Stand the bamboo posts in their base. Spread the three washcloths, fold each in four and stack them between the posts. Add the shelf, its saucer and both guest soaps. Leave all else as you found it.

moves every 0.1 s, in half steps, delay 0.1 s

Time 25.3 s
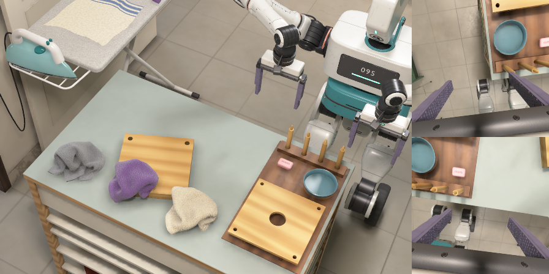C549 R568863606500600500411500547128e542808675 L639869555500600500411500546128e713813559

hold
E490499
E465498
E432496
E403495
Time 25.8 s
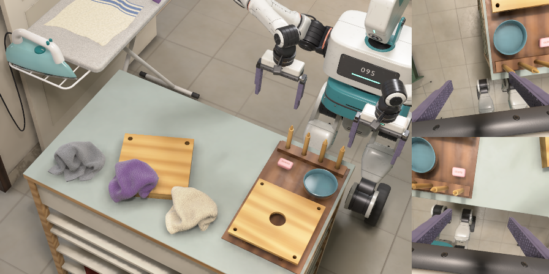C549 R568863606500600500411500547128e542808675 L639869555500600500411500546128e713813559

E387494
E389494
E410495
E444497
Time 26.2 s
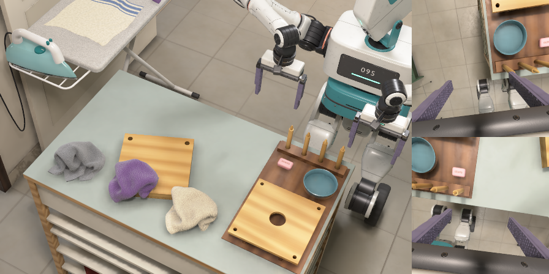C549 R568863606500600500411500547128e542808675 L639869555500600500411500546128e713813559

hold
hold
hold
hold
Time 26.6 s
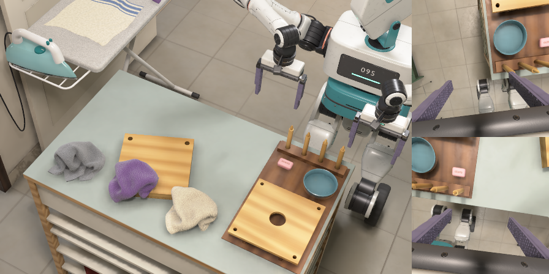C549 R568863606500600500411500547128e542808675 L639869555500600500411500546128e713813559

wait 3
R500494500e500494500 L500494500e500494500
R500482500e500482500 L500482500e500482500
R500468500e500468500 L500468500e500468500
R500458500e500460500 L500458500e500460500
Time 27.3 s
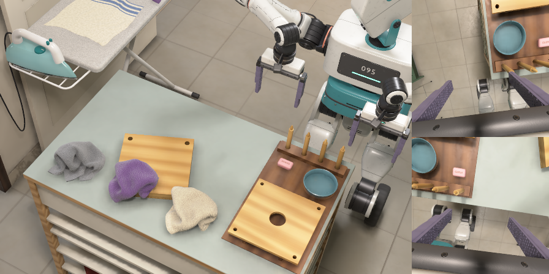C549 R568860606500600500412500547128e542807675 L639866555500600500411500546128e713812559

R500450500e503456499 L500450500e499456502
R500452500e503458499 L500452500e499458502
R500458500e500460500 L500458500e500460500
R500460500e500460500 L500460500e500460500
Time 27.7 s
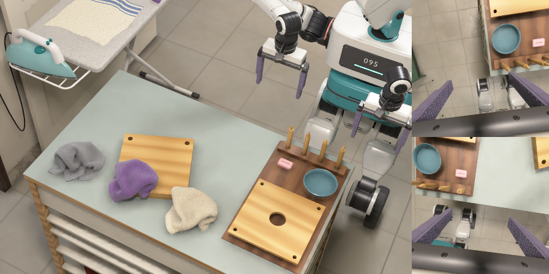C549 R568850606500600500412500547128e542798675 L639856555500600500411500546128e713802559

R500460500e500460500 L500460500e500460500
R500458500e500460500 L500460500e500460500
R500462500e500460500 L500462500e500460500
R500464500e500460500 L500462500e500460500
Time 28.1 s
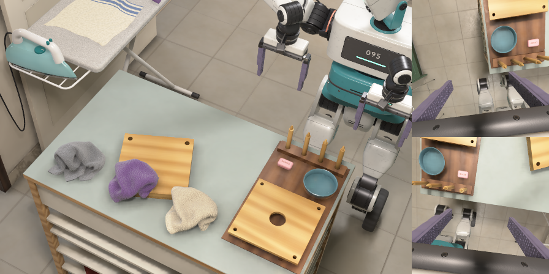C549 R568841606500600500412501547128e542789675 L639847555500600500411500546128e713794559

R500462500e500460500 L500462500e500460500
R500458500e500460500 L500460500e500460500
R500460500e500460500 L500460500e500460500
R500460500e500460500 L500460500e500460500
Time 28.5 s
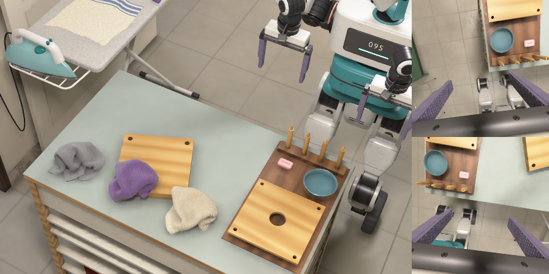C549 R568832606500600500412500547128e542780675 L639838555500600500411500546128e713785559

R500462500e500460500 L500460500e500460500
R500466500e498462499 L500464500e501462498
R500474500e496464501 L500474500e501466496
R500486500e497478501 L500488500e501480498
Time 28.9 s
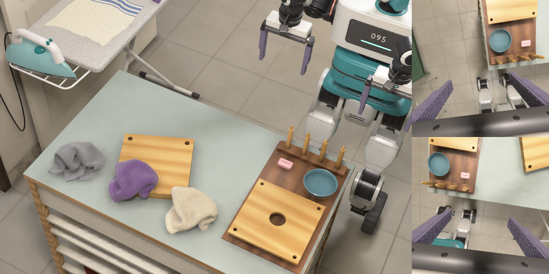C549 R568824606500600500411500546128e542771675 L639830555500600500411500546128e713776559

hold
R500500500
hold
hold
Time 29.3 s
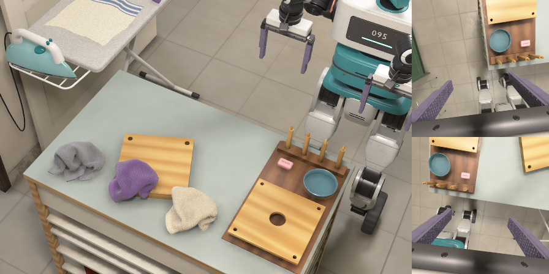C549 R568823606500600500411501547128e542768676 L639829555500600500411500546128e713774559

hold
B500500498
B500500493
B500500487
B500500480
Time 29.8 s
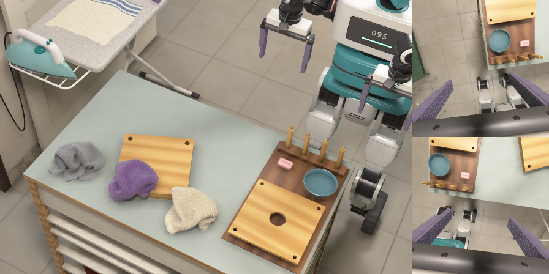C549 R568823607500600500412500547128e542768677 L638829556500600500412500547128e713773559

B500500473
L498500499 B500500467
R499500502 B500500461
B500500455
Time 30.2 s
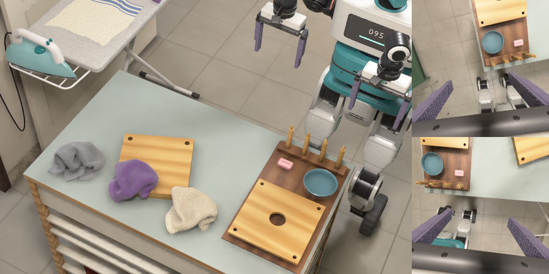C549 R564823614500600500416500554128e543768686 L630829558500600500416500554128e704773555

L500500502 B500500449
B500500444
B500500440
B500500435
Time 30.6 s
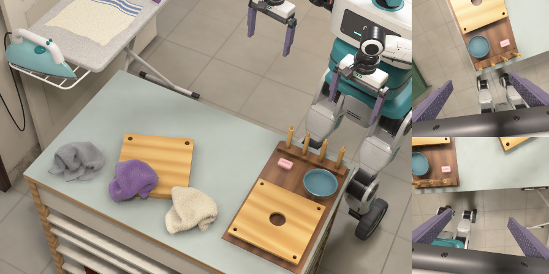C549 R557823630500600500425501566128e548768704 L614829564500600500425500566128e687773550

R500500502 B500500431
L498498500 B500500427
B500500424
B500500422
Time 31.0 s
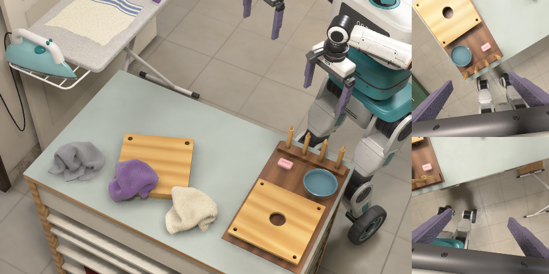C549 R553823653500600499441501580128e559769727 L594829576500600500440500580128e663773547

B500500420
B500500418
L501500502 B500500416
B500500416
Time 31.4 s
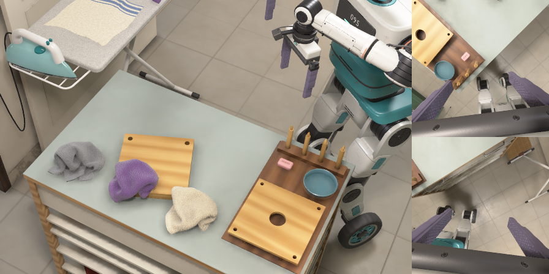C549 R554823680500600499462501592128e578769750 L575829596500600500462500592128e634773551

B500500416
B500500417
B500500418
B500500420
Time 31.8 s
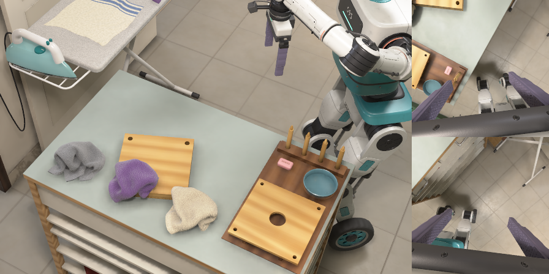C549 R562823707500600499487501599128e603769769 L561829620500600500487500599128e607773562

B500500422
B500500425
B500500428
B500500431
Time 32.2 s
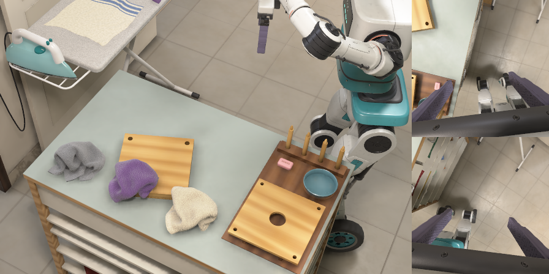C549 R575823730500600499511501599128e630769780 L554829646500600500511500599128e584773578

B500500435
B500500440
L499500497 B500500445
B500500451
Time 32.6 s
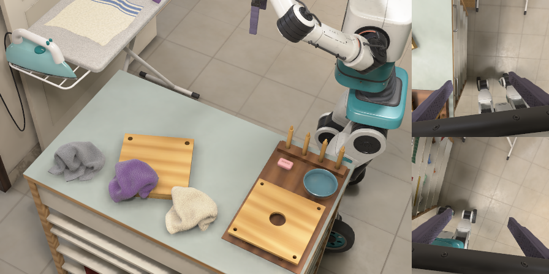C549 R590823746500600499531501595128e654769784 L552829668500600500530500595128e569773595

B500500456
R498500499 B500500462
B500500468
B500500474
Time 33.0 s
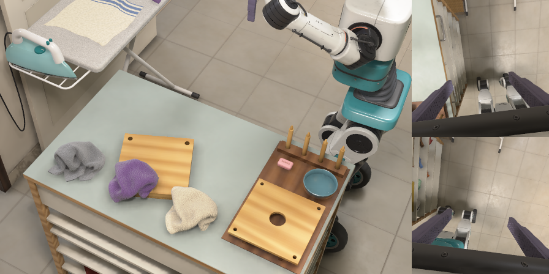C549 R603823755500600499543501590128e671769784 L554829683500600500543500590128e560773609

B500500480
B500500487
R498500499 L499500497 B500500494
B504500499
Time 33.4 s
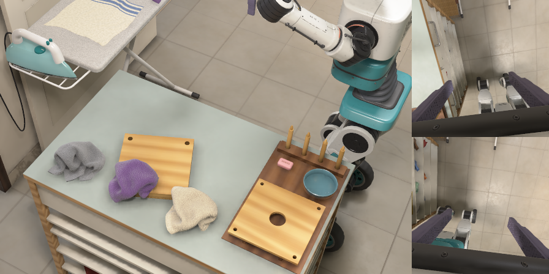C549 R608823759500600500549501587128e679768783 L556829690500600500549500587128e557773615

B512500500
B523500500
B535500500
B545500500
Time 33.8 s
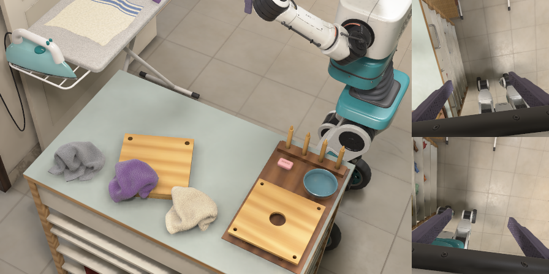C549 R605823761499600500549500587128e674768785 L552829692500600500549500587128e553773618

L497502501 B552500499
B558500499
B563500499
B565500499
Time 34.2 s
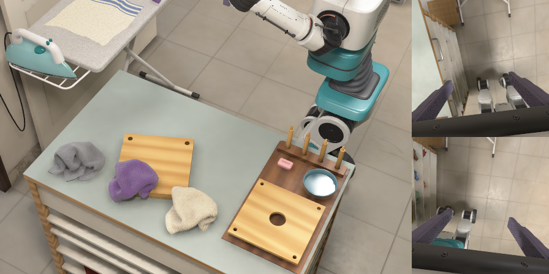C549 R585823772499600500549500587128e655768796 L532829703500600500549500587128e533773629

B565500500
B564500500
B561500499
B555500499
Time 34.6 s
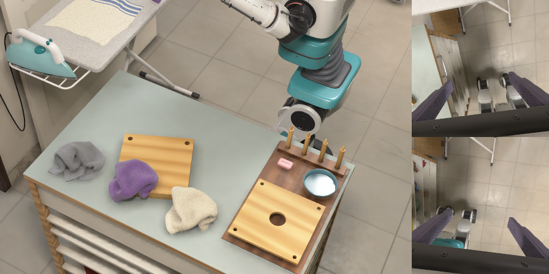C549 R560823787500600500550500587128e630768810 L507829717500600500549500587128e508774643

B548500500
B539500500
B529500499
R503498499 B519500499
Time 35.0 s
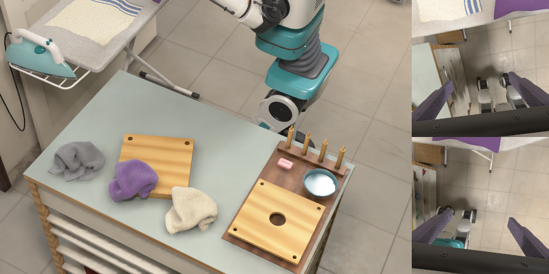C549 R541823798500600500550500587128e611768821 L488829728500600500549500587128e489774654

hold
B501500503
B500500509
B503500516
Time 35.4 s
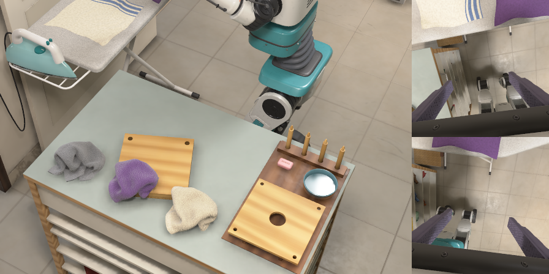C549 R537823800500600500550500587128e607768824 L484829731500600500549500587128e485774656

B505500523
B506500529
B506500535
L501500498 B507500541
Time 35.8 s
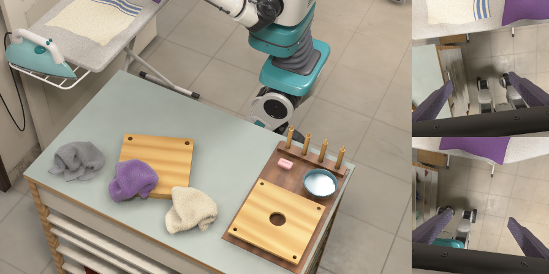C549 R529823797500600500544501590128e598768825 L481829724500600500544500590128e487774650

R498500499 B508500547
L498500499 B510501553
B510501558
R499500497 B511501563
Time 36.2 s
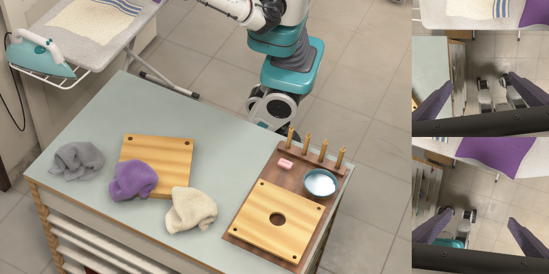C549 R513823789500600500531501595128e577768826 L476829710500600500530500595128e492774637

L501500498 B511500567
B512500570
B513501574
B514501577
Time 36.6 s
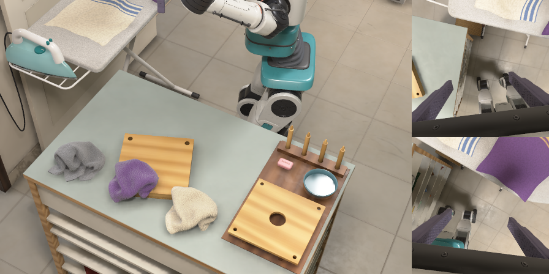C549 R493823773500600500511500599128e548768823 L472829689500600500511500599128e503774621

B514501579
B514501581
B514501583
B514501583
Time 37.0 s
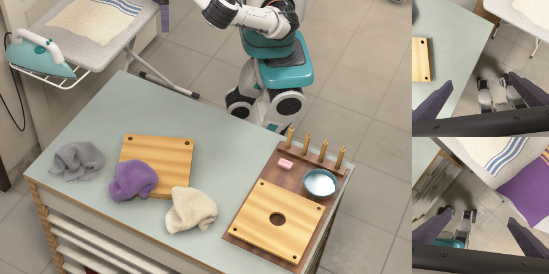C549 R474823750500600500487500599128e515768812 L474829663500600500486500599128e520774604

R499500498 B514501583
B514502583
B514502583
B514501581
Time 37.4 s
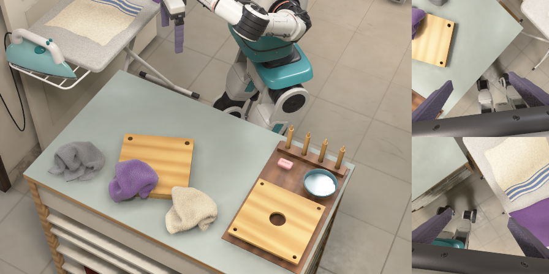C549 R460823721500600500462500592128e484768791 L482829637500600500462500592128e542774592

B514500579
R500500502 B513501576
B512501573
B512501570
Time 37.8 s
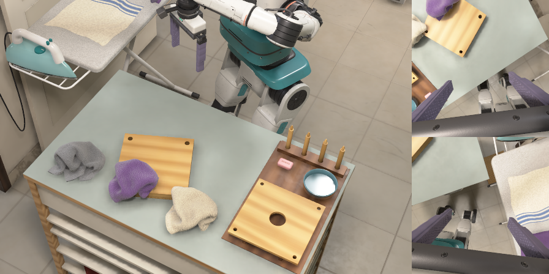C549 R454823691500600500441500580128e460768765 L496829615500600500440500580128e565774586

B511501566
B511501561
B510500556
B509500551
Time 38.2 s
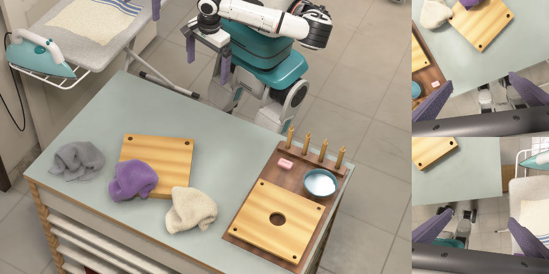C549 R455823666500600500426500567128e446768739 L511829600500600500425500567128e585774585

R500500502 B508500546
B507500540
B505500534
L498500501 B504500527
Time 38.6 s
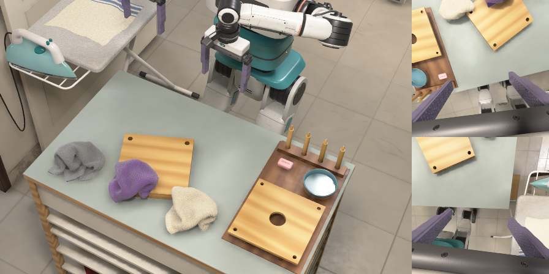C549 R458823648500600500417500555128e439768720 L524829591500600500417500555128e598774587

R499500502 B504500521
B503500514
R498500501 B501500507
hold
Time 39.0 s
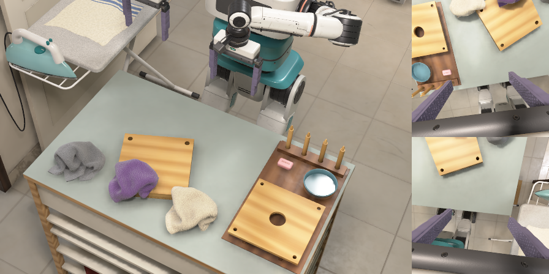C549 R461823640500600500413500550128e437768711 L530829587500600500413500549128e604774589

hold
hold
hold
hold
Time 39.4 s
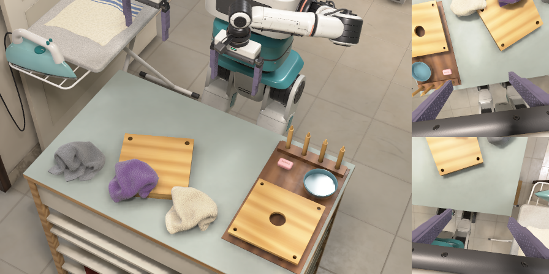C549 R461823641500600500413500549128e437768711 L530829588500600500413500549128e605774589

hold
E508503
E531510
E564521
E596532
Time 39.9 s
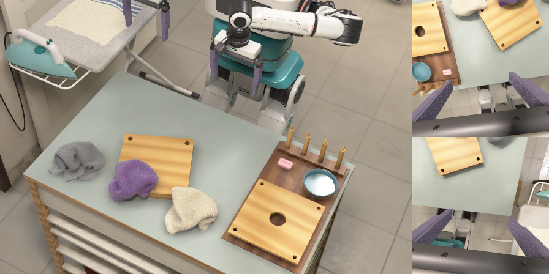C549 R461823641500600500413500549128e437768711 L530829588500600500413500549128e605774589

E617539
E620540
E605535
E574525
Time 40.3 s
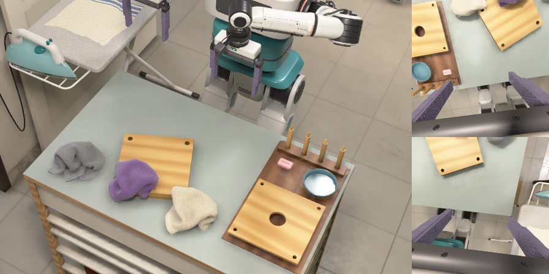C549 R461823641500600500413500549128e437768711 L530829588500600500413500549128e605774589

hold
hold
hold
hold
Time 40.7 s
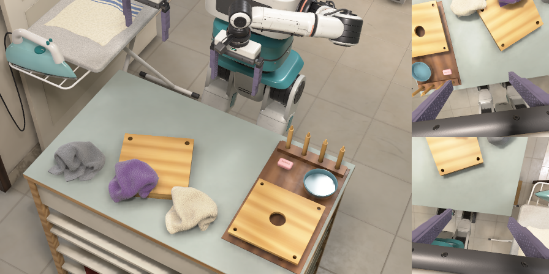C549 R461823641500600500413500549128e437768711 L530829588500600500413500549128e605774589

hold
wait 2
R499512482497500502496
R499526462495498503489
R500542438491496505500
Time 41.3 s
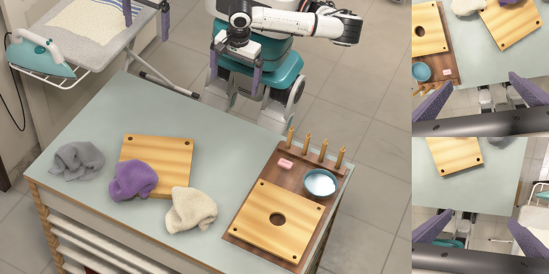C549 R461824639500600499413501549128e437769710 L530829588500600500413500549128e605774589

R499552420488496507485
R497556414487496505500e507504448
R496556412487496505493e509504447
R496558412485496506500e508510445
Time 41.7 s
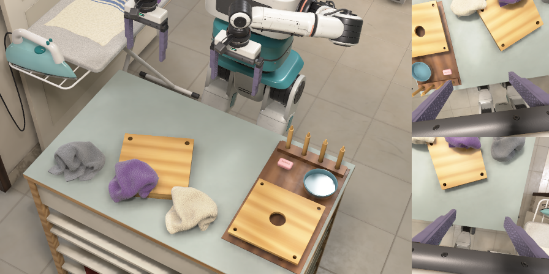C549 R460835623496600492412501547110e437770699 L530829588500600500413500549128e605774589

R496558412483496507493
R497556414485496506500
R497556414485496506492
R496556412485496506500
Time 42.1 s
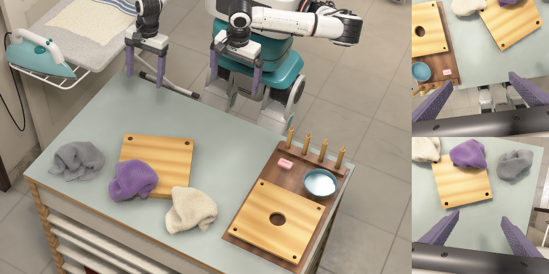C549 R460847605492598482410501544096e439773687 L530829588500600500413500549128e604774589

R496556412485496506493e519522441
R496556412486496508500
R496556412486498508493
R498556411485498506500
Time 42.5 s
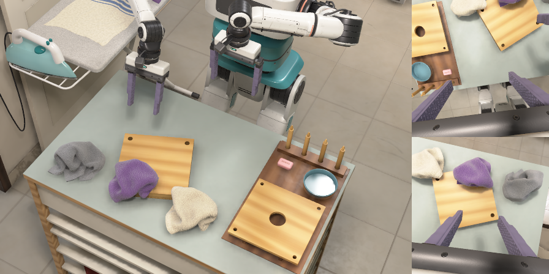C549 R459860586488595472409500541081e443778673 L530829588500600500413500549128e604774589

R498554416485496506496
R498542432487496505500
R498530451489498504500
R497514474
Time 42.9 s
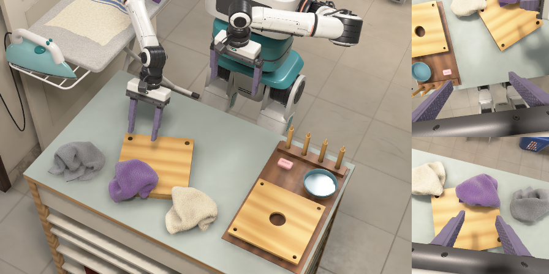C549 R459871568485592464408500539070e448787661 L530829587500600500413500549128e604774589

R500504491
hold
hold
R491536484500500500497
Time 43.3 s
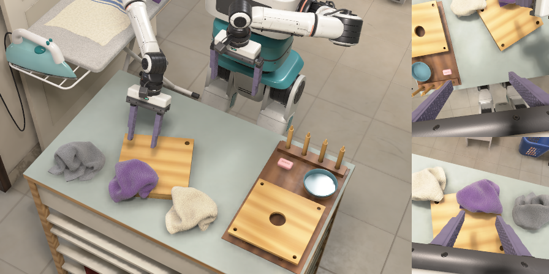C549 R459873565484591461408500539070e449789660 L530829588500600500413500549128e604774589

R485572469500500500496
R486584467
R489570469498500501497e517548470
R492554474e519538473
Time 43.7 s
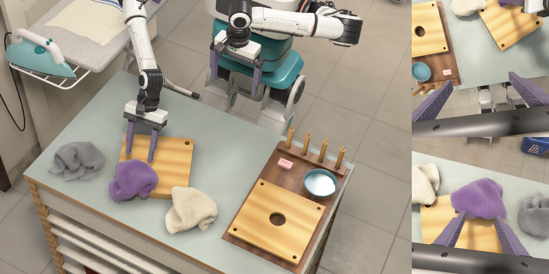C549 R456887559484591462408500539063e451798654 L530829587500600500413500549128e605774589

R494540481498500501492
R494526490
R497510495
hold
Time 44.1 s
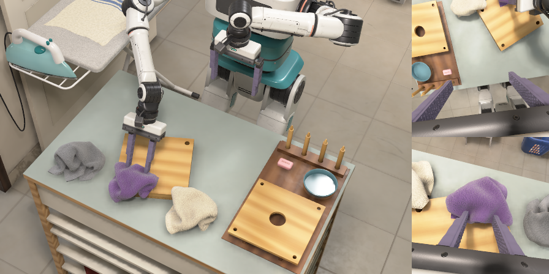C549 R455895556483591461408500539055e454805650 L530829587500600500413500549128e605773589

R500502500
R500502500500500500490
R500500500500500500490
R500500500500500500495
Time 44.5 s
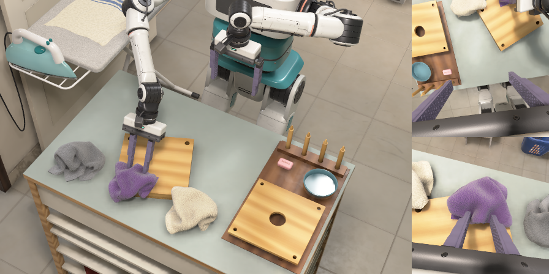C549 R455895556483590461408500539045e454805650 L530829588500600500413500549128e605773589

R500500500
R500500500502500499490
R500500500500500500490
R500500500500500500495
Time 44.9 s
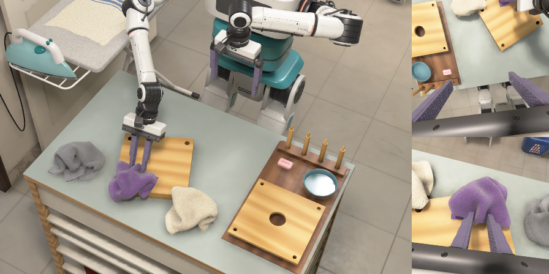C549 R455895556484591461408500539030e454805650 L530829588500600500413500549128e605773589

hold
hold
hold
hold
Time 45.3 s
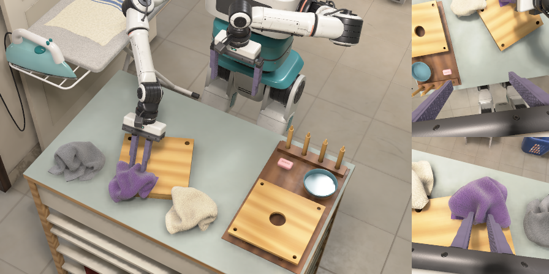C549 R455895556484591461408500539025e454805650 L530829588500600500413500549128e605773589

hold
R500502500500500500490
R500502500500500500490
R500500500500500500496
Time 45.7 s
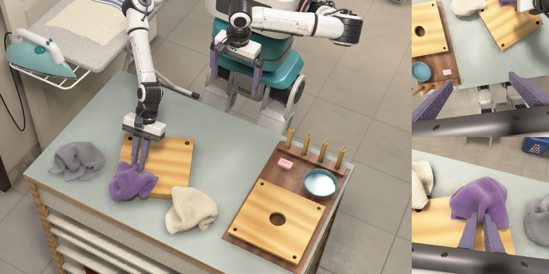C549 R455895556484591461408500539016e454805650 L530829588500600500413500549128e605773589

hold
hold
hold
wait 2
R500502500500500500494
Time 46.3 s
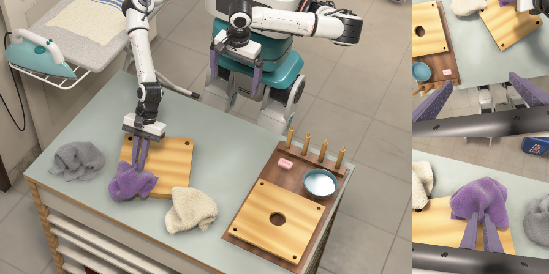C549 R455895556483591461408500539012e454805650 L530829588500600500413500549128e605773589

R500502500500500500494
hold
hold
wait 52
R501482502
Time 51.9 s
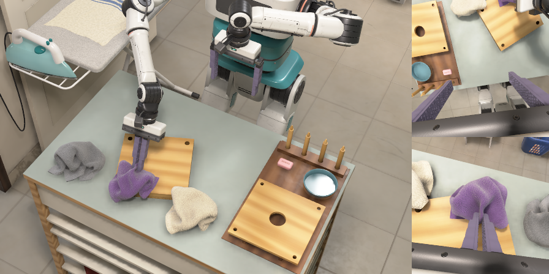C549 R455895556483591461408500539008e454805650 L530829588500600500413500549128e605773589

R502462503
R503440505
R504428511
R503422514
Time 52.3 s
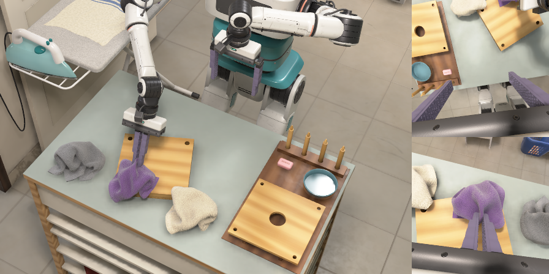C549 R455888556484591461408500539008e453800652 L530829588500600500413500549128e605773589

R505424518
R505426520
R507428521
R507434524e499454526
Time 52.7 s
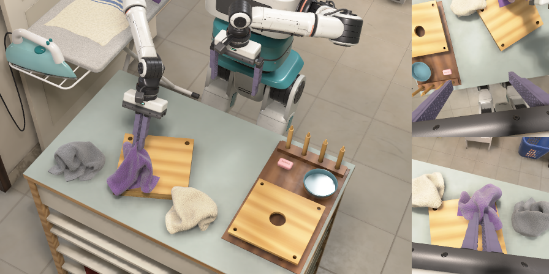C549 R456871560484590461408500539008e450791657 L530829588500600500413500549128e605773589

R508436526
R505438529
R505440534
R505442541
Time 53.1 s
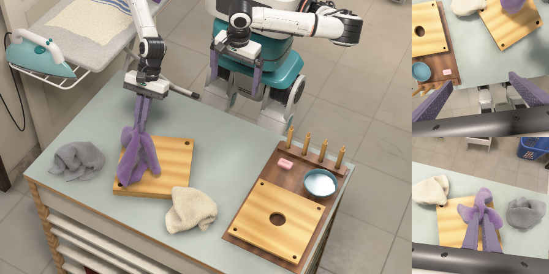C549 R458856566484590461408500539008e449781664 L530829588500600500413500549128e605774589

R504442544
R504444548
R504444553
R503446558
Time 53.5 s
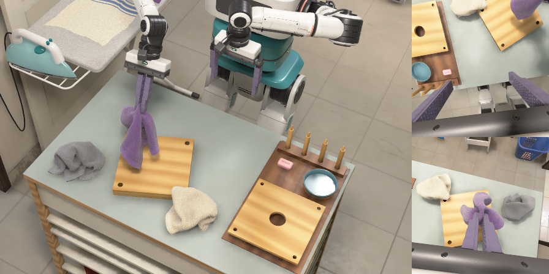C549 R459844576484590461408500539008e446774673 L530829588500600500413500549128e605774589

R503450563
R502452565e490472559
R502452568e492474562
R502454572
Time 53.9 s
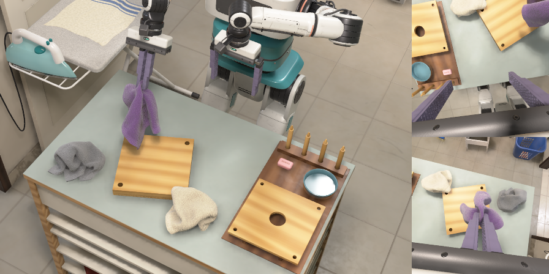C549 R459832589484590460408500539008e443768686 L530829588500600500413500549128e605773589

R502458572
R502468561
R502480545
R501490522
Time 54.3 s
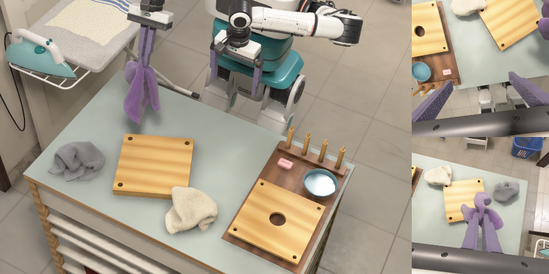C549 R460823604484590460408500539008e440766699 L530829588500600500413500549128e605774589

hold
hold
hold
hold
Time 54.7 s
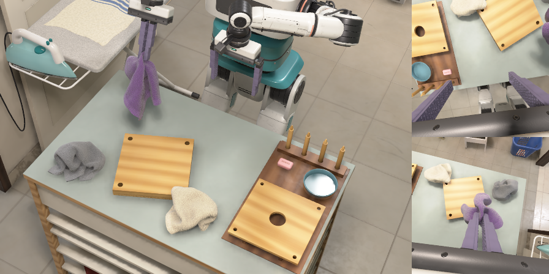C549 R460822607484591461408500539008e440766701 L530829587500600500413500549128e605774589

hold
hold
hold
hold
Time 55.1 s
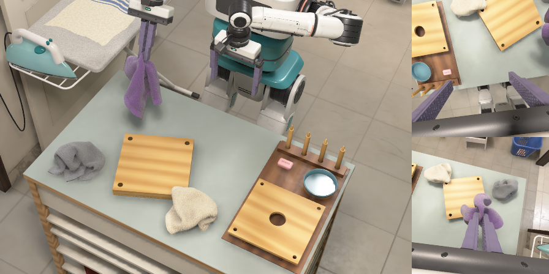C549 R460822607484591461408500539008e440766701 L530829588500600500413500549128e605774589

hold
hold
hold
hold
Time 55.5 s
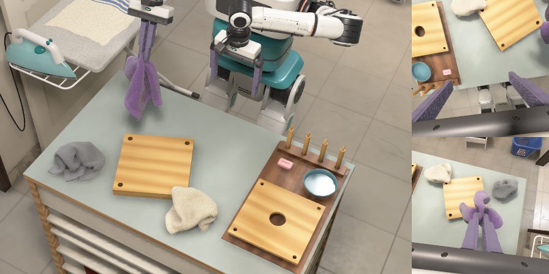C549 R460822607484591461408500539008e440766701 L530829588500600500413500549128e605774589

hold
hold
hold
hold
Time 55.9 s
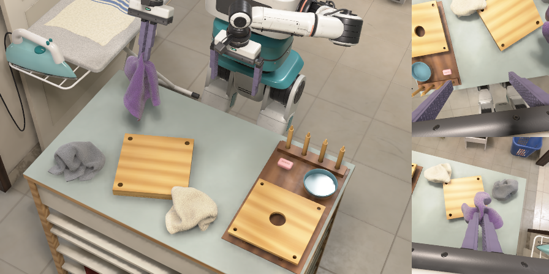C549 R460822607484591461408500539008e440766701 L530829588500600500413500549128e605774589

hold
hold
hold
hold
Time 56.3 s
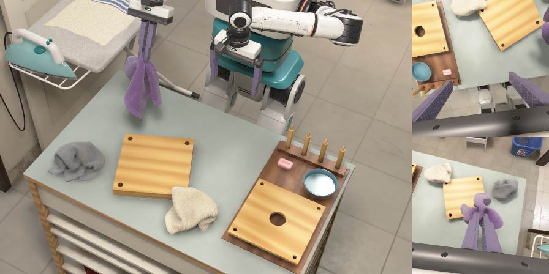C549 R460822607484591461408500539008e440766701 L530829588500600500413500549128e605774589

hold
hold
hold
hold
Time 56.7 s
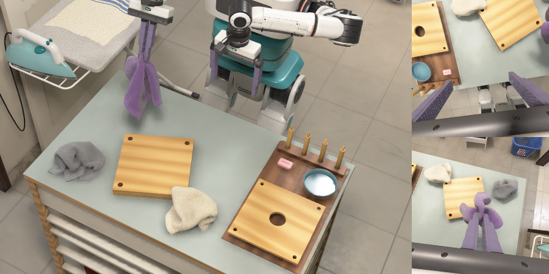C549 R460822607484591461408500539008e440766701 L530829588500600500413500549128e605774589

hold
hold
hold
hold
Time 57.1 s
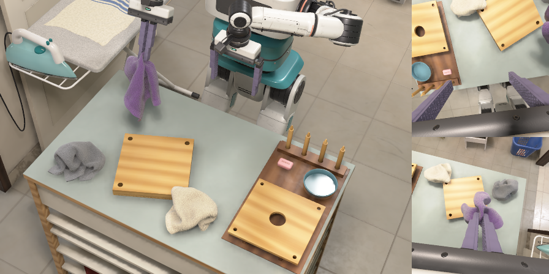C549 R460822607484591461408500539008e440766701 L530829588500600500413500549128e605774589

hold
hold
R500498500500498500500 L500500500503494501500
R503498501500496500500 L498502501506486503493
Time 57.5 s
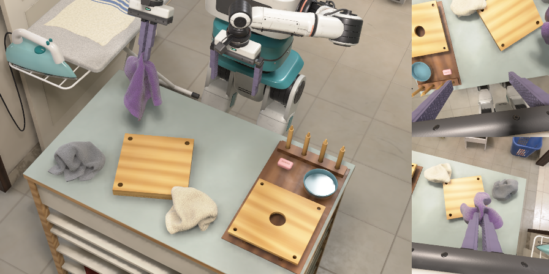C549 R460822607484591461408500539008e440766701 L530829588500600500413500549128e605774589

R504498500500494500500 L498504501510478506500
R505496497500492500500 L498504504513472507488
R505496497500492500500 L498504504513470507500
R505496497500492500500 L497504502513470507483
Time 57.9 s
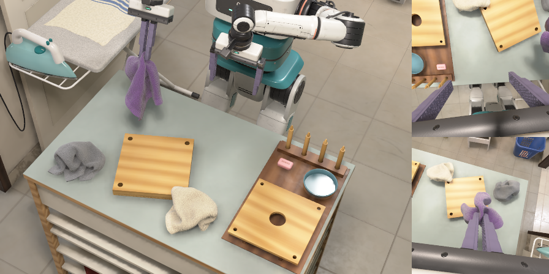C549 R461821607486591460406500534008e439766701 L530830588496600507406494535128e607775588

R505496497501490502500 L495506503513470507500
R507494496500490500500 L495506503513470507495
R508494498500492500500 L495506503513470507500
R508494498500492500500 L497506502513470507495e521504500
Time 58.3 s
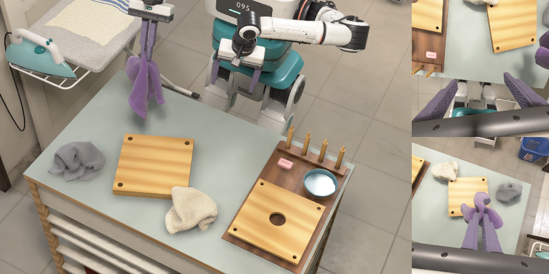C549 R462820606488591460404500528008e439767701 L529831589489598515402487512106e610777587

R508496498500490500500 L497506502513470507500
R507496496500490500500 L495506503513470507495
R507494496500492500500 L495508503513470507500
R508494498500492500500 L495508503513470507495
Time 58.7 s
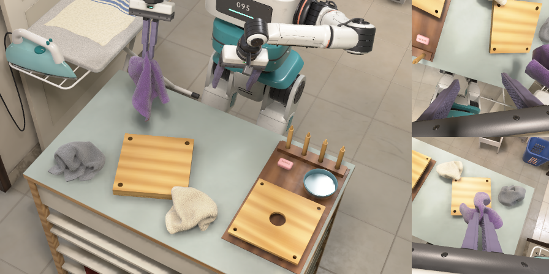C549 R464819605491591459402500522008e439767701 L528832589480596520402482487096e615779586

R508494498498490501500 L495508503513470507500
R508494498498490501500e503496501 L494508501513470507495
R508494498500492500500 L494508501514470508500
R510494497500492500500 L494508501514470508496
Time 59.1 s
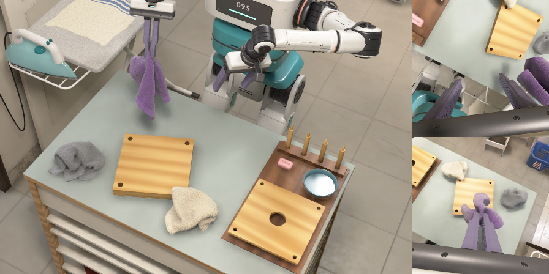C549 R465818605493590458401500516008e439767701 L526834590470592524409480463086e620782586

R509494495500490500500 L494508501513470507500
R507494496500490500500 L492508502513470507495e525504507
R508494498500492500500 L492510502513470507500
R510492497500492500500 L494508501513470507495
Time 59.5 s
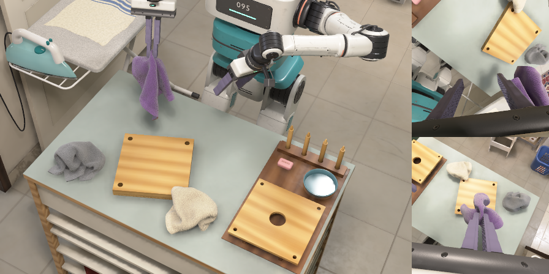C549 R467817604496591458400500509008e439767700 L525836590459588525422480441077e626784587

R511492496500490500500 L494508501513470507500
R510494497500490500500 L493510499514472508497
R508492498500490500500 L492508502516478512500
R509492495500488500500 L490508503516482516500
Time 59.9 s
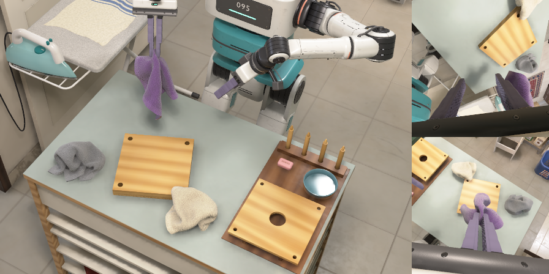C549 R469815603499591458400500503008e439767699 L523838590449583523438484423069e632787588

R510492494500486500500 L489508504519488521500
R511494496500486500500 L488508507519492526497
R511492496500484500500 L484508509520492528500
R512490498500484500500 L483508510520494528500
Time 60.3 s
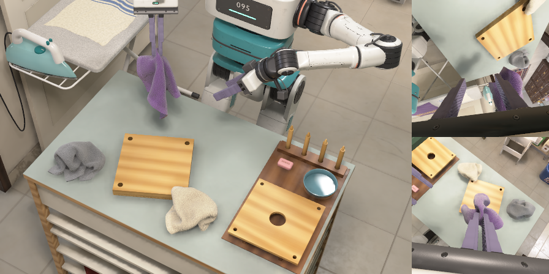C549 R471813602503591458400500493008e439768697 L521840591435570528449486415066e638795588

R512492498500486500500 L481508511517494527500
R513492495499486498500 L481508511517492527500
R513490495499484498500 L481508511520492528500
R513490495500484500500e505496493 L481510511520494528496
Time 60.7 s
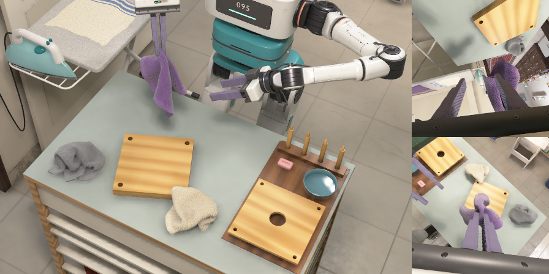C549 R474812602508590458402500482008e439769696 L517842594421551533456489411066e644804589

R513490495500484500500 L479510512520494528500
R514490497500486500500 L479508512519492526495
R514492497500486500500e497512483 L479510512519492526500
R513490495500486500500e492522477 L481510511517492527500
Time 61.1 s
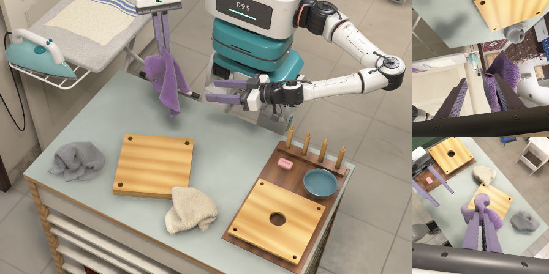C549 R477809601512591459404500471008e440769694 L512844596411529534463495407061e646815589

R509492495500488500500e490526474 L484508509515494522500
R508494498500490500500e489526476 L490506506511496515500
Re494516485 L494504501505498509500
L498502501
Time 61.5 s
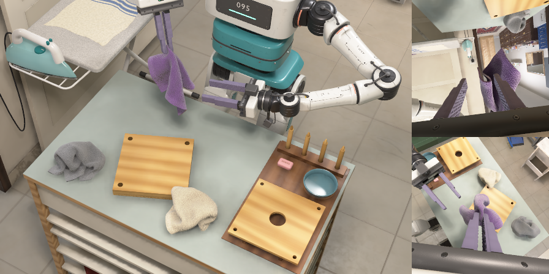C549 R479808600516591461407500462008e438774689 L509845598406510532468500405061e645826590

hold
hold
hold
L500500500
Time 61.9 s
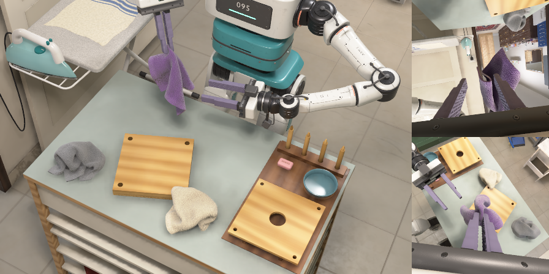C549 R480808600516591461407500462008e437774688 L509846598406509532468500405061e645828590

hold
hold
hold
hold
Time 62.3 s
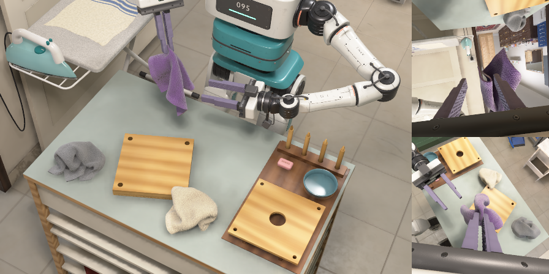C549 R480808600516591461407500462008e437774688 L509846598406509532468500405061e645828590

hold
hold
hold
hold
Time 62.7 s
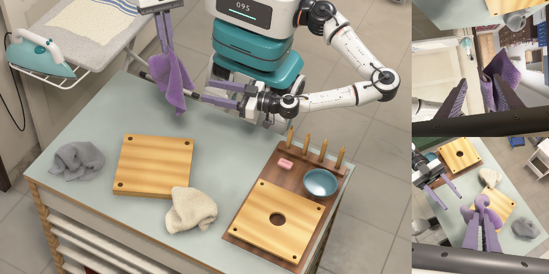C549 R480808600516591461407500462008e437774688 L509846598406509532468500405061e645828590

hold
hold
hold
hold
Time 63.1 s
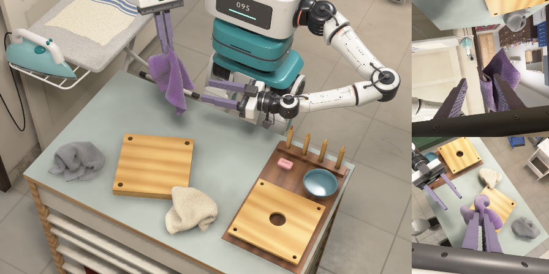C549 R480808600516591461407500462008e437774688 L509846598406509532468500405061e645828590

hold
hold
hold
hold
L460504515
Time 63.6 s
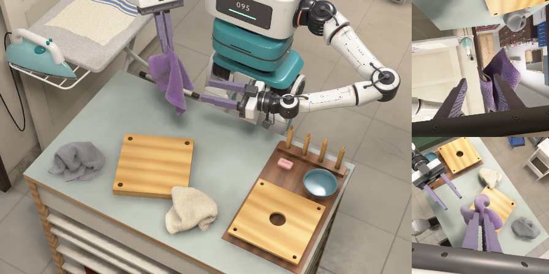C549 R480808600516591461407500462008e437774688 L509846598406509532468500405061e645828590

L424508532500500500503e434512464
R497500499 L414508535e424510463
L421508531
L432506527
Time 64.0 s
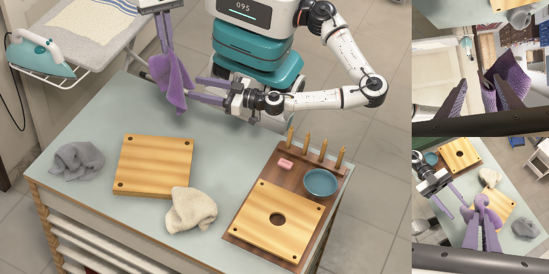C549 R479808600516591461407500462008e437774688 L496847603406509532467500405061e634830584

L446506522
L462504514
L479502507
L493500504
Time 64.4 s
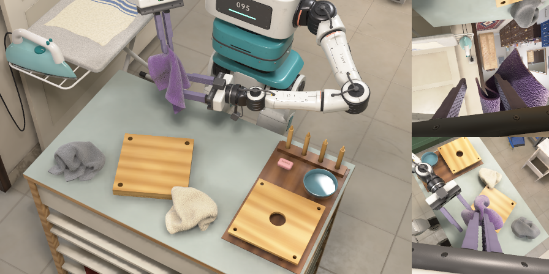C549 R479808600516591461407500462008e437774688 L484848608406509532468500405064e621832580

L498500501
hold
L500500500500500500484
hold
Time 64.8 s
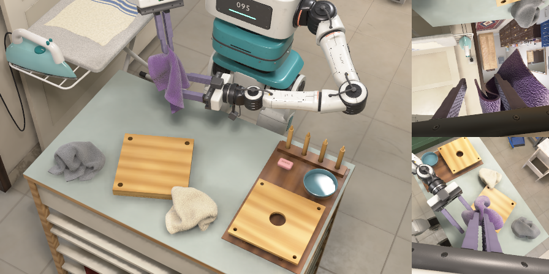C549 R480807600516591461407500462008e437774688 L482848609406509532468500405064e620833580

hold
hold
hold
hold
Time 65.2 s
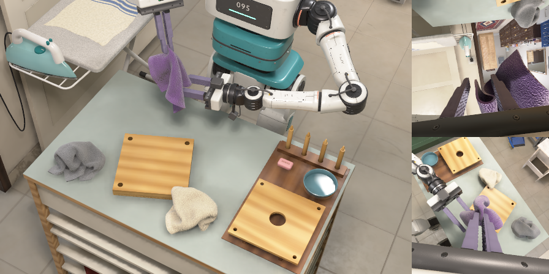C549 R480807600516591461407500462008e437774688 L483848609406509532468500405048e620833580

L500500500500500500484
hold
hold
hold
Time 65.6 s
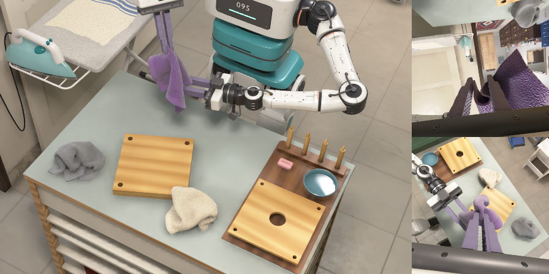C549 R480807600516591461407500462008e437774688 L483848609406509532468500405032e620833580

L500500500500500500484
hold
hold
hold
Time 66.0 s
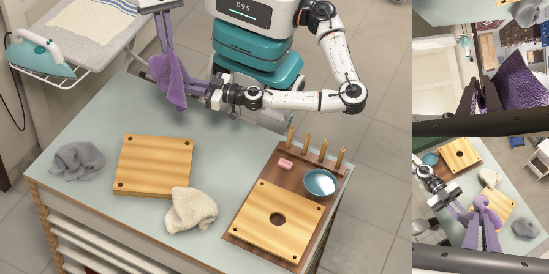C549 R480807600516591461407500462008e437774688 L483848609406509532468500405016e620833580

hold
hold
hold
hold
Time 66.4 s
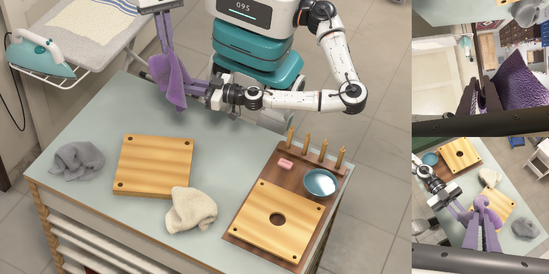C549 R480807600516591461407500462008e437774688 L483848609406509532468500405016e620833580

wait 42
L500500500500500500492
L500500500500500500492
L500500500500500500492
hold
L500500500500500500495
hold
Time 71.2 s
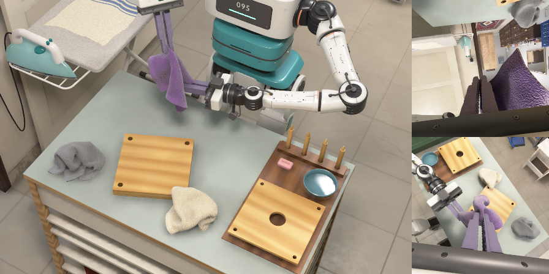C549 R480807600516591461407500462008e437774688 L483848609406509532468500405003e620833580

hold
hold
hold
hold
R488500507503504501500 L500488500499500494500
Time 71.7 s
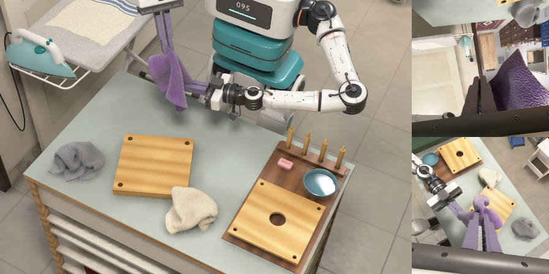C549 R480807600516591461407500462008e437774688 L483848609406509532468500405003e620833580

R476500514504510502500 L501476502497500486500
R463500521504516502500 L503466501493500479500
R459502525505520504500 L504460500491500475500
R457502526507522505500 L506456499490500471500e482346513
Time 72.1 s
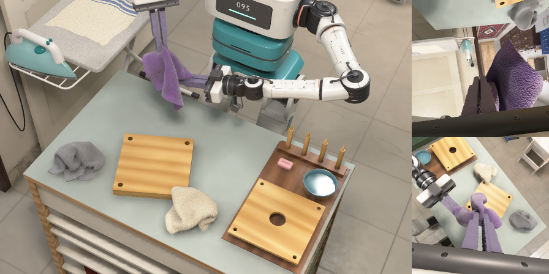C549 R474808603511592462404499471008e437774691 L483843609407520531468500405003e619818578

R457502526507524505500 L506452499489500469500e477340532
R459506525509526504500 L507446496489500469500
R460510527510528501500 L507440496489500469500
R464518525512530500500 L507434496489500469500
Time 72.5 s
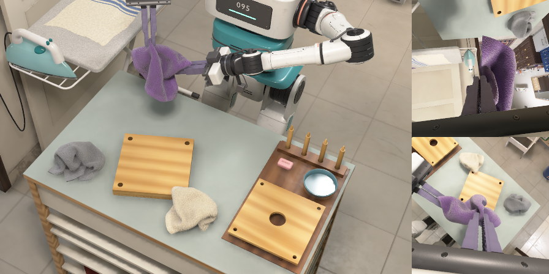C549 R465809609502594467401498489008e436773695 L484832608415543529468501405003e614784584

R466528526512532500500 L509428495488500470500
R470530524513532499500e499496507 L509434495488500470500
R476526518513532499500e504494502 L508450498489500469500
R484518512511526499516 L504468500492500477500
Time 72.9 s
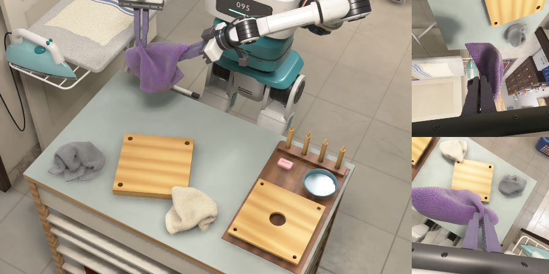C549 R458814614495597476401498512008e435773697 L486818607427564525468500405003e609760600

R492508507506514499500 L502486499495500487500e487486517
R498502501503506501540
R502500499501502502540 L502500499
R502500499500500500532
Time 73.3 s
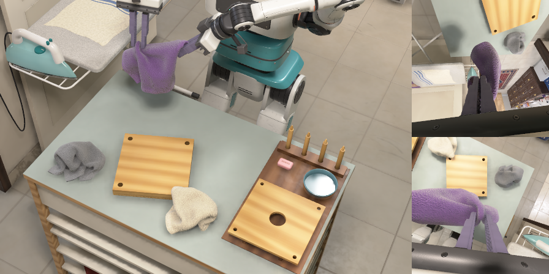C549 R456816615494598480403498522031e436773696 L487815607433571523468500405003e605755606

hold
hold
R500500500
R498500504500504500510 L500498500
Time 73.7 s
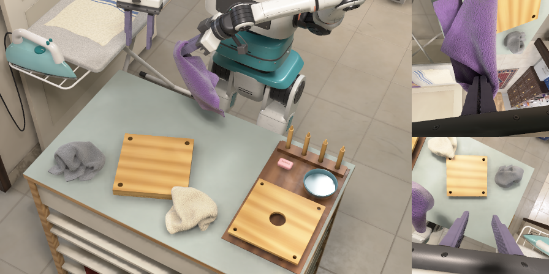C549 R456816615494598480402498522053e436773696 L487815607433571523468500405003e605755606

R493502508503510498500 L502492499
R483508519507516496503 L505480497e510506494
R469514531509520495500 L509466495e516508491
R454516544509520495503 L512452493e516504496
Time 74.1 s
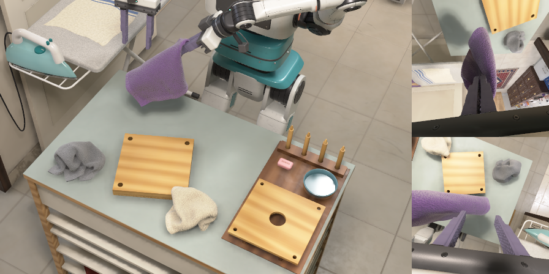C549 R453817618494599484405499531066e435773696 L488812607433571523468500405003e606756605

R443520558509520495500 L515438494
R445520557507518496500 L513436495
R455518546506514499500 L510446494e507502501
R470512528504510500500 L509466495e505506493
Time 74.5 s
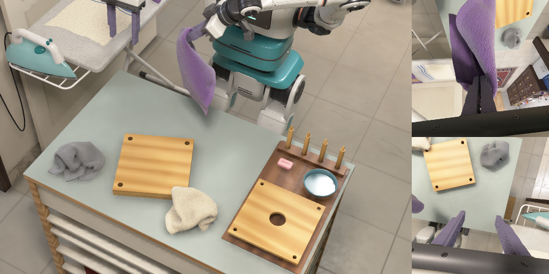C549 R442821630496599490410501544069e431778705 L491799605433571523468500405003e609755606

R486504512 L504488495e503504494
R498500504 Le501502497
hold
hold
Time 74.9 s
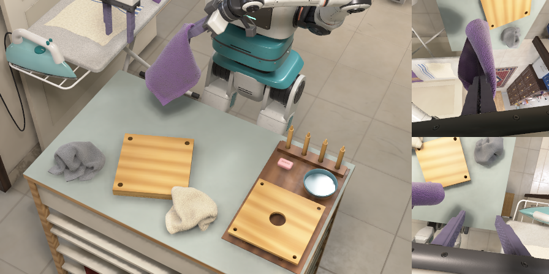C549 R439823633496600492411500547069e430779708 L491796605433571523468500405003e610756605

hold
hold
hold
hold
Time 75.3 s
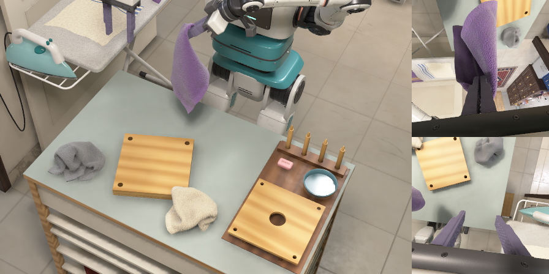C549 R439823632495600492411500547069e430779708 L491796605433571523468500405003e610756605

hold
hold
hold
hold
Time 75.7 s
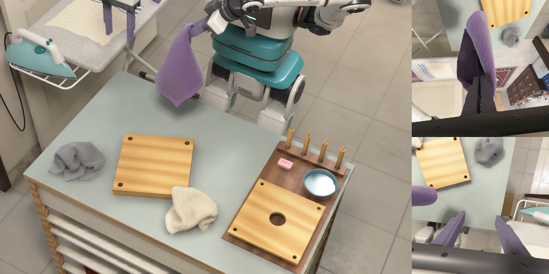C549 R439823632495600492411500547069e430779708 L491796605433571523468500405003e610756605

hold
hold
hold
hold
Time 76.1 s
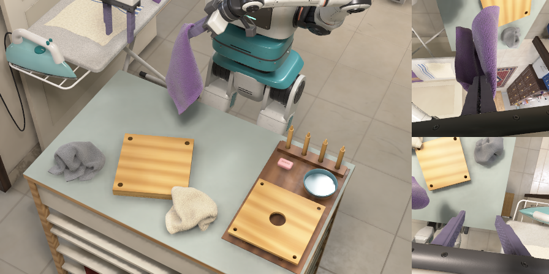C549 R439823632495600492411500546069e430779708 L491796605433571523468500405003e610756605

hold
hold
hold
hold
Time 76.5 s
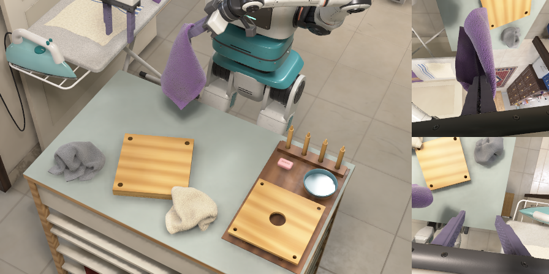C549 R439823632495600492411500546069e430779708 L491796605433571523468500405003e610756605

hold
hold
hold
hold
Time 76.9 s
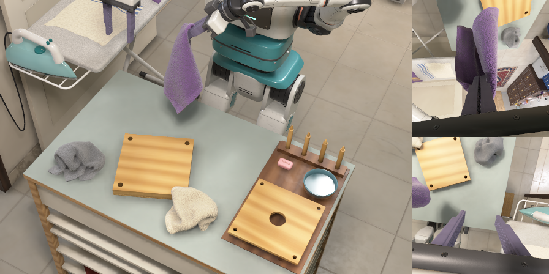C549 R439823632495600492411500546069e430779708 L491796605433571523468500405003e610756605

hold
hold
hold
hold
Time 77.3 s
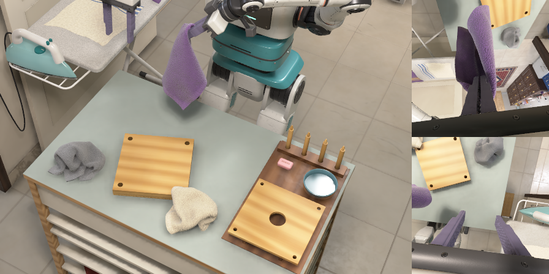C549 R439823632495600492411500546069e430779708 L491796605433571523468500405003e610756605

hold
hold
hold
hold
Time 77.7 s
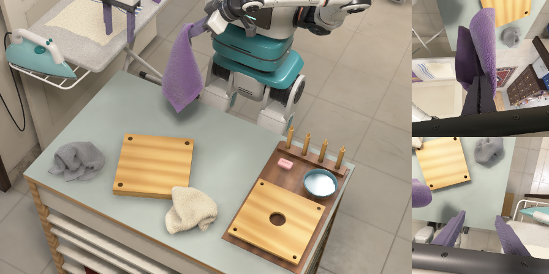C549 R439823632495600492411500546069e430779708 L491796605433571523468500405003e610756605

hold
hold
hold
hold
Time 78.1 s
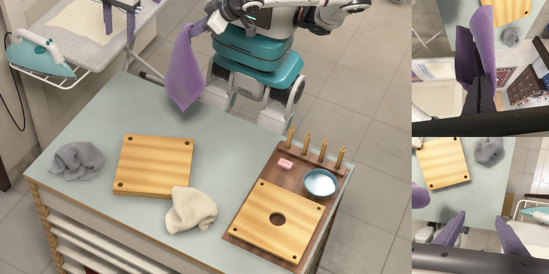C549 R439823632495600492411500546069e430779708 L491796605433571523468500405003e610756605

hold
hold
hold
hold
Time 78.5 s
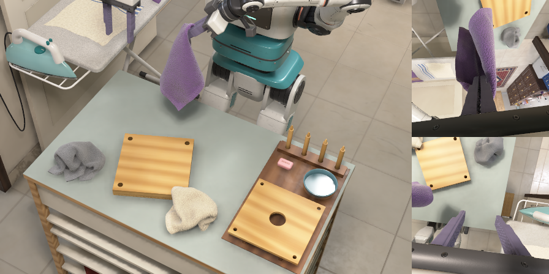C549 R439823632495600492411500546069e430779708 L491796605433571523468500405003e610756605

hold
hold
hold
hold
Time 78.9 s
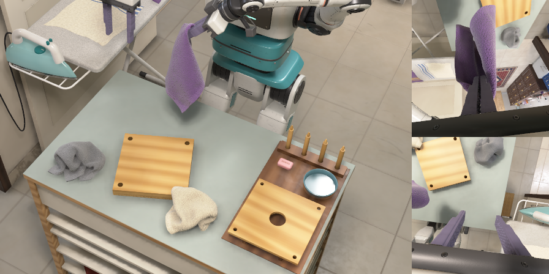C549 R439823632495600492411500546069e430779708 L491796605433571523468500405003e610756605

hold
hold
hold
hold
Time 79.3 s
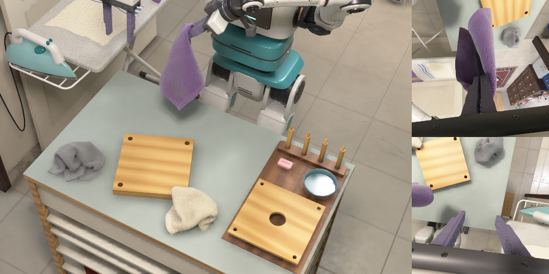C549 R439823632495600492411500546069e430779708 L491796605433571523468500405003e610756605

hold
hold
hold
hold
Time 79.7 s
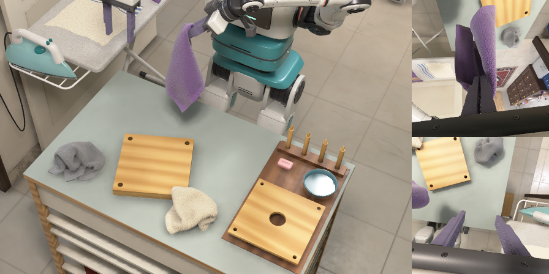C549 R439823632495600492411500546069e430779708 L491796605433571523468500405003e610756605

hold
hold
hold
hold
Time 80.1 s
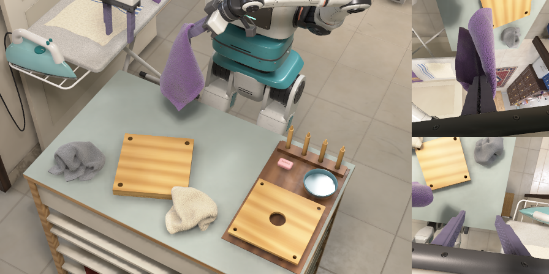C549 R439823632495600492411500546069e430779708 L491796605433571523468500405003e610756605

hold
hold
hold
hold
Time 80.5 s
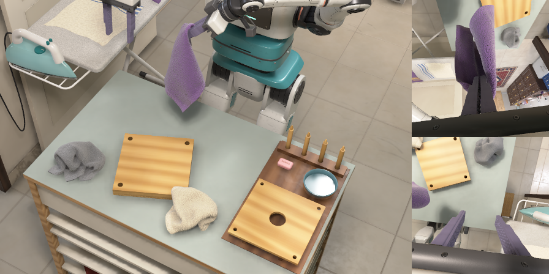C549 R439823632495600492411500546069e430779708 L491796605433571523468500405003e610756605

hold
hold
hold
hold
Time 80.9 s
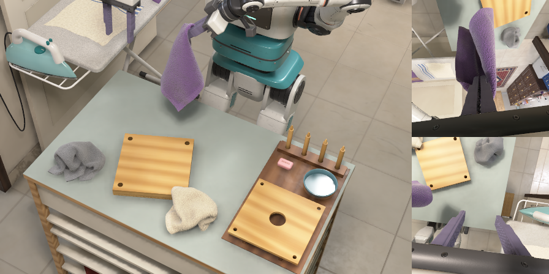C549 R439823632495600492411500546069e430779708 L491796605433571523468500405003e610756605

hold
hold
hold
hold
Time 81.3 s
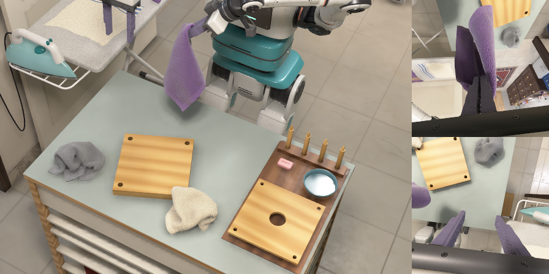C549 R439823632495600492411500546069e430779708 L491796605433571523468500405003e610756605

hold
hold
hold
hold
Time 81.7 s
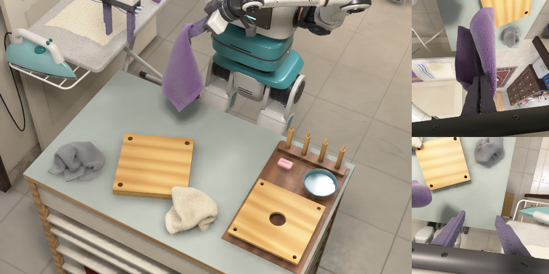C549 R439823632495600492411500546069e430779708 L491796605433571523468500405003e610756605

hold
hold
L518510504499500498500
L538524506498500497500
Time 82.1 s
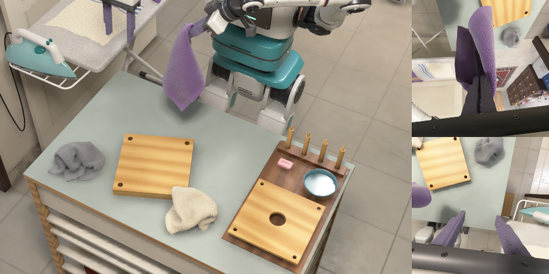C549 R439823632495600492411500546069e430779708 L492797605433571523468500405003e610756605

L559538508498502497500e553516493
L572548510499504494500e563528485
L572554510498504492500e562536483
L569558509498504492500e557538484
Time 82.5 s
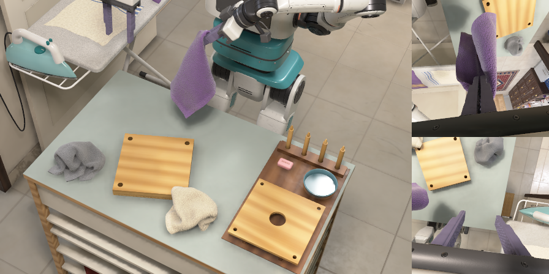C549 R439822632496600492411500546069e430779708 L505806607436573523466500406003e621760603

L564558508498502492500e552538487
L560558505498502492500e548542487
L557558503498504492500
L551560501498504492500
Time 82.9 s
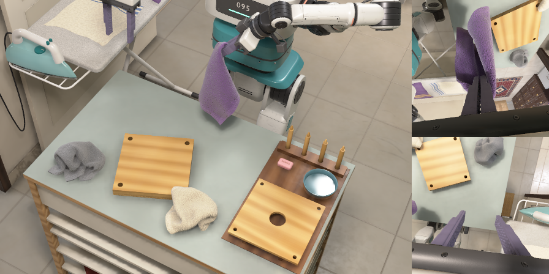C549 R439823632496600492411500547069e430780708 L519819608440577522465500406003e633769600

L546560499498504492500
L542560497498504492500e525538488
L536562494498504492500e520536486
L529562490498502492500
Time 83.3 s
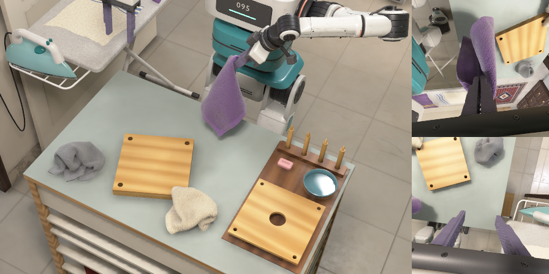C549 R439822633496600492411500546069e430780708 L529832608445580523462500407003e640777598

L526564490494504490500
L524568489492506486500
L520570486493506483500e485512481
L517570486493504483500e477512479
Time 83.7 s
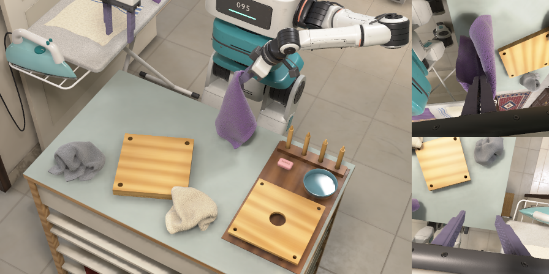C549 R439822633495600492411500546069e430780708 L534847605453585521459500409003e642781596

L514564488494504485500
L509558488494504490500e480512481
L503552485496502493500e485526478
L498550480e489528481
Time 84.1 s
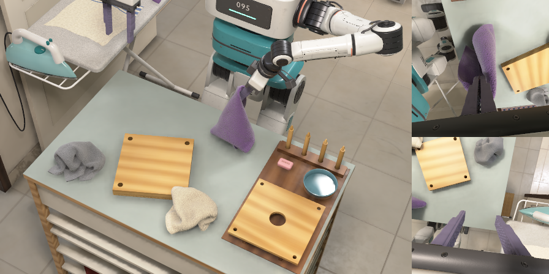C549 R439822633495600492411500546069e430779708 L537860602462590519457500410003e637784592

L494548473e489520485
L492546470e485516486
L489542467e486522483
L486542462e486534480
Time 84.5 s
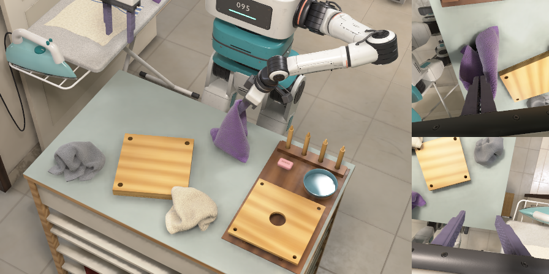C549 R439822632495600492411500546069e430780708 L536871597463591519457501410003e634789588

L484540459
L483538457
L481536458
L480538456
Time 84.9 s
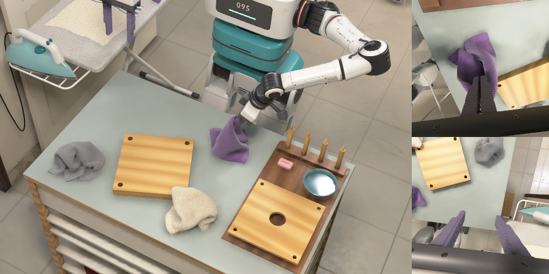C549 R439823632495600492411500546069e430780708 L532880588463591519457501410003e629795584

L482536455
L483534457
L483534457
L485534458
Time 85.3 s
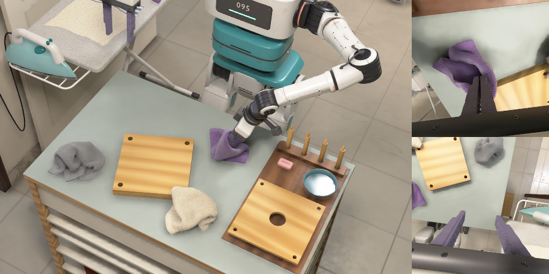C549 R439822632495600492411500546069e430780708 L528888578463591519457501410003e623800581

L485532458
L485530458
L484530456
L484530456e471518493
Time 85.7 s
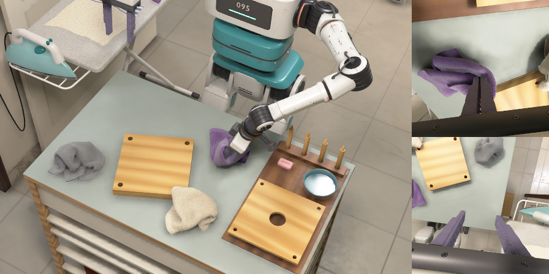C549 R439822632495600492411500546069e430780708 L524895569463591519457501410003e617805578

L483528454
L482528453498500501500
L482526453
L485524453
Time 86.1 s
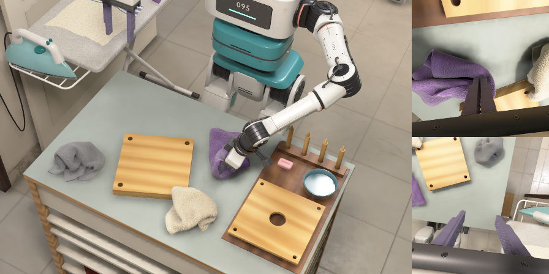C549 R439823632495600492411500546069e430779708 L521901559462591519457501410003e610811577

L487520461
L491514473
L494506485
hold
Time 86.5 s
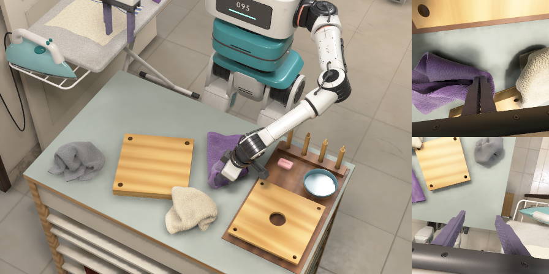C549 R439823632495600492411500546069e430779708 L518905551462591518457500410003e603816576

hold
hold
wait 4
L500500500500500500515
hold
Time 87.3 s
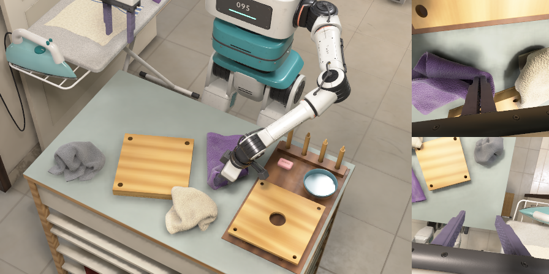C549 R439823632495600492411500546069e430779708 L518905551462591518457500410003e603816576

hold
hold
hold
hold
L500500500500500500519
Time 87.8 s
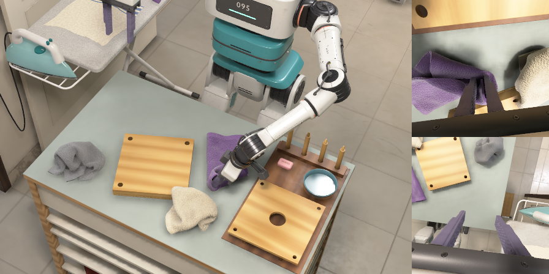C549 R439823632495600492411500546069e430779708 L518905551462591518457500410018e603816576

hold
hold
hold
hold
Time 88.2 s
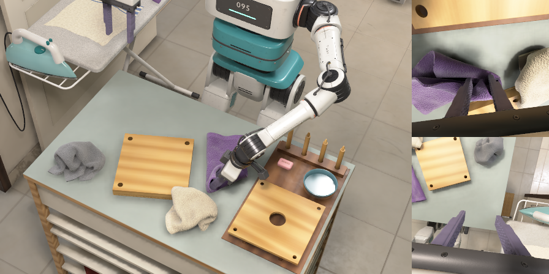C549 R439823632495600492411500546069e430779708 L518905551462591518457500410037e603816576

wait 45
L503494498500500500510
L509482495
L516462491500500500520
L525442488
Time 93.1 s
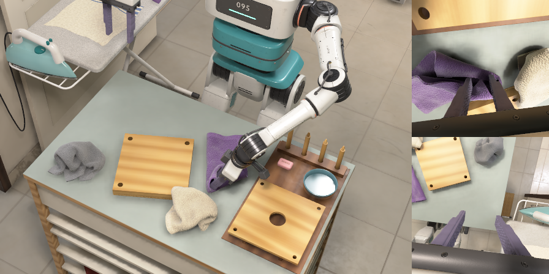C549 R439823632495600492411500546069e430779708 L519903550462591518457500410047e604815576

L527436487497504499504
L521444488491510500500
L515452489486514499500e516466505
L512456489480518497500e509464504
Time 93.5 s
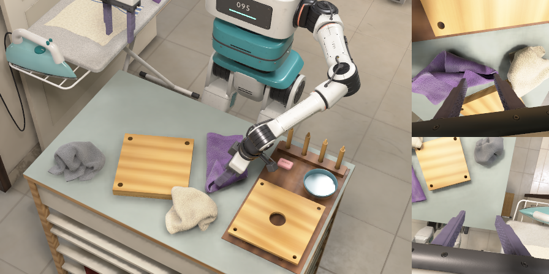C549 R439822632495600492411500546069e430779708 L524891548463591516454497411061e610809577

L509458488477522497504e510468506
L509460488477522497500e510472506
L508462486477522497500e508472507
L506464485477522497500e508474507
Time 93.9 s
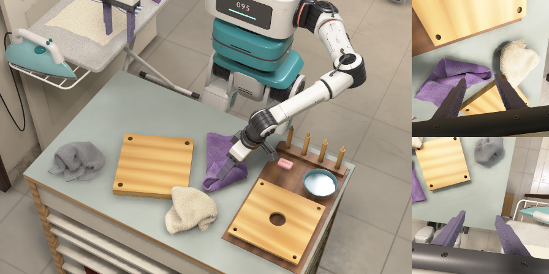C549 R439823632496600492411500547069e430779708 L526881545466594507441484421065e612802578

L503466485477522497503e508476507
L501468486476522498500
L501472486476522498500
L498474485477522497500
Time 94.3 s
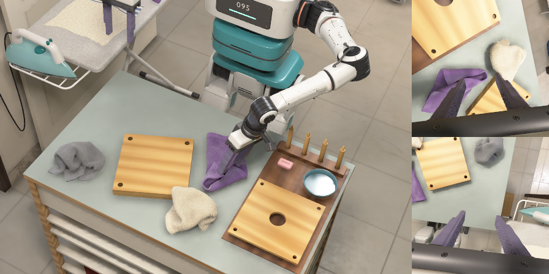C549 R439822632495600492411500546069e430779708 L527874542468595495428473436068e614796579

L498482488483516498500
L497492495493508499500
L499498498497502499503
L500500500500500500500
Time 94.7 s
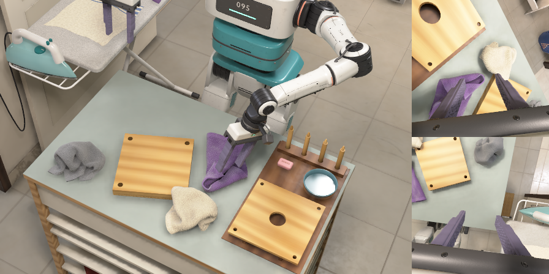C549 R439823632495600492411500546069e430779708 L527869540468594487421466449068e615794580

hold
hold
hold
hold
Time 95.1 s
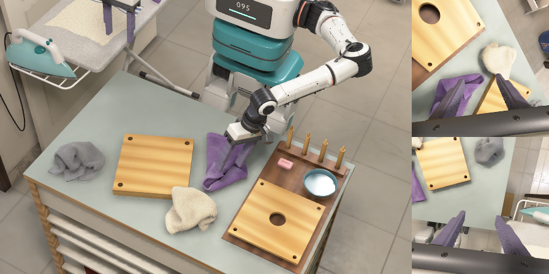C549 R439823632495600492411500546069e430779708 L527869539468594487421466449071e615794580

hold
L476504507498498501494
L448510513498498501482
L421514519496500500500
L406518521494498501471
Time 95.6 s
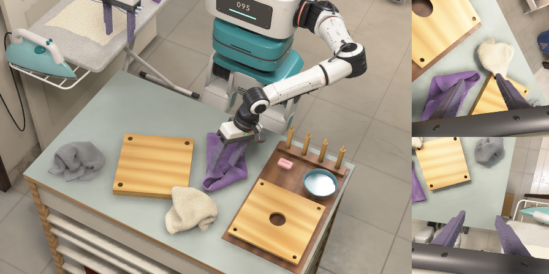C549 R439822632495600492411500547069e430779708 L519871541468594486421466449065e611794580

L403522523494498501500e412498504
L408524520494498501489
L418524517493496504500
L426526515493496504489
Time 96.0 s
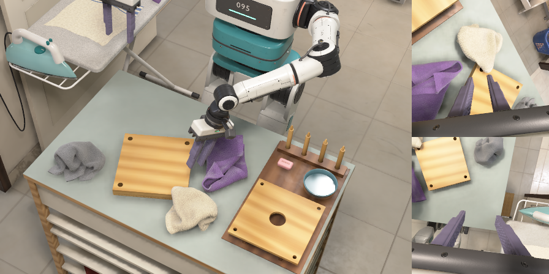C549 R439823632495600492411500547069e430780708 L499876546468593481422463449031e592795580

L437528510494498501500
L446528505494498501490
L459532500495498503500
L470534496495498503500
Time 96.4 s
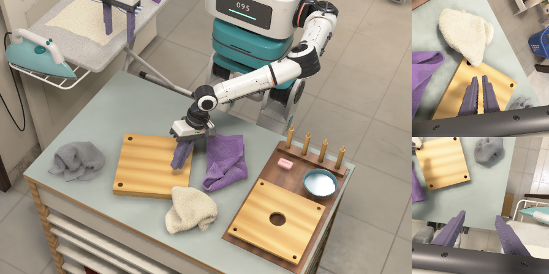C549 R439823632495600492411500546069e430779708 L485882548467592476424460449010e578799582

L479540496
L484546495
L485552494
L488552495
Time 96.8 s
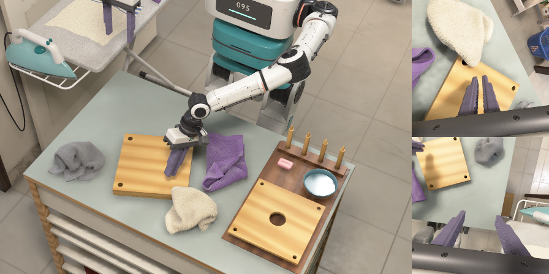C549 R439823632495600492411500546069e430779708 L481892547467591475425458449010e572805584

L492542493
L493528492
L498514488
L502504483
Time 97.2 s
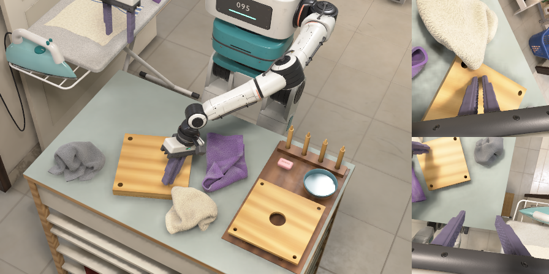C549 R439823632495600492411500546069e430779708 L479900545467591475425458449010e569812584

L509500474
L516500471
L522500467
L526500465
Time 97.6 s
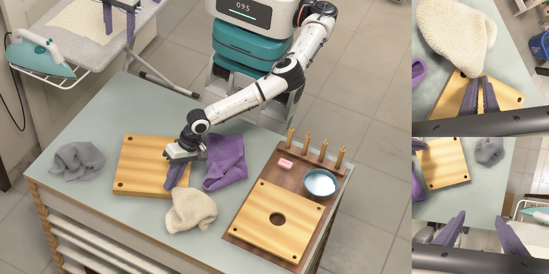C549 R439823632495600492411500546069e430780708 L481900540467591475425458449010e569814584

L526500465
L526500465
L525500467
L524500473
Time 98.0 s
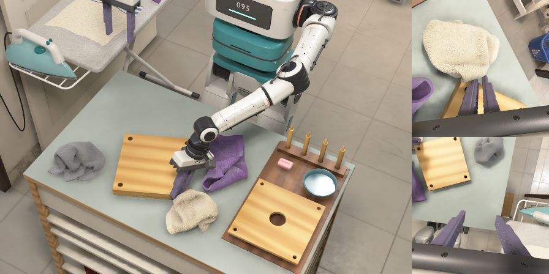C549 R439823632496600492411500546069e430780708 L487900532467591475425458449010e573815582

L519500478
L514498485498500501503
L510490494
L507476501500500500507
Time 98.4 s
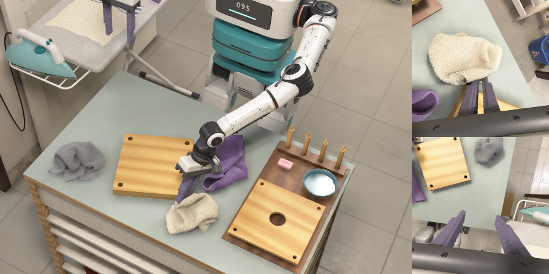C549 R439823632496600492411500546069e430780708 L491900528466591474425458449010e576816581

L506458506
L506440510500500500510e517452497
L511428515
R500500500 L513424518502500499503
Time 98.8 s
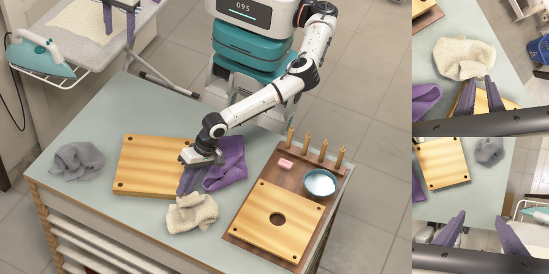C549 R439823632496600492411500546069e430780708 L493889529466590474425457449021e579809580

L513426518
L513432518500500500503
L516444516498504497500
L521454516499506494500
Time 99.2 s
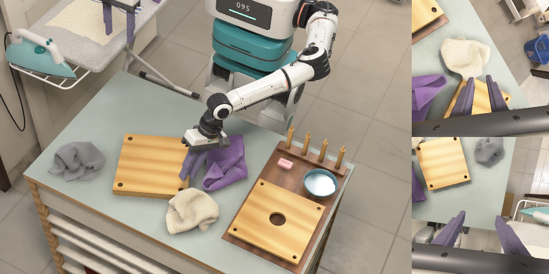C549 R439823632496600492411500546069e430780708 L496873533466590474425457450027e585799580

L530460513499508494500
L538462511498508492505
L550464506498510492500
L558466504498510492500
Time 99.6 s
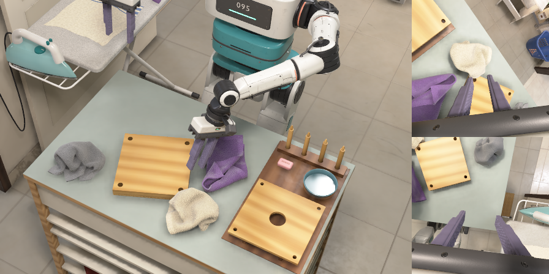C549 R439823632496600492411500546069e430780708 L503864536470592474420461455032e591792581

L565466502498510492500
L573468500498508492504e559474508
L582470499498508492500
L589472498498510492503
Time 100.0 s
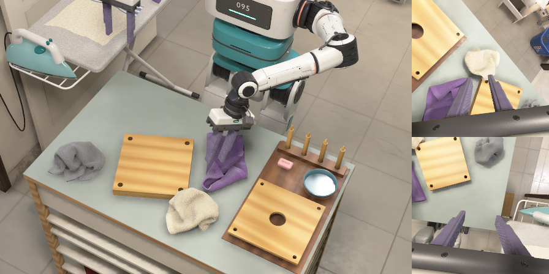C549 R439823632496600492411500546069e430780708 L518857536473593474415464462036e604787582

L595476497497510490500
L600478494497508490500
L604482494498508492500
L604484494498508492503e580506524
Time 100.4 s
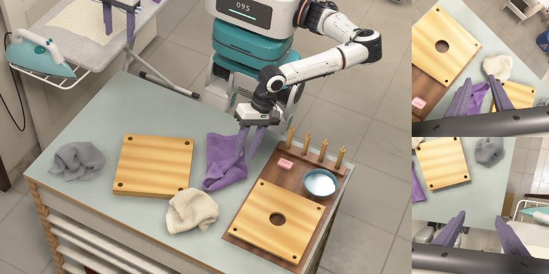C549 R439823632496600492411500546069e430780708 L539852536477593473410469469039e621786585

L588490494499508494500e563506522
L564494496499506494500
L533498497
hold
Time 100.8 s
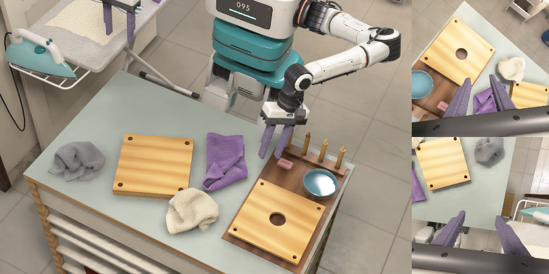C549 R439823632495600492411500546069e430779708 L556850535479594473408472474042e636788589

hold
hold
R517506490497494499500
R538516478495486498496
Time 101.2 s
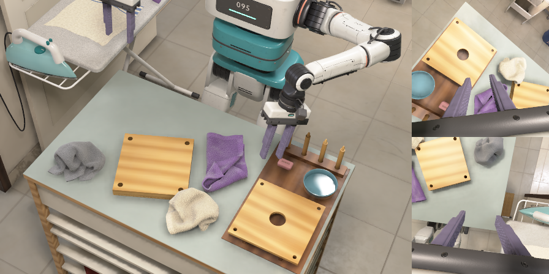C549 R440823632496600492411500546069e430779708 L557850534479594473407472474042e636788589

R559526467491478500500e504496486
R576530459488472502492e505496481
R584532457487470501500e503500477
R584534457486468499497e505500472
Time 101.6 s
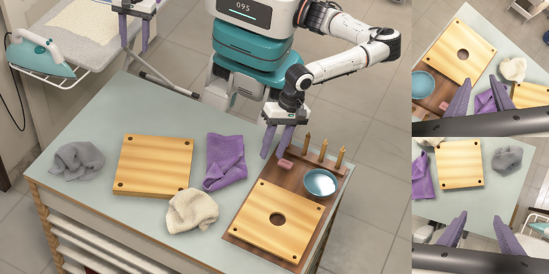C549 R454828625497599484404502530061e430779705 L557850534479594473407472474042e636788589

R585536459486468499500 L500500500
R586536461487470501497
R586534461487470501500
R586532461487468498496e510502460
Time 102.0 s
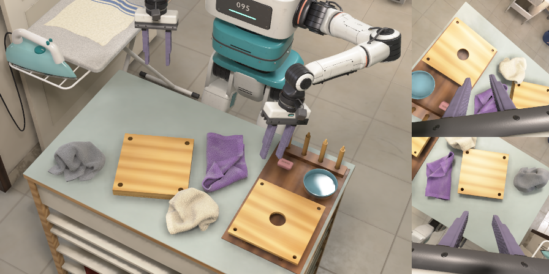C549 R472836616501597474400503506054e432779697 L557850534479594473407472474042e636788589

R584532462486468499500e513502458
R583534464486470499496e514504455
R584534466486470499500e516506452
R586534465487470501500e519508448
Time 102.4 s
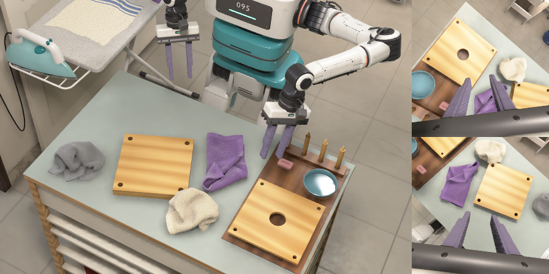C549 R491844607508594466402502482046e434780687 L557849534479594473407472474042e636788589

R586534465488470500500e524510445
R585534468489472497500e527510446
R584534471491476496500
R586534477494478497500
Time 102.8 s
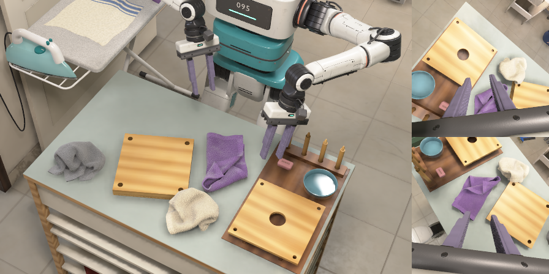C549 R510851600517590461408500461046e440781675 L557850534479594473407472474042e636788589

R589534479495480496500
R589534479495480496500
R590536484495480496500
R590534488495478496500e548516450
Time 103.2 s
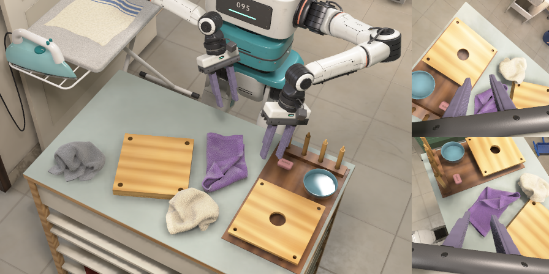C549 R530859595525589461415501447046e449785662 L557850534479594473407472474042e636788589

R592534492495478496500
R593534494495480496500
R594536495495480496500
R594534495494478497500
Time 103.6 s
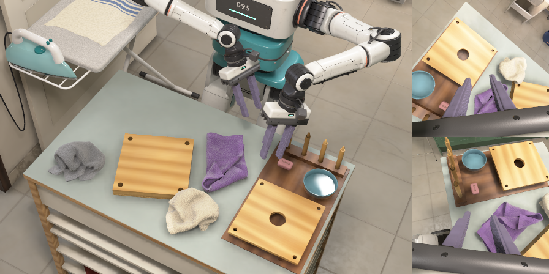C549 R550867594533587463424501434046e460790651 L557850534479594473407472474042e636788589

R595534497494478497500
R591534499495480496500
R574526502497484495500
R551518501496488498500
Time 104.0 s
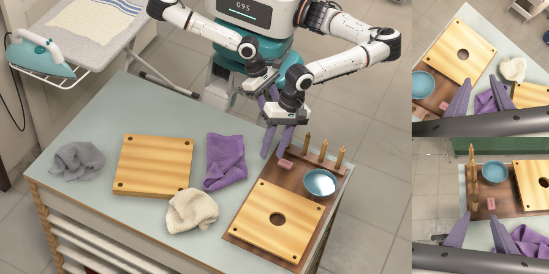C549 R570874593541585466436500423046e473797642 L557850534479594473407472474042e636788589

R526510501
hold
hold
hold
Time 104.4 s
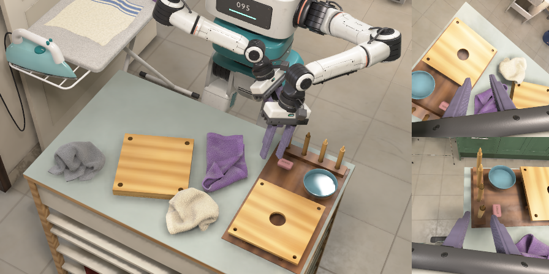C549 R575876593543584466439500421046e478800640 L557850534479594473407472474042e636788589

hold
R515530487500500500497
R531560473500500500496
R536568470
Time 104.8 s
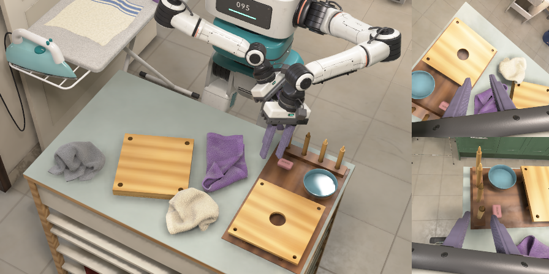C549 R577881591543584467439500421046e480801639 L557850535479594473407472474042e636788589

R529558474
R516534484499500498500e515546494
Re490548499
R499500498e485540502
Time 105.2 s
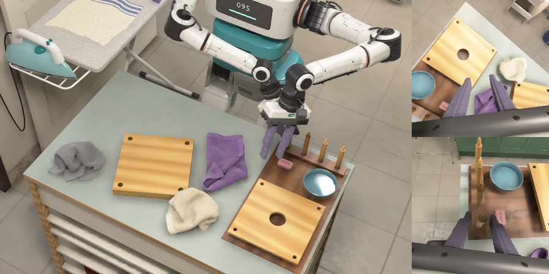C549 R583891587543584467439500421042e487812636 L557850534479594473407472474042e636788589

R504510495e498542501
R513524490500500500491e512552500
R513522490e514544501
R506514494e504528502
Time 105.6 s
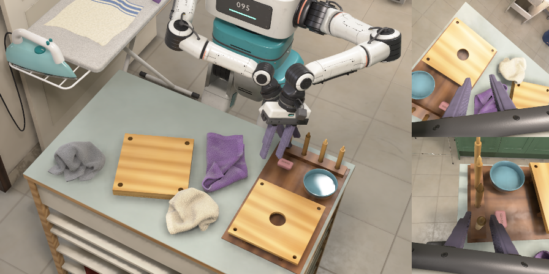C549 R584894586543584467439500421042e487822636 L557850534479594473407472474042e636788589

Re503516501
hold
hold
R500500500500500500488
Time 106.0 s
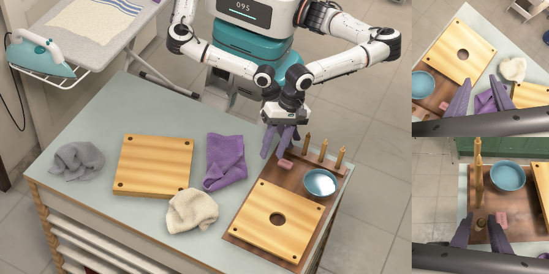C549 R584895585543584467439500421033e487826637 L557850534479594473407472474042e636788589

hold
hold
R500500500500500500488
hold
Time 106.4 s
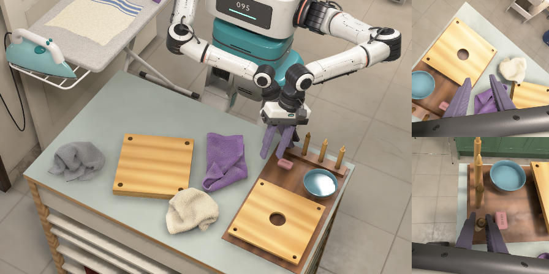C549 R584895585543584467439500421015e487826637 L557850534479594473407472474042e636788589

hold
hold
R500500500500500500492
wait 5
R500492500
R500484500
R500476500
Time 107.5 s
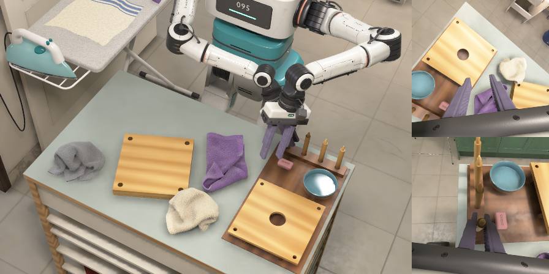C549 R584894585543584467439500421015e487826637 L557850534479594473407472474042e636788589

R500470500
R500466500
R497462499
R493460499500504500500
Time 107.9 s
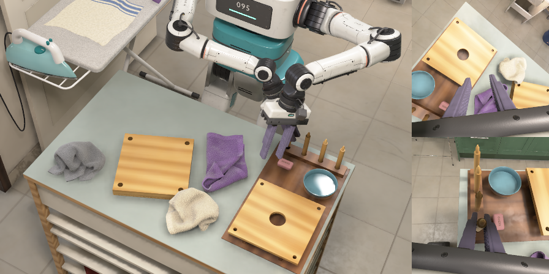C549 R584887585543584467439500421015e487822636 L557850534479594473407472474042e636788589

R487458498500508500500
R469454497500510500500
R450450496500512500500
R435456495500514500500
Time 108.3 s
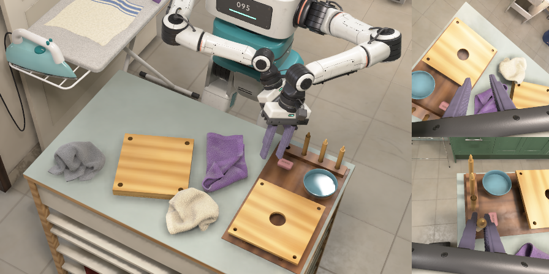C549 R579877584541584464434500425015e483817637 L557850534479594473408472474042e636788589

R433468494500514500500
R431480491500516500500
R430490489501518502500
R426494487501520502500
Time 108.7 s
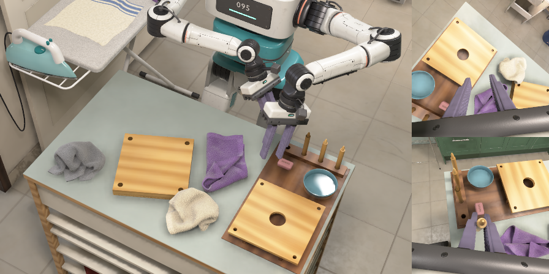C549 R564871583537583459426500433015e472812640 L557850534479594473407472474042e636788589

R422496484500522500500
R417498480500522500500
R413498480501520502500
R412496478501520502500
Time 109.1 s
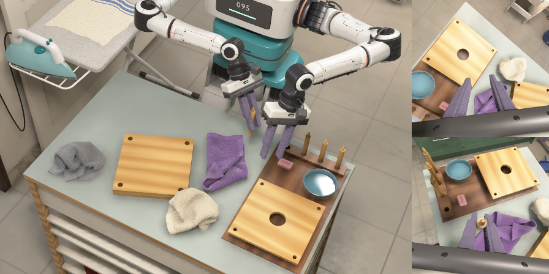C549 R547870579530584454416500446015e462810645 L557850534479594473407472474042e636788589

R409496478500520500500
R406498475500522500500
R405498473500522500500
R406498472500520500500
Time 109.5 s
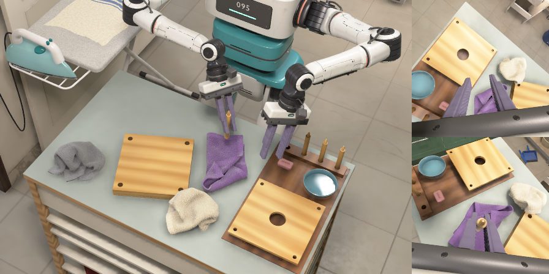C549 R526869574522584450408500460015e452810651 L557850534479594473407472474042e636788589

R405498471500520500500
R405500471501522502500
R405500471501522502500
R407498470498522501500
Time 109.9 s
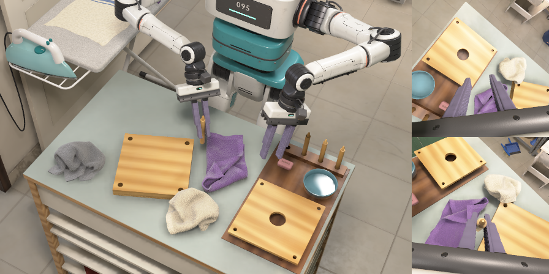C549 R505869568514584448403500475015e445810657 L557850534479594473407472474042e636788589

R409498469498522501500
R411500468500520500500
R412500467500520500500
R410502463500522500500
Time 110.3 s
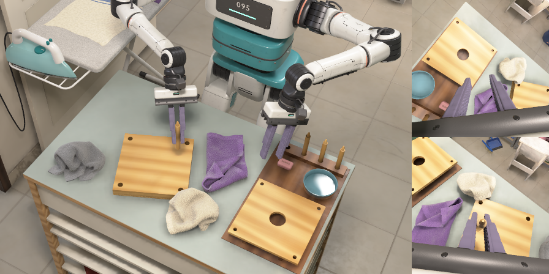C549 R485869561505584446400500491015e441810660 L557850534479594473407472474042e636788589

R406506459500524500500
R404512456498524501500
R403516454499522503500
R404518453499522503500
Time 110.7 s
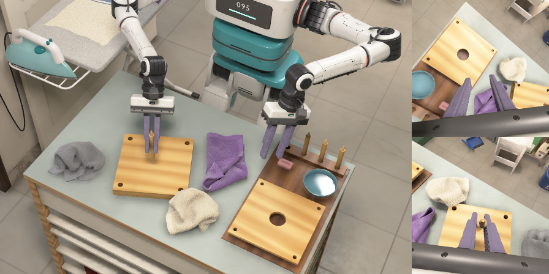C549 R464871552496584446400500508015e442812660 L557850534479594473407472474042e636788589

R413520455498524501500
R426522462498524501500
R438522468498522501500
R457522476498518501500
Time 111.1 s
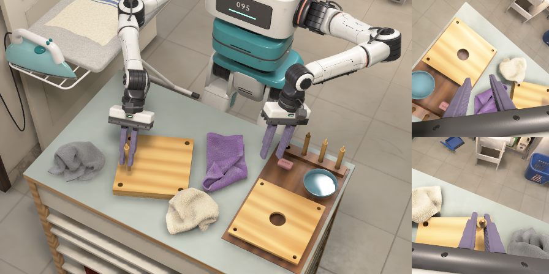C549 R446875543487584448403500525015e447815654 L557850534479594473407472474042e636788589

R473522485498512501500
R485524490
R490526494
R495522496
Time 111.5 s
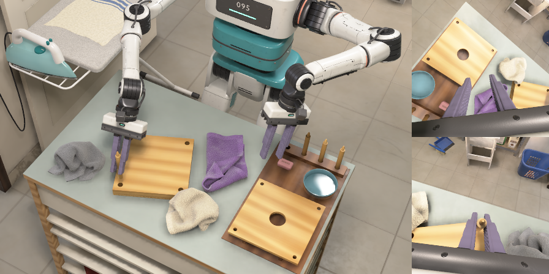C549 R440881540483584448405500532015e452819650 L557850534479594473407472474042e636788589

R499516498
R500508500
hold
hold
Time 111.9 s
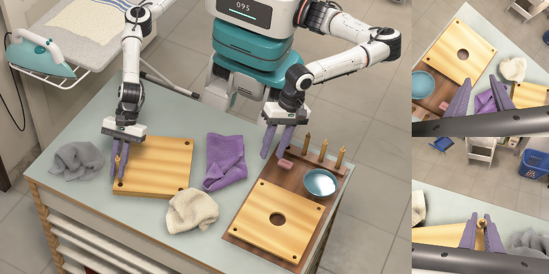C549 R440884540483584448405500532015e453821650 L557850534479594473407472474042e636788589

hold
R498508501
R497516499
R497518499
R500516500
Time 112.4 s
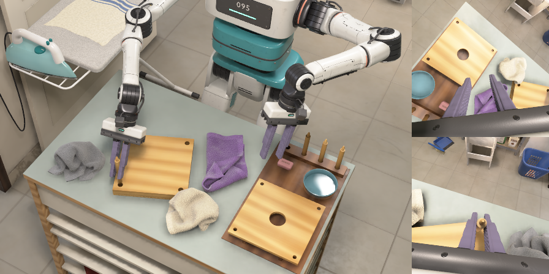C549 R440886540483584448405500532015e453821650 L557850534479594473407472474042e636788589

R500514500
R500514500
R500514500
R502514499
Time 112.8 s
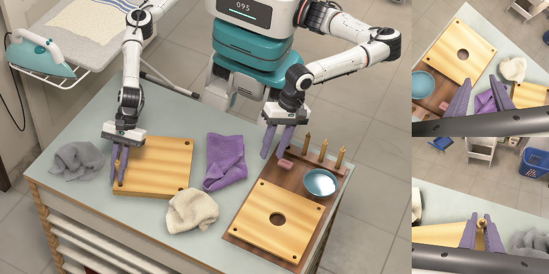C549 R440889540483584448405500532015e454823650 L557850534479594473407472474042e636788589

R501514502
R500510500
R500506500502500499500
hold
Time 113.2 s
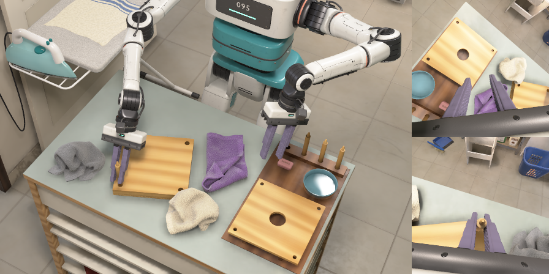C549 R440892540483584448405500532015e454825649 L557850534479594473407472474042e636788589

hold
hold
R498504501
R500506500
R501508502
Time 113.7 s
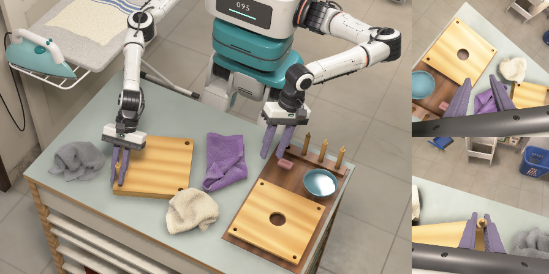C549 R440892540483584448405500532015e455825649 L557850534479594473407472474042e636788589

R501508502
R500510500
R500510500
hold
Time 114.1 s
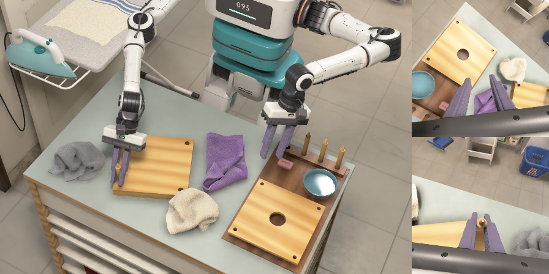C549 R440894540483584448405500532015e456826649 L557850534479594473407472474042e636788589

hold
hold
R501504502
R501506502
R500510500
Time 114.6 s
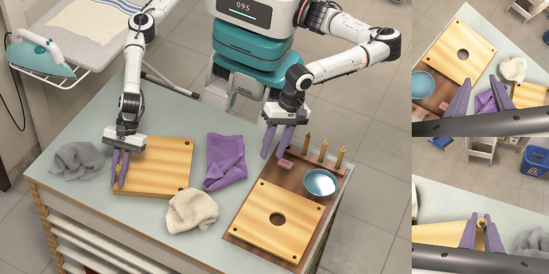C549 R440895540483584448405500532015e456826649 L557850534479594473407472474042e636788589

R500512500
R498514501
hold
hold
R501518502
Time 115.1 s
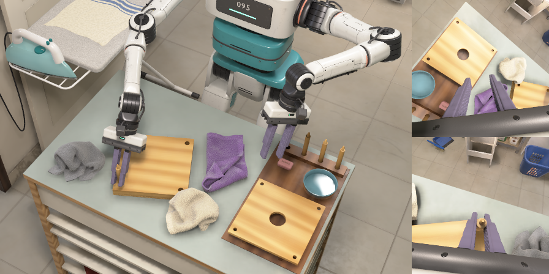C549 R440895540483584448405500532015e456826649 L557849535479594473408472474042e636788589

R501522502
R500528500
R498532501
R499536503
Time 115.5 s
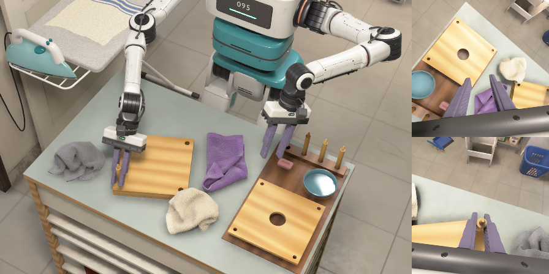C549 R440895540483584448405500532015e456827648 L557849535479594473408472474042e636788589

R499542503
R499546503
R500548504
hold
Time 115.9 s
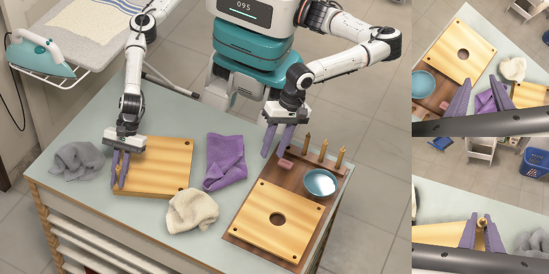C549 R439896539482583447405500532016e457828648 L557849535479594473408472474042e636788589

hold
hold
R502522503
R502510503
R502506503
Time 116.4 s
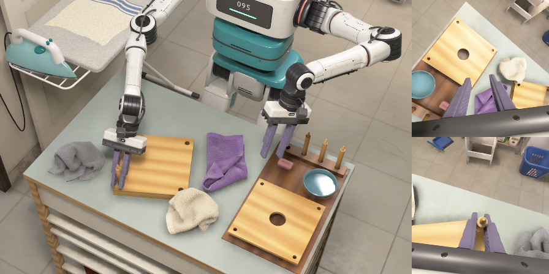C549 R439897539482583447405500532015e457828648 L557849535479594473408472474042e636788589

R502502503502500499513
hold
hold
R502500503
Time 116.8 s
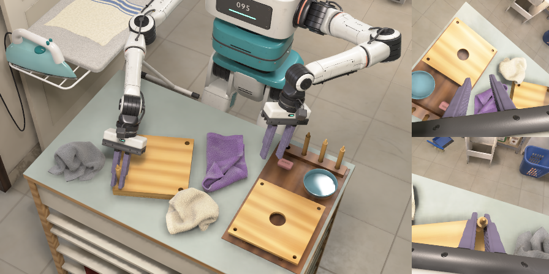C549 R439897540482583448405500532018e456828649 L557850534479594473407472474042e636788589

R501498502502500499520
hold
hold
hold
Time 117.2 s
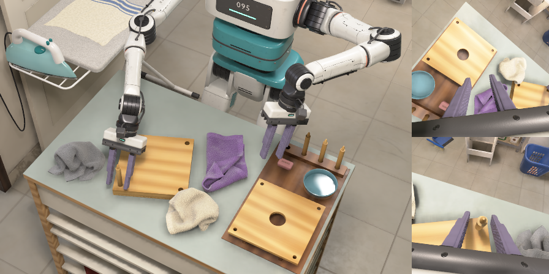C549 R440897540483584449405500532048e456827649 L557850534479594473407472474042e636788589

R500498500
R501488506
R504472511
R505456518
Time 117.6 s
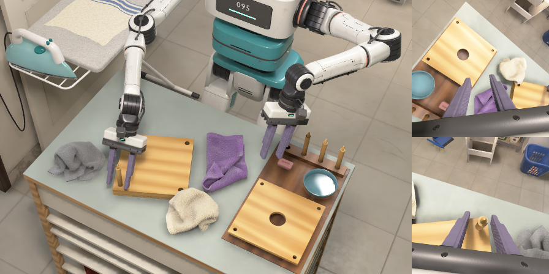C549 R440896541483584448405500532048e455827649 L557850534479594473407472474042e636788589

R507446524
R508442530502502499500
R509442536503502498500
R509438545508502498500
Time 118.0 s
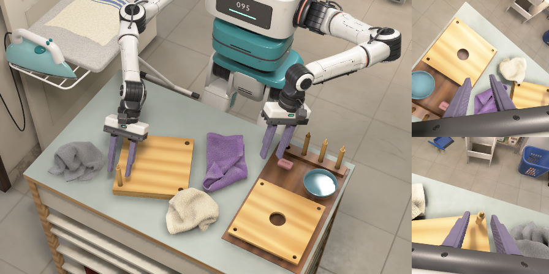C549 R441885546482584449405500532048e447820654 L557850534479594473407472474042e636788589

R508432555511504496500
R505428566513504495500
R503428574513504495500
R501432580513504495500
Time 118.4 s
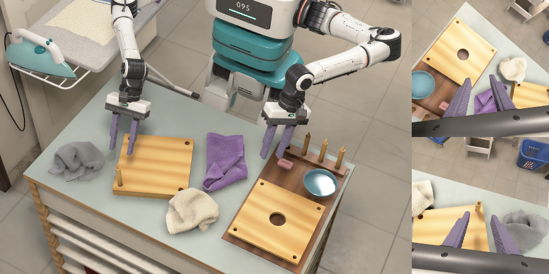C549 R443870557483588455406500535048e440810661 L557850534479594473407472474042e636788589

R500438585513504495500
R498448586513506495500
R497460584513506495500
R494472584512508493500
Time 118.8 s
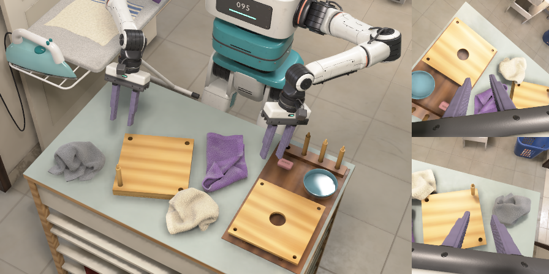C549 R443856575484592463408500538048e433803672 L557850534479594473407472474042e636788589

R492476583511510491500
R488480585511510491500
R486482588514510492500
R482484590514510492500
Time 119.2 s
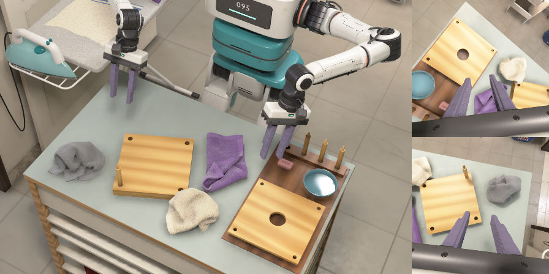C549 R441851594487595471410501544048e428800684 L557850534479594473407472474042e636788589

R480484591512512493500
R478486595512512493500
R474488597514510492500
R473490598511510491500e490498572
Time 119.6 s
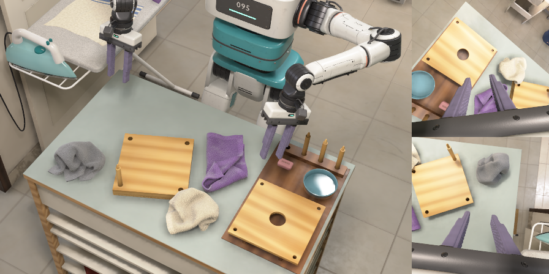C549 R437847614490597480414502552048e424800697 L557850534479594473407472474042e636788589

R471492599511512491500e492504576
R468494603512512493500
R469496596512510493500
R481498559509506495500
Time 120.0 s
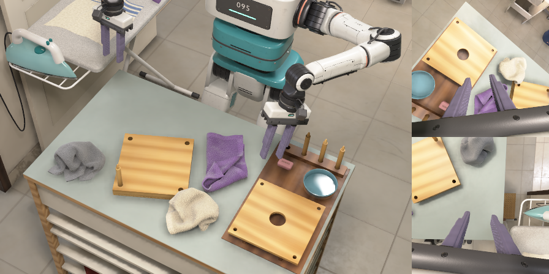C549 R431845636494599488419502559048e422801714 L557850534479594473407472474042e636788589

R493500520
hold
hold
L523500503496506498500
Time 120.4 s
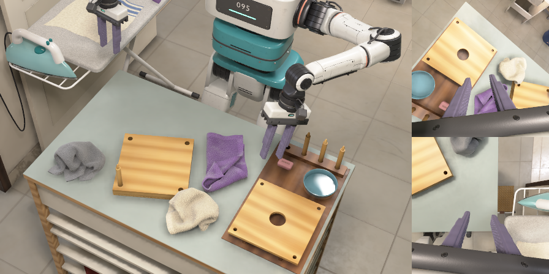C549 R428845644496600492421502561048e422803719 L557850534479594473408472474042e636788589

L551502508495512496500
L579506513492518493500
L595510518490524490500
L601514524490526490500
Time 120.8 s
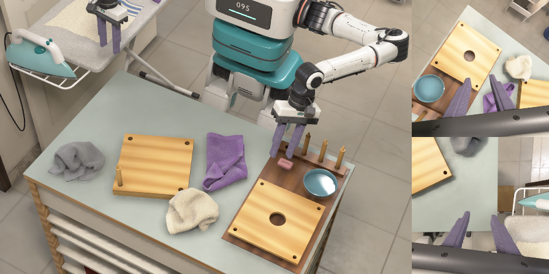C549 R428845644496600492421501561048e422803719 L567850536480593471405474483042e645792593

L598518527489526488500
L591522531489526488500
L584524535489526488500
L580528540490526490500
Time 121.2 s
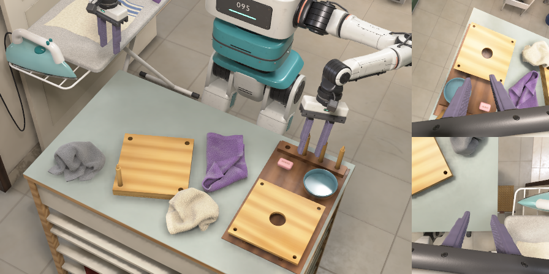C549 R428845644496600492421501561048e422803719 L588854542481592466402481505042e663806605

L576530545490524490500
L572536547490524490500e535598579
L570544550490524490500e523604586
L565552555490522490500e513600596
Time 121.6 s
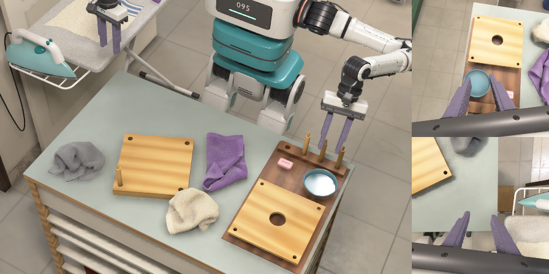C549 R428845644496600492421502561048e422803719 L605861551480590462404490525042e673826621

L562556557490522490500e503590606
L548548549492518491500e498564593
L531536535496512493500e496536566
L515520519498506497500e496520537
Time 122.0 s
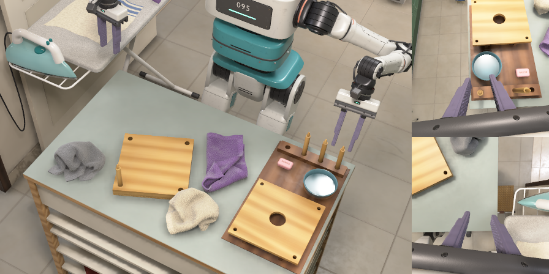C549 R428845644496600492421501561048e422803719 L618872563480588458409498541042e674846643

hold
hold
hold
L498536497500500500497
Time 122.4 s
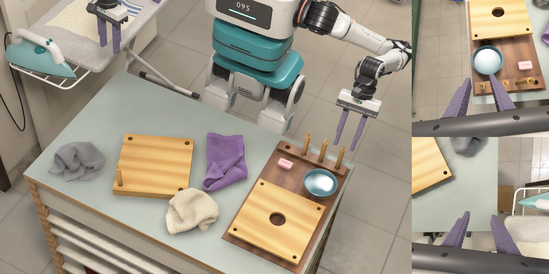C549 R428845644496600492421501561048e422803719 L620874565480588457410500543042e673848648

L497568495e509482527
L497576495e515466526
L497568495500500500500e517458513
L497554495e514462504
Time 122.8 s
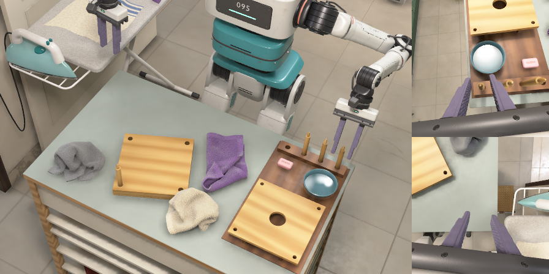C549 R428845644496600492421501561048e422803719 L619886564480588458410500543039e675845652

L498540497500500500493e511468499
L499524498e508476498
L500512500e506482499
Le504488500
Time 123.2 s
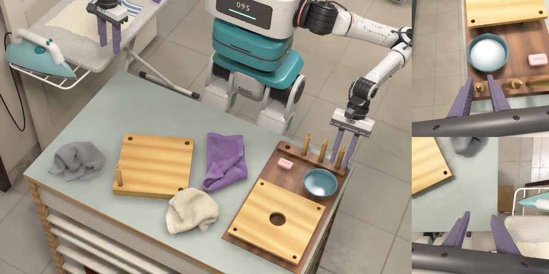C549 R428845644496600492421501561048e422803719 L619895564480588458410500543032e678838652

hold
hold
L500500500500500500489
hold
hold
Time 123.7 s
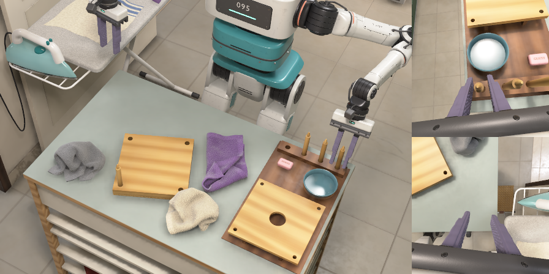C549 R428845644496600492421501561048e422803719 L619895564480588458410500543032e678836652

hold
hold
hold
L500498500500500500489
hold
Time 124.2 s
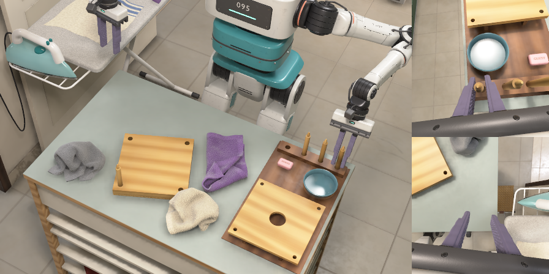C549 R428845644496600492421501561048e422803719 L619895564480588458410500543021e678836652

L500500500
hold
L500500500500500500492
L500500500
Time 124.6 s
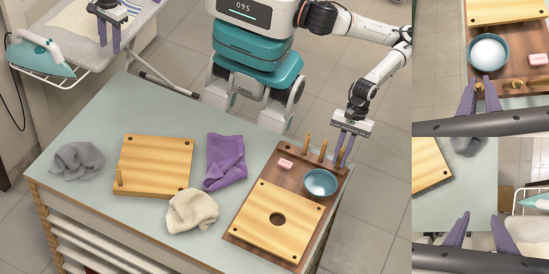C549 R428845644496600492421501561048e422803719 L619895564480588458410500543015e678836652

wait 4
L500494500
L500486500e503486498
L500476500e507474496
L500468500e502486496
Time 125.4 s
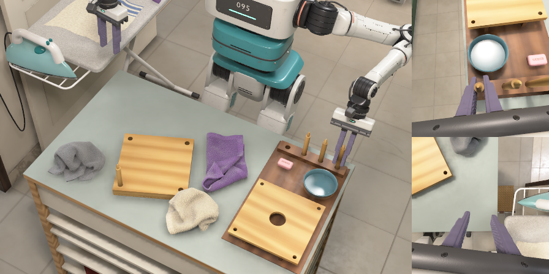C549 R428845644496600492421501561048e422803719 L619893564480588457410500543015e678835652

L500464500e501496497
L499462498e501500497
L497458495
L491452489
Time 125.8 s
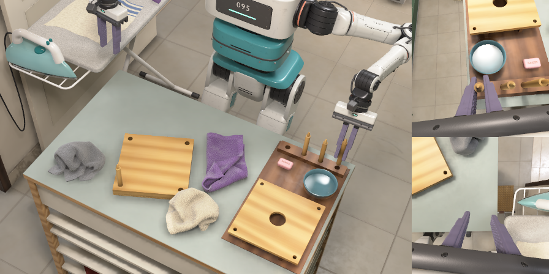C549 R428845644496600492421501561048e422803719 L619885563480588457410500543015e679833651

L483448478
L473442465
L465444455
L461448455e487476425
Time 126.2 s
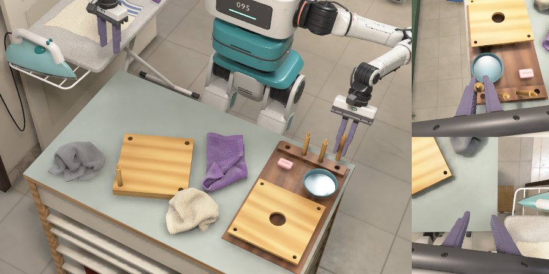C549 R428845644496600492421501561048e422803719 L614873558480588458410500543015e679829642

L460460461498502501500e483482434
L458472471500506500500e485476444
L448480481500508500500
L434482489498510501500
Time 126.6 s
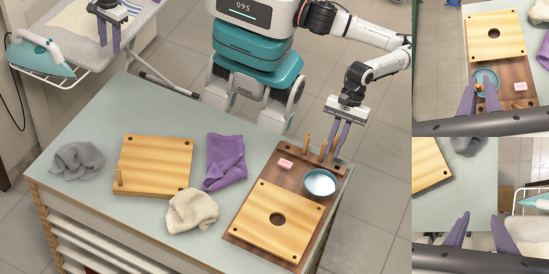C549 R428845644496600492421501561048e422803719 L605865550479589459411500546015e675824627

L422484496498510501500
L412484504500510500500
L403486511500512500500
L396488515501512502500
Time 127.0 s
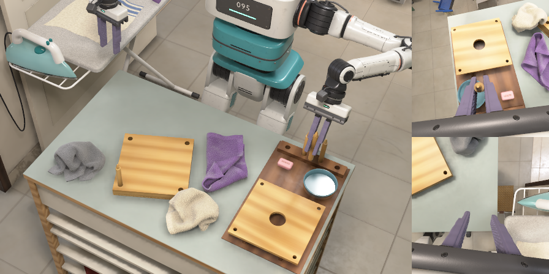C549 R428845644496600492421501561048e422803719 L587862550476588460415501552015e670816614

L393490519501510502500
L394492521500510500500
L395492522498512501500e433460442
L397494521499512503500e428456449
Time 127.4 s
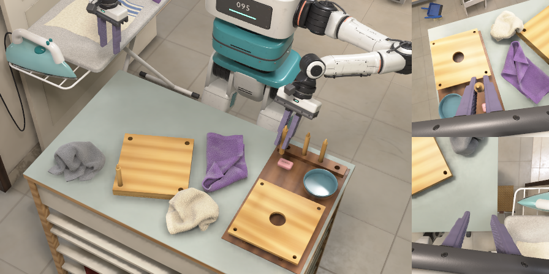C549 R428845644496600492421501561048e422803719 L564860554473589462419501559015e657807598

L404496522501512502500e429464455
L408500524501510502500
L408502524499510503500
L405504526498512501500
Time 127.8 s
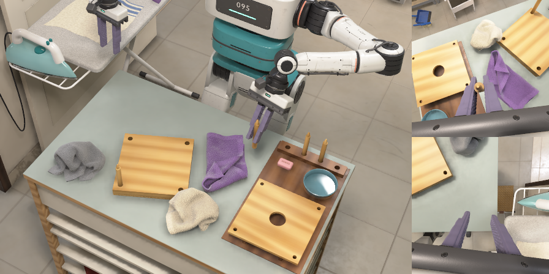C549 R428845644496600492421501561048e422803719 L543859559470588465424500565015e640799588

L402506530500512500500
L400508531500510500500e406484475
L399508532501510502500e405484482
L398510535499510503500e404492488
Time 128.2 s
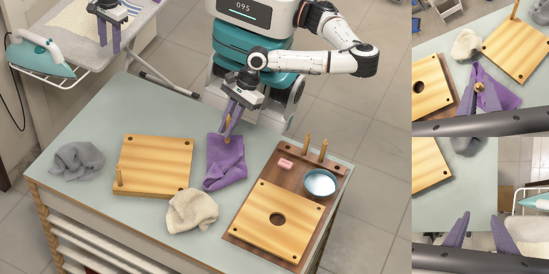C549 R428845644496600492421501561048e422803719 L521861565467589467430501571015e620795581

L396512536498510501500e402498493
L396514536500512500500e399502500
L397514537501512502500e404504506
L399516536499510503500
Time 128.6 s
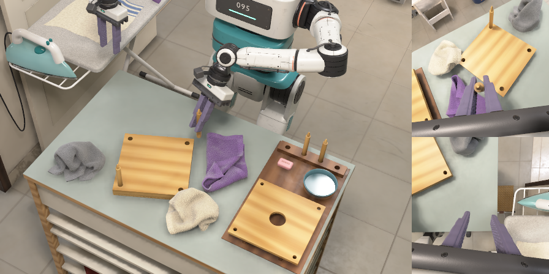C549 R428845644496600492421501561048e422803719 L498864573465589470436500577015e598794580

L402518534499510503500
L406518533498510501500
L410518532498510501500
L415518532499512503500
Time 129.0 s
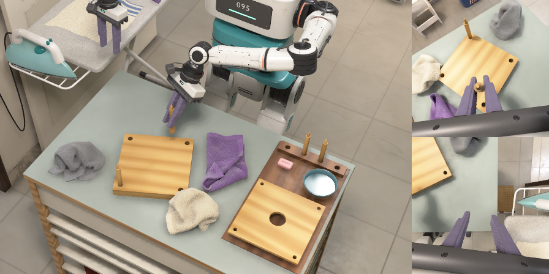C549 R428845644496600492421501561048e422803719 L477868581463589472442501581015e577797583

L420518529501512502500
L426518523500510500500
L434520521498510501500
L440520520499510503500
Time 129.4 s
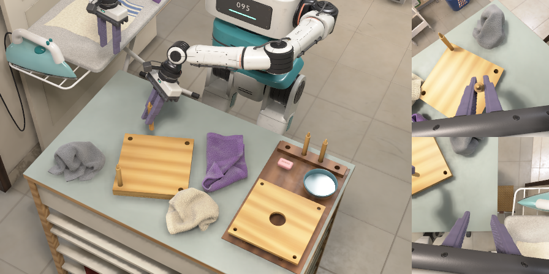C549 R428845644496600492421501561048e422803719 L459872587461589476448500586015e561802590

L451518514499510503500
L458520510500510500500
L464520506500506500500
L472520507
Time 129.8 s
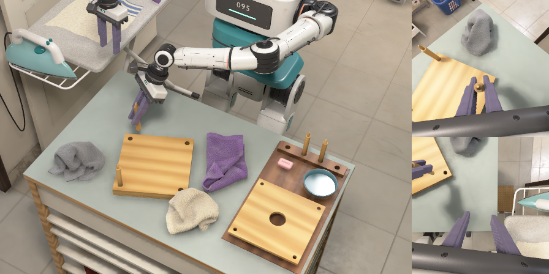C549 R428845644496600492421501561048e422803719 L449877591459589479455500589015e552808596

L477520504498502501500
L479522503
L482524501
L487524501
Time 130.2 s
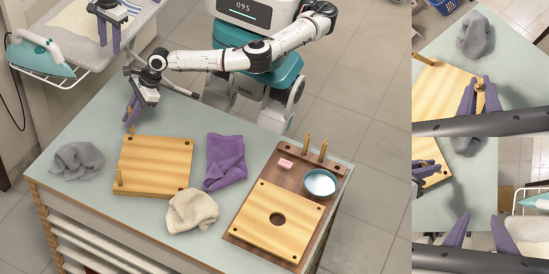C549 R428845644496600492421501561048e422803719 L444881592458588479456500590015e547812601

L491520500
L495514498
L497508499
hold
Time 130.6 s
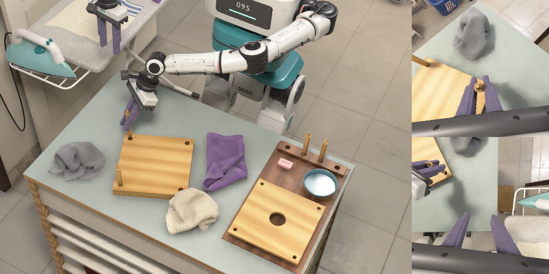C549 R428845644496600492421501561048e422803719 L442885591458588479456500590015e545815603

hold
L500506500
L500514500
L500518500
L501516502
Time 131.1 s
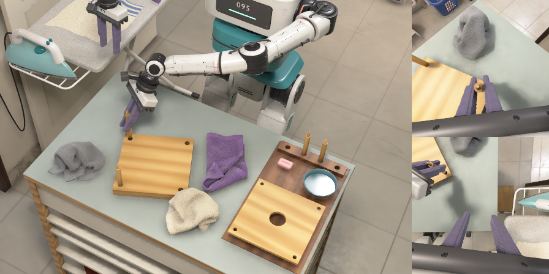C549 R428845644496600492421501561048e422803719 L442887591458588479456500590015e544816603

L501516502
L500516500
L500516500
L500516500
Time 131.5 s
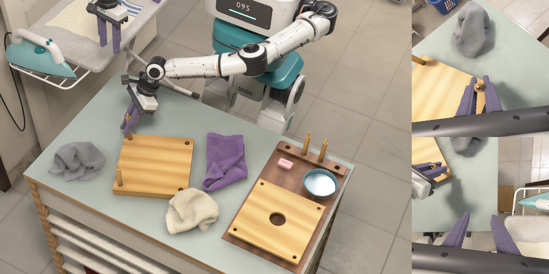C549 R428845644496600492421501561048e422803719 L442891592458588479456501590015e544818603

L500516500
L502518499
L502518499
L500516500
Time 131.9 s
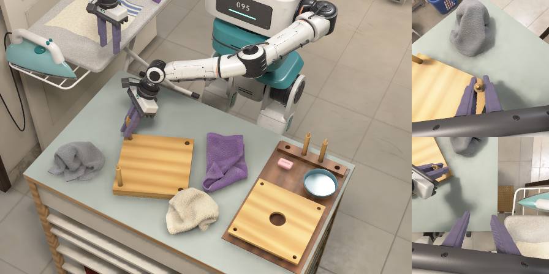C549 R428845644496600492421501561048e422803719 L442894592458588479456501590015e544820604

hold
hold
hold
hold
L500508500502500499510
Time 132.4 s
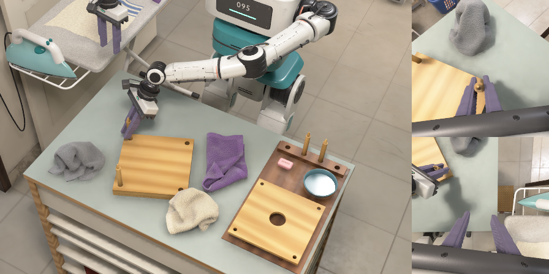C549 R429845644496600492421501561048e422803719 L442895592458588479456501590015e544820604

L500508500502500499504
L500506500500500500522
L497500499
L500492500500500500517
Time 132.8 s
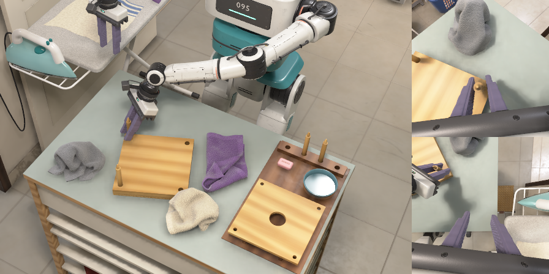C549 R428845644496600492421501561048e422803719 L442896591458588479456500590025e544821604

L501486502
L503480501
L505468502
L511456503
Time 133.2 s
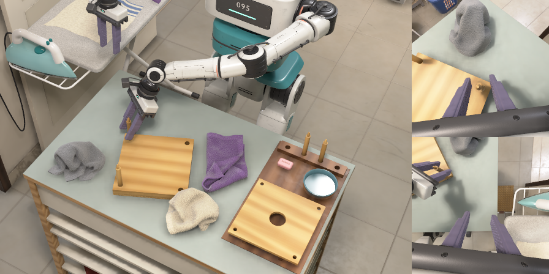C549 R428845644496600492421501561048e422803719 L442893592458588479456500590042e544819604

L513444507
L514434508
L517426509
L516434507
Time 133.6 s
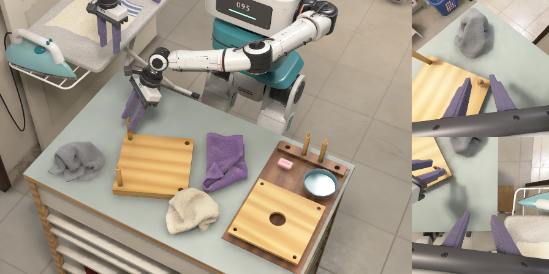C549 R428845644496600492421501561048e422803719 L445880593458588479456500590042e547812600

L506466503500500500500
L500492500
hold
hold
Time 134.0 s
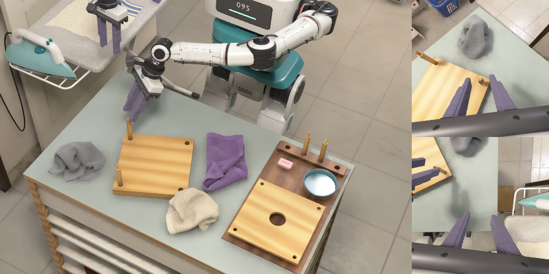C549 R428845644496600492421501561048e422803719 L447873594458588479456500590042e549806599

hold
L521494497500496500500
L544486493502492499500
L570476486502490496500
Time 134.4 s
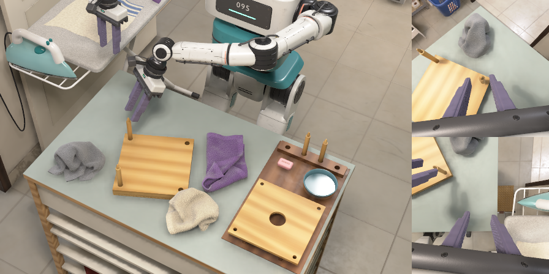C549 R428845644496600492421501561048e422803719 L450872593458588478454500589042e551806598

L589470482502488496500
L596468483502486496500
L598472482504484495500
L599478481503484494500
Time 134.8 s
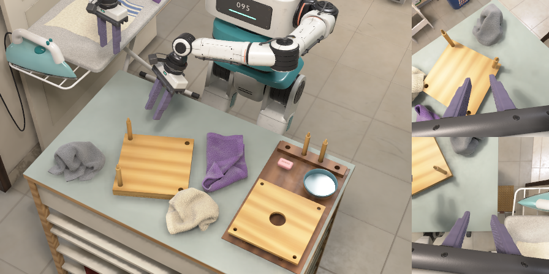C549 R428845644496600492421501561048e422803719 L469866590462589476446500584042e565799589

L599482481503484494500
L598488479502484496500e578476479
L600494478502486496500
L599498476502486496500
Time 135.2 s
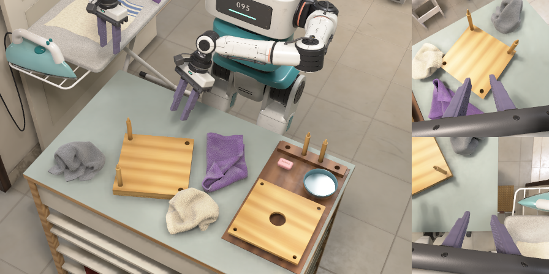C549 R428845644496600492421502561048e422803719 L490862585467591473436500577042e582793583

L598500474502486496500
L602500472502486496500
L603502471502486496500
L601502471502486496500
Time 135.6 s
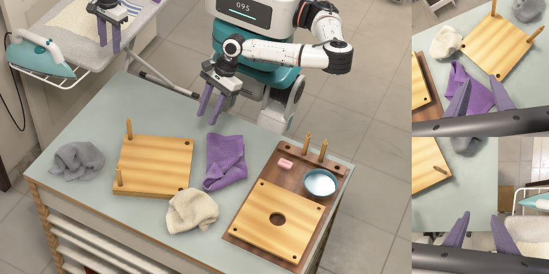C549 R428845644496600492421502561048e422803719 L512862580471592472428499570042e601792580

L600500469502486496500e593504510
L600500469502488496500e594506516
L601500471502488496500e592512521
L602502472502486496500e591518527
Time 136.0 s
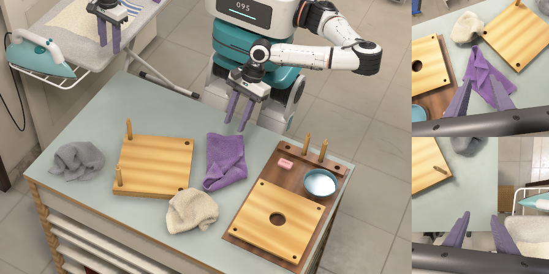C549 R428845644496600492421502561048e422803719 L534862573476592471422499563042e622794582

L601502475502486496500e589524532
L597500477502486496500e587528536
L596500478502486496500e578524541
L595500481501486497500
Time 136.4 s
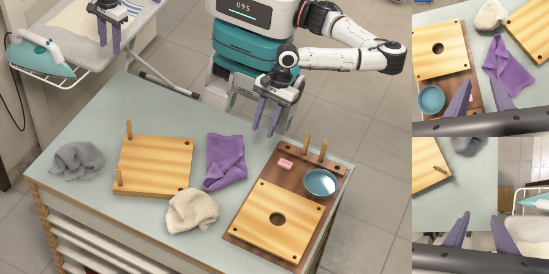C549 R428845644496600492421501561048e422803719 L556862568480593470416499554042e642800589

L594502488501486497500
L593504494501488497500
L590508497502490499500
L593518505502492499500
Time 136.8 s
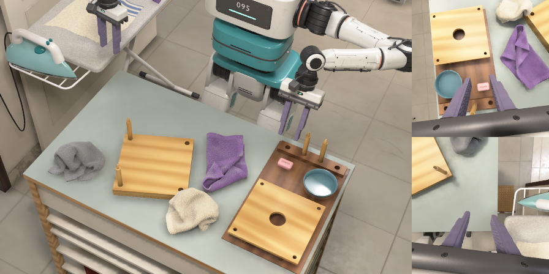C549 R428845644496600492421502561048e422803719 L577863565484594469411500546042e659807600

L593530514499492498500
L593538523499492498500
L590540525501492497500
L573534523502494499500e532550585
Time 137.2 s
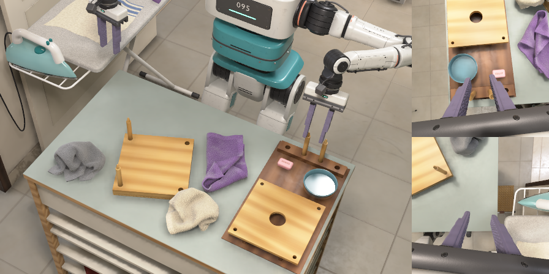C549 R428845644496600492421502561048e422803719 L597869569486594468409500541042e672819619

L552524519502496499500
L527512508
L508504502
hold
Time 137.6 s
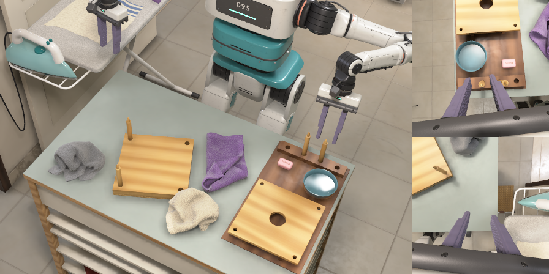C549 R428845644496600492421501561048e422803719 L607874572486594469408500539042e677827633

hold
L499536498500500500497
L499570498
L499578498e504500511
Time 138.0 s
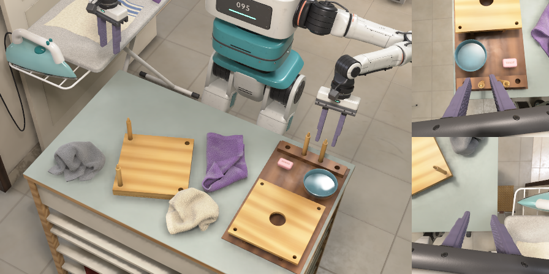C549 R428845644496600492421501561048e422803719 L606879572487594469408500539040e677827633

L499570498e500504504
L499556498
L497542499498500501494
L499526498
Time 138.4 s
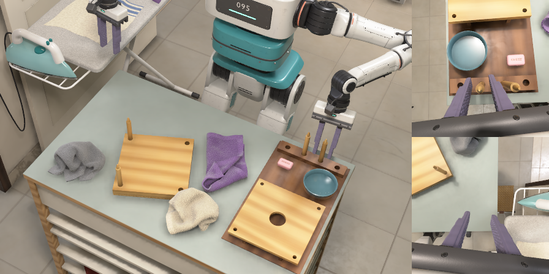C549 R428845644496600492421501561048e422803719 L606893572487594469408500539033e678826634

L500512500
hold
hold
L500500500500500500489
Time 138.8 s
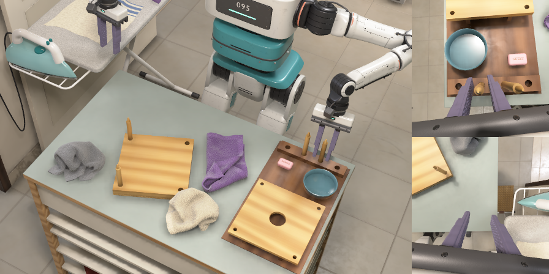C549 R428845644496600492421501561048e422803719 L606896572487594468408500539033e678826634

hold
L500500500500500500488
hold
hold
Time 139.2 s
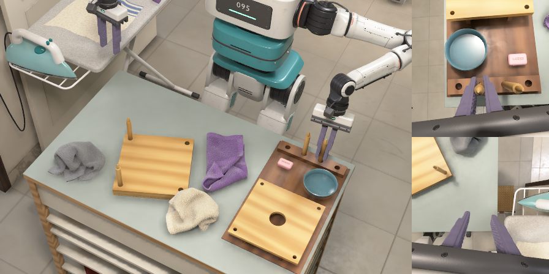C549 R428845644496600492421501561048e422803719 L606896572486594468408500539015e678826634

hold
L500500500500500500492
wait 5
L500492500
L500484500
L500476500
L500470500
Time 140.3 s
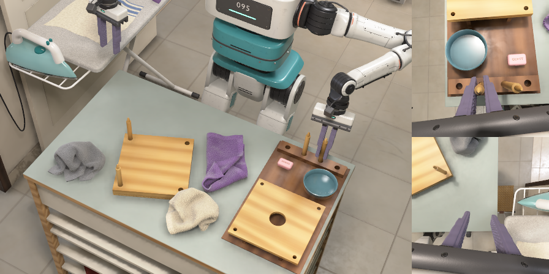C549 R428845644496600492421501561048e422803719 L606894572487594468408500539015e678826634

L500464500
L499462498
L497458495e492504486
L491454489
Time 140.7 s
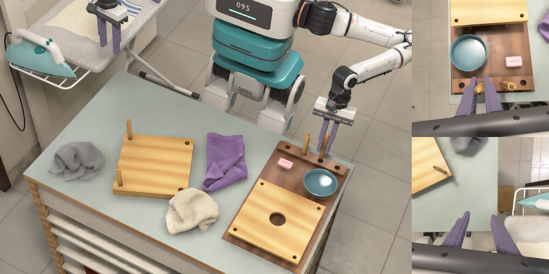C549 R428845644496600492421501561048e422803719 L606887571486594468408500539015e678826635

L481450474
L470448459
L463450450
L457458448
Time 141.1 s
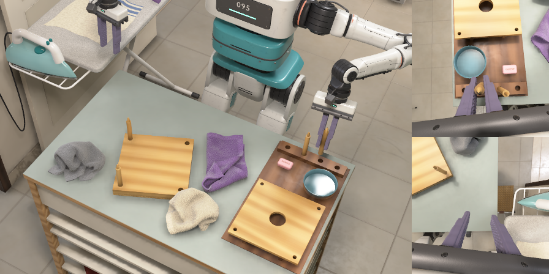C549 R428845644496600492421501561048e422803719 L602876566486594468408500539015e675823626

L455472452500502500500
L451484459500504500500
L442492466500506500500
L431494472498508501500
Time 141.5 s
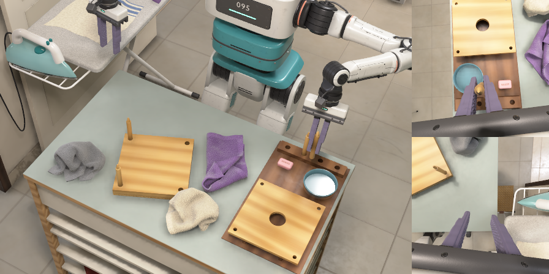C549 R428845644496600492421501561048e422803719 L592869556487594469408500540015e668814611

L421494478498508501500
L411494481498508501500e440460442
L404496485500508500500
L399496488498508501500
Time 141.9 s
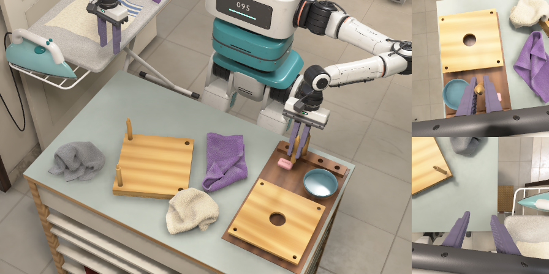C549 R428845644496600492421501561048e422803719 L575868551485594470411500545015e656807597

L397498489498510501500
L397496489501510502500
L397496489501508502500
L399498488498508501500e412478470
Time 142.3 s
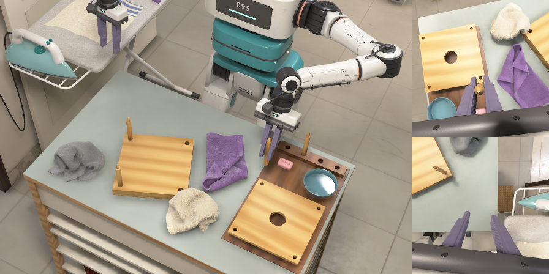C549 R428845644496600492421501561048e422803719 L553867548483594471414500551015e637800586

L402500489498508501500
L405502487498508501500
L403508486499508503500
L395514486499508503500
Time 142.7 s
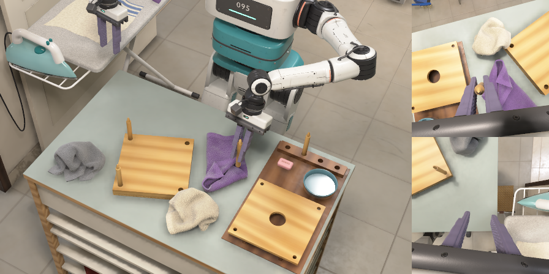C549 R428845644496600492421501561048e422803719 L531867545482594472417501556015e617797580

L394518487498508501500
L396522487498510501500
L403526486498510501500
L412528487498508501500
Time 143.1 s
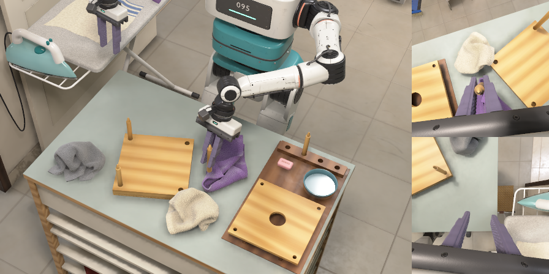C549 R428845644496600492421501561048e422803719 L508871543480594474421500561015e595800578

L431528488498508501500
L452528488498508501500
L470526487
L481526490
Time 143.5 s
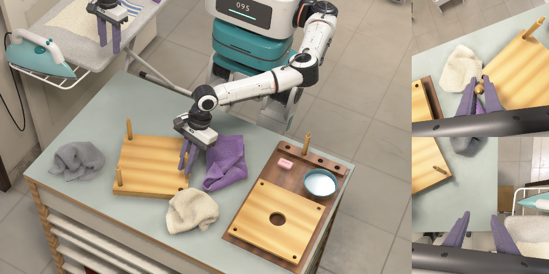C549 R428845644496600492421501561048e422803719 L492878540478594475425500566015e578806581

L486526492
L489526493
L494522497
L497516499
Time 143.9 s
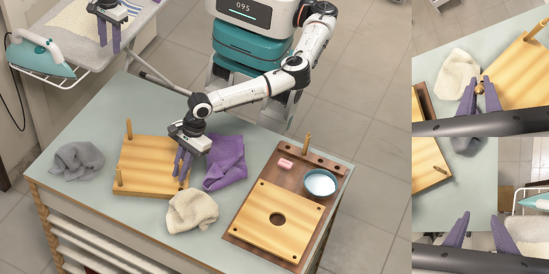C549 R428845644496600492421501561048e422803719 L489883538478594475425500567015e573811582

hold
L502502499
hold
hold
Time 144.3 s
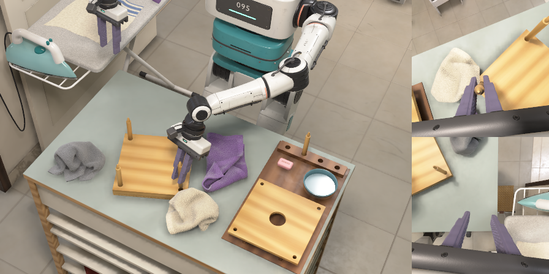C549 R428845644496600492421501561048e422803719 L488886538477594474425500567015e573812582

L500508500
L502514499
L502516499
L500514500
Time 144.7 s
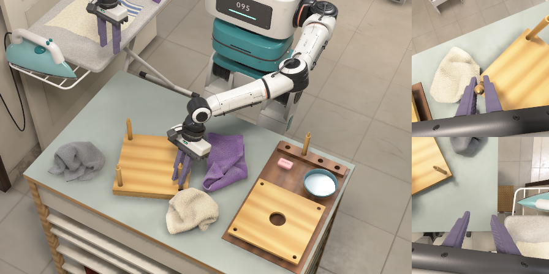C549 R428845644496600492421501561048e422803719 L489888538478594474425500566015e573812582

L500516500
L500516500
L500514500
L500514500
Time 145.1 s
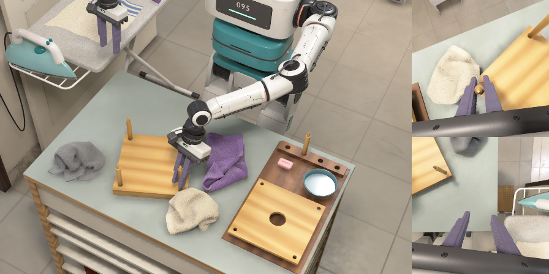C549 R428845644496600492421501561048e422803719 L489891538477594474425500567015e573814582

L500514500
L500514500
L500514500
L500514500
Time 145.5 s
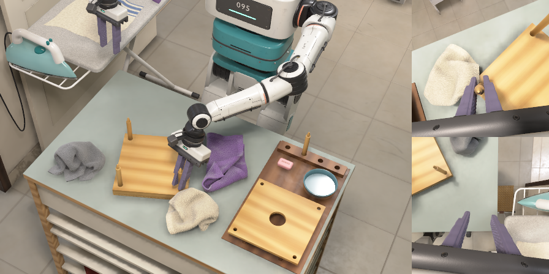C549 R428845644496600492421501561048e422803719 L489894538477594474425500567015e572816583

L500514500
L500512500
L500510500
hold
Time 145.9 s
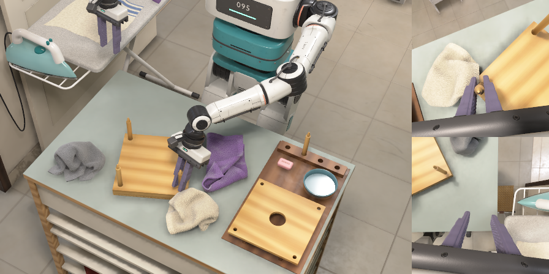C549 R428845644496600492421501561048e422803719 L489896538477594474425500566015e572817583

hold
L500508500500500500510
L500508500500500500524
L500506500
L500498500500500500515
L500486500
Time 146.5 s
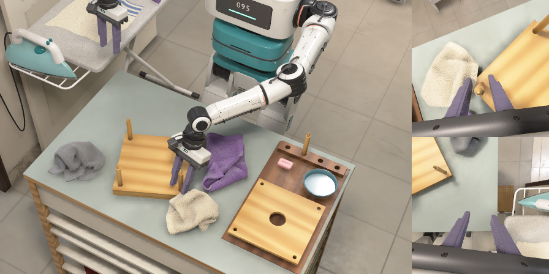C549 R428845644496600492421501561048e422803719 L489897538478594474425500566039e572818583

L501478502
L502468503
L505456504
L506442506
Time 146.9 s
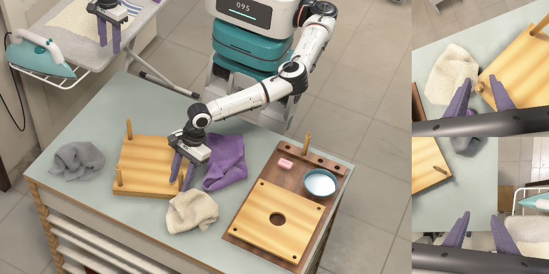C549 R428845644496600492421501561048e422803719 L489892538478594474425500566042e573815582

L508434509
L508424509
L509424508e514452501
L506450506
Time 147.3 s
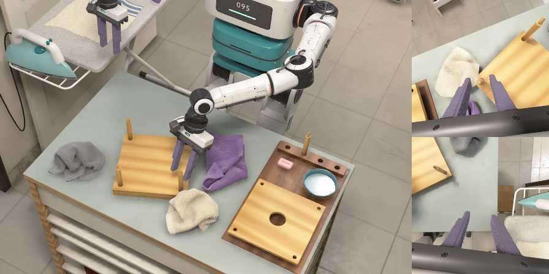C549 R428845644496600492421501561048e422803719 L490878540477594474425500566042e577807581

hold
hold
L500502500
L504500502
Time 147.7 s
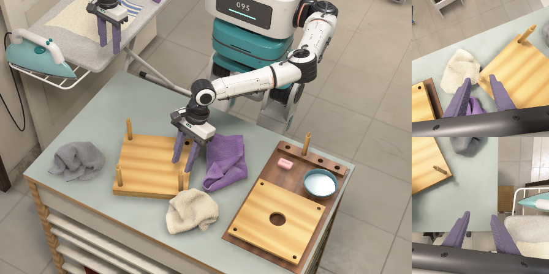C549 R428845644496600492421501561048e422803719 L491872541477594474425500566042e578803582

L520494507500498500500
L542488513502494499500
L568482523503492498500
L587478531505490497500
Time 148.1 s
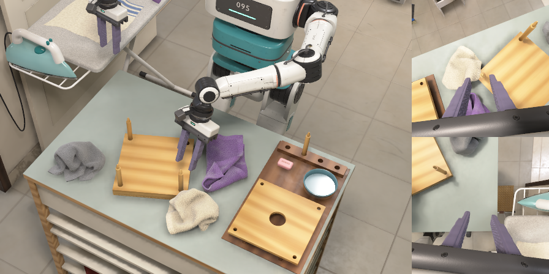C549 R428845644496600492421501561048e422803719 L496870542478594474424500565042e583801580

L595480534505488497500
L595482534505488497500
L595486534506488494500
L596490535506488494500
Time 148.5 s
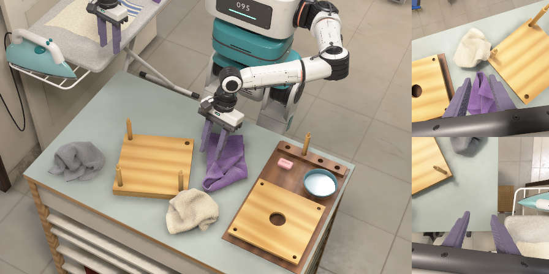C549 R428845644496600492421501561048e422803719 L515866549481595475419500558042e602796579

L596492535507486496500
L596494535507486496500
L594498536507488496500e578496520
L594500536506488494500
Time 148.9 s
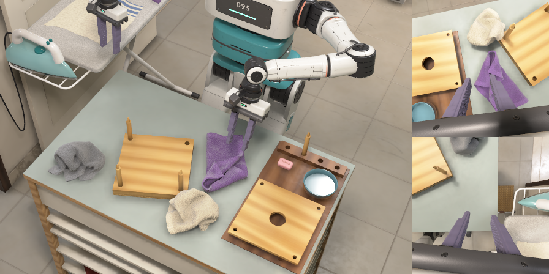C549 R428845644496600492421502561048e422803719 L536864557486596477413499550042e620795581

L594502536506490494500
L593506535507490496500
L594512536507490496500
L594514536505490497500
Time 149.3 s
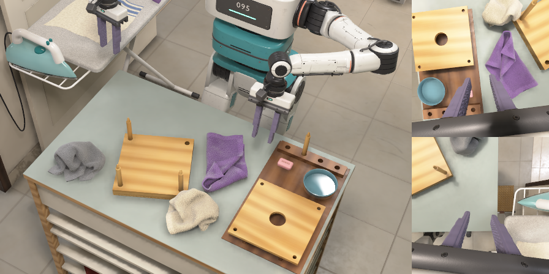C549 R428845644496600492421501561048e422803719 L556864565490597480410500543042e638797587

L592518537505490497500
L592522537507490496497
L592526537507490496497
L589526535507490496497
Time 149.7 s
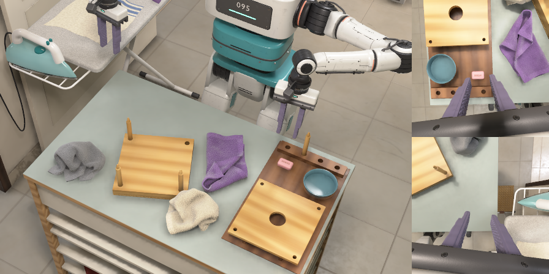C549 R428845644496600492421502561048e422803719 L577868573493598483407499536042e656805598

L572524530505492497500
L551518522505494497497
L527510512
hold
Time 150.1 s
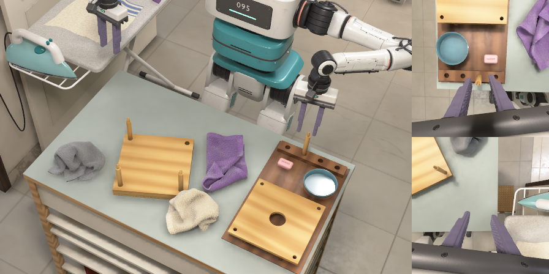C549 R428845644496600492421501561048e422803719 L592873580495599486405499531039e667814610

hold
hold
hold
hold
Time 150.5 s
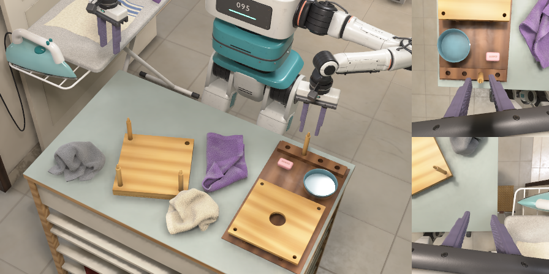C549 R428845644496600492421501561048e422803719 L594873580496599487405500530039e668815611

L500536500
L500572500
L500580500
L500570500
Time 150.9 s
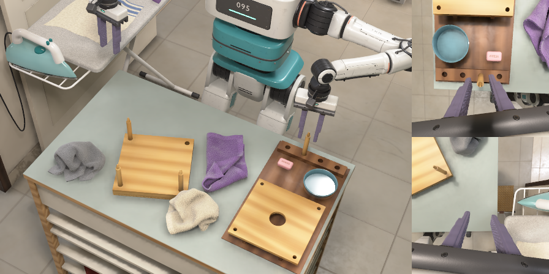C549 R428845644496600492421501561048e422803719 L594883580496599487405500530039e668816611

L500558500
L500546500498500501494
L500528500
L500514500
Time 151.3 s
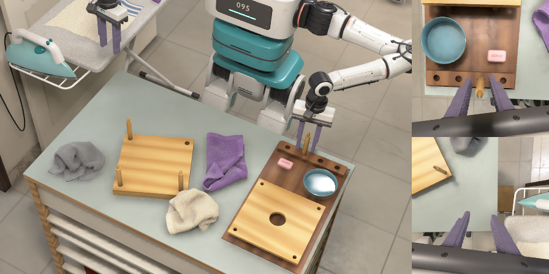C549 R428845644496600492421501561048e422803719 L594895580496599487405500530039e668817610

hold
hold
L500500500500500500489
hold
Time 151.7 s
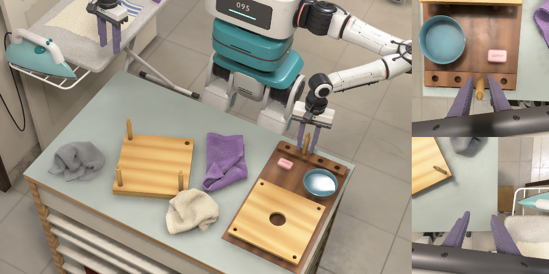C549 R428845644496600492421501561048e422803719 L594896580496599487405500530024e668817610

L500500500500500500488
hold
hold
hold
L500500500500500500492
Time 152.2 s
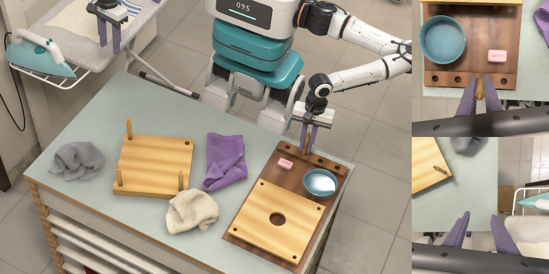C549 R428845644496600492421501561048e422803719 L594896580496599487405500530015e668817610

hold
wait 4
L500494500
L500486500
L500476500
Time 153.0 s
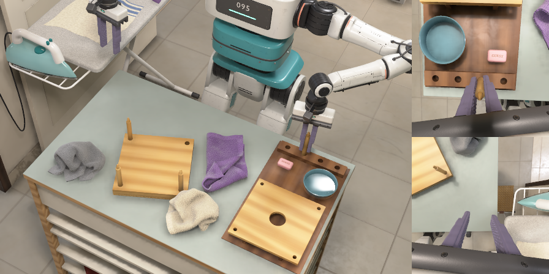C549 R428845644496600492421501561048e422803719 L594895580496599486405500530015e668817611

L500468500
L500464500
L500464500
L496462500
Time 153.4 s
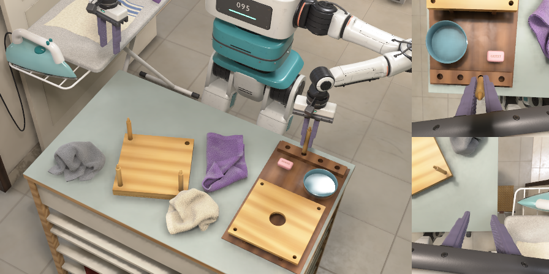C549 R428845644496600492421501561048e422803719 L594888580496599486405500530015e668817611

L487458501
L467452503
Re501500502 L449452503e460460449
L437462503
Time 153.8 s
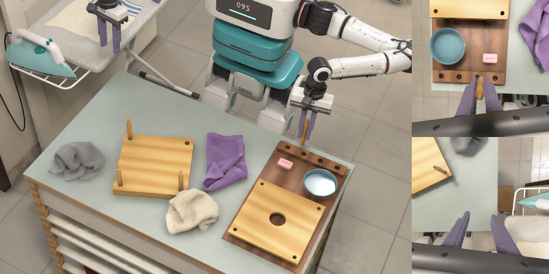C549 R428845644496600492421501561048e422803719 L589879581496599487405500530015e666814608

L431472504500502500500
L426488507500506500500
L421498506501508502500
L413502505501508502500
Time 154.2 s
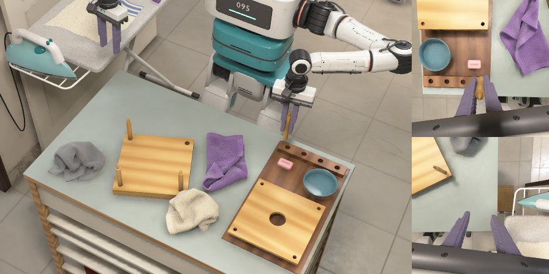C549 R428845644496600492421501561048e422803719 L573874582496599486406501533015e653804595

L406502509501508502500
L399502509501508502500e399470456
L395502509499508503500e393472464
L393502510498508501500
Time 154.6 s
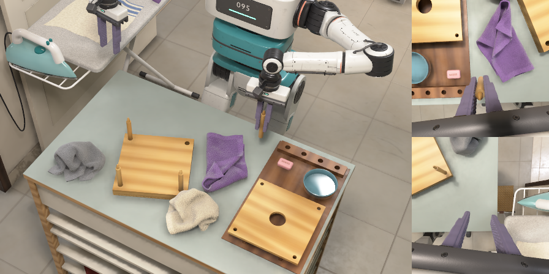C549 R428845644496600492421501561048e422803719 L552874583495599488408501538015e632797584

L391504511498510501500
L393504510501510502500
L395504509501508502500
L401504508499508503500
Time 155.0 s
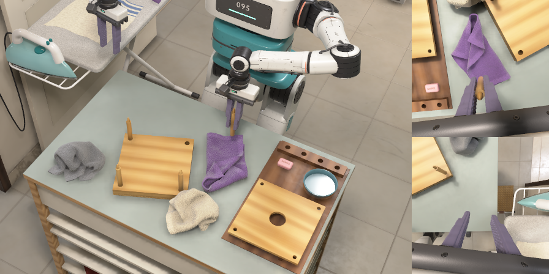C549 R428845644496600492421501561048e422803719 L528875586495599488410501544015e607795579

L408504508499510503500e415500509
L416504506499510503500
L427504505498508501500
L440506504498508501500
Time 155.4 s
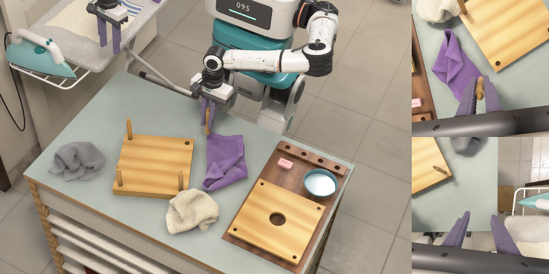C549 R428845644496600492421501561048e422803719 L509876587494599488414500550015e588795581

L453508502499508503500
L463510500
L470514501
L475518500500500500500
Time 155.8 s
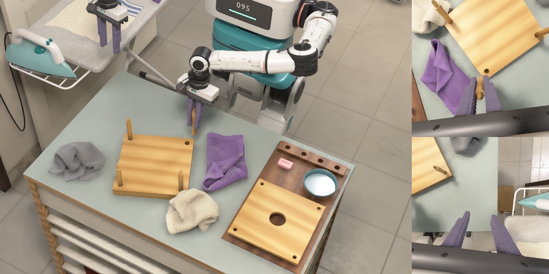C549 R428845644496600492421501561048e422803719 L499878588492599488416500554015e578798583

L478522501
L482524501
L487526501
L493522499
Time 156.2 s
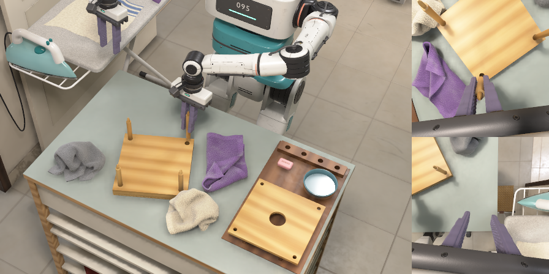C549 R428845644496600492421501561048e422803719 L494883588493599488416500554015e572801584

L497516499
L500508500
hold
L500500500
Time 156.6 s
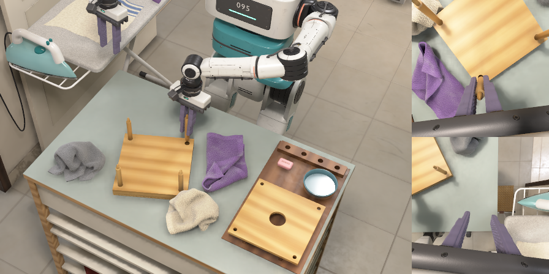C549 R428845644496600492421501561048e422803719 L494886588493599488416500554015e571803584

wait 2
L500506500
L500514500
L500518500
L500518500
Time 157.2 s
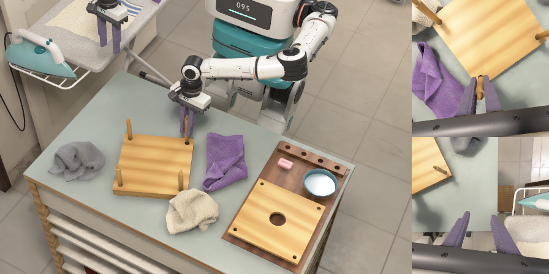C549 R428845644496600492421501561048e422803719 L494888588493599488416500554015e571804584

L500516500
L500516500
L500516500
L500518500
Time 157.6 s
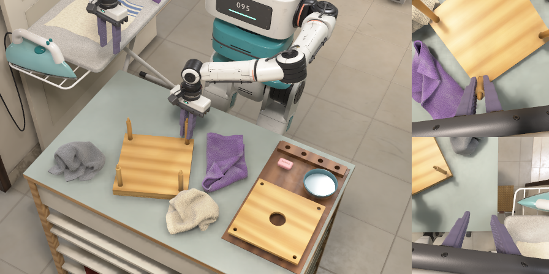C549 R428845644496600492421501561048e422803719 L494891588493599488416500554015e571806584

L500518500
L500516500
L500516500
L500516500
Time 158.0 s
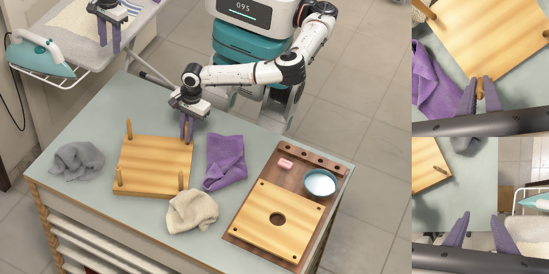C549 R428845644496600492421501561048e422803719 L494895588493599488416500554015e570808584

L500510500
hold
hold
L500508500500500500511
L500506500500500500536
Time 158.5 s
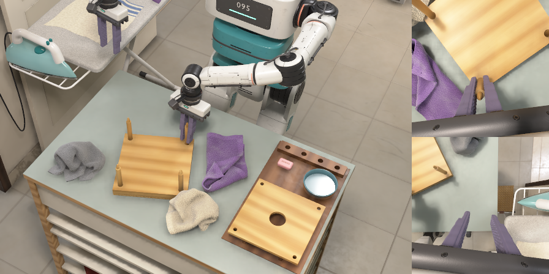C549 R429845644496600492421501561048e422803719 L494896588493599488416500554015e570809584

hold
L500504500500500500540
L501496502497496502527
L505492509495492503512
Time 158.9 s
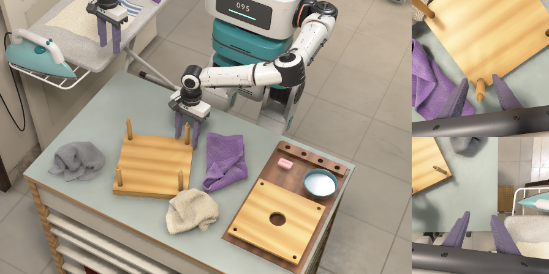C549 R428845644496600492421501561048e422803719 L494897588493599488415500553063e570809584

L512492521493486504500
L519492533491484505505
L526492545491484505500e500470504
L528492549493484504500e497472506
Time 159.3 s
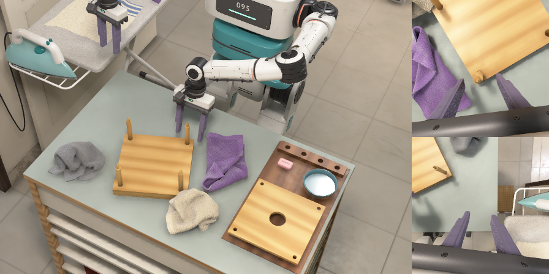C549 R428845644496600492421501561048e422803719 L497895594491598481410500544072e571806584

L519494533495490503500
hold
hold
hold
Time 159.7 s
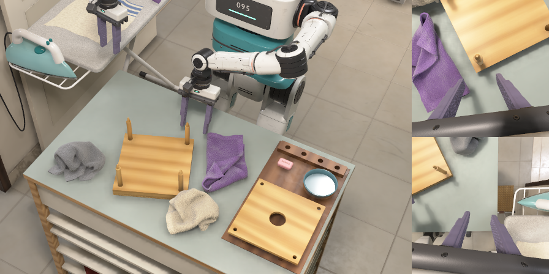C549 R428845644496600492421501561048e422803719 L500894599490597477408500539072e570802585

hold
L485510506497494499500
L468520513492488502504
L457530517486482503500
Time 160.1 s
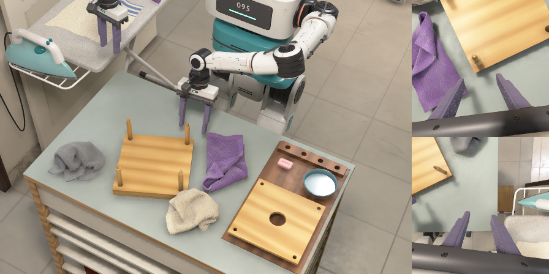C549 R429845644496600492421501561048e422803719 L498895600491597476407500536072e568802586

L450534517484478504506
L451532511482478505500
L462528506481478504500
L472520500482478505500
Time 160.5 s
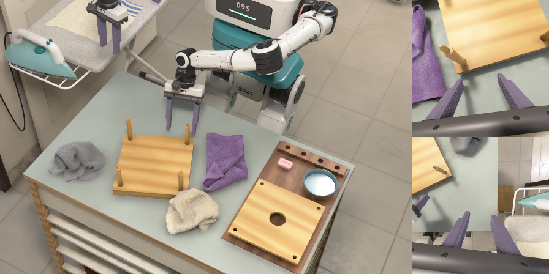C549 R428845644496600492421501561048e422803719 L488902603493592462402501521078e554807595

L482516492484480504500
L489512481490488503500
L495510475497496502503
L499506470498502501500
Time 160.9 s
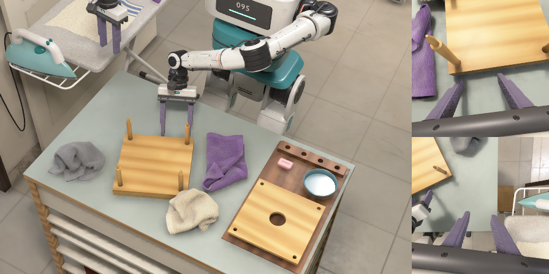C549 R428845644496600492421501561048e422803719 L484906601497588453400500508078e546812602

L501502469500506500500
L500500468500510500500
L503498457498514501503
L504498454497518502500
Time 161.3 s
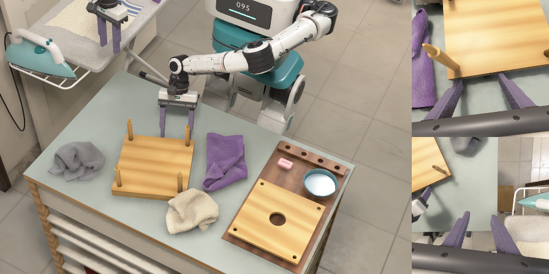C549 R428845644496600492421501561048e422803719 L484907596494589455401500513081e548812599

L504498454496518500500
L502498455496518500500
L500498456496518500500
L500498456497518499500
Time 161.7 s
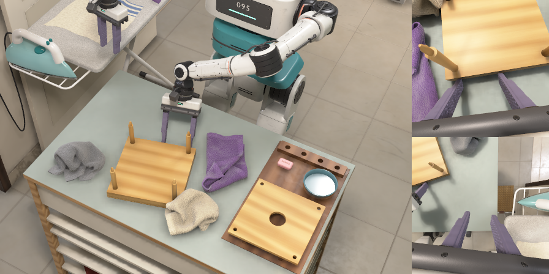C549 R428845644496600492421501561048e422803719 L485907589489589455403500524081e553810595

L500498456498518501500
L501498453497518502500
L502496455496518500500
L500496456496516500500
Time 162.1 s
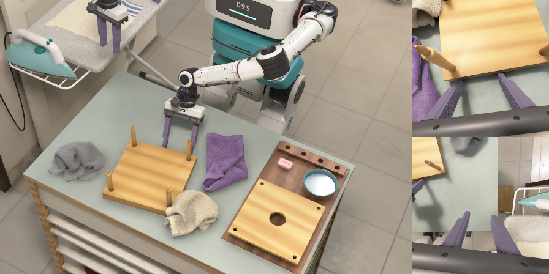C549 R428845644496600492421501561048e422803719 L486907583484589457406500535081e558809591

L499496457498516501500
L495498455497516502500
L491496455494514501500
L486498462496510500500
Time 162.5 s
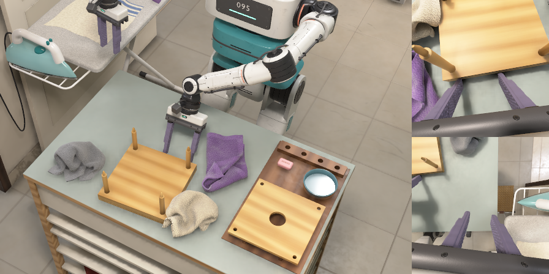C549 R429845644496600492421501561048e422803719 L486907576480589459410500543081e563809588

L483496461
L480496461
L478496462
L482496464
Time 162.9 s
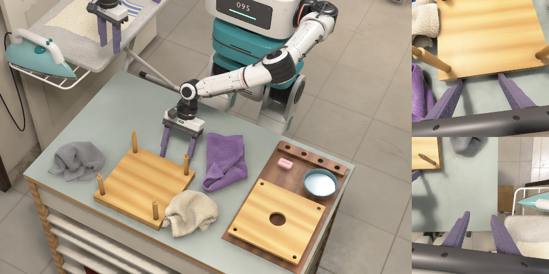C549 R429845644496600492421501561048e422803719 L483907571479589459411500546081e562810588

L486498471
L489498476
hold
hold
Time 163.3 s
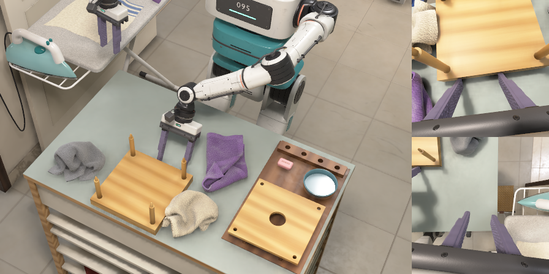C549 R428845644496600492421501561048e422803719 L481907568479589459412500547081e562812588

hold
hold
hold
hold
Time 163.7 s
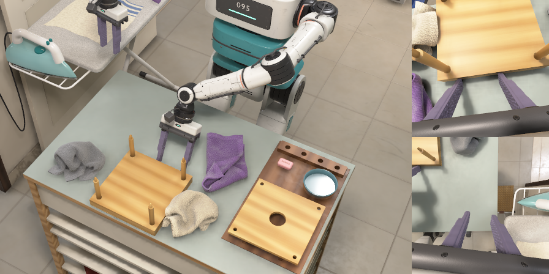C549 R428845644496600492421501561048e422803719 L481907567479589459412500547081e562812588

hold
hold
hold
hold
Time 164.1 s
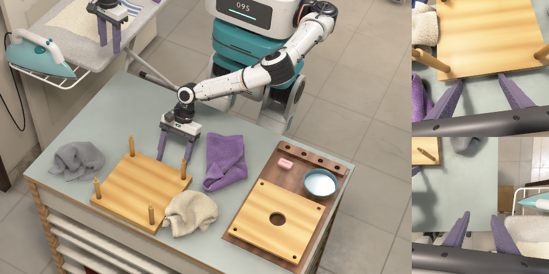C549 R428845644496600492421501561048e422803719 L481907567479589459412500547081e562812588

hold
hold
hold
hold
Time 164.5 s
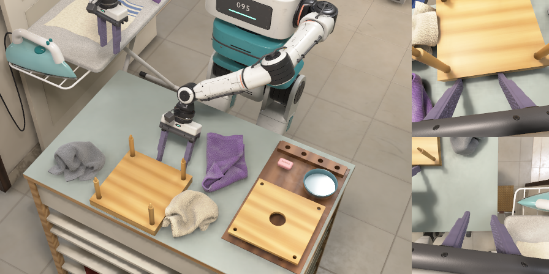C549 R428845644496600492421501561048e422803719 L481907567479589459412500547081e562812588

hold
hold
hold
hold
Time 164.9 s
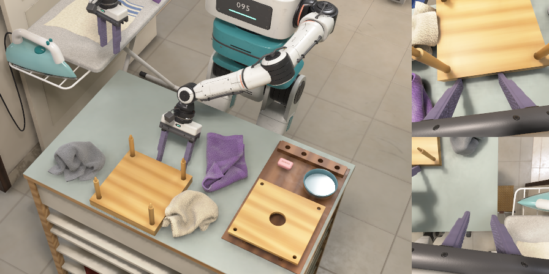C549 R428845644496600492421501561048e422803719 L481907567479589459412500547081e562812588

hold
hold
hold
hold
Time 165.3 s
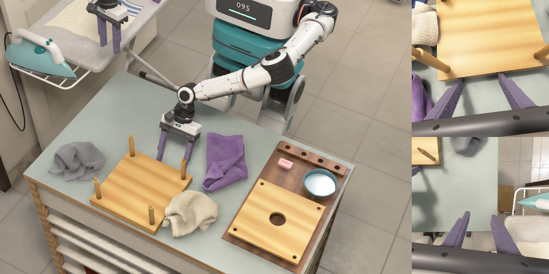C549 R428845644496600492421501561048e422803719 L481907567479589459412500547081e562812588

hold
hold
hold
hold
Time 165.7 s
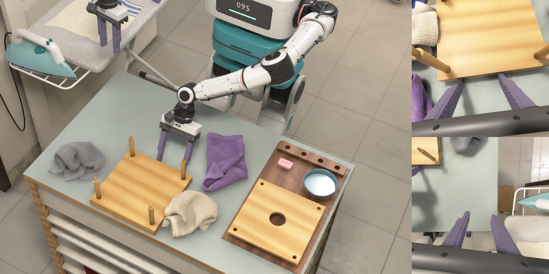C549 R428845644496600492421501561048e422803719 L481907567479589459412500547081e562812588

hold
hold
hold
hold
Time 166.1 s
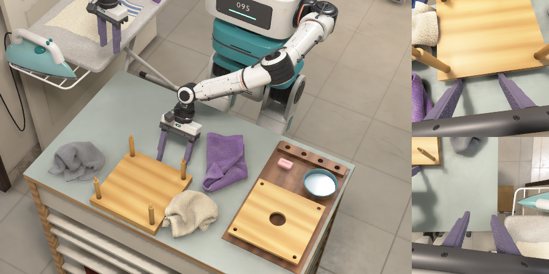C549 R428845644496600492421501561048e422803719 L481907567479589459412500547081e562812588

hold
R502502499502498499500 L503488501
R505504497505494497500 L510476510
R513508495507492496500 L522466522
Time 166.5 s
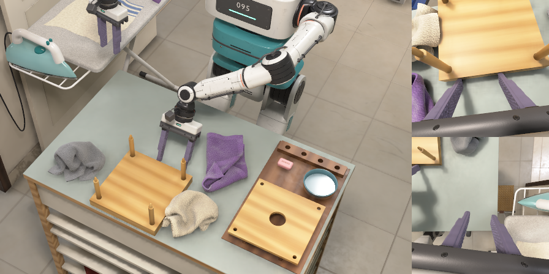C549 R429845644496600493420501560048e422803719 L482905567478588458412500547081e562811588

R521512493510490497500 L532458523500500500497
R527514491510484497500 L538456522504496500500
R533516486505480497500 L545456518509490500500
R546518481502476499500 L556454510512486500500
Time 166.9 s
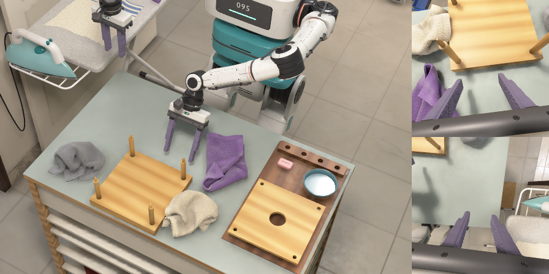C549 R434848642500600500414500552048e422802713 L489896572479589459410499545078e568803586

R561522475500472500500 L568452503513482499493
R575526469500470500500e504492459 L581452493515480498500
R583530467500470500500 L590452488516480500496
R591530462500470500500 L594454484516480500500e595466490
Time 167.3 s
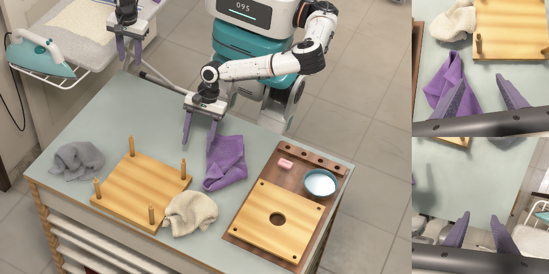C549 R448853636499600500405499533048e422802706 L505885572483593466405495532067e582795582

R597532461499470498500 L598456482517480497496
R597534461499470498500 L597460480517480497500
R597534461499472498500 L592466480515480498497
R596532462499472498500e531500421 L586474481515480498500
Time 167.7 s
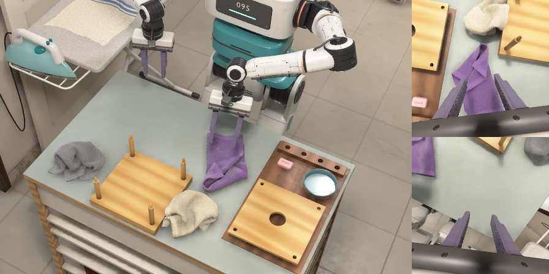C549 R469860627499600500401499510048e425801690 L526876568488596475402492516060e603790581

R589532463499472498500e538500421 L577480482515480498500
R586532465500474500500e538508426 L569486484512482498500
R583532467500476500500e541508431 L563488485510484497497
R582530465499476498500 L561490486509486495500
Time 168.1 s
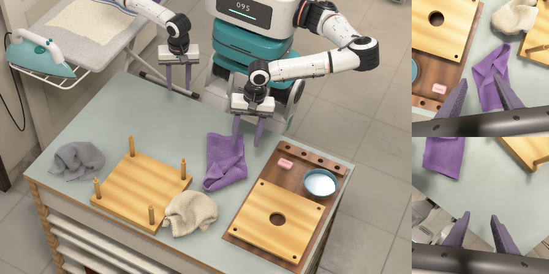C549 R489868620499600500401499490048e433802673 L542872565491598483400491502057e620790582

R583532467499476498500 L559490487507486496500
R581532468499476498500 L558490488508486498500
R580532466499478498500 L558492488508486498497
R582532465499478498500 L553494488507486496500e533502514
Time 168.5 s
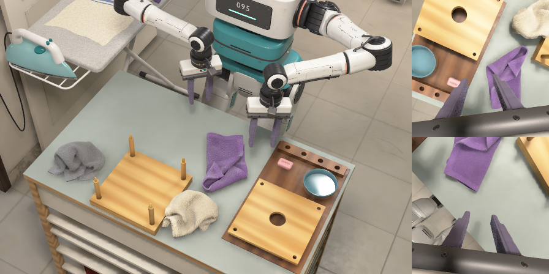C549 R507875612500600501404500472048e445805658 L555869562494599489401493491054e630792585

R583532467498476501500 L550494488507486496500e527500512
R581532468498476501500 L548494487510486497500
R582532465499478498500 L548496487510486497497
R582534465499478498500 L543498487507486496500
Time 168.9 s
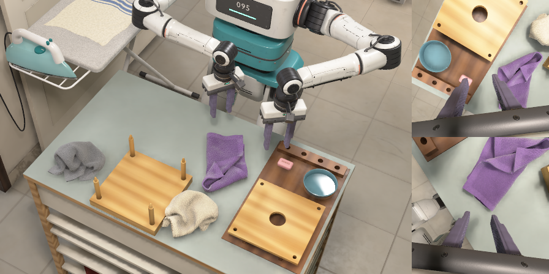C549 R525882605499600501411500455048e460809646 L566868559497600495402496480051e638793588

R578532467497478499500 L539498487507488496500
R564526475497480499500 L531498489505490497500
R545518482499486498500 L521500493503492498500
R522510490 L510500497
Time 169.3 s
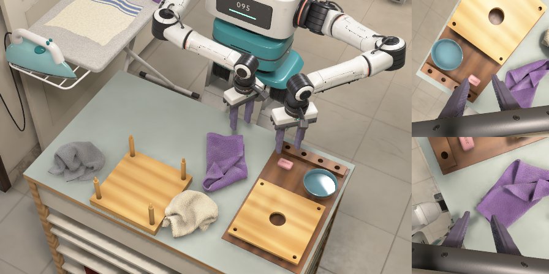C549 R540888599500600500419500442048e476813639 L574868557500600499404499471051e641795589

hold
R500498500
hold
R500500500
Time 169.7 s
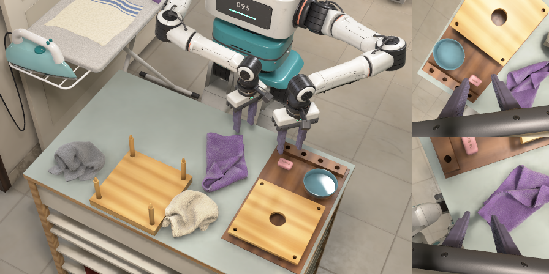C549 R542889598500600500419500441048e479814638 L575868557500600500405500470051e642796590

hold
R498500501500502500503 L500500500500498500500
R498500501500510500500 L498500497500494500500
R498500501500518500504 L495500496500488500500
R498502504500526500500 L490500494500484500500
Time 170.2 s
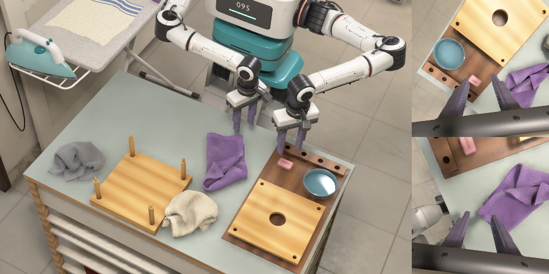C549 R542889598500600500416500445051e478814638 L574868556500600500406500467051e642796590

R496504505500532500500 L485502494500482500503
R496504505500534500500 L481504495500480500500
R498506504500532500503 L479506496500480500500
R498508504500532500500 L477506497500482500500
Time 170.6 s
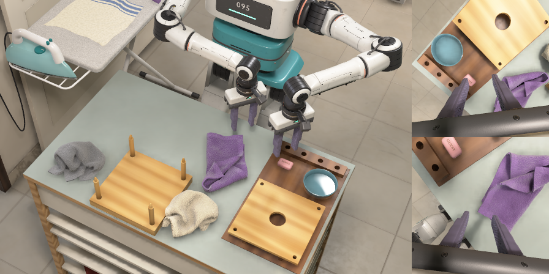C549 R541890599500600500406500467055e477814638 L571868555500600500411500454054e639795588

R497508502500532500500 L473506497500482500500e474488491
R497508502500532500500 L470508496500480500500
R498508504500532500503 L468508495500480500503
R499510503500532500500 L465510499501480502500
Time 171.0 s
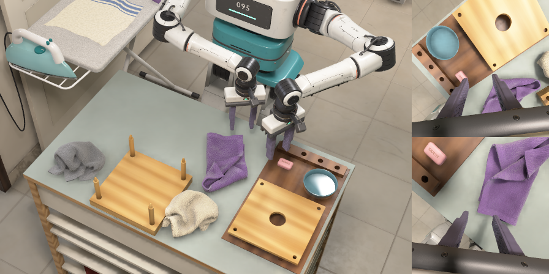C549 R540891600500600500400500491058e477815638 L565870554501600500419501441057e633793586

R498512501500532500500 L463510500498482501500
R498514501500534500500 L462510498498482501500
R499514503500534500503 L460512498500480500500
R499514503500532500500 L458514499500480500500
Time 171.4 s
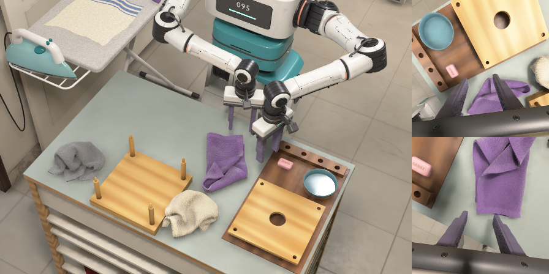C549 R540894600500600500401500516061e476816638 L557872554500600500428500430057e626792583

R498514501500530500500 L456514500500480500503
R500514500500530500500 L456516500501480502500
R500520500500528500500 L445524501499476503504
R500530500500524500500 L429538504498470501500e431504491
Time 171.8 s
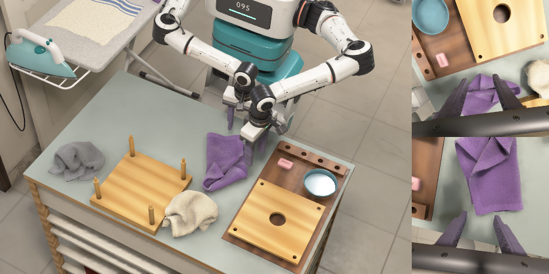C549 R540897600500600500408500539061e477818638 L547876554500600501440500420057e616793581

R500536500500522500500 L417550508500468500500
R500540500500520500500 L411556509500468500500
R500536500500520500500 L423552509498468501500
R500526500499520498500 L444538506498470501500
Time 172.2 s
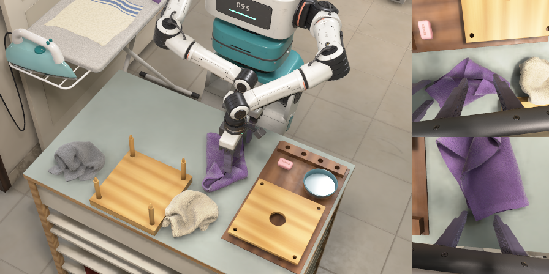C549 R540906600499600500416499554061e477822638 L529887556501600501462501408057e599796579

R500514500499516498500 L468522504498476501500
R500506500 L487508501
hold
hold
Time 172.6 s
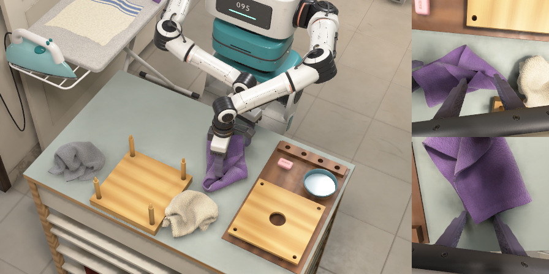C549 R540908600500600500421500561061e477824639 L523891556500600500475500403061e590800579

R500500500500500500491 L500500500
hold
hold
hold
hold
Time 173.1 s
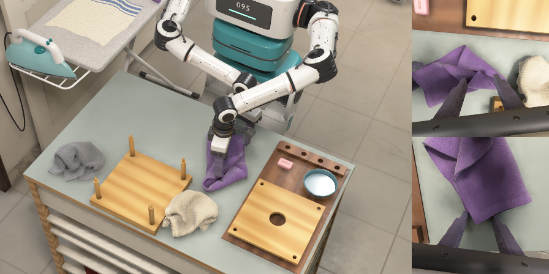C549 R540908600500600500421500561052e477824639 L523891556500600500475500403061e590800579

hold
R500500500500500500491
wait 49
R500500500500500500490
hold
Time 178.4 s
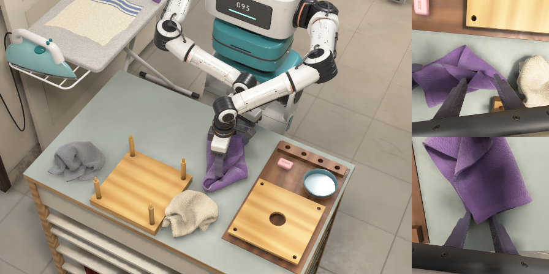C549 R540908600500600500421500561043e477824639 L523891556500600500474500403061e590800579

hold
hold
hold
hold
R500500500500500500490
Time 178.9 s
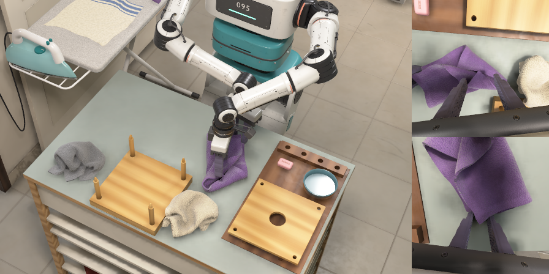C549 R540908600500600500421500561033e477824639 L523891556500600500474500403061e590800579

hold
hold
hold
R500500500500500500490
hold
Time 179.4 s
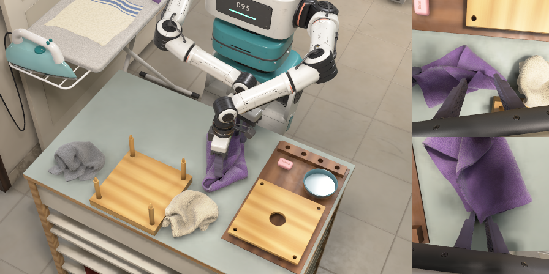C549 R540908600500600500421500561014e477824639 L523891556500600500474500403061e590800579

hold
hold
R500500500500500500494
hold
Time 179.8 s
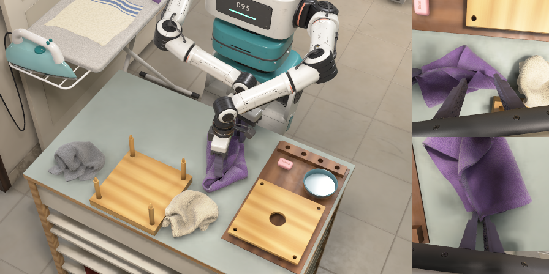C549 R540908600500600500421500561005e477824639 L523891556500600500474500403061e590800579

hold
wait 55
L503528501
L504556502500500500497
L503564505
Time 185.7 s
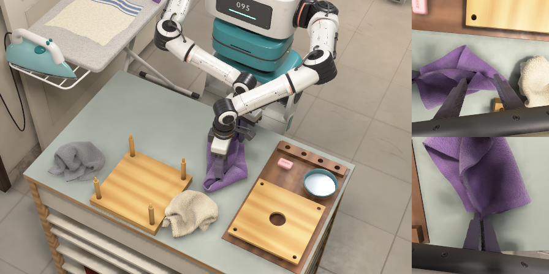C549 R540908600500600500421500561005e477824639 L523895557500600500474500403061e590801579

L502552503
L502536503
L501522502500500500494
hold
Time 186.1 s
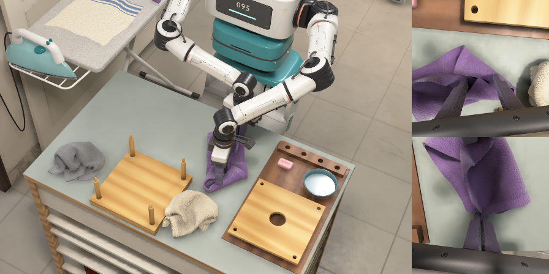C549 R540908600500600500421500561005e477824639 L524905557500600500475500403054e589807578

L500504500
L500500500500500500490
L500502500500500500490
L500502500500500500496
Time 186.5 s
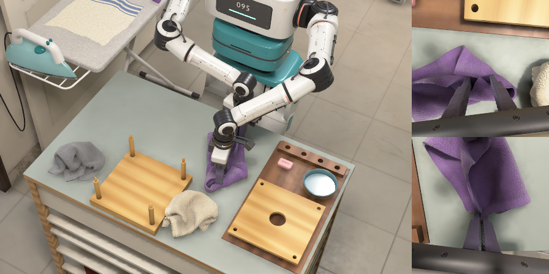C549 R540908600500600500421500561005e477824639 L523906557500600500475500403044e588807578

hold
hold
hold
hold
hold
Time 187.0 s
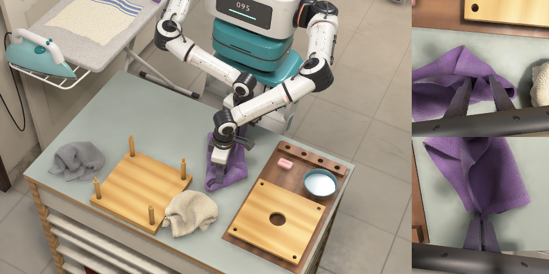C549 R540908600500600500421500561005e477824639 L523906558500600500475500403040e588807578

L501500497500500500490
L501502497500500500490
L500502500500500500496
hold
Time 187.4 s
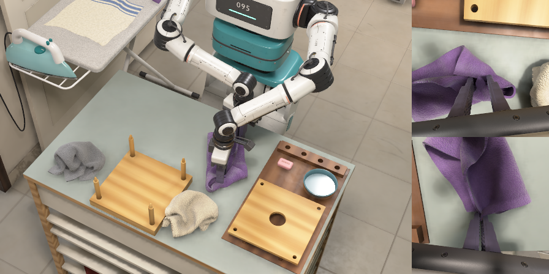C549 R540908600500600500421500561005e477824639 L524906557500600500475500403030e588808578

hold
hold
hold
hold
hold
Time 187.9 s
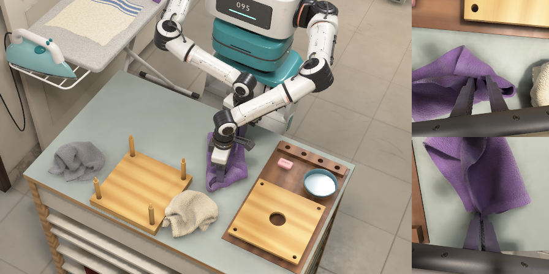C549 R540908600500600500421500561005e477824639 L524906557501600500475500403026e588808578

hold
L499500498498500501490
L499500498498500501490
L500500500500500500496
hold
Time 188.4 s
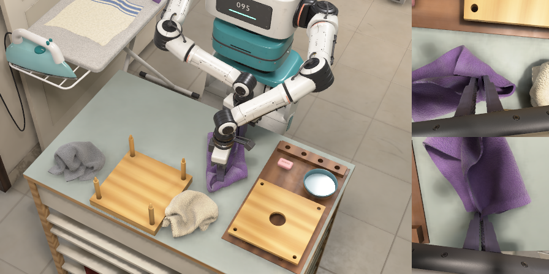C549 R540908600500600500421500561005e477824639 L524906557500600500474500403017e589807578

L500502500
hold
L500502500500500500493
L500500500500500500493
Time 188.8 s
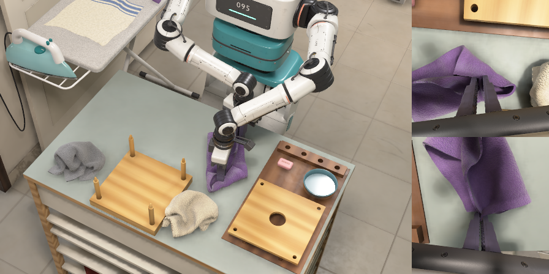C549 R540908600500600500421500561005e477824639 L524906557500600500475500403007e589808578

hold
L500502500
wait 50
R490490503500496500500 L500490500
R481476506500492500500 L501478502e504480502
R471462510500488500500 L499462503
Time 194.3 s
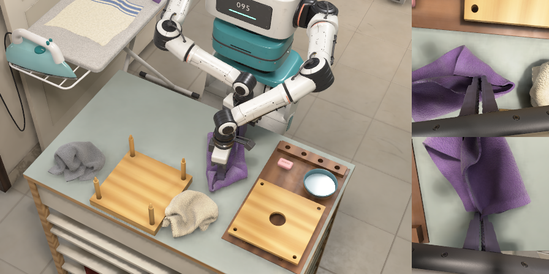C549 R539908600500600500420500560005e477824639 L524905557500600500474500403006e589807578

R463452512500484500500 L498452504
R459448512500484500500 L500446504
R458448510501484502500 L502446503
R458448507501482502500 L500448504
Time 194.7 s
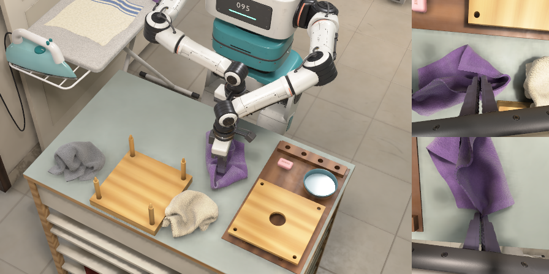C549 R531898603500600499414501552005e468818641 L524895558500600500474500403006e591801579

R458450507501482502500 L500450504
R458450507500484500500e467468519 L500450504500498500500
R456452507502486499500e466468521 L500450504
R455452505502488499500 L501450506502496499500
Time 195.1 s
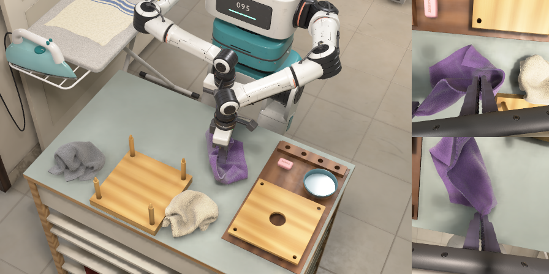C549 R522886604500600499408500540005e460811646 L524884559500600500475500403006e593795580

R454452503501488502500 L501452506502494499500
R453450502501488502500 L500452504500494500500
R451450498500488500500 L501454506500494500500
R450452496500488500500 L501454506500492500500
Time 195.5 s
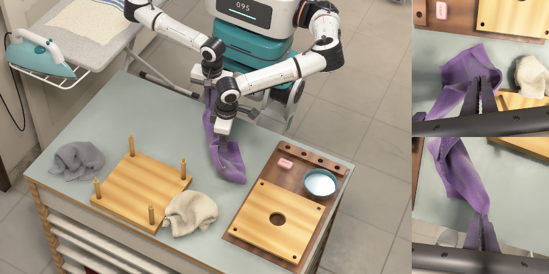C549 R512875605500600500405500531005e453805651 L524873560500600500478500402006e594790581

R450452496501488502500 L500454504500492500500
R451454495501488502500 L502454503500494500500
R452452493500488500500 L503454505500494500500e501474511
R452454493500488500500 L501456506500494500500
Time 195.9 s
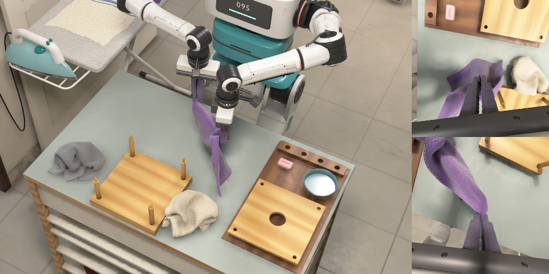C549 R501865604500600499402500522005e447801656 L524863562500600500484500401006e596786583

R454454492501488502500 L501456506500494500500
R457454492501488502500 L500456504500494500500
R458454491501488502500 L502456503501492497500
R460452490500488500500 L500454504501492497500
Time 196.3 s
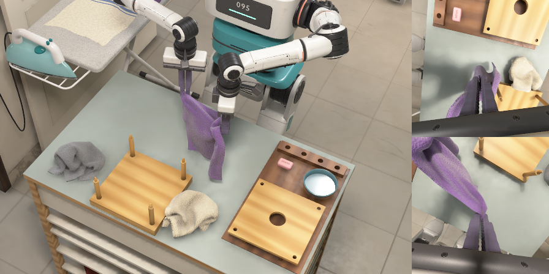C549 R491855603500600500401500513005e444797660 L524853563499600500488500401005e596781585

R465454490500490500500 L498456505500494500500
R467454491500490500500 L499456507500494500500
R467454491501490502500 L501456506500494500500
R466456489501490502500 L500458504500494500500
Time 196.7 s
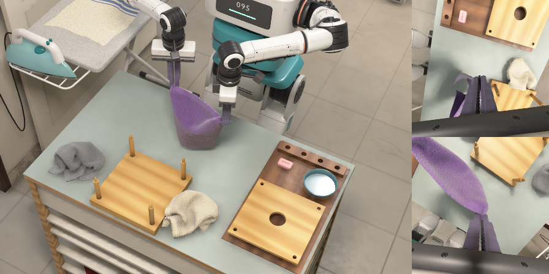C549 R483844601500600500400500504005e444794662 L524843564500600500494500400005e596777587

R468456488500488500500 L500458504500494500500
R468456488498488501500 L500458504500494500500
R469456490498490501500 L500458504500492500500e494480515
R471456489501490502500e515468503 L502458503500492500500e493480516
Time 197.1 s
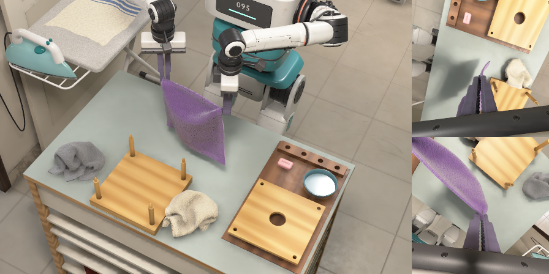C549 R476834598500600500400500496005e445790663 L524834565500600500498500400005e595774589

R473458488501490502500e520460503 L501460502499494498500
R478464489500492500500e516472500 L503468501499494498500
R482476492500496500500e511486499 L503478501
R488490495499498503500 L503490498
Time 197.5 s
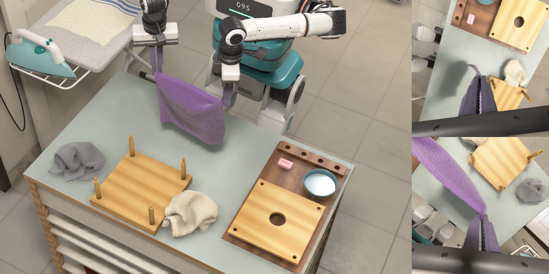C549 R471825596501600500401501488005e449784662 L524825566500600500503500400005e594770592

hold
hold
L503502498
hold
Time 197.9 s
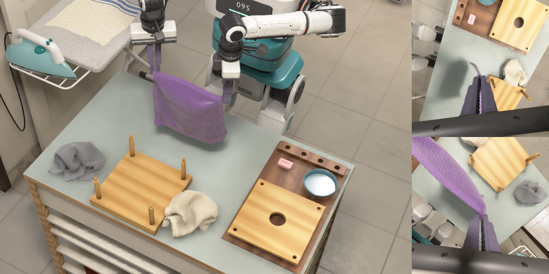C549 R470824595500600500401500486006e449783662 L524824566500600500504500400005e593769592

hold
hold
hold
hold
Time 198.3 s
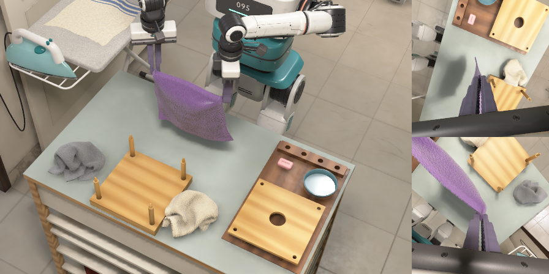C549 R470824595500600499401500486005e449783662 L524824566500600500504500400005e593769592

hold
hold
hold
hold
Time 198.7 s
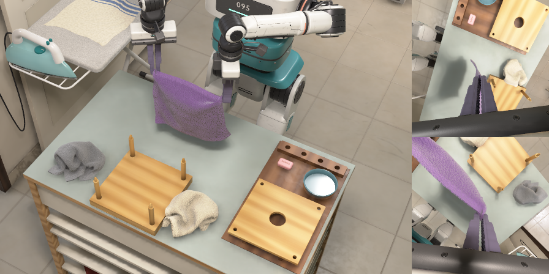C549 R470824595500600499401500486005e449783662 L524824566500600500504500400005e593769592

hold
hold
hold
hold
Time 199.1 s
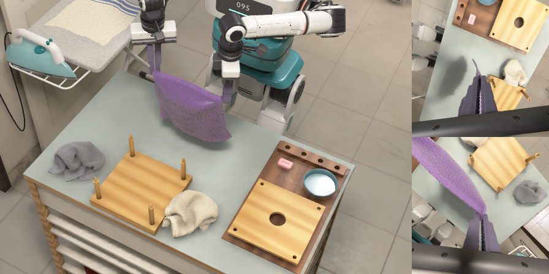C549 R470824595500600499401500486005e449783662 L524824566500600500504500400005e593769592

hold
hold
hold
hold
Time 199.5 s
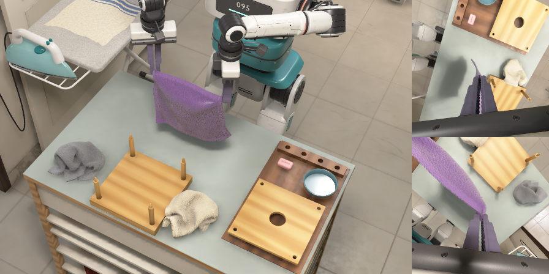C549 R470824595500600499401500486005e449783662 L524824566500600500504500400005e593769592

hold
hold
hold
hold
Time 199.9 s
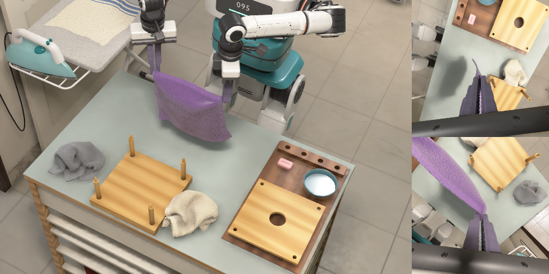C549 R470824595500600499401500486005e449783662 L524824566500600500504500400005e593769592

hold
hold
hold
hold
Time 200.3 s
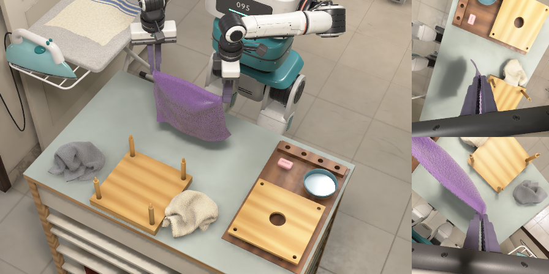C549 R470824595500600499401500486005e449783662 L524824566500600500504500400005e593769592

hold
hold
hold
hold
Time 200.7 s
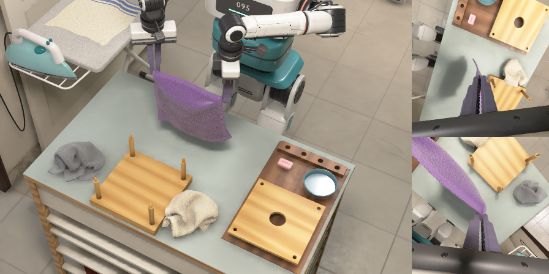C549 R470824595500600499401500486005e449783662 L524824566500600500504500400005e593769592

hold
hold
hold
hold
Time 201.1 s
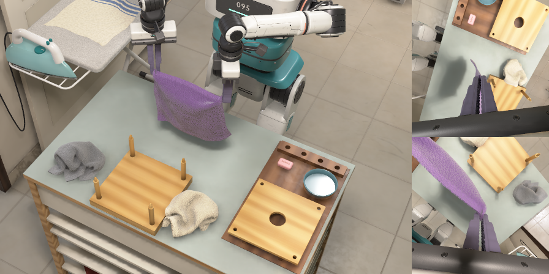C549 R470824595500600499401500486005e449783662 L524824566500600500504500400005e593769592

hold
hold
hold
R495514496 L501514493
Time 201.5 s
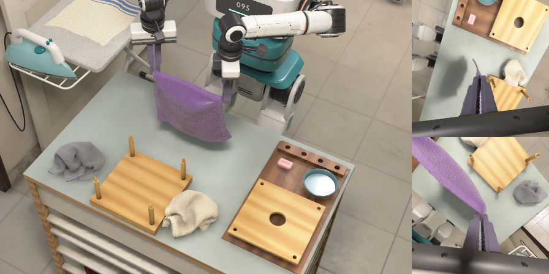C549 R470824595500600499401500486005e449783662 L524824566500600500504500400005e593769592

R492528491 L497528486
R491544484 L492544482
R492554482 L489554481
R495556482 L491558484
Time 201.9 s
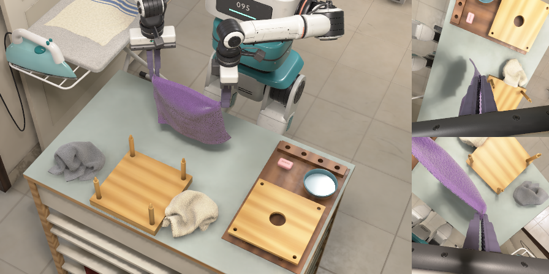C549 R469829593500600500401500487005e449785661 L522829564500600500504500400005e592772591

R497556486 L493558488
R498554492 L496554493
R498552497 L498552497
R501550502 L500548500
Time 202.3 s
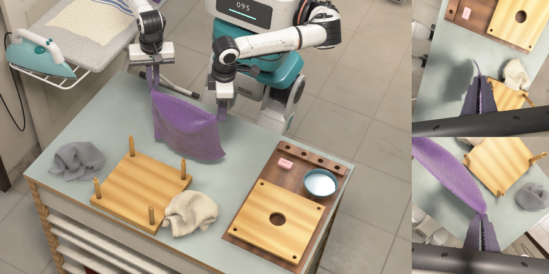C549 R468841590500600500401500487005e448791660 L521841562501600500504500400005e591776588

R503548505 L503548505
R505544509 L504546507
R506542510 L505544509e509508495
R504540511 L506542510e510506497
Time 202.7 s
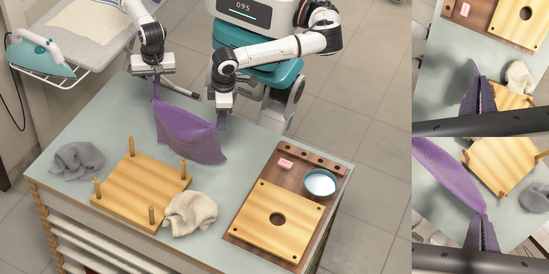C549 R469851591499600500401499487005e444796660 L521851563500600500504500400005e592780586

R507540512 L507538512500498500500e511508496
R508538514500498500500 L509538516e513508495
R509536516 L510536517500498500500e513506495
R510534522502498499500 L511534519500496500500e513506495
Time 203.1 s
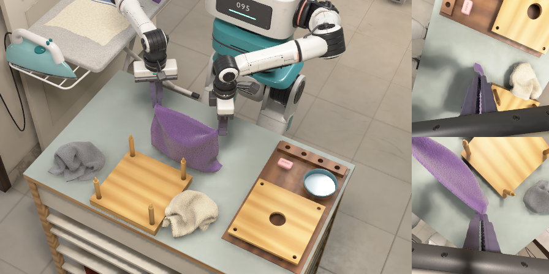C549 R470860593499600500401499487005e442800662 L522860566500600500505500400005e594782585

R511534524502496499500 L513534523e514506497
R512532525500496500500 L515532526500498500500e514504497
R514532529 L516530528500496500500e515502498
R515530531500498500500 L517530530e512502498
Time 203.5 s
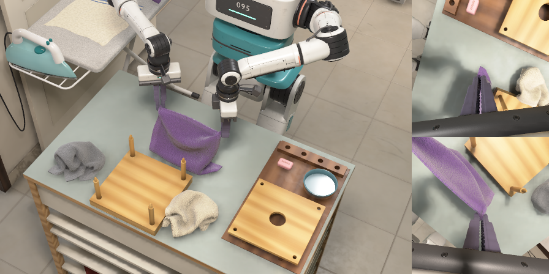C549 R472867598500600500401500484005e439803665 L525867571500600500507500400005e597783584

R516532532500496500500 L517532530502498499500e512504498
R516530532 L516532532502496499500e512504498
R517530534502498499500 L517530534500496500500e512500500
R516528532502496499500e491506512 L519528533
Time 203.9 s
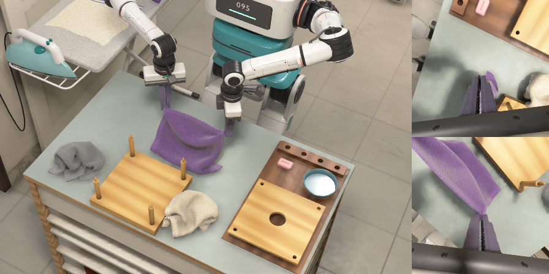C549 R476874605499600500402499482005e436806668 L529874577500600500509500400005e600784583

R518530531e491506512 L518528531500498500500
R516530532500498500500 L518530531500496500500
R516530532500496500500 L518530531
R516530532 L515530531502496499500
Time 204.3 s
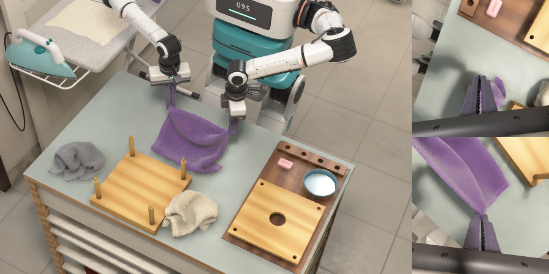C549 R480881612500600500402500480005e433808671 L533881585500600500511500401005e601784583

R515530531500498500500 L515532531
R515532531502496499500 L517532530500496500500
R517532530502496499500 L517532530500496500500
R518532531500496500500 L517532530500496500500e505514493
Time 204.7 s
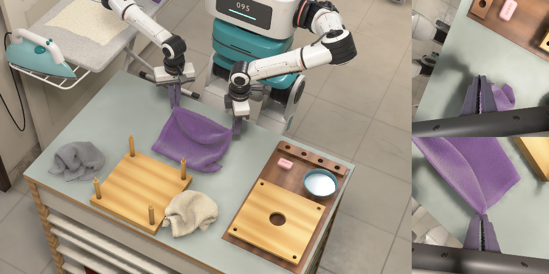C549 R483888619500600500403500478005e432811673 L536888591500600500514500401005e602785583

R515532531500496500500 L516532532500496500500e505528488
R515532531500496500500 L516532532500496500500
R515530531500496500500 L517530530500496500500
R515530531500494500500 L517530530500496500500
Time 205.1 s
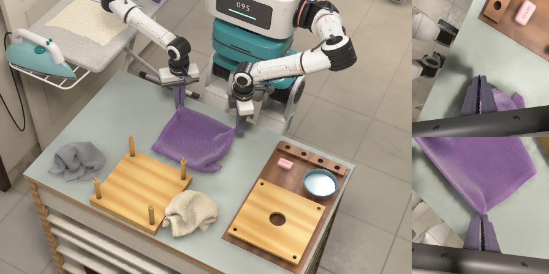C549 R487895626500600500403500475005e431814674 L539895598500600500517500401005e602789581

R515528531 L517528530500496500500e501522493
R514526529500496500500 L516526528500494500500e506534490
R513526527500496500500 L515524526
R514522524 L514524524
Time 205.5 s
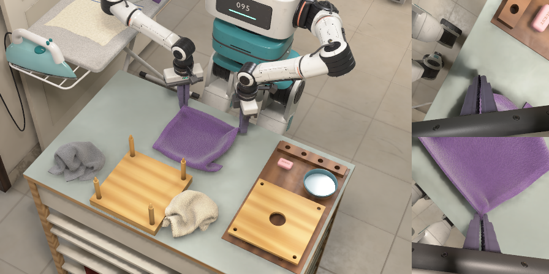C549 R490901632500600500404500472005e431818675 L543901605500600500520500402005e602794579

R514520524 L512522525
R512520525 L513520523
R511518524 L512518521e499522494
R509512516 L510512517e508528493
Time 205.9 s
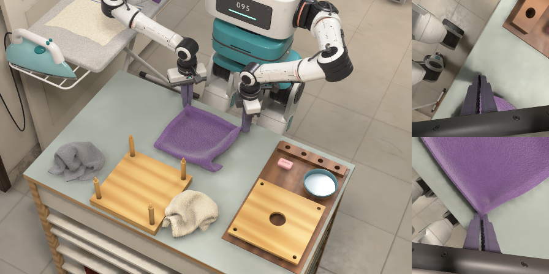C549 R493906638500600499404499470005e431821675 L546906610500600500521500402005e600797579

R507508512 L507508512e510524494
hold
R499502503
hold
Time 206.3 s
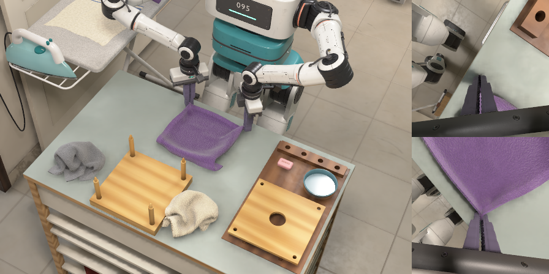C549 R495908640500600500404500471005e431822675 L547908613500600500521500402005e601802578

hold
hold
R494490490 L494492490
R487478477500502500500 L488480479500502500500
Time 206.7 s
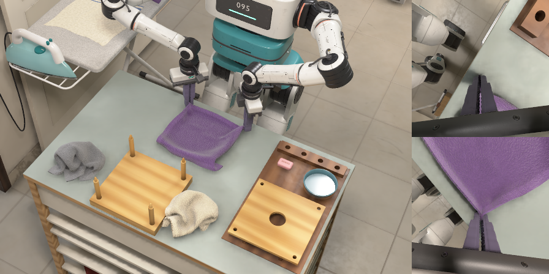C549 R495908640500600500404500470005e431822675 L547908613500600500521500402005e601802578

R483468466 L483468466500504500500
R478460457502504499500 L478460457500506500500
R476454454500504500500 L476454454500508500500
R477454455500504500500e502468496 L477454455500508500500e507488505
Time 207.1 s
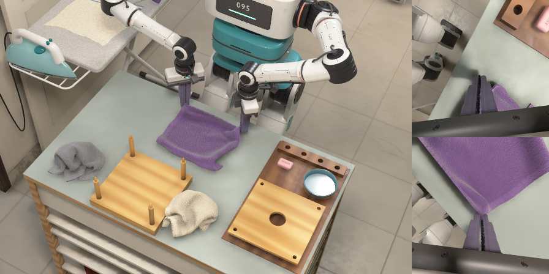C549 R490900632500600500404500473005e430818675 L543900605500600500517500401005e604799578

R478454457500504500500 L478454457500506500500e506478506
R477454455500506500500 L478454457500506500500
R476454458 L478454457499508498500
R477454460499504503500 L479454459500508500500
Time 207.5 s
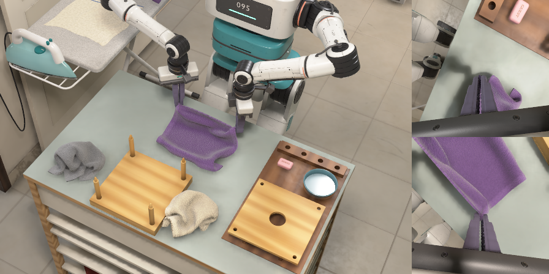C549 R485890623500600500403500476005e431812674 L538890595500600500512500401005e606794579

R480452461499504503500 L480452461500506500500
R481450462500504500500 L481450462500506500500
R479446463500506500500 L481446462500506500500
R480442465 L482440464500506500500
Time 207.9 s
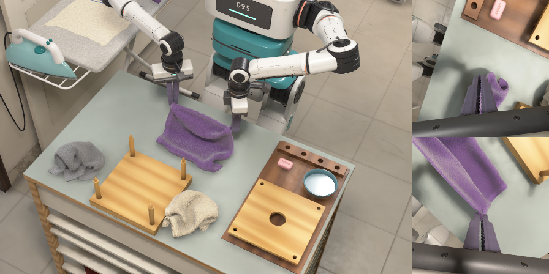C549 R481879614500600500402500479005e433808672 L533879587500600501506501400005e606791580

R483438466500504500500 L483438466499506498500
R483436466500504500500 L483436466499506498500
R481438467500504500500 L481438467498506501500e487476510
R482442469498506501500 L484442468498506501500
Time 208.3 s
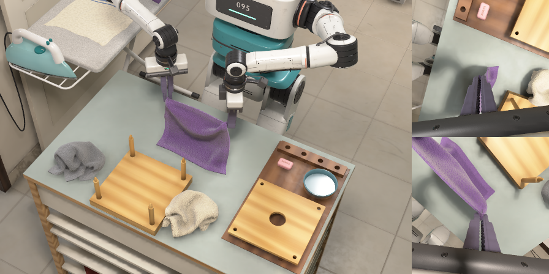C549 R477865607500600500402500482005e435802669 L530865579500600501502501400005e604788582

R484448468 L484448468500506500500
R481456467500504500500 L484458468500506500500
R481470467500506500500 L483472466500506500500
R483482466 L483482466499506498500
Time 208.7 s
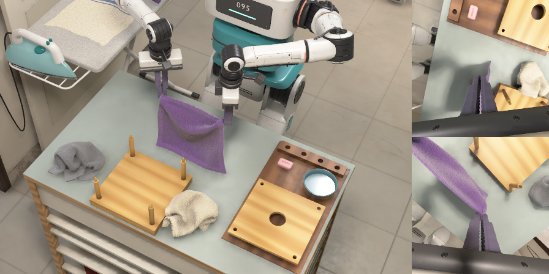C549 R473855599501600500401501486005e439798666 L526855572500600500497500400005e601784583

R480492465501504502500 L483490466499504498500
R480496465501506502500 L480496465498504501500
R482500464498506501500 L482500464
R482500464498504501500 L482500464500502500500
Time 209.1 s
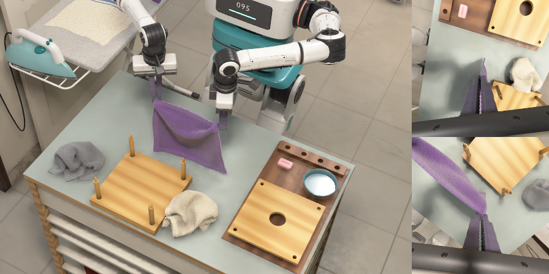C549 R469853592500600501401500490005e443797662 L522853564500600500494500400005e595785583

R480500465498504501500 L482500464500504500500
R480500465500506500500 L481500462
R482500464500506500500 L481498462498502501500
R482498464498506501500 L482500464497502499500
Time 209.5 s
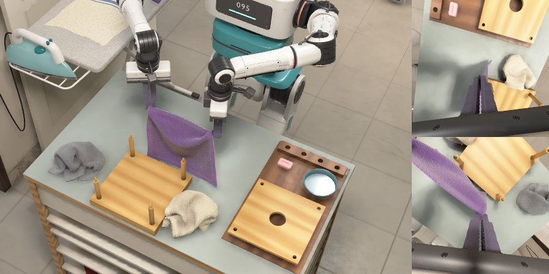C549 R465853584500600501400501493005e448797657 L518853556500600501492501400005e589788583

R483498470 L486500471
R488500479 L489500481500502500500
R494500490 L494500490
hold
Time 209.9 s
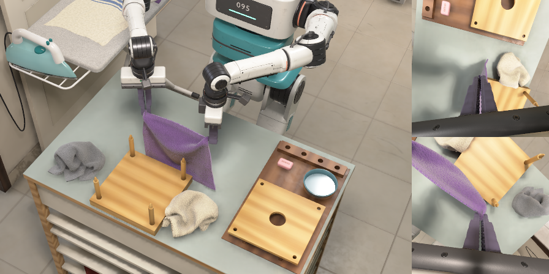C549 R462853579500600500400500495005e453798652 L515853551500600501491501400005e582790584

R498500501500502500500
hold
R500500500
hold
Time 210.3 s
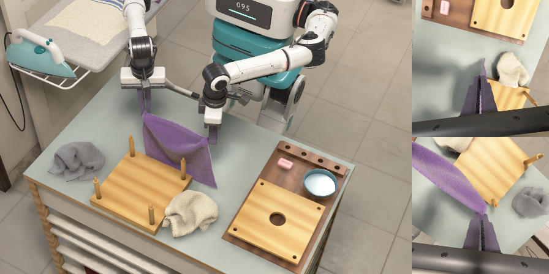C549 R462853579500600500400500496005e454798652 L515853551500600500490500400005e582790584

hold
hold
hold
hold
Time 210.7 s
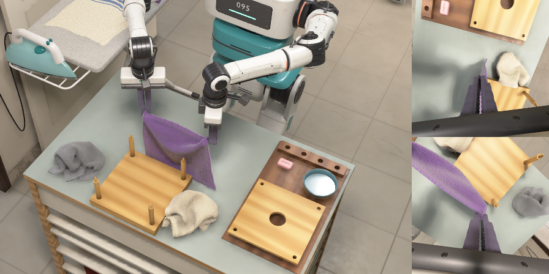C549 R462853578500600500400500496005e454798652 L515853551500600500490500400005e582790584

hold
hold
R501504502 L501506502
R502512503 L503512505
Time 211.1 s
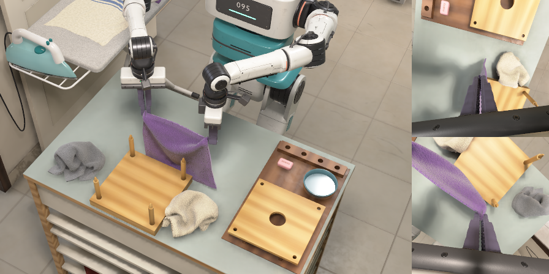C549 R462853578500600500400500496005e454798652 L515853551500600500490500400005e582790584

R502520508 L505520509
R505524513 L507524512
R507526517500498500500 L509526516
R510528517e479506516 L510526517500498500500
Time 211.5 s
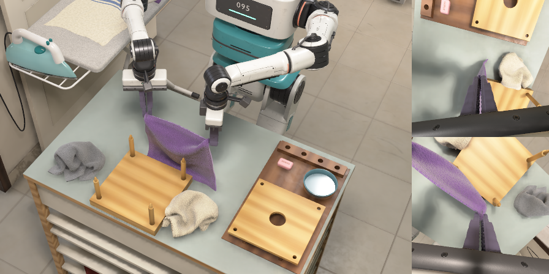C549 R463857581500600500400500496005e451800653 L516857553500600500490500400005e584791583

R512526521500496500500e481500515 L512526521500496500500
R514524524500494500500e479506519 L514526524500494500500e523496496
R514524529500494500500 L516526528500494500500
R515524531500494500500 L517524530500494500500
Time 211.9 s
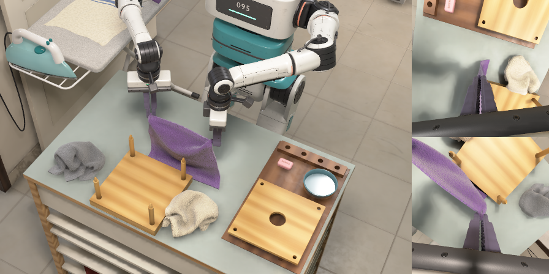C549 R466863585500600500400500492005e446801657 L518863558500600500494500400005e589791582

R516526532500494500500 L518524531500494500500
R517526534 L517524534500494500500
R518526536502496499500 L518524536
R518524536502494499500 L520524535500496500500
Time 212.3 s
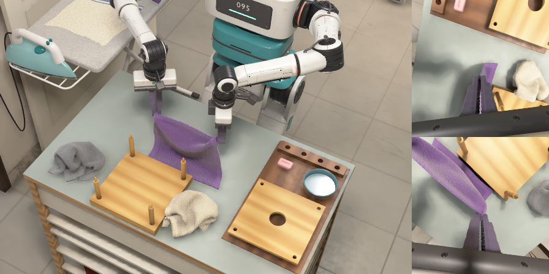C549 R470869593500600499401499489005e441803662 L522869565500600500498500400005e594791581

R518524536500494500500 L520526535502494499500
R518526536500494500500 L517526534502494499500
R517526534502494499500 L517526534500494500500
R518526531502494499500 L518526531500494500500
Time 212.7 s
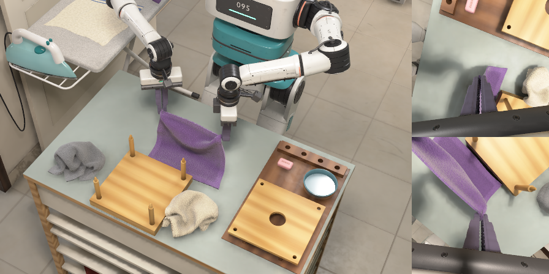C549 R474874600500600499401499484005e437805666 L526874573500600500502500400005e599792580

R518526531 L518526531500494500500e512498500
R516526532500496500500 L518528531500494500500
R516528532500496500500 L516526532500494500500
R516528532502496499500 L518528531502494499500
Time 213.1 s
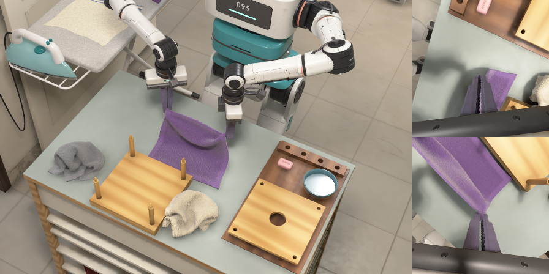C549 R477880607500600499402500480005e435808669 L530880580500600499507499400005e602792580

R516528532502496499500 L517528530
R516528532500496500500 L516528532500496500500
R516528532500496500500e495506507 L516528532500494500500
R515528531500496500500e495506507 L518528531500494500500
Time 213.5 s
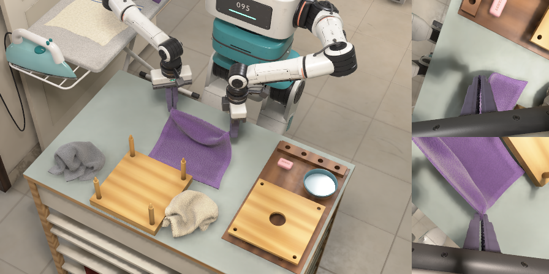C549 R481886615500600500403500477005e433811671 L534886587500600500510500401005e604793580

R517528530500496500500e495508507 L517528530500494500500
R516528532500496500500 L518528531502494499500
R515526531500496500500 L515528531502494499500e499504498
R515526531502496499500 L515526531500494500500e499498498
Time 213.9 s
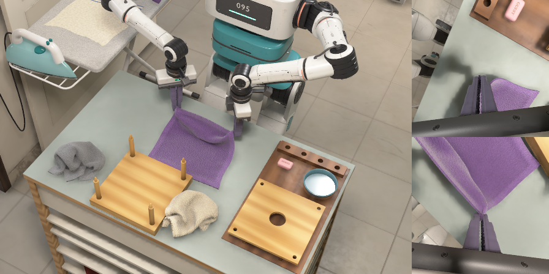C549 R485892621500600499403499475005e432812673 L537893594500600500515500401005e605795579

R515526531502496499500 L517526530500494500500
R516524528500496500500 L516526528500494500500
R516522528500496500500 L516524528500494500500
R514522529 L516520528500496500500
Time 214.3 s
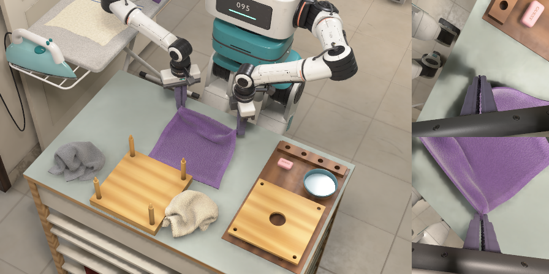C549 R488898628500600500404500472005e431815674 L541898600500600500519500402005e604796579

R513520527500498500500 L513518527500496500500
R512518525 L512518525
R514518524 L514518524
R513518523 L514518524
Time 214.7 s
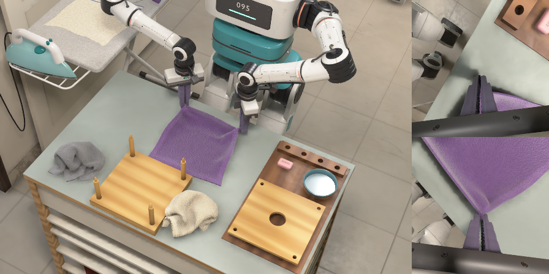C549 R491902633500600500404500470005e431817674 L544902606500600500521500402005e603798578

R511516524 L513516523
R511516524 L513516523
R511514524 L512514521
R512512521 L510512522
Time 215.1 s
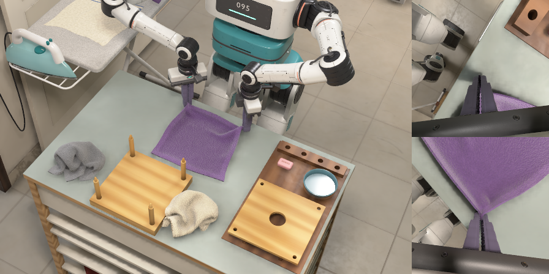C549 R494906639500600500404500470005e431820675 L546906611500600500521500402005e602800578

R510510517 L510510517
R507508512 L507508512
L503504505
hold
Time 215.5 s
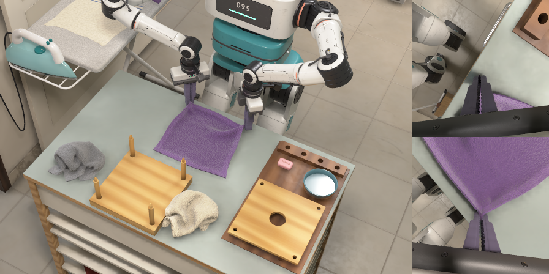C549 R495908642500600500404500470005e431822675 L548908614500600500521500402005e601802578

hold
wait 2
R498496501500500500540 L500496500500500500540
R498490501 L502490499e499486503
R498474504 L504474500
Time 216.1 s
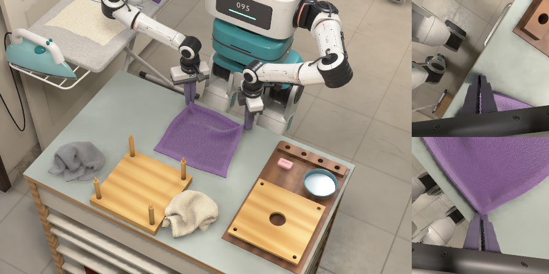C549 R495907642500600500404500470005e431822675 L548907614500600500521500402005e601802578

R496458505 L506458499
R494440506 L509440500
R493432508 L511432499
R495454507 L507454501
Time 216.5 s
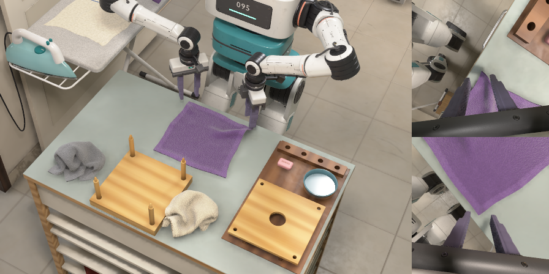C549 R494897643500600500404500471045e429817677 L550897614500600500521500402045e605796579

hold
hold
hold
R496496493500506500500 L499496494500502500500
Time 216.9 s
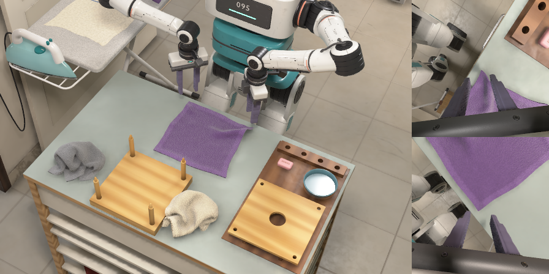C549 R494893644500600500404500470045e429813678 L550893614500600500521500402045e608792580

R490490487500514500500 L497490486500504500500
R485486481500524500500 L496486477500506500500
R480484477500532500500 L495484471500510500500
R479484475500534500500 L494484469500510500500
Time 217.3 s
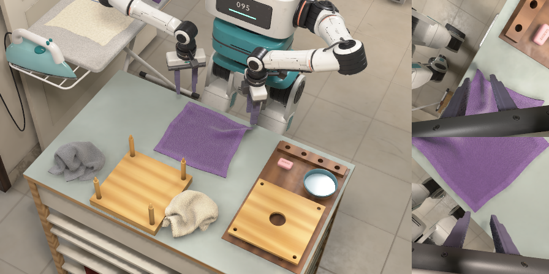C549 R491891641500600500401500484045e428813679 L550891610500600500518500402045e610792580

R480484472500534500500 L494484469500510500500
R480484472500534500500 L494484469500510500500
R481486474500534500500 L492486470500510500500e507492505
R481488474500534500500e502488499 L492488470500510500500
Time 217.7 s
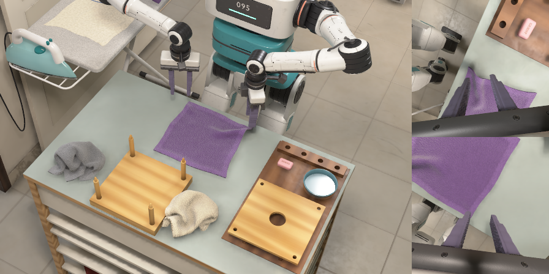C549 R487887635500600500400500510045e428811680 L548887604500600500510500400045e614791581

R483488473500532500500 L493488472500510500500
R484488472498532501500 L492488470500510500500
R484490472498534501500 L491490473500510500500
R483492473500534500500 L490492471500510500500
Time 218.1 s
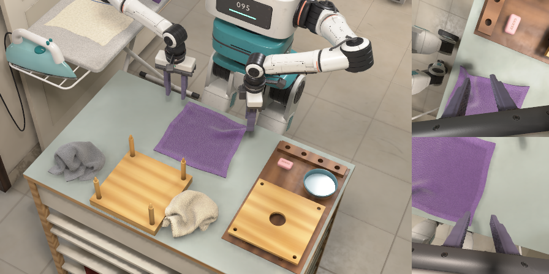C549 R483885629500600500406500535045e428809680 L546885597500600501502501400045e615790581

R483492473500534500500 L490494471500510500500
R484494472500532500500 L490494474500510500500
R484496472500532500500 L490494474497510499500
R484496472500534500500 L489496472497510499500
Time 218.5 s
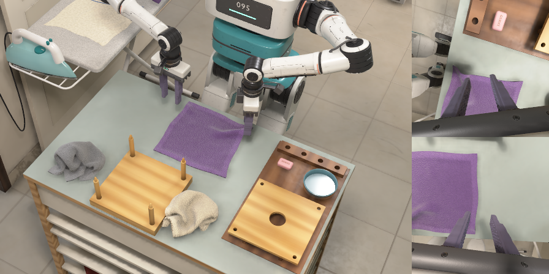C549 R479883623500600500418500557045e429809678 L544883591500600501494501400045e615791581

R484498472500534500500 L487498473500510500500
R487498473498534501500 L487500473500510500500
R487500473498532501500 L485500474500510500500
R486500471500532500500e508496486 L486500476500510500500
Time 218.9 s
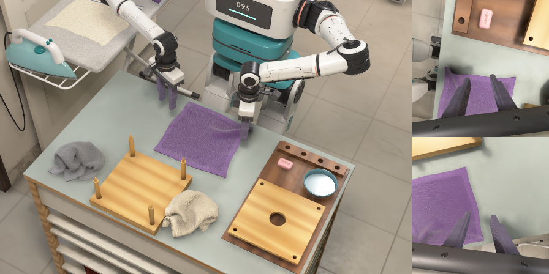C549 R476883617500600500436500576045e430809676 L542883585500600500486500401045e613792581

R486502471500534500500e510492485 L486500476500508500500
R488502470498534501500 L485502474498508501500
R490504471500534500500 L485504474498510501500
R490504471500534500500 L485504474500510500500e487500498
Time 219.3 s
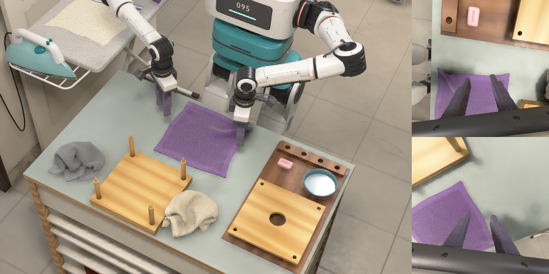C549 R473883610500600500457500590045e432808673 L538883580500600500480500402045e610794580

R490506471500532500500 L486506476500508500500
R490508471498532501500 L486506476500508500500
R492508470498534501500 L484508477500510500500
R492508470500534500500 L484508475498510501500
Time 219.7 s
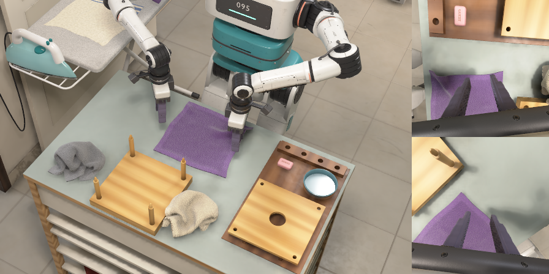C549 R471884604500600500482500598045e434809669 L535884574500600500473500404045e607795579

R494510469500532500500 L484510475498508501500
R494510469498532501500 L484510475500508500500
R496512468498534501500 L483512478500510500500
R496512468500534500500 L483514478500510500500
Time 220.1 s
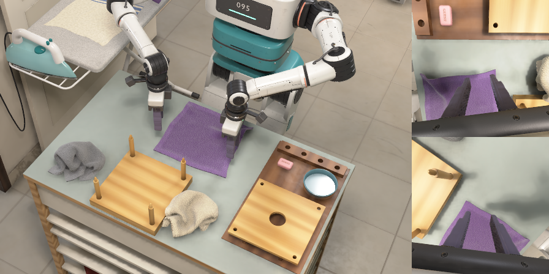C549 R470886597500600500507500600045e438810665 L532886569501600500466500406045e603797579

R496514468500532500500 L482514476498508501500
R496514468498532501500 L482514476498508501500
R497516470498532501500 L483514478500508500500
R498512476500526500500 L484512484500508500500
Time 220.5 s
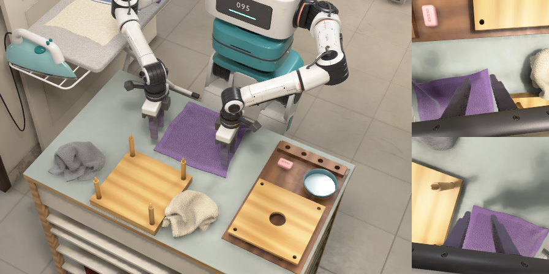C549 R469890590500600500532500595045e442812660 L528890563500600500460500408045e599800578

R499510482500520500500 L489510488
R500504491 L494504494
L499502498500502500500
hold
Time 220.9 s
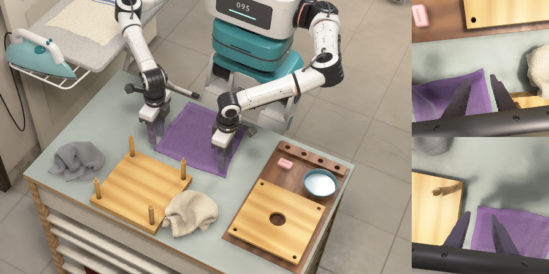C549 R469891587500600501543499590045e445814657 L526891561500600500457500410045e595802578

hold
R503528505500502500495 L499528507500498500496
R507554512500504500491 L498554513500496500492
R508562514 L499560514500494500500
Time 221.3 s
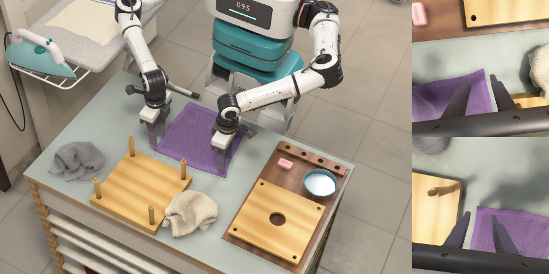C549 R469895588500600501544499590045e445815657 L526896563501600500457501410041e595803578

R506552510500502500489 L500550512499494503500e492518498
R506540506500504500500 L499542507498496501500
R504532502 L499532503500496500500
R501526502 L501526502
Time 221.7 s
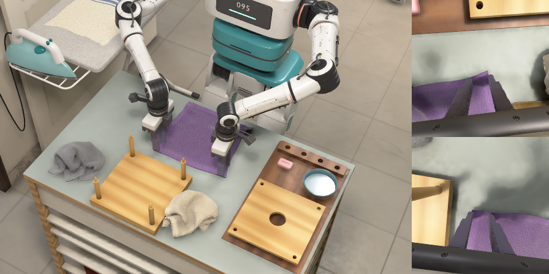C549 R471906590500600501546499589034e444820657 L525906565500600500461500408037e593808577

R501520502 L501520502500500500495
R500512500498500501497 L500512500
R500514500 L500512500500500500495
R500512500500500500494 L500512500502500499490
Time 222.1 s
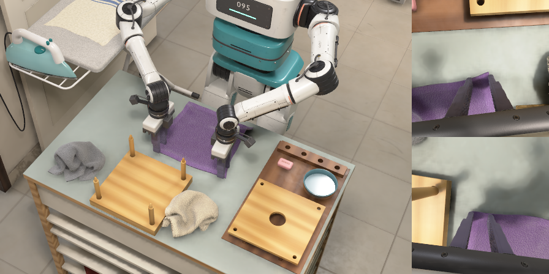C549 R471908590499600500546500589032e445822657 L525908565500600500461500408033e592810577

hold
R499512498502500499494 L501512497500500500493
hold
R499512498500500500493 L501512497500500500494
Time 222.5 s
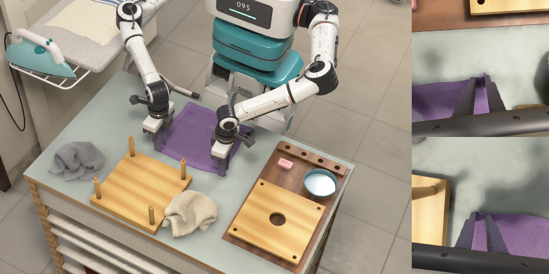C549 R471908590500600501546499589021e445822657 L525908565500600500461500408021e592810577

hold
R496514498500500500494 L501512497500500500493
hold
R496514498498500501496 L502512496499500498497
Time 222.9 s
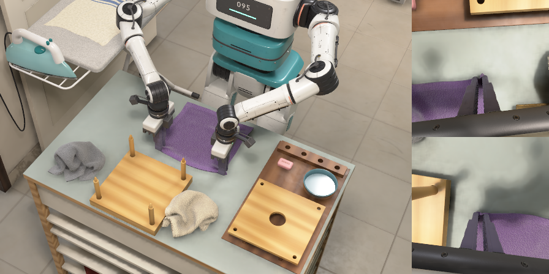C549 R471908590500600501546499589011e445822657 L525908565499600500461500408010e592810577

L502512495
R495514496
hold
hold
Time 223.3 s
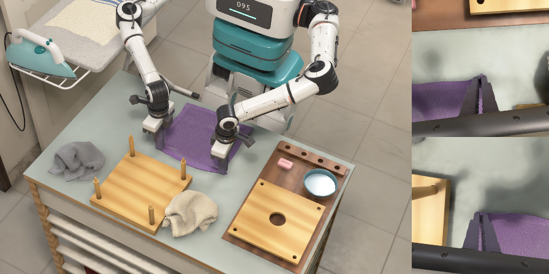C549 R471908590500600500546500589006e444822657 L525908565500600500461500408007e592810577

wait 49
R495508496 L502508495
R495504496 L500502496
R497494499 L501492497
R499484503 L503482501500502500500
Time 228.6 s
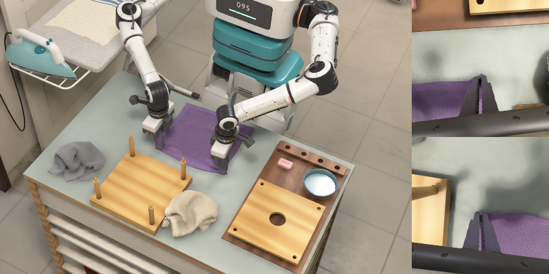C549 R471908590500600500546500589005e444822657 L525908565500600500461500408006e592810577

R502476503 L503476505
R504472507 L502472508
R505470509 L503470510500502500500
R505468513 L505468513
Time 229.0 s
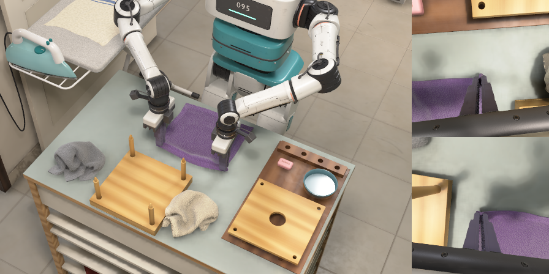C549 R471903591500600500546501589005e443819658 L526902566500600500460500408006e594807577

R509466520 L508466518500502500500
R512464525502500499500 L511464524500504500500
R515466531 L514468529
R516470532 L515472531502502499500
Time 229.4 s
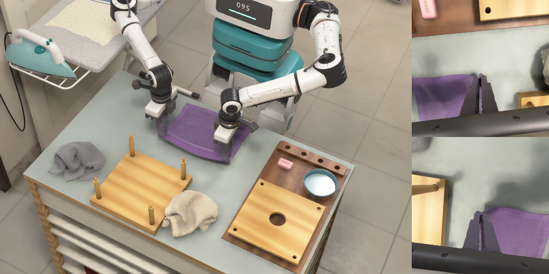C549 R474895596500600500546500589005e440815661 L528895570500600500458499409006e598802578

R514478533e487478517 L513478532502504499500e514478504
R515486535 L514484533
R517490539 L517488534500502500500
R518490540 L518492536500504500500
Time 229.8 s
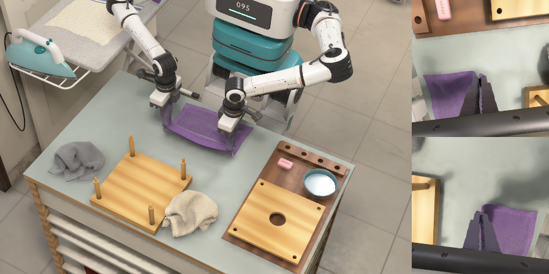C549 R477890603500600500546500589005e437811665 L531890577500600500456500410006e601798578

R518490540 L517492539
R518496540 L515494540502502499500
R517500539 L517498539502502499500
R517504539 L519504538
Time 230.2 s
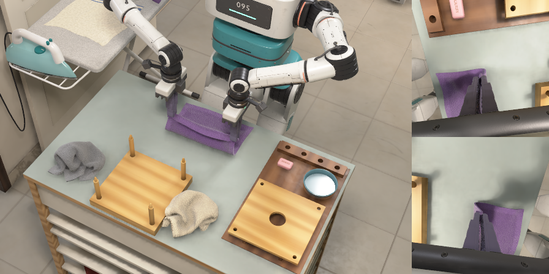C549 R481889612500600500546500589005e435810669 L535889586500600500454500411006e605796579

R517510539 L519510538
R518518540 L516516537
R517522539 L516522537e498500501
R517524534 L517526534
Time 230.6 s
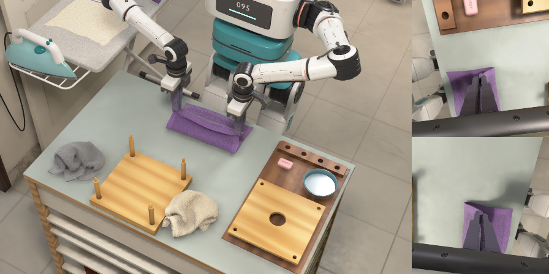C549 R485891621500600500546500589005e433810672 L538891594500600500454500411006e607796579

R515524531 L515524531
R513524527 L513524527
R512524525 L511524524
R510522522e500502500 L511524524
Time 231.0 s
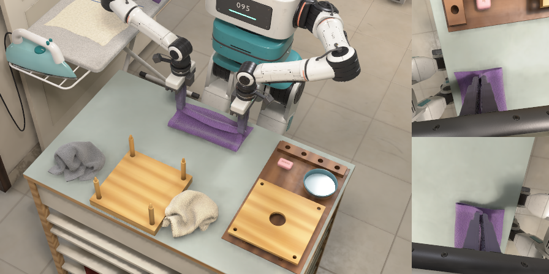C549 R488897627500600500546500589005e431813673 L542897601500600500454500411006e606797579

R509522520e500504500 L512522521
R508524518 L510522517
R508526518 L509524516
R506524515 L506524515
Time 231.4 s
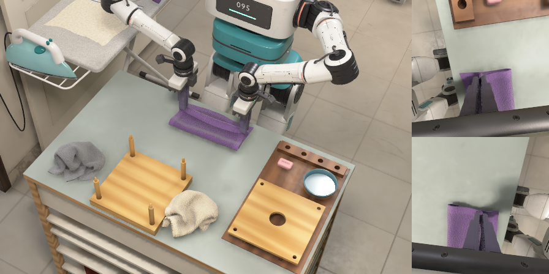C549 R490902631500600500546500589005e431815673 L544902605500600500454500411006e605799578

R506518510 L504520511
R503512505 L503514505
R502508503 L502508503
hold
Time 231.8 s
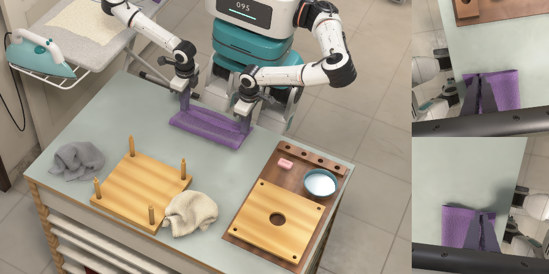C549 R491905633500600500546500589005e431817673 L545905607500600500454500411006e604802578

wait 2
R501498502500500500520 L501500502500500500519
R502496503500500500540 L502498503500500500540
R503496505500500500540 L503496505500500500540
R503496505500500500540 L503494505500500500540
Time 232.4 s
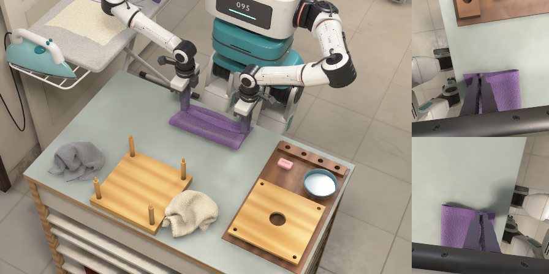C549 R491905634500600500546500589005e431817673 L545905607500600500454500411006e604802577

R503496505500500500540 L503494505500500500540
R503496505500500500537 L503496505500500500540
hold
hold
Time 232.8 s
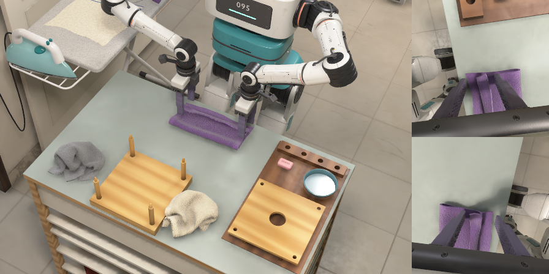C549 R492904635500600500546500589076e431817674 L546904609500600500454500411075e604801578

hold
hold
hold
R498486501 L502486499
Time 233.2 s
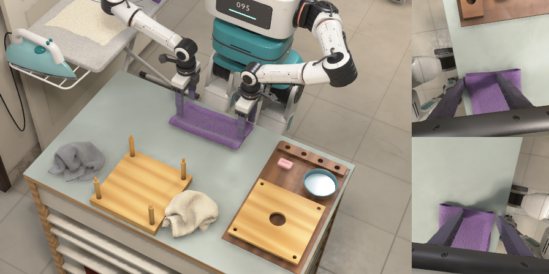C549 R492904635500600500546500589076e431817674 L546904609500600500454500411076e604801578

R498472501 L503472498
R497458502 L507458496
R497454502500498500500 L510450494e526466510
R498468501500492500500 L512454493500504500500
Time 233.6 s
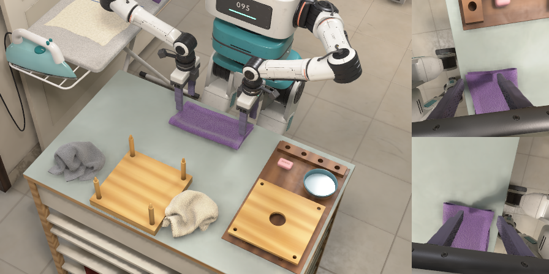C549 R492897635500600500546500589076e430814675 L547897608500600500454500411076e607798578

R500486500500484500496 L512464493499506498500
R499496498497474499500 L513472490499508498500
R499498498497468499494 L513476490500510500497
R502500499497466499500 L515476489500512500500
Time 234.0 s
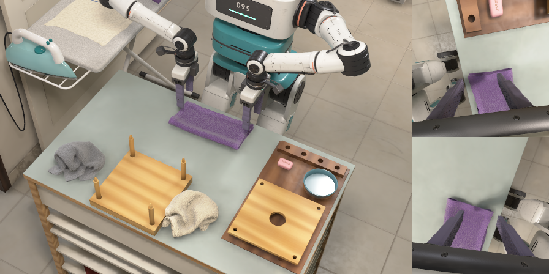C549 R491894635501600499533501595076e430812676 L550889606500600500449500414076e613793580

R501500497497466499500 L514476488500512500500
R498500497497466499497e497494506 L514478485500512500500
R498500497497466499495 L513478483500512500500
R500500496497466499500 L512478481500510500497
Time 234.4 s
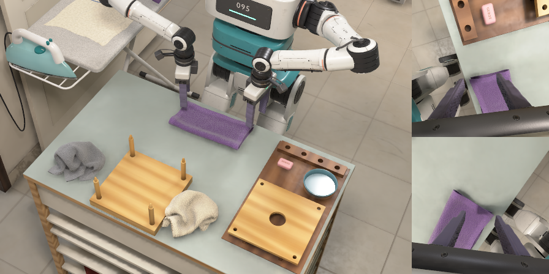C549 R491894635502600497507503600065e429811677 L553884603499600500442500419073e620792582

R500502496497468499500 L513480479499510498496
R498502497497468499500 L515482478501512497500
R498502497497466499495 L517482477500512500500
R499502494497466499500 L516484475500510500500e526496509
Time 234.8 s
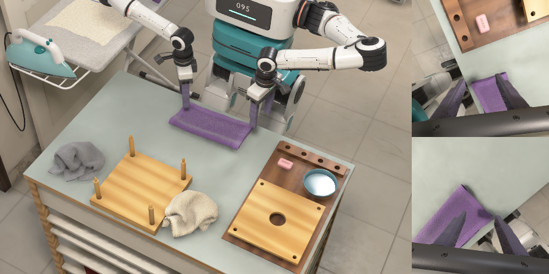C549 R491894634503600495481505598060e429811679 L556880599500600500435500424069e626792584

R499502494497466499500 L516484475500510500497
R497502495497466499500 L515486473500512500500
R497502495497468499496 L517488472499512498500
R498500492497468499500 L517488470499510498500
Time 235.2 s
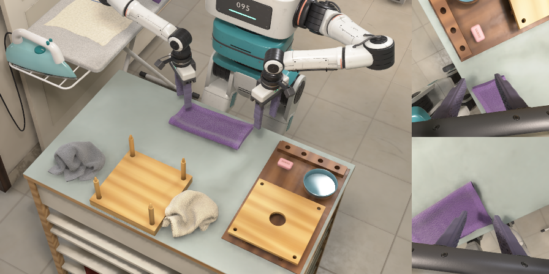C549 R491895633505600494457507590056e428812680 L559876593500600500428500430066e632792586

R498502492497466499500 L516488468500510500500
R498502492497466499500 L518490467500512500500
R496502493497466499495 L517492465500512500496
R498502492497466499500e498498504 L516492463499510498500
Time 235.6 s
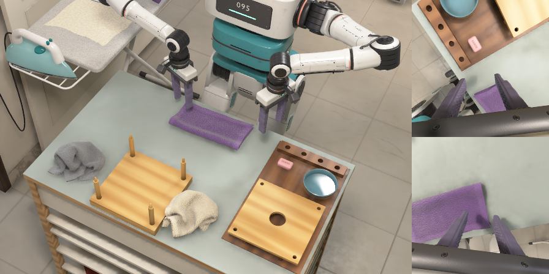C549 R490895631507600494435509576051e428812680 L563874586500600500423500437066e637794588

R498504492497466499500e500496500 L519494464499510498495e516502507
R498504492497466499500e500498500 L520496461500512500500
R498504492497468499497 L520496461500512500500
R498504492497474499500 L516500468500508500500
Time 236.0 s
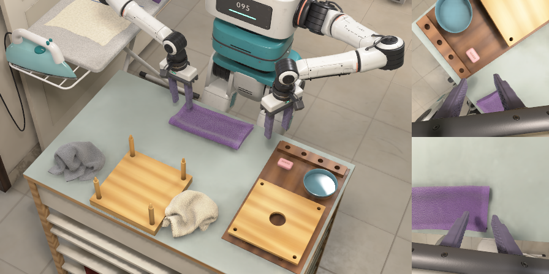C549 R490896629510599494418511556048e428812681 L567873578500600501418500443061e640795589

R497502495499482498500 L511500475498506501500
R498500497500490500500
hold
L500500500
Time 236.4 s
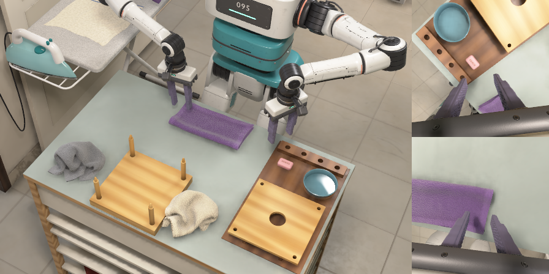C549 R489896628511599495412512546048e427813681 L569873574500600500415500447061e642796590

hold
R501504502
R503520501
R504536502
R503538501
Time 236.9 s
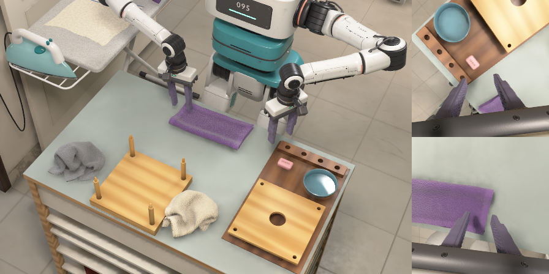C549 R489898628511599494412512546048e428813680 L569873573500600500416500446061e642796590

R503534501
R500528500
R500524500
R500520500
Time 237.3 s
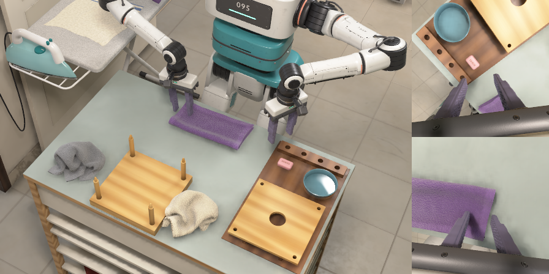C549 R490906628511599495412512546048e428818679 L569873573500600500416500446061e642796590

R500514500
hold
R500506500
hold
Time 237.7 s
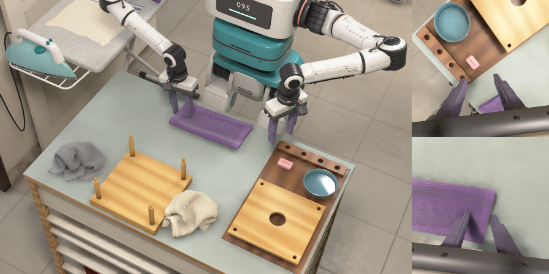C549 R490908628510599495412512546048e428819679 L569873574500600500416500446061e642796590

hold
R502506499499500498495
R505506497498500497488
R509506495497500495500
R510506494497500495487
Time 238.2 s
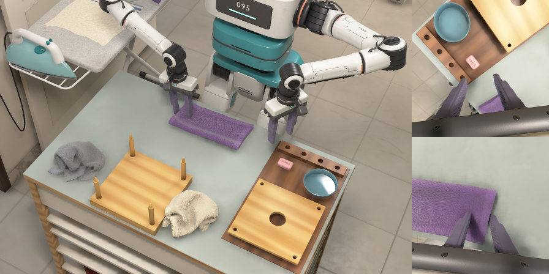C549 R490908628512599494412513546037e428819679 L569873574500600500416500446061e642796590

R509504495497500495500
R507504496496500493492
R510504497495500491500
R508504498496500493490
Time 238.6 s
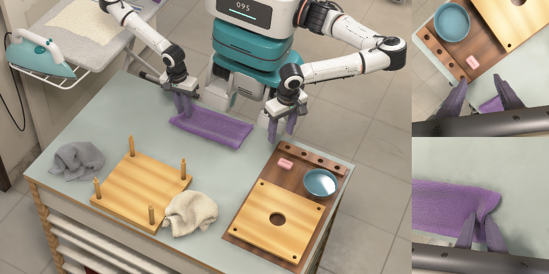C549 R492908627515598492413518546022e428820680 L569873574500600500416500446061e642796590

R510504497495500491500
R507502496496500489494
R509504495496500489494
R507504496495500491500
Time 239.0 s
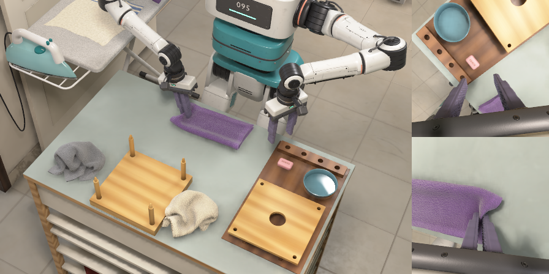C549 R493908626522597488414525545009e426821684 L569873574500600500416500446061e642796590

R506502499496500493500
hold
hold
R503498501
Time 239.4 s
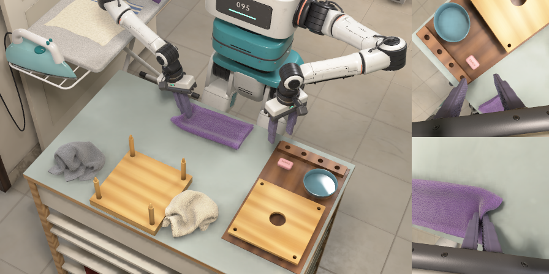C549 R494908626525596486415529544009e426822686 L569873574500600500416500446061e642796590

R504490500501500502500
R505480497503500505500
R507474496503500505500e505476481
R509470495503500505500
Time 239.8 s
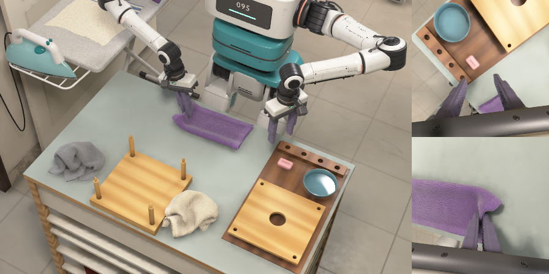C549 R495905626523596487414526545008e426821684 L569873573500600500416500446061e642796590

R511470496504500507500
R517468493504500507500
R520470491504500507500
R525470488505500509500
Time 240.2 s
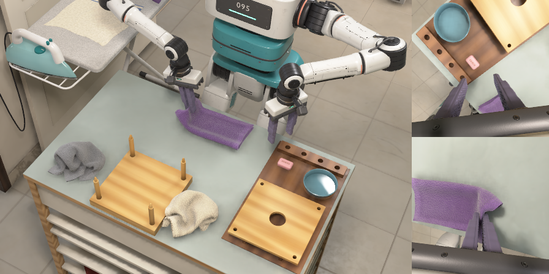C549 R498898625518598490413521545008e428816679 L569873573500600500416500446061e642796590

R529470486505500509500
R527474487504500507500
R520482491503500505500
R509492495
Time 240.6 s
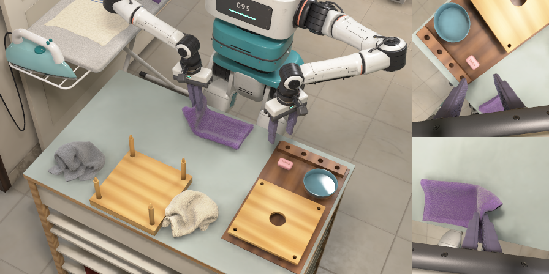C549 R504892622513599493412514546008e434812669 L569873573500600500416500446061e642796590

R503498498
hold
hold
R507496496501500502500
R517490493503500505500
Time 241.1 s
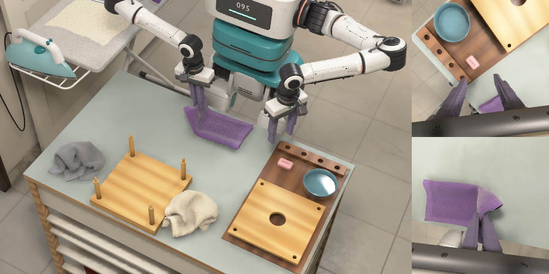C549 R504892621512599493412514546008e435811668 L569873573500600500416500446061e642796590

R525488488505498509500
R532488484506498510500
R536490482507498512500
R536494482504498511500
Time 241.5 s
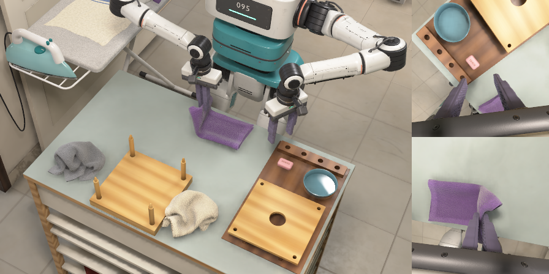C549 R509889619507600497411508545008e442809660 L569873573500600500416500446061e642796590

R537498484503498510500
R537502484505500509500
R539508483504500507500
R539514483503498505500
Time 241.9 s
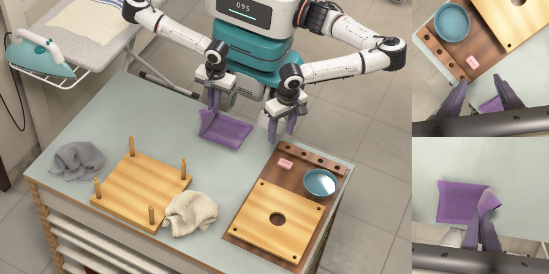C549 R517889615499600501411499545008e454807650 L569873574500600500416500446061e642796590

R537518484501498506500
R534518483501498506500
R532520484503498505500
R529520486503498505500
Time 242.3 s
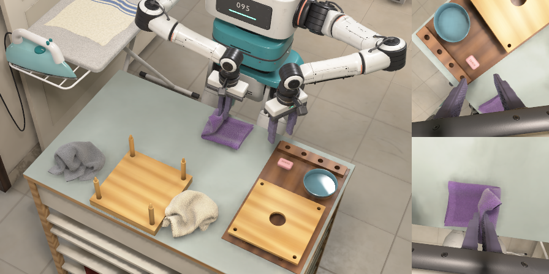C549 R526892611494600503410494544008e464809643 L569873573500600500416500446061e642796590

R525520488
R524520489
R522522490
R522522490501500502500
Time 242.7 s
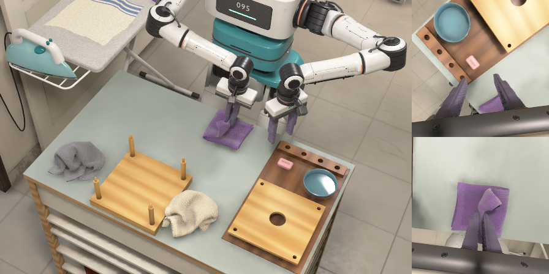C549 R532897609492600504410491543008e473812640 L569873573500600500416500446061e642796590

R520522491
R517522493
R510520497
R505514497
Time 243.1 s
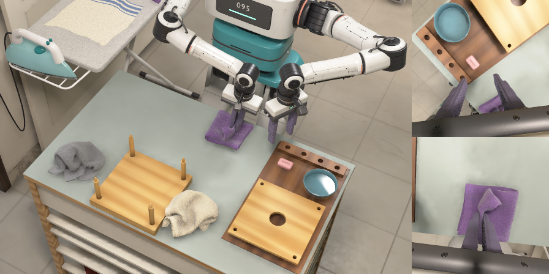C549 R536902607491599505410490543008e478816638 L569873573500600500416500446061e642796590

R503508498
hold
hold
hold
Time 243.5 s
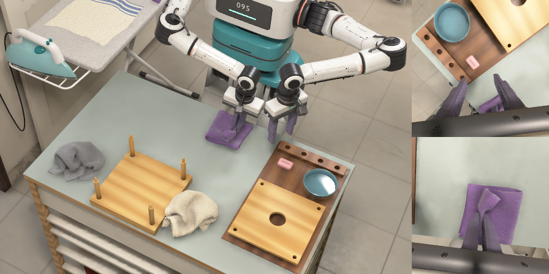C549 R537904606491599505410490543008e479817638 L569873573500600500416500446061e642796590

R502496499500500500520
R505494497501500502540
R507494496501500502540
R505494497500500500540
R505494497499500498540
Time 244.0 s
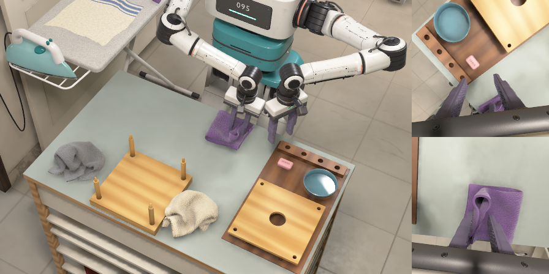C549 R538903606490599505410489543044e481817637 L569873573500600500416500446061e642796590

R505494497
hold
hold
hold
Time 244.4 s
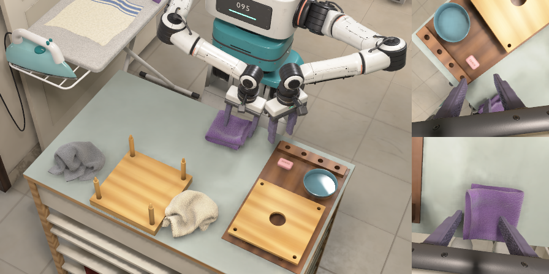C549 R539902605491599505410490543084e481816637 L569873573500600500416500446061e642796590

R498488501
R495474503
R490464506
R483464510500500500492
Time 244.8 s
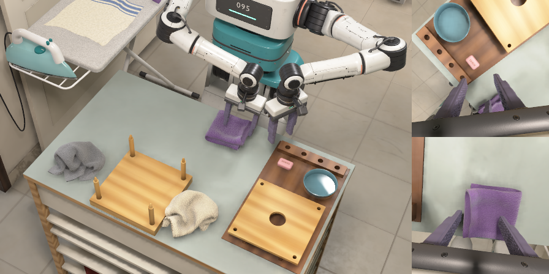C549 R538899606491599505410490543084e480814638 L569873573500600500416500446061e642796590

R475476509496500493500
R475492512493500483481e431488525
R467502514490500478500e412498536 Le497496499
R459504516488500475471
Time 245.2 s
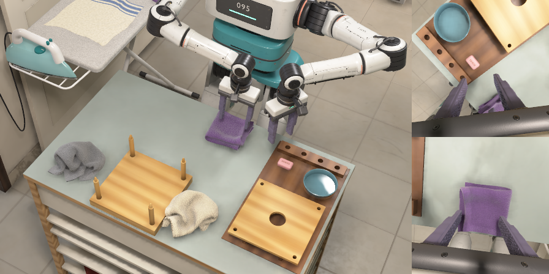C549 R533894608497600501410497543084e470811641 L569873573500600500416500446061e643797590

R449506520487500473500
R444512523490500474495
R452510520491500480500
R463510516494500485500
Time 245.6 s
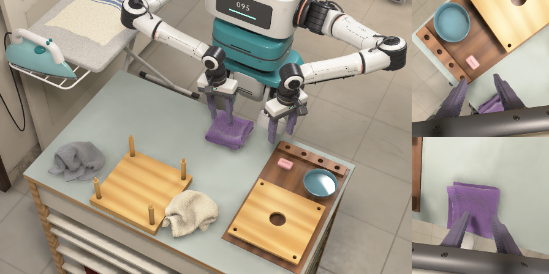C549 R523895612517598492411519542050e448814654 L569873574500600500416500446061e642796590

R480506509
hold
hold
R502520499499508498500
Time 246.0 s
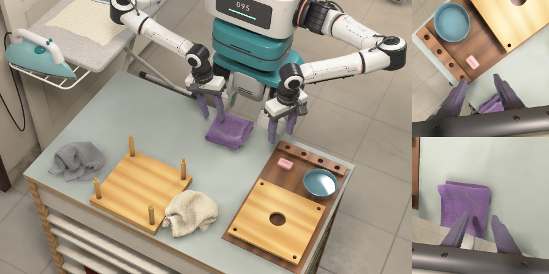C549 R518896614524597489413526542050e440817661 L569873574500600500416500446061e642796590

R503540501497516495500
R501544502497516495500
R501534502498510497500
R502524499
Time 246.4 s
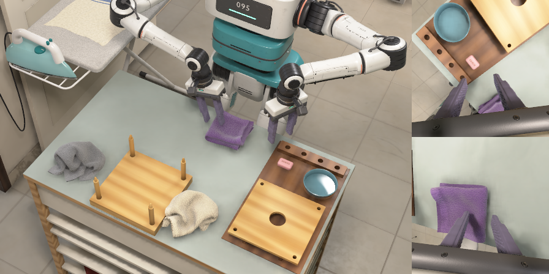C549 R518903614525596485417529549050e439821663 L569873573500600500416500446061e642796590

R502520499499502498500
hold
hold
hold
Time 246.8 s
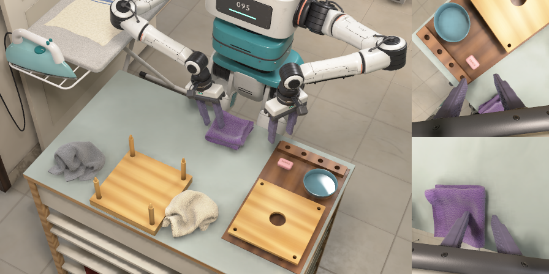C549 R518906614526595484419530550050e439823663 L569873574500600500416500446061e642796590

R502508499498500497493
R505506497495500491487
R509506495493500488500
R509504495493500488493
R510504494490500487500
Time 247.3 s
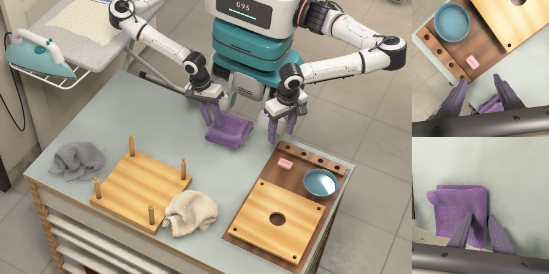C549 R519906614530594482420535549037e438825665 L569873574500600500416500446061e642796590

R508504493489500485492
R511504491488500479500
R509502495487500477490
R509504495486500480500
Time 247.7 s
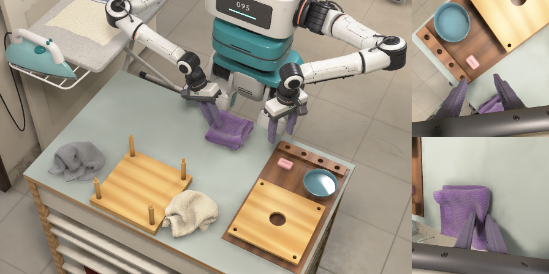C549 R520906613540588475425547546022e434828671 L569873574500600500416500446061e642796590

R507502496487500482493
R507502496490500483493
R505502497492500486495
R503502498495500491495
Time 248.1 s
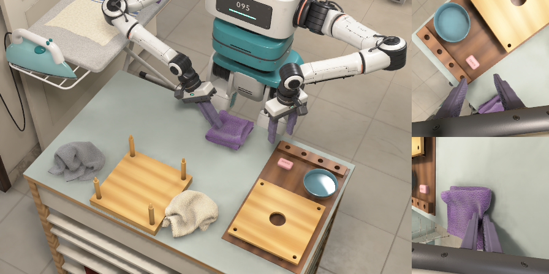C549 R521906612552579468432561541010e430833679 L569873574500600500416500446061e642796590

R504502500498500497495
hold
hold
hold
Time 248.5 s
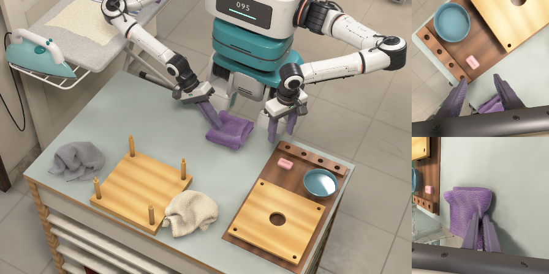C549 R522906612554576465435564540009e430834681 L569873574500600500416500446061e642796590

hold
R504496500
R506490499501500497500
R510480497500500496500e498488497
R510468497497500495500
R507462496496500493500
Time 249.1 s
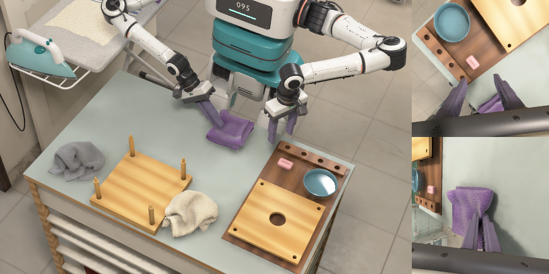C549 R523904612555576465436565540009e430833681 L569873573500600500416500446061e642796590

R502460496496500493500
R498458497496504493500
R497456495496510493500
R491450492494514494500
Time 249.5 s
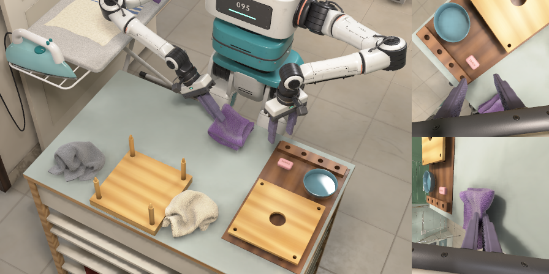C549 R523895611558572463439569539008e428830683 L569873573500600500416500446061e642796590

R481446488495518496500
R476444482497518495500
R472446479497518495500
R472456479497520495500
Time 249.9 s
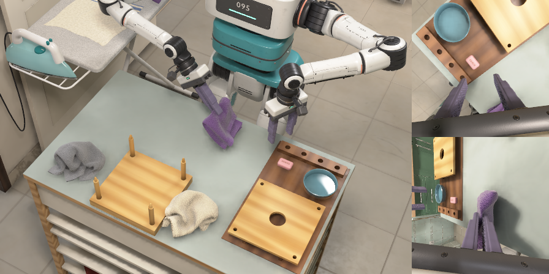C549 R520884608555569454446572544008e426827687 L569873574500600500416500446061e642796590

R472464479497522495500e494486515
R469470478498528497500
R468476479499532498500
R467480478500534500500
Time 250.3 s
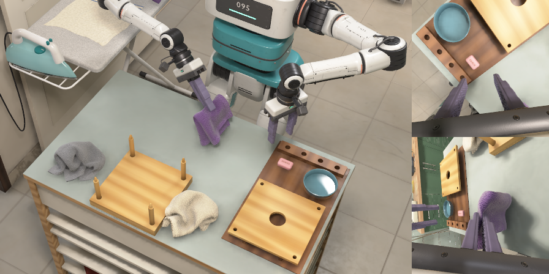C549 R513875604548567444456574551008e424824691 L569873573500600500416500446061e642796590

R464480477500534500500
R462480478500534500500
R461482476500534500500
R461482476499536498500
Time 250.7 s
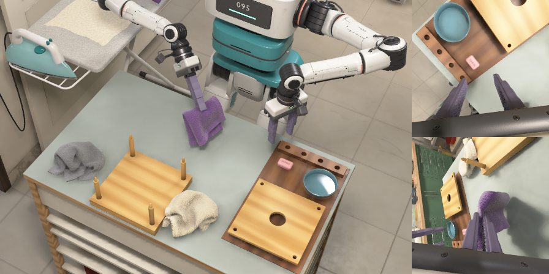C549 R505871599533567433470574560008e424825690 L569873573500600500416500446061e642796590

R460484474499536498500
R460486474500534500500
R459488473500534500500e509492472
R460488470500536500500
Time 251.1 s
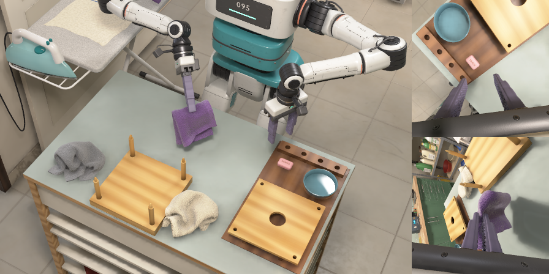C549 R497867593515567427487574566008e426826686 L569873574500600500416500446061e642796590

R460488470500536500500
R462490469500534500500
R462492466500534500500
R465494462499532498500
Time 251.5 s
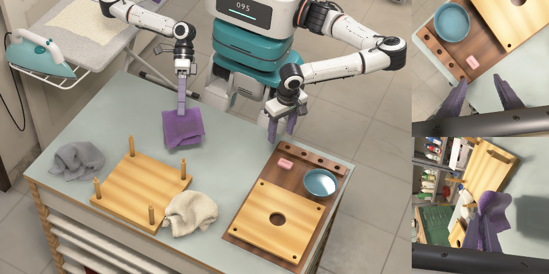C549 R488865587495567426504574567008e429824678 L569873573500600500416500446061e642796590

R467494459500530500500
R466494452500526500500
R463494447500524500500
R461496444497522499500
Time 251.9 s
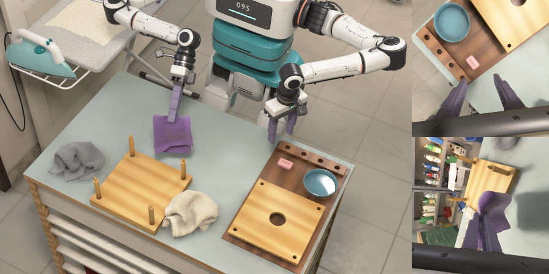C549 R480864577479567429519574565008e434824670 L569873573500600500416500446061e642796590

R462496441497522499500
R463498443500522500500
R465498446500522500500
R470498450498514501500
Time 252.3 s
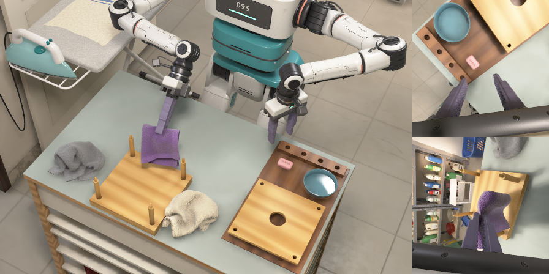C549 R472863565468568434530574561008e440824662 L569873573500600500416500446061e642796590

R473500453
R477504455
R477506455
R478508457
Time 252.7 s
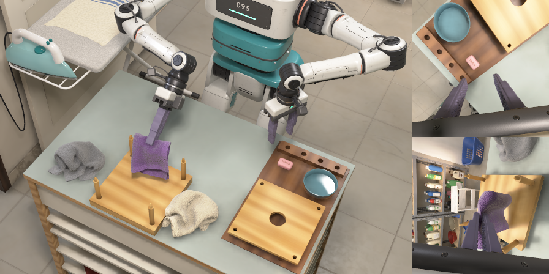C549 R466863554463567436533574558008e445823657 L569873573500600500416500446061e642796590

R479512459
R481514462
R480514465
R486510471
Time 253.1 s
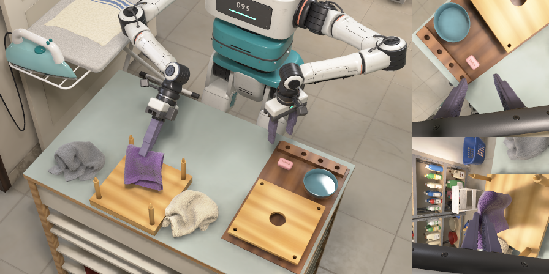C549 R461866545463567436533574559008e449824654 L569873573500600500416500446061e642796590

R489508481
hold
R499502498
hold
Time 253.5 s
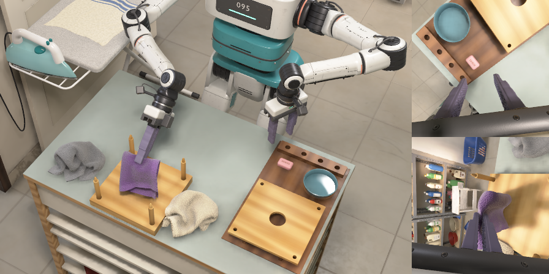C549 R459868541463567436533574558008e451824652 L569873573500600500416500446061e642796590

hold
hold
hold
hold
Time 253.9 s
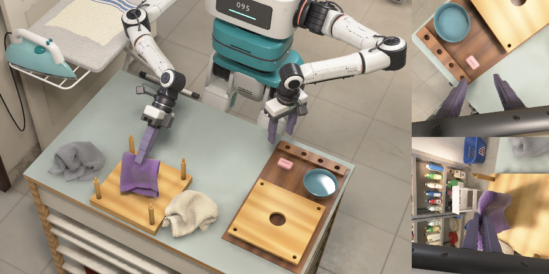C549 R459868541463567435533574558008e451825652 L569873573500600500416500446061e642796590

hold
hold
hold
hold
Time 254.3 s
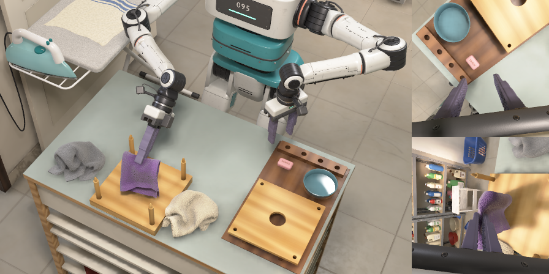C549 R459868541463567435533574558008e451825652 L569873573500600500416500446061e642796590

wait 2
R496494493497502502500
R489486485495502503500
R485482478490500503500
R482484471489500504500
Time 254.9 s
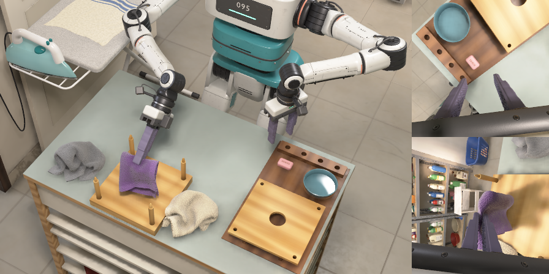C549 R457866539462565434532576556008e452824651 L569873573500600500416500446061e642796590

R479490466490500506500
R480496461490500506500
R479500459490500506500
R480500461490500506500
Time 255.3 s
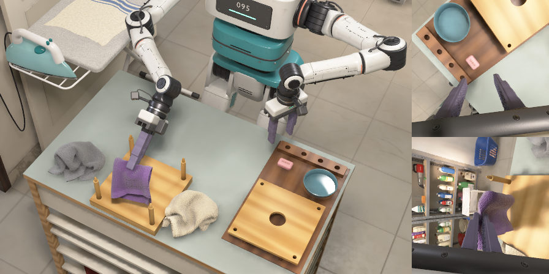C549 R452864531460558430529581551008e454824650 L569873573500600500416500446061e642796590

R483502466489500504500
R486504471489500504500
R490506483491500505500
R497510495495500503500e502500496
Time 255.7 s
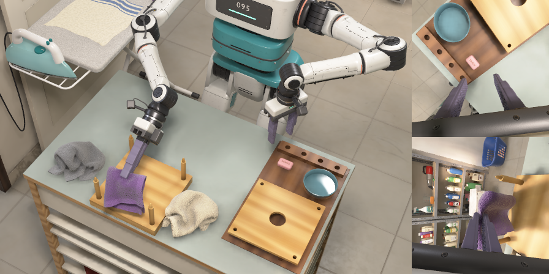C549 R449865524458552426526585545008e459826647 L569873573500600500416500446061e642796590

R501516502497500502500e497496502
R504520507e493498504
R505522513502500499500e491504505
R508520518503500498500
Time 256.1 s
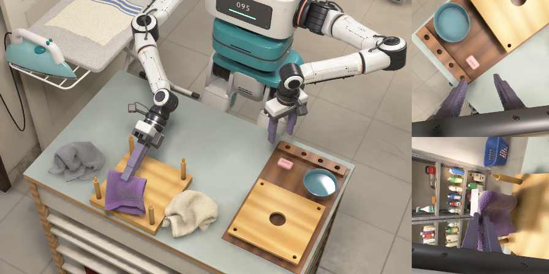C549 R449869525457550425525586544008e459826647 L569873573500600500416500446061e642796590

R513520523505500497500
R515520526505500497500
R517520530505500497500
R518522531505500497500
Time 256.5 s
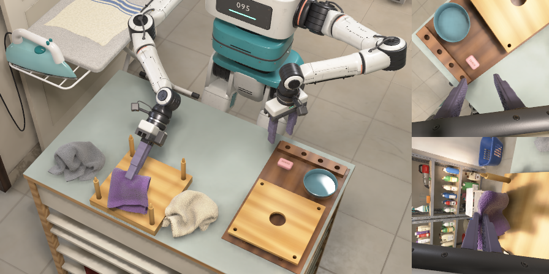C549 R452874530459554427527584547008e456827649 L569873573500600500416500446061e642796590

R517522530505500497500
R516524528505500497500
R515526526505502497500
R515526526507502496500
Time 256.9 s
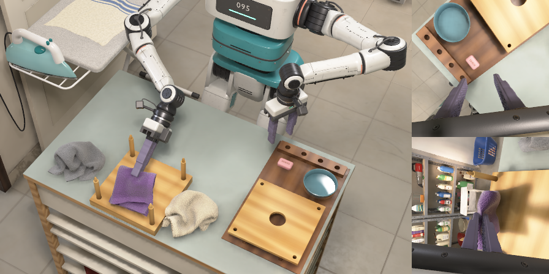C549 R456879536460558429528582550008e452829652 L569873573500600500416500446061e642796590

R514526524507500496500
R512528525507500496500
R513530523509500495500
R513530523509500495500
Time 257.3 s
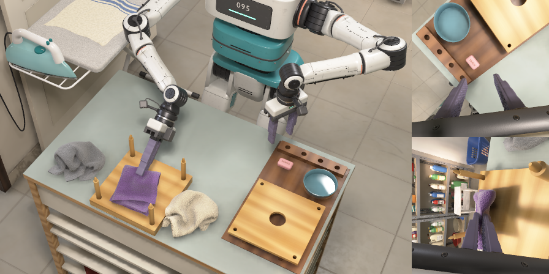C549 R459885542461562432531578554008e451831653 L569873573500600500416500446061e642796590

R512528521509500495500
R511526519509500495500
R510526517509500495500
R510526517509500495500
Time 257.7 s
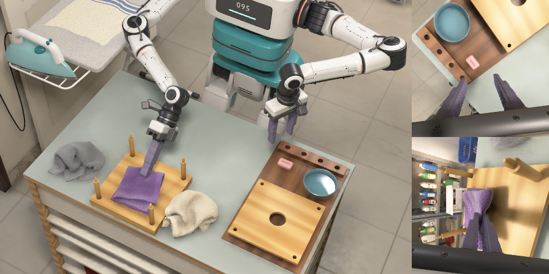C549 R461891546463567436533574559008e450832654 L569873573500600500416500446061e642796590

R510524517510500494500
R509524516510500494500
R504518511509500495500
R504514507507500496500
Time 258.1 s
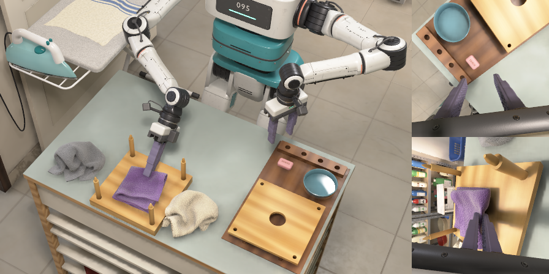C549 R463896550466573441536568564008e450834654 L569873573500600500416500446061e642796590

R502506503
hold
hold
R501498502500500500511
R501496502500500500531
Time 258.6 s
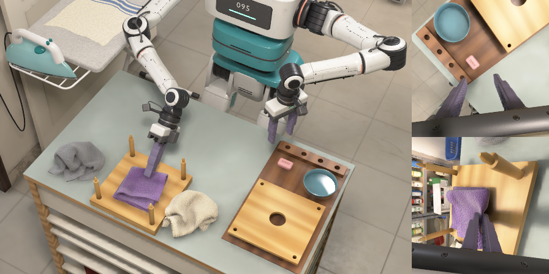C549 R464897550467574442537567565008e451834654 L569873573500600500416500446061e642796590

R500494504
R502490508500500500534
R505484509503500498500
R506478510507500496500
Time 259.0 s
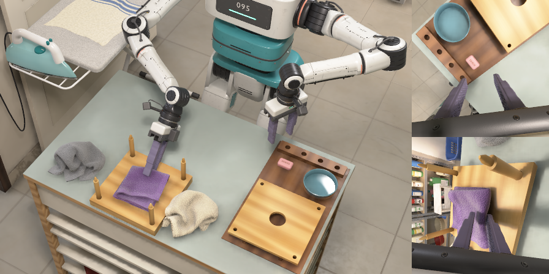C549 R464896551467574442536567565037e450833655 L569873573500600500416500446061e642796590

R509466516510500494500
R509456520510500494500
R513444523509500495500
R513442523509500495500
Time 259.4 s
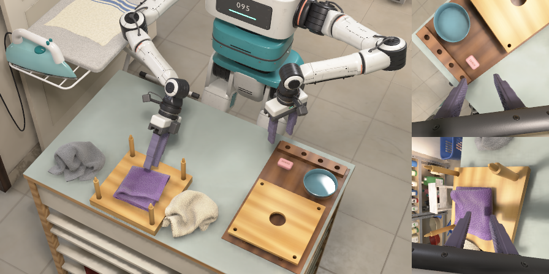C549 R466888555470579447539561569042e448829655 L569873573500600500416500446061e642796590

R508462514507500496500
R501488506
hold
hold
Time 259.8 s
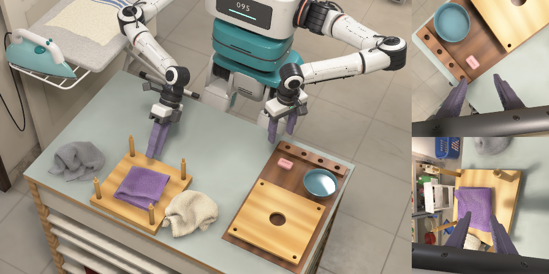C549 R467880558472582450540557571042e447824655 L569873573500600500416500446061e642796590

R505504481498496501500
R510508460495490503500
R513512442493486504500
R517514433490482503500
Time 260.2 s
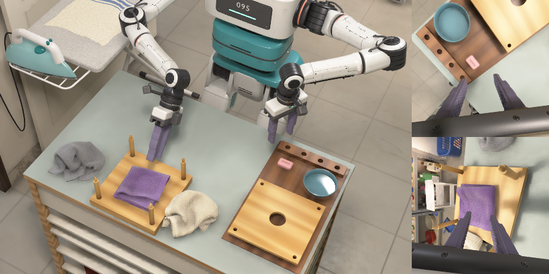C549 R468881554473581448537559572042e449825654 L569873574500600500416500446061e642796590

R516516436490478503500
R512518445489478504500
R507520459490482503500
R506522474494488501500
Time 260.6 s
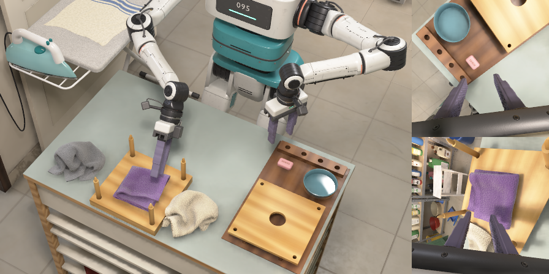C549 R471884540479577439525564572042e455828650 L569873573500600500416500446061e642796590

R503524485497494502500
R501526490
R500526491
R498522492
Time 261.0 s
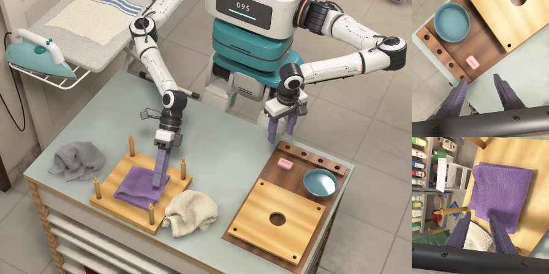C549 R472890536481575436520567572042e457831649 L569873573500600500416500446061e642796590

R496512493
R495506491
R495502487
R493502483
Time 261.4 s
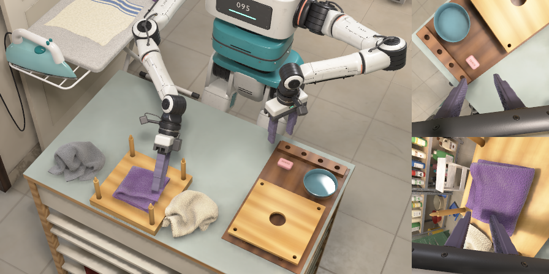C549 R471893534481574436520567572042e460832648 L569873574500600500416500446061e642796590

R492502486
R494502490
hold
hold
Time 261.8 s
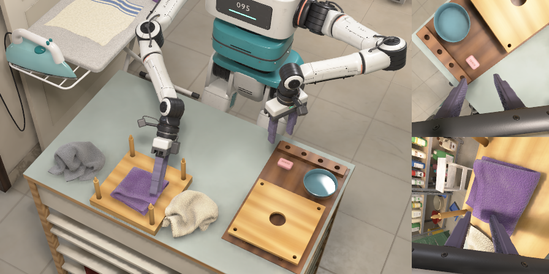C549 R470893531482575436520567572042e462832646 L569873574500600500416500446061e642796590

hold
R498500497
R496500493
R495496491
R496492493
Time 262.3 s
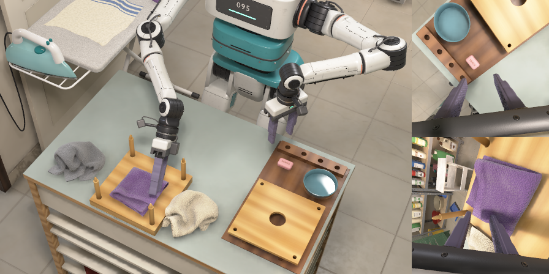C549 R470893531481575436520567572042e463832646 L569873574500600500416500446061e642796590

R496480498
R495470503
R494468506
R497476506
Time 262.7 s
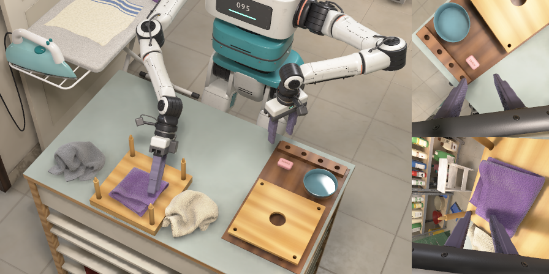C549 R469889530481574436520567572042e462830646 L569873573500600500416500446061e642796590

R498486504
hold
hold
hold
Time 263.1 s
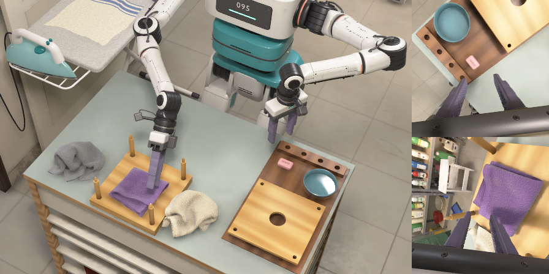C549 R468885531481574436520567572042e460828646 L569873573500600500416500446061e642796590

R501490513500498500500 L494500497498506501500
R502478529500498500503 L486500492497514502497
R500466544500498500500 L478502485493522504500
R502460556500496500505 L475504480490528506500
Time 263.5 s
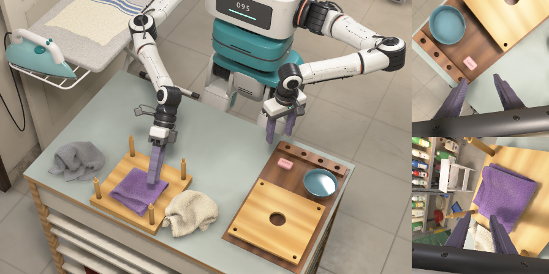C549 R469882535482574435519567572042e457827648 L567873572498600498412498453061e642796589

R500456562 L474504478491530508500
R500460562502496499500 L469506478491530508500
R501466559502496499500 L468508477489530509500
R501470559500496500504 L468508477488528507500
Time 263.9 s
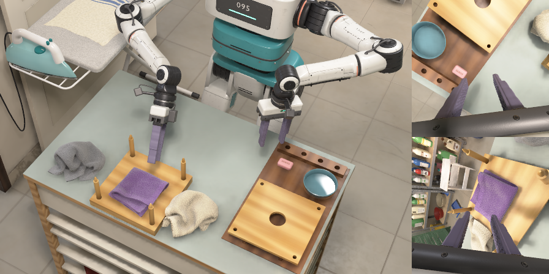C549 R469873549484574435517567572047e445823657 L561874567492599492404490474058e640797588

R501474559500492500500 L470508476487528505500
R501478559500488500500 L470510476487528505497
R500482557500484500500 L469512474486528503500e484498493
R502484556499482498500 L469514474485528502500e482496492
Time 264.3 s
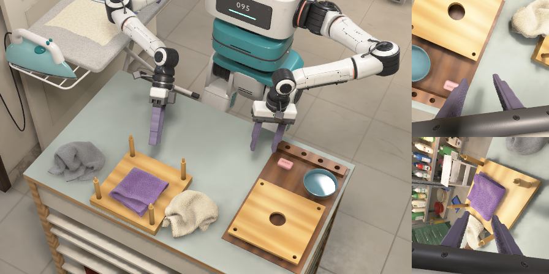C549 R469868562488574433512568573051e436821667 L554876562485598485401485497058e637798587

R502484556499480498500 L467516475485528502500
R502486556500480500504 L466520473483528503500
R504486555500480500500 L468522472483528503500
R504488555499480498505 L468524472485528502500
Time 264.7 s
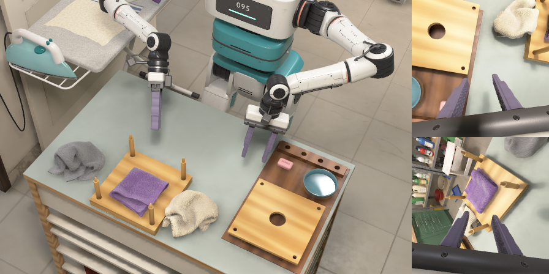C549 R470864574498573431501569573051e428820680 L547880556480595477403485520055e633798584

R502488556499482498500 L465526471485528502500
R499490556498482501500 L465528471483528503497
R501492555498480501500 L467530470483528503500
R501492555499480498503 L464532470484528504500
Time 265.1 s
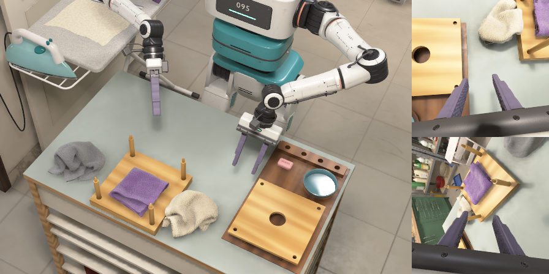C549 R470861586508572431491570571056e423819693 L540886550473592471410487542055e629801582

R499494556499482498500 L463532471484528504500
R500496553500482500500 L465532471485526502500e476512490
R501498543500484500500 L472528475487522501500
R501500530500488500500 L479520482490516503500
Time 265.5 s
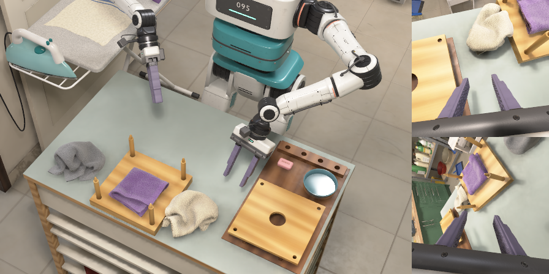C549 R470860598518571432481570568059e421819707 L532893543466588467421492561052e624805580

R502500515 L489512493
R500500504 L498502497498502501500
hold
hold
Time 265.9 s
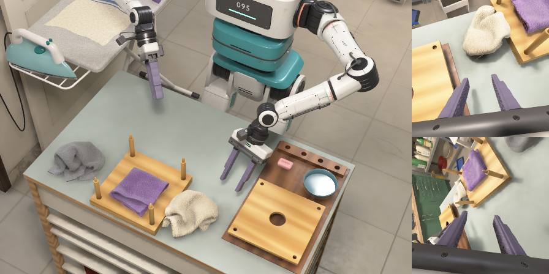C549 R470860601521571433479571568059e420819712 L530895542463586466425493565052e622807579

L500500500
hold
L496504498497498502497
L490510490491498505500
L481518483486498508500
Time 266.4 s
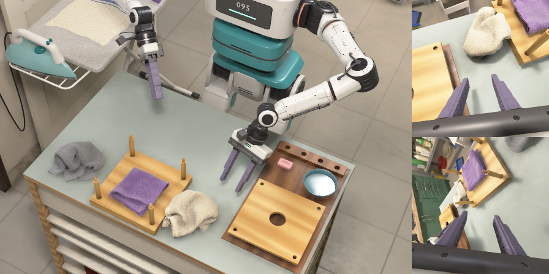C549 R470860601521571433479570568059e420818712 L529896541462585464424494565052e622807579

L474524478479496512500
L470524476474496515492
L470522476472496516500
L475516475472496516497
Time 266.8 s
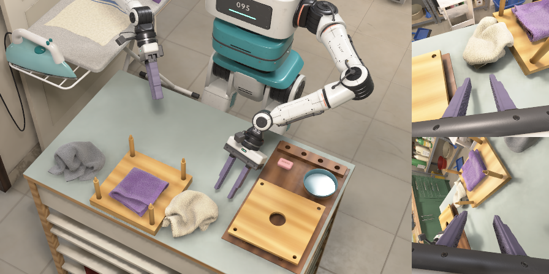C549 R470860601521571433479570568059e420818712 L524901536456575450423497564043e620814578

L475512480476498514500e506568506
L481508479481498511500e511576512
L486508476490498506500e503554510
L487508477e492520502
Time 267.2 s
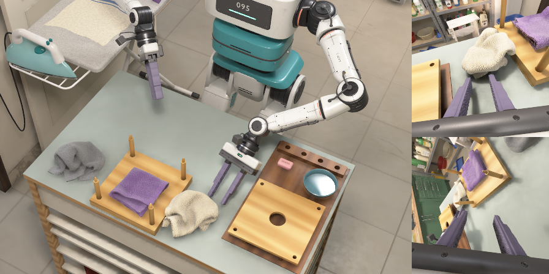C549 R470860601521571433479570568059e420819712 L519904531451562439422500562040e620829579

L486508483
L487508485
L489508485500500500497
L490508487
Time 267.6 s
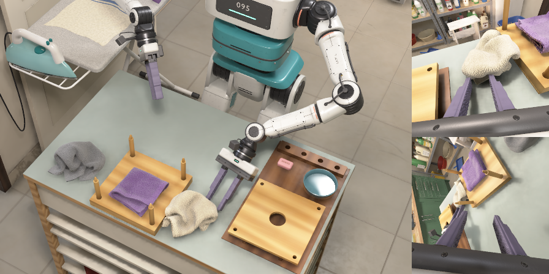C549 R470860601521571433479570568059e420819712 L516905527451562438422500562040e617832579

L490508490
L492508491500500500496
L496506493
L495504496500500500503
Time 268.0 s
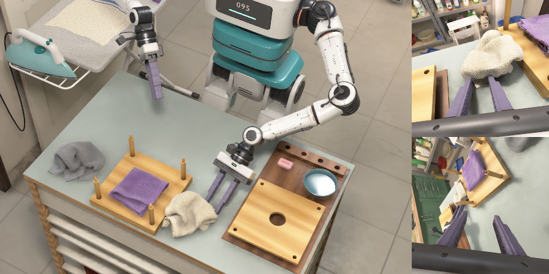C549 R470860601521571433479570568059e420819712 L514907525451561438422500562036e614833579

hold
hold
L499504498
hold
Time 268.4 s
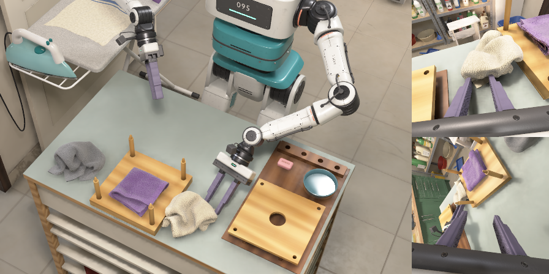C549 R470860601521571433479570568059e420819712 L514907525451561438422500562038e614833579

hold
L499504498500500500492
hold
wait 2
L499504498500500500494
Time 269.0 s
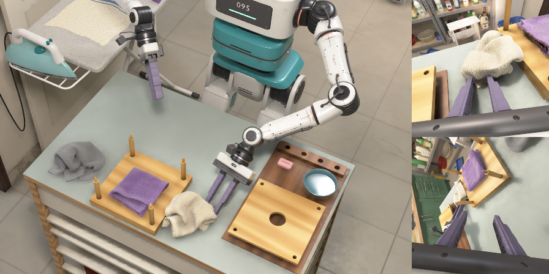C549 R470860601521571433479570568059e420819712 L514907525451561438422500562031e614833579

hold
hold
hold
L499504498502500499493
hold
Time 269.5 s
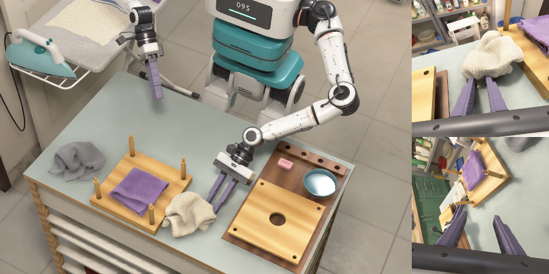C549 R470860601521571433479570568059e420819712 L514907525451561438422500562019e614833579

hold
L500504500500500500500
L500504500500500500494
hold
hold
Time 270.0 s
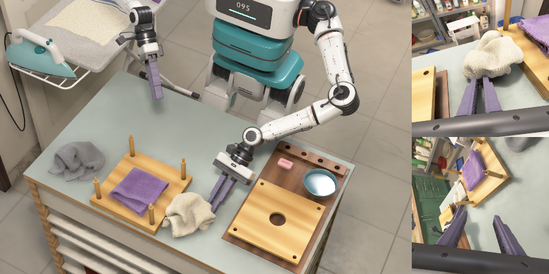C549 R470860601521571433479570568059e420819712 L514907525451561438422500563013e614833579

hold
L500504500500500500495
hold
hold
hold
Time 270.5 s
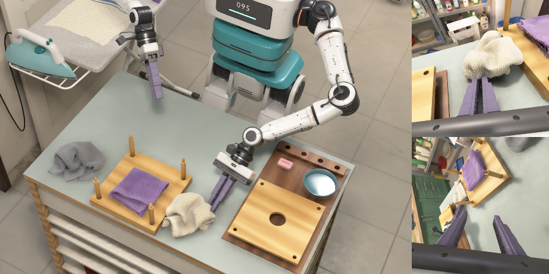C549 R470860601521571433479570568059e420819712 L514907525451561438422500562009e614833579

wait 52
L500502500
hold
hold
hold
L503502505
L505500509
L511498515
L513494518
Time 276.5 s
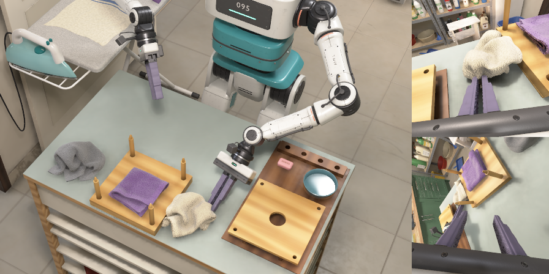C549 R470860601521571433479570568059e420819712 L514907526450561438422500563009e615833579

L515490522
L515486522
L517480522
L516476525
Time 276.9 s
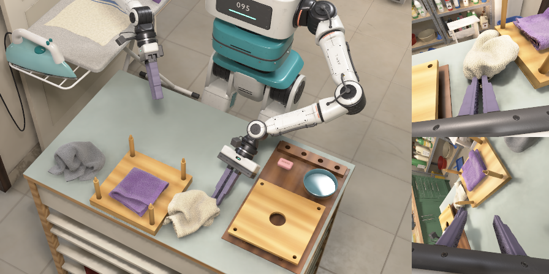C549 R470860601521571433479570568059e420819712 L518904531451561438422500562009e619832580

L515478522
L509482516
L505490509
hold
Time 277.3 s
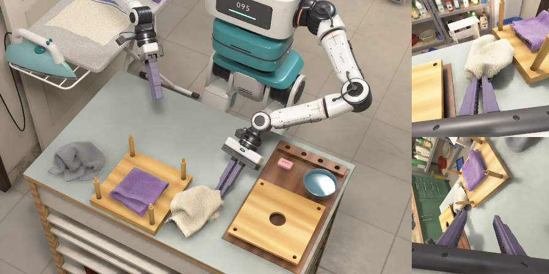C549 R470860601521571433479570568059e420819712 L521900535451561438422500562009e623830580

hold
hold
L502484503
L503466510503502501500
L507448517505502502500
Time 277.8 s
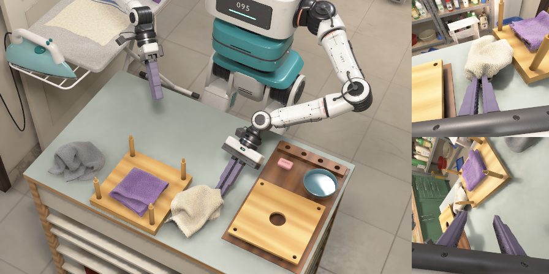C549 R470860601521571433479570568059e420819712 L521899536451561438422500563009e624829580

L508436523506502503500
L510430526507502505500
L510432529507502505500
L508432530506502503500
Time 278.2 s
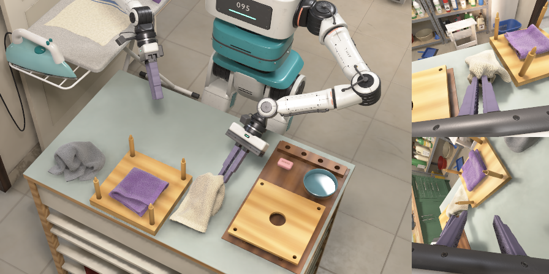C549 R470860601521571433479570568059e420819712 L523885540448563442423495564009e630822581

L508432530506502503500
L509434532506504503500
L508436535507504505500
L504436539507506505500
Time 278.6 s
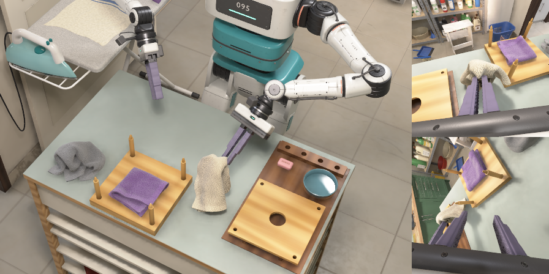C549 R470860601521571433479570568059e420819712 L525870547445564446425490565008e636816583

L501434543507506505500
L500436548507506505500
L498438549506506506500
L495440549506506506500
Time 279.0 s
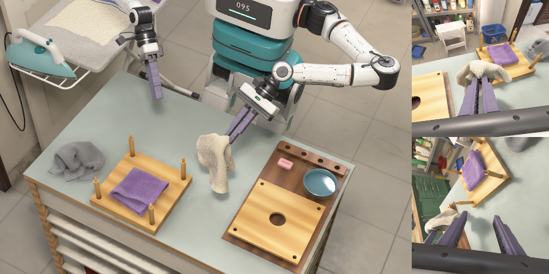C549 R470860601521571433479570568059e420819712 L525856557441565452428483567008e641811586

L493442548507508505500
L489446545506510503500e500472504
L484450546504512502500
L478456547500514500500
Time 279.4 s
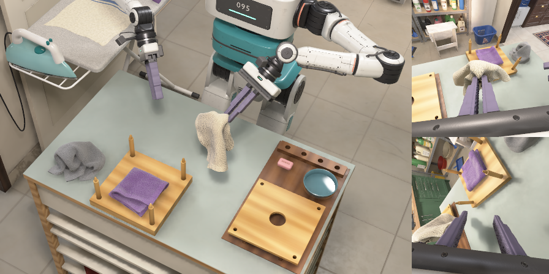C549 R470860601521571433479570568059e420819712 L524843567436564459432478570008e642806587

L474458544497516499500
L467460544497518499500
L465464543497518499500
L470474536497516499495
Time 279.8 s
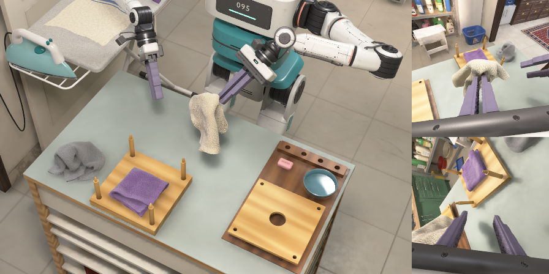C549 R470860601521571433479570568059e420819712 L518834577432564466441479578006e638801586

L477482524497512499500
L487492514
L496498505
hold
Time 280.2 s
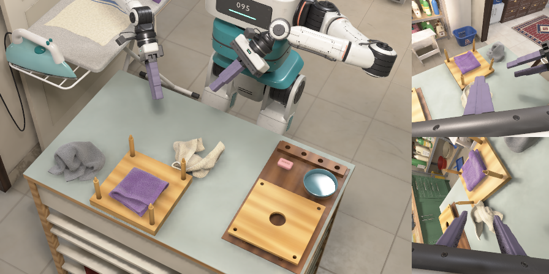C549 R470860601521571433479570568059e420819712 L513830583429564471448481583000e633798584

hold
hold
L500500500
hold
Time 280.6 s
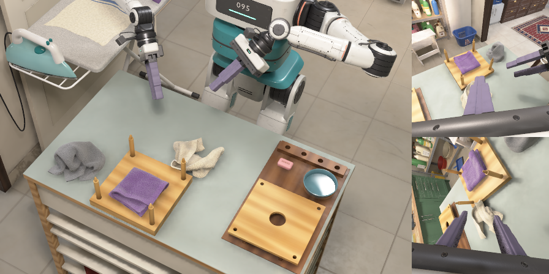C549 R470860601521571433479570568059e420819712 L513830583429564471448481583000e633798584

hold
R506504499501498502500 L506502499505496502500
R513506499505494504500 L511504496514492504508
R521510497507492508500 L517506493519488505500
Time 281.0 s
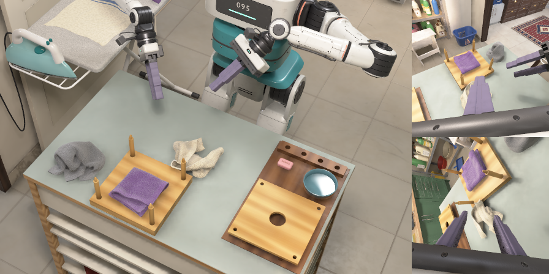C549 R471860601521571433478570568059e420819712 L514830583429564471447479582000e633798585

R525514495508490509500 L523508492525484507511
R526516497509490511500 L526510492529482507500
R526514497509490511500 L526510492530482508505
R526514497509490511500 L523510492527482508500
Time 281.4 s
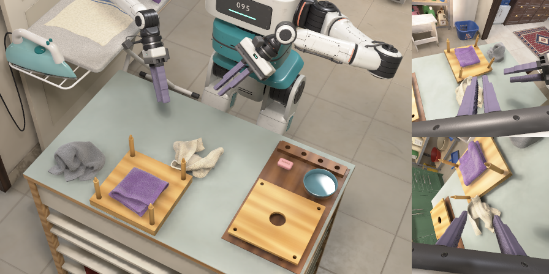C549 R476863600520576439469564570059e421818704 L518831582429566475440463570011e639801586

R526516497510488510497 L523510492527482508504
R524516498509488508500 L521510493529482507500
R524516498508490509500 L521510493529484507505
R522516499509490511500 L521510493527484508500
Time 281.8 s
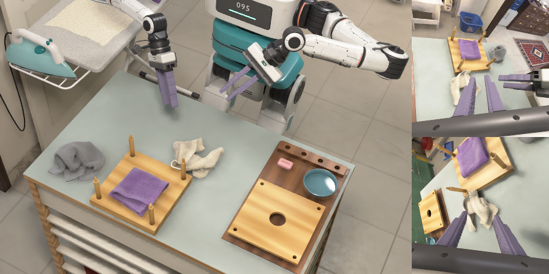C549 R481867600519582446458556571056e423817695 L523834580429567479434445551020e645805589

R521516497509490511500 L522510494527482508504
R521516497510488510500 L520510495529482507500
R521516500509488508500 L519512494529482507505
R520516498508490509500 L518512492527482508500
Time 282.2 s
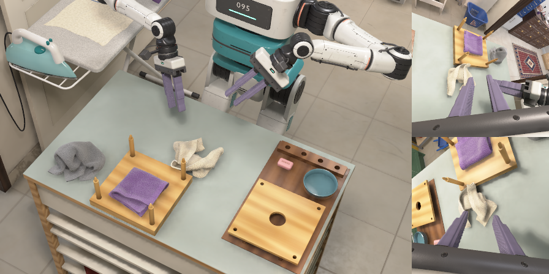C549 R486870599516587454448548571056e425816686 L528836579427567484432433529029e650808593

R518516499509490511497 L518512495527482508504
R518516499509490511500 L518512495527482508500
R516518500508490509500 L518510495528484509503
R515516498508490507500 L518510495529486507500
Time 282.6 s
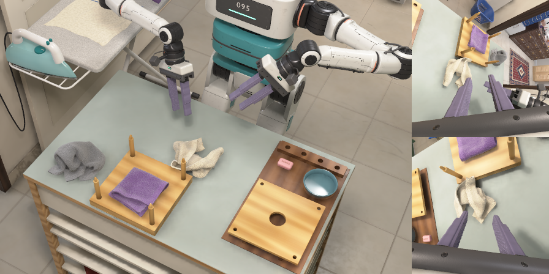C549 R490874599513591461439539569056e429816678 L532838577425565488434425505038e655810596

R515516498508490507500 L516512496531488506500
R515518498508492507500 L515512498532490505500
R516518500509494504500 L515514498532492505504
R515516498508494502500 L515514498532492505500
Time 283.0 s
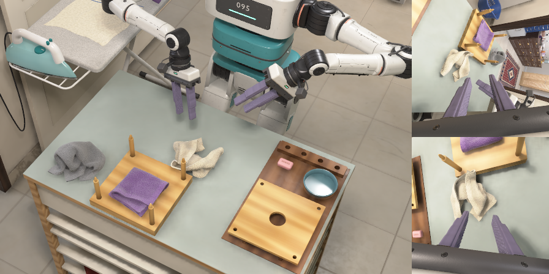C549 R494878599510594467432531567053e432815672 L535841576423564496438424480041e658813599

R513518499506492503500 L515514498532492505500
R514518501507492505500 L515512498532492505500
R514518501509494504500 L515512498532492505503
R513518499509494504500 L515514498532492505500
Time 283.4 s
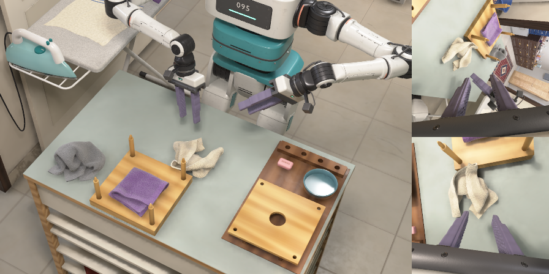C549 R497881599509596474428525565053e435816667 L539844576421561507443429458045e660814601

R513518499507494505500 L512514498532492505500
R513518499506494503500 L512514498532492505500
R512518498508492502500 L513514499531492503504
R511518499509492504500 L513514499531492503500
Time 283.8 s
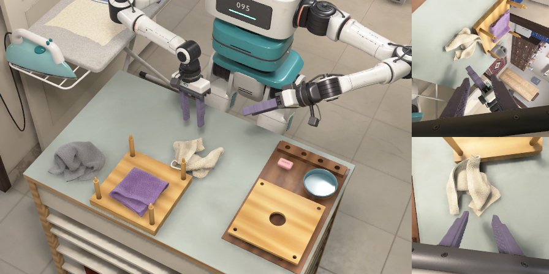C549 R500885598507598480424519563053e439817662 L542847575418555516448440438048e662816603

R512520500507494505500 L512514498532492505500
R510520501507494505500 L512514498532492505500
R510518501506494503500 L511514499532490505504
R509518500508492502500 L511514499532490505500
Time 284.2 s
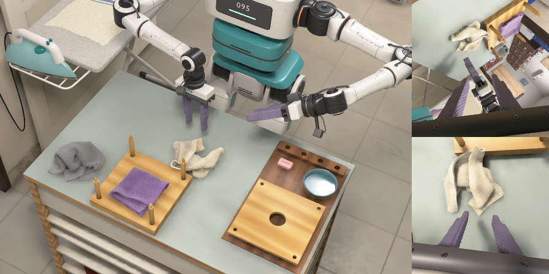C549 R502890598505599487420512559053e444818658 L545850575415547524454456422052e663817604

R509520500509492504500 L511514499532492505500
R509520500507494505500 L511514496532492505500
R507520501507494505500 L510514497532492505503
R505520502506494503500 L509516500532492505500
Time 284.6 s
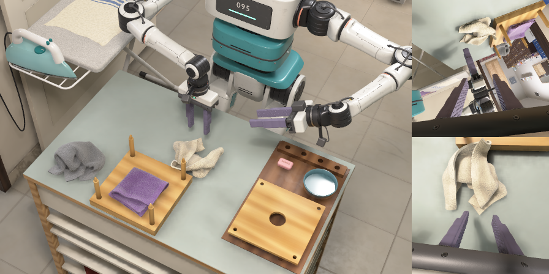C549 R504894598503600493417506556053e448820654 L547853575412537528461476411056e663818604

R507520501506494503500 L508516498532492505500
R504516500506494503500 L506512499525494504500
R503512501505496502500 L503508498517496502500
R501506502503498501500 L502504499510498501500
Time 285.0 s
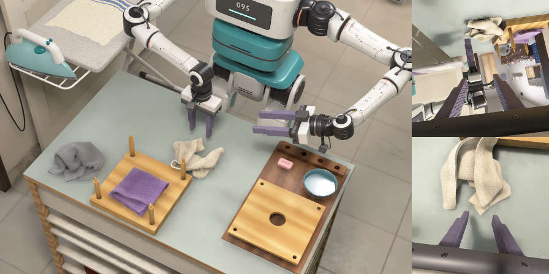C549 R506898598500600499415501552053e452822651 L549856574409528531467496406059e663820604

hold
hold
hold
R499518498495502503497
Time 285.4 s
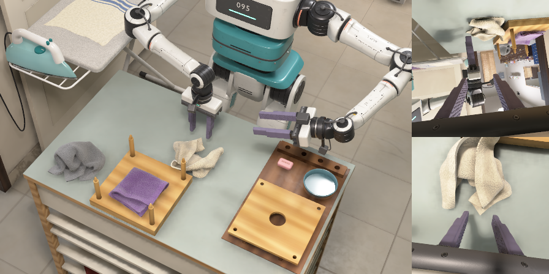C549 R506899599500600500414500551053e452822650 L549856574408526531468500405059e663820604

R499536498491504505500
R499540498489504504500
R499534498487504505500
R498524497490504506500
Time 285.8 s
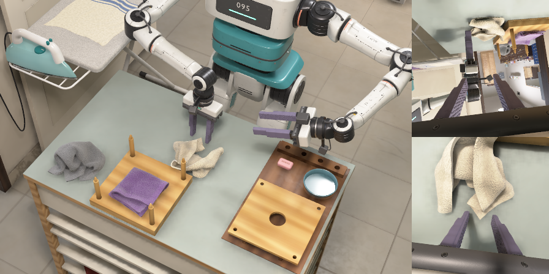C549 R505906598497600493415501553050e452824651 L549856574408526531468500405059e663820604

R498516497491504505489e500500500
R499508498493500504500e498496501
R500502500497496502490e498496501
R499502498500496500500
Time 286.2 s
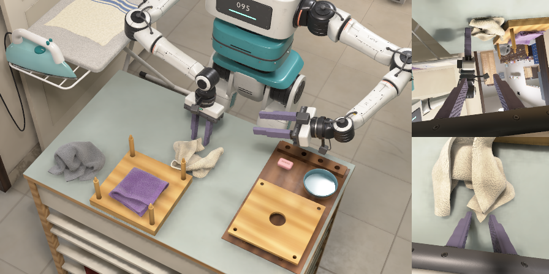C549 R505909598493599488416501554031e452825651 L549856574408526531468500405059e663820604

R501502497502496499490
R498502497500496500500
R499502498500496500490 L500500500
R498502497500496500500
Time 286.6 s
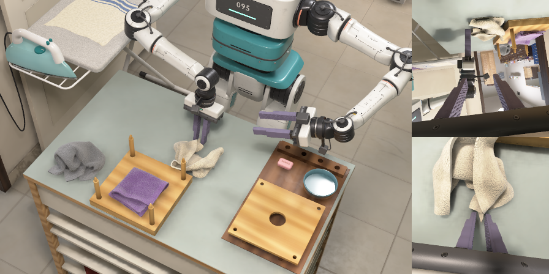C549 R505909598493599488414500552011e452825651 L549856574408526531468500405059e663820604

R500502496500494500495
R500502496500494500495
R499502498500496500500
R499502498
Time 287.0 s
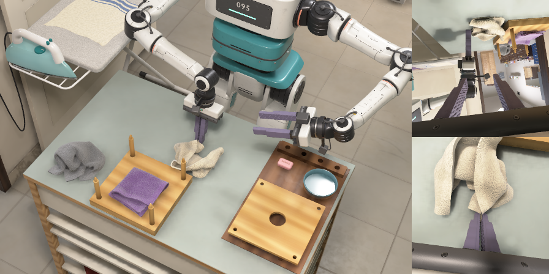C549 R505909597493599488413500549004e452824651 L549856574408526531468500405059e663820604

hold
R499502498500500500490
hold
hold
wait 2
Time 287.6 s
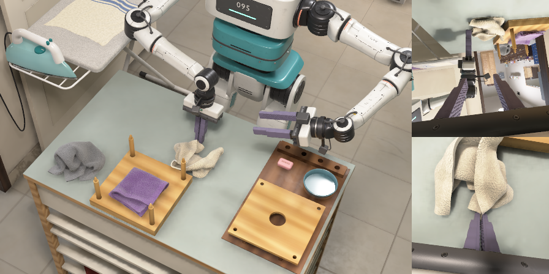C549 R505909597493599488412500548004e452824651 L549856574408526531468500405059e663820604

hold
R501498502
R501494502
R502484503
R503476505
R503472505
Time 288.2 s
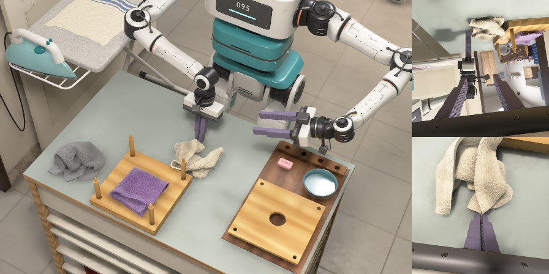C549 R505907597493599488412500548004e452823651 L549856574408526531468500405059e663820604

R503468505
R502464508
R504462511
R505458513
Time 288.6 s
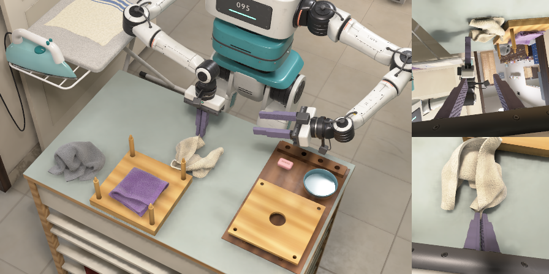C549 R505900599493599488412500548004e451820651 L549856574408526531468500405059e663820604

R503458514
R501462511
R502472508
R501486506
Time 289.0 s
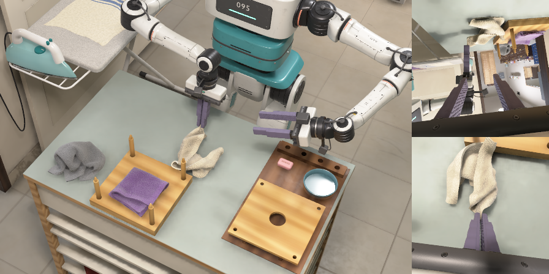C549 R506891602494599487412500548004e450815652 L549856574408526531468500405059e663820604

hold
R500500500
hold
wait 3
R499484498498500501500
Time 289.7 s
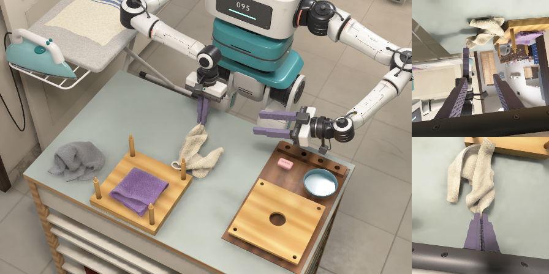C549 R506889602493599488412500548004e449814653 L549856574408526531468500405059e663820604

R498466497494500501500
R494448494491500500500
R492436493489500501500
R492430493489500501500
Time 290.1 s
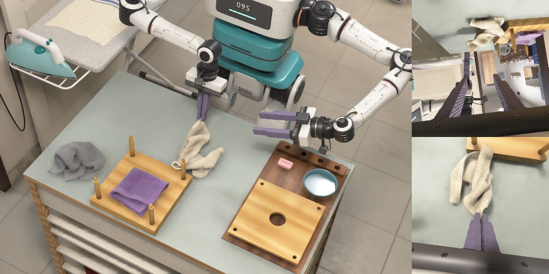C549 R506882601493598484412502548004e448810654 L549856574408526531468500405059e663820604

R493430495489500501500
R493432495489502501500
R494432494488502502500
R494434494488500502500
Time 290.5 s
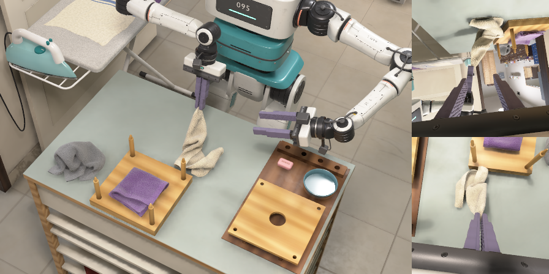C549 R504867600492597475413505549004e446803657 L549856574408526531468500405059e663820604

R493434495487500501500
R495434496487502498500
R495436496486502496500
R495436496485500497500
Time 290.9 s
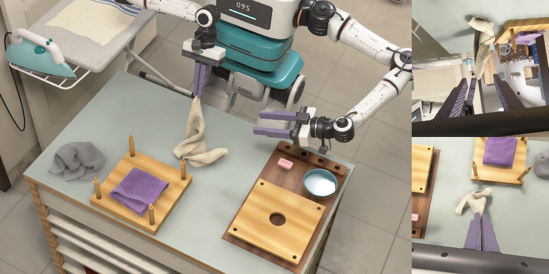C549 R503852599491594466413510549004e445796660 L549856574408526531468500405059e663820604

R495436496485500497500
R495436496485500497500
R495438496485500497500
R495438496486500496500e491474526
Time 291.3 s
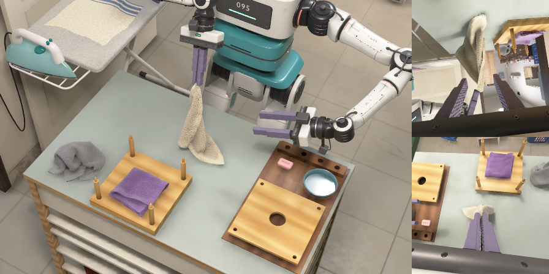C549 R502838598493589455413517547004e442791665 L549856574408526531468500405059e663820604

R495438496486502496500
R496438498485502497500
R496440498485500497500
R496440498484500495500
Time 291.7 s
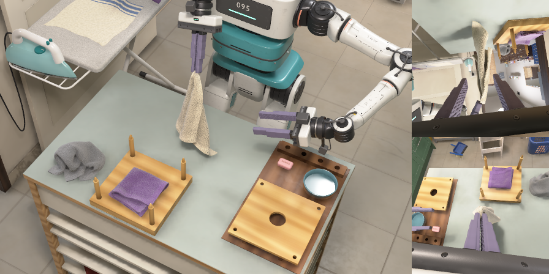C549 R501824598495584446414524546004e441786670 L549856574408526531468500405059e663820604

R495442498486502496500
R496454498487500498500
R499468498490500499500
R499482498
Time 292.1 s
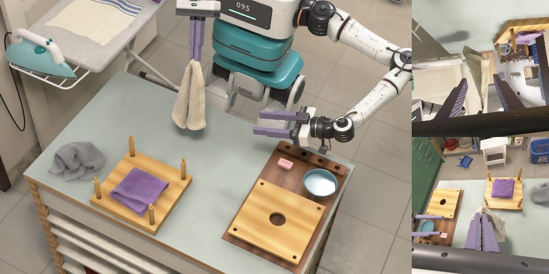C549 R500812597497578438415531543003e440783674 L549856574408526531468500405059e663820604

hold
hold
hold
hold
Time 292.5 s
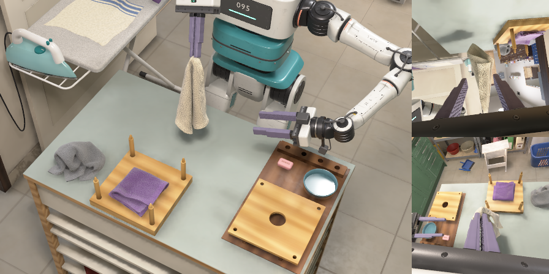C549 R500810597497577436415532542003e440782674 L549856574408526531468500405059e663820604

hold
hold
hold
hold
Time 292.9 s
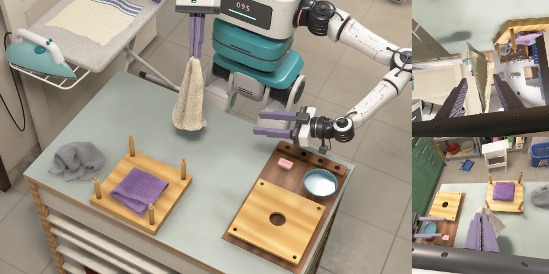C549 R500810597497577436415532542003e440782674 L549856574408526531468500405059e663820604

hold
hold
hold
hold
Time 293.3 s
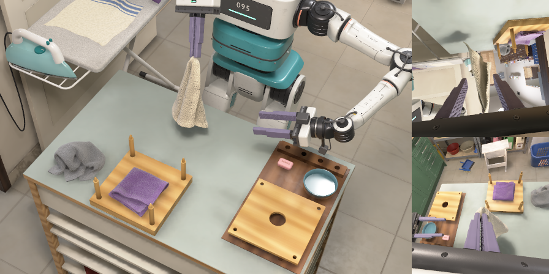C549 R500810597497577436415532542003e440782674 L549856574408526531468500405059e663820604

hold
hold
hold
hold
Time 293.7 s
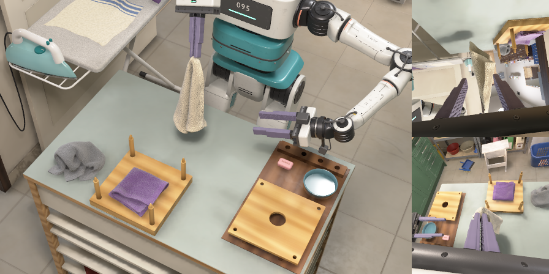C549 R500810597497577436415532542003e440782674 L549856574408526531468500405059e663820604

hold
hold
hold
hold
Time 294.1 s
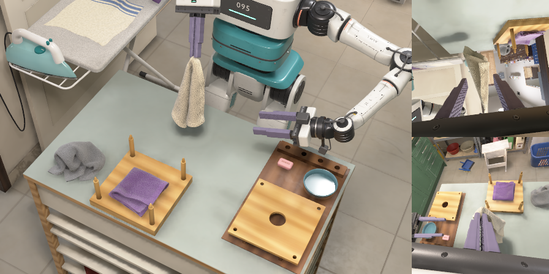C549 R500810597497577436415532542003e440782674 L549856574408526531468500405059e663820604

hold
hold
hold
hold
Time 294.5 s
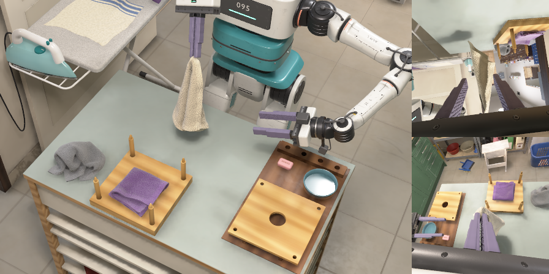C549 R500810597497577436415532542003e440782674 L549856574408526531468500405059e663820604

hold
hold
hold
hold
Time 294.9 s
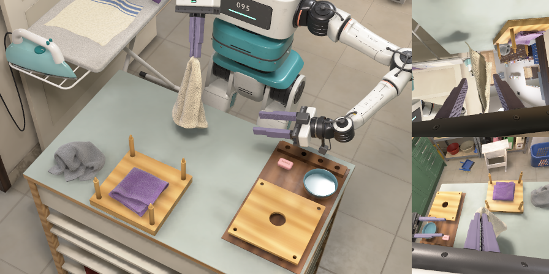C549 R500810597497577436415532542003e440782674 L549856574408526531468500405059e663820604

hold
hold
hold
hold
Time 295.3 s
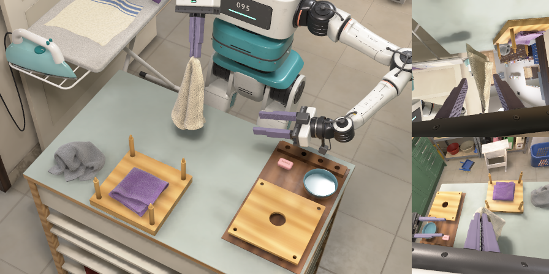C549 R500810597497577436415532542003e440782674 L549856574408526531468500405059e663820604

hold
hold
hold
hold
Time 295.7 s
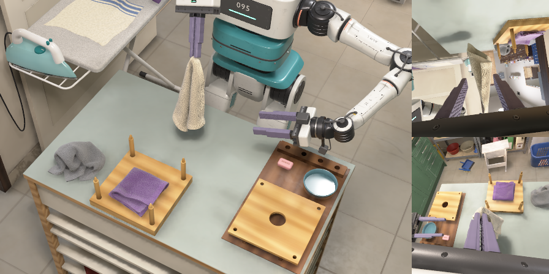C549 R500810597497577436415532542003e440782674 L549856574408526531468500405059e663820604

hold
hold
hold
hold
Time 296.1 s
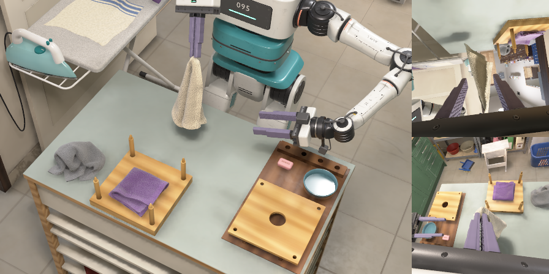C549 R500810597497577436415532542003e440782674 L549856574408526531468500405059e663820604

hold
hold
hold
hold
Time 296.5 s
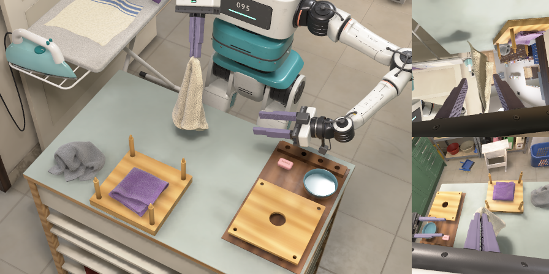C549 R500810597497577436415532542003e440782674 L549856574408526531468500405059e663820604

hold
hold
hold
hold
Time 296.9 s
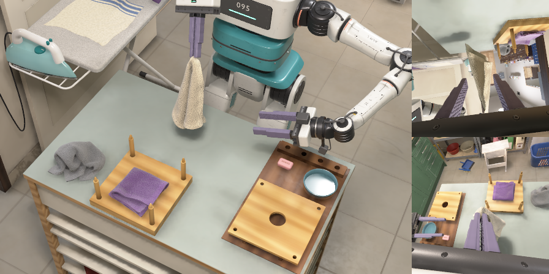C549 R500810597497577436415532542003e440782674 L549856574408526531468500405059e663820604

hold
hold
hold
hold
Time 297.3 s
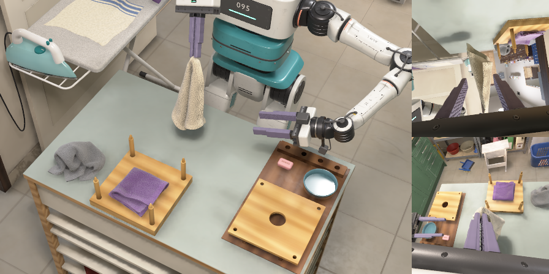C549 R500810597497577436415532542003e440782674 L549856574408526531468500405059e663820604

hold
hold
hold
hold
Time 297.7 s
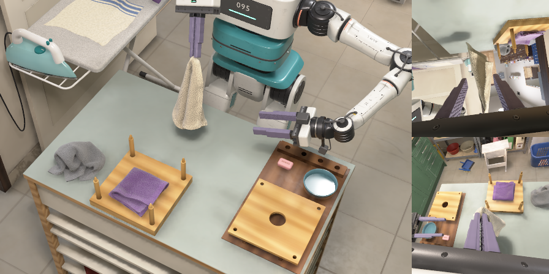C549 R500810597497577436415532542003e440782674 L549856574408526531468500405059e663820604

hold
hold
hold
hold
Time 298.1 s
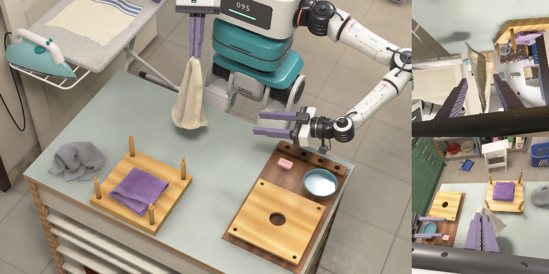C549 R500810597497577436415532542003e440782674 L549856574408526531468500405059e663820604

hold
hold
hold
hold
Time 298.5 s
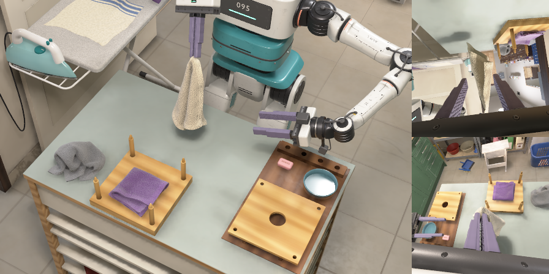C549 R500810597497577436415532542003e440782674 L549856574408526531468500405059e663820604

hold
hold
hold
hold
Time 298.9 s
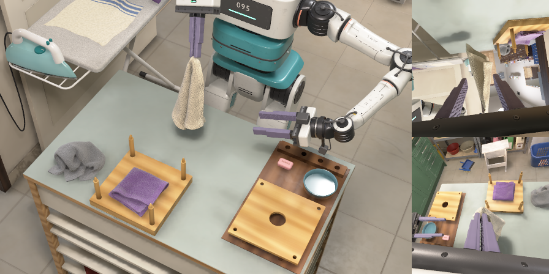C549 R500810597497577436415532542003e440782674 L549856574408526531468500405059e663820604

hold
hold
hold
hold
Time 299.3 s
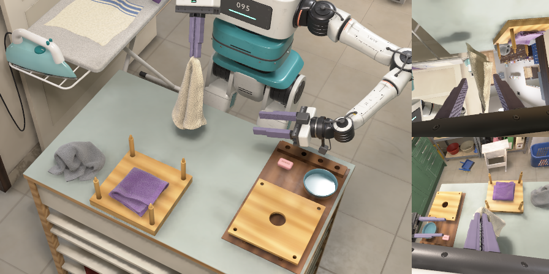C549 R500810597497577436415532542003e440782674 L549856574408526531468500405059e663820604

hold
hold
hold
hold
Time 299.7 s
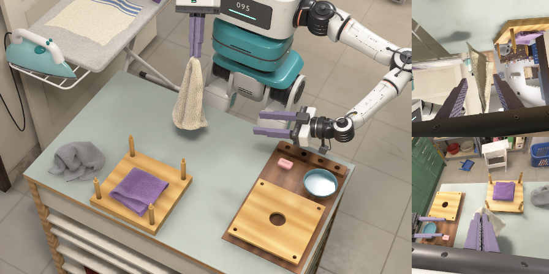C549 R500810597497577436415532542003e440782674 L549856574408526531468500405059e663820604

hold
hold
hold
hold
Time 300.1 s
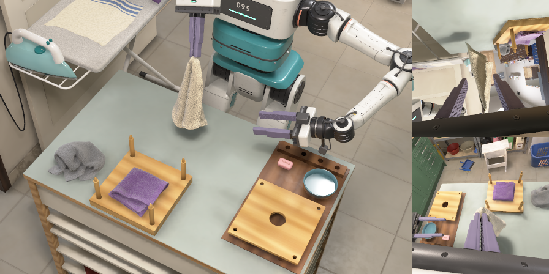C549 R500810597497577436415532542003e440782674 L549856574408526531468500405059e663820604

hold
hold
hold
hold
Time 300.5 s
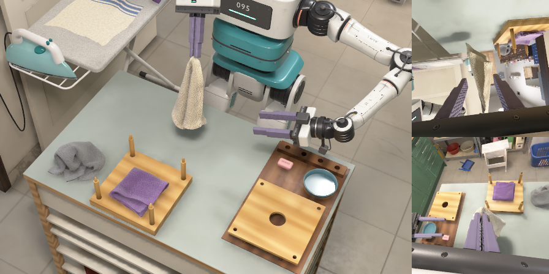C549 R500810597497577436415532542003e440782674 L549856574408526531468500405059e663820604

hold
hold
hold
R501500502499504498500 L497502502
R503500501500508496500 L490504503
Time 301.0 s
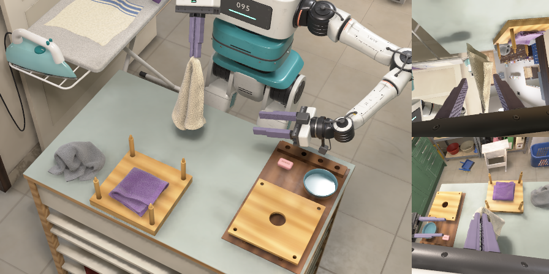C549 R500810597497577436415532542003e440782674 L549856574408526531468500405059e663820604

R504500500502514495500 L484504504
R505500502502518495500 L480506505500502500497e490498487
R507500501502520495500 L480506505501502502497e489494485
R507498501501520493500 L480506505e489500488
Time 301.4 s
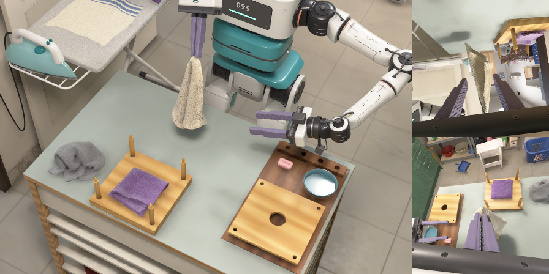C549 R501810597493577437421534551003e442781673 L546857575409526532467500405059e661820602

R505500502501520493500 L480506505
R505500502502520495500 L481506506
R507500501502520495500 L479506507501502502500
R507500501502520495500 L480506505501502502497
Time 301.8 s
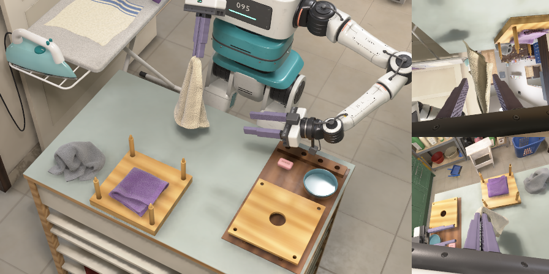C549 R502810598488578439431537562003e446778670 L542859576409525532467500406056e659820600

R505500502501518493500 L480506505
R506498503501518493500 L480506505
R506500503502520495500 L478506506
R508500502502520495500 L480506505501502502500
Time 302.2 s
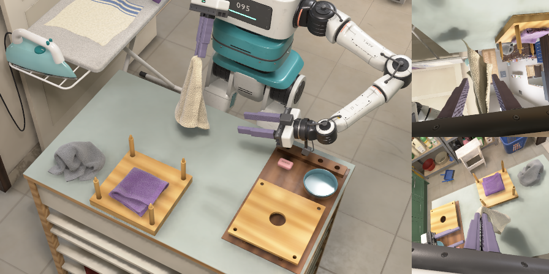C549 R504810598483580442442540572003e450775668 L537860577409524533466500406053e656821598

R507500501502520495500 L480506505
R505500502501520493500 L480506505500500500497
R506500503501520493500 L478506506500500500500
R506500503502520495500 L480506505501502502495
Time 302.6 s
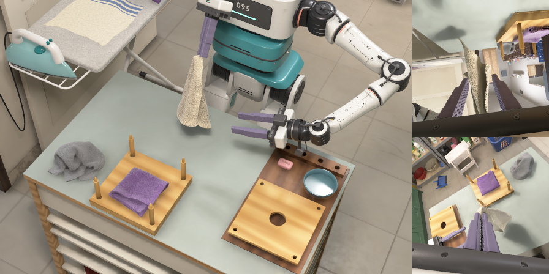C549 R505810598478581446456541580003e454773666 L532861578409523534465500406053e653823595

R507500501503520494500e523476501 L480506505
R507500501502520495500e524468510 L480506505
R506498503502518495500 L481506506
R506500503501518493500 L481506506
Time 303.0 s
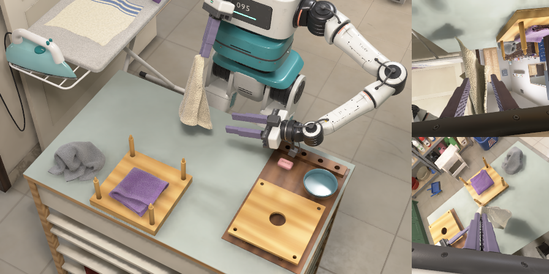C549 R507810599474583451470541586003e459769666 L528863579409522535464500407048e650824593

R508500502501520493500 L480506505499502503500
R508500502502520495500e523482501 L478506506499502503497
R508500502502520495500 L480506505
R508500502501520493500 L480506505
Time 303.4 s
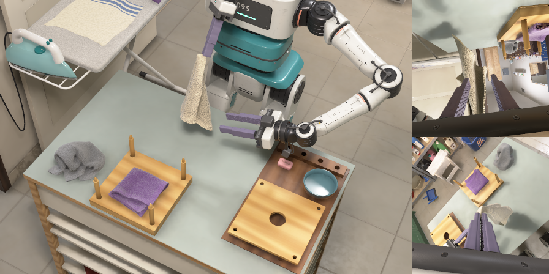C549 R508810599471585456485542590003e463766665 L523864581409521536463500407048e647826591

R505500502502516495500 L484506504
R503500501501510497500 L488504502501500502500
R503500501501506497500
hold
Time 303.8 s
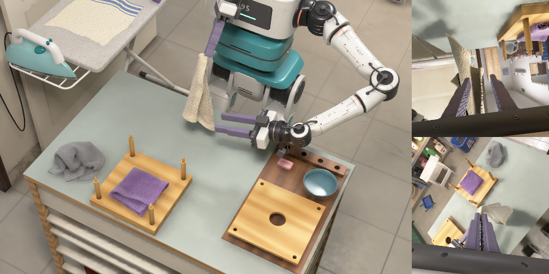C549 R510810600469586460497541591003e467765664 L519865581409521536463500407045e645827589

R500500500500500500500
hold
L500500500
hold
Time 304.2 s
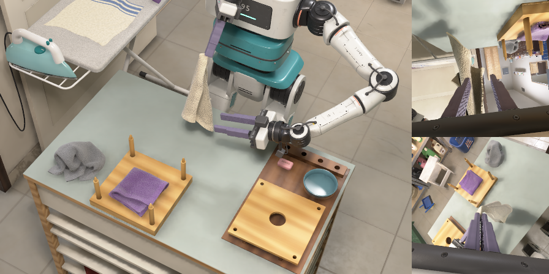C549 R510810600469587460498541591003e467765664 L519865582409521536463500407045e644827589

hold
hold
hold
hold
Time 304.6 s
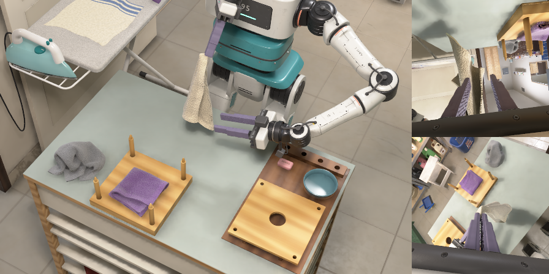C549 R510810600469587460498541591003e467765664 L519865582409521536463500407045e644827589

hold
hold
hold
hold
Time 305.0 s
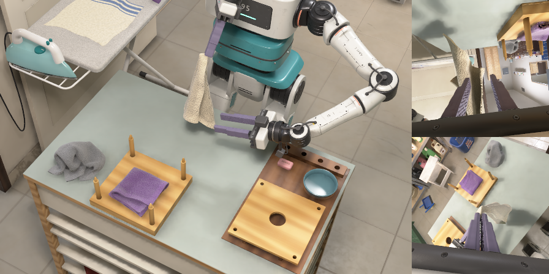C549 R510810600470587460498541591003e467765664 L519865582409521536463500407045e644827589

hold
hold
hold
hold
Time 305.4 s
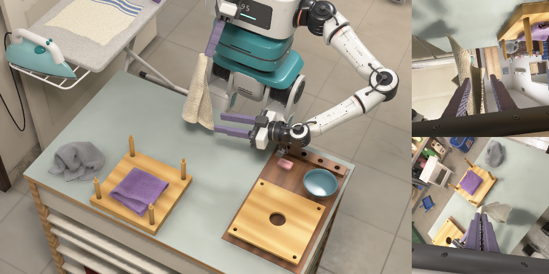C549 R510810600470587460498541591003e467765664 L519865582409521536463500407045e644827589

hold
hold
hold
hold
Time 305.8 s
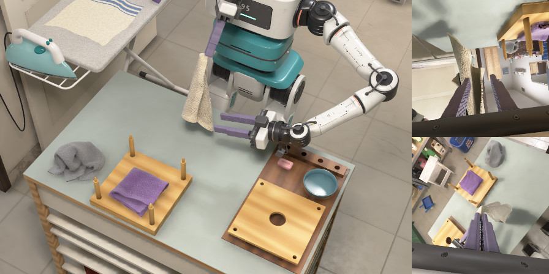C549 R510810600470587460498541591003e467765664 L519865582409521536463500407045e644827589

hold
hold
hold
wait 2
L477504504500500500497
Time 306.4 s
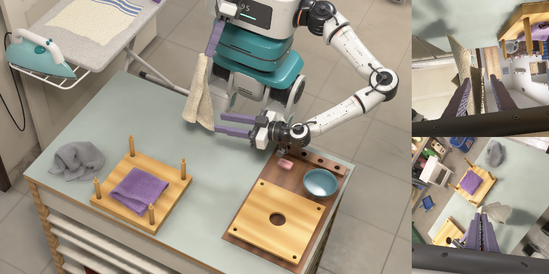C549 R510810600470587460498541591003e467765664 L519865582409521536463500407045e644827589

L453508510
L447510512499498498500
L451510511
L456508511500498500496
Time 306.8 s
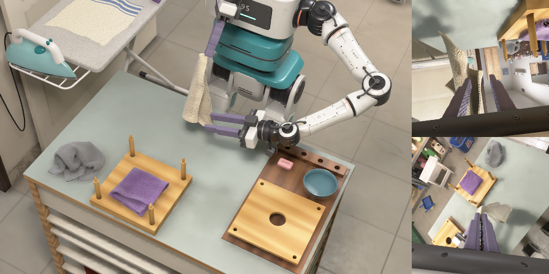C549 R510810600469587460498541591003e467765664 L510867583409521535464500407042e639829586

L460508511500498500495e470506487
L464508513e474506490
L464508513e474504490
L467508511
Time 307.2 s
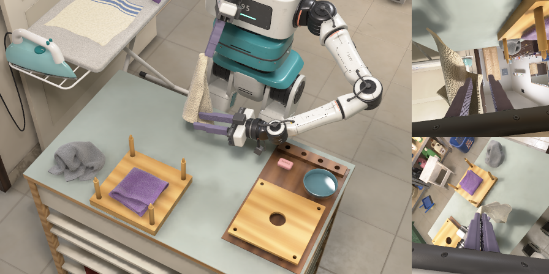C549 R510810600469587460498541591003e467765664 L501869586409521535464500407037e632831583

L474506510500500500496
L483504507
L490502503500500500491
hold
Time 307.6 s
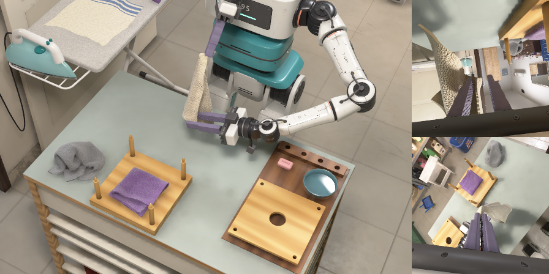C549 R510810600470587460498541591003e467765664 L496870588409521535464500407024e628832582

L498500501
L498500501500498500492
hold
hold
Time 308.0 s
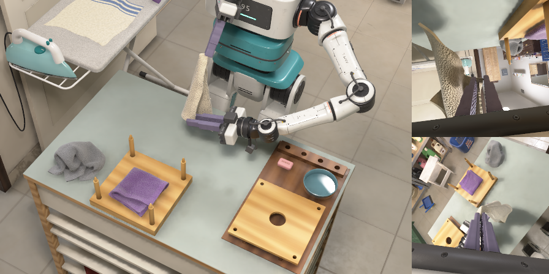C549 R510810600470587460498541591003e467765664 L496870588408521534465500406016e627832582

L500502500
L500502500500500500492
hold
L500500500500502500503
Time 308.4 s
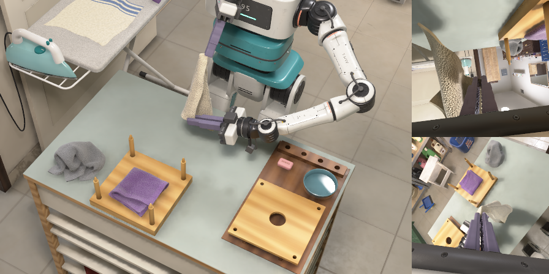C549 R510810600470587460498541591003e467765664 L496870588408521534465500406006e627833582

hold
L498500501500500500495
hold
hold
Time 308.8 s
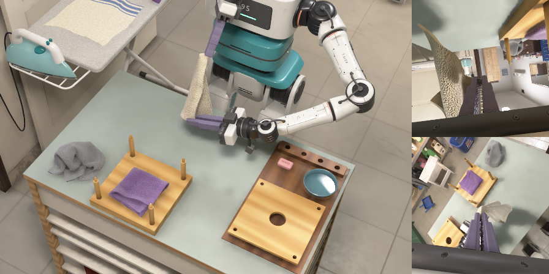C549 R510810600470587460498541591003e467765664 L495870589409521535464500407008e627833582

hold
hold
hold
hold
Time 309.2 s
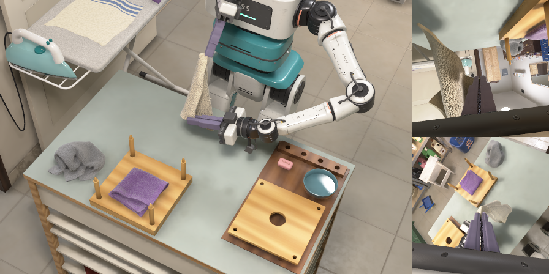C549 R510810600470587460498541591003e467765664 L495870589409521535465500407003e627833582

hold
hold
hold
hold
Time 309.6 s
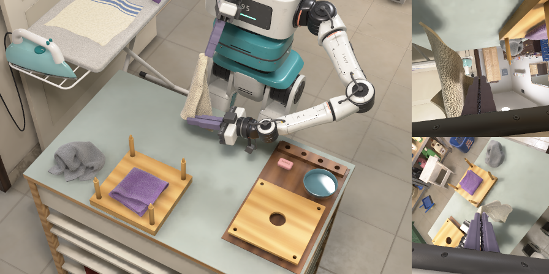C549 R510810600470587460498541591003e467765664 L495870589409521535465500407003e627833582

hold
hold
hold
hold
hold
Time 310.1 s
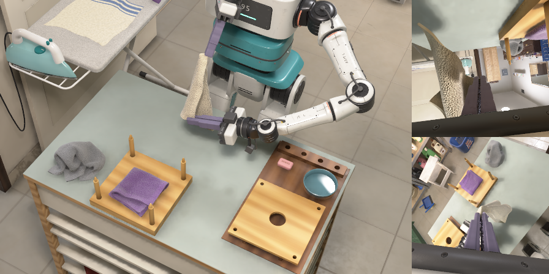C549 R510810600470587460498541591003e467765664 L495870589409521535465500407003e627833582

hold
R491500500503494501500 L508492493500498496500
R484500500505486502500 L516484488499498489500
R475502500510478501500 L525474484497496483500
R469504502514472504500 L532468480497496479500
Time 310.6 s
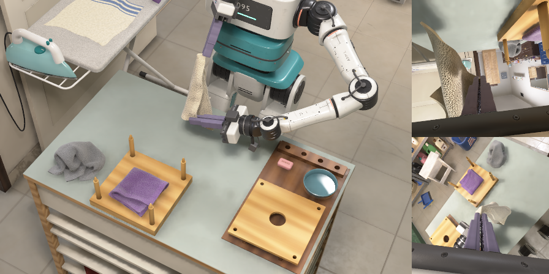C549 R507810600472587460491538592003e465766664 L498868587409526533466501406003e628829581

R465506499514468504500 L533468477496496477500
R466506496514468504500 L530468476496496477500
R466506496514468504500 L527470478498496476500
R468508495514468504500 L525472479497494474500
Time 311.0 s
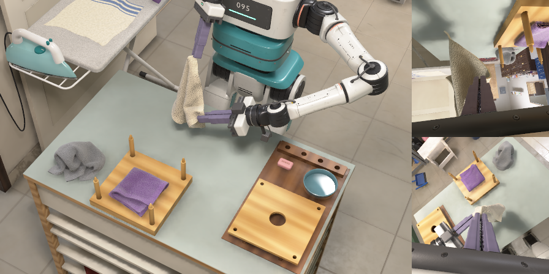C549 R500812599479591464468528590003e457770666 L505860582414542529470504405003e632813582

R467510494514466504500 L523476480495494475500e493418511
R466512492514466504500 L520476479494496473500e484422512
R466516492514468504500 L518476479495496471500
R465524490514468504500 L516476479494496469500
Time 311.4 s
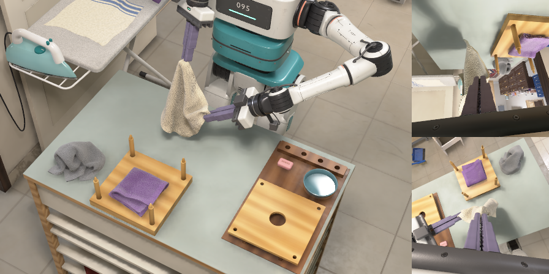C549 R492814598485594469446519582003e451775667 L510855577423559524474506404003e631796584

R464530488514468504500 L515476478494496469500e471448510
R464534488514468504500 L515476478494496469500e469462506
R463538487514468504500 L512480477494496469500e465468504
R464540486514468504500 L511482478494496469500e461470504
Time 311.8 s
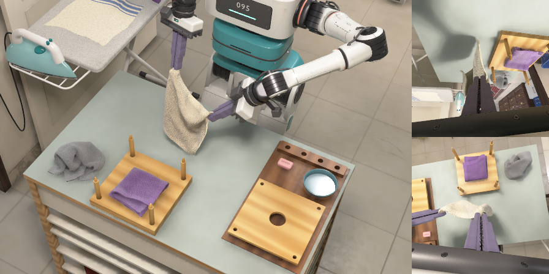C549 R484821595489596476427509568003e447781666 L513850572438576519478507403003e625785586

R466540485514468504500 L511486478495496471500e455474502
R466540485514466504500 L511490478493496472500e452472504
R471536484513466502500 L508496477493496472500
R472536483512468500500 L506500478491496473500
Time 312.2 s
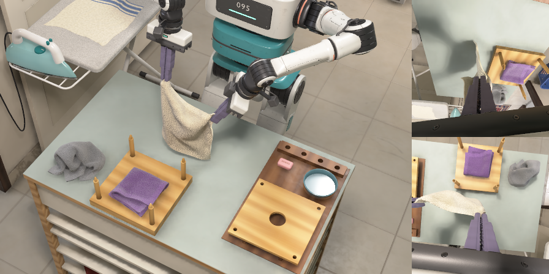C549 R477830592492598484412501548003e445787664 L516847567456589514483507402003e615778587

R472536483509468500500 L506502478491496473500e446486505
R474536483509468500500 L507502475491496473500e445496501
R474536483511468499500 L504504475491496473500e441498501
R474536483511468499500 L501502474491496473500
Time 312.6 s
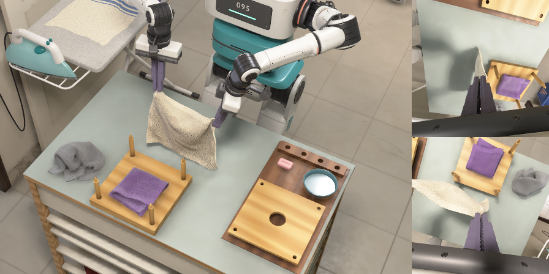C549 R471838588496599491403499526003e446792661 L517847562476597508487504401003e603775588

R476536482511468499500 L501500474491498473500
R479536482509468500500 L502500476492498474500e439512502
R482530485506474499500 L503502480493496479500
R487520489504482500500 L501502486494498485500
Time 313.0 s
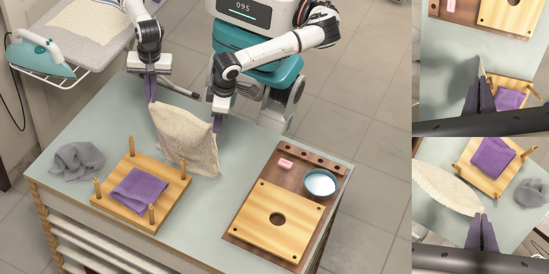C549 R466846584499600498400499502003e449796657 L517848557495600502489501401003e589776589

R494510494503490501500 L499500494
R499502498500496500500 L499498498499498498500
hold
L500500500
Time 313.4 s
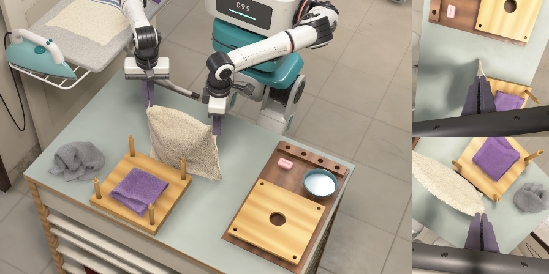C549 R465848583500600500400500496003e450798655 L517848556500600500490500400003e584777590

hold
hold
hold
hold
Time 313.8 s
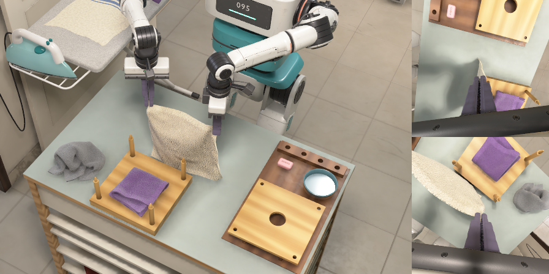C549 R465848583500600500400500496003e450798655 L517848556500600500490500400003e584777590

hold
hold
hold
hold
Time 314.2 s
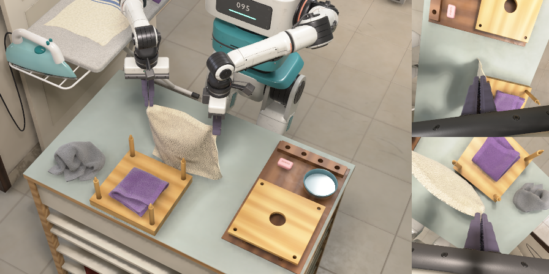C549 R465848583500600500400500496003e450798655 L517848556500600500490500400003e584777590

hold
R500500500502498499500
hold
R500500500500500500500
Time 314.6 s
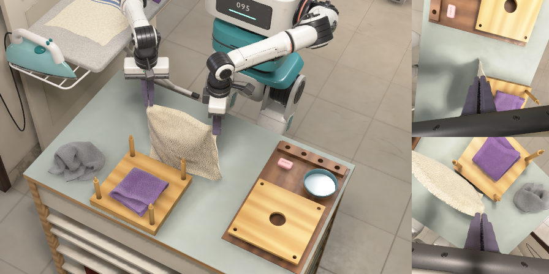C549 R465848583500600500400500496003e450798655 L517848556500600500490500400003e584777590

R500500500
hold
hold
hold
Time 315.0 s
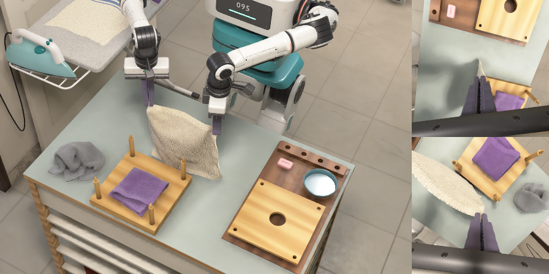C549 R465848583500600500400500496003e450798655 L517848556500600500490500400003e584777590

hold
hold
hold
hold
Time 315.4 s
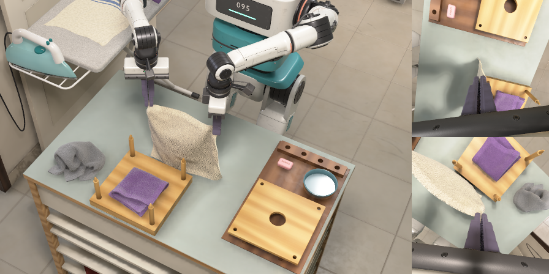C549 R465848583500600500400500496003e450798655 L517848556500600500490500400003e584777590

hold
R497494495 L496494493
R493490488 L495490487
R490490483 L493492483
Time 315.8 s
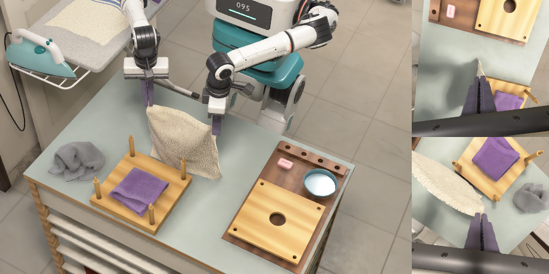C549 R464847583500600500400500496003e451798654 L517847555500600500490500400003e584777590

R489494481 L492496482
R491504484 L491502484
R495514491e504520491 L494512490
R500518504e488526502 L502516503
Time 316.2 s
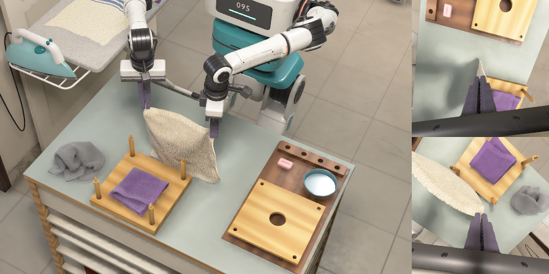C549 R462847579500600500400500496003e455797652 L515847551500600500490500400003e580779590

R510516517500498500500 L510516517
R517514534 L519514533500498500500
R525516548500498500500 L526516545500496500500
R525520552502496499500 L528518549500496500500
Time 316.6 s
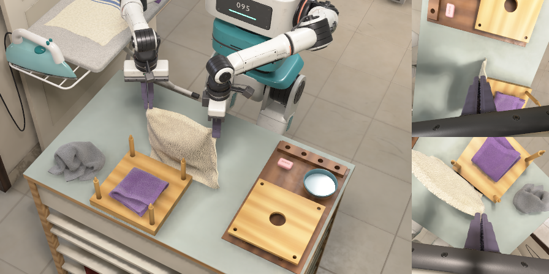C549 R465850584500600499400500495003e450801654 L518850556500600500491500400003e584778589

R526522550 L528520549500496500500
R525526548502496499500 L525526548502494499500
R525530548502496499500 L525532548502494499500
R525534548502494499500 L527536547500494500500e535506492
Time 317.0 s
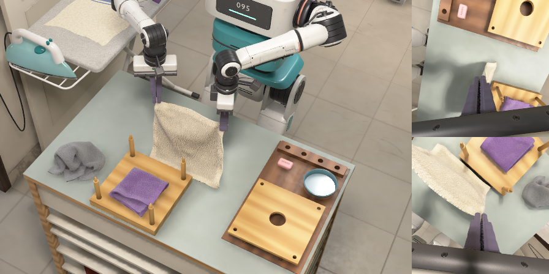C549 R470855595499600500400499493003e442805661 L524856567500600500494500400003e593774589

R525538548502494499500 L527536547501494502500
R525540548502494499500 L527538547503492501500
R522540547502494499500 L524540546500492500500
R522542547500492500500 L523542545500492500500
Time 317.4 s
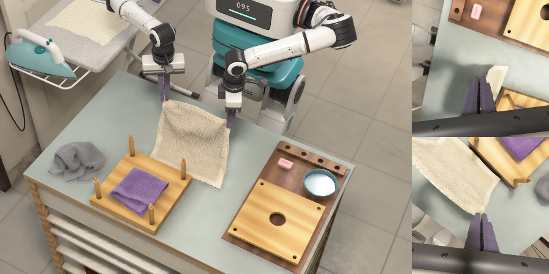C549 R476864605500600500401500488003e436810667 L529864577500600500499500400003e600775588

R524544546500492500500 L525544544502492499500
R525544544502494499500 L526544545502494499500e513514490
R522546543502494499500 L523546545500494500500e512520489
R522548543500492500500 L522546543500492500500
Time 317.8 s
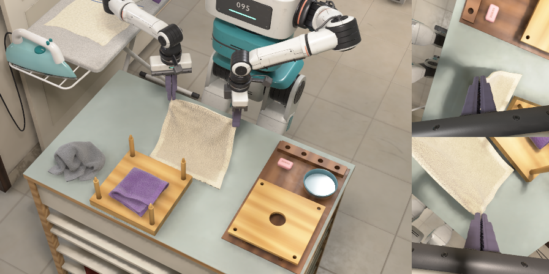C549 R481873615500600500401500484003e433815671 L535874587500600500504500400003e603776587

R523548545502492499500 L525548544500492500500e506520490
R522546543502492499500 L524546542500492500500e507528484
R521546541500492500500 L520546539500492500500
R519546538500494500500 L519546538500494500500e496522489
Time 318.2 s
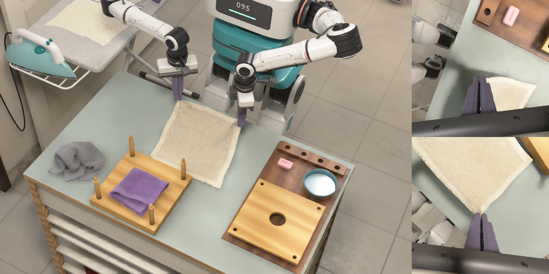C549 R486884625500600500402500478003e431820675 L540884597500600500510500401003e605781585

R516546537500494500500 L521546537502494499500e500536484
R517546534501494497500 L519544533502492499500e498534485
R518542531502494499500 L517544530500492500500
R514540529500496500500 L516540528500494500500e496528489
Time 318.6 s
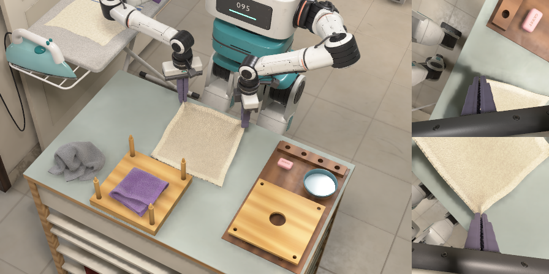C549 R490894633500600500403500474003e430825678 L544894604500600500515500401003e604787582

R512538525500496500500 L514536524500494500500e499540487
R510534522500496500500 L512534521500494500500
R508530518 L511532519500496500500
R507528517500498500500 L509530516e495532491
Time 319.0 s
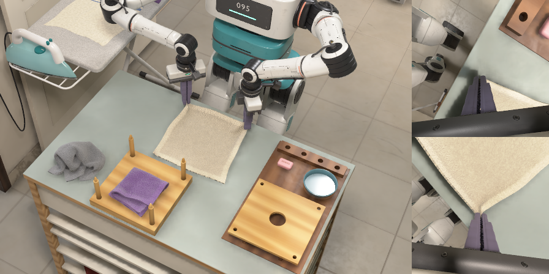C549 R492902638500600500404500471003e430830679 L547902609500600500519500402003e603794579

R508526514 L508526514500496500500e507542489
R505520509500498500500 L505520509
R504514507 L503514505
L502506503500498500500
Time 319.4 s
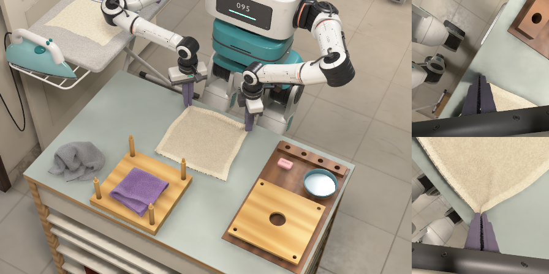C549 R494907640500600500404500470003e430833680 L548907612500600500521500402003e602801578

R501504502 L501502502
hold
hold
R501502502502500499510 L501502502500500500510
R501502502502500499505 L501502502500500500505
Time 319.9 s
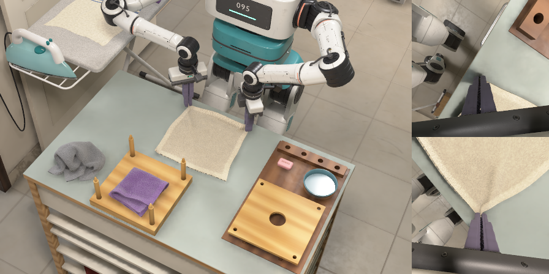C549 R494907641500600499404500471003e430833680 L548908612500600500522500402003e602801578

R501502502503498501513 L501502502502500499513
hold
R500500500500500500500
hold
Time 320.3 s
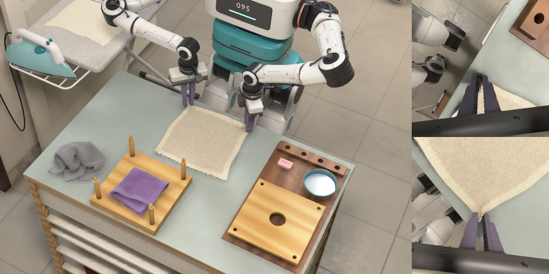C549 R494908641500600500405500470013e430834680 L548908612500600500521500402016e602802578

R500500500500500500514 L500498500500500500511
R501500502 L502498499
R499500503500500500525 L502498499500500500511
R499498503 L503498501
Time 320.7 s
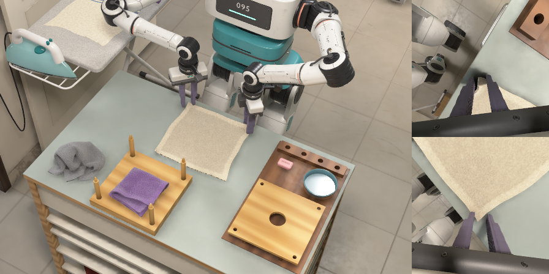C549 R494908641500600500405500470036e430834680 L548908612500600500521500402036e602801578

R499496503500500500507 L501498502500500500507
R499494503 L501496502
R499490503500502500500 L504490502500502500500
R498472505500504500500 L504470502500504500500
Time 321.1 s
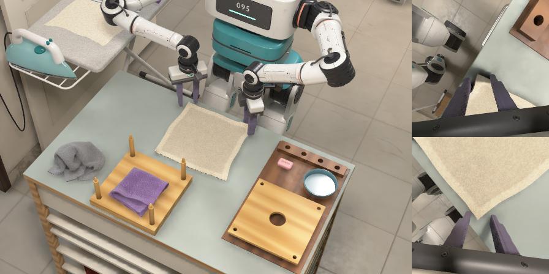C549 R494907642500600500404500470045e430833680 L549907613500600500521500402045e603801578

R498454508500504500500 L505454504500504500500
R498454508500504500500 L506454503500504500500
R497464506 L505464502
R499480503 L503480501500502500500
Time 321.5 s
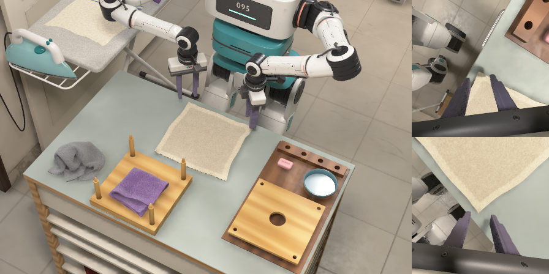C549 R493898643500600500404500473045e429829681 L550898613500600500518500402045e607796579

hold
hold
hold
R496498498500508500500 L498496497
R493494495500516500500 L498492492500504500500
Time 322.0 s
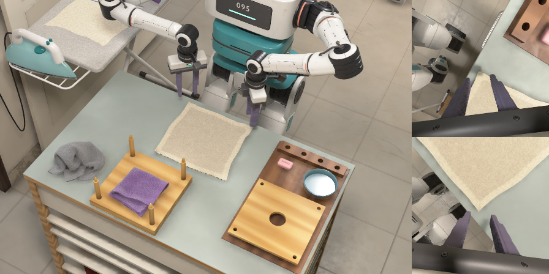C549 R493896643500600500404500473045e428828681 L550896613500600500518500402045e608795579

R486490492500524500500 L498490485500506500500
R484488488500530500500 L498488480500508500500
R485486486500534500500 L497488479500510500500
R484488484500534500500 L496488477500510500500e511490503
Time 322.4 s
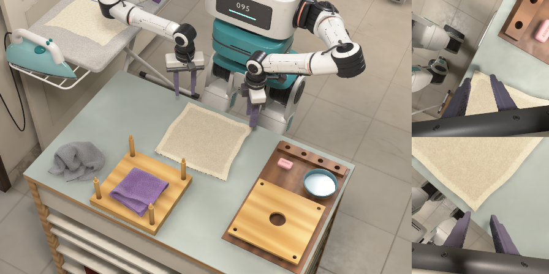C549 R491894642500600500400500490045e428827682 L550894611500600500514500401045e610794580

R484490484500534500500 L496490477500508500500
R484490484500534500497 L494490478500508500497
R486490483500532500500 L494492478500508500500
R486492480500532500500 L494492478500508500500
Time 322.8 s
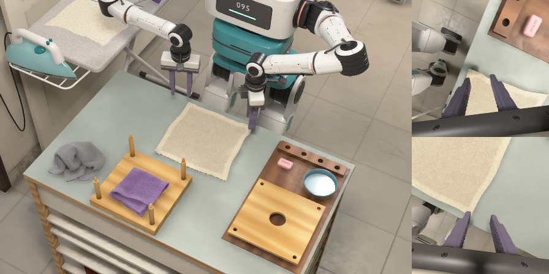C549 R487892638500600500401500517045e427826683 L549892606500600500507500400045e612793580

R486492480500534500500 L493492476500510500500
R486492480500534500500 L492492474500510500500
R487494477500534500500 L492494477500508500500
R487496477500532500500 L492496477500508500500
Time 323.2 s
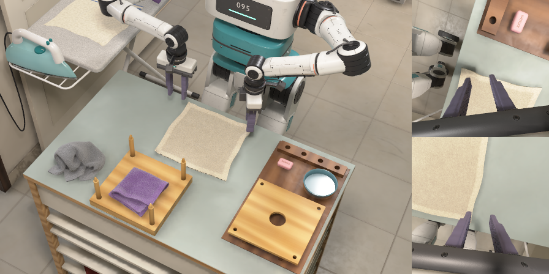C549 R484890634500600500409500541042e427826683 L547890600500600501500501400042e614793580

R487496477500532500500 L491496475498510501500
R487496477500534500500 L491496475498510501500
R487498477498534501500 L489498476500508500500
R487498477498534501500 L489500476500508500500
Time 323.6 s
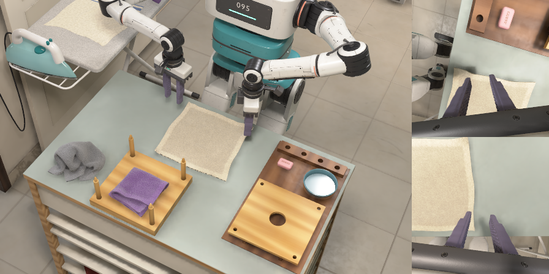C549 R481889629501600500422500563042e428825681 L545889595500600500492500400042e614793580

R488500475500534500500 L488500475500508500500
R487500473500532500497 L488498475500508500497e488496500
R487500473500532500500 L486500476499508498500
R487502473500534500500 L486502476498508501500
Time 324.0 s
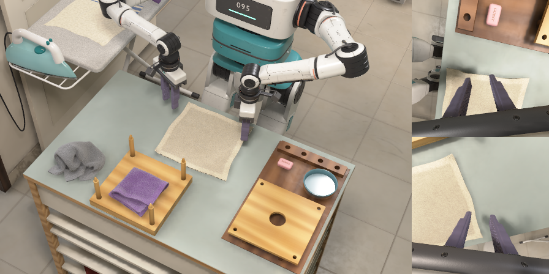C549 R478889623500600500441500581042e429826679 L543889590500600501486501401042e612794580

R489504472500534500500 L486502476500508500500
R489502469498532501500 L487502473500508500496
R491504468498532501500 L484504472500508500500
R492504465500534500500 L484506472498508501500
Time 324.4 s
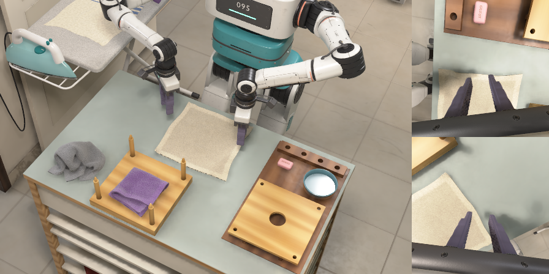C549 R476889617500600500463500593039e430826677 L540889584500600500480500402038e609795579

R492506465500534500500 L484506472498508501500
R494506464500534500497e512496480 L484506472500508500500
R493508463498534501500 L484506472500508500500
R493508463498532501500 L483508470500508500500
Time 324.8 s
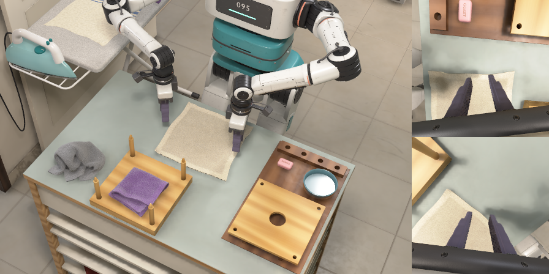C549 R474891610500600501489499599039e433826672 L536891578500600500474500403038e606797579

R494510462500532500500 L483510470500506500500
R495510459500534500500 L482510471498506501497
R496510456498534501500 L481512470498508501500
R496510456498532501500 L481512470500508500500
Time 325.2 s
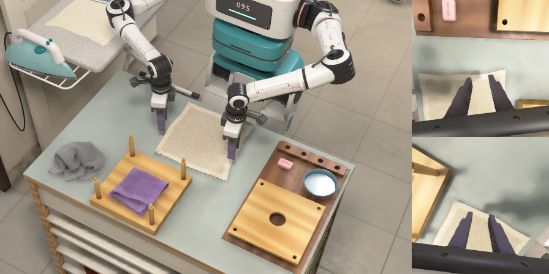C549 R473893601500600501514499599036e437827666 L532893572500600500469500405038e603799578

R494512457498532501500 L479512471500508500500
R495514459498532501500 L481512470498508501500
R496512465500526500500 L484510475498506501500
R497508474500518500500 L488508484500504500500
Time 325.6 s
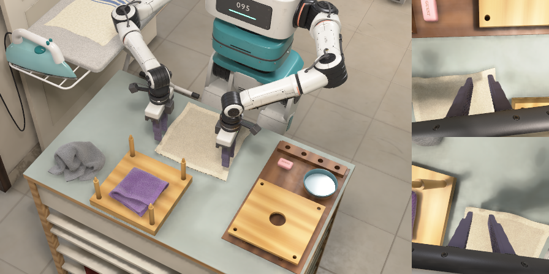C549 R472895592500600500538500592036e442828660 L528895565500600500463500407035e598803578

R499502487498510501500 L493504492
hold
hold
hold
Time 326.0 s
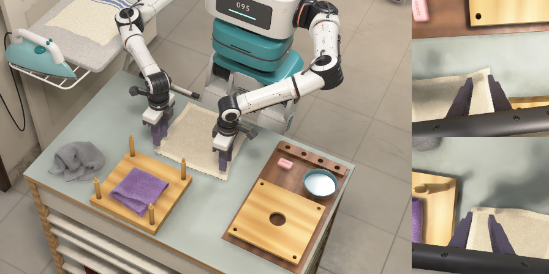C549 R471896588500600500547500589036e445828658 L526896563500600500461500408035e595804578

R499510498 L501510497
R499522498500498500500 L498522497500498500500
R501532497 L495532496
R500538496500496500500 L495536496500496500500e488516500
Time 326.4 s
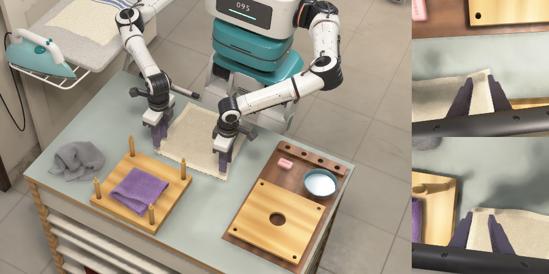C549 R471898588500600500546500589036e445829658 L526899562500600500462500408035e595805577

R501534497 L495534496e487512501
R499528498500496500500 L496528498498498501500
R500522500 L499522498498498501500
R500518500 L500518500
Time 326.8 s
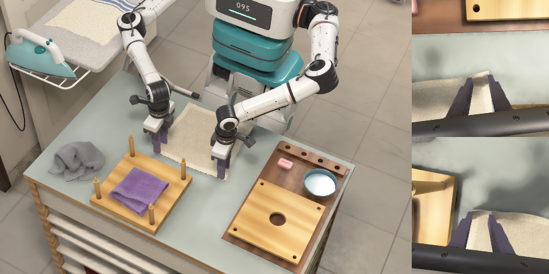C549 R471906587500600500544500590036e446832657 L525906562500600500464500407035e592809577

R500512500 L500512500
R500510500499500498497 L500510500
R500508500499500498508
R500508500 L500508500
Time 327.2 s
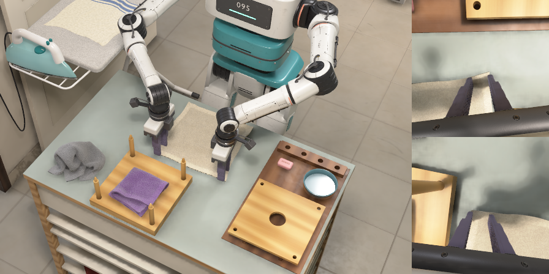C549 R471908587500600500543500590036e447834658 L525908562500600499465499406035e592810577

hold
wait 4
R499508498500502500494 L500508500500502500493
R499508498500504500490 L500508500500502500490
L500508500502502499490
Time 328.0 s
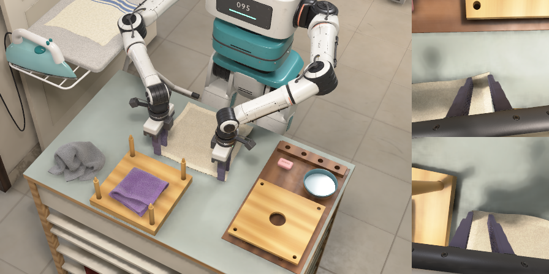C549 R471908587500600500543500590034e447834658 L525908562500600499464500407035e592810577

R500508500500504500490 L500508500502504499490
R498508501500504500492 L499508498500504500490
R499508498500504500490 L499508498500504500490
R499508498500504500490 L500508500500504500490
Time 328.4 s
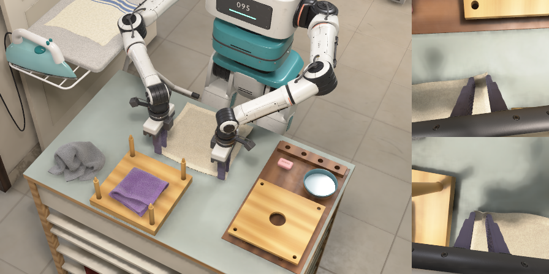C549 R471908587500600500546500589024e446834658 L525908562500600500462500407025e592810577

L500508500500504500490
R500508500500504500500 L502508499500502500492
R498508501501504502493 L502508499500502500492
R497508499500504500493 L502508499500504500492
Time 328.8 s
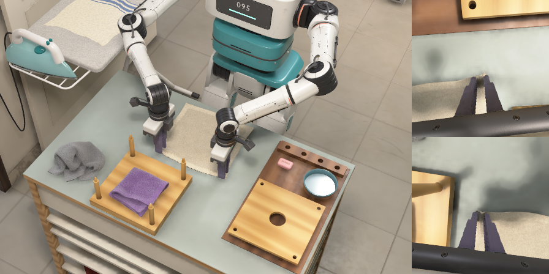C549 R471908587500600500548500588014e447834658 L525908562500600500460500408016e592810577

R497508499500504500500 L502508499
hold
hold
R498502501 L503504501
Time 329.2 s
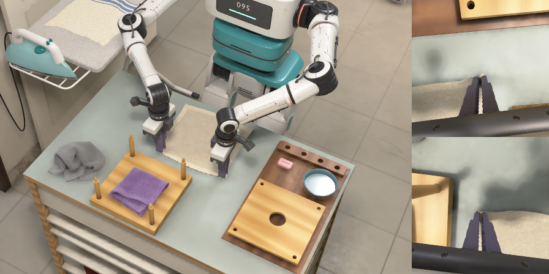C549 R472908588500600500549500587006e447834658 L525908562500600500459500409007e592810577

R499498503 L504498502
R501490506 L505490504500500500495
R502482508 L504482507
R502478508 L503478510
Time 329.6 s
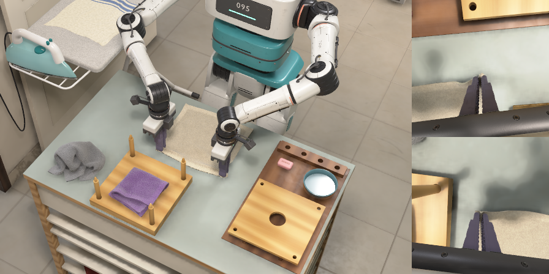C549 R472907588500600500550500587006e446833658 L526907562500600500459500409007e593810577

R502478508 L503480510
R504484507 L503484505
R503488505 L502488503
L501494502
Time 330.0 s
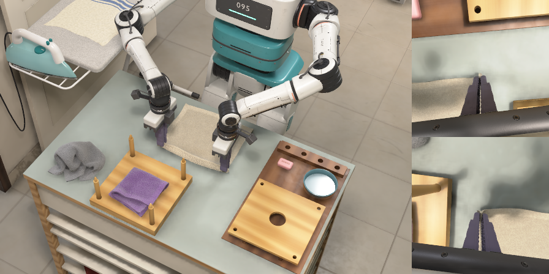C549 R473903590500600500550500587006e444832659 L526903564500600500459500409004e595807577

hold
hold
R503490505 L503490505
R505480513 L506480510
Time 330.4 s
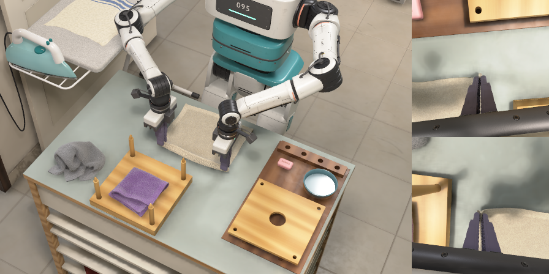C549 R473902590500600500550500587006e444831659 L526902564500600500459500409004e595806577

R509468520 L509468520
R512462525 L510462526
R512464530 L515464531
R514472533 L516472532
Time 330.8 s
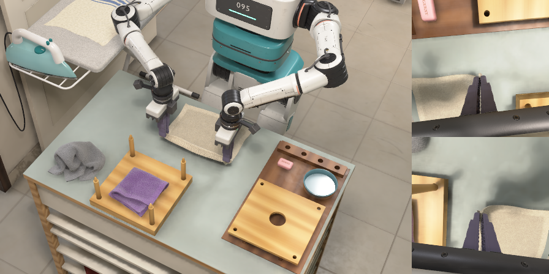C549 R475895595500600500550500587006e441829662 L528895569499600500459499409004e598802578

R515478535 L515478535
R517482539 L517482539e512478505
R519486542 L519486542
R520490544 L520490544
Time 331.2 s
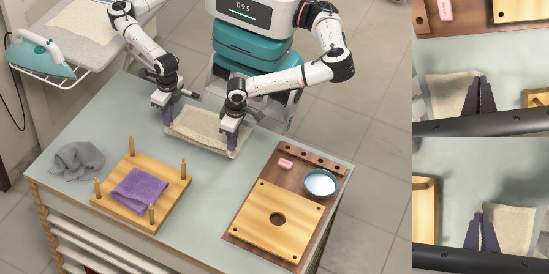C549 R478890603500600500550500587006e438827665 L532890577500600500459499409004e603798578

R520494544 L520494544
R520498544 L519498542
R519504542 L519504542
R518512540 L518512540
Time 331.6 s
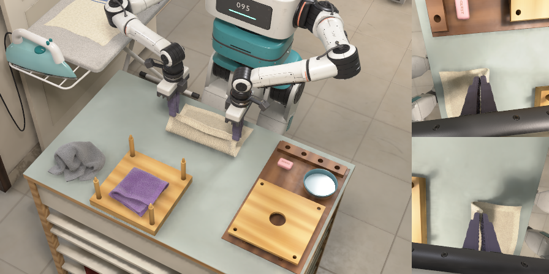C549 R483889613500600499550500587006e435827669 L536889586499600500459499409004e606795579

R518522540 L517522539
R517528539 L517528539502502499500
R512526530 L513526532
R509520520 L509518520
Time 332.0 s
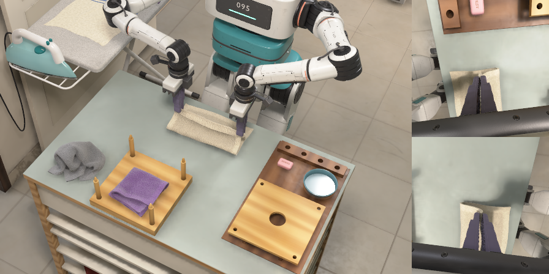C549 R487894621500600500550500587006e433830673 L540894595500600500458500409004e607796579

R506510510 L506510510
L502504503e498494501
R500500500
hold
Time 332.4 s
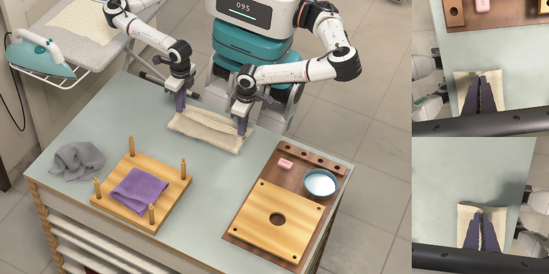C549 R488895623500600500550500587006e433831674 L541896597500600500458500409004e607797579

hold
R503504505 L502504503
R503510510 L504510507
R506518515 L506518515
R508522518 L508522518
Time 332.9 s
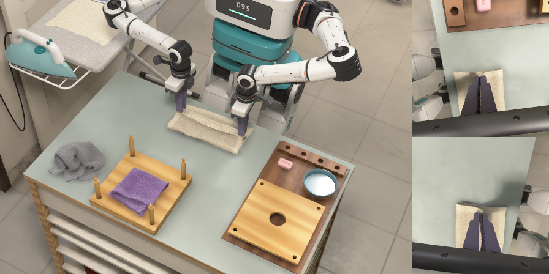C549 R488896624500600500550500587006e433832674 L541897598500600500458500409004e607797579

R509522520 L509522520
R509522520 L509522520
R509522520 L509522520
R510522522 L509522520
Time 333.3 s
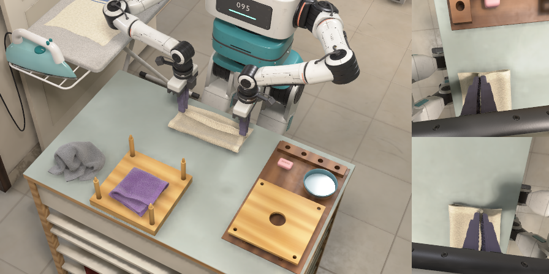C549 R490901628500600500550500587006e432834676 L543901602500600500458500409004e606799578

R507518517 L507518517
R504512511 L506514510
R503508505 L503508505
hold
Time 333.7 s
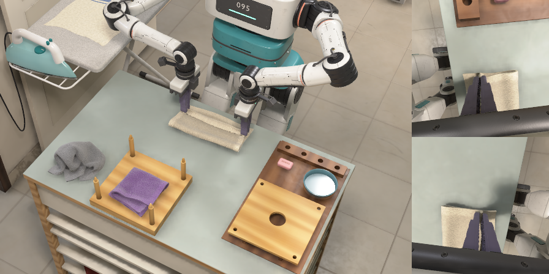C549 R491905632500600500550500587006e432836678 L545905605500600500458500409004e605801578

R500500500
hold
R500500500500500500504 L502502499499500498510
R501500502 L503502501499500498506
R500500504500500500522 L501502502500500500524
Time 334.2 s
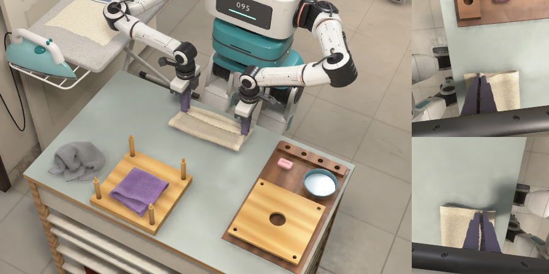C549 R492905632500600500550500587006e432837678 L545905606500600500458500409004e604801578

R500500504 L502500503
R502500503500500500540 L503500505500500500540
R502498503 L502498503500500500537
R502496503500500500521 L502496503500500500537
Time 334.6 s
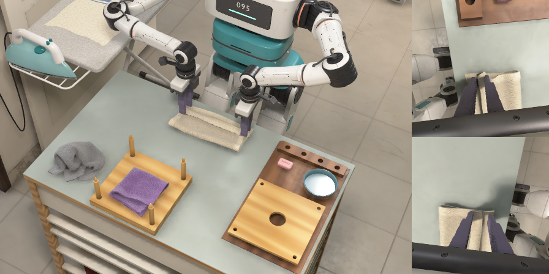C549 R492905633500600500550500587044e432837678 L545905606500600500458500409028e604802578

R502496503 L502496503
R502494503500500500511 L502494503500500500510
R502492503 L501492502
R499486503 L503486501
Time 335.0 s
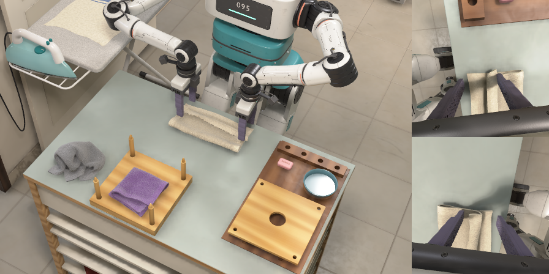C549 R492905634500600500550500587076e432836678 L546905607500600500458500409076e605801578

R496468505 L506468499
R494450506 L508450498e519468510
R494450506 L509450500e524466510
R496462505 L506462499
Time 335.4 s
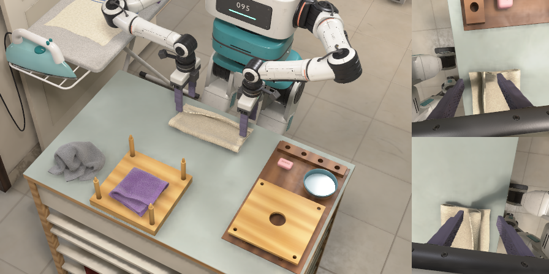C549 R492898635500600500550500587076e431833678 L547898607500600500458500409076e608797579

R497480502 L504480500
hold
hold
hold
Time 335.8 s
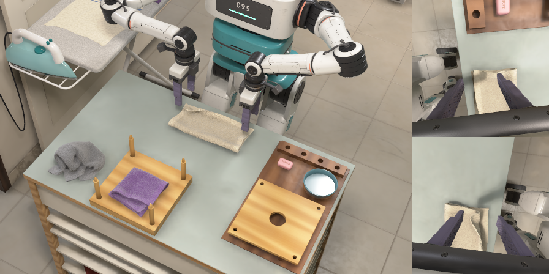C549 R491892635500600500550500587076e430831679 L548892607500600500458500409076e611794580

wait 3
R501506493 L502492495503500505500
R504512486 L503480489506500515496
R506518483 L508468482508500523500
R507522484 L512462477511500528494
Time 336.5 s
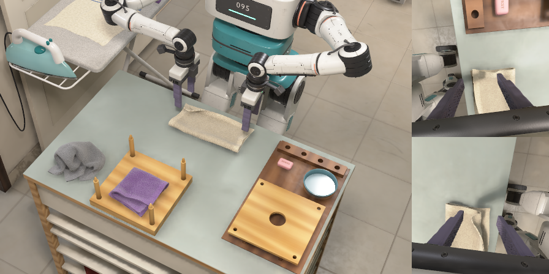C549 R491894634500600500550500587076e431831678 L548891606495600502458500409076e617794581

R504528491 L514464476515498531500
R501532497 L513466474515498531500
R500532500 L515466473514498529500
R500530500 L515466473514498529497
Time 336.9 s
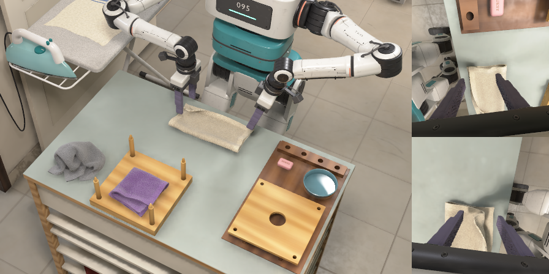C549 R492900632500600500550500587076e432834676 L551883601473595512459500409070e643801589

R501526502 L517468472512496530500
R501520502 L517468470512496530500
R502512503 L519468469514498529500
R504506507 L520468466515500531496
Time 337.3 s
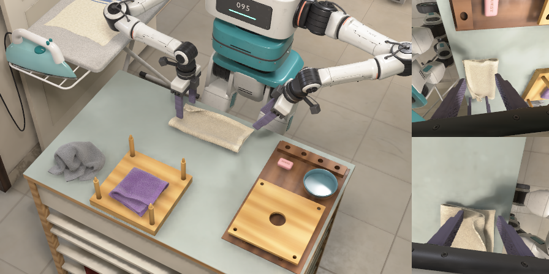C549 R492905632500600500550500587076e432837677 L555875594451585520461500408067e660810601

R508502514 L522468465515500531500
R511500519 L522468465514500529500
R511500524 L520470466512498530500
R512500525 L520472466512498530495
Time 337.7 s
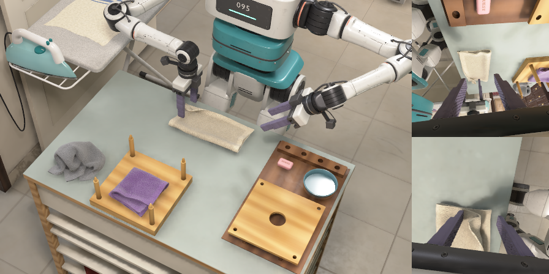C549 R494906634500600500550500587076e432838678 L559868587433569529462501408063e667815609

R512500525 L521476468512500525500
R514500524 L517480470509500520500
R515500526 L517484472505498518500
R513500527 L516484475505498518497
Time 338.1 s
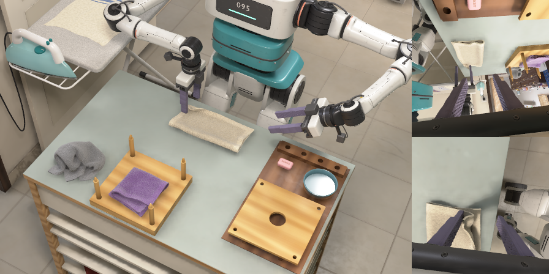C549 R497906640500600500550500587076e432839679 L564862579421552533462502407058e668817611

R511500524 L516484475507498517500
R509498520500500500497 L513486479507498517500
R506492515502498499500 L510490481506498515500
R505484513502496499495 L509492483505500513496
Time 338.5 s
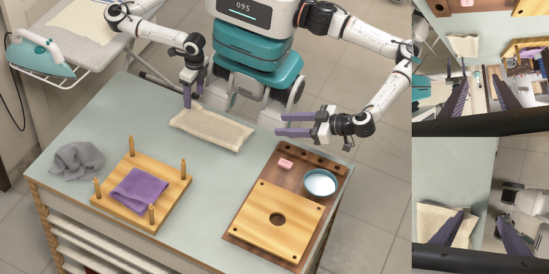C549 R499906645500600499550501587076e432840679 L567859574415539534464501407055e668817611

R500472509 L509492483503500514500
R496462509500498500500 L507492484502498512500
R495462507500496500500e495476498 L503494489503498510500
R497472506e496478498 L501496493502500508500
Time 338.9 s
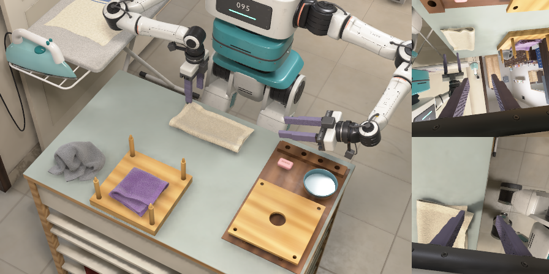C549 R499900648500600500548500588071e431837679 L569857570411529534464500407051e667817609

R499486503 L502498495
R500496500
hold
hold
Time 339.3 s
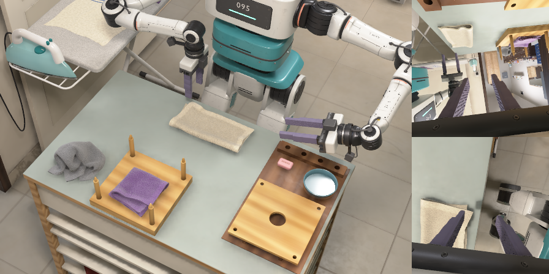C549 R499896648501600500546500589071e431834679 L569856569410526534464500407051e666817608

R496498498500492500497
R493496495498484501496
R489494493497476499500
R488492491499470498500
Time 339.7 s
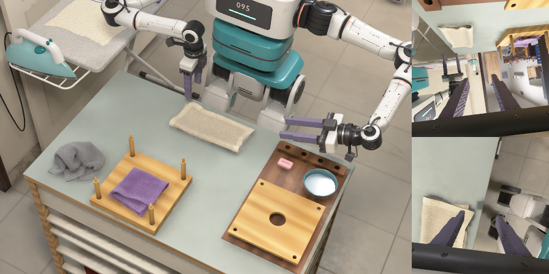C549 R498896648500600499539501592071e430834680 L569856569410526534464500407051e666817608

R487492489499468498500
R488494486496466498496
R488496486496466498500
R490498487497466499500
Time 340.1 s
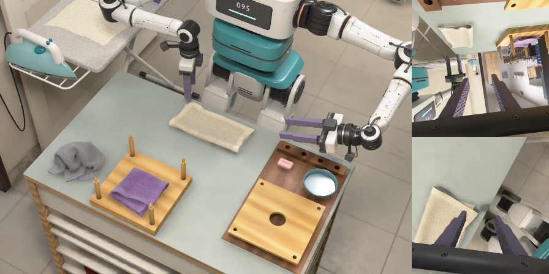C549 R495894645502600498515502599063e428831683 L569856569410526534464500407051e666817608

R490498487499466498500
R489498485499466498496 L500500500
R489498485496466498500
R492500486496466498500
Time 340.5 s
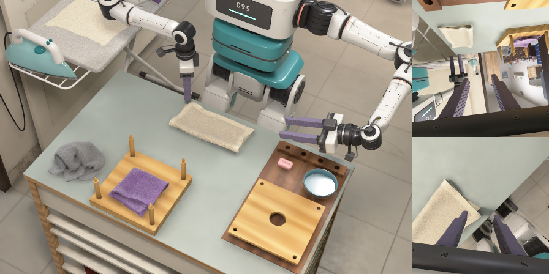C549 R493894642504600497489503599059e427830684 L569856569410526534464500407051e666817608

R494500485497468499500
R493500483497468499497
R494502481497466499500
R494506478496466500500
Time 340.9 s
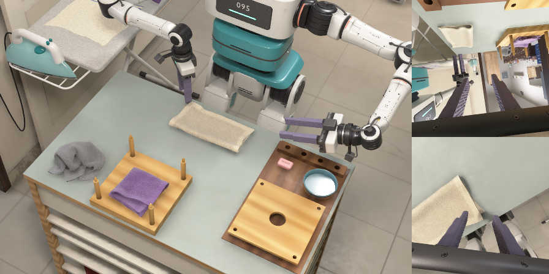C549 R491894638506600497464506593056e427829685 L569856569410526534464500407051e666817608

R495508475496466500500
R495510475497466499497
R497512474497466499500
R499514473495466498500
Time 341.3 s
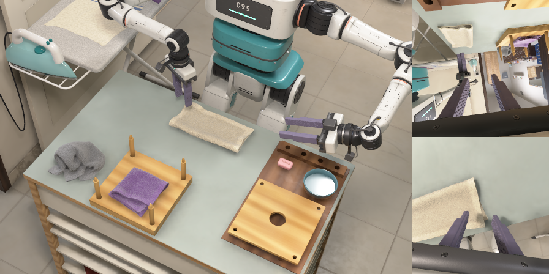C549 R490896633508600496441508581053e427830684 L569856569410526534464500407051e666817608

R500514475495466498500
R500514479496468500500
R500516484496468500500
R499516487496468500497
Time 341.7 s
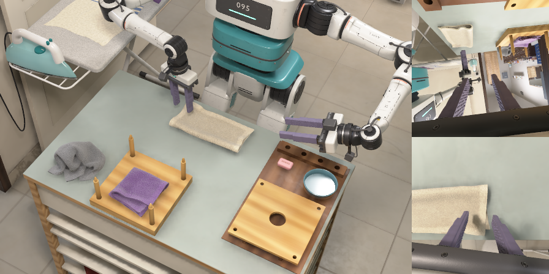C549 R490899628510599495423511563053e428831682 L569856569410526534464500407051e666817608

R500516491496472500500
R500518496497478499500
R500518500500488500500
R500520500500496500500
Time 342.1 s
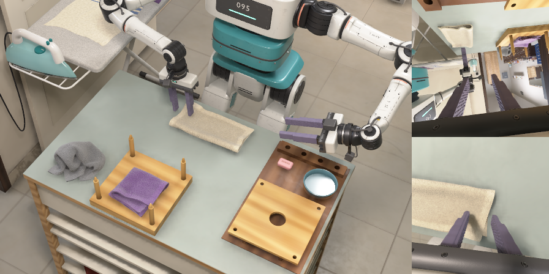C549 R490903626511599495412512547050e429832682 L569856569410526534464500407051e666817608

R502522499e500502500
R500522500
R499518498
R500514500
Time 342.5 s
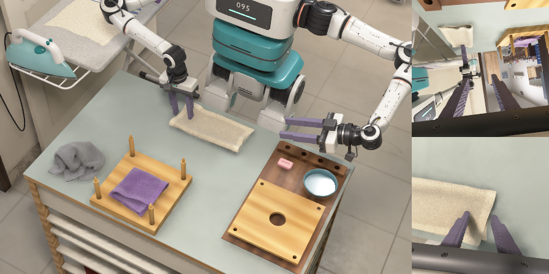C549 R490907626511599495412512546050e429833682 L569856569410526534464500407051e666817608

hold
hold
hold
R502506499499500498493
R505506497498500497487
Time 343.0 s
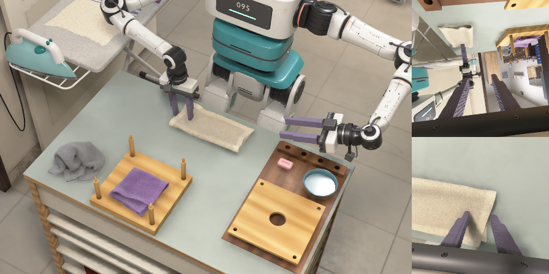C549 R490908626511599494412512546050e429834682 L569856569410526534464500407051e666817608

R509506495
R510506494497500495479
R510504497496500493500
R508504498496502493493
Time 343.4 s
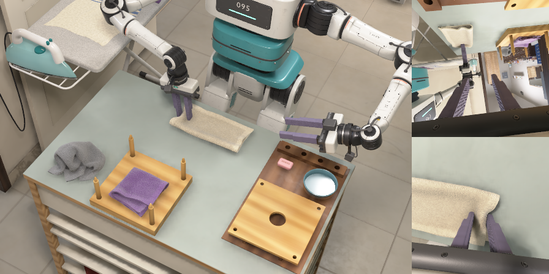C549 R491908625513599493412515546030e429834682 L569856569410526534464500407051e666817608

R510504497496500493500
R509504495497500490490
R510504494496500489500
R508502498495500491493
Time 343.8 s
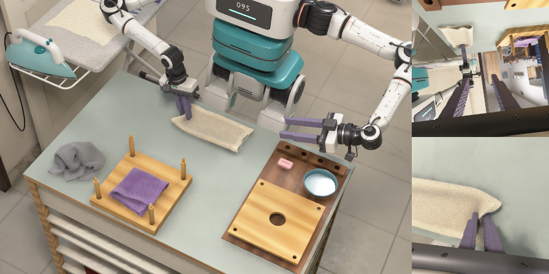C549 R493908625519598490413521545013e429835684 L569856569410526534464500407051e666817608

R508502498494500490493
R506504499494500490500
R504504500
hold
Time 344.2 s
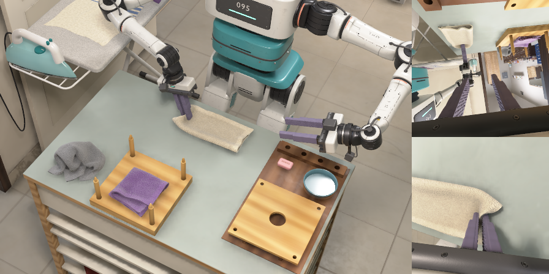C549 R494908624525596486415529544009e427836688 L569856569410526534464500407051e666817608

hold
R504500500
R504496500502500499500
R506490499503500501500
R505482497502500503500
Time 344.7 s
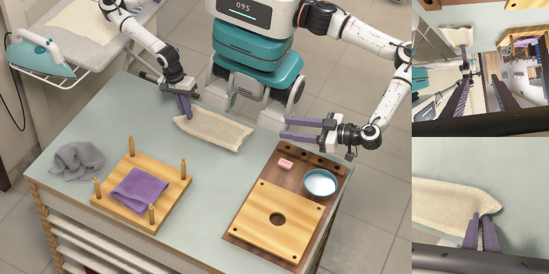C549 R494907624525596487415529544008e427836688 L569856569410526534464500407051e666817608

R507478496502500503500
R505480497502500503500
R503484498502500503500
R502488499
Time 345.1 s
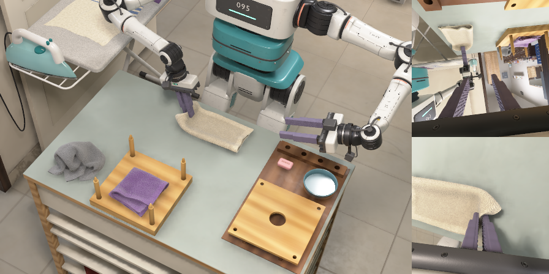C549 R496903623523597488414525545008e428834685 L569856569410526534464500407051e666817608

hold
R500498500
hold
hold
R505490497501500502500
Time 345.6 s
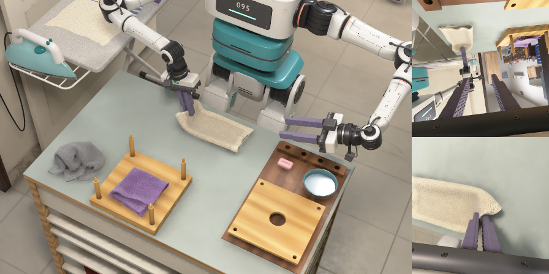C549 R496902623522597489414524545008e428833684 L569856569410526534464500407051e666817608

R512480493502500503500
R519472489503500505500
R525468488503500505500
R531468485501500506500
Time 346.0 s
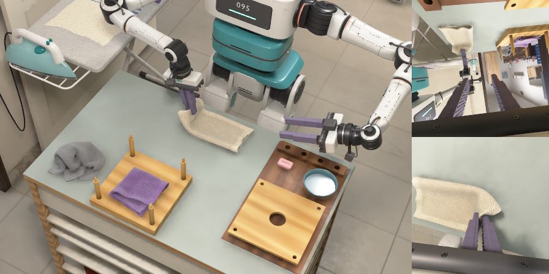C549 R498898622520598490414522545008e430832679 L569856569410526534464500407051e666817608

R531472482501500506500
R533478481504500507500
R536482482505500509500
R538484481505500509500
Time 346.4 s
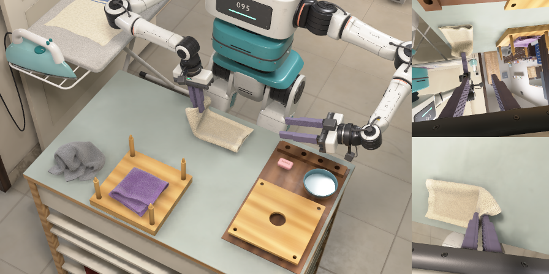C549 R505892618515599492413517546008e435828669 L569856569410526534464500407051e666817608

R539486480505500509500
R539492480505500509500
R539496480502500508500
R537500479502500508500
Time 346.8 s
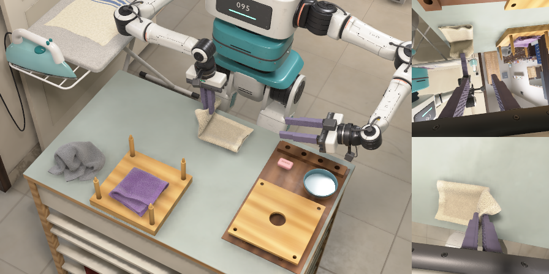C549 R514889614509600496412509546008e445826657 L569856569410526534464500407051e666817608

R537504479504500507500
R538510481504500507500
R538514481502500508500
R535518480502500508500
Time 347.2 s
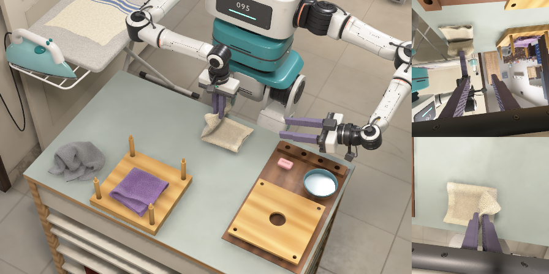C549 R522890610503600499412503547008e456825649 L569856569410526534464500407051e666817608

R531520482504500507500
R529520486503500505500
R525518488503500505500
R524518489503500505500
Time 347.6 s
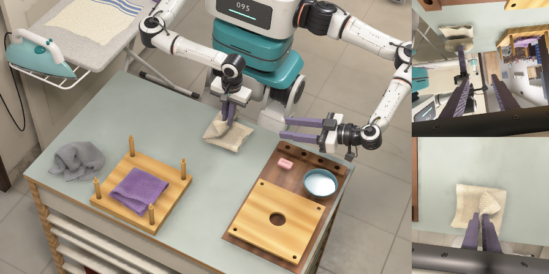C549 R529894606498600501412497547008e466825643 L569856569410526534464500407051e666817608

R523520487500500504500
R521520488500500504500
R520520491502500503500
R517520490502500503500
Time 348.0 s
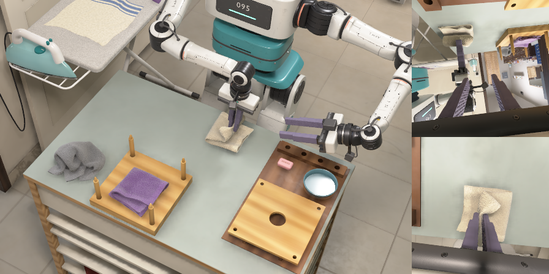C549 R534898603494600503412493547008e474827640 L569856569410526534464500407051e666817608

R514522492500500504500
R510518494500500504500
R507512496
R503506498501500502500
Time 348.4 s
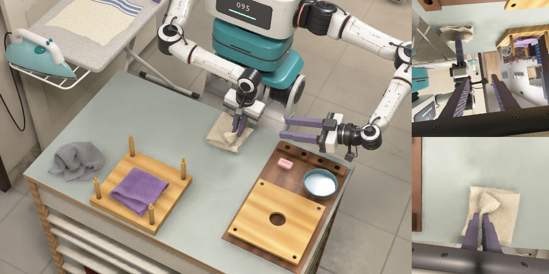C549 R537902601491600504412490547008e480829638 L569856569410526534464500407051e666817608

hold
hold
hold
R502500499500500500510
R505500497499500498527
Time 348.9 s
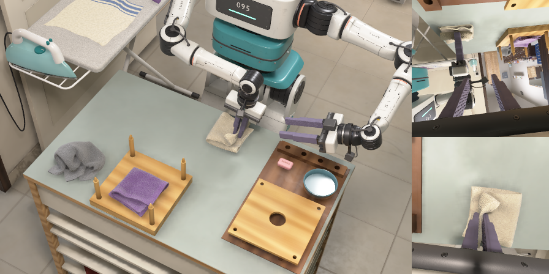C549 R538903601490599505412489546008e481829638 L569856569410526534464500407051e666817608

R505498497
R503498498500500500540
R503496498500500500524
R503496498499500498523
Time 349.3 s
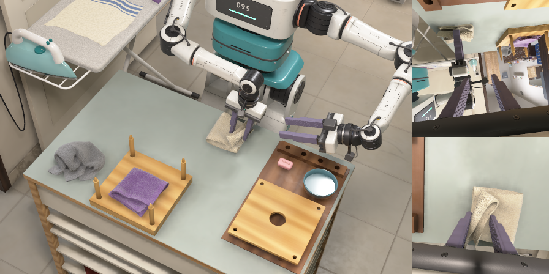C549 R539903601491600504412490546049e482829638 L569856569410526534464500407051e666817608

R502496499
R502494499500500500512
R502492499499500498500
R502488499
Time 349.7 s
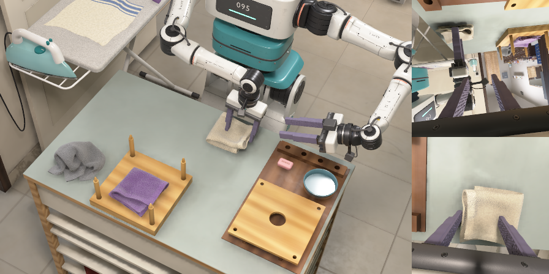C549 R539902601492600504412491546084e482828638 L569856569410526534464500407051e666817608

R497480499498500497500
R498474501499500494500
R500482500
hold
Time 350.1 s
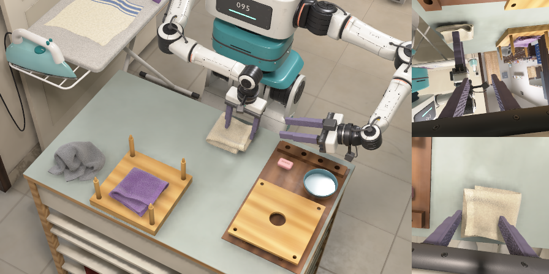C549 R539898600495600503412494547084e479827638 L569856569410526534464500407051e666817608

hold
hold
R488498507498500497495
R474498515495500491484
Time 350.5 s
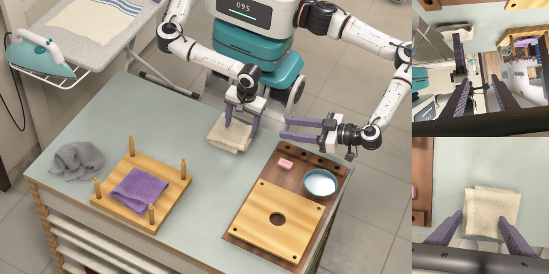C549 R539897600495600503412495547084e479826638 L569856569410526534464500407051e666817608

R461498520491500484500
R454498524489500481473
R452498525491500480500
R455500526491500480497
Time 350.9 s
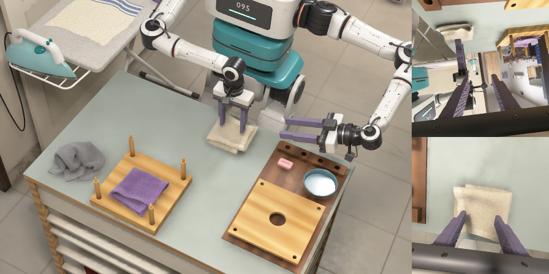C549 R532896604506600496412507547057e463828645 L569856569410526534464500407051e666817608

R455506523492500482500
R457514522493500483497
R465524520494500485500
R474528515492500486500
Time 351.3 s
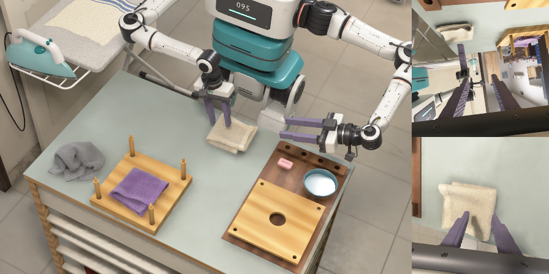C549 R522898610520597489414523546051e446832658 L569856569410526534464500407051e666817608

R486528508495500491500
R495526503
R502522499
R501520497
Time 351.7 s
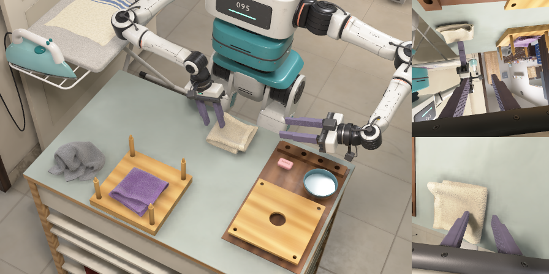C549 R518904612527595486416530544051e440837666 L569856569410526534464500407051e666817608

R501514497
R503510498
hold
hold
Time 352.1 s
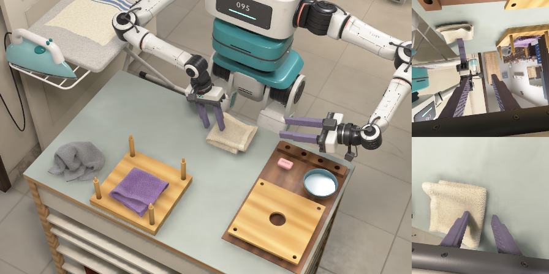C549 R518906611526596486416530545051e441838665 L569856570410526534464500407051e666817608

R508506498497500495492
R510506497494500490486
R513506495492500486500
R517506493493500483478
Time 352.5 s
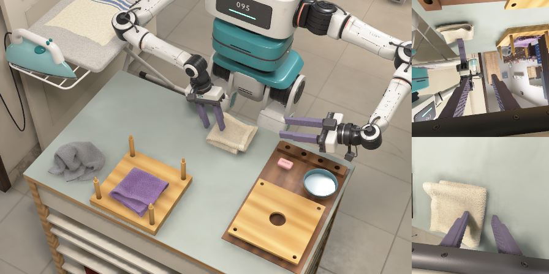C549 R518906611528595485416532544052e440838667 L569856570410526534464500407051e666817608

R518508492492500482500
R508502493490500483493
R509504495488500479500
R509502495487500477490
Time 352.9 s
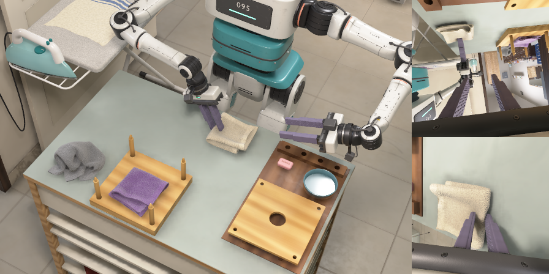C549 R521907610538590480420543542023e438842672 L569856570410526534464500407051e666817608

R510504494488500479500
R509502495491500480493
R508502498492500482493
R504502500494500485495
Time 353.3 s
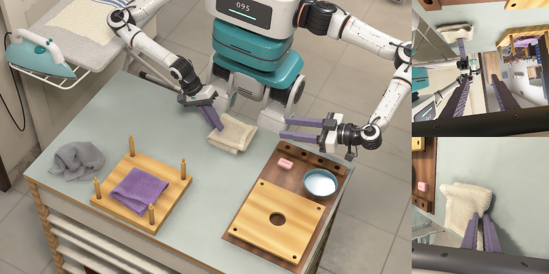C549 R522906609552581473428558538010e434846680 L569856569410526534464500407051e666817608

R503502501495500491495
R503502501498500497495
R503502501500500500495
hold
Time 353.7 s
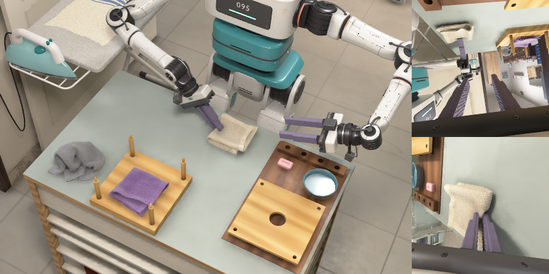C549 R522906609557576470432565535009e433848684 L569856569410526534464500407051e666817608

hold
R503498501
R504492500501500497500
R505484497500500496500
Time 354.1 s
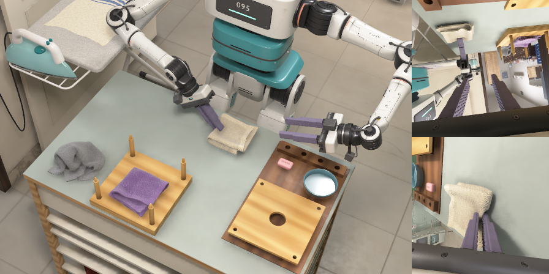C549 R523906609557577470432564535009e433847684 L569856569410526534464500407051e666817608

R505476497497500495500
R505470497497500495500
R505468497497500495500
R505466497497502495500
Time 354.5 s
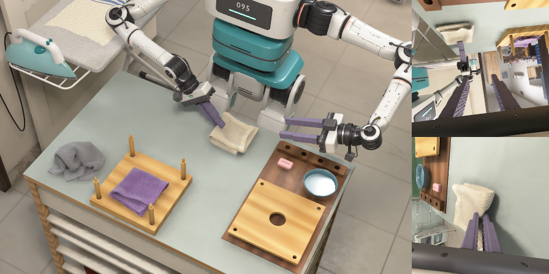C549 R524901609559574469434567535009e433847684 L569856569410526534464500407051e666817608

R506464494497504495500
R508462493497504495500
R508460493497504495500
R507458492496506493500
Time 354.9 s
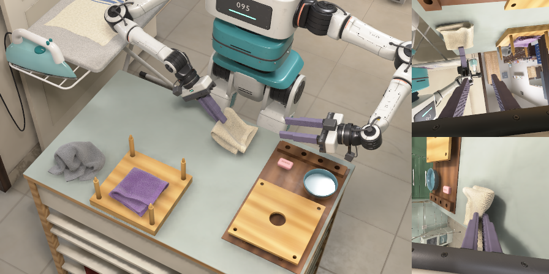C549 R525894608561572466437570535009e432845684 L569856569410526534464500407051e666817608

R507456492496506493500
R508462493
R506472494498502497500
R503486498
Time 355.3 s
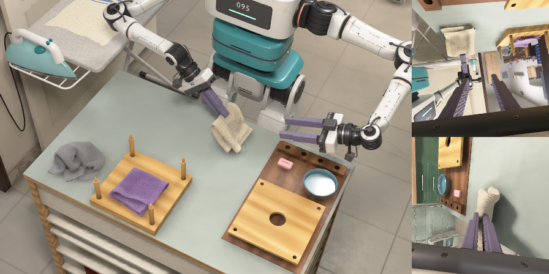C549 R526885606562569462441573535009e431843684 L569856569410526534464500407051e666817608

hold
hold
hold
R499500498500502500500
hold
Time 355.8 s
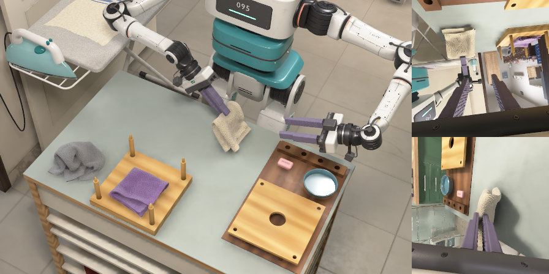C549 R527883606563568462442573535009e431842684 L569856569410526534464500407051e666817608

hold
hold
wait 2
R497484499500504500500
R494466497499510498500
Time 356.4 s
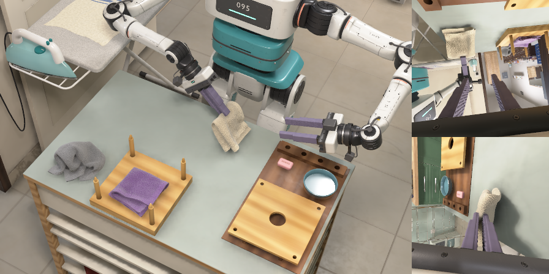C549 R527883606562568461442573536009e431842684 L569856569410526534464500407051e666817608

R487448493499514498500
R482438492499518498500
R480438493501520497500
R478444489501520497500
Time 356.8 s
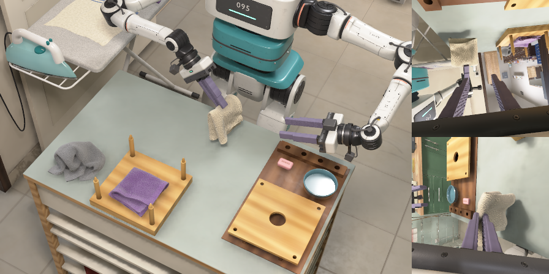C549 R524871604558567454447574542009e429838684 L569856569410526534464500407051e666817608

R474456487499522498500
R473468488499526498500
R469476485497530499500
R466480485498532501500
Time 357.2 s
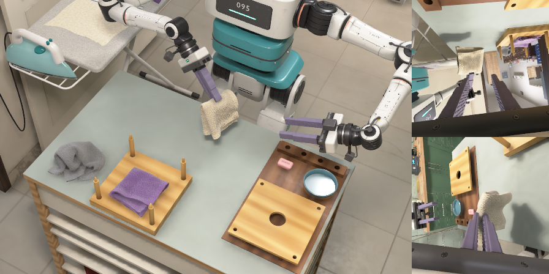C549 R518862602549567444456575550009e428834685 L569856569410526534464500407051e666817608

R462482485499534498500e498486501
R458482482499534498500
R455484482499534498500
R452486481500536500500
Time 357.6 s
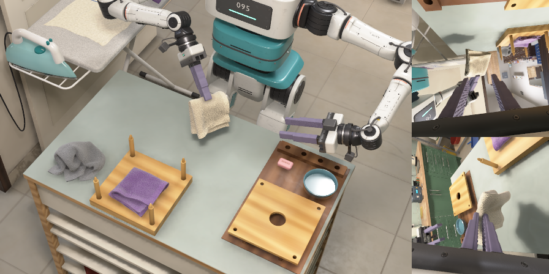C549 R509858598534566433470575559008e427831686 L569856569410526534464500407051e666817608

R452488481500536500500
R451488479498534501500
R452490476497534499500
R453492474499534498500
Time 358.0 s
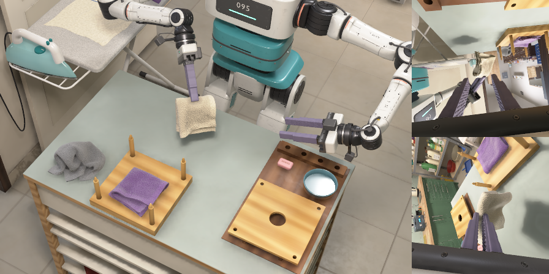C549 R499855594515565426486576564008e428830684 L569856569410526534464500407051e666817608

R454494471500534500500
R455494470498534501500
R459496468498534501500
R463498463497532499500
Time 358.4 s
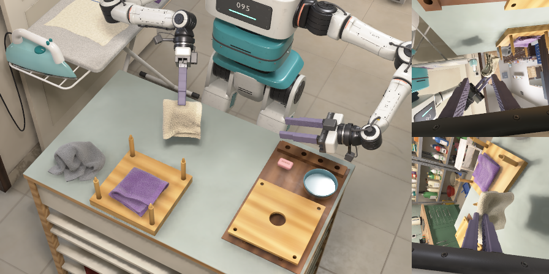C549 R489854587496565424503576565008e430830679 L569856569410526534464500407051e666817608

R465498458497528499500
R465498451497522502500
R464498445495518503500
R461500439494516501500
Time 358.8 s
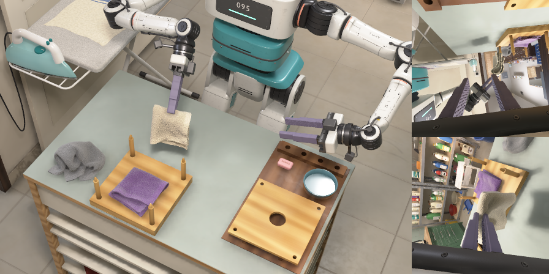C549 R481853577481563425515578561008e434830671 L569856569410526534464500407051e666817608

R459500436496516500500
R461498435494518501500
R461496435494518501500
R462498437494516501500
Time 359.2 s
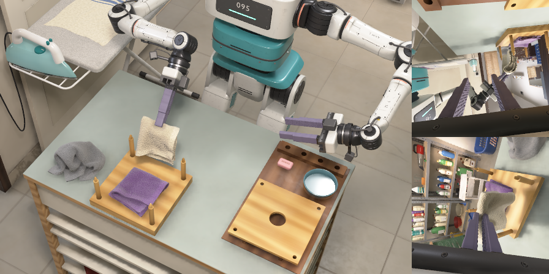C549 R472853563470560426522580556008e439830665 L569856569410526534464500407051e666817608

R464498440494514501500
R467498445494514501500
R471498449494508501500
R474500450495502503500
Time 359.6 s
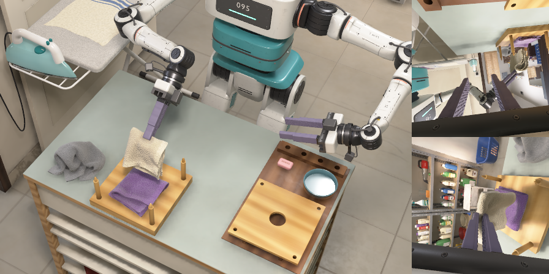C549 R464853550462558428527582551008e444829658 L569856569410526534464500407051e666817608

R475502452
R476504454496500500500
R479504454494500501500
R478504457495500503500
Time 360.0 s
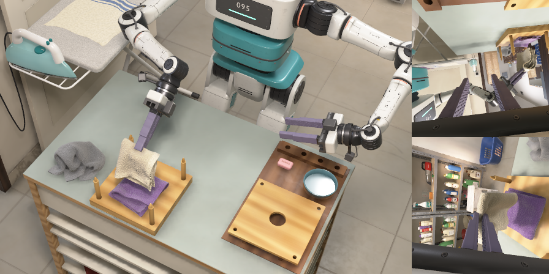C549 R458854540461555426526583549008e448828655 L569856569410526534464500407051e666817608

R479506459495500503500
R480506461e517492486
R481508462496500500500e514482488
R482506464494500501500
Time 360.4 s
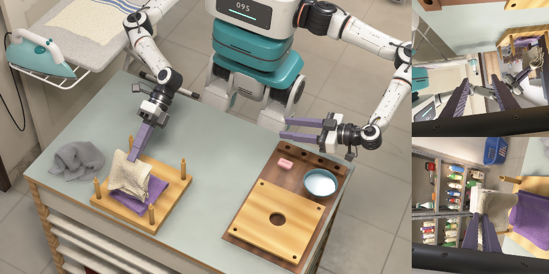C549 R454855531460553425524585547008e452827651 L569856569410526534464500407051e666817608

R485506474
R492504482497500502500
R495500491
hold
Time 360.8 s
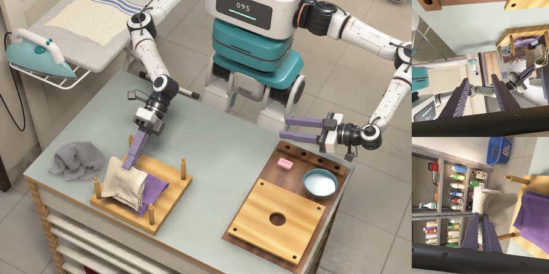C549 R451857526460550424523586545008e456826649 L569856569410526534464500407051e666817608

hold
R500500500
hold
hold
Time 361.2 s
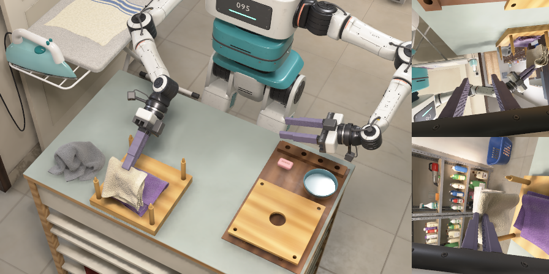C549 R451857525460550424523587544008e456826649 L569856569410526534464500407051e666817608

hold
hold
hold
hold
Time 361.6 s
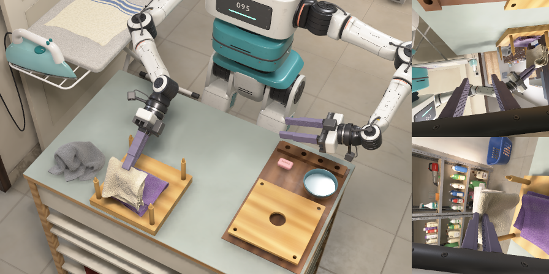C549 R451857525460550424523587544008e456826649 L569856569410526534464500407051e666817608

hold
hold
hold
hold
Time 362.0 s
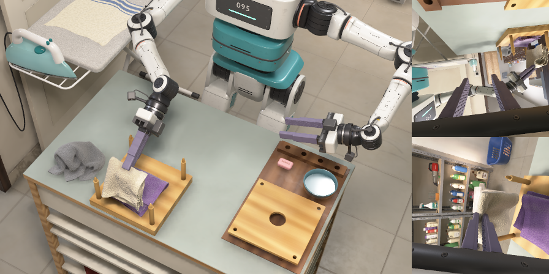C549 R451857525460550424523587544008e456826649 L569856569410526534464500407051e666817608

hold
hold
hold
R500506500
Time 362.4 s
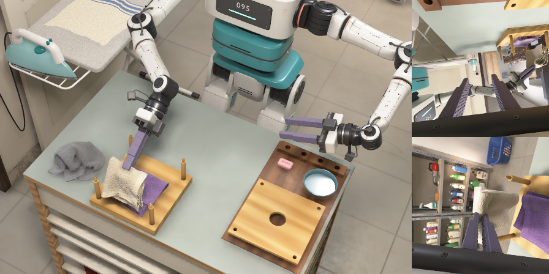C549 R451857525460550424523587544008e456826649 L569856569410526534464500407051e666817608

R501514502
R502522503500500500500
R503528505502500499500e498502501
R504530507502500496500e495494503
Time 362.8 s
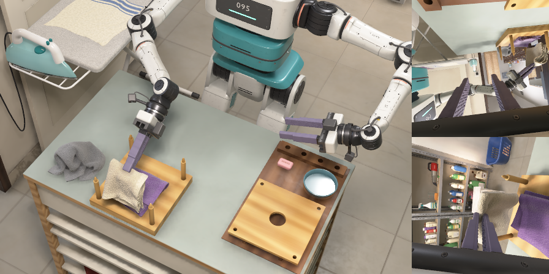C549 R451860526460551424523586545008e456827649 L569856569410526534464500407051e666817608

R506528510502500496500e493498504
R508528518503500498500
R511528524505500497500
R514526529507500496500
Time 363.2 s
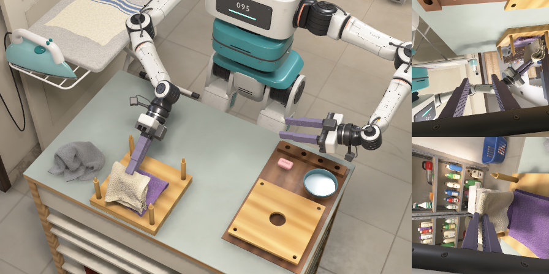C549 R453867529461553425525585547008e454827650 L569856569410526534464500407051e666817608

R515526531507500496500
R515526531505500497500
R516526528505502497500
R515526526507502496500
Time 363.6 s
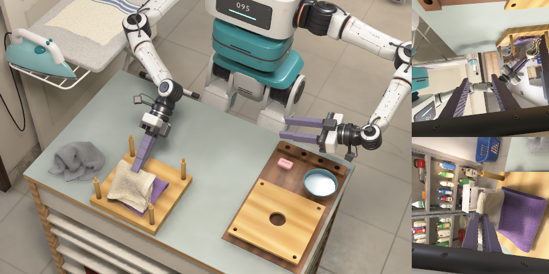C549 R456872536462557427527582551008e451830653 L569856569410526534464500407051e666817608

R515528526507500496500
R512528525507500496500
R511528524509500495500
R513526523509500495500
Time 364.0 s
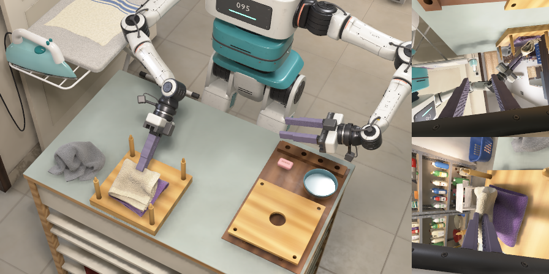C549 R459878541464562430529579555008e450832654 L569856569410526534464500407051e666817608

R513526523509500495500
R512524521507500496500
R508522518507500496500
R507520517
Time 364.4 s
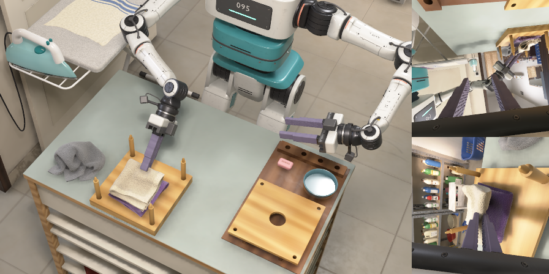C549 R462884546466567434531575559008e449833656 L569856569410526534464500407051e666817608

R509518516505500497500
R508518514506500499500
R507516512506500499500
R505512509503500498500
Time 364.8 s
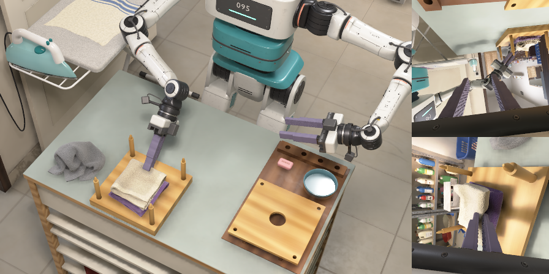C549 R463888549467569436532572562008e448835656 L569856569410526534464500407051e666817608

R504508507503500498500
hold
hold
R500500500
hold
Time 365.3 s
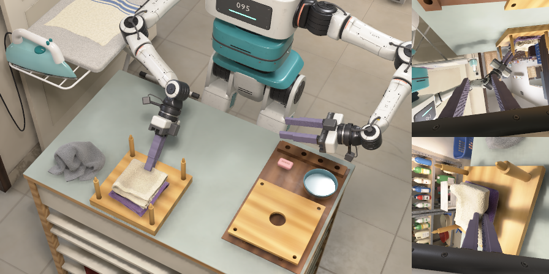C549 R464889550467571437533571563008e448835657 L569856569410526534464500407051e666817608

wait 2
R498502497
R497502495
R496502493
R496502493
hold
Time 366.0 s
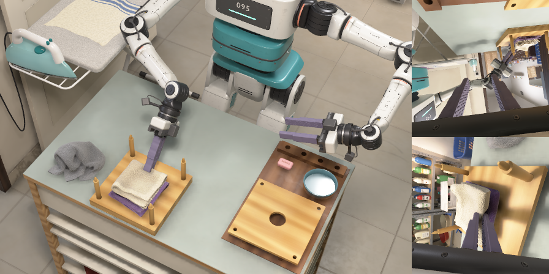C549 R463889549467571438533571563008e449835656 L569856569410526534464500407051e666817608

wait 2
R500500500500500500507
hold
R500500500500500500510
R500498500500500500508
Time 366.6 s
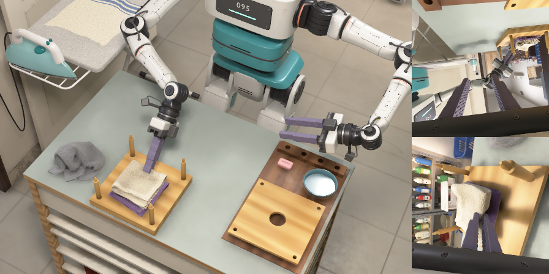C549 R463889549467571437533571563008e449835656 L569856569410526534464500407051e666817608

R500498500500500500509
R500496500
R500494500500500500516
R500492500
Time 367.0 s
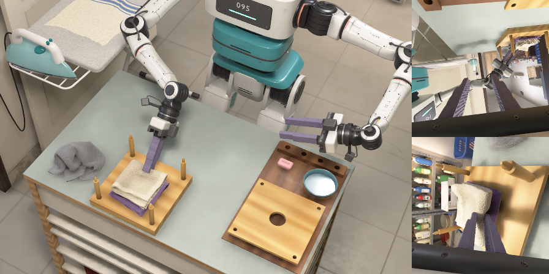C549 R463889549467571437532571563016e449835656 L569856569410526534464500407051e666817608

R503488505500500500519
R506484515
R509478520
R510474522502500499500
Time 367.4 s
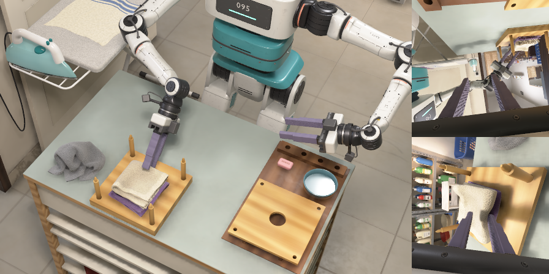C549 R464886551467571437532571563035e448834657 L569856569410526534464500407051e666817608

R514468524503500498507
R513462527503500498500
R514456529503500498505
R514450529503500498500
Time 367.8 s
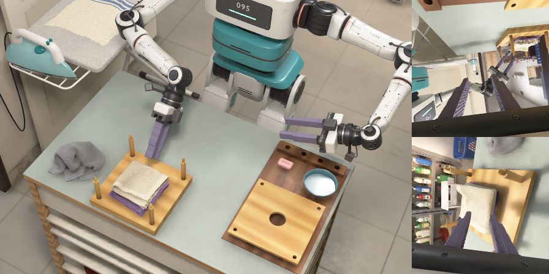C549 R467878556468572438533569564047e445831658 L569856569410526534464500407051e666817608

R511452528505502497503
R510460522
R508474514
R503488505
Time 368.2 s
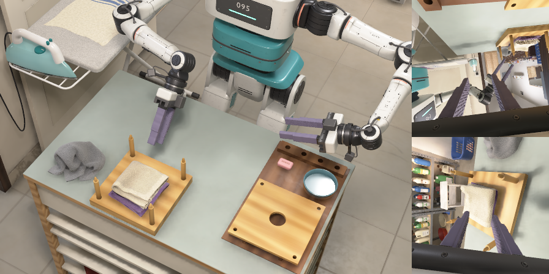C549 R470869562469574440535567565050e443826659 L569856569410526534464500407051e666817608

hold
hold
R481492504502500499500
R461484508503502498504
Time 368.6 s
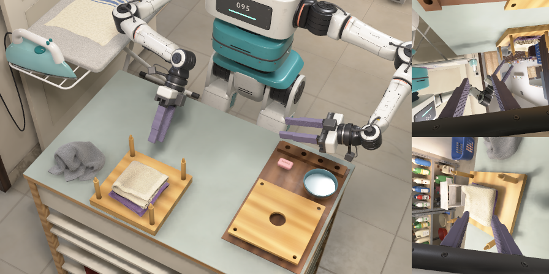C549 R470868562469574441535567566050e443825659 L569856569410526534464500407051e666817608

R439476514505502497500
R426474516508504498508
R419476516509504495500
R422482516509504495507
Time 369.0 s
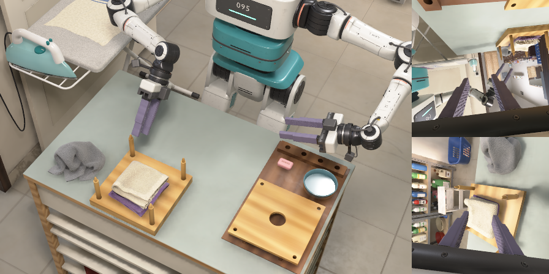C549 R456862565469577445538563568058e438822664 L569856569410526534464500407051e666817608

R424490515508502498500
R424496515509500500500
R426502515509496500500
R428506515510492501504
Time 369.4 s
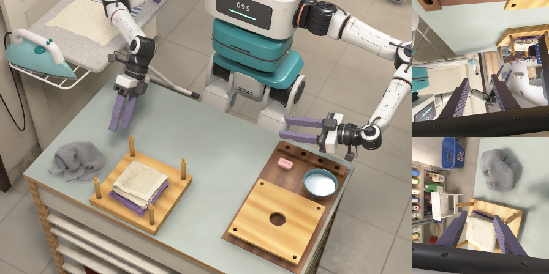C549 R439861569471582450539558572060e433819671 L569856569410526534464500407051e666817608

R428512515511490503500
R430516514511490503500
R431522516509490504500
R433526515509490504504
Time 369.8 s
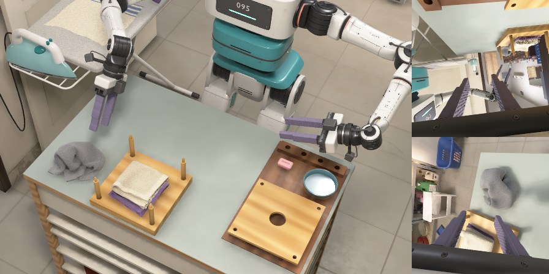C549 R423863572473585455533552579064e430819675 L569856569410526534464500407051e666817608

R433532515510492501500
R436534513510492501500
R450532512508492502500
R465524508505494502500
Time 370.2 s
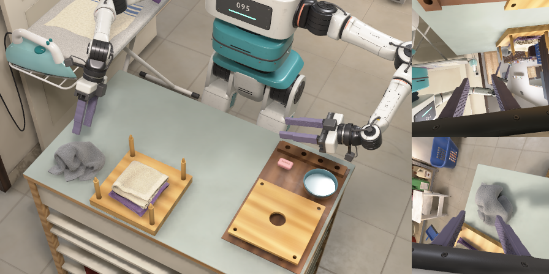C549 R409870575475588460527547584068e429820677 L569856569410526534464500407051e666817608

R481514504
R496504500501500502500
hold
hold
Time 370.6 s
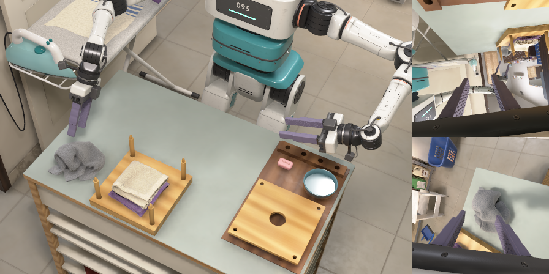C549 R406873576475588461525545586068e430821677 L569856569410526534464500407051e666817608

R502524496506488503503
R505546493512476505504
R505556493515472506500
R503552494515472506500
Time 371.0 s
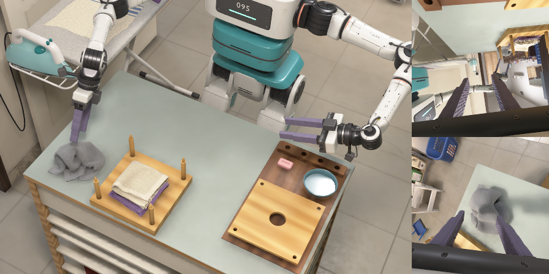C549 R406879575477590463513540591072e431823675 L569856569410526534464500407051e666817608

R503548494515476506500
R502546495511482503500
R501546493505490502500
R499548494
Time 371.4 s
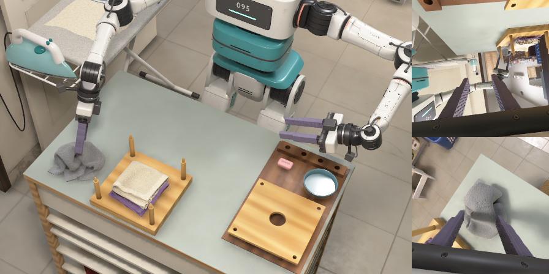C549 R407890574480593468497532595072e435826669 L569856569410526534464500407051e666817608

R499544494
R497536495500500500494
R500526496
R501514497500500500490
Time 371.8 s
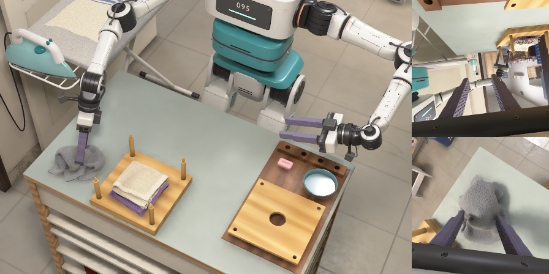C549 R406899572480593469496531595072e437830666 L569856569410526534464500407051e666817608

R499506498498500501490
R499504498498500501490
R498504501500500500490
R500502500502500499490
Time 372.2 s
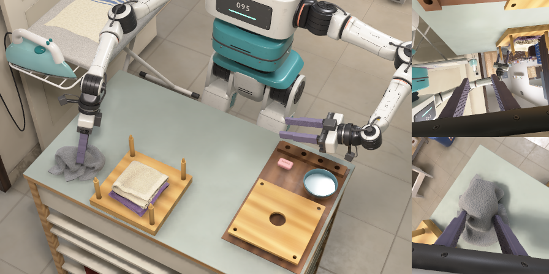C549 R406901572480593468496532595063e438831666 L569856569410526534464500407051e666817608

R500500500500500500490
R500500500500500500490
R500500500500500500490
R502500499500500500490
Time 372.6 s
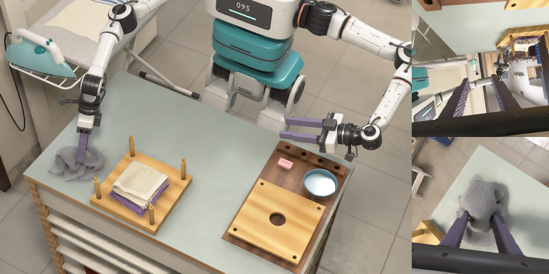C549 R406901572480593469496531595053e438831666 L569856569410526534464500407051e666817608

R500500500500500500490
R500502500500500500490
R500502500500500500490
R500500500500500500490
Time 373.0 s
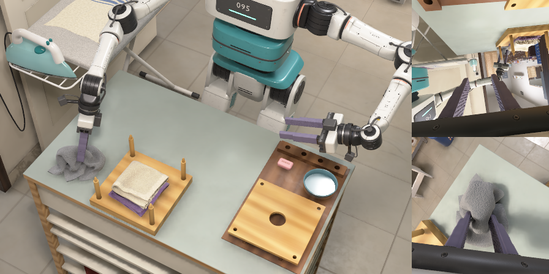C549 R406901572480593468496531595033e438831666 L569856569410526534464500407051e666817608

R500500500500500500493
hold
hold
R500500500500500500490
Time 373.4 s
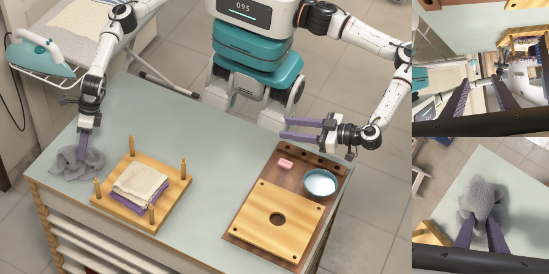C549 R406901572480593468496531595026e438831666 L569856569410526534464500407051e666817608

R500500500500500500490
R500500500500500500496
hold
R499502498500500500493
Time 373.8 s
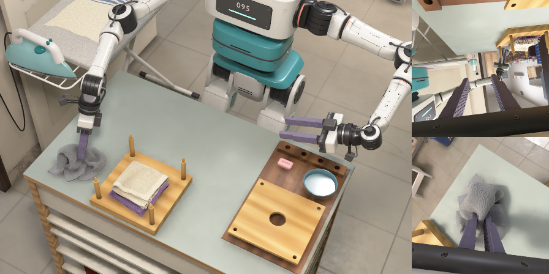C549 R406901572480593469496531595014e438831666 L569856569410526534464500407051e666817608

R499502498500500500493
R502500499500500500494
R500500500500500500494
R500500500500500500495
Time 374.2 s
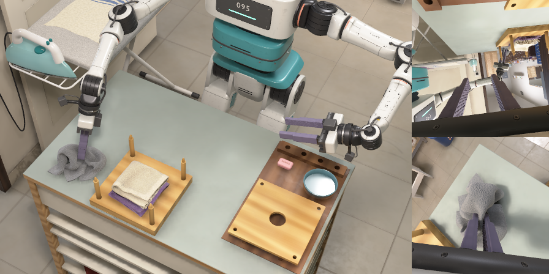C549 R406901572480593469496531595010e438831665 L569856569410526534464500407051e666817608

R500500500500500500495
R500500500500500500495
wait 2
R500494500
R500486500
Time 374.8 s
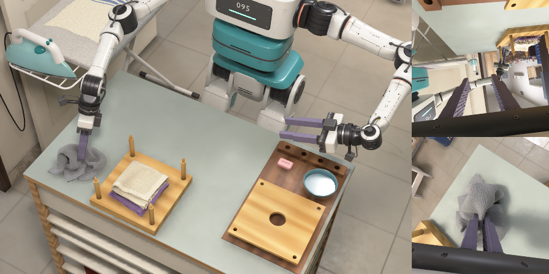C549 R406901572480593469496531595010e439831665 L569856569410526534464500407051e666817608

R501474502
R503464505
R504458507
R504458507
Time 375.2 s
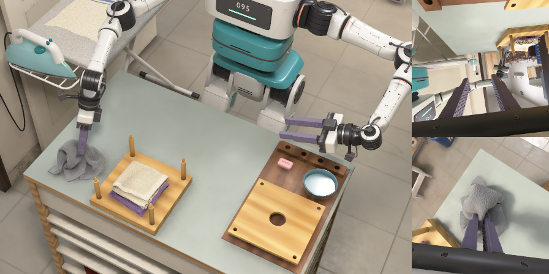C549 R407895573480593469496531595010e437828667 L569856569410526534464500407051e666817608

R505454509
R505450509
R506448510
R508444514
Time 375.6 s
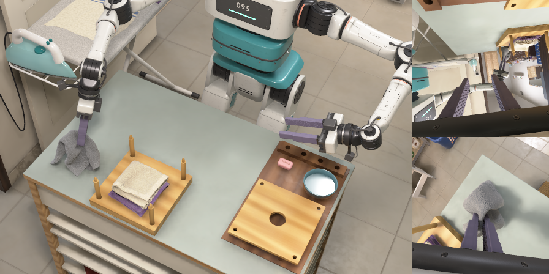C549 R408884575480593469496531595010e434824669 L569856569410526534464500407051e666817608

R509440516
R510440517
R510450513
R508462509
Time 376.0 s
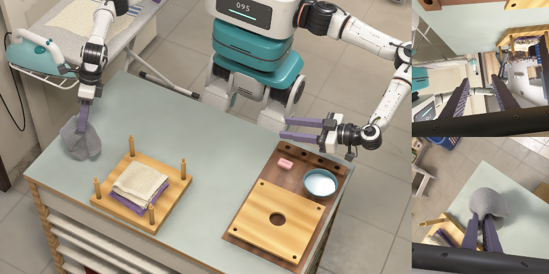C549 R410872578480593469496531595010e432819673 L569856569410526534464500407051e666817608

R503480505
R501494502
R500500500
hold
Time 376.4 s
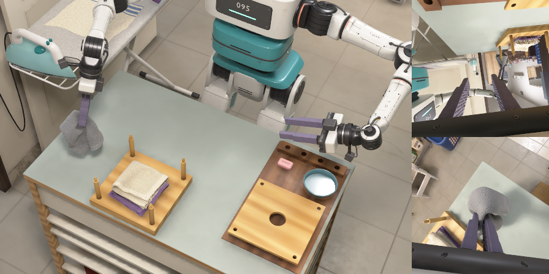C549 R411868579480593469496531595010e431816674 L569856569410526534464500407051e666817608

hold
hold
hold
hold
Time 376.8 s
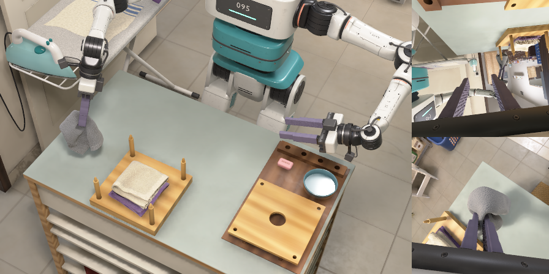C549 R411868579480593469496531595010e431816674 L569856569410526534464500407051e666817608

hold
hold
hold
hold
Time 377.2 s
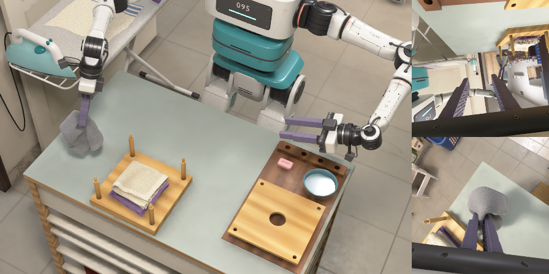C549 R411868579480593469496531595010e431816674 L569856569410526534464500407051e666817608

hold
hold
hold
hold
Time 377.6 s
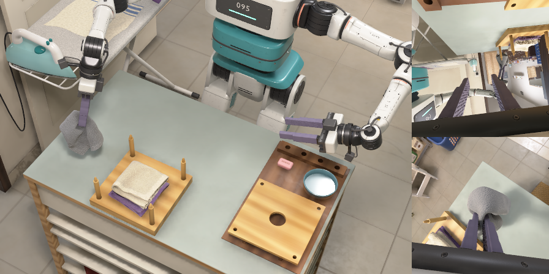C549 R411868579480593469496531595010e431816674 L569856569410526534464500407051e666817608

hold
hold
hold
hold
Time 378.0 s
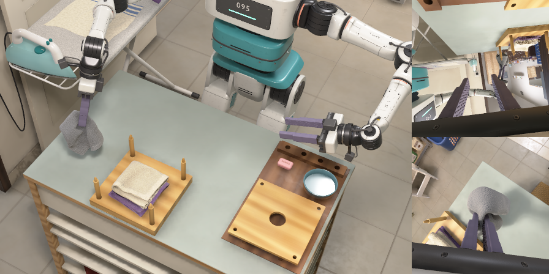C549 R411868579480593469496531595010e431816674 L569856569410526534464500407051e666817608

hold
hold
hold
hold
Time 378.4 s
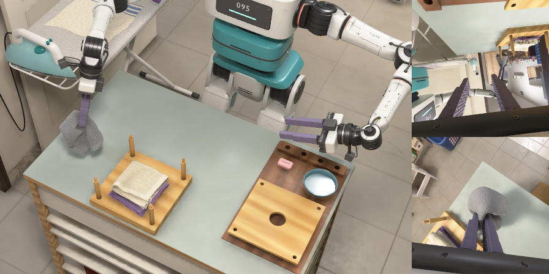C549 R411868579480593469496531595010e431816674 L569856569410526534464500407051e666817608

hold
hold
hold
hold
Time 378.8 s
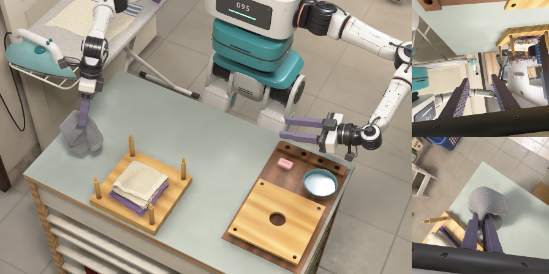C549 R411868579480593469496531595010e431816674 L569856569410526534464500407051e666817608

hold
hold
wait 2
R508486509500498500500
R517472522501496502500
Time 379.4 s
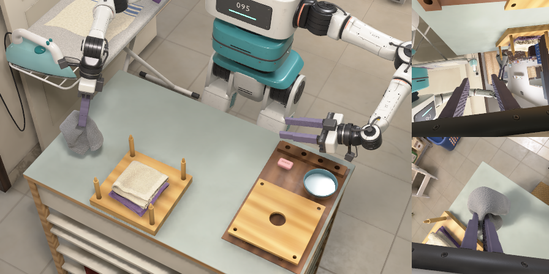C549 R411868579480593469496531595010e431816674 L569856569410526534464500407051e666817608

R529456534501494502500
R537448541503494501500
R542446543504494500500
R548448540504492500500
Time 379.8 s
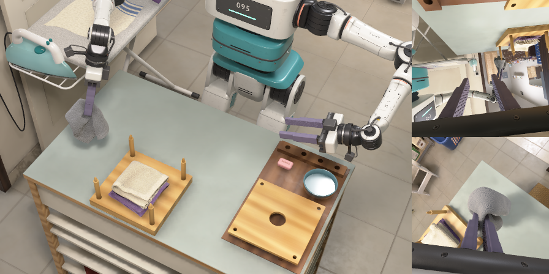C549 R416859586480593469493530595010e428813680 L569856569410526534464500407051e666817608

R551452538504492500500
R551456538504492500500
R552464535504492500500
R554470531504492500500
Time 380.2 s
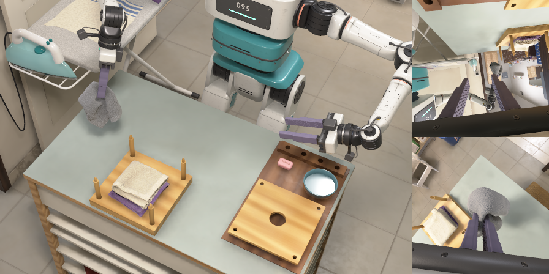C549 R427848594481593470488528595010e426809684 L569856569410526534464500407051e666817608

R560472528503490501500
R568472526500490500500
R576476524500490500500
R581478521502488499500
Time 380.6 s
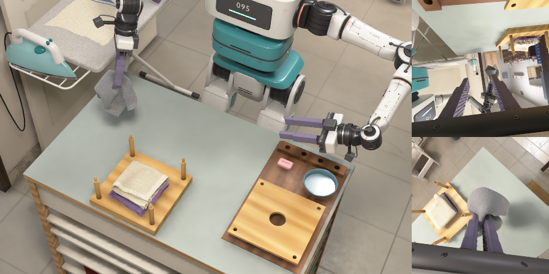C549 R440842601482594470482527595010e426806686 L569856569410526535464500407051e666817608

R582480516502488499500
R583482513502490499500e512472481
R580484508500490500500e518462479
R577486502500490500500e519470473
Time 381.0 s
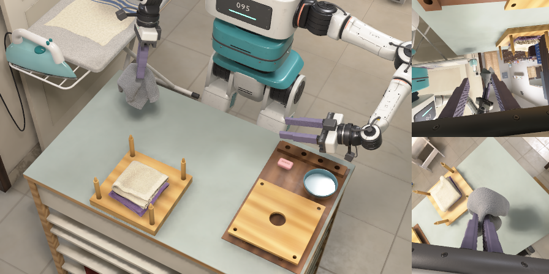C549 R458838605485594469475526593010e428802682 L569856569410526534464500407051e666817608

R571492496500490500500
R564494491499490498500
R560496489499492498500
R558496485499494498500
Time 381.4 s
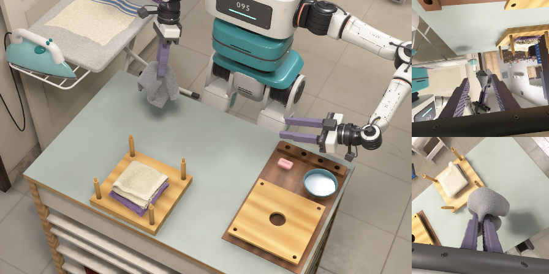C549 R474835604487594468469527591010e433797675 L569856569410526534464500407051e666816608

R556496485497494499500
R556496485497492499500
R555498483497492499500
R554498481497494499500
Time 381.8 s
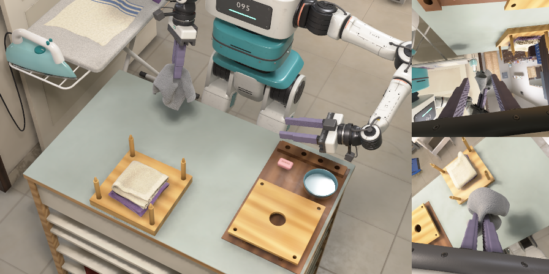C549 R487834601489594466465528589010e438795668 L569856569410526534464500407051e666816608

R551498480496494498500
R549498481496494498500
R539500483497494499500
R527500487
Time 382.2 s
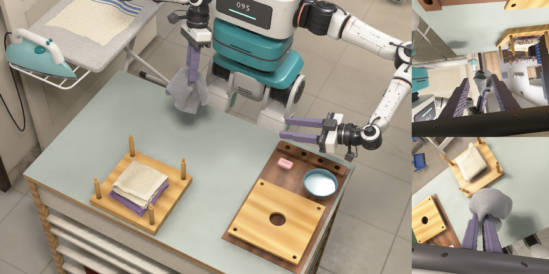C549 R498834597491593464462530588010e445794661 L569856569410526534464500407051e666816608

R514500492
R503498498497498499500
hold
hold
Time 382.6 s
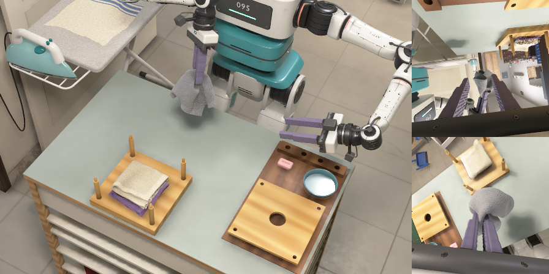C549 R502834595492593463461531587010e447793659 L569856569410526534464500407051e666816608

hold
hold
hold
hold
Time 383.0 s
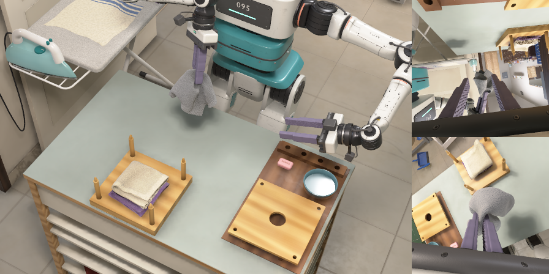C549 R502834595492593463461531587010e447794659 L569856569410526534464500407051e666816608

hold
hold
hold
hold
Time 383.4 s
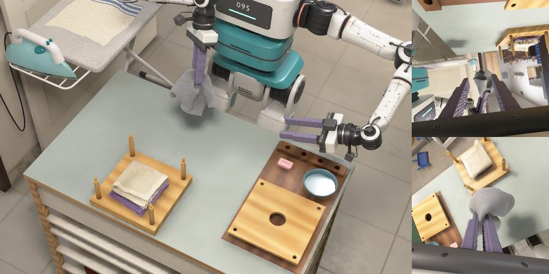C549 R502834595492593463461531587010e447794659 L569856569410526534464500407051e666816608

hold
hold
hold
hold
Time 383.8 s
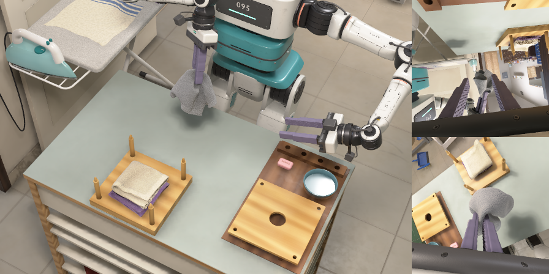C549 R501834595492593463461531587010e447794659 L569856569410526534464500407051e666816608

hold
hold
hold
hold
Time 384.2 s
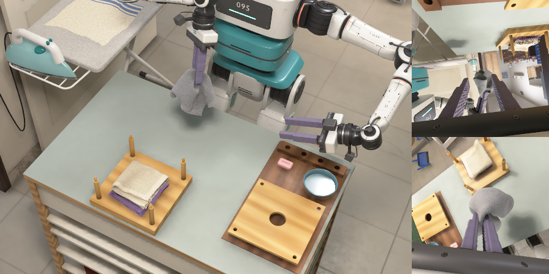C549 R501834595492593463461531587010e447794659 L569856569410526534464500407051e666816608

hold
hold
hold
L483502503501500502500
L464502506502502503500
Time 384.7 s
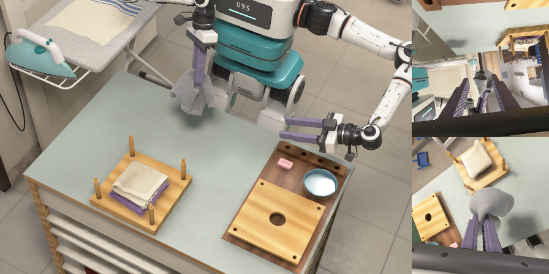C549 R501834595492593463461531587010e447794659 L569856569410526534464500407051e666816608

L446504510503506505500
L432506511504506507503
L425506510503506510500e458494455
Re499498503 L424506511503506510504e453494453
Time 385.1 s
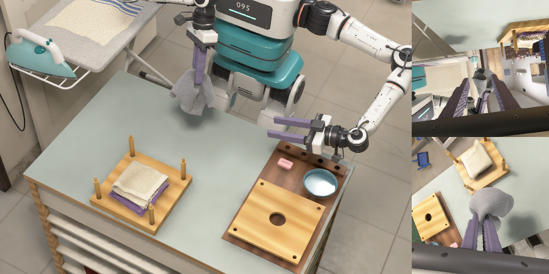C549 R501834595492593463461531587010e447793659 L558857571410522538461501408051e661816602

L425506513504506507500
L425506510504506507500
L425506510503506510500
L426506512503506510503
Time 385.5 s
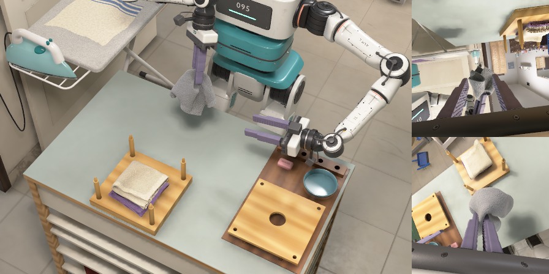C549 R501834595492593463461531587010e447793659 L542859574411515543456501410055e650816592

L426506512504506507500
L428504511504506507500e441512469
L440504508504504507500e447510475
L457504506502502503500
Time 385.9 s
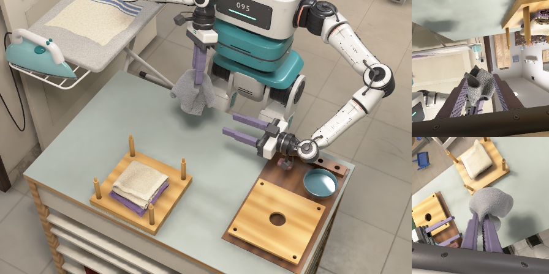C549 R502834595492593463461531587010e447793659 L525860576413508548451500413058e637819584

L479502503501500502500
hold
hold
hold
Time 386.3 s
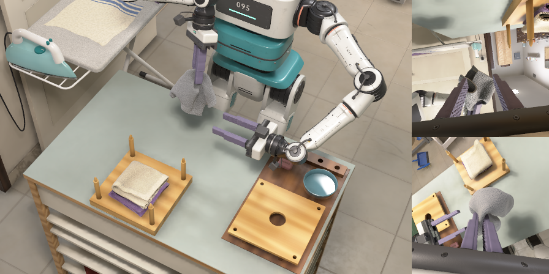C549 R502834595492593463461531587010e447793659 L519860577413505549451500413058e632820582

hold
hold
hold
hold
L477502513
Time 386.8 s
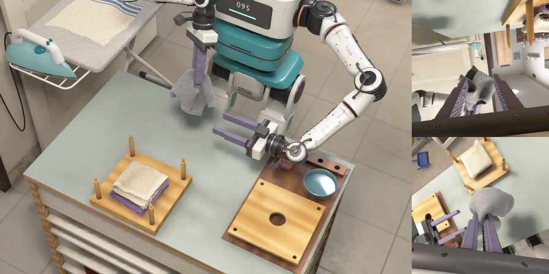C549 R501834595492593463461531587010e447793659 L519860577413505549451500413058e632820582

L454504524
L447504528
L452504525500500500497
L457502522
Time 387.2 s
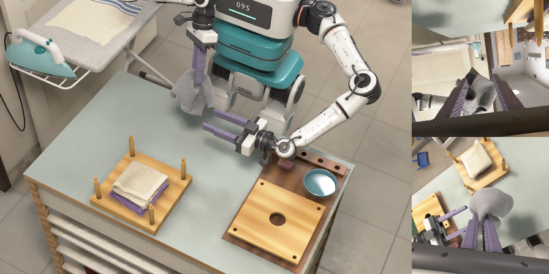C549 R501834595492593463461531587010e447793659 L510861582413505550450500413058e628822581

L462500522e478500494
L465500520e478498494
L467498519498500501496e478500494
L476498514
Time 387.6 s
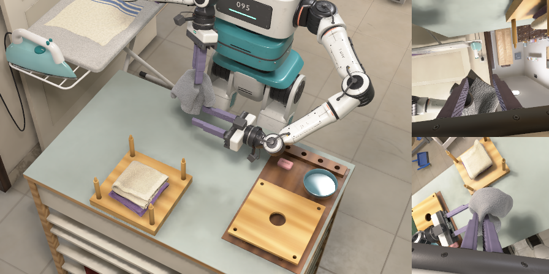C549 R501834595492593463461531587010e447793659 L502861586413505550450500413050e623823579

L486498508
L495498503
hold
hold
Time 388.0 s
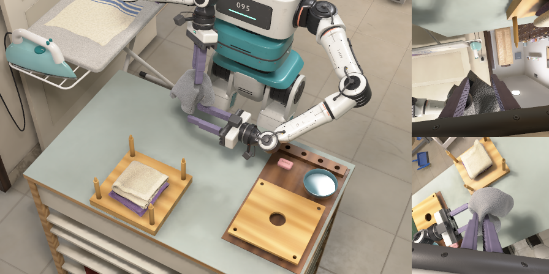C549 R502834595492593463461531587010e447793659 L499861588413505550450500413051e620823578

L500500500500500500490
hold
hold
hold
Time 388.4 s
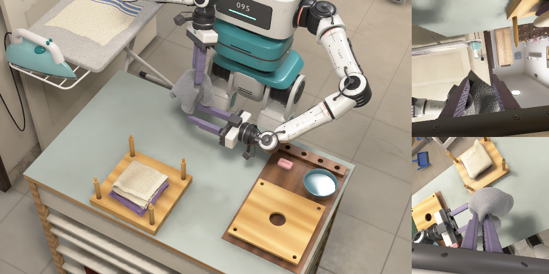C549 R502834595492593463461531587010e447793659 L499861588413505549450500413051e620823578

hold
hold
L499500503500500500490
hold
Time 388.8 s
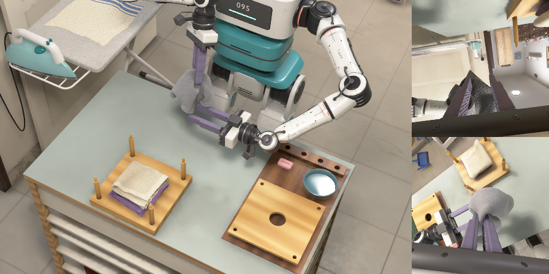C549 R502834595492593463461531587010e447793659 L499861588413505549450500413032e620823578

hold
hold
L500500500500500500490
hold
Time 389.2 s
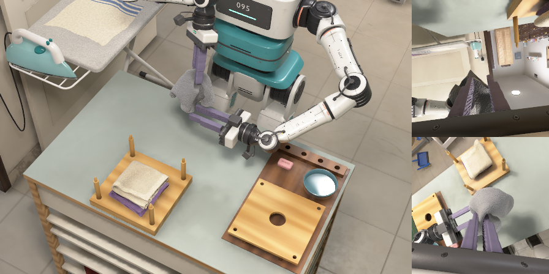C549 R502834595492593463461531587010e447793659 L499861588413505549450500413022e620823578

hold
hold
hold
hold
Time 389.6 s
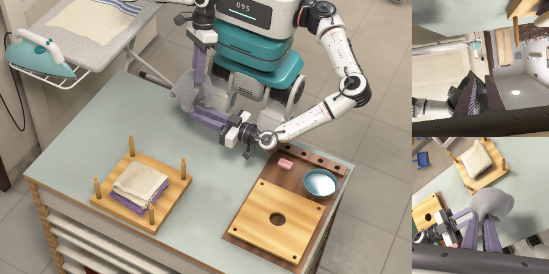C549 R501834595492593463461531587010e447793659 L499861588413505549450500413021e620823578

hold
hold
hold
hold
hold
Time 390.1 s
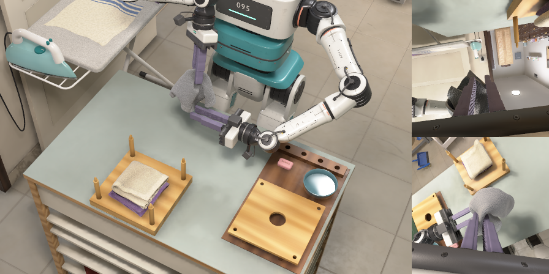C549 R501834595492593463461531587010e447793659 L499861588413505549450500413021e620823578

hold
hold
hold
hold
L500498500
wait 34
L500500500500500500490
hold
hold
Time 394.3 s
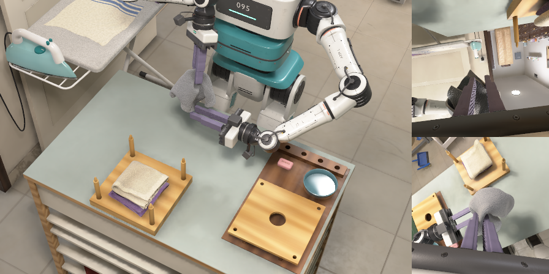C549 R501834595492593463461531587010e447793659 L499860588413505549450500413021e620823578

L501500502
hold
hold
hold
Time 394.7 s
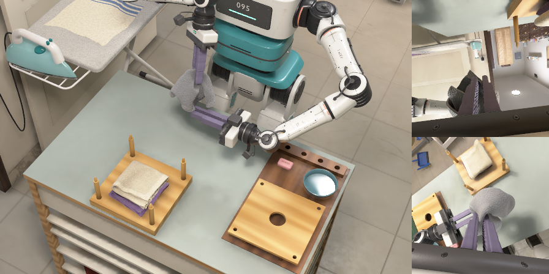C549 R501834595492593463461531587010e447793659 L499860589413505549450500413011e621823578

hold
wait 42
L500500500500500500495
L498500501500500500495
L498500501500500500495
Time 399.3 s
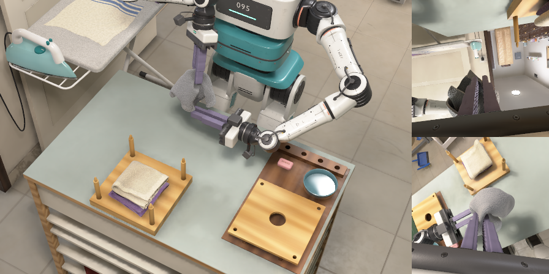C549 R501834595492593463461531587010e447793659 L499860589413505549450500413011e621823578

hold
hold
hold
hold
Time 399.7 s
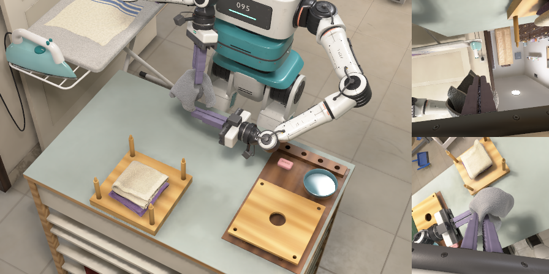C549 R501834595492593463461531587010e447793659 L499860589413505549450500413003e620823578

hold
hold
hold
hold
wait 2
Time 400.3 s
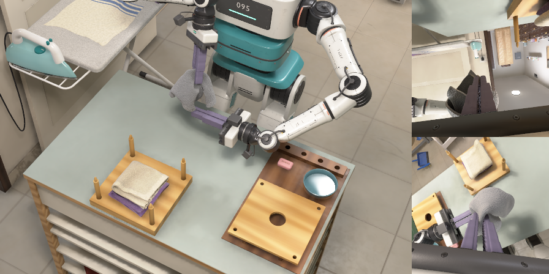C549 R501834595492593463461531587010e447793659 L499860589413505549450500413003e620823578

hold
hold
hold
hold
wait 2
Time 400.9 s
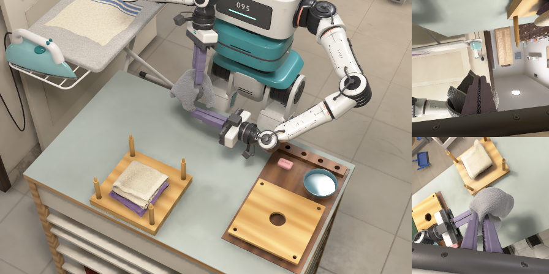C549 R501834595492593463461531587010e447793659 L499860589413505549450500413003e620823578

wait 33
R494502501500502496500 L506496494500500496500
R487502505499506487500 L512490489498498492500
R480502509499510478500 L517482481495498487500
R477502513496514472500 L522478478493498483500
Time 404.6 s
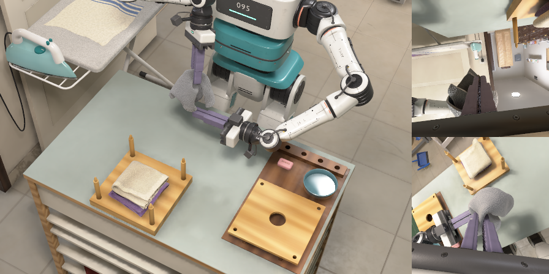C549 R500834595496593463465533587010e445795661 L500859588413508549451500413003e622821579

R476502511497518470500 L522476478492498482500
R478504510498518469500 L519474480494496481500
R482504508498518469500 L514474485495496482500
R483502507497518470500 L511472491493498483500
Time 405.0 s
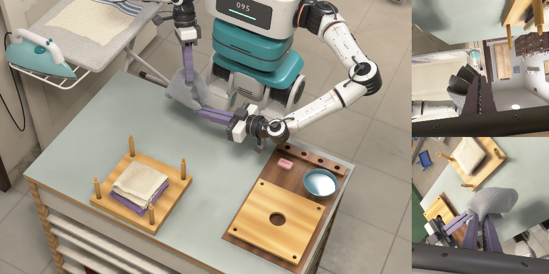C549 R495835598511591461483540590010e435802670 L505854583414522546453502412003e626810580

R486502508498516471500 L507470496493498483500
R490504506499514470500 L503470498495498482500
R489506504500512472500 L502468499495500482500
R489504504500510472500 L501464502496500484500e499462510
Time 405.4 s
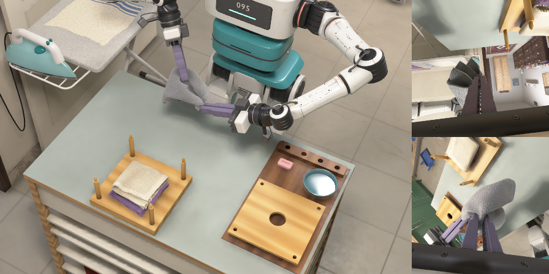C549 R492836600526587458503543590010e429809678 L507848582417535543456504411003e627799582

R491504505500510472500 L502462503496500484500e500470509
R491506505501512474500 L504464502495498482500e497464511
R493506504501512474500 L501462502493498483500e493460513
R495504503500510472500 L502462503494498485500e493464513
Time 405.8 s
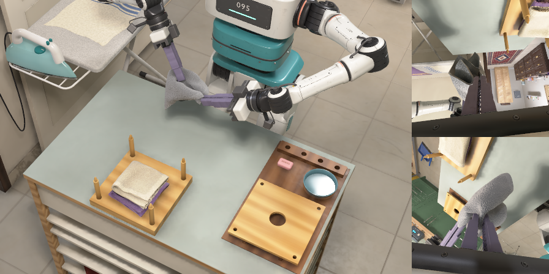C549 R490837600540580455518541589009e425816686 L507840582422547541457506410003e627791584

R497504502500510472500 L502462503496498484500e491464512
R498502501500512472500 L504464502496498484500e488466511
R500502500501512474500 L503466505496500484500e491470512
R502502499504510475500 L504468507496500484500e488470511
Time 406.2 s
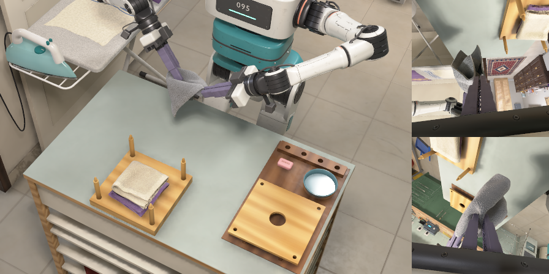C549 R489838601552571452533535588009e423822694 L508832582428558537459508409003e625783587

R503502498506508474500 L501468506497498486500e487468514
R503502498506506474500 L500468509496498489500e487466517
R504502500507506475500 L500468509496498489500
R506500499507508475500 L500468512498496488500
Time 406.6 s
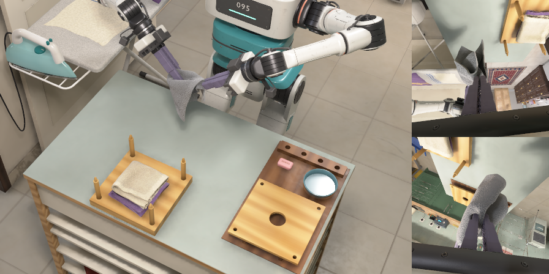C549 R490838601562561451544525586009e423826698 L508825584434566535461509408003e622776590

R507500496507508475500 L498470513498496488500
R509502495507506475500 L499470514496498489500
R511502496507506475500 L498470517495498487500
R511498496507508475500 L498472517498498488500
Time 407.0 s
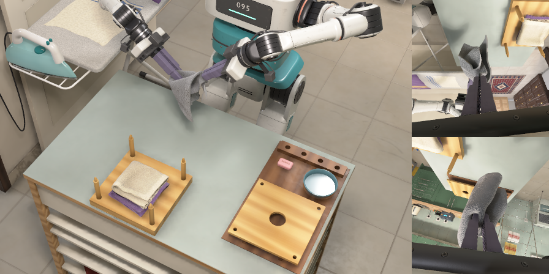C549 R491838600570551450551512585009e423830700 L508818587440573531464510407003e618769594

R509498495507506480500 L499478514497498490500
R507498496506504485500 L499486510499498494500
R505500497 L500492504
hold
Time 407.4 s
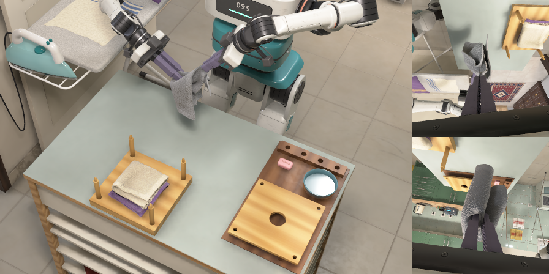C549 R493838599575543450556501583009e423833701 L508813590445579528467511406003e615764598

hold
hold
hold
hold
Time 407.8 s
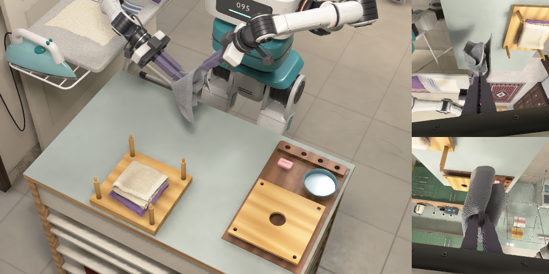C549 R494838599575542449556500583009e423834701 L508813590445579529467511406003e615764598

hold
hold
hold
L500500500499500498500
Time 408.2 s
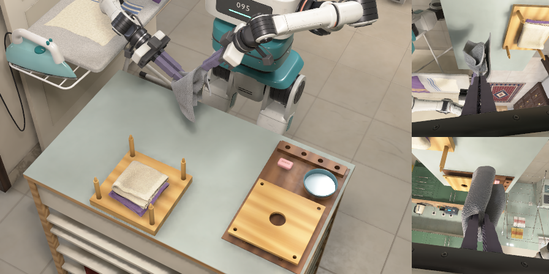C549 R494838599575542449556500583009e423834701 L508813590445578529467511406003e615764598

hold
R502504499502500499500
R505510497
R510518494503500501500
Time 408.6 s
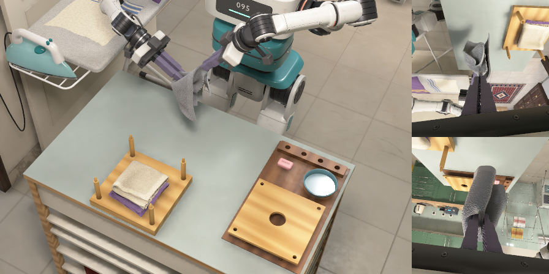C549 R494838599575542450556500583009e423834701 L508813590446579528467511406003e614763598

R515526494504500502500
R515530494505502504500
R510528494505502504500
R505526497503500505510
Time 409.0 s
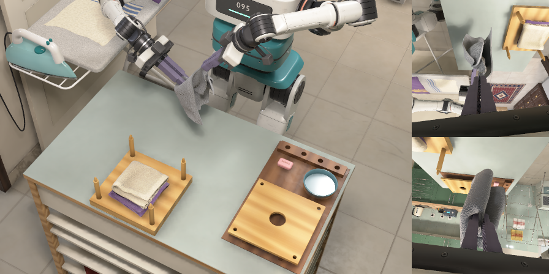C549 R497843597575544450556500583009e424835699 L508813590446579528467511406003e614763598

R500522500
R498518501504500502514
R498508501 L500500500500500500495
R498506501500500500513
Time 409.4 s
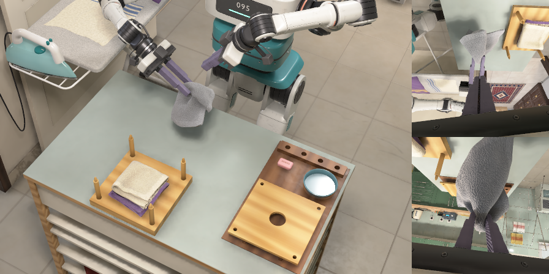C549 R497847597574547451555500583023e424836698 L508813590446579528467511406001e614763598

R498508501
R497508502500500500508
R492508502499500498500
R487510505498500497500
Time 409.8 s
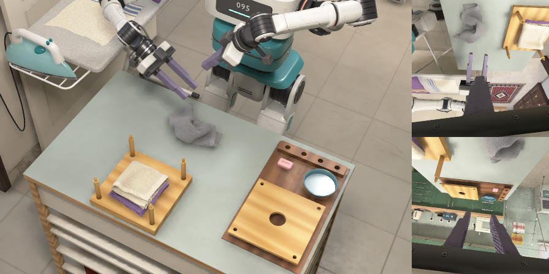C549 R497849597574547451555500583044e424837699 L507813590446579528467511406000e614763598

R490506506498500497500
R495502503
hold
hold
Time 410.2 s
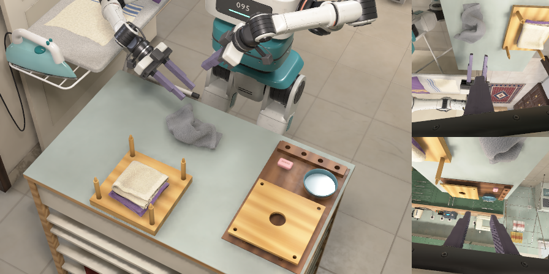C549 R495850598575545451555500583044e424838702 L507813590446579528467511406000e614763598

R498504505498496505503 L505504497501500502500
R498508513495490512500 L511508496500500504510
R497514520492486518500 L518512492501500506507
R495518524489482522500 L522514490502500508509
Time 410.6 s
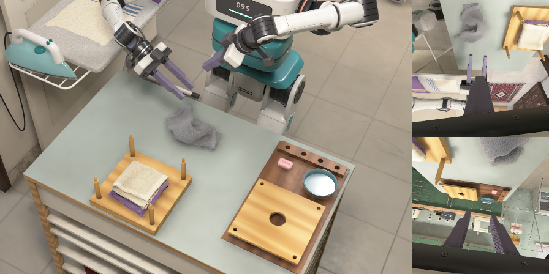C549 R495851600574547452552503585047e424837701 L509814590445578529467511406000e616764597

R494520526490480524500 L525518491503500510500
R494520526491480526500 L525518491503500510510
R494522526490480526500 L524518489502500508500
R493522525490480526500 L524518489502500508509
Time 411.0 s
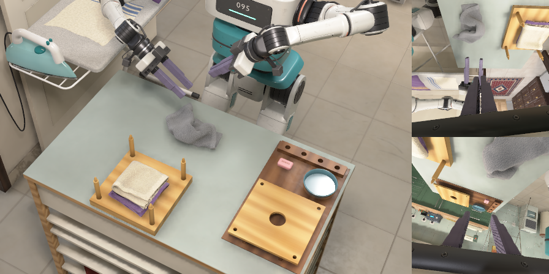C549 R494855605571557459538518591047e424836702 L514817588439574530466510407004e624769595

R495522524491480526500 L523518492500500509500
R496522525491480526503 L525520491502500508503e538540490
R498524524490478524500 L522520490502500508500
R497524523490480524500 L522520490503500510503
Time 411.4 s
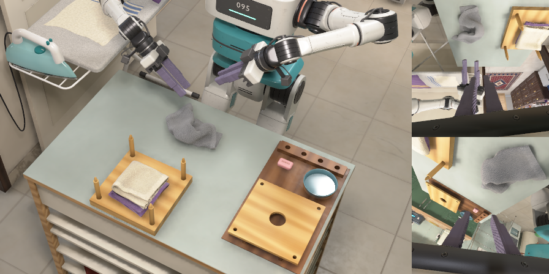C549 R492860611565567465519531593047e423834702 L519821586435569531465509407016e632776594

R497524523491480526500 L522520490503500510500
R497522523490480526500 L523522492502500508503
R498524522489480525500 L521522493502500508500
R498524522490480524500 L521522493502500508503e531544498
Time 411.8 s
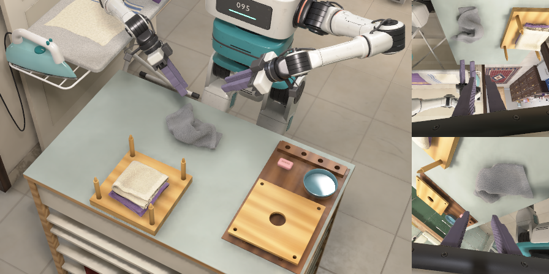C549 R492865615556576469497540592050e423833702 L524826583430564532465508407022e639784593

R500524521491480526500 L520522491500500509500
R504524519491478526500 L520522491503500510500
R505526520494476522500 L521522493503500510500
R503526521499474519503 L520522491501500511505
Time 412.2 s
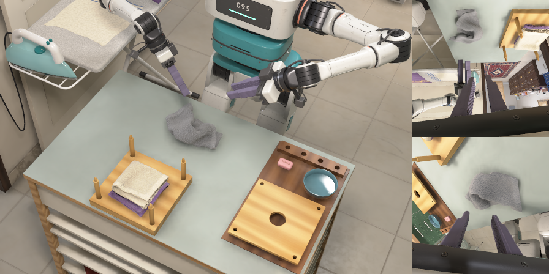C549 R492871620546584471475544586050e423833702 L528831582425558533464507407025e646793593

R504526523502472520500 L518524492501500511500
R503526521504472519500 L518524492502500512500
R506526522503472517500 L518524492502498512500
R503528521503472517500 L519524494502498512505
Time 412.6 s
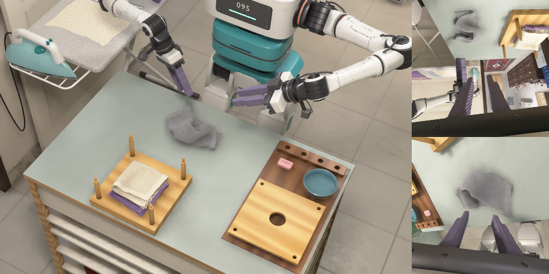C549 R493876625538590480452538579053e424833697 L533836580421551534464506407030e651800595

R503528521501472518500 L518524495501500511500
R503528521501472518500 L517526493501500511500
R506528522504472519500 L518526492502500512500
R505530520504472519503 L518526492502500512505
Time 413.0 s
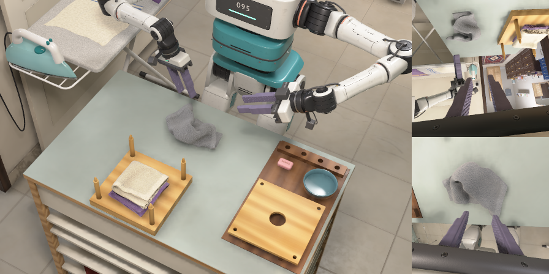C549 R493883630529595488431530566053e425834693 L537841578416543534464504407035e655806597

R505530520503472517500 L518528492501500511500
R503530521503472517500 L518528495501500511500
R503530521501472518500 L518528495504500511500
R505530520502472520500 L517528493504500511505
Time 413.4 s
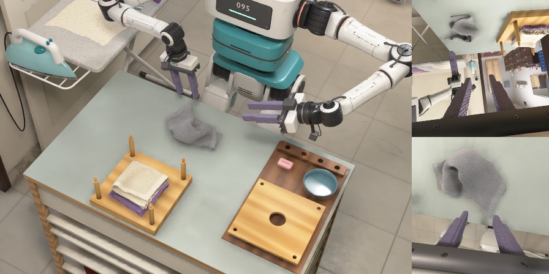C549 R494889634518598495416518550056e427835687 L541847577413534534464502407040e658811599

R504530519504472519500 L515530494501498511500
R503530517503472517500 L515530494501498511500
R502524515501478513500 L513524495501500511500
R503518510500484509500 L510516497501500506500
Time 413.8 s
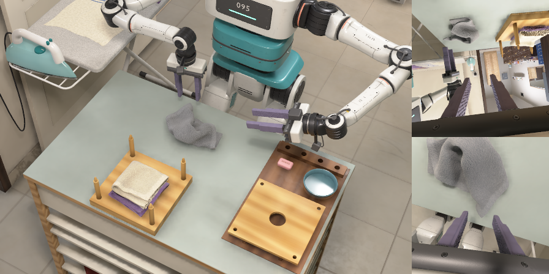C549 R495896638505600499405505531056e430836681 L544854575410526534465501406045e659814600

R501510506501492506500 L504508500
L502504499500500500500
hold
hold
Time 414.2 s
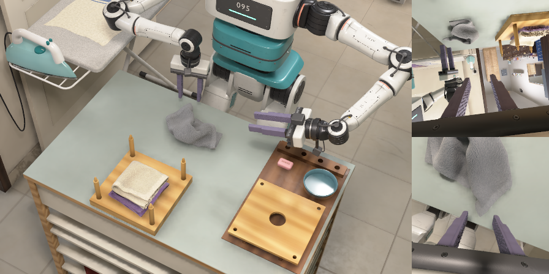C549 R496898640500600500403500524056e432837678 L546856575409523534465500406045e659815600

R498516497
R498532497500502500500
R498538497
R500534496499502498497
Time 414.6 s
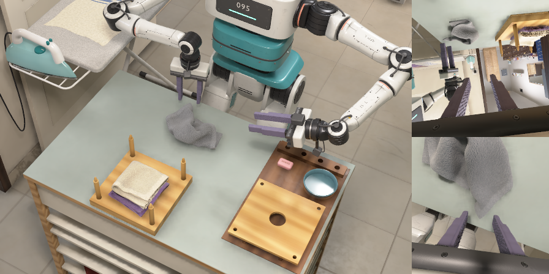C549 R495902639500600500403500524056e432839679 L545856575409523534465500406045e659815600

R500528496499504498497
R499522498
R499512498
R499506498500498500485
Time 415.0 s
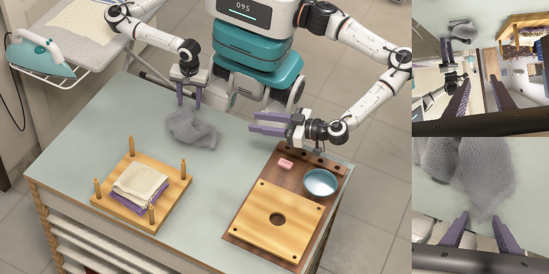C549 R495908639500600500404500526053e432842680 L545856575409523534465500406045e659815600

hold
R500500500500496500490
R500500500500494500500
R500500500500494500490
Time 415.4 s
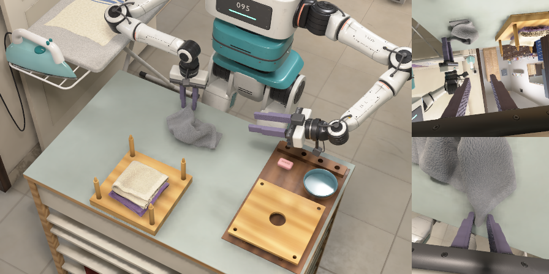C549 R495909638500600500403500525028e433842680 L545856575409523534465500406045e659815600

R499500498500496500500
R501500497500496500491
R502500499500496500500
R500500500500494500495
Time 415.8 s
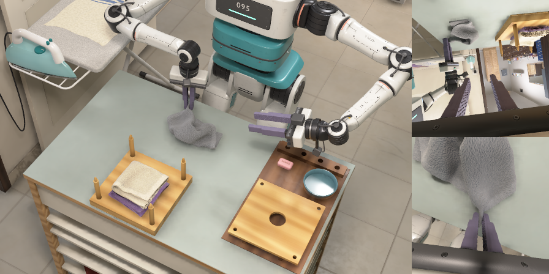C549 R495909638500600500402500521009e433842680 L545856575409523534465500406045e659815600

R500500500500494500495
R500500500500496500500
hold
hold
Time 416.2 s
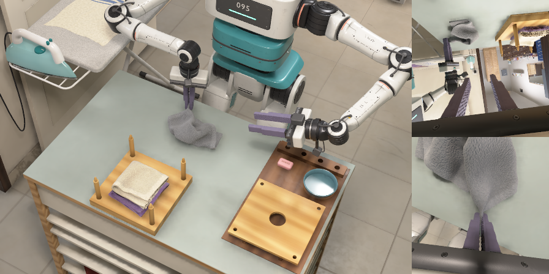C549 R495909638500600500401500517005e433841680 L545856575409523534465500406045e659815600

R500496500498500501500
R500490500497500502500
R500480500494500501500
R500472500492500502500
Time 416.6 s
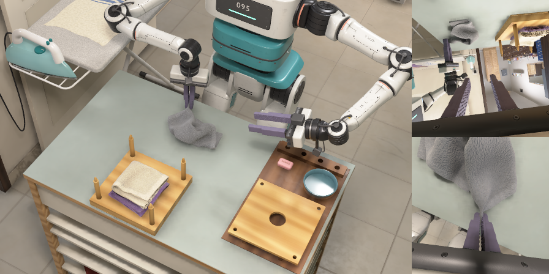C549 R495908638500600498401500517005e432841680 L545856575409523534465500406045e659815600

R499468498492500502500
R500466496492500502500
R502462495490500503500
R501456493488502502500
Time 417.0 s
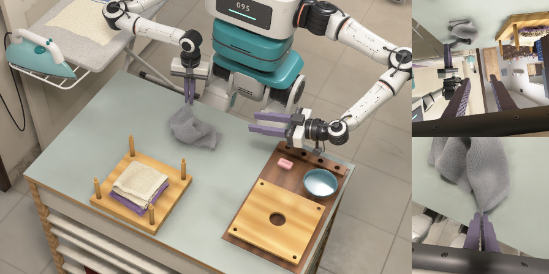C549 R495900638498600491402500517005e431838680 L545856575409523534465500406045e659815600

R502452492488504502500
R503450489488504502500
R503458489489502501500
R502468492494502501500
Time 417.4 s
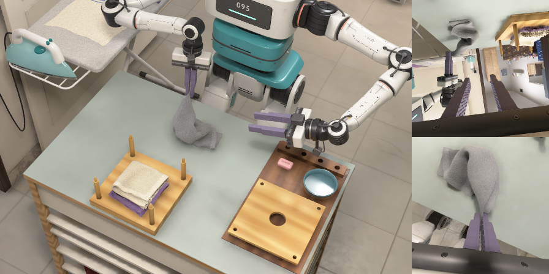C549 R496890635496598482402500520005e431834679 L545856575409523534465500406045e659815600

R500484496
R499496498498500501500
R500500500
hold
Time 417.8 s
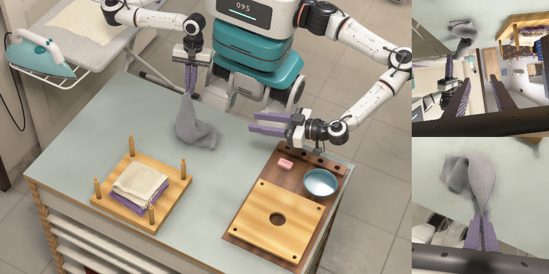C549 R496887635495598480402499520005e431832678 L545856575409523534465500406045e659815600

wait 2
R501498497
R501488493499506498500
R501474486496512498500
R503458477495518498500e506472478
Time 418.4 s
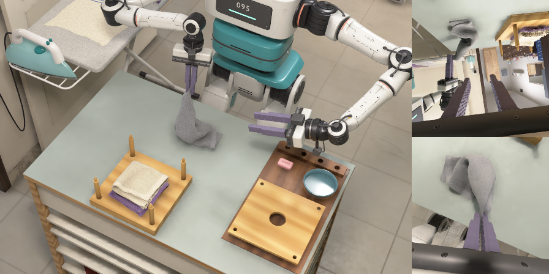C549 R496886634495598479402500522005e431831677 L545856575409523534465500406045e659815600

R504446470493524499500e512462468
R505442468492526498500e513448470 L500500500
R506442469492526498500e512444473 Le497496499
R506444469491526496500e512446477
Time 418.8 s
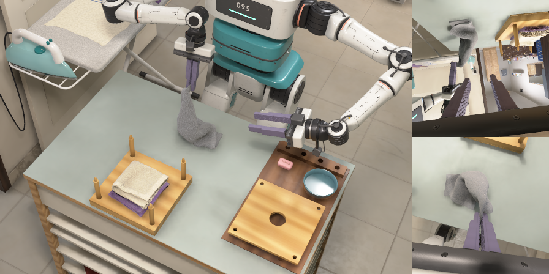C549 R497875628493597475407503538005e433823672 L545856575409523534465500406045e659815600

R507444468491526496500e511442482
R507446468492528498500e514442480
R507446471492528498500e518440483
R508448473492526498500e518440487 L500500500
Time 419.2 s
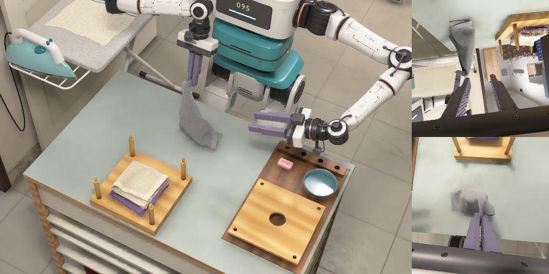C549 R498862621490595471417508555005e436811667 L545856575409523534465500406045e659814599

R509446474491526496500e521448488
R509446474491526496500e521456488
R510446474491526496500e524444493
R512446473491526496500e527442494
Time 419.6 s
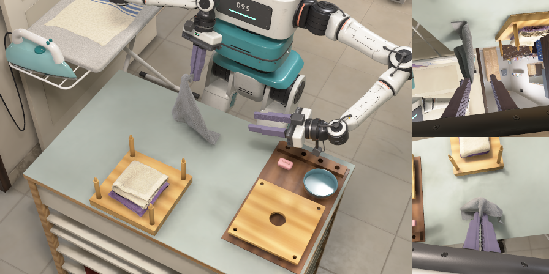C549 R500851616486594468430514570005e440799664 L545856575409523534465500406045e659814600

R514446472488526495500
R512446473488526495500e529460490
R512446473491526496500e531446498
R513448474491526496500e532448500
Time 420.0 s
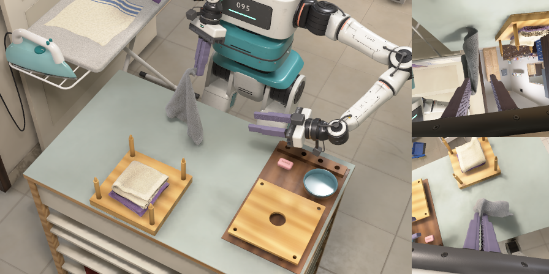C549 R503839610482592464445521581005e446788662 L545856575409523534465500406045e659814599

R512452477491526496500e532462496
R511454478491526496500e529470495
R510458481490526494500e531462501
R510462485489524497500e529456511
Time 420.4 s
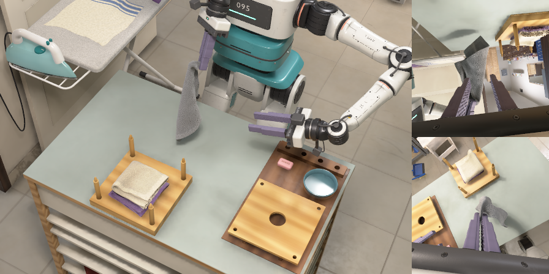C549 R505828604478590462463528589005e454779662 L545856575409523534465500406045e659814599

R507466489489522497500e528462509
R507470492494518497500
R506472494496514498500
R506474494495512498500
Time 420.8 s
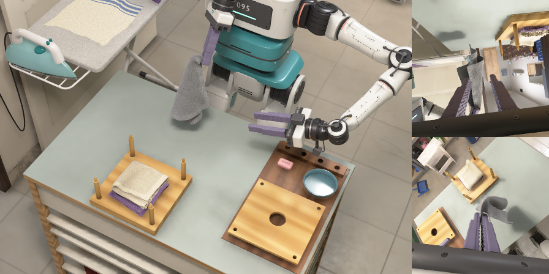C549 R507820602474588461479535591005e459771663 L545856575409523534465500406045e659814599

R506476494495512498500e520476507
R504480495495512498500e520472512
R502482496495512498500e519476512
R502486499497510499500e513486507
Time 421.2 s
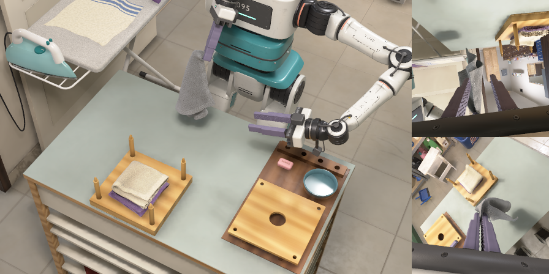C549 R508815601471587460488538592005e464766664 L545856575409523534465500406045e659814599

R499492498497506499500e508492502
R499496498
R500498500500502500500
hold
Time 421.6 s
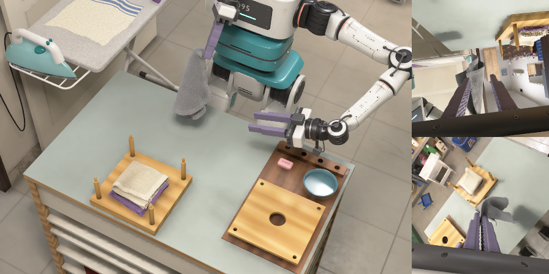C549 R508813600470586460493540591005e465764665 L545856575409523534465500406045e659814599

hold
hold
hold
hold
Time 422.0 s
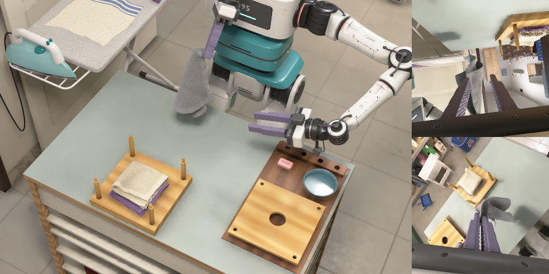C549 R509813600469587460493540592005e466764665 L545856575409523534465500406045e659814599

hold
hold
hold
hold
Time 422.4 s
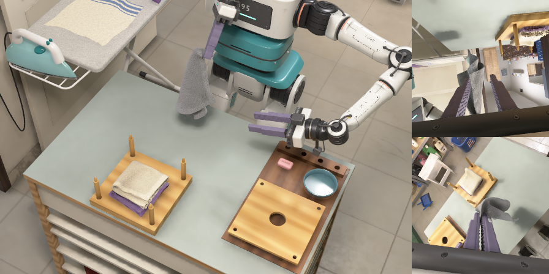C549 R509813600469587460493540592005e466764665 L545856575409523534465500406045e659814599

hold
hold
hold
hold
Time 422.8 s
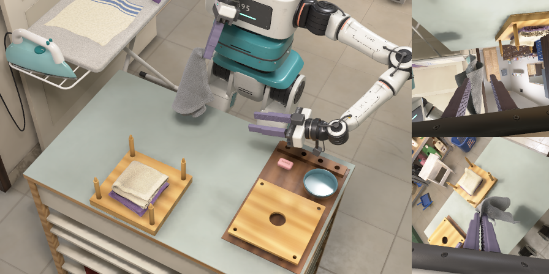C549 R509813600469587460493539592005e466764665 L545856575409523534465500406045e659814599

hold
hold
hold
hold
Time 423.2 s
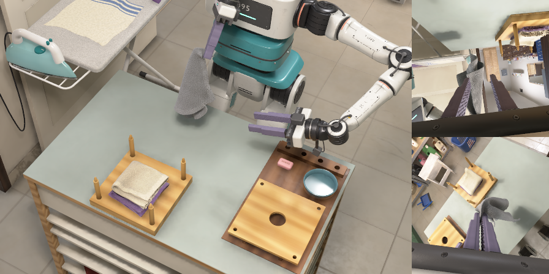C549 R509813600469587460493539592005e466764665 L545856575409523534465500406045e659814599

hold
hold
hold
hold
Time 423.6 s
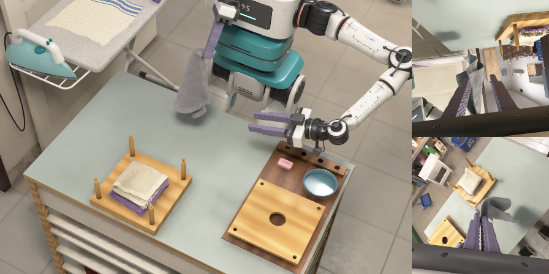C549 R509813600469587460493539592005e466764665 L545856575409523534465500406045e659814599

hold
hold
hold
hold
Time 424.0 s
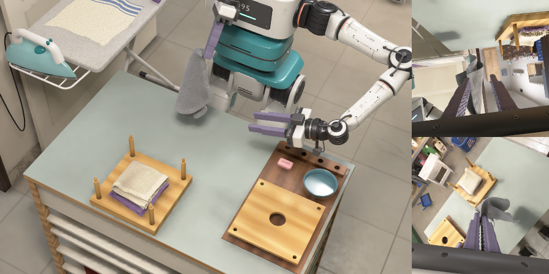C549 R509813600469587460493539592005e466764665 L545856575409523534465500406045e659814599

hold
hold
hold
hold
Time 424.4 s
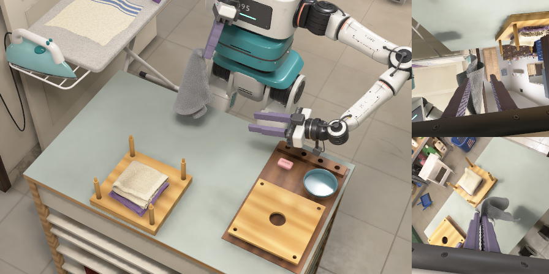C549 R509813600469587460493540592005e466764665 L545856575409523534465500406045e659814599

hold
hold
hold
hold
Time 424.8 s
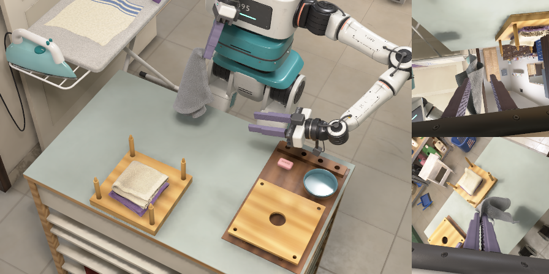C549 R509813600469587460493539592005e466764665 L545856575409523534465500406045e659814599

hold
hold
hold
hold
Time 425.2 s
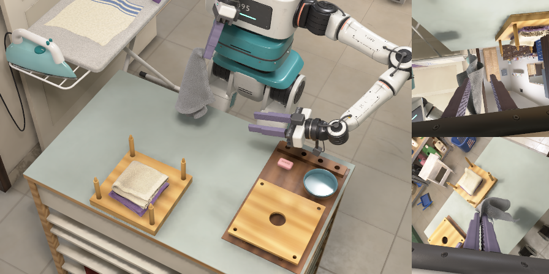C549 R509813600469587460493539592005e466764665 L545856575409523534465500406045e659814599

hold
hold
hold
hold
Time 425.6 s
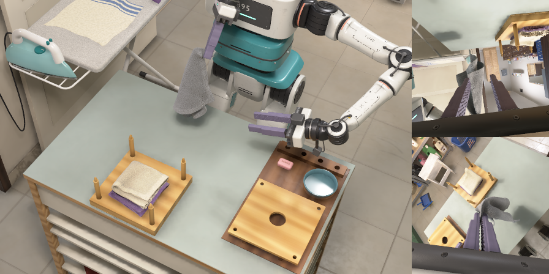C549 R509813600469587460493539592005e466764665 L545856575409523534465500406045e659814599

hold
hold
hold
hold
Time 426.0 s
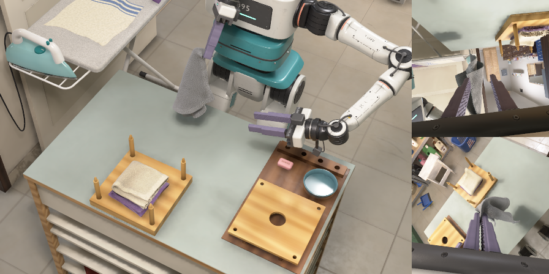C549 R509813600469587460493539592005e466764665 L545856575409523534465500406045e659814599

hold
hold
hold
hold
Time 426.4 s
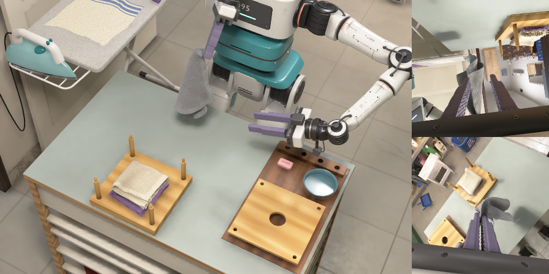C549 R509813600469587460493539592005e466764665 L545856575409523534465500406045e659814599

hold
hold
hold
hold
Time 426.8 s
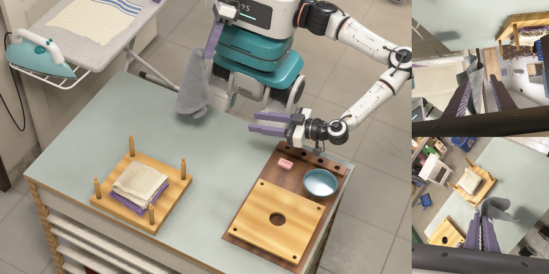C549 R509813600469587460493539592005e466764665 L545856575409523534465500406045e659814599

hold
hold
hold
hold
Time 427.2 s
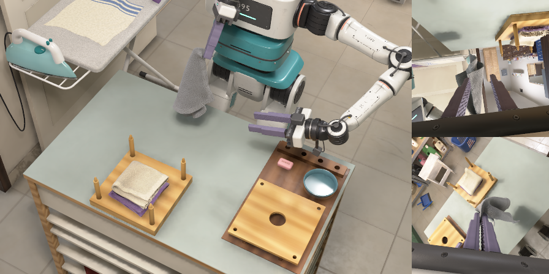C549 R509813600469587460493539592005e466764665 L545856575409523534465500406045e659814599

hold
hold
hold
hold
R499500498499504498500 L497500502
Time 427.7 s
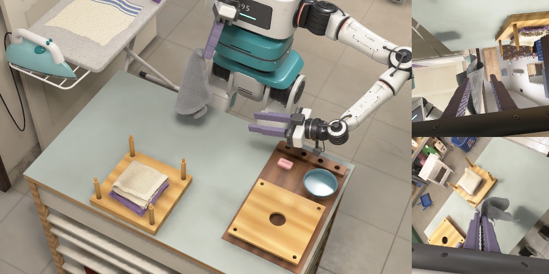C549 R509813600469587460493539592005e466764665 L545856575409523534465500406045e659814599

R499500498499508498500 L494500501
R496502498498512497500 L489498501
R495502496496516498500 L488498502
R494500494496518498500 L485498506501500502500
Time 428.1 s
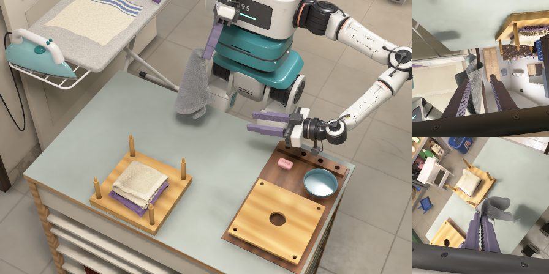C549 R508813600468587462500541591005e466764665 L544856575409523534465500406045e658814599

R497500495498518497500 L487498505
R495500496497516495500 L486498503
R495502496496516498500 L485498502
R495502496496518498500 L486498503500498500500
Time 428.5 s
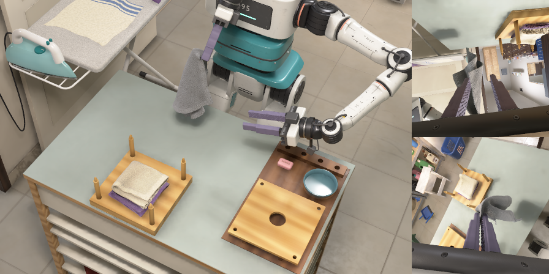C549 R507813599466587464513542590005e468764664 L541855576409522534465500406045e657814598

R497500495498518497500 L486498503
R495500496497518495500 L486498503
R495502496497518495500 L486498503
R495502496498516497500e510494501 L486498503
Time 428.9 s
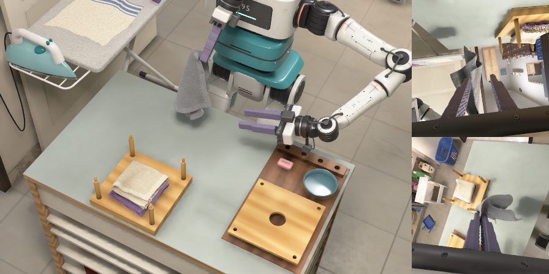C549 R506813598464587467526543586005e470764663 L537855577408522534465500406045e656814597

R497500495496516498500 L486498503
R497500495496518498500e515488506 L486498503
R495502496498518497500 L486500503501500502500
R495500496497518495500 L486500503
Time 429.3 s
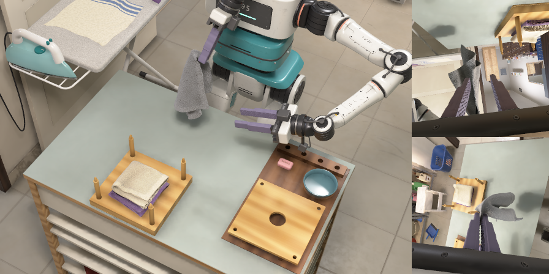C549 R505814597462587470538544581005e473762663 L534855578408522534465500406045e654814595

R495500496495516496500e510496501 L488498502
R495500496496516498500 L486496503500498500500
R495500496498516497500 L486496503
R498502497498514497500 L489498501
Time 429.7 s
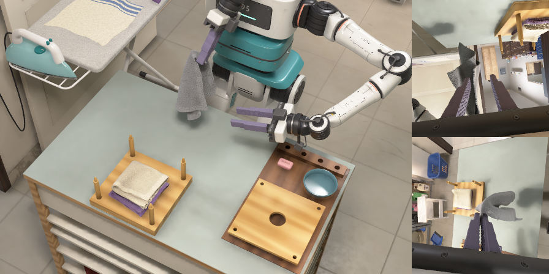C549 R504814596461588473549545575005e475761663 L531854578408521533466500406045e653814594

R498502497499510498500 L492500502
R499500498499506498500
R500500500
hold
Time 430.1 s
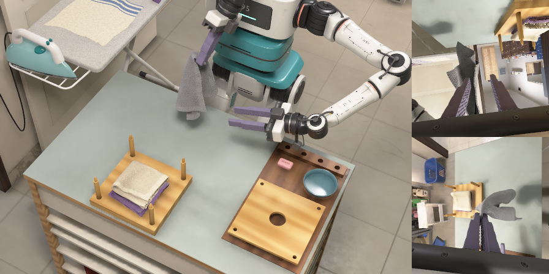C549 R504814595461588475555545571005e476762662 L530854579408521533466500406045e652814593

hold
hold
hold
hold
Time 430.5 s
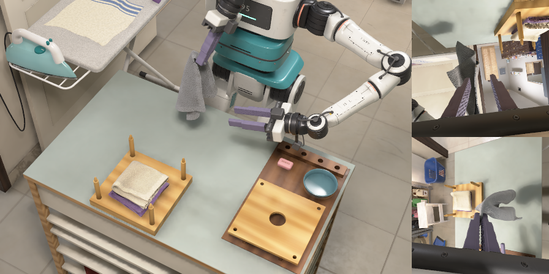C549 R504814595461588475555545571005e476762662 L530854579408521533466500406045e652814593

hold
hold
hold
hold
hold
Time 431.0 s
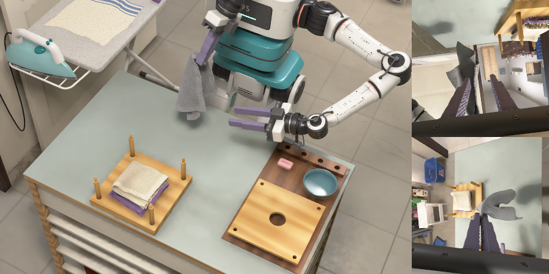C549 R504814595461588475555545571005e476762662 L530854579408521533466500406045e652814593

hold
hold
L479506516501498502497
L459510533499496503500e484502488
L452512536499496503500e479504484
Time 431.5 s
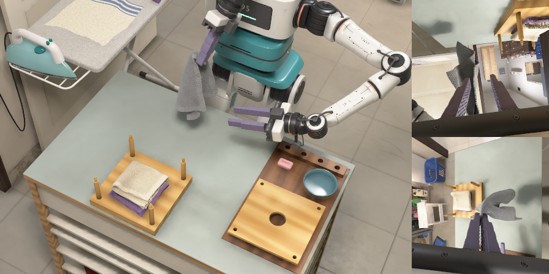C549 R504814595461588475555545571005e476762662 L528854580408520532467500406045e651814593

L456512532502496503497e479510484
L460510527502494503500e480514486
L460508523
L461508517
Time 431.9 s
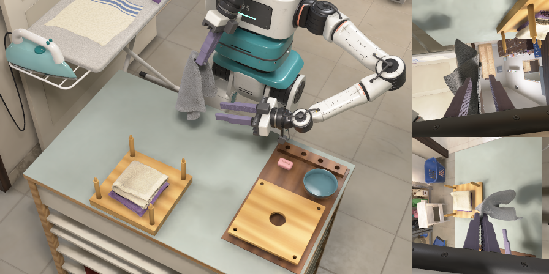C549 R504814595461588475555545571005e475762662 L518857587406518529470500405040e647816590

L462506514
L463506512
L465506508501498502497
L474506503
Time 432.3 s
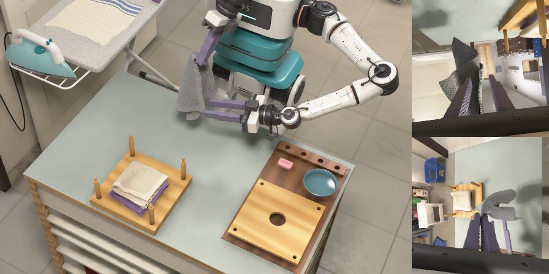C549 R504814595461588475555545571005e476762662 L510858590406518529471500404040e641818586

L482502501
L488500502
L492502502500500500482
L496502500
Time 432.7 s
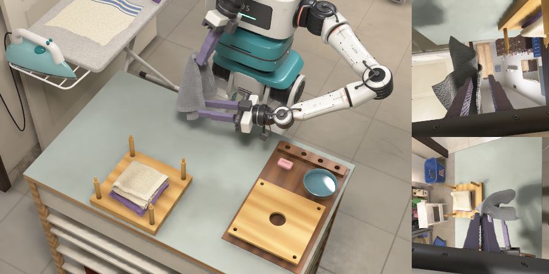C549 R504814595461588475555545571005e476762662 L505859591406517528471500404037e638820584

L496502500500500500491
hold
L498500501
L498500501500500500495
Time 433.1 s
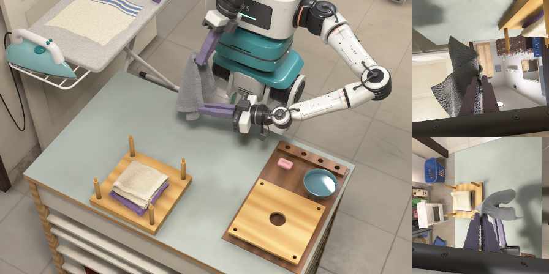C549 R504814595461588475555545571005e476762662 L504860591406517528471500404009e637821584

hold
hold
hold
hold
L500500500499500498490
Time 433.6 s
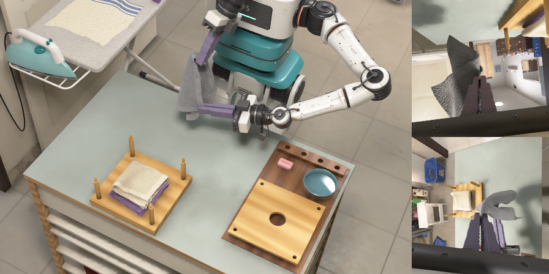C549 R504814595461588475555545571005e476762662 L504860592406517528471500404003e636821584

hold
L500500500500500500500
hold
hold
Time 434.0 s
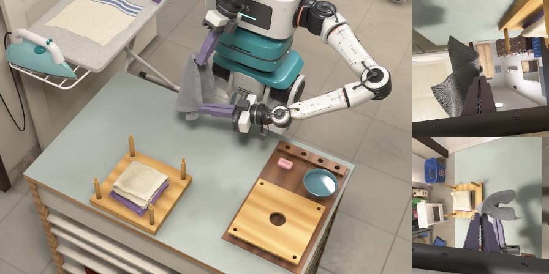C549 R504814595461588475555545571005e476762662 L504860592406518528471500404003e636820584

hold
R498500501503494501500 L502496496500500496500
R494500501505486502500 L506492494498500492500
R489502501508478502500 L508488491498500488500
R487502501512472500500 L511486487497500483500
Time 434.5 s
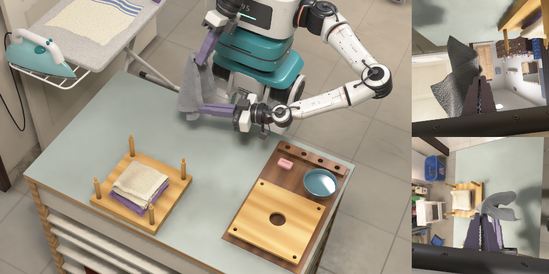C549 R503814595461589475551543575005e474762663 L504859591406520528471500404003e637817584

R486502499513468502500 L512486484496500481500
R486504499513468502500 L512488484496500481500e486426503
R484506500513468502500 L512488484498500480500e487432505
R484506500513468502500 L512486481498500480500e491444508
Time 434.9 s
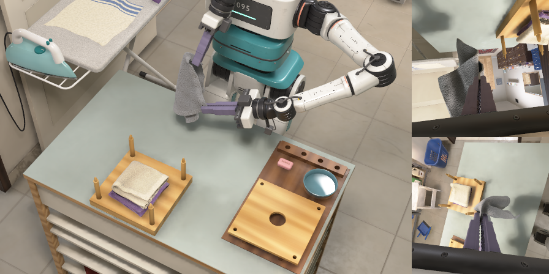C549 R500815595466590474531537588005e469764663 L507856588410533527472502404003e635804584

R484506500513468502500 L511488482496500481500e489450509
R483508498513468502500 L511488482496500481500e489456509
R483508498513468502500 L509488483498500480500e486458508
R483508498513468502500 L509488483498500480500e483460507
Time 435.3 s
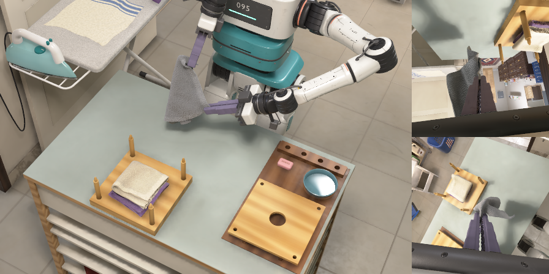C549 R497816595471592475508528596005e464767664 L510853584415546526472504404003e633793586

R482508496512468500500 L507490484496498481500e482462508
R480510497512468500500 L507490484495498480500e482466508
R480514497510468501500 L508490482496498477500e480466509
R479516496509468500500 L508490482496498477500e475464509
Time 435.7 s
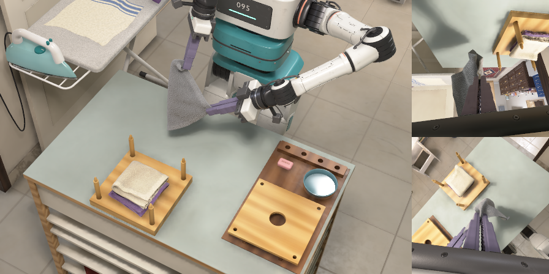C549 R493818594476594477485520597005e459770664 L511851580423559524474506404003e630785588

R476520495509468500500 L508490482497496479500e475466509
R475522496509468500500 L506490483495496480500e476472507
R475524496509466500500 L507490480494498478500e473476506
R475524493509466500500 L506490483496498477500e472480504
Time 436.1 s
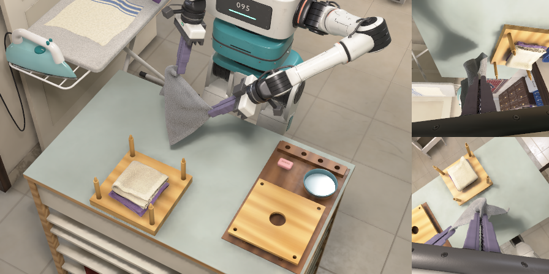C549 R488823593482596478462513591005e454775665 L513848576433571521477507403003e625778590

R474526491509468500500 L506490483496496477500e471484502
R477526492509468500500 L505492481494496478500e469486502
R477526492507466501500 L504494482494498478500e467490498
R477524492507466501500 L504496482497498479500e464492497
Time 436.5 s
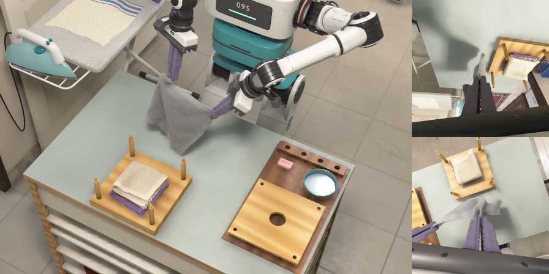C549 R482828592488598481440508580005e449780665 L515846572446583517480507402003e618774590

R479522491509468500500 L504498482497496479500e464494497
R481522490509468500500 L504498482495496480500e466500496
R481520490509466500500 L502498483494496481500e465502495
R481520490507466501500 L502500483494498481500e465504495
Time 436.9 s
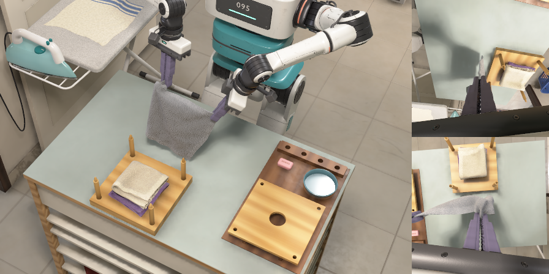C549 R478833590493599485422504563005e447785664 L515845568460591513484507402003e610773589

R482518489507466501500 L501500481494498481500e461504497
R482518489507466501500 L501500481494498481500e459500500
R481518488507468501500 L501498481494498481500e455494505
R481520488507468501500 L502498483494496481500
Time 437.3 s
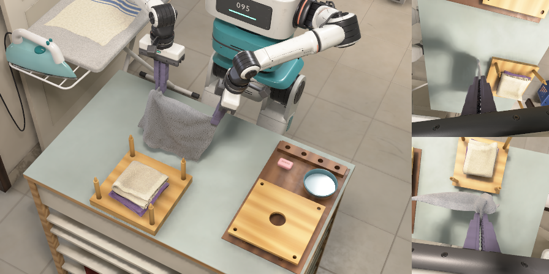C549 R473838588496599490409501541005e447788662 L516845564474596508486505401003e602774589

R483518487509466500500 L501500481494496481500
R483518487508466498500 L499500482494498481500e453510499
R483518487506466499500 L499500482495498480500
R483516487507468501500 L499500482495498482500
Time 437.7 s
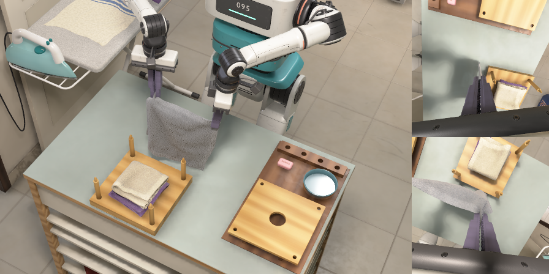C549 R469842585499600495401500517005e449792658 L516845560488599504488502401003e592774590

R487514489505474502500 L498500485494498485500
R493510492503480501500 L499500489496498489500
R495504496 L500500496
hold
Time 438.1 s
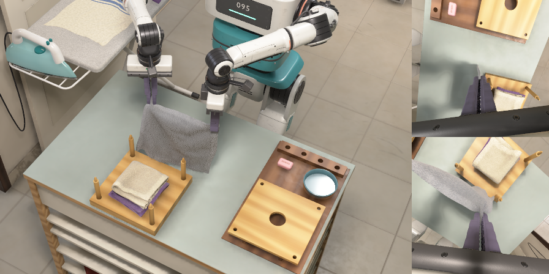C549 R467845582500600499400500497005e452794655 L516845557500600500490500401003e583776591

hold
hold
R500500500502498499500
hold
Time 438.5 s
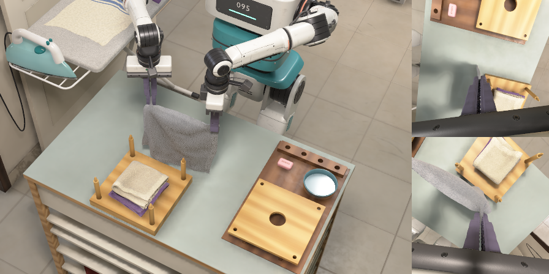C549 R466845582500600499400500496005e452794654 L516845557500600500490500401003e582776591

R500500500500500500500
hold
hold
R500500500
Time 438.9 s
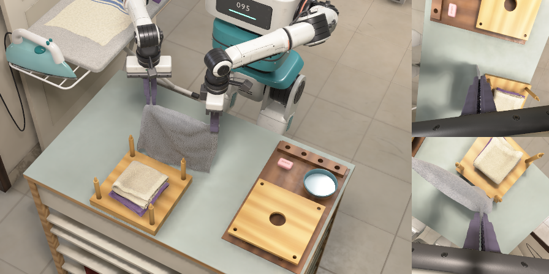C549 R466845582500600500400500496005e452794654 L516845557500600500490500401003e582776591

hold
hold
hold
hold
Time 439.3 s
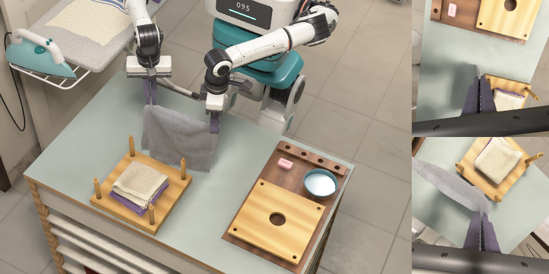C549 R466845582500600500400500496005e452794654 L516845557500600500490500401003e582776591

hold
hold
hold
hold
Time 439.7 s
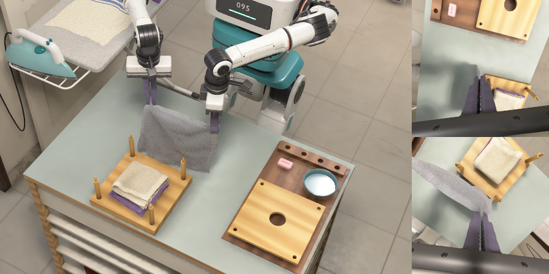C549 R466845582500600500400500496005e452794654 L516845557500600500490500401003e582776591

hold
hold
hold
hold
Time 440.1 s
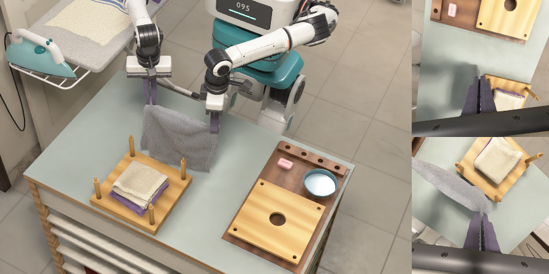C549 R466845582500600500400500496005e452794654 L516845557500600500490500401003e582776591

hold
hold
hold
hold
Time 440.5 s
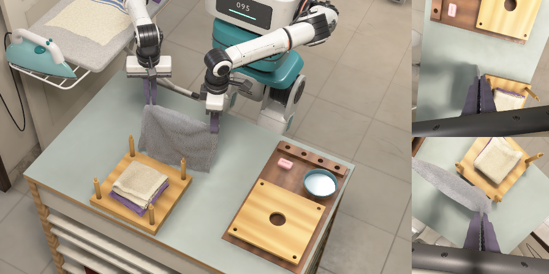C549 R466845582500600500400500496005e452794654 L516845557500600500490500401003e582776591

hold
hold
hold
R499506498 L496500493
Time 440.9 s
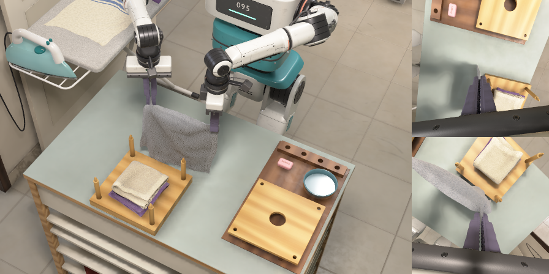C549 R466845582500600500400500496005e452794654 L516845557500600500490500401003e582776591

R498512497 L495500487
R496520498 L492502482
R496524498 L492502477
R497524499 L492504482
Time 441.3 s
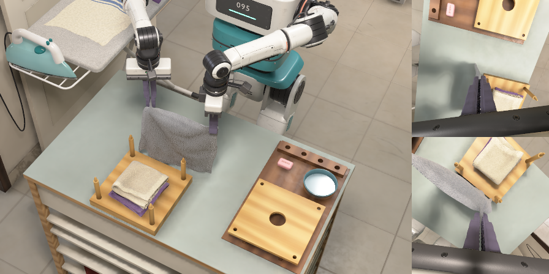C549 R466848582500600500400500496005e452795654 L515845554500600500490500401003e580777591

R498524501500498500500 L496504489
R500522500500496500500 L499508494
R501522502500494500500 L500512496
R501520506500494500500 L500514500
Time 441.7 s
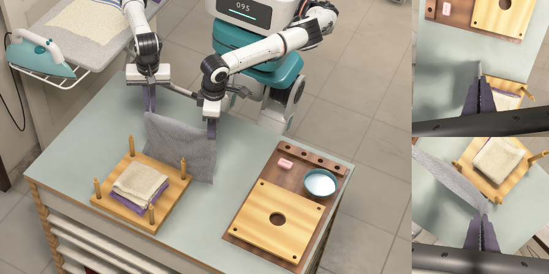C549 R466853582500600500400500495005e451798654 L513846551500600500490500401003e577780590

R503518510500494500500 L504514507500498500500
R509516520500496500500 L512514521e529500490
R516516532500496500500 L520512532500498500500e542492490
R521516541502494499500 L525512544500498500500
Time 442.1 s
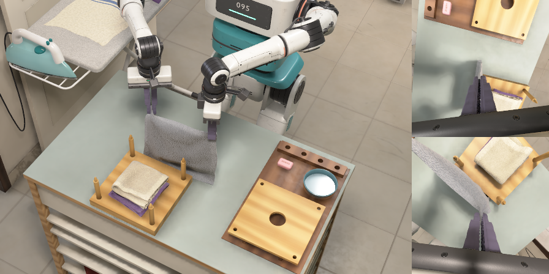C549 R467857584500600500400500491005e448800656 L514850553500600500490500400003e580780589

R523518545502494499500 L526516550500498500500
R522522543500494500500 L526522550500496500500
R522524543500494500500 L527524547502494499500
R523528545502494499500 L526528545502494499500
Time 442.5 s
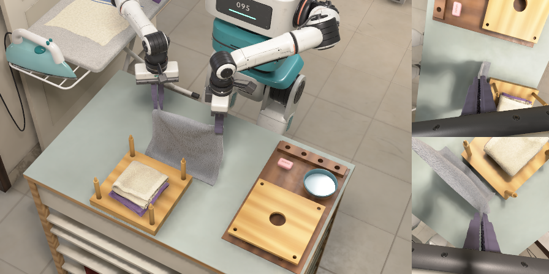C549 R471861593500600499401500487005e442801662 L520853563500600499492499400003e590776588

R523530545502494499500 L524532546500494500500
R521532546502494499500 L524534546500494500500
R521532546502494499500e484504521 L526536545502492499500
R523534545502494499500e484506521 L526538545502492499500
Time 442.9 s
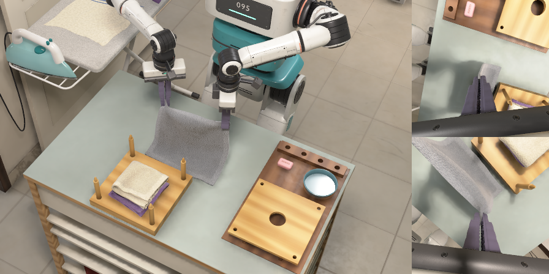C549 R476868603500600500402500483005e437804667 L525860573500600499496499400003e597775588

R523534545500494500500 L525540544500494500500
R523536545500494500500 L525540544500494500500e519508494
R520538544502494499500 L523542545500492500500e517516490
R521538541502494499500 L522544543500492500500e510510494
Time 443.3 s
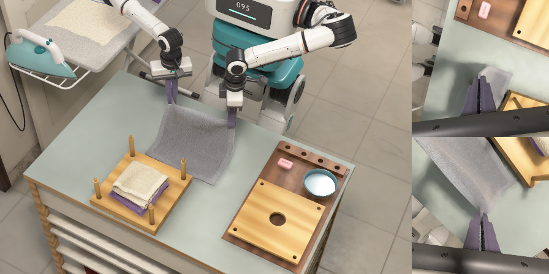C549 R481875613500600499402500479005e434806671 L531869583500600500501500400003e601775588

R521536541 L524544542502492499500
R521538541500496500500 L524544542502492499500
R520538539500496500500 L524546542500494500500e506524485
R519538538500496500500 L520546539500494500500e505528484
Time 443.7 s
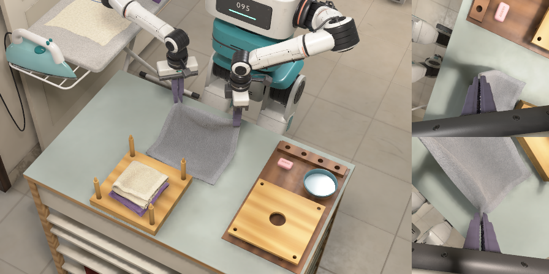C549 R486884622500600500403500475005e432810673 L536879593500600500507500400003e602777587

R518538536 L521546537500492500500e499520489
R517538534502496499500 L520544535500492500500e499528487
R516536532 L520544535500492500500e498532485
R515536531500496500500 L518542531500494500500e493526488
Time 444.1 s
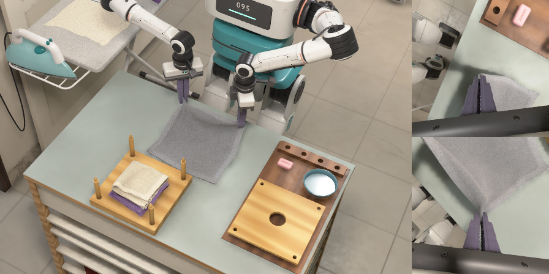C549 R490892630500600500404500473005e431814674 L540889601500600500512500401003e602783584

R514534529500496500500 L517542530502494499500e493530488
R512532525500496500500 L513538527500494500500e497538486
R511530524 L513536523500494500500
R509526520 L511532519500494500500
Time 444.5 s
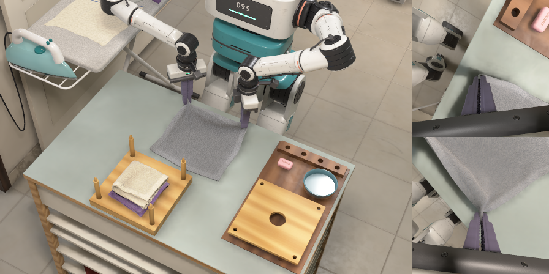C549 R493900636500600500404500471005e431818675 L544898608500600500517500401003e601790581

R508526518 L510530517e495530491
R508524514 L509528516500496500500e505540488
R507520512 L507526512e501534490
R506516510 L505518509
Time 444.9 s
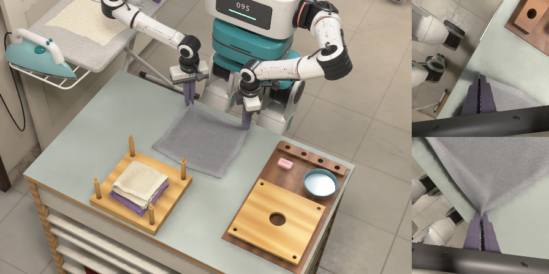C549 R495906640500600500404500470005e431822675 L546905612500600500520500402003e600797579

R503510505 L503512505500498500500
R501506502
hold
hold
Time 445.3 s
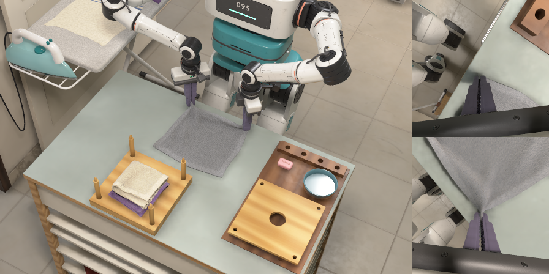C549 R496908641500600500404500470005e431823675 L546907613500600500521500402003e600800578

hold
R498500501500500500510 L504504502502500499510
R498500501500500500513 L504504502502500499514
R501500502 L504502502
R501498502500500500520 L504502502499502498526
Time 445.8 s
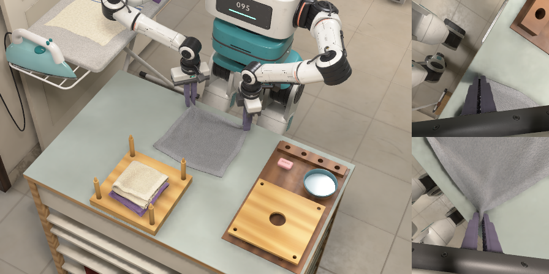C549 R496908641500600500404500471017e431823675 L546908613499600500521500402003e600800578

R501498502 L504502502499504498500
R499498503500500500511 L501498502500504500512
R499498503 L501496502500504500500
R499498503500500500507 L503496501500504500507
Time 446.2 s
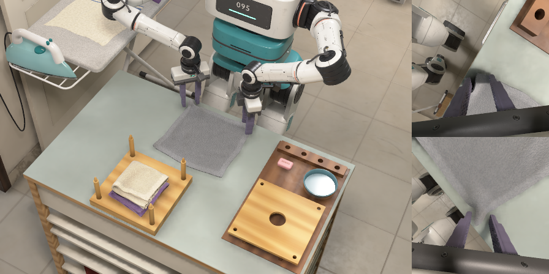C549 R496908642500600500404500470040e431823675 L547908613500600500518500402041e599800578

R498496504 L504496502
R498488505 L504490502500504500497
R498470505500504500500 L504472502500504500500
R497454506 L506454503502504499500
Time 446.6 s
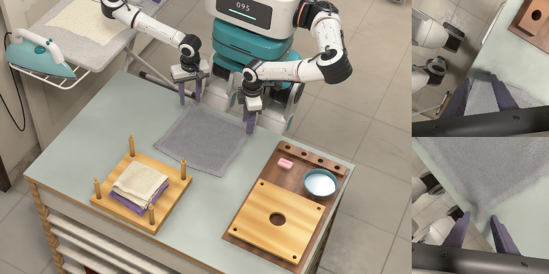C549 R496906643500600500404500471047e430822676 L548906614500600500515500401048e600799578

R497452506501504502500 L506452503500504500500
R498462505501502502497 L505464502500504500500
R499480503 L503480501
hold
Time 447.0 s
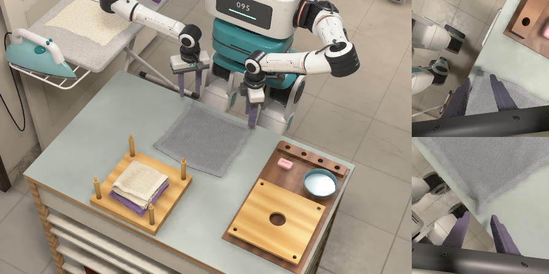C549 R495897644500600500404499473047e429817677 L549897614500600500513500401045e605793580

hold
hold
hold
hold
R495496496500508500500 L500498496500502500500
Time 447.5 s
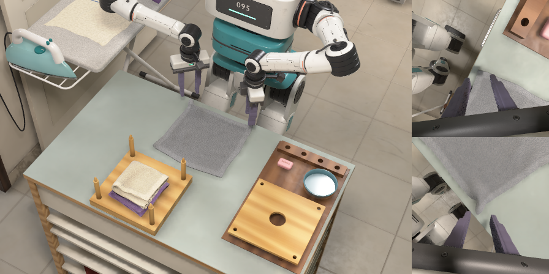C549 R495896644500600500404500473044e429817677 L549896614500600500512500401045e605793580

R490492494500516500500 L499494489500504500500
R484490488500524500500 L496490484500506500500
R480488486500532500500 L495488480500506500500e507490505
R479488487500534500500 L494486478500508500500
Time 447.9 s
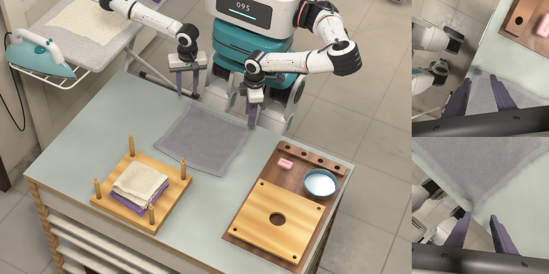C549 R493895642500600500401500487044e428816679 L548895612500600500509500400045e607793580

R479488484500534500500 L494486478500508500500
R480488481500534500500 L494488478500508500500
R481490483500534500500e497488506 L493490476500508500497e504500502
R481492483500534500500 L492492477500508500500e505498502
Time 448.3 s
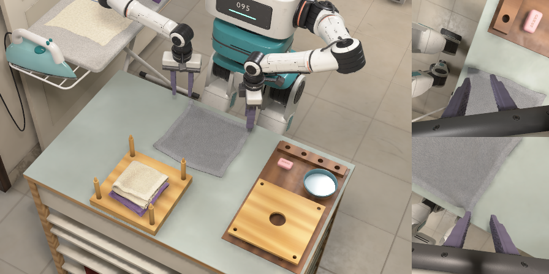C549 R488892639500600500401500513044e427815681 L547892607500600500503500400045e609791581

R483492482500534500500 L492492477500510500500
R482492480500534500500 L492492477500510500500
R482494480500532500497 L492492477498508501500
R483494478500534500500 L492494477500508500500
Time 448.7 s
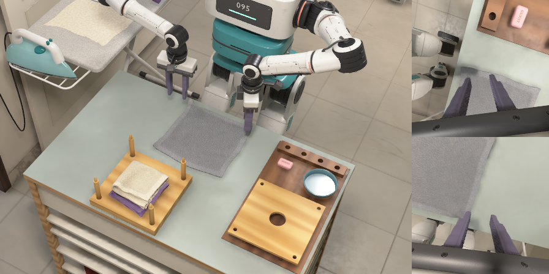C549 R484890635500600500408500539044e427814682 L545890602500600500496500400042e610791581

R485494478500534500500 L490496478500508500500
R485496478498534501500 L490498478500508500500
R484496477498534501500 L489496476500508500500
R484498477500532500500 L489496476500508500500
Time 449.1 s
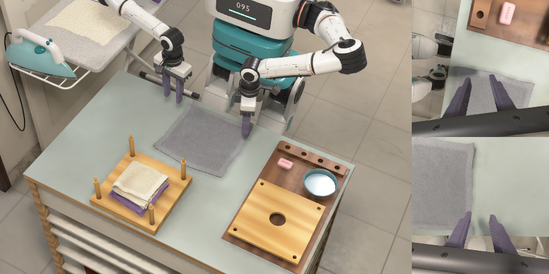C549 R481889630500600500421500561041e427814682 L543889597500600500490500401042e610791581

R486498476500532500500 L489498476500508500497
R486500476500534500500 L488500475498508501500
R488500475500534500500 L488500475498508501500
R488500475500534500500 L486500476500508500500
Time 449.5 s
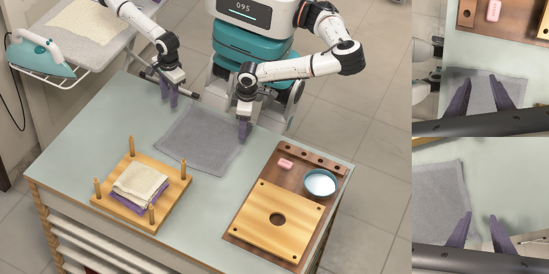C549 R477889624500600500439500579041e428814680 L541889591500600500484500401042e609792580

R488502475500534500500e504496491 L486502476500508500500
R490502474498534501500e507496487 L486504476500508500500
R491502473498532501497e507500487 L486504476500506500500
R490506471500532500497e509504483 L484504475500506500500
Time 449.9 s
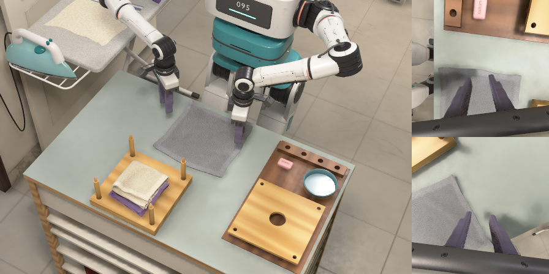C549 R475889619500600500462500592041e429814678 L538889586500600500478501403039e607793580

R490506471500534500497e509504483 L483504473498508501500
R492504470500534500500e509502483 L483506473498508501500
R492506470498534501500e511500482 L484506475500506500500
R493508467498534501500 L483508473500506500500e481508499
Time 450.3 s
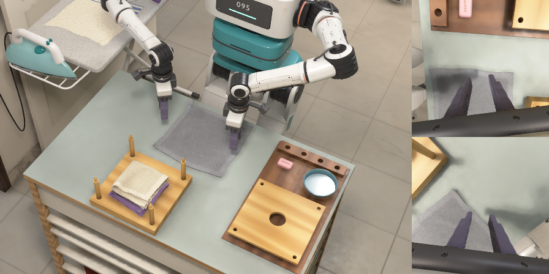C549 R473890612500600500486500599038e431814674 L534890580500600500472500404039e604795579

R495508466500532500500 L483508473500508500500
R495508466500532500500 L481508474500508500500
R495512466498534501500 L481510474500506500500
R496510465498534501500 L482510471498506501500
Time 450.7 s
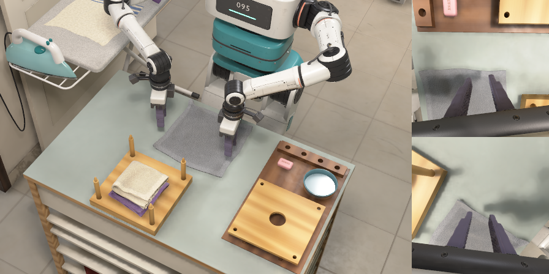C549 R472892605500600501512499599038e434815669 L530892575501600501467501406039e600797579

R496510465500534500500 L480512472498508501500
R495512464500534500500 L480512472500508500500
R496514465498532501500 L480512472500508500500
R498512471498526501500 L484512479
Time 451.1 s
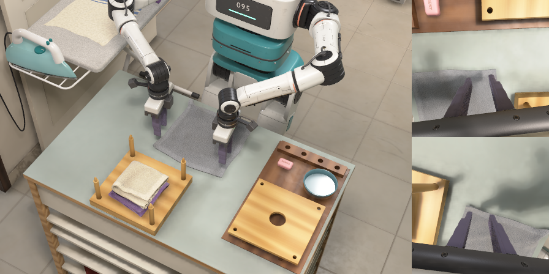C549 R471895597500600501537499593038e438817664 L526895568501600501462501407039e596801578

R499508478498518501500 L487508485498504501500
R500502488497510499500 L493504492
hold
R500500500500500500500
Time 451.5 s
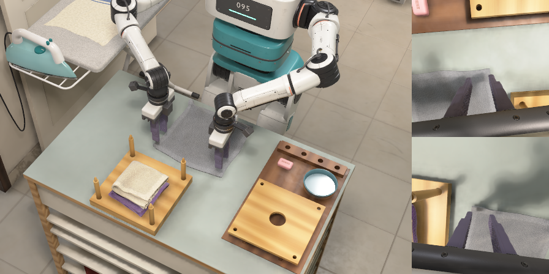C549 R471896593500600500548500588038e440818661 L523896566500600500459500409039e593803578

hold
hold
R500510500 L499510498500498500500
R499522498500498500500 L498520497
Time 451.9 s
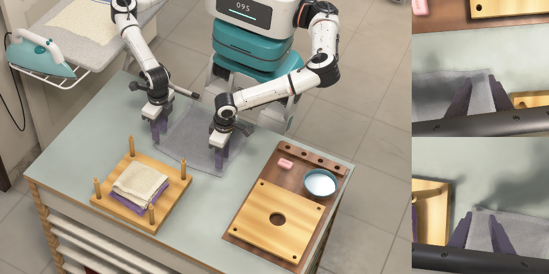C549 R471896593500600500548500588038e441818661 L523897566500600500460500408039e593803578

R501532497500496500500 L498532497500498500500
R501536497500496500500 L498538497500496500500
R499534498500496500500 L498536497500496500500
R499528498 L499528498
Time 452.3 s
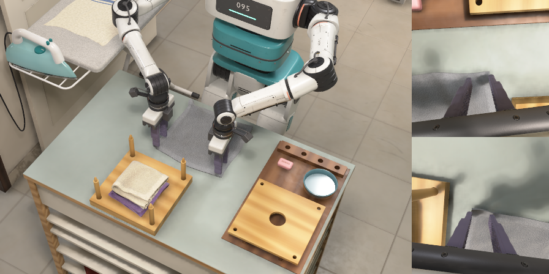C549 R471903593500600500546500589038e441821660 L523904565500600500462500408039e591806578

R500522500500498500500 L500522500500498500500
R500516500 L500516500
R500514500 L500512500
R500512500 L499510498
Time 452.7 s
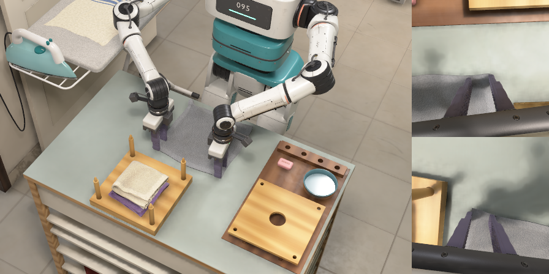C549 R471908593500600500545500589038e442824660 L523908565500600500463500407039e590809578

L499508498
L499508498
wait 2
R500508500500502500493 L500508500500502500492
R500508500500502500490 L500508500500502500490
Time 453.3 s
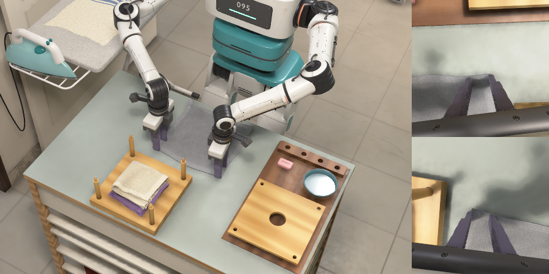C549 R471908593500600500545500589038e442824660 L523908565500600500463500407039e590810578

R500508500500504500490 L499508498500504500490
R499508498500504500490
R499508498500504500490 L500508500500504500500
R500508500500504500490 L502508499500504500490
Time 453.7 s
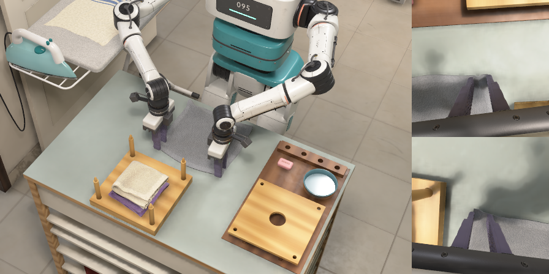C549 R471908593500600500547500588028e442824660 L523908565500600500461500408029e590810578

R500508500500504500490 L502508499500504500490
R500508500500504500490 L501508497500504500490
R497508499500504500500 L501508497500504500490
R497508499500504500495 L501508497500504500495
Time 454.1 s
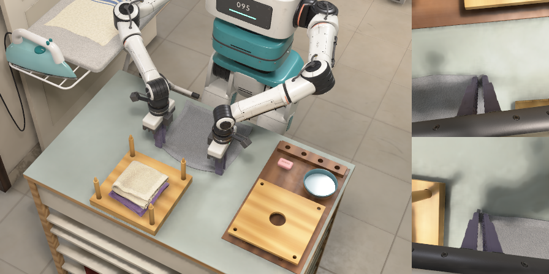C549 R471908593500600500549500587009e442824660 L523908565500600500458500409011e590810578

R497508499500504500495 L501508497500504500495
hold
R497508499500502500500
hold
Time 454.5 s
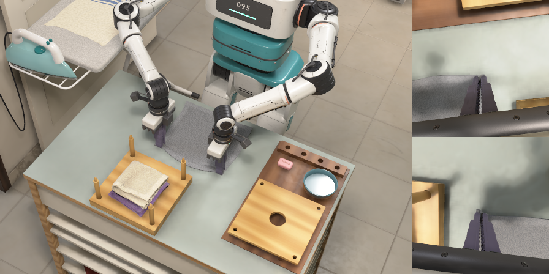C549 R471908593500600500551500586005e442824660 L523908565500600501456500410005e590810578

L502508496499502498490
hold
R497506499 L501506497
R498502501 L502502499
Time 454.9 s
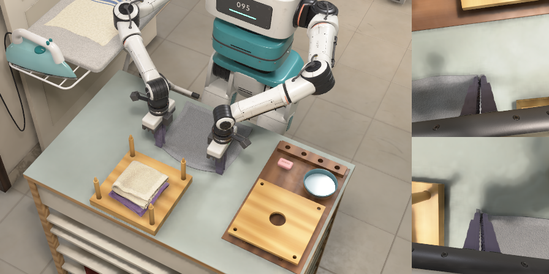C549 R471908593500600500551500586005e442824660 L523908565500600500456500410004e590810578

R498498501500500500490 L503498501
R500490504 L504490502500498500500
R502482508501498502500 L506482506e507482501
R504478507 L504478507e505478502
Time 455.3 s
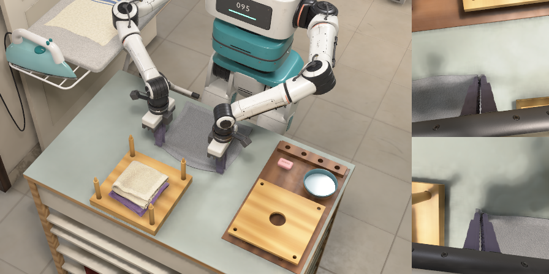C549 R471907593500600500551500586004e441824660 L523907565500600500457500410004e591809578

R504480507500498500500 L504480507
R503484505 L503484505500500500500
R502488503 L502488503
R501492502 L501492502
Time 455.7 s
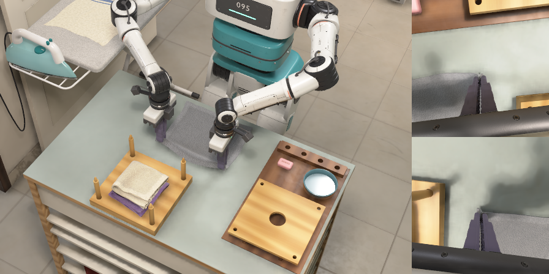C549 R472903595500600500550500587004e440821661 L524903567500600500456500410004e592805578

R501498502
hold
hold
R503490505 L503490505
R507478512 L505478513
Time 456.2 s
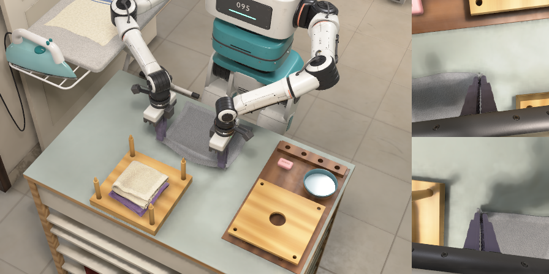C549 R472902595500600500550500587004e440821662 L524902567500600500457500410004e592805578

R509466520 L510468522
R513462527 L513462527
R516464532 L515464531
R517472534502498499500 L517470534
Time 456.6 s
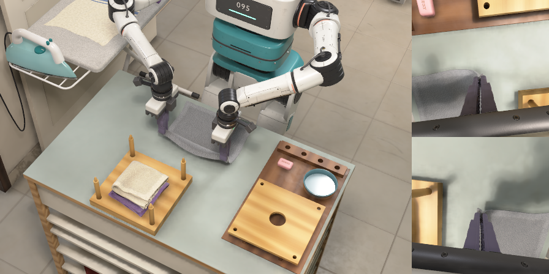C549 R474895599500600499550501587004e438817664 L526896571500600500456500410004e596800578

R517478539 L520478539
R519482542 L521484541
R522486543 L522488543
R524490546 L523490545
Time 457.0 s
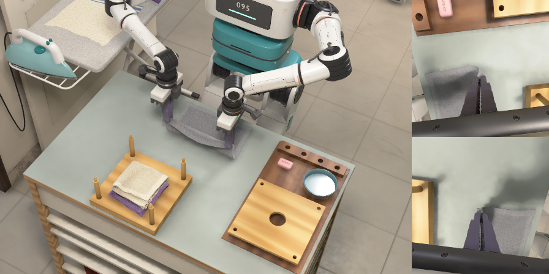C549 R478890607500600500549500587004e435815668 L530890579500600500457499410004e601796579

R522496547 L521496546
R523504545 L521504546e509488504
R522516543 L523514545
R522524543e493504511 L521522541
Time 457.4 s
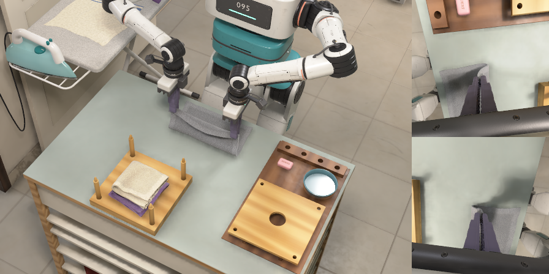C549 R483889617500600499549500587004e432814672 L535889589500600499457500410004e604794580

R520528539 L520530539
R517530534 L516532537
R515530531 L513528532
R514526529 L513526527
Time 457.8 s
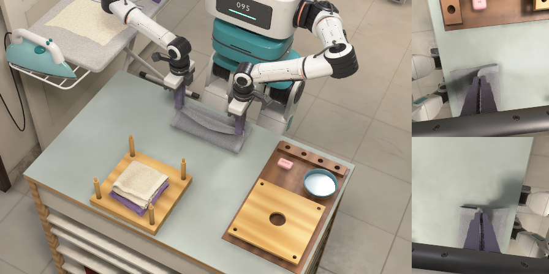C549 R487895626500600500549500587004e431816674 L539895598500600500457500410004e604795579

R512526525 L514526524
R511526524 L513526523
R509526520 L509524520
R509524516 L508524518
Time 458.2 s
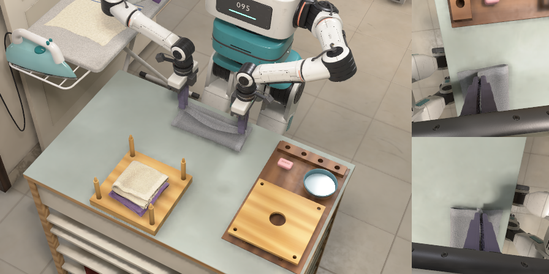C549 R490901632500600500549500587004e431819675 L542901603500600500457500410004e603797579

R507518512 L507520512
R505514509 L504514507
L502508503
hold
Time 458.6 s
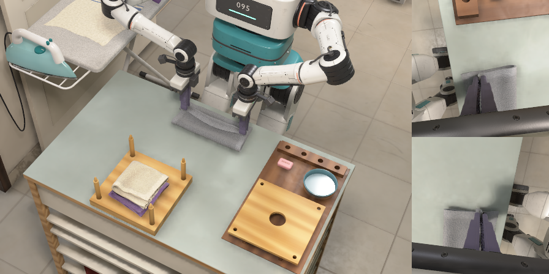C549 R492905634500600500549500587004e431822675 L543905606500600500457500410004e602800578

hold
hold
R498500501500500500510 L501500502500500500510
R499500503500500500526 L501498502500500500526
R502498503 L502496503
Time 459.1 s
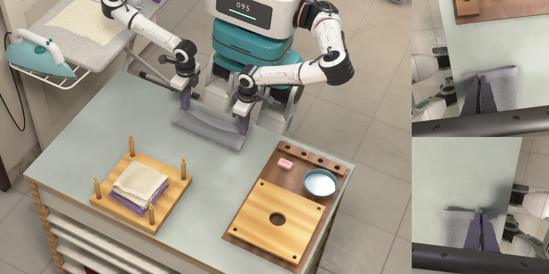C549 R492905634500600500549500587004e431822675 L544905606500600500457500410004e602800578

R502496503500500500540 L500496504500500500538
R502496503500500500535 L500496504
R502496503500500500534 L502496503500500500520
R502496503 L502496503
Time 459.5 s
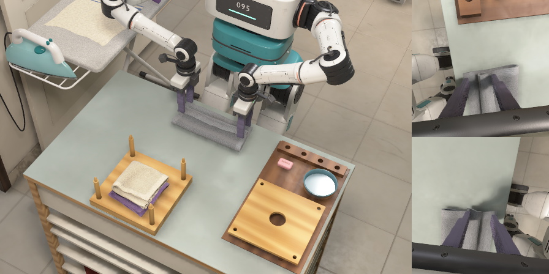C549 R492905635500600500549500587050e430822675 L544905607500600500457500410050e602799578

R502496503500500500510 L502496503502500499510
R502498503 L502498503
R501498502 L501498502500500500500
hold
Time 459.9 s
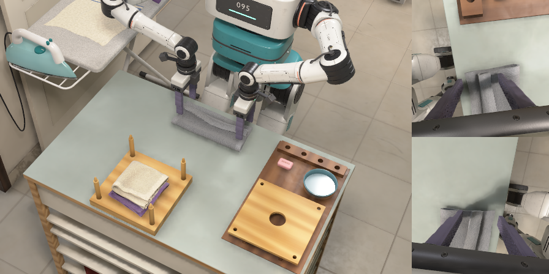C549 R492904636500600500549500587080e430821676 L544904608500600500457500410080e602799578

hold
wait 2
R502504499 L497504499
R504508495 L493510499e487500501
R505514493 L491514500500502500500
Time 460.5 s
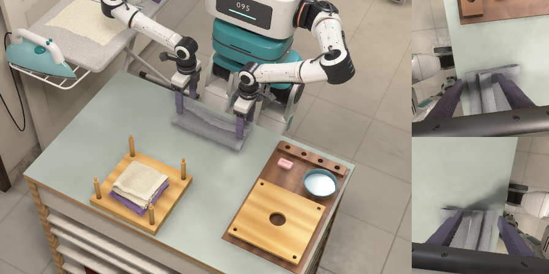C549 R493904636500600500549500587080e430821675 L544904608500600500457500410080e602799578

R505514493500498500500 L489512501
R507508496 L495510503500502500500
R506504503500498500500 L501504506
R508502514 L508502514
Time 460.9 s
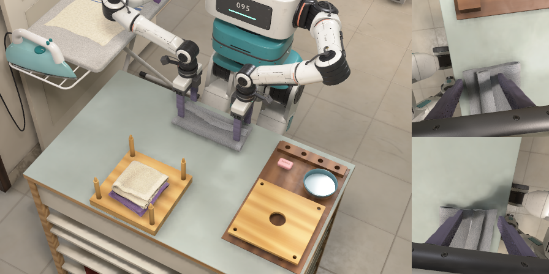C549 R494906635500600500548500587080e432823673 L542906608500600500456500410080e599800578

R511500524 L510500522
R513500527 L513500527
R516500528 L516500528
R516500528e501496497 L516500528
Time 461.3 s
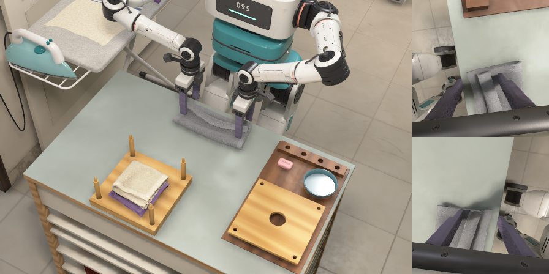C549 R496906639500600500548500588080e431824674 L544907613500600500455500411080e599800578

R513500527 L515500526
R512500525 L515500526
R514500524 L513498527
R513498523 L511498524
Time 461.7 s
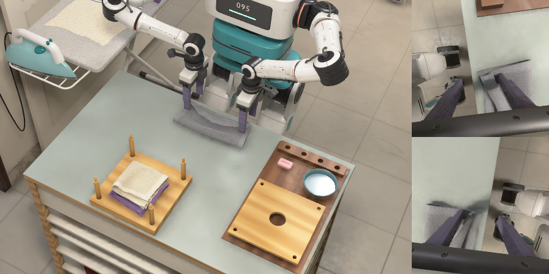C549 R499906645500600500548500588080e432824674 L548907618500600500455500411080e598801578

R509496520 L511498519
R506492515 L508492514e497490502
R503484510500500500497 L508484509500500500496
R500470509 L507472505
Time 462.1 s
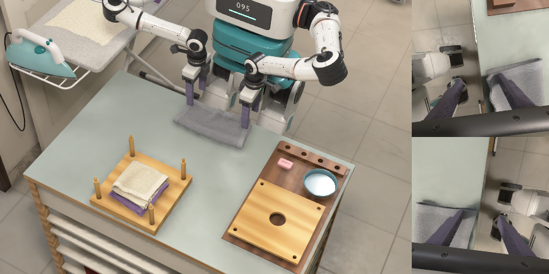C549 R501906649500600500548500588080e432824673 L550906623500600500455500411080e597800578

R498462508500500500496 L506462503
R498464505 L505462502
R499472503 L505472502
R498484501 L503484501
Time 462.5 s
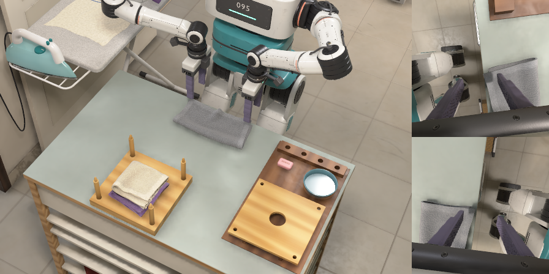C549 R501898651500600499548501588076e431820675 L551898624500600500455500410076e600795579

hold
hold
hold
R494494497498502497500 L500498496500508500500
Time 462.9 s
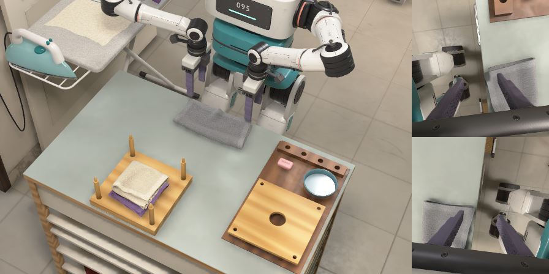C549 R501896651500600499548500588076e431819675 L552896624500600500455500411076e602794579

R486484492493504492496 L500496491501516502496
R477476488488506486500 L499494487499524503500
R473470485485506481494 L501494486499532503493
R469466485484508479500 L500494484501534502500e520492503
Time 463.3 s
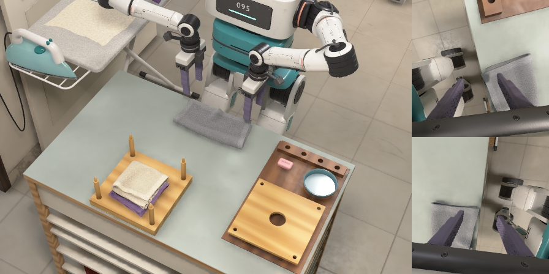C549 R497892649508599493551502586076e426818684 L552895622499600500443499418076e604794580

R468466484485508481500 L500494484501534502500e518490504
R469468481485508481500 L498496485499534503500
R469468481485508481500 L497496483499534503495
R467468482485508481495 L497498483499534503500
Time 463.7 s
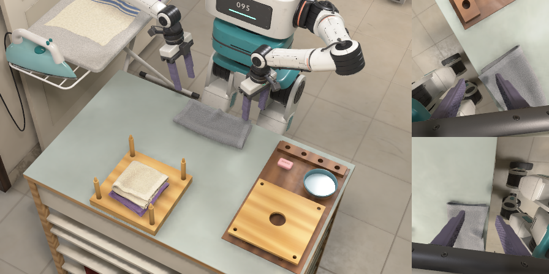C549 R490885645522596480557504582070e421816706 L552894618497600501424498436064e609792580

R467466482482508480492 L497498486500534504497
R467466482482508480500 L497500486500534504500
R467468482485508481500 L496500484501534502500
R466468480485508481500 L494500485501534502500
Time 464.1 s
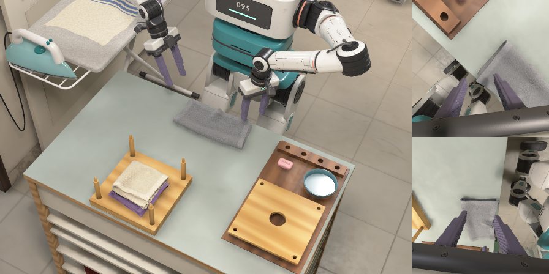C549 R483877641534588467562506578062e422816726 L551894615494600502410496457061e613793580

R463468479485510481496 L492500486499534503496
R459464477483510482500 L489502485498534504500e501498502
R456462474483510482500 L488504484498534504500e498498501
R451462475483510482500 L487506482498534504500
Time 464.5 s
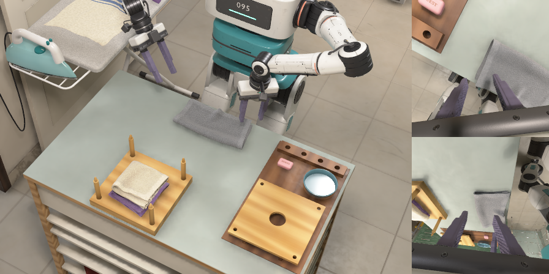C549 R475870637543578454568506573058e425817739 L549894612493600503402494482057e615794580

R449462474486510483496 L486510480498534504497
R450462473486510483500 L486512480498534504500
R450462473483512482500 L487514482498534504500
R454466475483512482500 L487514485498534504500
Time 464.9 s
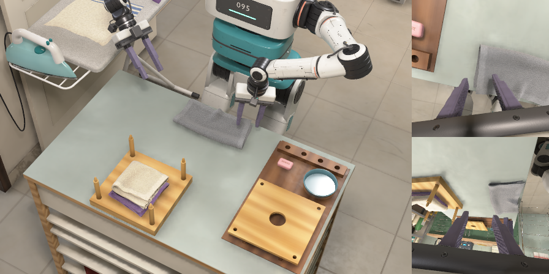C549 R463861631548565442574505567054e427816745 L546896607491600504401491508054e614795580

R459468477483510482497 L487514485498534504497
R466472480483510482500 L490516487498534504500
R472478483486510483500 L492518491499532503500e492506498
R482484489488508486500 L495516496499528503500
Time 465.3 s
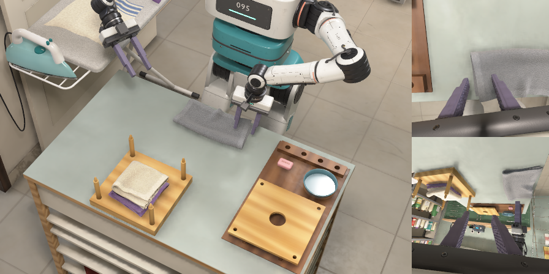C549 R455854626551550430580502560051e428816747 L544900604490599505407489534051e614798579

R492490493489508488500 L498516497498522501500
R496496498 L500518500498512501500
L500520500
L500522500
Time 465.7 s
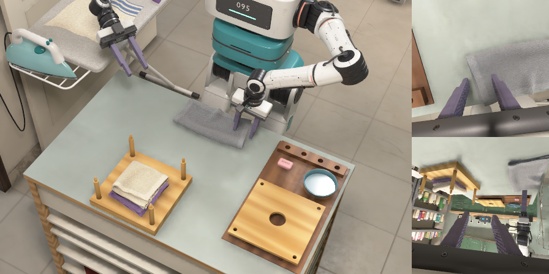C549 R453853625551542425583500556051e429816749 L543904604490599506412488546051e612800578

L500522500e500526496
L500518500e509528495
R502500499 L502514499e503524498
hold
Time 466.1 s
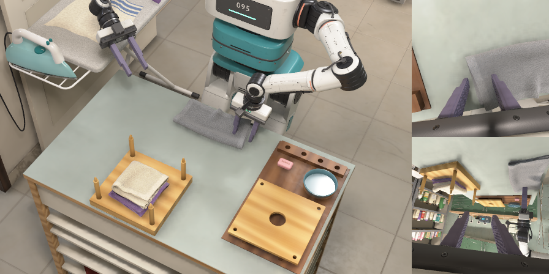C549 R453853625551542425583500556051e429816749 L543908604489599506412488546051e612804578

L500506500
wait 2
L498506501501500502492
L495506503502500503485
L493504504503500505500
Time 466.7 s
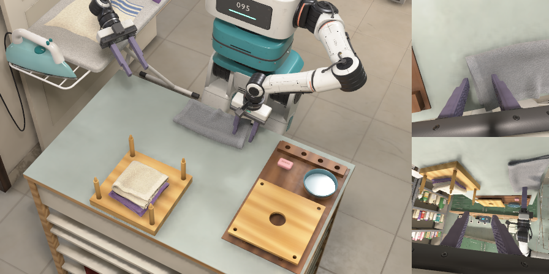C549 R453853625551542425583500556051e429816749 L543908604490599505412488546052e612805577

L490506506504500507478
L488506507504500507500
L486504508505500509490
L490504506505500509493
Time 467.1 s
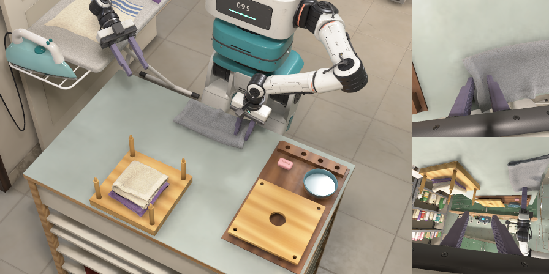C549 R453853625551542425583500556051e429816749 L542908605487599507413485546030e613806578

L491504505505500509490
L491504505505500509490
L493502504506500510491
L493502504504500511493
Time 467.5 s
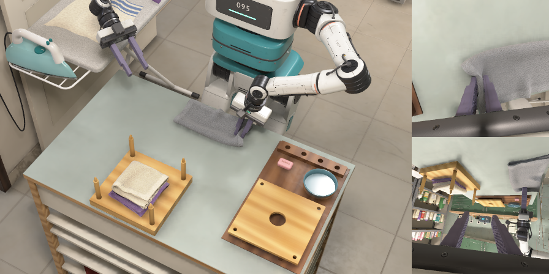C549 R453853625551542425583500556051e429816749 L540908605481598510414479546014e616808578

L493504504504500511494
L495504503504500507495
L497504499501500502495
L497504499500500500495
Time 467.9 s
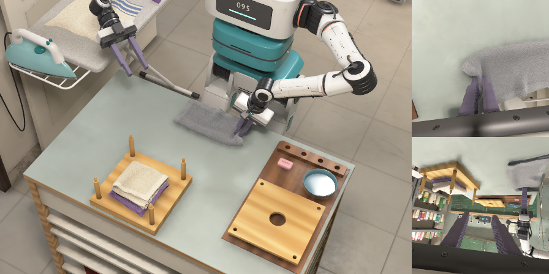C549 R453853625551542425583500556051e429816749 L539908606474596513415471545009e621809579

L498504501500500500495
hold
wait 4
L498500501
L497494502501500497500
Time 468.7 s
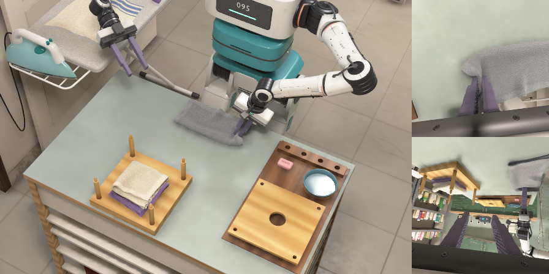C549 R453853625551542425583500556051e429816749 L539908606474596513415471545009e621809579

L494488501
L494484501498500497500
L495482503497500495500
L495480503497500495500
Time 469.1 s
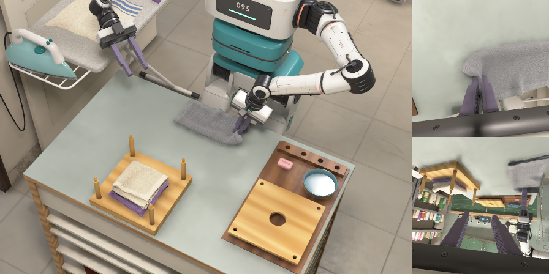C549 R453853625551543425583500556051e429816749 L538905606476596512415473545008e619808578

L497484502
L497488502499500498500
hold
L500498500
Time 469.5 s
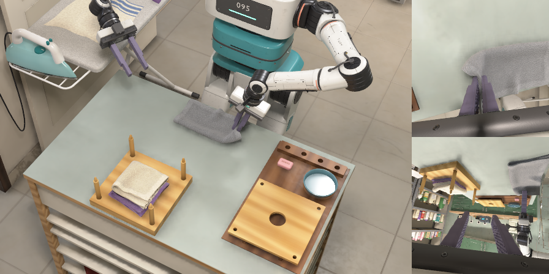C549 R453853625551542425583500556051e429816749 L537902607479597511414476545008e617805578

hold
hold
L495490503499500498500
L488480507
L481472511498500497500
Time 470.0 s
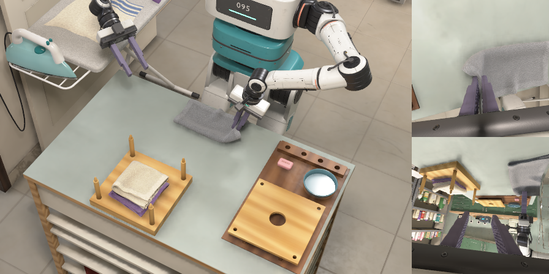C549 R453853625551543425583500556051e429816749 L536900607479597511414477545008e616805578

L476468514497500495500e459468500
L469468515496500493500e452466500
L468472516496500493500
L468478516496500493500
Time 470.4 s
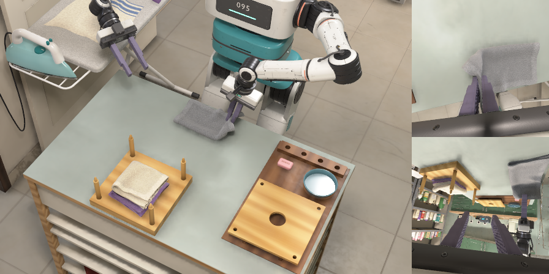C549 R453853625551543425583500556051e429816749 L531893610483598508413481546008e608799578

L466482517496500493500
L462484519496500493500
L461488520496500493500
L459490521495500491500
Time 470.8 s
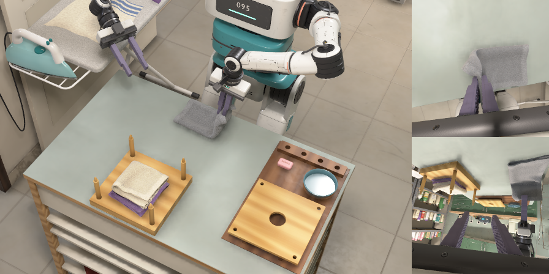C549 R453853625551543425583500556051e429816749 L523889614489599505412487546008e595796579

L461494520495500491500
L462500522496500493500
L463506521496500493500
L462510519496500493500e439500523
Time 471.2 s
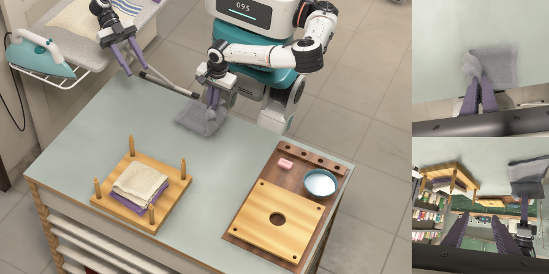C549 R453853625551543425583500556051e429816749 L514889619495600502411495546008e581794583

L462514519496502493500e440504525
L466518517496500493500e445510524
L468520516497500495500
L471520514497500495500
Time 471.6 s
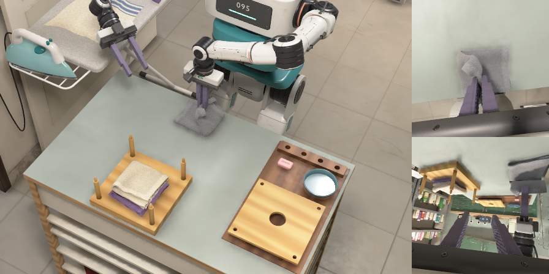C549 R453853625551543425583500556051e429816749 L506892623501600499411501546008e568796588

L473518513497500495500
L476518511497500495500
L478520510498500497500
L478520510498500497500
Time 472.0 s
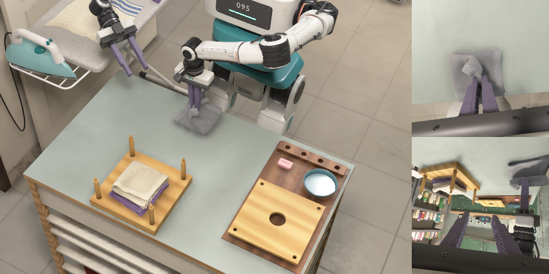C549 R453853625551543425583500556051e429816749 L501896626505600498412506546008e558799593

L481520511498500497500
L484522509498500497500
L485522506496500498500
L489518504496500498500
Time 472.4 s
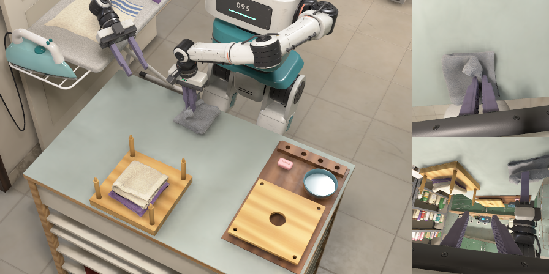C549 R453853625551543425583500556051e429816749 L497901628508600496412509546008e552803597

L493512504
L497506502
hold
hold
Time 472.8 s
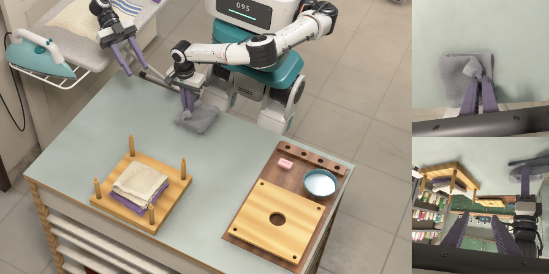C549 R453853625551543425583500556051e429816749 L495903628508600495412510546008e550805599

L500498500502500499516
L498496501502500499540
L498494501
L498494501500500500540
L498494501500500500540
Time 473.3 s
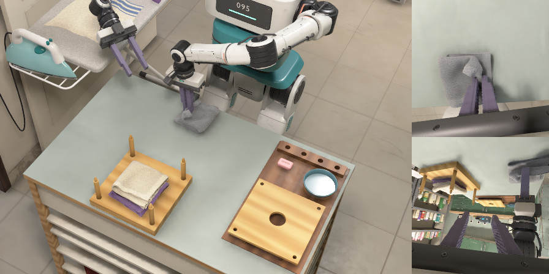C549 R453853625551543425583500556051e429816749 L495903628509600496412510546008e550805599

L500494500501500502540
L500494500501500502540
L498494501500500500540
L498496501500500500540
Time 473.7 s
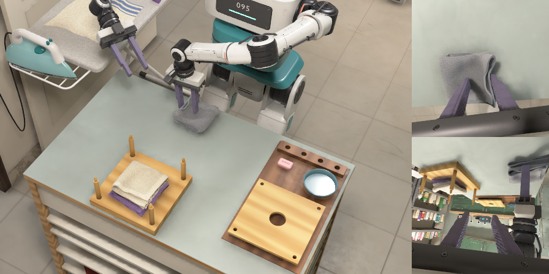C549 R453853625551542425583500556051e429816749 L495901629508600496412509546048e550805598

L498498501500500500540
L500500500500500500540
L500500500500500500540
L500500500500500500521
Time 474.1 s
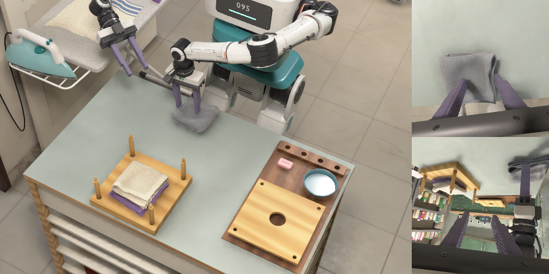C549 R453853625551542425583500556051e429816749 L495901629508600496412509546075e550804598

hold
hold
hold
L512494493503500505493
L524486486505500513479
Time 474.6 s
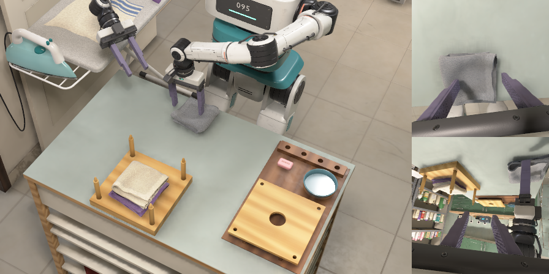C549 R453853625551542425583500556051e429816749 L495901629508600496412509546096e550804598

L536482478509500520500
L544482473514502524468
L550490470514500524500e605486445
L552502470512500521488e602500454
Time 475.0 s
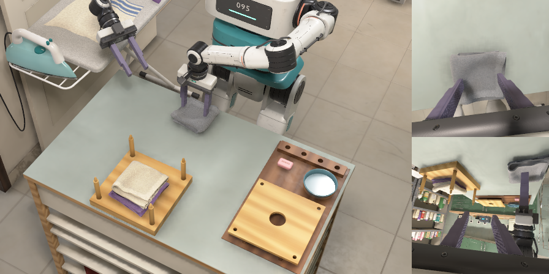C549 R453853625551542425583500556051e429816749 L502897624494600503412493547066e566801587

L551512471511500519500e600514462
L545520474511500519496e598520470
L531522482508500514500
L514520492505500509500
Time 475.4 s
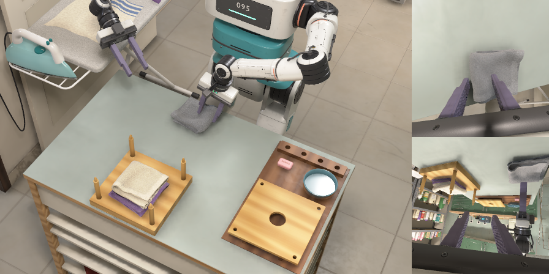C549 R453853625551542425583500556051e429817749 L513899618478597511414475545050e588802579

L503520498503500505500
L500520500
L500520500
L498518501
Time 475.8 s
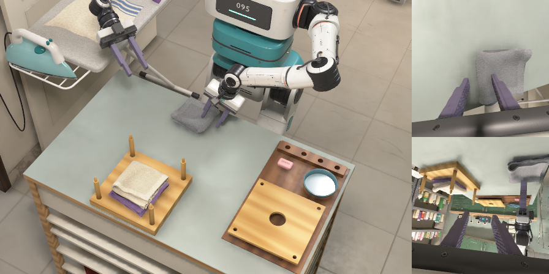C549 R453853625551542425583500556051e429817749 L515904617473595514416469544050e593806578

L498516501
L498512501
hold
hold
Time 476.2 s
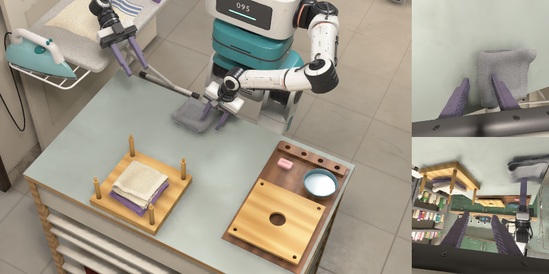C549 R453853625551542425583500556051e429817749 L514906617473595514416470544050e592808577

hold
L495506503502500503493
L493506504505500509486
L490506506507500512500
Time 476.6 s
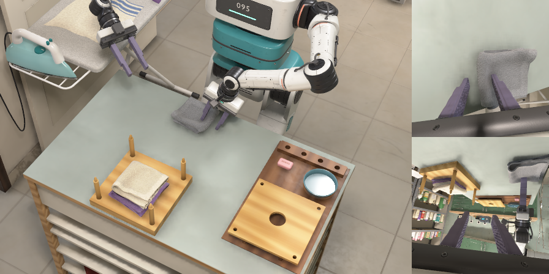C549 R453853625551542425583500556051e429817749 L514906617473595514416470544051e592808577

L488506507508500514487
L490504506509500516500
L493502504509500516493
L490504506509500520500
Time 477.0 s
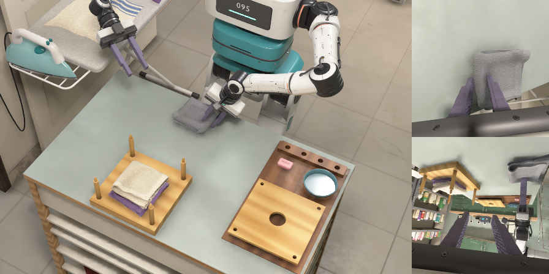C549 R453853625551542425583500556051e429817749 L513906618465592519419460543030e597811577

L490502503511500524490
L487504505513500523500
L492500502511500519493
L493502504510500517493
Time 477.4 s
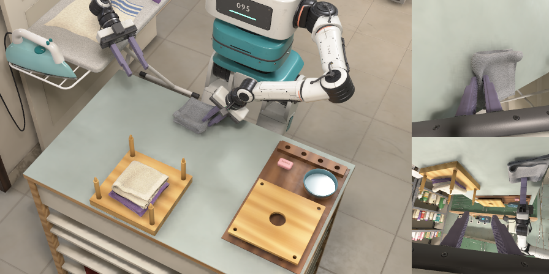C549 R453853625551542425583500556051e429817749 L511907619452584526426445539014e606817576

L495502503508500514495e522512502
L497504502505500509495
hold
hold
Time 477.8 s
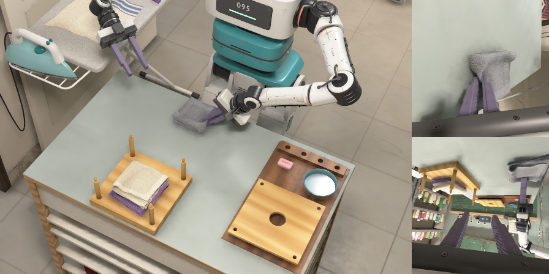C549 R453852625551542425583500556051e429816749 L510906619443577530432436536009e611819577

hold
L498498501
L496490500
L494478501
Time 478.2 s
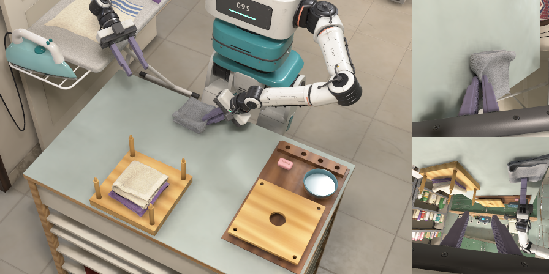C549 R453853625551543425583500556051e429816749 L510905620443576530432436536009e612819577

L490464503
L489456504500498500500
L484452504501496502500
L481448506501496502500
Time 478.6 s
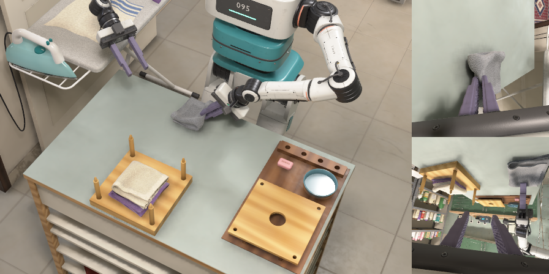C549 R453853625551542425583500556051e429816749 L508898620443577529432436535008e611816577

L476444507501496502500e488466500
L475440505502494503500
L478436501502490503500
L480430493503482505500
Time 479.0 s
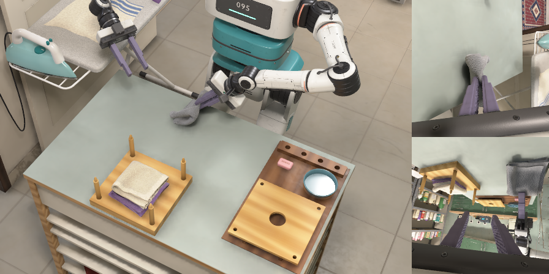C549 R453853625551542425583500556051e429816749 L503885621441576527431435532008e609809577

L478424485501474506500
L477424479501470506500
L476428474501470506500e506464506
L479440471502470508500
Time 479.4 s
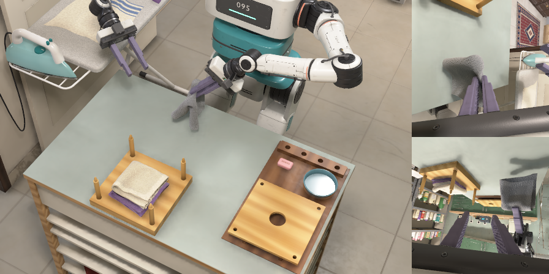C549 R453853625551542425583500556051e429816749 L498869618434573516429432518008e610803578

L481450470502468508500
L480458465500466509500
L479462463500466509500
L478466462500466509500
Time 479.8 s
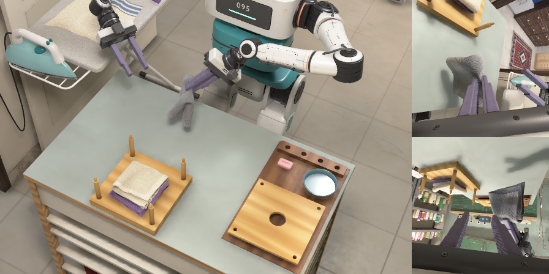C549 R453853625551542425583500556051e429816749 L494858611428569499431428501008e610798579

L480468461499466510500
L479472459499466510500
L479476459500466509500e469490502
L478480457500466509500e463490503
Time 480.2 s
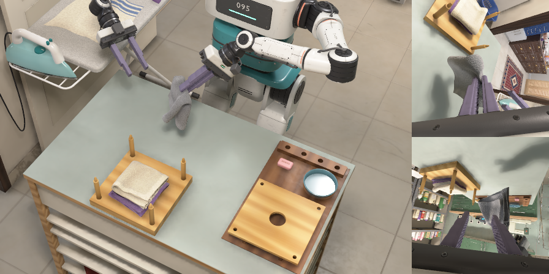C549 R453853625551543425583500556051e429816749 L489851602426564481438423485008e605798578

L480482456498466508500e458498503
L479486454497466506500
L479488454497466506500
L478488453495466507500
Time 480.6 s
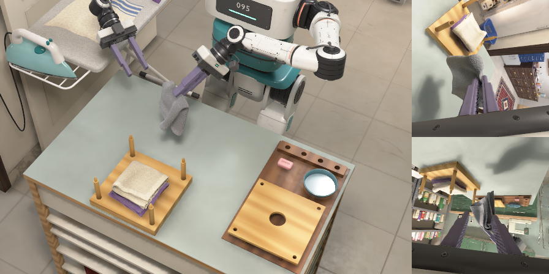C549 R453853625551543425583500556051e429816749 L485848592430560461447420471008e596797579

L478488453495466507500
L477490451497466506500
L476492454497468506500
L481496462496474505500
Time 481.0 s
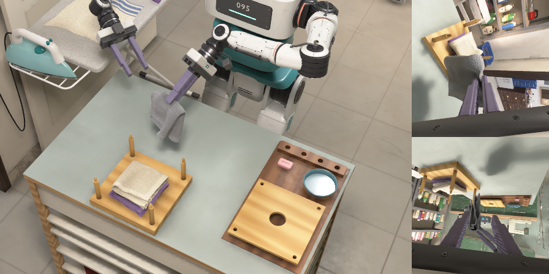C549 R453853625551543425583500556051e429816749 L480846582440556443460417462008e585797581

L487498473496480505500
L494498485
hold
hold
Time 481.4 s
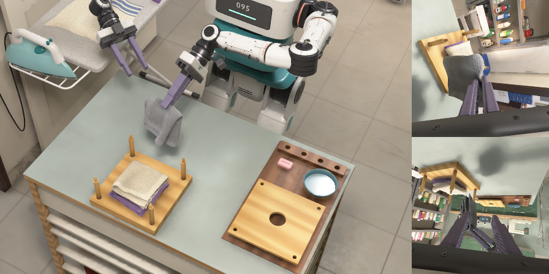C549 R453853625551542425583500556051e429816749 L477845577446553435466415459008e578798583

L500500500
hold
hold
hold
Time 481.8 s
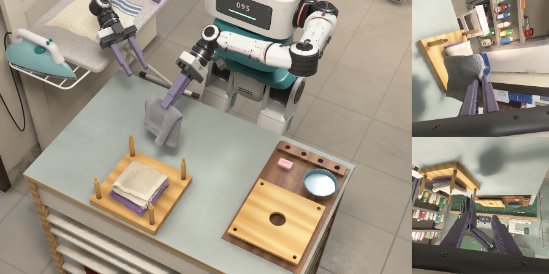C549 R453853625551542425583500556051e429816749 L477845577446553435466415459008e578798583

hold
hold
hold
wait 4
L492498486501496502500
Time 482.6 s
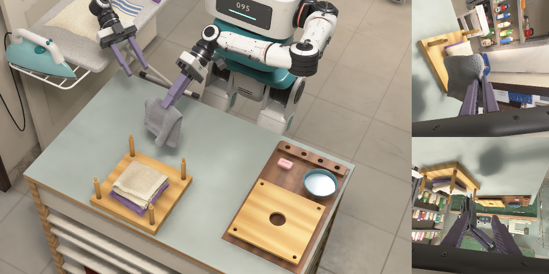C549 R453853625551542425583500556051e429816749 L477845577446553435466415459008e578798583

L482498469499492503500
L474500450498490501500e479502507
L467500438498488501500e475500509
L467496434498486504500
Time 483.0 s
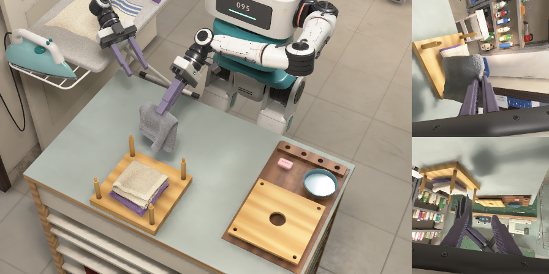C549 R453853625551543425583500556051e429816749 L473845568450553431468415458008e575798584

L469498437498486504500
L468498440498488501500
L471498441498488501500
L473500444498488504500
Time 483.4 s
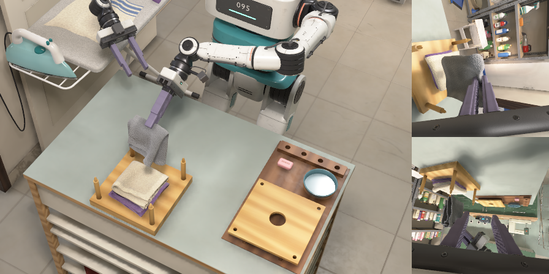C549 R453853625551543425583500556051e429816749 L466845554456551426473414456008e569800586

L474500446498490504500
L472500447
L472502447
L473504449
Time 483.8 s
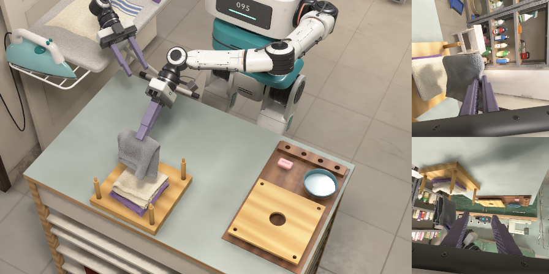C549 R453853625551543425583500556051e429816749 L460845542460550423477414456008e562803589

L475506452
L475508456
L478508462
L482510469
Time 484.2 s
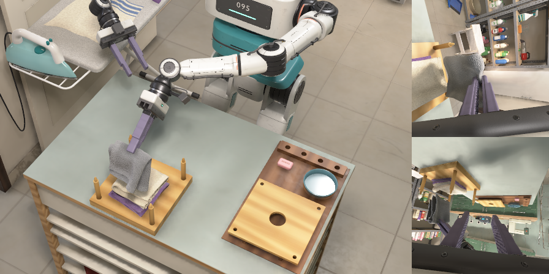C549 R453853625551543425583500556051e429816749 L454846532460550423477414456008e557806592

L485514474
L488518479
L490522483
L495520487
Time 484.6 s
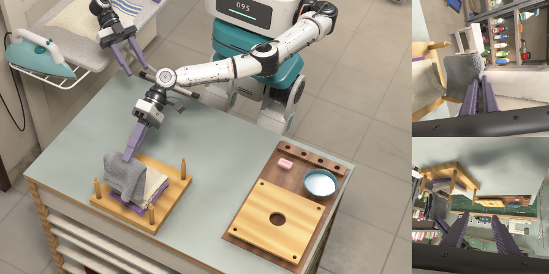C549 R453853625551543425583500556051e429816749 L451850526460550423477414456008e552810596

L496514493
L498508497
hold
hold
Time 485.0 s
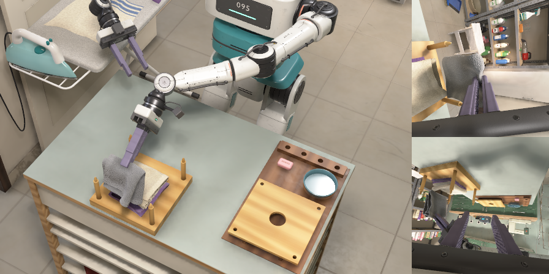C549 R453853625551543425583500556051e429816749 L451853525460550423477413456008e550813597

hold
hold
hold
L501502502
L502508503
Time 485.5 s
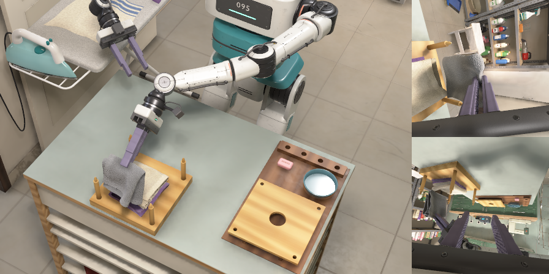C549 R453853625551542425583500556051e429816749 L451853525460550423477413456008e550813597

L504516507502498499500
L506520510
L507520512504500500500
L509520511
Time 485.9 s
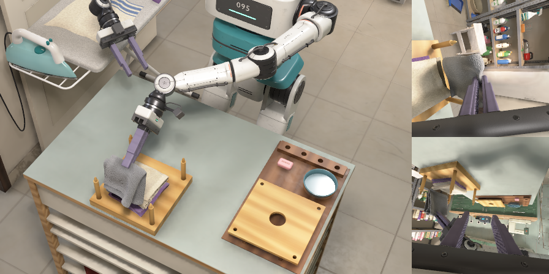C549 R453853625551542425583500556051e429816749 L451856527460551424476414455008e551814597

L509522516504500500500
L508522518505500497500
L511522519507498496500
L512522521505498497500
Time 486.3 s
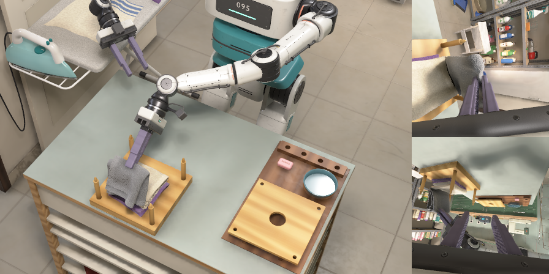C549 R453853625551542425583500556051e429816749 L454861530461554426475416452008e553814595

L512520525505500497500
L514520524505500497500
L511516519506500499500
L509512516
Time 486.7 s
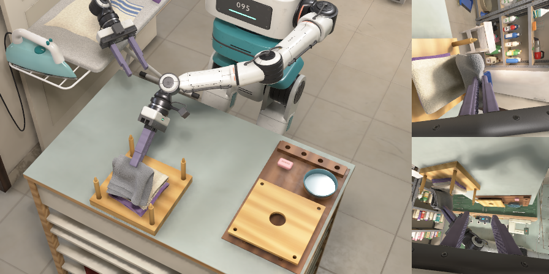C549 R453853625551542425583500556051e429816749 L456865535462558427473418449008e555815593

L505506509503500498500
hold
hold
hold
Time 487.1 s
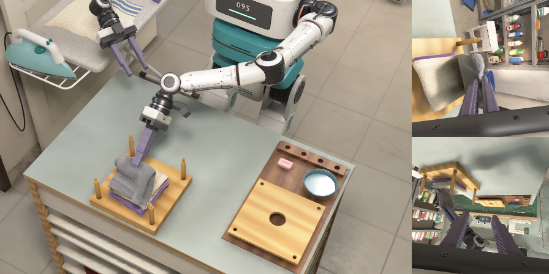C549 R453853625551542425583500556051e429816749 L457866537463559429472419448008e556815592

hold
hold
hold
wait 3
L503506505
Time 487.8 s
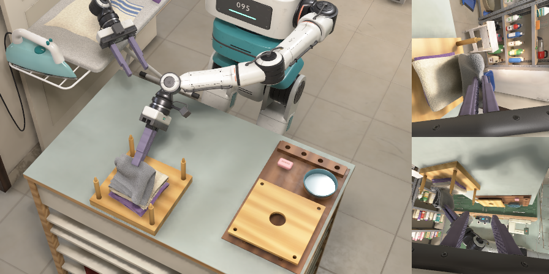C549 R453853625551542425583500556051e429816749 L457866537463559429472419448008e556815592

L507514512503500498500
L511522519505500497500
L511526524508498498500
L512528525510500497500
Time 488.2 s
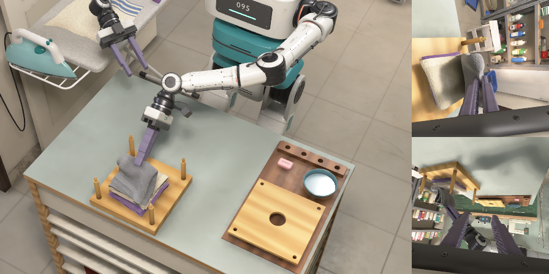C549 R453853625551542425583500556051e429816749 L459870540463561430471421446008e557815591

L513528523509500495500
L513528523509500495500
L510528522507500496500
L509526520507500496500
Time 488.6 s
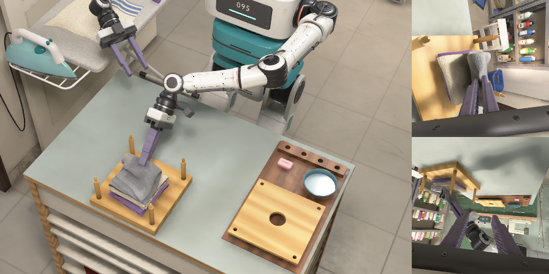C549 R453853625551542425583500556051e429816749 L461876545465566434469425441008e558817590

L510524517507500496500
L510522517505500497500
L509520516505500497500
L507516512
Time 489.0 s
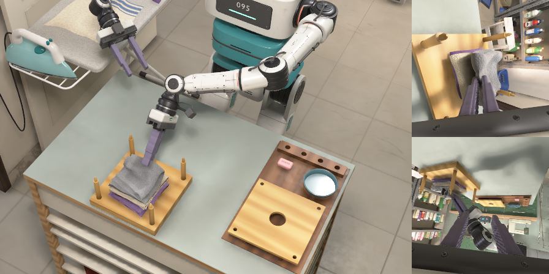C549 R453853625551542425583500556051e429816749 L463881549467569436467428439008e559818590

L503512510503500498500
hold
hold
L500500500
hold
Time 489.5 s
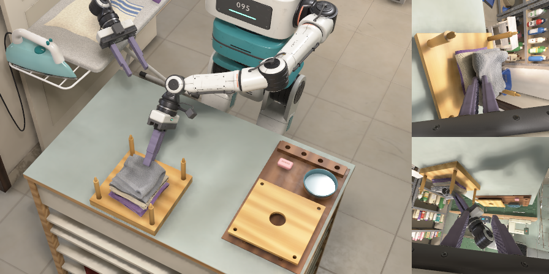C549 R453853625551542425583500556051e429816749 L464883550467571437467429437008e559819590

L501502502
L502506503
L504510507
L505510509
L504510507
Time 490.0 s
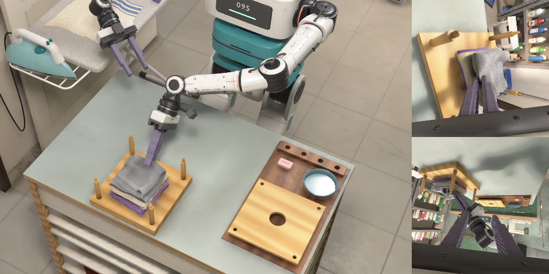C549 R453853625551542425583500556051e429816749 L464884551467571437467429438008e560820590

L503506505
hold
hold
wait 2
L498500497500500500505
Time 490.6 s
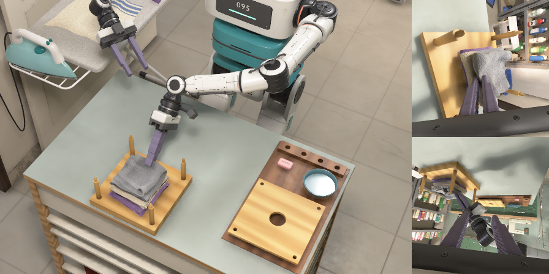C549 R453853625551542425583500556051e429816749 L465886552467571437467429438008e560820589

L497498495500500500510
L497498495500500500504
L497496495500500500512
L497496495
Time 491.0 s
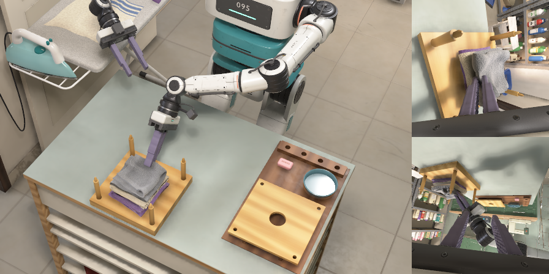C549 R453853625551542425583500556051e429816749 L465885551467570437467429438011e560820590

L498496497500500500516
L498496497
L499496498501500502505
L500494500
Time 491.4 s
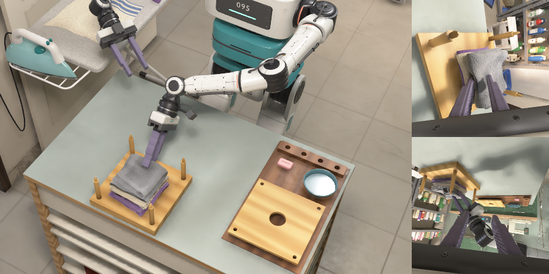C549 R453853625551542425583500556051e429816749 L464884550467570437467429438029e559820590

L501492502
L504488507
L508482514
L512478521503498501500
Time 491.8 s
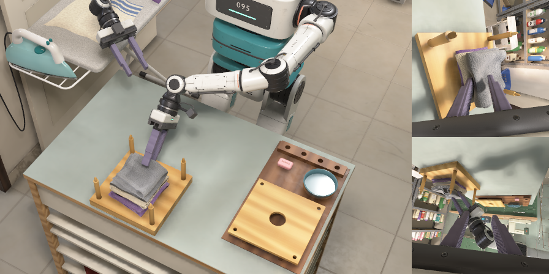C549 R453853625551542425583500556051e429816749 L464883551467570437467429437034e560819589

L514474524505496504503
L518468524509492511500
L524464526512488516505
L532458528514486520500
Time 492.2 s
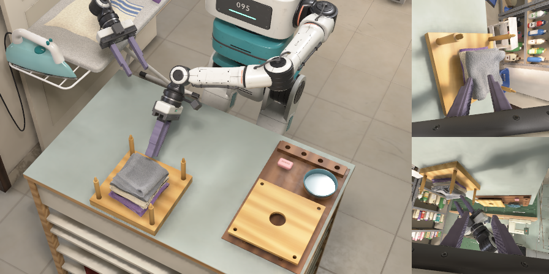C549 R453853625551542425583500556051e429816749 L467877556466571439473430434034e564816587

L536454528514486520500
L533460522512488516500
L525472516509490511500
L512484509506494506500
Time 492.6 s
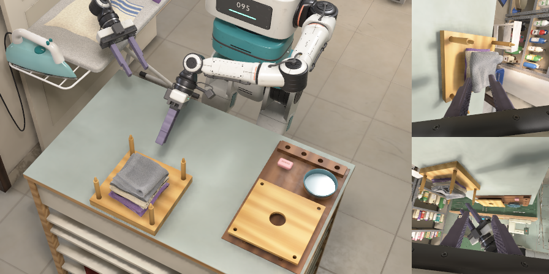C549 R453853625551542425583500556051e429816749 L475867562461572442489434426039e573812582

hold
hold
hold
L481500488494504497500
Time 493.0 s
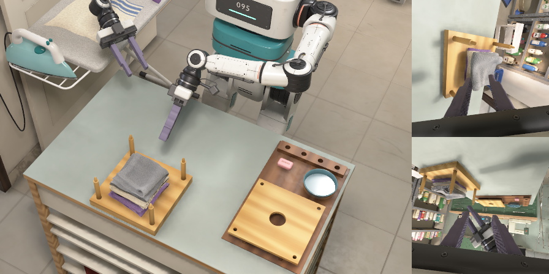C549 R453853625551542425583500556051e429816749 L476865563461572443493436424039e575812582

L458500475487508493497
L438502464482512492500
L428504458476514490500
L431506459474516490500
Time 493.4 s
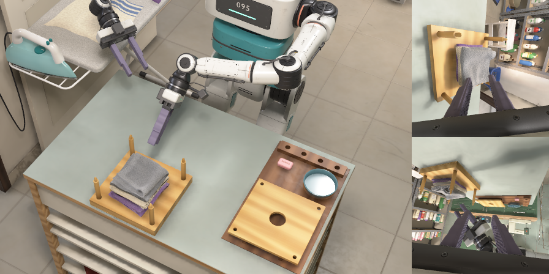C549 R453853625551543425583500556051e429816749 L466866557461568438485429431039e568812585

L441506464474514490500
L465504478483510494496
L487502493e495522503
Le503534498
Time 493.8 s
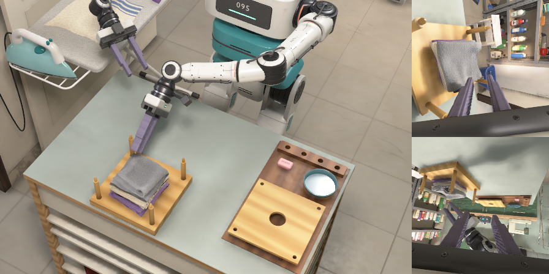C549 R453853625551543425583500556051e429816749 L456866551459561432475421445032e558814591

L491506492495502498500
L479510482486504496500
L473520481486504496500
L477530483491500500500
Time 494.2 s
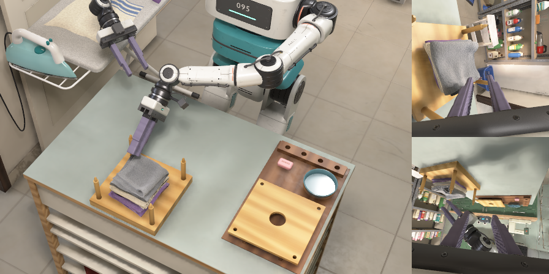C549 R453853625551542425583500556051e429817749 L453868548459557429472418450032e556819592

L482532485495496503500
L487534489495494503500
L491530492
L494528494498498501500
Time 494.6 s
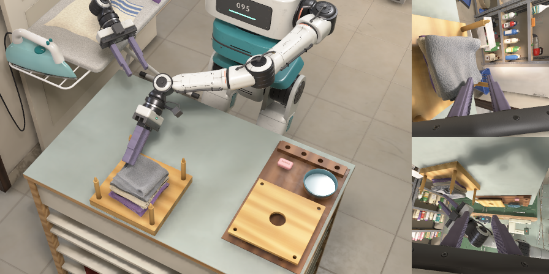C549 R453853625551543425583500556051e429817749 L449876545461554426475416452032e550824598

L496522493
L499520494
L497516495
L496510493
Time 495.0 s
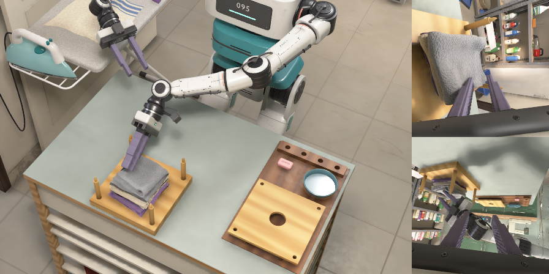C549 R453853625551543425583500556051e429817749 L449880544461554425475416453032e548827600

L495506491
L494504490
L494502485
L490502483
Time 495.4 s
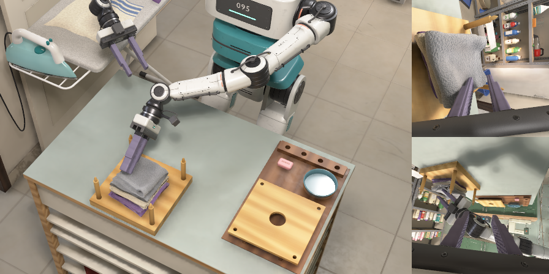C549 R453853625551543425583500556051e429817749 L447882542461553425475415453032e547829602

L491502484
L493500488
L498500492498500501500
hold
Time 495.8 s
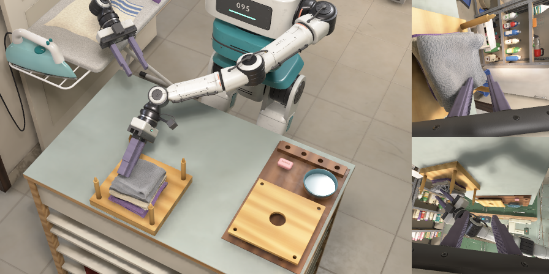C549 R453853625551543425583500556051e429817749 L446882539461553425475416453032e544829605

hold
hold
L499496498
L499490498
L500482500
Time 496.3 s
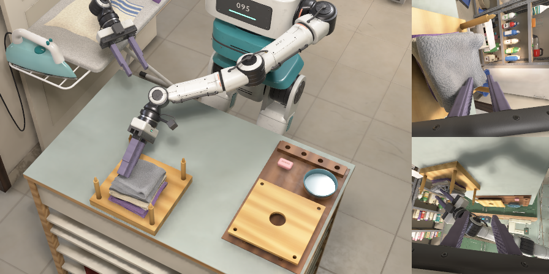C549 R453853625551542425583500556051e429817749 L446882539461553425475415453032e544830605

L502474503
L504466507502502499500
L509458508503502498500
L523446517503504498500
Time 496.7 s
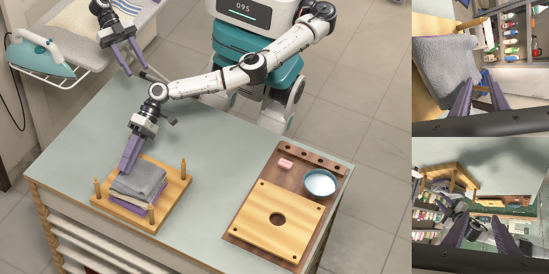C549 R453853625551542425583500556051e429817749 L446876539460553425475415453032e546826603

L536440528505506497500
L545452530509504500500
L545470530511500503500
L543488527518494511500
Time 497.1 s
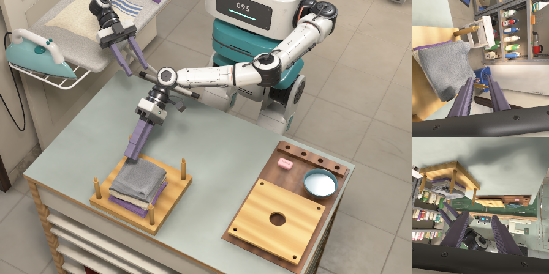C549 R453853625551542425583500556051e429817749 L453864544458557429473418450032e556818592

L542500522523488517503
L543506519525484520500
L543506519525484520500
L544504517524484518500
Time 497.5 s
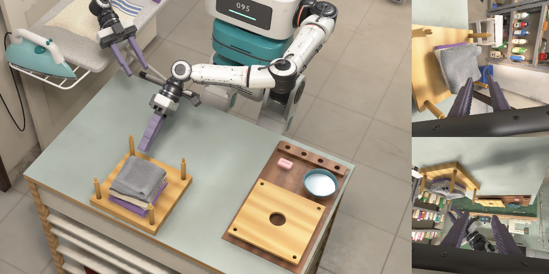C549 R453853625551542425583500556051e429817749 L463863550457562435486424437032e567817585

L546504516524484518500
L543506515525484520500
L545506514525486520504
L544504512525486520500
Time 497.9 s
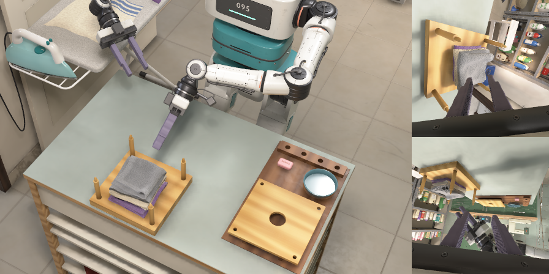C549 R453853625551542425583500556051e429817749 L472864553454567442505436423035e578820581

L543504510525484520500
L543504510526484517500
L542506509526486517500
L541508507526484517500
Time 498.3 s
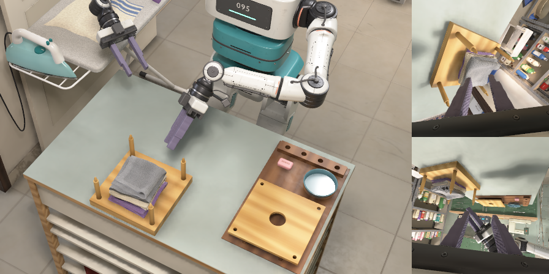C549 R453853625551542425583500556051e429817749 L482865556450570449523454414039e590824578

L542510506527482515503
L542514506526482513500
L541518504526482510500
L540522502527482512500
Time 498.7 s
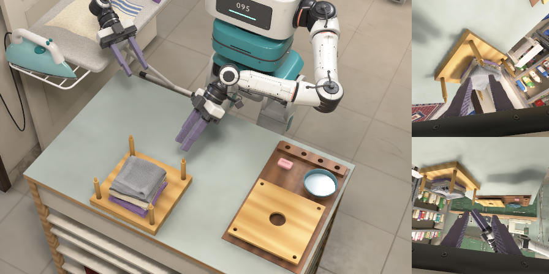C549 R453853625551542425583500556051e429817749 L491867557447573457539476411042e601828577

L539520501526482513500
L534518499521484509500
L523512501515490506500
L512508500508494502500
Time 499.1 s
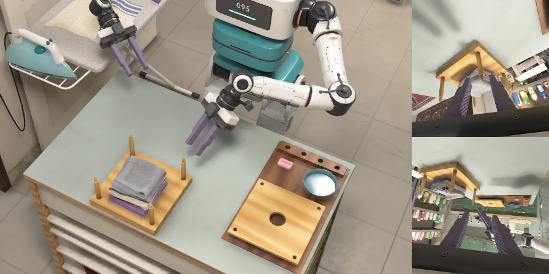C549 R453853625551542425583500556051e429817749 L500871558446576464551496414042e610832578

hold
L500500500500500500500
hold
L499502498
L495512496
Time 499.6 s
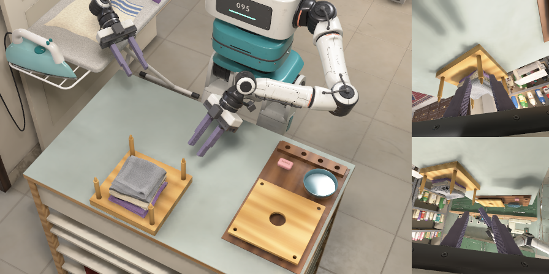C549 R453853625551542425583500556051e429817749 L501872558446577466554500416042e612833579

L490524494
L485536490
L481544490
L480546488
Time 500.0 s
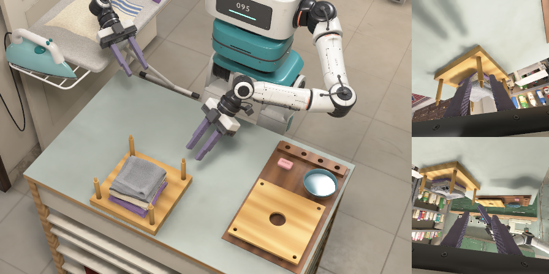C549 R453853625551543425583500556051e429817749 L499877556446577466554500416042e610835579

L481542488500500500497
L481538488
L481534488500500500495
L482532489
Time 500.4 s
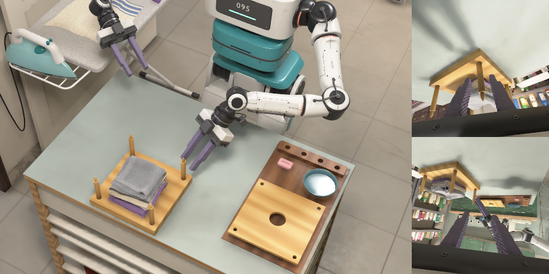C549 R453853625551543425583500556051e429817749 L495886554446577466554500416039e606839580

L483528491
L483526491
L485524490
L488518491
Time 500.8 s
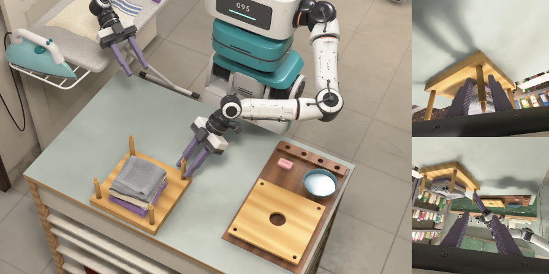C549 R453853625551543425583500556051e429817749 L491893552446577466553500415037e602842581

L492510493498500501497
hold
L498500501
hold
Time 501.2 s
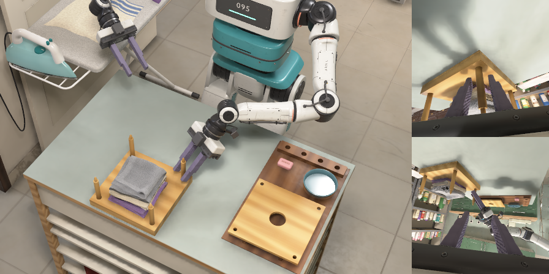C549 R453853625551543425583500556051e429817749 L489896550446577465553499415037e601844581

hold
hold
hold
L500500500500500500466
hold
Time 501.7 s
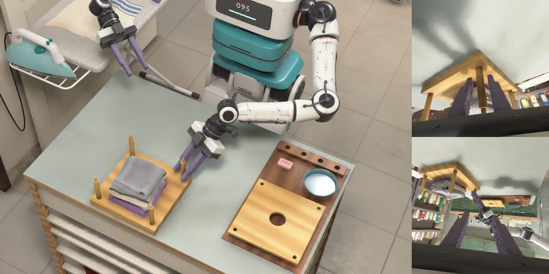C549 R453853625551542425583500556051e429817749 L489895550446577465553500415024e600844581

hold
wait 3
L500500504
L502500508501498502500
L504500516503496501500
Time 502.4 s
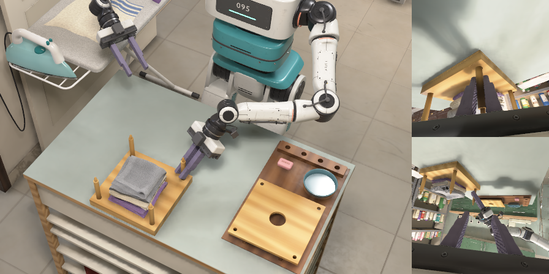C549 R453853625551543425583500556051e429817749 L489895550446576465554499416015e600844581

L505500525502496499500
L507500528502496499500
L507500528502496499500
L506502527503496498500
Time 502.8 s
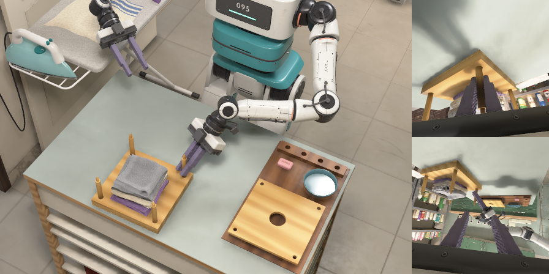C549 R453853625551542425583500556051e429817749 L490895554447576463556499417015e601845582

L506502527504494500500
L504502528503494501500
L506502527502496499500
L504502528502496499500
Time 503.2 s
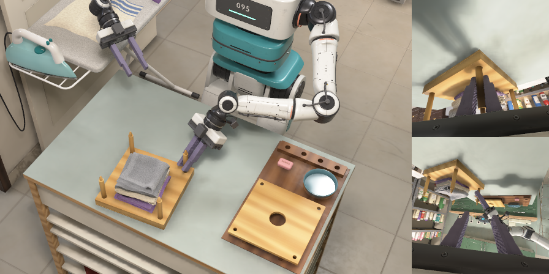C549 R453853625551543425583500556051e429817749 L491895558448576461560500420015e601846582

L506502527502496499500
L504502528503496501500
L504502528503496501500
L504502528503496501500
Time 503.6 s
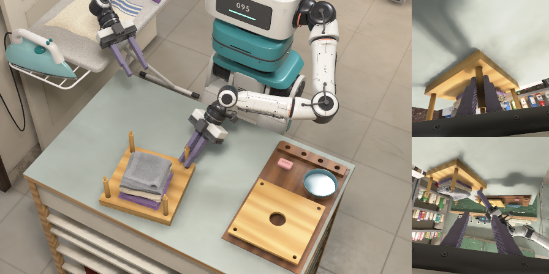C549 R453853625551542425583500556051e429817749 L492895562450576459563499422015e601847583

L507502528503496498500
L506502527503496498500
L505502525502496499500
L503502521501496502500
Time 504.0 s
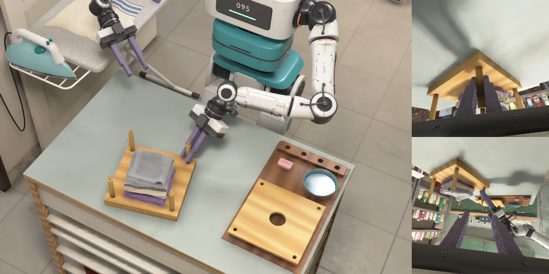C549 R453853625551542425583500556051e429817749 L493895567452577457566499424015e600849583

L501502518
L501502513
L500502512503500498500
hold
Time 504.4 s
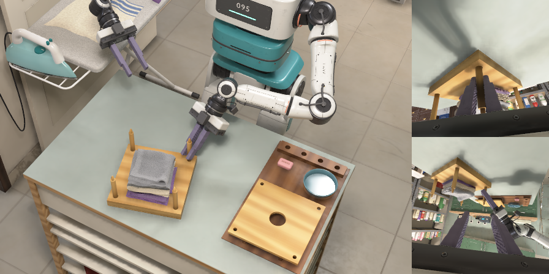C549 R453853625551543425583500556051e429817749 L494895569452576455567499426015e600850584

hold
hold
hold
hold
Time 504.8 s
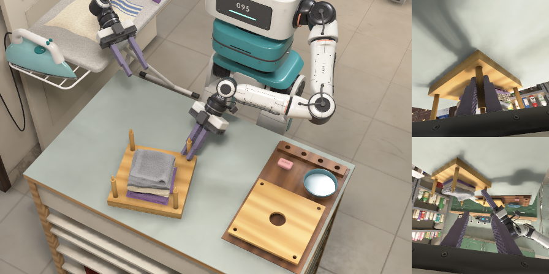C549 R453853625551543425583500556051e429817749 L494895569453576455568499426015e599850584

hold
hold
hold
L501502513
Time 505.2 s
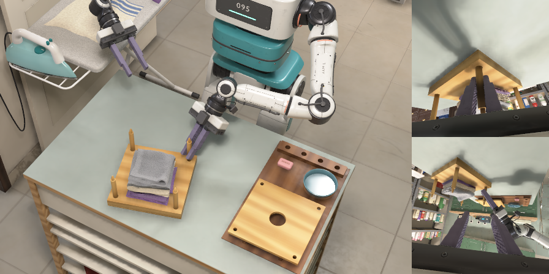C549 R453853625551543425583500556051e429817749 L494895569453576455568499426015e599850584

L502502520503498501500
L504502523
L503502526503498501500
L501502527503496501500
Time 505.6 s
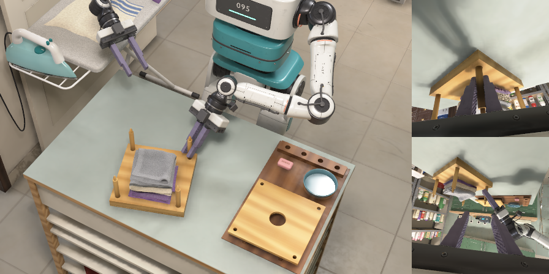C549 R453853625551542425583500556051e429817749 L494895572453576455569499427015e599850584

L501502527502496499500e489500501
L502502529502496499500
L502502529504496500500
L502502529504496500500
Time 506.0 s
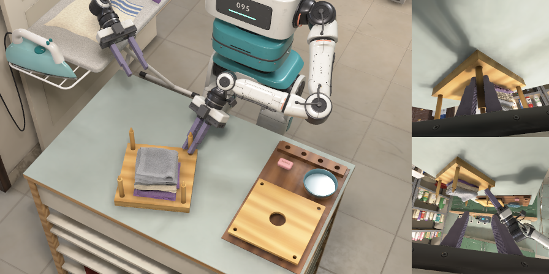C549 R453853625551543425583500556051e429816749 L495895576455576453571499430015e597851585

L504502528503496501500
L504502528
L503502526502496499500
L502502524
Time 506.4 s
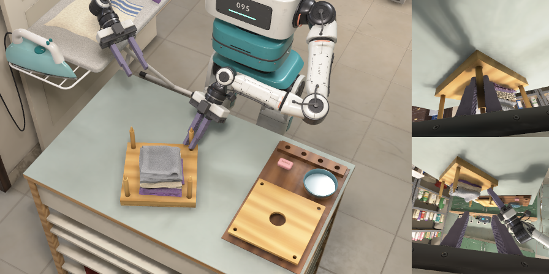C549 R453853625551543425583500556051e429816749 L496895581456576452573500432015e595852586

L503502521
L502502512503500501500
hold
hold
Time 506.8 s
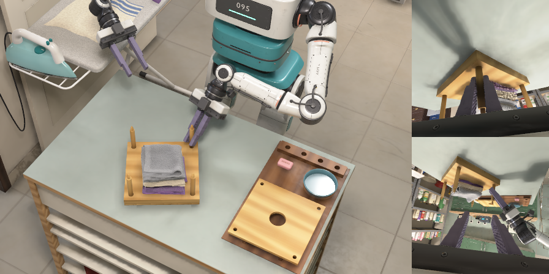C549 R453853625551543425583500556051e429816749 L496895583457576451575499433015e593853586

L500504509503500498500
hold
hold
hold
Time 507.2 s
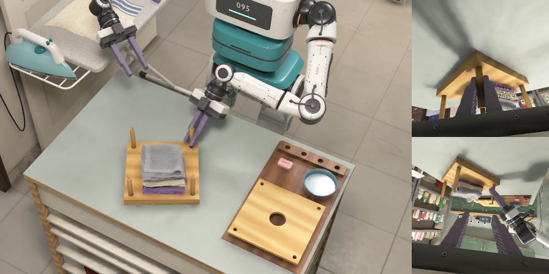C549 R453853625551543425583500556051e429816749 L496895583457576451575499434015e593853586

hold
hold
hold
hold
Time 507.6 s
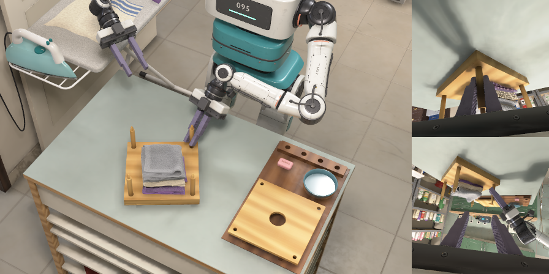C549 R453853625551543425583500556051e429816749 L496895583457576451575499434015e593853586

hold
hold
hold
hold
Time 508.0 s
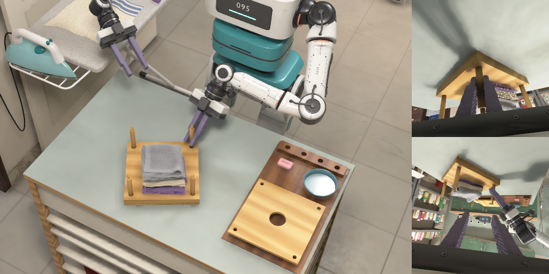C549 R453853625551543425583500556051e429816749 L496895583457576451575499434015e593853586

hold
hold
hold
hold
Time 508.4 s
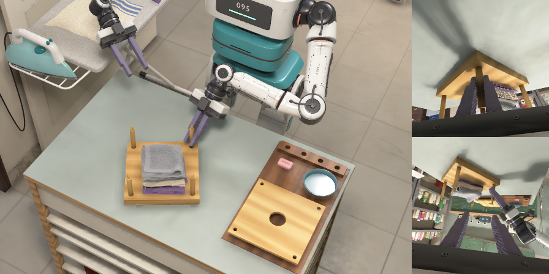C549 R453853625551543425583500556051e429816749 L496895583457576451575499434015e593853586

hold
hold
hold
L500502509504502500504
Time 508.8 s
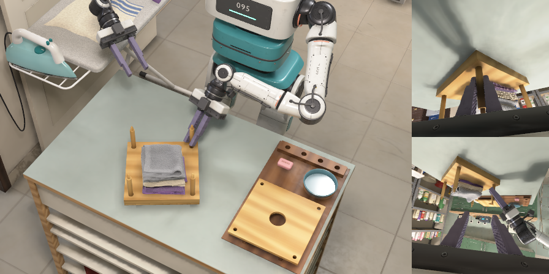C549 R453853625551543425583500556051e429816749 L496895583457576451575499434015e593853586

L499502507
L498502505503500498512
L498502504502500499500
L499500498501500502516
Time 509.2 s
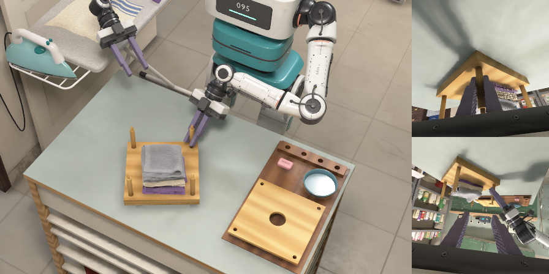C549 R453853625551543425583500556051e429816749 L496895584457577452575500434023e593853586

L502498496
L505492502
L510482510
L515472519
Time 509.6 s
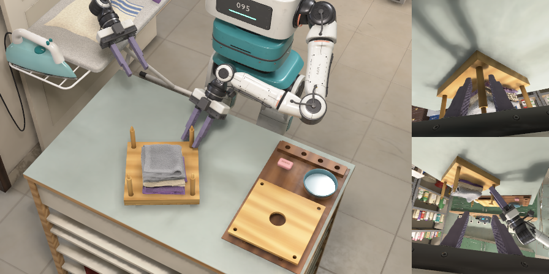C549 R453853625551543425583500556051e429816749 L496895584457576452575500433039e594853586

L521462525
L521454525501500497506e495472487
L519450517499502498500e495460482
L514446508497504499516e500456479
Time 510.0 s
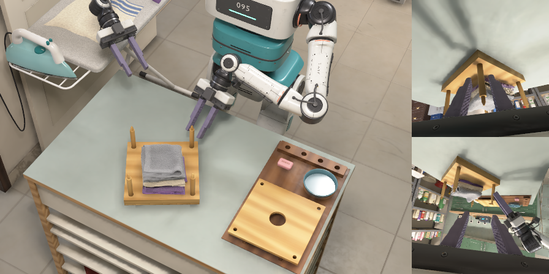C549 R453853625551542425583500556051e429816749 L500887589457577452575500433039e593850585

L513442499497510499500e508454482
L510436494496514498526
L511430487495516498500
L512428484495516498505
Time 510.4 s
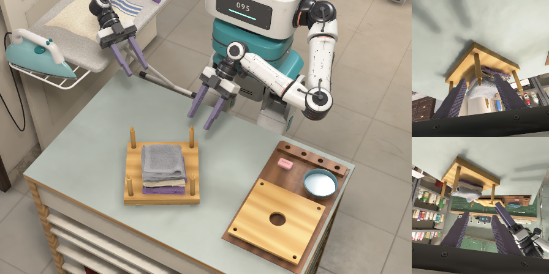C549 R453853625551542425583500556051e429816749 L503874589454576453570498429065e595840580

L511438482495512498500
L507452487496508498500
L502474492
L500492496500502500500
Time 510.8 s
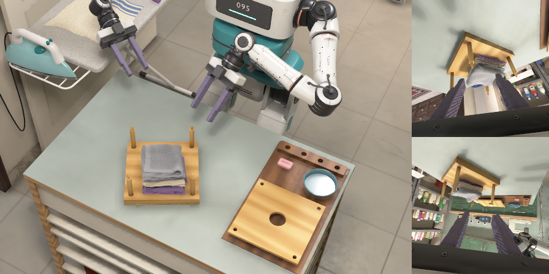C549 R453853625551542425583500556051e429816749 L505860586451574455563494422070e599833578

hold
hold
L511502491500504496503
L522504478500510488508
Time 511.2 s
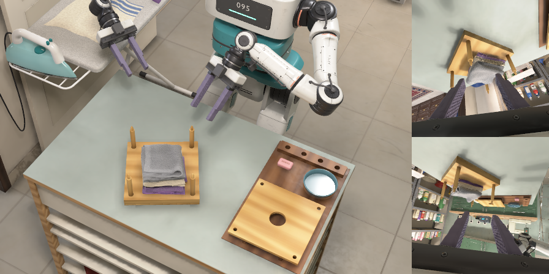C549 R453853625551542425583500556051e429816749 L505859585450575455562494422070e600832578

L535504464499516482500
L544506457499522478514
L551508453500524475500
L553508452500524475505
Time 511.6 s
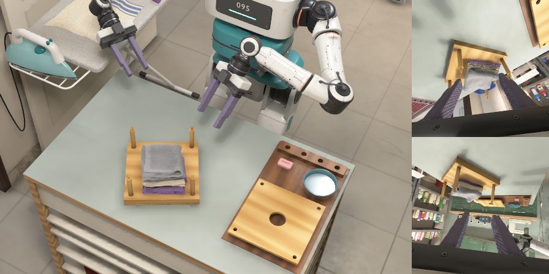C549 R453853625551542425583500556051e429816749 L513860578455580461551487415084e609829578

L555508451500524475500
L555508451499524473506
L557510450499522473500
L558512449500522475505
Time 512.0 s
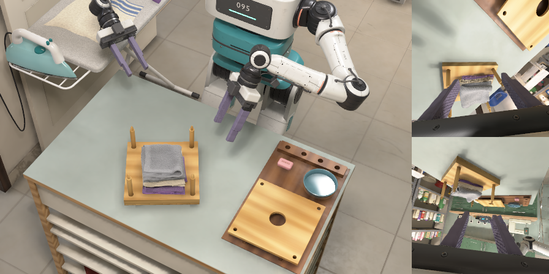C549 R453853625551542425583500556051e429816749 L525862568465588468531478407095e619826578

L561512449500524475500
L563512448500524475504
L564514446503526477500
L566516442507528480504
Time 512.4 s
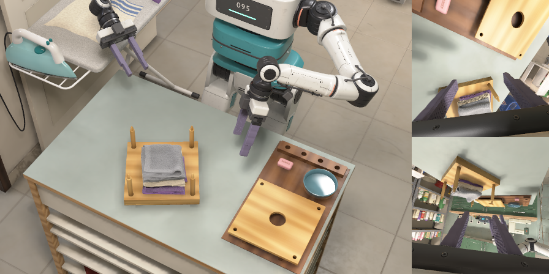C549 R453853625551542425583500556051e429816749 L538864556477593473510475404104e625823580

L573518438511528482500
L579522437511528482503
L579528437509528483500
L575530442509528483504
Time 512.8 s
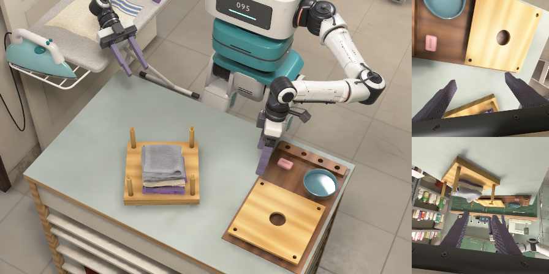C549 R453853625551542425583500556051e429816749 L554868543485598484486482403111e630822581

L567532448511528482500
L556534457509528483500
L541538470507524487500
L528540480507518492500
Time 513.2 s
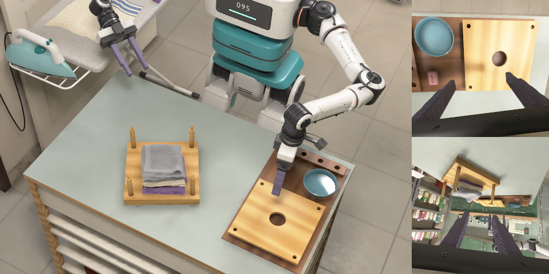C549 R453853625551543425583500556051e429816749 L568876532495600495464493407115e630823581

L520546486506512494500
L515552489502508496500
L508546493501504497500
L502532496501502497500
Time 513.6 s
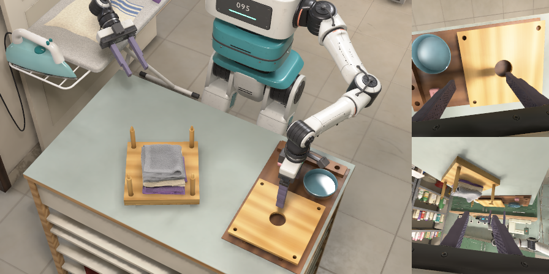C549 R453853625551543425583500556051e429816749 L574886528499600500454499411115e627825581

L502518499500502500500
hold
hold
hold
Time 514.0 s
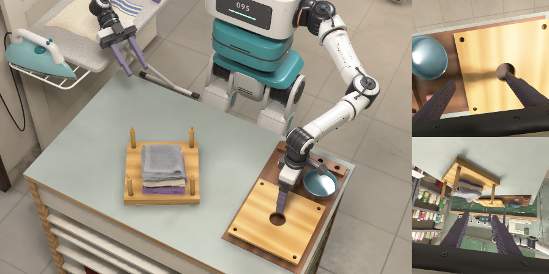C549 R453853625551542425583500556051e429816749 L574890528500600500453500412115e627827581

L500506500
L500514500
L500524500
L498528501
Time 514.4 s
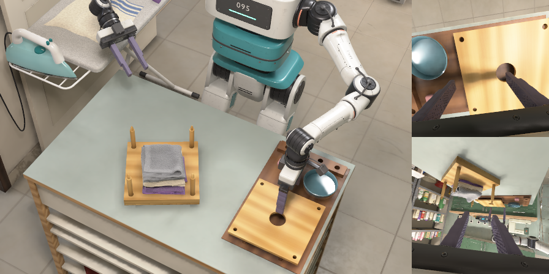C549 R453853625551542425583500556051e429816749 L574892528500600500453500412115e627828581

L498530501
L500530500500500500497
L500532500500500500497
L500530500500500500497
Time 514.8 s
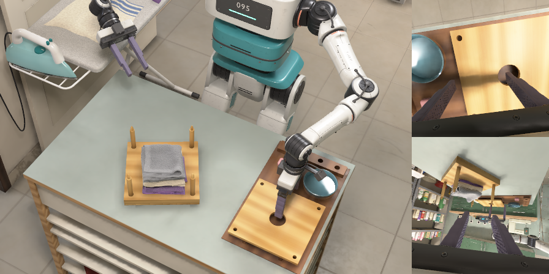C549 R453853625551542425583500556051e429816749 L574898528500600500453500412115e627830581

L500524500
L500518500
hold
L500502500
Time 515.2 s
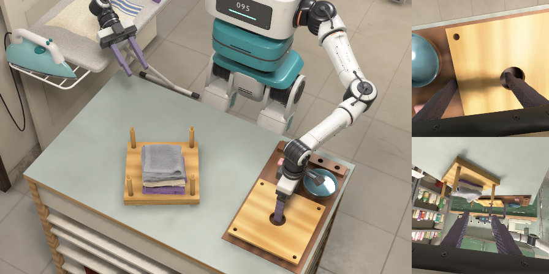C549 R453853625551542425583500556051e429816749 L574904528500600500453500412112e626832582

L500500500
hold
L502500499500500500460
L500500500500500500460
L500500500500500500460
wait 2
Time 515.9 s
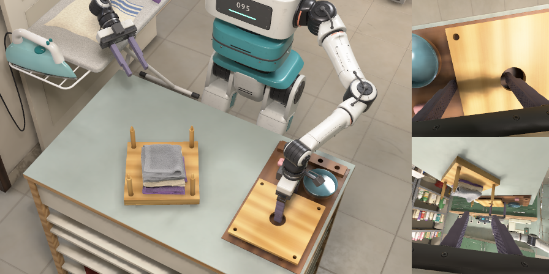C549 R453853625551542425583500556051e429816749 L574904528500600500453500412112e626832582

L500500500500500500473
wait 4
L500496500
L500494500
L500486500
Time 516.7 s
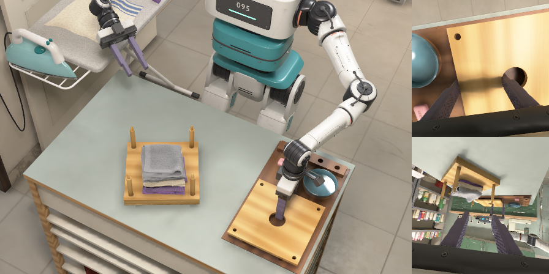C549 R453853625551543425583500556051e429816749 L574904528500600500453500412089e626832582

L499478498
L497470499
L497462499
L497456502
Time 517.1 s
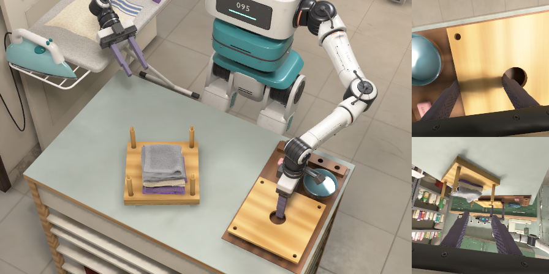C549 R453853625551543425583500556051e429816749 L574900528500600501453501412089e626831581

L495452503
L495458503
L494466501
L497482502498500501500
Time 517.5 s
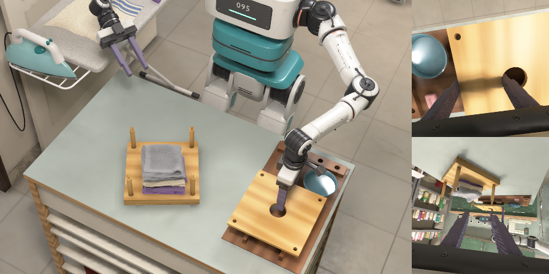C549 R453853625551542425583500556051e429816749 L573891528500600501453501412089e627827581

hold
hold
L499498498
hold
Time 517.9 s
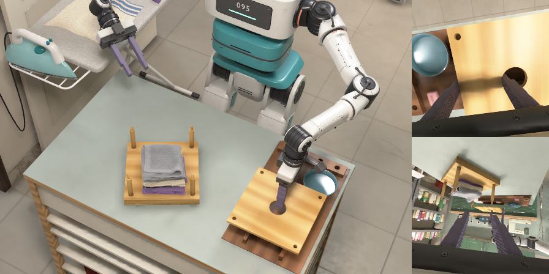C549 R453853625551543425583500556051e429816749 L573889529500600500453500412089e627827581

L498494501
L497482502
L491468505498502501500
L483454510498504501500
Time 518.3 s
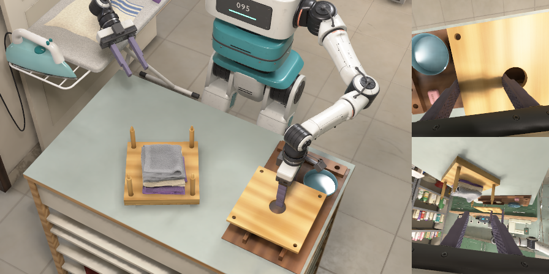C549 R453853625551543425583500556051e429816749 L572887529500600500453500412089e626826580

L474444515498506501500
L466446517498506501500
L461454520498508501500
L454462524498516501500
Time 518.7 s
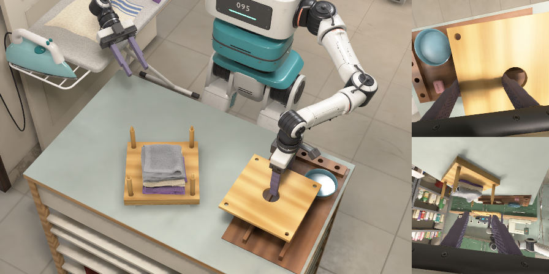C549 R453853625551543425583500556051e429816749 L566876532500600500449500414089e624823579

L446466526498522501500e466480489
L437470531500526500500
L429474533498526501500
L426480535498526501500
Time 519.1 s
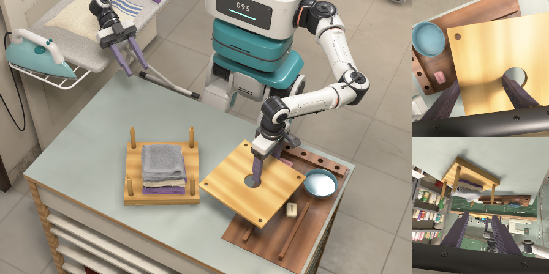C549 R453853625551543425583500556051e429816749 L554869539500600500435500424089e617819577

L426484532498526501500
L428490531499528503500
L429496529499528503500
L428498527499530503500
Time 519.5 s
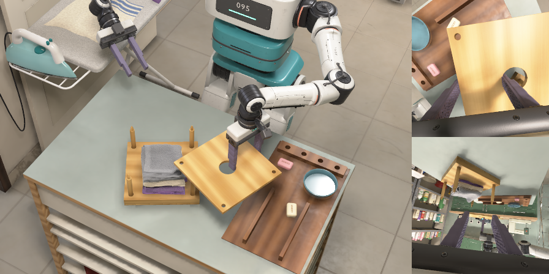C549 R453853625551543425583500556051e429816749 L538867546500600500421500439089e605818576

L427498525498530501500
L426498523498530501500
L428498522499530503500
L429500521498530504500
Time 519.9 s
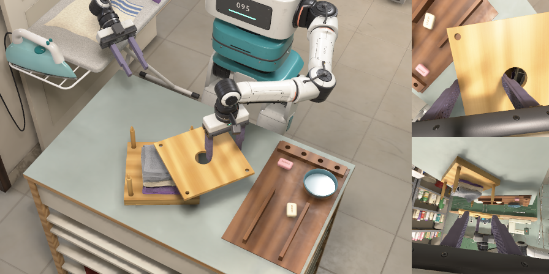C549 R453853625551543425583500556051e429816749 L522867551501600500409501459089e591817577

L434500521498530504500
L438500521498526501500
L444500518498522501500
L445502517499518503500
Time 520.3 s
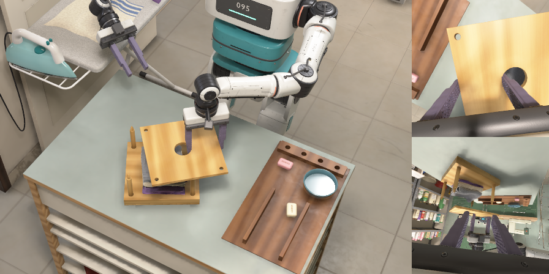C549 R453853625551543425583500556051e429816749 L508868556501600500402501479089e578815580

L445506517499514503500
L452508516499512503500
L459510514499512503500
L471510510499510503500
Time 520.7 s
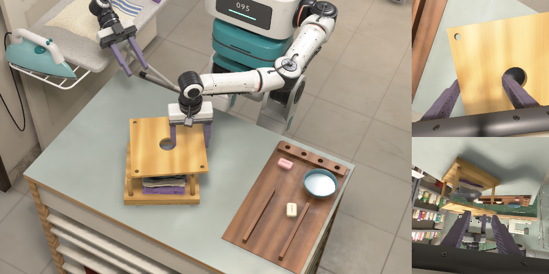C549 R453853625551543425583500556051e429816749 L497870560500600500400500490089e567814585

L481512506498508501500
L488512502498506501500
L492514502
L496510500502502503500
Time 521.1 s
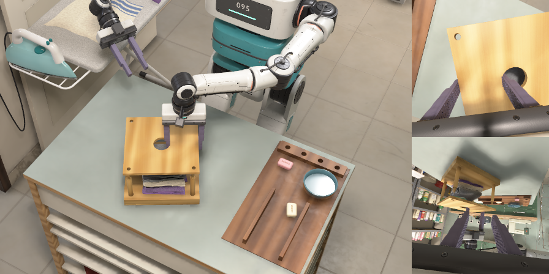C549 R453853625551543425583500556051e429816749 L493873561501600499400501496089e562815588

L498506501
L500502500
hold
hold
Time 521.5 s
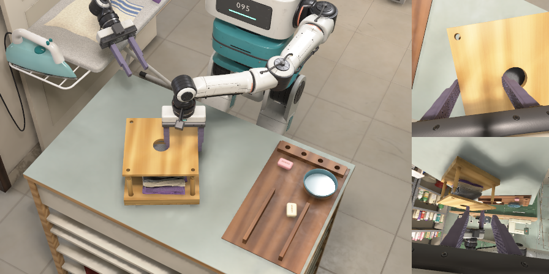C549 R453853625551543425583500556051e429816749 L492875561500600500400500497089e562816588

hold
L498500501
L498502501
L499506503
L499508503
L500508500
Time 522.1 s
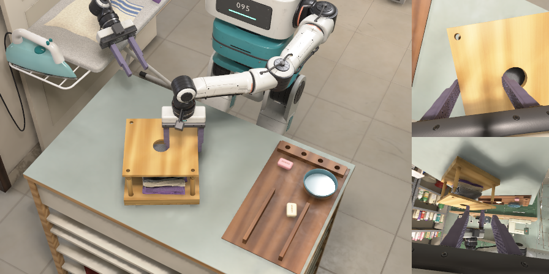C549 R453853625551543425583500556051e429816749 L492876561500600500400500497089e562817588

L500508500
L500506500
L497506499
L497504499
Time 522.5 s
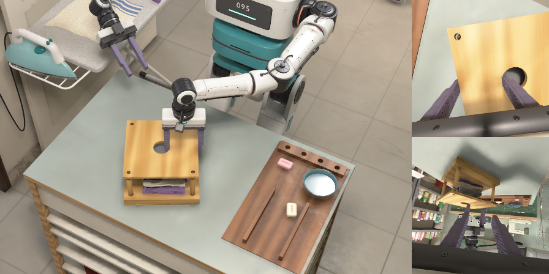C549 R453853625551543425583500556051e429816749 L493878561500600500400500497089e563818588

L500504500
L500502500
L500502500
hold
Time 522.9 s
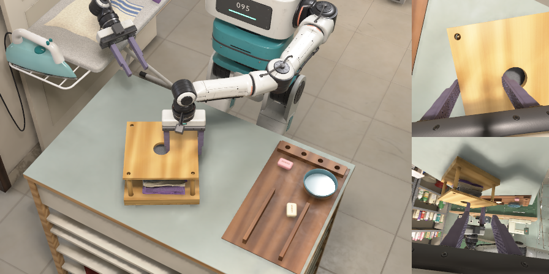C549 R453853625551543425583500556051e429816749 L492879561500600500400500497089e563819588

hold
hold
L499498498
L499500498
L498504501
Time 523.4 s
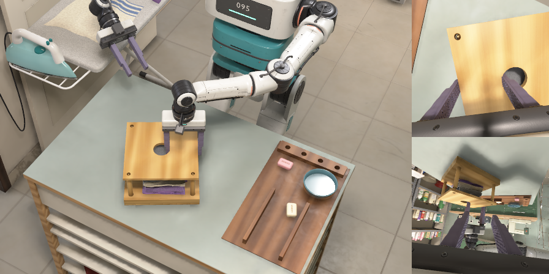C549 R453853625551543425583500556051e429816749 L492880561500600500400500497089e563819588

L498506501
L500508500
L500508500
L500504500
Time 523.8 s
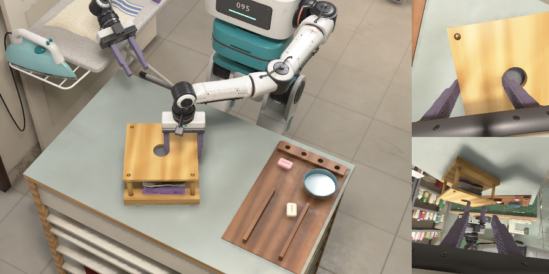C549 R453853625551543425583500556051e429816749 L492882561500600500400500497089e563820588

L500502500
hold
hold
hold
L497502499
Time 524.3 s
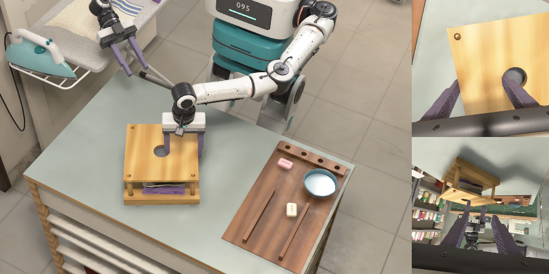C549 R453853625551542425583500556051e429816749 L493882561500600500400500497089e563820588

L497504499
L500506500
L500508500
hold
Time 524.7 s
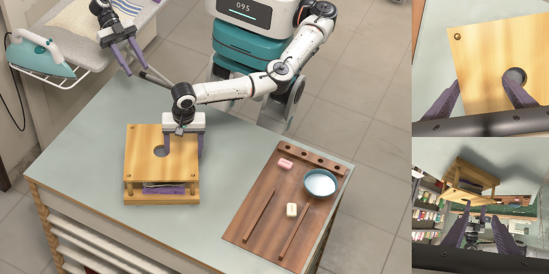C549 R453853625551542425583500556051e429816749 L493882561500600500400500497089e562820588

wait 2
L499506498499500503507
L499504498
L499502498500500500510
L497502499500500500506
L500500500500500500514
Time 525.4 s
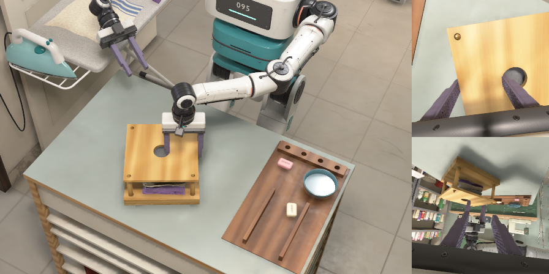C549 R453853625551543425583500556051e429816749 L492882561500600500400500497089e562820588

hold
L500496500
L500498500
hold
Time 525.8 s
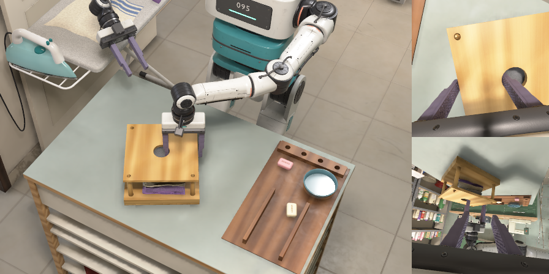C549 R453853625551542425583500556051e429816749 L492882561500600500400500497096e562820588

hold
L500500500500500500507
hold
L500496500
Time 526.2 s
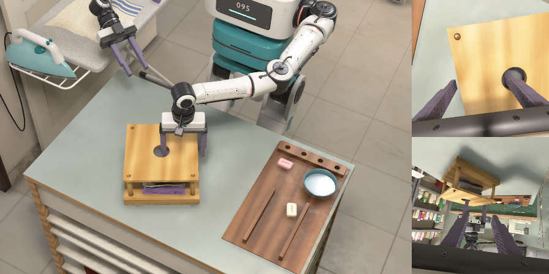C549 R453853625551542425583500556051e429816749 L492882561500600500400500497110e562820588

L500486500
L500476500
L500464500
L500454500
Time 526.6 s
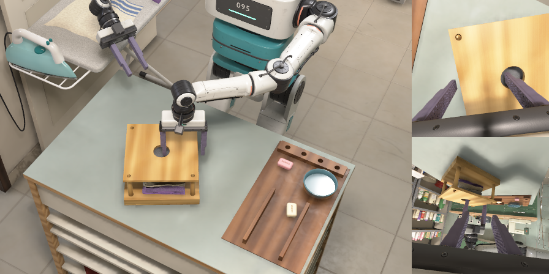C549 R453853625551542425583500556051e429816749 L492879561500600500400500497110e562819588

L500456500
L500466500
L500482500
L500494500
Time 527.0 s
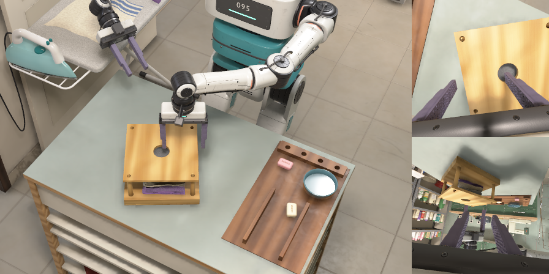C549 R453853625551542425583500556051e429816749 L492870561500600500400500497110e561814588

hold
hold
L517494497498502501503
L539486492496502500505
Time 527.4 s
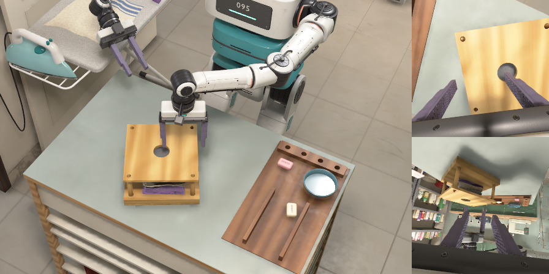C549 R453853625551542425583500556051e429816749 L493869561500600500400500497110e561813589

L563478485494502501500
L575474483492504502503
L584476482492506502500
L588482485492506502503
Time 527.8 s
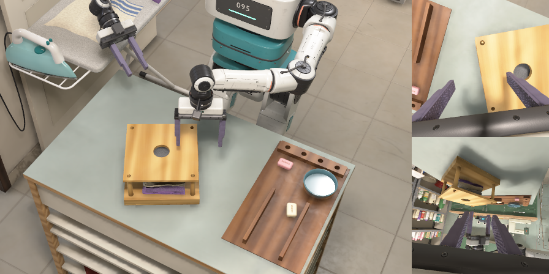C549 R453853625551542425583500556051e429816749 L507865558498600494400498500118e576813581

L589490487492506502500
L589498487494506501500
L592502487493504499500
L596506487492504498500
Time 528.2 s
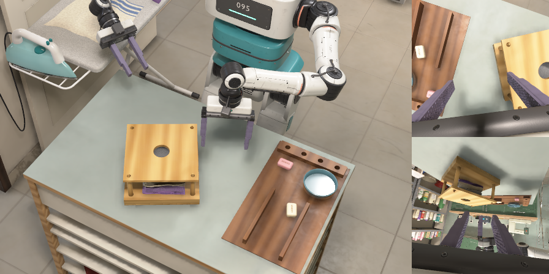C549 R453853625551542425583500556051e429816749 L526863555496599488400496504121e598814576

L600510490492504498500
L603514490493504499503
L603516490493504499500
L601518491492504498505
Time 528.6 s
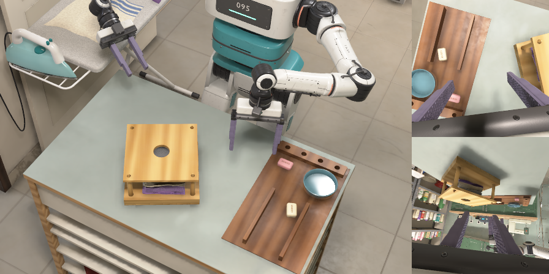C549 R453853625551542425583500556051e429816749 L549865552495598481400497508121e620816578

L599520492490504499500
L595522493491504500500
L590524493493502499500
L585524491492502498500
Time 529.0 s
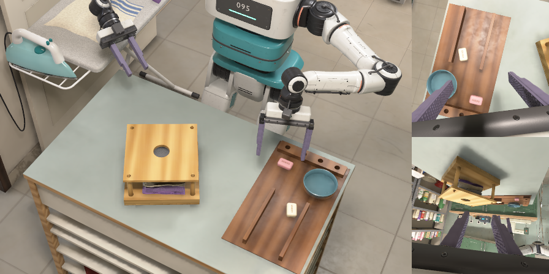C549 R453853625551542425583500556051e429816749 L570870551495596474401497511126e642818587

L578524492490504499500
L570524495491504500500
L563528494495502498500
L556532494496502498500
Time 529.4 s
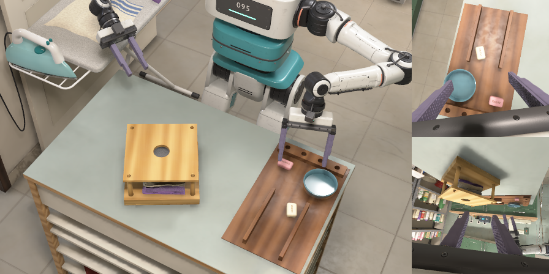C549 R453853625551542425583500556051e429816749 L587875549494594467401498514126e658818599

L550538495497502499500
L548542496496502500500
L546544497496502500500
L539544496496502500500
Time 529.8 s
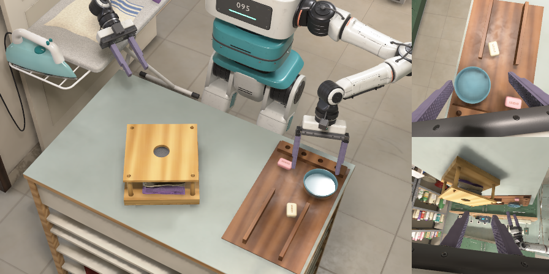C549 R453853625551542425583500556051e429816749 L598884548494593465401499516126e666817608

L529538498497502499500
L520528498
L510516497
hold
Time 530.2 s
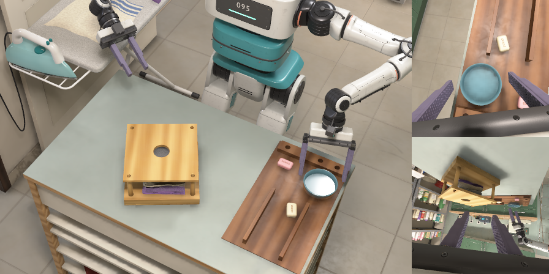C549 R453853625551542425583500556051e429816749 L603891547494593463401500517126e669816613

hold
hold
L500508500
L501518502
L501528502
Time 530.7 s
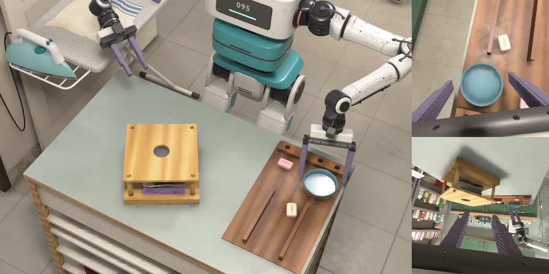C549 R453853625551542425583500556051e429816749 L603893547494593463401500517126e669816613

L500536500
L500540500
L500538500
L500530500
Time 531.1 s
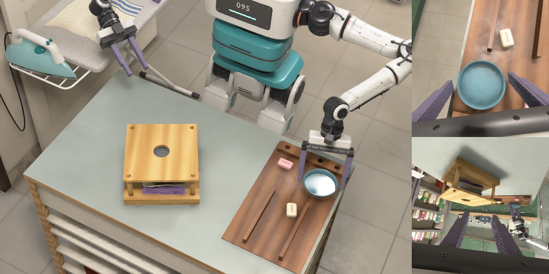C549 R453853625551543425583500556051e429816749 L604901547494593464401500517126e668817612

L500520500
L501512502
hold
hold
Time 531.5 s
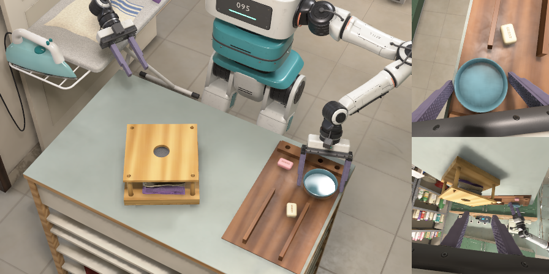C549 R453853625551542425583500556051e429816749 L604905548494593463401500517126e668818611

hold
L500500500498500501494
hold
hold
hold
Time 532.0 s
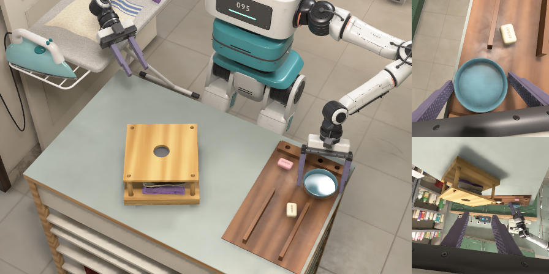C549 R453853625551542425583500556051e429816749 L604905548493593463401500517126e668818611

hold
L500498500500500500494
hold
L500500500500500500494
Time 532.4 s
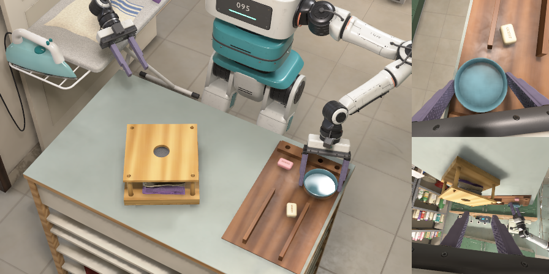C549 R453853625551542425583500556051e429816749 L604904548493593463401500517114e668818611

hold
L500500500500500500494
hold
L500500500500500500494
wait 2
L500498500
L500494500
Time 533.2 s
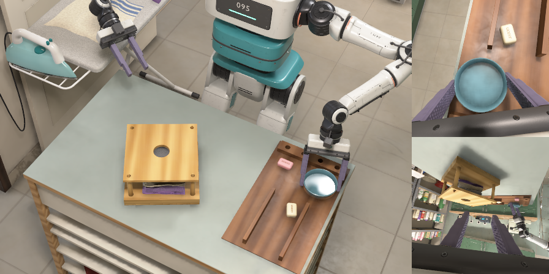C549 R453853625551542425583500556051e429816749 L604904548493593463401500517108e668818611

L500486500
L497480499
L497474499
L496466500
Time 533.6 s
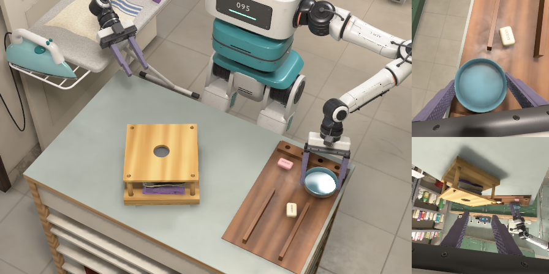C549 R453853625551542425583500556051e429816749 L603901548493593463401500517108e668818612

L490458503
L488454502
L489460501
L489470501
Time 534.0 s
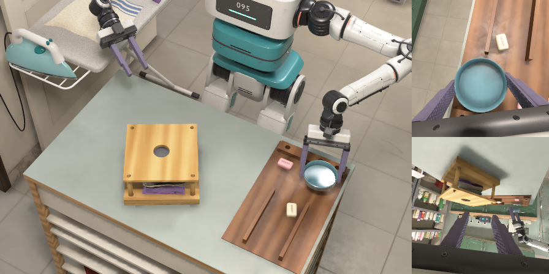C549 R453853625551542425583500556051e429816749 L602892548494593463401500517108e669817612

L494484501
L497494499
hold
hold
L488488502500502500500
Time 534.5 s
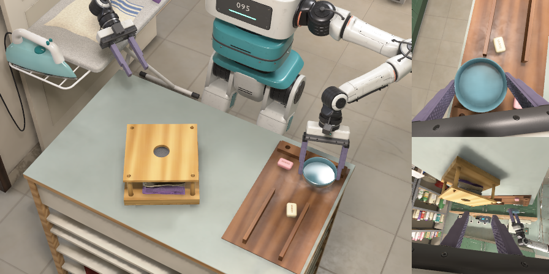C549 R453853625551543425583500556051e429816749 L600889548493593463401500517108e668817612

L475474505
L459462509500504500500
L448454509500506500500
L441452510500506500500
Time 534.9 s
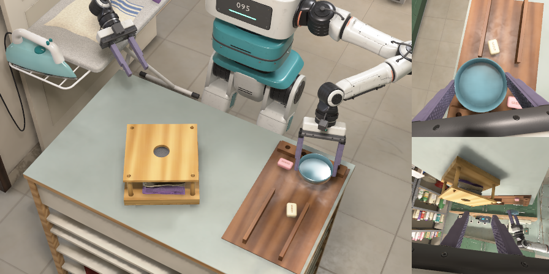C549 R453853625551543425583500556051e429816749 L595885549493593463402500518108e667818609

L439454509500506500500
L436458509500506500500e460500454
L436462509500506500500
L433466508500506500500
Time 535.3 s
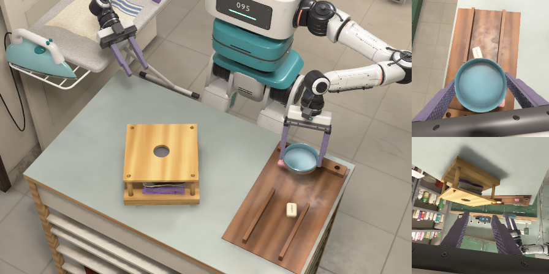C549 R453853625551543425583500556051e429816749 L582875551491593464403500523108e659819600

L431472509500506500500
L430476510500506500500
L427480509500508500500
L423482507498508501500
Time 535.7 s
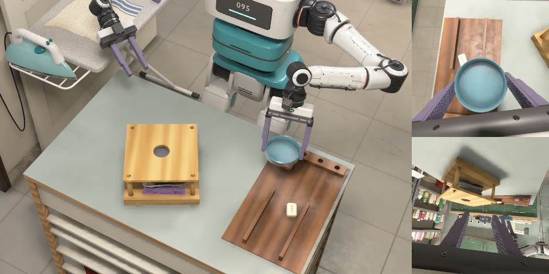C549 R453853625551543425583500556051e429816749 L567868553490593464404500527108e647819590

L419482507498508501500
L415484509500508500500
L413484508501508502500
L410486507499508503500
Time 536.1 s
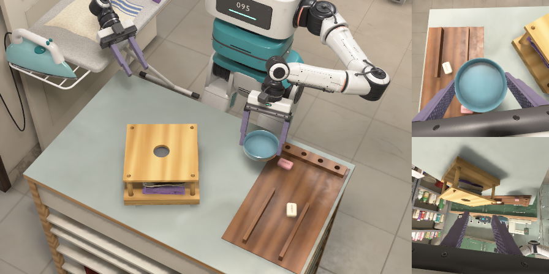C549 R453853625551543425583500556051e429816749 L549865555488593465406501533108e630819581

L410488507498508501500
L412488506498508501500
L414490507500508500500
L419492507500508500500
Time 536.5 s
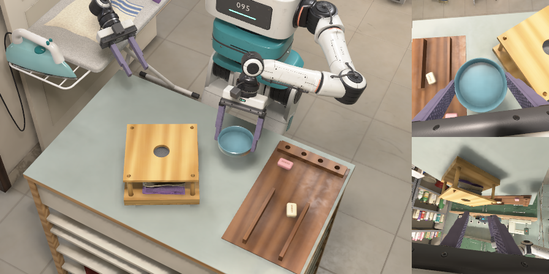C549 R453853625551543425583500556051e429816749 L530862556486593465408500538108e612818577

L421494506499508503500
L424496504499508503500
L429498504498508501500
L430498503498508501500
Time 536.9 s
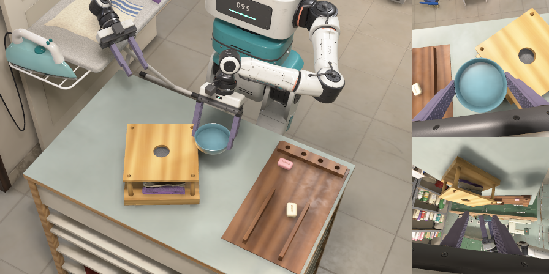C549 R453853625551543425583500556051e429816749 L512861557484593467410500544108e596816577

L430500503498506501500
L429502504501506502500
L430502505501506502500
L435504502498506501500
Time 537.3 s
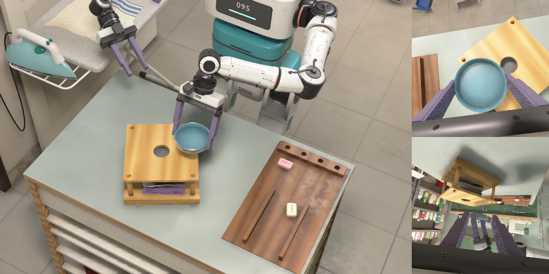C549 R453853625551543425583500556051e429816749 L496862558482593467412500548108e582815579

L439506502498506501500
L444506502498506501500
L451506502498506501500
L463506503500506500500
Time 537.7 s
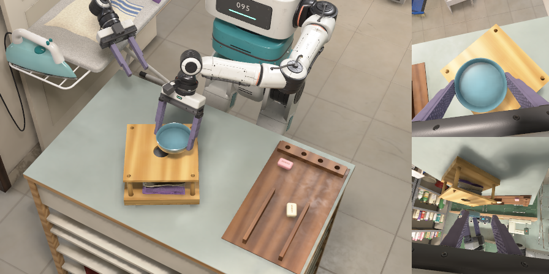C549 R453853625551543425583500556051e429816749 L483863559481593468415500552108e570814584

L471508502501506502500
L479512500
L485514502498502501500
L489516501
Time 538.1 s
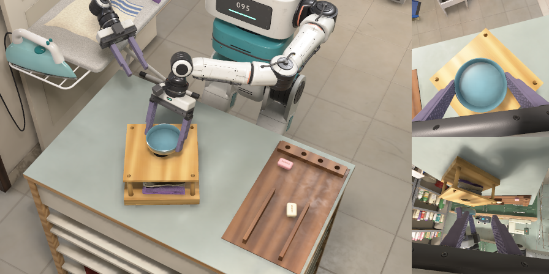C549 R453853625551543425583500556051e429816749 L476865559479593469417500555108e564815587

L490518503
L494516501
L497512499
hold
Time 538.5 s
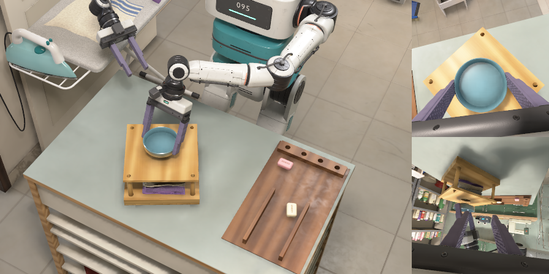C549 R453853625551543425583500556051e429816749 L474869559479593468417500556108e562816588

hold
hold
L501502502
L503504501
L502508499
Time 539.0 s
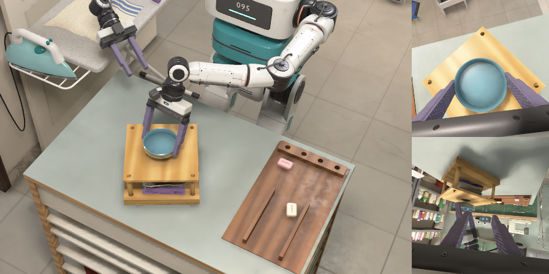C549 R453853625551542425583500556051e429816749 L474870559479592468417500556108e562817588

L502508499
L501508502
L500508500
L500506500
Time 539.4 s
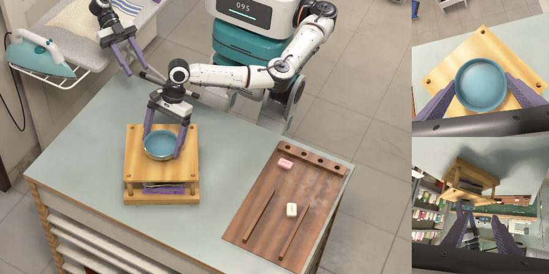C549 R453853625551542425583500556051e429816749 L474872559479593468417500556108e563818588

L500506500
L500504500
L500504500
L501504502
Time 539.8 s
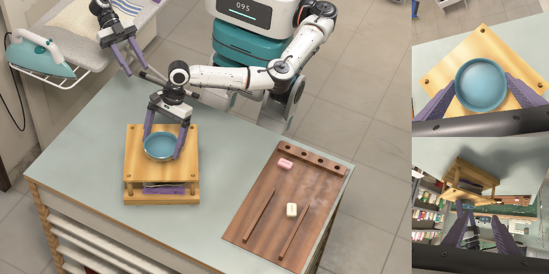C549 R453853625551542425583500556051e429816749 L474874559479592468417500556108e563819588

hold
hold
hold
L498502501
L498504501
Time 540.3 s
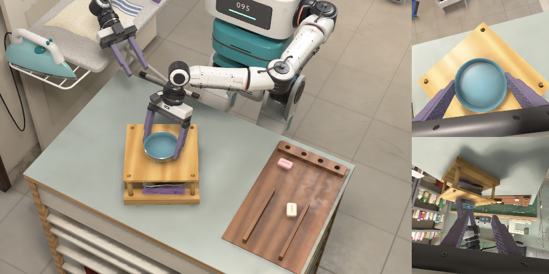C549 R453853625551542425583500556051e429816749 L474874559479592468417500556108e563819587

L500506500
L500506500
hold
hold
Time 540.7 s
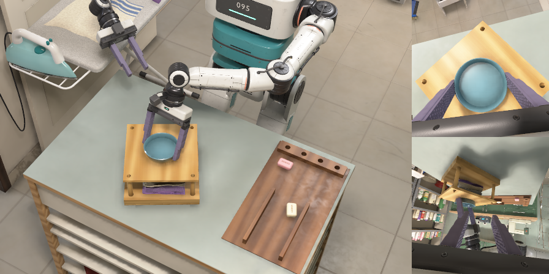C549 R453853625551543425583500556051e429816749 L474876559479592468417500556108e563820588

hold
L500500500
L500504500
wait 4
L502502499
L502502499500500500510
L500500500500500500505
L500498500499500498513
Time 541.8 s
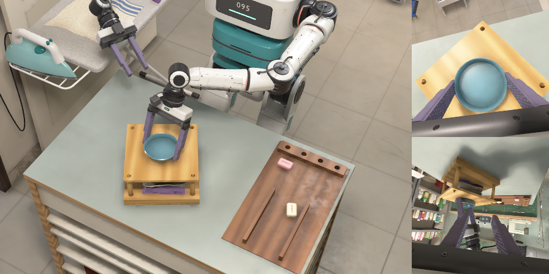C549 R453853625551542425583500556051e429816749 L474876559479593469417500556108e563820588

hold
L500498500
hold
hold
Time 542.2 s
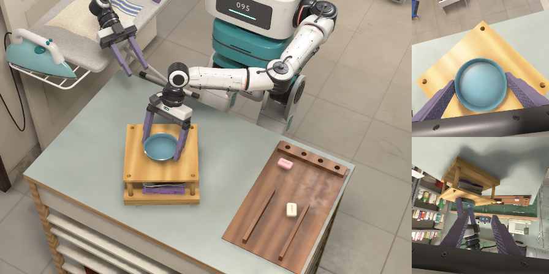C549 R453853625551542425583500556051e429816749 L474876559479593468417501556120e563820588

hold
L500500500501500502505
L501498502
L501494502
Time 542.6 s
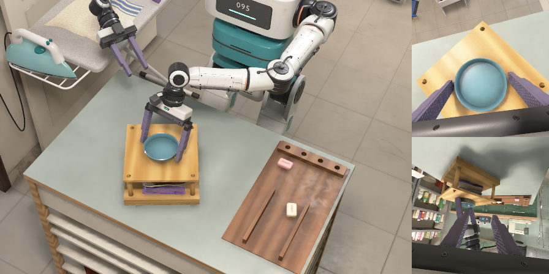C549 R453853625551542425583500556051e429816749 L474875559479593469417500556126e563820588

L502486503
L505476504
L510464506
L510456506
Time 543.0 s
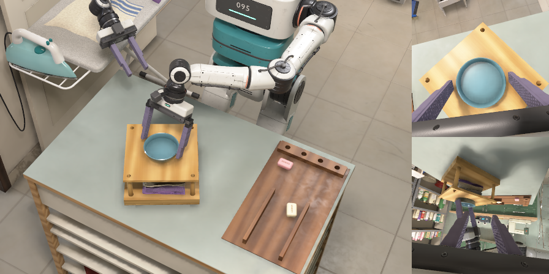C549 R453853625551542425583500556051e429816749 L475872560479593469417500556126e564818587

L509460504
L506468503
L504482502
hold
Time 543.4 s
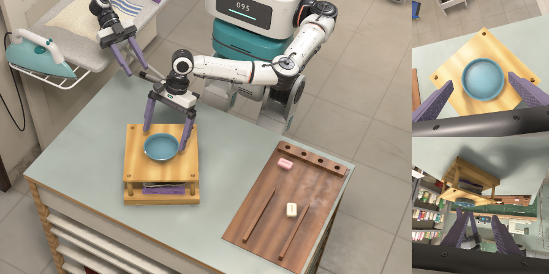C549 R453853625551542425583500556051e429816749 L477863561479593469417500556126e565814586

hold
L519500501499500498497
L541500500499498498500
L565502498
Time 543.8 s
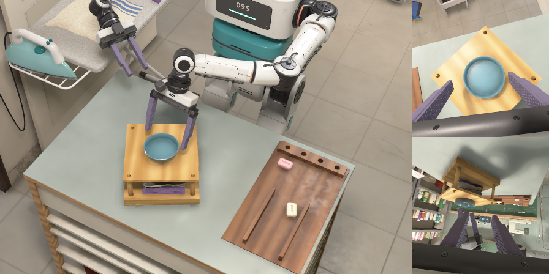C549 R453853625551542425583500556051e429816749 L479863561479592468417501556126e566814585

L581502498503498501500
L589502498503496501494
L588502501
L587504504501498497494
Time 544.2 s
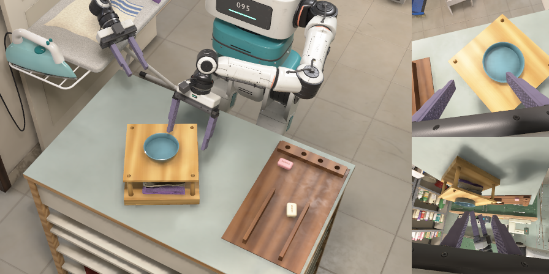C549 R453853625551542425583500556051e429816749 L497864561479592468416500554116e583815579

L587504504501496497500e575512490
L585502505502496499494
L584504506
L585504507502498499494
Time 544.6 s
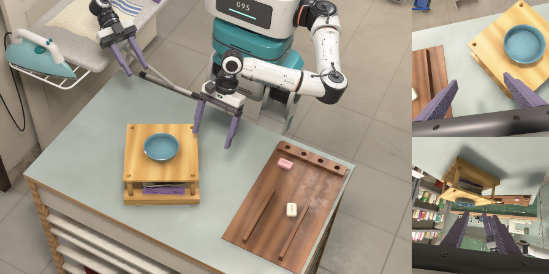C549 R453853625551542425583500556051e429816749 L516864562480592468415500552104e600817576

L586506509501496497500
L590512513501496497494
L591518515
L594524516502498499494
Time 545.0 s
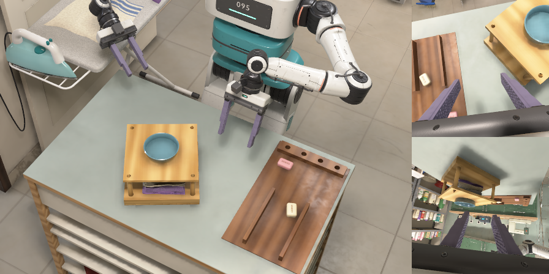C549 R453853625551542425583500556051e429816749 L535866564481592467413500550092e619819578

L593528519502496499500
L591532520500496500494
L587536520
L579538518501498497494
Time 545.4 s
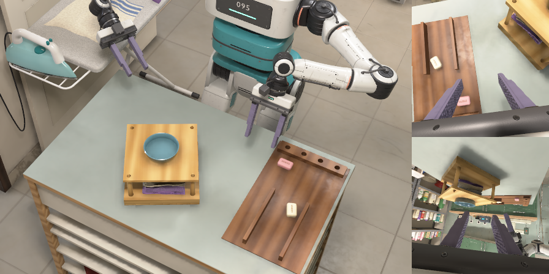C549 R453853625551542425583500556051e429816749 L555873568481592467412500548080e640821586

L570540513
L558540509502498499493
L547540506
L537542504500498500500
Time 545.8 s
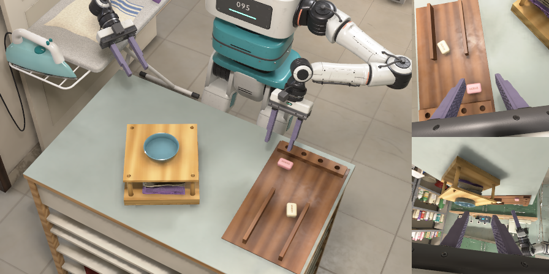C549 R453853625551542425583500556051e429816749 L570881571482593467412500547067e656821597

L531544503
L526548501
L521550500
L512542500
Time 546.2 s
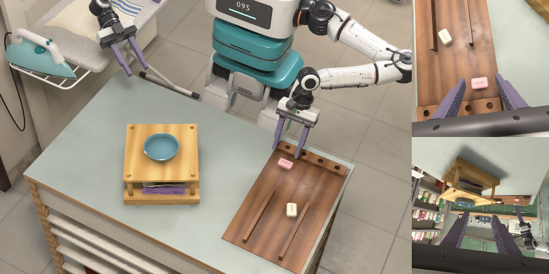C549 R453853625551542425583500556051e429816749 L576891572482593467412500547067e662821603

L506530499
L502516499
hold
hold
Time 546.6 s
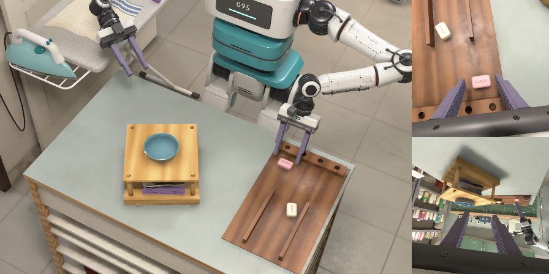C549 R453853625551543425583500556051e429816749 L577897571483593467411500546067e663821604

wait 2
L500506500500500500497
L500514500
L502524499
L500530500
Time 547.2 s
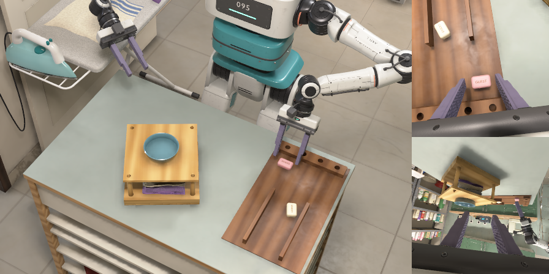C549 R453853625551542425583500556051e429816749 L577899571483593467411500546067e662822604

L500532500500500500496
L500530500
L500524500
L500518500
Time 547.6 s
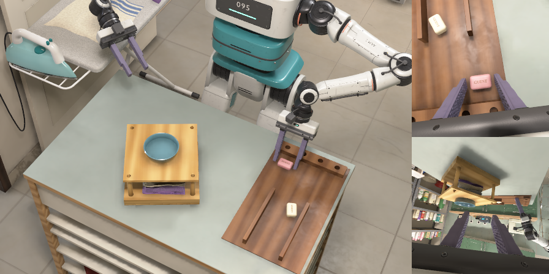C549 R453853625551543425583500556051e429816749 L577906571483593467411500546062e661824603

hold
hold
hold
L500502500500500500497
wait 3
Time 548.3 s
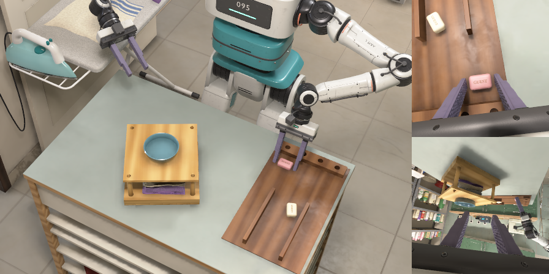C549 R453853625551542425583500556051e429816749 L577907571482593466411500546062e661824603

hold
L500504500500500500497
hold
L500504500502500499497
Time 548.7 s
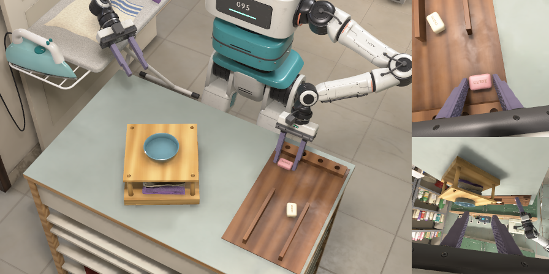C549 R453853625551542425583500556051e429816749 L577907571482592466411500547056e661824603

hold
L500502500500500500497
hold
L502502499500500500497
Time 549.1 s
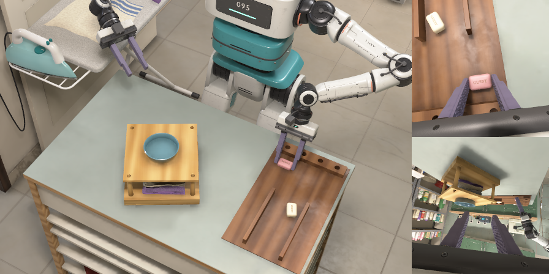C549 R453853625551542425583500556051e429816749 L577907571482593467412500547051e661825603

hold
L502504499500500500497
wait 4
L500498500
L500492500502500499497
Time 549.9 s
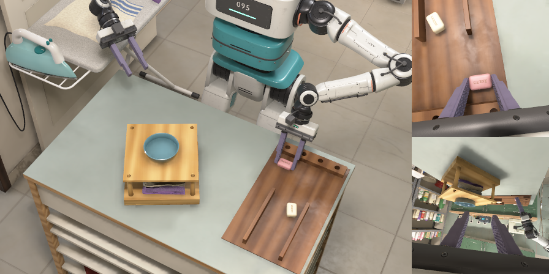C549 R453853625551542425583500556051e429816749 L577907571482592466412500547049e661824603

L497480499500500500500
L496468500
L491458500
L483450498500502500500
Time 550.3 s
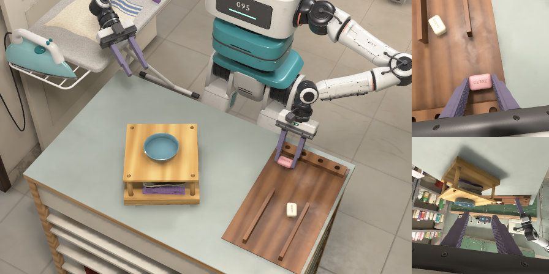C549 R453853625551542425583500556051e429816749 L577903572483593467412500547049e661824603

L470440496
L458430494500502500500
L446424494
L441426494500502500500e442496450
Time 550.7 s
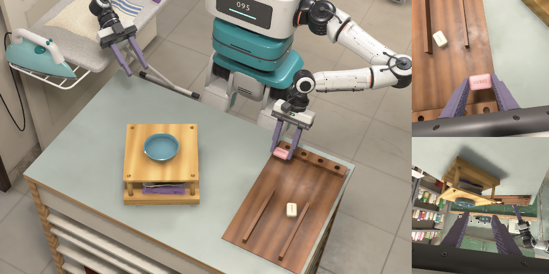C549 R453853625551543425583500556051e429816749 L571890571482593467412500548049e658823599

L437434494500502500500e434490448
L434444493500504500500
L433456492
L431464491500504500500
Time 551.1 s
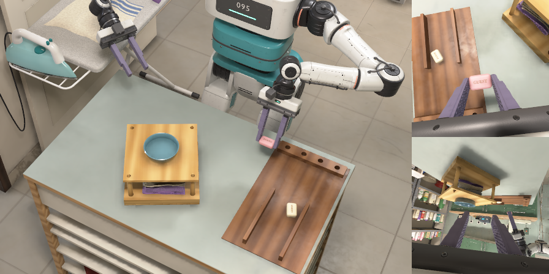C549 R453853625551543425583500556051e429816749 L557875570482593467413500550049e644822588

L424468492
L418470493498504501500
L413472492498504501500
L410474491500504500500
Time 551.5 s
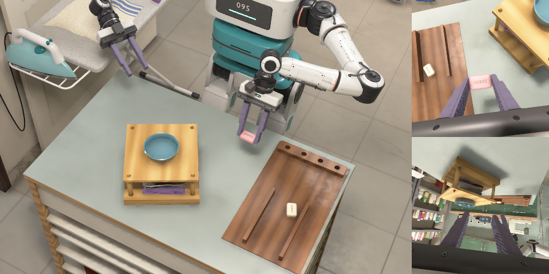C549 R453853625551543425583500556051e429816749 L541868568481593468414500552049e627820580

L408476492501504502500
L410480491498504501500
L412482490498504501500
L413486489499504503500
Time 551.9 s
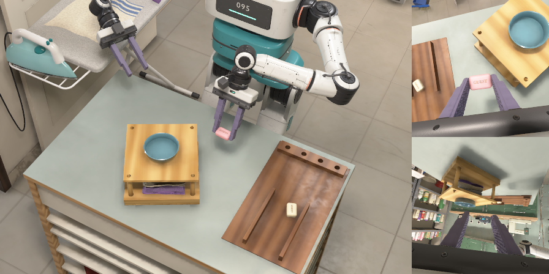C549 R453853625551543425583500556051e429816749 L521863566480593469416500554049e606818576

L418490489499504503500
L424494488498504501500
L426498487498504501500
L428502486498504501500
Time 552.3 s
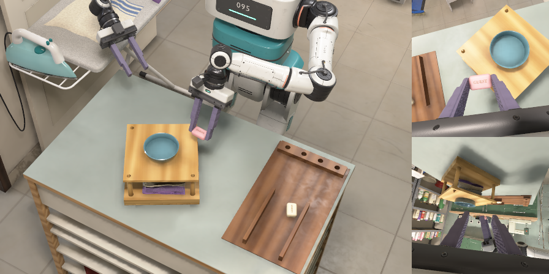C549 R453853625551543425583500556051e429816749 L503860564479593469417500556049e589815577

L429504485499504503500
L431504484499504503500
L436506484498504501500
L440506483
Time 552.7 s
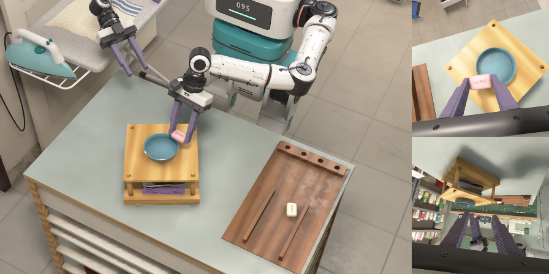C549 R453853625551543425583500556051e429816749 L487861560478593470419500559049e575814581

L451508486498502501500
L460508490499504503500
L471510493
L479514496
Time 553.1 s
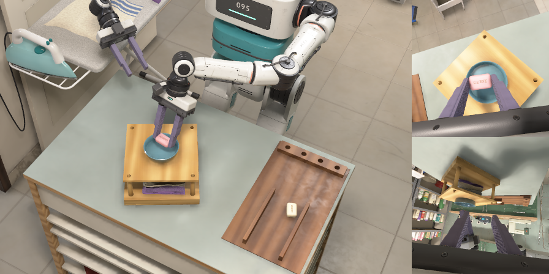C549 R453853625551543425583500556051e429816749 L476863558478593470421500561049e565814587

L485520497
L489524497
L494522497
L497516499
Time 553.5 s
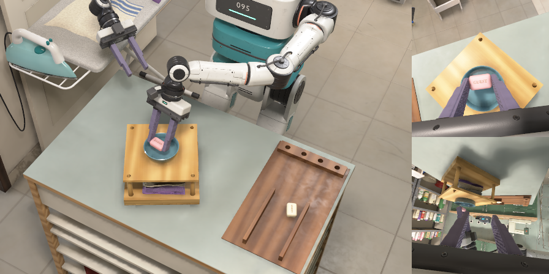C549 R453853625551543425583500556051e429816749 L472867557477593470421500561049e561815588

L498508501
hold
hold
hold
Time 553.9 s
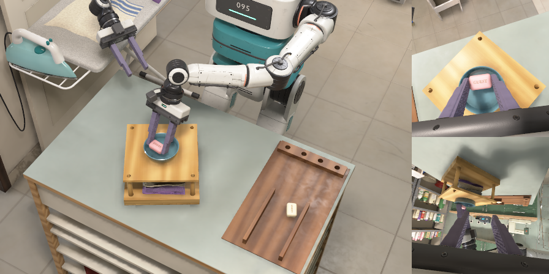C549 R453853625551542425583500556051e429816749 L472869557477593470421500561049e561816589

L500504500
L500508500
L500512500
L500516500
L500516500
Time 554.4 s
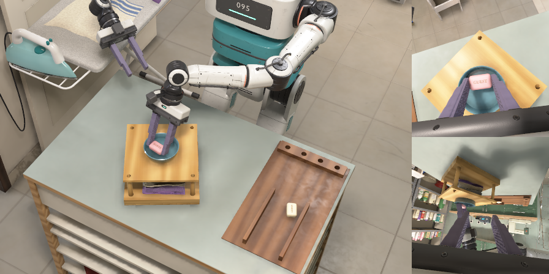C549 R453853625551542425583500556051e429816749 L472871557477593470421500561049e561817589

L500512500
L501510502
L501508502
L502506499
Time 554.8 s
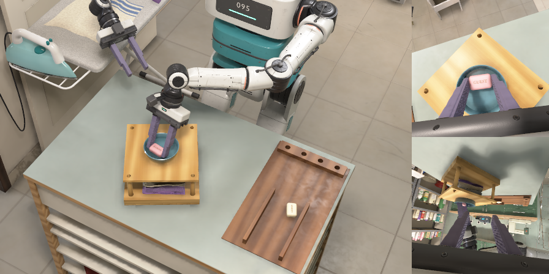C549 R453853625551542425583500556051e429816749 L472874557477593470421500561049e561819588

L501506497
hold
L500502500
hold
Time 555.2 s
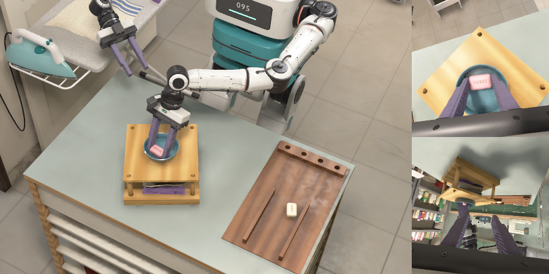C549 R453853625551542425583500556051e429816749 L472875557477593470421500561049e562819588

hold
L500502500500500500507
hold
hold
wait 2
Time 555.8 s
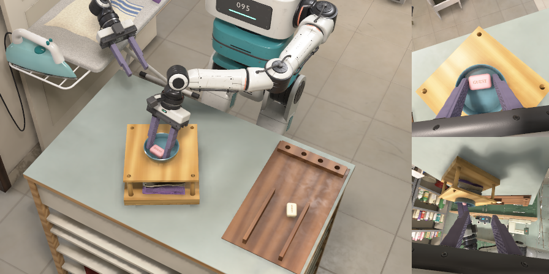C549 R453853625551542425583500556051e429816749 L472875557477592470421500561056e562819588

hold
L500500500
L501496502
L501492502
L502486503
L505480504
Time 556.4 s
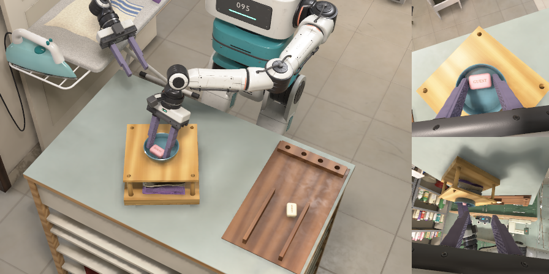C549 R453853625551542425583500556051e429816749 L472874557477593470421500561056e562819588

L505476504
L506472506
L508470507
L508472507
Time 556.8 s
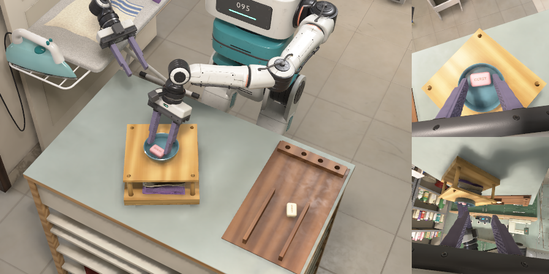C549 R453853625551542425583500556051e429816749 L473869558477592470421500561056e563816587

L506478506
L505488504
hold
hold
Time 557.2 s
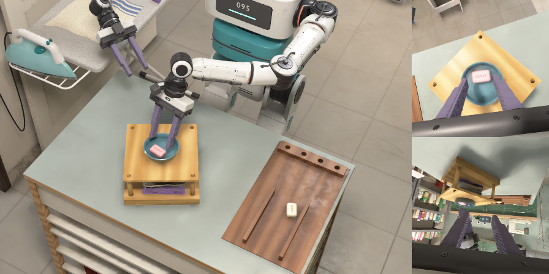C549 R453853625551542425583500556051e429816749 L475865559477592470421500561056e564814587

hold
L513500495502492499500
L531498489503484498500
L550494483504476500500
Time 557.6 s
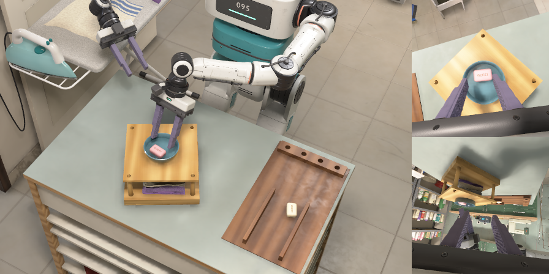C549 R453853625551542425583500556051e429816749 L477864559478593470418500558056e565814586

L563494481506470499503
L569494480506466499500
L569496480506466499504
L566498479506466499500
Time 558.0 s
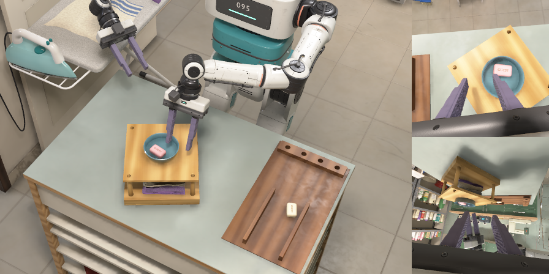C549 R453853625551542425583500556051e429816749 L490863554486594470407498538056e572814583

L564498480506466499505
L563498481506466499500e531508489
L563500481506466499500
L561502482506466499500
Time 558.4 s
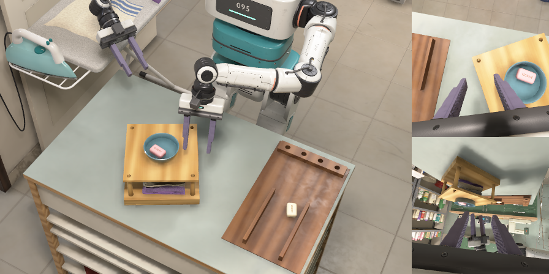C549 R453853625551542425583500556051e429817749 L504863550493596471401497512061e581814580

L559502483504466500500
L556504482503466498500
L556506482503466498500
L555506483502466499500
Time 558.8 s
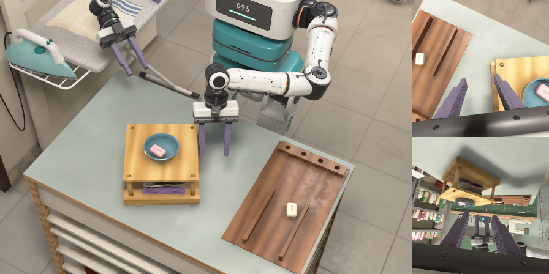C549 R453853625551542425583500556051e429817749 L517863546501596474401497486061e588815578

L553508484503466501500
L553510484503466501500e532500496
L552512482502466499500e529492498
L550512483502466499500e531492498
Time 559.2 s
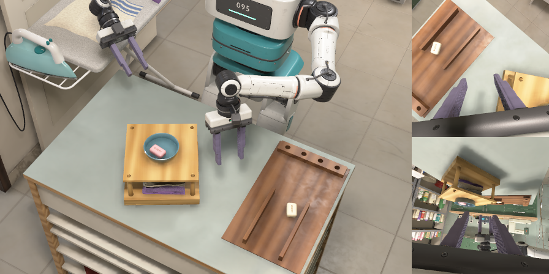C549 R453853625551542425583500556051e429816749 L529865542507597476408497461061e595816577

L551512485503466501500
L551514485503466501500
L550516483503466501500
L550516483503466501500
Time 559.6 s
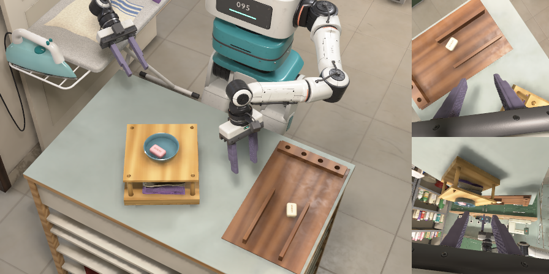C549 R453853625551543425583500556051e429816749 L540868539513597481421498438061e601816576

L551518485502466499500
L551518485502466499500
L550518483503466501500
L552520482503466501500
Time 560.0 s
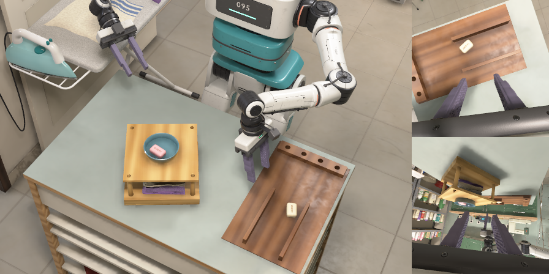C549 R453853625551542425583500556051e429816749 L552872535517598486440499420061e607818576

L554522481502468499500
L559526478500470500500
L562530476500470500500
L562534476500470500500
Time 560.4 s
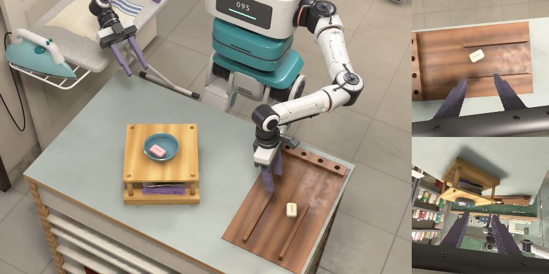C549 R453853625551542425583500556051e429816749 L564877531519598492461500408061e613820577

L558538476500472500500
L548542480500472500500
L540544485499472498500
L525544491499480498500
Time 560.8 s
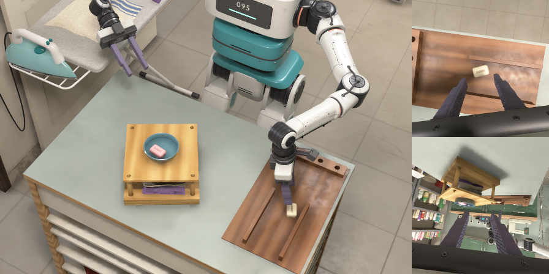C549 R453853625551542425583500556051e429816749 L576886526520598497483501402061e618823578

L513544495500490500500
L505536497
L502528499
L500514500
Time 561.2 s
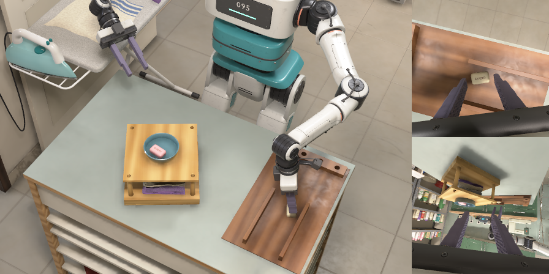C549 R453853625551543425583500556051e429816749 L579895525521598498490500400061e618827579

hold
hold
L500508500
L500516500
L500524500
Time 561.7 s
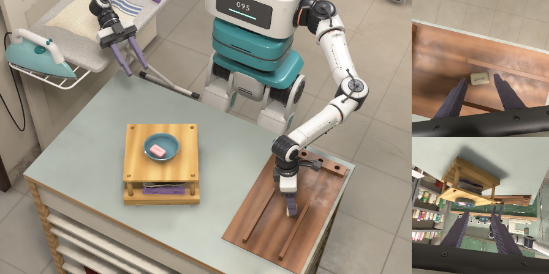C549 R453853625551542425583500556051e429816749 L579897525521598498490500401061e618828579

L500530500
L500534500
L500534500
L498526501
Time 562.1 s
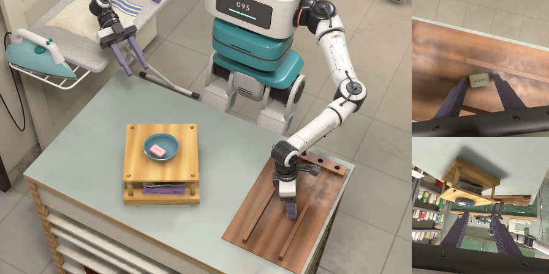C549 R453853625551543425583500556051e429816749 L579903525521598498490500401061e618830579

L500518500
L500510500
hold
hold
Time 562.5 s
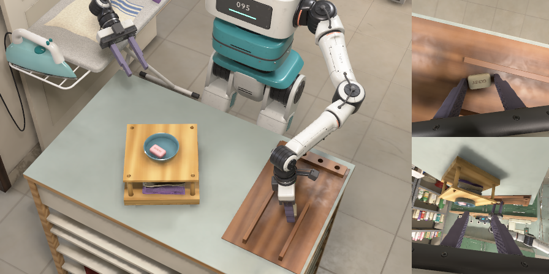C549 R453853625551543425583500556051e429816749 L579907525521598498490500401061e617832579

hold
L502500499500500500497
hold
hold
L500500500500500500497
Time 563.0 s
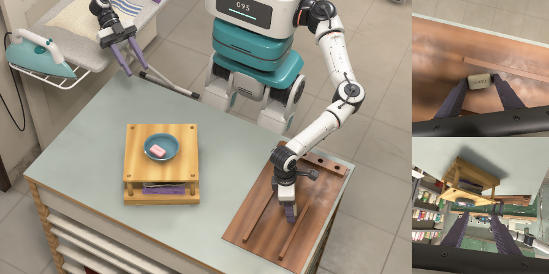C549 R453853625551542425583500556051e429816749 L579907525521598498490500401058e617832579

hold
L500500500500500500497
hold
L500498500500500500497
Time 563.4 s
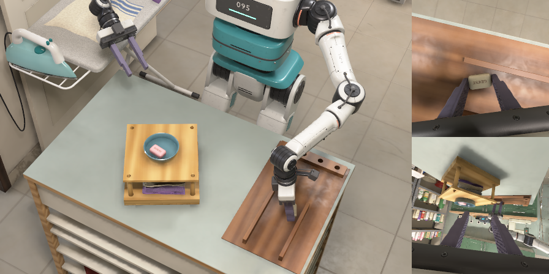C549 R453853625551542425583500556051e429816749 L579907525521598498490500401052e617832579

hold
L500500500500500500497
hold
hold
L500500500500500500497
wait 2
L498492501
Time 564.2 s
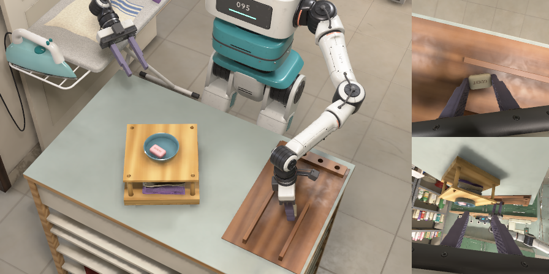C549 R453853625551542425583500556051e429816749 L579907525521598498490500401049e617832579

L498484501
L498474501
L498468501
L495462503500508500500
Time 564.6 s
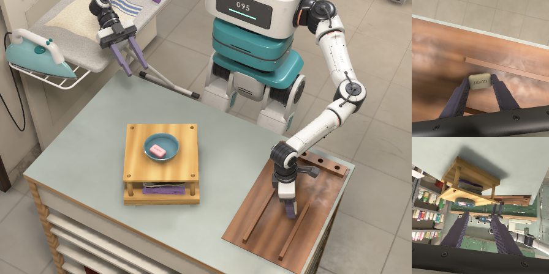C549 R453853625551542425583500556051e429816749 L578903525521598498490500401049e618831579

L489456504500518500500
L476448511500526500500
L463442516500532500500
L453440522500534500500
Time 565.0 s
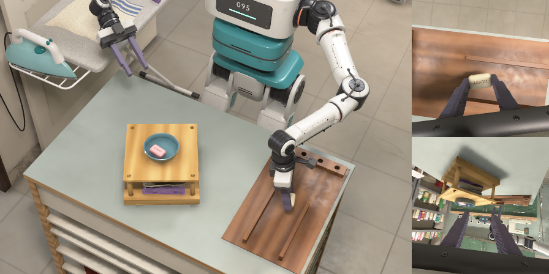C549 R453853625551542425583500556051e429816749 L575893527520598495475500403049e619827579

L444440527502534499500
L441444529502534499500
L440450527500534500500
L445460524500534500500
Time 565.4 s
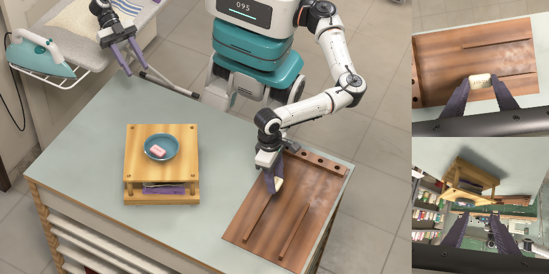C549 R453853625551542425583500556051e429816749 L562880533518598490450500413049e615822577

L447468523500534500500
L448472522500534500500
L450474521502534499500
L452476520502534499500
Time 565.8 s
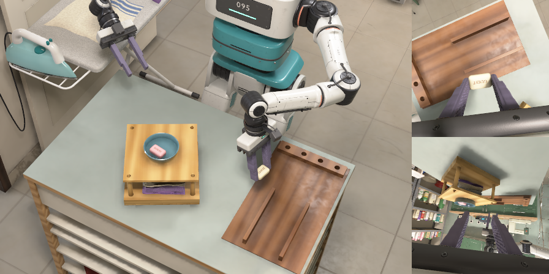C549 R453853625551543425583500556051e429816749 L551873538515598485430500429049e610819577

L452476520501534502500
L449476520501536502500
L448478518500534500500
L448480518500534500500
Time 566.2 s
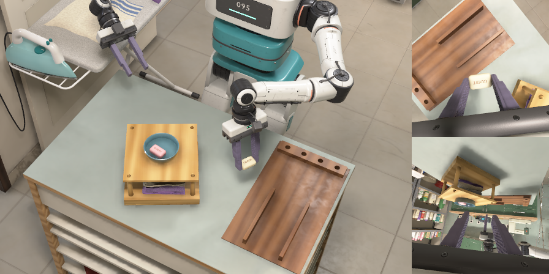C549 R453853625551543425583500556051e429816749 L540868542510598482413500450049e604816576

L449482520500534500500
L449482520500534500500
L446484519500534500500
L445488520499534503500
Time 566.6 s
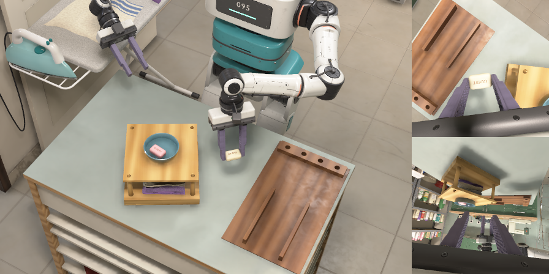C549 R453853625551543425583500556051e429816749 L528864546506598480403501475049e597814576

L445490520499534503500
L446490519500534500500
L445492520500534500500
L443496521500534500500
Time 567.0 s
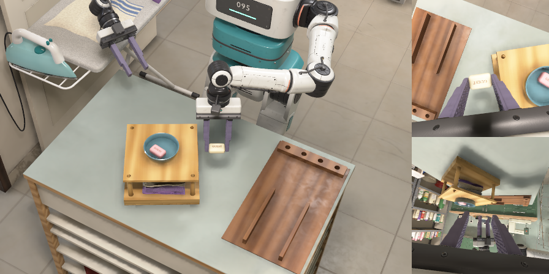C549 R453853625551543425583500556051e429816749 L516861551500598479400500500049e590812578

L441500522500532500500
L437502522500530500500
L431502525498528501500
L429502524498528501500
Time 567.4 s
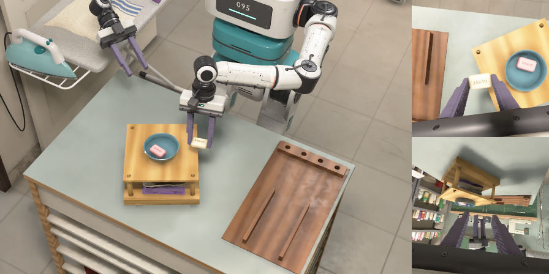C549 R453853625551543425583500556051e429816749 L503861556495598480403500524049e580811580

L429502524501528502500
L432504522501528502500
L436506520498528501500
L448506518498528501500
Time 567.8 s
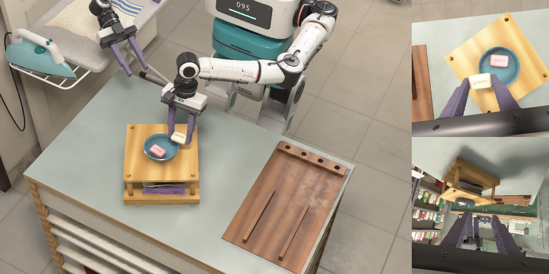C549 R453853625551543425583500556051e429816749 L488862561491598482410500545049e568810585

L459506514500526500500
L473510509500518500500
L480514505498510501500
L486520503499506503500
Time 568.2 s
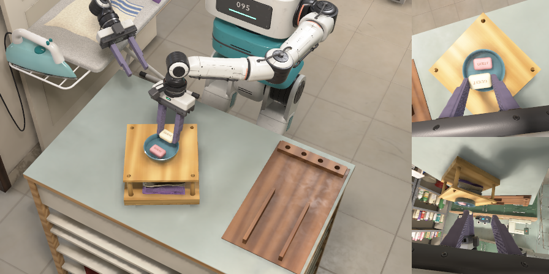C549 R453853625551543425583500556051e429816749 L479864563488598483419500559049e560810589

L489526501
L494524501500502500500
L497518502
hold
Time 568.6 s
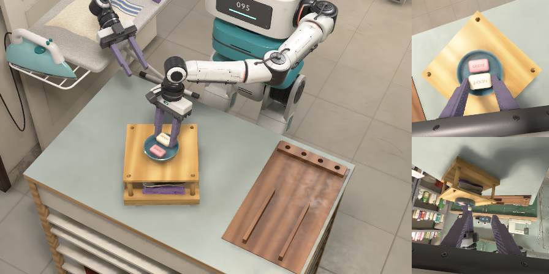C549 R453853625551543425583500556051e429816749 L477869564487598483421500561049e559813590

hold
hold
L500504500
L500508500
L502514499
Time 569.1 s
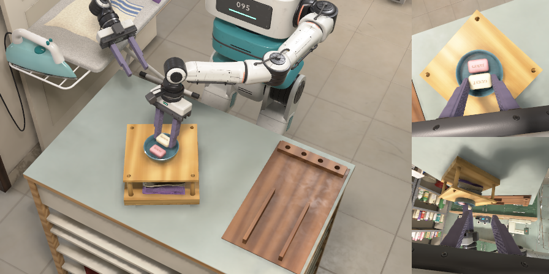C549 R453853625551542425583500556051e429816749 L477870564487598483421500561049e559813590

L502516499
L500514500
L500512500
L500510500
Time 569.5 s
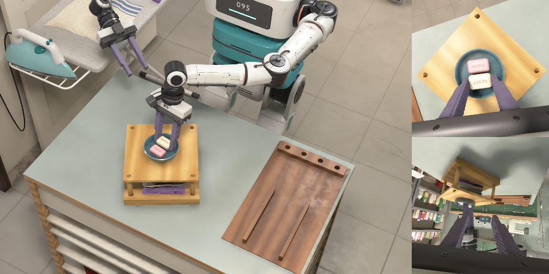C549 R453853625551543425583500556051e429816749 L477873564487598483421500561049e559815590

L500508500
L498506501
L500504500
L500502500
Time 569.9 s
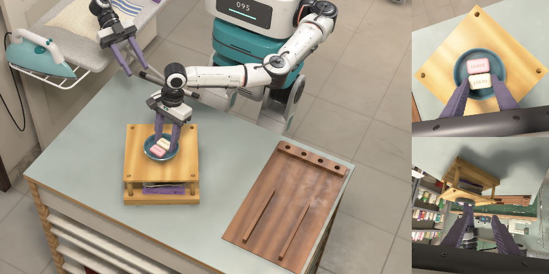C549 R453853625551543425583500556051e429816749 L477875564487598483421500561049e559816590

L500502500
hold
hold
L500500500500502500507
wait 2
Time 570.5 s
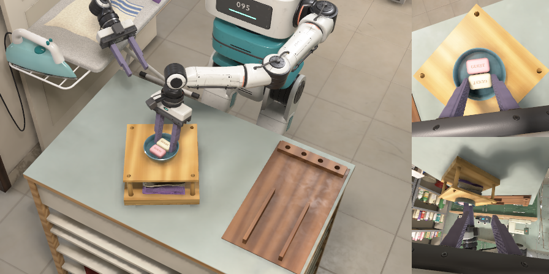C549 R453853625551542425583500556051e429816749 L477875564487598483421500561049e559816590

hold
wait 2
L500498500
L500494500
L501488502
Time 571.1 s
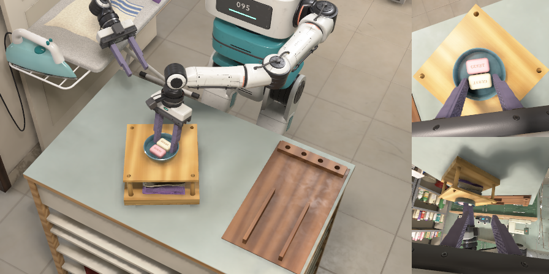C549 R453853625551542425583500556051e429816749 L477875564487598483421500561056e560816590

L501480502
L504466502
L505454504500500500503
L507458505
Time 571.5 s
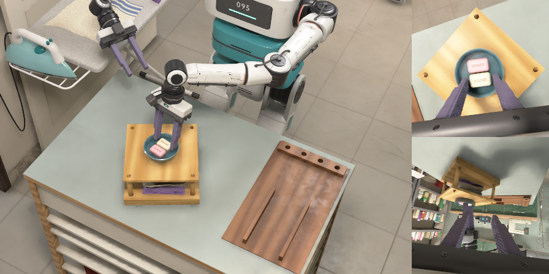C549 R453853625551542425583500556051e429816749 L478871564487598483421500562056e560814589

L512468505500500500508
L526482501498500505500
L542492497496502509506e566516463
L564500491495504512500
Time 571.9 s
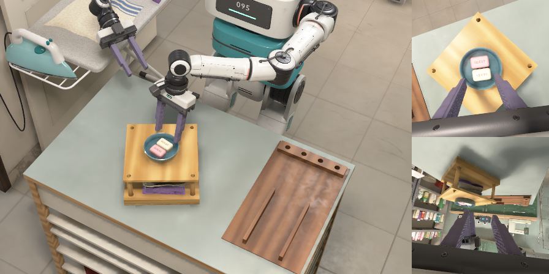C549 R453853625551542425583500556051e429816749 L481863565485597482421499562064e564811587

L581502489495504512506
L592500487497502511500
L594500488497502511505
L588502489497504511500
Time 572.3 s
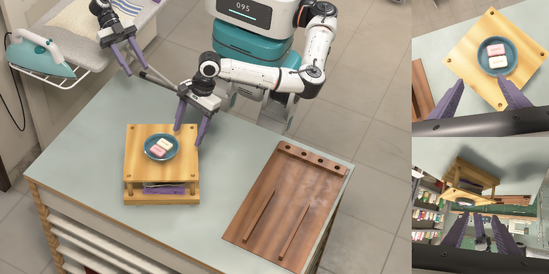C549 R453853625551542425583500556051e429816749 L497863563476595479423495563076e587815578

L581504493496504514504
L573508495497504515500
L567512497498504517504
L564518496499504519500
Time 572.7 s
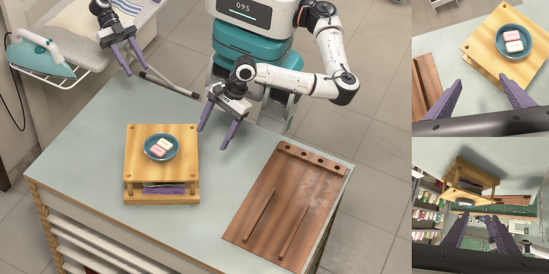C549 R453853625551542425583500556051e429816749 L515864561465591476426488566085e612820577

L563526497499504519504
L561532498497506520500
L560536501497506520505
L558540502497504520500
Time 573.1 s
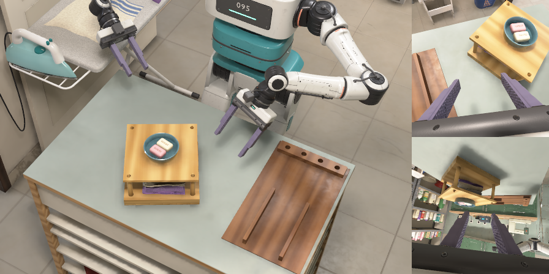C549 R453853625551542425583500556051e429816749 L529869561451584476431479569093e636825584

L554540502498504517500
L545534502499504514500
L531526503499502510500
L517516502498500505500
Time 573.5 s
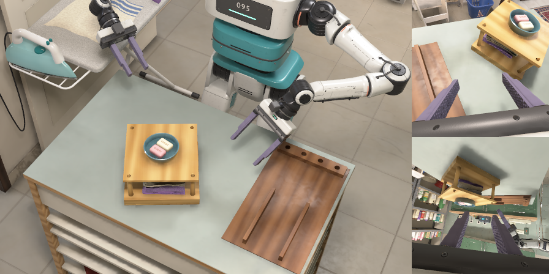C549 R453853625551542425583500556051e429816749 L541877561439576477436471571098e654825596

hold
hold
hold
hold
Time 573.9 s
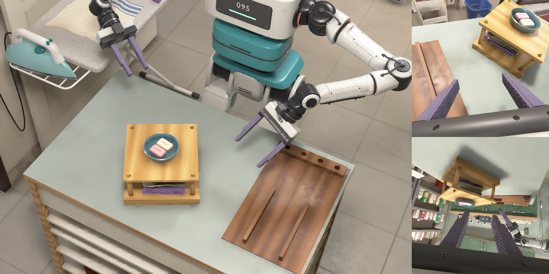C549 R453853625551542425583500556051e429816749 L543879561437574476437470572098e657825599

hold
hold
hold
hold
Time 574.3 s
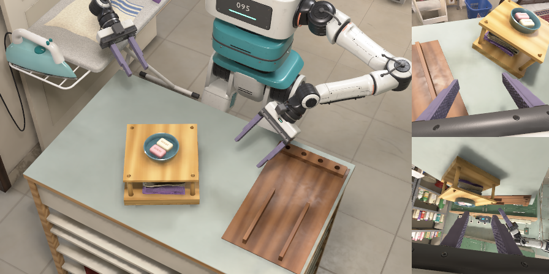C549 R453853625551542425583500556051e429816749 L543879561437574476437470572098e657825599

hold
hold
hold
hold
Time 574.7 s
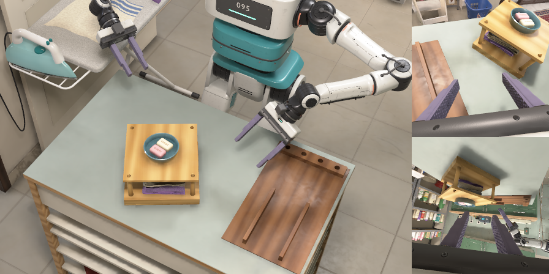C549 R453853625551542425583500556051e429816749 L543879561437574476437470572098e657825599

done
